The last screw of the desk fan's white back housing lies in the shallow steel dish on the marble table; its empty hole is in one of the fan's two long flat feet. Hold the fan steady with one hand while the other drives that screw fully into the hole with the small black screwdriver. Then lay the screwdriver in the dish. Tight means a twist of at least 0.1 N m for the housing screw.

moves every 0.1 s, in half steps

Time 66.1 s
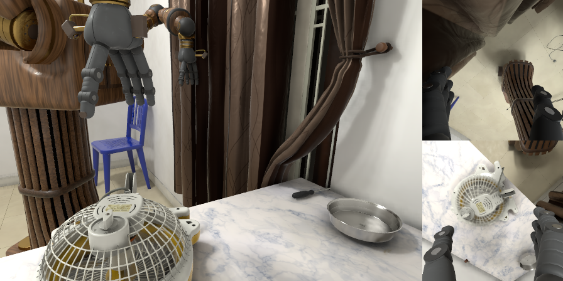C515 R461514361500600500527500596126t500425645i523574647m500574647r477574647e386415369 L475514555500600500473500404126t500576645i523426647m500426647r477426647e431431625

hold
Ri500503499r500503499
Ri500511495r500511495
Ri500517491r500517491
Ri500521487r500521487
Ri500517489r500517489
Ri500511492r500511492
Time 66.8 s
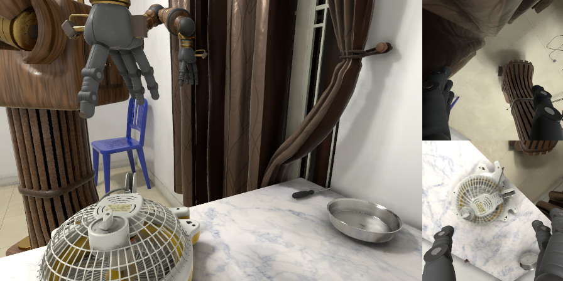C515 R461514361500600500527500596126t500424645i523595635m500574647r477595635e386415369 L475514555500600500473500404126t500576645i523426647m500426647r477426647e431431625

Ri500507494r500507494
hold
Rt500501500m500499500
R522502503506504492500t500509500m500491500
R556506506512508479500t500512500m500488500
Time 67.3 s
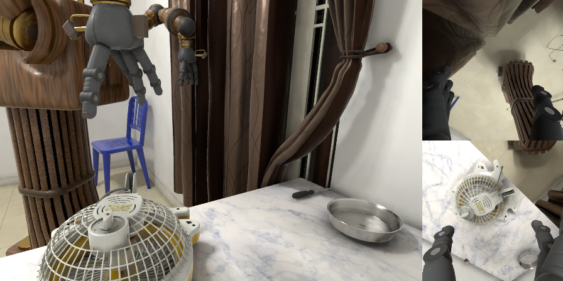C515 R461514361501600501527499596126t500425645i523602629m500573647r477602629e386415369 L475514555500600500473500404126t500576645i523426647m500426647r477426647e431431625

R573512510516508472500t500511500m500489500
R569516515520508470500t500509499m500490499
R558518522521508468500t500507499m500489499
R548520525523506470500t500506500m500489500
R540520527523506470500t500507500m500488500
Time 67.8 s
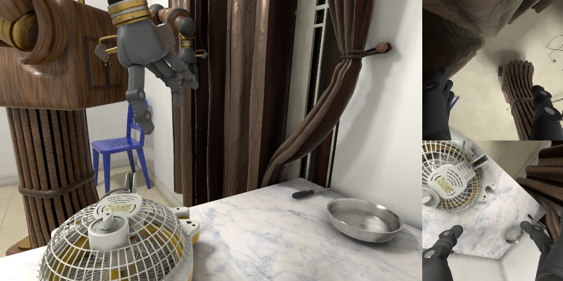C515 R480519366529594518531473591094t500441645i523602629m500552646r477602629e391419367 L475514555500600500473500404126t500576645i523426647m500426647r477426647e431431625

R536518525522508467500t500507500m500487495
R530516523521508468500t500508500m500488491
R524514521518510469500t500509500m500487485
R518514517517512468500t500509498m500489488
R514512512517516468500t500509495m500490493
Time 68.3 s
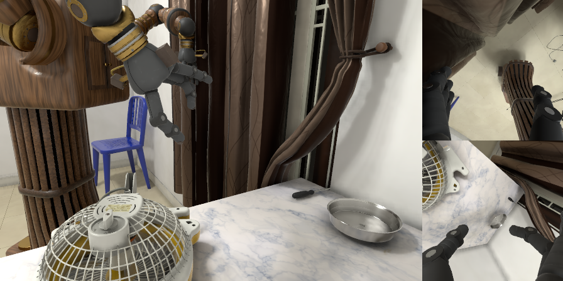C515 R489523372557577530527448581063t500451645i523602629m500531633r477602629e386429359 L475514555500600500473500404126t500576645i523426647m500426647r477426647e431431625

R510510507516518470500t500510492m500490498
R505508503513520473500t500510489
R500508500512524475500t500512488
R498508496510526475500t500510491m500495500
R496506495509524480500t500508495
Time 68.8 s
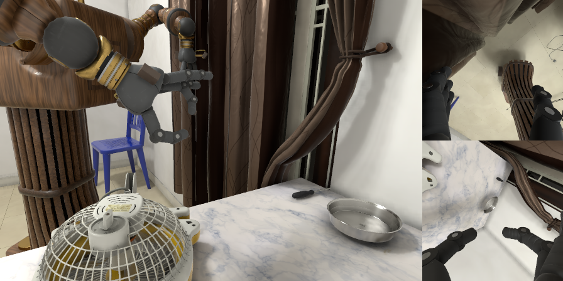C515 R491525373580555524527432568035t500468631i523602629m500521631r477602629e372448350 L475514555500600500473500404126t500576645i523426647m500426647r477426647e431431625

R493504496507518486500t500506499e457568485
R493504496504516491500t500505500e459564489
R491508496504518491500t500503500e455576491
R490510493505522489500t500506498i500499502m500492496r500499502e453592495
R491508492508528488500t500504500i500501500m500500499r500501500e448612501
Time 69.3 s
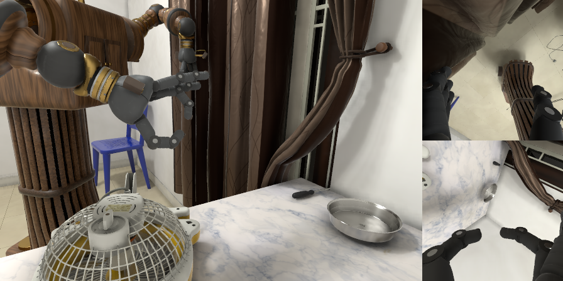C515 R489527371588546513530426560026t500474629i523602629m500518631r477602629e360467347 L475514555500600500473500404126t500576645i523426647m500426647r477426647e431431625

R496504488507528490500t500502499m500498499e449636511
R504502491506520494500t500506498i500496503m500493497r500496503e462648525
R507502497507514497500t500502500i500499500m500502501r500499500
R508502498505512496500i500502498m500504502r500502498
R511500495505512496500i500504496r500504496
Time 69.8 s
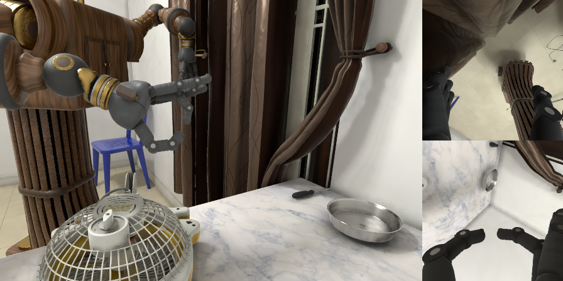C515 R490528368592540497536420547018t500480628i523598633m500515629r477598633e352500352 L475514555500600500473500404126t500576645i523426647m500426647r477426647e431431625

R518498491507514497500t500500501
R531498487509514497500i500504496r500504496
R540498484511514495500i500504496r500504496
R544498484509514497500i500504496r500504496
R553498483511514498500
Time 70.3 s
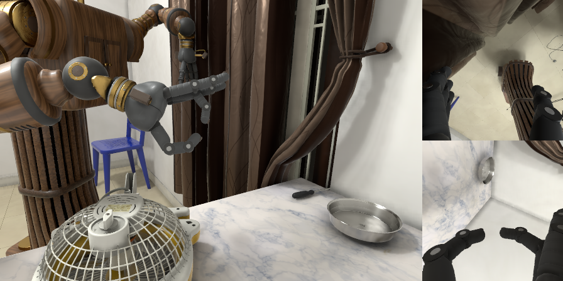C515 R499527365592538489539415535021t500480629i523598633m500518630r477598633e362528365 L475514555500600500473500404126t500576645i523426647m500426647r477426647e431431625

R569500479516514498500
R584502479519514501500
R596504483521514505500i500504496r500504496
R602506489522512507500
R603508497520510509500
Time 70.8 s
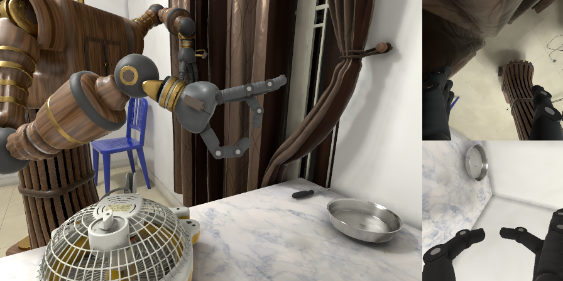C515 R522529360589542485544412514021t500480629i523598633m500518630r477598633e396544384 L475514555500600500473500404126t500576645i523426647m500426647r477426647e431431625

R604510507521510512500
R603510516522508515500i500504496r500504496
R601510525519508518500
R597510534517508521500
R592510543515506524500
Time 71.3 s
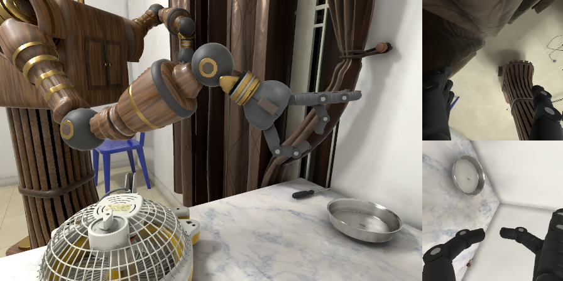C515 R551532366581558489558419495021t500480629i523598633m500518630r477598633e430533400 L475514555500600500473500404126t500576645i523426647m500426647r477426647e431431625

R580508549513506528500i500504496r500504496
R570506554509508530500
R554504556506508531500
R539502557502506530500
R523500544499504523500i500504496r500504496
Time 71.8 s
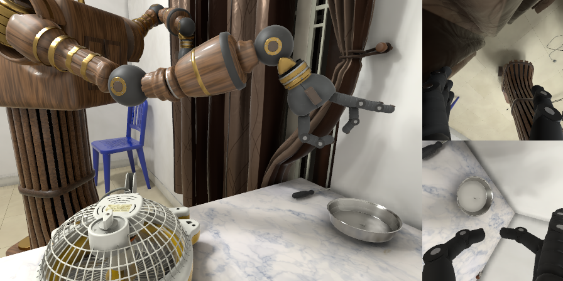C515 R568534382561579490577438485021t500480629i523597634m500518630r477597634e453508411 L475514555500600500473500404126t500576645i523426647m500426647r477426647e431431625

R508498520499502512500
L498498499
hold
Ri500504497r500504497
hold
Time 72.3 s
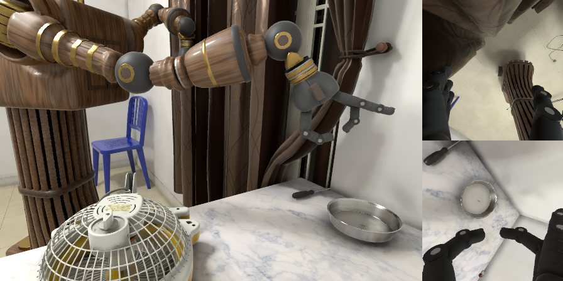C515 R569534384557582490580442485021t500480629i523597634m500518630r477597634e455503413 L475514555500600500473500404126t500576645i523426647m500426647r477426647e431431625

hold
R500498500i500504496r500504496
hold
Ri500504497r500504497
R500500500i500502498r500502498
R500506500i500504497r500504497e502504501 L499506502e501508503
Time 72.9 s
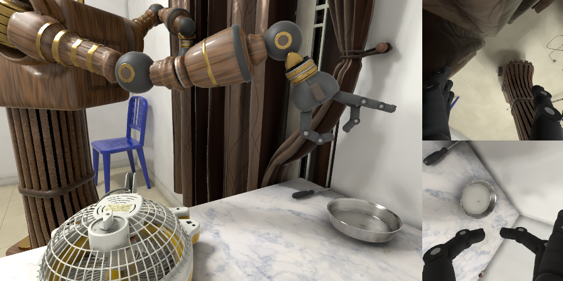C515 R569534384557582490580442485021t500480629i523601631m500518630r477601631e455503413 L475514555500600500473500404126t500576645i523426647m500426647r477426647e431431625

R500516500e502516501 L500518500e501520503
R500530500i500501499r500501499e502530501 L500530500e500532500
R500540500e500540500 L500540500e500540500
R500548500i500501499r500501499e499544502 L500548500e503550502
R500550500e499544502 L500550500e505552503
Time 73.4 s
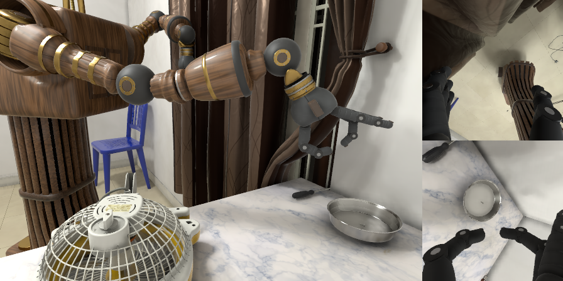C515 R570544384557582490580442485021t500480629i523601631m500518630r477601631e455511413 L475524555500600500473500404126t500576645i523426647m500426647r477426647e432441625

R499544502e499542502 L499544502e503546502
R499536502e500538500 L497536501e500538500
R500534500e500536500 L498536499e500538500
R498534499e502536501 L498536499e498536499
R498536499e500538500 L500536500e500538500
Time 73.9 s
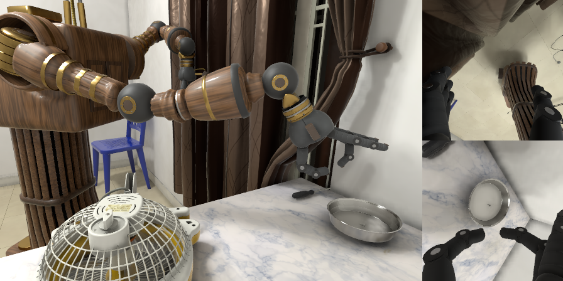C515 R569555384557582490580442485021t500480629i523601631m500518630r477601631e455522413 L475535555500600500473500404126t500576645i523426647m500426647r477426647e432452626

R500536500e500536500 L500534500e500536500
R500534500e502534501 L500534500e498536499
R500534500e502536501 L500534500e498536499
R500536500e502538501 L500536500e498536499
R500538500e500540500 L500540500e500540500
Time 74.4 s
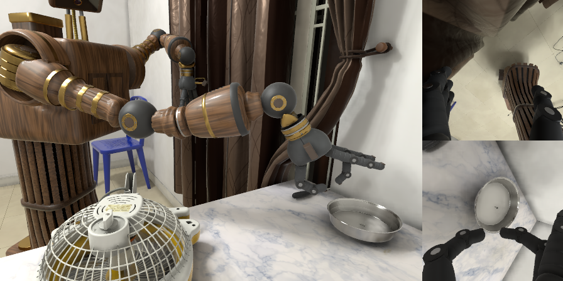C515 R570565384557582490580442485021t500480629i523601631m500518630r477601631e455533413 L475545555500600500473500404126t500576645i523426647m500426647r477426647e432462625

R500538500e500540500 L500540500e500542500
R500538500e500540500 L497538501e500540500
R500532500e502538501 L497532501e497534498
R497522501e502532501 L500522500e492522494
R497510501e502518501 L500510500e495510497
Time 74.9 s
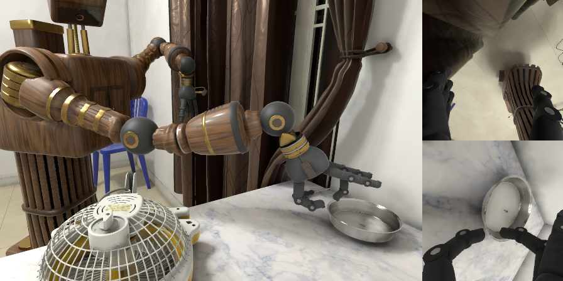C515 R570575384557582490580442485021t500480629i523601631m500518630r477601631e455543413 L475555555500600500473500404126t500576645i523426647m500426647r477426647e431472625

hold
hold
R500500500
hold
R500500500500502500500
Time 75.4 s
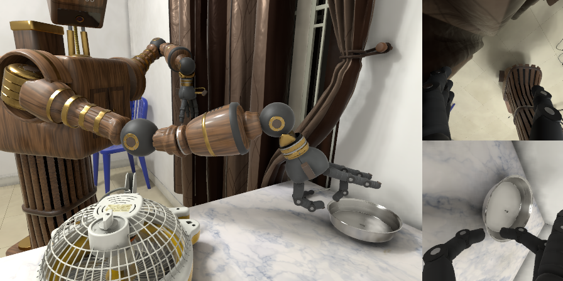C515 R570575384557582490580442485021t500480629i523601631m500518630r477601631e455543413 L475555555500600500473500404126t500576645i523426647m500426647r477426647e431472625

R506502509512512496500
R514506519529524493500
R519506522536530490500
R519508522538530490500
R520508523538530490500
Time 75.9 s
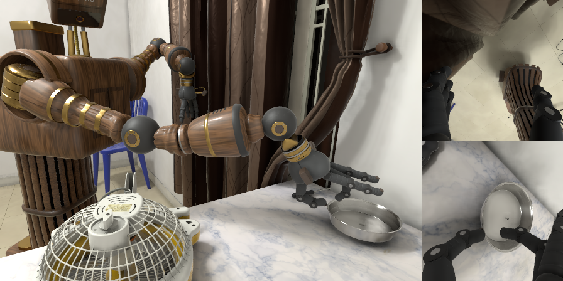C515 R573576389560580497570445455021t500480629i523601631m500518630r477601631e456541413 L475555555500600500473500404126t500576645i523426647m500426647r477426647e431472625

R519506522537532489500
R519506525537532489500
R519508522537530491500
R513518513526520493500
R505530503
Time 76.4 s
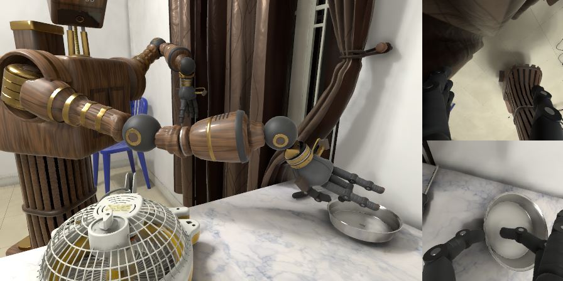C515 R578579395567574505549460423021t500480629i523601631m500518630r477601631e456541414 L475555555500600500473500404126t500576645i523426647m500426647r477426647e431472625

R501534498
R503526495
R502516497
hold
hold
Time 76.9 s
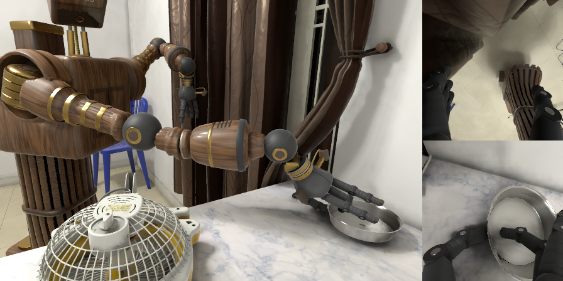C515 R579585394568573505549460422021t500480629i523601631m500518630r477601631e457540414 L475555555500600500473500404126t500576645i523426647m500426647r477426647e431472625

R498500499t500503500m500498500
Rt500505500m500495500
Rt500505500
Rt500504500m500495500
Rt500503500m500495500
Rt500503500m500495500
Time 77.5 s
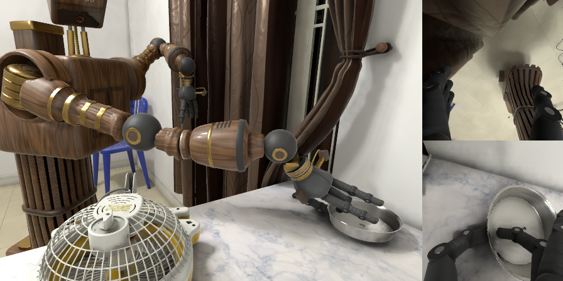C515 R579585394568573505549460422010t500485629i523601631m500512631r477601631e457540414 L475555555500600500473500404126t500576645i523426647m500426647r477426647e431472625

Rt500504500m500495500
Rt500499500m500495500
Rm500495500
Rt500501499i500501499m500498499r500501499
Rt500506497i500499501m500495496r500499501
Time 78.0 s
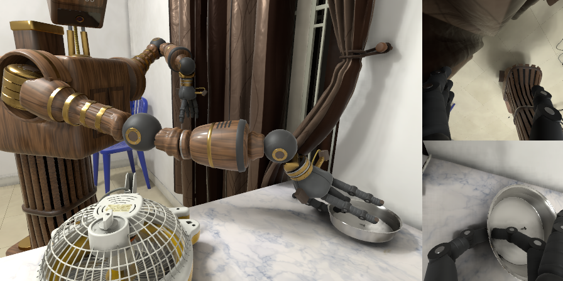C515 R579585394568573505549460422003t500485629i523601631m500506631r477601631e457540414 L475555555500600500473500404126t500576645i523426647m500426647r477426647e431472625

R497498501t500509496i500496503m500491494r500496503
R492496502t500509496i500493505m500490494r500493505
R486496503i500493505m500490494r500493505
R476498503t500508496i500493505m500489494r500493505
R467498506i500493504m500489493r500493504
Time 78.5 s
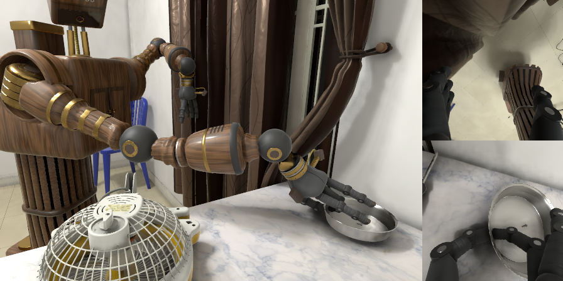C515 R575585395568574505549460423000t500489629i523592638m500505630r477592638e454548414 L475555555500600500473500404126t500576645i523426647m500426647r477426647e431472625

R459498506i500493504r500493504
R453496509i500493504r500493504
R447496510i500493504r500493504
R442498511i500493504r500493504
R438498509i500493503r500493503
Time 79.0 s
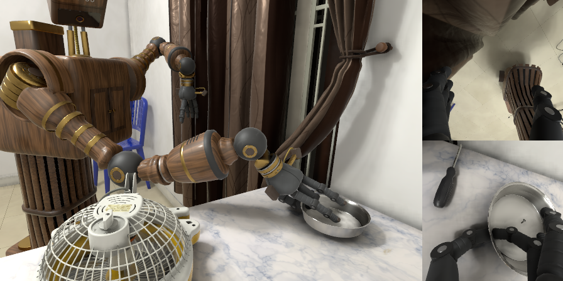C515 R561585398568574505549460422000t500489629i523581644m500506630r477581644e444567417 L475555555500600500473500404126t500576645i523426647m500426647r477426647e431471625

R436498510
R434498511
R436498512
R439498512t500507496m500489493
R442498511t500506496
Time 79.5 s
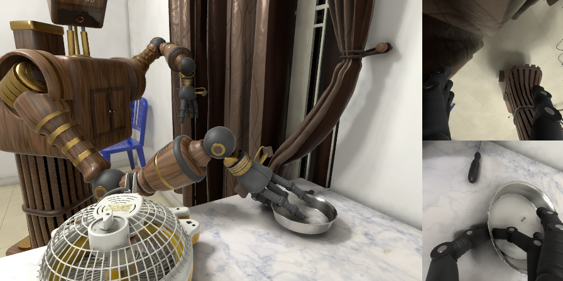C515 R544585401568573505549460422000t500489629i523577645m500506631r477577645e432580418 L475555555500600500473500404126t500576645i523426647m500426647r477426647e431471625

R444498511t500505497m500491495
R447498510t500503498m500494496
R454498508i500501500r500501500
R464498507i500502500r500502500
R469498506i500502499r500502499
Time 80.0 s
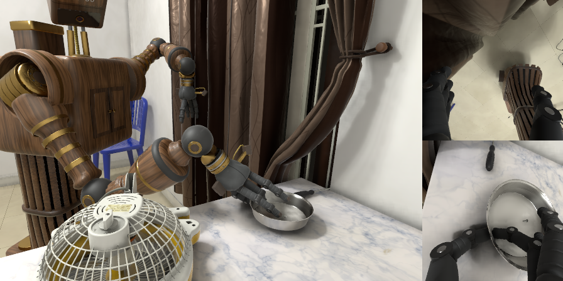C515 R531585403568573505549460422000t500488629i523579645m500506631r477579645e423588419 L475555555500600500473500404126t500576645i523426647m500426647r477426647e431472625

R478500504
R486500503
hold
R497500501
hold
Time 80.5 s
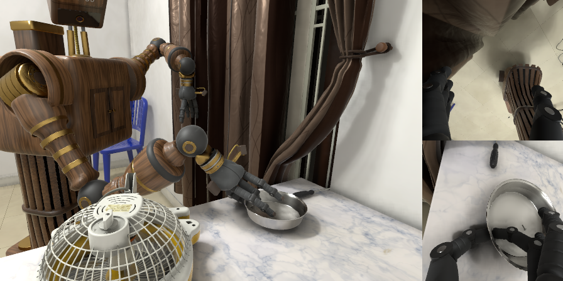C515 R529585404568573505549460423000t500488629i523579644m500506631r477579644e420589420 L475555555500600500473500404126t500576645i523426647m500426647r477426647e431472625

hold
Rt500502499m500496497
Rt500501500m500499500
Rt500499500m500501500
Rt500497500m500502500
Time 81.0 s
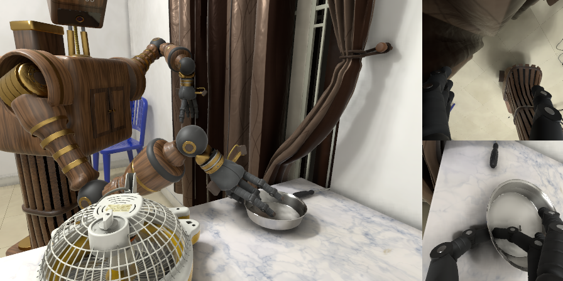C515 R529585404568573505549460423002t500488629i523579644m500507631r477579644e420589420 L475555555500600500473500404126t500576645i523426647m500426647r477426647e431472625

Rt500495500m500504500
Rt500493500i500504498m500508499r500504498
Rt500493500i500513493m500511500r500513493
Rt500496500i500516490m500508500r500516490
Ri500513492r500513492
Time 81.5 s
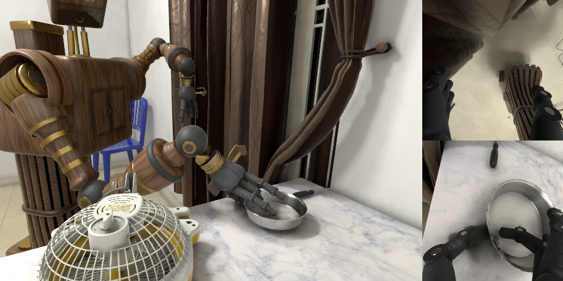C515 R529585404568573505549460422019t500481629i523590639m500517631r477590638e420589420 L475555555500600500473500404126t500576645i523426647m500426647r477426647e431472625

Ri500510493r500510493
Ri500507495r500507495
Ri500506495r500506495
R499494502
R496484502
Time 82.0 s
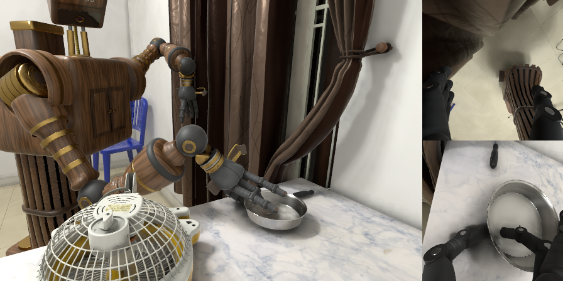C515 R529584404568573505549460422021t500480629i523602630m500519631r477602630e420589420 L475555555500600500473500404126t500576645i523426647m500426647r477426647e431472625

R496474502
R500466500498500503500
R502466494496498509500 L497498501
R509474487496496517500
R518484481495494525500t500501499m500498499
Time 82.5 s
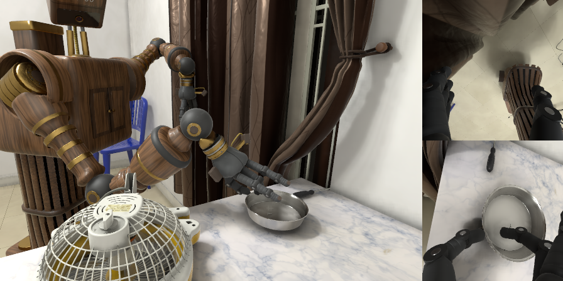C515 R529577402560580504554463424021t500479630i523602629m500519631r477602629e427584418 L475555555500600500473500404126t500576645i523426647m500426647r477426647e431472625

R523492477493492532500t500504498i500498502m500494497r500498502
R522496474491492535500t500506497i500495504m500490496r500495504
R522498471490490537500t500508496i500494505m500489494r500494505
R524498468490490537500i500494505m500492496r500494505
R524500468490492537500t500507498i500494505m500494498r500494505
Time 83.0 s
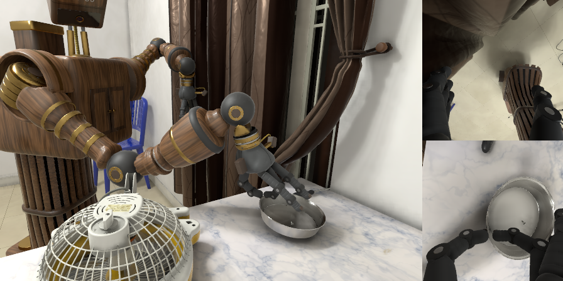C515 R535577394530595501571479432004t500485627i523596634m500507625r477596634e444565414 L475555555500600500473500404126t500576645i523426647m500426647r477426647e431472625

R521502468490492537500t500499502i500506495m500507505r500506495
R519506472490492532500t500497503i500507494r500507494
R515514478493494524500
R509524487496496517500
R504526493496498509500
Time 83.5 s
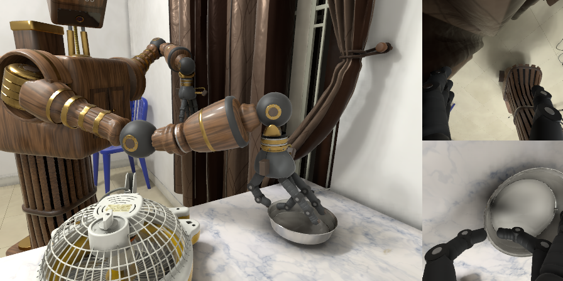C515 R538580388506600496578493438014t500482629i523602629m500514630r477602629e455544413 L474555555500600500473500404126t500576645i523426647m500426647r477426647e431472625

R503520495
hold
R502516497
Rt500501503
R501508498500500500500t500502502 L503500499
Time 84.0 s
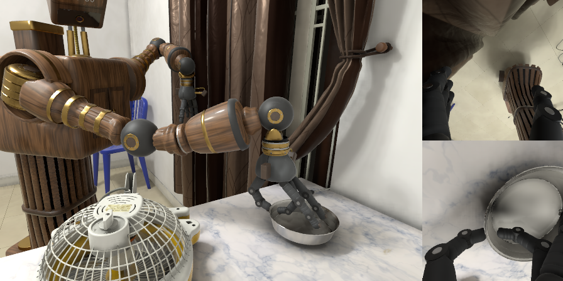C515 R539582388505600495578493438014t500482630i523602629m500514630r477602629e455544413 L475555555500600500473500404126t500576645i523426647m500426647r477426647e431472625

L501498498
R498494499t500494501m500508500
R499484502t500491501m500509500
R500480507497502498500t500491499 L500500500
R500486517492506490500t500496498
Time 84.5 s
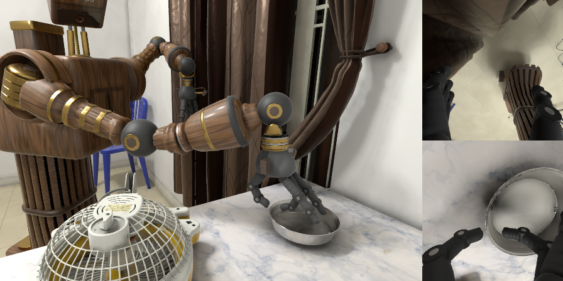C515 R539579389507600493577490437029t500475631i523602629m500522630r477602629e455544414 L475555555500600500473500404126t500576645i523426647m500426647r477426647e431471624

R500494522487512484500 L499500502
R502500518485518483500
R504506512487518487500
R502518504
R502526501
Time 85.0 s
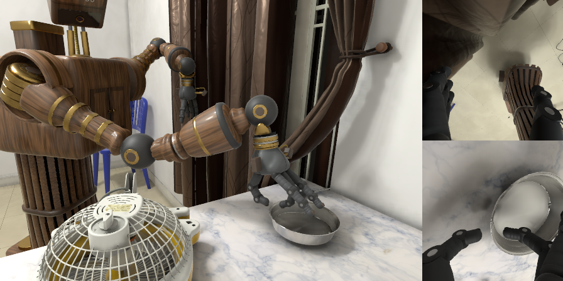C515 R540582392516597482568476430030t500475629i523602629m500523630r477602629e452555420 L475555555500600500473500404126t500576645i523426647m500426647r477426647e431472625

R502528497
R502522497
R501510498
R500502500
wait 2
R501500498
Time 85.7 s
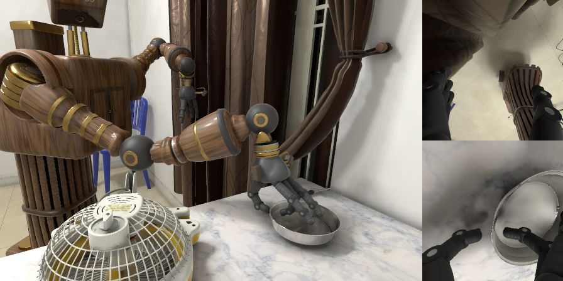C515 R540586392516597482568476431030t500475629i523602629m500523630r477602629e452556420 L475555555500600500473500404126t500576645i523426647m500426647r477426647e431472625

R502500497t500505500m500496500
Rt500506500m500495500
R500498500
Rt500504500m500495500
Rm500495500
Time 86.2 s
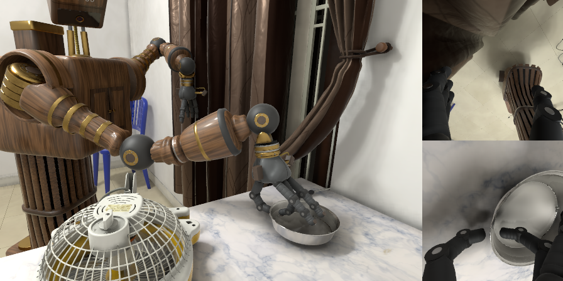C515 R541586391516597482568476431020t500480629i523602629m500518630r477602629e452556420 L475555555500600500473500404126t500576645i523426647m500426647r477426647e431472625

Rt500502500m500495500
Rt500503500m500495500
Rt500504499m500495500
Rt500504499m500495500
Rt500504499m500495500
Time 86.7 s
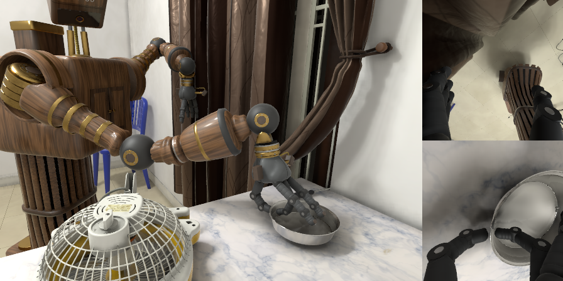C515 R541586391516597482568476431008t500485629i523602629m500510631r477602629e452556420 L475555555500600500473500404126t500576645i523426647m500426647r477426647e431472625

Rt500504500m500499500
Rt500504500m500501500
Rt500504500
Rt500504500
Rt500504500
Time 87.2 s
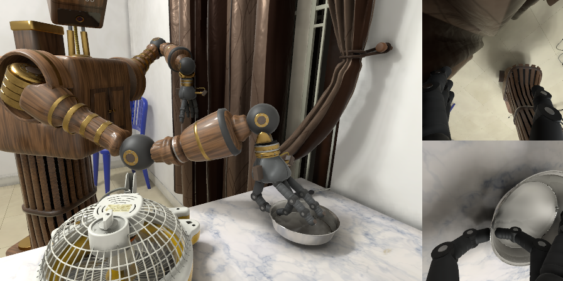C515 R541586391516597482568476431003t500490629i523602629m500511631r477602629e452556420 L475555555500600500473500404126t500576645i523426647m500426647r477426647e431472625

Rt500504500
Rt500500499m500498499
R495498504498500496500t500503497i500498502m500491495r500498502
R491498510496500495500t500508493i500495505m500483489r500495505
R479500520494500494500t500513490i500494505m500477483r500494505
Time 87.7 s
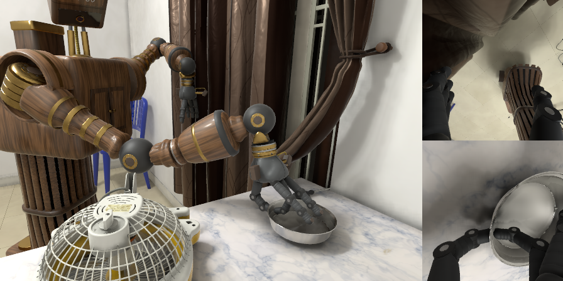C515 R539586392519596481567473431000t500492627i523600632m500509630r477600632e450558421 L475555555500600500473500404126t500576645i523426647m500426647r477426647e431472625

R470498526494500494500t500512491i500494505m500479484r500494505
R467498531495500497500t500513492i500494505m500479485r500494505
R468500537495500497500i500494505r500494505
R469500535495500497500t500512492i500493505r500493505
R471498529495500497500m500478484
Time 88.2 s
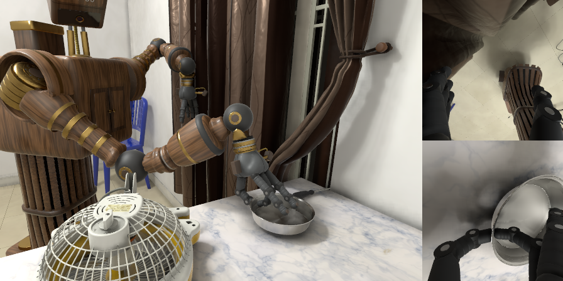C515 R531585401523594476566466433000t500493627i523590639m500509630r477590639e444570431 L475555555500600500473500404126t500576645i523426647m500426647r477426647e431473625

R477498520496500495500
R485500512496500495500i500497502r500497502
R492498504
hold
hold
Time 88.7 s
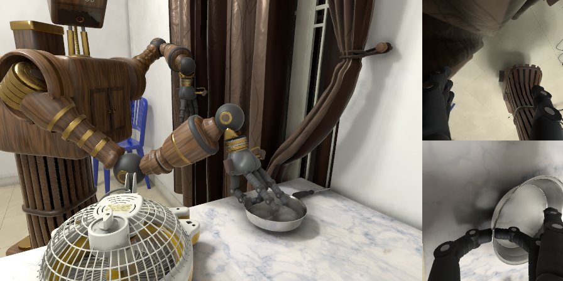C515 R528585403526593473565463434000t500493628i523587641m500508630r477587641e441574435 L475555555500600500473500404126t500576645i523426647m500426647r477426647e431472625

hold
hold
hold
hold
R498496499498500499500
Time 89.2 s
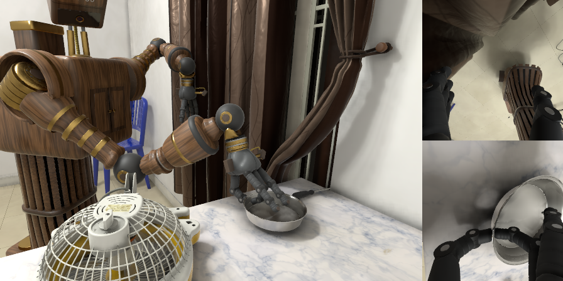C515 R528585403526593473565463434000t500493628i523587642m500508630r477587642e441574435 L475555555500600500473500404126t500576645i523426647m500426647r477426647e431472625

hold
hold
hold
R502498497497500498500
R507498490494500494500
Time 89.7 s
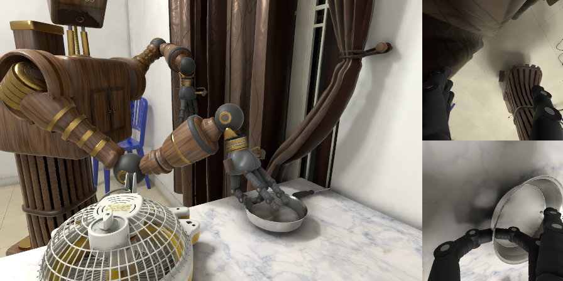C515 R528585403527592471564461435000t500493628i523587642m500508630r477587642e440574436 L475555555500600500473500404126t500576645i523426647m500426647r477426647e431472625

R512498482490500491500
R515496474487500487500
R519496472486500486500
R518492473484500484500
R513494480487500487500
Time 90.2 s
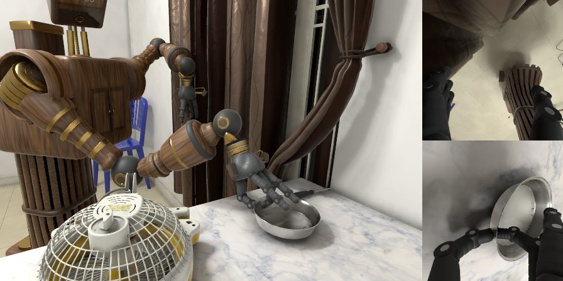C515 R533585396537585462560447440000t500493628i523587642m500509631r477587642e439576436 L474555556500600500473500404126t500576645i523426647m500426647r477426647e431472625

R507496486491500492500
R503498492m500477481
R499498497
hold
hold
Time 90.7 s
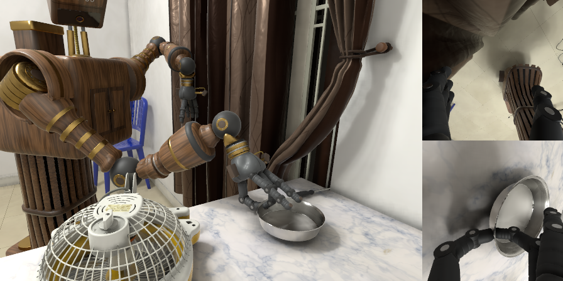C515 R534584394539582459558443442000t500493628i523587642m500509631r477587642e438577435 L475555555500600500473500404126t500576645i523426647m500426647r477426647e431470624

hold
R501500503
R502502501
R502504501
R500504500
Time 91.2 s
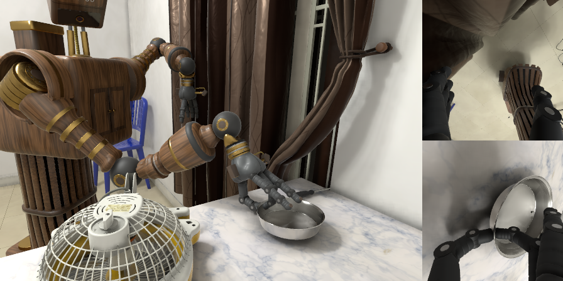C515 R534584394539582459558443442000t500493628i523587642m500509631r477587642e438577435 L475555555500600500473500404126t500576645i523426647m500426647r477426647e431472625

R497504501
R496502502
hold
hold
hold
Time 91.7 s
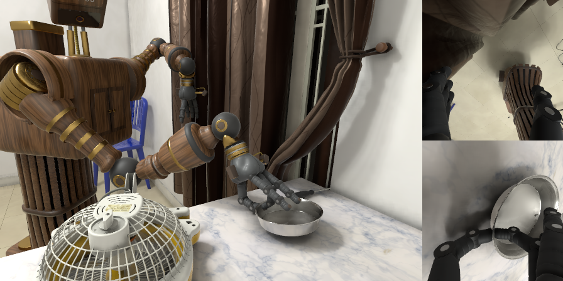C515 R534585395540582459558443442000t500493628i523587642m500508630r477587642e437578436 L475555555500600500473500404126t500576645i523426647m500426647r477426647e431472625

R498502503
R497502505
hold
hold
R501498498
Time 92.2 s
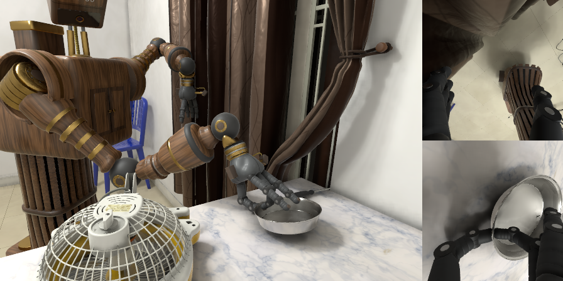C515 R533585395540582459558443442000t500493628i523587642m500508630r477587642e437578437 L475555555500600500473500404126t500576645i523426647m500426647r477426647e431472625

R503494495
R503494495
hold
hold
hold
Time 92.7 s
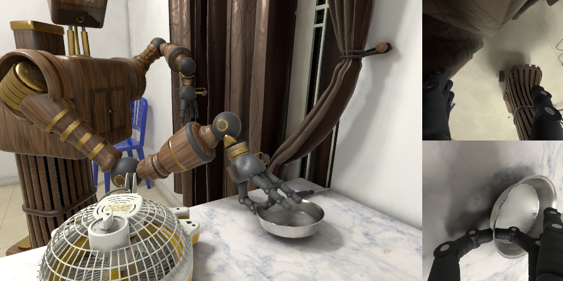C515 R534585394539582459558443441000t500493628i523587642m500508630r477587642e438577436 L475555555500600500473500404126t500576645i523426647m500426647r477426647e431472625

R498498499
hold
R501500503
R497504508
R492508512
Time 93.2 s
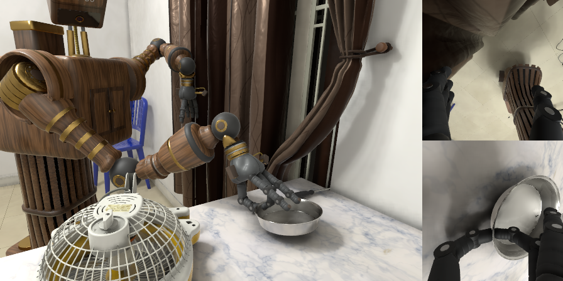C515 R533585395540582459558443442000t500493628i523587642m500508630r477587642e437578436 L475555555500600500473500404126t500576645i523426647m500426647r477426647e431473625

R492506509
R496502502
R502498497
R506494492
R506496492
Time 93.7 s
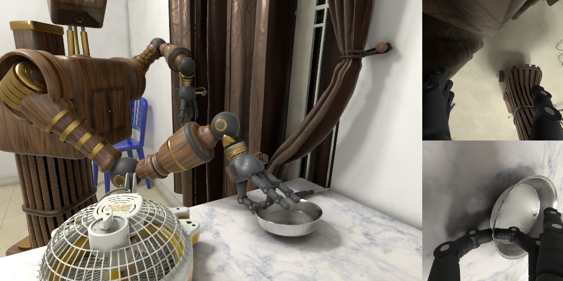C515 R534585395540582459558443442000t500493628i523587642m500508630r477587642e437578436 L475555555500600500473500404126t500576645i523426647m500426647r477426647e431472625

hold
hold
hold
R494506506
R488512511
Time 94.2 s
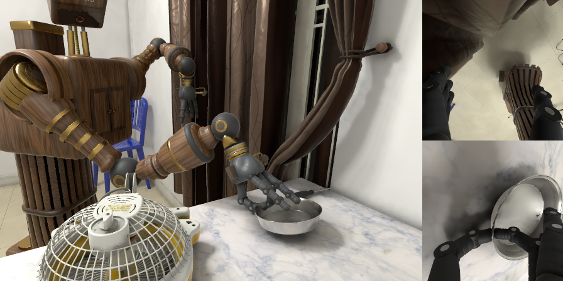C515 R533586395540582459558443442000t500493628i523587642m500508630r477587642e437578436 L475555555500600500473500404126t500576645i523426647m500426647r477426647e431472625

hold
hold
R502498497
R508492491
R507494493
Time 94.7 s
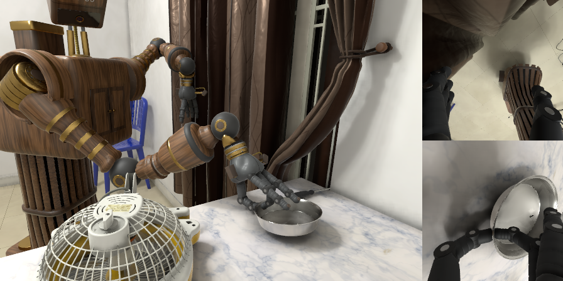C515 R534585395540582459558443442000t500493628i523587642m500508630r477587642e437578436 L475555555500600500473500404126t500576645i523426647m500426647r477426647e431472625

R503498495
hold
hold
R494506506
R489512509
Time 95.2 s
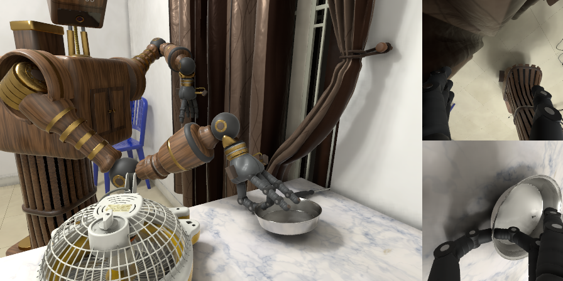C515 R533586395540582459558443442000t500493628i523587642m500508630r477587642e437578436 L475555555500600500473500404126t500576645i523426647m500426647r477426647e431472625

R492510509
hold
R498504503
R499502502500500500500
R505496496
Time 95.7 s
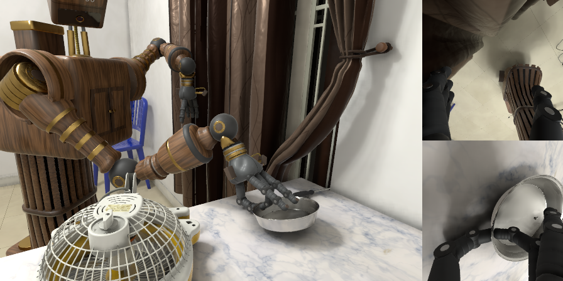C515 R533586396540582458557442442000t500493628i523587642m500508630r477587642e436579438 L475555555500600500473500404126t500576645i523426647m500426647r477426647e431472625

R508492491
R508492491 L498498499
R509494494
R506496492
hold
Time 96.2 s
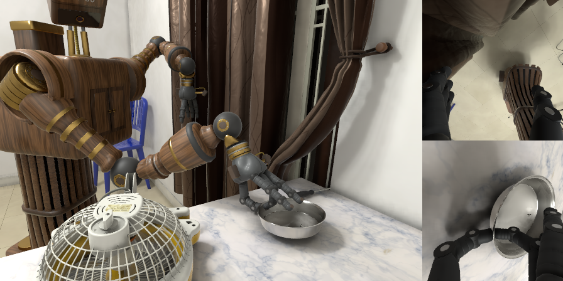C515 R535585394540582459558443442000t500493628i523587642m500508630r477587642e438577435 L475555555500600500473500404126t500576645i523426647m500426647r477426647e431470624

hold
L499500502
R499498502
hold
R501498503
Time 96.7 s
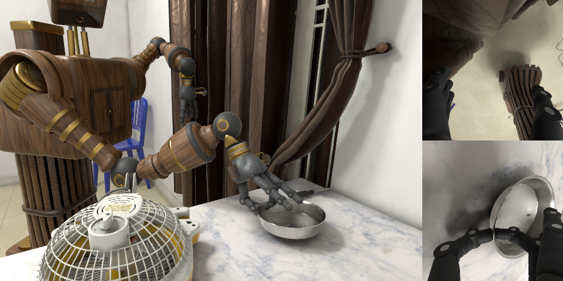C515 R535584394540582459558443442000t500493628i523587642m500508630r477587642e438577435 L475555555500600500473500404126t500576645i523426647m500426647r477426647e431471625

hold
hold
hold
hold
hold
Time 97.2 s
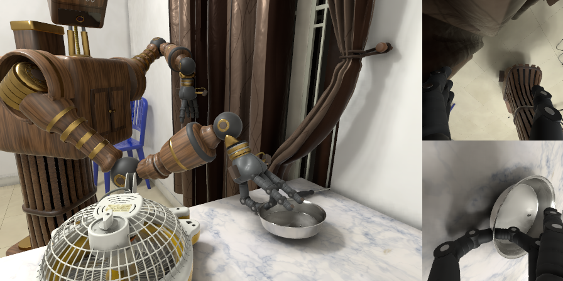C515 R535585394540582459558443442000t500493628i523587642m500508630r477587642e438577435 L475555555500600500473500404126t500576645i523426647m500426647r477426647e431472625

R496496499
R493496496
R491498492498498499500
R486498486498494499500
R476498479498492499500
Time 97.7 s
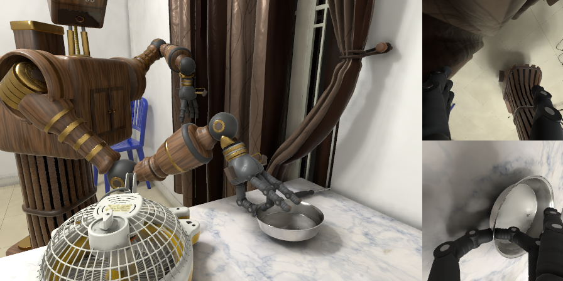C515 R532584391541582460559442444000t500493628i523587642m500508630r477587642e436579434 L475555555500600500473500404126t500576645i523426647m500426647r477426647e431473626

R467498473500490500500
R462498474500490500500
R460496478498488499500
R458498484498488499500
R458498491500490500500
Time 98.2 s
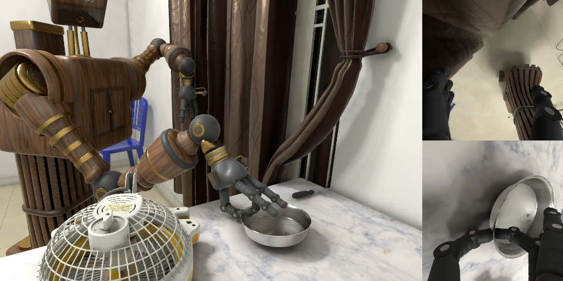C515 R522584386545582464565442450000t500493628i523587642m500508630r477587642e428585426 L475555555500600500473500404126t500576645i523426647m500426647r477426647e431473625

R461498498500492500500
R467498506498494499500
R474496509
R483498508
R491498503
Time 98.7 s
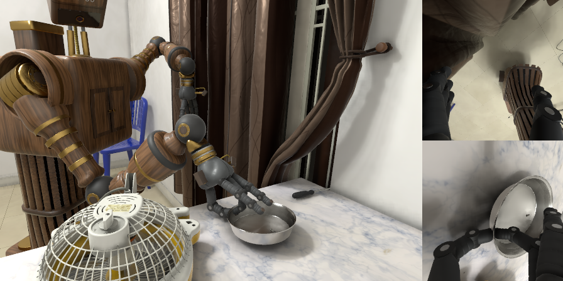C515 R515584387546582466567442453000t500493628i523587642m500508630r477587642e423589426 L475555555500600500473500404126t500576645i523426647m500426647r477426647e431470624

R494498501
hold
R499498502
hold
hold
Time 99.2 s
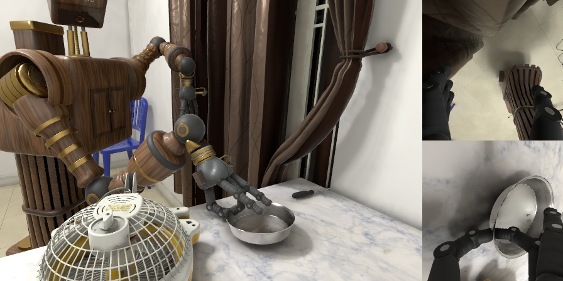C515 R514584388546582466567443453000t500493628i523587642m500508630r477587642e422589426 L475555555500600500473500404126t500576645i523426647m500426647r477426647e431471624

R501498503
R501498503501500498500
R497498501
R498498499
R502498501
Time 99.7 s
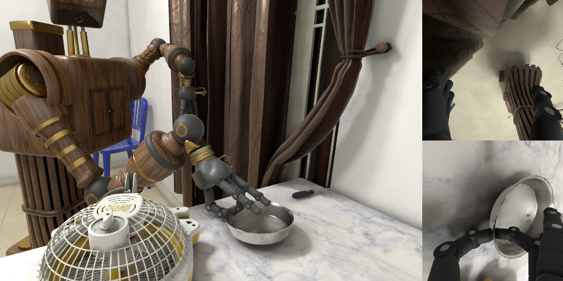C515 R514584387546582466567443452000t500493628i523587642m500508630r477587642e422589426 L475555555500600500473500404126t500576645i523426647m500426647r477426647e431473625

hold
hold
R500498500
hold
hold
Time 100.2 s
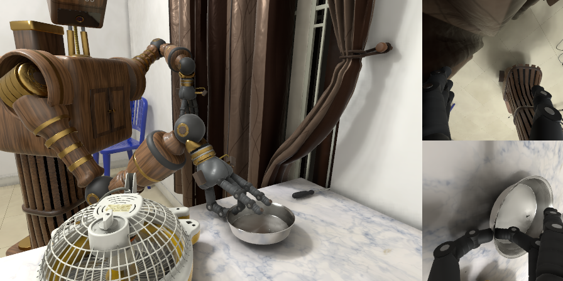C515 R515584388546582466567443452000t500493628i523587642m500508630r477587642e422589426 L475555555500600500473500404126t500576645i523426647m500426647r477426647e431473626

hold
hold
R498498499
R499496497t500509494m500482487 L498498499
Rt500503498m500493496
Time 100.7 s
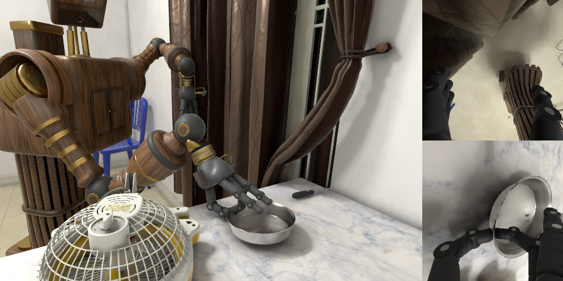C515 R515584388547582466567443452000t500493628i523587642m500508630r477587642e423589426 L474555556500600500473500404126t500576645i523426647m500426647r477426647e431472625

R501498496t500499500m500501500 L501500498
Rt500498500m500502500 L501500498
Rt500496500m500502499
R498502499t500495500m500503499
Rt500492501i500508495m500507500r500508495
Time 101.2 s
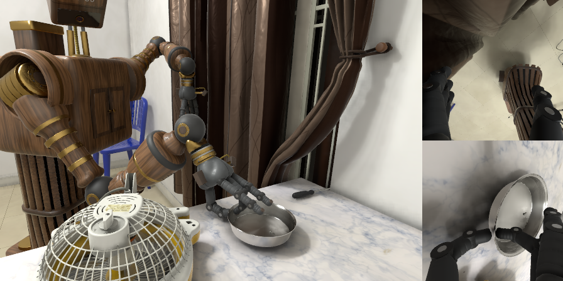C515 R515584387547582466566442452006t500489628i523587641m500512630r477587641e423589426 L475555555500600500473500404126t500576645i523426647m500426647r477426647e431471624

Rt500493501m500506500r500508494
Ri500508494m500503500r500508494
R501500503i500508494r500508493
R501498503t500495500i500508493m500502500r500509493
R498492503t500492501i500507494m500506500
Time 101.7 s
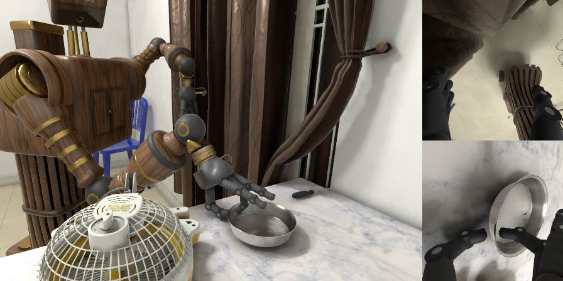C515 R515584387547582466566442453017t500482628i523599633m500517630r477598633e423589426 L475555555500600500473500404126t500576645i523426647m500426647r477426647e431472625

R495484504
R491474503r500501499
R492466504t500498500i500504496
R498456506
R504450501502504501500r500502498
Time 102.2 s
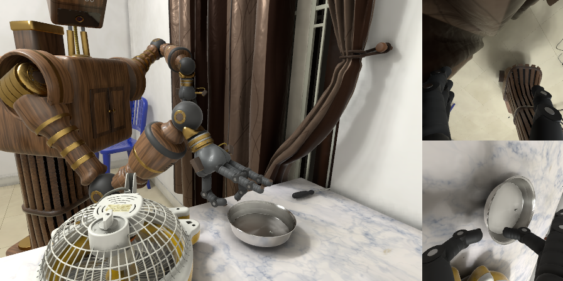C515 R514575388547582466566442452029t500476629i523600632m500523631r477601631e425587426 L475555555500600500473500404126t500576645i523426647m500426647r477426647e431473626

R524466482511530502500i500503498
R543490464519556503500t500505500m500496500r500502498
R552504458525572502500m500495500
R551506457527578503500m500495500
R544502460525578502500t500503500m500495500
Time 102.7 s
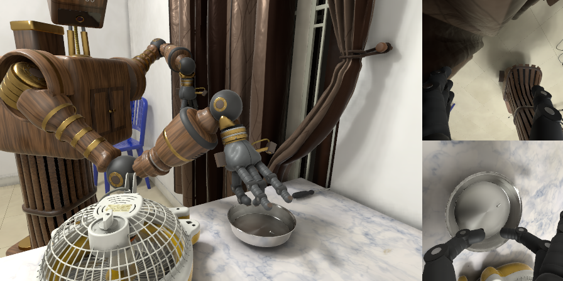C515 R525573379522590463527458413020t500480629i523602629m500518631r477600631e442571420 L475555555500600500473500404126t500576645i523426647m500426647r477426647e431473625

R537500462525574502500t500503500m500495500
R532502471525572502500
R525500478523572501500t500503500m500498500
R518500483523570501500t500502499i500499501m500495498r500502498
R511498488522566500500t500502500i500501500m500500501 L497498501
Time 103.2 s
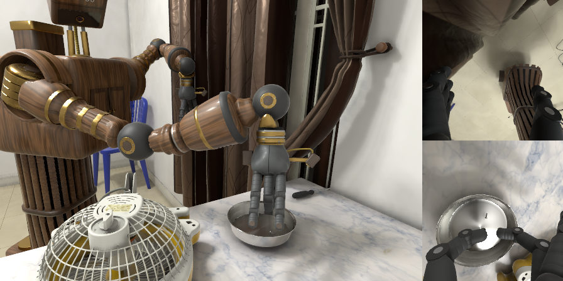C515 R532574373499598478464479409011t500483629i523602630m500512630r477600632e454545411 L474555556500600500473500404126t500576645i523426647m500426647r477426647e431473626

R507500493522564500500t500503498i500498502m500494497r500501499
R503514492519554501500t500501500i500500499m500502501r500504496
R500530493512536501500r500504496
R499530497507520500500i500502498
R500514500i500502498r500503498
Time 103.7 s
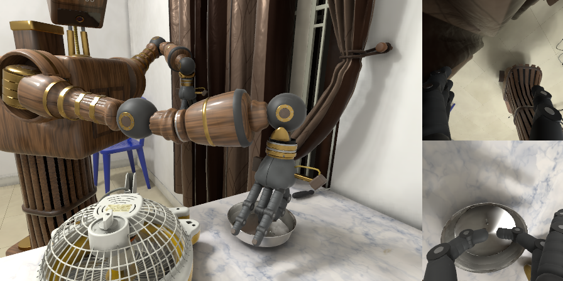C515 R532579371492599492434489426011t500484629i523599632m500513631r477600632e457530405 L475555555500600500473500404126t500576645i523426647m500426647r477426647e431471624

L500500500
Rr500503497
Rr500501499
R501500503r500501499
Ri500503498
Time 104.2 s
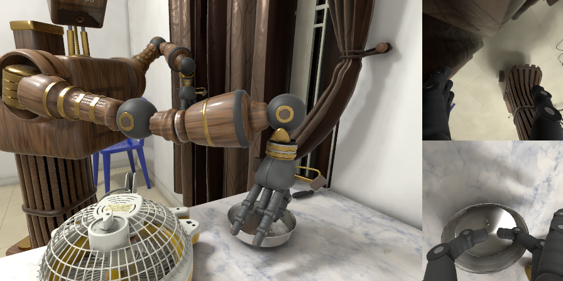C515 R533579372493599492434489426012t500484629i523599633m500514631r477602629e457530405 L475555555500600500473500404126t500576645i523426647m500426647r477426647e431471624

hold
Ri500504496
hold
R498498499i500502498
R502500501
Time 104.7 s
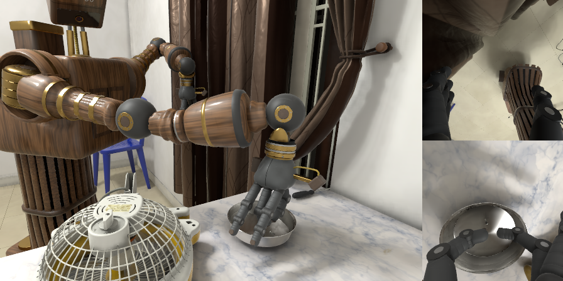C515 R532579371493599492434489426012t500484629i523602629m500514631r477603629e456530405 L475555555500600500473500404126t500576645i523426647m500426647r477426647e431472625

R503500502
hold
hold
hold
hold
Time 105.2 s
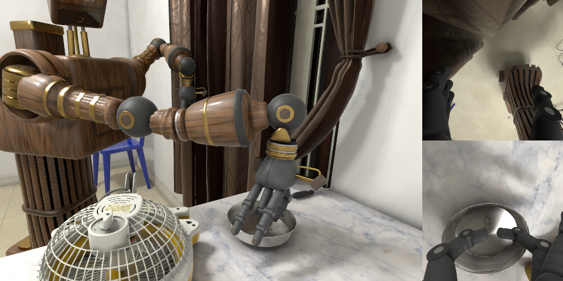C515 R533579372493599492434489426012t500484629i523603629m500514631r477603629e457529405 L475555555500600500473500404126t500576645i523426647m500426647r477426647e431473625

hold
R498510503505490496500
R497520508507482493500
R497526508506486494500
R501522503
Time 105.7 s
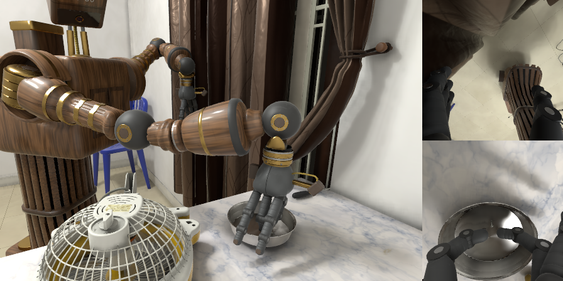C515 R533583373497600495441494419012t500484629i523603629m500514631r477603629e455537405 L474555555500600500473500404126t500576645i523426647m500426647r477426647e431472625

R503518499 L500500500
R499516497 L501500498
R497508498
R498502499
hold
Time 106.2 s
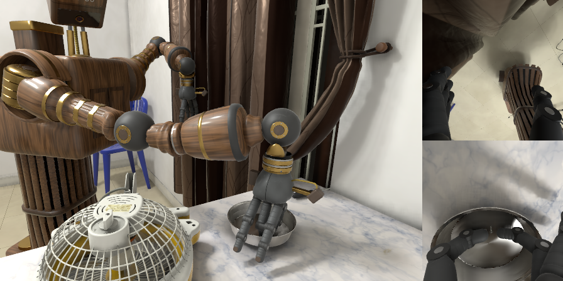C515 R533586373497600496441495420012t500484629i523603629m500514631r477603629e455537405 L475555555500600500473500404126t500576645i523426647m500426647r477426647e431471624

hold
hold
R501500503
hold
hold
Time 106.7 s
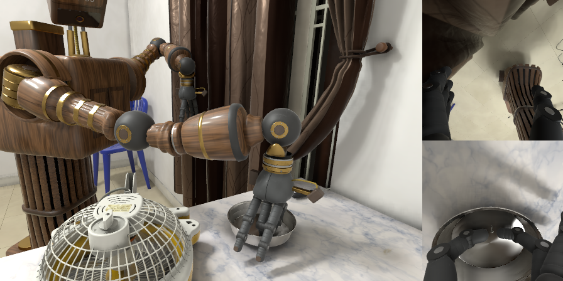C515 R533586373497600495441494420011t500485629i523603629m500514631r477603629e455537405 L475555555500600500473500404126t500576645i523426647m500426647r477426647e431472625

Rt500500501
L500498500
hold
hold
Rt500499501 L500500500
R496502499499498502500
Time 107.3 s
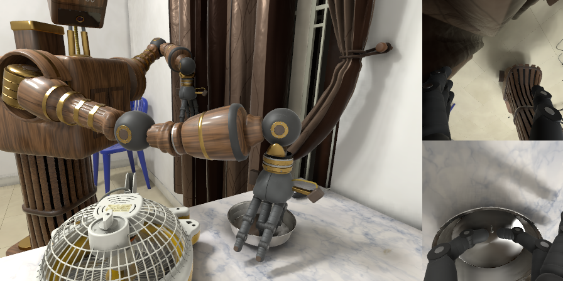C515 R533586373497600496441495420011t500485629i523603629m500514631r477603629e455537405 L475555555500600500473500404126t500576645i523426647m500426647r477426647e431472625

R497504501496494502500
R502506504495492504500
L500500500
R501506503
Rt500499502m500498500
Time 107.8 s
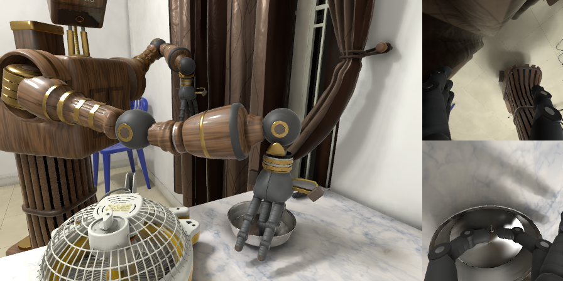C515 R533586373495600493444491417010t500486628i523603629m500514631r477603629e455537406 L475555555500600500473500404126t500576645i523426647m500426647r477426647e431473625

Rt500503501m500495500
R497506501499500502500m500495500
Rt500503501m500495500
R497504498t500503501m500495500
Rm500495500
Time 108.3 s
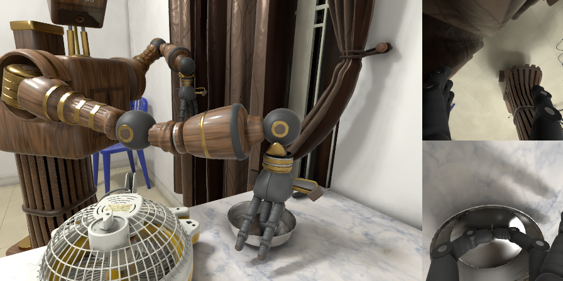C515 R533587374495600492444491417001t500490628i523603629m500508631r477603629e455537406 L475555555500600500473500404126t500576645i523426647m500426647r477426647e431472625

Rt500498501m500498499
Rt500500499i500496504m500496497r500496504
Ri500494505r500494505
Rt500502500i500494505m500495498r500494505
Rt500502500i500494505r500494505
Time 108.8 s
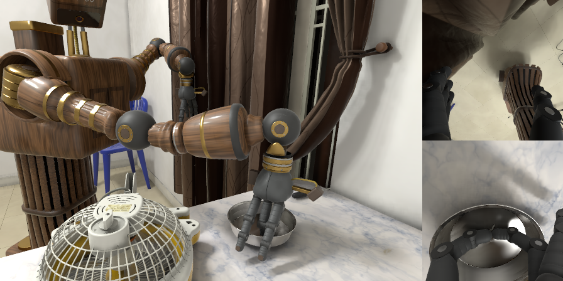C515 R533587374495600492444491417000t500490627i523598633m500506630r477598633e455537406 L474555556500600500473500404126t500576645i523426647m500426647r477426647e431472625

Ri500494505r500494505
Ri500493505m500496498r500493505
Rt500502499i500496503r500496503
hold
R499500497i500498501r500497502
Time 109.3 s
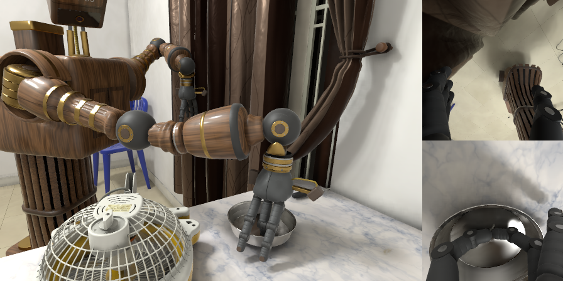C515 R533586374495600492444491417000t500490628i523591638m500506630r477594637e455537406 L474555555500600500473500404126t500576645i523426647m500426647r477426647e431472625

R499494497i500499501r500498502
R500486500
R502480501i500499500m500498500
R499474502t500501500i500503498m500498499r500502498
R496468499i500503498r500504497
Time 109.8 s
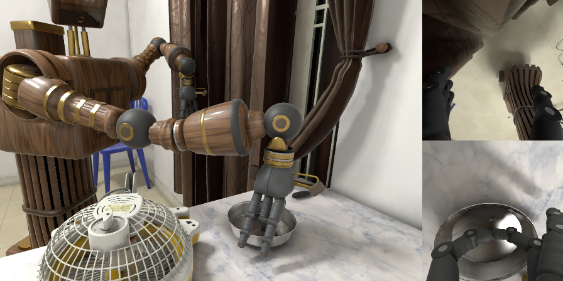C515 R532583373494600492444491418000t500490628i523590639m500505630r477590639e455536406 L475555555500600500473500404126t500576645i523426647m500426647r477426647e431472625

R498460499t500502500i500500499m500497498 L500498500
R503454502i500501499m500496498r500504497 L502500501
R505464503t500502499i500499500r500502499
R501482503t500502499i500495503r500501499
Rt500501500i500496503m500498499r500502498
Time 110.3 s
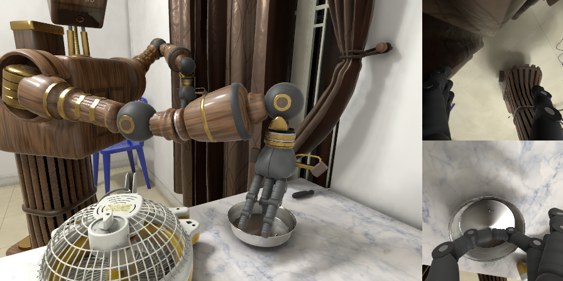C515 R533574374495600492444491417000t500491628i523590639m500505630r477592638e456532406 L475555555500600500473500404126t500576645i523426647m500426647r477426647e431473625

Ri500498501r500503498
Ri500501499r500500499
Rr500499501
Ri500502499r500499500
R494498498i500502499r500498501
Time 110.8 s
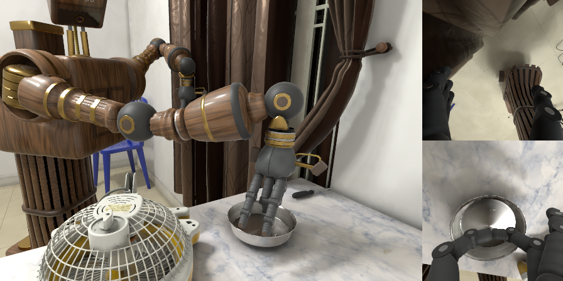C515 R533574374495600492445491417000t500490629i523589639m500505630r477592637e457532406 L474555556500600500473500404126t500576645i523426647m500426647r477426647e431472625

R493502496r500500499 L501500498
R496502495r500499500
L500500500
hold
Rt500501499
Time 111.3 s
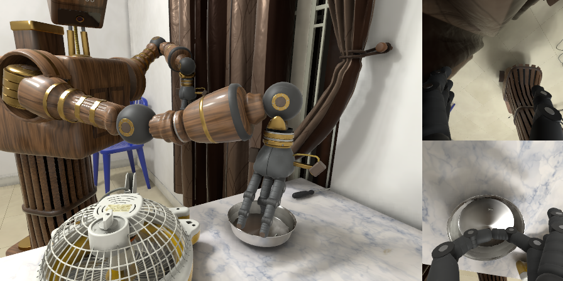C515 R532574373495600492444491418000t500490629i523590639m500505630r477590638e456533406 L475555555500600500473500404126t500576645i523426647m500426647r477426647e431471624

hold
hold
R501498503
hold
hold
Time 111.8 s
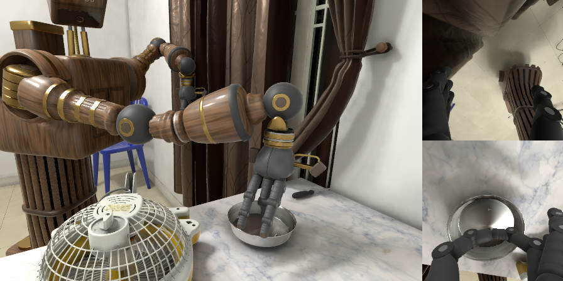C515 R532574373495600492444491417000t500490628i523590639m500505630r477590638e456533406 L475555555500600500473500404126t500576645i523426647m500426647r477426647e431472625

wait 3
Rm500498499
R501500498498502499500
R504508493497508493500t500499500i500503498m500501500r500503498
R508516488493514488500t500495500i500509494m500507500r500509494
R510522485492516487500t500492501i500511491m500510501r500511492
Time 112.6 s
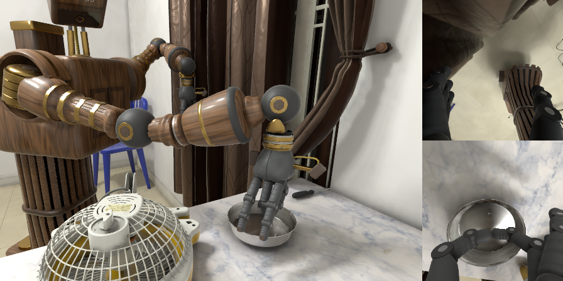C515 R533576372499599490439491421000t500489628i523593637m500507630r477593636e455537406 L475555555500600500473500404126t500576645i523426647m500426647r477426647e431472625

R511522488492516487500i500509492m500509500r500509493
R506526492496510492500
R502530497t500498500i500503498
R500528500m500501500
R497520501 L497498501
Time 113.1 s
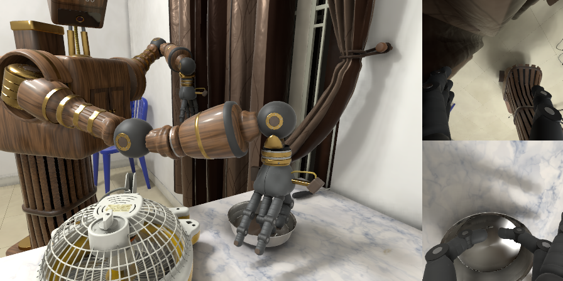C515 R535583370503599486433492426015t500483629i523603628m500516630r477602629e453542406 L475555555500600500473500404126t500576645i523426647m500426647r477426647e431472625

R499514502
R503512502
hold
hold
R498500499
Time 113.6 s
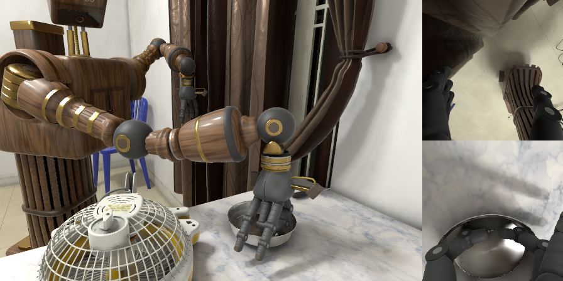C515 R535586370504599486433492426015t500483629i523603629m500516630r477602629e453543406 L475555555500600500473500404126t500576645i523426647m500426647r477426647e431473625

R498500499
hold
hold
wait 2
R501500498
Rm500500501
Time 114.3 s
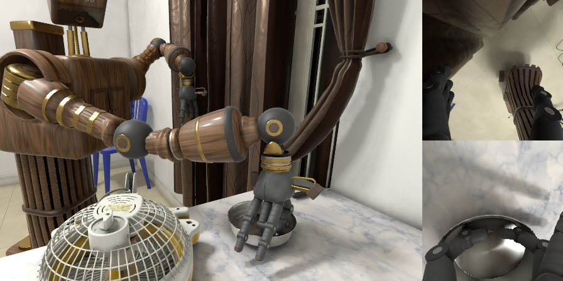C515 R535586370504599486433492426015t500483629i523603629m500515630r477602629e453543406 L475555555500600500473500404126t500576645i523426647m500426647r477426647e431472625

hold
hold
hold
hold
hold
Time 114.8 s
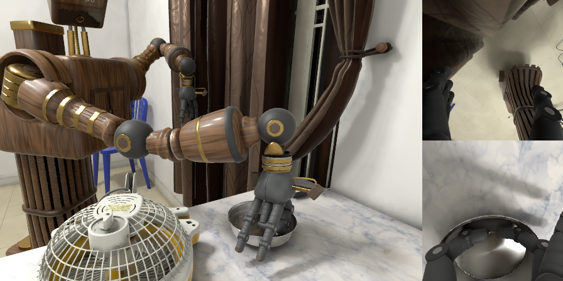C515 R535586370504599486433492426015t500483629i523603629m500515631r477602629e454543406 L475555555500600500473500404126t500576645i523426647m500426647r477426647e431472625

hold
Rm500500499
R499502497
R498504499
L498498499
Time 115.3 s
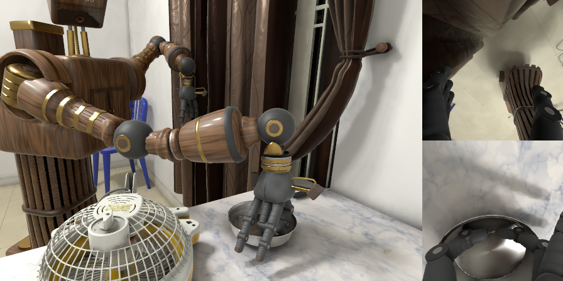C515 R535586370504599486433492426015t500483629i523603629m500515630r477602629e453543406 L475555555500600500473500404126t500576645i523426647m500426647r477426647e431470624

hold
Rt500503500m500497500
Rt500505500m500495500
hold
Rm500495500
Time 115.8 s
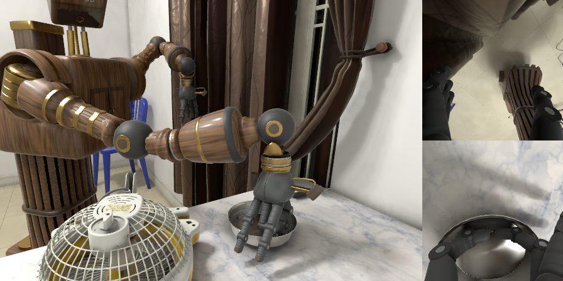C515 R535586370504599487433492426007t500487628i523603629m500511630r477602629e453543406 L475555555500600500473500404126t500576645i523426647m500426647r477426647e431470624

Rt500503501m500495501
Rt500499500m500498499
Rt500501499i500497502m500496497r500496503
Ri500494505m500496496r500494505
Rt500503499i500494505m500494497r500494505
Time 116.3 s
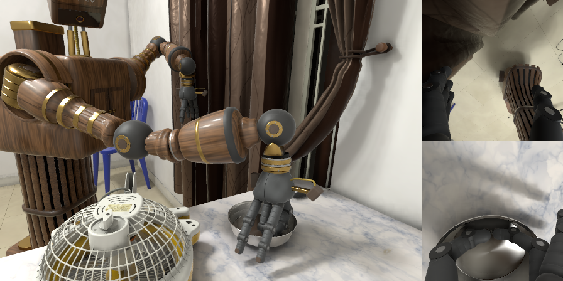C515 R535586370503599487433492426002t500488628i523599632m500507629r477598632e453543406 L475555555500600500473500404126t500576645i523426647m500426647r477426647e431471624

R499500502i500494505r500494505 L496498502
Ri500494505m500498500r500494505
R505500503i500493505r500493505
Ri500496503m500497499r500493504
Rt500500501i500500499m500499500r500496503
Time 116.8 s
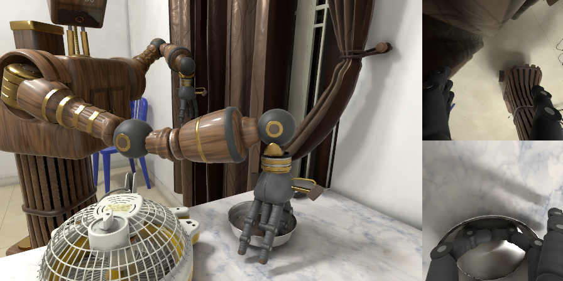C515 R535586370503599486433492426000t500490627i523591639m500505629r477591638e453543406 L475555555500600500473500404126t500576645i523426647m500426647r477426647e431473625

Rt500501500i500501499r500496502
Ri500500499m500499500r500497502
R499500502t500502500i500496502m500497499
R493500503i500494503r500495503 L500500500
R489500502t500502500i500494503r500494503
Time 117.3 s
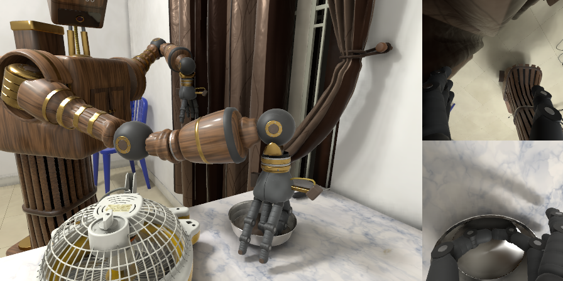C515 R535586371504599486433492426000t500490628i523588639m500505629r477589639e453544406 L475555555500600500473500404126t500576645i523426647m500426647r477426647e431473625

R485500504502498501500i500496503
R482500509503494502500t500502499i500497502m500497498r500496502 L498498499
R482500512502484504500r500497502
R482500509504474505500i500498501
R483500510504460505500t500502499
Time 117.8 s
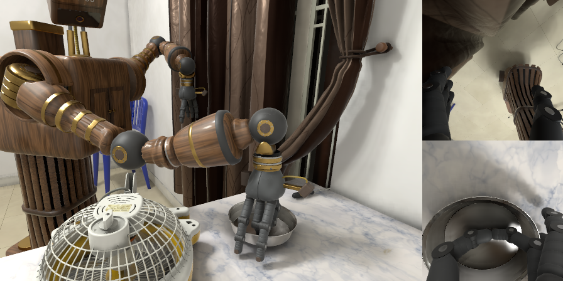C515 R530586373502599490446493416000t500491628i523583642m500505629r477583642e451550407 L475555555500600500473500404126t500576645i523426647m500426647r477426647e431470624

R485500512502448504500i500499501m500497499r500499501
R489500509502440504500
R489500505502436504500
R492500502501432503500i500499500r500499500
R494500498501432503500
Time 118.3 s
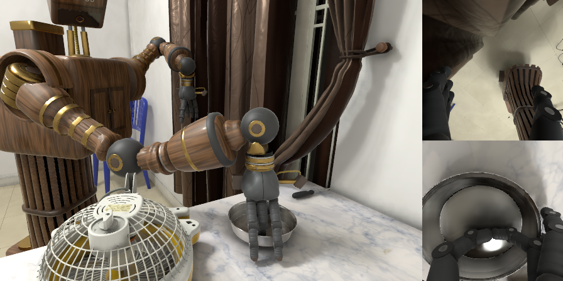C515 R528586375504600493497493400000t500491628i523582643m500505630r477582643e448555406 L475555555500600500473500404126t500576645i523426647m500426647r477426647e431471625

R498500499501442503500
R501500498499456502500t500501500i500502499m500498499r500503499
R499500497499474502500i500505497r500505497
Ri500506497r500506497
R500500500i500506497r500505497
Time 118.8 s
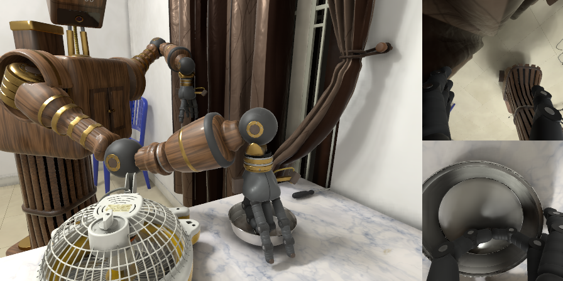C515 R527586374505600494531493405000t500491628i523586641m500505630r477586641e447555405 L474555555500600500473500404126t500576645i523426647m500426647r477426647e431472625

R503500502i500504498r500504498
hold
Ri500501499r500502499
R500500500t500501500m500499500
Ri500501499 L500500500
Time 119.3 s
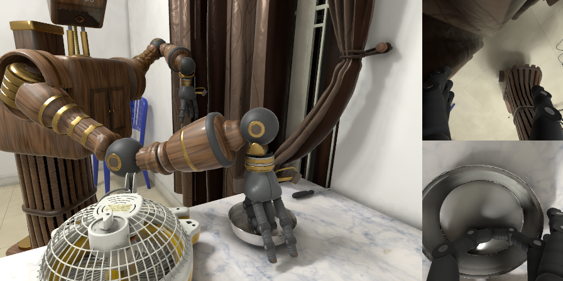C515 R527586375505600494531493405000t500491628i523590639m500505630r477591638e448555406 L475555555500600500473500404126t500576645i523426647m500426647r477426647e431473625

Rm500499499
hold
R498500499m500498499
R497496498
R498488499t500502499m500496498 L498498499
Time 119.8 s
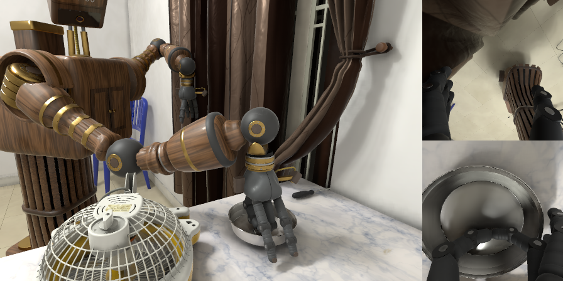C515 R527586375505600494531493405000t500491628i523590638m500505630r477591638e448555406 L474555556500600500473500404126t500576645i523426647m500426647r477426647e431473626

R500482500t500501500i500498502m500498499r500499501
R498480499i500499501m500498499r500499500 L501500498
R499482497r500501499
R499486497i500501499
Ri500501499r500501499
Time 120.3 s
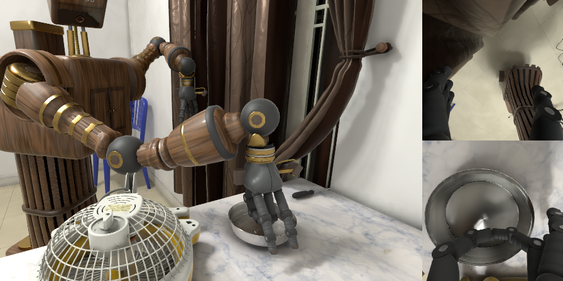C515 R527582375505600494531493405000t500490629i523590639m500505630r477591638e449553405 L475555555500600500473500404126t500576645i523426647m500426647r477426647e431471625

hold
hold
hold
R497500501502500501500
R493504500503500502500t500500499i500502499m500500499r500502499
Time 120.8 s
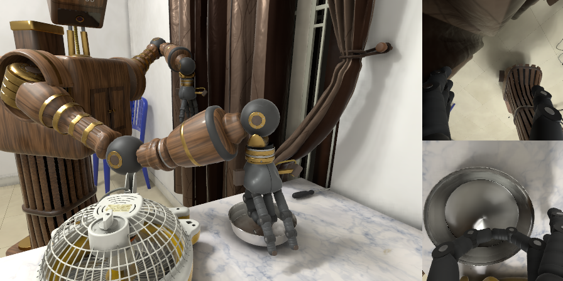C515 R527582374504600495531494405000t500490629i523590638m500505630r477591638e449553405 L475555555500600500473500404126t500576645i523426647m500426647r477426647e431472625

R489504498502498504500t500497500i500507495m500504500r500507495
R488504497502498504500t500494500i500510493m500508500r500510493
R486502495503500502500t500494501i500510492m500508501r500510492
R489504498503500502500r500506495 L500498500
R499504502 L502500501
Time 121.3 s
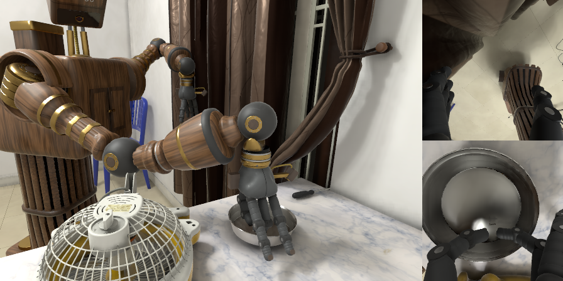C515 R524584373501600497531497405011t500485629i523600632m500513630r477601631e447554403 L475555555500600500473500404126t500576645i523426647m500426647r477426647e431473625

Rr500502498
Rt500499500i500503498
hold
R498498499502500501500i500504496
Ri500502498
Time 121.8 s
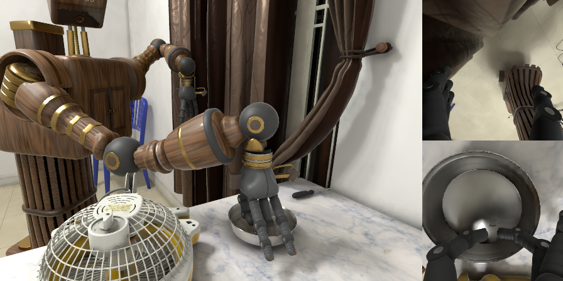C515 R524583374501600498531498405012t500484629i523602630m500514631r477601631e448553403 L475555555500600500473500404126t500576645i523426647m500426647r477426647e431473626

hold
R500500500500514500500 L500500500
R502500504497548501500
R504496508497578501500 L498498499
R506498506499588502500
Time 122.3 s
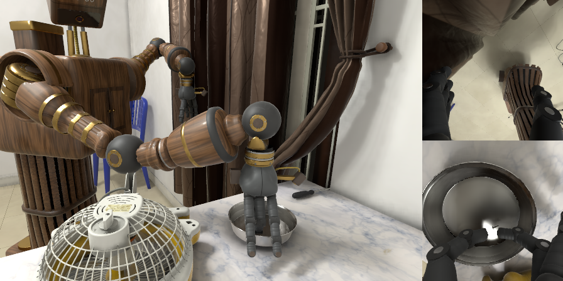C515 R525583375500600497499497400012t500484629i523603629m500514631r477601631e449552405 L474555556500600500473500404126t500576645i523426647m500426647r477426647e431472625

R502500501499590502500
R500500500499590502500
R500500500498590499500
R500500500497590501500
R498502499499590502500
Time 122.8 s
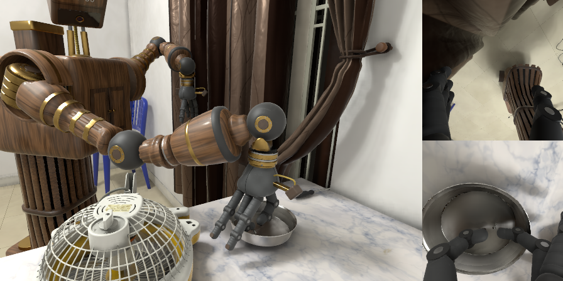C515 R525584375496600498419495442012t500484629i523603629m500514631r477601631e450549405 L475555555500600500473500404126t500576645i523426647m500426647r477426647e431471624

R495504497499590502500
R495504497497576501500
R497500498498540499500
hold
hold
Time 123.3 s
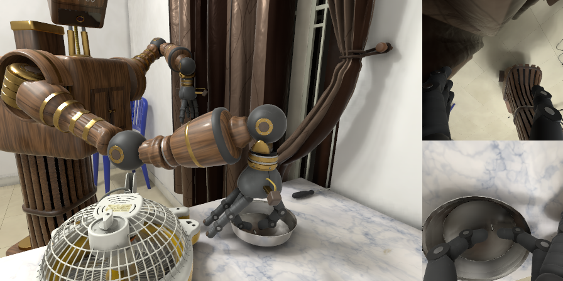C515 R525584374495600499402495482012t500484629i523603629m500514631r477601631e450549404 L475555555500600500473500404126t500576645i523426647m500426647r477426647e431472625

hold
R499500502500500500500
Rm500502500
hold
R502498501
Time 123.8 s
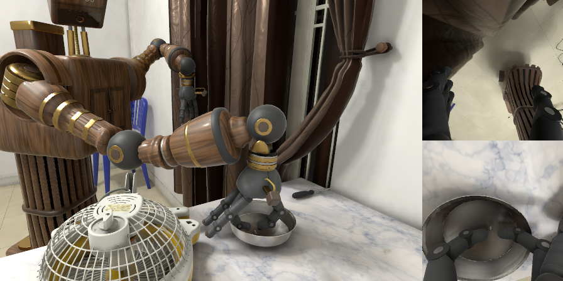C515 R524585374495600499402495482013t500484629i523603629m500515630r477601631e450549404 L475555555500600500473500404126t500576645i523426647m500426647r477426647e431473625

hold
hold
Rm500499500
hold
R497500498
hold
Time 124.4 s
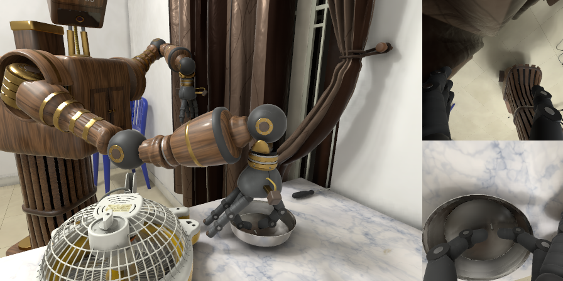C515 R524584374495600499402495482013t500484629i523603629m500514630r477601631e450549404 L475555555500600500473500404126t500576645i523426647m500426647r477426647e431473625

R500504500
R502508501500498500500
R500508500 L499498502
R501508498500498500500
L502500497
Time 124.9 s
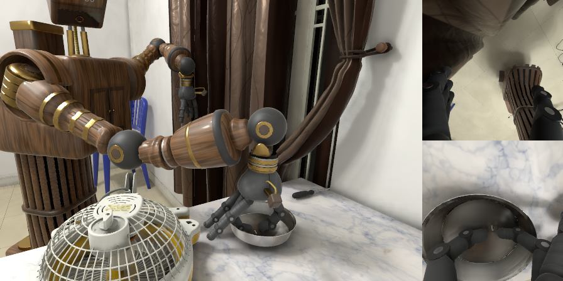C515 R525586375495600499402495481012t500484629i523603629m500514630r477601631e450549404 L474555556500600500473500404126t500576645i523426647m500426647r477426647e431472625

R499504497
hold
Rm500501500
hold
Rt500499501
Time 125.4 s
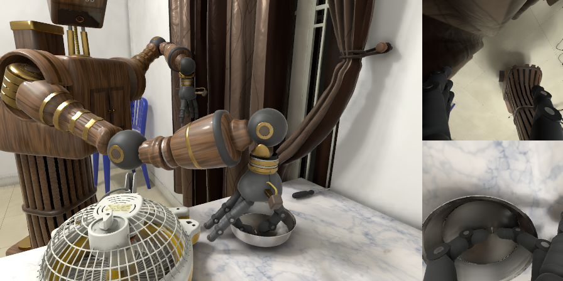C515 R525586374495600499402495481012t500484628i523603629m500514630r477601631e450549404 L475555555500600500473500404126t500576645i523426647m500426647r477426647e431471624

hold
Rm500501501
hold
Rt500498502 L499500502
hold
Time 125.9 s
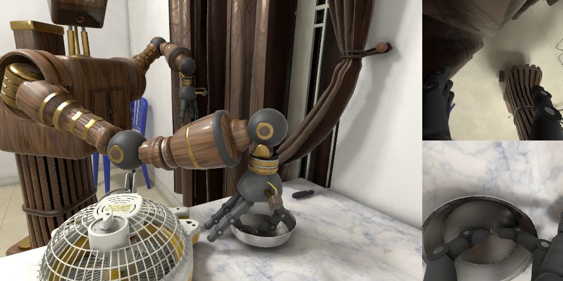C515 R525586374495600499402495481012t500484628i523603629m500514631r477601631e450549404 L475555555500600500473500404126t500576645i523426647m500426647r477426647e431472625

hold
R502504501 L500498500
R503504502
hold
Rt500498502m500501500
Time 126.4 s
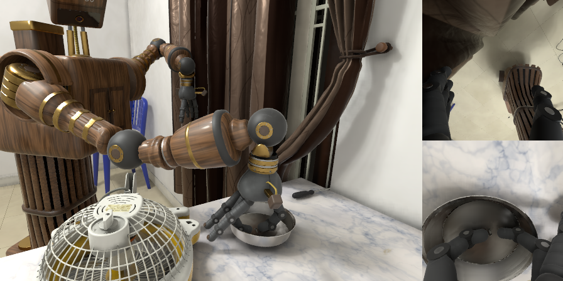C515 R525586374495600499402495480012t500484629i523603629m500515631r477601631e450549404 L475555555500600500473500404126t500576645i523426647m500426647r477426647e431473625

L500500500
Rt500497502
hold
hold
R497502498 L501498498
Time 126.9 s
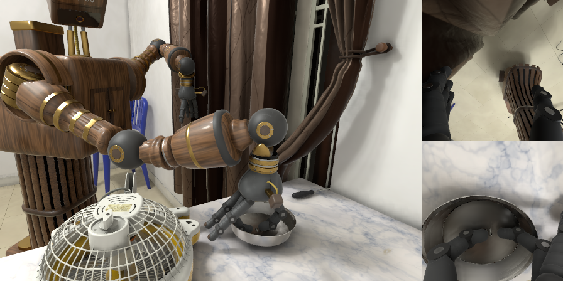C515 R525586375495600499402495480013t500484629i523603629m500515631r477601631e450549404 L474555556500600500473500404126t500576645i523426647m500426647r477426647e431473626

L501500498
L501500498
L501500498
Rt500498502m500501500
hold
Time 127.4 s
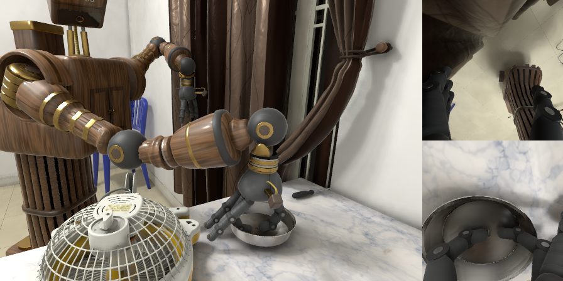C515 R525586374495600499402495481013t500483629i523603629m500515631r477601631e450549404 L475555555500600500473500404126t500576645i523426647m500426647r477426647e431471624

R498504499
R500502500
R502500501
R502498504
R504498508
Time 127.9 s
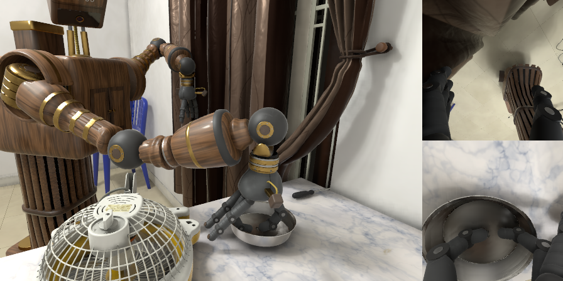C515 R525586375495600499402495481015t500483630i523603629m500515631r477601631e450549404 L475555555500600500473500404126t500576645i523426647m500426647r477426647e431472625

R504500508m500499500
Rt500499500
R502502501
R500504500t500500499
R500504500
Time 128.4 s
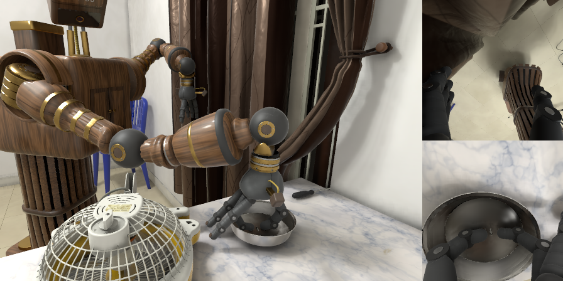C515 R526586376495600499402495480014t500483629i523603629m500514630r477601631e451549405 L475555555500600500473500404126t500576645i523426647m500426647r477426647e431473625

R500504500
R496502499t500500501
hold
R502504501
R503502502
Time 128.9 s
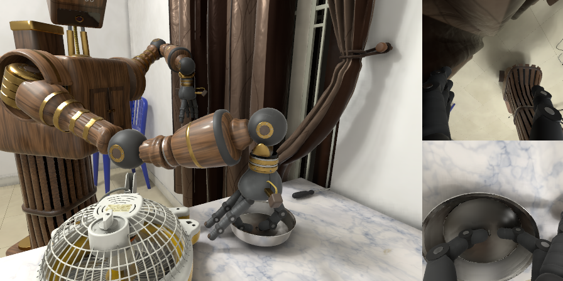C515 R525586375495600499402495480012t500484628i523603629m500514630r477601631e450549405 L475555555500600500473500404126t500576645i523426647m500426647r477426647e431473626

R502502501
hold
hold
Rt500498502
hold
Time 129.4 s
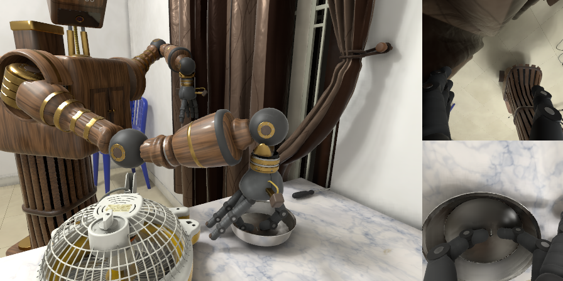C515 R526586376495600499402495480012t500485628i523603629m500514630r477601631e451549405 L475555555500600500473500404126t500576645i523426647m500426647r477426647e431473626

hold
hold
Rt500498502
R497500498
R496494499502502501500t500497502 L498498499
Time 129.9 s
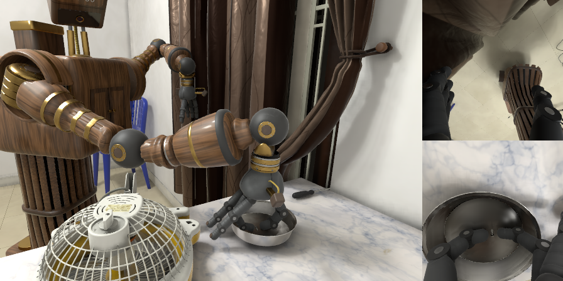C515 R526586376495600499402495480012t500484629i523603629m500514630r477601631e451549405 L474555556500600500473500404126t500576645i523426647m500426647r477426647e431473626

R499494504500504500500
R502496508t500499500
R502500508t500501499
R499498504
hold
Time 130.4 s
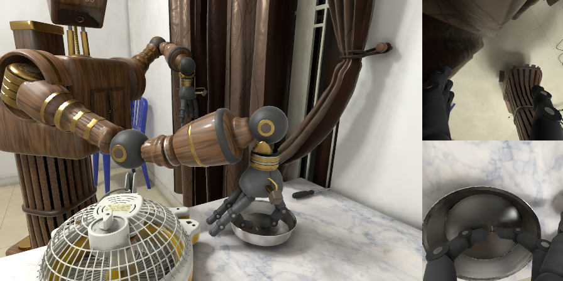C515 R526586377495600499402495482014t500483629i523603629m500514630r477601631e451549406 L475555555500600500473500404126t500576645i523426647m500426647r477426647e431471624

hold
hold
hold
R501500503
hold
hold
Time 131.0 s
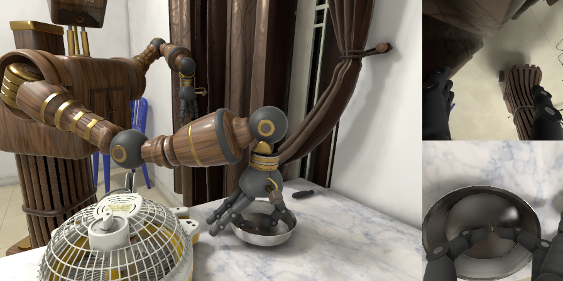C515 R526586378495600499402495482013t500483629i523603629m500514630r477601631e451549406 L475555555500600500473500404126t500576645i523426647m500426647r477426647e431472625

hold
hold
hold
R503500502
hold
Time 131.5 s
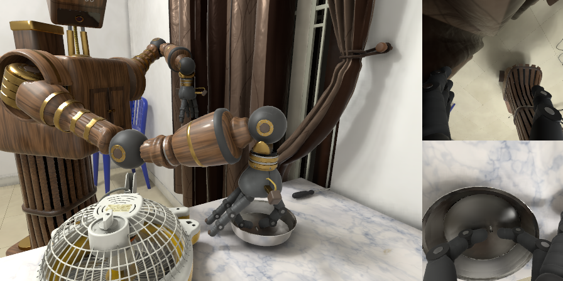C515 R526586377495600499402495482013t500483629i523603629m500514630r477601631e451549406 L475555555500600500473500404126t500576645i523426647m500426647r477426647e431473626

hold
hold
hold
hold
hold
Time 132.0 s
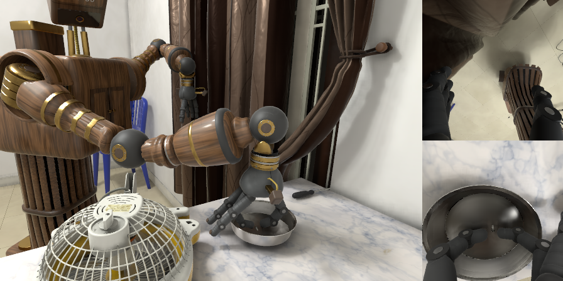C515 R526586378495600499402495482013t500483629i523603629m500514630r477601631e451549406 L475555555500600500473500404126t500576645i523426647m500426647r477426647e431473626

R497502498 L498500499
R497506498t500504500m500496500r500502498
R497504498t500505500m500495500 L498498499
Rm500495500
Rt500504500m500495500r500502498 L501500498
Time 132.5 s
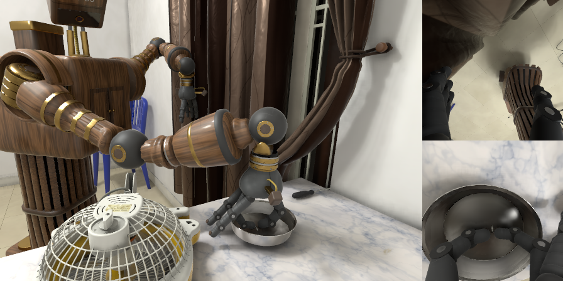C515 R526586378495600499402495482004t500488629i523603629m500510631r477601631e451549406 L474555556500600500473500404126t500576645i523426647m500426647r477426647e431472625

R499502497t500503500m500495500 L501500498
Rt500503500m500495500
Rt500501500m500499500
Rt500500499i500499501m500497498r500502498
Rt500502498i500494505m500495496r500498501
Rr500495504
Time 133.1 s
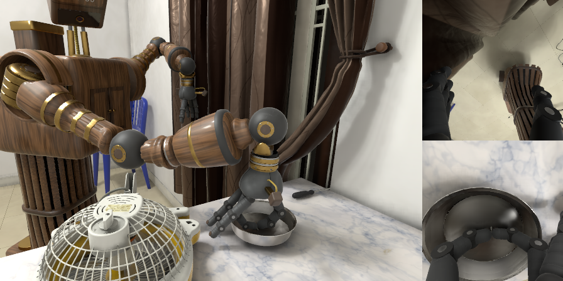C515 R526586377495600499402495482000t500489628i523601630m500506630r477599632e451549406 L475555555500600500473500404126t500576645i523426647m500426647r477426647e431471625

R501502503t500503499i500494505m500495498r500495504
Ri500494505r500497502
Ri500494505r500499501 L500500500
Ri500493505
Rt500502499i500496503r500501499
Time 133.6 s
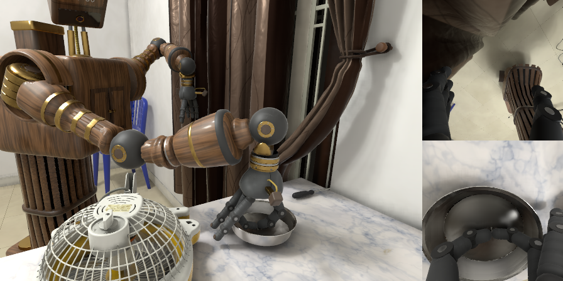C515 R526586377495600499402495482000t500490628i523592638m500506630r477591639e451549406 L475555555500600500473500404126t500576645i523426647m500426647r477426647e431472625

hold
R502502501m500496498
Ri500501499
hold
Rt500502499m500496498
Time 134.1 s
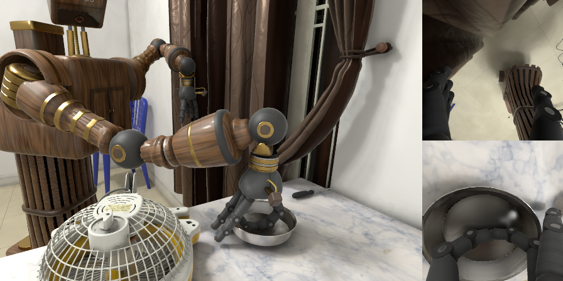C515 R526587377495600499402495482000t500490628i523590640m500505630r477588641e451549406 L475555555500600500473500404126t500576645i523426647m500426647r477426647e431473626

hold
hold
R500500500
hold
L498498499
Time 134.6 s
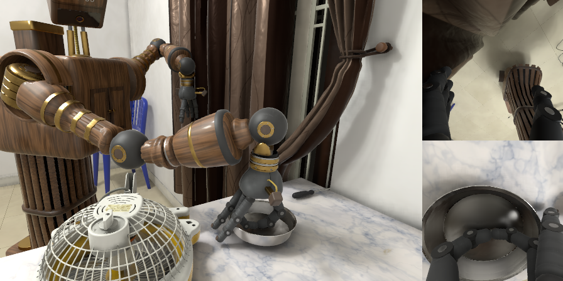C515 R526586377495600499402495482000t500490628i523588641m500505630r477589640e451549406 L474555556500600500473500404126t500576645i523426647m500426647r477426647e431473626

R500500500
hold
hold
R498500499
hold
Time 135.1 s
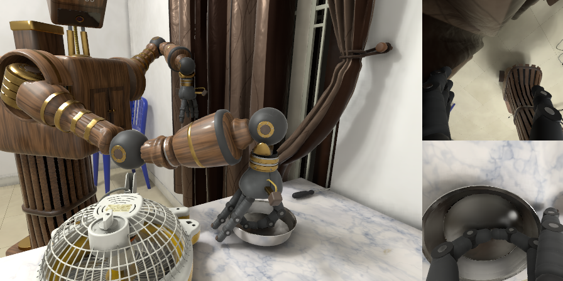C515 R526586377495600499402495482000t500490628i523588641m500505630r477588641e451550406 L475555555500600500473500404126t500576645i523426647m500426647r477426647e431471625

L500500500
hold
R502502501
hold
R502498501
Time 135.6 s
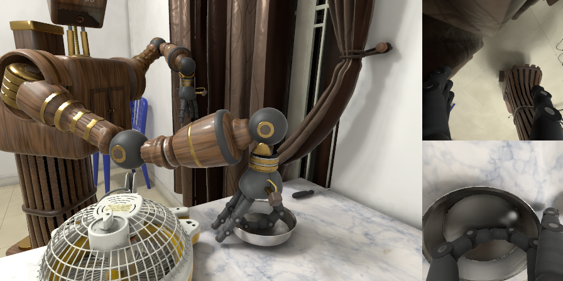C515 R526586377495600499402495482000t500490628i523588641m500505630r477588641e451549406 L475555555500600500473500404126t500576645i523426647m500426647r477426647e431472625

R500492500
R500486500
R500480500
R500480500
hold
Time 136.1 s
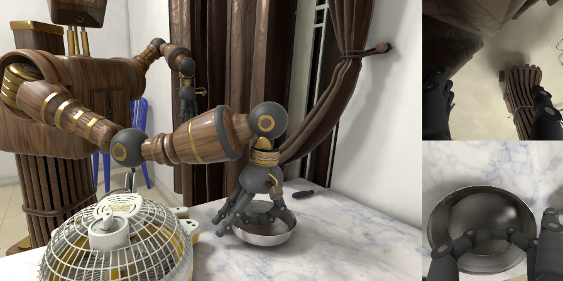C515 R526583377495600499402495482000t500490628i523588641m500505630r477587641e451548406 L475555555500600500473500404126t500576645i523426647m500426647r477426647e431472625

Rt500501500i500505496m500498499r500506496
Ri500507495r500507495
Rr500507495
R500498500i500507495 L500498500
R496488499r500504497e498492499 L497490501e500490500
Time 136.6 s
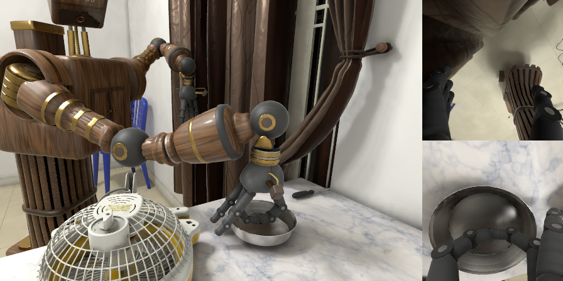C515 R526583377495600499402495482000t500490629i523591638m500505630r477593638e451548406 L475555555500600500473500404126t500576645i523426647m500426647r477426647e431472625

R497474501t500502499e500476500 L497476501e500476500
R500462500e501460498 L500462500e500462500
R503452502e504450501 L502452501e497456501
R503446502e504448501 L500446500e494450498
R499450502e503452499 L497450501e495450497
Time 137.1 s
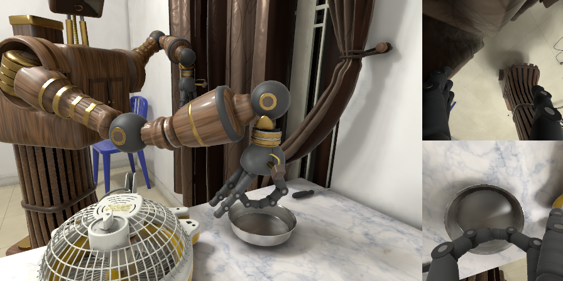C515 R526572377495600499402495482000t500490629i523594637m500505630r477594636e452537406 L475544555500600500473500404126t500576645i523426647m500426647r477426647e430462625

R498454499e501456498 L500454500e498454499
R498458499e501458498 L500458500e500458500
R498458499e498460499 L500460500e501456498
R498460499e498460499 L498460499e501456498
R498460499e498458499 L498460499e502460501
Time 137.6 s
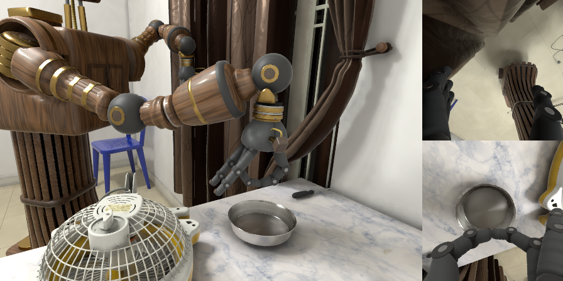C515 R526560377495600499402495482000t500490629i523594637m500505630r477594636e452526406 L475532555500600500473500404126t500576645i523426647m500426647r477426647e430449624

R497468501e498462499 L500466500e507468504
R499480502e498474499 L500480500e507482504
R500494500
hold
hold
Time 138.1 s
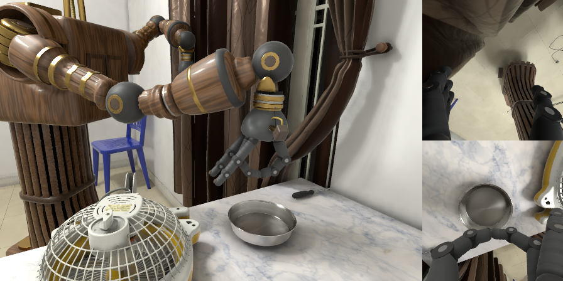C515 R526556377495600499402495482000t500490629i523594637m500505630r477594636e451520406 L475528555500600500473500404126t500576645i523426647m500426647r477426647e432445625

hold
hold
R499496502 L499498502
R500500500 L501500498
R499500497
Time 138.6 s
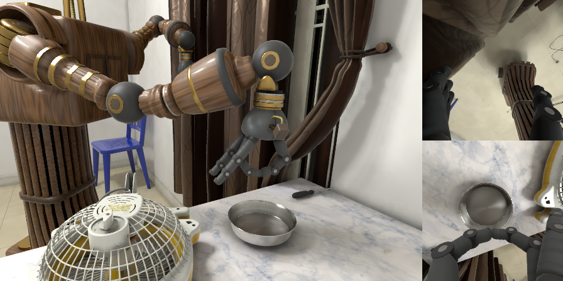C515 R526555378495600499402495482000t500490629i523594637m500505630r477594636e451520406 L474528556500600500473500404126t500576645i523426647m500426647r477426647e431444625

hold
hold
R484510484496462492500 L499498502
R468522469490424483500
R453524466483410482500
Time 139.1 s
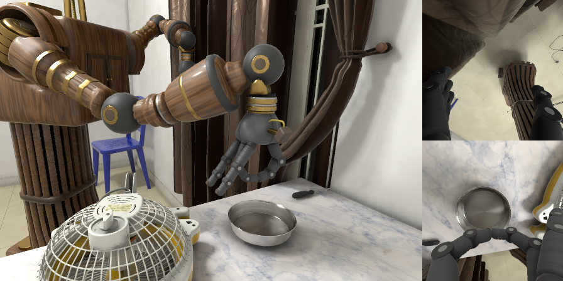C515 R523558374502600495410499455000t500490629i523594637m500505630r477594636e446529404 L475528555500600500473500404126t500576645i523426647m500426647r477426647e431444625

R444514472478408485500m500497498
R442506483473406489500r500501499 L496498502
R441502494471408493500t500503499i500500499m500496498r500499500
R439498505466408497500i500499500r500499501
R434494509462410499500r500499500
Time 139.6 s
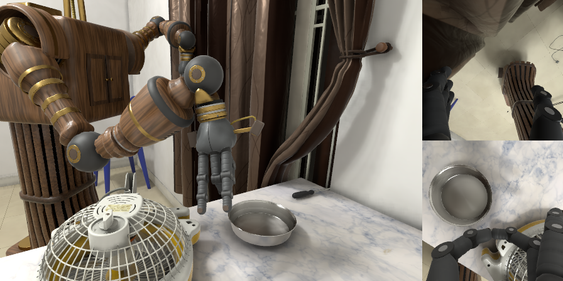C515 R507560369523595480477486404000t500490629i523591639m500505630r477591639e425552401 L475528555500600500473500404126t500576645i523426647m500426647r477426647e432445625

R428488517460412502500i500501499m500495497
R426482525459412504500r500501499
R424480534457414507500i500503498
R427480537456420509500r500503498
R453486526472448505500
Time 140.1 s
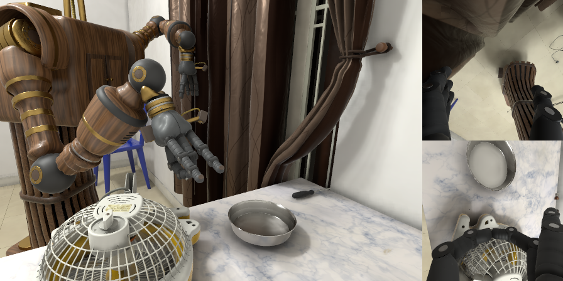C515 R488555377541586469551450430000t500490629i523588641m500505630r477588641e402564401 L475528555500600500473500404126t500576645i523426647m500426647r477426647e432445625

R482492509489480502500
hold
R501502498502502501500 L503500499
R499502497 L504500498
hold
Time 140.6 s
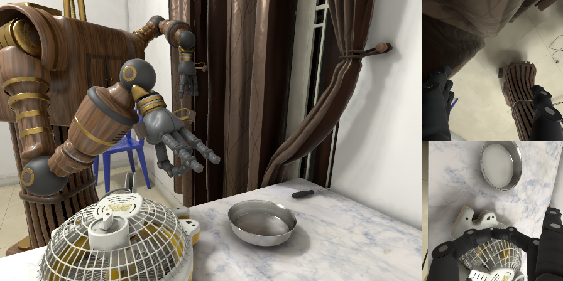C515 R486555378543585469558448437000t500490629i523589640m500505630r477589640e399565400 L475528555500600500473500404126t500576645i523426647m500426647r477426647e431444625

R498498499 L498498499
hold
hold
hold
R502500501
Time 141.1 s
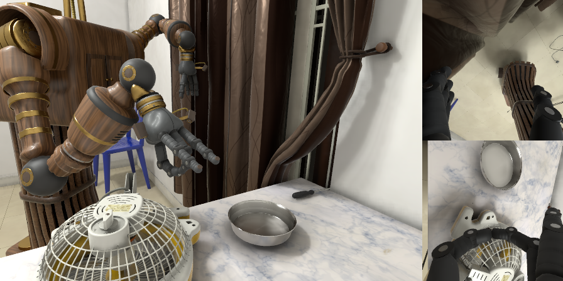C515 R485555378543585469557448437000t500490629i523589640m500505630r477589640e399565400 L475528555500600500473500404126t500576645i523426647m500426647r477426647e431443624

R503500502
hold
hold
R496498499
R497498501 L497498501
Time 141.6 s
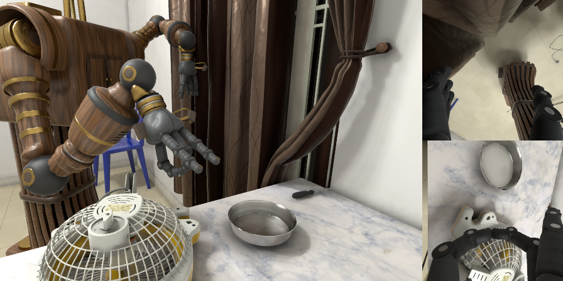C515 R485555378543585469557448437000t500490629i523589640m500505630r477589640e399565400 L475528555500600500473500404126t500576645i523426647m500426647r477426647e431445625

hold
hold
hold
R502498501
hold
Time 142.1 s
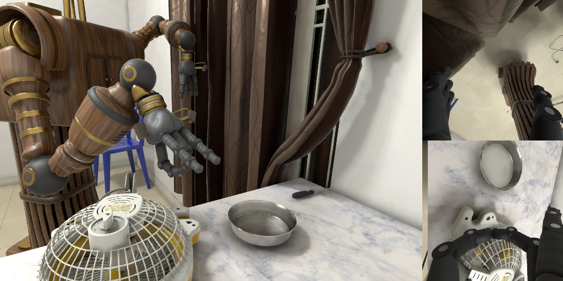C515 R486555378543585469558448437000t500490629i523589640m500505630r477589640e400565401 L475528555500600500473500404126t500576645i523426647m500426647r477426647e431445625

hold
hold
R497498498
R496498499
L497498501
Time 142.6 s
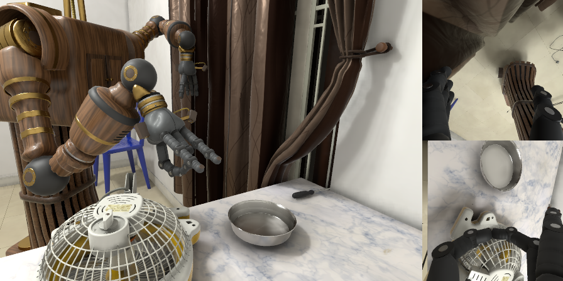C515 R486554378543585469558448437000t500490629i523589640m500505630r477589640e400565401 L474528555500600500473500404126t500576645i523426647m500426647r477426647e431445625

hold
hold
hold
hold
hold
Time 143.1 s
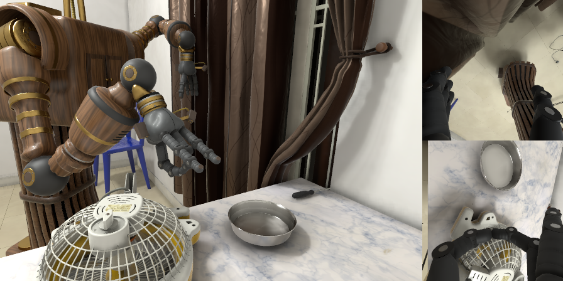C515 R486555378543585469558448437000t500490629i523589640m500505630r477589640e400565400 L475528555500600500473500404126t500576645i523426647m500426647r477426647e431445625

hold
hold
hold
hold
hold
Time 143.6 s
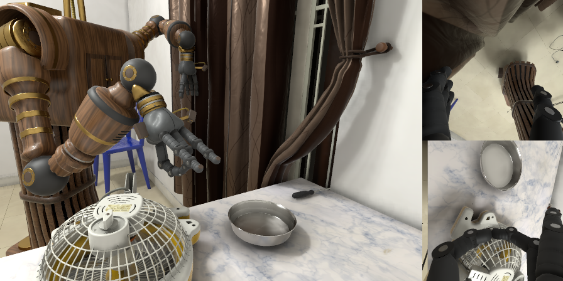C515 R486555378543585469557448437000t500490629i523589640m500505630r477589640e400565400 L475528555500600500473500404126t500576645i523426647m500426647r477426647e431445625

hold
L500500500
R499502502496492502500
R494506508481464511500
R494510513465436520500
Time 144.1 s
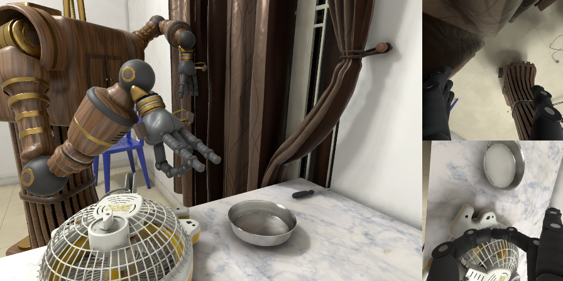C515 R485555378543585469566447447000t500490629i523589640m500505630r477589640e399566401 L474528555500600500473500404126t500576645i523426647m500426647r477426647e431445625

R500514514459424525500
R500514514458424527500
R496514514458424527500
R493512514456424526500
R491512513456424526500
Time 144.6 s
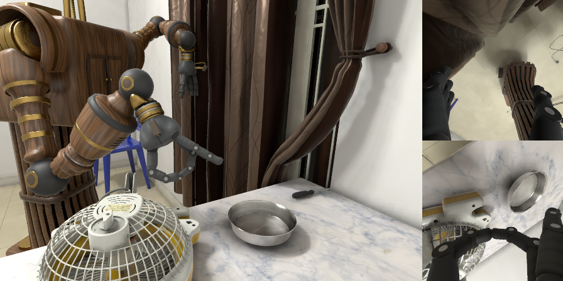C515 R485559382545583468589458519000t500490629i523589640m500505630r477589640e396569409 L475528555500600500473500404126t500576645i523426647m500426647r477426647e431445625

R492514512455424528500
R492512512454424529500
R491510511459432525500
R492504504476462515500
R496500502492488504500
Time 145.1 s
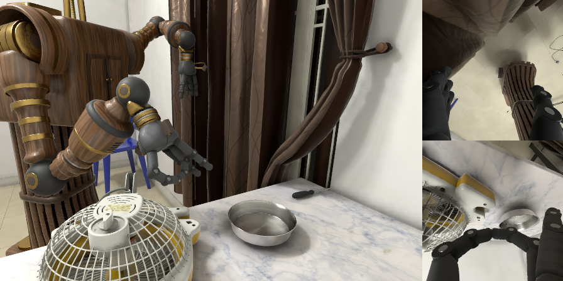C515 R482562385548581466559499581000t500490629i523589640m500505630r477589640e392572414 L474528556500600500473500404126t500576645i523426647m500426647r477426647e431445626

L501500498
R499502497 L501500498
hold
hold
R500498500
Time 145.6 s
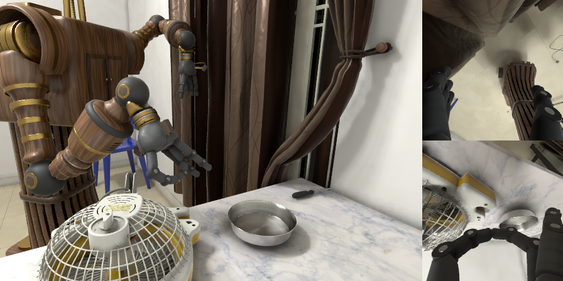C515 R482562385548581466558499581000t500490629i523589640m500505630r477589640e391572413 L475528555500600500473500404126t500576645i523426647m500426647r477426647e431444625

hold
hold
hold
hold
L500498500
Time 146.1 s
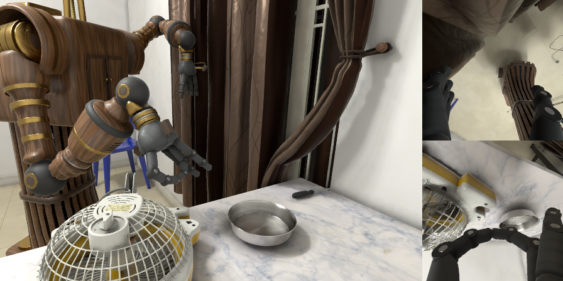C515 R482562385548581466559499581000t500490629i523589640m500505630r477589640e391572413 L475528555500600500473500404126t500576645i523426647m500426647r477426647e431445625

hold
L500500500
hold
hold
hold
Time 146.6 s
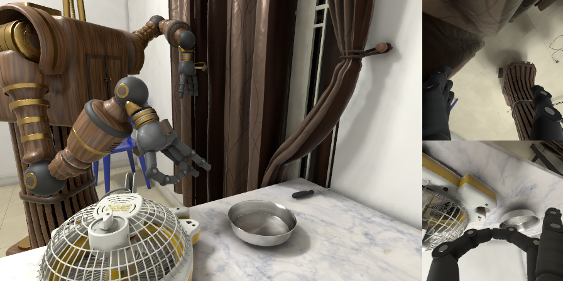C515 R482562385548581466559499581000t500490629i523589640m500505630r477589640e391572413 L475528555500600500473500404126t500576645i523426647m500426647r477426647e431445625

hold
L502500501
hold
hold
hold
hold
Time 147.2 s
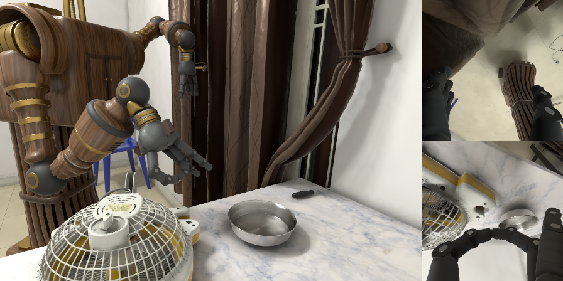C515 R483562385548581466558499581000t500490629i523589640m500505630r477589640e392572414 L475528555500600500473500404126t500576645i523426647m500426647r477426647e431446626

hold
hold
hold
hold
L498498499
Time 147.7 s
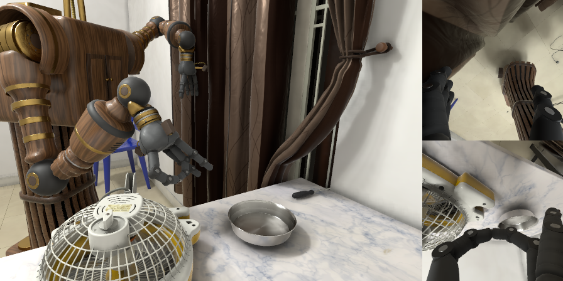C515 R483562385548581466558499581000t500490629i523589640m500505630r477589640e392572414 L475528556500600500473500404126t500576645i523426647m500426647r477426647e431446626

R497500498
hold
hold
R497498501
hold
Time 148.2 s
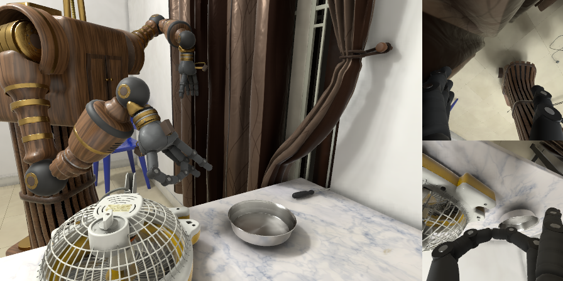C515 R482562385548581466559499581000t500490629i523589640m500505630r477589640e391572413 L475528555500600500473500404126t500576645i523426647m500426647r477426647e431444625

L498500499
hold
R502500501
hold
hold
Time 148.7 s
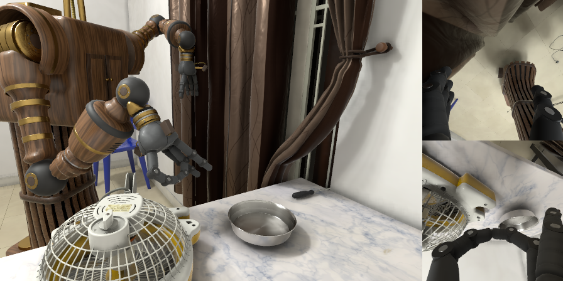C515 R483562385548581466558499581000t500490629i523589640m500505630r477589640e392572414 L475528555500600500473500404126t500576645i523426647m500426647r477426647e431444625

R500498500
R496498499
R497498501
R503500502
L502500501
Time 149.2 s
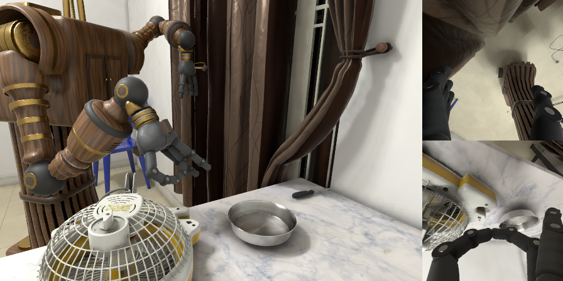C515 R482562385548581466559499581000t500490629i523589640m500505630r477589640e391572414 L475528555500600500473500404126t500576645i523426647m500426647r477426647e431445625

hold
R500498500
hold
R498500499
hold
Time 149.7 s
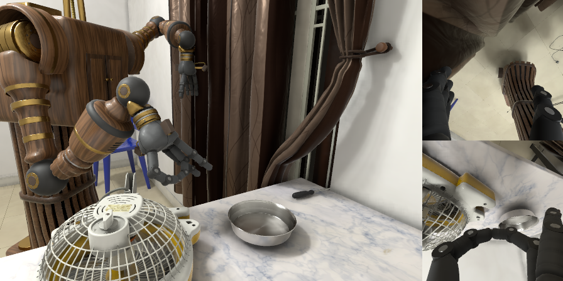C515 R483562385548581466558499581000t500490629i523589640m500505630r477589640e392572414 L475528555500600500473500404126t500576645i523426647m500426647r477426647e431445626

hold
hold
R497498501 L497498501
hold
hold
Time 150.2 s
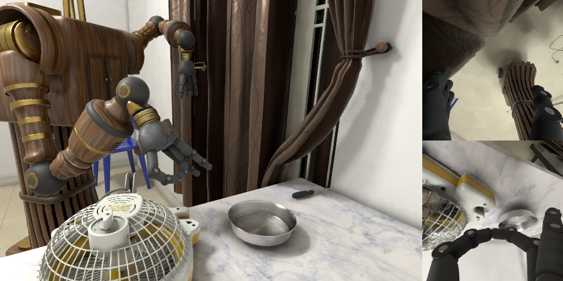C515 R483562385548581466558499581000t500490629i523589640m500505630r477589640e392572414 L474527556500600500473500404126t500576645i523426647m500426647r477426647e431445626

R499500497
hold
hold
hold
hold
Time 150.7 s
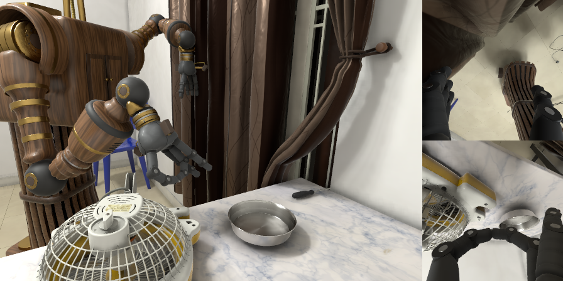C515 R482562385548581466559499581000t500490629i523589640m500505630r477589640e391572413 L475528555500600500473500404126t500576645i523426647m500426647r477426647e431443624

hold
hold
hold
L499500502
L496500502
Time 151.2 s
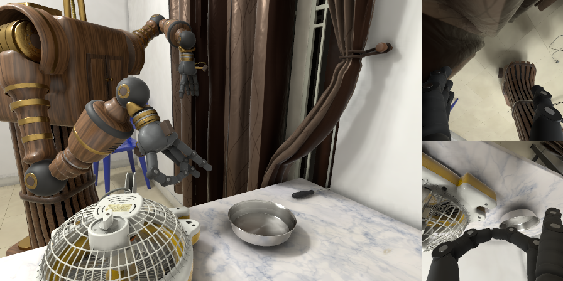C515 R482562385548581466559499581000t500490629i523589640m500505630r477589640e391572413 L475528555500600500473500404126t500576645i523426647m500426647r477426647e431444625

hold
hold
R503500499
hold
hold
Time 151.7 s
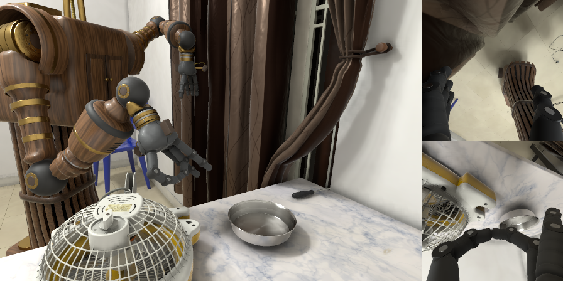C515 R483562385548581466558499581000t500490629i523589640m500505630r477589640e392572414 L475528555500600500473500404126t500576645i523426647m500426647r477426647e432445625

hold
R500500500
hold
R498500499
hold
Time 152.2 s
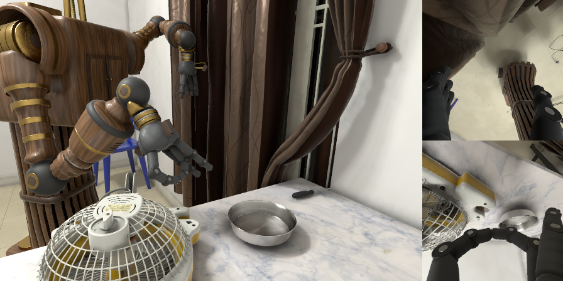C515 R483562385548581466558499581000t500490629i523589640m500505630r477589640e392572414 L475528555500600500473500404126t500576645i523426647m500426647r477426647e431445625

L497498501
hold
hold
hold
hold
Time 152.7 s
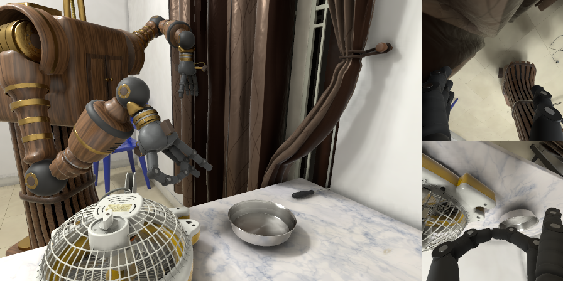C515 R483562385548581466558499581000t500490629i523589640m500505630r477589640e391572413 L475528555500600500473500404126t500576645i523426647m500426647r477426647e431445625

R498498499
hold
hold
hold
R501498503
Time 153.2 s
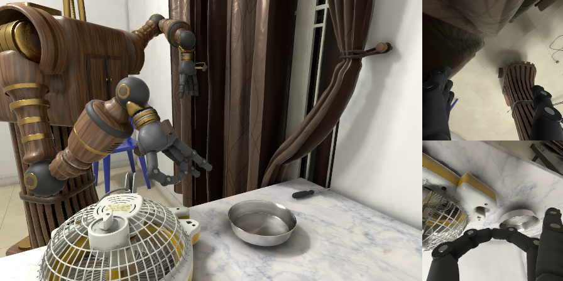C515 R482562385548581466559499581000t500490629i523589640m500505630r477589640e391572413 L475528555500600500473500404126t500576645i523426647m500426647r477426647e431443624

hold
hold
hold
hold
hold
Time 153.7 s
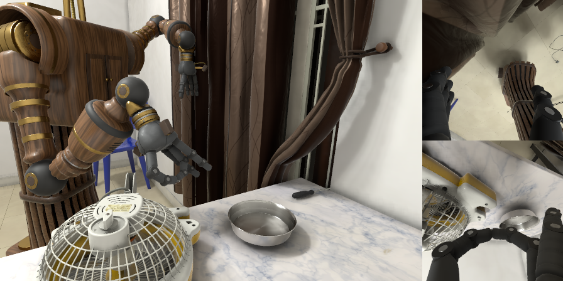C515 R482562385548581466559499581000t500490629i523589640m500505630r477589640e391572414 L475528555500600500473500404126t500576645i523426647m500426647r477426647e431444625

R502500501
hold
R502500501
hold
R498502499495500497500
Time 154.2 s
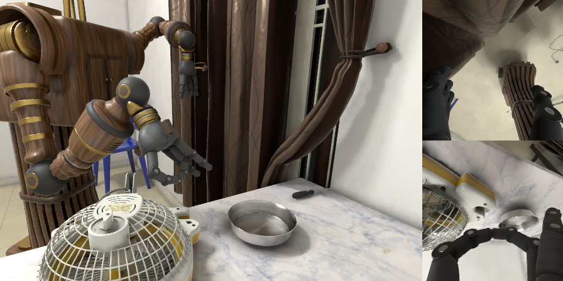C515 R483562385548581466558499581000t500490629i523589640m500505630r477589640e392572414 L475528555500600500473500404126t500576645i523426647m500426647r477426647e431446626

R499512494487498487500
R500518493481498478500
R499518490476498474500
R499518490476496474500
R500520493476496474500
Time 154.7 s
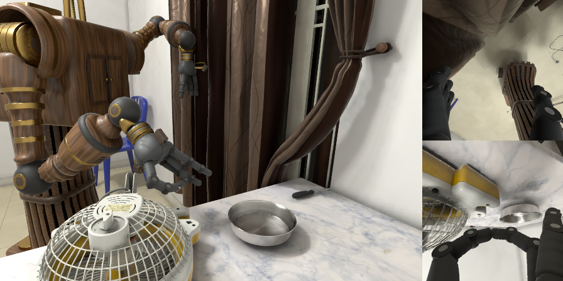C515 R483566383562564455557503582000t500490629i523589640m500505630r477589640e376575421 L475528555500600500473500404126t500576645i523426647m500426647r477426647e432445625

R499520494476498474500
R497516498476500474500 L497498501
R498516499476502474500
R498518496476502474500 L504500498
R497518498477502473500
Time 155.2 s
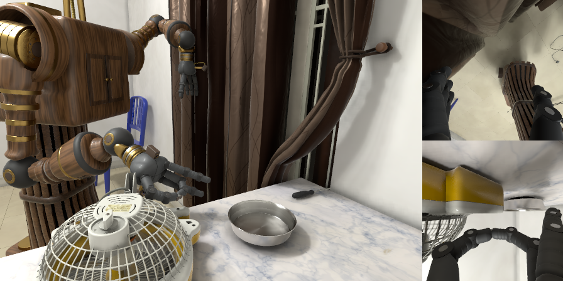C515 R483571382574537444558507581000t500490629i523589640m500505630r477589640e361576434 L475528555500600500473500404126t500576645i523426647m500426647r477426647e431444625

R497516501477502473500
R499514504480500479500
R501508506489498488500
hold
hold
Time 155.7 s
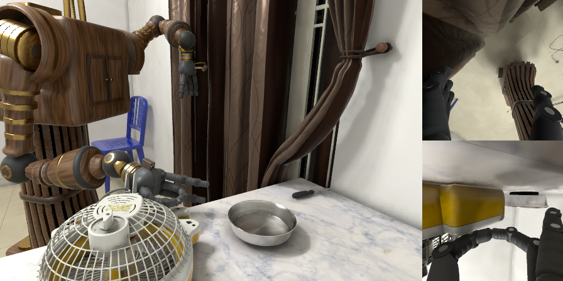C515 R483573382578517440559509580000t500490629i523589640m500505630r477589640e356575439 L475528555500600500473500404126t500576645i523426647m500426647r477426647e431445625

hold
hold
hold
R497498501
R497496501 L497498501
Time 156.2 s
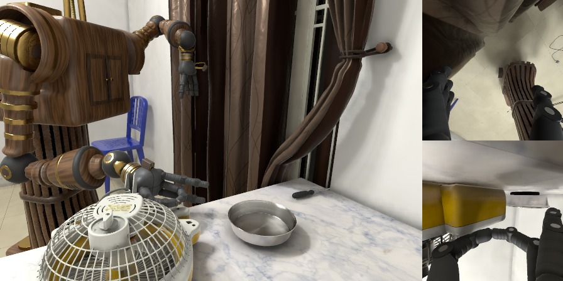C515 R483573382578517440560509580000t500490629i523589640m500505630r477589640e355575439 L475528555500600500473500404126t500576645i523426647m500426647r477426647e431445625

hold
hold
L500500500
hold
hold
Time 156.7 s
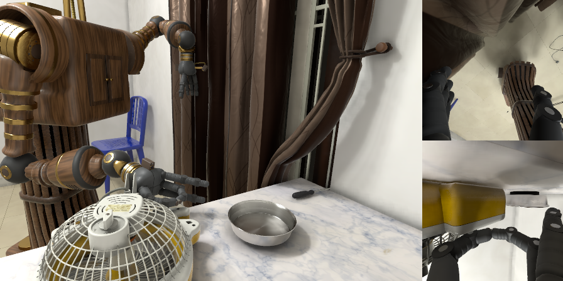C515 R483573382578517440559509580000t500490629i523589640m500505630r477589640e356575439 L475528555500600500473500404126t500576645i523426647m500426647r477426647e431445625

R500500500
hold
R498500499
L500500500
hold
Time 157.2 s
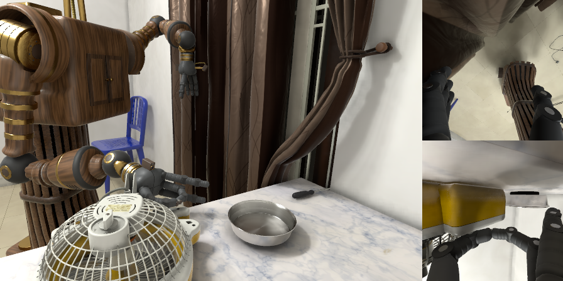C515 R483573382578517440559509580000t500490629i523589640m500505630r477589640e356575439 L475528555500600500473500404126t500576645i523426647m500426647r477426647e431445625

hold
hold
L501500498
hold
hold
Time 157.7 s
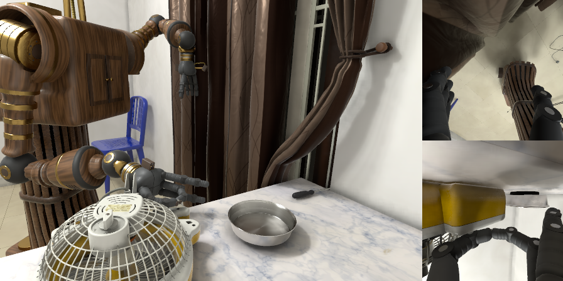C515 R483573382578517440559509580000t500490629i523589640m500505630r477589640e355575439 L475528555500600500473500404126t500576645i523426647m500426647r477426647e431444625

L500498500
hold
hold
hold
hold
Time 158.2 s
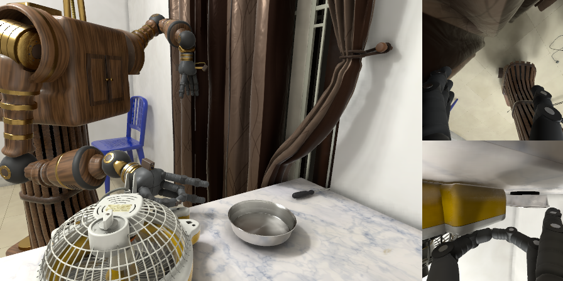C515 R483573382578517440560509580000t500490629i523589640m500505630r477589640e355575439 L475528555500600500473500404126t500576645i523426647m500426647r477426647e431443624

hold
hold
hold
R499498502
R501498503500500500500
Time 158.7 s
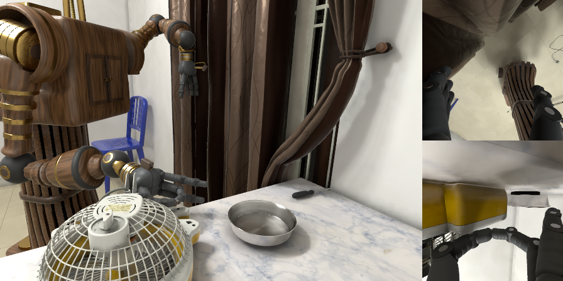C515 R482573382578517440560509580000t500490629i523589640m500505630r477589640e355575439 L474527555500600500473500404126t500576645i523426647m500426647r477426647e431445625

R503500502
hold
hold
hold
hold
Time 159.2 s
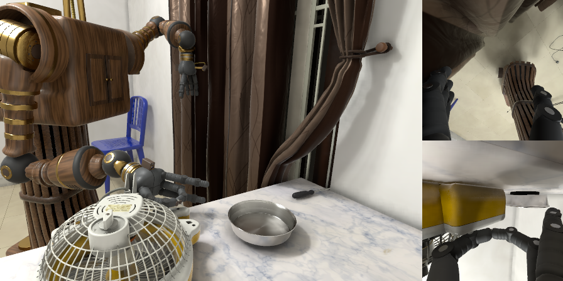C515 R483573382578517440560509580000t500490629i523589640m500505630r477589640e356575439 L475528555500600500473500404126t500576645i523426647m500426647r477426647e431446626

hold
hold
hold
hold
R496498499 L497498501
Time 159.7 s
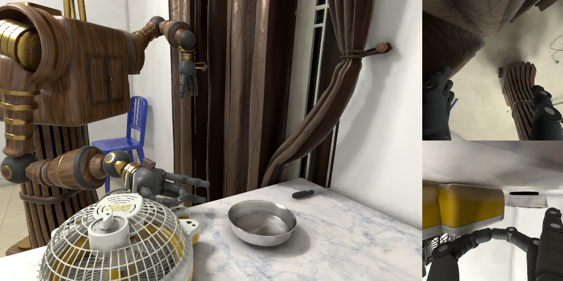C515 R483573382578517440559509580000t500490629i523589640m500505630r477589640e356575439 L475528556500600500473500404126t500576645i523426647m500426647r477426647e431445626

L498500499
L502500497
hold
hold
hold
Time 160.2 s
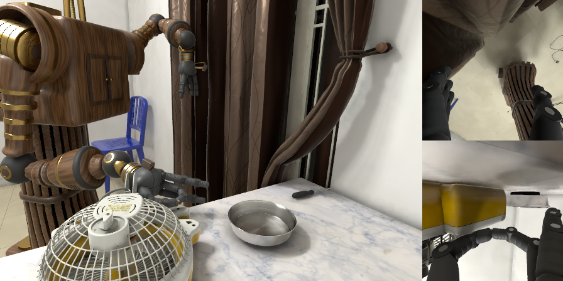C515 R483573382578517440560509580000t500490629i523589640m500505630r477589640e356575439 L475528555500600500473500404126t500576645i523426647m500426647r477426647e431443624

R499498502
hold
R502500501
hold
hold
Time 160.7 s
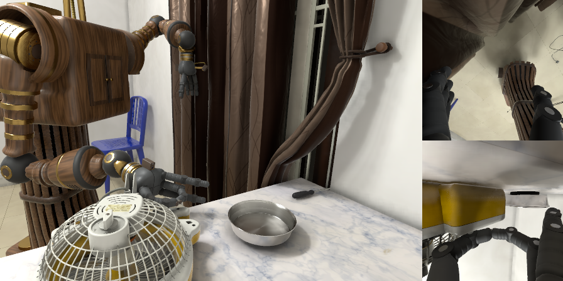C515 R483573382578517440560509580000t500490629i523589640m500505630r477589640e356575439 L475528555500600500473500404126t500576645i523426647m500426647r477426647e431445625

hold
R496502499
R497504501
R503506502 L500500500
R506506502
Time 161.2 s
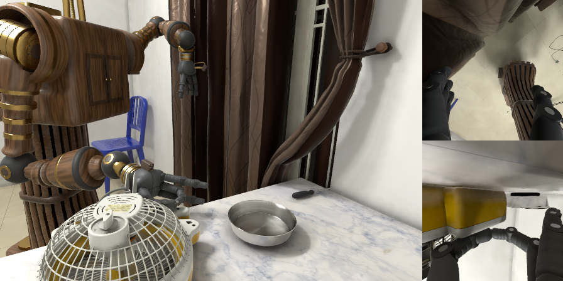C515 R483574382578517440560509580000t500490629i523589640m500505630r477589640e355575440 L475528555500600500473500404126t500576645i523426647m500426647r477426647e431445625

R503506499 L500500500
R500504500
hold
hold
R498500499
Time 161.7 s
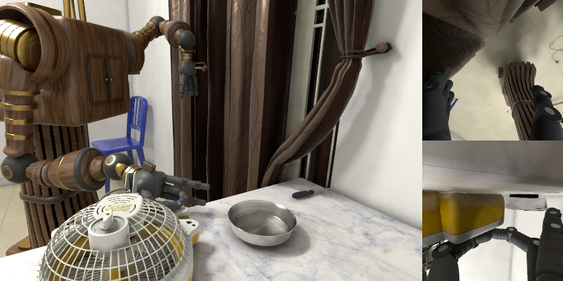C515 R484575382578517440560509580000t500490629i523589640m500505630r477589640e356575440 L475528555500600500473500404126t500576645i523426647m500426647r477426647e431445625

R497500498
hold
hold
Rm500496498
R500498500t500502499i500503497m500497499r500504497
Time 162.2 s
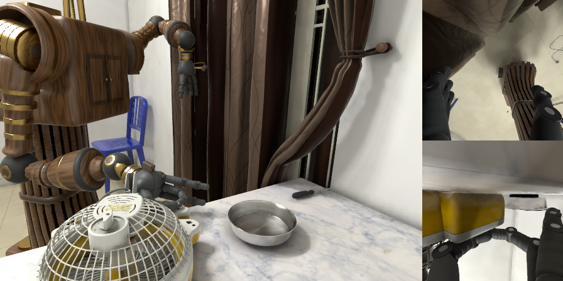C515 R483575382578517440560509580000t500490629i523589640m500505630r477589640e356575439 L474528556500600500473500404126t500576645i523426647m500426647r477426647e431445625

R501500498i500505496r500505496
Rr500506496
R498500499i500506495
Rr500506496
Ri500506495
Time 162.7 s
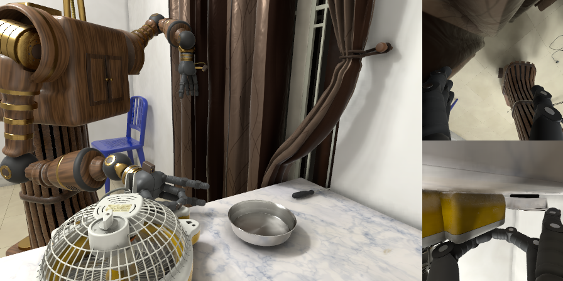C515 R483575382578517440560509580000t500490629i523590639m500505631r477594637e356575439 L475528555500600500473500404126t500576645i523426647m500426647r477426647e431443624

R500500500502500501500
hold
hold
hold
hold
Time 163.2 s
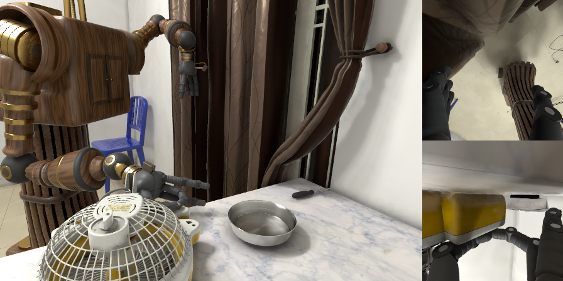C515 R483575382578518440560509580000t500490629i523590639m500505631r477596635e356575439 L475528555500600500473500404126t500576645i523426647m500426647r477426647e431444625

R499498502 L497498501
hold
L501500503
hold
hold
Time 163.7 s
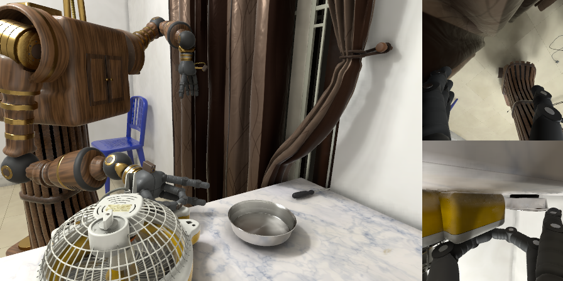C515 R483575382578518440560509580000t500490629i523590639m500505631r477596635e356575440 L475528555500600500473500404126t500576645i523426647m500426647r477426647e432446626

hold
hold
hold
hold
hold
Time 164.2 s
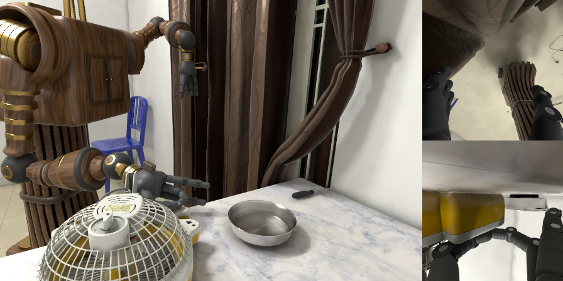C515 R484575382578518440560509580000t500490629i523590639m500505631r477596635e356575440 L475528555500600500473500404126t500576645i523426647m500426647r477426647e432446626

hold
hold
L498498499
L502500497
hold
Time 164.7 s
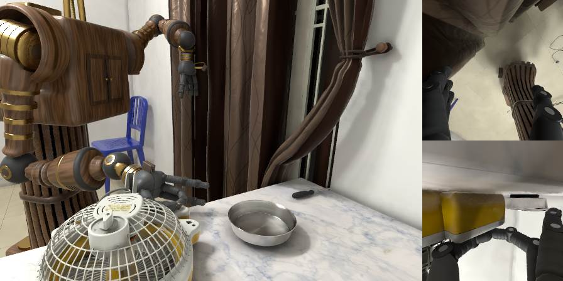C515 R483575382578518440560509580000t500490629i523590639m500505631r477596635e356575439 L475528555500600500473500404126t500576645i523426647m500426647r477426647e431444625

R500500500
hold
hold
hold
hold
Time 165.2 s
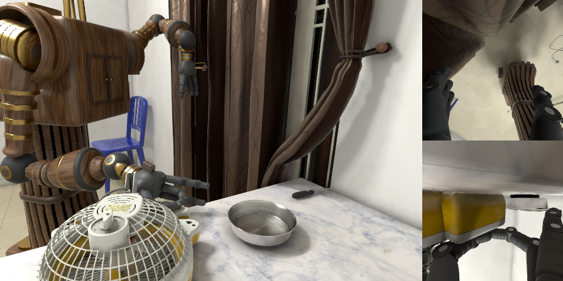C515 R483575382578518440560509580000t500490629i523590639m500505631r477596635e356575439 L475528555500600500473500404126t500576645i523426647m500426647r477426647e431443624

hold
hold
hold
hold
hold
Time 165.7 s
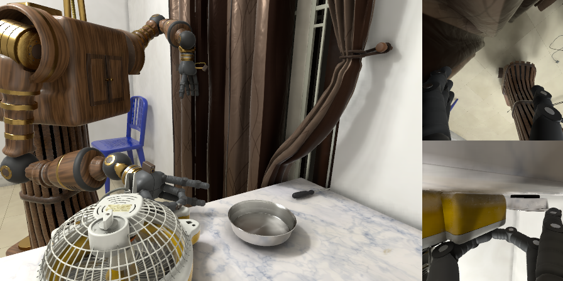C515 R483575381578518439560509579000t500490629i523590639m500505631r477596635e356575439 L475528555500600500473500404126t500576645i523426647m500426647r477426647e431443624

R499500502 L496498502
R502502501
hold
hold
hold
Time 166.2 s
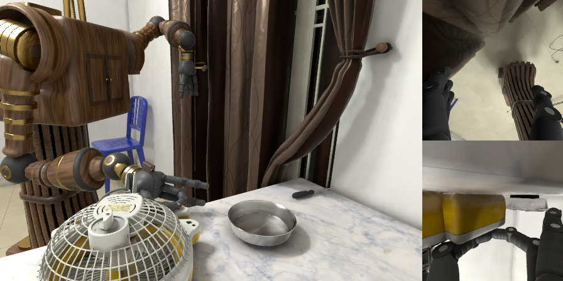C515 R483575382578518440560509580000t500490629i523590639m500505631r477596635e356575439 L475528555500600500473500404126t500576645i523426647m500426647r477426647e431445625

Rt500501499i500504497m500498499
Ri500502499m500499500
Rt500499500i500501500m500501500
Rt500498500m500503500
Rt500496500i500499500m500504500
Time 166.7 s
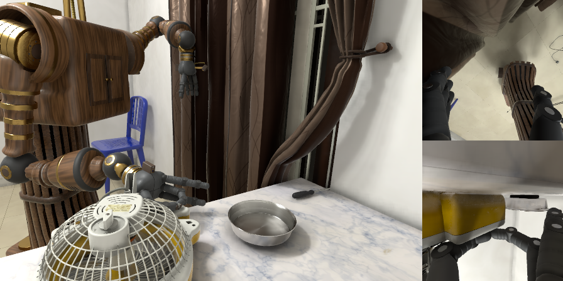C515 R483575382578518440560509580000t500489629i523590639m500505630r477596635e356575439 L475528555500600500473500404126t500576645i523426647m500426647r477426647e431445625

Rt500495500m500506500
R498500499t500492501i500507495m500510501r500503497
Rt500492501i500510493m500511501r500505496 L498500499
R498500499i500508494m500510500r500506495 L501500498
Ri500509493m500505500
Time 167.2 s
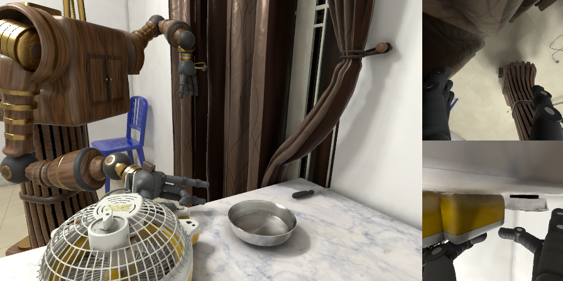C515 R483575382578518440560509580018t500482629i523595636m500517630r477601631e356575439 L475528556500600500473500404126t500576645i523426647m500426647r477426647e431444625

Rt500498500i500506495m500499500r500502498 L501498498
Ri500506495
R498500496t500502500m500499500r500501499
Rt500504499i500501499m500498499r500501499 L498500499
Rt500505499i500496503m500497498r500497502
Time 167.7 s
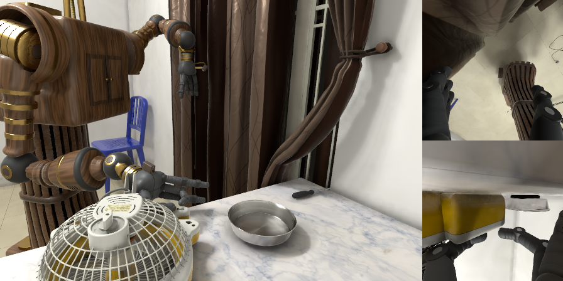C515 R483575382577518439560509579015t500483629i523601631m500515630r477600632e356575439 L475528555500600500473500404126t500576645i523426647m500426647r477426647e431444625

Ri500493505r500495504
R502500501i500494505r500495504
Rt500502499i500494505m500498499r500498502
Ri500493505
Rt500501500i500496503m500500501
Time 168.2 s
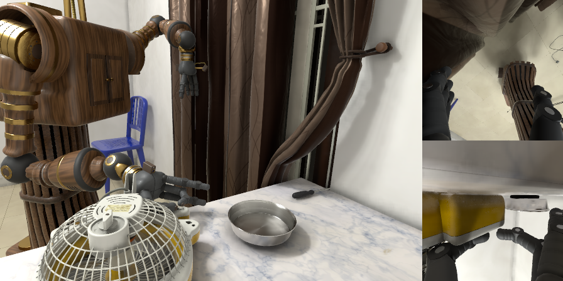C515 R483576382578518440560509580009t500486628i523591638m500513628r477593638e356575439 L475528555500600500473500404126t500576645i523426647m500426647r477426647e431444625

R497492498503500502500t500499500i500500499r500502499
R497480498507500507500t500499500i500501499
R503472499515498517500m500499500r500502498
R506472499526498529500t500497501i500511491m500501501r500509492
R507474500532498536500t500498501
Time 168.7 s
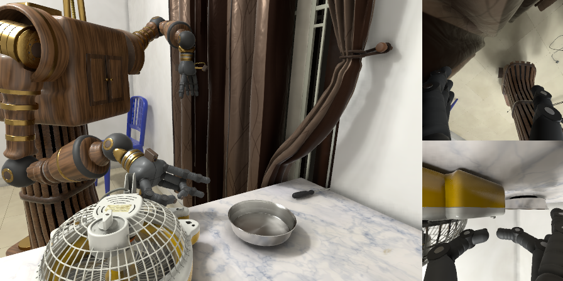C515 R483570381573539444558506581011t500485628i523596634m500514630r477595636e360576434 L475528555500600500473500404126t500576645i523426647m500426647r477426647e432446626

R506476502535498538500r500511491
R506480502536500539500i500504497
R508484503539504543500r500504496
R509484501539504546500
R506488502528504533500r500501499
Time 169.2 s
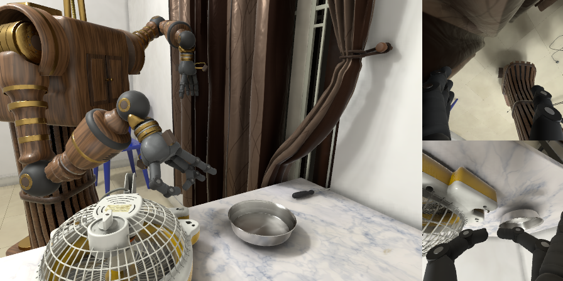C515 R486566382551578464557501582012t500484629i523603629m500514630r477599632e386573415 L475528555500600500473500404126t500576645i523426647m500426647r477426647e431445626

R498494499 L498498499
Rr500503498
R498500499r500503497 L500498500
R499500497r500502498 L501500498
hold
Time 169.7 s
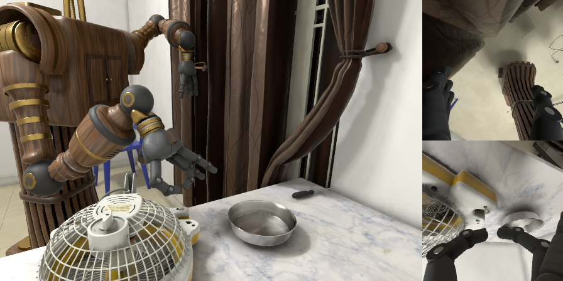C515 R485566382547581465559500581013t500484629i523603629m500514630r477602629e391572413 L475528555500600500473500404126t500576645i523426647m500426647r477426647e431444625

L500500500
hold
hold
R502500501 L499500502
hold
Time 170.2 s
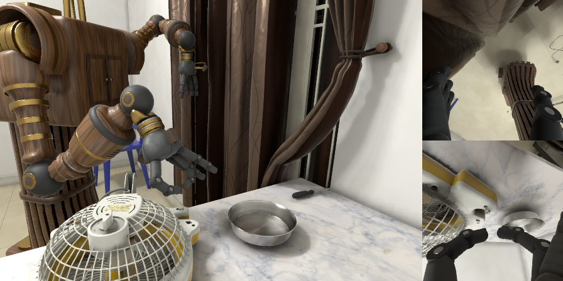C515 R485566382547581465559500581013t500484629i523603629m500514630r477602629e391572413 L475528555500600500473500404126t500576645i523426647m500426647r477426647e431444625

hold
hold
hold
hold
hold
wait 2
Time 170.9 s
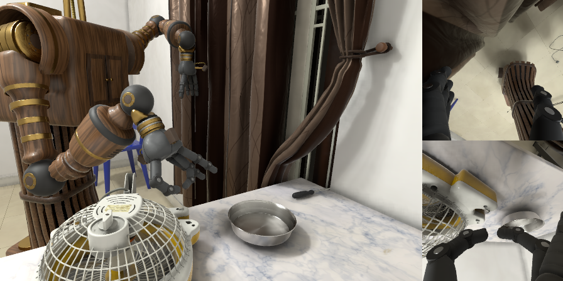C515 R485566382547581465559500581013t500484629i523603629m500514630r477602629e391572413 L475528555500600500473500404126t500576645i523426647m500426647r477426647e431444625

R500500500 L500496500
Re494494501 L500490500e500492500
R497500501e487486501 L497482501e499486502
Re485480504 L497476501e502478501
Re486478510 L500474500e501478503
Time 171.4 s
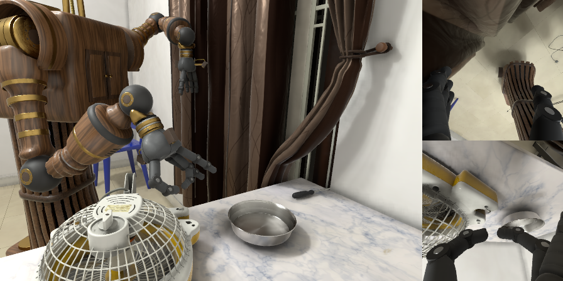C515 R485566382548581465559500581013t500484629i523603629m500514630r477602629e389569414 L474523555500600500473500404126t500576645i523426647m500426647r477426647e431441625

Re485472512 L502470501e501474503
Re481470511 L500466500e502468501
Re479466510 L497460501e500462500
Re479466510 L497458501e500460500
Re480464508 L500458500e500458500
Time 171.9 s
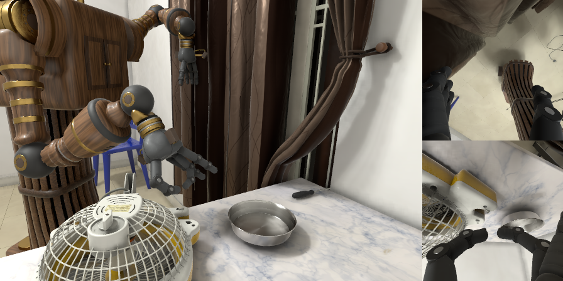C515 R485566382547581465559500581013t500484629i523603629m500514630r477602629e384561417 L475513555500600500473500404126t500576645i523426647m500426647r477426647e431432625

R498500499e481464507 L501460498e501454496
Re483464508 L500462500e502456497
Re484464509 L498464499e503462499
Re488468507 L498468499e502468501
Re491474506 L500472500e500472500
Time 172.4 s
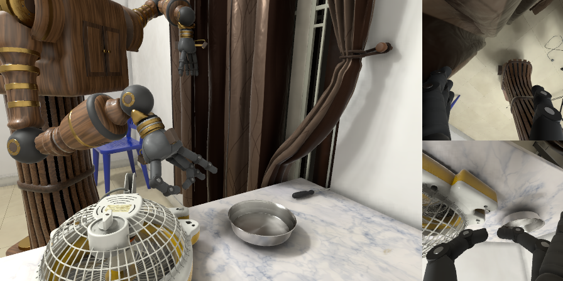C515 R485566382547581465559500581013t500484629i523603629m500514630r477602629e380551419 L475503555500600500473500404126t500576645i523426647m500426647r477426647e431421625

Re492480504 L500476500e500478500
L500482500e500484500
R500498500 L500490500e500490500
hold
hold
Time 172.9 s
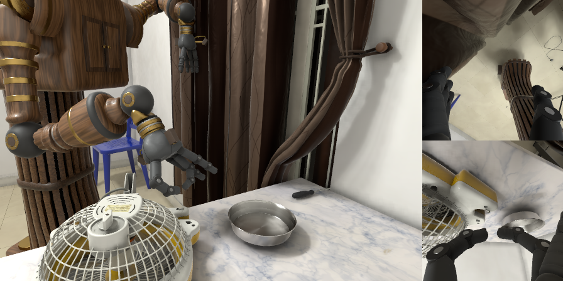C515 R485567382547581465559500581013t500484629i523603629m500514630r477602629e379548420 L475500555500600500473500404126t500576645i523426647m500426647r477426647e432417625

hold
hold
L497498501
R498498499
hold
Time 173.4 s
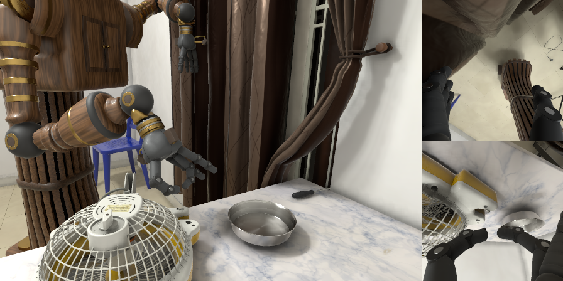C515 R485566382548581465559500581013t500484629i523603629m500514630r477602629e378548420 L475500555500600500473500404126t500576645i523426647m500426647r477426647e431417625

R500500500502498501500 L501498498
R499502497504484515500
R499506494507466529500
R502506494508458534500
R503508495510458536500
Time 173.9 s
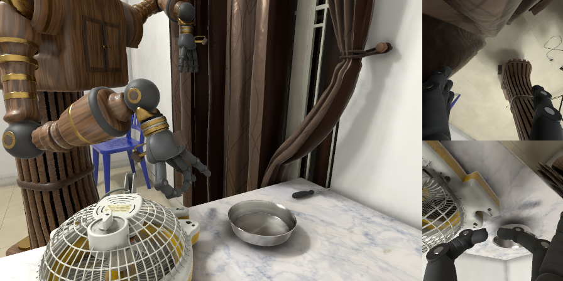C515 R485568382536591480536506593013t500484629i523603629m500514630r477602629e384545411 L475500555500600500473500404126t500576645i523426647m500426647r477426647e431416625

R502508497510458536500
R501508496510458536500 L499500502
R501508496510460536500
R502510494509462533500
R502514497507466529500
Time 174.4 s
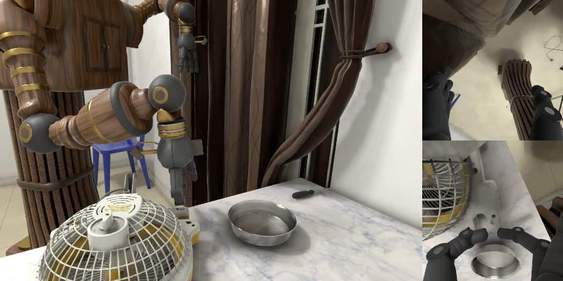C515 R485571381512599497500503600013t500484629i523603629m500514630r477602629e400540405 L475500555500600500473500404126t500576645i523426647m500426647r477426647e431417625

R501518498506472523500
R500512500504482515500
hold
R498498499 L497498501
hold
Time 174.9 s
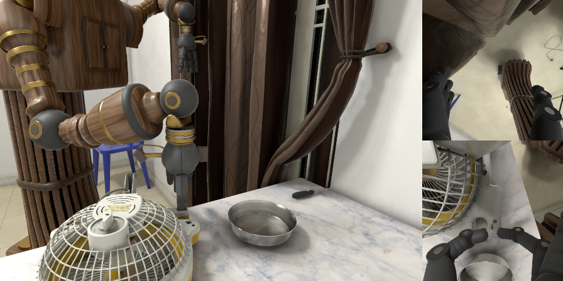C515 R484573380500600501486499599013t500484629i523603629m500514630r477602629e405537405 L474500555500600500473500404126t500576645i523426647m500426647r477426647e431417625

R502498501
L502500501
R502500501
hold
hold
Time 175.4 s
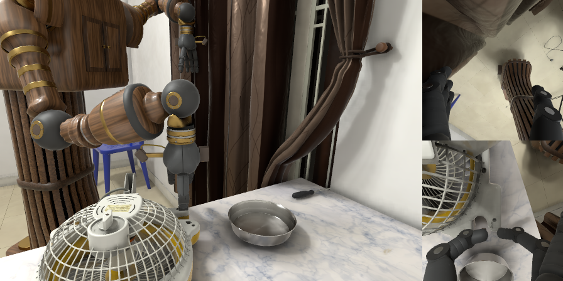C515 R485573381500600501486499599013t500484629i523603629m500514630r477602629e406537405 L475500555500600500473500404126t500576645i523426647m500426647r477426647e431418625

hold
hold
hold
R497498498
L498498499
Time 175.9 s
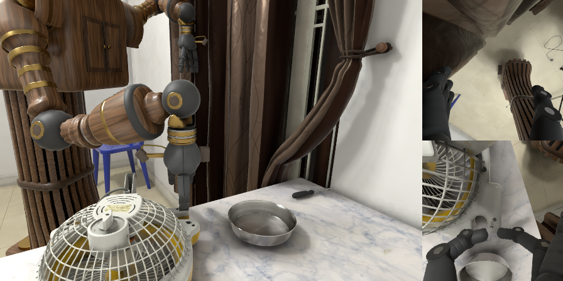C515 R485573381500600500486500599013t500484629i523603629m500514630r477602629e406537405 L475500556500600500473500404126t500576645i523426647m500426647r477426647e431418626

hold
R500500500 L499500497
hold
R500500500
hold
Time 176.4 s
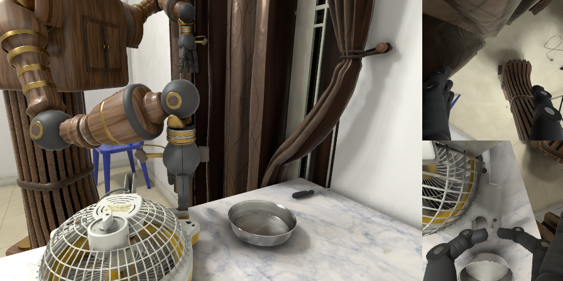C515 R485573381500600501486499599013t500484629i523603629m500514630r477602629e406537405 L475500555500600500473500404126t500576645i523426647m500426647r477426647e431416624

L499498502
hold
hold
R502500501
hold
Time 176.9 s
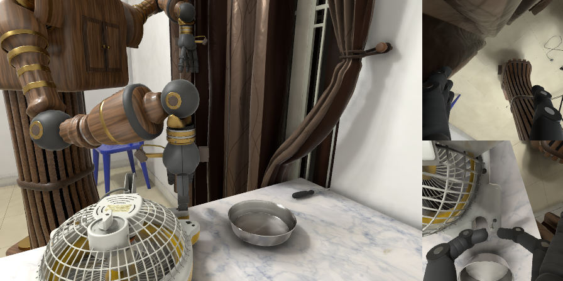C515 R485573381500600501486499599013t500484629i523603629m500514630r477602629e406537405 L475500555500600500473500404126t500576645i523426647m500426647r477426647e431417625

hold
R500502500500504500500
R498508499498510499500
R501510498498508499500
R504510501
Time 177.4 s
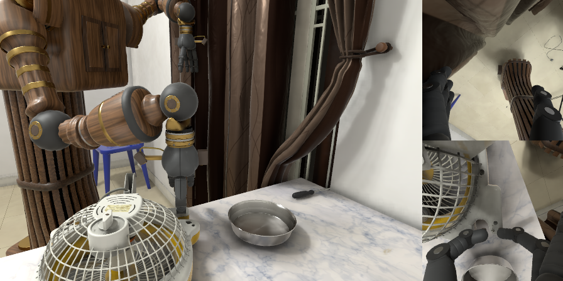C515 R484575380500600500491500600013t500484629i523603629m500514630r477602629e405538405 L474500555500600500473500404126t500576645i523426647m500426647r477426647e431418625

R504508501
R502506501
R499504502
R497502501
R498502499
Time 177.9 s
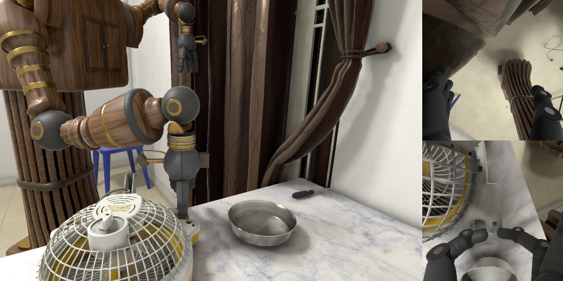C515 R485577381500600500491500600013t500484629i523603629m500514630r477602629e405538406 L475500555500600500473500404126t500576645i523426647m500426647r477426647e431418625

hold
hold
R497498501 L497498501
hold
L501500498
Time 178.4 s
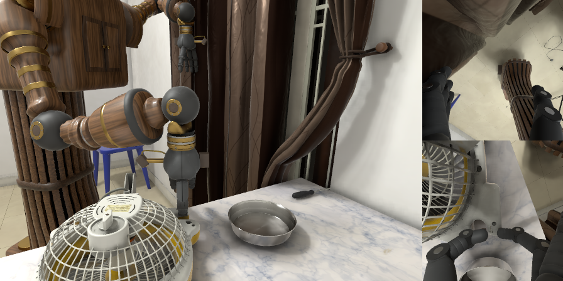C515 R485577381500600500491500600013t500484629i523603629m500514630r477602629e405538406 L474500556500600500473500404126t500576645i523426647m500426647r477426647e431418625

R499500497
hold
hold
hold
hold
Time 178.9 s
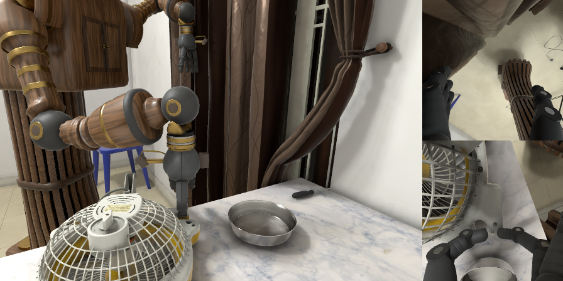C515 R485577380500600500491500600013t500484629i523603629m500514630r477602629e405538406 L475500555500600500473500404126t500576645i523426647m500426647r477426647e431416625

hold
hold
hold
hold
hold
hold
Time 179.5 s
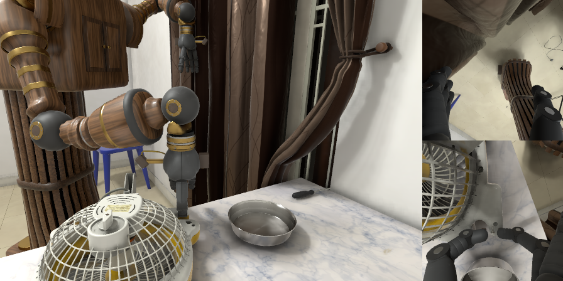C515 R485577380500600500491500600013t500484629i523603629m500514630r477602629e405538406 L475500555500600500473500404126t500576645i523426647m500426647r477426647e431416625

hold
hold
L494498501
R499498502
R502500501
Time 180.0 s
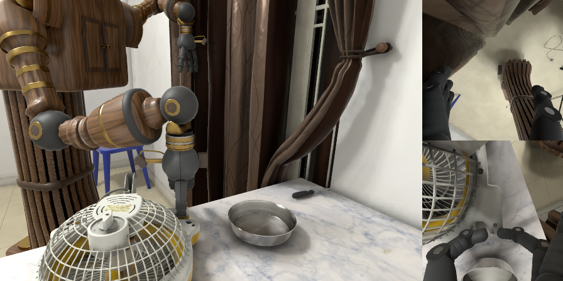C515 R484577380500600500491500600013t500484629i523603629m500514630r477602629e405538406 L474500555500600500473500404126t500576645i523426647m500426647r477426647e431417625

R504500501
hold
R500500500
Rt500505500m500495500
hold
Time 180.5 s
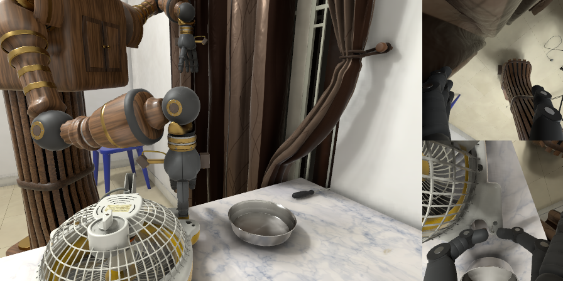C515 R485577380500600500491500600009t500486629i523603629m500512630r477602629e406538406 L475500555500600500473500404126t500576645i523426647m500426647r477426647e431417625

hold
Rt500504500m500495500 L500500500
Rt500504500m500495500
L497498501
Rt500499499m500499499
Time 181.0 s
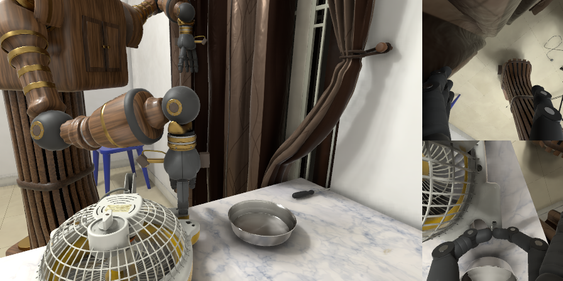C515 R485577381500600500491500600000t500490629i523603629m500507631r477602629e406538406 L474500556500600500473500404126t500576645i523426647m500426647r477426647e431417625

Rt500501498i500497502m500497497r500496503
Ri500494505m500496497r500494505
Rt500503499i500494505r500494505
Ri500494505r500494505
Ri500494505r500494505
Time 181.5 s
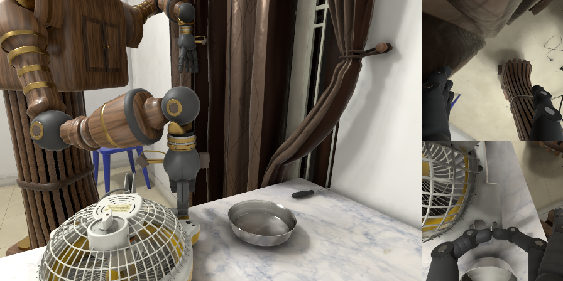C515 R485577381500600500491500600000t500490628i523595635m500507630r477595635e405538406 L474500555500600500473500404126t500576645i523426647m500426647r477426647e431417625

Ri500493505r500493505
Ri500494504r500494504
hold
Ri500497502r500496502
Ri500497502r500496502
hold
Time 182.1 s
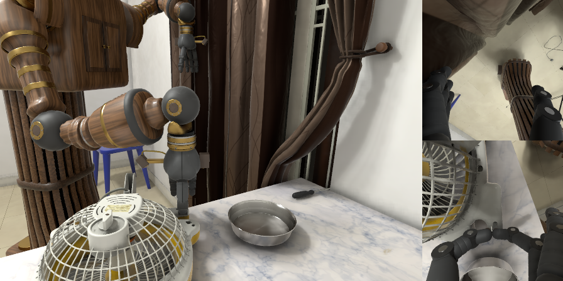C515 R485577380500600500491500600000t500490629i523588640m500507630r477587640e405538406 L475500555500600500473500404126t500576645i523426647m500426647r477426647e431417625

Rr500496502
hold
R497500501
hold
hold
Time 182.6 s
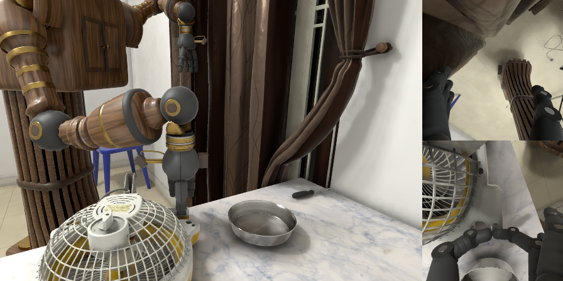C515 R484577380500600500491500600000t500490629i523586641m500507630r477583643e405538406 L474500555500600500473500404126t500576645i523426647m500426647r477426647e431418625

hold
hold
hold
R502502501
hold
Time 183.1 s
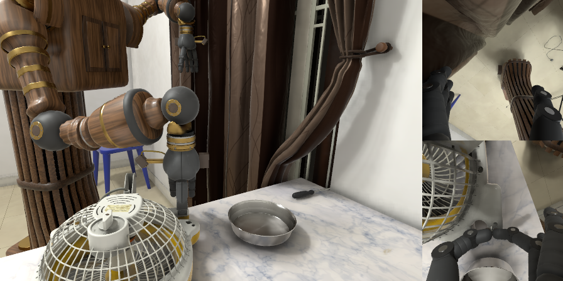C515 R485577380500600500491500600000t500490629i523586641m500507630r477583643e405538406 L475500555500600500473500404126t500576645i523426647m500426647r477426647e431418625

hold
R500496500 L501500498
R498492499
R498488499
R498484499
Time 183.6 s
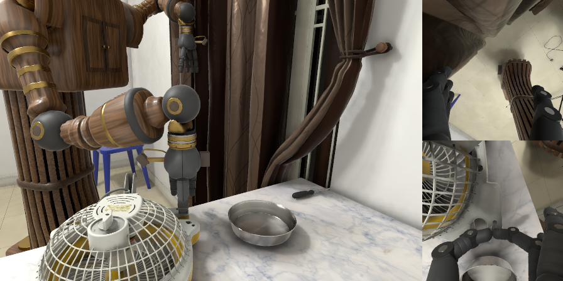C515 R485576381500600500491500600000t500490629i523586641m500507630r477583643e406538406 L475500555500600500473500404126t500576645i523426647m500426647r477426647e431417625

R500488500 L499500502
R499496497 L500500500
R498500499 L501500498
hold
hold
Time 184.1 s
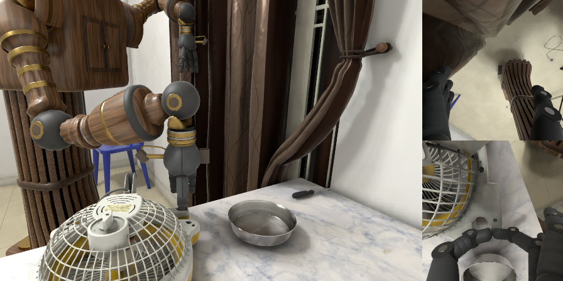C515 R485574380500600500491500600000t500490629i523586641m500507630r477583643e406538405 L475500555500600500473500404126t500576645i523426647m500426647r477426647e431416624

hold
hold
R502500501
R502500501
hold
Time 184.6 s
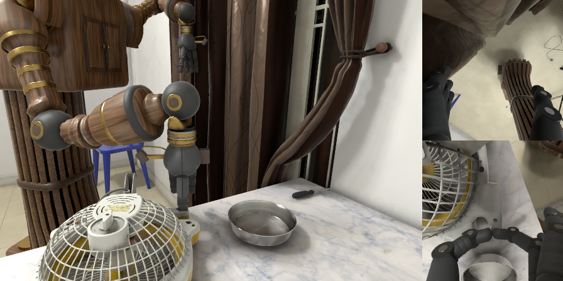C515 R485574380500600500491500600000t500490629i523586641m500507630r477583643e406537405 L475500555500600500473500404126t500576645i523426647m500426647r477426647e431418625

hold
hold
hold
R497498501 L497498501
hold
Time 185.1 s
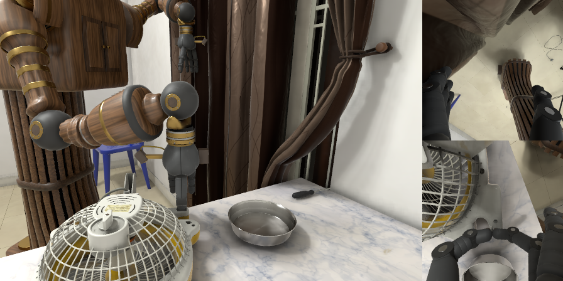C515 R485574380500600500491500600000t500490629i523586641m500507630r477583643e405537405 L474500555500600500473500404126t500576645i523426647m500426647r477426647e431417625

R503500502 L502500501
hold
hold
hold
hold
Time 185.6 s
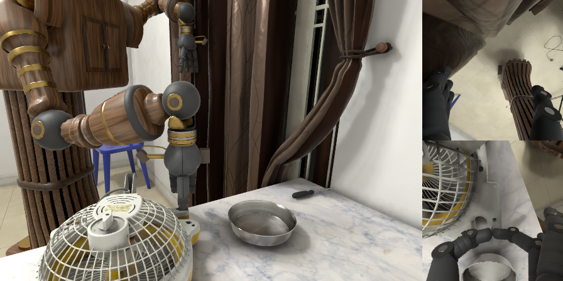C515 R485574381500600500491500600000t500490629i523586641m500507630r477583643e406537406 L475500555500600500473500404126t500576645i523426647m500426647r477426647e431418626

R498500499
R497500498
hold
L498498499
R499498502
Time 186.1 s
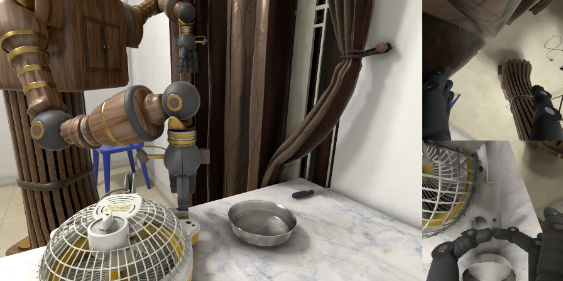C515 R485574381500600500491500600000t500490629i523586641m500507630r477583643e406538405 L474500556500600500473500404126t500576645i523426647m500426647r477426647e431417625

L500500500
R499500497 L501500498
hold
hold
hold
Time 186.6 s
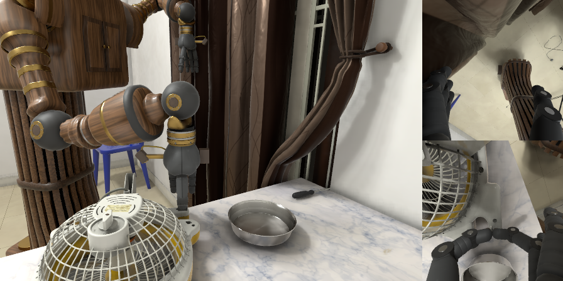C515 R485574381500600500491500600000t500490629i523586641m500507630r477583643e406538405 L475500555500600500473500404126t500576645i523426647m500426647r477426647e431415624

hold
R502500501
hold
R502498501 L499500502
hold
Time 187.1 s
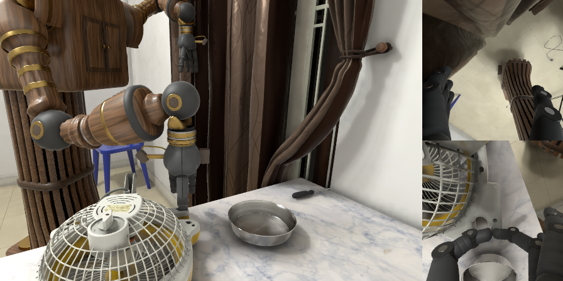C515 R485574380500600500491500600000t500490629i523586641m500507630r477583643e406537405 L475500555500600500473500404126t500576645i523426647m500426647r477426647e431417625

hold
hold
hold
hold
hold
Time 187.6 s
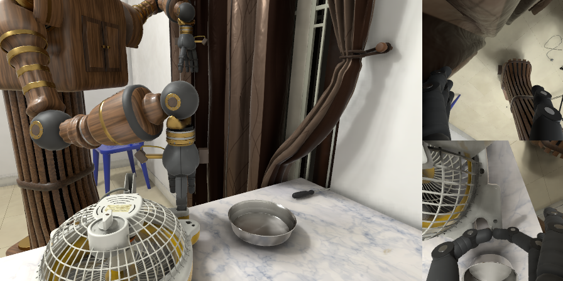C515 R485574380500600500491500600000t500490629i523586641m500507630r477583643e406537405 L474500555500600500473500404126t500576645i523426647m500426647r477426647e431417625

hold
hold
R502500501
hold
hold
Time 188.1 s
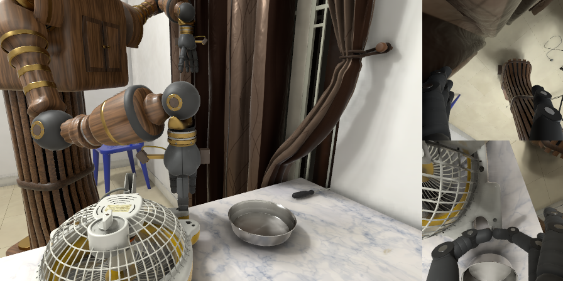C515 R485574380500600500491500600000t500490629i523586641m500507630r477583643e406537405 L475500555500600500473500404126t500576645i523426647m500426647r477426647e431418625

hold
hold
hold
hold
hold
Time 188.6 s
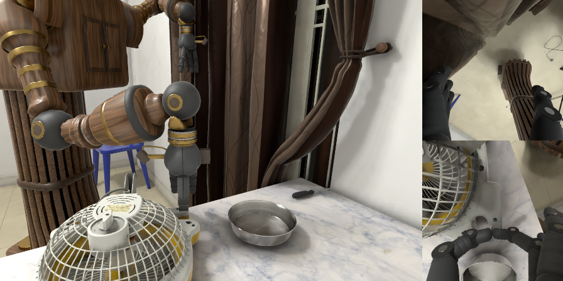C515 R486574380500600500491500600000t500490629i523586641m500507630r477583643e406537405 L475500555500600500473500404126t500576645i523426647m500426647r477426647e431418625

hold
hold
hold
hold
hold
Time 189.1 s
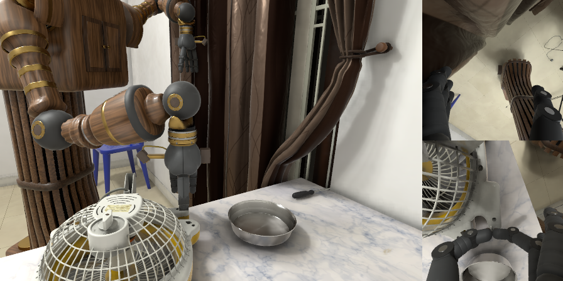C515 R486574381500600500490500600000t500490629i523586641m500507630r477583643e406537406 L475500556500600500473500404126t500576645i523426647m500426647r477426647e431418626

hold
hold
hold
hold
hold
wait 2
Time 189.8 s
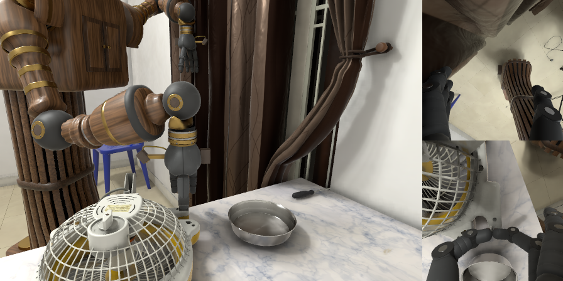C515 R486574381500600500491500600000t500490629i523586641m500507630r477583643e406537406 L475500555500600500473500404126t500576645i523426647m500426647r477426647e431418625

hold
hold
R496498499
hold
hold
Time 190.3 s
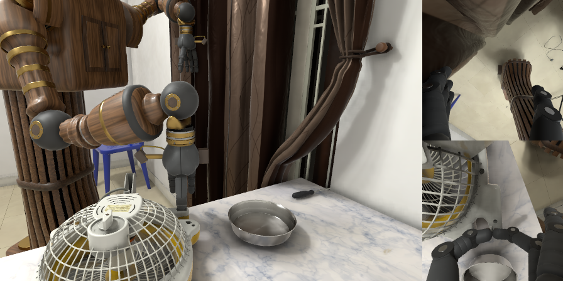C515 R485574380500600500491500600000t500490629i523586641m500507630r477583643e406538405 L474500555500600500473500404126t500576645i523426647m500426647r477426647e431418625

hold
hold
hold
hold
hold
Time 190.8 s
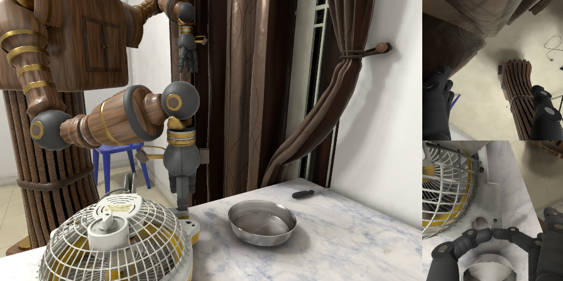C515 R485574380500600500491500600000t500490629i523586641m500507630r477583643e406537405 L475500555500600500473500404126t500576645i523426647m500426647r477426647e431418625

hold
hold
hold
L497498501
R497498501
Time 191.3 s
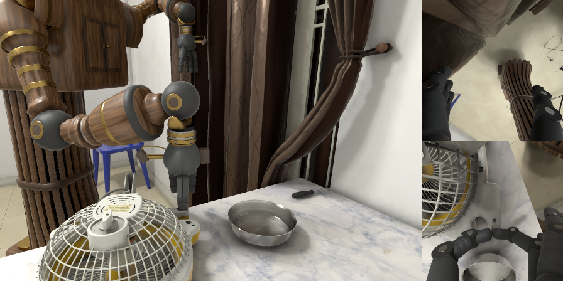C515 R485574381500600500491500600000t500490629i523586641m500507630r477583643e406538405 L474500556500600500473500404126t500576645i523426647m500426647r477426647e431418625

hold
R501500498
hold
hold
hold
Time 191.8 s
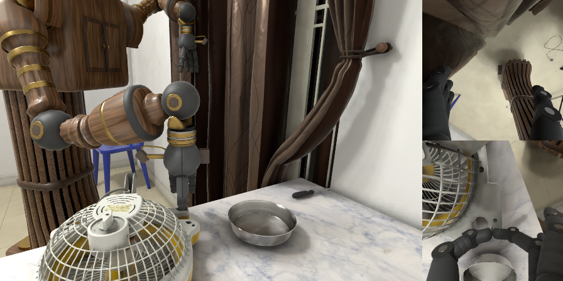C515 R485574380500600500491500600000t500490629i523586641m500507630r477583643e406537405 L475500555500600500473500404126t500576645i523426647m500426647r477426647e431416624

hold
R500500500
R502500501
hold
hold
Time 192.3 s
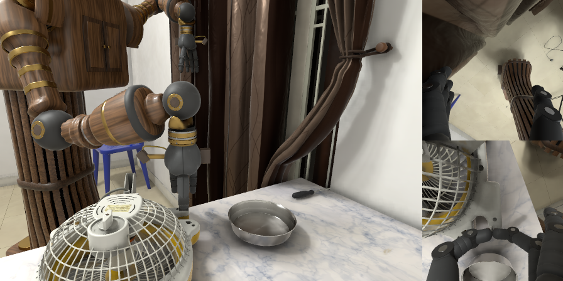C515 R486574381500600500491500600000t500490629i523586641m500507630r477583643e406537405 L475500555500600500473500404126t500576645i523426647m500426647r477426647e431417625

hold
hold
R497498501
R502500501
R503500502
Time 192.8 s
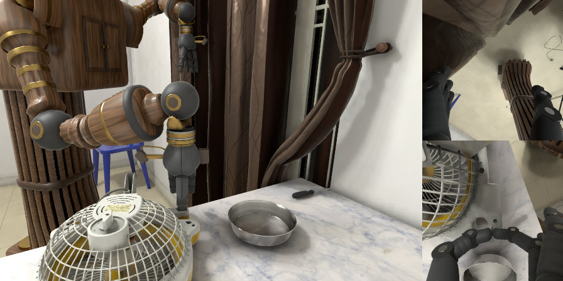C515 R485574380500600500491500600000t500490629i523586641m500507630r477583643e406537405 L475500555500600500473500404126t500576645i523426647m500426647r477426647e431418626

L500500500
hold
hold
hold
hold
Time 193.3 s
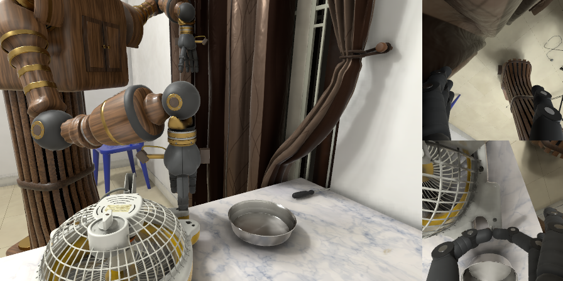C515 R486574381500600500491500600000t500490629i523586641m500507630r477583643e406537406 L475500555500600500473500404126t500576645i523426647m500426647r477426647e431418626

R496486502497516483500
R493474503491534467500 L498498499
R492476502488538458500
R493484503486534457500 L498498499
R494492498486532457500
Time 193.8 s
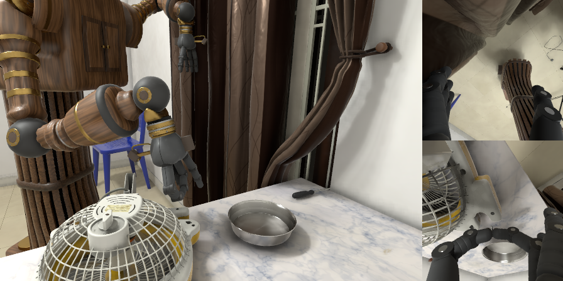C515 R485569381531594486521508597000t500490629i523586641m500507630r477583643e391543407 L474500555500600500473500404126t500576645i523426647m500426647r477426647e431416625

R496496499485530454500
R494498501485530454500 L500500500
R493498500485530454500
R494500498483530454500
R497502501481528456500
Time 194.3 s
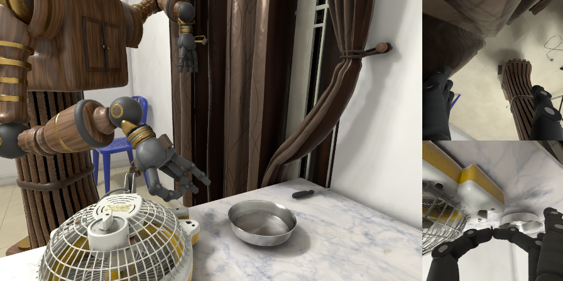C515 R484569380559570460551506586000t500490629i523586641m500507630r477583643e370548418 L474500555500600500473500404126t500576645i523426647m500426647r477426647e431416624

R499506504481518463500
R498510503479508471500
R496512502477504473500
R494512501477504473500
R493510503476504474500 L497498501
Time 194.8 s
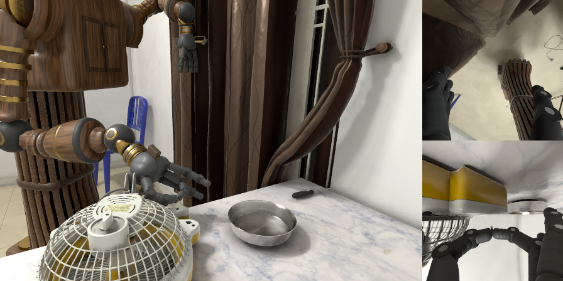C515 R483571380571542444560507580000t500490629i523586641m500507630r477583643e359548434 L474500555500600500473500404126t500576645i523426647m500426647r477426647e431417625

R498510503478504476500
R502512504480502479500
R503510502483502482500 L502500501
R500506500485502483500
R499502502
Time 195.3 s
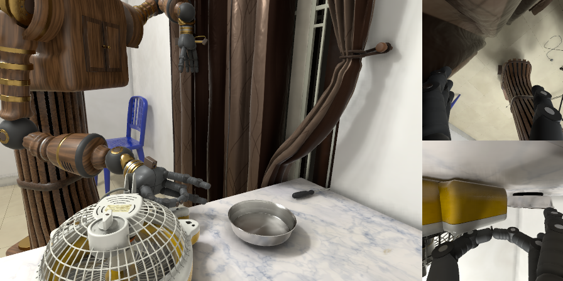C515 R483573381575520437562508578000t500490629i523586641m500507630r477583643e358548440 L475500555500600500473500404126t500576645i523426647m500426647r477426647e431419626

R499500502
hold
hold
hold
R496496499 L497498501
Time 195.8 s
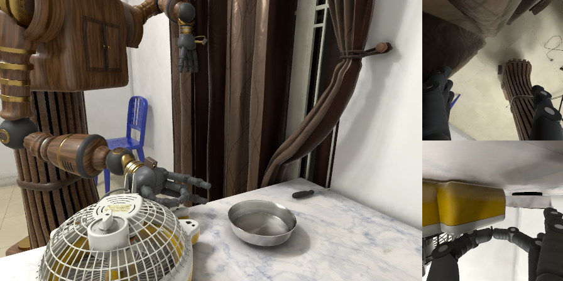C515 R484573381575519437562508578000t500490629i523586641m500507630r477583643e358548440 L474500556500600500473500404126t500576645i523426647m500426647r477426647e431418626

R497498498
L502500497
R499502497
hold
hold
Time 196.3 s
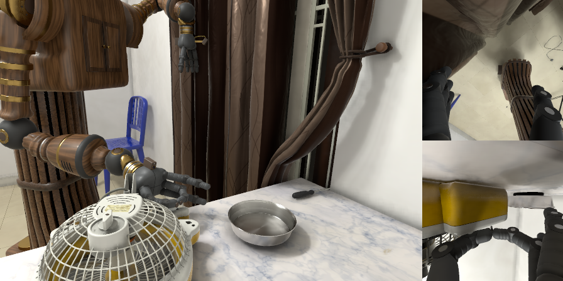C515 R483573381575520437563508577000t500490629i523586641m500507630r477583643e358548440 L475500555500600500473500404126t500576645i523426647m500426647r477426647e431416624

L499500502
hold
R502500501
hold
R500498500
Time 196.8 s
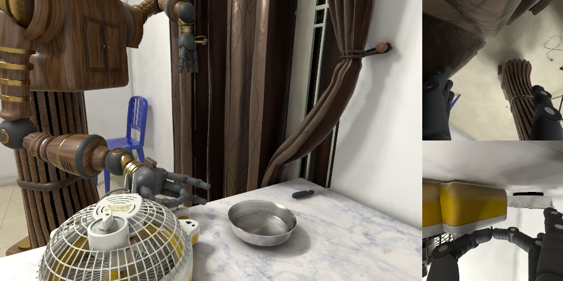C515 R483573381575520437563508578000t500490629i523586641m500507630r477583643e358548440 L475500555500600500473500404126t500576645i523426647m500426647r477426647e431417625

hold
hold
hold
hold
hold
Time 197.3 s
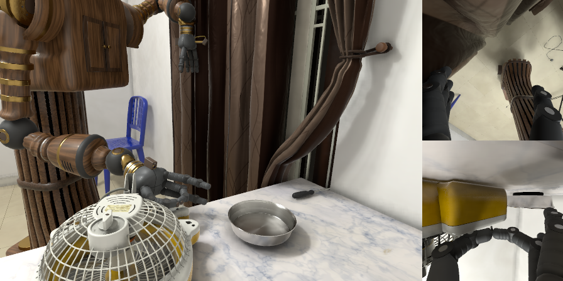C515 R484573381575520437563509577000t500490629i523586641m500507630r477583643e358548440 L475500555500600500473500404126t500576645i523426647m500426647r477426647e431417625

hold
R497498501
R502500501
hold
hold
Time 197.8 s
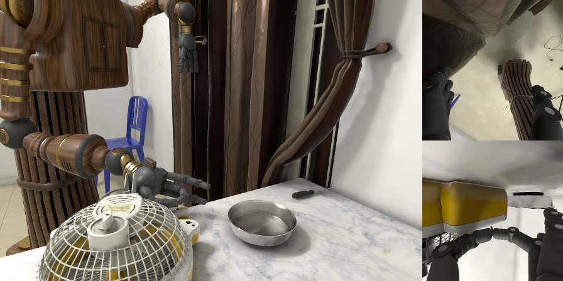C515 R483573381575520437563509578000t500490629i523586641m500507630r477583643e358548440 L475500555500600500473500404126t500576645i523426647m500426647r477426647e431418625

hold
hold
hold
hold
hold
R498502499498500499500
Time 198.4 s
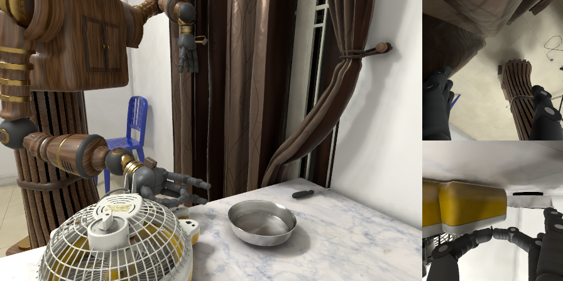C515 R484573381575520437562508578000t500490629i523586641m500507630r477583643e358548440 L475500555500600500473500404126t500576645i523426647m500426647r477426647e431418625

R498506499
hold
R500504500
hold
R497502501 L497498501
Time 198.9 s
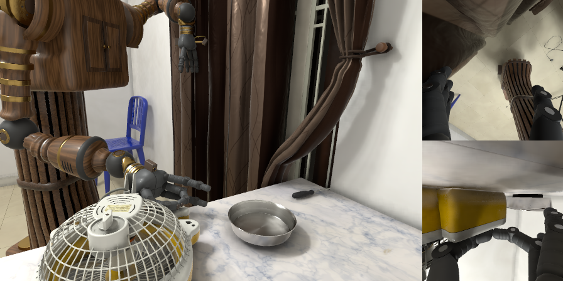C515 R484574381576519437562509578000t500490629i523586641m500507630r477583643e358548440 L475500556500600500473500404126t500576645i523426647m500426647r477426647e431418625

hold
R498502499
R498502499
R498502499
R499502502
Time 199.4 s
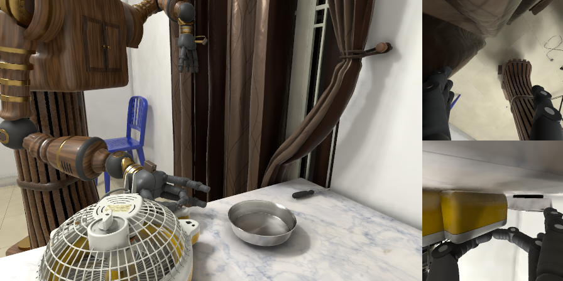C515 R483575381575519437563509578000t500490629i523586641m500507630r477583643e358548440 L475500555500600500473500404126t500576645i523426647m500426647r477426647e431416625

R499500502500498500500
Rt500502498m500497499 L500500500
R502500501t500501499i500502499m500498500r500502499 L500500500
Ri500503498r500505497
Ri500504497r500506497
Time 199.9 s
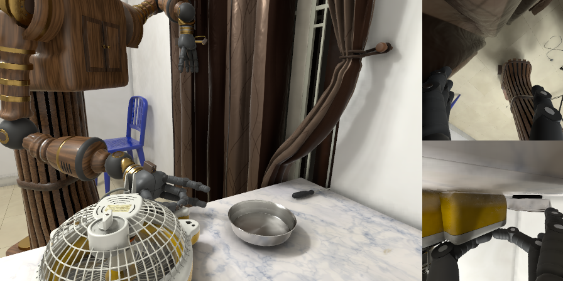C515 R483575381576519438562509578000t500490629i523588641m500507630r477584642e358548440 L475500555500600500473500404126t500576645i523426647m500426647r477426647e431417625

Ri500504497r500505497
Ri500502498r500503498
hold
R497498501
R497498501 L497498501
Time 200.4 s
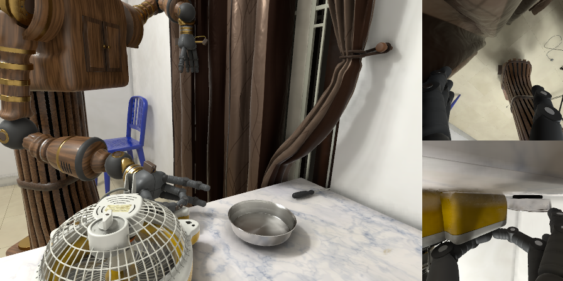C515 R483575381576519438562509578000t500490629i523590638m500507631r477589639e358548440 L475500555500600500473500404126t500576645i523426647m500426647r477426647e431418625

hold
hold
hold
L499500502
hold
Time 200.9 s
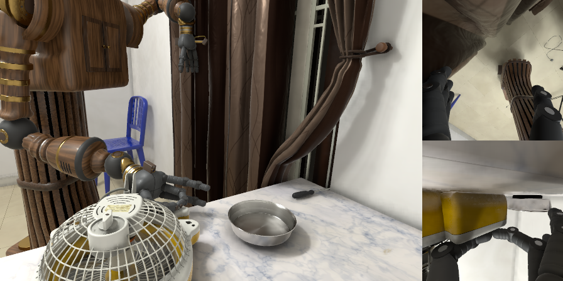C515 R483575381576519438562509578000t500490629i523591638m500507631r477590639e358548440 L475500555500600500473500404126t500576645i523426647m500426647r477426647e431418625

hold
Rt500502499m500497498r500501499
R496500499
R494500501
R493500503
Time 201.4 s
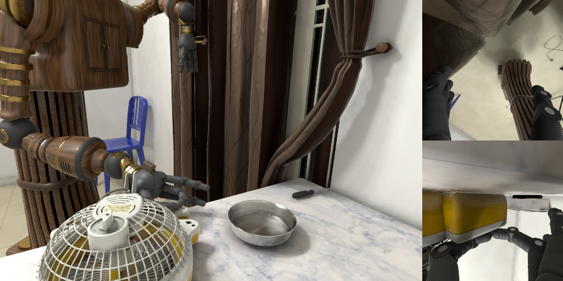C515 R483575381576519438562509578000t500490629i523591638m500507631r477590638e358548440 L475500555500600500473500404126t500576645i523426647m500426647r477426647e431418625

hold
L498498499
R499500502
R501500498 L501500498
L501500498
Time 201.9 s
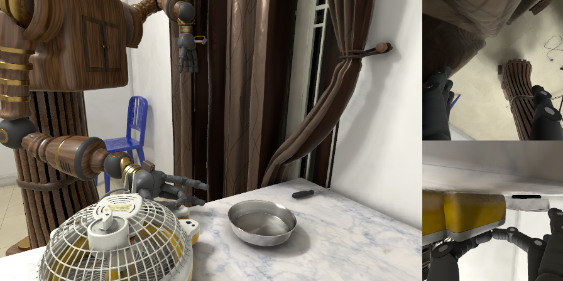C515 R483575382576519438562509578000t500491628i523591638m500506630r477591638e357548440 L474500555500600500473500404126t500576645i523426647m500426647r477426647e431416625

hold
Rt500499500i500502499m500500499r500502499
Rt500496501i500507495m500504501r500506497
R500500500t500494501i500509493m500508501r500508494
Rt500494501i500509493m500508501r500509493
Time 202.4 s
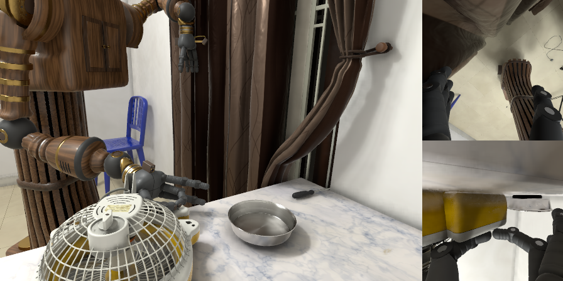C515 R483575381576519438562509578003t500488629i523596634m500509630r477597634e357548440 L475500555500600500473500404126t500576645i523426647m500426647r477426647e431416624

Rm500506501
Ri500504497m500505501r500506494
Rr500504496
Rt500499500m500503500r500504496
R497500501m500502500r500502498 L497498501
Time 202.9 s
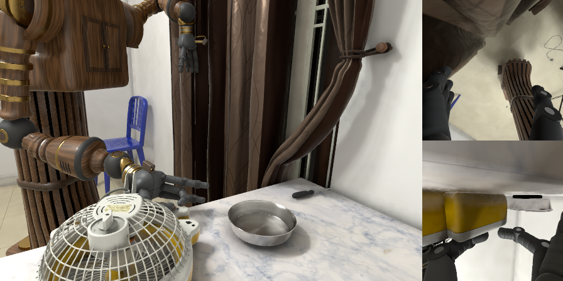C515 R482575381576519438562509578013t500485629i523603629m500515631r477599632e357548441 L475500555500600500473500404126t500576645i523426647m500426647r477426647e431416624

R500500500500500500500m500501500
R503500499m500499500 L502500501
Rt500499500m500498500
Rt500499500r500502498
hold
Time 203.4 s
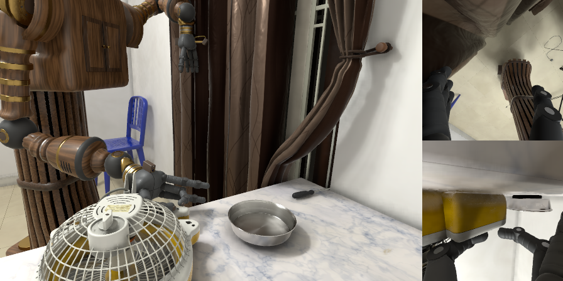C515 R483575381576519437562509578014t500484629i523603629m500515631r477598633e358548441 L475500555500600500473500404126t500576645i523426647m500426647r477426647e431418625

hold
R498490499503500502500r500502498
R499482497506500506500
R499480497509498511500 L497500501
R499480497514498515500 L497498501
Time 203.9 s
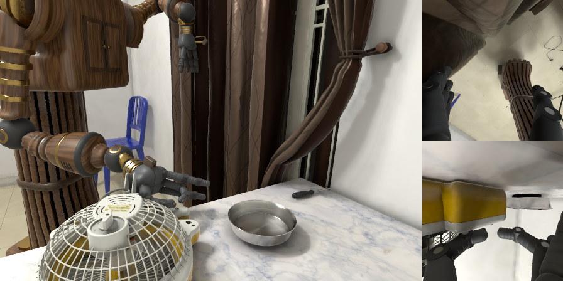C515 R483573381575525439561508579014t500483629i523603629m500515631r477596635e357548439 L475500556500600500473500404126t500576645i523426647m500426647r477426647e431418626

R502480497517496518500
R506482494522496525500 L501500498
R508484496527496528500
R507484500531498533500 L501500498
R507484504533500537500
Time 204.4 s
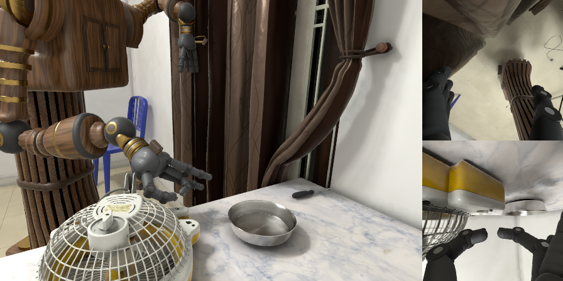C515 R484568380567554450558505582014t500483629i523603629m500515631r477595635e362548430 L475500555500600500473500404126t500576645i523426647m500426647r477426647e431416624

R506486506536500539500
R506488506536502539500
R506490506524504528500 L499500502
R502496504511502512500
hold
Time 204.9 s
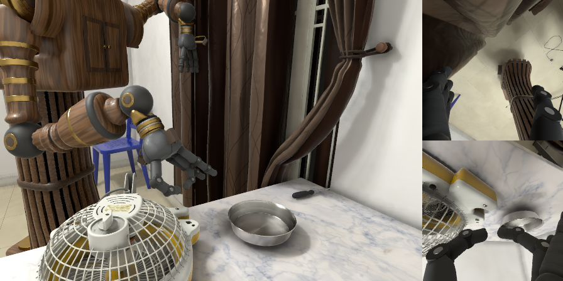C515 R485566382548580466558500582014t500483629i523603629m500515631r477595635e378548420 L475500555500600500473500404126t500576645i523426647m500426647r477426647e431418625

hold
R498498499 L496498499
hold
R504502501
R506502502
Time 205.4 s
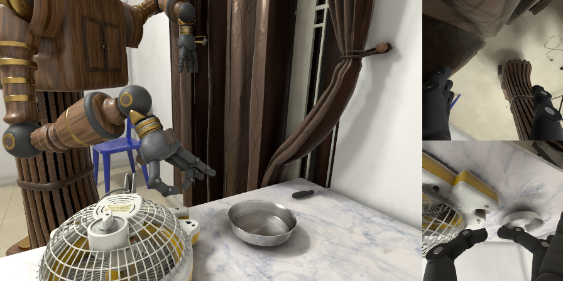C515 R485566382548581466558500582014t500483629i523603629m500515631r477595635e378548420 L475500555500600500473500404126t500576645i523426647m500426647r477426647e431417625

R506500502 L499498502
hold
hold
hold
hold
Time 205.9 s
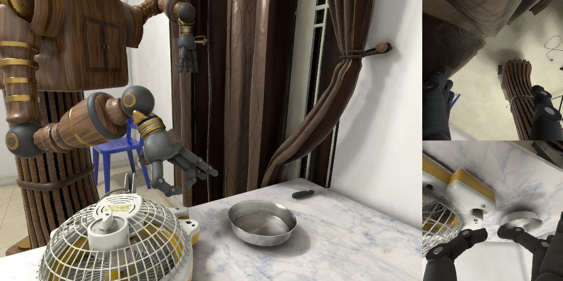C515 R486567383548581466558500582014t500483629i523603629m500515631r477595635e379548420 L474500556500600500473500404126t500576645i523426647m500426647r477426647e431418626

L501500498
L502500497
hold
hold
hold
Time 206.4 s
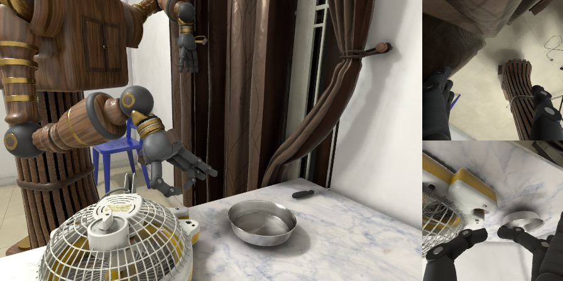C515 R486567382548581466558500582014t500483629i523603629m500515631r477595635e378548420 L475500555500600500473500404126t500576645i523426647m500426647r477426647e431416624

hold
hold
hold
hold
hold
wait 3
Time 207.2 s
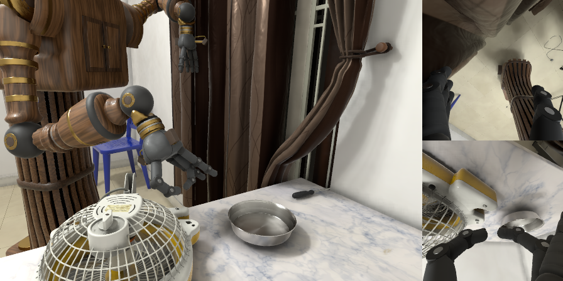C515 R486567382548581466558500581014t500483629i523603629m500515631r477595635e378548420 L475500555500600500473500404126t500576645i523426647m500426647r477426647e431416624

R497502501504484515500
R494506498508468532500
R493508496510462536500
R493510496511460537500
R493508496511460537500
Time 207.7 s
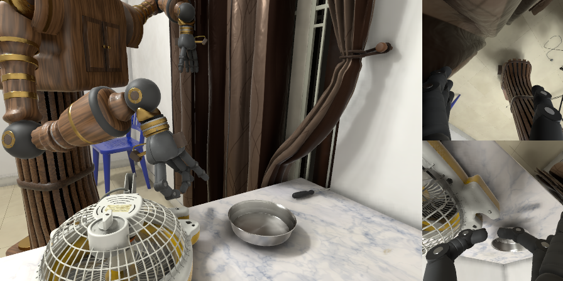C515 R484568382536591480537505593014t500483629i523603629m500515631r477595635e386544409 L475500555500600500473500404126t500576645i523426647m500426647r477426647e431417625

R494508498511462537500
R494510498510464536500
R496512499509466533500
R496514499508470527500
R496516499506476523500
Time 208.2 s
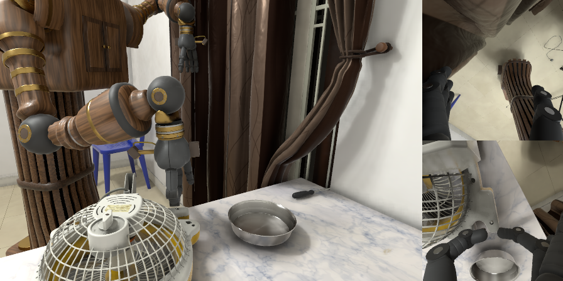C515 R482572382508600498501502600014t500483629i523603629m500515631r477595635e400540405 L475500555500600500473500404126t500576645i523426647m500426647r477426647e431417625

R497510498503486514500
hold
hold
R499498502
L497498501
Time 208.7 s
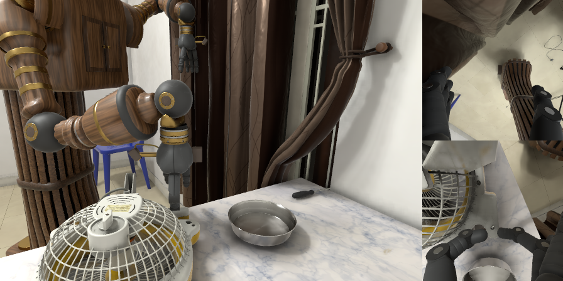C515 R481574381500600500492500600014t500483629i523603629m500515631r477595635e402539405 L475500555500600500473500404126t500576645i523426647m500426647r477426647e431417625

R500500500
R502502501
hold
R500498500
hold
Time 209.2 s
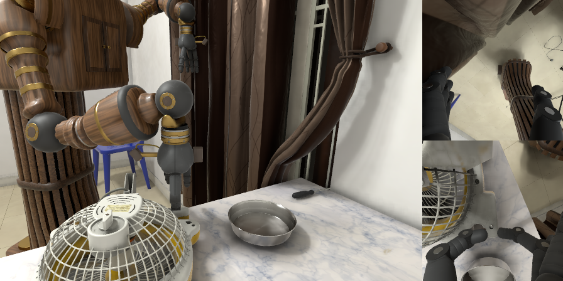C515 R482574382500600500492500600014t500483629i523603629m500515631r477595635e403539405 L475500555500600500473500404126t500576645i523426647m500426647r477426647e431417625

hold
hold
hold
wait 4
R496504499
R496508499
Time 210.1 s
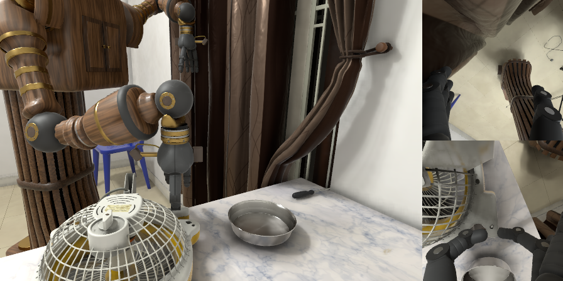C515 R481574382500600500492500600014t500483629i523603629m500515631r477595635e402539405 L475500555500600500473500404126t500576645i523426647m500426647r477426647e431417625

R498510499
R500508500
R500508500
R500506500
R500504500
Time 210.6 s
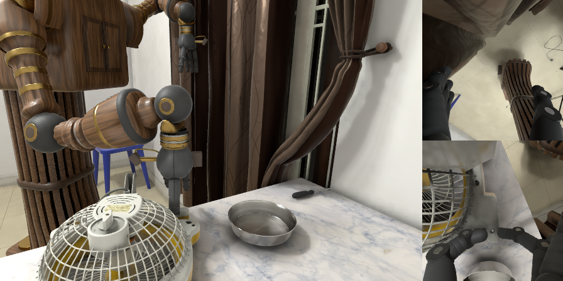C515 R481576382500600500492500600014t500483629i523603629m500515631r477595635e402539406 L475500555500600500473500404126t500576645i523426647m500426647r477426647e431417625

R499504502
L497498501
Rt500501500
Rt500504500m500496500r500507494
Rt500505500m500495500
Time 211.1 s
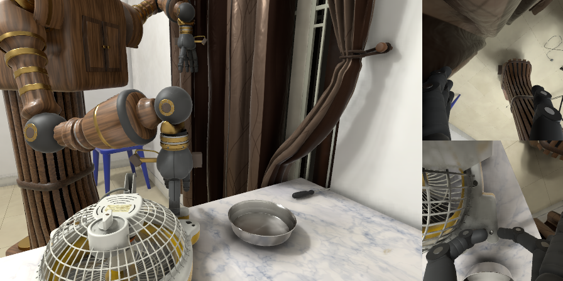C515 R481577382500600500492500600013t500484629i523603629m500514631r477596635e402539406 L474500556500600500473500404126t500576645i523426647m500426647r477426647e431417625

Rm500495500
Rt500504500m500495500
Rt500504500m500495500
Rt500504500m500495500
Rt500504500 L500500500
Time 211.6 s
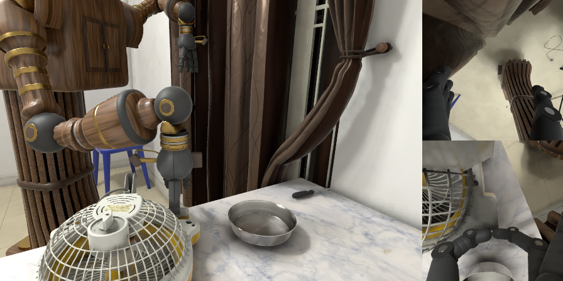C515 R481577382500600500492500600000t500490629i523603629m500507631r477600631e402539406 L475500555500600500473500404126t500576645i523426647m500426647r477426647e431417625

Rt500500499m500498499
Rt500501498i500497502m500495497r500500499
Ri500494505m500494496r500496503
Rt500503498i500494505r500495504
Ri500494505r500496503
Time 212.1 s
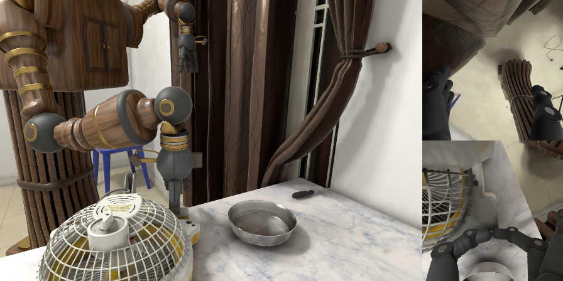C515 R481577382500600500492500600000t500489629i523598633m500506630r477594636e402539406 L475500555500600500473500404126t500576645i523426647m500426647r477426647e431417625

Ri500494505r500498501
Ri500493505r500499500
Ri500493504
hold
Ri500495503
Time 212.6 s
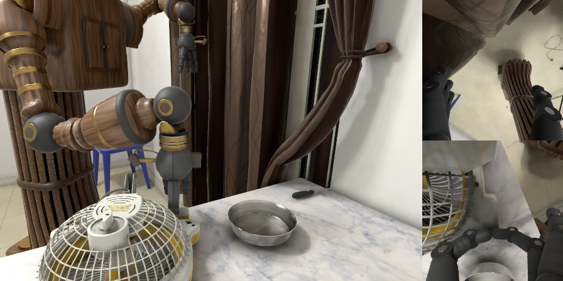C515 R481577382500600500493500600000t500489629i523588640m500506630r477587641e401539406 L475500555500600500473500404126t500576645i523426647m500426647r477426647e431417625

Ri500494503r500504497
hold
hold
hold
hold
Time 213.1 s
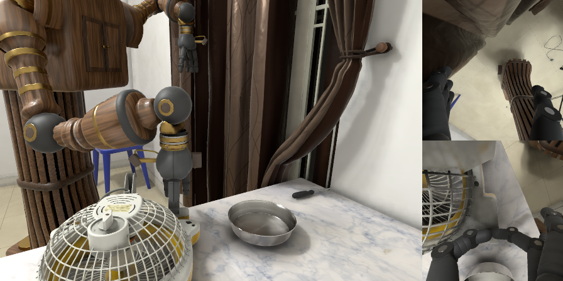C515 R481577382500600500493500600000t500490628i523582643m500506630r477587641e401539406 L475500555500600500473500404126t500576645i523426647m500426647r477426647e431417625

R501498503
Rt500501500i500502500m500497499r500505496
R502496501i500504498m500498499r500507495
R503496499i500505497r500508494
R504496498i500505497
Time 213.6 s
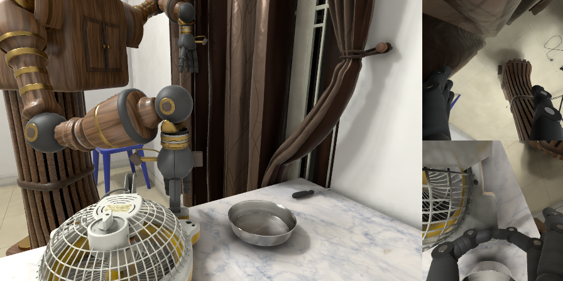C515 R482576382500600500492500600000t500490628i523586641m500505630r477589640e402539406 L475500555500600500473500404126t500576645i523426647m500426647r477426647e431418625

R504496498m500497499r500507495
Ri500503498 L498498499
R500498500
R498500499t500502499
hold
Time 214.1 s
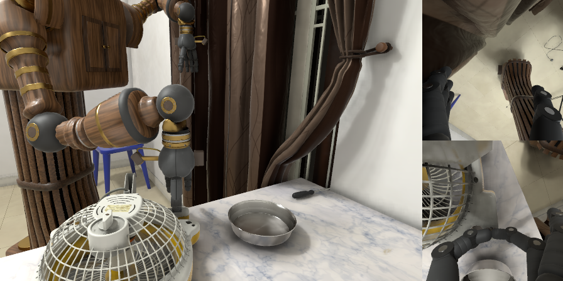C515 R482576382500600500492500600000t500490629i523590638m500505630r477594637e403539406 L475500555500600500473500404126t500576645i523426647m500426647r477426647e431415624

R497498501
hold
hold
hold
hold
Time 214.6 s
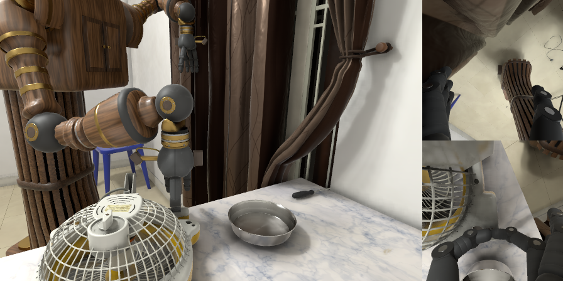C515 R482576382500600500493500600000t500490629i523590638m500505630r477594637e402539406 L475500555500600500473500404126t500576645i523426647m500426647r477426647e431416624

Rm500497498 L499500502
R499498502i500499501
R496498502r500501499
R493498500
Ri500498501
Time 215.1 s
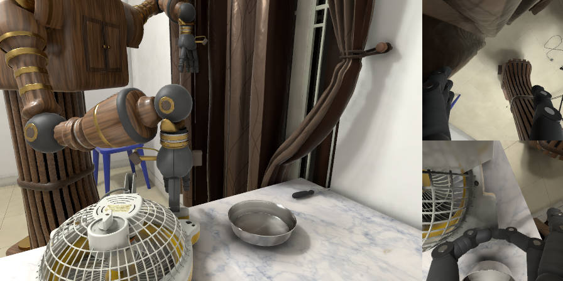C515 R481576382500600500493500600000t500490629i523589639m500505630r477593637e401539406 L475500555500600500473500404126t500576645i523426647m500426647r477426647e431417625

R500500500r500502499 L498498499
R505500503t500503499i500498501m500496498 L502500501
Rr500502499
Ri500499501
hold
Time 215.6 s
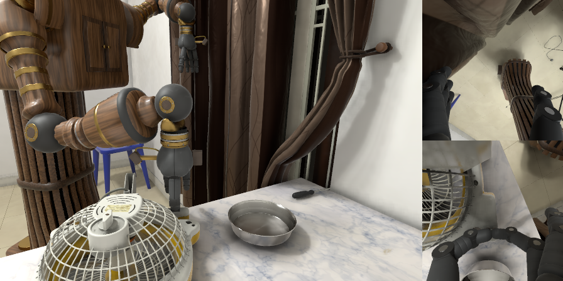C515 R481576382500600500492500600000t500490629i523587640m500505631r477594636e402539406 L475500555500600500473500404126t500576645i523426647m500426647r477426647e431418625

Ri500498501r500499500
R498500499
Rt500503498i500498501m500495497
hold
Ri500499501r500504498
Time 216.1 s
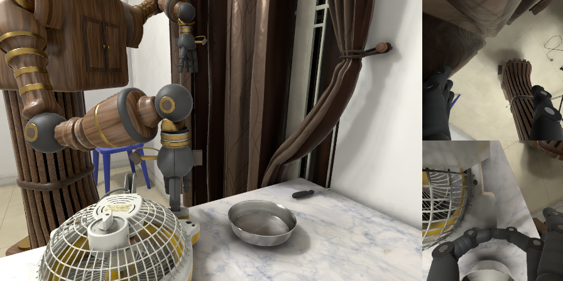C515 R481576382500600500492500600000t500490629i523585642m500505631r477588641e402539406 L474500556500600500473500404126t500576645i523426647m500426647r477426647e431417625

R498500499i500499501 L500500500
Ri500498501r500503498 L504500498
R499500497r500499500
Rr500498501
Ri500499500
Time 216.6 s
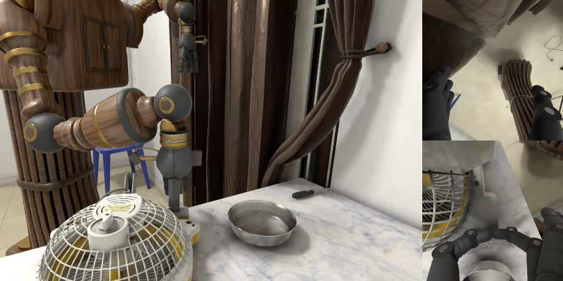C515 R481576382500600500493500600000t500490629i523583643m500505631r477590639e402539405 L475500555500600500473500404126t500576645i523426647m500426647r477426647e431416624

Rr500496502
R501498503i500503498m500497497r500499501
R502492501t500501499i500511494m500500499r500507495
R503484499t500497500i500512492m500504500r500512491
R503486499t500492500i500512492m500509500
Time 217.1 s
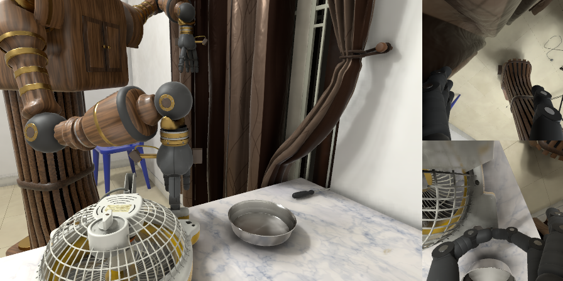C515 R481574382500600500492500600000t500490629i523591638m500506630r477593636e402539405 L475500555500600500473500404126t500576645i523426647m500426647r477426647e431417625

Rt500494500i500510492r500508493
Ri500507495r500505496
Rt500498500i500505496
Ri500503497
Ri500502498
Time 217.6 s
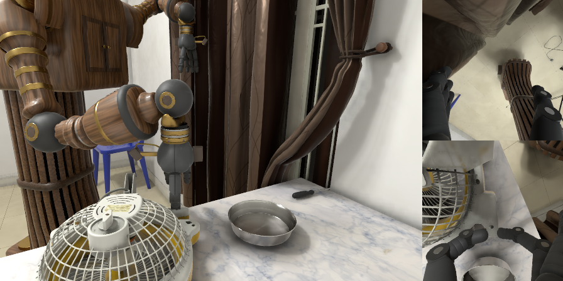C515 R481573382500600500492500600012t500484628i523601630m500514630r477602629e403539405 L475500555500600500473500404126t500576645i523426647m500426647r477426647e431417625

hold
R500504500i500501500
R501512498r500501500
R498514496
R498510499
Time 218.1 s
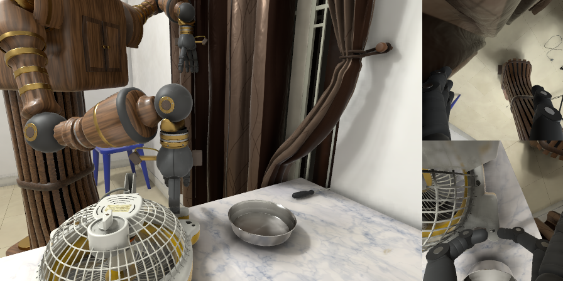C515 R481576381500600500493500600013t500484629i523603629m500514630r477603629e402539405 L474500555500600500473500404126t500576645i523426647m500426647r477426647e431417625

R500508500
R503506502
R503504502
hold
hold
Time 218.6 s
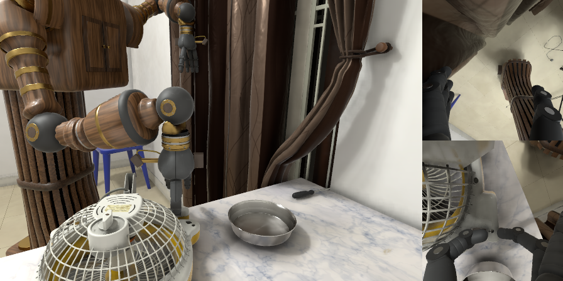C515 R482577382500600500492500600013t500484628i523602629m500514630r477601630e402539406 L475500555500600500473500404126t500576645i523426647m500426647r477426647e431418625

Rt500505500m500496500
R497500498
Rm500495500
Rt500504500m500495500
hold
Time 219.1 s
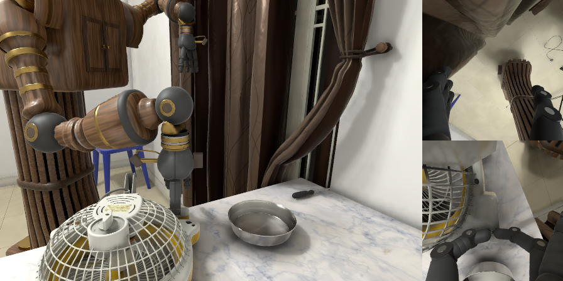C515 R482577381500600500492500600002t500489629i523602629m500509630r477601630e402539406 L475500555500600500473500404126t500576645i523426647m500426647r477426647e431418625

R500500500t500503500m500496500
Rt500504500m500496500
Rt500499500m500500501
Rt500501499i500499501m500497498r500500499
Rt500502498i500495504m500496497r500496503
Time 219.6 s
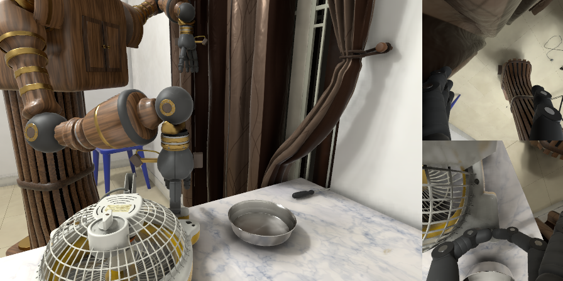C515 R482577381500600500492500600000t500490629i523602630m500507630r477600632e402539406 L475500555500600500473500404126t500576645i523426647m500426647r477426647e431418625

Ri500493506r500494505
Rt500503498i500493505m500496498r500495504
Ri500494505r500497502 L498498499
R499500502i500494504
R500500500i500494504
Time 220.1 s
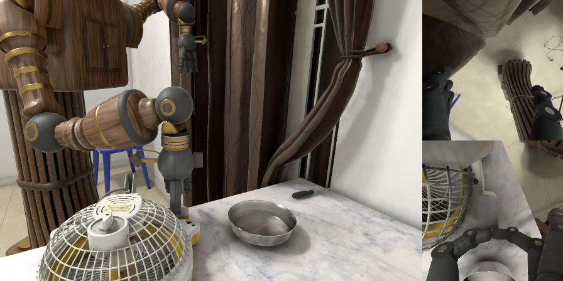C515 R482577382500600500492500600000t500490629i523592638m500506630r477589640e402539406 L475500555500600500473500404126t500576645i523426647m500426647r477426647e431416624

hold
R498500499i500496503r500503498
Ri500496502r500503498
hold
Ri500500499
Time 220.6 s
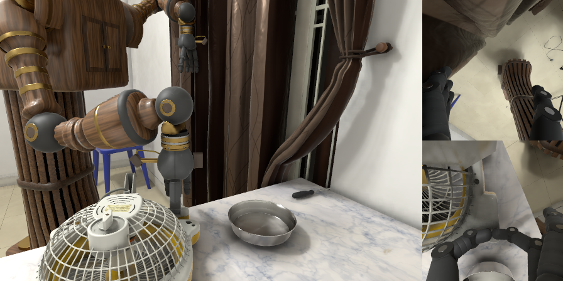C515 R482577381500600500493500600000t500490629i523585642m500506630r477590640e402539406 L475500555500600500473500404126t500576645i523426647m500426647r477426647e431416624

Ri500498501
Ri500497502
hold
hold
hold
R502498501
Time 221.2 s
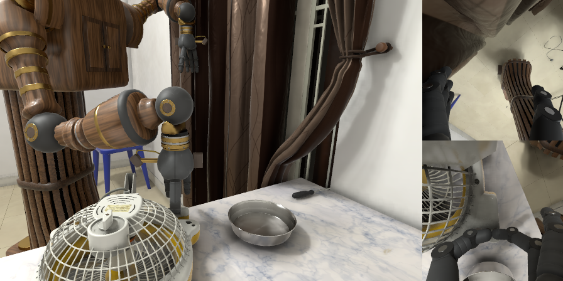C515 R482577381500600500493500600000t500490629i523583643m500506630r477590640e402539406 L475500555500600500473500404126t500576645i523426647m500426647r477426647e431416624

R503496502
R499494502
R500494500
R504496501
R508496503
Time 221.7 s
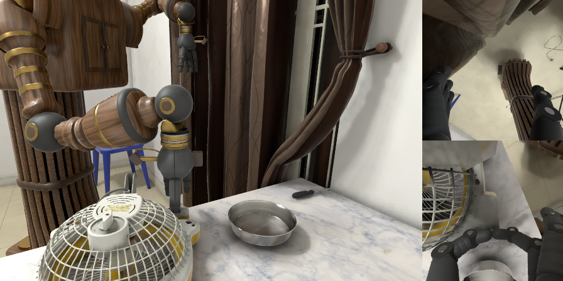C515 R482576381500600500492500600000t500490629i523583643m500506630r477590640e402539406 L474500555500600500473500404126t500576645i523426647m500426647r477426647e431418625

hold
R500496500
Rt500502499i500501499m500498500r500502498
Ri500504497m500499500r500504497
Ri500506496r500505496
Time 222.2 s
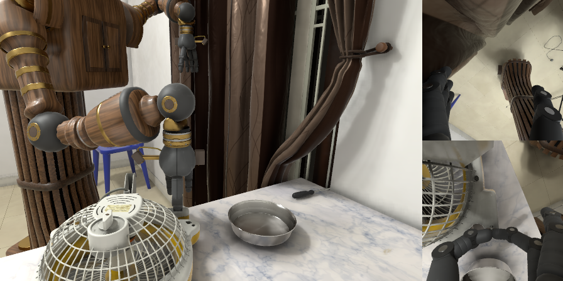C515 R483575382500600500492500600000t500491628i523583642m500506630r477589640e403539406 L475500555500600500473500404126t500576645i523426647m500426647r477426647e431418625

Ri500506497m500498499
Ri500504498r500506496
hold
hold
Ri500501499
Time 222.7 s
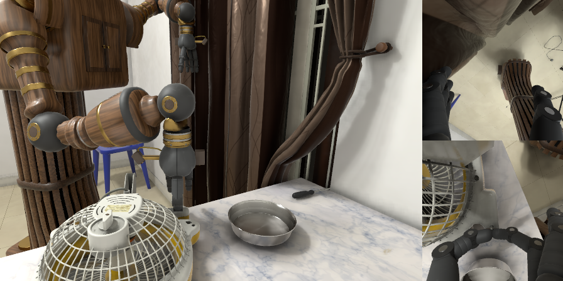C515 R483575382500600500492500600000t500491628i523589639m500506630r477593637e403539406 L475500555500600500473500404126t500576645i523426647m500426647r477426647e431418625

hold
L497500501
R497498501
R498500499
hold
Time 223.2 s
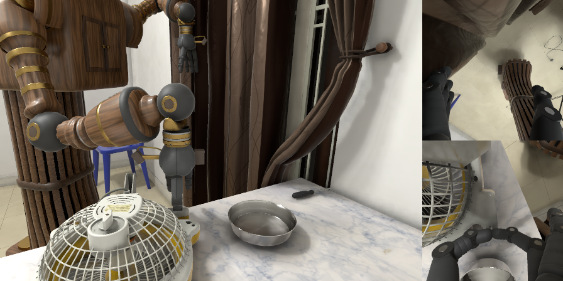C515 R482575382500600500492500600000t500491628i523590638m500506630r477594636e403539406 L474500556500600500473500404126t500576645i523426647m500426647r477426647e431416625

hold
R500498500
hold
hold
R502500501
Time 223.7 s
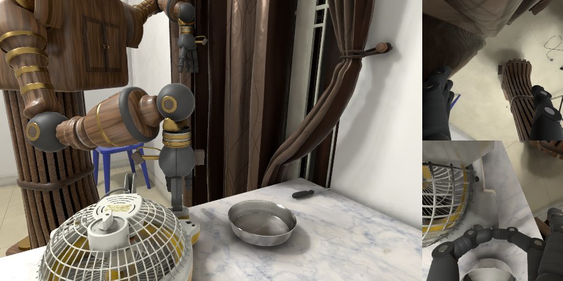C515 R482575382500600500493500600000t500491628i523590638m500506630r477594636e403539406 L475500555500600500473500404126t500576645i523426647m500426647r477426647e431417625

hold
R502500501
R502502501 L500498500
R500504500
R498504499
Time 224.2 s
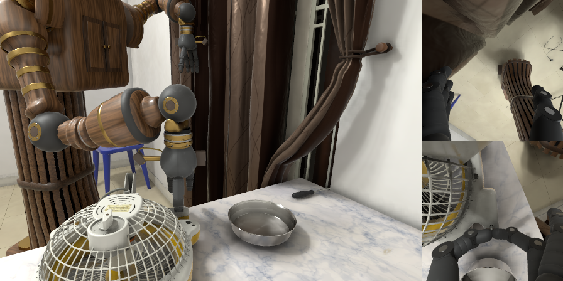C515 R483576382500600500493500600000t500491628i523590638m500506630r477594636e403539406 L475500555500600500473500404126t500576645i523426647m500426647r477426647e431416625

R497502501
R499502502
R502502501
R502502501
R502502501
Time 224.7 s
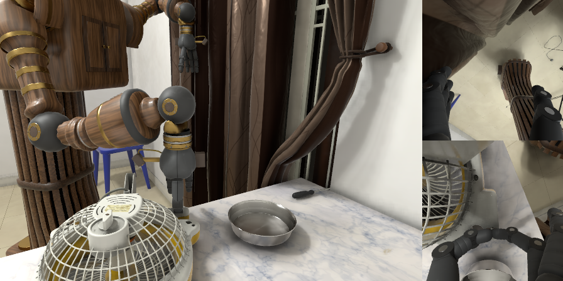C515 R483577382500600500492500600000t500491628i523590638m500506630r477594636e403539406 L475500555500600500473500404126t500576645i523426647m500426647r477426647e431418625

R500502500
Rt500501500 L497500501
hold
R498500499
hold
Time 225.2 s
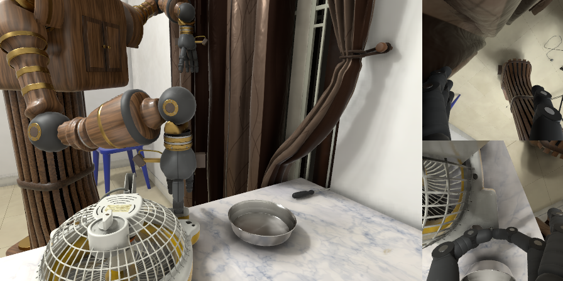C515 R483577382500600500492500600000t500491628i523590638m500506630r477594636e403539406 L475500555500600500473500404126t500576645i523426647m500426647r477426647e431418626

hold
hold
L498498499
L500498500
L501500498
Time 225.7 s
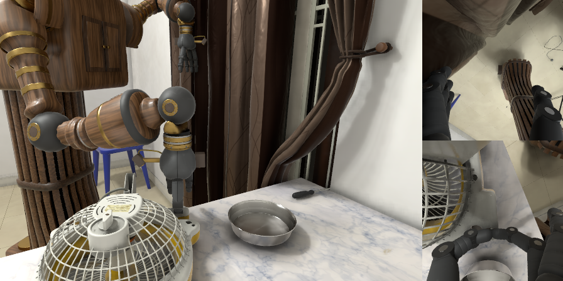C515 R483577382500600500492500600000t500491629i523590638m500506630r477594636e403539406 L474500556500600500473500404126t500576645i523426647m500426647r477426647e431417625

hold
R500500500m500497499 L501500498
hold
hold
hold
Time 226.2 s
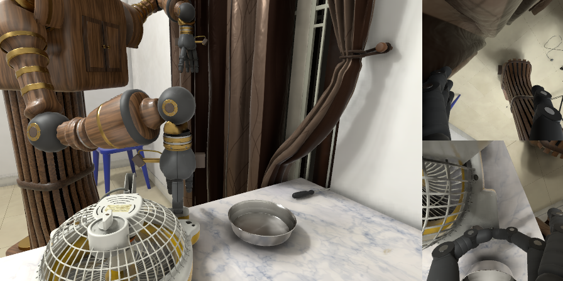C515 R483577382500600500493500600000t500491629i523590638m500506630r477594636e403539406 L475500555500600500473500404126t500576645i523426647m500426647r477426647e431415624

Rm500498499
R502500501m500499500r500501500
Rt500499500m500501500
Rt500496500i500502499m500505500r500501499
R497500501t500493500i500507495m500509500r500505496 L497498501
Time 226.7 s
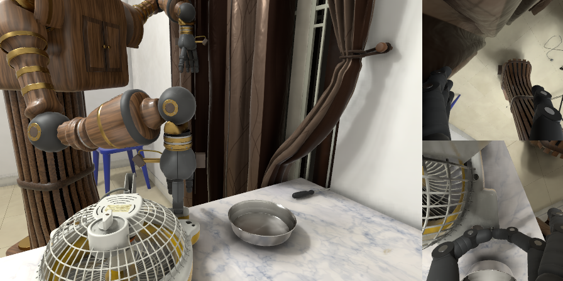C515 R483577381500600500493500600000t500490629i523591638m500507630r477594636e403539406 L475500555500600500473500404126t500576645i523426647m500426647r477426647e431416625

Ri500509493r500506495
R502500501i500509493r500506495 L499500502
Rr500505496 L501500503
Ri500504497
R500494500
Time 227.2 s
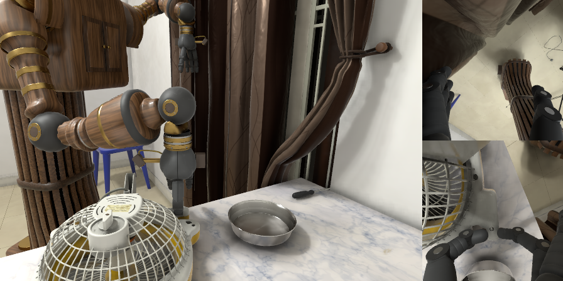C515 R483577382500600500492500600013t500484628i523602630m500514630r477602630e403539406 L475500555500600500473500404126t500576645i523426647m500426647r477426647e431418626

R500488500
R498484499
R498484499
R498488499 L500500500
hold
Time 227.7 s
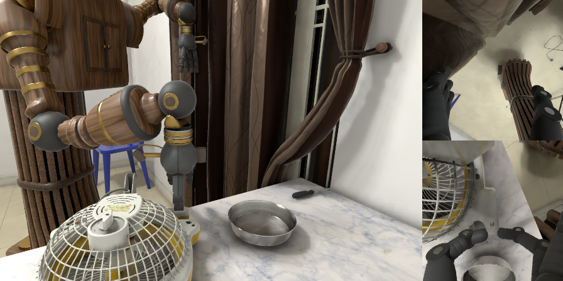C515 R483574382500600500492500600013t500484629i523603629m500515630r477602629e404538406 L475500555500600500473500404126t500576645i523426647m500426647r477426647e431417625

L497498501
R498498499
R500500500
hold
hold
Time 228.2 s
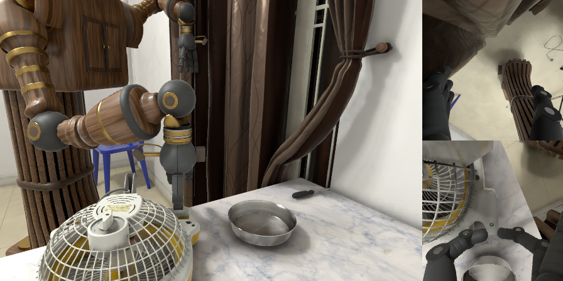C515 R483574382500600500493500600013t500484629i523603629m500515630r477602629e404538405 L475500555500600500473500404126t500576645i523426647m500426647r477426647e431416625

hold
hold
R500500500
R502500501
hold
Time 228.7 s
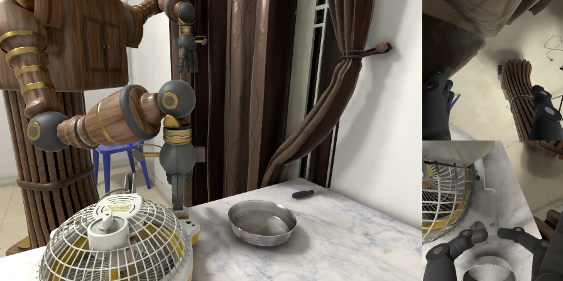C515 R483574382500600500492500600013t500484629i523603629m500515630r477602629e404538406 L475500555500600500473500404126t500576645i523426647m500426647r477426647e431418625

hold
hold
hold
hold
R497498501 L497498501
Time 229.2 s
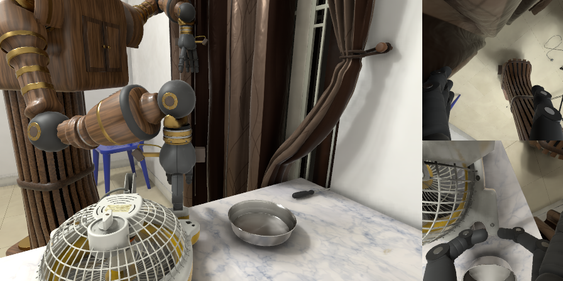C515 R483574382500600500493500600013t500484629i523603629m500515630r477602629e404538406 L475500555500600500473500404126t500576645i523426647m500426647r477426647e431418625

hold
hold
hold
hold
R502498501
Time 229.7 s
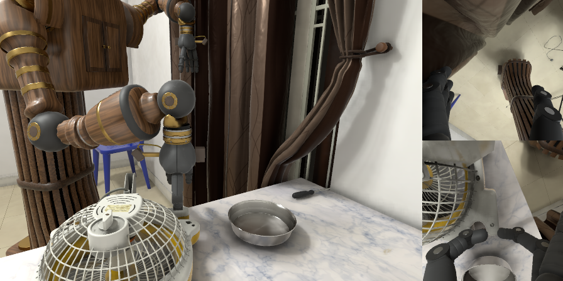C515 R483574382500600500492500600013t500484629i523603629m500515630r477602629e404538406 L475500555500600500473500404126t500576645i523426647m500426647r477426647e431417625

hold
hold
R498500499
hold
hold
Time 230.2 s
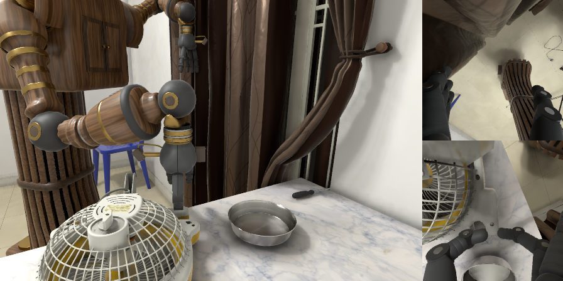C515 R483574382500600500492500600013t500484629i523603629m500515630r477602629e404538406 L475500555500600500473500404126t500576645i523426647m500426647r477426647e431417625

hold
R497498501 L499500502
hold
L501500498
hold
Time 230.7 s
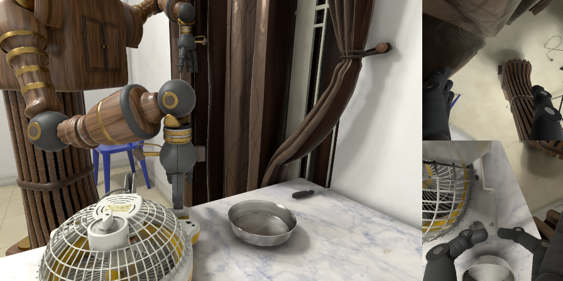C515 R483573382500600500492500600013t500484629i523603629m500515630r477602629e404538406 L474500556500600500473500404126t500576645i523426647m500426647r477426647e431417625

hold
hold
hold
hold
hold
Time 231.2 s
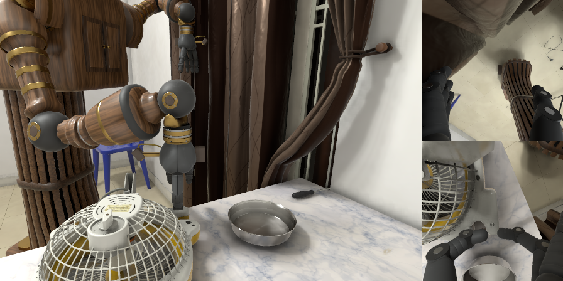C515 R483574382500600500493500600013t500484629i523603629m500515630r477602629e404538405 L475500555500600500473500404126t500576645i523426647m500426647r477426647e431416625

hold
hold
hold
R499498502 L496498502
hold
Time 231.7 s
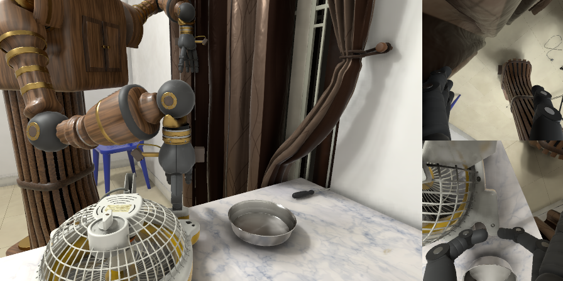C515 R482574381500600500493500600013t500484629i523603629m500515630r477602629e404538405 L475500555500600500473500404126t500576645i523426647m500426647r477426647e431417625

hold
R503500502
hold
hold
hold
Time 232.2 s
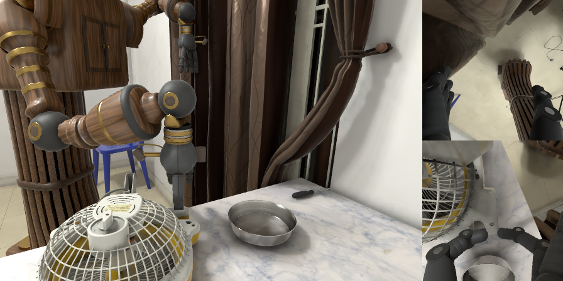C515 R483574382500600500492500600013t500484629i523603629m500515630r477602629e404538406 L475500555500600500473500404126t500576645i523426647m500426647r477426647e431418625

hold
hold
hold
hold
hold
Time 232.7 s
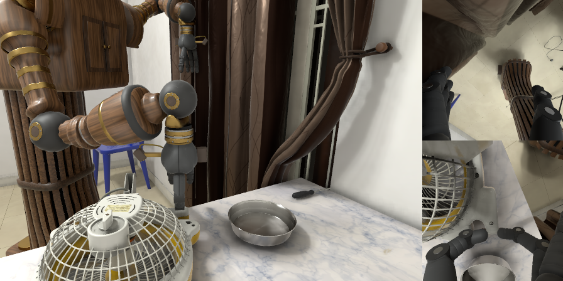C515 R483574382500600500492500600013t500484629i523603629m500515630r477602629e404538406 L475500556500600500473500404126t500576645i523426647m500426647r477426647e431418626

hold
hold
L502500497
hold
hold
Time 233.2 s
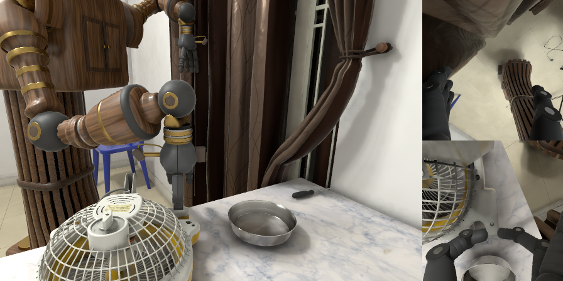C515 R483574382500600500493500600013t500484629i523603629m500515630r477602629e404538405 L475500555500600500473500404126t500576645i523426647m500426647r477426647e431416624

hold
L499500502
hold
R503496502499506497500t500496500m500504500
R518474510490538479500t500487500m500513500
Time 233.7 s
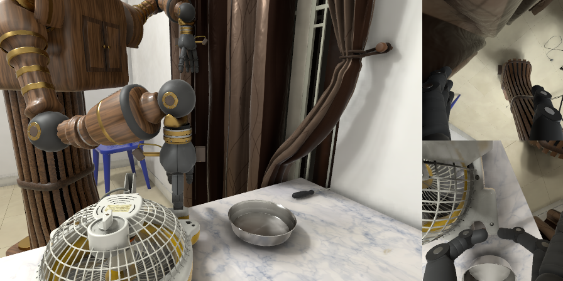C515 R483573382501600500494500600014t500483628i523603629m500515630r477602629e404538406 L475500555500600500473500404126t500576645i523426647m500426647r477426647e431417625

R532452514482574462500t500481504m500520505
R531452511494590459500t500480511m500525516
R529466503511592466500t500480516
R531484494523592472500t500486512
R533496493530592477500
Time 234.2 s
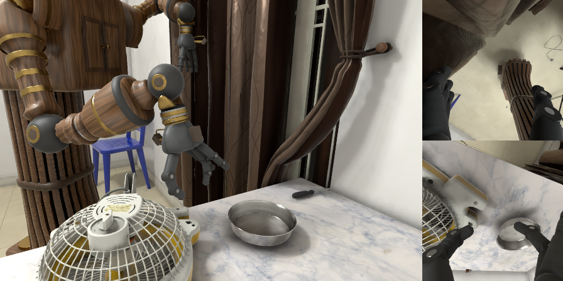C515 R492564383526596489568491573068t500457643i523603629m500544646r477602629e400541409 L474500555500600500473500404126t500576645i523426647m500426647r477426647e431418626

R532500492535592480500
R527500492538592480500
R523502491539592481500
R523504491543592483500
R524504490544592484500
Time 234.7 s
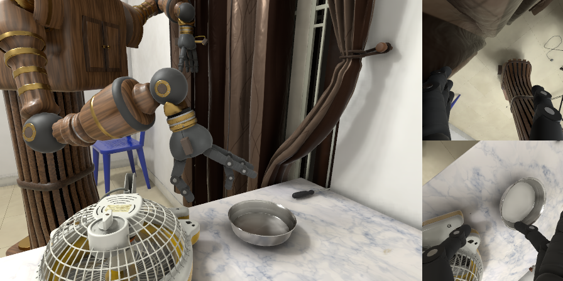C515 R500564381536593496592464488072t500454645i523603629m500544646r477602629e401539405 L475500555500600500473500404126t500576645i523426647m500426647r477426647e431418626

R522506488548592486500 L501500498
R522506488549594487500
R523506487551594489500
R523504487553592490500
R519502489554590491500
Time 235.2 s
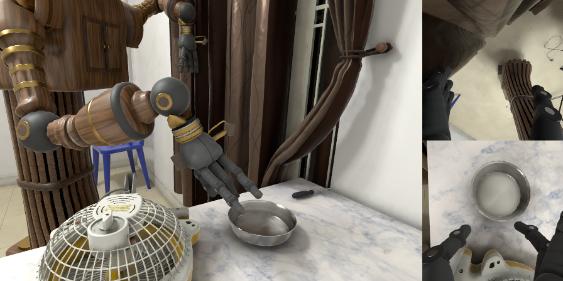C515 R507566378546589503540483410071t500455645i523603629m500544646r477602629e401537400 L475500555500600500473500404126t500576645i523426647m500426647r477426647e431417625

R514502490542566492500
R507502493519530496500 L501498498
R501504496
hold
L499500502
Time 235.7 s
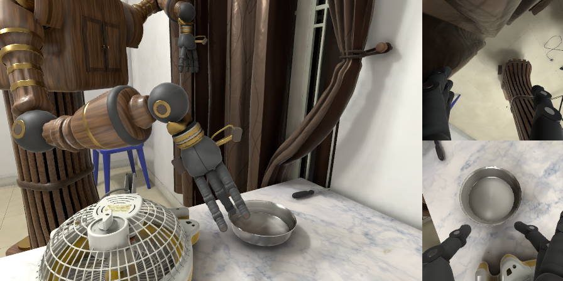C515 R509567376550586506510501401071t500455645i523603629m500544646r477602629e401536398 L475500555500600500473500404126t500576645i523426647m500426647r477426647e431416624

hold
hold
hold
R501498503
L498500503
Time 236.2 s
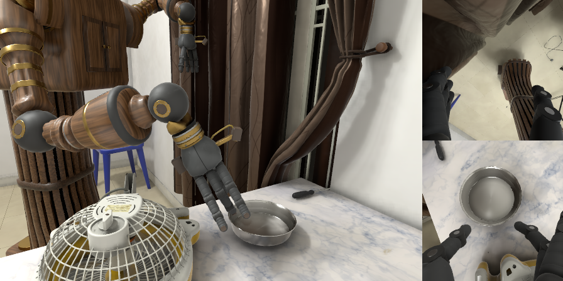C515 R509567376550586506511500401071t500455645i523603629m500544646r477602629e401537399 L475500555500600500473500404126t500576645i523426647m500426647r477426647e431416624

hold
hold
R498498499 L498498499
R502506501 L500504500
R503520502e502518501 L502520501e501528506
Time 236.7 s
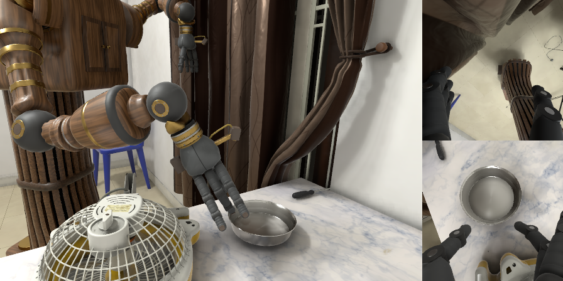C515 R509567376550586506511500401071t500455645i523603629m500544646r477602629e400537399 L475500555500600500473500404126t500576645i523426647m500426647r477426647e432418625

R502536501e502536501 L501536503e501540503
R500546500e500544500 L499546502e502548501
R498548499e499542502 L498548499e503550502
R498546499e497542501 L498546499e503546502
R498534499e498540499 L500536500e497534498
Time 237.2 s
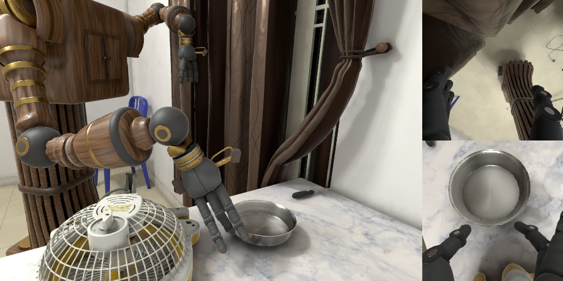C515 R509579376550587506511500401071t500455645i523603629m500544646r477602629e401548399 L475513555500600500473500404126t500576645i523426647m500426647r477426647e433431626

R499518502e501532496 L499518502e491520496
R497502501 L497502501
hold
hold
L502502497
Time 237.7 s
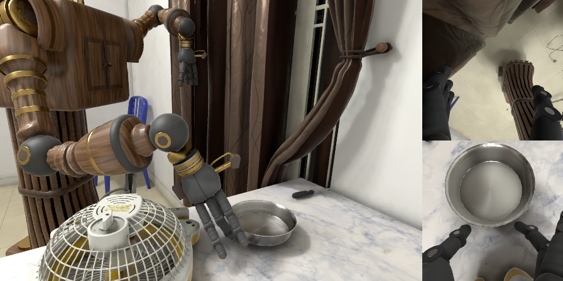C515 R509581377550586506511500401071t500455645i523603629m500544646r477602629e401552399 L474515555500600500473500404126t500576645i523426647m500426647r477426647e431432625

R498500499
hold
hold
R514500505499506504500
R530500508499510509500
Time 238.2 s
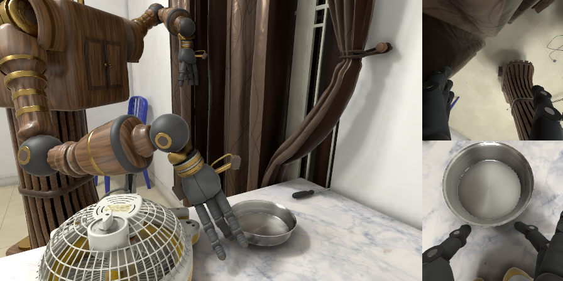C515 R510582376549587505509500400071t500455645i523603629m500544646r477602629e402551399 L475515555500600500473500404126t500576645i523426647m500426647r477426647e431431625

R545498511500516510500
R555500511499520509500
R563498511499522502500
R567498511498522496500
R569498508497520491500
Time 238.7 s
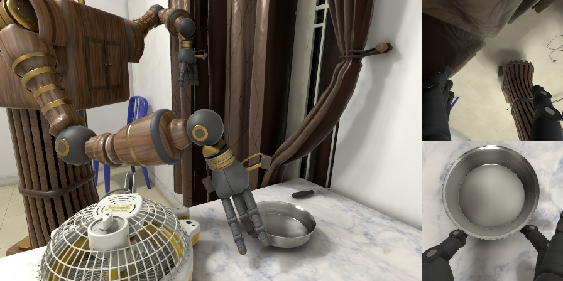C515 R525582379545589496491500400073t500454645i523603629m500544646r477602629e419547408 L475515555500600500473500404126t500576645i523426647m500426647r477426647e431432625

R569498505498516484500
R569500505496514481500
R573502506496512478500
R574502504495508475500
R571500502495506475500t500502501
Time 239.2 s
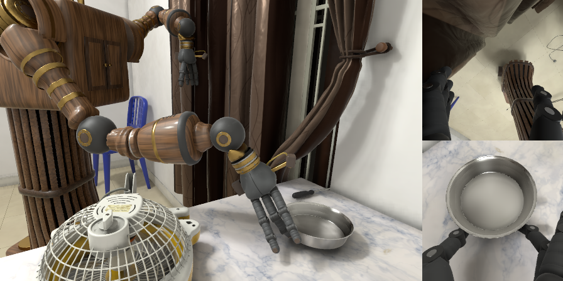C515 R545582380559580487479500402074t500454645i523603629m500545646r477602629e429542414 L475515555500600500473500404126t500576645i523426647m500426647r477426647e431433625

R568500500493504474500m500498501
R566500499493504471500
R563502496495502472500
R558502496495500475500t500503500m500494500
R548500496495500479500t500508499i500497502m500487499r500497502
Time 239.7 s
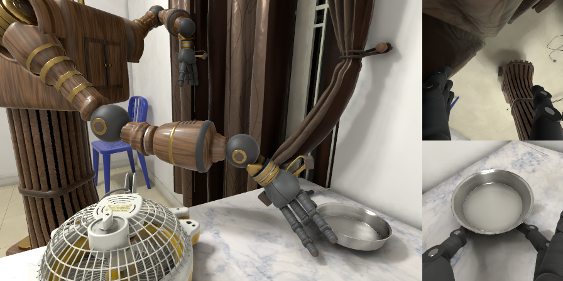C515 R562582380575564482477500403073t500455646i523603629m500545647r477602629e438534415 L475515555500600500473500404126t500576645i523426647m500426647r477426647e431433625

R533500498496500485500t500513498i500494505m500480497r500494505
R501492503t500510499i500494505m500485498r500494505
R470484509500500500500t500504499i500494505m500495499r500494505
R451474512501502506500t500491500i500499501m500514501r500499501 L497498501
R446458516504504512500i500506495r500506494
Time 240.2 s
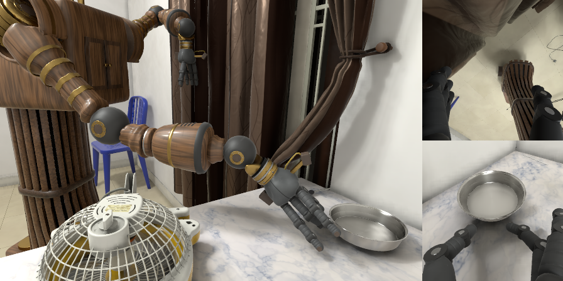C515 R562579382579558481476500403052t500463644i523595635m500532646r477595635e434538417 L474515556500600500473500404126t500576645i523426647m500426647r477426647e431432625

R447450517504506515500i500507494
R466464511503506509500r500506495
hold
R497498501499500502500
R500500500
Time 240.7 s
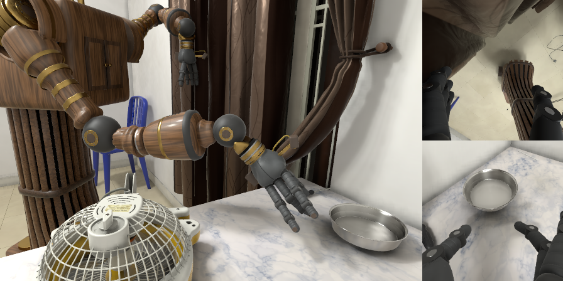C515 R554572384574564479473500404071t500455644i523602629m500544646r477603629e429543419 L475515555500600500473500404126t500576645i523426647m500426647r477426647e431431625

hold
hold
R501500503
R497500501
R499496502 L497498501
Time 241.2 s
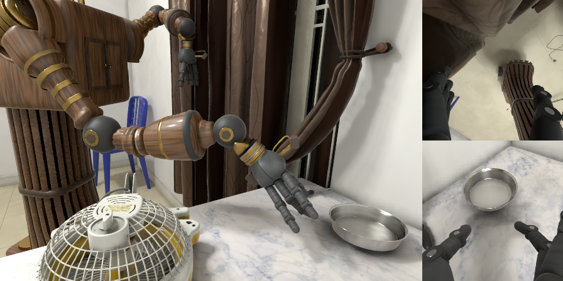C515 R554572384574564479473500404071t500455644i523602629m500544646r477603629e429543419 L475515555500600500473500404126t500576645i523426647m500426647r477426647e431433625

R500498500
R503500502
hold
hold
hold
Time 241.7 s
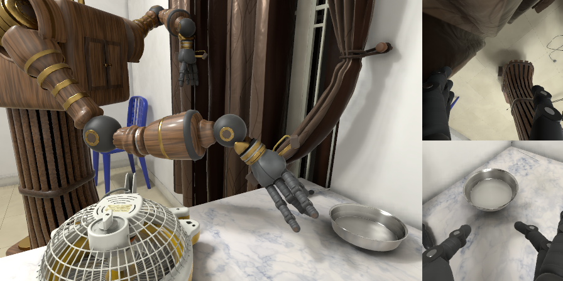C515 R554572384574564479473500404071t500455644i523602629m500544646r477603629e429543420 L475515555500600500473500404126t500576645i523426647m500426647r477426647e431433625

hold
hold
hold
hold
hold
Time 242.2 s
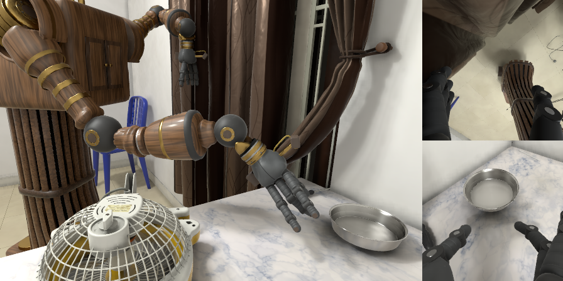C515 R555572384574564479473500404071t500455644i523602629m500544646r477603629e429543420 L475515555500600500473500404126t500576645i523426647m500426647r477426647e431433625

R496498499
R497498498
R499500494 L501500498
hold
L500500500
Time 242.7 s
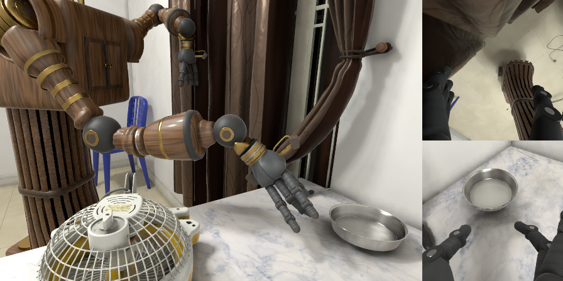C515 R554572384574564479473500404071t500455644i523602629m500544646r477603629e429543419 L475515555500600500473500404126t500576645i523426647m500426647r477426647e431431625

hold
hold
hold
hold
R501500503
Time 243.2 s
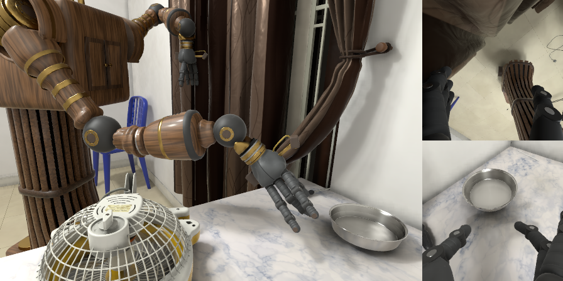C515 R554572384574564479473500404071t500455644i523602629m500544646r477603629e429543419 L475515555500600500473500404126t500576645i523426647m500426647r477426647e431431624

hold
hold
hold
R497498501 L498498499
hold
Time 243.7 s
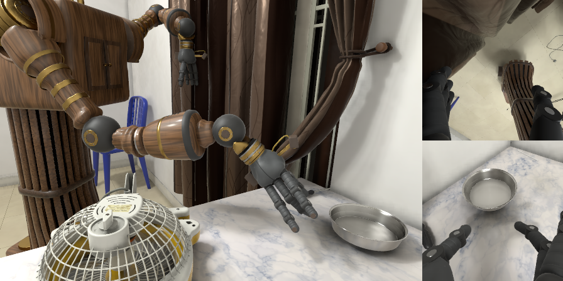C515 R554572384574564479473500404071t500455644i523602629m500544646r477603629e429543419 L475515555500600500473500404126t500576645i523426647m500426647r477426647e431432625

L501500503
hold
hold
hold
R498498499
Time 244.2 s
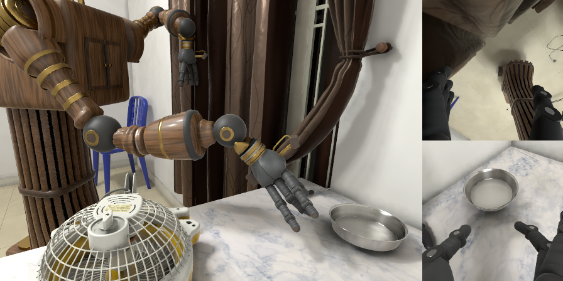C515 R554572384574564479473500404071t500455644i523602629m500544646r477603629e429543420 L475515555500600500473500404126t500576645i523426647m500426647r477426647e431434626

hold
hold
R498500499 L500500500
hold
hold
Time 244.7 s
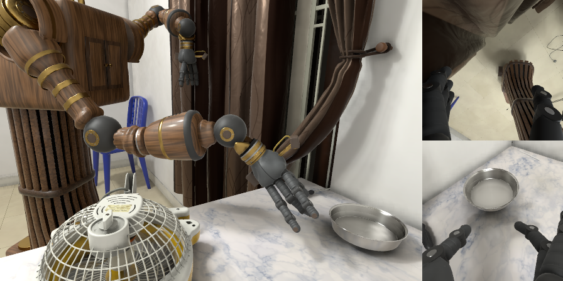C515 R554572384574564479473500404071t500455644i523602629m500544646r477603629e429543420 L475515556500600500473500404126t500576645i523426647m500426647r477426647e431433625

R498496499
R499498497
L501500498
hold
hold
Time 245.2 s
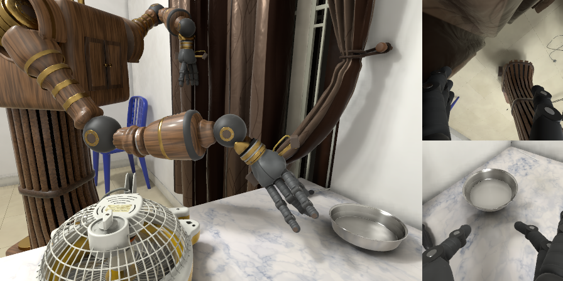C515 R554572384574564479473500404071t500455644i523602629m500544646r477603629e429543419 L475515555500600500473500404126t500576645i523426647m500426647r477426647e431431624

hold
R500500500
hold
R501500503
hold
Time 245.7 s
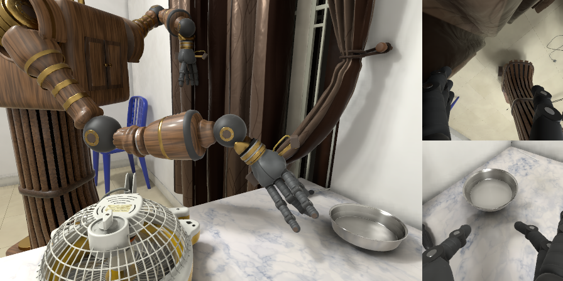C515 R554572384574564479473500404071t500455644i523602629m500544646r477603629e429543419 L475515555500600500473500404126t500576645i523426647m500426647r477426647e431432625

L500498500
hold
R497498498
R498496499
R501498503 L499500502
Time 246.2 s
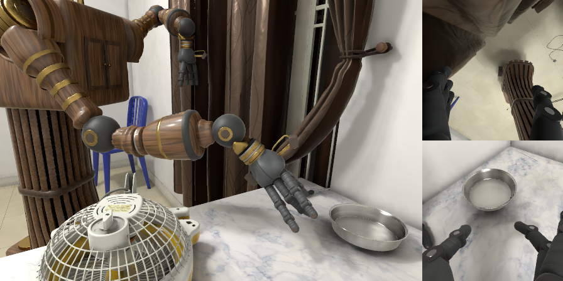C515 R554572383574564479473500404071t500455644i523602629m500544646r477603629e429543419 L474515555500600500473500404126t500576645i523426647m500426647r477426647e431433625

R502500504
R502500501
hold
hold
hold
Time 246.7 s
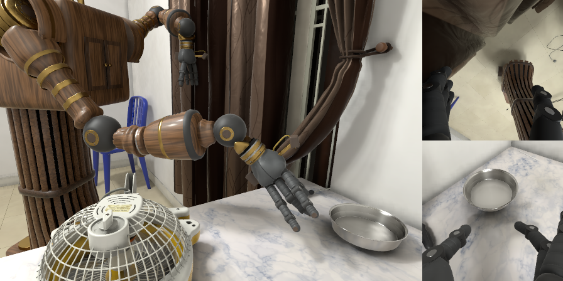C515 R554572384574564479473500404071t500455644i523602629m500544646r477603629e429543420 L475515555500600500473500404126t500576645i523426647m500426647r477426647e431433626

R500500500
R498500499
hold
hold
hold
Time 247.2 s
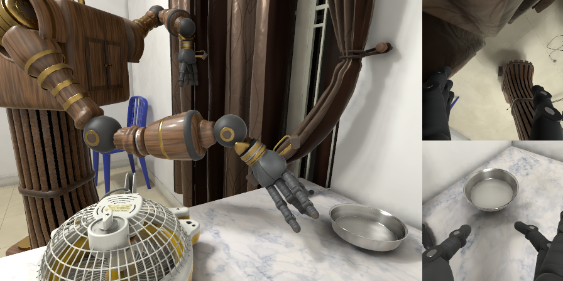C515 R554572384574564479473500404071t500455644i523602629m500544646r477603629e429543420 L475515555500600500473500404126t500576645i523426647m500426647r477426647e431433625

L499498502
L501500498
L502500497
hold
hold
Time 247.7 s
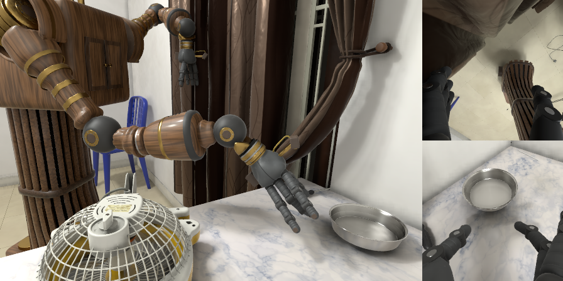C515 R554572384574564479473500404071t500455644i523602629m500544646r477603629e429543419 L475515555500600500473500404126t500576645i523426647m500426647r477426647e431431624

hold
hold
hold
R501500503
hold
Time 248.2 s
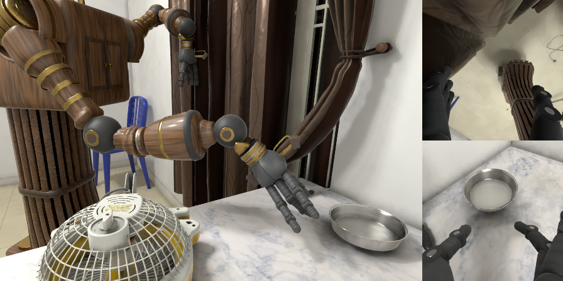C515 R554573384574564479473500404071t500455644i523602629m500544646r477603629e429543419 L475515555500600500473500404126t500576645i523426647m500426647r477426647e431432625

hold
L499498502
R500498500
R502500501 L500500500
hold
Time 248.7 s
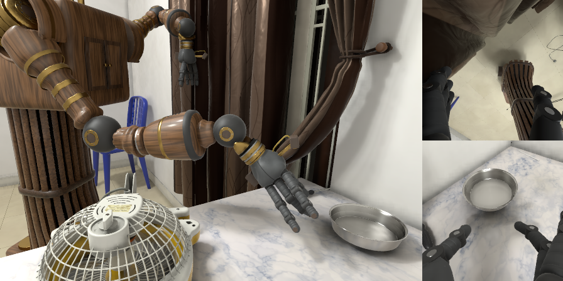C515 R554572384574564479473500404071t500455644i523602629m500544646r477603629e429543419 L475515555500600500473500404126t500576645i523426647m500426647r477426647e431433625

hold
hold
hold
hold
L501500498
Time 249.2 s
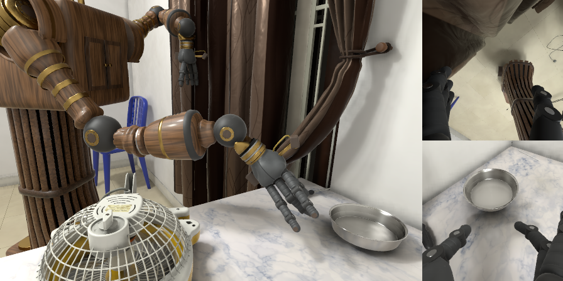C515 R554572384574564479473500404071t500455644i523602629m500544646r477603629e429543420 L475515555500600500473500404126t500576645i523426647m500426647r477426647e431433626

hold
hold
hold
hold
hold
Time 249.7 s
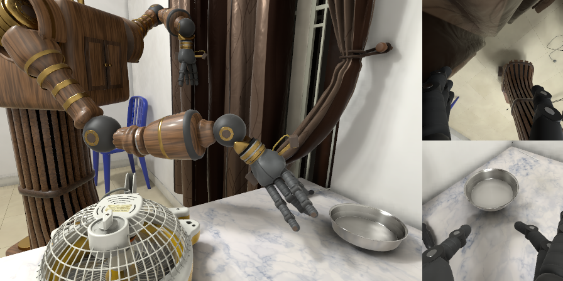C515 R554572385574564479473500404071t500455644i523602629m500544646r477603629e429543420 L474515556500600500473500404126t500576645i523426647m500426647r477426647e431431625

L500498500
L501500498
L501500498
hold
hold
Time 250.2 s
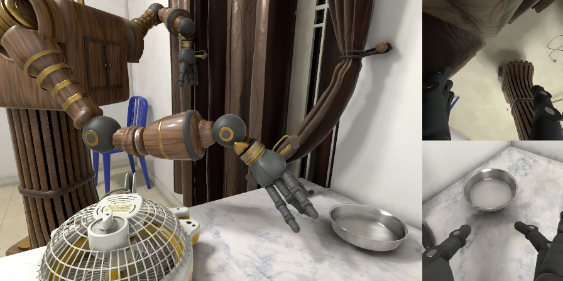C515 R554572384574564479473500404071t500455644i523602629m500544646r477603629e429543419 L475515555500600500473500404126t500576645i523426647m500426647r477426647e431430624

hold
hold
R501500503
hold
hold
R500498500
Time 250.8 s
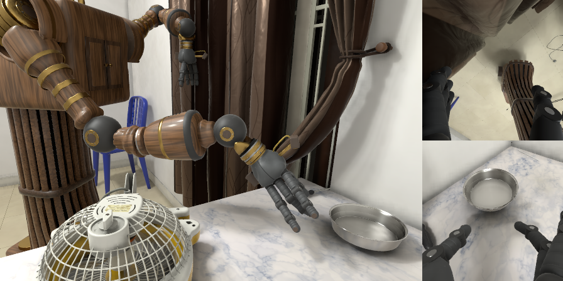C515 R554572384574564479473500404071t500455644i523602629m500544646r477603629e429543419 L475515555500600500473500404126t500576645i523426647m500426647r477426647e431432625

hold
R500498500
R502500501
R502500504
hold
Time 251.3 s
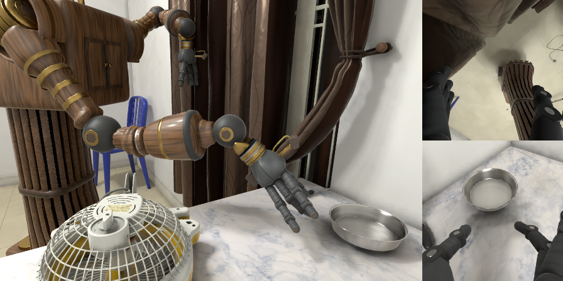C515 R554572384574564479473500404071t500455644i523602629m500544646r477603629e429543420 L475515555500600500473500404126t500576645i523426647m500426647r477426647e431433626

hold
R498498499
hold
hold
R499500497
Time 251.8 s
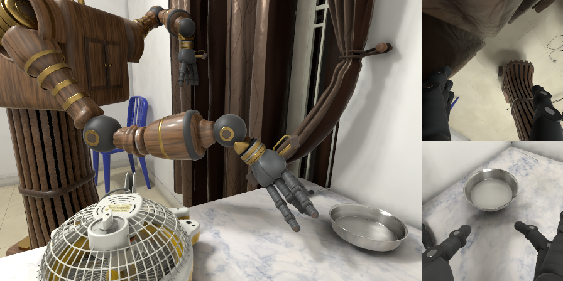C515 R554572384574564479473500404071t500455644i523602629m500544646r477603629e429543420 L475515555500600500473500404126t500576645i523426647m500426647r477426647e431433626

hold
R497498501
R497496501 L497498501
hold
R499500497 L504500498
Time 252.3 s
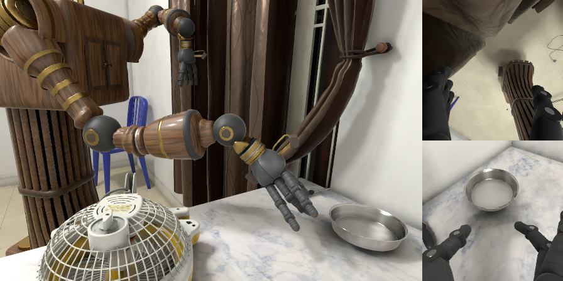C515 R554572384574564479473500404071t500455644i523602629m500544646r477603629e429543420 L474515556500600500473500404126t500576645i523426647m500426647r477426647e431432625

hold
hold
R498498499
R500500500
L500500500
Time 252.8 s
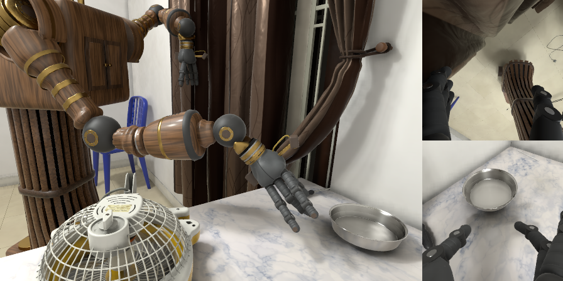C515 R554572384574564479473500404071t500455644i523602629m500544646r477603629e429543419 L475515555500600500473500404126t500576645i523426647m500426647r477426647e431432625

R501500503
hold
hold
R500498500
hold
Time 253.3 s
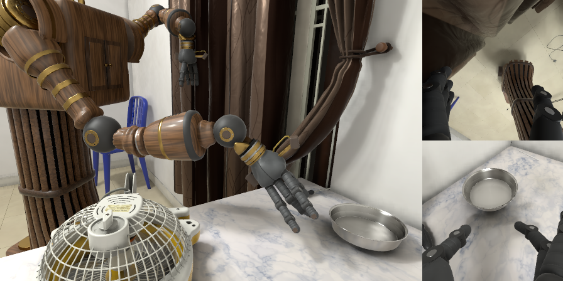C515 R554573384574564479473500404071t500455644i523602629m500544646r477603629e429543419 L475515555500600500473500404126t500576645i523426647m500426647r477426647e431432625

hold
R501498503
R503500502
hold
hold
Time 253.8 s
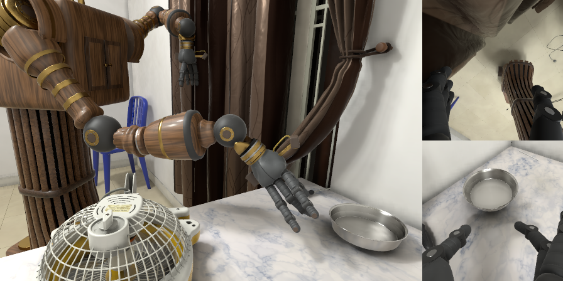C515 R554572384574564479473500404071t500455644i523602629m500544646r477603629e429543419 L475515555500600500473500404126t500576645i523426647m500426647r477426647e431433626

hold
hold
hold
hold
hold
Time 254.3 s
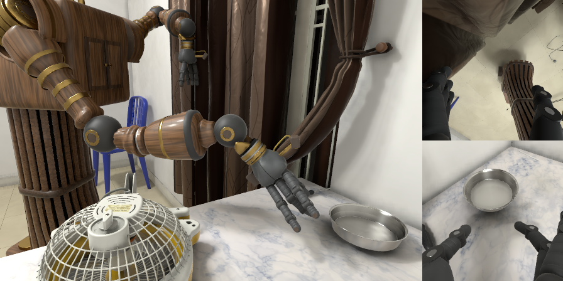C515 R555572384574564479473500404071t500455644i523602629m500544646r477603629e429543419 L475515555500600500473500404126t500576645i523426647m500426647r477426647e432433626

R496498499t500496501i500498502m500503501r500497502
Rt500487503i500490508m500512502r500489508
R498500499t500481503i500479514m500518502r500480513
R501502496t500474500i500475515m500525500r500477514
Ri500481510r500481510
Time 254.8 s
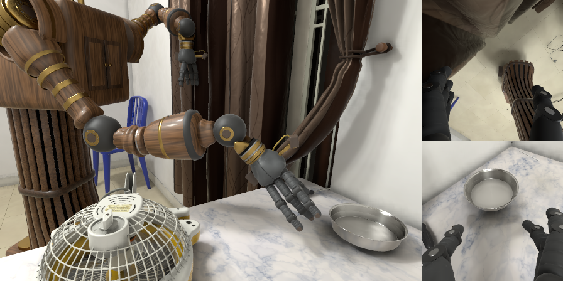C515 R554572384574564479473500404108t500437647i523585642m500563649r477585641e429543420 L475515555500600500473500404126t500576645i523426647m500426647r477426647e431430624

Rt500488498m500511498
Rt500494498m500504499r500495502
R499498502t500498499
hold
R501498503 L497498501
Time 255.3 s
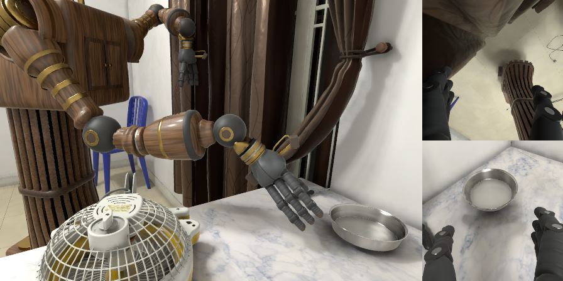C515 R554572384574564479473500404126t500425645i523575646m500574647r477574646e429543419 L475515555500600500473500404126t500576645i523426647m500426647r477426647e431431625

R501488503e500490500 L497488501e501494503
R500474500e500474500 L499474502e500476500
R498460499e500462500 L500460500e499460497
R496450499e498460499 L496450499e495450497
R497448501e500458500 L497450501e495450497
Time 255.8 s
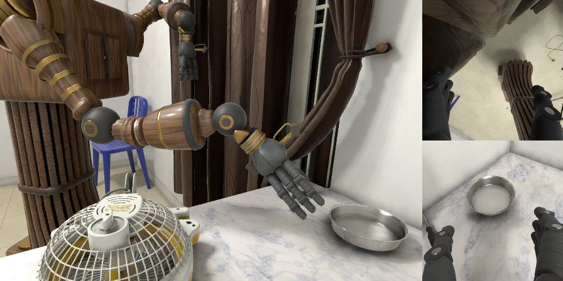C515 R554564384574564479473500404126t500425645i523575646m500574647r477574646e429536419 L474507555500600500473500404126t500576645i523426647m500426647r477426647e431424625

R502454501e502458501 L502456501e499460502
R503460502e502458501 L502460501e501466503
R503460502e502458501 L502460501e501464503
R500458500e500458500 L499458502e500460500
R498458499e500460500 L497458501e500458500
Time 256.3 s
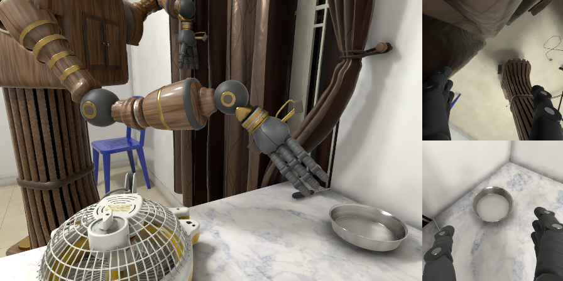C515 R554553384574564479473500404126t500425645i523575646m500574647r477574646e429524419 L475496555500600500473500404126t500576645i523426647m500426647r477426647e430413625

R498462499e498462499 L498460499e500460500
R498466499e497462501 L500468500e504466501
R498478499e497466501 L501478498e509470501
hold
hold
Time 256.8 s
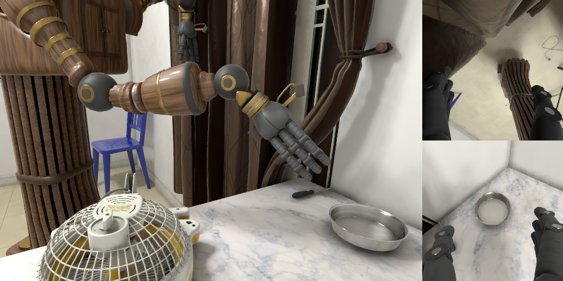C515 R554545384574564479473500404126t500425645i523575646m500574647r477574646e429515419 L475488555500600500473500404126t500576645i523426647m500426647r477426647e432404625

R499498502 L497500501
R497492501
R498496499 L500498500
R501500496 L501498498
R499500494t500502500i500497500m500497500r500497500
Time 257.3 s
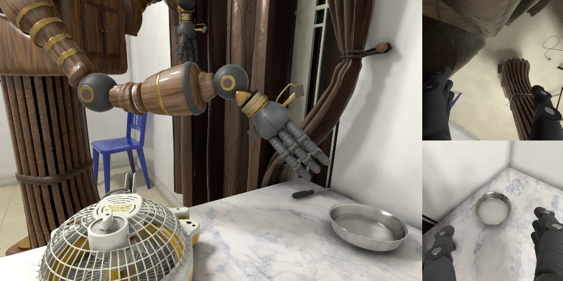C515 R554545384574564479473500404126t500425645i523575646m500574647r477574646e429516420 L475488555500600500473500404126t500576645i523426647m500426647r477426647e431404624

R472500484496490509500t500510500i500489500m500489500r500489500
R438502470492476523500t500511500i500488500m500489500r500488500
R418502464491468528500t500510499i500489499m500490499r500489499
R410502466493462529500t500507499i500489499m500490499r500489499
R409504475493456529500t500506500i500489500m500489500r500488500
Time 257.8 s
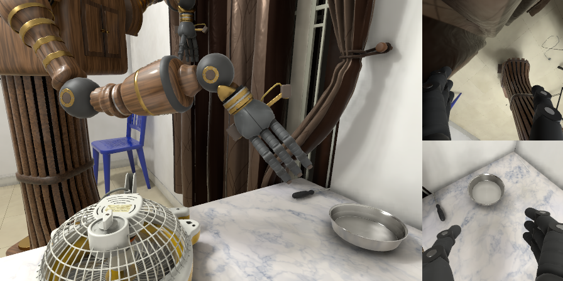C515 R537546376564576490495490401104t500438645i523558646m500559647r477558646e421519409 L475488555500600500473500404126t500576645i523426647m500426647r477426647e431405625

R408504479492450526500t500506500i500487500m500488500r500487500
R405506487493446524500t500507499i500487500m500488500r500487500
R402504492496442524500t500508499i500488500m500488500r500487500
R398504494498440521500t500509499i500488500m500488500r500488500
R396504497499438516500t500509500i500488500m500488500r500488500
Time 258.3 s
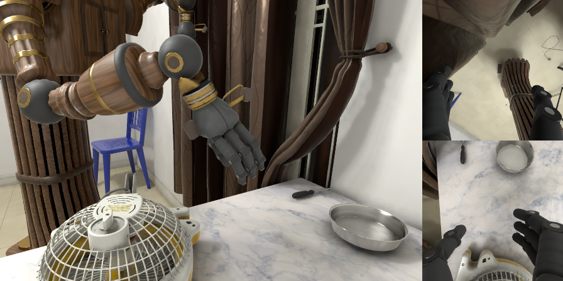C515 R511548374545588513547489412077t500447645i523540646m500541647r477539646e407519394 L475488555500600500473500404126t500576645i523426647m500426647r477426647e431406626

R395504502500436514500t500510500i500489500m500488500r500494500
R396504505504434512500t500511500i500495500m500495500r500495500
R397500506506434509500t500511500i500496500m500495500r500496500
R398498508507434507500t500512500
R400500509508434506500t500501500i500499500m500498500r500499500
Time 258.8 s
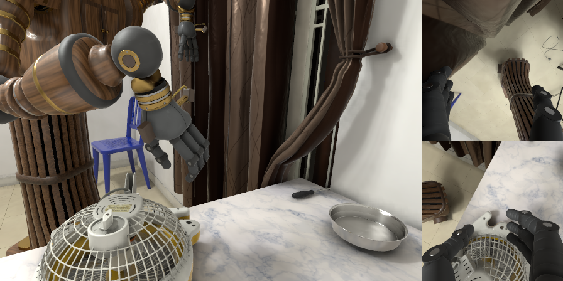C515 R482548375521591535590496456052t500461645i523530646m500531647r477530646e391516381 L475488555500600500473500404126t500576645i523426647m500426647r477426647e431406625

R401504511511434505500t500511498i500493499m500493499r500493499
R402512509515436503500t500505500i500499500m500499500r500499500
R405518508516438501500
R436512505512458501500t500502501
R476504503504484501500
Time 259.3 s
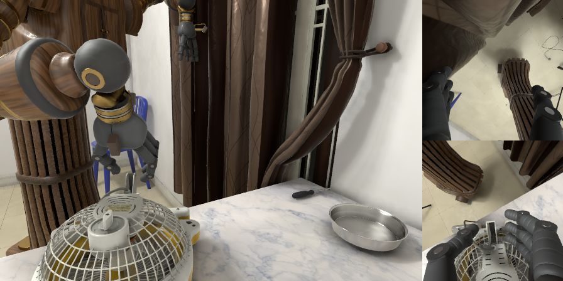C515 R458551378497587550600499508043t500468645i523528646m500528647r477528646e379513375 L475488555500600500473500404126t500576645i523426647m500426647r477426647e432405625

R497500501t500501500i500501500
hold
R499498502
R500500500500500500500
hold
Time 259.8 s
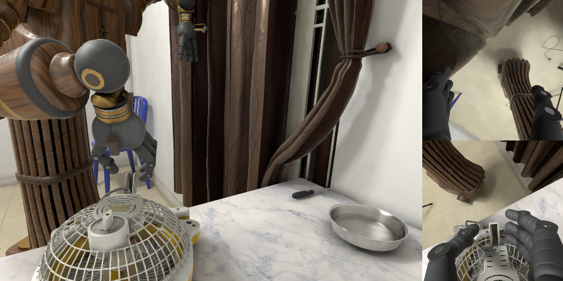C515 R457551379496586550600499510042t500469645i523529646m500529647r477529646e379513376 L474488556500600500473500404126t500576645i523426647m500426647r477426647e431403624

R499500497
hold
hold
hold
R502500501
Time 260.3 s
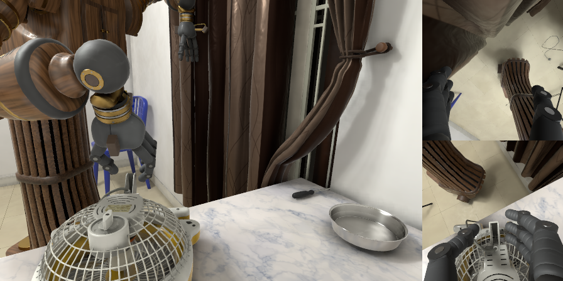C515 R457551378496586550600499510042t500469645i523529646m500529647r477529646e379513375 L475488555500600500473500404126t500576645i523426647m500426647r477426647e431403624

hold
hold
hold
hold
hold
hold
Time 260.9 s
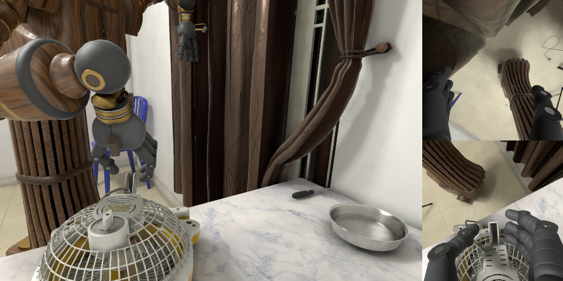C515 R458551378496586550600499510042t500469645i523529646m500529647r477529646e380514376 L475488555500600500473500404126t500576645i523426647m500426647r477426647e431405625

hold
hold
hold
hold
L497498501
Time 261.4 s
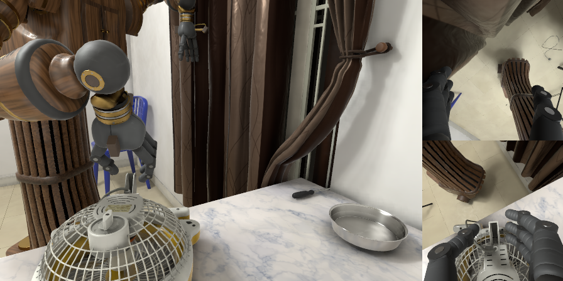C515 R457551378496586550600499510042t500469645i523529646m500529647r477529646e379514376 L475488555500600500473500404126t500576645i523426647m500426647r477426647e431405625

R498498499
R502500501
hold
hold
R499510494t500502500i500499500m500499500r500499500
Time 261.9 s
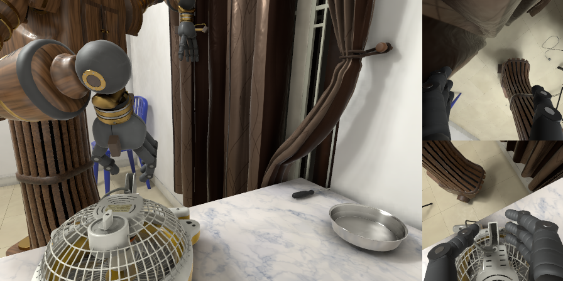C515 R458551378495586550599499510042t500469645i523529646m500529647r477529646e380514376 L475488555500600500473500404126t500576645i523426647m500426647r477426647e431405625

R499520490499500502500t500507499i500497500m500496500r500497500
R501524488t500503500i500499500m500498500r500499500
R501526488t500501500m500500499
R501526491t500498500m500501500
R500522493
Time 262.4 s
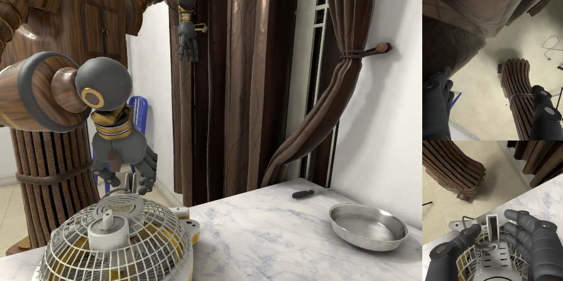C515 R458557376495586550599500510037t500472645i523528646m500527646r477527646e381515378 L475488555500600500473500404126t500576645i523426647m500426647r477426647e431405625

R501512496
R499504497
hold
R498500499t500504500i500496500m500496500r500497500
Ri500495500m500495500r500496500
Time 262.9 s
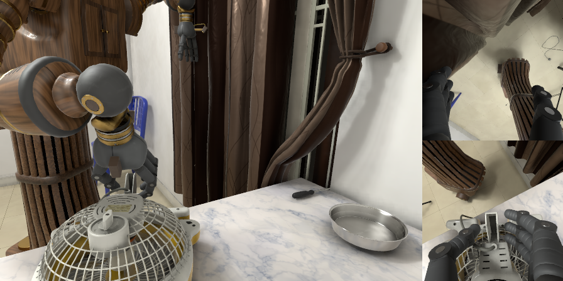C515 R458559375495587550599500510038t500471645i523527646m500527647r477527646e382515378 L474488556500600500473500404126t500576645i523426647m500426647r477426647e431404625

Rt500504500m500495500 L501500498
Rt500504500i500496500m500495500r500496500
R498500499t500504500i500496500m500495500r500495500
Rt500504500i500496500m500495500
Rt500504500i500496500m500495500r500495500 L498498499
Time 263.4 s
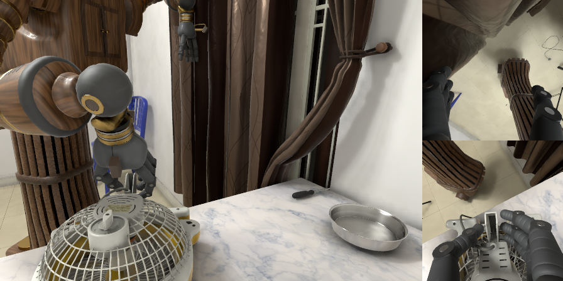C515 R458559375495587550599500510026t500476645i523521646m500520647r477525647e382515378 L475488555500600500473500404126t500576645i523426647m500426647r477426647e431404625

Rt500504500i500496500m500495500r500494500
Rt500504500i500496500m500495500
Rt500504500i500496500m500495500r500493499
Rt500504500i500496500m500500499r500492499
R497502501t500501500i500496500m500500499
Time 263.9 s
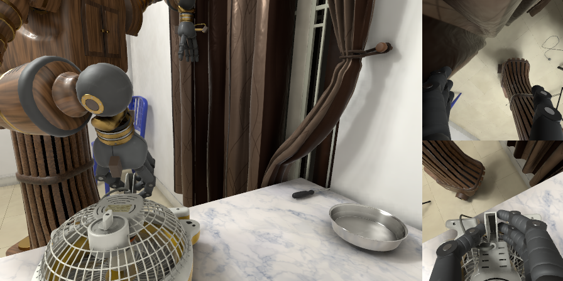C515 R459559375495587550599500510016t500482645i523515647m500515647r477524648e382515378 L475488555500600500473500404126t500576645i523426647m500426647r477426647e431404624

Rt500499500i500500501
Ri500501500r500492499
Rm500501500r500492499
hold
Rr500491498
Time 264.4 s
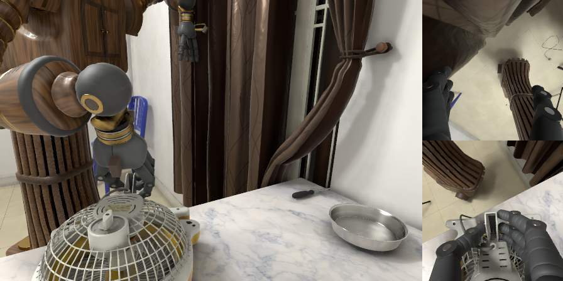C515 R458559375496587550599499510018t500481645i523516647m500516646r477523648e382515378 L475488555500600500473500404126t500576645i523426647m500426647r477426647e431404625

Rr500490498
R498502499
Ri500499499r500496498
Rt500513495i500492497m500494498r500490496
R497502498t500524489i500486495m500487496r500484494
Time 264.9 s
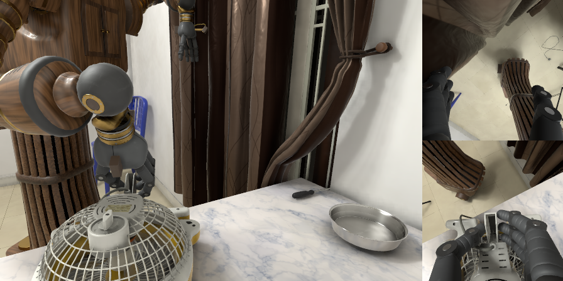C515 R458559375495587550599500511016t500482644i523515646m500516646r477520647e382515378 L475488555500600500473500404126t500576645i523426647m500426647r477426647e431406625

R497502498499500502500t500531482i500482493m500483493r500479492
Rt500529483
Ri500482493
hold
hold
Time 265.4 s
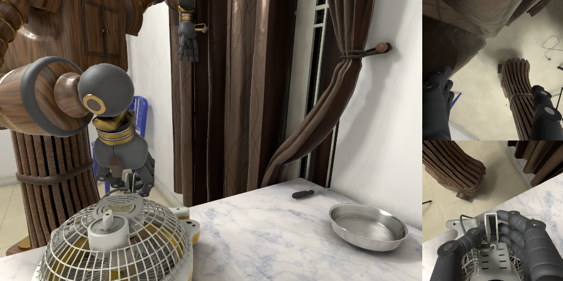C515 R458559375494587550599500511012t500484643i523514646m500514645r477517646e382516378 L475488555500600500473500404126t500576645i523426647m500426647r477426647e431405625

Rt500529484
L498498499
hold
hold
hold
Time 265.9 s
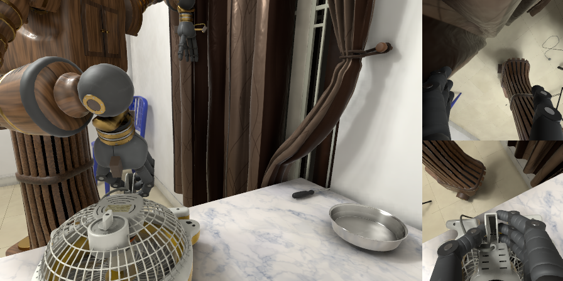C515 R458559375494587550599500511012t500484643i523514646m500514645r477517646e382515378 L474488556500600500473500404126t500576645i523426647m500426647r477426647e431405625

hold
hold
L501500498
hold
L498498499
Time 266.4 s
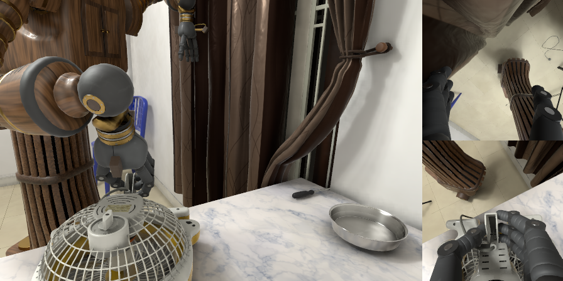C515 R458559375494587550599500511012t500484643i523514646m500514645r477517646e382515378 L475488555500600500473500404126t500576645i523426647m500426647r477426647e431404625

hold
hold
hold
hold
R499500497
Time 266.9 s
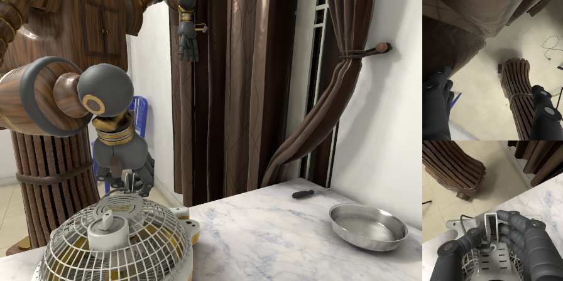C515 R458559375494587550599500511012t500484643i523514646m500514645r477517646e382515378 L475488555500600500473500404126t500576645i523426647m500426647r477426647e431404625

hold
R498500496 L498500499
R501500498 L500500500
hold
hold
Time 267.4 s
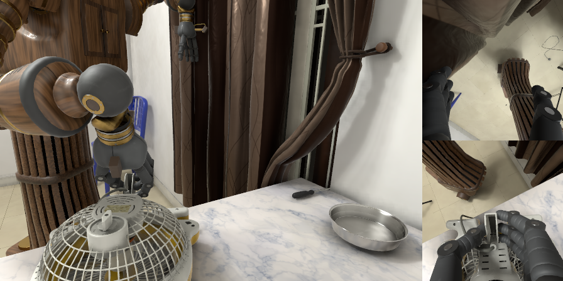C515 R458559375494587550599500511012t500484644i523514646m500514645r477517646e382515378 L475488555500600500473500404126t500576645i523426647m500426647r477426647e431405625

hold
hold
hold
R512500508500502500500 L500500500
R521500519500504500500
R534500532500504500500i500482492m500484493r500484494
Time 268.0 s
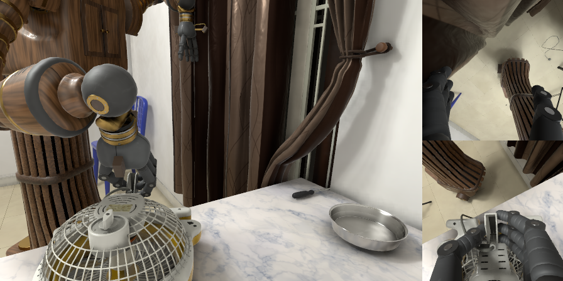C515 R460559376494587550599501510012t500484644i523514646m500513645r477515646e384516379 L475488555500600500473500404126t500576645i523426647m500426647r477426647e431406626

R538500540500506500500 L499500502
R544500546498506499500i500481492r500488496 L502500501
R549500545498506499500
R549500545500508500500
R551500546501508498500 L501500498
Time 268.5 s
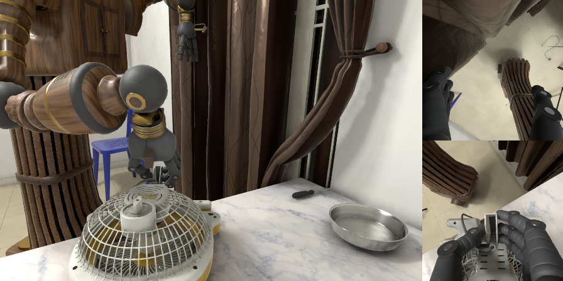C515 R472559388497586550600501504012t500484644i523514646m500513645r477515646e394521389 L475488555500600500473500404126t500576645i523426647m500426647r477426647e431404625

R550500548499508497500
R548500550498508499500
R550502551498508499500
R550502551498506499500
R550502548500506500500
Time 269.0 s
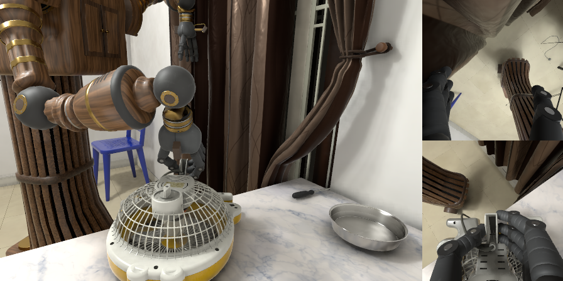C515 R485559401501587550600501496012t500484644i523514646m500513645r477515646e405523400 L475488555500600500473500404126t500576645i523426647m500426647r477426647e431405625

R548502547500508500500
R545502545498506499500
R541502540498504499500
R535502533
R527502528500502500500
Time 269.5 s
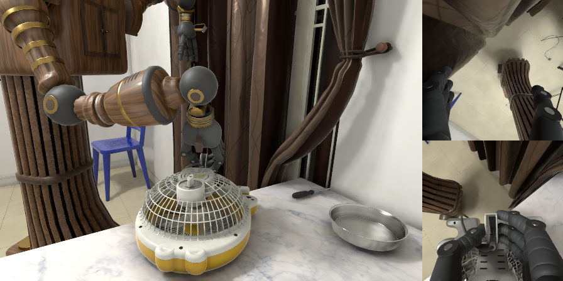C515 R496559411504587550600501491012t500484644i523514646m500513645r477515646e415523409 L474488555500600500473500404126t500576645i523426647m500426647r477426647e431405625

R516502516
R503502507
R497502501 L498498499
R499502502 L500498500
L502500501
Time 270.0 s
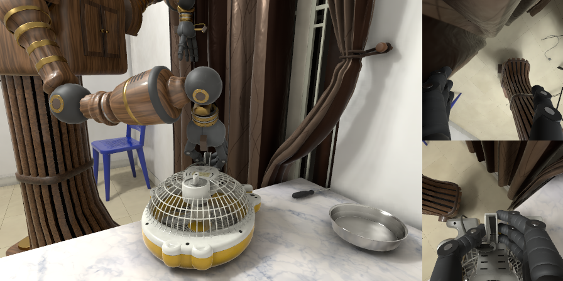C515 R499559413504587550600501490012t500484644i523514646m500514645r477515646e416522411 L474488555500600500473500404126t500576645i523426647m500426647r477426647e431405625

L502500501
R502502501
hold
hold
hold
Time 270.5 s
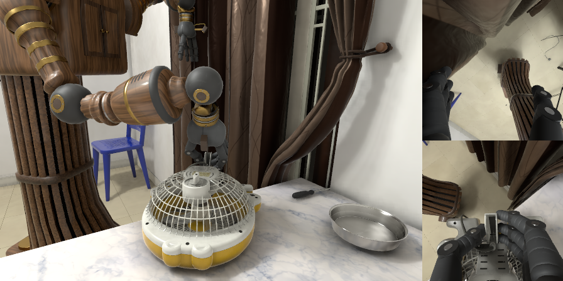C515 R499559414504587550600501490012t500484644i523514646m500513645r477515646e416522411 L475488555500600500473500404126t500576645i523426647m500426647r477426647e431405625

R498502499
hold
R500502500498502499500i500480491
R501502506498510499500
R500502510500514500500
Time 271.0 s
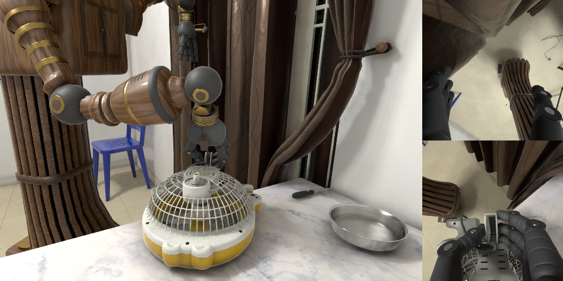C515 R499559414506587549599501487012t500484644i523514646m500514645r477515646e415523411 L474488555500600500473500404126t500576645i523426647m500426647r477426647e431405626

hold
R499502502t500520491i500487495m500490496r500491497
Rt500505498i500497499m500497499r500498499
Rt500499500i500501500m500501500r500501500
Rt500498500i500502500m500502500r500502500
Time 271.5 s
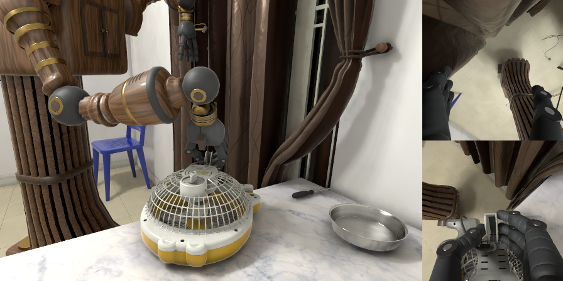C515 R499559415507587550599501484015t500482644i523515646m500515645r477517647e414524412 L475488555500600500473500404126t500576645i523426647m500426647r477426647e431403624

Rt500497500i500503500m500503500r500503500
Rt500495500i500506500m500506500r500507500
R499500497t500490500i500510500m500509500r500511500
Rt500492501i500508501m500508501r500512501
Rr500512501
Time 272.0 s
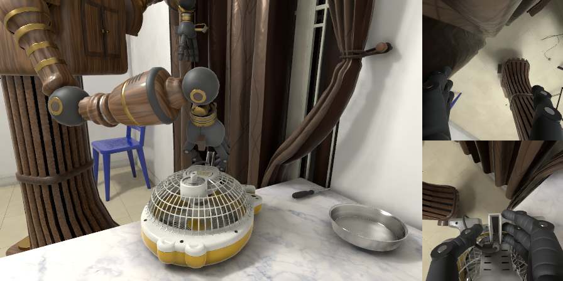C515 R499560415507587549599501483032t500474644i523525646m500524646r477525646e414524412 L475488555500600500473500404126t500576645i523426647m500426647r477426647e431404625

R500498500m500503501
R499496497t500494500i500506500m500506500r500511500
R501482491m500506500r500510500
R499466483r500504500
R497456476r500497500
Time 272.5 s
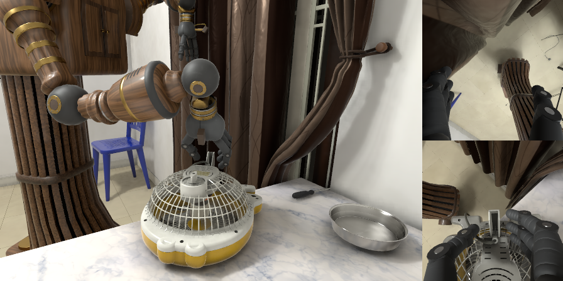C515 R499555412508587549599501484045t500468645i523531647m500530646r477536647e415523410 L475488555500600500473500404126t500576645i523426647m500426647r477426647e431406625

R496460478r500495500
R496478488
hold
R498500499
Rr500499500
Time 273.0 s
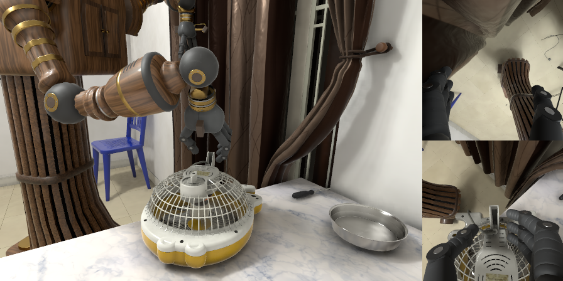C515 R498551410507587549599501484046t500467645i523531647m500531646r477532647e415521407 L475488555500600500473500404126t500576645i523426647m500426647r477426647e431405625

hold
hold
hold
hold
hold
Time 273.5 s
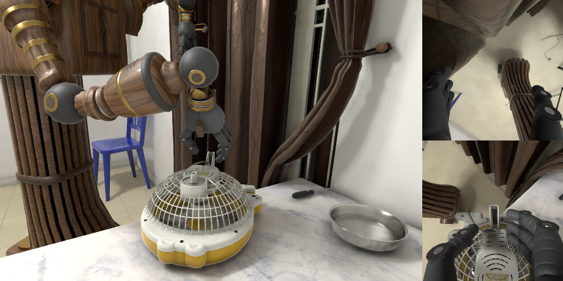C515 R498551410507587549599501484046t500467645i523531647m500531646r477531647e415521407 L475488555500600500473500404126t500576645i523426647m500426647r477426647e431405625

hold
L497498501
R499498502
R500500500 L501500498
hold
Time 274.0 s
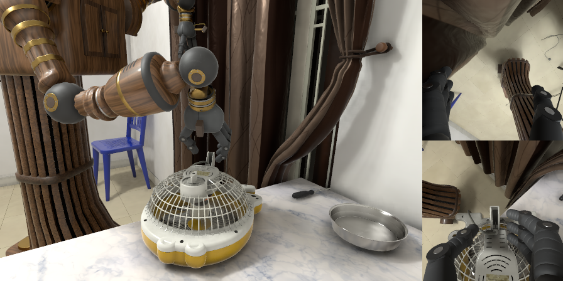C515 R498551410508587549599501484046t500467645i523531647m500531646r477531647e415521407 L475488555500600500473500404126t500576645i523426647m500426647r477426647e431404624

R519494496498514499500
R557482495496542499500
R585480495496562499500
R597488493497568498500 L500500500
R598496494498570496500 L502500501
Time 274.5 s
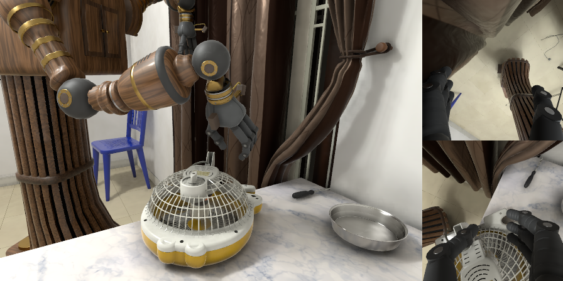C515 R515548408526588540584500446046t500467645i523531647m500531646r477531647e421519410 L475488555500600500473500404126t500576645i523426647m500426647r477426647e431404625

R598498491500570493500
R596498490503570488500
R594500489506570485500
R593500491508568481500
R592502492510566478500
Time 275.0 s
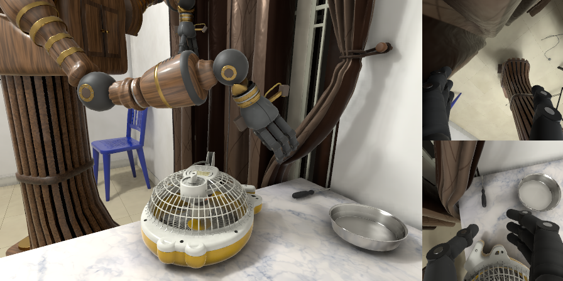C515 R545548405557581515529498404046t500467645i523531647m500531646r477531647e430515418 L475488555500600500473500404126t500576645i523426647m500426647r477426647e431405625

R575500495509552480500
R537500499505526489500
R507498500501508496500
L496498499
hold
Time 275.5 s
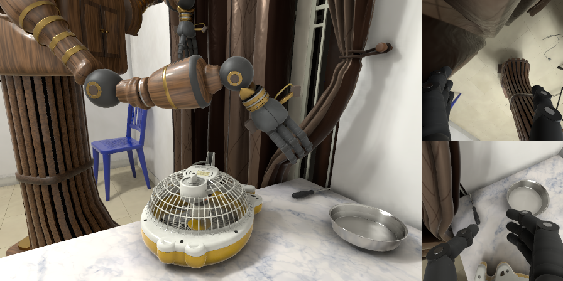C515 R552547404564576507511500401046t500467645i523531647m500531646r477531647e432513422 L474488555500600500473500404126t500576645i523426647m500426647r477426647e431406625

hold
L502500501
hold
R498498499
hold
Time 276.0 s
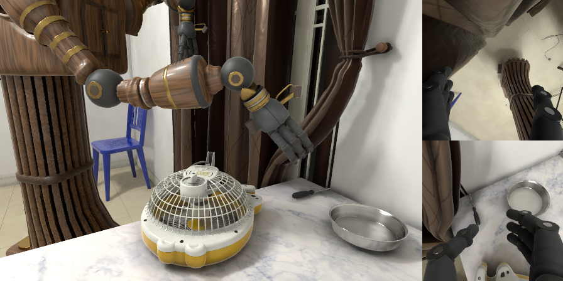C515 R552548404564576507511500401046t500467645i523531647m500531646r477531647e433513422 L475488555500600500473500404126t500576645i523426647m500426647r477426647e431406626

R498500496
hold
hold
hold
R497496501t500499501i500502501m500501501r500502501 L497498501
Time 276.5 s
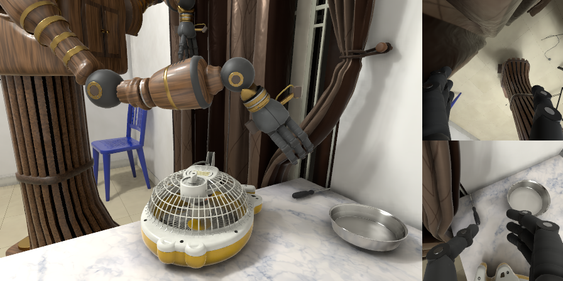C515 R552548404564576507511500401046t500467645i523531647m500531646r477531647e433514422 L474488556500600500473500404126t500576645i523426647m500426647r477426647e431406626

Rt500490503i500516502m500510502r500515502
Rt500475504i500543499m500525503r500543499
Rt500465501i500557490m500536500r500557490
R499500497t500467498i500552482m500533498r500552482 L501500498
Ri500527487r500527487
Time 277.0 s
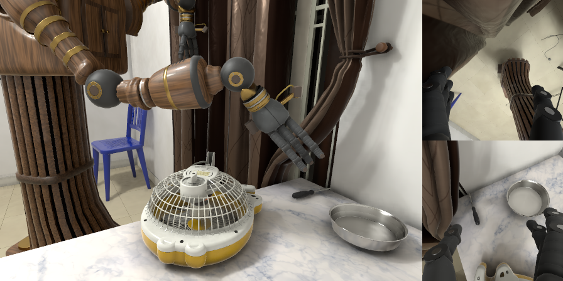C515 R552548404564576507511500401118t500434648i523592638m500569648r477591638e432514422 L475488555500600500473500404126t500576645i523426647m500426647r477426647e431404624

Rt500487497i500513491r500513491
Rt500493498i500508493r500508493
R501500503
Rt500498499
R501502503r500502498 L499502502
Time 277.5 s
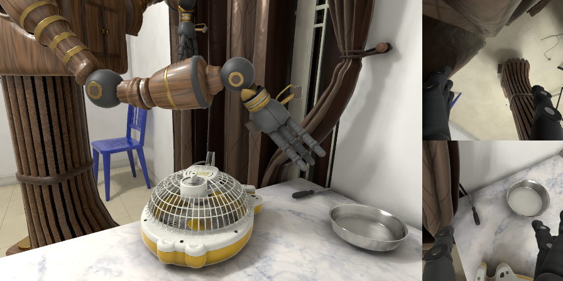C515 R553548404564576507511500401126t500425645i523602629m500574647r477598633e433514422 L475488555500600500473500404126t500576645i523426647m500426647r477426647e431405625

R500512500e502512501 L499512502e500514500
R496526499e500532500 L496528499e498528499
R497542501r500505496e500542500 L498542499e500542500
R503552502e502542501 L502552501e504560508
R505552503r500504496e502540501 L503552502e506564509
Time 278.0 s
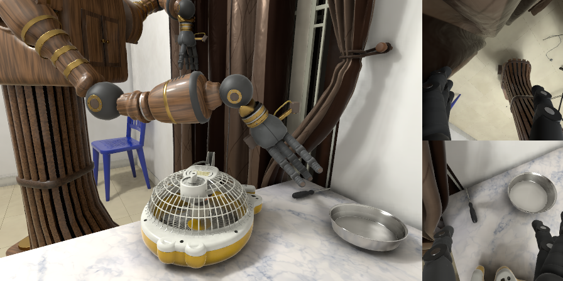C515 R552559404564576507511500401126t500424645i523602629m500574647r477600631e432521422 L475499555500600500473500404126t500576645i523426647m500426647r477426647e432415626

R502544501r500503497e502540501 L499544502e502550504
R500534500r500503497e500540500 L497536501e498538499
R498536499r500503498e500542500 L497536498e498538499
R498540499e500542500 L498540499e500540500
R498540499r500503497e498542499 L500540500e499538497
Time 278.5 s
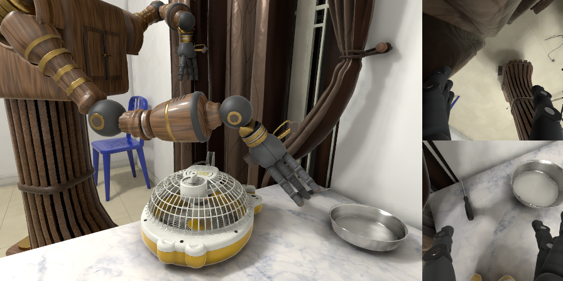C515 R552569404564576507511500401126t500424645i523602629m500574647r477601631e433533422 L474509555500600500473500404126t500576645i523426647m500426647r477426647e432427626

R498530499r500502498e500540500 L502530501e494520491
Re500526500 L500512500e491506492
R497500501 L496500499
R497496501 L496498499
R500500500
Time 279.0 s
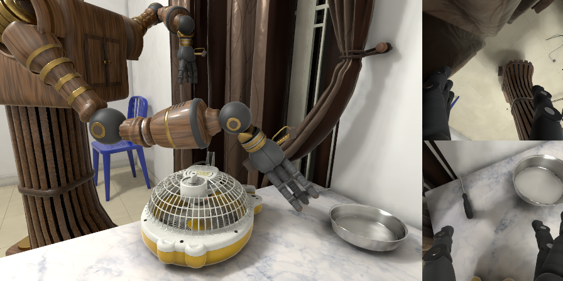C515 R552572405564576507511500401126t500424645i523602629m500574647r477603629e433538422 L474513556500600500473500404126t500576645i523426647m500426647r477426647e431430625

R501504496
hold
hold
hold
L499500502
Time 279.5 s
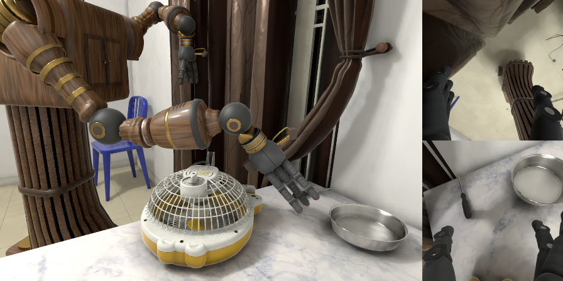C515 R552573404564576507511500401126t500424645i523602629m500574647r477603629e433538422 L475513555500600500473500404126t500576645i523426647m500426647r477426647e431428624

hold
R501500503
hold
hold
hold
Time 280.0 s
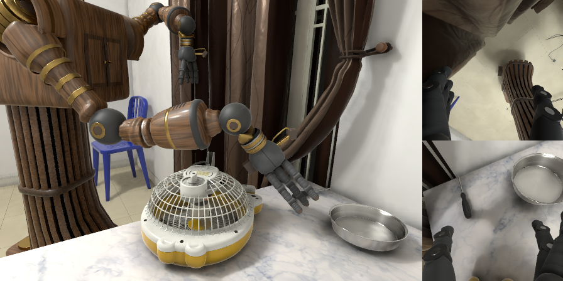C515 R552573404564576507511500401126t500424645i523602629m500574647r477603629e432538422 L475513555500600500473500404126t500576645i523426647m500426647r477426647e431429625

R500498500
R504502505500498500500t500506500m500495499
R511510519500492500500t500512500m500488499
R515514532500484500500t500512500
R517516533500482500500t500510500m500489500
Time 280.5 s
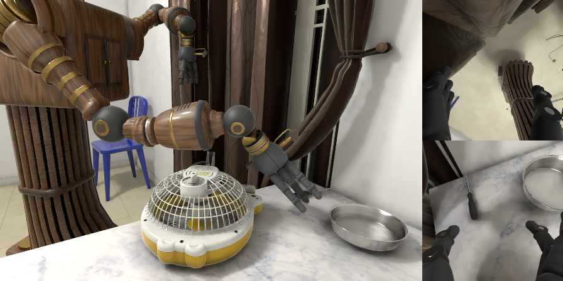C515 R555575409563576512519500402109t500436645i523602629m500562646r477603629e434537423 L475513555500600500473500404126t500576645i523426647m500426647r477426647e431431626

R517518533500482500500t500508500m500488500
R516518533502482501500t500506499m500487500
R515518532502482501500t500506499m500488500
R516516530500482500500t500506499m500488500
R513514528500484500500t500508500m500488500
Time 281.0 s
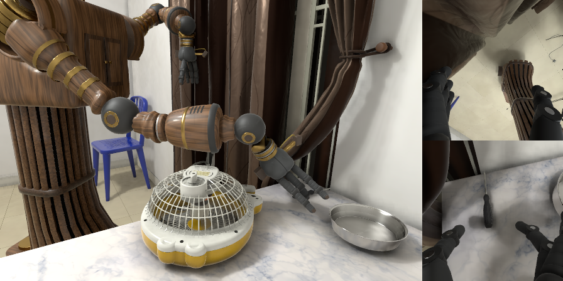C515 R559580417560577522534500406084t500444645i523602629m500546647r477603629e440531423 L475513555500600500473500404126t500576645i523426647m500426647r477426647e431430625

R505504518t500509500m500488500
R501498506500498500500t500510500m500488500
R499502497t500510500m500488500
R499502494t500509500m500489500
Rt500509500m500495500
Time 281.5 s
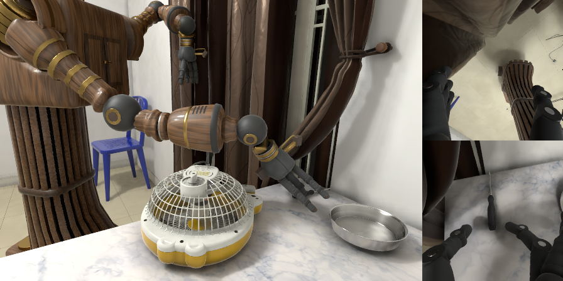C515 R560581419559577524538500407055t500456645i523602629m500528647r477603629e442529424 L475513555500600500473500404126t500576645i523426647m500426647r477426647e431428624

R500498500t500511500m500496500
Rt500512500
Rt500512500
Rt500502500i500500501m500495499
Rt500510497i500498502m500482494r500496503
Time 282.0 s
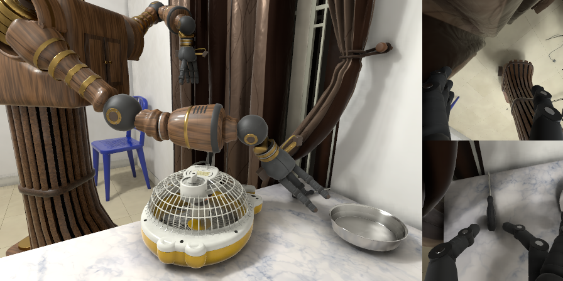C515 R560581419559577524537500407037t500469645i523603629m500524646r477603629e442529423 L475513555500600500473500404126t500576645i523426647m500426647r477426647e431428624

Rt500503500i500500501m500501500r500500501
R498496503t500507499i500499501m500495499r500499501
Rt500501501i500501499m500509503r500502498
hold
hold
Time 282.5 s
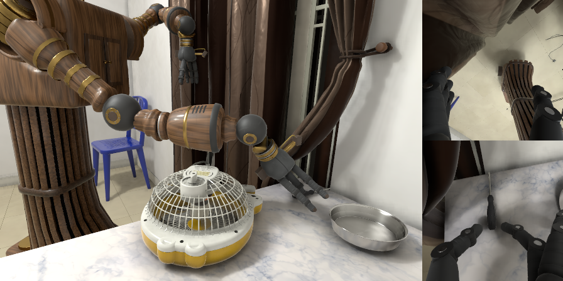C515 R560581419559577524537500407031t500474645i523600631m500522646r477602629e442529423 L475513555500600500473500404126t500576645i523426647m500426647r477426647e431430625

R501500503i500503497
hold
Rm500501500
hold
R498500496
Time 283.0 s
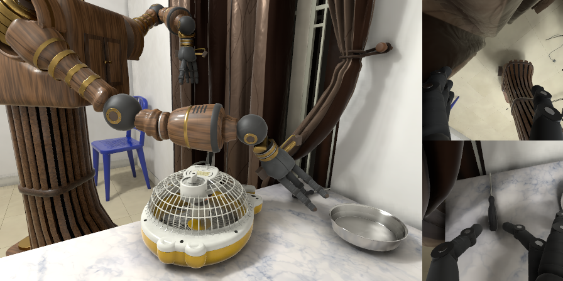C515 R560581419559577524538500407033t500474645i523600631m500524647r477602629e442529424 L475513555500600500473500404126t500576645i523426647m500426647r477426647e431431626

hold
R504504501
R513512506
R515518510
R516518508498500499500 L499498502
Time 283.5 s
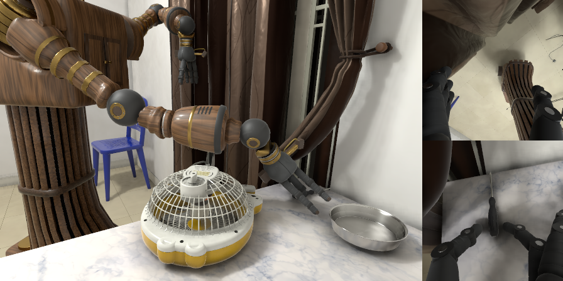C515 R562584421559577524538500407033t500474645i523600631m500524647r477602629e444526424 L474513556500600500473500404126t500576645i523426647m500426647r477426647e431431626

R515516503 L501500498
R512514501 L502500497
R506508499
R500506500500500500500
L500500500
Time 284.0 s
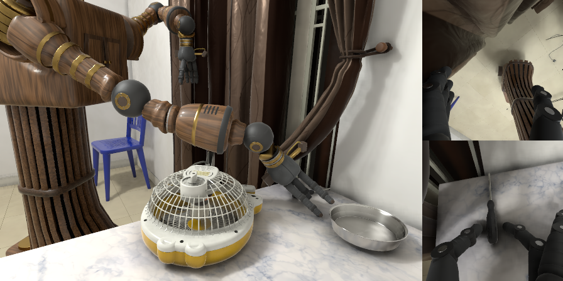C515 R565586421560576524538500407033t500474645i523600631m500524647r477602629e449520423 L474513555500600500473500404126t500576645i523426647m500426647r477426647e431429625

Rt500501500i500502498m500499500
Rt500505500m500495500
Rt500505500
R497506501m500495500
Rt500505500m500495500
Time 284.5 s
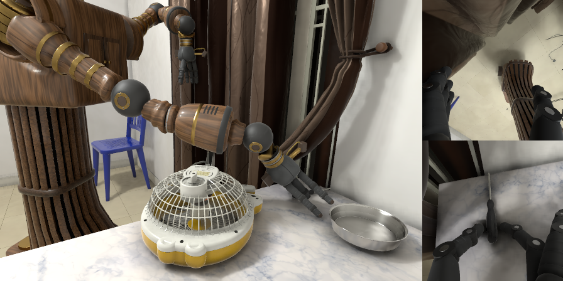C515 R564586421560576525538500407025t500477645i523600632m500519647r477602629e448520423 L474513555500600500473500404126t500576645i523426647m500426647r477426647e431430625

R501506503t500505500m500495500
Rt500505500m500495500
Rt500505500m500495500
Rt500505500m500495500
Rt500505500m500495500
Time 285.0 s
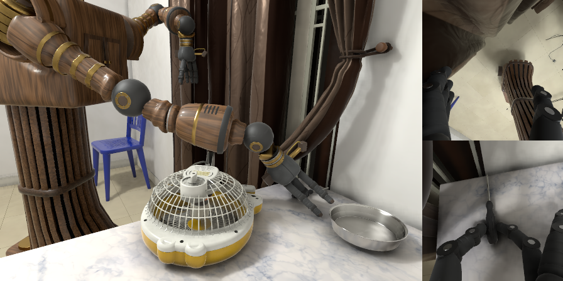C515 R565586422560576525538500407014t500481645i523600632m500513647r477602629e449519423 L474513555500600500473500404126t500576645i523426647m500426647r477426647e431431625

R498506496t500501499m500498499
Rt500505498i500502498m500491496r500499501
Rt500510496i500498501m500484492r500497503
Rt500514495i500495504m500481491r500494505
Ri500494505m500483492r500494505
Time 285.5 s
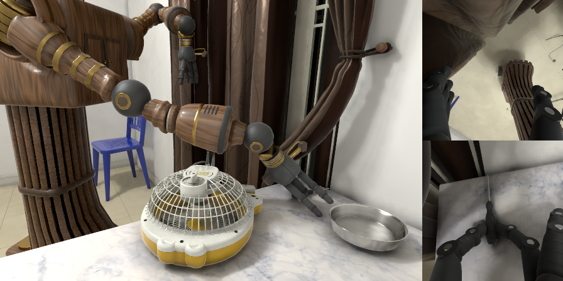C515 R565586421560576525538500407011t500482645i523594637m500511646r477599632e449520423 L475513555500600500473500404126t500576645i523426647m500426647r477426647e431430625

R498506499t500513495i500496503r500494505
Ri500497502r500494505
Rr500494505
Ri500498501m500483492r500494505
R497506501i500497502r500494505
hold
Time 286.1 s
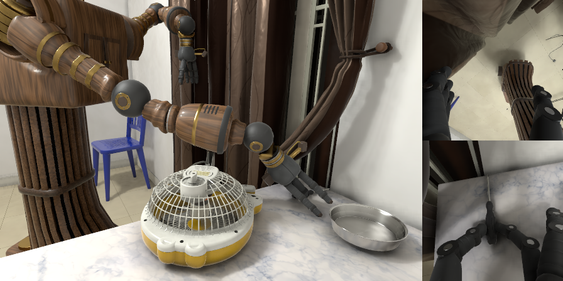C515 R565586421560576524538499407011t500482645i523589640m500511646r477597634e448520423 L474513555500600500473500404126t500576645i523426647m500426647r477426647e431430625

R497504501i500496502m500484493r500496503
Rt500506498i500499500m500492497r500498501
Rt500499500i500502499m500500501r500501499
Rt500498500m500501500
Rt500497500m500502499
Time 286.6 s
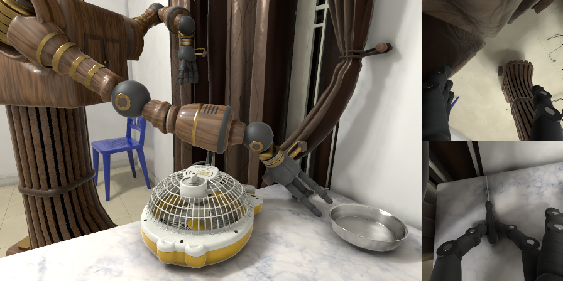C515 R565586421560577523537499407014t500481645i523589640m500513647r477596635e448520423 L475513555500600500473500404126t500576645i523426647m500426647r477426647e431430625

Rt500496500m500503499
Rt500495500m500504499r500502499
Rm500503500
R496502502t500496500i500501499 L500500500
hold
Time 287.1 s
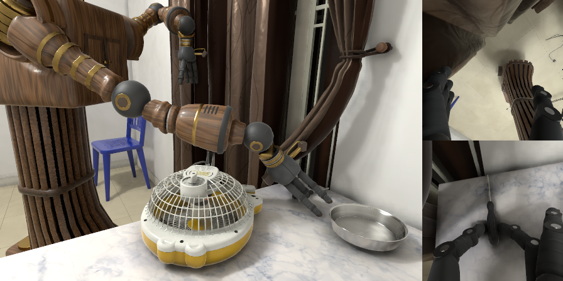C515 R565586421560577524538499407022t500477644i523589640m500516646r477598633e448520423 L474513556500600500473500404126t500576645i523426647m500426647r477426647e431430625

R500502500t500497500i500500499r500499501 L500500500
R499502497496498502500t500499500i500501499 L501500498
R496500499485498504500i500501499
R494502501485498504500t500501500i500501499r500498501 L501498498
R496506502i500501499r500499501
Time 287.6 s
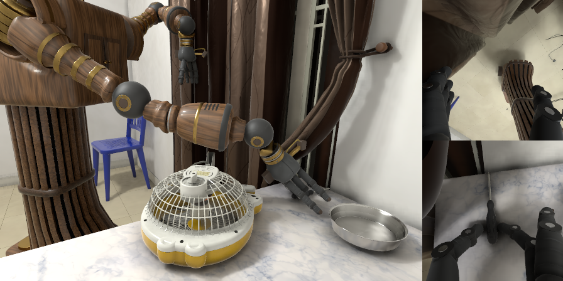C515 R564585421558579519539494408023t500475644i523583644m500517646r477597634e448521425 L475513555500600500473500404126t500576645i523426647m500426647r477426647e431428624

R499508502t500503501i500520485m500496501r500506495
R499508502t500503501 L499500502
R499508502t500503501
Rt500504500m500494500
Rt500505500m500494500
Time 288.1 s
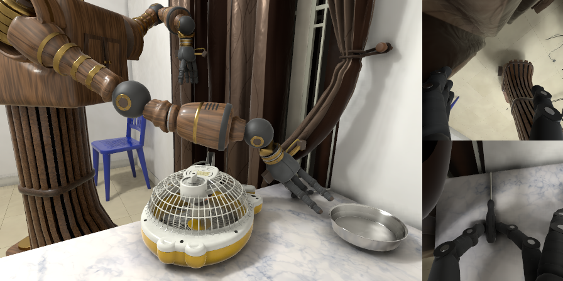C515 R564585421558579520539495408017t500477645i523599633m500512647r477602630e448521424 L474513555500600500473500404126t500576645i523426647m500426647r477426647e431430625

Rt500505500m500494500
Rt500501500m500498499
Rt500505498i500502498m500491495r500499501
Rt500510497i500499501m500484492r500496504
Rt500513495i500495504m500481490r500492506
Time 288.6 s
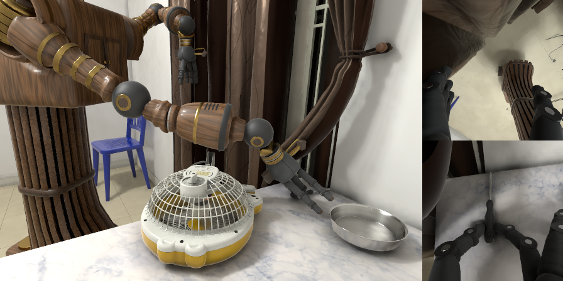C515 R564585421558579520539494408012t500479645i523599633m500508646r477601630e448521425 L474513555500600500473500404126t500576645i523426647m500426647r477426647e431430625

Ri500494505m500483491r500492506
Ri500493505m500483492r500494505
Ri500494504r500493504
R500508500r500493504
Ri500495503r500493504
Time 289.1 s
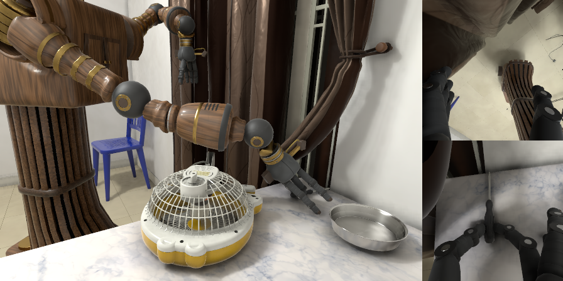C515 R564585421558579520539494408011t500479644i523590639m500508646r477589639e448521425 L474513555500600500473500404126t500576645i523426647m500426647r477426647e431430625

Ri500495503r500493504
R500506500
R497498498i500496502r500493504
R493488496
R490478493t500513496i500497502r500494503
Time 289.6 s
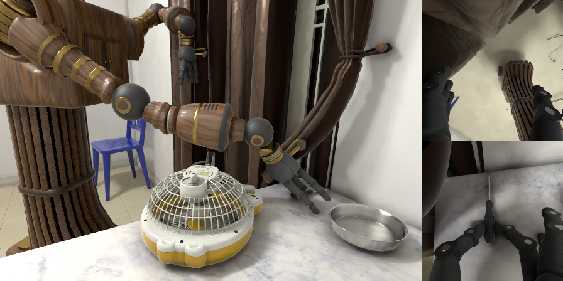C515 R564585421558579519539494408011t500479644i523583643m500508646r477582643e447523425 L475513555500600500473500404126t500576645i523426647m500426647r477426647e431430625

R485472487500502500500t500511496i500497502m500485493
R478468478502502501500t500507498m500491496r500497501 L497498501
R473472472503502502500t500505499i500500499m500493497r500499500
R467472463504504501500i500502499
R461470457506506502500i500501499r500502499
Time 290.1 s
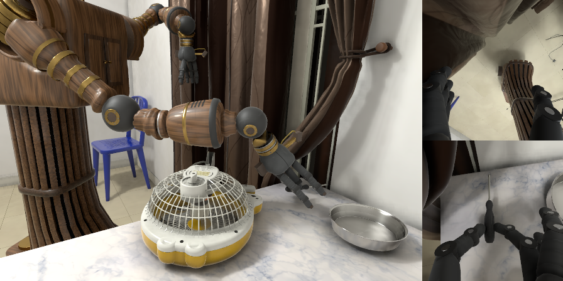C515 R557577414558580519537496407012t500479645i523582644m500509646r477578645e440531423 L475513555500600500473500404126t500576645i523426647m500426647r477426647e431430625

R457468457506506502500t500506498i500499500
R460472459505504503500t500507498i500499500m500490496r500501500
R477484477503502502500t500506498i500498501m500492497
R494494491
hold
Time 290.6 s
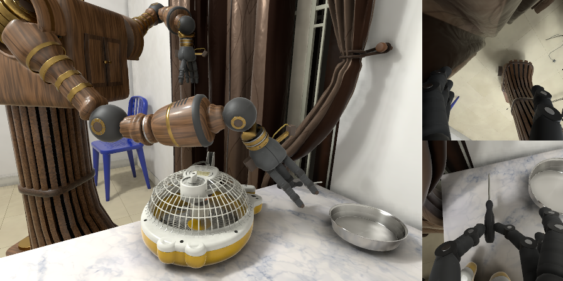C515 R550572406557580520534500406012t500479645i523580644m500509647r477580645e435535418 L475513555500600500473500404126t500576645i523426647m500426647r477426647e431430625

hold
Rr500501499
R498494499 L500496500
R500482500e500484500 L500484500e500484500
R500466500e500466500 L500466500e500466500
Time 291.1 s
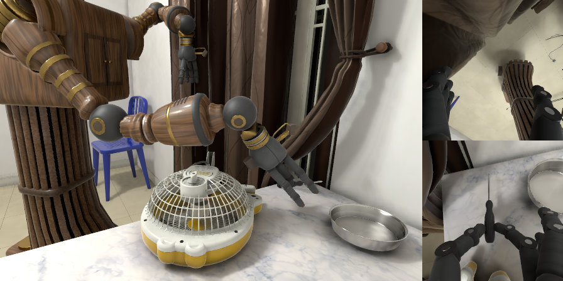C515 R550570406557580520534500406012t500479645i523580645m500509647r477580644e435534418 L475511555500600500473500404126t500576645i523426647m500426647r477426647e431428625

R500452500e500456500 L498454499e498452499
R497446501e500458500 L497446501e493446496
R498454499e500460500 L500452500e497454498
R500460500e500460500 L500458500e500460500
R499460502e500460500 L497462501e502462501
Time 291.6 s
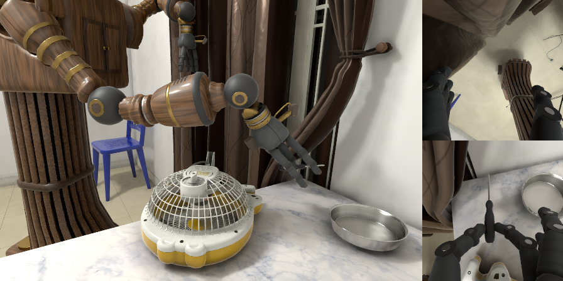C515 R550558406557580520534500406012t500479645i523580645m500509647r477580644e435523418 L475498555500600500473500404126t500576645i523426647m500426647r477426647e430415624

R499460502e500460500 L497464501e503464502
R498474499e498462499 L501474498e509468501
R499490497
hold
L500500500
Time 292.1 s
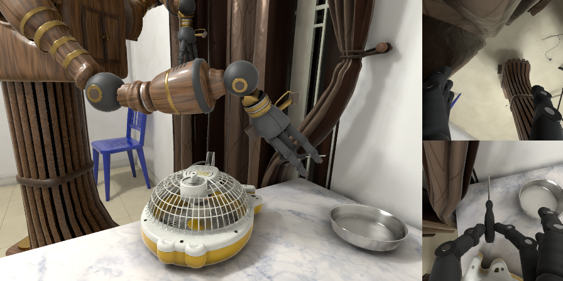C515 R549552406557580520534500406012t500479645i523580645m500509647r477580644e434516418 L475493555500600500473500404126t500576645i523426647m500426647r477426647e431409624

R500496500
hold
R499498502
hold
hold
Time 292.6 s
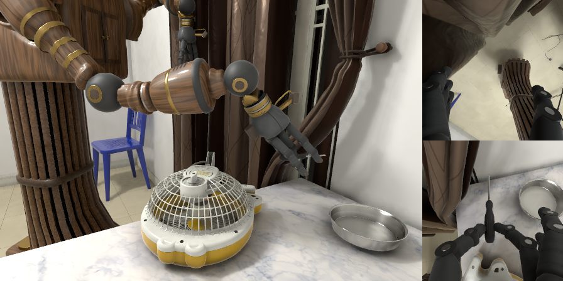C515 R550552406557580520534500406012t500479645i523580645m500509647r477580644e435516418 L475493555500600500473500404126t500576645i523426647m500426647r477426647e431409625

hold
R500498500
hold
R498498496494494498500i500501499m500492497
R493494486473472497500t500505498i500502499m500493497r500501500
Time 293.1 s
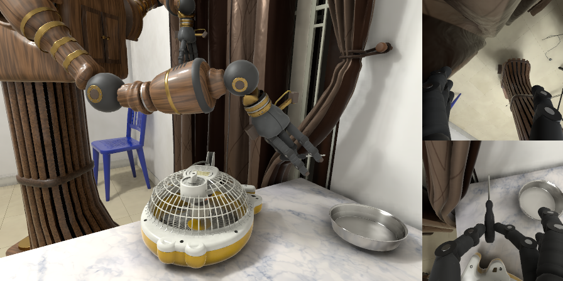C515 R549552405557580519538495408012t500479645i523580644m500509647r477580644e435516418 L475493555500600500473500404126t500576645i523426647m500426647r477426647e431410625

R490490476457452495500r500502499
R491488474450442495500i500503499r500502499
R490490479450440495500t500506498i500501499m500491496
R492492483452440496500i500499500m500490495r500499501
R495492487452438496500t500507498i500498501m500488495r500497502
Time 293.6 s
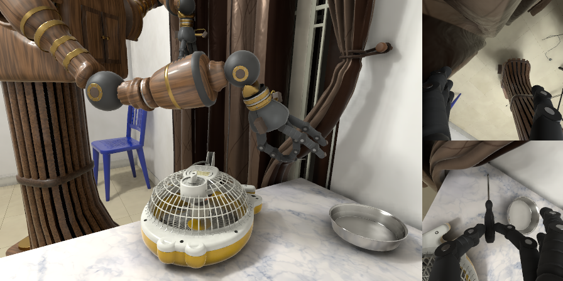C515 R547550400552585512575461446012t500480644i523582643m500509647r477582643e435515417 L475493555500600500473500404126t500576645i523426647m500426647r477426647e431409625

R494492491453438498500t500508497i500497501m500487494
R494496494455438499500t500509497m500486494r500497501
R496496495456436501500i500497501
R497496498456436501500r500498500
R497498501456436501500
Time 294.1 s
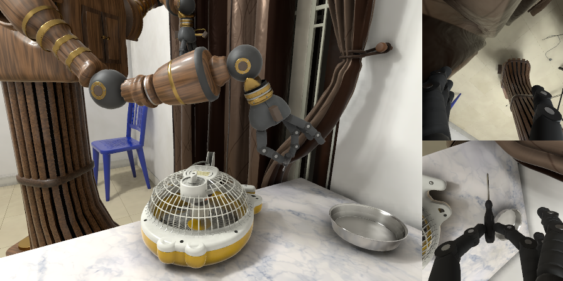C515 R546549398548588504585453524011t500480644i523578645m500509647r477578645e437514418 L475493555500600500473500404126t500576645i523426647m500426647r477426647e431409625

R498498506457436503500
R499496509458436505500
R498496511457436507500
R502498516458434508500
R505500518460434509500
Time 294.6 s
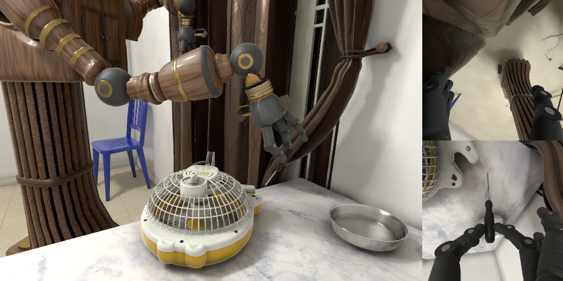C515 R545548400542590496552479583011t500480644i523578645m500509647r477577645e439512422 L475493555500600500473500404126t500576645i523426647m500426647r477426647e431411625

R505500518460434509500
R497502519464442510500
R478510514480468508500
R464518510496492507500
R461514505t500507498m500490495
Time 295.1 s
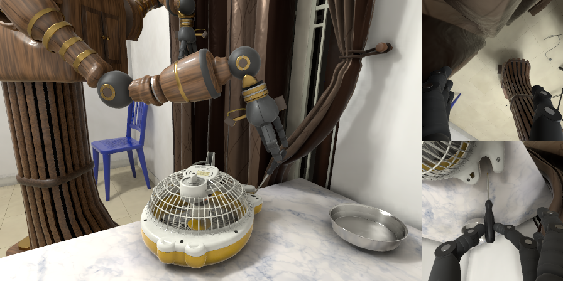C515 R541551404538592491522500597011t500480644i523578645m500509647r477577645e438514428 L475493555500600500473500404126t500576645i523426647m500426647r477426647e431410625

R462508506501500506500t500504499m500494498r500501500
R464502507503500509500i500504499r500504499
R468496508504500512500i500505498r500506498
R475492505503500517500t500504499i500506497r500506497
R481490504504500519500
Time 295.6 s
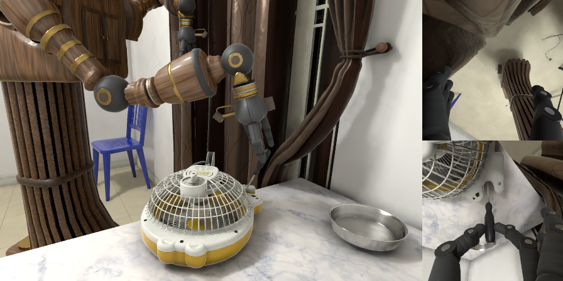C515 R532551406528596494522500598012t500479644i523583642m500509647r477584642e435517428 L475493555500600500473500404126t500576645i523426647m500426647r477426647e431410625

R481490504505500518500
R481492504505500518500
R481492504504502519500
R483494503504500519500t500503499i500501499m500494497r500501499
R482494505503500517500t500504500i500500501m500495498r500500501
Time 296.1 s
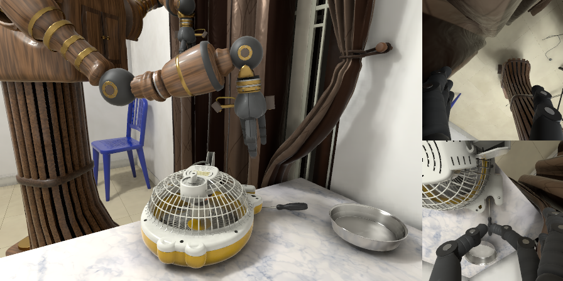C515 R528549407512599497522500597002t500483644i523585641m500503645r477585641e439513427 L475493555500600500473500404126t500576645i523426647m500426647r477426647e431411626

R485496504503500514500t500502501i500518488m500501502r500518488
R493498500503500509500
Rt500503501
Rt500503501
Rt500504500
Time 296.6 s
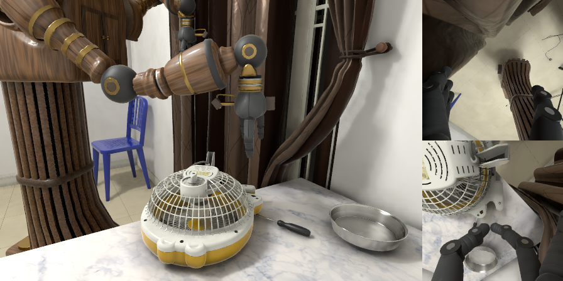C515 R525549407505600499523500597000t500486645i523602630m500504646r477602630e441511426 L475493555500600500473500404126t500576645i523426647m500426647r477426647e431408624

Rt500505500
Rt500505500
R500500500t500505500 L500500500
Rt500505500
Rt500503498i500498501m500494497r500499501
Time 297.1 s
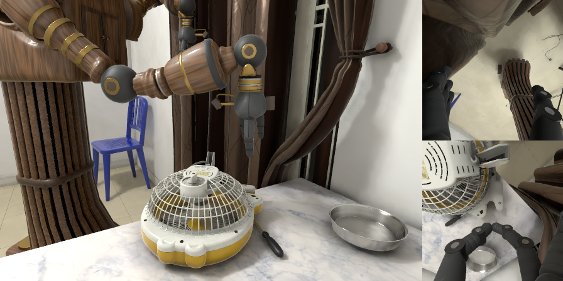C515 R525549407505600499522500597000t500491646i523602629m500506647r477602629e441511426 L475493555500600500473500404126t500576645i523426647m500426647r477426647e431409624

Rt500503498i500496504r500496503
Rt500503498i500494505r500495504 L498498499
Ri500494505r500495504
Ri500495504m500494498r500494505
R498498499i500496503r500494505
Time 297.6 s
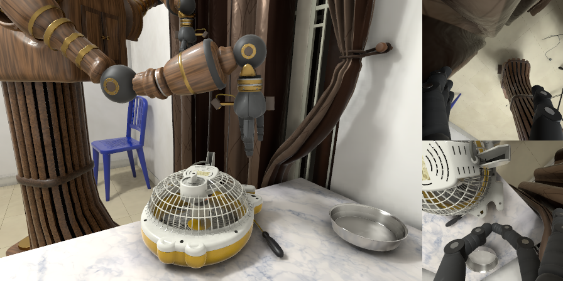C515 R525549407505600499523500597000t500491645i523595635m500505647r477596635e441511426 L475493555500600500473500404126t500576645i523426647m500426647r477426647e431408624

Ri500497502r500496503
Rr500499500
Rt500503499i500498501m500495498r500501499
Ri500498501r500499500
Rr500498501
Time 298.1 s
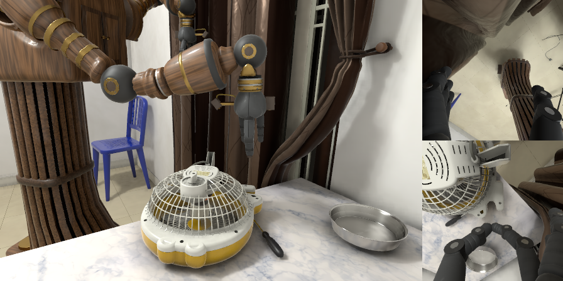C515 R525549407505600499522500597000t500491645i523591638m500505647r477592637e441511426 L475493555500600500473500404126t500576645i523426647m500426647r477426647e431409624

R499498502
Rr500499501
Rt500502499
hold
Rm500496498
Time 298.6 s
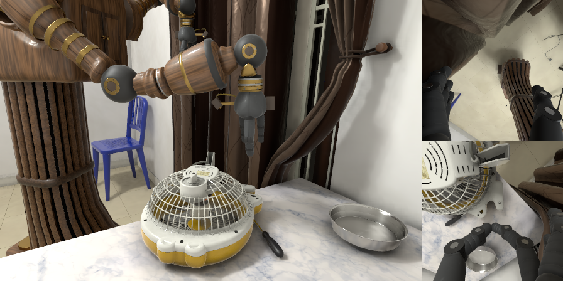C515 R526549407505600499522500597000t500490645i523591638m500504647r477591638e441511426 L475493555500600500473500404126t500576645i523426647m500426647r477426647e432409624

hold
Rt500503498
R498498499
R499500497
Rt500502499
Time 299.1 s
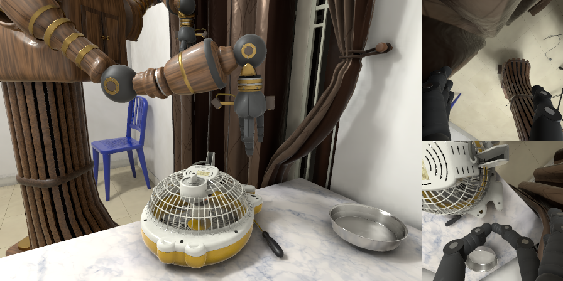C515 R525549407505600499522500597000t500490644i523591638m500504647r477591638e441511426 L475493555500600500473500404126t500576645i523426647m500426647r477426647e431406623

R499500497
hold
hold
hold
R501500503
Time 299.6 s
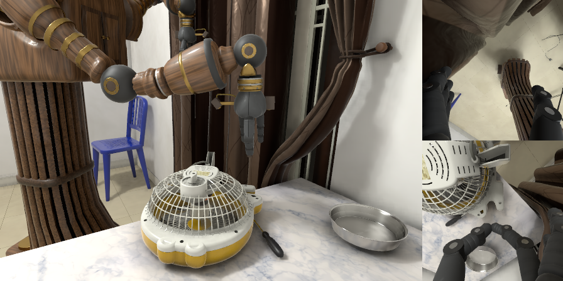C515 R525549407505600499522500597000t500490645i523591638m500504647r477591638e441511426 L475493555500600500473500404126t500576645i523426647m500426647r477426647e431406623

hold
hold
hold
hold
R498498499
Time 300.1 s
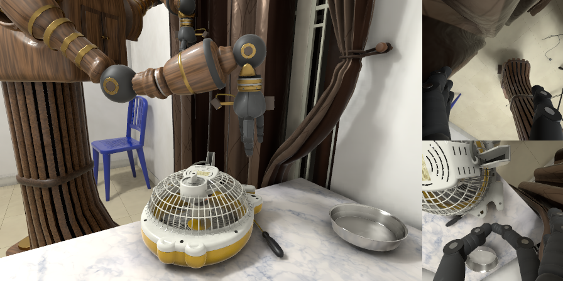C515 R525549407505600499523500597000t500490645i523591638m500504647r477591638e441511426 L475493555500600500473500404126t500576645i523426647m500426647r477426647e431407623

R500500500t500502499
R503500502m500497498
hold
hold
hold
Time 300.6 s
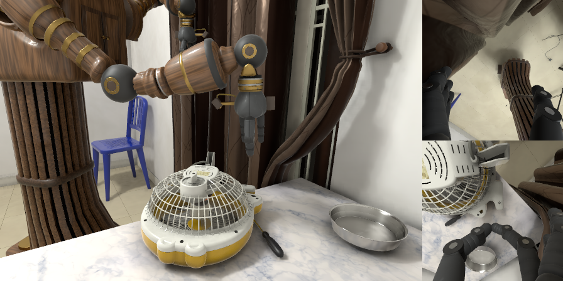C515 R526549407505600499522500597000t500490644i523591638m500505646r477591638e441510426 L475493555500600500473500404126t500576645i523426647m500426647r477426647e431409624

hold
hold
hold
hold
hold
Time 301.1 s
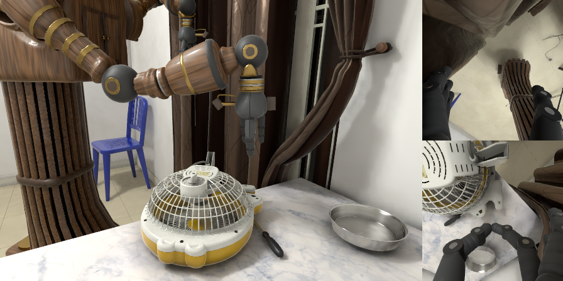C515 R526549408505600499522500598000t500490644i523591638m500505646r477591638e441510426 L475493555500600500473500404126t500576645i523426647m500426647r477426647e431409625

hold
hold
R498500496
hold
hold
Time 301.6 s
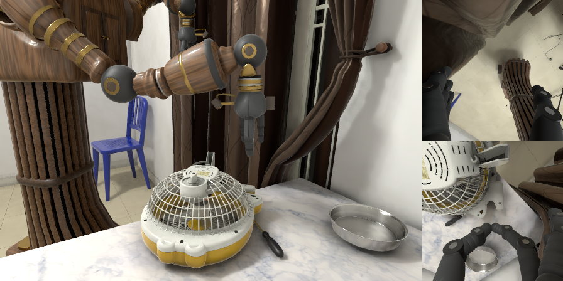C515 R525549407505600499522500597000t500490644i523591638m500505646r477591638e441511426 L475493555500600500473500404126t500576645i523426647m500426647r477426647e431406623

hold
R499498502
hold
R502500501
hold
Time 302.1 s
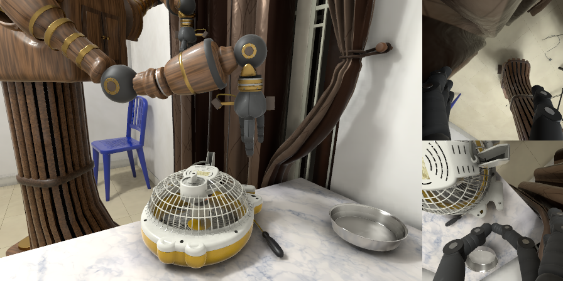C515 R526549407505600499522500597000t500490644i523591638m500505646r477591638e441511426 L475493555500600500473500404126t500576645i523426647m500426647r477426647e431407624

hold
hold
hold
R497498501
R501500503
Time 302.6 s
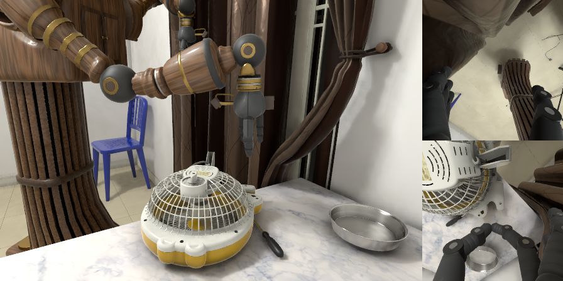C515 R525549407505600499522500597000t500490644i523591638m500505646r477591638e441511426 L475493555500600500473500404126t500576645i523426647m500426647r477426647e431408624

hold
hold
hold
hold
hold
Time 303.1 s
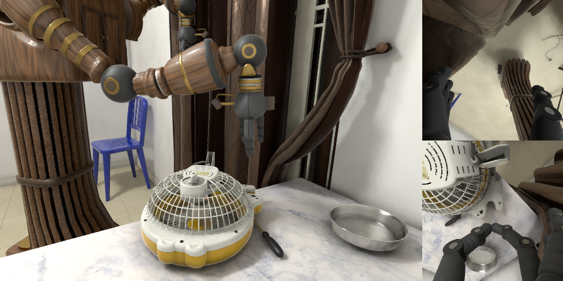C515 R525549407505600499522500597000t500490644i523591638m500505646r477591638e441510426 L475493555500600500473500404126t500576645i523426647m500426647r477426647e431409624

hold
hold
hold
hold
hold
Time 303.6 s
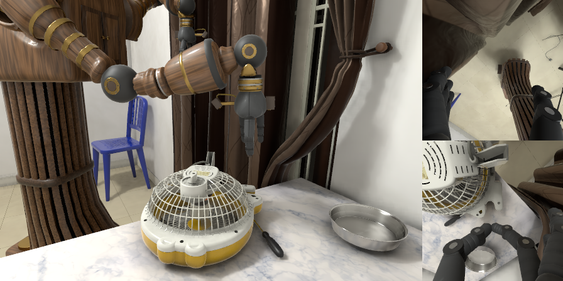C515 R525549408505600499522500598000t500490644i523591638m500505646r477591638e441510426 L475493556500600500473500404126t500576645i523426647m500426647r477426647e431409625

hold
hold
hold
hold
hold
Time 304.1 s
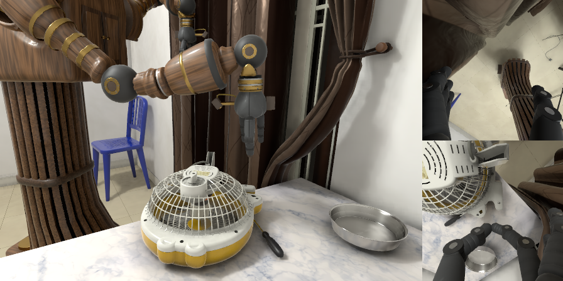C515 R526549408505600499522500598000t500490644i523591638m500505646r477591638e441510426 L475493555500600500473500404126t500576645i523426647m500426647r477426647e431409624

hold
hold
R499500497
hold
R498498499
R496498499
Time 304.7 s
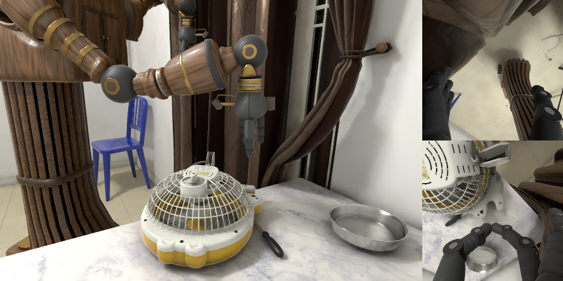C515 R525549407505600499523500597000t500490644i523591638m500505646r477591638e441511426 L475493555500600500473500404126t500576645i523426647m500426647r477426647e431407624

R497498501
R501500503
R503500502
hold
R500498500
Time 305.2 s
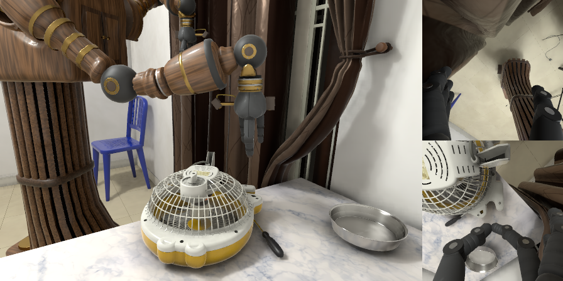C515 R525549407505600499522500597000t500490644i523591638m500505646r477591638e441511426 L475493555500600500473500404126t500576645i523426647m500426647r477426647e431409624

hold
hold
hold
hold
hold
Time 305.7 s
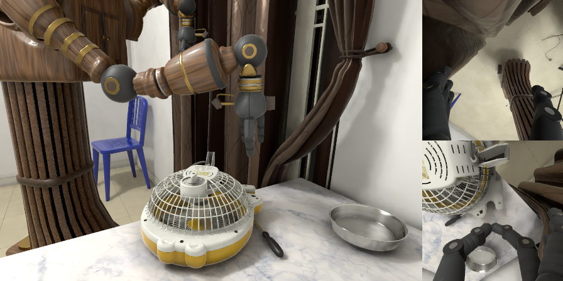C515 R526549407505600499522500597000t500490644i523591638m500505646r477591638e441510426 L475493555500600500473500404126t500576645i523426647m500426647r477426647e431409624

hold
hold
hold
L497498501
R497498498
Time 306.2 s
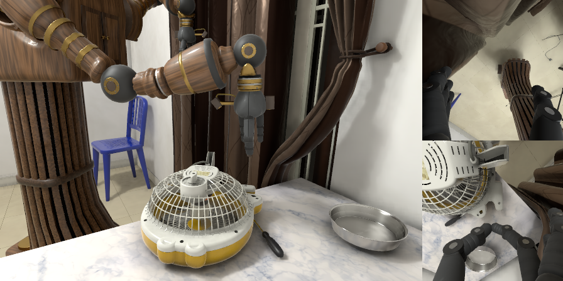C515 R525549407505600499522500597000t500490644i523591638m500505646r477591638e441511426 L475493555500600500473500404126t500576645i523426647m500426647r477426647e431408624

R499500497 L502500497
hold
hold
hold
hold
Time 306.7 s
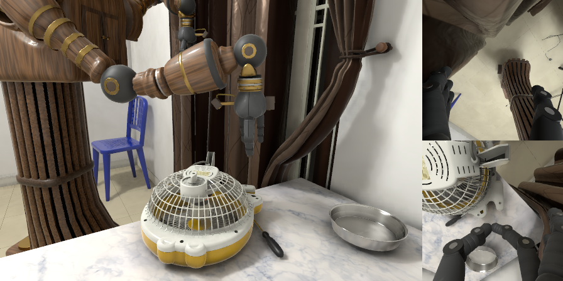C515 R525549407505600499523500597000t500490644i523591638m500505646r477591638e441511426 L475493555500600500473500404126t500576645i523426647m500426647r477426647e431406623

hold
hold
hold
hold
hold
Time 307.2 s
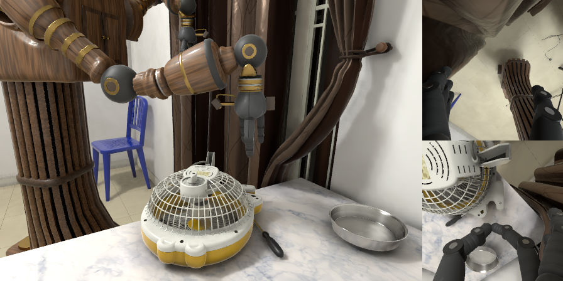C515 R525549407505600499523500597000t500490644i523591638m500505646r477591638e441511426 L476493555500600500473500404126t500576645i523426647m500426647r477426647e431407623

R498498503
L496498502
hold
hold
hold
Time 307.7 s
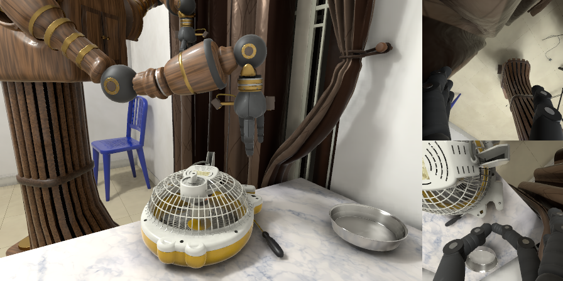C515 R525549407505600499522500597000t500490644i523591638m500505646r477591638e441511426 L475493555500600500473500404126t500576645i523426647m500426647r477426647e431408624

R499498494500504500500
R505494467498524496500t500499499i500502499m500500499r500501499
R510492435494542494500t500491500i500506496m500510501r500506496
R514492418493552493500t500484500i500510493m500519501r500511492
R514492415493554493500t500483501i500510492m500520501r500510492
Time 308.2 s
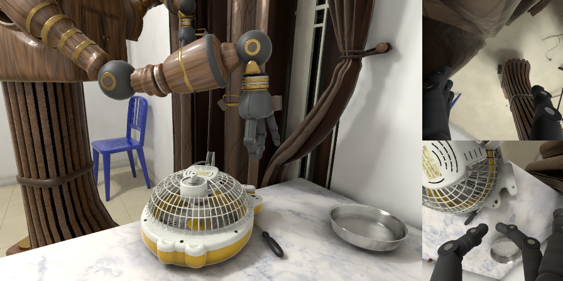C515 R528548395507600494548502588011t500484644i523596635m500512647r477596634e442508420 L475493555500600500473500404126t500576645i523426647m500426647r477426647e431408624

R514490418491552492500 L500500500
R512488421491552492500t500494500 L496500502
R512486421492552490500m500502500 L496500502
R514490418492552490500i500503497 L501500498
R516494416493554493500
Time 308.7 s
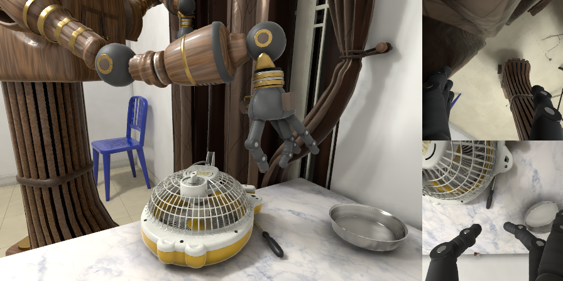C515 R532545373510598482584501554036t500472645i523600631m500526647r477602629e446499410 L475493555500600500473500404126t500576645i523426647m500426647r477426647e431407624

R514494422493550493500t500501500m500499500 L502498497
R508492452494530494500
hold
hold
hold
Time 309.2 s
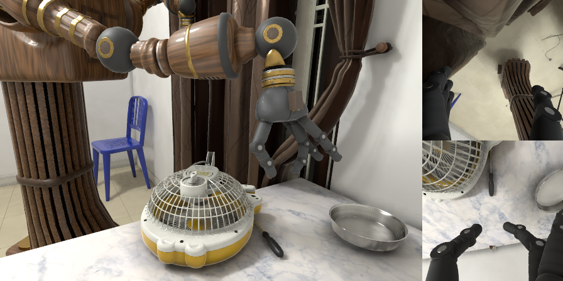C515 R534544362508597477595499532034t500473645i523600631m500525647r477602629e449491405 L475493555500600500473500404126t500576645i523426647m500426647r477426647e431406623

hold
hold
hold
R501498503
R498498503
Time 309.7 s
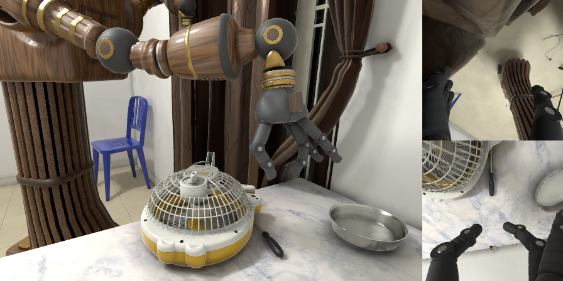C515 R533544362508597477595500532034t500473645i523600631m500525647r477602629e448491405 L475493555500600500473500404126t500576645i523426647m500426647r477426647e431407624

R499498502500500500500
R502500501
R504500501
hold
hold
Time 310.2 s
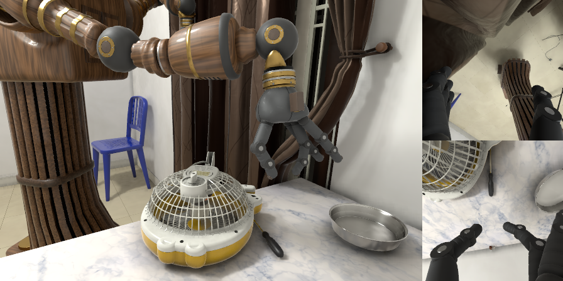C515 R534544362508597477595500532034t500473645i523600631m500525647r477602629e449490406 L475493555500600500473500404126t500576645i523426647m500426647r477426647e431409624

R497498501
hold
R498502499 L500502500
R497512501e500514500 L500512500e500514500
R496524499e500528500 L498526499e499518494
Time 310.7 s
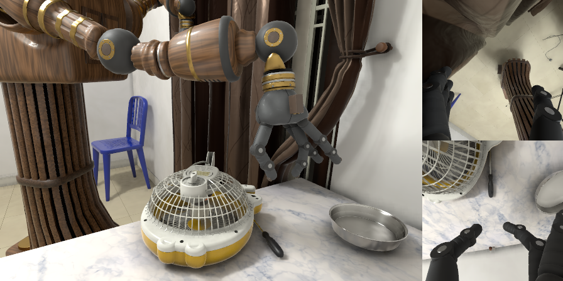C515 R534545363508597477595500532034t500473645i523600631m500525647r477602629e449492406 L475494555500600500473500404126t500576645i523426647m500426647r477426647e431410625

R498540499e500538500 L498538499e501532496
R501550496e501540498 L501548498e506540499
R499550497e500540500 L503548499e506540499
R498538499e500538500 L500540500e501534498
R499532502e500538500 L497534501e498536499
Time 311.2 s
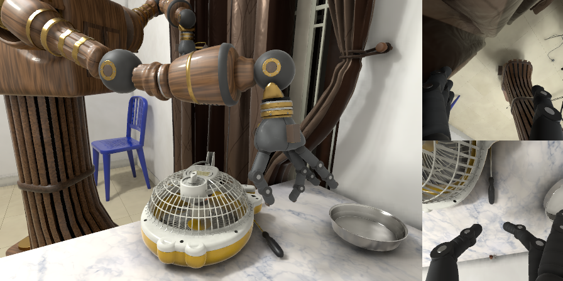C515 R534559362508597477595500532034t500473645i523600631m500525647r477602629e449502406 L475507555500600500473500404126t500576645i523426647m500426647r477426647e432420624

R499534502e500538500 L497536501e499540502
R500536500e500538500 L500538500e499544502
R502540501e502538501 L500538500e499548504
R502538501e502538501 L499538502e498544503
R499538502e500540500 L499538502e500540500
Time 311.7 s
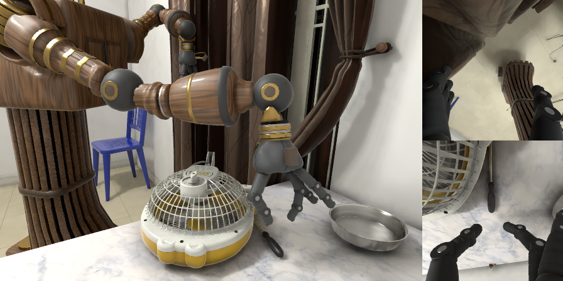C515 R534569362508597477595500532034t500473645i523600631m500525647r477602629e449513406 L475518555500600500473500404126t500576645i523426647m500426647r477426647e432432624

R499536502e500538500 L499536502e498536499
R500528500e500538500 L500528500e495530497
R500512500e501526498 L500514500e492516494
R498502499
hold
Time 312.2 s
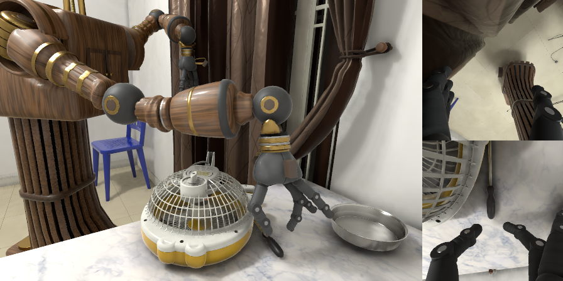C515 R534574362508597477595500532034t500473645i523600631m500525647r477602629e449521406 L475523555500600500473500404126t500576645i523426647m500426647r477426647e431438624

hold
hold
hold
L500500500
hold
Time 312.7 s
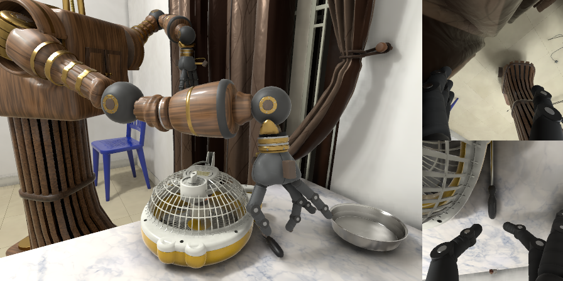C515 R534574362508597477595500532034t500473645i523600631m500525647r477602629e449520406 L475523555500600500473500404126t500576645i523426647m500426647r477426647e431438624

hold
hold
hold
hold
R496500499
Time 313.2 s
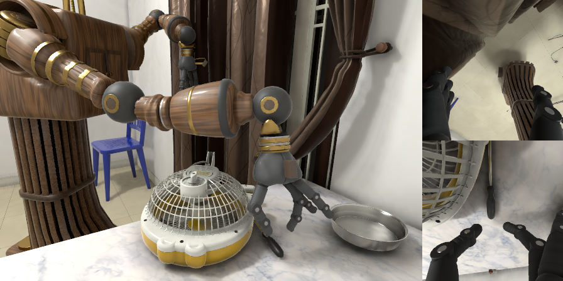C515 R534574362508597477595500532034t500473645i523600631m500525647r477602629e449520406 L475523555500600500473500404126t500576645i523426647m500426647r477426647e431438624

hold
R497514501500504500500
R499530502500508500500 L500500500
R498538503
R498534503500502500500
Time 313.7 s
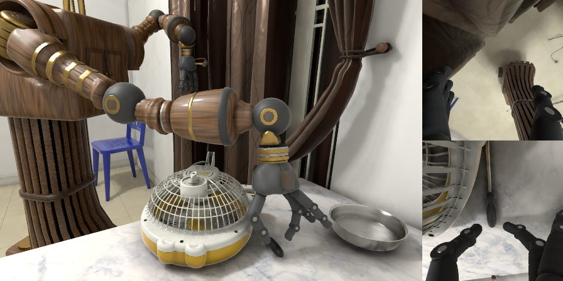C515 R534581363507597477596500529034t500473645i523600631m500525647r477602629e449521406 L475523555500600500473500404126t500576645i523426647m500426647r477426647e431438624

R499528502
R499522497t500501500i500502498m500498500
R499516497m500497499
R498510499t500505499i500501499m500491498r500498502
Rt500503500i500503497m500497500r500501500
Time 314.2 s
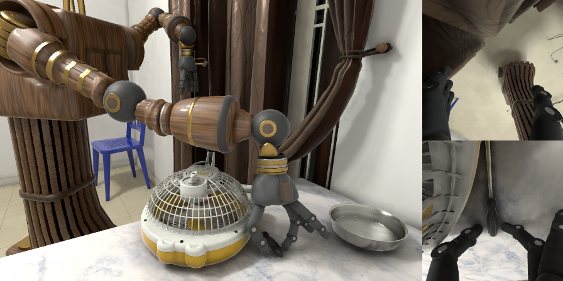C515 R533585363507597477596500528027t500475644i523600632m500520646r477602630e450520406 L475523555500600500473500404126t500576645i523426647m500426647r477426647e431436623

Rt500504499i500502498m500494498r500499501
Rt500508498i500499501m500490497r500496503
R503502502t500510497i500496503m500486495r500493506
Rt500511497i500494505m500486495r500493505
R501500503t500509498i500493505m500489496r500495504
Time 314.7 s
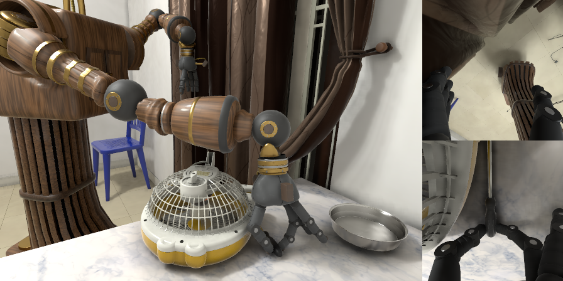C515 R534586363507597477596500529012t500482643i523595636m500511643r477593637e450519406 L475523555500600500473500404126t500576645i523426647m500426647r477426647e431437623

Rt500507499i500493505m500492498r500496503
Rt500503500m500496500r500498501 L496498499
R497500498i500495503m500494499 L497498501
R502502501t500501500m500496499
Rt500503499m500495498r500497502
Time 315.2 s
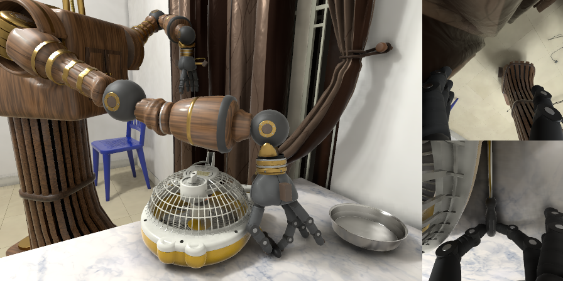C515 R533586363507597477596500529013t500482644i523587641m500512645r477589640e449519406 L475523555500600500473500404126t500576645i523426647m500426647r477426647e431438624

Rt500505499i500497501m500494498r500496502
R500502500t500507498i500497502m500491497
Rt500508498i500496502r500497501
Rt500509497i500496502m500489495r500496502
Rt500510497i500498501m500487495r500495502
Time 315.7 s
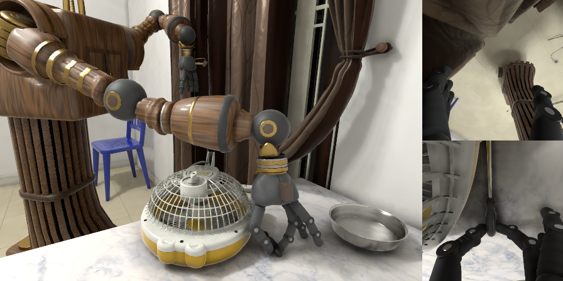C515 R534586363507597477596500529011t500482644i523582643m500511645r477583643e450519406 L475523555500600500473500404126t500576645i523426647m500426647r477426647e431438624

R498502499500502500500t500511496i500497501m500485493r500495502
R497500498501508498500r500496502
R497498501501518496500 L498498499
R500498500502526494500t500510497i500497501m500486495r500498501
R499496497503532492500t500508498i500497501m500489496
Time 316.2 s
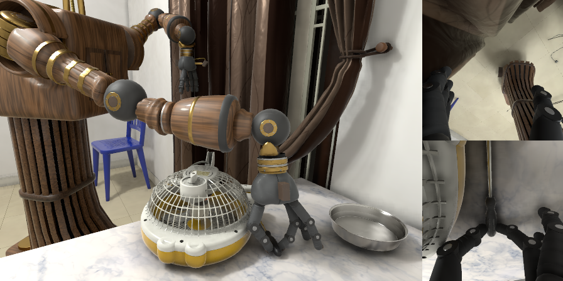C515 R534585363507597477599497514011t500483644i523579645m500512645r477578645e450519406 L475523555500600500473500404126t500576645i523426647m500426647r477426647e431437623

R498496496503538492500t500509497i500498501m500487495
R497496501502540489500t500510496m500485493
R501490503502540489500t500509496
R499486502502540489500t500507497m500488495 L499500502
R501478498502540489500t500504499m500493498
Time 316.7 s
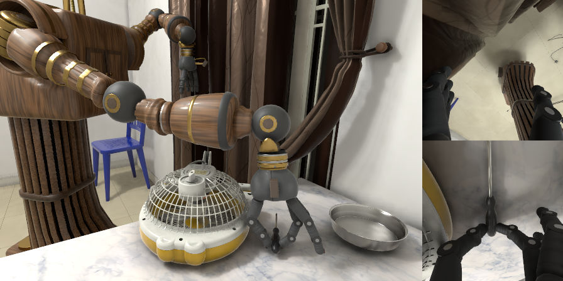C515 R533583363507597477596488477011t500483644i523577645m500512645r477577645e449520406 L475523555500600500473500404126t500576645i523426647m500426647r477426647e431437623

R500476500501540491500i500501500r500501500
R502472501501536491500t500504499m500494498r500502499
R501474503503528492500t500505498i500501499m500493497
R500484500502516497500t500504498i500501499m500494497
R497494498500506500500t500506498m500493497r500501499
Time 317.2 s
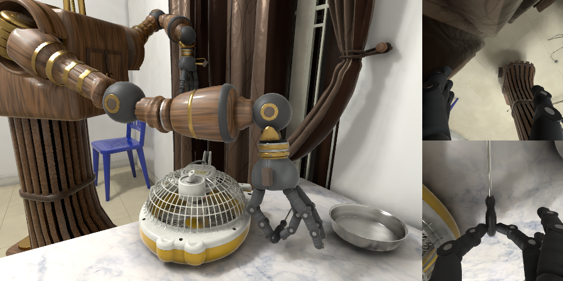C515 R533577362506597477586483453012t500482644i523579645m500512645r477579645e449520406 L475523555500600500473500404126t500576645i523426647m500426647r477426647e431438624

hold
hold
R505500503
hold
hold
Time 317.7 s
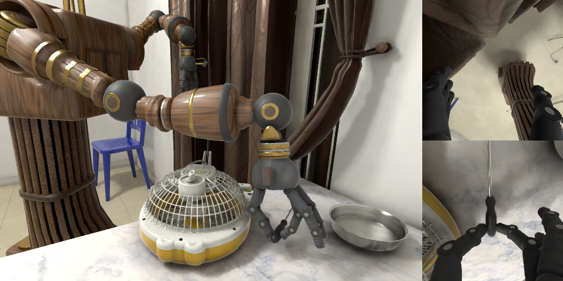C515 R534577363506597477587483453012t500482644i523579644m500512645r477579644e449519406 L475523555500600500473500404126t500576645i523426647m500426647r477426647e431439624

hold
hold
hold
hold
hold
R497494498 L498494499
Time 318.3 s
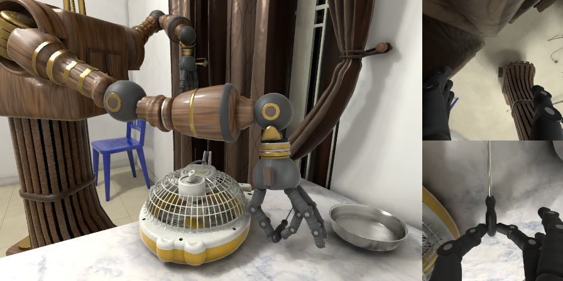C515 R534578363506597477587483453012t500482644i523579644m500512645r477579644e450519406 L475523555500600500473500404126t500576645i523426647m500426647r477426647e431439624

R494482498e497492498 L496484499e501478496
R497468498e498472499 L498470499e503468499
R499458497e498462499 L501458498e501450496
R498450499e498462499 L501448498e492440490
R498452499e498464499 L500452500e494448494
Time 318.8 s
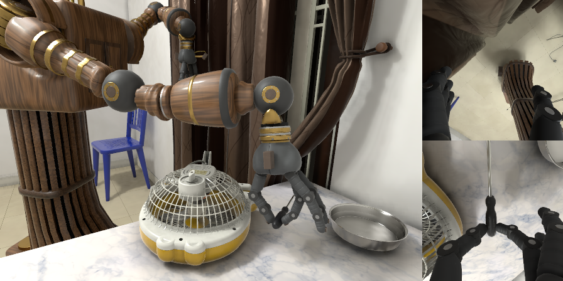C515 R534568363506597477587483453012t500482644i523579644m500512645r477579644e449513406 L475514555500600500473500404126t500576645i523426647m500426647r477426647e430427623

R498462499e498464499 L498462499e500462500
R499464502e500464500 L500464500e503466502
R501462503e500462500 L501462503e502466504
R502458501e500462500 L499460502e501464503
R502460501e500462500 L497460501e499468504
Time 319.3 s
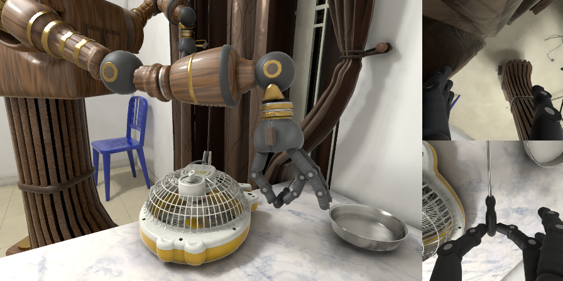C515 R534557362506597477587483453012t500482644i523579644m500512645r477579644e449502406 L475503555500600500473500404126t500576645i523426647m500426647r477426647e430417623

R499464502e500462500 L497464501e502470504
R499464502e500462500 L500464500e503464502
R497462501e498464499 L497462501e503464502
R500468500e500460500 L497470501e507470504
R502484501e502472501 L499486502e509492508
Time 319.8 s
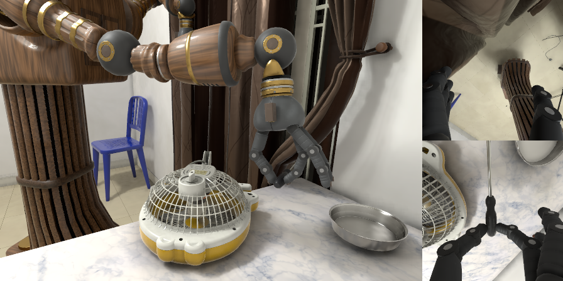C515 R533548362506597477586483453012t500482644i523579644m500512645r477579644e449491406 L475494555500600500473500404126t500576645i523426647m500426647r477426647e431408623

R503496502
L502500501
hold
hold
R498498499
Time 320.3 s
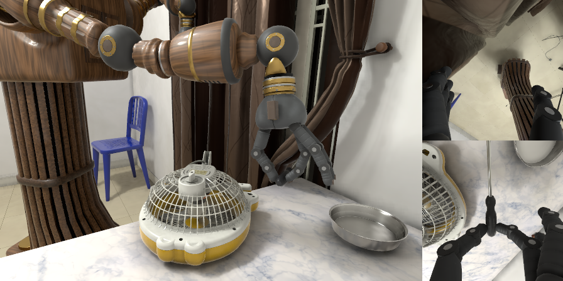C515 R534547362506597477587483453012t500482644i523579644m500512645r477579644e450490406 L475493555500600500473500404126t500576645i523426647m500426647r477426647e432409624

R497498501
R487496491502508497500 L497498501
R458500466506528492500
R428504442508546488500
R415506433510554485500m500491497 L501498496
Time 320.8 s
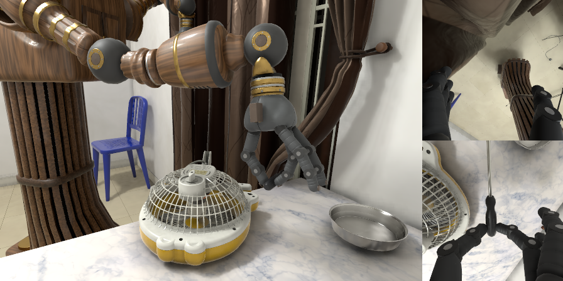C515 R525548356507597479575480437012t500482644i523579644m500512645r477579644e442499402 L475493555500600500473500404126t500576645i523426647m500426647r477426647e431407624

R413506436512556486500t500507498m500489496r500500501
R412510448511556491500t500508498i500499501m500487495r500499501
R411514457512554493500t500507498m500489496r500498501
R409522463512554496500t500505498m500493497r500499500
R407526466513554499500t500506498m500492497
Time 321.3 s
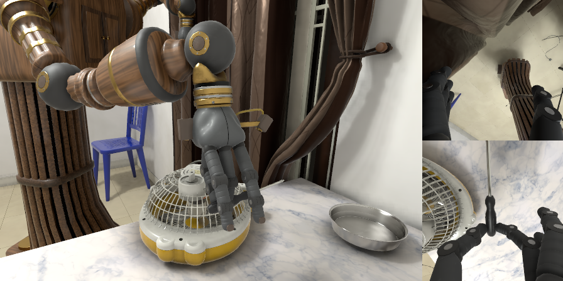C515 R503551343508598484535483408012t500482645i523579645m500511645r477578645e422511388 L475493555500600500473500404126t500576645i523426647m500426647r477426647e431408624

R405528469512552501500t500505498i500501499m500493497
R401528474512552501500r500501500
R405530484513552502500
R405530494512550503500r500501500
R405532508511546505500m500492497
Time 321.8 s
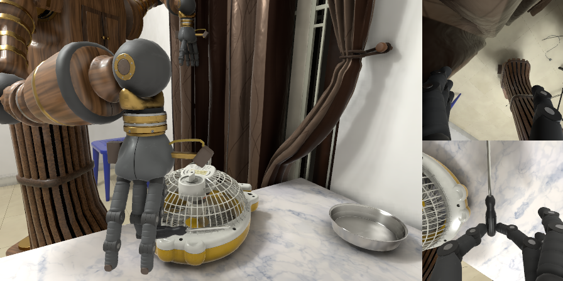C515 R474560337501600494482495402012t500482645i523580644m500512645r477580644e398516377 L475493555500600500473500404126t500576645i523426647m500426647r477426647e431408624

R408534522511544505500t500506498m500491496 L497498501
R411536532510542507500t500505498m500492497r500499500
R416536540509540508500t500507498i500499501m500490496
R418534546510538507500t500508497m500489495r500499500
R418532551508538506500t500509497i500498501m500487494r500499500
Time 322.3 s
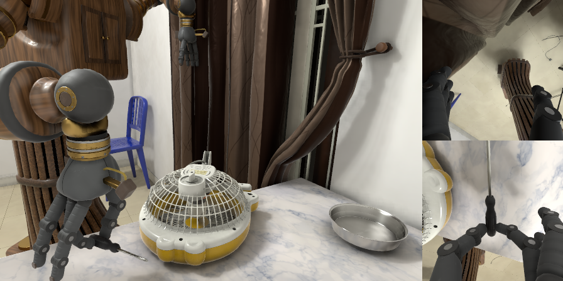C515 R450570346495600504446500416012t500482645i523579644m500512645r477579645e372516373 L475493555500600500473500404126t500576645i523426647m500426647r477426647e431408624

R418530558504536505500t500510496m500485493
R422530563502534504500t500512496m500483493
R425528568503534502500t500512495m500483492
R435524565502530501500
R462512539501516503500
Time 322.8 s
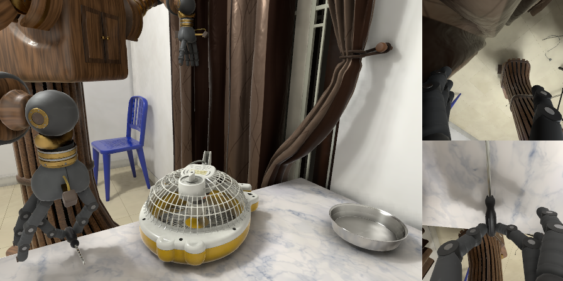C515 R431577362494599508423500436011t500483645i523578645m500511645r477578645e348508370 L475493555500600500473500404126t500576645i523426647m500426647r477426647e431408624

Rt500510496m500485493r500500501
Rt500509497m500487494
R501500498t500505498m500493497 L500500500
Ri500501500
Ri500502499m500492497r500501499
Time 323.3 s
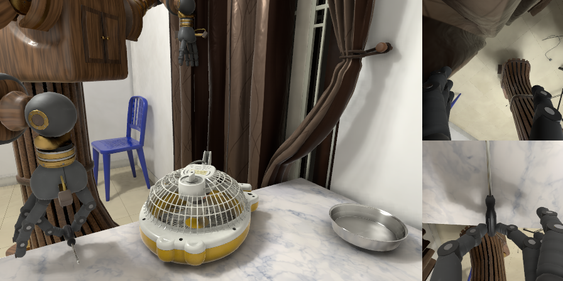C515 R428578365493599508421500439012t500483645i523578645m500512645r477578645e348508370 L475493555500600500473500404126t500576645i523426647m500426647r477426647e431408624

R498500499
hold
hold
hold
hold
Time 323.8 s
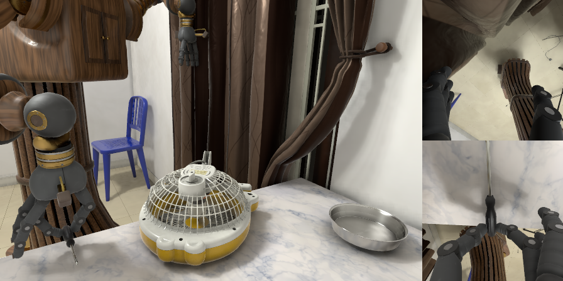C515 R428578365493599508421500439012t500482645i523579644m500512645r477579644e347508370 L475493555500600500473500404126t500576645i523426647m500426647r477426647e431406623

R502498501
hold
hold
R494512506498502496500
R489522509494502494500
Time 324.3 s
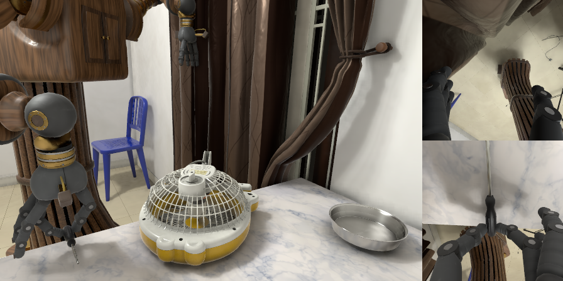C515 R428579366494600508421500439012t500482645i523579644m500512645r477579644e347508370 L475493555500600500473500404126t500576645i523426647m500426647r477426647e431408624

R484524513
R484518516
R490512515498500499500
R496508514
R497506512
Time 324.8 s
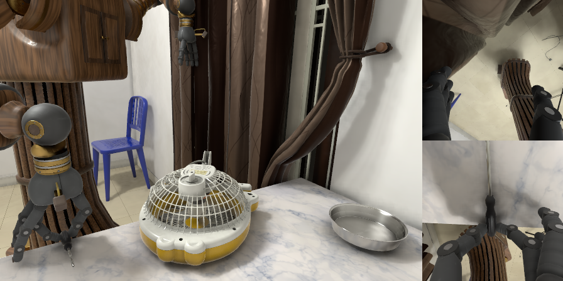C515 R424584369496600505420500440012t500482645i523579644m500512645r477579644e342510374 L475493555500600500473500404126t500576645i523426647m500426647r477426647e431408624

R494504508
R495502504
R497502501
hold
Rt500504499m500494498r500501500
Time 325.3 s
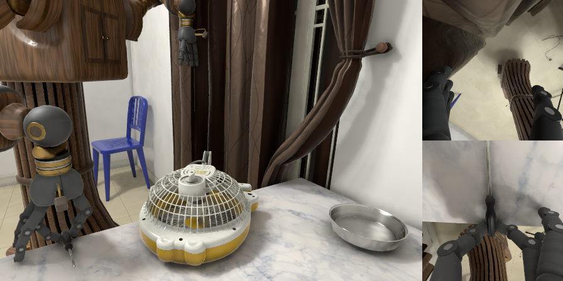C515 R423585371496600505420500440012t500482645i523579644m500512645r477579644e342510375 L475493555500600500473500404126t500576645i523426647m500426647r477426647e431408624

R497500501t500501500m500498500
Rt500499500m500501500r500499500
Rt500498500m500502500r500499500
R497500501t500497500m500503500 L497498501
Rt500495500m500504500
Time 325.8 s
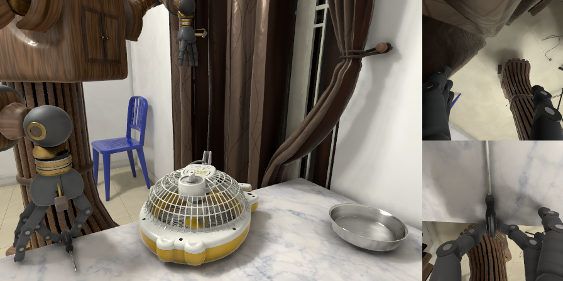C515 R423585371496600505420500440015t500481645i523579644m500514646r477579644e342510374 L475493555500600500473500404126t500576645i523426647m500426647r477426647e431408624

Rt500495500i500511494m500507500r500511494
Ri500516491m500507501r500514492
Ri500516490r500514492
Ri500513491r500512492
Ri500508493m500502500r500510493
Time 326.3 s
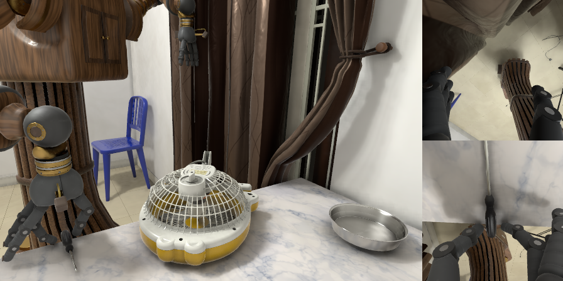C515 R423585371496600505420500440028t500476645i523597634m500522647r477595636e342510374 L475493555500600500473500404126t500576645i523426647m500426647r477426647e431408624

Ri500506495r500508494 L501500498
L500500500
hold
R500500500r500501499
hold
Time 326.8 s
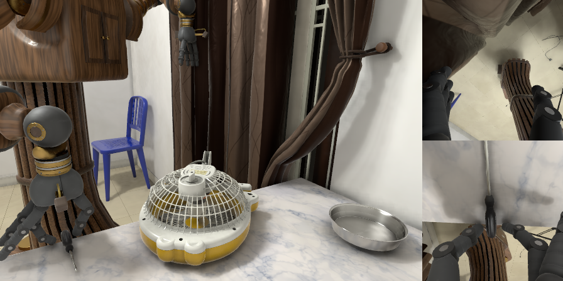C515 R423585371496600505420500440030t500476645i523603629m500523647r477601630e342510374 L475493555500600500473500404126t500576645i523426647m500426647r477426647e431408624

hold
hold
Rr500502498
L497498501
L502500501
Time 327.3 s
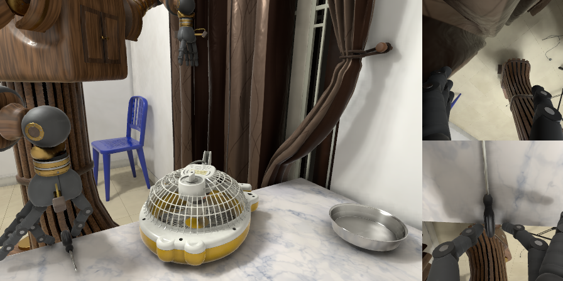C515 R423585371496600505420500440030t500475645i523603629m500523647r477601631e342510375 L474493555500600500473500404126t500576645i523426647m500426647r477426647e431408624

R503500499
hold
hold
hold
hold
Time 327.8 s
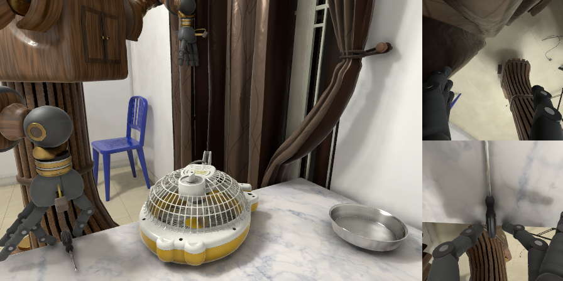C515 R424585370496600505420500440030t500475645i523603629m500523647r477601631e342510375 L475493555500600500473500404126t500576645i523426647m500426647r477426647e431409624

hold
hold
hold
hold
L496498499
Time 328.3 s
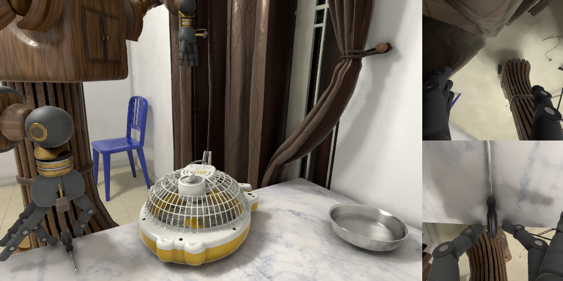C515 R424585371496600505420500439030t500475645i523603629m500523647r477601631e342510375 L475493555500600500473500404126t500576645i523426647m500426647r477426647e431409624

R497498501
R498500499
hold
hold
hold
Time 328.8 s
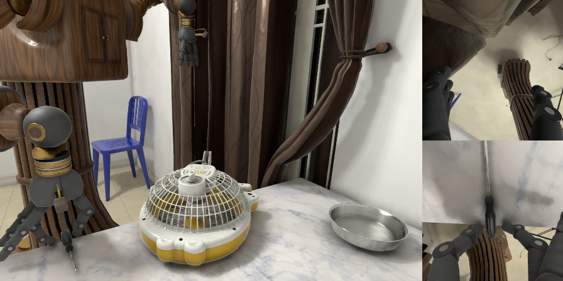C515 R423585370496600505420500440030t500475645i523603629m500523647r477601631e342509374 L475493555500600500473500404126t500576645i523426647m500426647r477426647e431407623

L500500500
L500500500
R502500501
hold
hold
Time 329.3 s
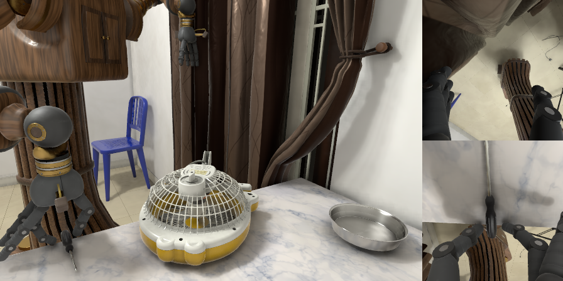C515 R424585371496600505420500440030t500475645i523603629m500523647r477601631e342510374 L475493555500600500473500404126t500576645i523426647m500426647r477426647e431407623

R498498499
R497498501
hold
hold
hold
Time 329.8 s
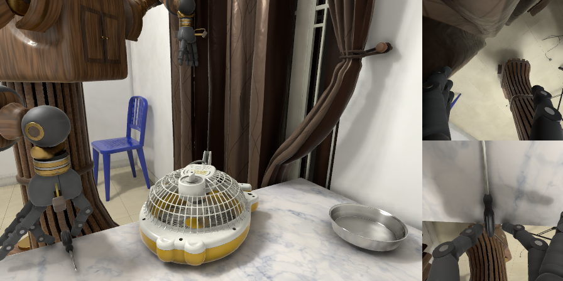C515 R423585371496600505420500440030t500475645i523603629m500523647r477601631e341510374 L475493555500600500473500404126t500576645i523426647m500426647r477426647e431408624

hold
R503500499
hold
hold
hold
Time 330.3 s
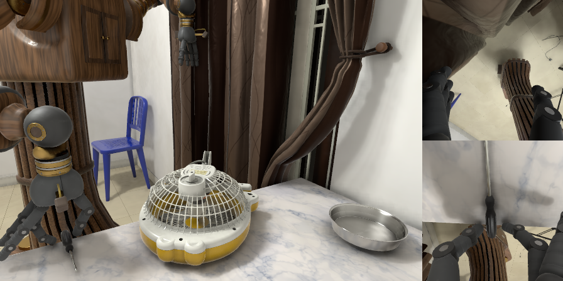C515 R423585371496600505420500440030t500475645i523603629m500523647r477601631e342510375 L475493555500600500473500404126t500576645i523426647m500426647r477426647e431408624

hold
hold
hold
L497498501
hold
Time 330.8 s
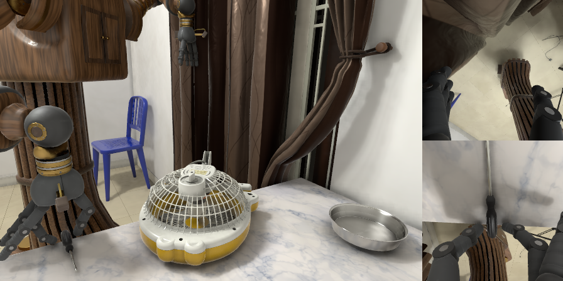C515 R423585371496600505420500440030t500476645i523603629m500523647r477601631e342510374 L475493555500600500473500404126t500576645i523426647m500426647r477426647e431408624

hold
hold
L501500498
hold
hold
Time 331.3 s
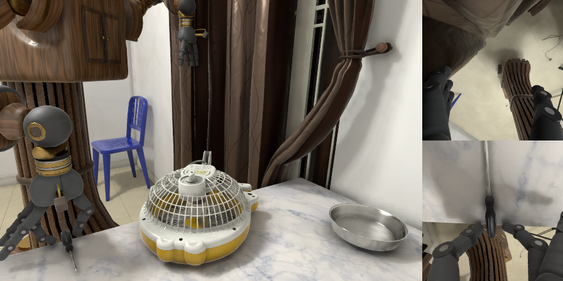C515 R423585371496600505420500440030t500476645i523603629m500523647r477601631e342510374 L475493555500600500473500404126t500576645i523426647m500426647r477426647e431406623

hold
hold
hold
hold
hold
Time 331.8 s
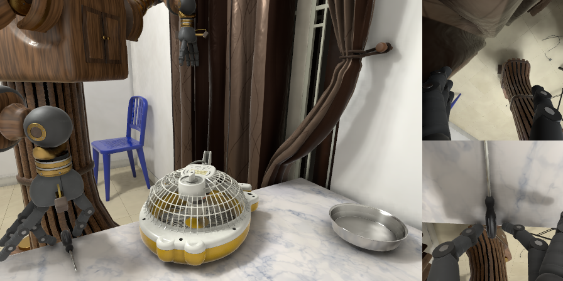C515 R423585370496600505420500440030t500476645i523603629m500523647r477601631e342510374 L476493555500600500473500404126t500576645i523426647m500426647r477426647e431406623

hold
hold
hold
hold
hold
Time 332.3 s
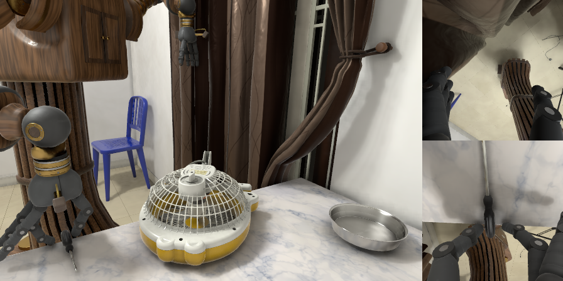C515 R423585370496600505420500440030t500476645i523603629m500523647r477601631e342510374 L475493555500600500473500404126t500576645i523426647m500426647r477426647e431406623

hold
hold
hold
hold
hold
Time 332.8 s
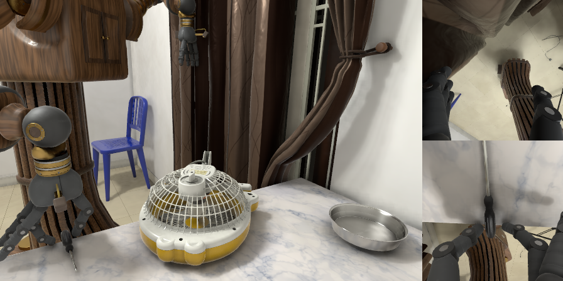C515 R423585370496600505420500440030t500476645i523603629m500523647r477601631e342510374 L475493555500600500473500404126t500576645i523426647m500426647r477426647e432406623

hold
R499498502 L496498502
hold
L500500500
hold
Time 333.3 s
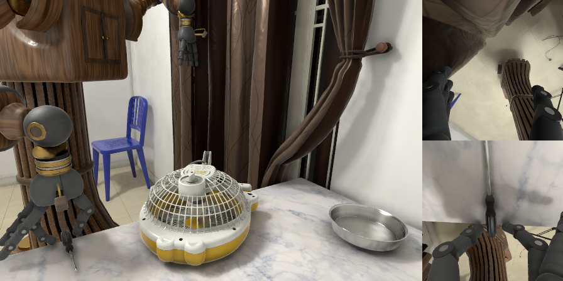C515 R423585371496600505420500440030t500476645i523603629m500523647r477601631e342510374 L475493555500600500473500404126t500576645i523426647m500426647r477426647e431407624

hold
hold
hold
hold
hold
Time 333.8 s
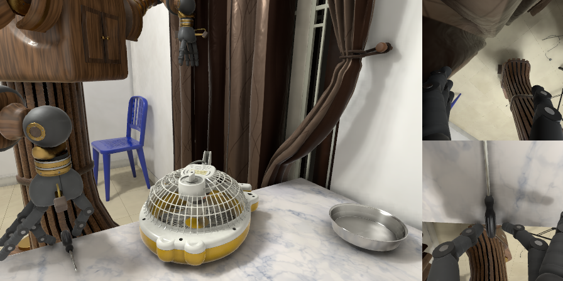C515 R423585370496600505420500440030t500476645i523603629m500523647r477601631e342510374 L475493555500600500473500404126t500576645i523426647m500426647r477426647e431407623

hold
hold
hold
L499500502
hold
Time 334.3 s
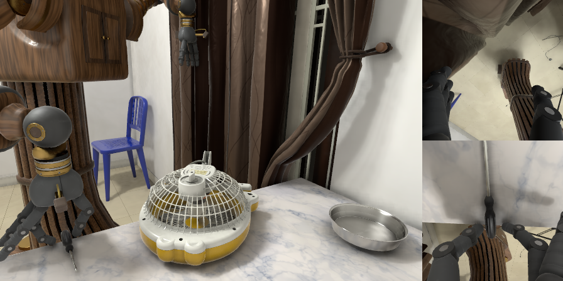C515 R423585370496600505420500440030t500476645i523603629m500523647r477601631e342509374 L475493555500600500473500404126t500576645i523426647m500426647r477426647e431408624

R499494502t500495500m500505500
R503482499
R503472502
R496464509
R488464518493484496500
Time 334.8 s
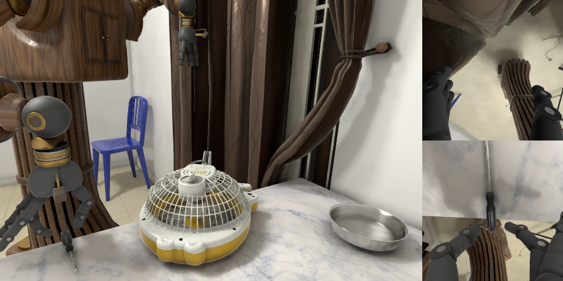C515 R423580371496600505420500440039t500471645i523603629m500528647r477601631e341504370 L475493555500600500473500404126t500576645i523426647m500426647r477426647e431409624

R480472525478450485500
R475480529467426480500 L497498501
R472482531463420483500
R471484529458420487500
R473488525454420493500
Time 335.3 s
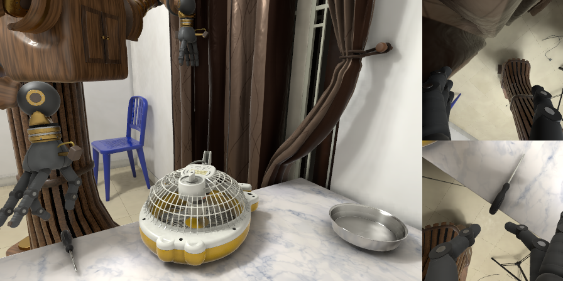C515 R417574378515597479471484406040t500471645i523603629m500528647r477601631e330490367 L475493555500600500473500404126t500576645i523426647m500426647r477426647e431409624

R475490522451426498500 L498500499
R478492519451438501500
R483496515454444503500 L500498500
R486500510456448509500
R489500509454454510500
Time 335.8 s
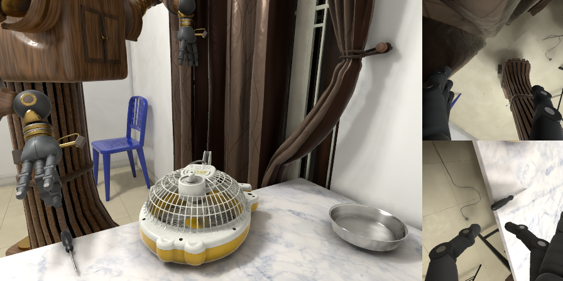C515 R412572383534582454527445421040t500471645i523603629m500528647r477601631e311502395 L475493555500600500473500404126t500576645i523426647m500426647r477426647e431407623

R489502509453456512500
R489506509449456514500
R492510509446456516500 L498500499
R494512508442458521500
R498514506441460523500 L500500500
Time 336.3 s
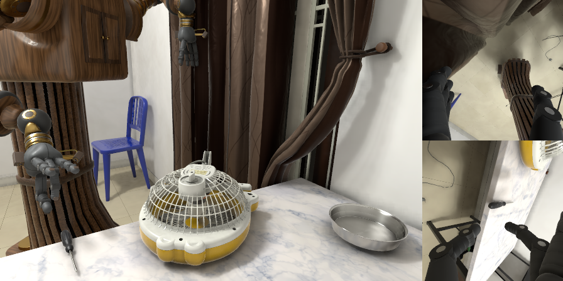C515 R410574385546561435561425473040t500471645i523603629m500528647r477601631e303508432 L475493555500600500473500404126t500576645i523426647m500426647r477426647e431407623

R499516504440464525500
R501516503439470526500
R502518501440474527500
R503520502440476527500
R504522501438480531500
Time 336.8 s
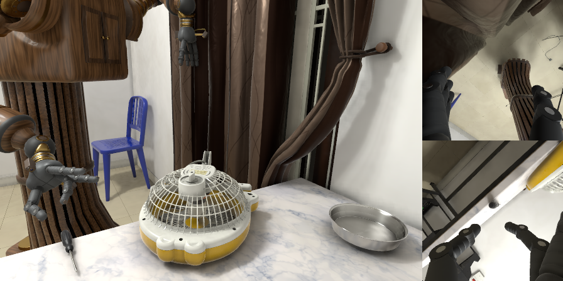C515 R410578386554533423578446532040t500471645i523603629m500528647r477601631e308513448 L475493555500600500473500404126t500576645i523426647m500426647r477426647e431408624

R507524500434482533500
R510526499428486538500
R511528498425490543500
R521526487448496530500
R528524476481498511500
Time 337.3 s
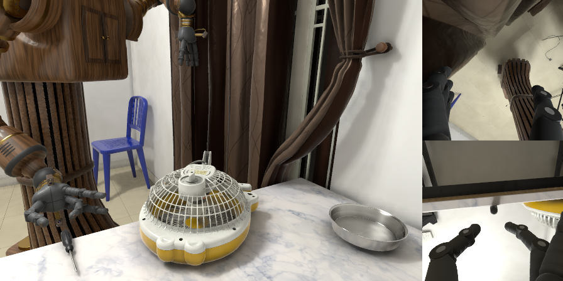C515 R414585385558503418582503558040t500471645i523603629m500528647r477601631e321524449 L475493555500600500473500404126t500576645i523426647m500426647r477426647e431408624

R522516478496500502500
hold
R498500499
hold
R502500501
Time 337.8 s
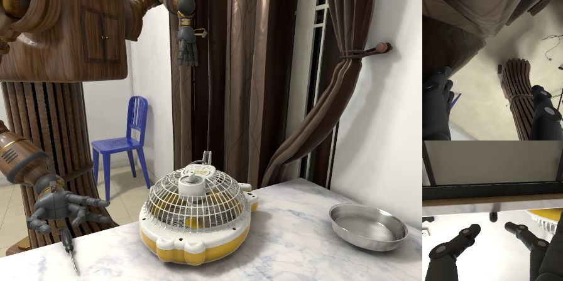C515 R416587382557502418582505557040t500471645i523603629m500528647r477601631e324527446 L475493555500600500473500404126t500576645i523426647m500426647r477426647e431408624

hold
hold
R500498500
hold
hold
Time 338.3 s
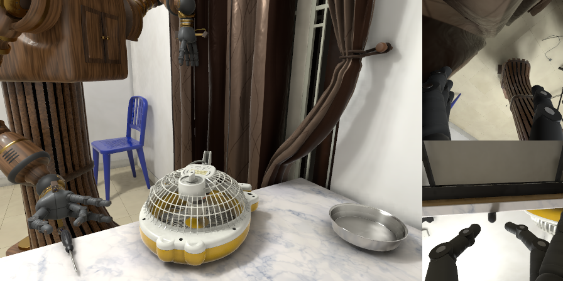C515 R416587382558502418582504558040t500471645i523603629m500528647r477601631e324527446 L475493555500600500473500404126t500576645i523426647m500426647r477426647e431409624

hold
hold
hold
hold
hold
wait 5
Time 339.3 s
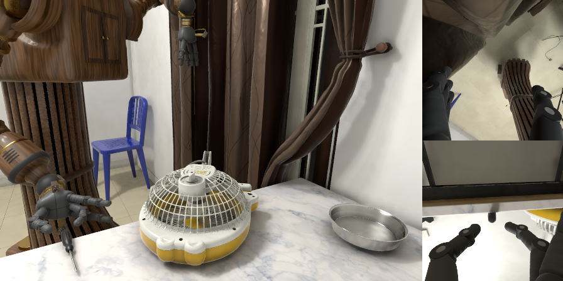C515 R417587382558502418582504558040t500471645i523603629m500528647r477601631e324527446 L475493555500600500473500404126t500576645i523426647m500426647r477426647e431409624

hold
hold
L498498499
hold
R499500497t500504500m500497500r500502498 L501500498
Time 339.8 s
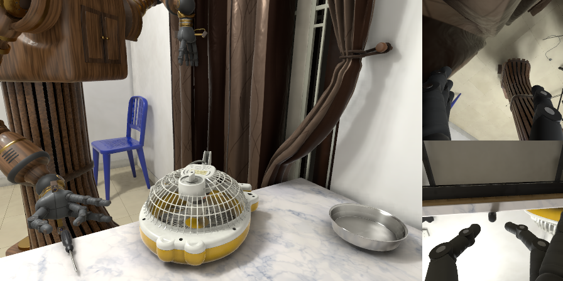C515 R416587382558502418582504558040t500471645i523603629m500528647r477601631e324526446 L475493555500600500473500404126t500576645i523426647m500426647r477426647e431407623

R511502483t500505500m500495500
R520502470t500505500m500495500
R521502466t500502500m500497500r500502498
R517502471t500506499i500498502m500492498r500501499 L498498499
R513500480t500502499i500499500m500497499r500502498
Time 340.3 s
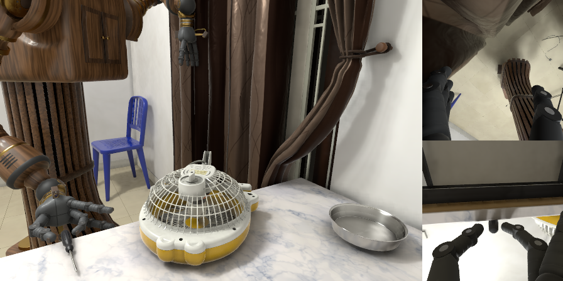C515 R421588375558502418582505558026t500477645i523602630m500520646r477600632e326529441 L475493555500600500473500404126t500576645i523426647m500426647r477426647e431407623

R511500488t500501500i500500499m500500501r500504497 L499500502
R507500493m500503501
R505500496t500499501i500504496m500502501r500502498
Ri500504496
Rt500499500m500502500
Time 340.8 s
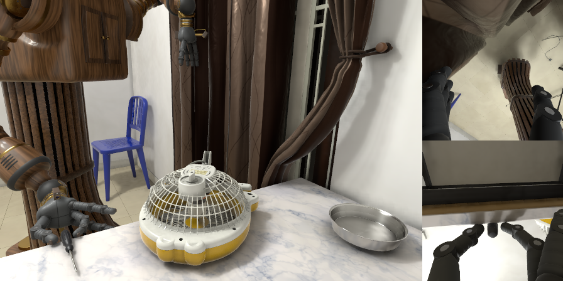C515 R422588373558502418582504558027t500477645i523599632m500521646r477602629e328530439 L475493555500600500473500404126t500576645i523426647m500426647r477426647e431408624

Rt500499500
hold
Ri500504496m500502501
hold
R498500499
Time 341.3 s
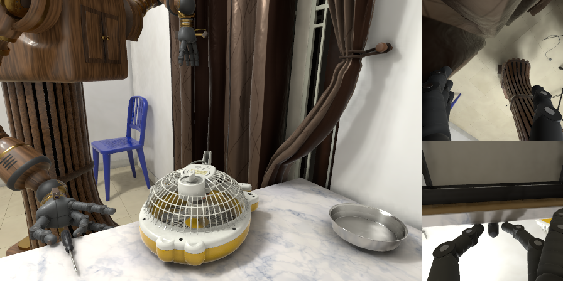C515 R422588373557502418582504557029t500476645i523598633m500523647r477602629e327530439 L475493555500600500473500404126t500576645i523426647m500426647r477426647e431408624

R500500500i500504496
R503500499
hold
Ri500504496
R500500500
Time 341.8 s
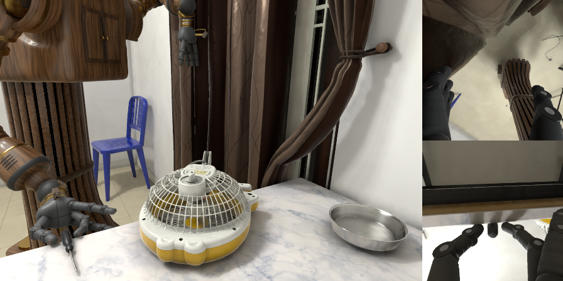C515 R422588373558502418582504558029t500476645i523598633m500522647r477602629e328530439 L475493555500600500473500404126t500576645i523426647m500426647r477426647e431409625

hold
hold
R498500499i500504496
Rm500500499
Rt500501500m500500499
Rt500503500i500505496m500497500
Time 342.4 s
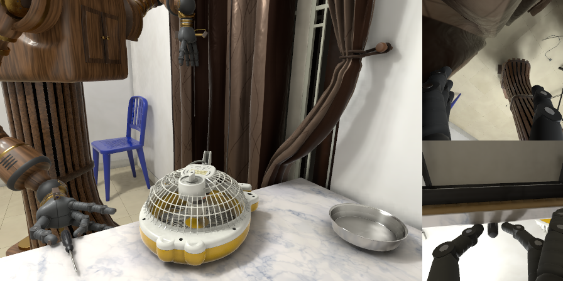C515 R422588373558502418582504558029t500476645i523598633m500522646r477602629e328530439 L475493555500600500473500404126t500576645i523426647m500426647r477426647e431409624

Rt500505500m500496500
R500502500t500505500
Rt500505500m500495500 L498498499
Rt500505500m500495500
R498502499t500506500m500495500
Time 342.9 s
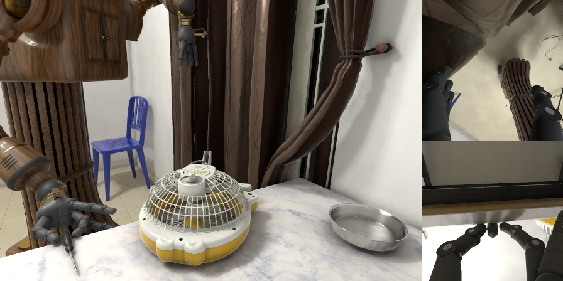C515 R422588373558502418581504558019t500481645i523602630m500518647r477602629e328530439 L474493555500600500473500404126t500576645i523426647m500426647r477426647e431408624

Rt500506500m500494500
Rt500506500m500494500
Rt500506499m500494499
Rt500507497m500490496r500499501
Rt500514493i500497502m500478489r500494505
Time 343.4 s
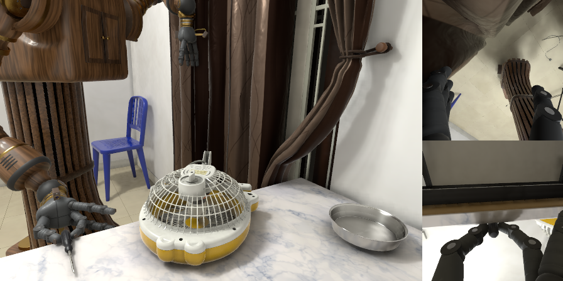C515 R422588373557502418582505558013t500485646i523602630m500515648r477602629e328530439 L475493555500600500473500404126t500576645i523426647m500426647r477426647e431406623

Rt500521489i500494505m500468482
R502500501i500492506r500494505
Rt500521490i500494504m500469483r500494505
Ri500496503r500494505
Rr500493505
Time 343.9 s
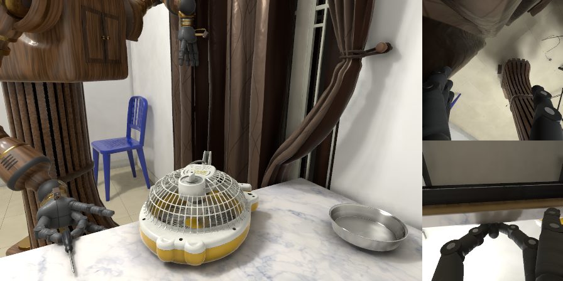C515 R422588373557502418582505558010t500486645i523588641m500514646r477594637e328530439 L475493555500600500473500404126t500576645i523426647m500426647r477426647e431407623

hold
R497502501
R500502500t500520490i500499500r500497502 L499500502
R502500501
hold
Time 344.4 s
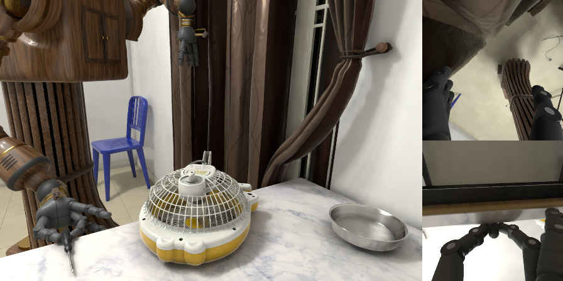C515 R422588373558502418582505558010t500487645i523588641m500514646r477588641e328530439 L475493555500600500473500404126t500576645i523426647m500426647r477426647e431409624

Ri500496502
Ri500494503
hold
Ri500495503
Ri500495502
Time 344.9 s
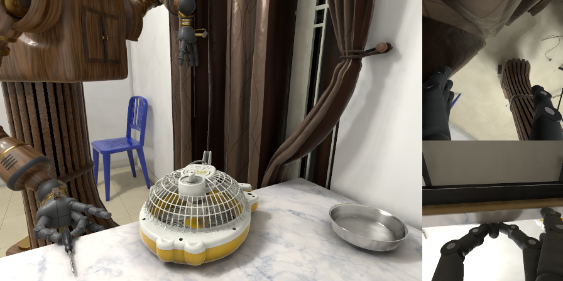C515 R422588373558502418582505558010t500487645i523582643m500514646r477587642e328530439 L475493555500600500473500404126t500576645i523426647m500426647r477426647e431409624

hold
hold
L498498499
R498502499
R498502499t500519491i500499500m500470484
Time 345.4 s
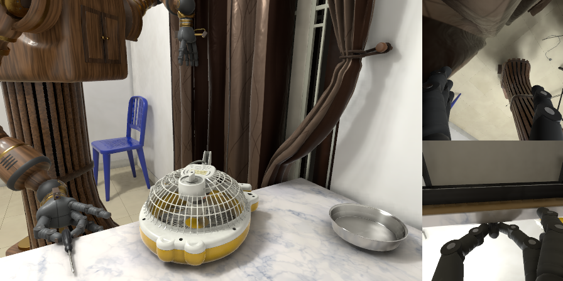C515 R422588373558502418582505558010t500487645i523578645m500514646r477587642e328530439 L475493555500600500473500404126t500576645i523426647m500426647r477426647e431407623

Rt500518491m500471485
Rt500520490m500469483
R498496499i500501500m500468482
R498490499
R499480502t500519491m500470484
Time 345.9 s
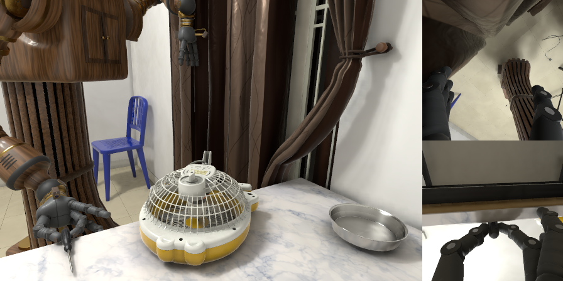C515 R422587373558502418582505558010t500487645i523578645m500514646r477587642e327529439 L475493555500600500473500404126t500576645i523426647m500426647r477426647e431407623

R501470503503498502500t500513495i500499501m500478490
R501462498507500504500t500509497m500484494
R504456493508500506500
R511454483513500509500
R519456472517500511500t500510496m500484493
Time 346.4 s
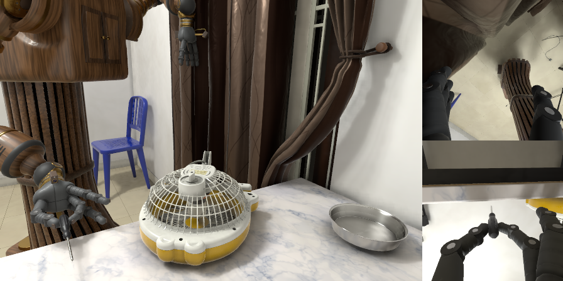C515 R423577371557511419581504558011t500486645i523577646m500514647r477587642e320524436 L475493555500600500473500404126t500576645i523426647m500426647r477426647e431408624

R525462464518500512500
R525470459518500512500
R522482471512500508500
R512494489505500503500
R506500499
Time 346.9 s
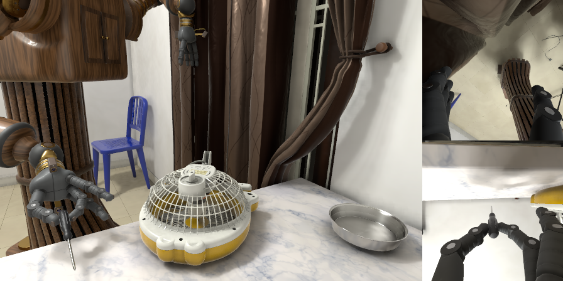C515 R428571364556526421581504559011t500486645i523577646m500514647r477587642e318522423 L475493555500600500473500404126t500576645i523426647m500426647r477426647e431409624

hold
hold
hold
hold
hold
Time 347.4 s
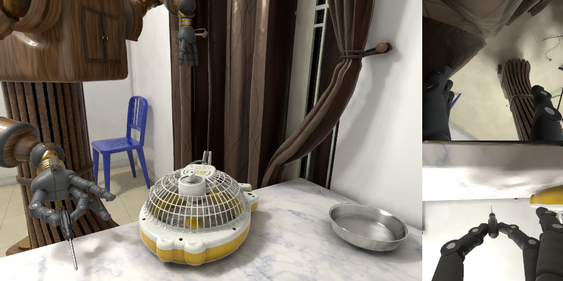C515 R429571364556526421581504559011t500486645i523577646m500514647r477587642e319522423 L475493555500600500473500404126t500576645i523426647m500426647r477426647e431409624

hold
L498500499
hold
hold
hold
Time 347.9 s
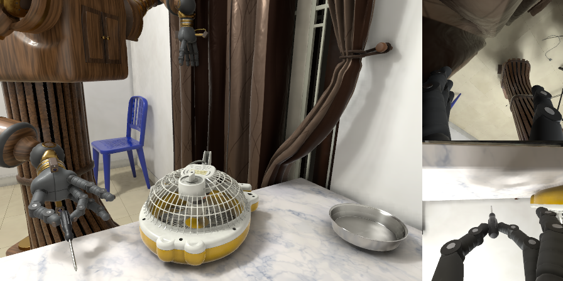C515 R429571364556526421581504559011t500486645i523577646m500514647r477587642e319522423 L475493555500600500473500404126t500576645i523426647m500426647r477426647e431408624

L499498502
hold
L501500498
hold
hold
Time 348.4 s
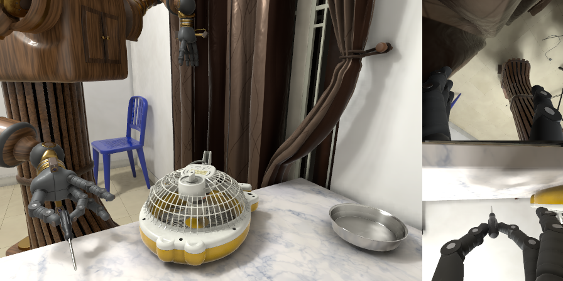C515 R429571364556526421581504559011t500486645i523577646m500514647r477587642e318522423 L475493555500600500473500404126t500576645i523426647m500426647r477426647e431407623

hold
hold
hold
R502500501
hold
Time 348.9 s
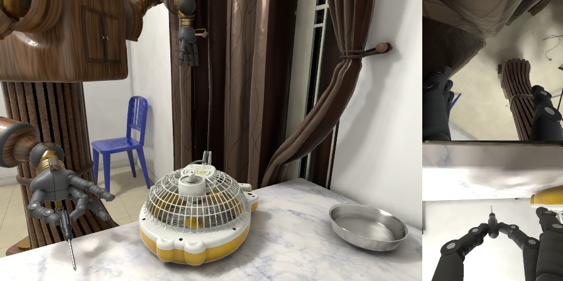C515 R429571364556526421581504559011t500486645i523577646m500514647r477587642e319522423 L475493555500600500473500404126t500576645i523426647m500426647r477426647e431408624

hold
L500500500
hold
hold
R502498501
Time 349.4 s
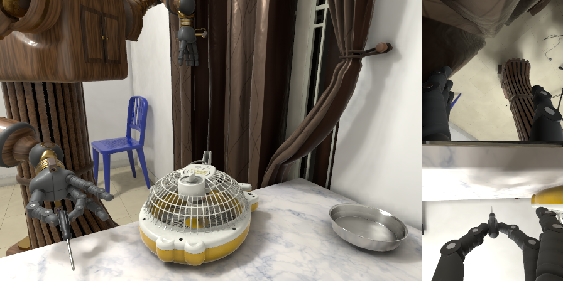C515 R428571364556526421581504558011t500486645i523577646m500514647r477587642e318522423 L475493555500600500473500404126t500576645i523426647m500426647r477426647e431407623

R504498501
hold
R500500500
hold
hold
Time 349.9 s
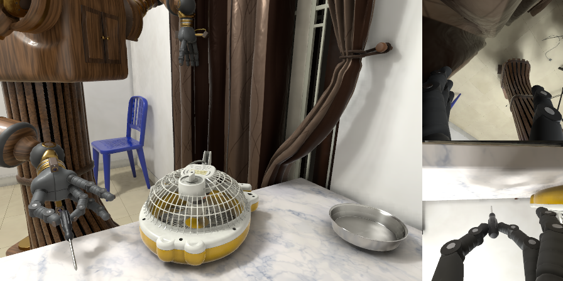C515 R429571364556526421581504559011t500486645i523577646m500514647r477587642e319522423 L475493555500600500473500404126t500576645i523426647m500426647r477426647e431408624

hold
hold
hold
hold
hold
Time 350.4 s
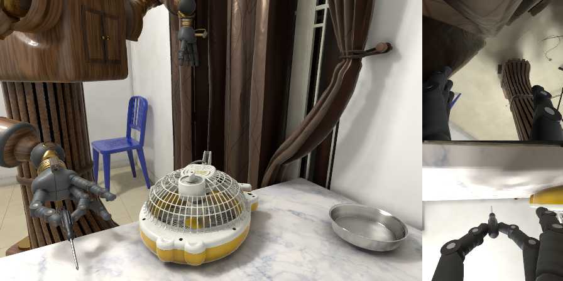C515 R429571364556526421581504559011t500486645i523577646m500514647r477587642e319522423 L475493555500600500473500404126t500576645i523426647m500426647r477426647e431408624

hold
L502500497
hold
hold
hold
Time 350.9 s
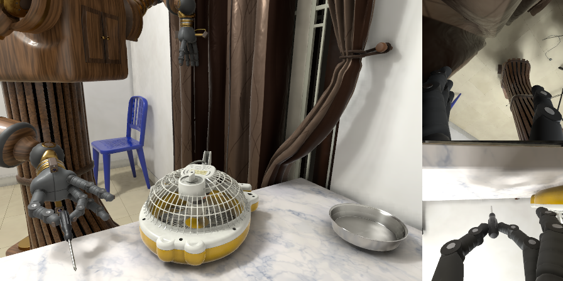C515 R429571364556526421581504559011t500486645i523577646m500514647r477587642e318522423 L475493555500600500473500404126t500576645i523426647m500426647r477426647e431406623

hold
hold
R502500501
hold
hold
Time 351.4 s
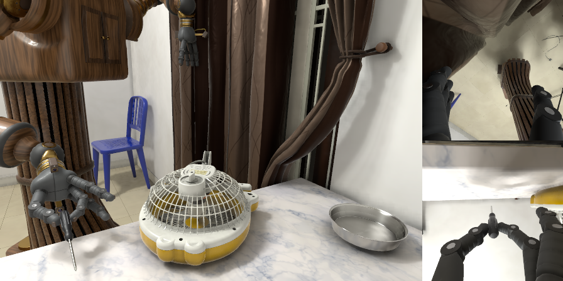C515 R429571364556526421581504559011t500486645i523577646m500514647r477587642e319522423 L475493555500600500473500404126t500576645i523426647m500426647r477426647e431408624

hold
hold
R497498501
hold
hold
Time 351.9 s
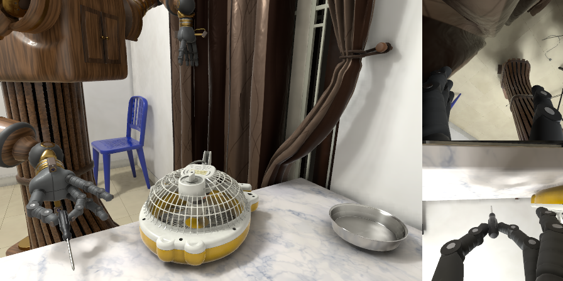C515 R428571364556526421581504559011t500486645i523577646m500514647r477587642e318522423 L475493555500600500473500404126t500576645i523426647m500426647r477426647e431409624

hold
R504500501
hold
hold
hold
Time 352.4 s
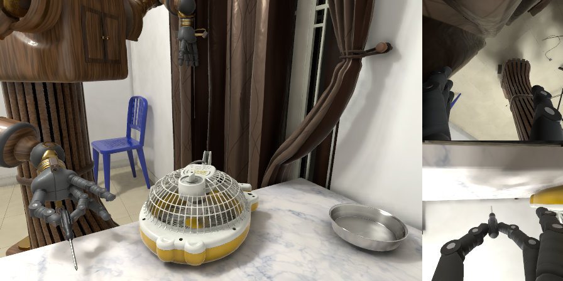C515 R429571364556526421581504559011t500486645i523577646m500514647r477587642e319522423 L475493555500600500473500404126t500576645i523426647m500426647r477426647e431409624

L501500498
hold
hold
hold
R497498501
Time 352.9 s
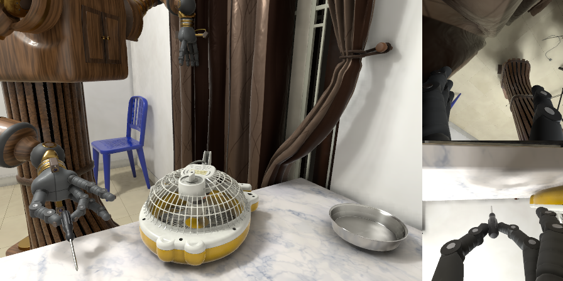C515 R429571364556526421581504559011t500486645i523577646m500514647r477587642e319522423 L475493555500600500473500404126t500576645i523426647m500426647r477426647e431408624

L497498501
hold
hold
L503500499
hold
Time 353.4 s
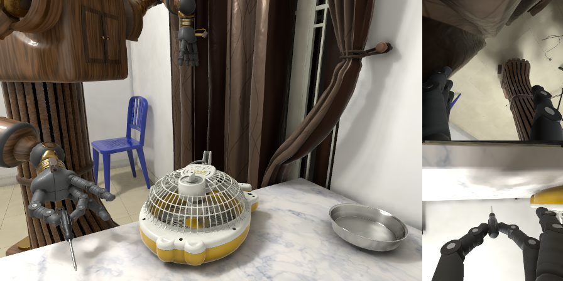C515 R429571364556526421581504559011t500486645i523577646m500514647r477587642e318522423 L475493555500600500473500404126t500576645i523426647m500426647r477426647e431407623

hold
hold
hold
hold
hold
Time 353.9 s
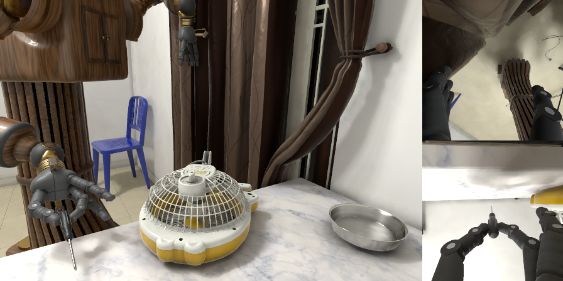C515 R429571364556526421581504559011t500486645i523577646m500514647r477587642e319522423 L475493555500600500473500404126t500576645i523426647m500426647r477426647e431406623

hold
hold
R499498502
hold
R504500501
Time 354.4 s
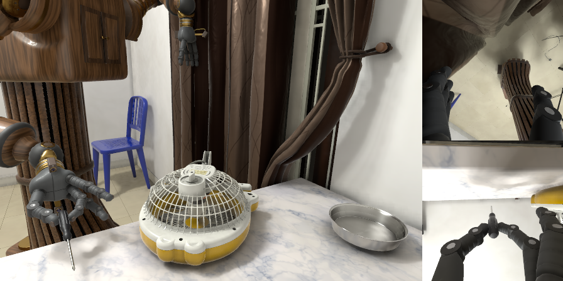C515 R428571364556526421581504559011t500486645i523577646m500514647r477587642e318522423 L475493555500600500473500404126t500576645i523426647m500426647r477426647e431409624

L500500500
hold
hold
hold
R499498502
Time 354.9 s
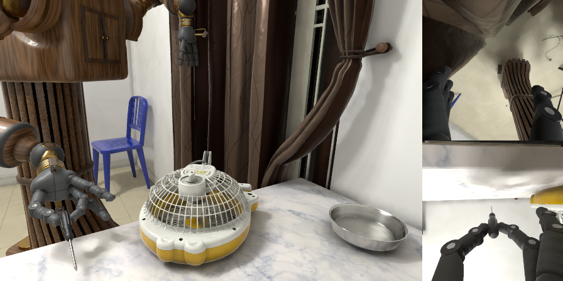C515 R429571364556526421581504559011t500486645i523577646m500514647r477587642e319522423 L475493555500600500473500404126t500576645i523426647m500426647r477426647e431408624

R497498501
hold
hold
hold
R499498502
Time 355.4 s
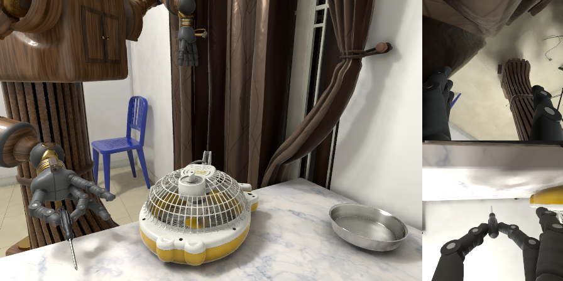C515 R429571364556526421581504559011t500486645i523577646m500514647r477587642e318522423 L475493555500600500473500404126t500576645i523426647m500426647r477426647e431408624

R500500500
hold
R499500497
hold
hold
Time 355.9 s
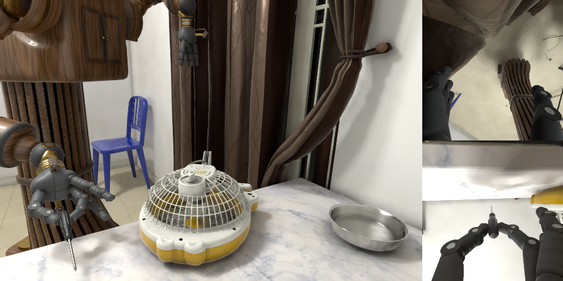C515 R429571364556526421581504559011t500486645i523577646m500514647r477587642e318522423 L475493555500600500473500404126t500576645i523426647m500426647r477426647e431406623

hold
hold
R502500501 L499500502
hold
R497498501
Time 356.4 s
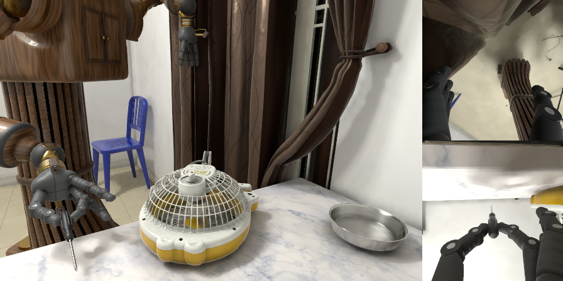C515 R429571364556526421581504559011t500486645i523577646m500514647r477587642e318522423 L475493555500600500473500404126t500576645i523426647m500426647r477426647e431408624

R497498501 L496498502
hold
hold
R504500501
hold
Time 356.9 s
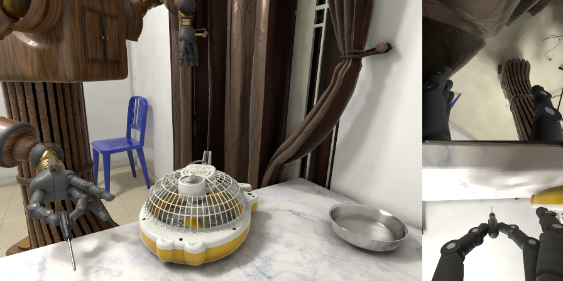C515 R429571364556526421581504559011t500486645i523577646m500514647r477587642e318522423 L475493555500600500473500404126t500576645i523426647m500426647r477426647e431408624

hold
hold
hold
hold
hold
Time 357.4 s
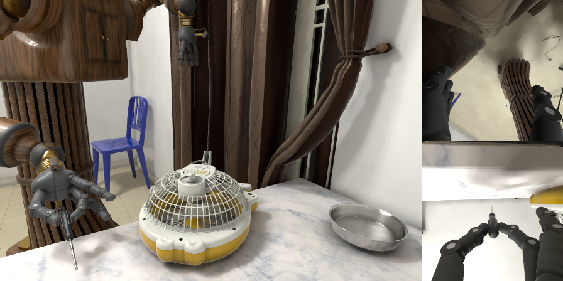C515 R429571364556526421581504559011t500486645i523577646m500514647r477587642e319522423 L475493555500600500473500404126t500576645i523426647m500426647r477426647e432409624

hold
hold
hold
hold
L502500497
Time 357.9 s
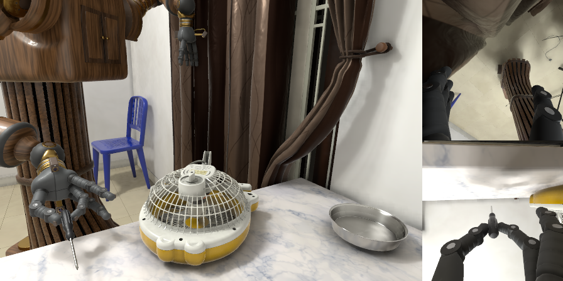C515 R429571364556526421581504559011t500486645i523577646m500514647r477587642e319522423 L475493555500600500473500404126t500576645i523426647m500426647r477426647e431409624

hold
hold
hold
hold
hold
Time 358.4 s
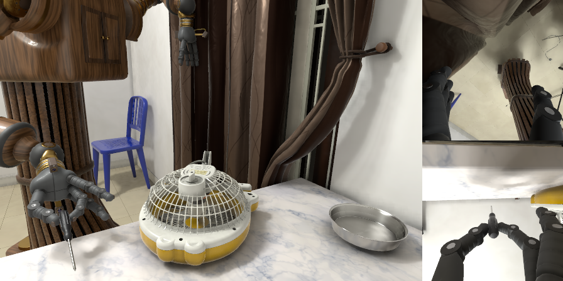C515 R429571364556526421581504559011t500486645i523577646m500514647r477587642e318522423 L475493555500600500473500404126t500576645i523426647m500426647r477426647e431407623

R502500501
hold
hold
hold
hold
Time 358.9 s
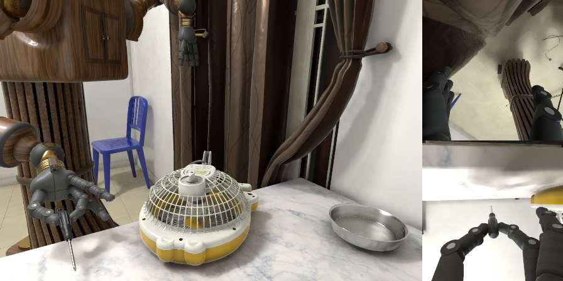C515 R429571364556526421581504559011t500486645i523577646m500514647r477587642e318522423 L475493555500600500473500404126t500576645i523426647m500426647r477426647e431408624

L498498499
L502500501
R502500501
hold
hold
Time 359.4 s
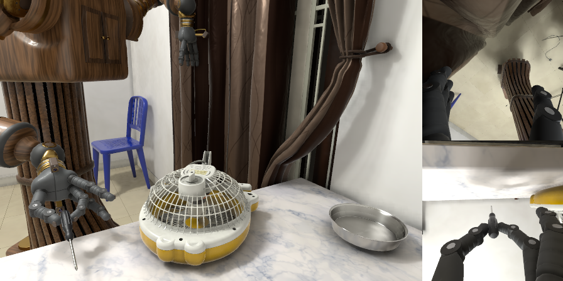C515 R429571364556526421581504559011t500486645i523577646m500514647r477587642e319522423 L475493555500600500473500404126t500576645i523426647m500426647r477426647e431409624

hold
hold
hold
hold
hold
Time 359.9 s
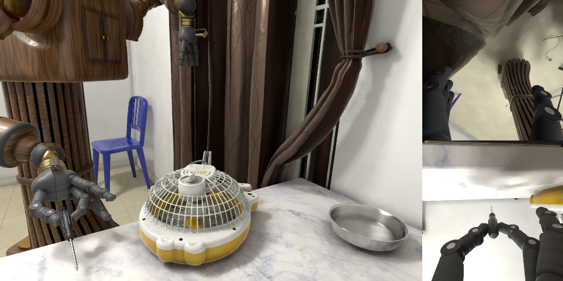C515 R429571364556526421581504559011t500486645i523577646m500514647r477587642e319522423 L475493555500600500473500404126t500576645i523426647m500426647r477426647e431409624

R496498499
hold
hold
hold
hold
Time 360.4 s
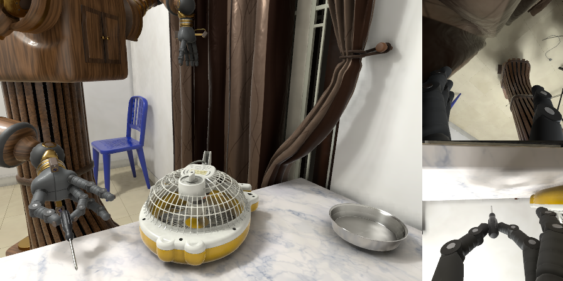C515 R429571364556526421581504559011t500486645i523577646m500514647r477587642e319522423 L475493555500600500473500404126t500576645i523426647m500426647r477426647e431408624

hold
hold
hold
R498500499
R500500500
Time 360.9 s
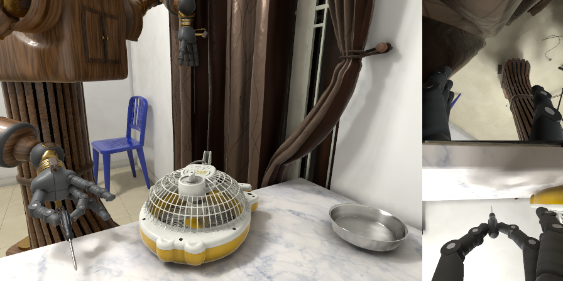C515 R429571364556526421581504559011t500486645i523577646m500514647r477587642e318522423 L475493555500600500473500404126t500576645i523426647m500426647r477426647e431407624

hold
R500498500
hold
hold
hold
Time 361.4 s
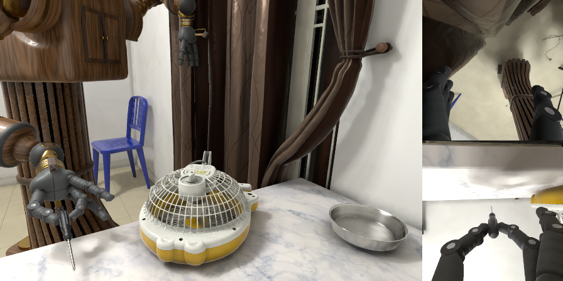C515 R428571364556526421581504558011t500486645i523577646m500514647r477587642e318522423 L475493555500600500473500404126t500576645i523426647m500426647r477426647e431408624

R502500501
R504500501
hold
hold
hold
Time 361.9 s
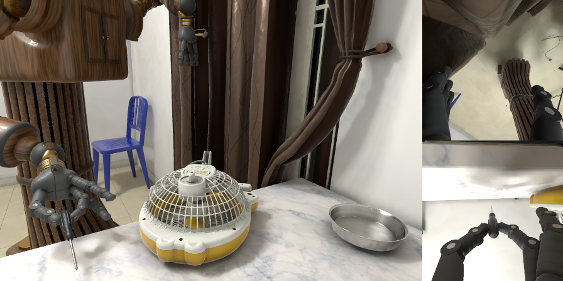C515 R429571364556526421581504559011t500486645i523577646m500514647r477587642e319522423 L475493555500600500473500404126t500576645i523426647m500426647r477426647e431409624

hold
hold
hold
hold
hold
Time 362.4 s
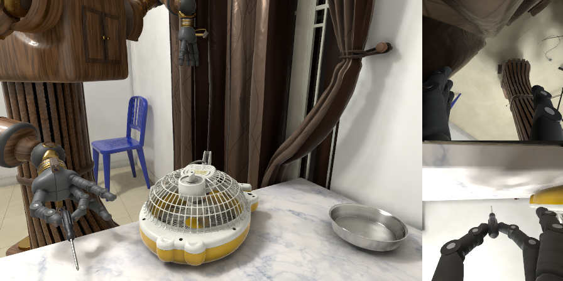C515 R429571364556526421581504559011t500486645i523577646m500514647r477587642e319522423 L475493555500600500473500404126t500576645i523426647m500426647r477426647e431409624

L496498499
hold
hold
hold
hold
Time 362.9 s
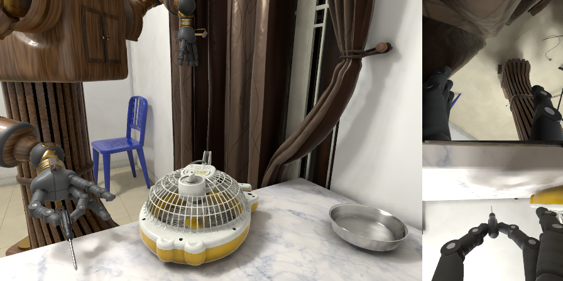C515 R429571364556526421581504559011t500486645i523577646m500514647r477587642e318522423 L475493555500600500473500404126t500576645i523426647m500426647r477426647e431408624

hold
hold
L501500498
hold
hold
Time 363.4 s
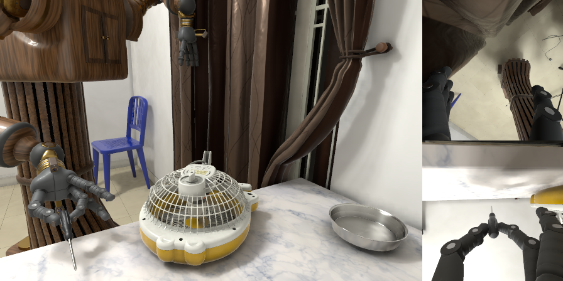C515 R429571364556526421581504559011t500486645i523577646m500514647r477587642e318522423 L475493555500600500473500404126t500576645i523426647m500426647r477426647e431407623

hold
hold
hold
R499498502
R502500501
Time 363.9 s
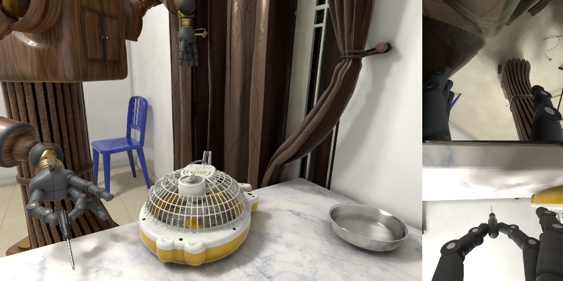C515 R428571364556526421581504559011t500486645i523577646m500514647r477587642e318522423 L475493555500600500473500404126t500576645i523426647m500426647r477426647e431408624

R504500501
hold
hold
hold
hold
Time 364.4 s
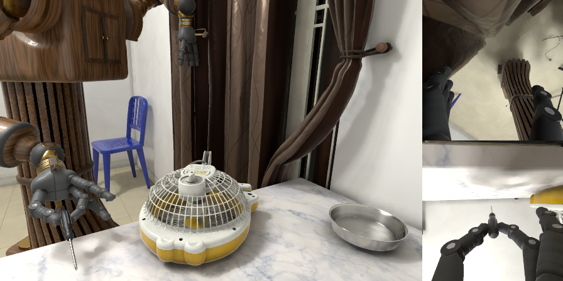C515 R429571364556526421581504559011t500486645i523577646m500514647r477587642e319522423 L475493555500600500473500404126t500576645i523426647m500426647r477426647e431408624

hold
hold
hold
hold
L496498499
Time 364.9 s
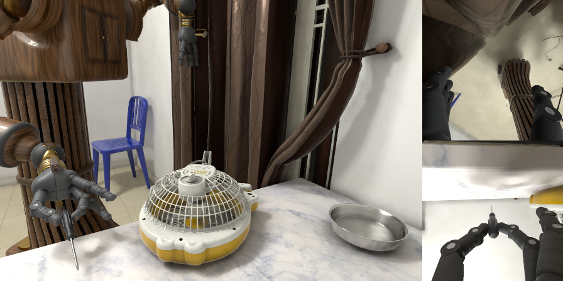C515 R429571364556526421581504559011t500486645i523577646m500514647r477587642e319522423 L475493555500600500473500404126t500576645i523426647m500426647r477426647e431408624

hold
hold
hold
hold
hold
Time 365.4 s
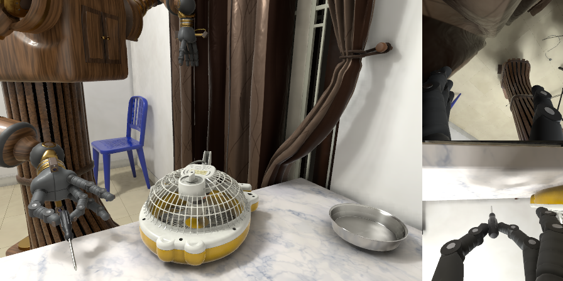C515 R429571364556526421581504559011t500486645i523577646m500514647r477587642e318522423 L475493555500600500473500404126t500576645i523426647m500426647r477426647e431408624

hold
hold
R502500501
hold
hold
hold
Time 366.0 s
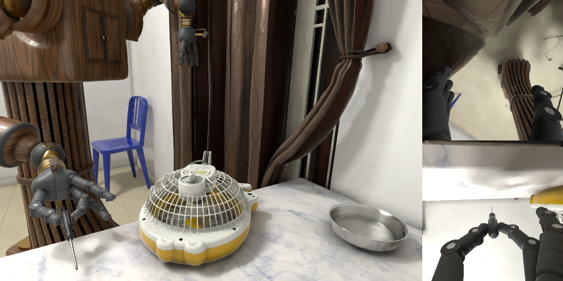C515 R429571364556526421581504559011t500486645i523577646m500514647r477587642e319522423 L475493555500600500473500404126t500576645i523426647m500426647r477426647e431408624

hold
L497498501
R500500500
R501500498
L502500501
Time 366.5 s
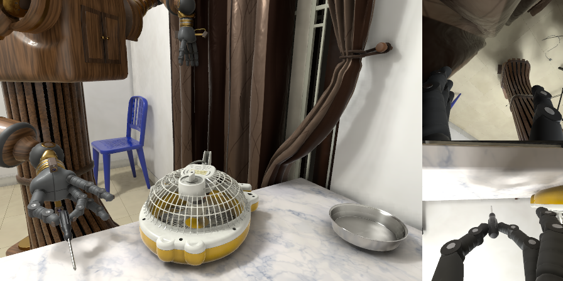C515 R429571364556526421581504559011t500486645i523577646m500514647r477587642e318522423 L475493555500600500473500404126t500576645i523426647m500426647r477426647e431408624

R502498501
R499498502
hold
hold
R498500499
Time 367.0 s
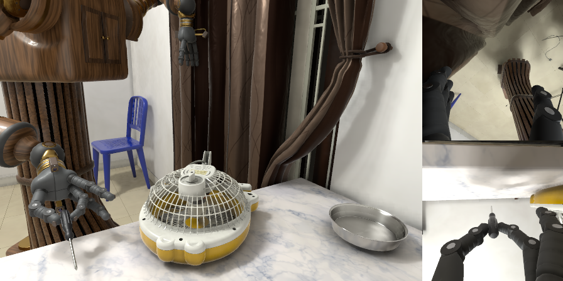C515 R429571364556526421581504559011t500486645i523577646m500514647r477587642e319522423 L475493555500600500473500404126t500576645i523426647m500426647r477426647e431408624

L499500497t500497500i500503500m500504500r500504500
L485492483491504506500t500488500i500512500m500512500r500512500
L467478463479506510500t500488500i500512500m500512500r500512500
R497498501 L465452438464510507500t500490500i500511500m500511500r500511500
L476428418452516499500t500493500i500511500m500511500r500511500
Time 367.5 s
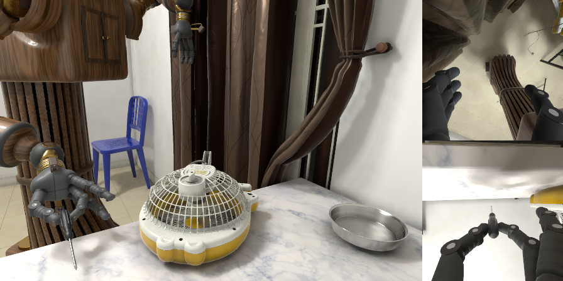C515 R429571364556525421581504559011t500486645i523577646m500514647r477587642e318522423 L469486545495598480468480408105t500563645i523440647m500440647r477440647e428409626

L504410418451518479500t500494500i500511500m500511500r500511500
L534400431458516459500t500494500i500511500m500511500r500511500
L543390444462514450500t500493500i500511500m500511500r500511500
L538380451462512445500t500492499i500511500m500511500r500511500
L525370456462510445500t500491499i500511500m500511500r500511500
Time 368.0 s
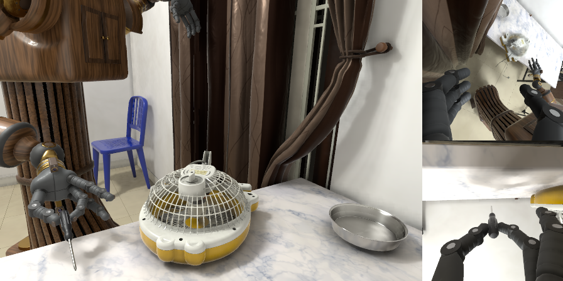C515 R429571364556526421581504559011t500486645i523577646m500514647r477587642e319522423 L477456527526579445443467425079t500554645i523457647m500457647r477457647e416413630

L514360461462510445500t500491500i500512500m500511500r500511500
L499352470463510444500t500490500i500505500m500505500r500505500
L481348478465510445500t500490500i500505500m500505500r500505500
L466352489468508447500t500490500
L452356499473506448500t500490500
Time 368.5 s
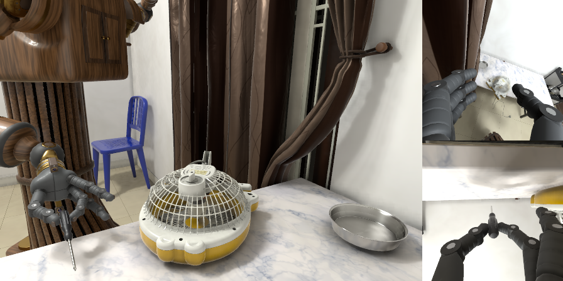C515 R428571364556526421581504558011t500486645i523577646m500514647r477587642e318522423 L474416521551538423423480439058t500541645i523466647m500466647r477466647e410427636

L444362508476502446500t500493499i500506499m500506499r500506499
L440368518477500444500t500498500i500501500m500501500r500501500
L434372523479498442500t500493498i500503499m500503499r500503499
L427380530479498442500t500498500i500498500m500498500r500498500
L412388535480496443500
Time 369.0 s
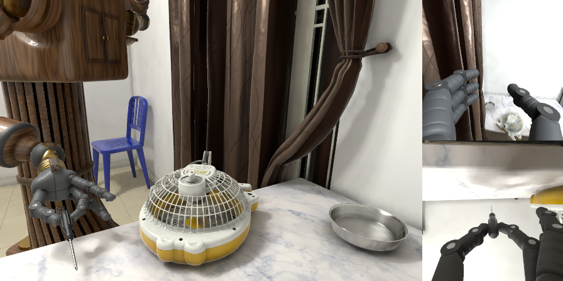C515 R429571364556526421581504559011t500486645i523577646m500514647r477587642e319522423 L458384526560497420421508440048t500534644i523469646m500469646r477469646e405437639

L398398537480496443500
L387408540482496444500
L381422538481500449500
L379438539482502452500
L376454537483504454500
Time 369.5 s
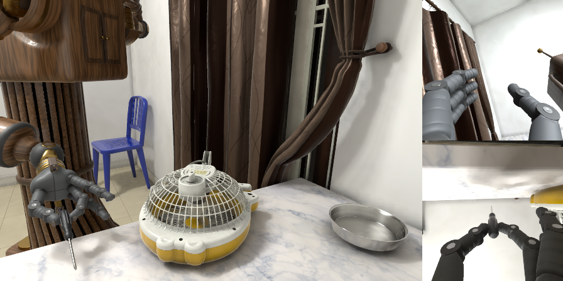C515 R429571364556526421581504559011t500486645i523577646m500514647r477587642e318522423 L423359538548452426434536434050t500535645i523467646m500467646r477467646e404447640

L376470537484504460500
L370482535485504461500
L364494536485504461500
L363506538485504461500
L372518536487506462500
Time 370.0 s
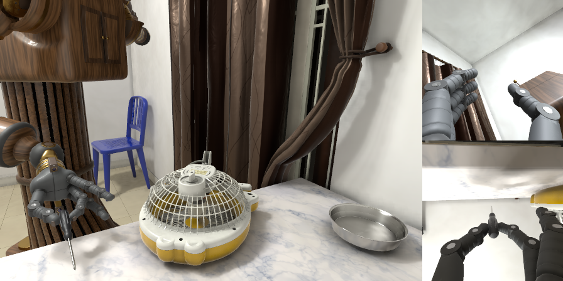C515 R429571364556526421581504559011t500486645i523577646m500514647r477587642e318522423 L386357549524429434448548430050t500535645i523467646m500467646r477467646e406457640

L376530534489506463500
L377538533489508463500
L375548532490508462500
L379558529490508462500
L387568525492510461500
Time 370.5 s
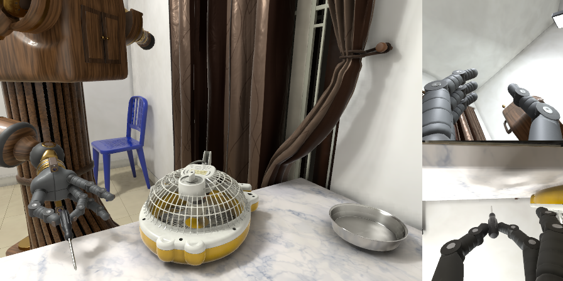C515 R429571364556526421581504559011t500486645i523577646m500514647r477587642e318522423 L353370558493419441462557427050t500535645i523467646m500467646r477467646e412462639

R500500500 L390578517499512458500e553456497
L393584508506514458500
L410580497513514463500e531448497
L426570489518514469500e533432494
L446556480522514474500e518440495
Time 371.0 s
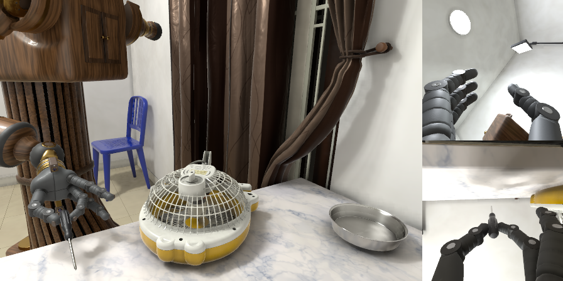C515 R429571364556526421581504559011t500486645i523577646m500514647r477587642e318522423 L329390559462431438474572436050t500535645i523467646m500467646r477467646e422450638

L461544476526512479500e518434491
L471536475528510483500
L474532475526510486500
L476528474525510488500
L482522476524508490500
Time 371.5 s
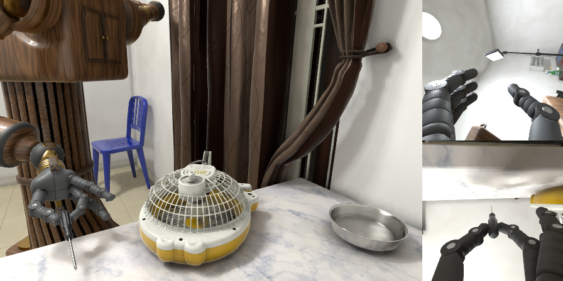C515 R429571364556526421581504559011t500486645i523577646m500514647r477587642e318522423 L320401552446455429481589458050t500535645i523467646m500467646r477467646e427426633

L490512486516504494500
hold
L501500503500500500500
hold
hold
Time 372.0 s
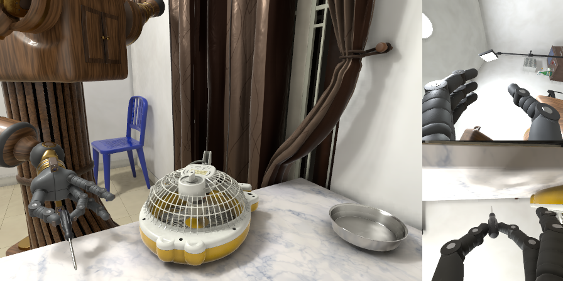C515 R429571364556526421581504559011t500486645i523577646m500514647r477587642e318522423 L319403550444461427482592465050t500535645i523467646m500467646r477467646e428420631

R503486488498498499500 L493508488514504497500
R508472477496498499500 L488518475529508493500
R513462470494498501500 L486522467539512492500
R515458467492496502500 L488524468545514494500
R518454466492496502500 L489524471547514495500
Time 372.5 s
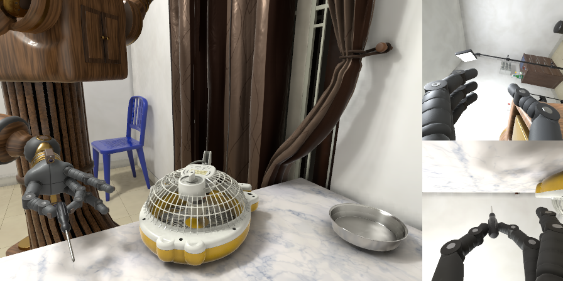C515 R432562357558522422579508561011t500486645i523577646m500514647r477587642e318519413 L316409543435488425485599497050t500535645i523467646m500467646r477467646e432399618

R520450470493496503500 L491518477546516497500
R522450471492494504500 L491514482547518498500
R523450472492494504500 L496506485549520502500
R526446472493494507500 L503486488548522508500
R530444474491494510500 L510468492548524515500
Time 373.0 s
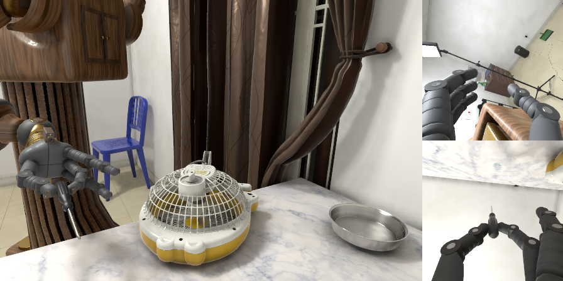C515 R437549350561520423576515564011t500486645i523577646m500514647r477587642e321511393 L314411540423516438487591539050t500535645i523467646m500467646r477467646e441376582

R531448475492494516500 L524444497549528524500
R530454477494496523500 L537422499549534531500
R520474482498500525500 L558404496542532538500
R507496486502502526500 L573394491536528543500
R504508491508504524500 L586394490530524545500
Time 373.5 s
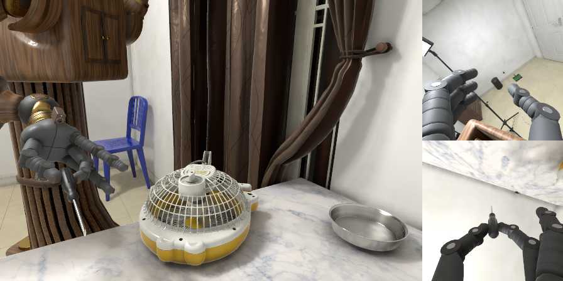C515 R444541344557531424568533565011t500486645i523577646m500514647r477587642e328500375 L329385538404506472480558579050t500535645i523467646m500467646r477467646e465386535

R503514495512506522500 L598400487525520546500
R506518494514506519500 L610406480521516548500
R521512495516504516500 L620416472518514548500
R538504494517504511500 L629424469516512547500
R551494496518502505500 L639434466516508547500
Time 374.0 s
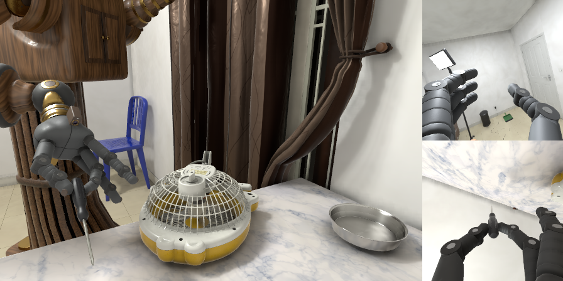C515 R450545342548550428566533567011t500486645i523577646m500514647r477587642e336504373 L362361532407467483473531591050t500535645i523467646m500467646r477467646e481422512

R562482498519498503500 L647446464515506549500
R570470499519496501500 L655462460514502551500
R574466501516492498500 L661480451515498549500
R573462503514490497500 L662498445518496548500
R572458505512490496500 L662516443519494547500
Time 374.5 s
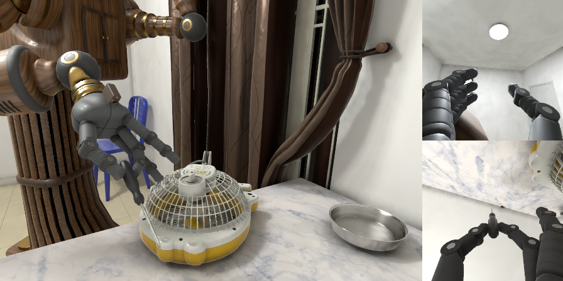C515 R469536343552560440562522575011t500486645i523577646m500514647r477587642e352513373 L406354518431431476465502594050t500535645i523467646m500467646r477467646e485463509

R569452505508490496500 L658534440522492546500
R567448504506488494500 L658552438524492547500
R565448503504488498500 L653570437526492547500
R566448499500486500500 L643588437528494545500
R566450499498486503500 L636604442529496546500
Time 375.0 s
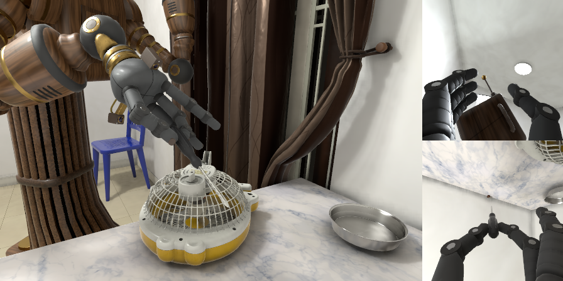C515 R488523343559562449553518583011t500486645i523577646m500514647r477587642e372519376 L449373501468417454467465587050t500535645i523467646m500467646r477467646e472503516

R565462500496486509500 L626618445529496546500
R565476508498486513500 L616630450530496545500
R568492521502484516500 L605642455529498546500
R567502536504482519500 L596650458529500546500
R564510548507480522500 L586656462528502545500
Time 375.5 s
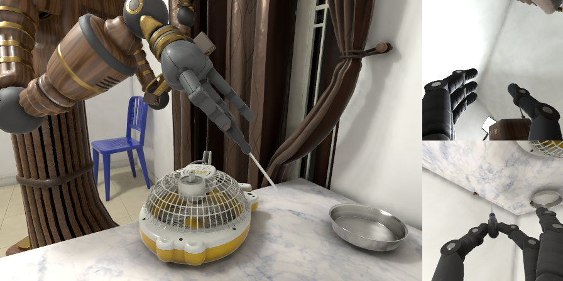C515 R507520349556571459536524590011t500486645i523577646m500514647r477587642e399523387 L480412487503427432489432572050t500535645i523467646m500467646r477467646e445530530

R560514557507476522500 L576662467527502545500
R554518563507474522500 L561668471528502545500
R546518567507474522500 L547672476528502545500
R541518571505472521500 L533676484525504546500
R537518573503470521500 L521680487525506546500
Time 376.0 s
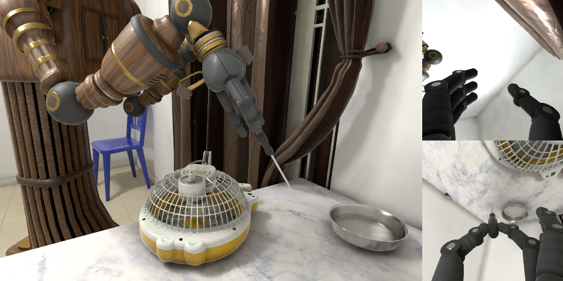C515 R520525368548584477506523597011t500486645i523577646m500514647r477587642e420520401 L494460480528452416524419554050t500535645i523467646m500467646r477467646e416541544

R531518576502468523500 L510682492525506546500
R527518578502466523500 L499682497526506544500
R521518579499464523500 L490682501523508544500
R515520582497462527500 L486682503520508545500
R509522583497462527500t500511496i500501499m500481492 L491682503519508547500
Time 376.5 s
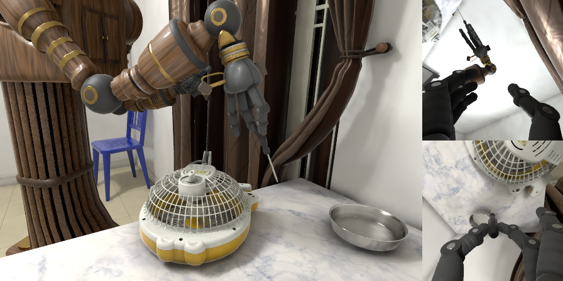C515 R526531390533594490468521592011t500486645i523577646m500514647r477587642e433516415 L493512479535485408561429535050t500535645i523467646m500467646r477467646e394541557

R506522581498464528500t500510496m500483493 L495682504518508546500
R500526579502466530500 L494684506515506546500
R496526574504470529500 L489682509514504548500
R492524558505478525500 L477682513514504548500
R491516538502486518500 L463678519513504549500
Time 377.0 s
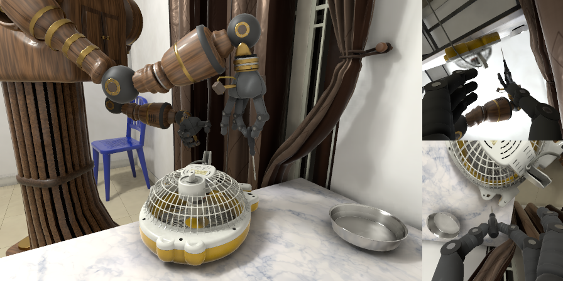C515 R525538409509600498441508580011t500486645i523578645m500514647r477587642e441511428 L489563482530511405588459524050t500535645i523467646m500467646r477467646e390540560

R493508517502492508500 L449674521511502548500
R497500505501498503500 L442664519509504547500
L448644506501506544500
L478606483493508536500
L537532441479510520500
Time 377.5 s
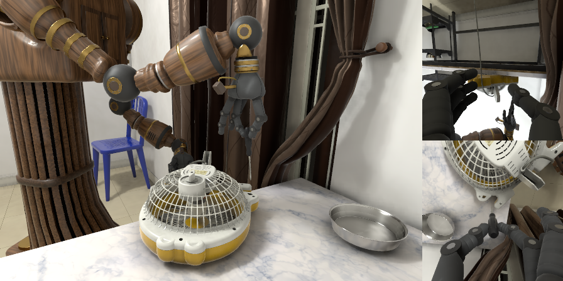C515 R524539411507600498439506579011t500486645i523578645m500514647r477587642e442510429 L479600482518520404598496518050t500535645i523467646m500467646r477467646e396541557

L586466408468512505500
L588436395462512499500
L566428395461510498500
L553416389465512498500
L549398374471520500500
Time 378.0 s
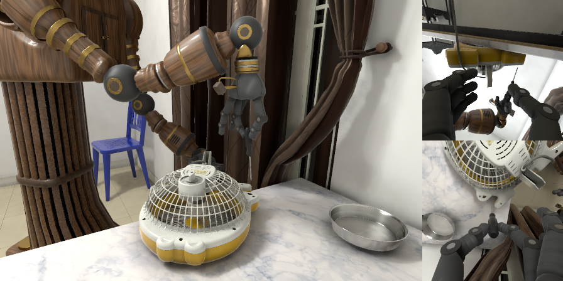C515 R524539411507600498439506579011t500486645i523578645m500514647r477587642e442510429 L499580452507485401600500507050t500535645i523467646m500467646r477467646e428538536

L538398379481524499500
L524418403493524500500
R500500500 L511450440500516500500
L504478476
L499496497501502498500
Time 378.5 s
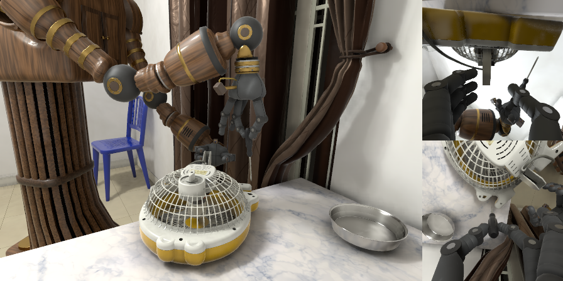C515 R524539411507600498439506579011t500486645i523578645m500514647r477587642e442510429 L503565434492479403600500492050t500535645i523467646m500467646r477467646e444529522

hold
hold
L494500491504504501500t500498500i500501500m500501500r500501500
L491496482507510500500t500492499i500504500m500504500r500504500
L491494477508512498500t500497500i500502500m500502500r500502500
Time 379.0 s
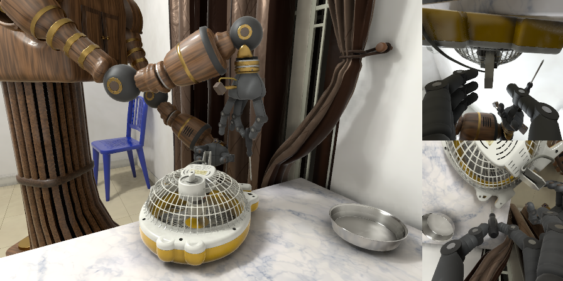C515 R524539410507600498439506579011t500486645i523578645m500514647r477587642e442510429 L502564431487483402599500487045t500531645i523469647m500469646r477469646e445528521

L492496476508512498500t500490498i500505499m500505499r500505499
L491498477508510498500t500502500i500499500m500499500r500499500
L491496477508510498500t500498500i500504500m500503500r500503500
L491494477508512498500t500498500i500501500m500501500r500501500
L491494474508512498500t500490498i500505499m500505499r500505499
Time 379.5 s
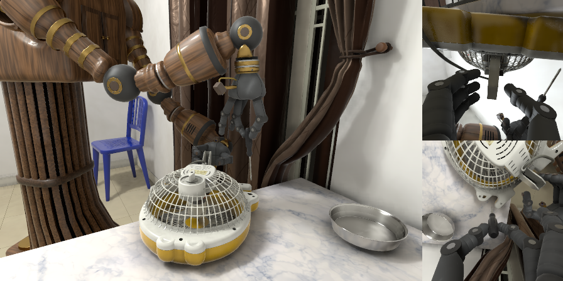C515 R524539411507600498439506579011t500486645i523578645m500514647r477587642e442510429 L499563424476490403597500476039t500528644i523472646m500472646r477472646e450523517

L492496476508512498500t500496500i500504500m500504500r500504500
L493498478508510498500t500498501m500504501r500504501
L496498488506506499500t500502502i500500501m500500501r500500501
L498498496t500492498i500504499m500504499r500504499
Lt500500501i500502500m500502500r500502500
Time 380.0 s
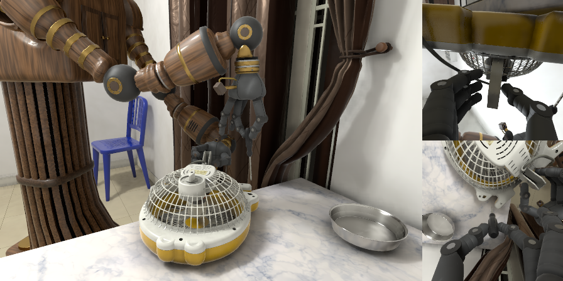C515 R524539411507600498439506579011t500486645i523578645m500514647r477587642e442510429 L498563421471495405596500471028t500522644i523476646m500476646r477476646e454519514

Lt500495499i500503500m500503500r500503500
Lt500489496i500506499m500506499r500506499
Lt500478491i500511497m500512497r500512497
Lt500477489i500512496m500513496r500513496
Lt500481492i500511497m500512497r500512497
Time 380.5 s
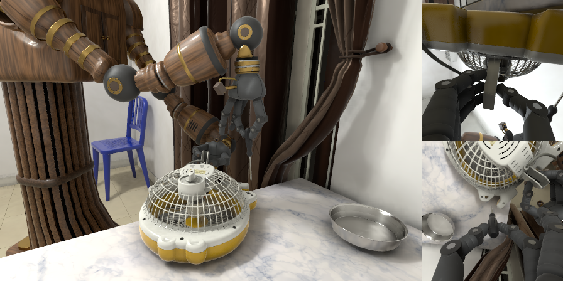C515 R524539410507600498439506579011t500486645i523578645m500514647r477587642e442510429 L498563421471495405596500471013t500513642i523483645m500483645r477483645e454519514

Lr500512496
Lt500482492i500510497m500511496
Li500511497m500512496r500512496
hold
hold
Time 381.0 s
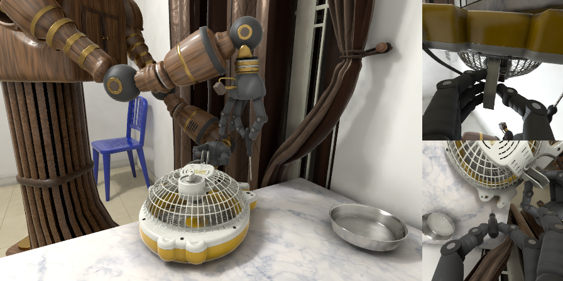C515 R524539410507600498439506579011t500486645i523578645m500514647r477587642e442510429 L498563421471495405596500471013t500513642i523483646m500483646r477483646e454519514

hold
hold
hold
hold
hold
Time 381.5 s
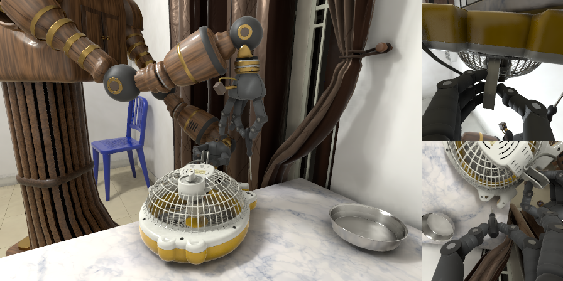C515 R524539410507600498439506579011t500486645i523578645m500514647r477587642e442510429 L498563421471495405596500471013t500513642i523483646m500483646r477483646e454519514

R494504508502496504500
R490508518503494507500t500511495m500481491
R488508521503492507500t500512495m500480491
R489508519503492507500
R490510515503494507500
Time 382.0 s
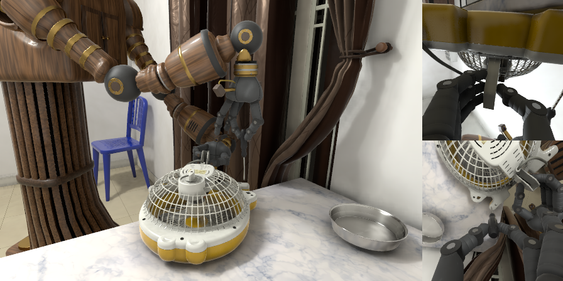C515 R522541415502600500434501575011t500486645i523578645m500514647r477587642e442511431 L498563421471495405596500471013t500513642i523483646m500483646r477483646e454519514

R492510512502496504500
R494508508501498503500
R496506507501498503500
R498504503
hold
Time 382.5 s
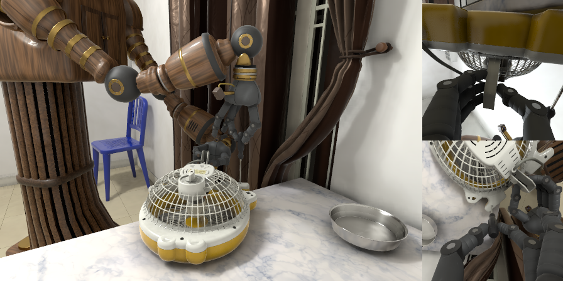C515 R521543417499600502433498574011t500486645i523578645m500514647r477587642e441511432 L498563421471495405596500471013t500513642i523483646m500483646r477483646e454519514

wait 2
R500502500
R500506500
R500508500
R500506500
hold
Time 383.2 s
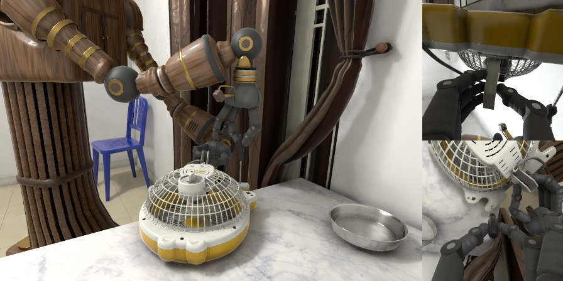C515 R521545417499600502433498574010t500486645i523578645m500514646r477587642e441511432 L498563421471495405596500471013t500513642i523484646m500483646r477483646e454519514

Rt500513495m500478490
Rt500515493m500475487
Rt500518492m500471485
R498502499t500522489m500467480
R498504499t500519491i500499500m500470484
R499508502500508500500t500521489m500467481
R499508502500542500500t500523488m500464478
R498508499501580498500t500524487i500501500m500462476
R498508499503598499500
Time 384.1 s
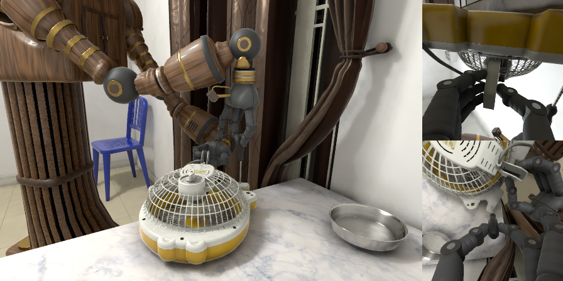C515 R521545417501600502467498594009t500487644i523578645m500514646r477587642e441512432 L498563421471495404596500471013t500513642i523484646m500483646r477483646e454518514

R498506499503600499500m500463477
R498506499502600501500
R497508501502602501500
R497508501503602499500
R499506502503602499500
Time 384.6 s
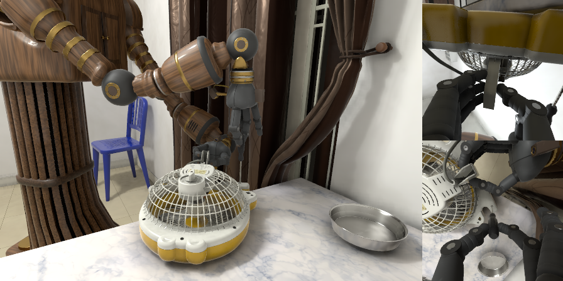C515 R521545417503600502557496582009t500487644i523578645m500514646r477587642e439513432 L498563421471495404596500471013t500513642i523484646m500484646r477483646e454519514

R500506500503602499500
R499508502503602499500
R497506501502602501500
R499506502502600501500
R499508502503600499500
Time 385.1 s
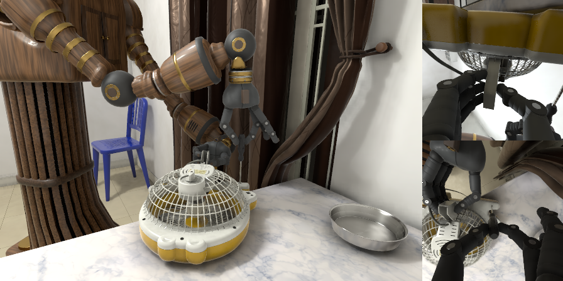C515 R521545417505600500600495502009t500487644i523578645m500514646r477587642e438514433 L498563421471495405596500471013t500513642i523484646m500483646r477483646e454519514

R499506502503602499500
R500506500503602499500
R500508500502602501500
R497508501502602501500
R499506502503602499500
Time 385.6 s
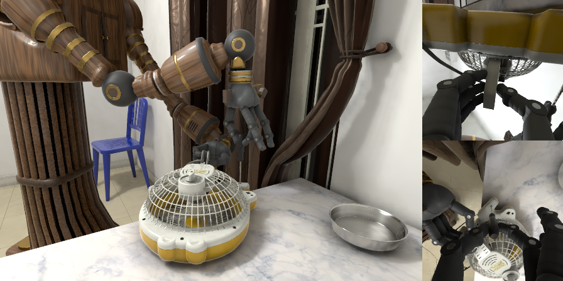C515 R521545417505600498559495420009t500487644i523578645m500514646r477587642e438514435 L498563421471495405596500471013t500513642i523484646m500484646r477483646e454519514

R500506500503602499500
R500508500502602501500
R500506500502602501500
R500506500503602499500
R500506500503600499500
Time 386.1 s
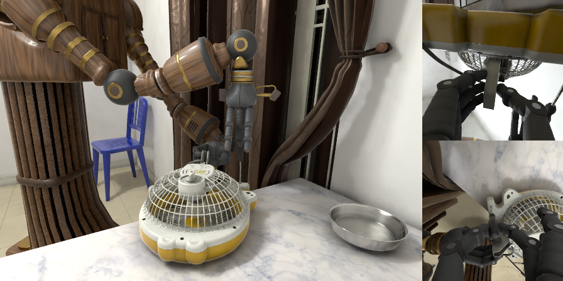C515 R521545417502600497469497405009t500487644i523578645m500514646r477587642e439513435 L498563421471495405596500471013t500513642i523484646m500484646r477483646e454519514

R500506500503600499500
R500508500502602501500
R500508500502602501500
R500506500503602499500
R500506500503582499500
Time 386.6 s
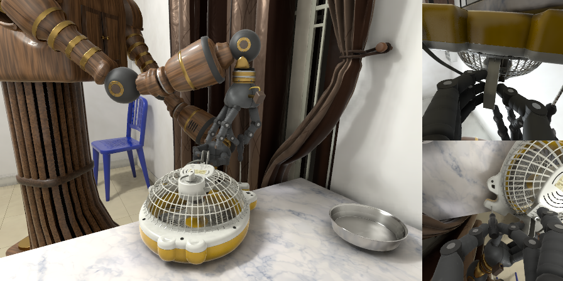C515 R521545417500600498405499468009t500487644i523578645m500514646r477587642e441512434 L498563421471495405596500471013t500513642i523484646m500484646r477483646e454519514

R500506500502544501500
hold
R498506499500502500500
hold
hold
R500502500
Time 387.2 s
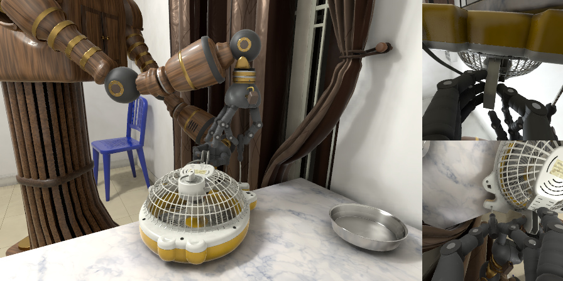C515 R521545417500600498402499479009t500487644i523578645m500514646r477587642e441512434 L498563421471495405596500471013t500513642i523484646m500484646r477483646e454519514

R500496500
hold
R500496500500494500500t500521489i500499500m500465479
R500498500500458500500t500515493i500498501m500473486r500499500
R500498500498420499500t500510496i500497501m500480491
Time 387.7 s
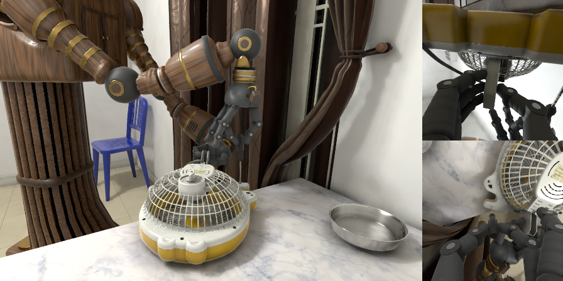C515 R521545417499600498406499466010t500486644i523577645m500514646r477586642e441512434 L498563421471495405596500471013t500513642i523484646m500483646r477483646e454519514

R499498502497404501500t500513495i500499501m500478490r500499501
R499498502497402501500t500516493m500474487r500497502
R499500502497400501500t500520491i500501500m500470484r500497501
R497500501497400501500t500522489i500501499m500467481r500501499
R498500499500400500500t500524488m500464478r500501499
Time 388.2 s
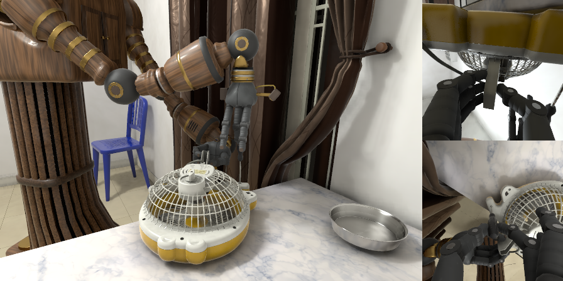C515 R521545417502600496471497404010t500486645i523577646m500514646r477583643e440513435 L498563421471495405596500471013t500513642i523484646m500483646r477483646e454519514

R498500499500400500500t500525487m500463477r500498501
R498498499497400501500
R500498500497400501500
R500498500497400501500
R498500499497402501500
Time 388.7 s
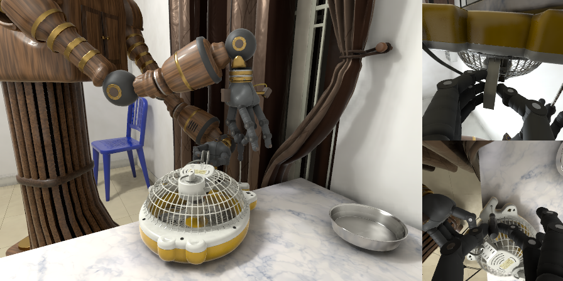C515 R521544417504600498561495421009t500486645i523577645m500514646r477581644e439514435 L498563421471495405596500471013t500513642i523484646m500483646r477483646e454519514

R498500499497402501500 Li500511496
R498500499500400500500
R498500499500400500500
R499500497497400501500
R500500500497400501500
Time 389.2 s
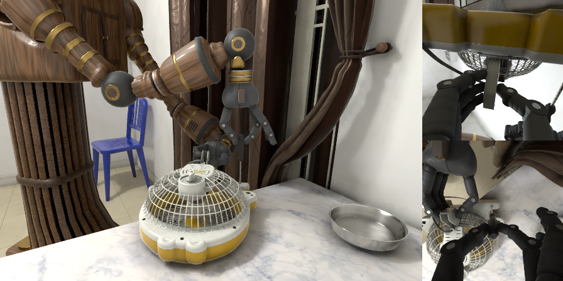C515 R520545417505600501600495504009t500486645i523577645m500514646r477581644e438514433 L498563421471495405596500471013t500513642i523484646m500483646r477483646e454519514

R500500500497400501500
R501500498497400501500
R501500498497400501500
R500500500499400502500
R500500500499400502500
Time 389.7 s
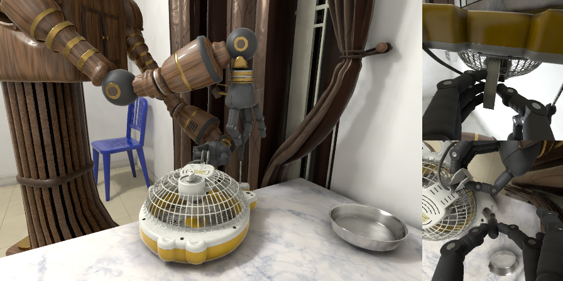C515 R521545417503600502555496583009t500486645i523577645m500514646r477581644e439513432 L498563421471495405596500471013t500513642i523484646m500483646r477483646e454519514

R500500500498400499500
R500500500498400499500
R500500500497400501500
R500500500497402501500
R501498503497402501500
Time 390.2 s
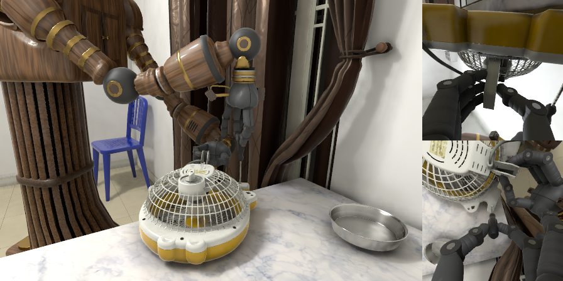C515 R521545416500600502473498596009t500486645i523577645m500514646r477581644e440512432 L498563421471495405596500471013t500513642i523484646m500483646r477483646e454519514

R501502503497420501500
R500508500500458500500
R498510499500508500500
R498508499500558500500
R498508499503590499500
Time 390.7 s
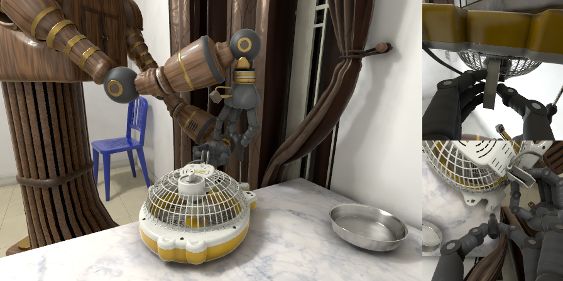C515 R521545417500600501448499586009t500487644i523577645m500514646r477581644e441512432 L498563421471495404596500471013t500513642i523484646m500484646r477483646e454518514

R498508499503600499500
R498508499502602501500
R498508499502602501500
R498508499503604499500
R497508501503604499500
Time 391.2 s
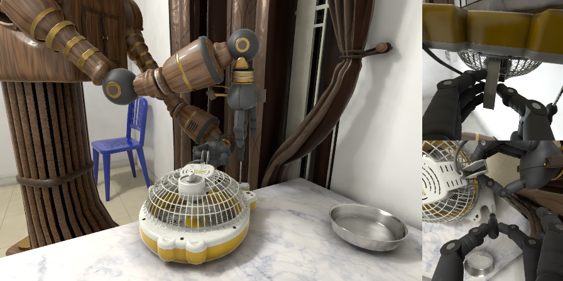C515 R521545417502600502529497596009t500487644i523577645m500514646r477581644e440513432 L498563421471495404596500471013t500513642i523484646m500484646r477483646e454519514

R497508501503602499500
R497508501503602499500
R497508501503604499500
R499508502502604501500
R499508502502602501500
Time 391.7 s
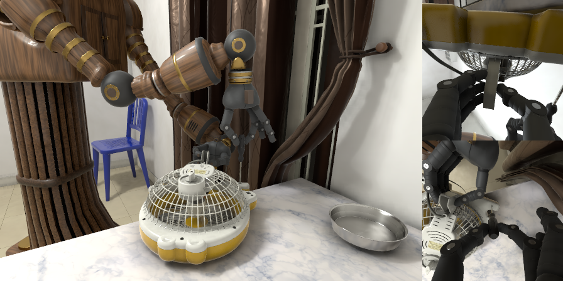C515 R521545417505600501597495522009t500487644i523577645m500514646r477581644e438514433 L498563421471495404596500471013t500513642i523484646m500484646r477483646e454519514

R497508501503602499500
R497508501503604499500
R500508500503604499500
R500508500502604501500
R497508501502602501500
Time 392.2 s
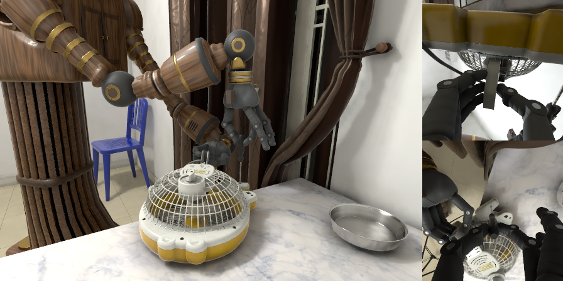C515 R521545417505600498581495441009t500487644i523577645m500514646r477581644e438514434 L498563421471495404596500471013t500513642i523484646m500484646r477483646e454519514

R497508501503602499500
R500508500503604499500
R500508500503604499500
R500508500503602499500
R500508500502602501500
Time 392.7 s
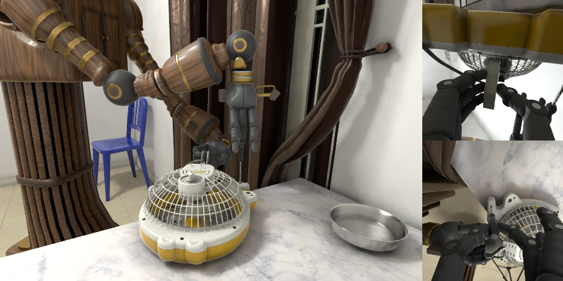C515 R521545417503600497490497401009t500487644i523577645m500514646r477581644e439514435 L498563421471495404596500471013t500513642i523484646m500484646r477483646e454519514

R500508500502604501500
R500508500503604499500
R498508499503602499500
R498508499503602499500
R498508499503600499500
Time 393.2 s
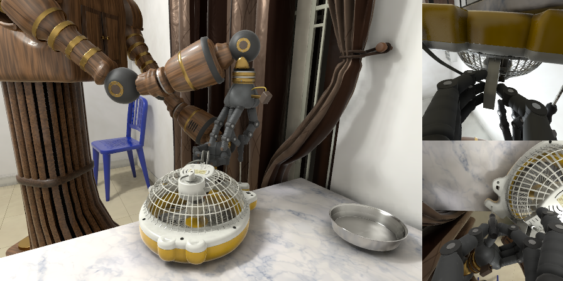C515 R521545417500600497413499450009t500487644i523577645m500514646r477581644e440512434 L498563421471495404596500471013t500513642i523484646m500484646r477483646e454519514

R498508499502570501500
R498508499502530501500
hold
hold
R500502500
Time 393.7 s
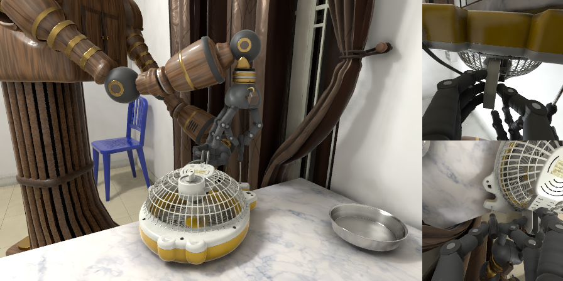C515 R521545417500600498402499478009t500487644i523577645m500514646r477581644e441512434 L498563421471495404596500471013t500513642i523484646m500484646r477483646e454519514

R500496500
hold
R498496499500494500500t500519491i500499501m500469483r500498501 Lt500482492i500512495
R497498501498458499500t500513495i500498501m500477489r500497501
R499498502497422501500t500511496m500481491
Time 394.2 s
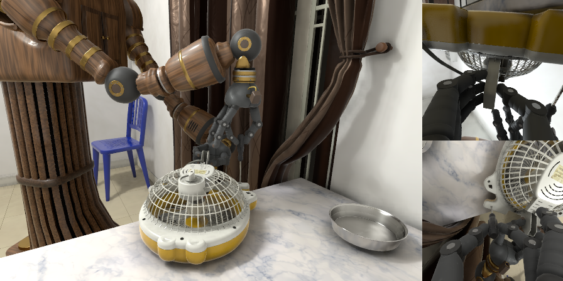C515 R521545417500600498406499465010t500486645i523577645m500514646r477580645e441512434 L498563421471495405596500471013t500513643i523484646m500483646r477483646e454519514

R499500502497404501500t500513495i500500501m500478490
R500498500497400501500t500516493i500501500m500475487r500499500
R498500499497400501500t500520491m500470484
R497500501499402502500t500522489m500467481
R499500502499402502500t500524487i500501499m500464478
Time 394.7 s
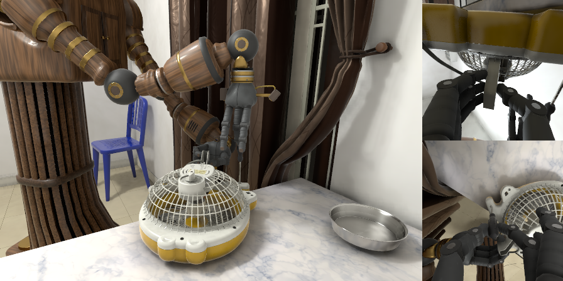C515 R521545417502600496463497407010t500486645i523577646m500514646r477577645e440513435 L498563421471495404596500471013t500513643i523484646m500483646r477483646e454519514

R500500500498400499500t500525487m500463477
R498500499498400499500
R498498499499400502500
R498500499499400502500
R498500499497400501500
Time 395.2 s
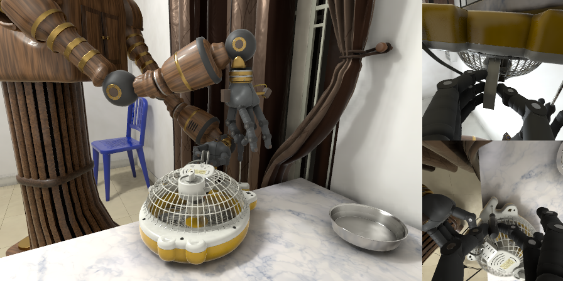C515 R521545417504600498561496421009t500487645i523578645m500514646r477577645e439514434 L498563421471495404596500471013t500513643i523484646m500483646r477483646e454519514

R498500499497400501500
R500498500498400499500
R500498500500400500500
R498500499497400501500
R499500497497400501500
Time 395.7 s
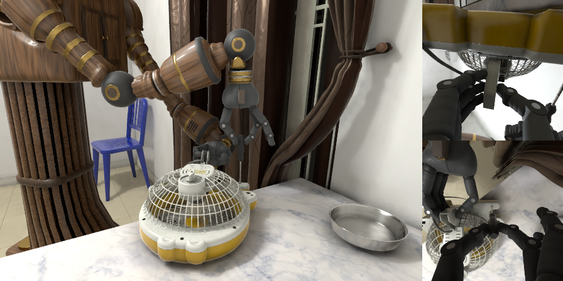C515 R520545417505600501600495504009t500487645i523578645m500514646r477577645e438515433 L498563421471495404596500471013t500513643i523484646m500483646r477483646e454519514

R501498498497402501500
R501498498497402501500
R500500500497400501500
R500500500499400502500
R500498500499400502500
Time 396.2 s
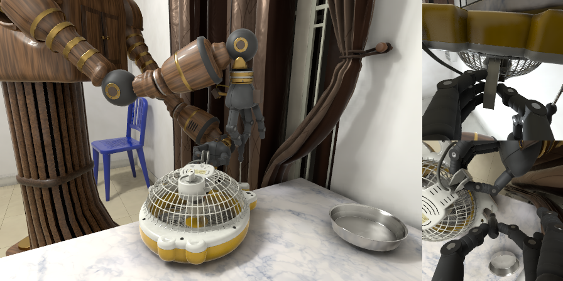C515 R521545417503600502563496578009t500487645i523578645m500514646r477577645e439513432 L498563421471495404596500471013t500513643i523484646m500483646r477483646e454519514

R500498500497400501500
R500500500498400499500
R500500500498400499500
R500498500497400501500
R502498501497400501500
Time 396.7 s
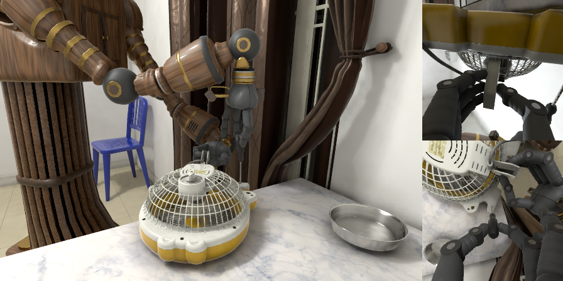C515 R521545417500600502464498593009t500487645i523578645m500514646r477577645e440512432 L498563421471495404596500471013t500513643i523484646m500483646r477483646e454519514

R502502501497420501500
R500508500499460502500
R500510500500508500500
R498510499501558498500
R496508499503590499500
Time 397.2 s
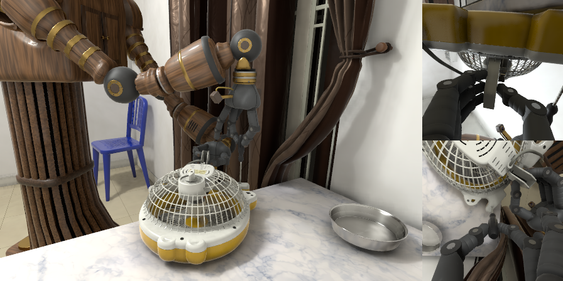C515 R521545417500600501448499586009t500487645i523578645m500514646r477577645e441512432 L498563421471495404596500471013t500514643i523484646m500484646r477483646e454519514

R497508498502600501500
R498510499502602501500
R497510501503604499500
R497508501503604499500
R498508499503602499500
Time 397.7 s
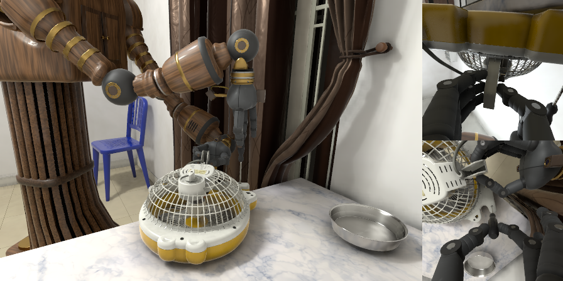C515 R521545417503600502539497592009t500487645i523578645m500514646r477577645e439513432 L498563421471495404596500471013t500514643i523484645m500484646r477483646e454519514

R497510501503602499500
R497510501503604499500
R497508501503604499500
R497508501503602502500
R497510501503602502500
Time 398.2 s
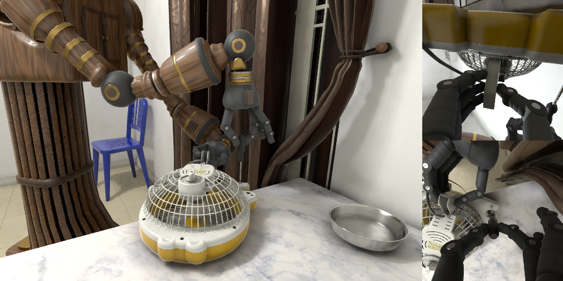C515 R521545417505600501597495523009t500487644i523578645m500514646r477577645e438514433 L498563421471495404596500471013t500514643i523484645m500484646r477483646e454519514

R499510502503604499500
R499508502503604499500
R497508501502604501500
R498510499502604501500
R498510499503602499500
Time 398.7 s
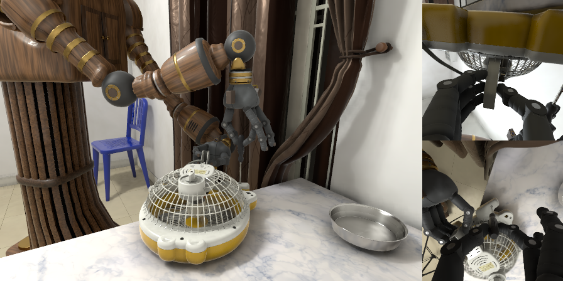C515 R521545417505600498575495434009t500487644i523578645m500514646r477577645e438514434 L498563421471495404596500471013t500514643i523484645m500484646r477483646e454519514

R499508502503602499500
R499508502502604501500
R500510500502604501500
R498510499503602499500
R498508499503602499500
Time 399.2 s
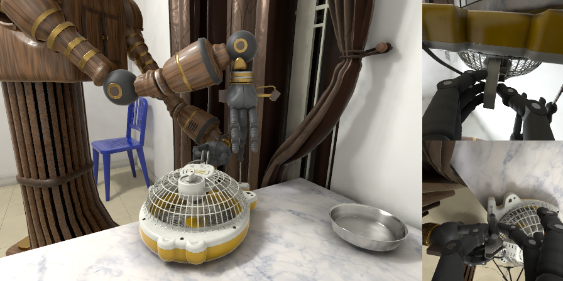C515 R521546417503600497490497401009t500487644i523578645m500514646r477577645e439514435 L498563421471495404596500471013t500514643i523484645m500484646r477483646e454519514

R498508499502604501500
R500510500502604501500
R500510500503602499500
R498508499503602499500
R498508499502600501500
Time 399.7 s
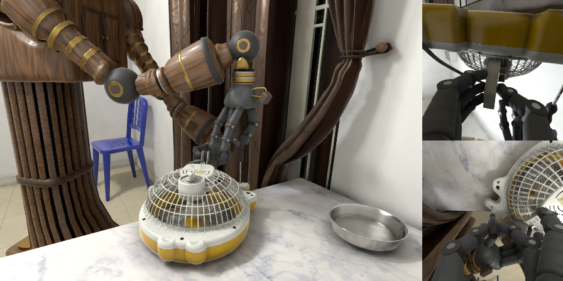C515 R521546417500600497413499450009t500487644i523578645m500514646r477577645e440512434 L498563421471495404596500471013t500514643i523484645m500484646r477483646e454519514

R498510499502570501500
R498508499500530500500
R498508499500508500500
hold
hold
R498504499
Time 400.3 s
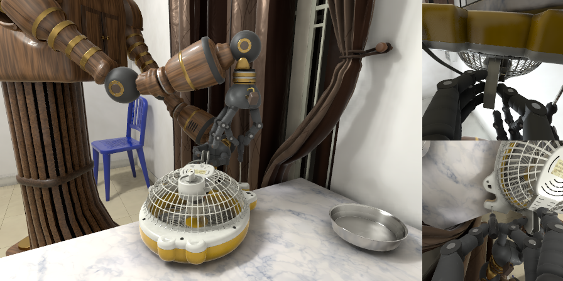C515 R521546417500600498402499478009t500487644i523578645m500514646r477577645e441512434 L498563421471495404596500471013t500514643i523484645m500484646r477483646e454519514

R498498499
R498496499
R498496499500500500500t500523488m500464478
R500498500500468500500t500517492i500498501m500472485r500498501
R500500500500426500500t500511495i500497501m500480491r500497501
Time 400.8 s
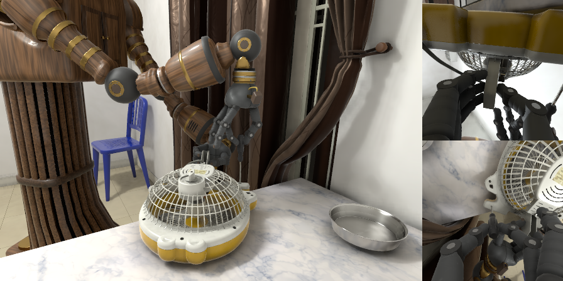C515 R521545417500600498408499461010t500486645i523577645m500514646r477577645e441512434 L498563421471495404596500471013t500513643i523484645m500484646r477483646e454519514

R499500502497406501500t500512495i500499501m500479491r500499501
R497498501497400501500t500515493m500476488r500501500
R497498501497400501500t500519491i500501500m500471485
R499500502498400499500t500521490m500468482
R499500502500400500500t500524488i500501499m500464479
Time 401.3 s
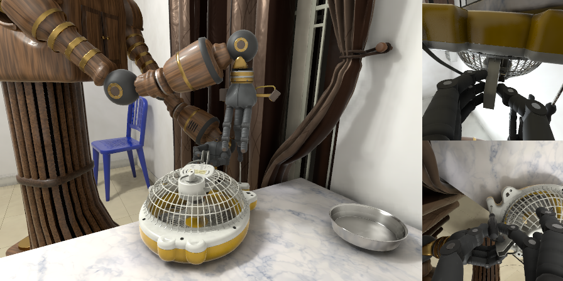C515 R521545417502600497477497403010t500486645i523577646m500514646r477577646e439513435 L498563421471495404596500471013t500513643i523484645m500484646r477483646e454519514

R498500499499400502500t500525487m500463477
R498498499497400501500
R498498499497400501500
R498500499497402501500
R498500499497402501500
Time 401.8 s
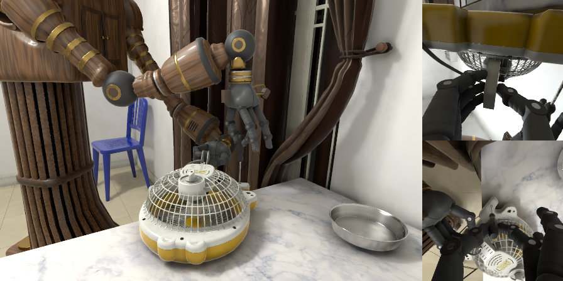C515 R521545417505600498565495424009t500486644i523578645m500514646r477577646e438514435 L498563421471495404596500471013t500513643i523484645m500484646r477483646e454519514

R498500499499400502500
R498500499499400502500
R500500500498400499500
R500500500498400499500
R498500499497400501500
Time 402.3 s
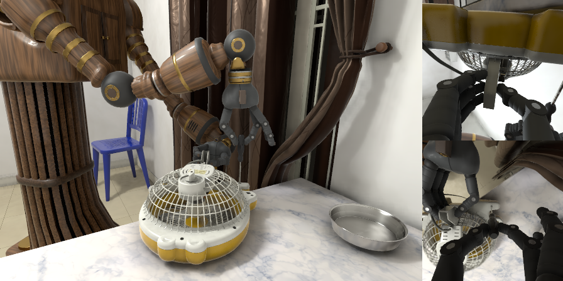C515 R520545417505600501599495509009t500486644i523578645m500514646r477577646e438515433 L498563421471495404596500471013t500513643i523484645m500484646r477483646e454519514

R499500497499400502500
R501498498499400502500
R500500500497400501500
R500500500498400499500
R500498500498400499500
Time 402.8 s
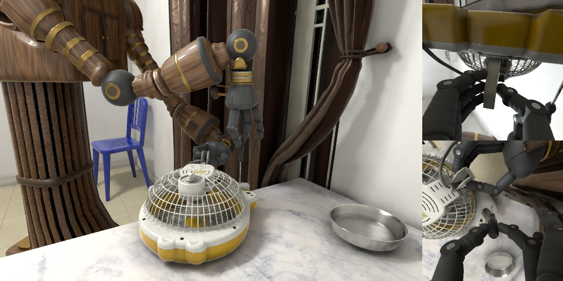C515 R520545417503600503550496587009t500486644i523578645m500514646r477577646e439514432 L498563421471495404596500471013t500514643i523484645m500484646r477483646e454519514

R503498499497402501500
R502500501497402501500
R499500502497400501500
R500498500497400501500
R502498501497400501500
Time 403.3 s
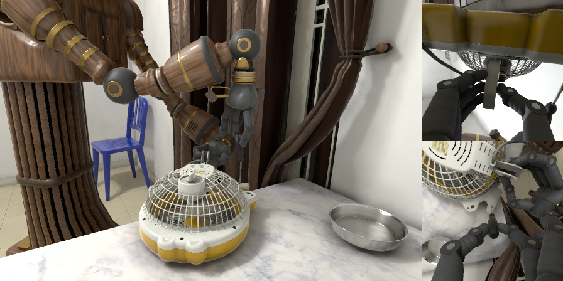C515 R521545417500600502459499591009t500486644i523578645m500514646r477577646e440512432 L498563421471495404596500471013t500513643i523484645m500484646r477483646e454519514

R500500500499412502500
R500508500500450500500
R500510500500498500500
R497510501500550500500
R498510499503586499500
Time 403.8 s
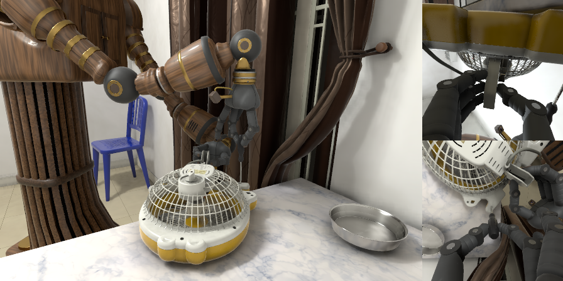C515 R521545417500600502453499588009t500487644i523578645m500514646r477577646e441512432 L498563421471495404596500471013t500514643i523484645m500484646r477483646e454519514

R498510499503600499500
R497510498502602501500
R497510501502602501500
R497510501503602499500
R497510501503602499500
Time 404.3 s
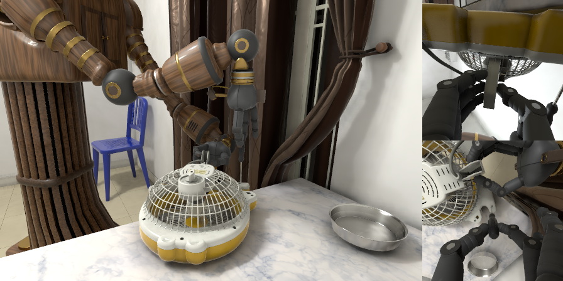C515 R521545417503600502544497590009t500487644i523578645m500514646r477577646e439513432 L498563421471495404596500471013t500514643i523484645m500484646r477483646e454519514

R497512498503602499500
R497510501503602499500
R497510501504604501500
R497510501503604502500
R497512501502602501500 Lt500481490i500511496r500511496
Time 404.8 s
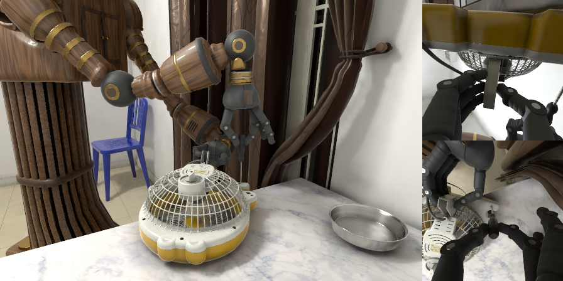C515 R521545417505600501599495516009t500487644i523578645m500514646r477577646e438514433 L498563421471495404596500471013t500514643i523484645m500484646r477483646e454519514

R497512501502602501500
R497512501503602499500
R497512501503602499500
R497512501503602502500
R498512499503602502500
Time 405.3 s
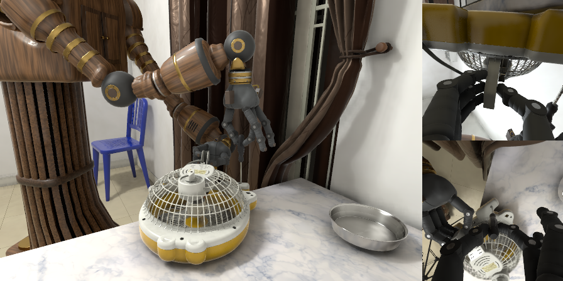C515 R521545417505600498577495437009t500487644i523578645m500514646r477577646e438515434 L498563421471495404596500471012t500513643i523484646m500484646r477483646e454519514

R500512500502602501500
R499512502503604499500
R497512501503604499500
R497512501503602502500
R499512502503602502500
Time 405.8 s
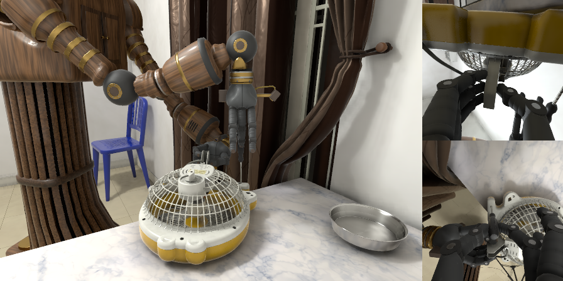C515 R521545417503600496493496400009t500487644i523578645m500514646r477577646e439514435 L498563421471495404596500471013t500513643i523484646m500484646r477483646e454519514

R500512500503602499500
R500512500503602499500
R498512499503602499500
R498512499503602502500
R498512499503602502500
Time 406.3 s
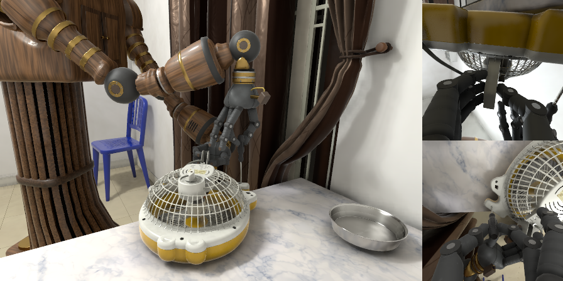C515 R521545417500600497411499455009t500487644i523578645m500514646r477577646e440512434 L498563421471495404596500471012t500513643i523484646m500484646r477483646e454519514

R498512499502576501500
R498512499500536500500
hold
hold
R497504501
R497496501
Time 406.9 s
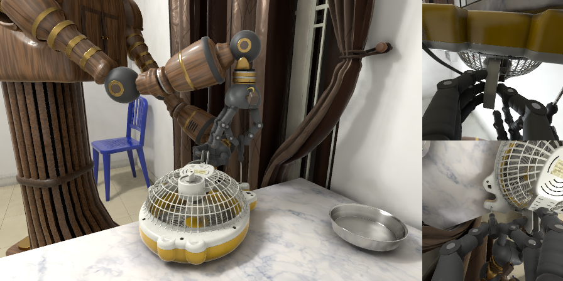C515 R521545417499600498402499478009t500487644i523578645m500514646r477577646e441512434 L498563421471495404596500471012t500513643i523484646m500484646r477483646e454519514

R500492500
R500490500500494500500t500522489m500466480
R500494500500458500500t500516493i500498501m500473487r500498500
R499498502500422500500t500511496m500481492
R497500501497404501500t500513495i500499501m500478490r500499500
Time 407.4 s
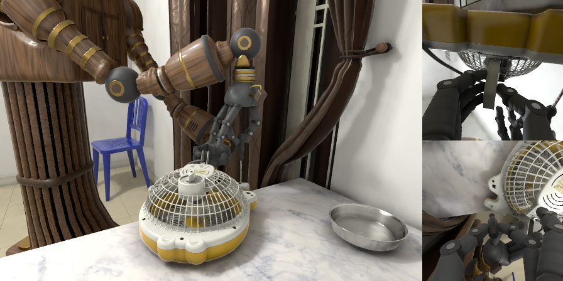C515 R521544417500600498413499450010t500486645i523577645m500514646r477575646e441512434 L498563421471495405596500471012t500513643i523484646m500483646r477483646e454519514

R497498501497400501500t500516493m500474487r500502500
R499498502497400501500t500519491i500501500m500470484
R499500502497400501500t500522489m500467481
R497500501499400502500t500524488m500464478
R498500499500400500500t500525487m500463477r500500499
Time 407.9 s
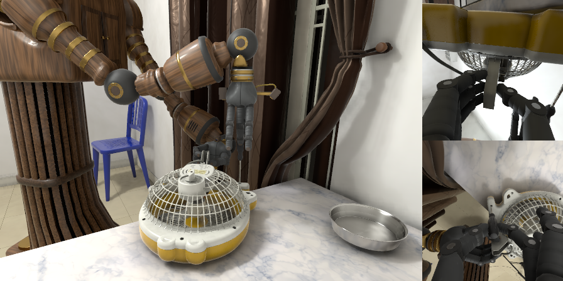C515 R521544417502600496490496401010t500486645i523577646m500514646r477577646e440513435 L498563421471495405596500471012t500513643i523484646m500483646r477483646e454519514

R498500499498402499500r500501499
R498498499497402501500r500500499
R500498500497400501500
R500498500497400501500
R498500499499400502500
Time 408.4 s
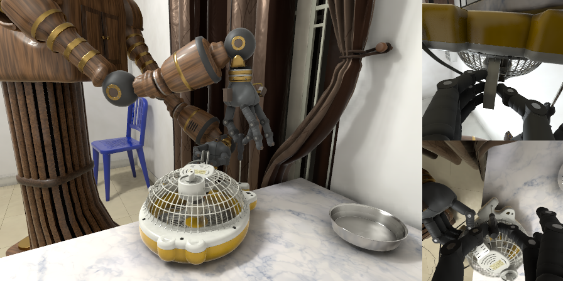C515 R521544417505600498568495427009t500486645i523577646m500514646r477577645e438514435 L498563421471495405596500471012t500513643i523484646m500483646r477483646e454519514

R498500499499400502500
R499498497498400499500
R499498497498400499500
R500500500497400501500
R500500500497400501500
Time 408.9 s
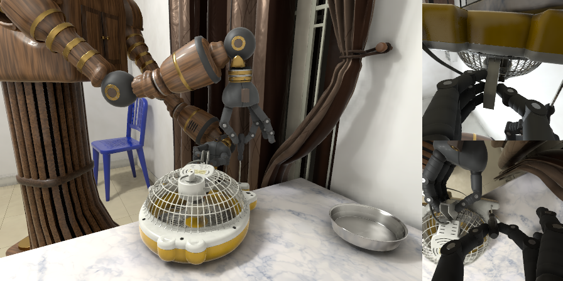C515 R520544417505600501599495513009t500486645i523577646m500514646r477577645e438514433 L498563421471495404596500471012t500513643i523484646m500483646r477483646e454519514

R500498500499400502500
R500498500499402502500
R500498500497402501500
R500500500498400499500
R500500500498400499500
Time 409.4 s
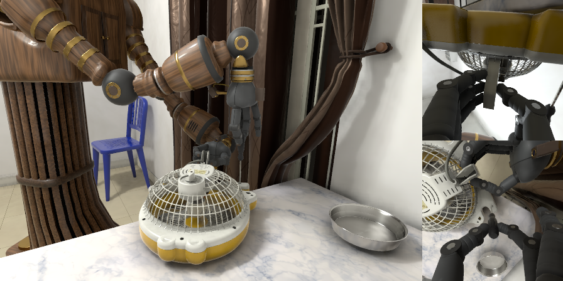C515 R521544417502600503539496592009t500486645i523577646m500514646r477577645e440513432 L498563421471495405596500471012t500513643i523484646m500483646r477483646e454519514

R500500500497400501500
R502498501497400501500
R502498501497400501500
R500498500497400501500
R500498500497420501500
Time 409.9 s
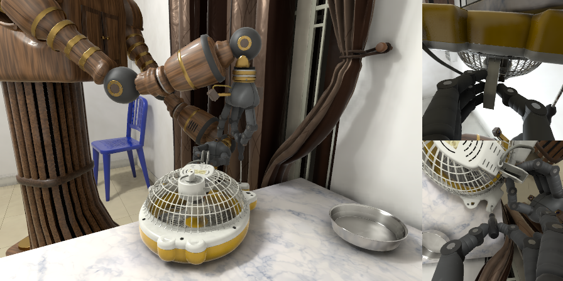C515 R521544417500600502447499585009t500486645i523577646m500514646r477577645e441512432 L498563421471495405596500471012t500513643i523484646m500483646r477483646e454519514

R500500500500460500500
R499500502500488500500
Rt500520490i500499500m500468482r500500501
Rt500514494i500498500m500477489r500498501
Rt500511496m500481492r500498501
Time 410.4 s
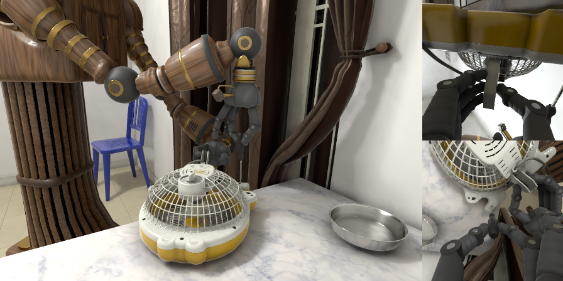C515 R521544417499600501433499574010t500486645i523576646m500514646r477577645e441512432 L498563421471495405596500471012t500513643i523484646m500483646r477483646e454519514

R500500500502500501500i500501500r500499500
R502500501503500502500r500501500
R500502500
R500506500
R500508500
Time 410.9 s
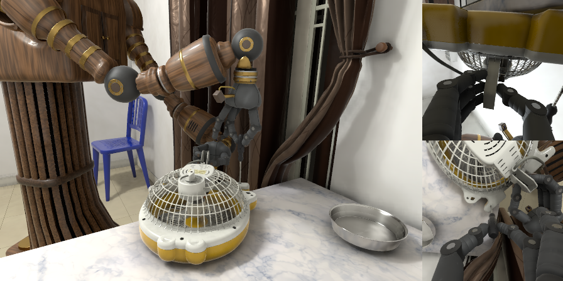C515 R521545417498600502433497574011t500486645i523577646m500514647r477577646e441511432 L498563421471495405596500471012t500513643i523484646m500483646r477483646e454519514

R500506500
Rt500513494i500500499m500479490r500501500
Rt500516493m500475488
Rt500518491m500472485
Rt500520490m500468482r500500499
R497506501t500524488i500501500m500464478r500501499
R498508499t500525487m500462476r500500499
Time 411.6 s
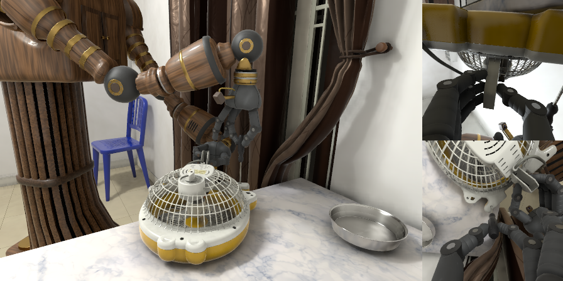C515 R521546417499600502433497574009t500487645i523578645m500514646r477578645e441511432 L498563421471495404596500471012t500513643i523484646m500483646r477483646e454519514

R498510499500520500500
R498510499501558498500
R497510501503588499500t500524487m500463477
R497510501502600501500
R498510499502602501500
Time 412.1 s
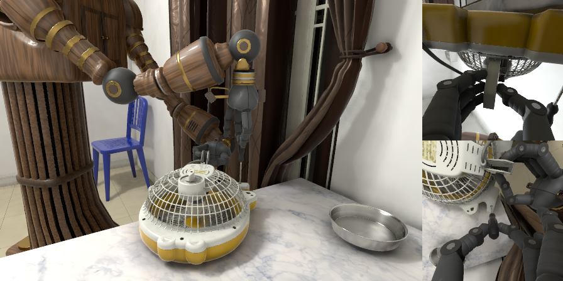C515 R521546417501600503483497599009t500487644i523578645m500514646r477578645e440512431 L498563421471495404596500471012t500513643i523484646m500484646r477483646e454518514

R498510499503602499500
R496510499503602499500
R496510499502600501500
R497510501502600501500
R497510501503602499500
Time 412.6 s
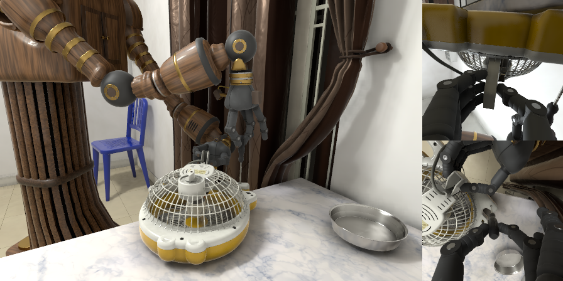C515 R521546417505600502576495564009t500487644i523578645m500514646r477578645e438514432 L498563421471495404596500471012t500513643i523484646m500484646r477483646e454518514

R497510501503604499500
R499510502503606502500
R499510502503604502500
R499510502502602501500
R497510501503602499500
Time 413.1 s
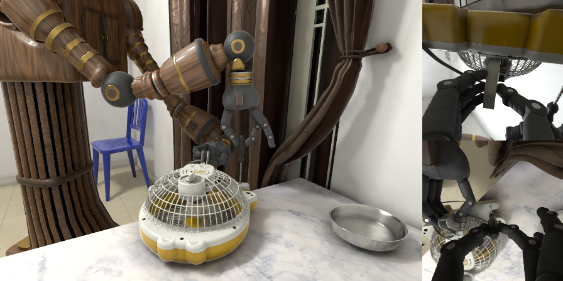C515 R521546417506600499596494474009t500487644i523578645m500514646r477578645e438515434 L498563421471495404596500471012t500513643i523484646m500484646r477483646e454519514

R497510501503602499500
R497510501502602501500
R499510502502602501500
R499510502502602501500
R500510500502602501500
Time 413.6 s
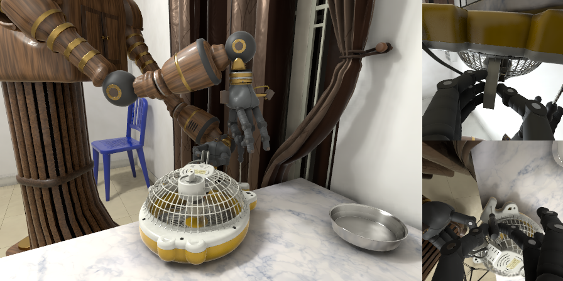C515 R521546417504600496534495406009t500487644i523578645m500514646r477578645e438514435 L498563421471495404596500471012t500513643i523484646m500484646r477483646e454519514

R500510500503602499500
R499510502503602499500
R499510502502602501500
R500510500502602501500
R498510499503602499500
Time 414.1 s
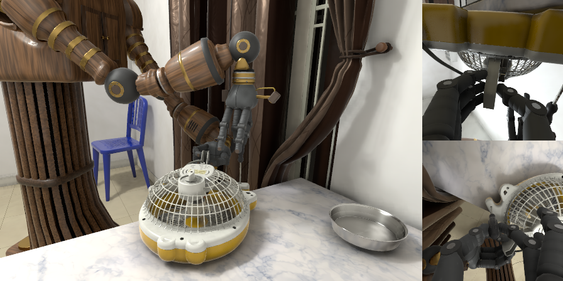C515 R521546417500600496444497418009t500487644i523578645m500514646r477578645e440512435 L498563421471495404596500471012t500513643i523484646m500484646r477483646e454519514

R498510499503602499500
R498510499504602501500
R500510500504596501500
R498510499502562501500
R498510499499524502500
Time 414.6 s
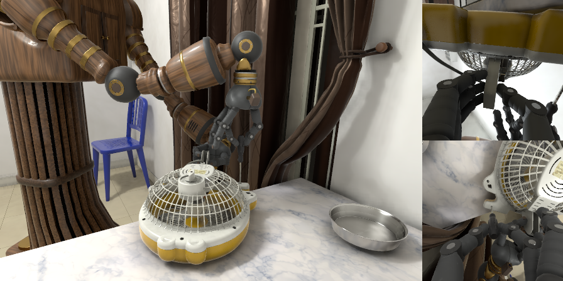C515 R521546417498600498403498477009t500487644i523578645m500514646r477578645e441511433 L498563421471495404596500471012t500513643i523484646m500484646r477483646e454519514

R498510499500506500500
hold
hold
R497504501
R497498501
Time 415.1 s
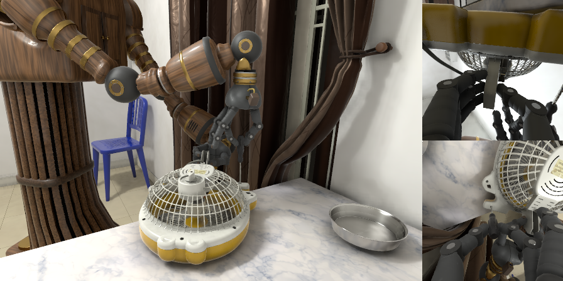C515 R521546417498600498402498478009t500487644i523578645m500514646r477578645e441512433 L498563421471495405596500471012t500513643i523484646m500483646r477483646e454519514

hold
R500498500498494499500t500521490i500499500m500465480r500499501
R500498500498458499500t500516493i500498501m500473486r500498501
R499498502498420499500t500510496i500497501m500481491
R499498502497404501500t500513495i500499500m500477489
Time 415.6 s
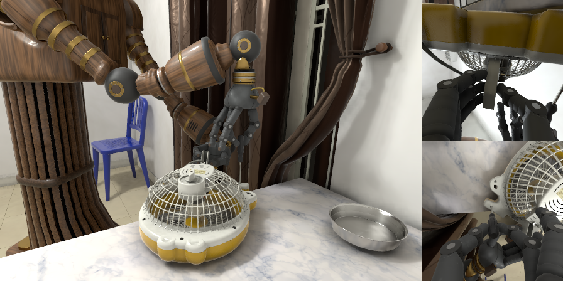C515 R521546417500600497414498449010t500486645i523576646m500514646r477576645e440512434 L498563421471495405596500471012t500513643i523484646m500483646r477483646e454519514

R499500502497402501500t500516493i500501500m500473487r500501500
R499500502497400501500t500519491m500470484
R497500501497400501500t500522490m500467481
R498500499499400502500t500525487m500463477
R498498499499400502500
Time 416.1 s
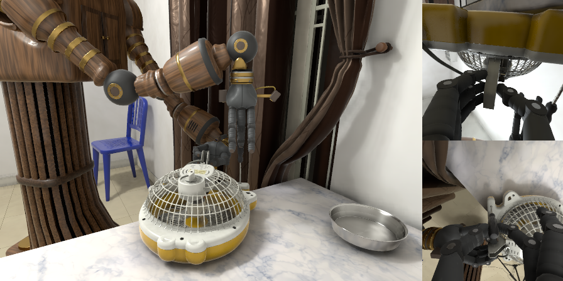C515 R521546417502600496490496401010t500486645i523577645m500514646r477578645e439514435 L498563421471495405596500471012t500513643i523484646m500483646r477483646e454519514

R498498499498400499500m500463476
R497500501498400499500
R498500499497400501500
R500500500497400501500
R500498500497400501500
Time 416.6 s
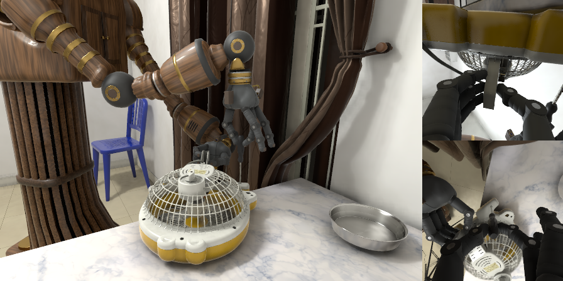C515 R521546417506600498581494442009t500486645i523577645m500514646r477577645e438515435 L498563421471495405596500471012t500513643i523484646m500483646r477483646e454519514

R498498499499400502500
R498500499499400502500
R499500497497400501500
R499498497497400501500
R500498500497400501500
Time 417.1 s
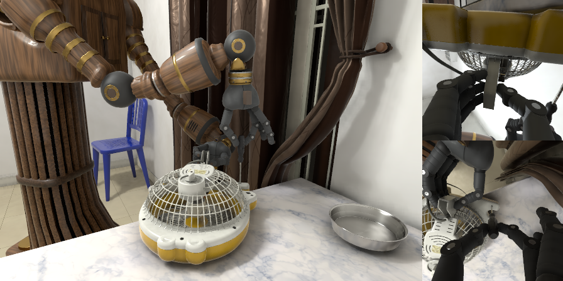C515 R520545417505600501594495533009t500486645i523577645m500514646r477577645e438515433 L498563421471495405596500471012t500513643i523484646m500483646r477483646e454519514

R500500500497400501500
R500500500499400502500
R500498500499400502500
R501498498498400499500 Lt500482492m500513495
R501500498498400499500
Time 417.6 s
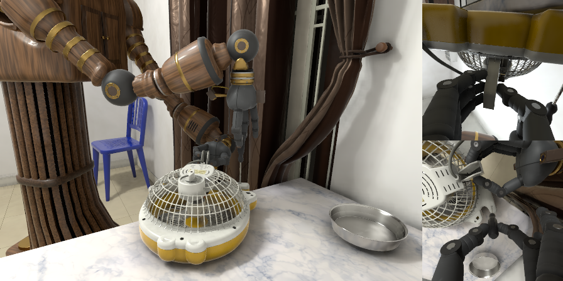C515 R521545417503600503537496593009t500486645i523577645m500514646r477577645e439513432 L498563421471495405596500471012t500513643i523484646m500483646r477483646e454519514

R500500500497400501500
R502500501497400501500
R502498501497400501500
R500502500497426501500
R499508502500468500500
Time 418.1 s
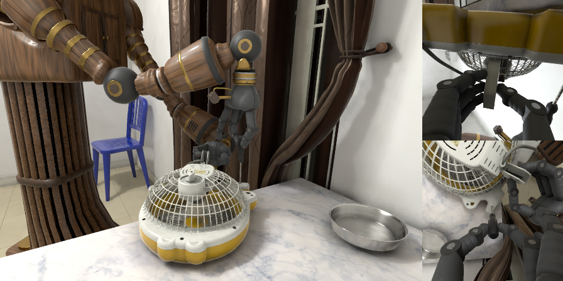C515 R521546417500600502451498587009t500486645i523577645m500514646r477577645e441512432 L498563421471495404596500471013t500513643i523484646m500484646r477483646e454519514

R499510502500520500500
R498510499502568501500
R498510499503594499500
R498510499503602499500
R497510501502606501500
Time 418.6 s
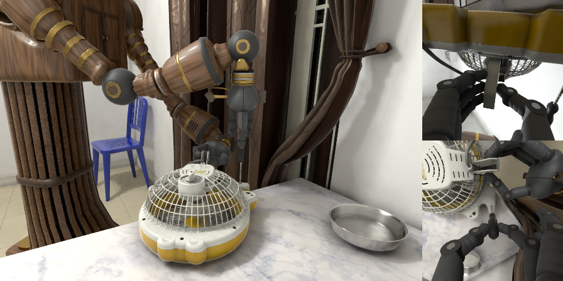C515 R521546417502600503518497598009t500487645i523577645m500514646r477577645e440513431 L498563421471495404596500471013t500514643i523484646m500484646r477483646e454519514

R497510501502606501500
R497510501503604499500
R497510501503604499500
R497510501503606499500
R497510501503606499500
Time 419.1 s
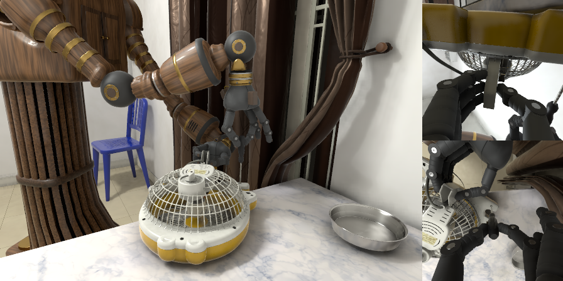C515 R521546417505600502587495549009t500487644i523577645m500514646r477577645e438515433 L498563421471495404596500471013t500514643i523484646m500484646r477483646e454519514

R496510502504604501500
R496510502504604501500
R499510502502604501500
R499510502502606501500
R499510502503606499500
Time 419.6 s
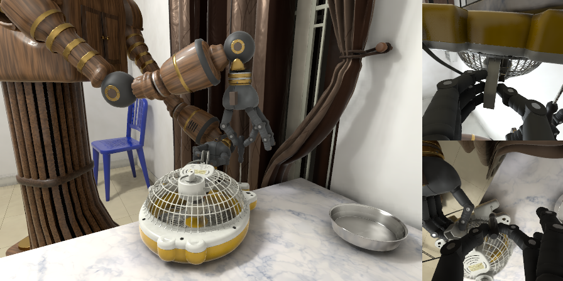C515 R521546417506600498585494448009t500487644i523577645m500514646r477577645e438515434 L498563421471495404596500471013t500514643i523484646m500484646r477483646e454519514

R498510499503604499500
R498510499503602499500
R499510502502570501500
R499510502500530500500
hold
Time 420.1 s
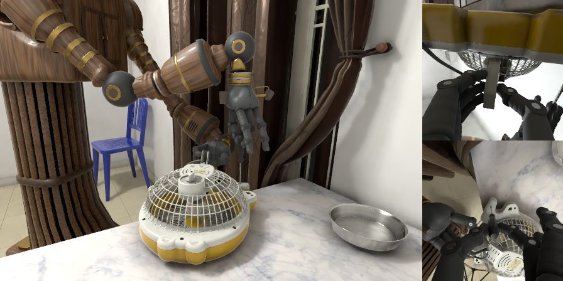C515 R521546417505600496542495409009t500487644i523577646m500514646r477577645e438515435 L498563421471495404596500471013t500514643i523484646m500484646r477483646e454519514

hold
R498510499502544501500
R498510499502584501500
R500510500502570501500
R499510502502532501500
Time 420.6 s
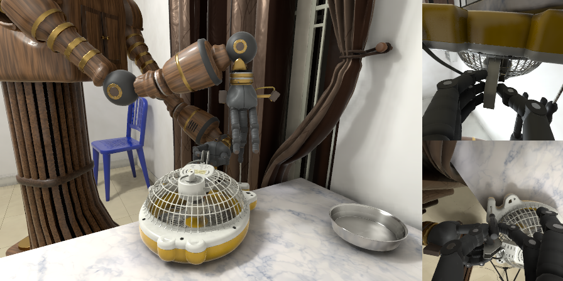C515 R521546417503600496501496400009t500487644i523577646m500514646r477577645e439514435 L498563421471495404596500471013t500514643i523484646m500484646r477483646e454519514

hold
hold
R498510499500544500500
R498510499502586501500
R500510500502572501500
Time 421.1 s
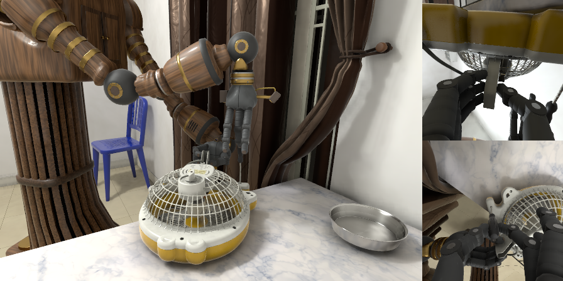C515 R521546417501600496463497407009t500487644i523577646m500514646r477577645e439513435 L498563421471495404596500471013t500514643i523484646m500484646r477483646e454519514

R498510499502532501500
R497510501
hold
R497510501500504500500
R497510501500532500500
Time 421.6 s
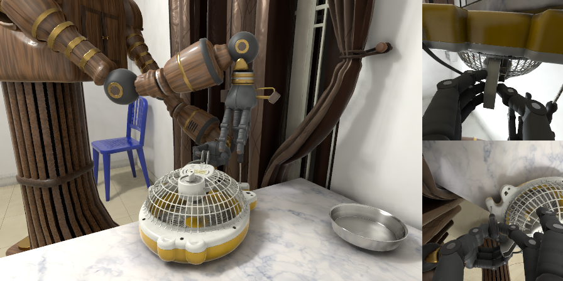C515 R521546417502600496454497411009t500487644i523577646m500514646r477577645e440513435 L498563421471495404596500471013t500514643i523484646m500484646r477483646e454519514

R499510502502572501500
R500510500502576501500
R498510499502544501500
hold
hold
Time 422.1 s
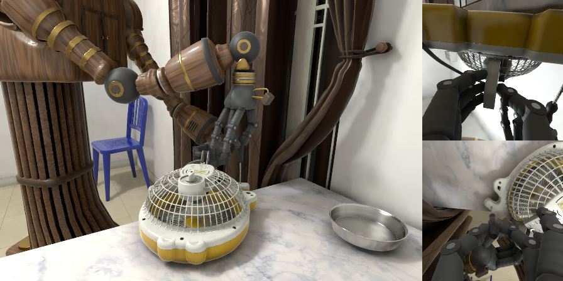C515 R521546417500600497423498436009t500487644i523577646m500514646r477577645e440512434 L498563421471495404596500471013t500514643i523484646m500484646r477483646e454519514

R498510499500544500500m500463477
R498510499502586501500 Lt500481490m500512495
R498510499502572501500
R498510499500532500500
hold
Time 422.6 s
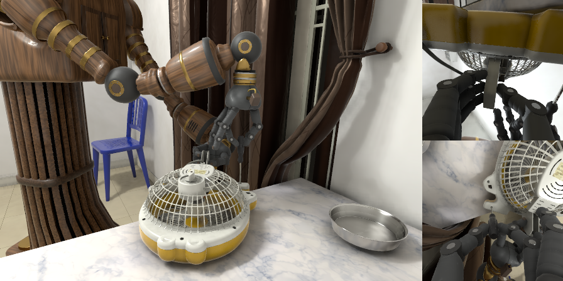C515 R521546417499600497403498475009t500487644i523577646m500514646r477577645e441512434 L498563421471495404596500471012t500513643i523484646m500484646r477483646e454519514

hold
R498504499
R498498499
hold
R500498500500494500500t500522489m500466481
R499498502500460500500t500516493i500498500m500474487r500498501
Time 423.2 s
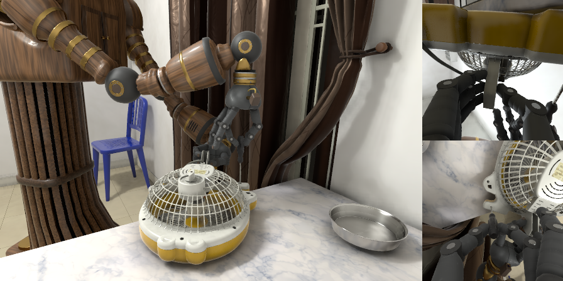C515 R521546417499600498403498474009t500487644i523577646m500514646r477577645e441512434 L498563421471495405596500471012t500513643i523484646m500483646r477483646e454519514

R499500502500422500500t500511496i500498501m500481492
R499500502497404501500t500513495i500499500m500478490r500499500
R497500501497400501500t500517492i500501500m500474487r500501500
R497500501497400501500t500520490m500470484r500501499
R498500499498402499500t500522489i500502499m500467481
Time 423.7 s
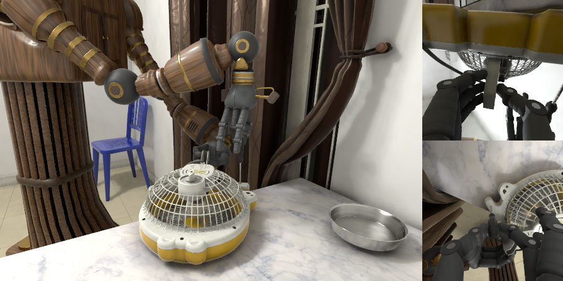C515 R521546417501600496449497414010t500486645i523576646m500514646r477577646e440513435 L498563421471495405596500471012t500513643i523484646m500483646r477483646e454519514

R499500502499402502500t500525487m500463477
R499500502499400502500r500501500
R500500500497400501500
R498500499498400499500
R497500501499400502500
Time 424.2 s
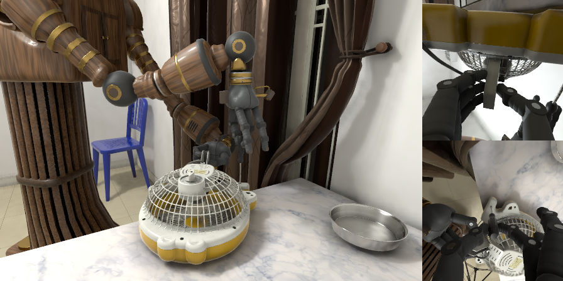C515 R521546417505600497548495412009t500487645i523578645m500514646r477578645e438515435 L498563421471495405596500471012t500513643i523484646m500483646r477483646e454519514

R498500499497400501500
R498500499497400501500
R498500499499400502500
R499500497499398502500
R499500497498396499500
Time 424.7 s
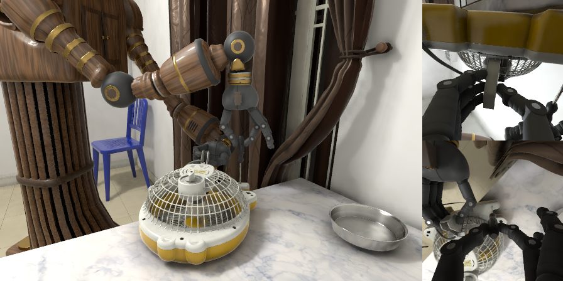C515 R520546417505600500599495489009t500487645i523578645m500514646r477578645e438515434 L498563421471495404596500471012t500513643i523484646m500483646r477483646e454519514

R500500500498396499500
R500500500497396501500
R500500500497396501500
R500500500499396502500
R501500498497398501500
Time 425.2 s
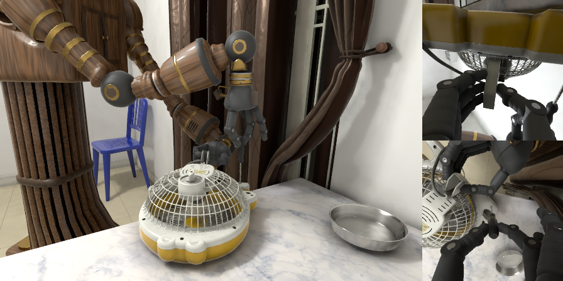C515 R520546417504600503571495570009t500487645i523578645m500514646r477578645e439514432 L498563421471495404596500471012t500513643i523484646m500483646r477483646e454519514

R501500498497400501500
R500500500497402501500
R500500500497402501500
R500500500497400501500
R502500501497404501500
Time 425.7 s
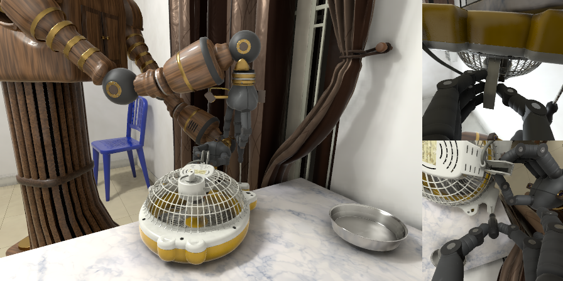C515 R521546417500600503475497597009t500487645i523578645m500514646r477578645e440512432 L498563421471495404596500471012t500513643i523484646m500483646r477483646e454519514

R502504501500438500500
R500510500500480500500
R498512499500524500500
R497510501500556500500
R498510499502570501500
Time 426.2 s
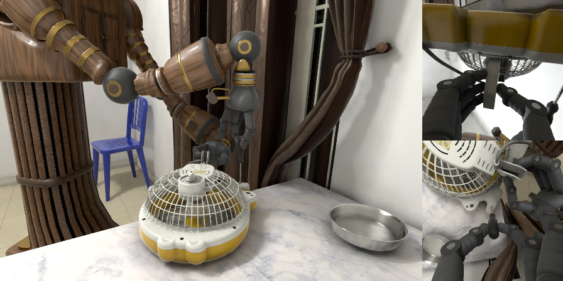C515 R521546417500600502468498595009t500487644i523578645m500514646r477578645e440512432 L498563421471495404596500471012t500513643i523484646m500484646r477483646e454518514

R498510499503570499500
R498510499500546500500
R497510501500518500500
hold
hold
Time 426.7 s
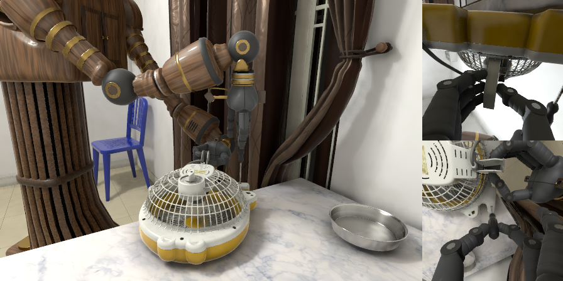C515 R521546417502600503500497600009t500487644i523578645m500514646r477578645e440513432 L498563421471495404596500471012t500513643i523484646m500484646r477483646e454519514

R498510499502542501500
R498510499502574501500
R497510501502554501500
R497510501502522501500
hold
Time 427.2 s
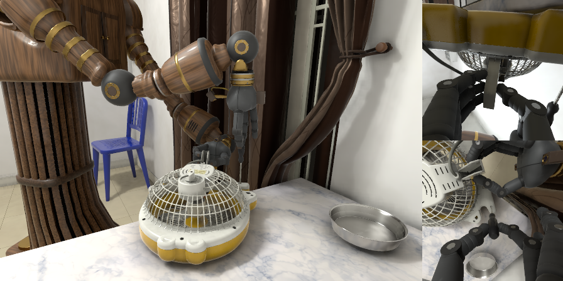C515 R521546417503600504534496594009t500487644i523578645m500514646r477578645e439514432 L498563421471495404596500471012t500513643i523484646m500484646r477483646e454519514

hold
R497510501500540500500
R497510501502572501500
R497510501502554501500
R498510499500522500500
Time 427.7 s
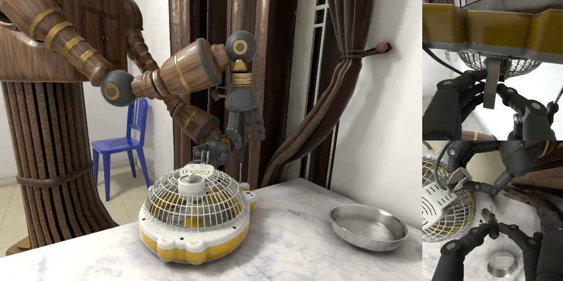C515 R521546417504600503563495577009t500487644i523578645m500514646r477578645e439514432 L498563421471495404596500471012t500513643i523484646m500484646r477483646e454519514

hold
hold
R497510501502542501500
R497510501503574502500
R497510501502554501500
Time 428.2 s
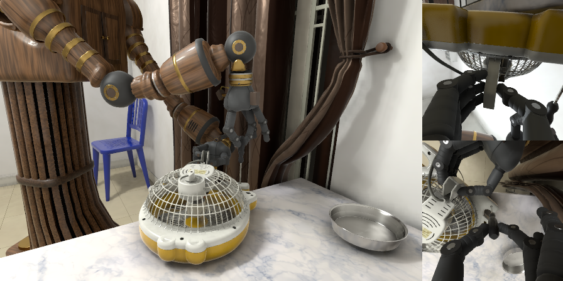C515 R521546417505600503582494556009t500487644i523578645m500514646r477578645e438515432 L498563421471495404596500471012t500513643i523484646m500484646r477483646e454519514

hold
hold
hold
R499510502502542501500
R499510502502574501500
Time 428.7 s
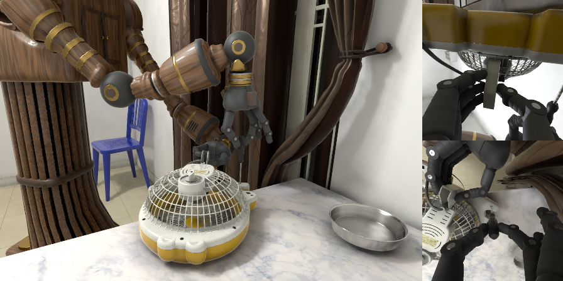C515 R521546417506600502592494539009t500487644i523578645m500514646r477578645e438515433 L498563421471495404596500471012t500513643i523484646m500484646r477483646e454519514

R497510501502554501500
R497510501502522501500
hold
hold
R497510501500540500500
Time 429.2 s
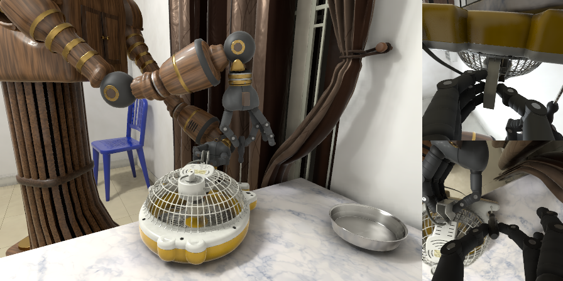C515 R521546417506600501598494517009t500487644i523578645m500514646r477578645e438515433 L498563421471495404596500471012t500513643i523484646m500484646r477483646e454519514

R497512501502574501500
R499510502502554501500
R500510500500522500500
hold
hold
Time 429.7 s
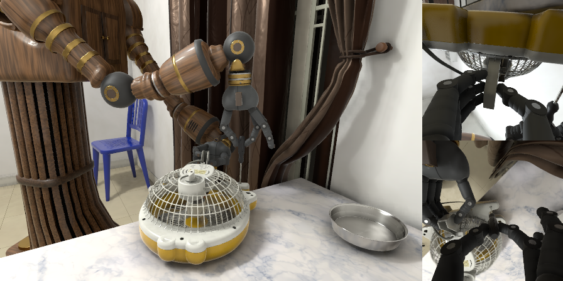C515 R521546417506600500598494482009t500487644i523578645m500514646r477578645e438515434 L498563421471495404596500471012t500513643i523484646m500484646r477483646e454519514

R497510501502526501500t500527485m500459473
R497510501502544501500t500529482m500456469
R498510499502534501500t500530482
R498510499m500455468
hold
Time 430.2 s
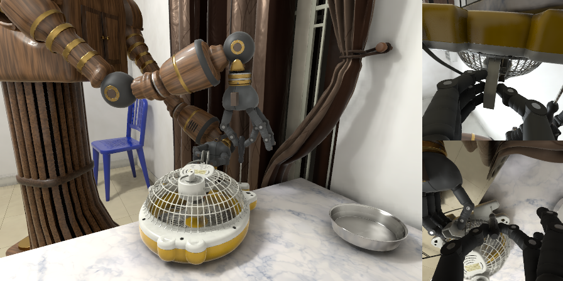C515 R521546417506600499592494462009t500487644i523578645m500514646r477578645e438515434 L498563421471495404596500471012t500513643i523484646m500484646r477483646e454519514

hold
R497510501500530500500
R497510501502556501500
R498510499502542501500
hold
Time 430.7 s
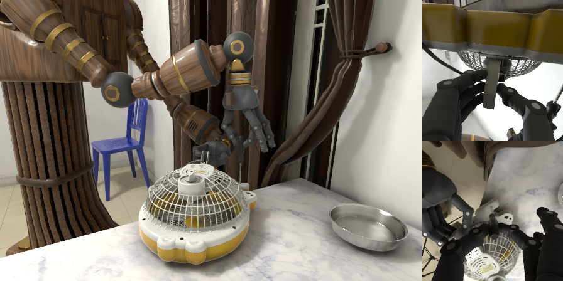C515 R521546417506600498580494440009t500487644i523578645m500514646r477578645e438515434 L498563421471495404596500471012t500513643i523484646m500484646r477483646e454519514

hold
hold
R497510501502532501500
R499510502502556501500
R499510502502540501500
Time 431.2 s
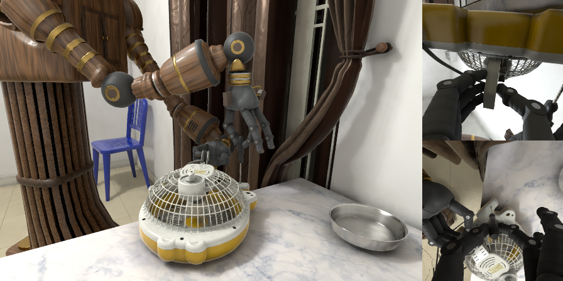C515 R521546417506600498566495425009t500487644i523578645m500514646r477578645e438515435 L498563421471495404596500471012t500513643i523484646m500484646r477483646e454519514

hold
R498510499499504502500
hold
hold
R497510501502532501500
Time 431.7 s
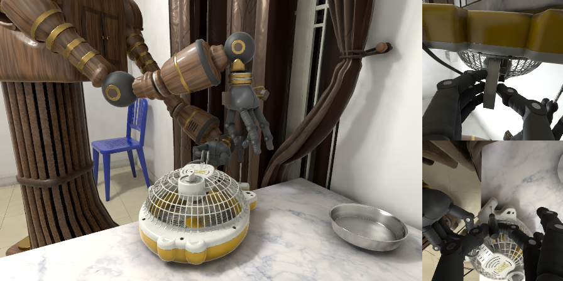C515 R521546417505600497561494421009t500487644i523578645m500514646r477578645e438515435 L498563421471495404596500471012t500513643i523484646m500484646r477483646e454519514

R497510501503556499500
R499510502502540501500
hold
R497510501500504500500
hold
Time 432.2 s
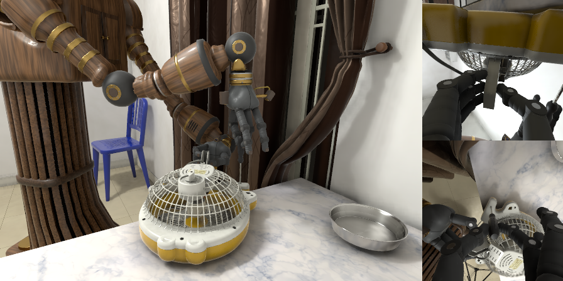C515 R521546417505600496539495408009t500487644i523578645m500514646r477578645e438515435 L498563421471495404596500471012t500513643i523484646m500484646r477483646e454519514

hold
R500512500502532501500
R500512500502556501500
R499510502502542501500
hold
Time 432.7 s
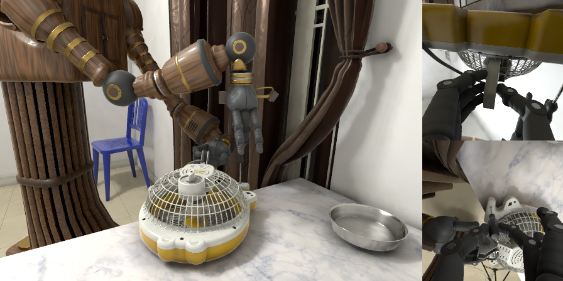C515 R521546417504600496514495401009t500488644i523578645m500514646r477578645e439514435 L498563421471495404596500471012t500513643i523484646m500484646r477483646e454519514

hold
hold
R497510501502528501500
R497510501502548501500
R500510500502536501500
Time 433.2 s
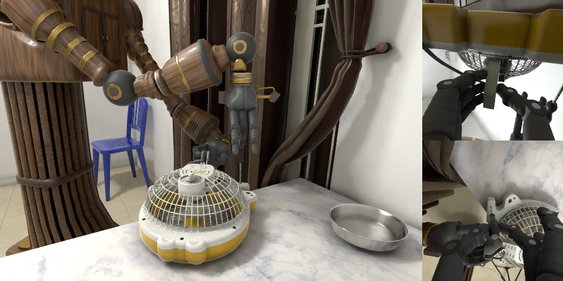C515 R521546417503600496497496400009t500488644i523578645m500514646r477578645e439514435 L498563421471495404596500471012t500513643i523484646m500484646r477483646e454519514

hold
hold
R497510501500504500500
hold
hold
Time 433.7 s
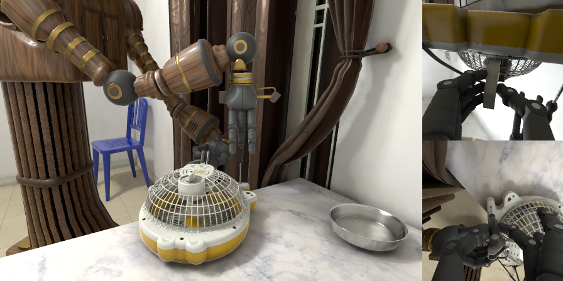C515 R521546417503600495491496401009t500488644i523578645m500514646r477578645e439514435 L498563421471495404596500471012t500513643i523484646m500484646r477483646e454519514

R499510502502522501500
R499510502502538501500
R497510501502528501500
hold
hold
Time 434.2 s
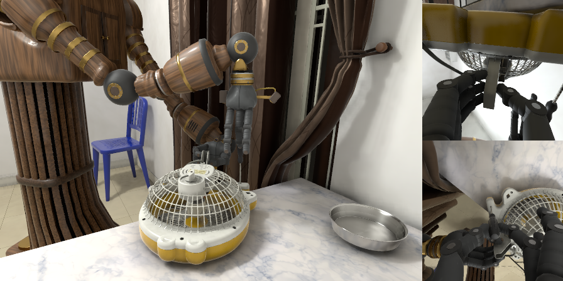C515 R521546417502600496474496404009t500488644i523578645m500514646r477578645e439513435 L498563421471495404596500471012t500513643i523484646m500484646r477483646e454519514

hold
R500510500502526501500
R500510500502546501500
R499510502500534500500
hold
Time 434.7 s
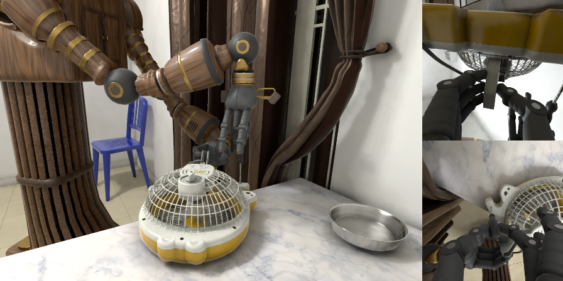C515 R521546417501600495455496411009t500488644i523578645m500514646r477578645e440513435 L498563421471495404596500471012t500513643i523484646m500484646r477483646e454519514

hold
R498512499502502501500
hold
R497510501
R497510501500506500500
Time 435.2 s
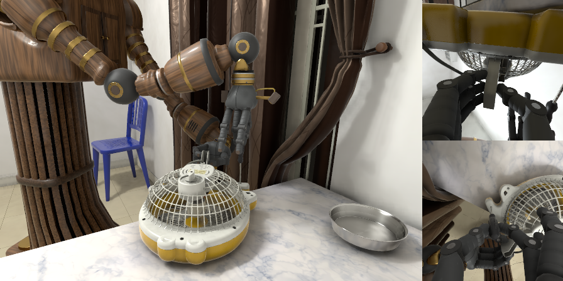C515 R521546417501600496454497411009t500488644i523578645m500514646r477578645e440513435 L498563421471495404596500471012t500513643i523484646m500484646r477483646e454519514

R497512501502524501500
R499510502503542499500
R499510502502532501500
hold
R497510501500504500500
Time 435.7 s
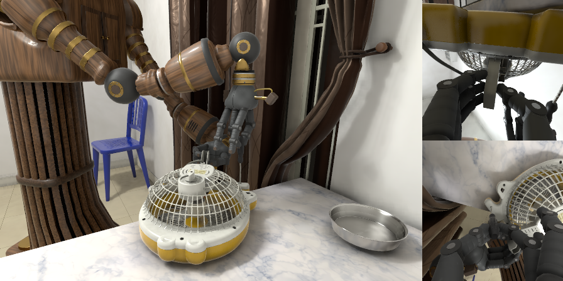C515 R521546417500600496437497423009t500488644i523578645m500514646r477578645e440512435 L498563421471495404596500471012t500513643i523484646m500484646r477483646e454519514

Rt500529484
hold
R499512502502504501500
R499512502502524501500
R497510501502542501500
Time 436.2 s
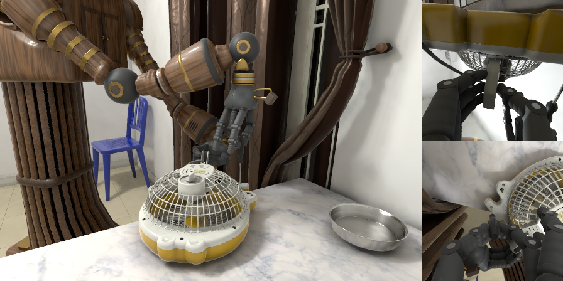C515 R521546417500600496431497428009t500487644i523578645m500514646r477578645e440512435 L498563421471495404596500471012t500513643i523484646m500484646r477483646e454519514

R497510501502532501500
hold
R500512500500504500500
hold
R497510501500506500500
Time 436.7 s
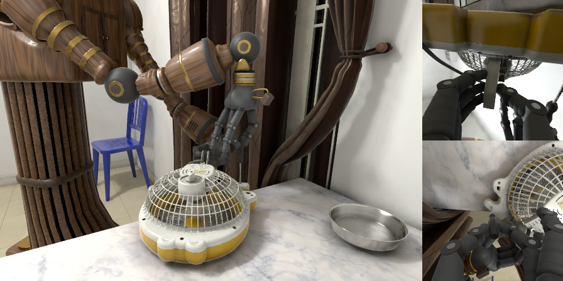C515 R521546417500600496422497438009t500487644i523578645m500514646r477578645e440512434 L498563421471495404596500471012t500513643i523484646m500484646r477483646e454519514

R497510501503524499500
R499512502503542499500
R498512499502532501500
hold
R498510499500504500500
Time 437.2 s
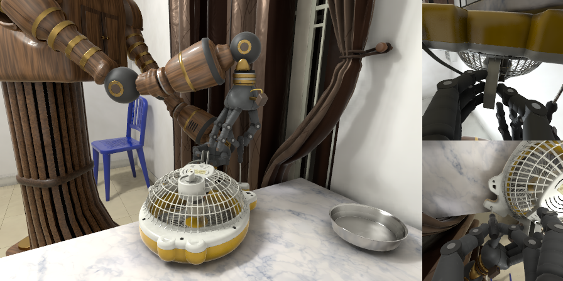C515 R521546417499600497411498455009t500487644i523578645m500514646r477578645e441512434 L498563421471495404596500471012t500513643i523484646m500484646r477483646e454519514

hold
R499512502500506500500
R499512502502526501500
R498510499502542501500
R498510499500532500500
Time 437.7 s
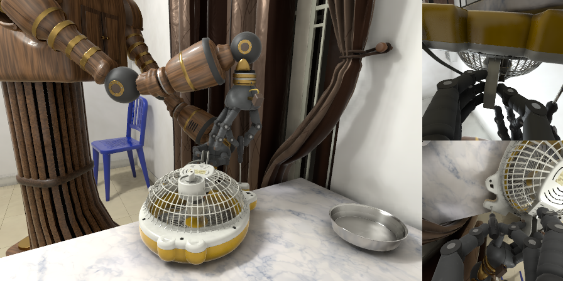C515 R521546417499600498406498466009t500487644i523578645m500514646r477578645e441512434 L498563421471495404596500471012t500513643i523484646m500484646r477483646e454519514

hold
hold
hold
R498514499502504501500
R498516499502506501500
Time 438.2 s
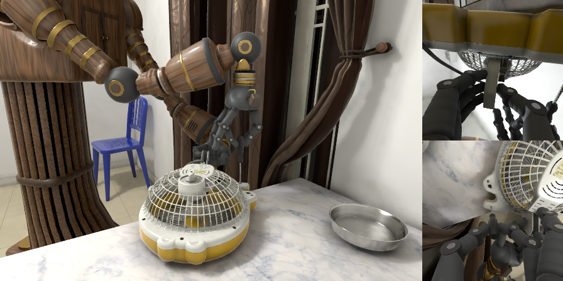C515 R521546417499600498403498475009t500487644i523578645m500514646r477578645e441512434 L498563421471495404596500471012t500513643i523484646m500484646r477483646e454519514

hold
R498516499500504500500
hold
hold
R498516499502514501500
R498516499502524501500
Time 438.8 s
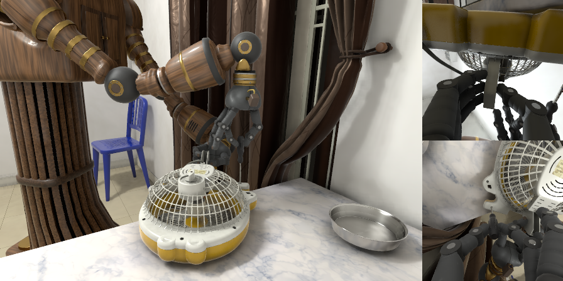C515 R521546417499600498403499477009t500487644i523578645m500514646r477578645e441512433 L498563421471495404596500471012t500513643i523484646m500484646r477483646e454518514

R498516499500518500500
hold
hold
R497516501502518501500
R497516501502532501500
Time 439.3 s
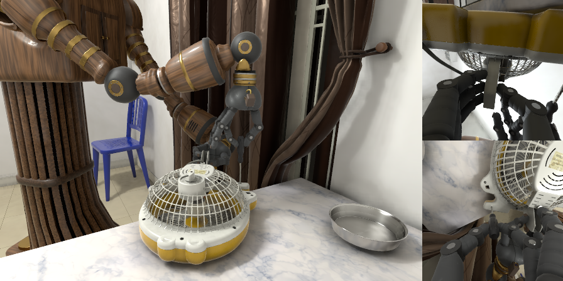C515 R521546417499600498400499491009t500487644i523578645m500514646r477578645e441512433 L498563421471495404596500471012t500513643i523484646m500484646r477483646e454518514

R498516499502524501500
hold
hold
hold
R497508501
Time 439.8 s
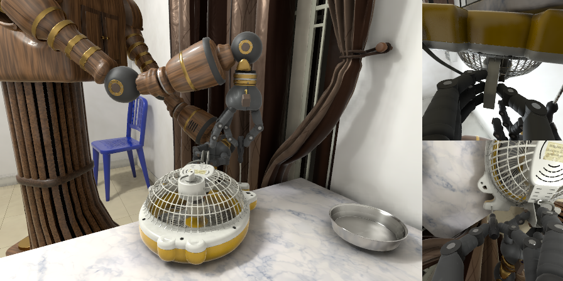C515 R521546417499600499400499500009t500487644i523578645m500514646r477578645e441511433 L498563421471495404596500471012t500513643i523484646m500484646r477483646e454518514

R497500501
R498494499500504500500
R498486499
R500482500t500525487i500499501m500460474r500499500
R501482498498500499500t500519491i500495502m500467482r500496501 Lt500486494i500508497m500509497r500509497
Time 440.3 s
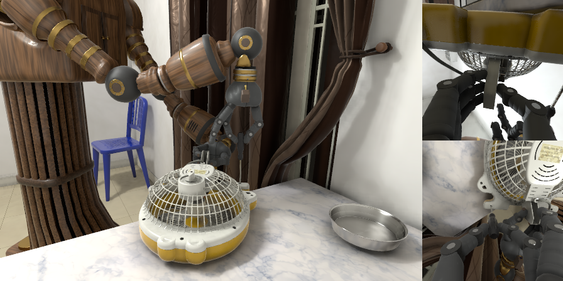C515 R521544417498600499400498501009t500487645i523577645m500514646r477577646e441511433 L498563421471495405596500471012t500513643i523484646m500483646r477483646e454519514

R504482493495490489500t500513494m500475488 Lt500495498i500503499m500503499r500503499
R511482488492478480500i500498500m500476488r500499500 Lt500501500i500499500m500499500r500499500
R514480483488472478500t500514494i500502499r500502500 Lt500502500i500498500m500498500r500498500
R516478480486468478500 Lt500503500i500497500m500497500r500497500
R520478477485466480500 Lt500504500i500496500m500496500r500496500
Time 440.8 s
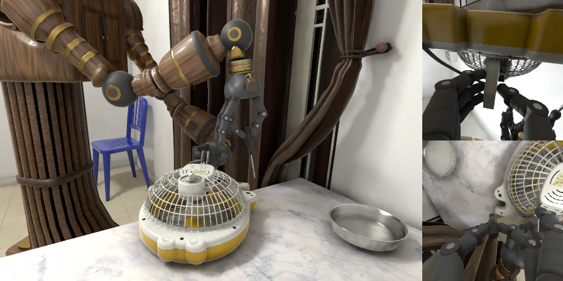C515 R524539413515599492403513480010t500486645i523575646m500514646r477576646e438515435 L498563421471495405596500471017t500516643i523481646m500481646r477481646e454519514

R523476477483466482500 Lt500516501i500488500m500489500r500489500
R524476475483466482500t500516493i500502499m500474486r500501499
R525476474483464482500t500515494m500476488 L501500503498500499500t500512501m500492500r500492500
R532474471482466483500t500516493m500474486 L505502518494492501500t500507501
R540472469481470485500 L512504532489484502500
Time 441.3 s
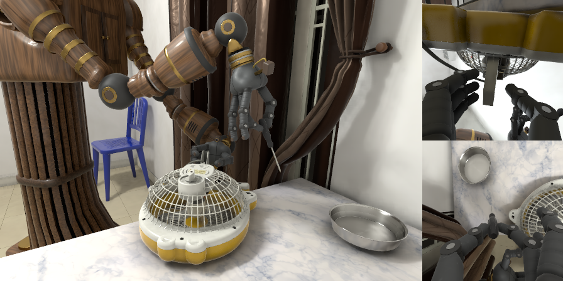C515 R532532405535592485418523447010t500486645i523577645m500514646r477577645e437516432 L499563422473493404596500473043t500530644i523470646m500470646r477470646e453520515

R550470469481472485500m500475487 L511506541486482503500i500499501
R558468464481474485500t500515494m500476488 L513504542486482503500
R565468462480474487500t500518492m500472485 L512506539486480503500
R566468460478476485500t500521490m500468481 L512508539486480503500
R566466460478478485500t500524488m500464478 L503520543492484502500
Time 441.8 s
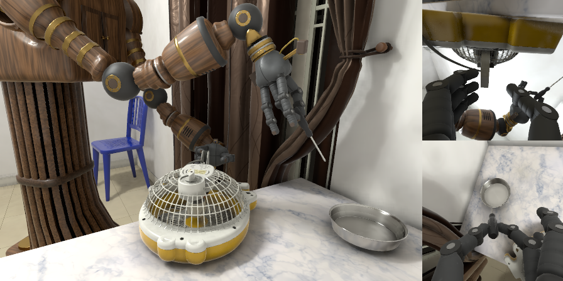C515 R551523394553582479439519423010t500486645i523578645m500513646r477578645e442509425 L503565434492480402600500492045t500532645i523469647m500469646r477469646e444528522

R567466461480476487500t500527486m500460474 L495532547496484499500
R568466459480476487500t500529483m500457469 L487550566500482500500
R567466458478478485500t500530482m500456467 L478566582504480501500
R567466461478476485500 L472574587512482501500
R567466461478476485500 L469572585519486503500
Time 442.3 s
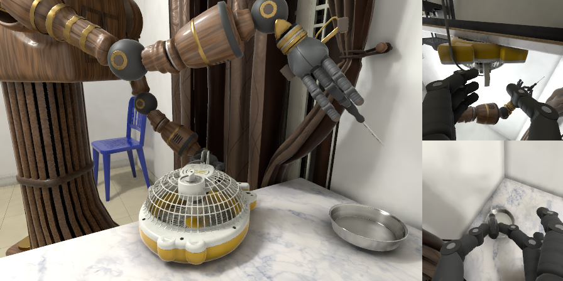C515 R570514383567571477461508408009t500487644i523578645m500514646r477578645e450496418 L498582454508486401600500508045t500532645i523469647m500469646r477469646e432537534

R562468462480478487500 L471566579527490503500
R558472464482480488500 L471562572528494505500
R541480475488486489500 L462556574530494506500
R518490491496494495500 L446554580531492504500
Rt500527485i500499501m500458472 L431546581529492500500
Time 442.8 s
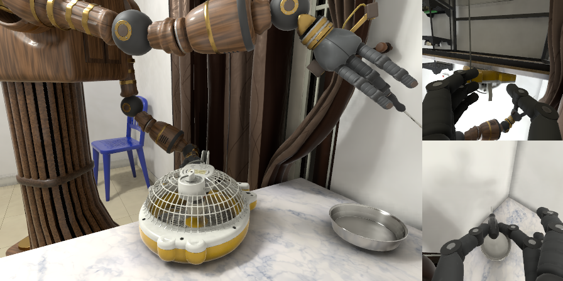C515 R581508376575563479473500404009t500487644i523578645m500514646r477578645e455481412 L487599476515515402599501516045t500532645i523469647m500469646r477469646e412542549

R497496501t500522489i500497502m500465479r500497501 L420536576526492498500
Rt500516493i500495502m500472486r500495502 L424524562520494499500
Rt500514494i500497501m500476488r500497501 L439512544516496498500
Ri500501500r500501500 L463504523508498498500
Ri500503499 L484502509
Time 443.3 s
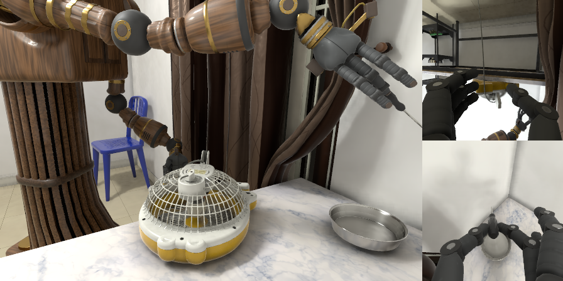C515 R581508376575563479473500404010t500486645i523575646m500514646r477575646e455481412 L471604488520529406598497520045t500532645i523469647m500469646r477469646e390540561

L497500501500500500500
L500500500
hold
R500502500 L500502500
R500510500i500501499r500501499e500510500 L500510500e501512498
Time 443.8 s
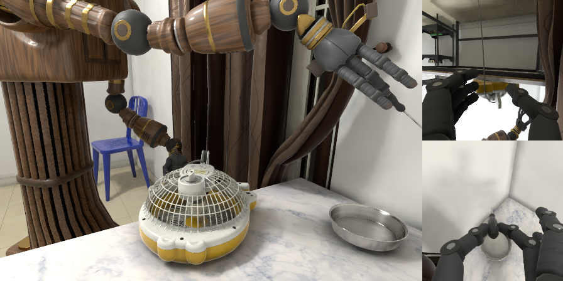C515 R581509376575563479473500404010t500486645i523577646m500514646r477576646e455481412 L471604489520529406598497520045t500532645i523469647m500469646r477469646e390540561

R500522500e500526500 L500522500e500524500
R499534502e500538500 L500534500e500536500
R500540500e500542500 L500542500e501540498
R500550500e500544500 L500550500e504542498
R498548499e500544500 L500548500e504542498
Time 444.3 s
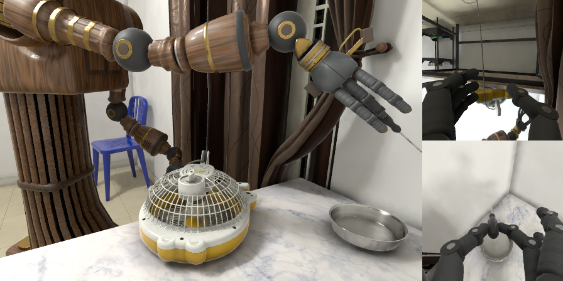C515 R581521377575563479473500404010t500486645i523577645m500514646r477577645e455490412 L471616489520529406598497520045t500532645i523469647m500469646r477469646e391550561

R498542499e500542500 L500542500e501540498
R500536500e500540500 L500538500e500540500
R499538502e500540500 L498540499e500540500
R499536502e500540500 L498538499e498540499
R500538500e500540500 L500538500e500540500
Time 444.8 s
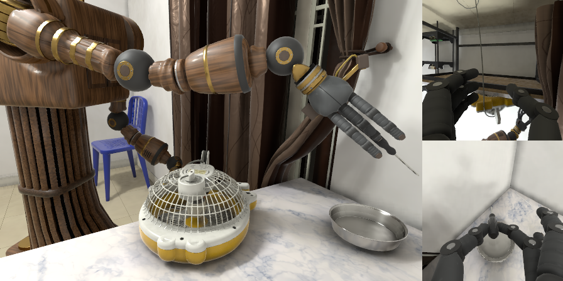C515 R581532376575563479473500404010t500486645i523577645m500514646r477577645e455502412 L471627488520529406598497520045t500532645i523469647m500469646r477469646e391561560

R500540500e500540500 L499540502e500540500
R500538500e500540500 L499538502e499540502
R500536500e500540500 L500538500e499540502
R500540500e500540500 L500542500e500542500
R500540500e500542500 L500540500e500542500
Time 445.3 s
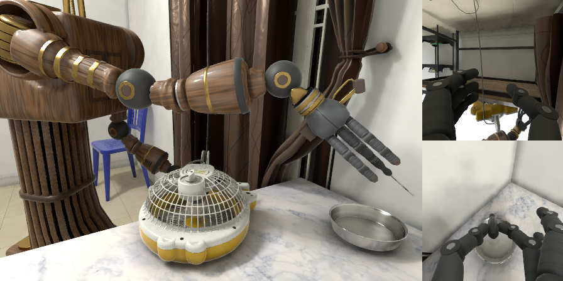C515 R581543376575563479473500404010t500486645i523577645m500514646r477577645e455513412 L471639489520529406598497520045t500532645i523469647m500469646r477469646e391572560

R500542500e500544500 L500540500e500542500
R498540499e500544500 L500542500e500542500
R497540501e500544500 L500542500e500542500
R500536500e500540500 L500538500e497540501
R500530500e502538501 L500530500e493540503
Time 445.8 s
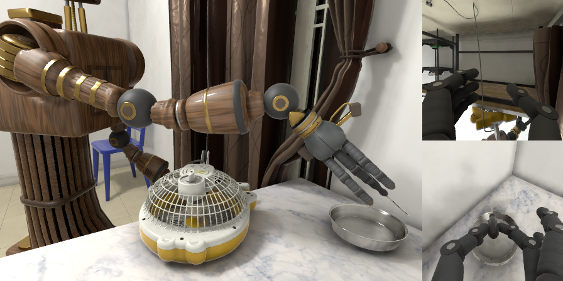C515 R581553376575563479473500404010t500486645i523577645m500514646r477577645e455525412 L471649488520529406598497520045t500532645i523469647m500469646r477469646e391584560

R500518500e500530500 L500518500e493530503
R499508502 L499508502
hold
hold
hold
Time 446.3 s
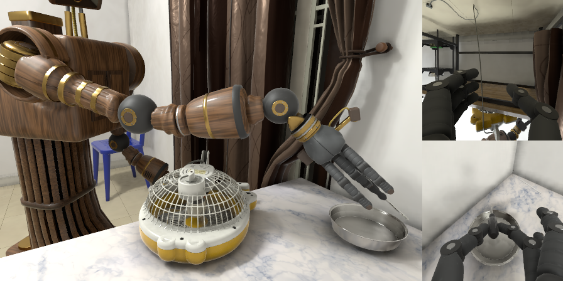C515 R581556377575563479473500404010t500486645i523577645m500514646r477577645e455528412 L471651489520529406598497520045t500532645i523469647m500469646r477469646e390588561

hold
R500512500
R498526499t500511496m500481492
R496530499501500503500t500509497m500485494
R494524501t500507497m500487495
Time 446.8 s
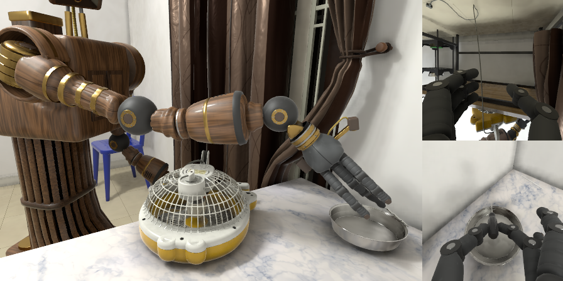C515 R581560376574563479473500404011t500485645i523577645m500514646r477577645e455529412 L471651489520529406598497520045t500532645i523469647m500469646r477469646e390588561

R488522504501500503500t500506498m500489496
R484526506501500506500i500501500m500491497r500502500
R485528504503500507500t500505498i500504499m500492497r500504499
R488528504502500508500i500505498m500493497r500505498
R489530502502500508500i500506497r500505497
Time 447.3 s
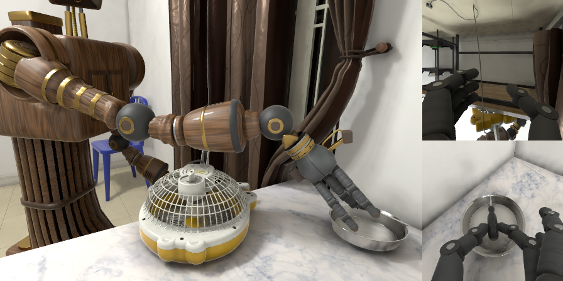C515 R577568377571567480473500404012t500485645i523581644m500514647r477581644e453533413 L471651489520529406598497520045t500532645i523469647m500469646r477469646e390588561

R491530503501500506500t500504499i500506497r500506497
R492532502502500504500i500506497m500493498r500506497
R493528503502500504500i500505497r500505497
R497514501r500503498
Ri500502498
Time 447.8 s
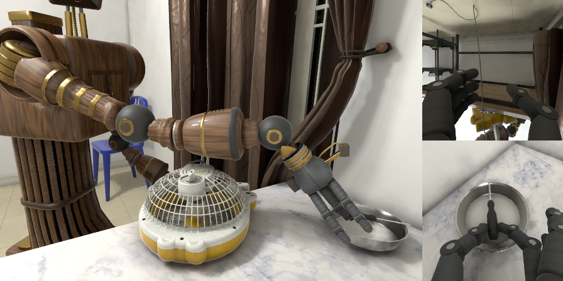C515 R575575378568570481473500404012t500484646i523588640m500515647r477588640e453534413 L471651489520529406598497520045t500532645i523469647m500469646r477469646e390588561

hold
hold
R498510499501500503500
R497520501
R500520500501500506500
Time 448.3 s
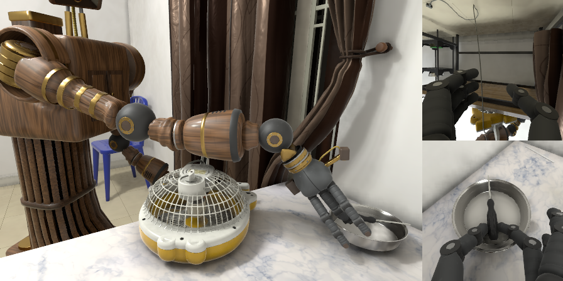C515 R575578378567572481473500404012t500484646i523590639m500514647r477589639e453533413 L471651489520529406598497520045t500532645i523469647m500469646r477469646e390588561

R502518501i500501500m500494498r500501499
R502508501
R497508501t500504499m500495499
R498502499t500501500i500499500m500498500
Rt500499500m500501500r500499501
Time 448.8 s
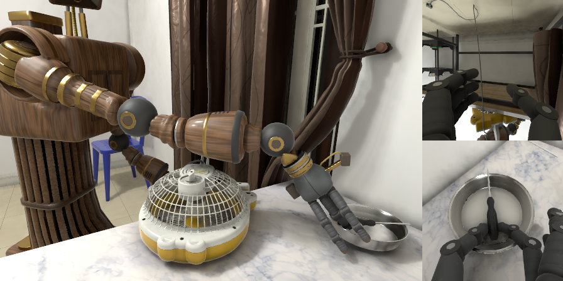C515 R575580378566573481473500404013t500484646i523590639m500515647r477590638e455530413 L471651489520529406598497520045t500532645i523469647m500469646r477469646e390588561

Rt500497500m500502500
Rt500496499m500503499
R500500500t500495500m500504500
Rt500495500i500506496m500505500r500506496
Rt500496500i500509494r500510493
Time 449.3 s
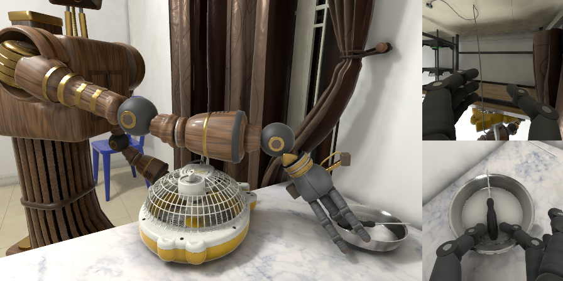C515 R575580378566573481473500404023t500479646i523592637m500519647r477592638e455530412 L471651489520529406598497520045t500532645i523469647m500469646r477469646e390588561

Rt500498499i500510493m500504499r500510492
Rr500508494
Ri500505496m500503500
Rr500503497
Rm500503501
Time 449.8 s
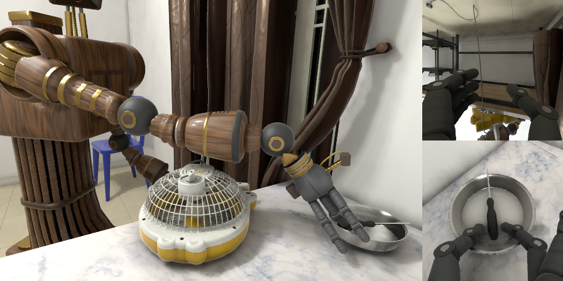C515 R575580378566573481473500404026t500478645i523602630m500521646r477601630e455530413 L471651489520529406598497520045t500532645i523469647m500469646r477469646e390588561

Rr500501499
hold
hold
R500494500 L498494499
R500484500e501482498 L498484499e498486499
R500472500m500499500e501468498 L500474500e501472498
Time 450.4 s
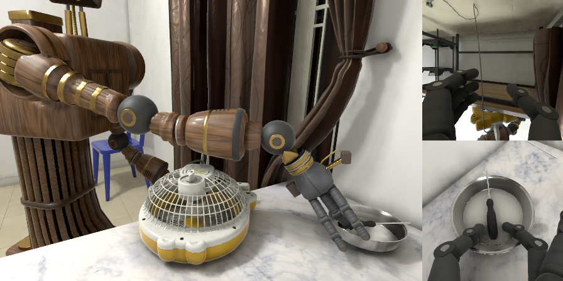C515 R576578378566573481473500404028t500478645i523602630m500523647r477603629e455529412 L471649488520529406598497520045t500532645i523469647m500469646r477469646e390586561

R500460500m500498500e500460500 L500464500e503462499
R497456501e500460500 L500456500e500460500
R500446500m500498500e500460500 L500448500e496456502
R500450500e500460500 L500450500e496458502
R499452502e500460500 L500454500e497460501
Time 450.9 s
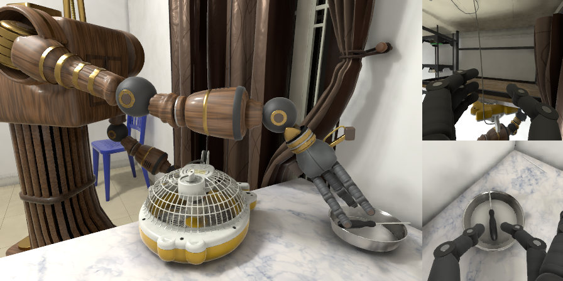C515 R575565378566573481473500404025t500478645i523602630m500521647r477603629e455518412 L471636488520529406598497520045t500532645i523469647m500469646r477469646e389575561

R499456502e500460500 L500456500e500458500
R500458500e500456500 L500458500e500458500
R498460499e500458500 L500458500e500458500
R498460499e500456500 L500460500e500458500
R499460502e500456500 L500458500e500458500
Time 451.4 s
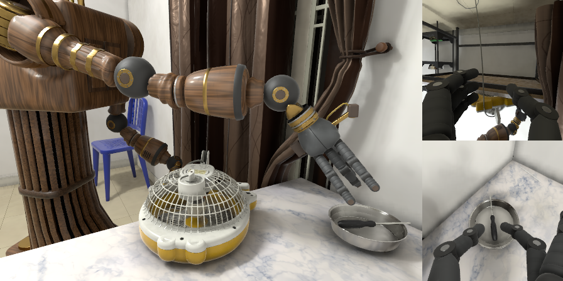C515 R575554378566573481473500404025t500478645i523602630m500520647r477603629e455506412 L471625489520529406598497520045t500532645i523469647m500469646r477469646e389563561

R499456502e500456500 L500458500e500458500
R500452500e500456500 L500454500e499458502
R500458500e501456498 L500458500e500458500
R498458499e500458500 L500458500e500458500
R500456500e500458500 L500456500e500458500
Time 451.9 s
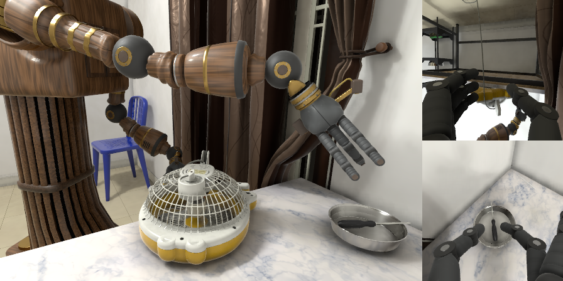C515 R576542378566573481473500404025t500478645i523602629m500520647r477603629e455494413 L471613488520529406598497520045t500532645i523469647m500469646r477469646e389552561

R500456500e500458500 L500456500e497458501
R499460502e500458500 L497460501e500460500
R499458502e500458500 L499460502e500458500
R499460502e500456500 L500460500e501458498
R500464500e501454498 L500464500e504458498
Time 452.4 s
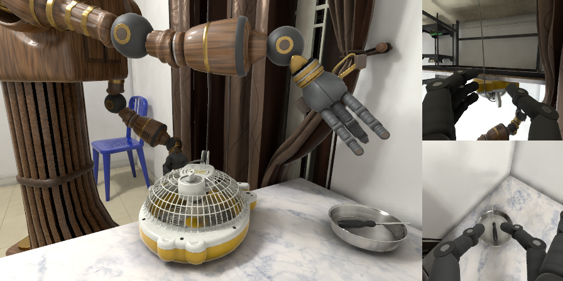C515 R575531378566573481473500404025t500478645i523602629m500520647r477603629e455483413 L471602489520529406598497520045t500532645i523469647m500469646r477469646e390540561

R498474499e501458498 L500474500e505466496
R498484499e501476498 L500484500e504480498
Re500492500 Le500494500
hold
hold
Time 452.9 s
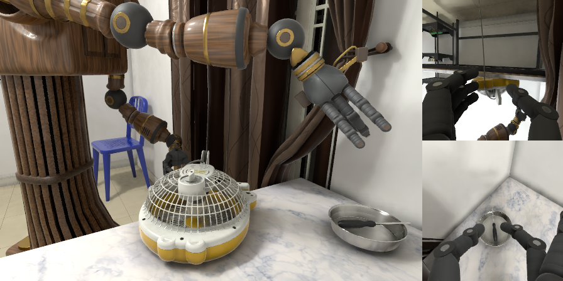C515 R575528378566573482473500404025t500478645i523602629m500520647r477603629e455477412 L471599489520529406598497520045t500532645i523469647m500469646r477469646e390535561

R500496500500500500500
hold
Rt500499501m500501500r500499501
Rt500488504i500494504m500512503r500494505
Rt500469505i500485511m500531504r500484511
Rt500455501i500477515m500540502r500476515
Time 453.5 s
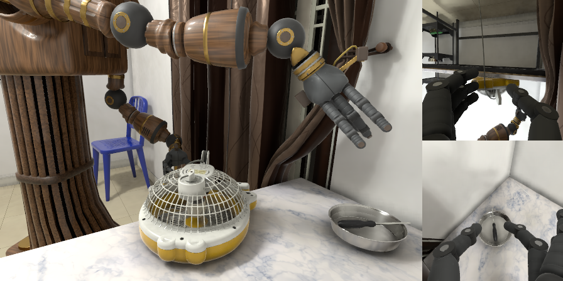C515 R575528378566573482473500404037t500472647i523599632m500527649r477599632e455477412 L471599489520529406598497520045t500532645i523469647m500469646r477469646e390535561

Rt500457497i500478513m500538498r500477513
Rm500526496
Rm500515496
hold
hold
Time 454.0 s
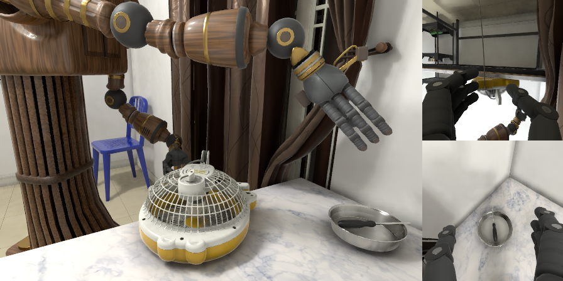C515 R575528378566573482473500404126t500427646i523575646m500572647r477575647e455477412 L471599489520529406598497520045t500532645i523469647m500469646r477469646e390535561

R486500507499490502500t500505499i500492500m500494500r500493500
R471502514496482502500t500510499i500487500m500488500r500488500
R464506514496480502500t500510499m500489500r500489500
R460504516496474502500t500509499i500490499m500490499r500490499
R451504522494468501500t500507499i500489499m500489499r500489499
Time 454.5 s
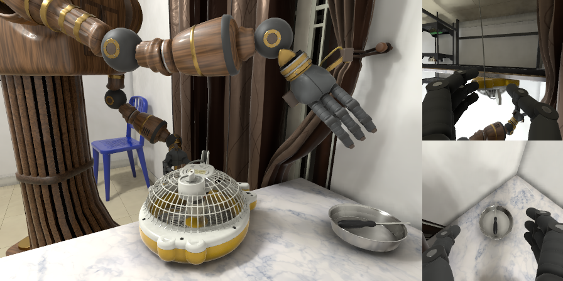C515 R568529381567574490489497401106t500437645i523561647m500560647r477561647e447492412 L471599489520529406598497520045t500532645i523469647m500469646r477469646e390535561

R445506528494464501500t500506500i500489500m500489500r500489500
R442506529493462503500t500506500i500488500m500488500r500488500
R443506527495462504500t500507500i500487500m500487500r500487500
R443506527495462504500t500508500i500488500m500488500r500488500
R444506525493462503500t500509500i500488500m500488500r500488500
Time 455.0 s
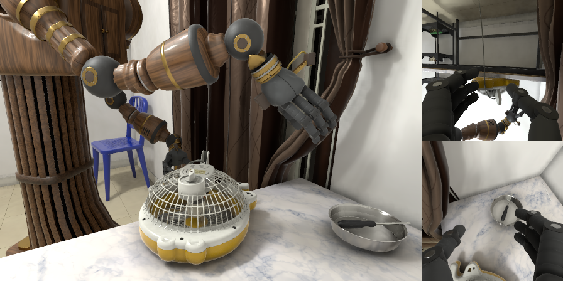C515 R553530389565575509524491403079t500445645i523542646m500542646r477542647e435507410 L471599489520529406598497520045t500532645i523469647m500469646r477469646e390535561

R443506527493462503500t500510500i500488500m500488500r500488500
R443506527494462506500t500510500i500494500m500495500r500494500
R444506525494462506500t500511500i500495500m500495500r500495500
R445506528495462504500t500510500i500496500m500497500r500496500
R445506528495462504500t500511500m500497500
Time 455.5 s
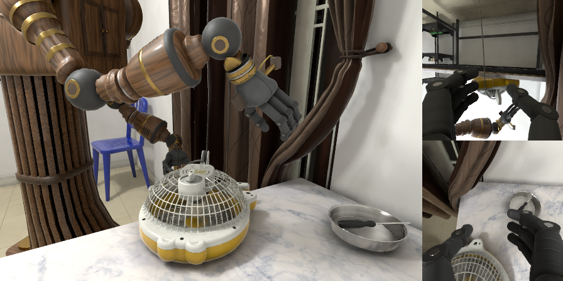C515 R537532397557578526556486419055t500459645i523532647m500531647r477532647e427514408 L471599489520529406598497520045t500532645i523469647m500469646r477469646e390535561

R444504525493462503500t500503500i500498500
R445506528493462503500t500513497i500492498m500492498r500492498
R445506528494462506500t500505499i500499500m500499500r500499500
R445506528494462506500t500512497i500495499m500495499r500495499 L500500500
R445506528495462504500t500500501i500503501m500503501r500503501
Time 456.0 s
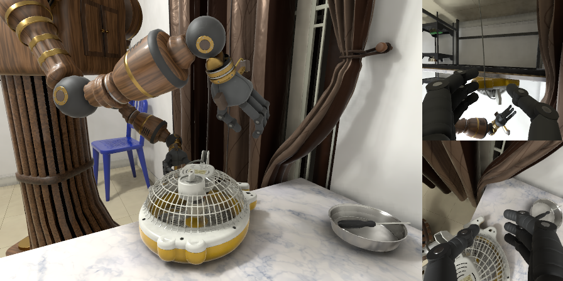C515 R521534405542582539582484445039t500470644i523527646m500527646r477526646e421518407 L471599489520529406598497520045t500532645i523469647m500469646r477469646e390535561

R445506528495464504500
R446506526495464504500
R446508526494464506500r500502500
R452512525496468507500
R457522521497474508500
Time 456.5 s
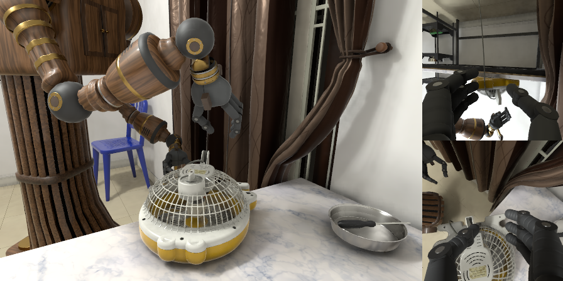C515 R506537413525586545596485476042t500469645i523529647m500529647r477529647e416521409 L471599489520529406598497520045t500532645i523469647m500469646r477469646e390535561

R463530516501482510500
R469538513503490514500
R474544509504494515500
R478548507504498515500
R482538505503500514500
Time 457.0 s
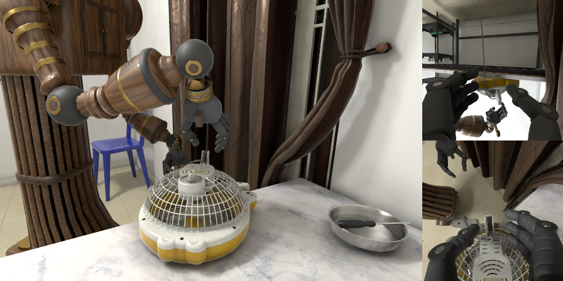C515 R498548416510586549599497485042t500469645i523529647m500529647r477529646e414523411 L471599489520529406598497520045t500532645i523469647m500469646r477469646e390535561

R491518503
hold
hold
hold
R501516498t500503500i500499500m500499500r500499500
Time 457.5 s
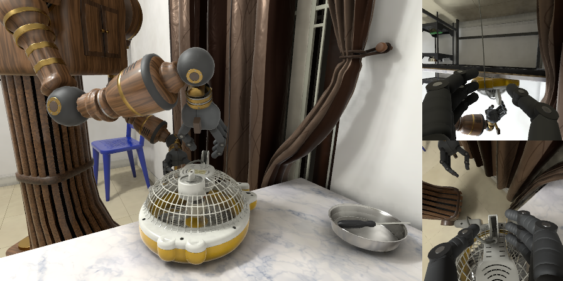C515 R496550417507587550599500485042t500469645i523529647m500529647r477529646e414524412 L471599489520529406598497520045t500532645i523469647m500469646r477469646e390535561

R501532498t500507498i500497499m500497499r500497499
R500534500t500503500i500499500m500498500r500499500
R499528502t500504500i500496500m500496500r500497500
R499520502i500496501m500496501r500496501
R500512500t500500501i500501500m500501500r500500501
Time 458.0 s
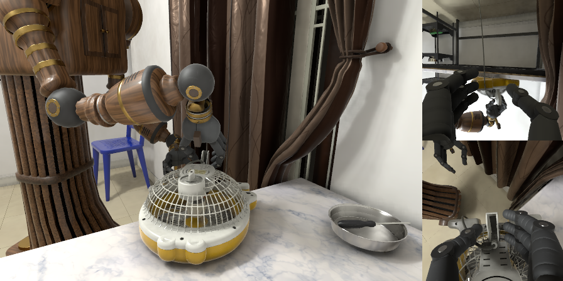C515 R496558417507586550599501485033t500474645i523525647m500525647r477526647e412525413 L471599489520529406598497520045t500532645i523469647m500469646r477469646e390535561

R500506500t500508498i500496499m500496499r500496499
Rt500517494i500492497m500491497r500491497
Rt500521492i500489497m500489497r500489497
Rt500515494i500492498m500492498
Rt500518492i500491498m500491498r500486496
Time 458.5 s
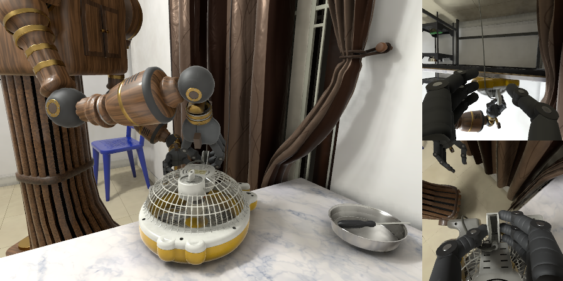C515 R496559417507586550599500486013t500486641i523517644m500517645r477522646e412525413 L471599489520529406598497520045t500532645i523469647m500469646r477469646e390535561

Rt500522488i500489496m500488496r500483494
Rt500524488i500486496m500486496r500481494
hold
Rt500524487m500486495
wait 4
R498496499
hold
hold
R491496489500500500500
R480496479500498500500
R467496466498494499500
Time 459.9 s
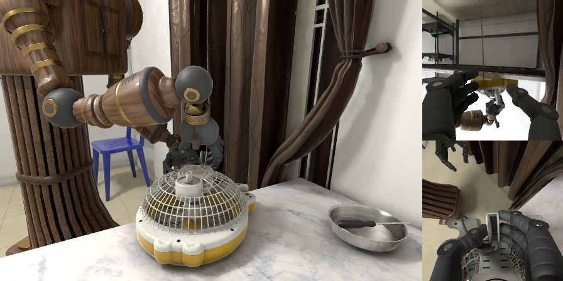C515 R495559415507586550599501486012t500486642i523516645m500516645r477521646e410525411 L471599489520529406598497520045t500532645i523469647m500469646r477469646e390535561

R459498458498492499500
R453496449500490500500i500486495
R448496445500490500500
R445498441500490500500
R444498440499488502500
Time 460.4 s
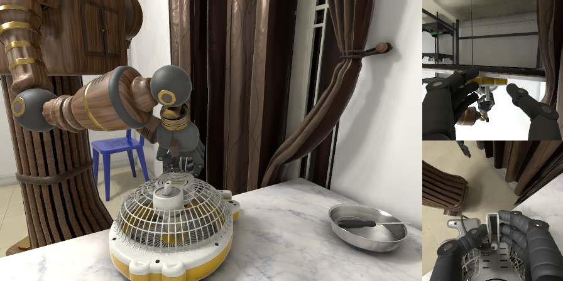C515 R482559401502586551600500496012t500486642i523516645m500516645r477520646e400524398 L471599488520529406598497520045t500532645i523469647m500469646r477469646e390535561

R442496439499488502500
R442496439500490500500
R444498440498490499500
R447498443498490499500
R451498448500490500500
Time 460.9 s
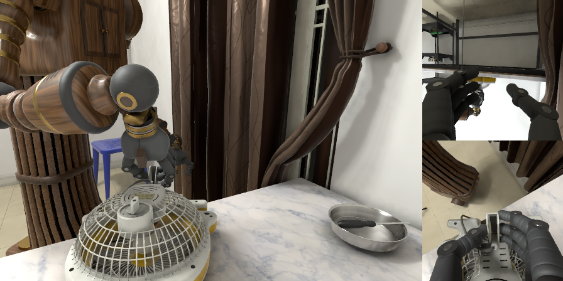C515 R466559385497586550600500507012t500486642i523516645m500516645r477520646e388519385 L471599488520529406598497520045t500532645i523469647m500469646r477469646e390535561

R456498451499490502500
R463498458499492502500
R471498468t500523488i500485494
R483498482498498499500
hold
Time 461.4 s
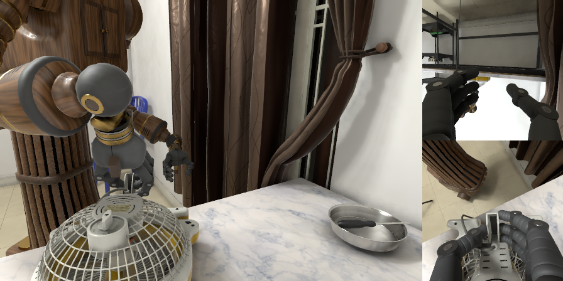C515 R457559375493586550599500513012t500486642i523516645m500516645r477520646e382515378 L471599488520529406598497520045t500532645i523469647m500469646r477469646e390535561

hold
Rt500521489i500487495m500487495r500484495
Rt500516493i500490496m500490496r500487496
Rt500519491i500488496m500489496r500486496
Rt500522489i500486495m500487495r500484495
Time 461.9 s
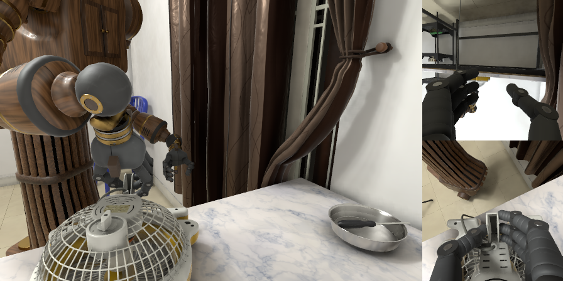C515 R457559375493586550599500513012t500486642i523516645m500516645r477520646e382515378 L471599488520529406598497520045t500532645i523469647m500469646r477469646e390535561

Rt500524487i500486494m500486494r500483494 L498508506506500502500
Rt500525487i500485494m500485494r500482493 L495528521518500505500
L492546533530500506500
L490552539534500506500
L492552540534500506500
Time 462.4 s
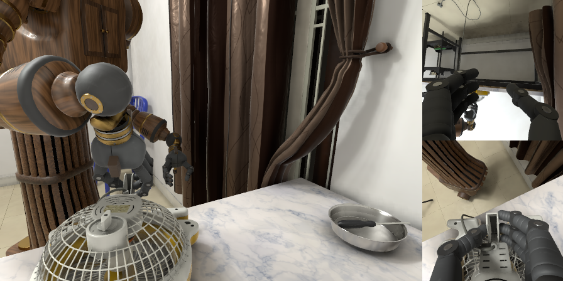C515 R457559375493586550599500513012t500486642i523516645m500516645r477520646e382515378 L470607494518544412598497519045t500532645i523469647m500469646r477469646e389534563

L493552539533500508500
L491554538533500508500
L491554538534500506500
L493552536534500506500
L493552536536498507500
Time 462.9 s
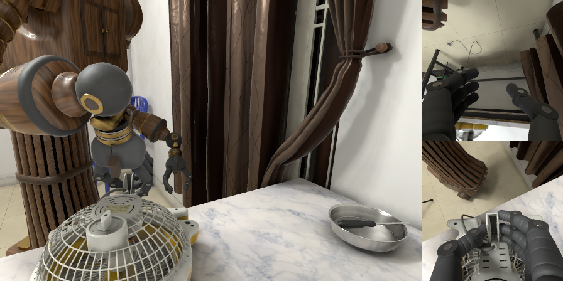C515 R457559375493586550599500513012t500486642i523516645m500516645r477520646e382515378 L468622505514570430598498518045t500532645i523469647m500469646r477469646e390535563

L494544530530498506500
L496522517515500503500
hold
L500500500502500501500
hold
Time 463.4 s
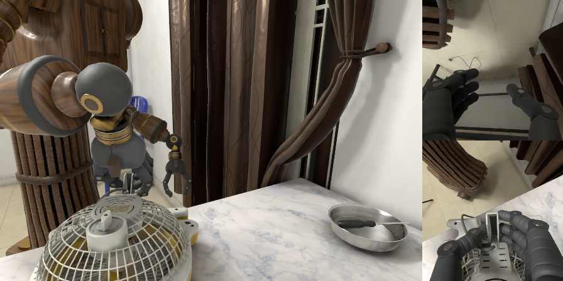C515 R457559375493586550599500513012t500486642i523516645m500516645r477520646e382515378 L467630510512582443598498518045t500532645i523469647m500469646r477469646e390535561

hold
Rt500515494i500490497m500491497r500489497
Rt500503499i500498500m500498500r500498500
Rt500499500i500501500m500501500r500501500
R497498501t500498500i500502500m500502500r500502500
Rt500497500i500503500m500503500r500503500
Rt500492500i500507500m500507500r500505499
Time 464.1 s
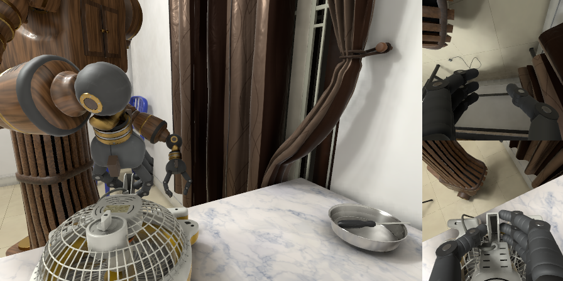C515 R457559375493586550599500513018t500483643i523519645m500518645r477523647e382515378 L467630510512582443598498518045t500532645i523469647m500469646r477469646e390535561

Rt500486501i500512500m500512500r500511499
Rt500487502i500510501m500511501r500509500
Ri500507501r500504500
Rt500494501
R500492500r500499500
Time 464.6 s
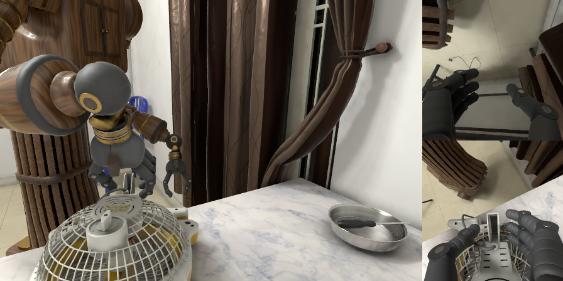C515 R457559375494587550599500513043t500469645i523530646m500530646r477532646e381515378 L467630510512582443598498518045t500532645i523469647m500469646r477469646e390535561

R500474500498500499500
R501458498497502498500
R502448497496502495500
R508440491493504493500t500493500i500507500m500507500r500506500
R516430484490504491500t500490500i500511500m500511500r500510500
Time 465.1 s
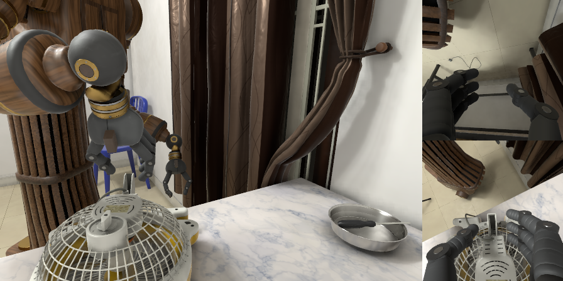C515 R458547373498589546599497511047t500467645i523532646m500532646r477532646e379511373 L467630510512582443598498518045t500532645i523469647m500469646r477469646e390535561

R520422477489506488500
R525414474486508486500t500494500r500505500
R527408470484508484500i500502500m500502500
R527408470484508484500
R524424475487506487500
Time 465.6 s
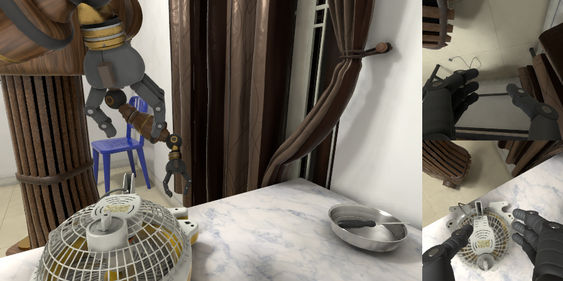C515 R464526367511593534599486506065t500458645i523541646m500541646r477540646e380500363 L467630510512582443598498518045t500532645i523469647m500469646r477469646e390535561

R513460487493504493500
hold
R500500500
hold
hold
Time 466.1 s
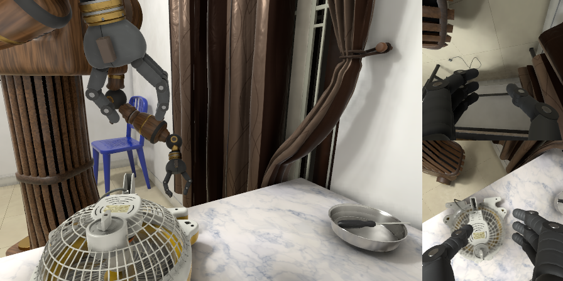C515 R467519364516594530598482504065t500458645i523541646m500541646r477540646e380498362 L467630510512582443598498518045t500532645i523469647m500469646r477469646e390535561

hold
hold
hold
hold
hold
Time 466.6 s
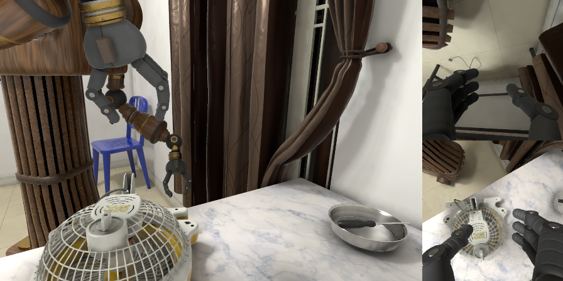C515 R467519364516594530598482504065t500458645i523541646m500541646r477540646e380498362 L467630510512582443598498518045t500532645i523469647m500469646r477469646e390535561

done
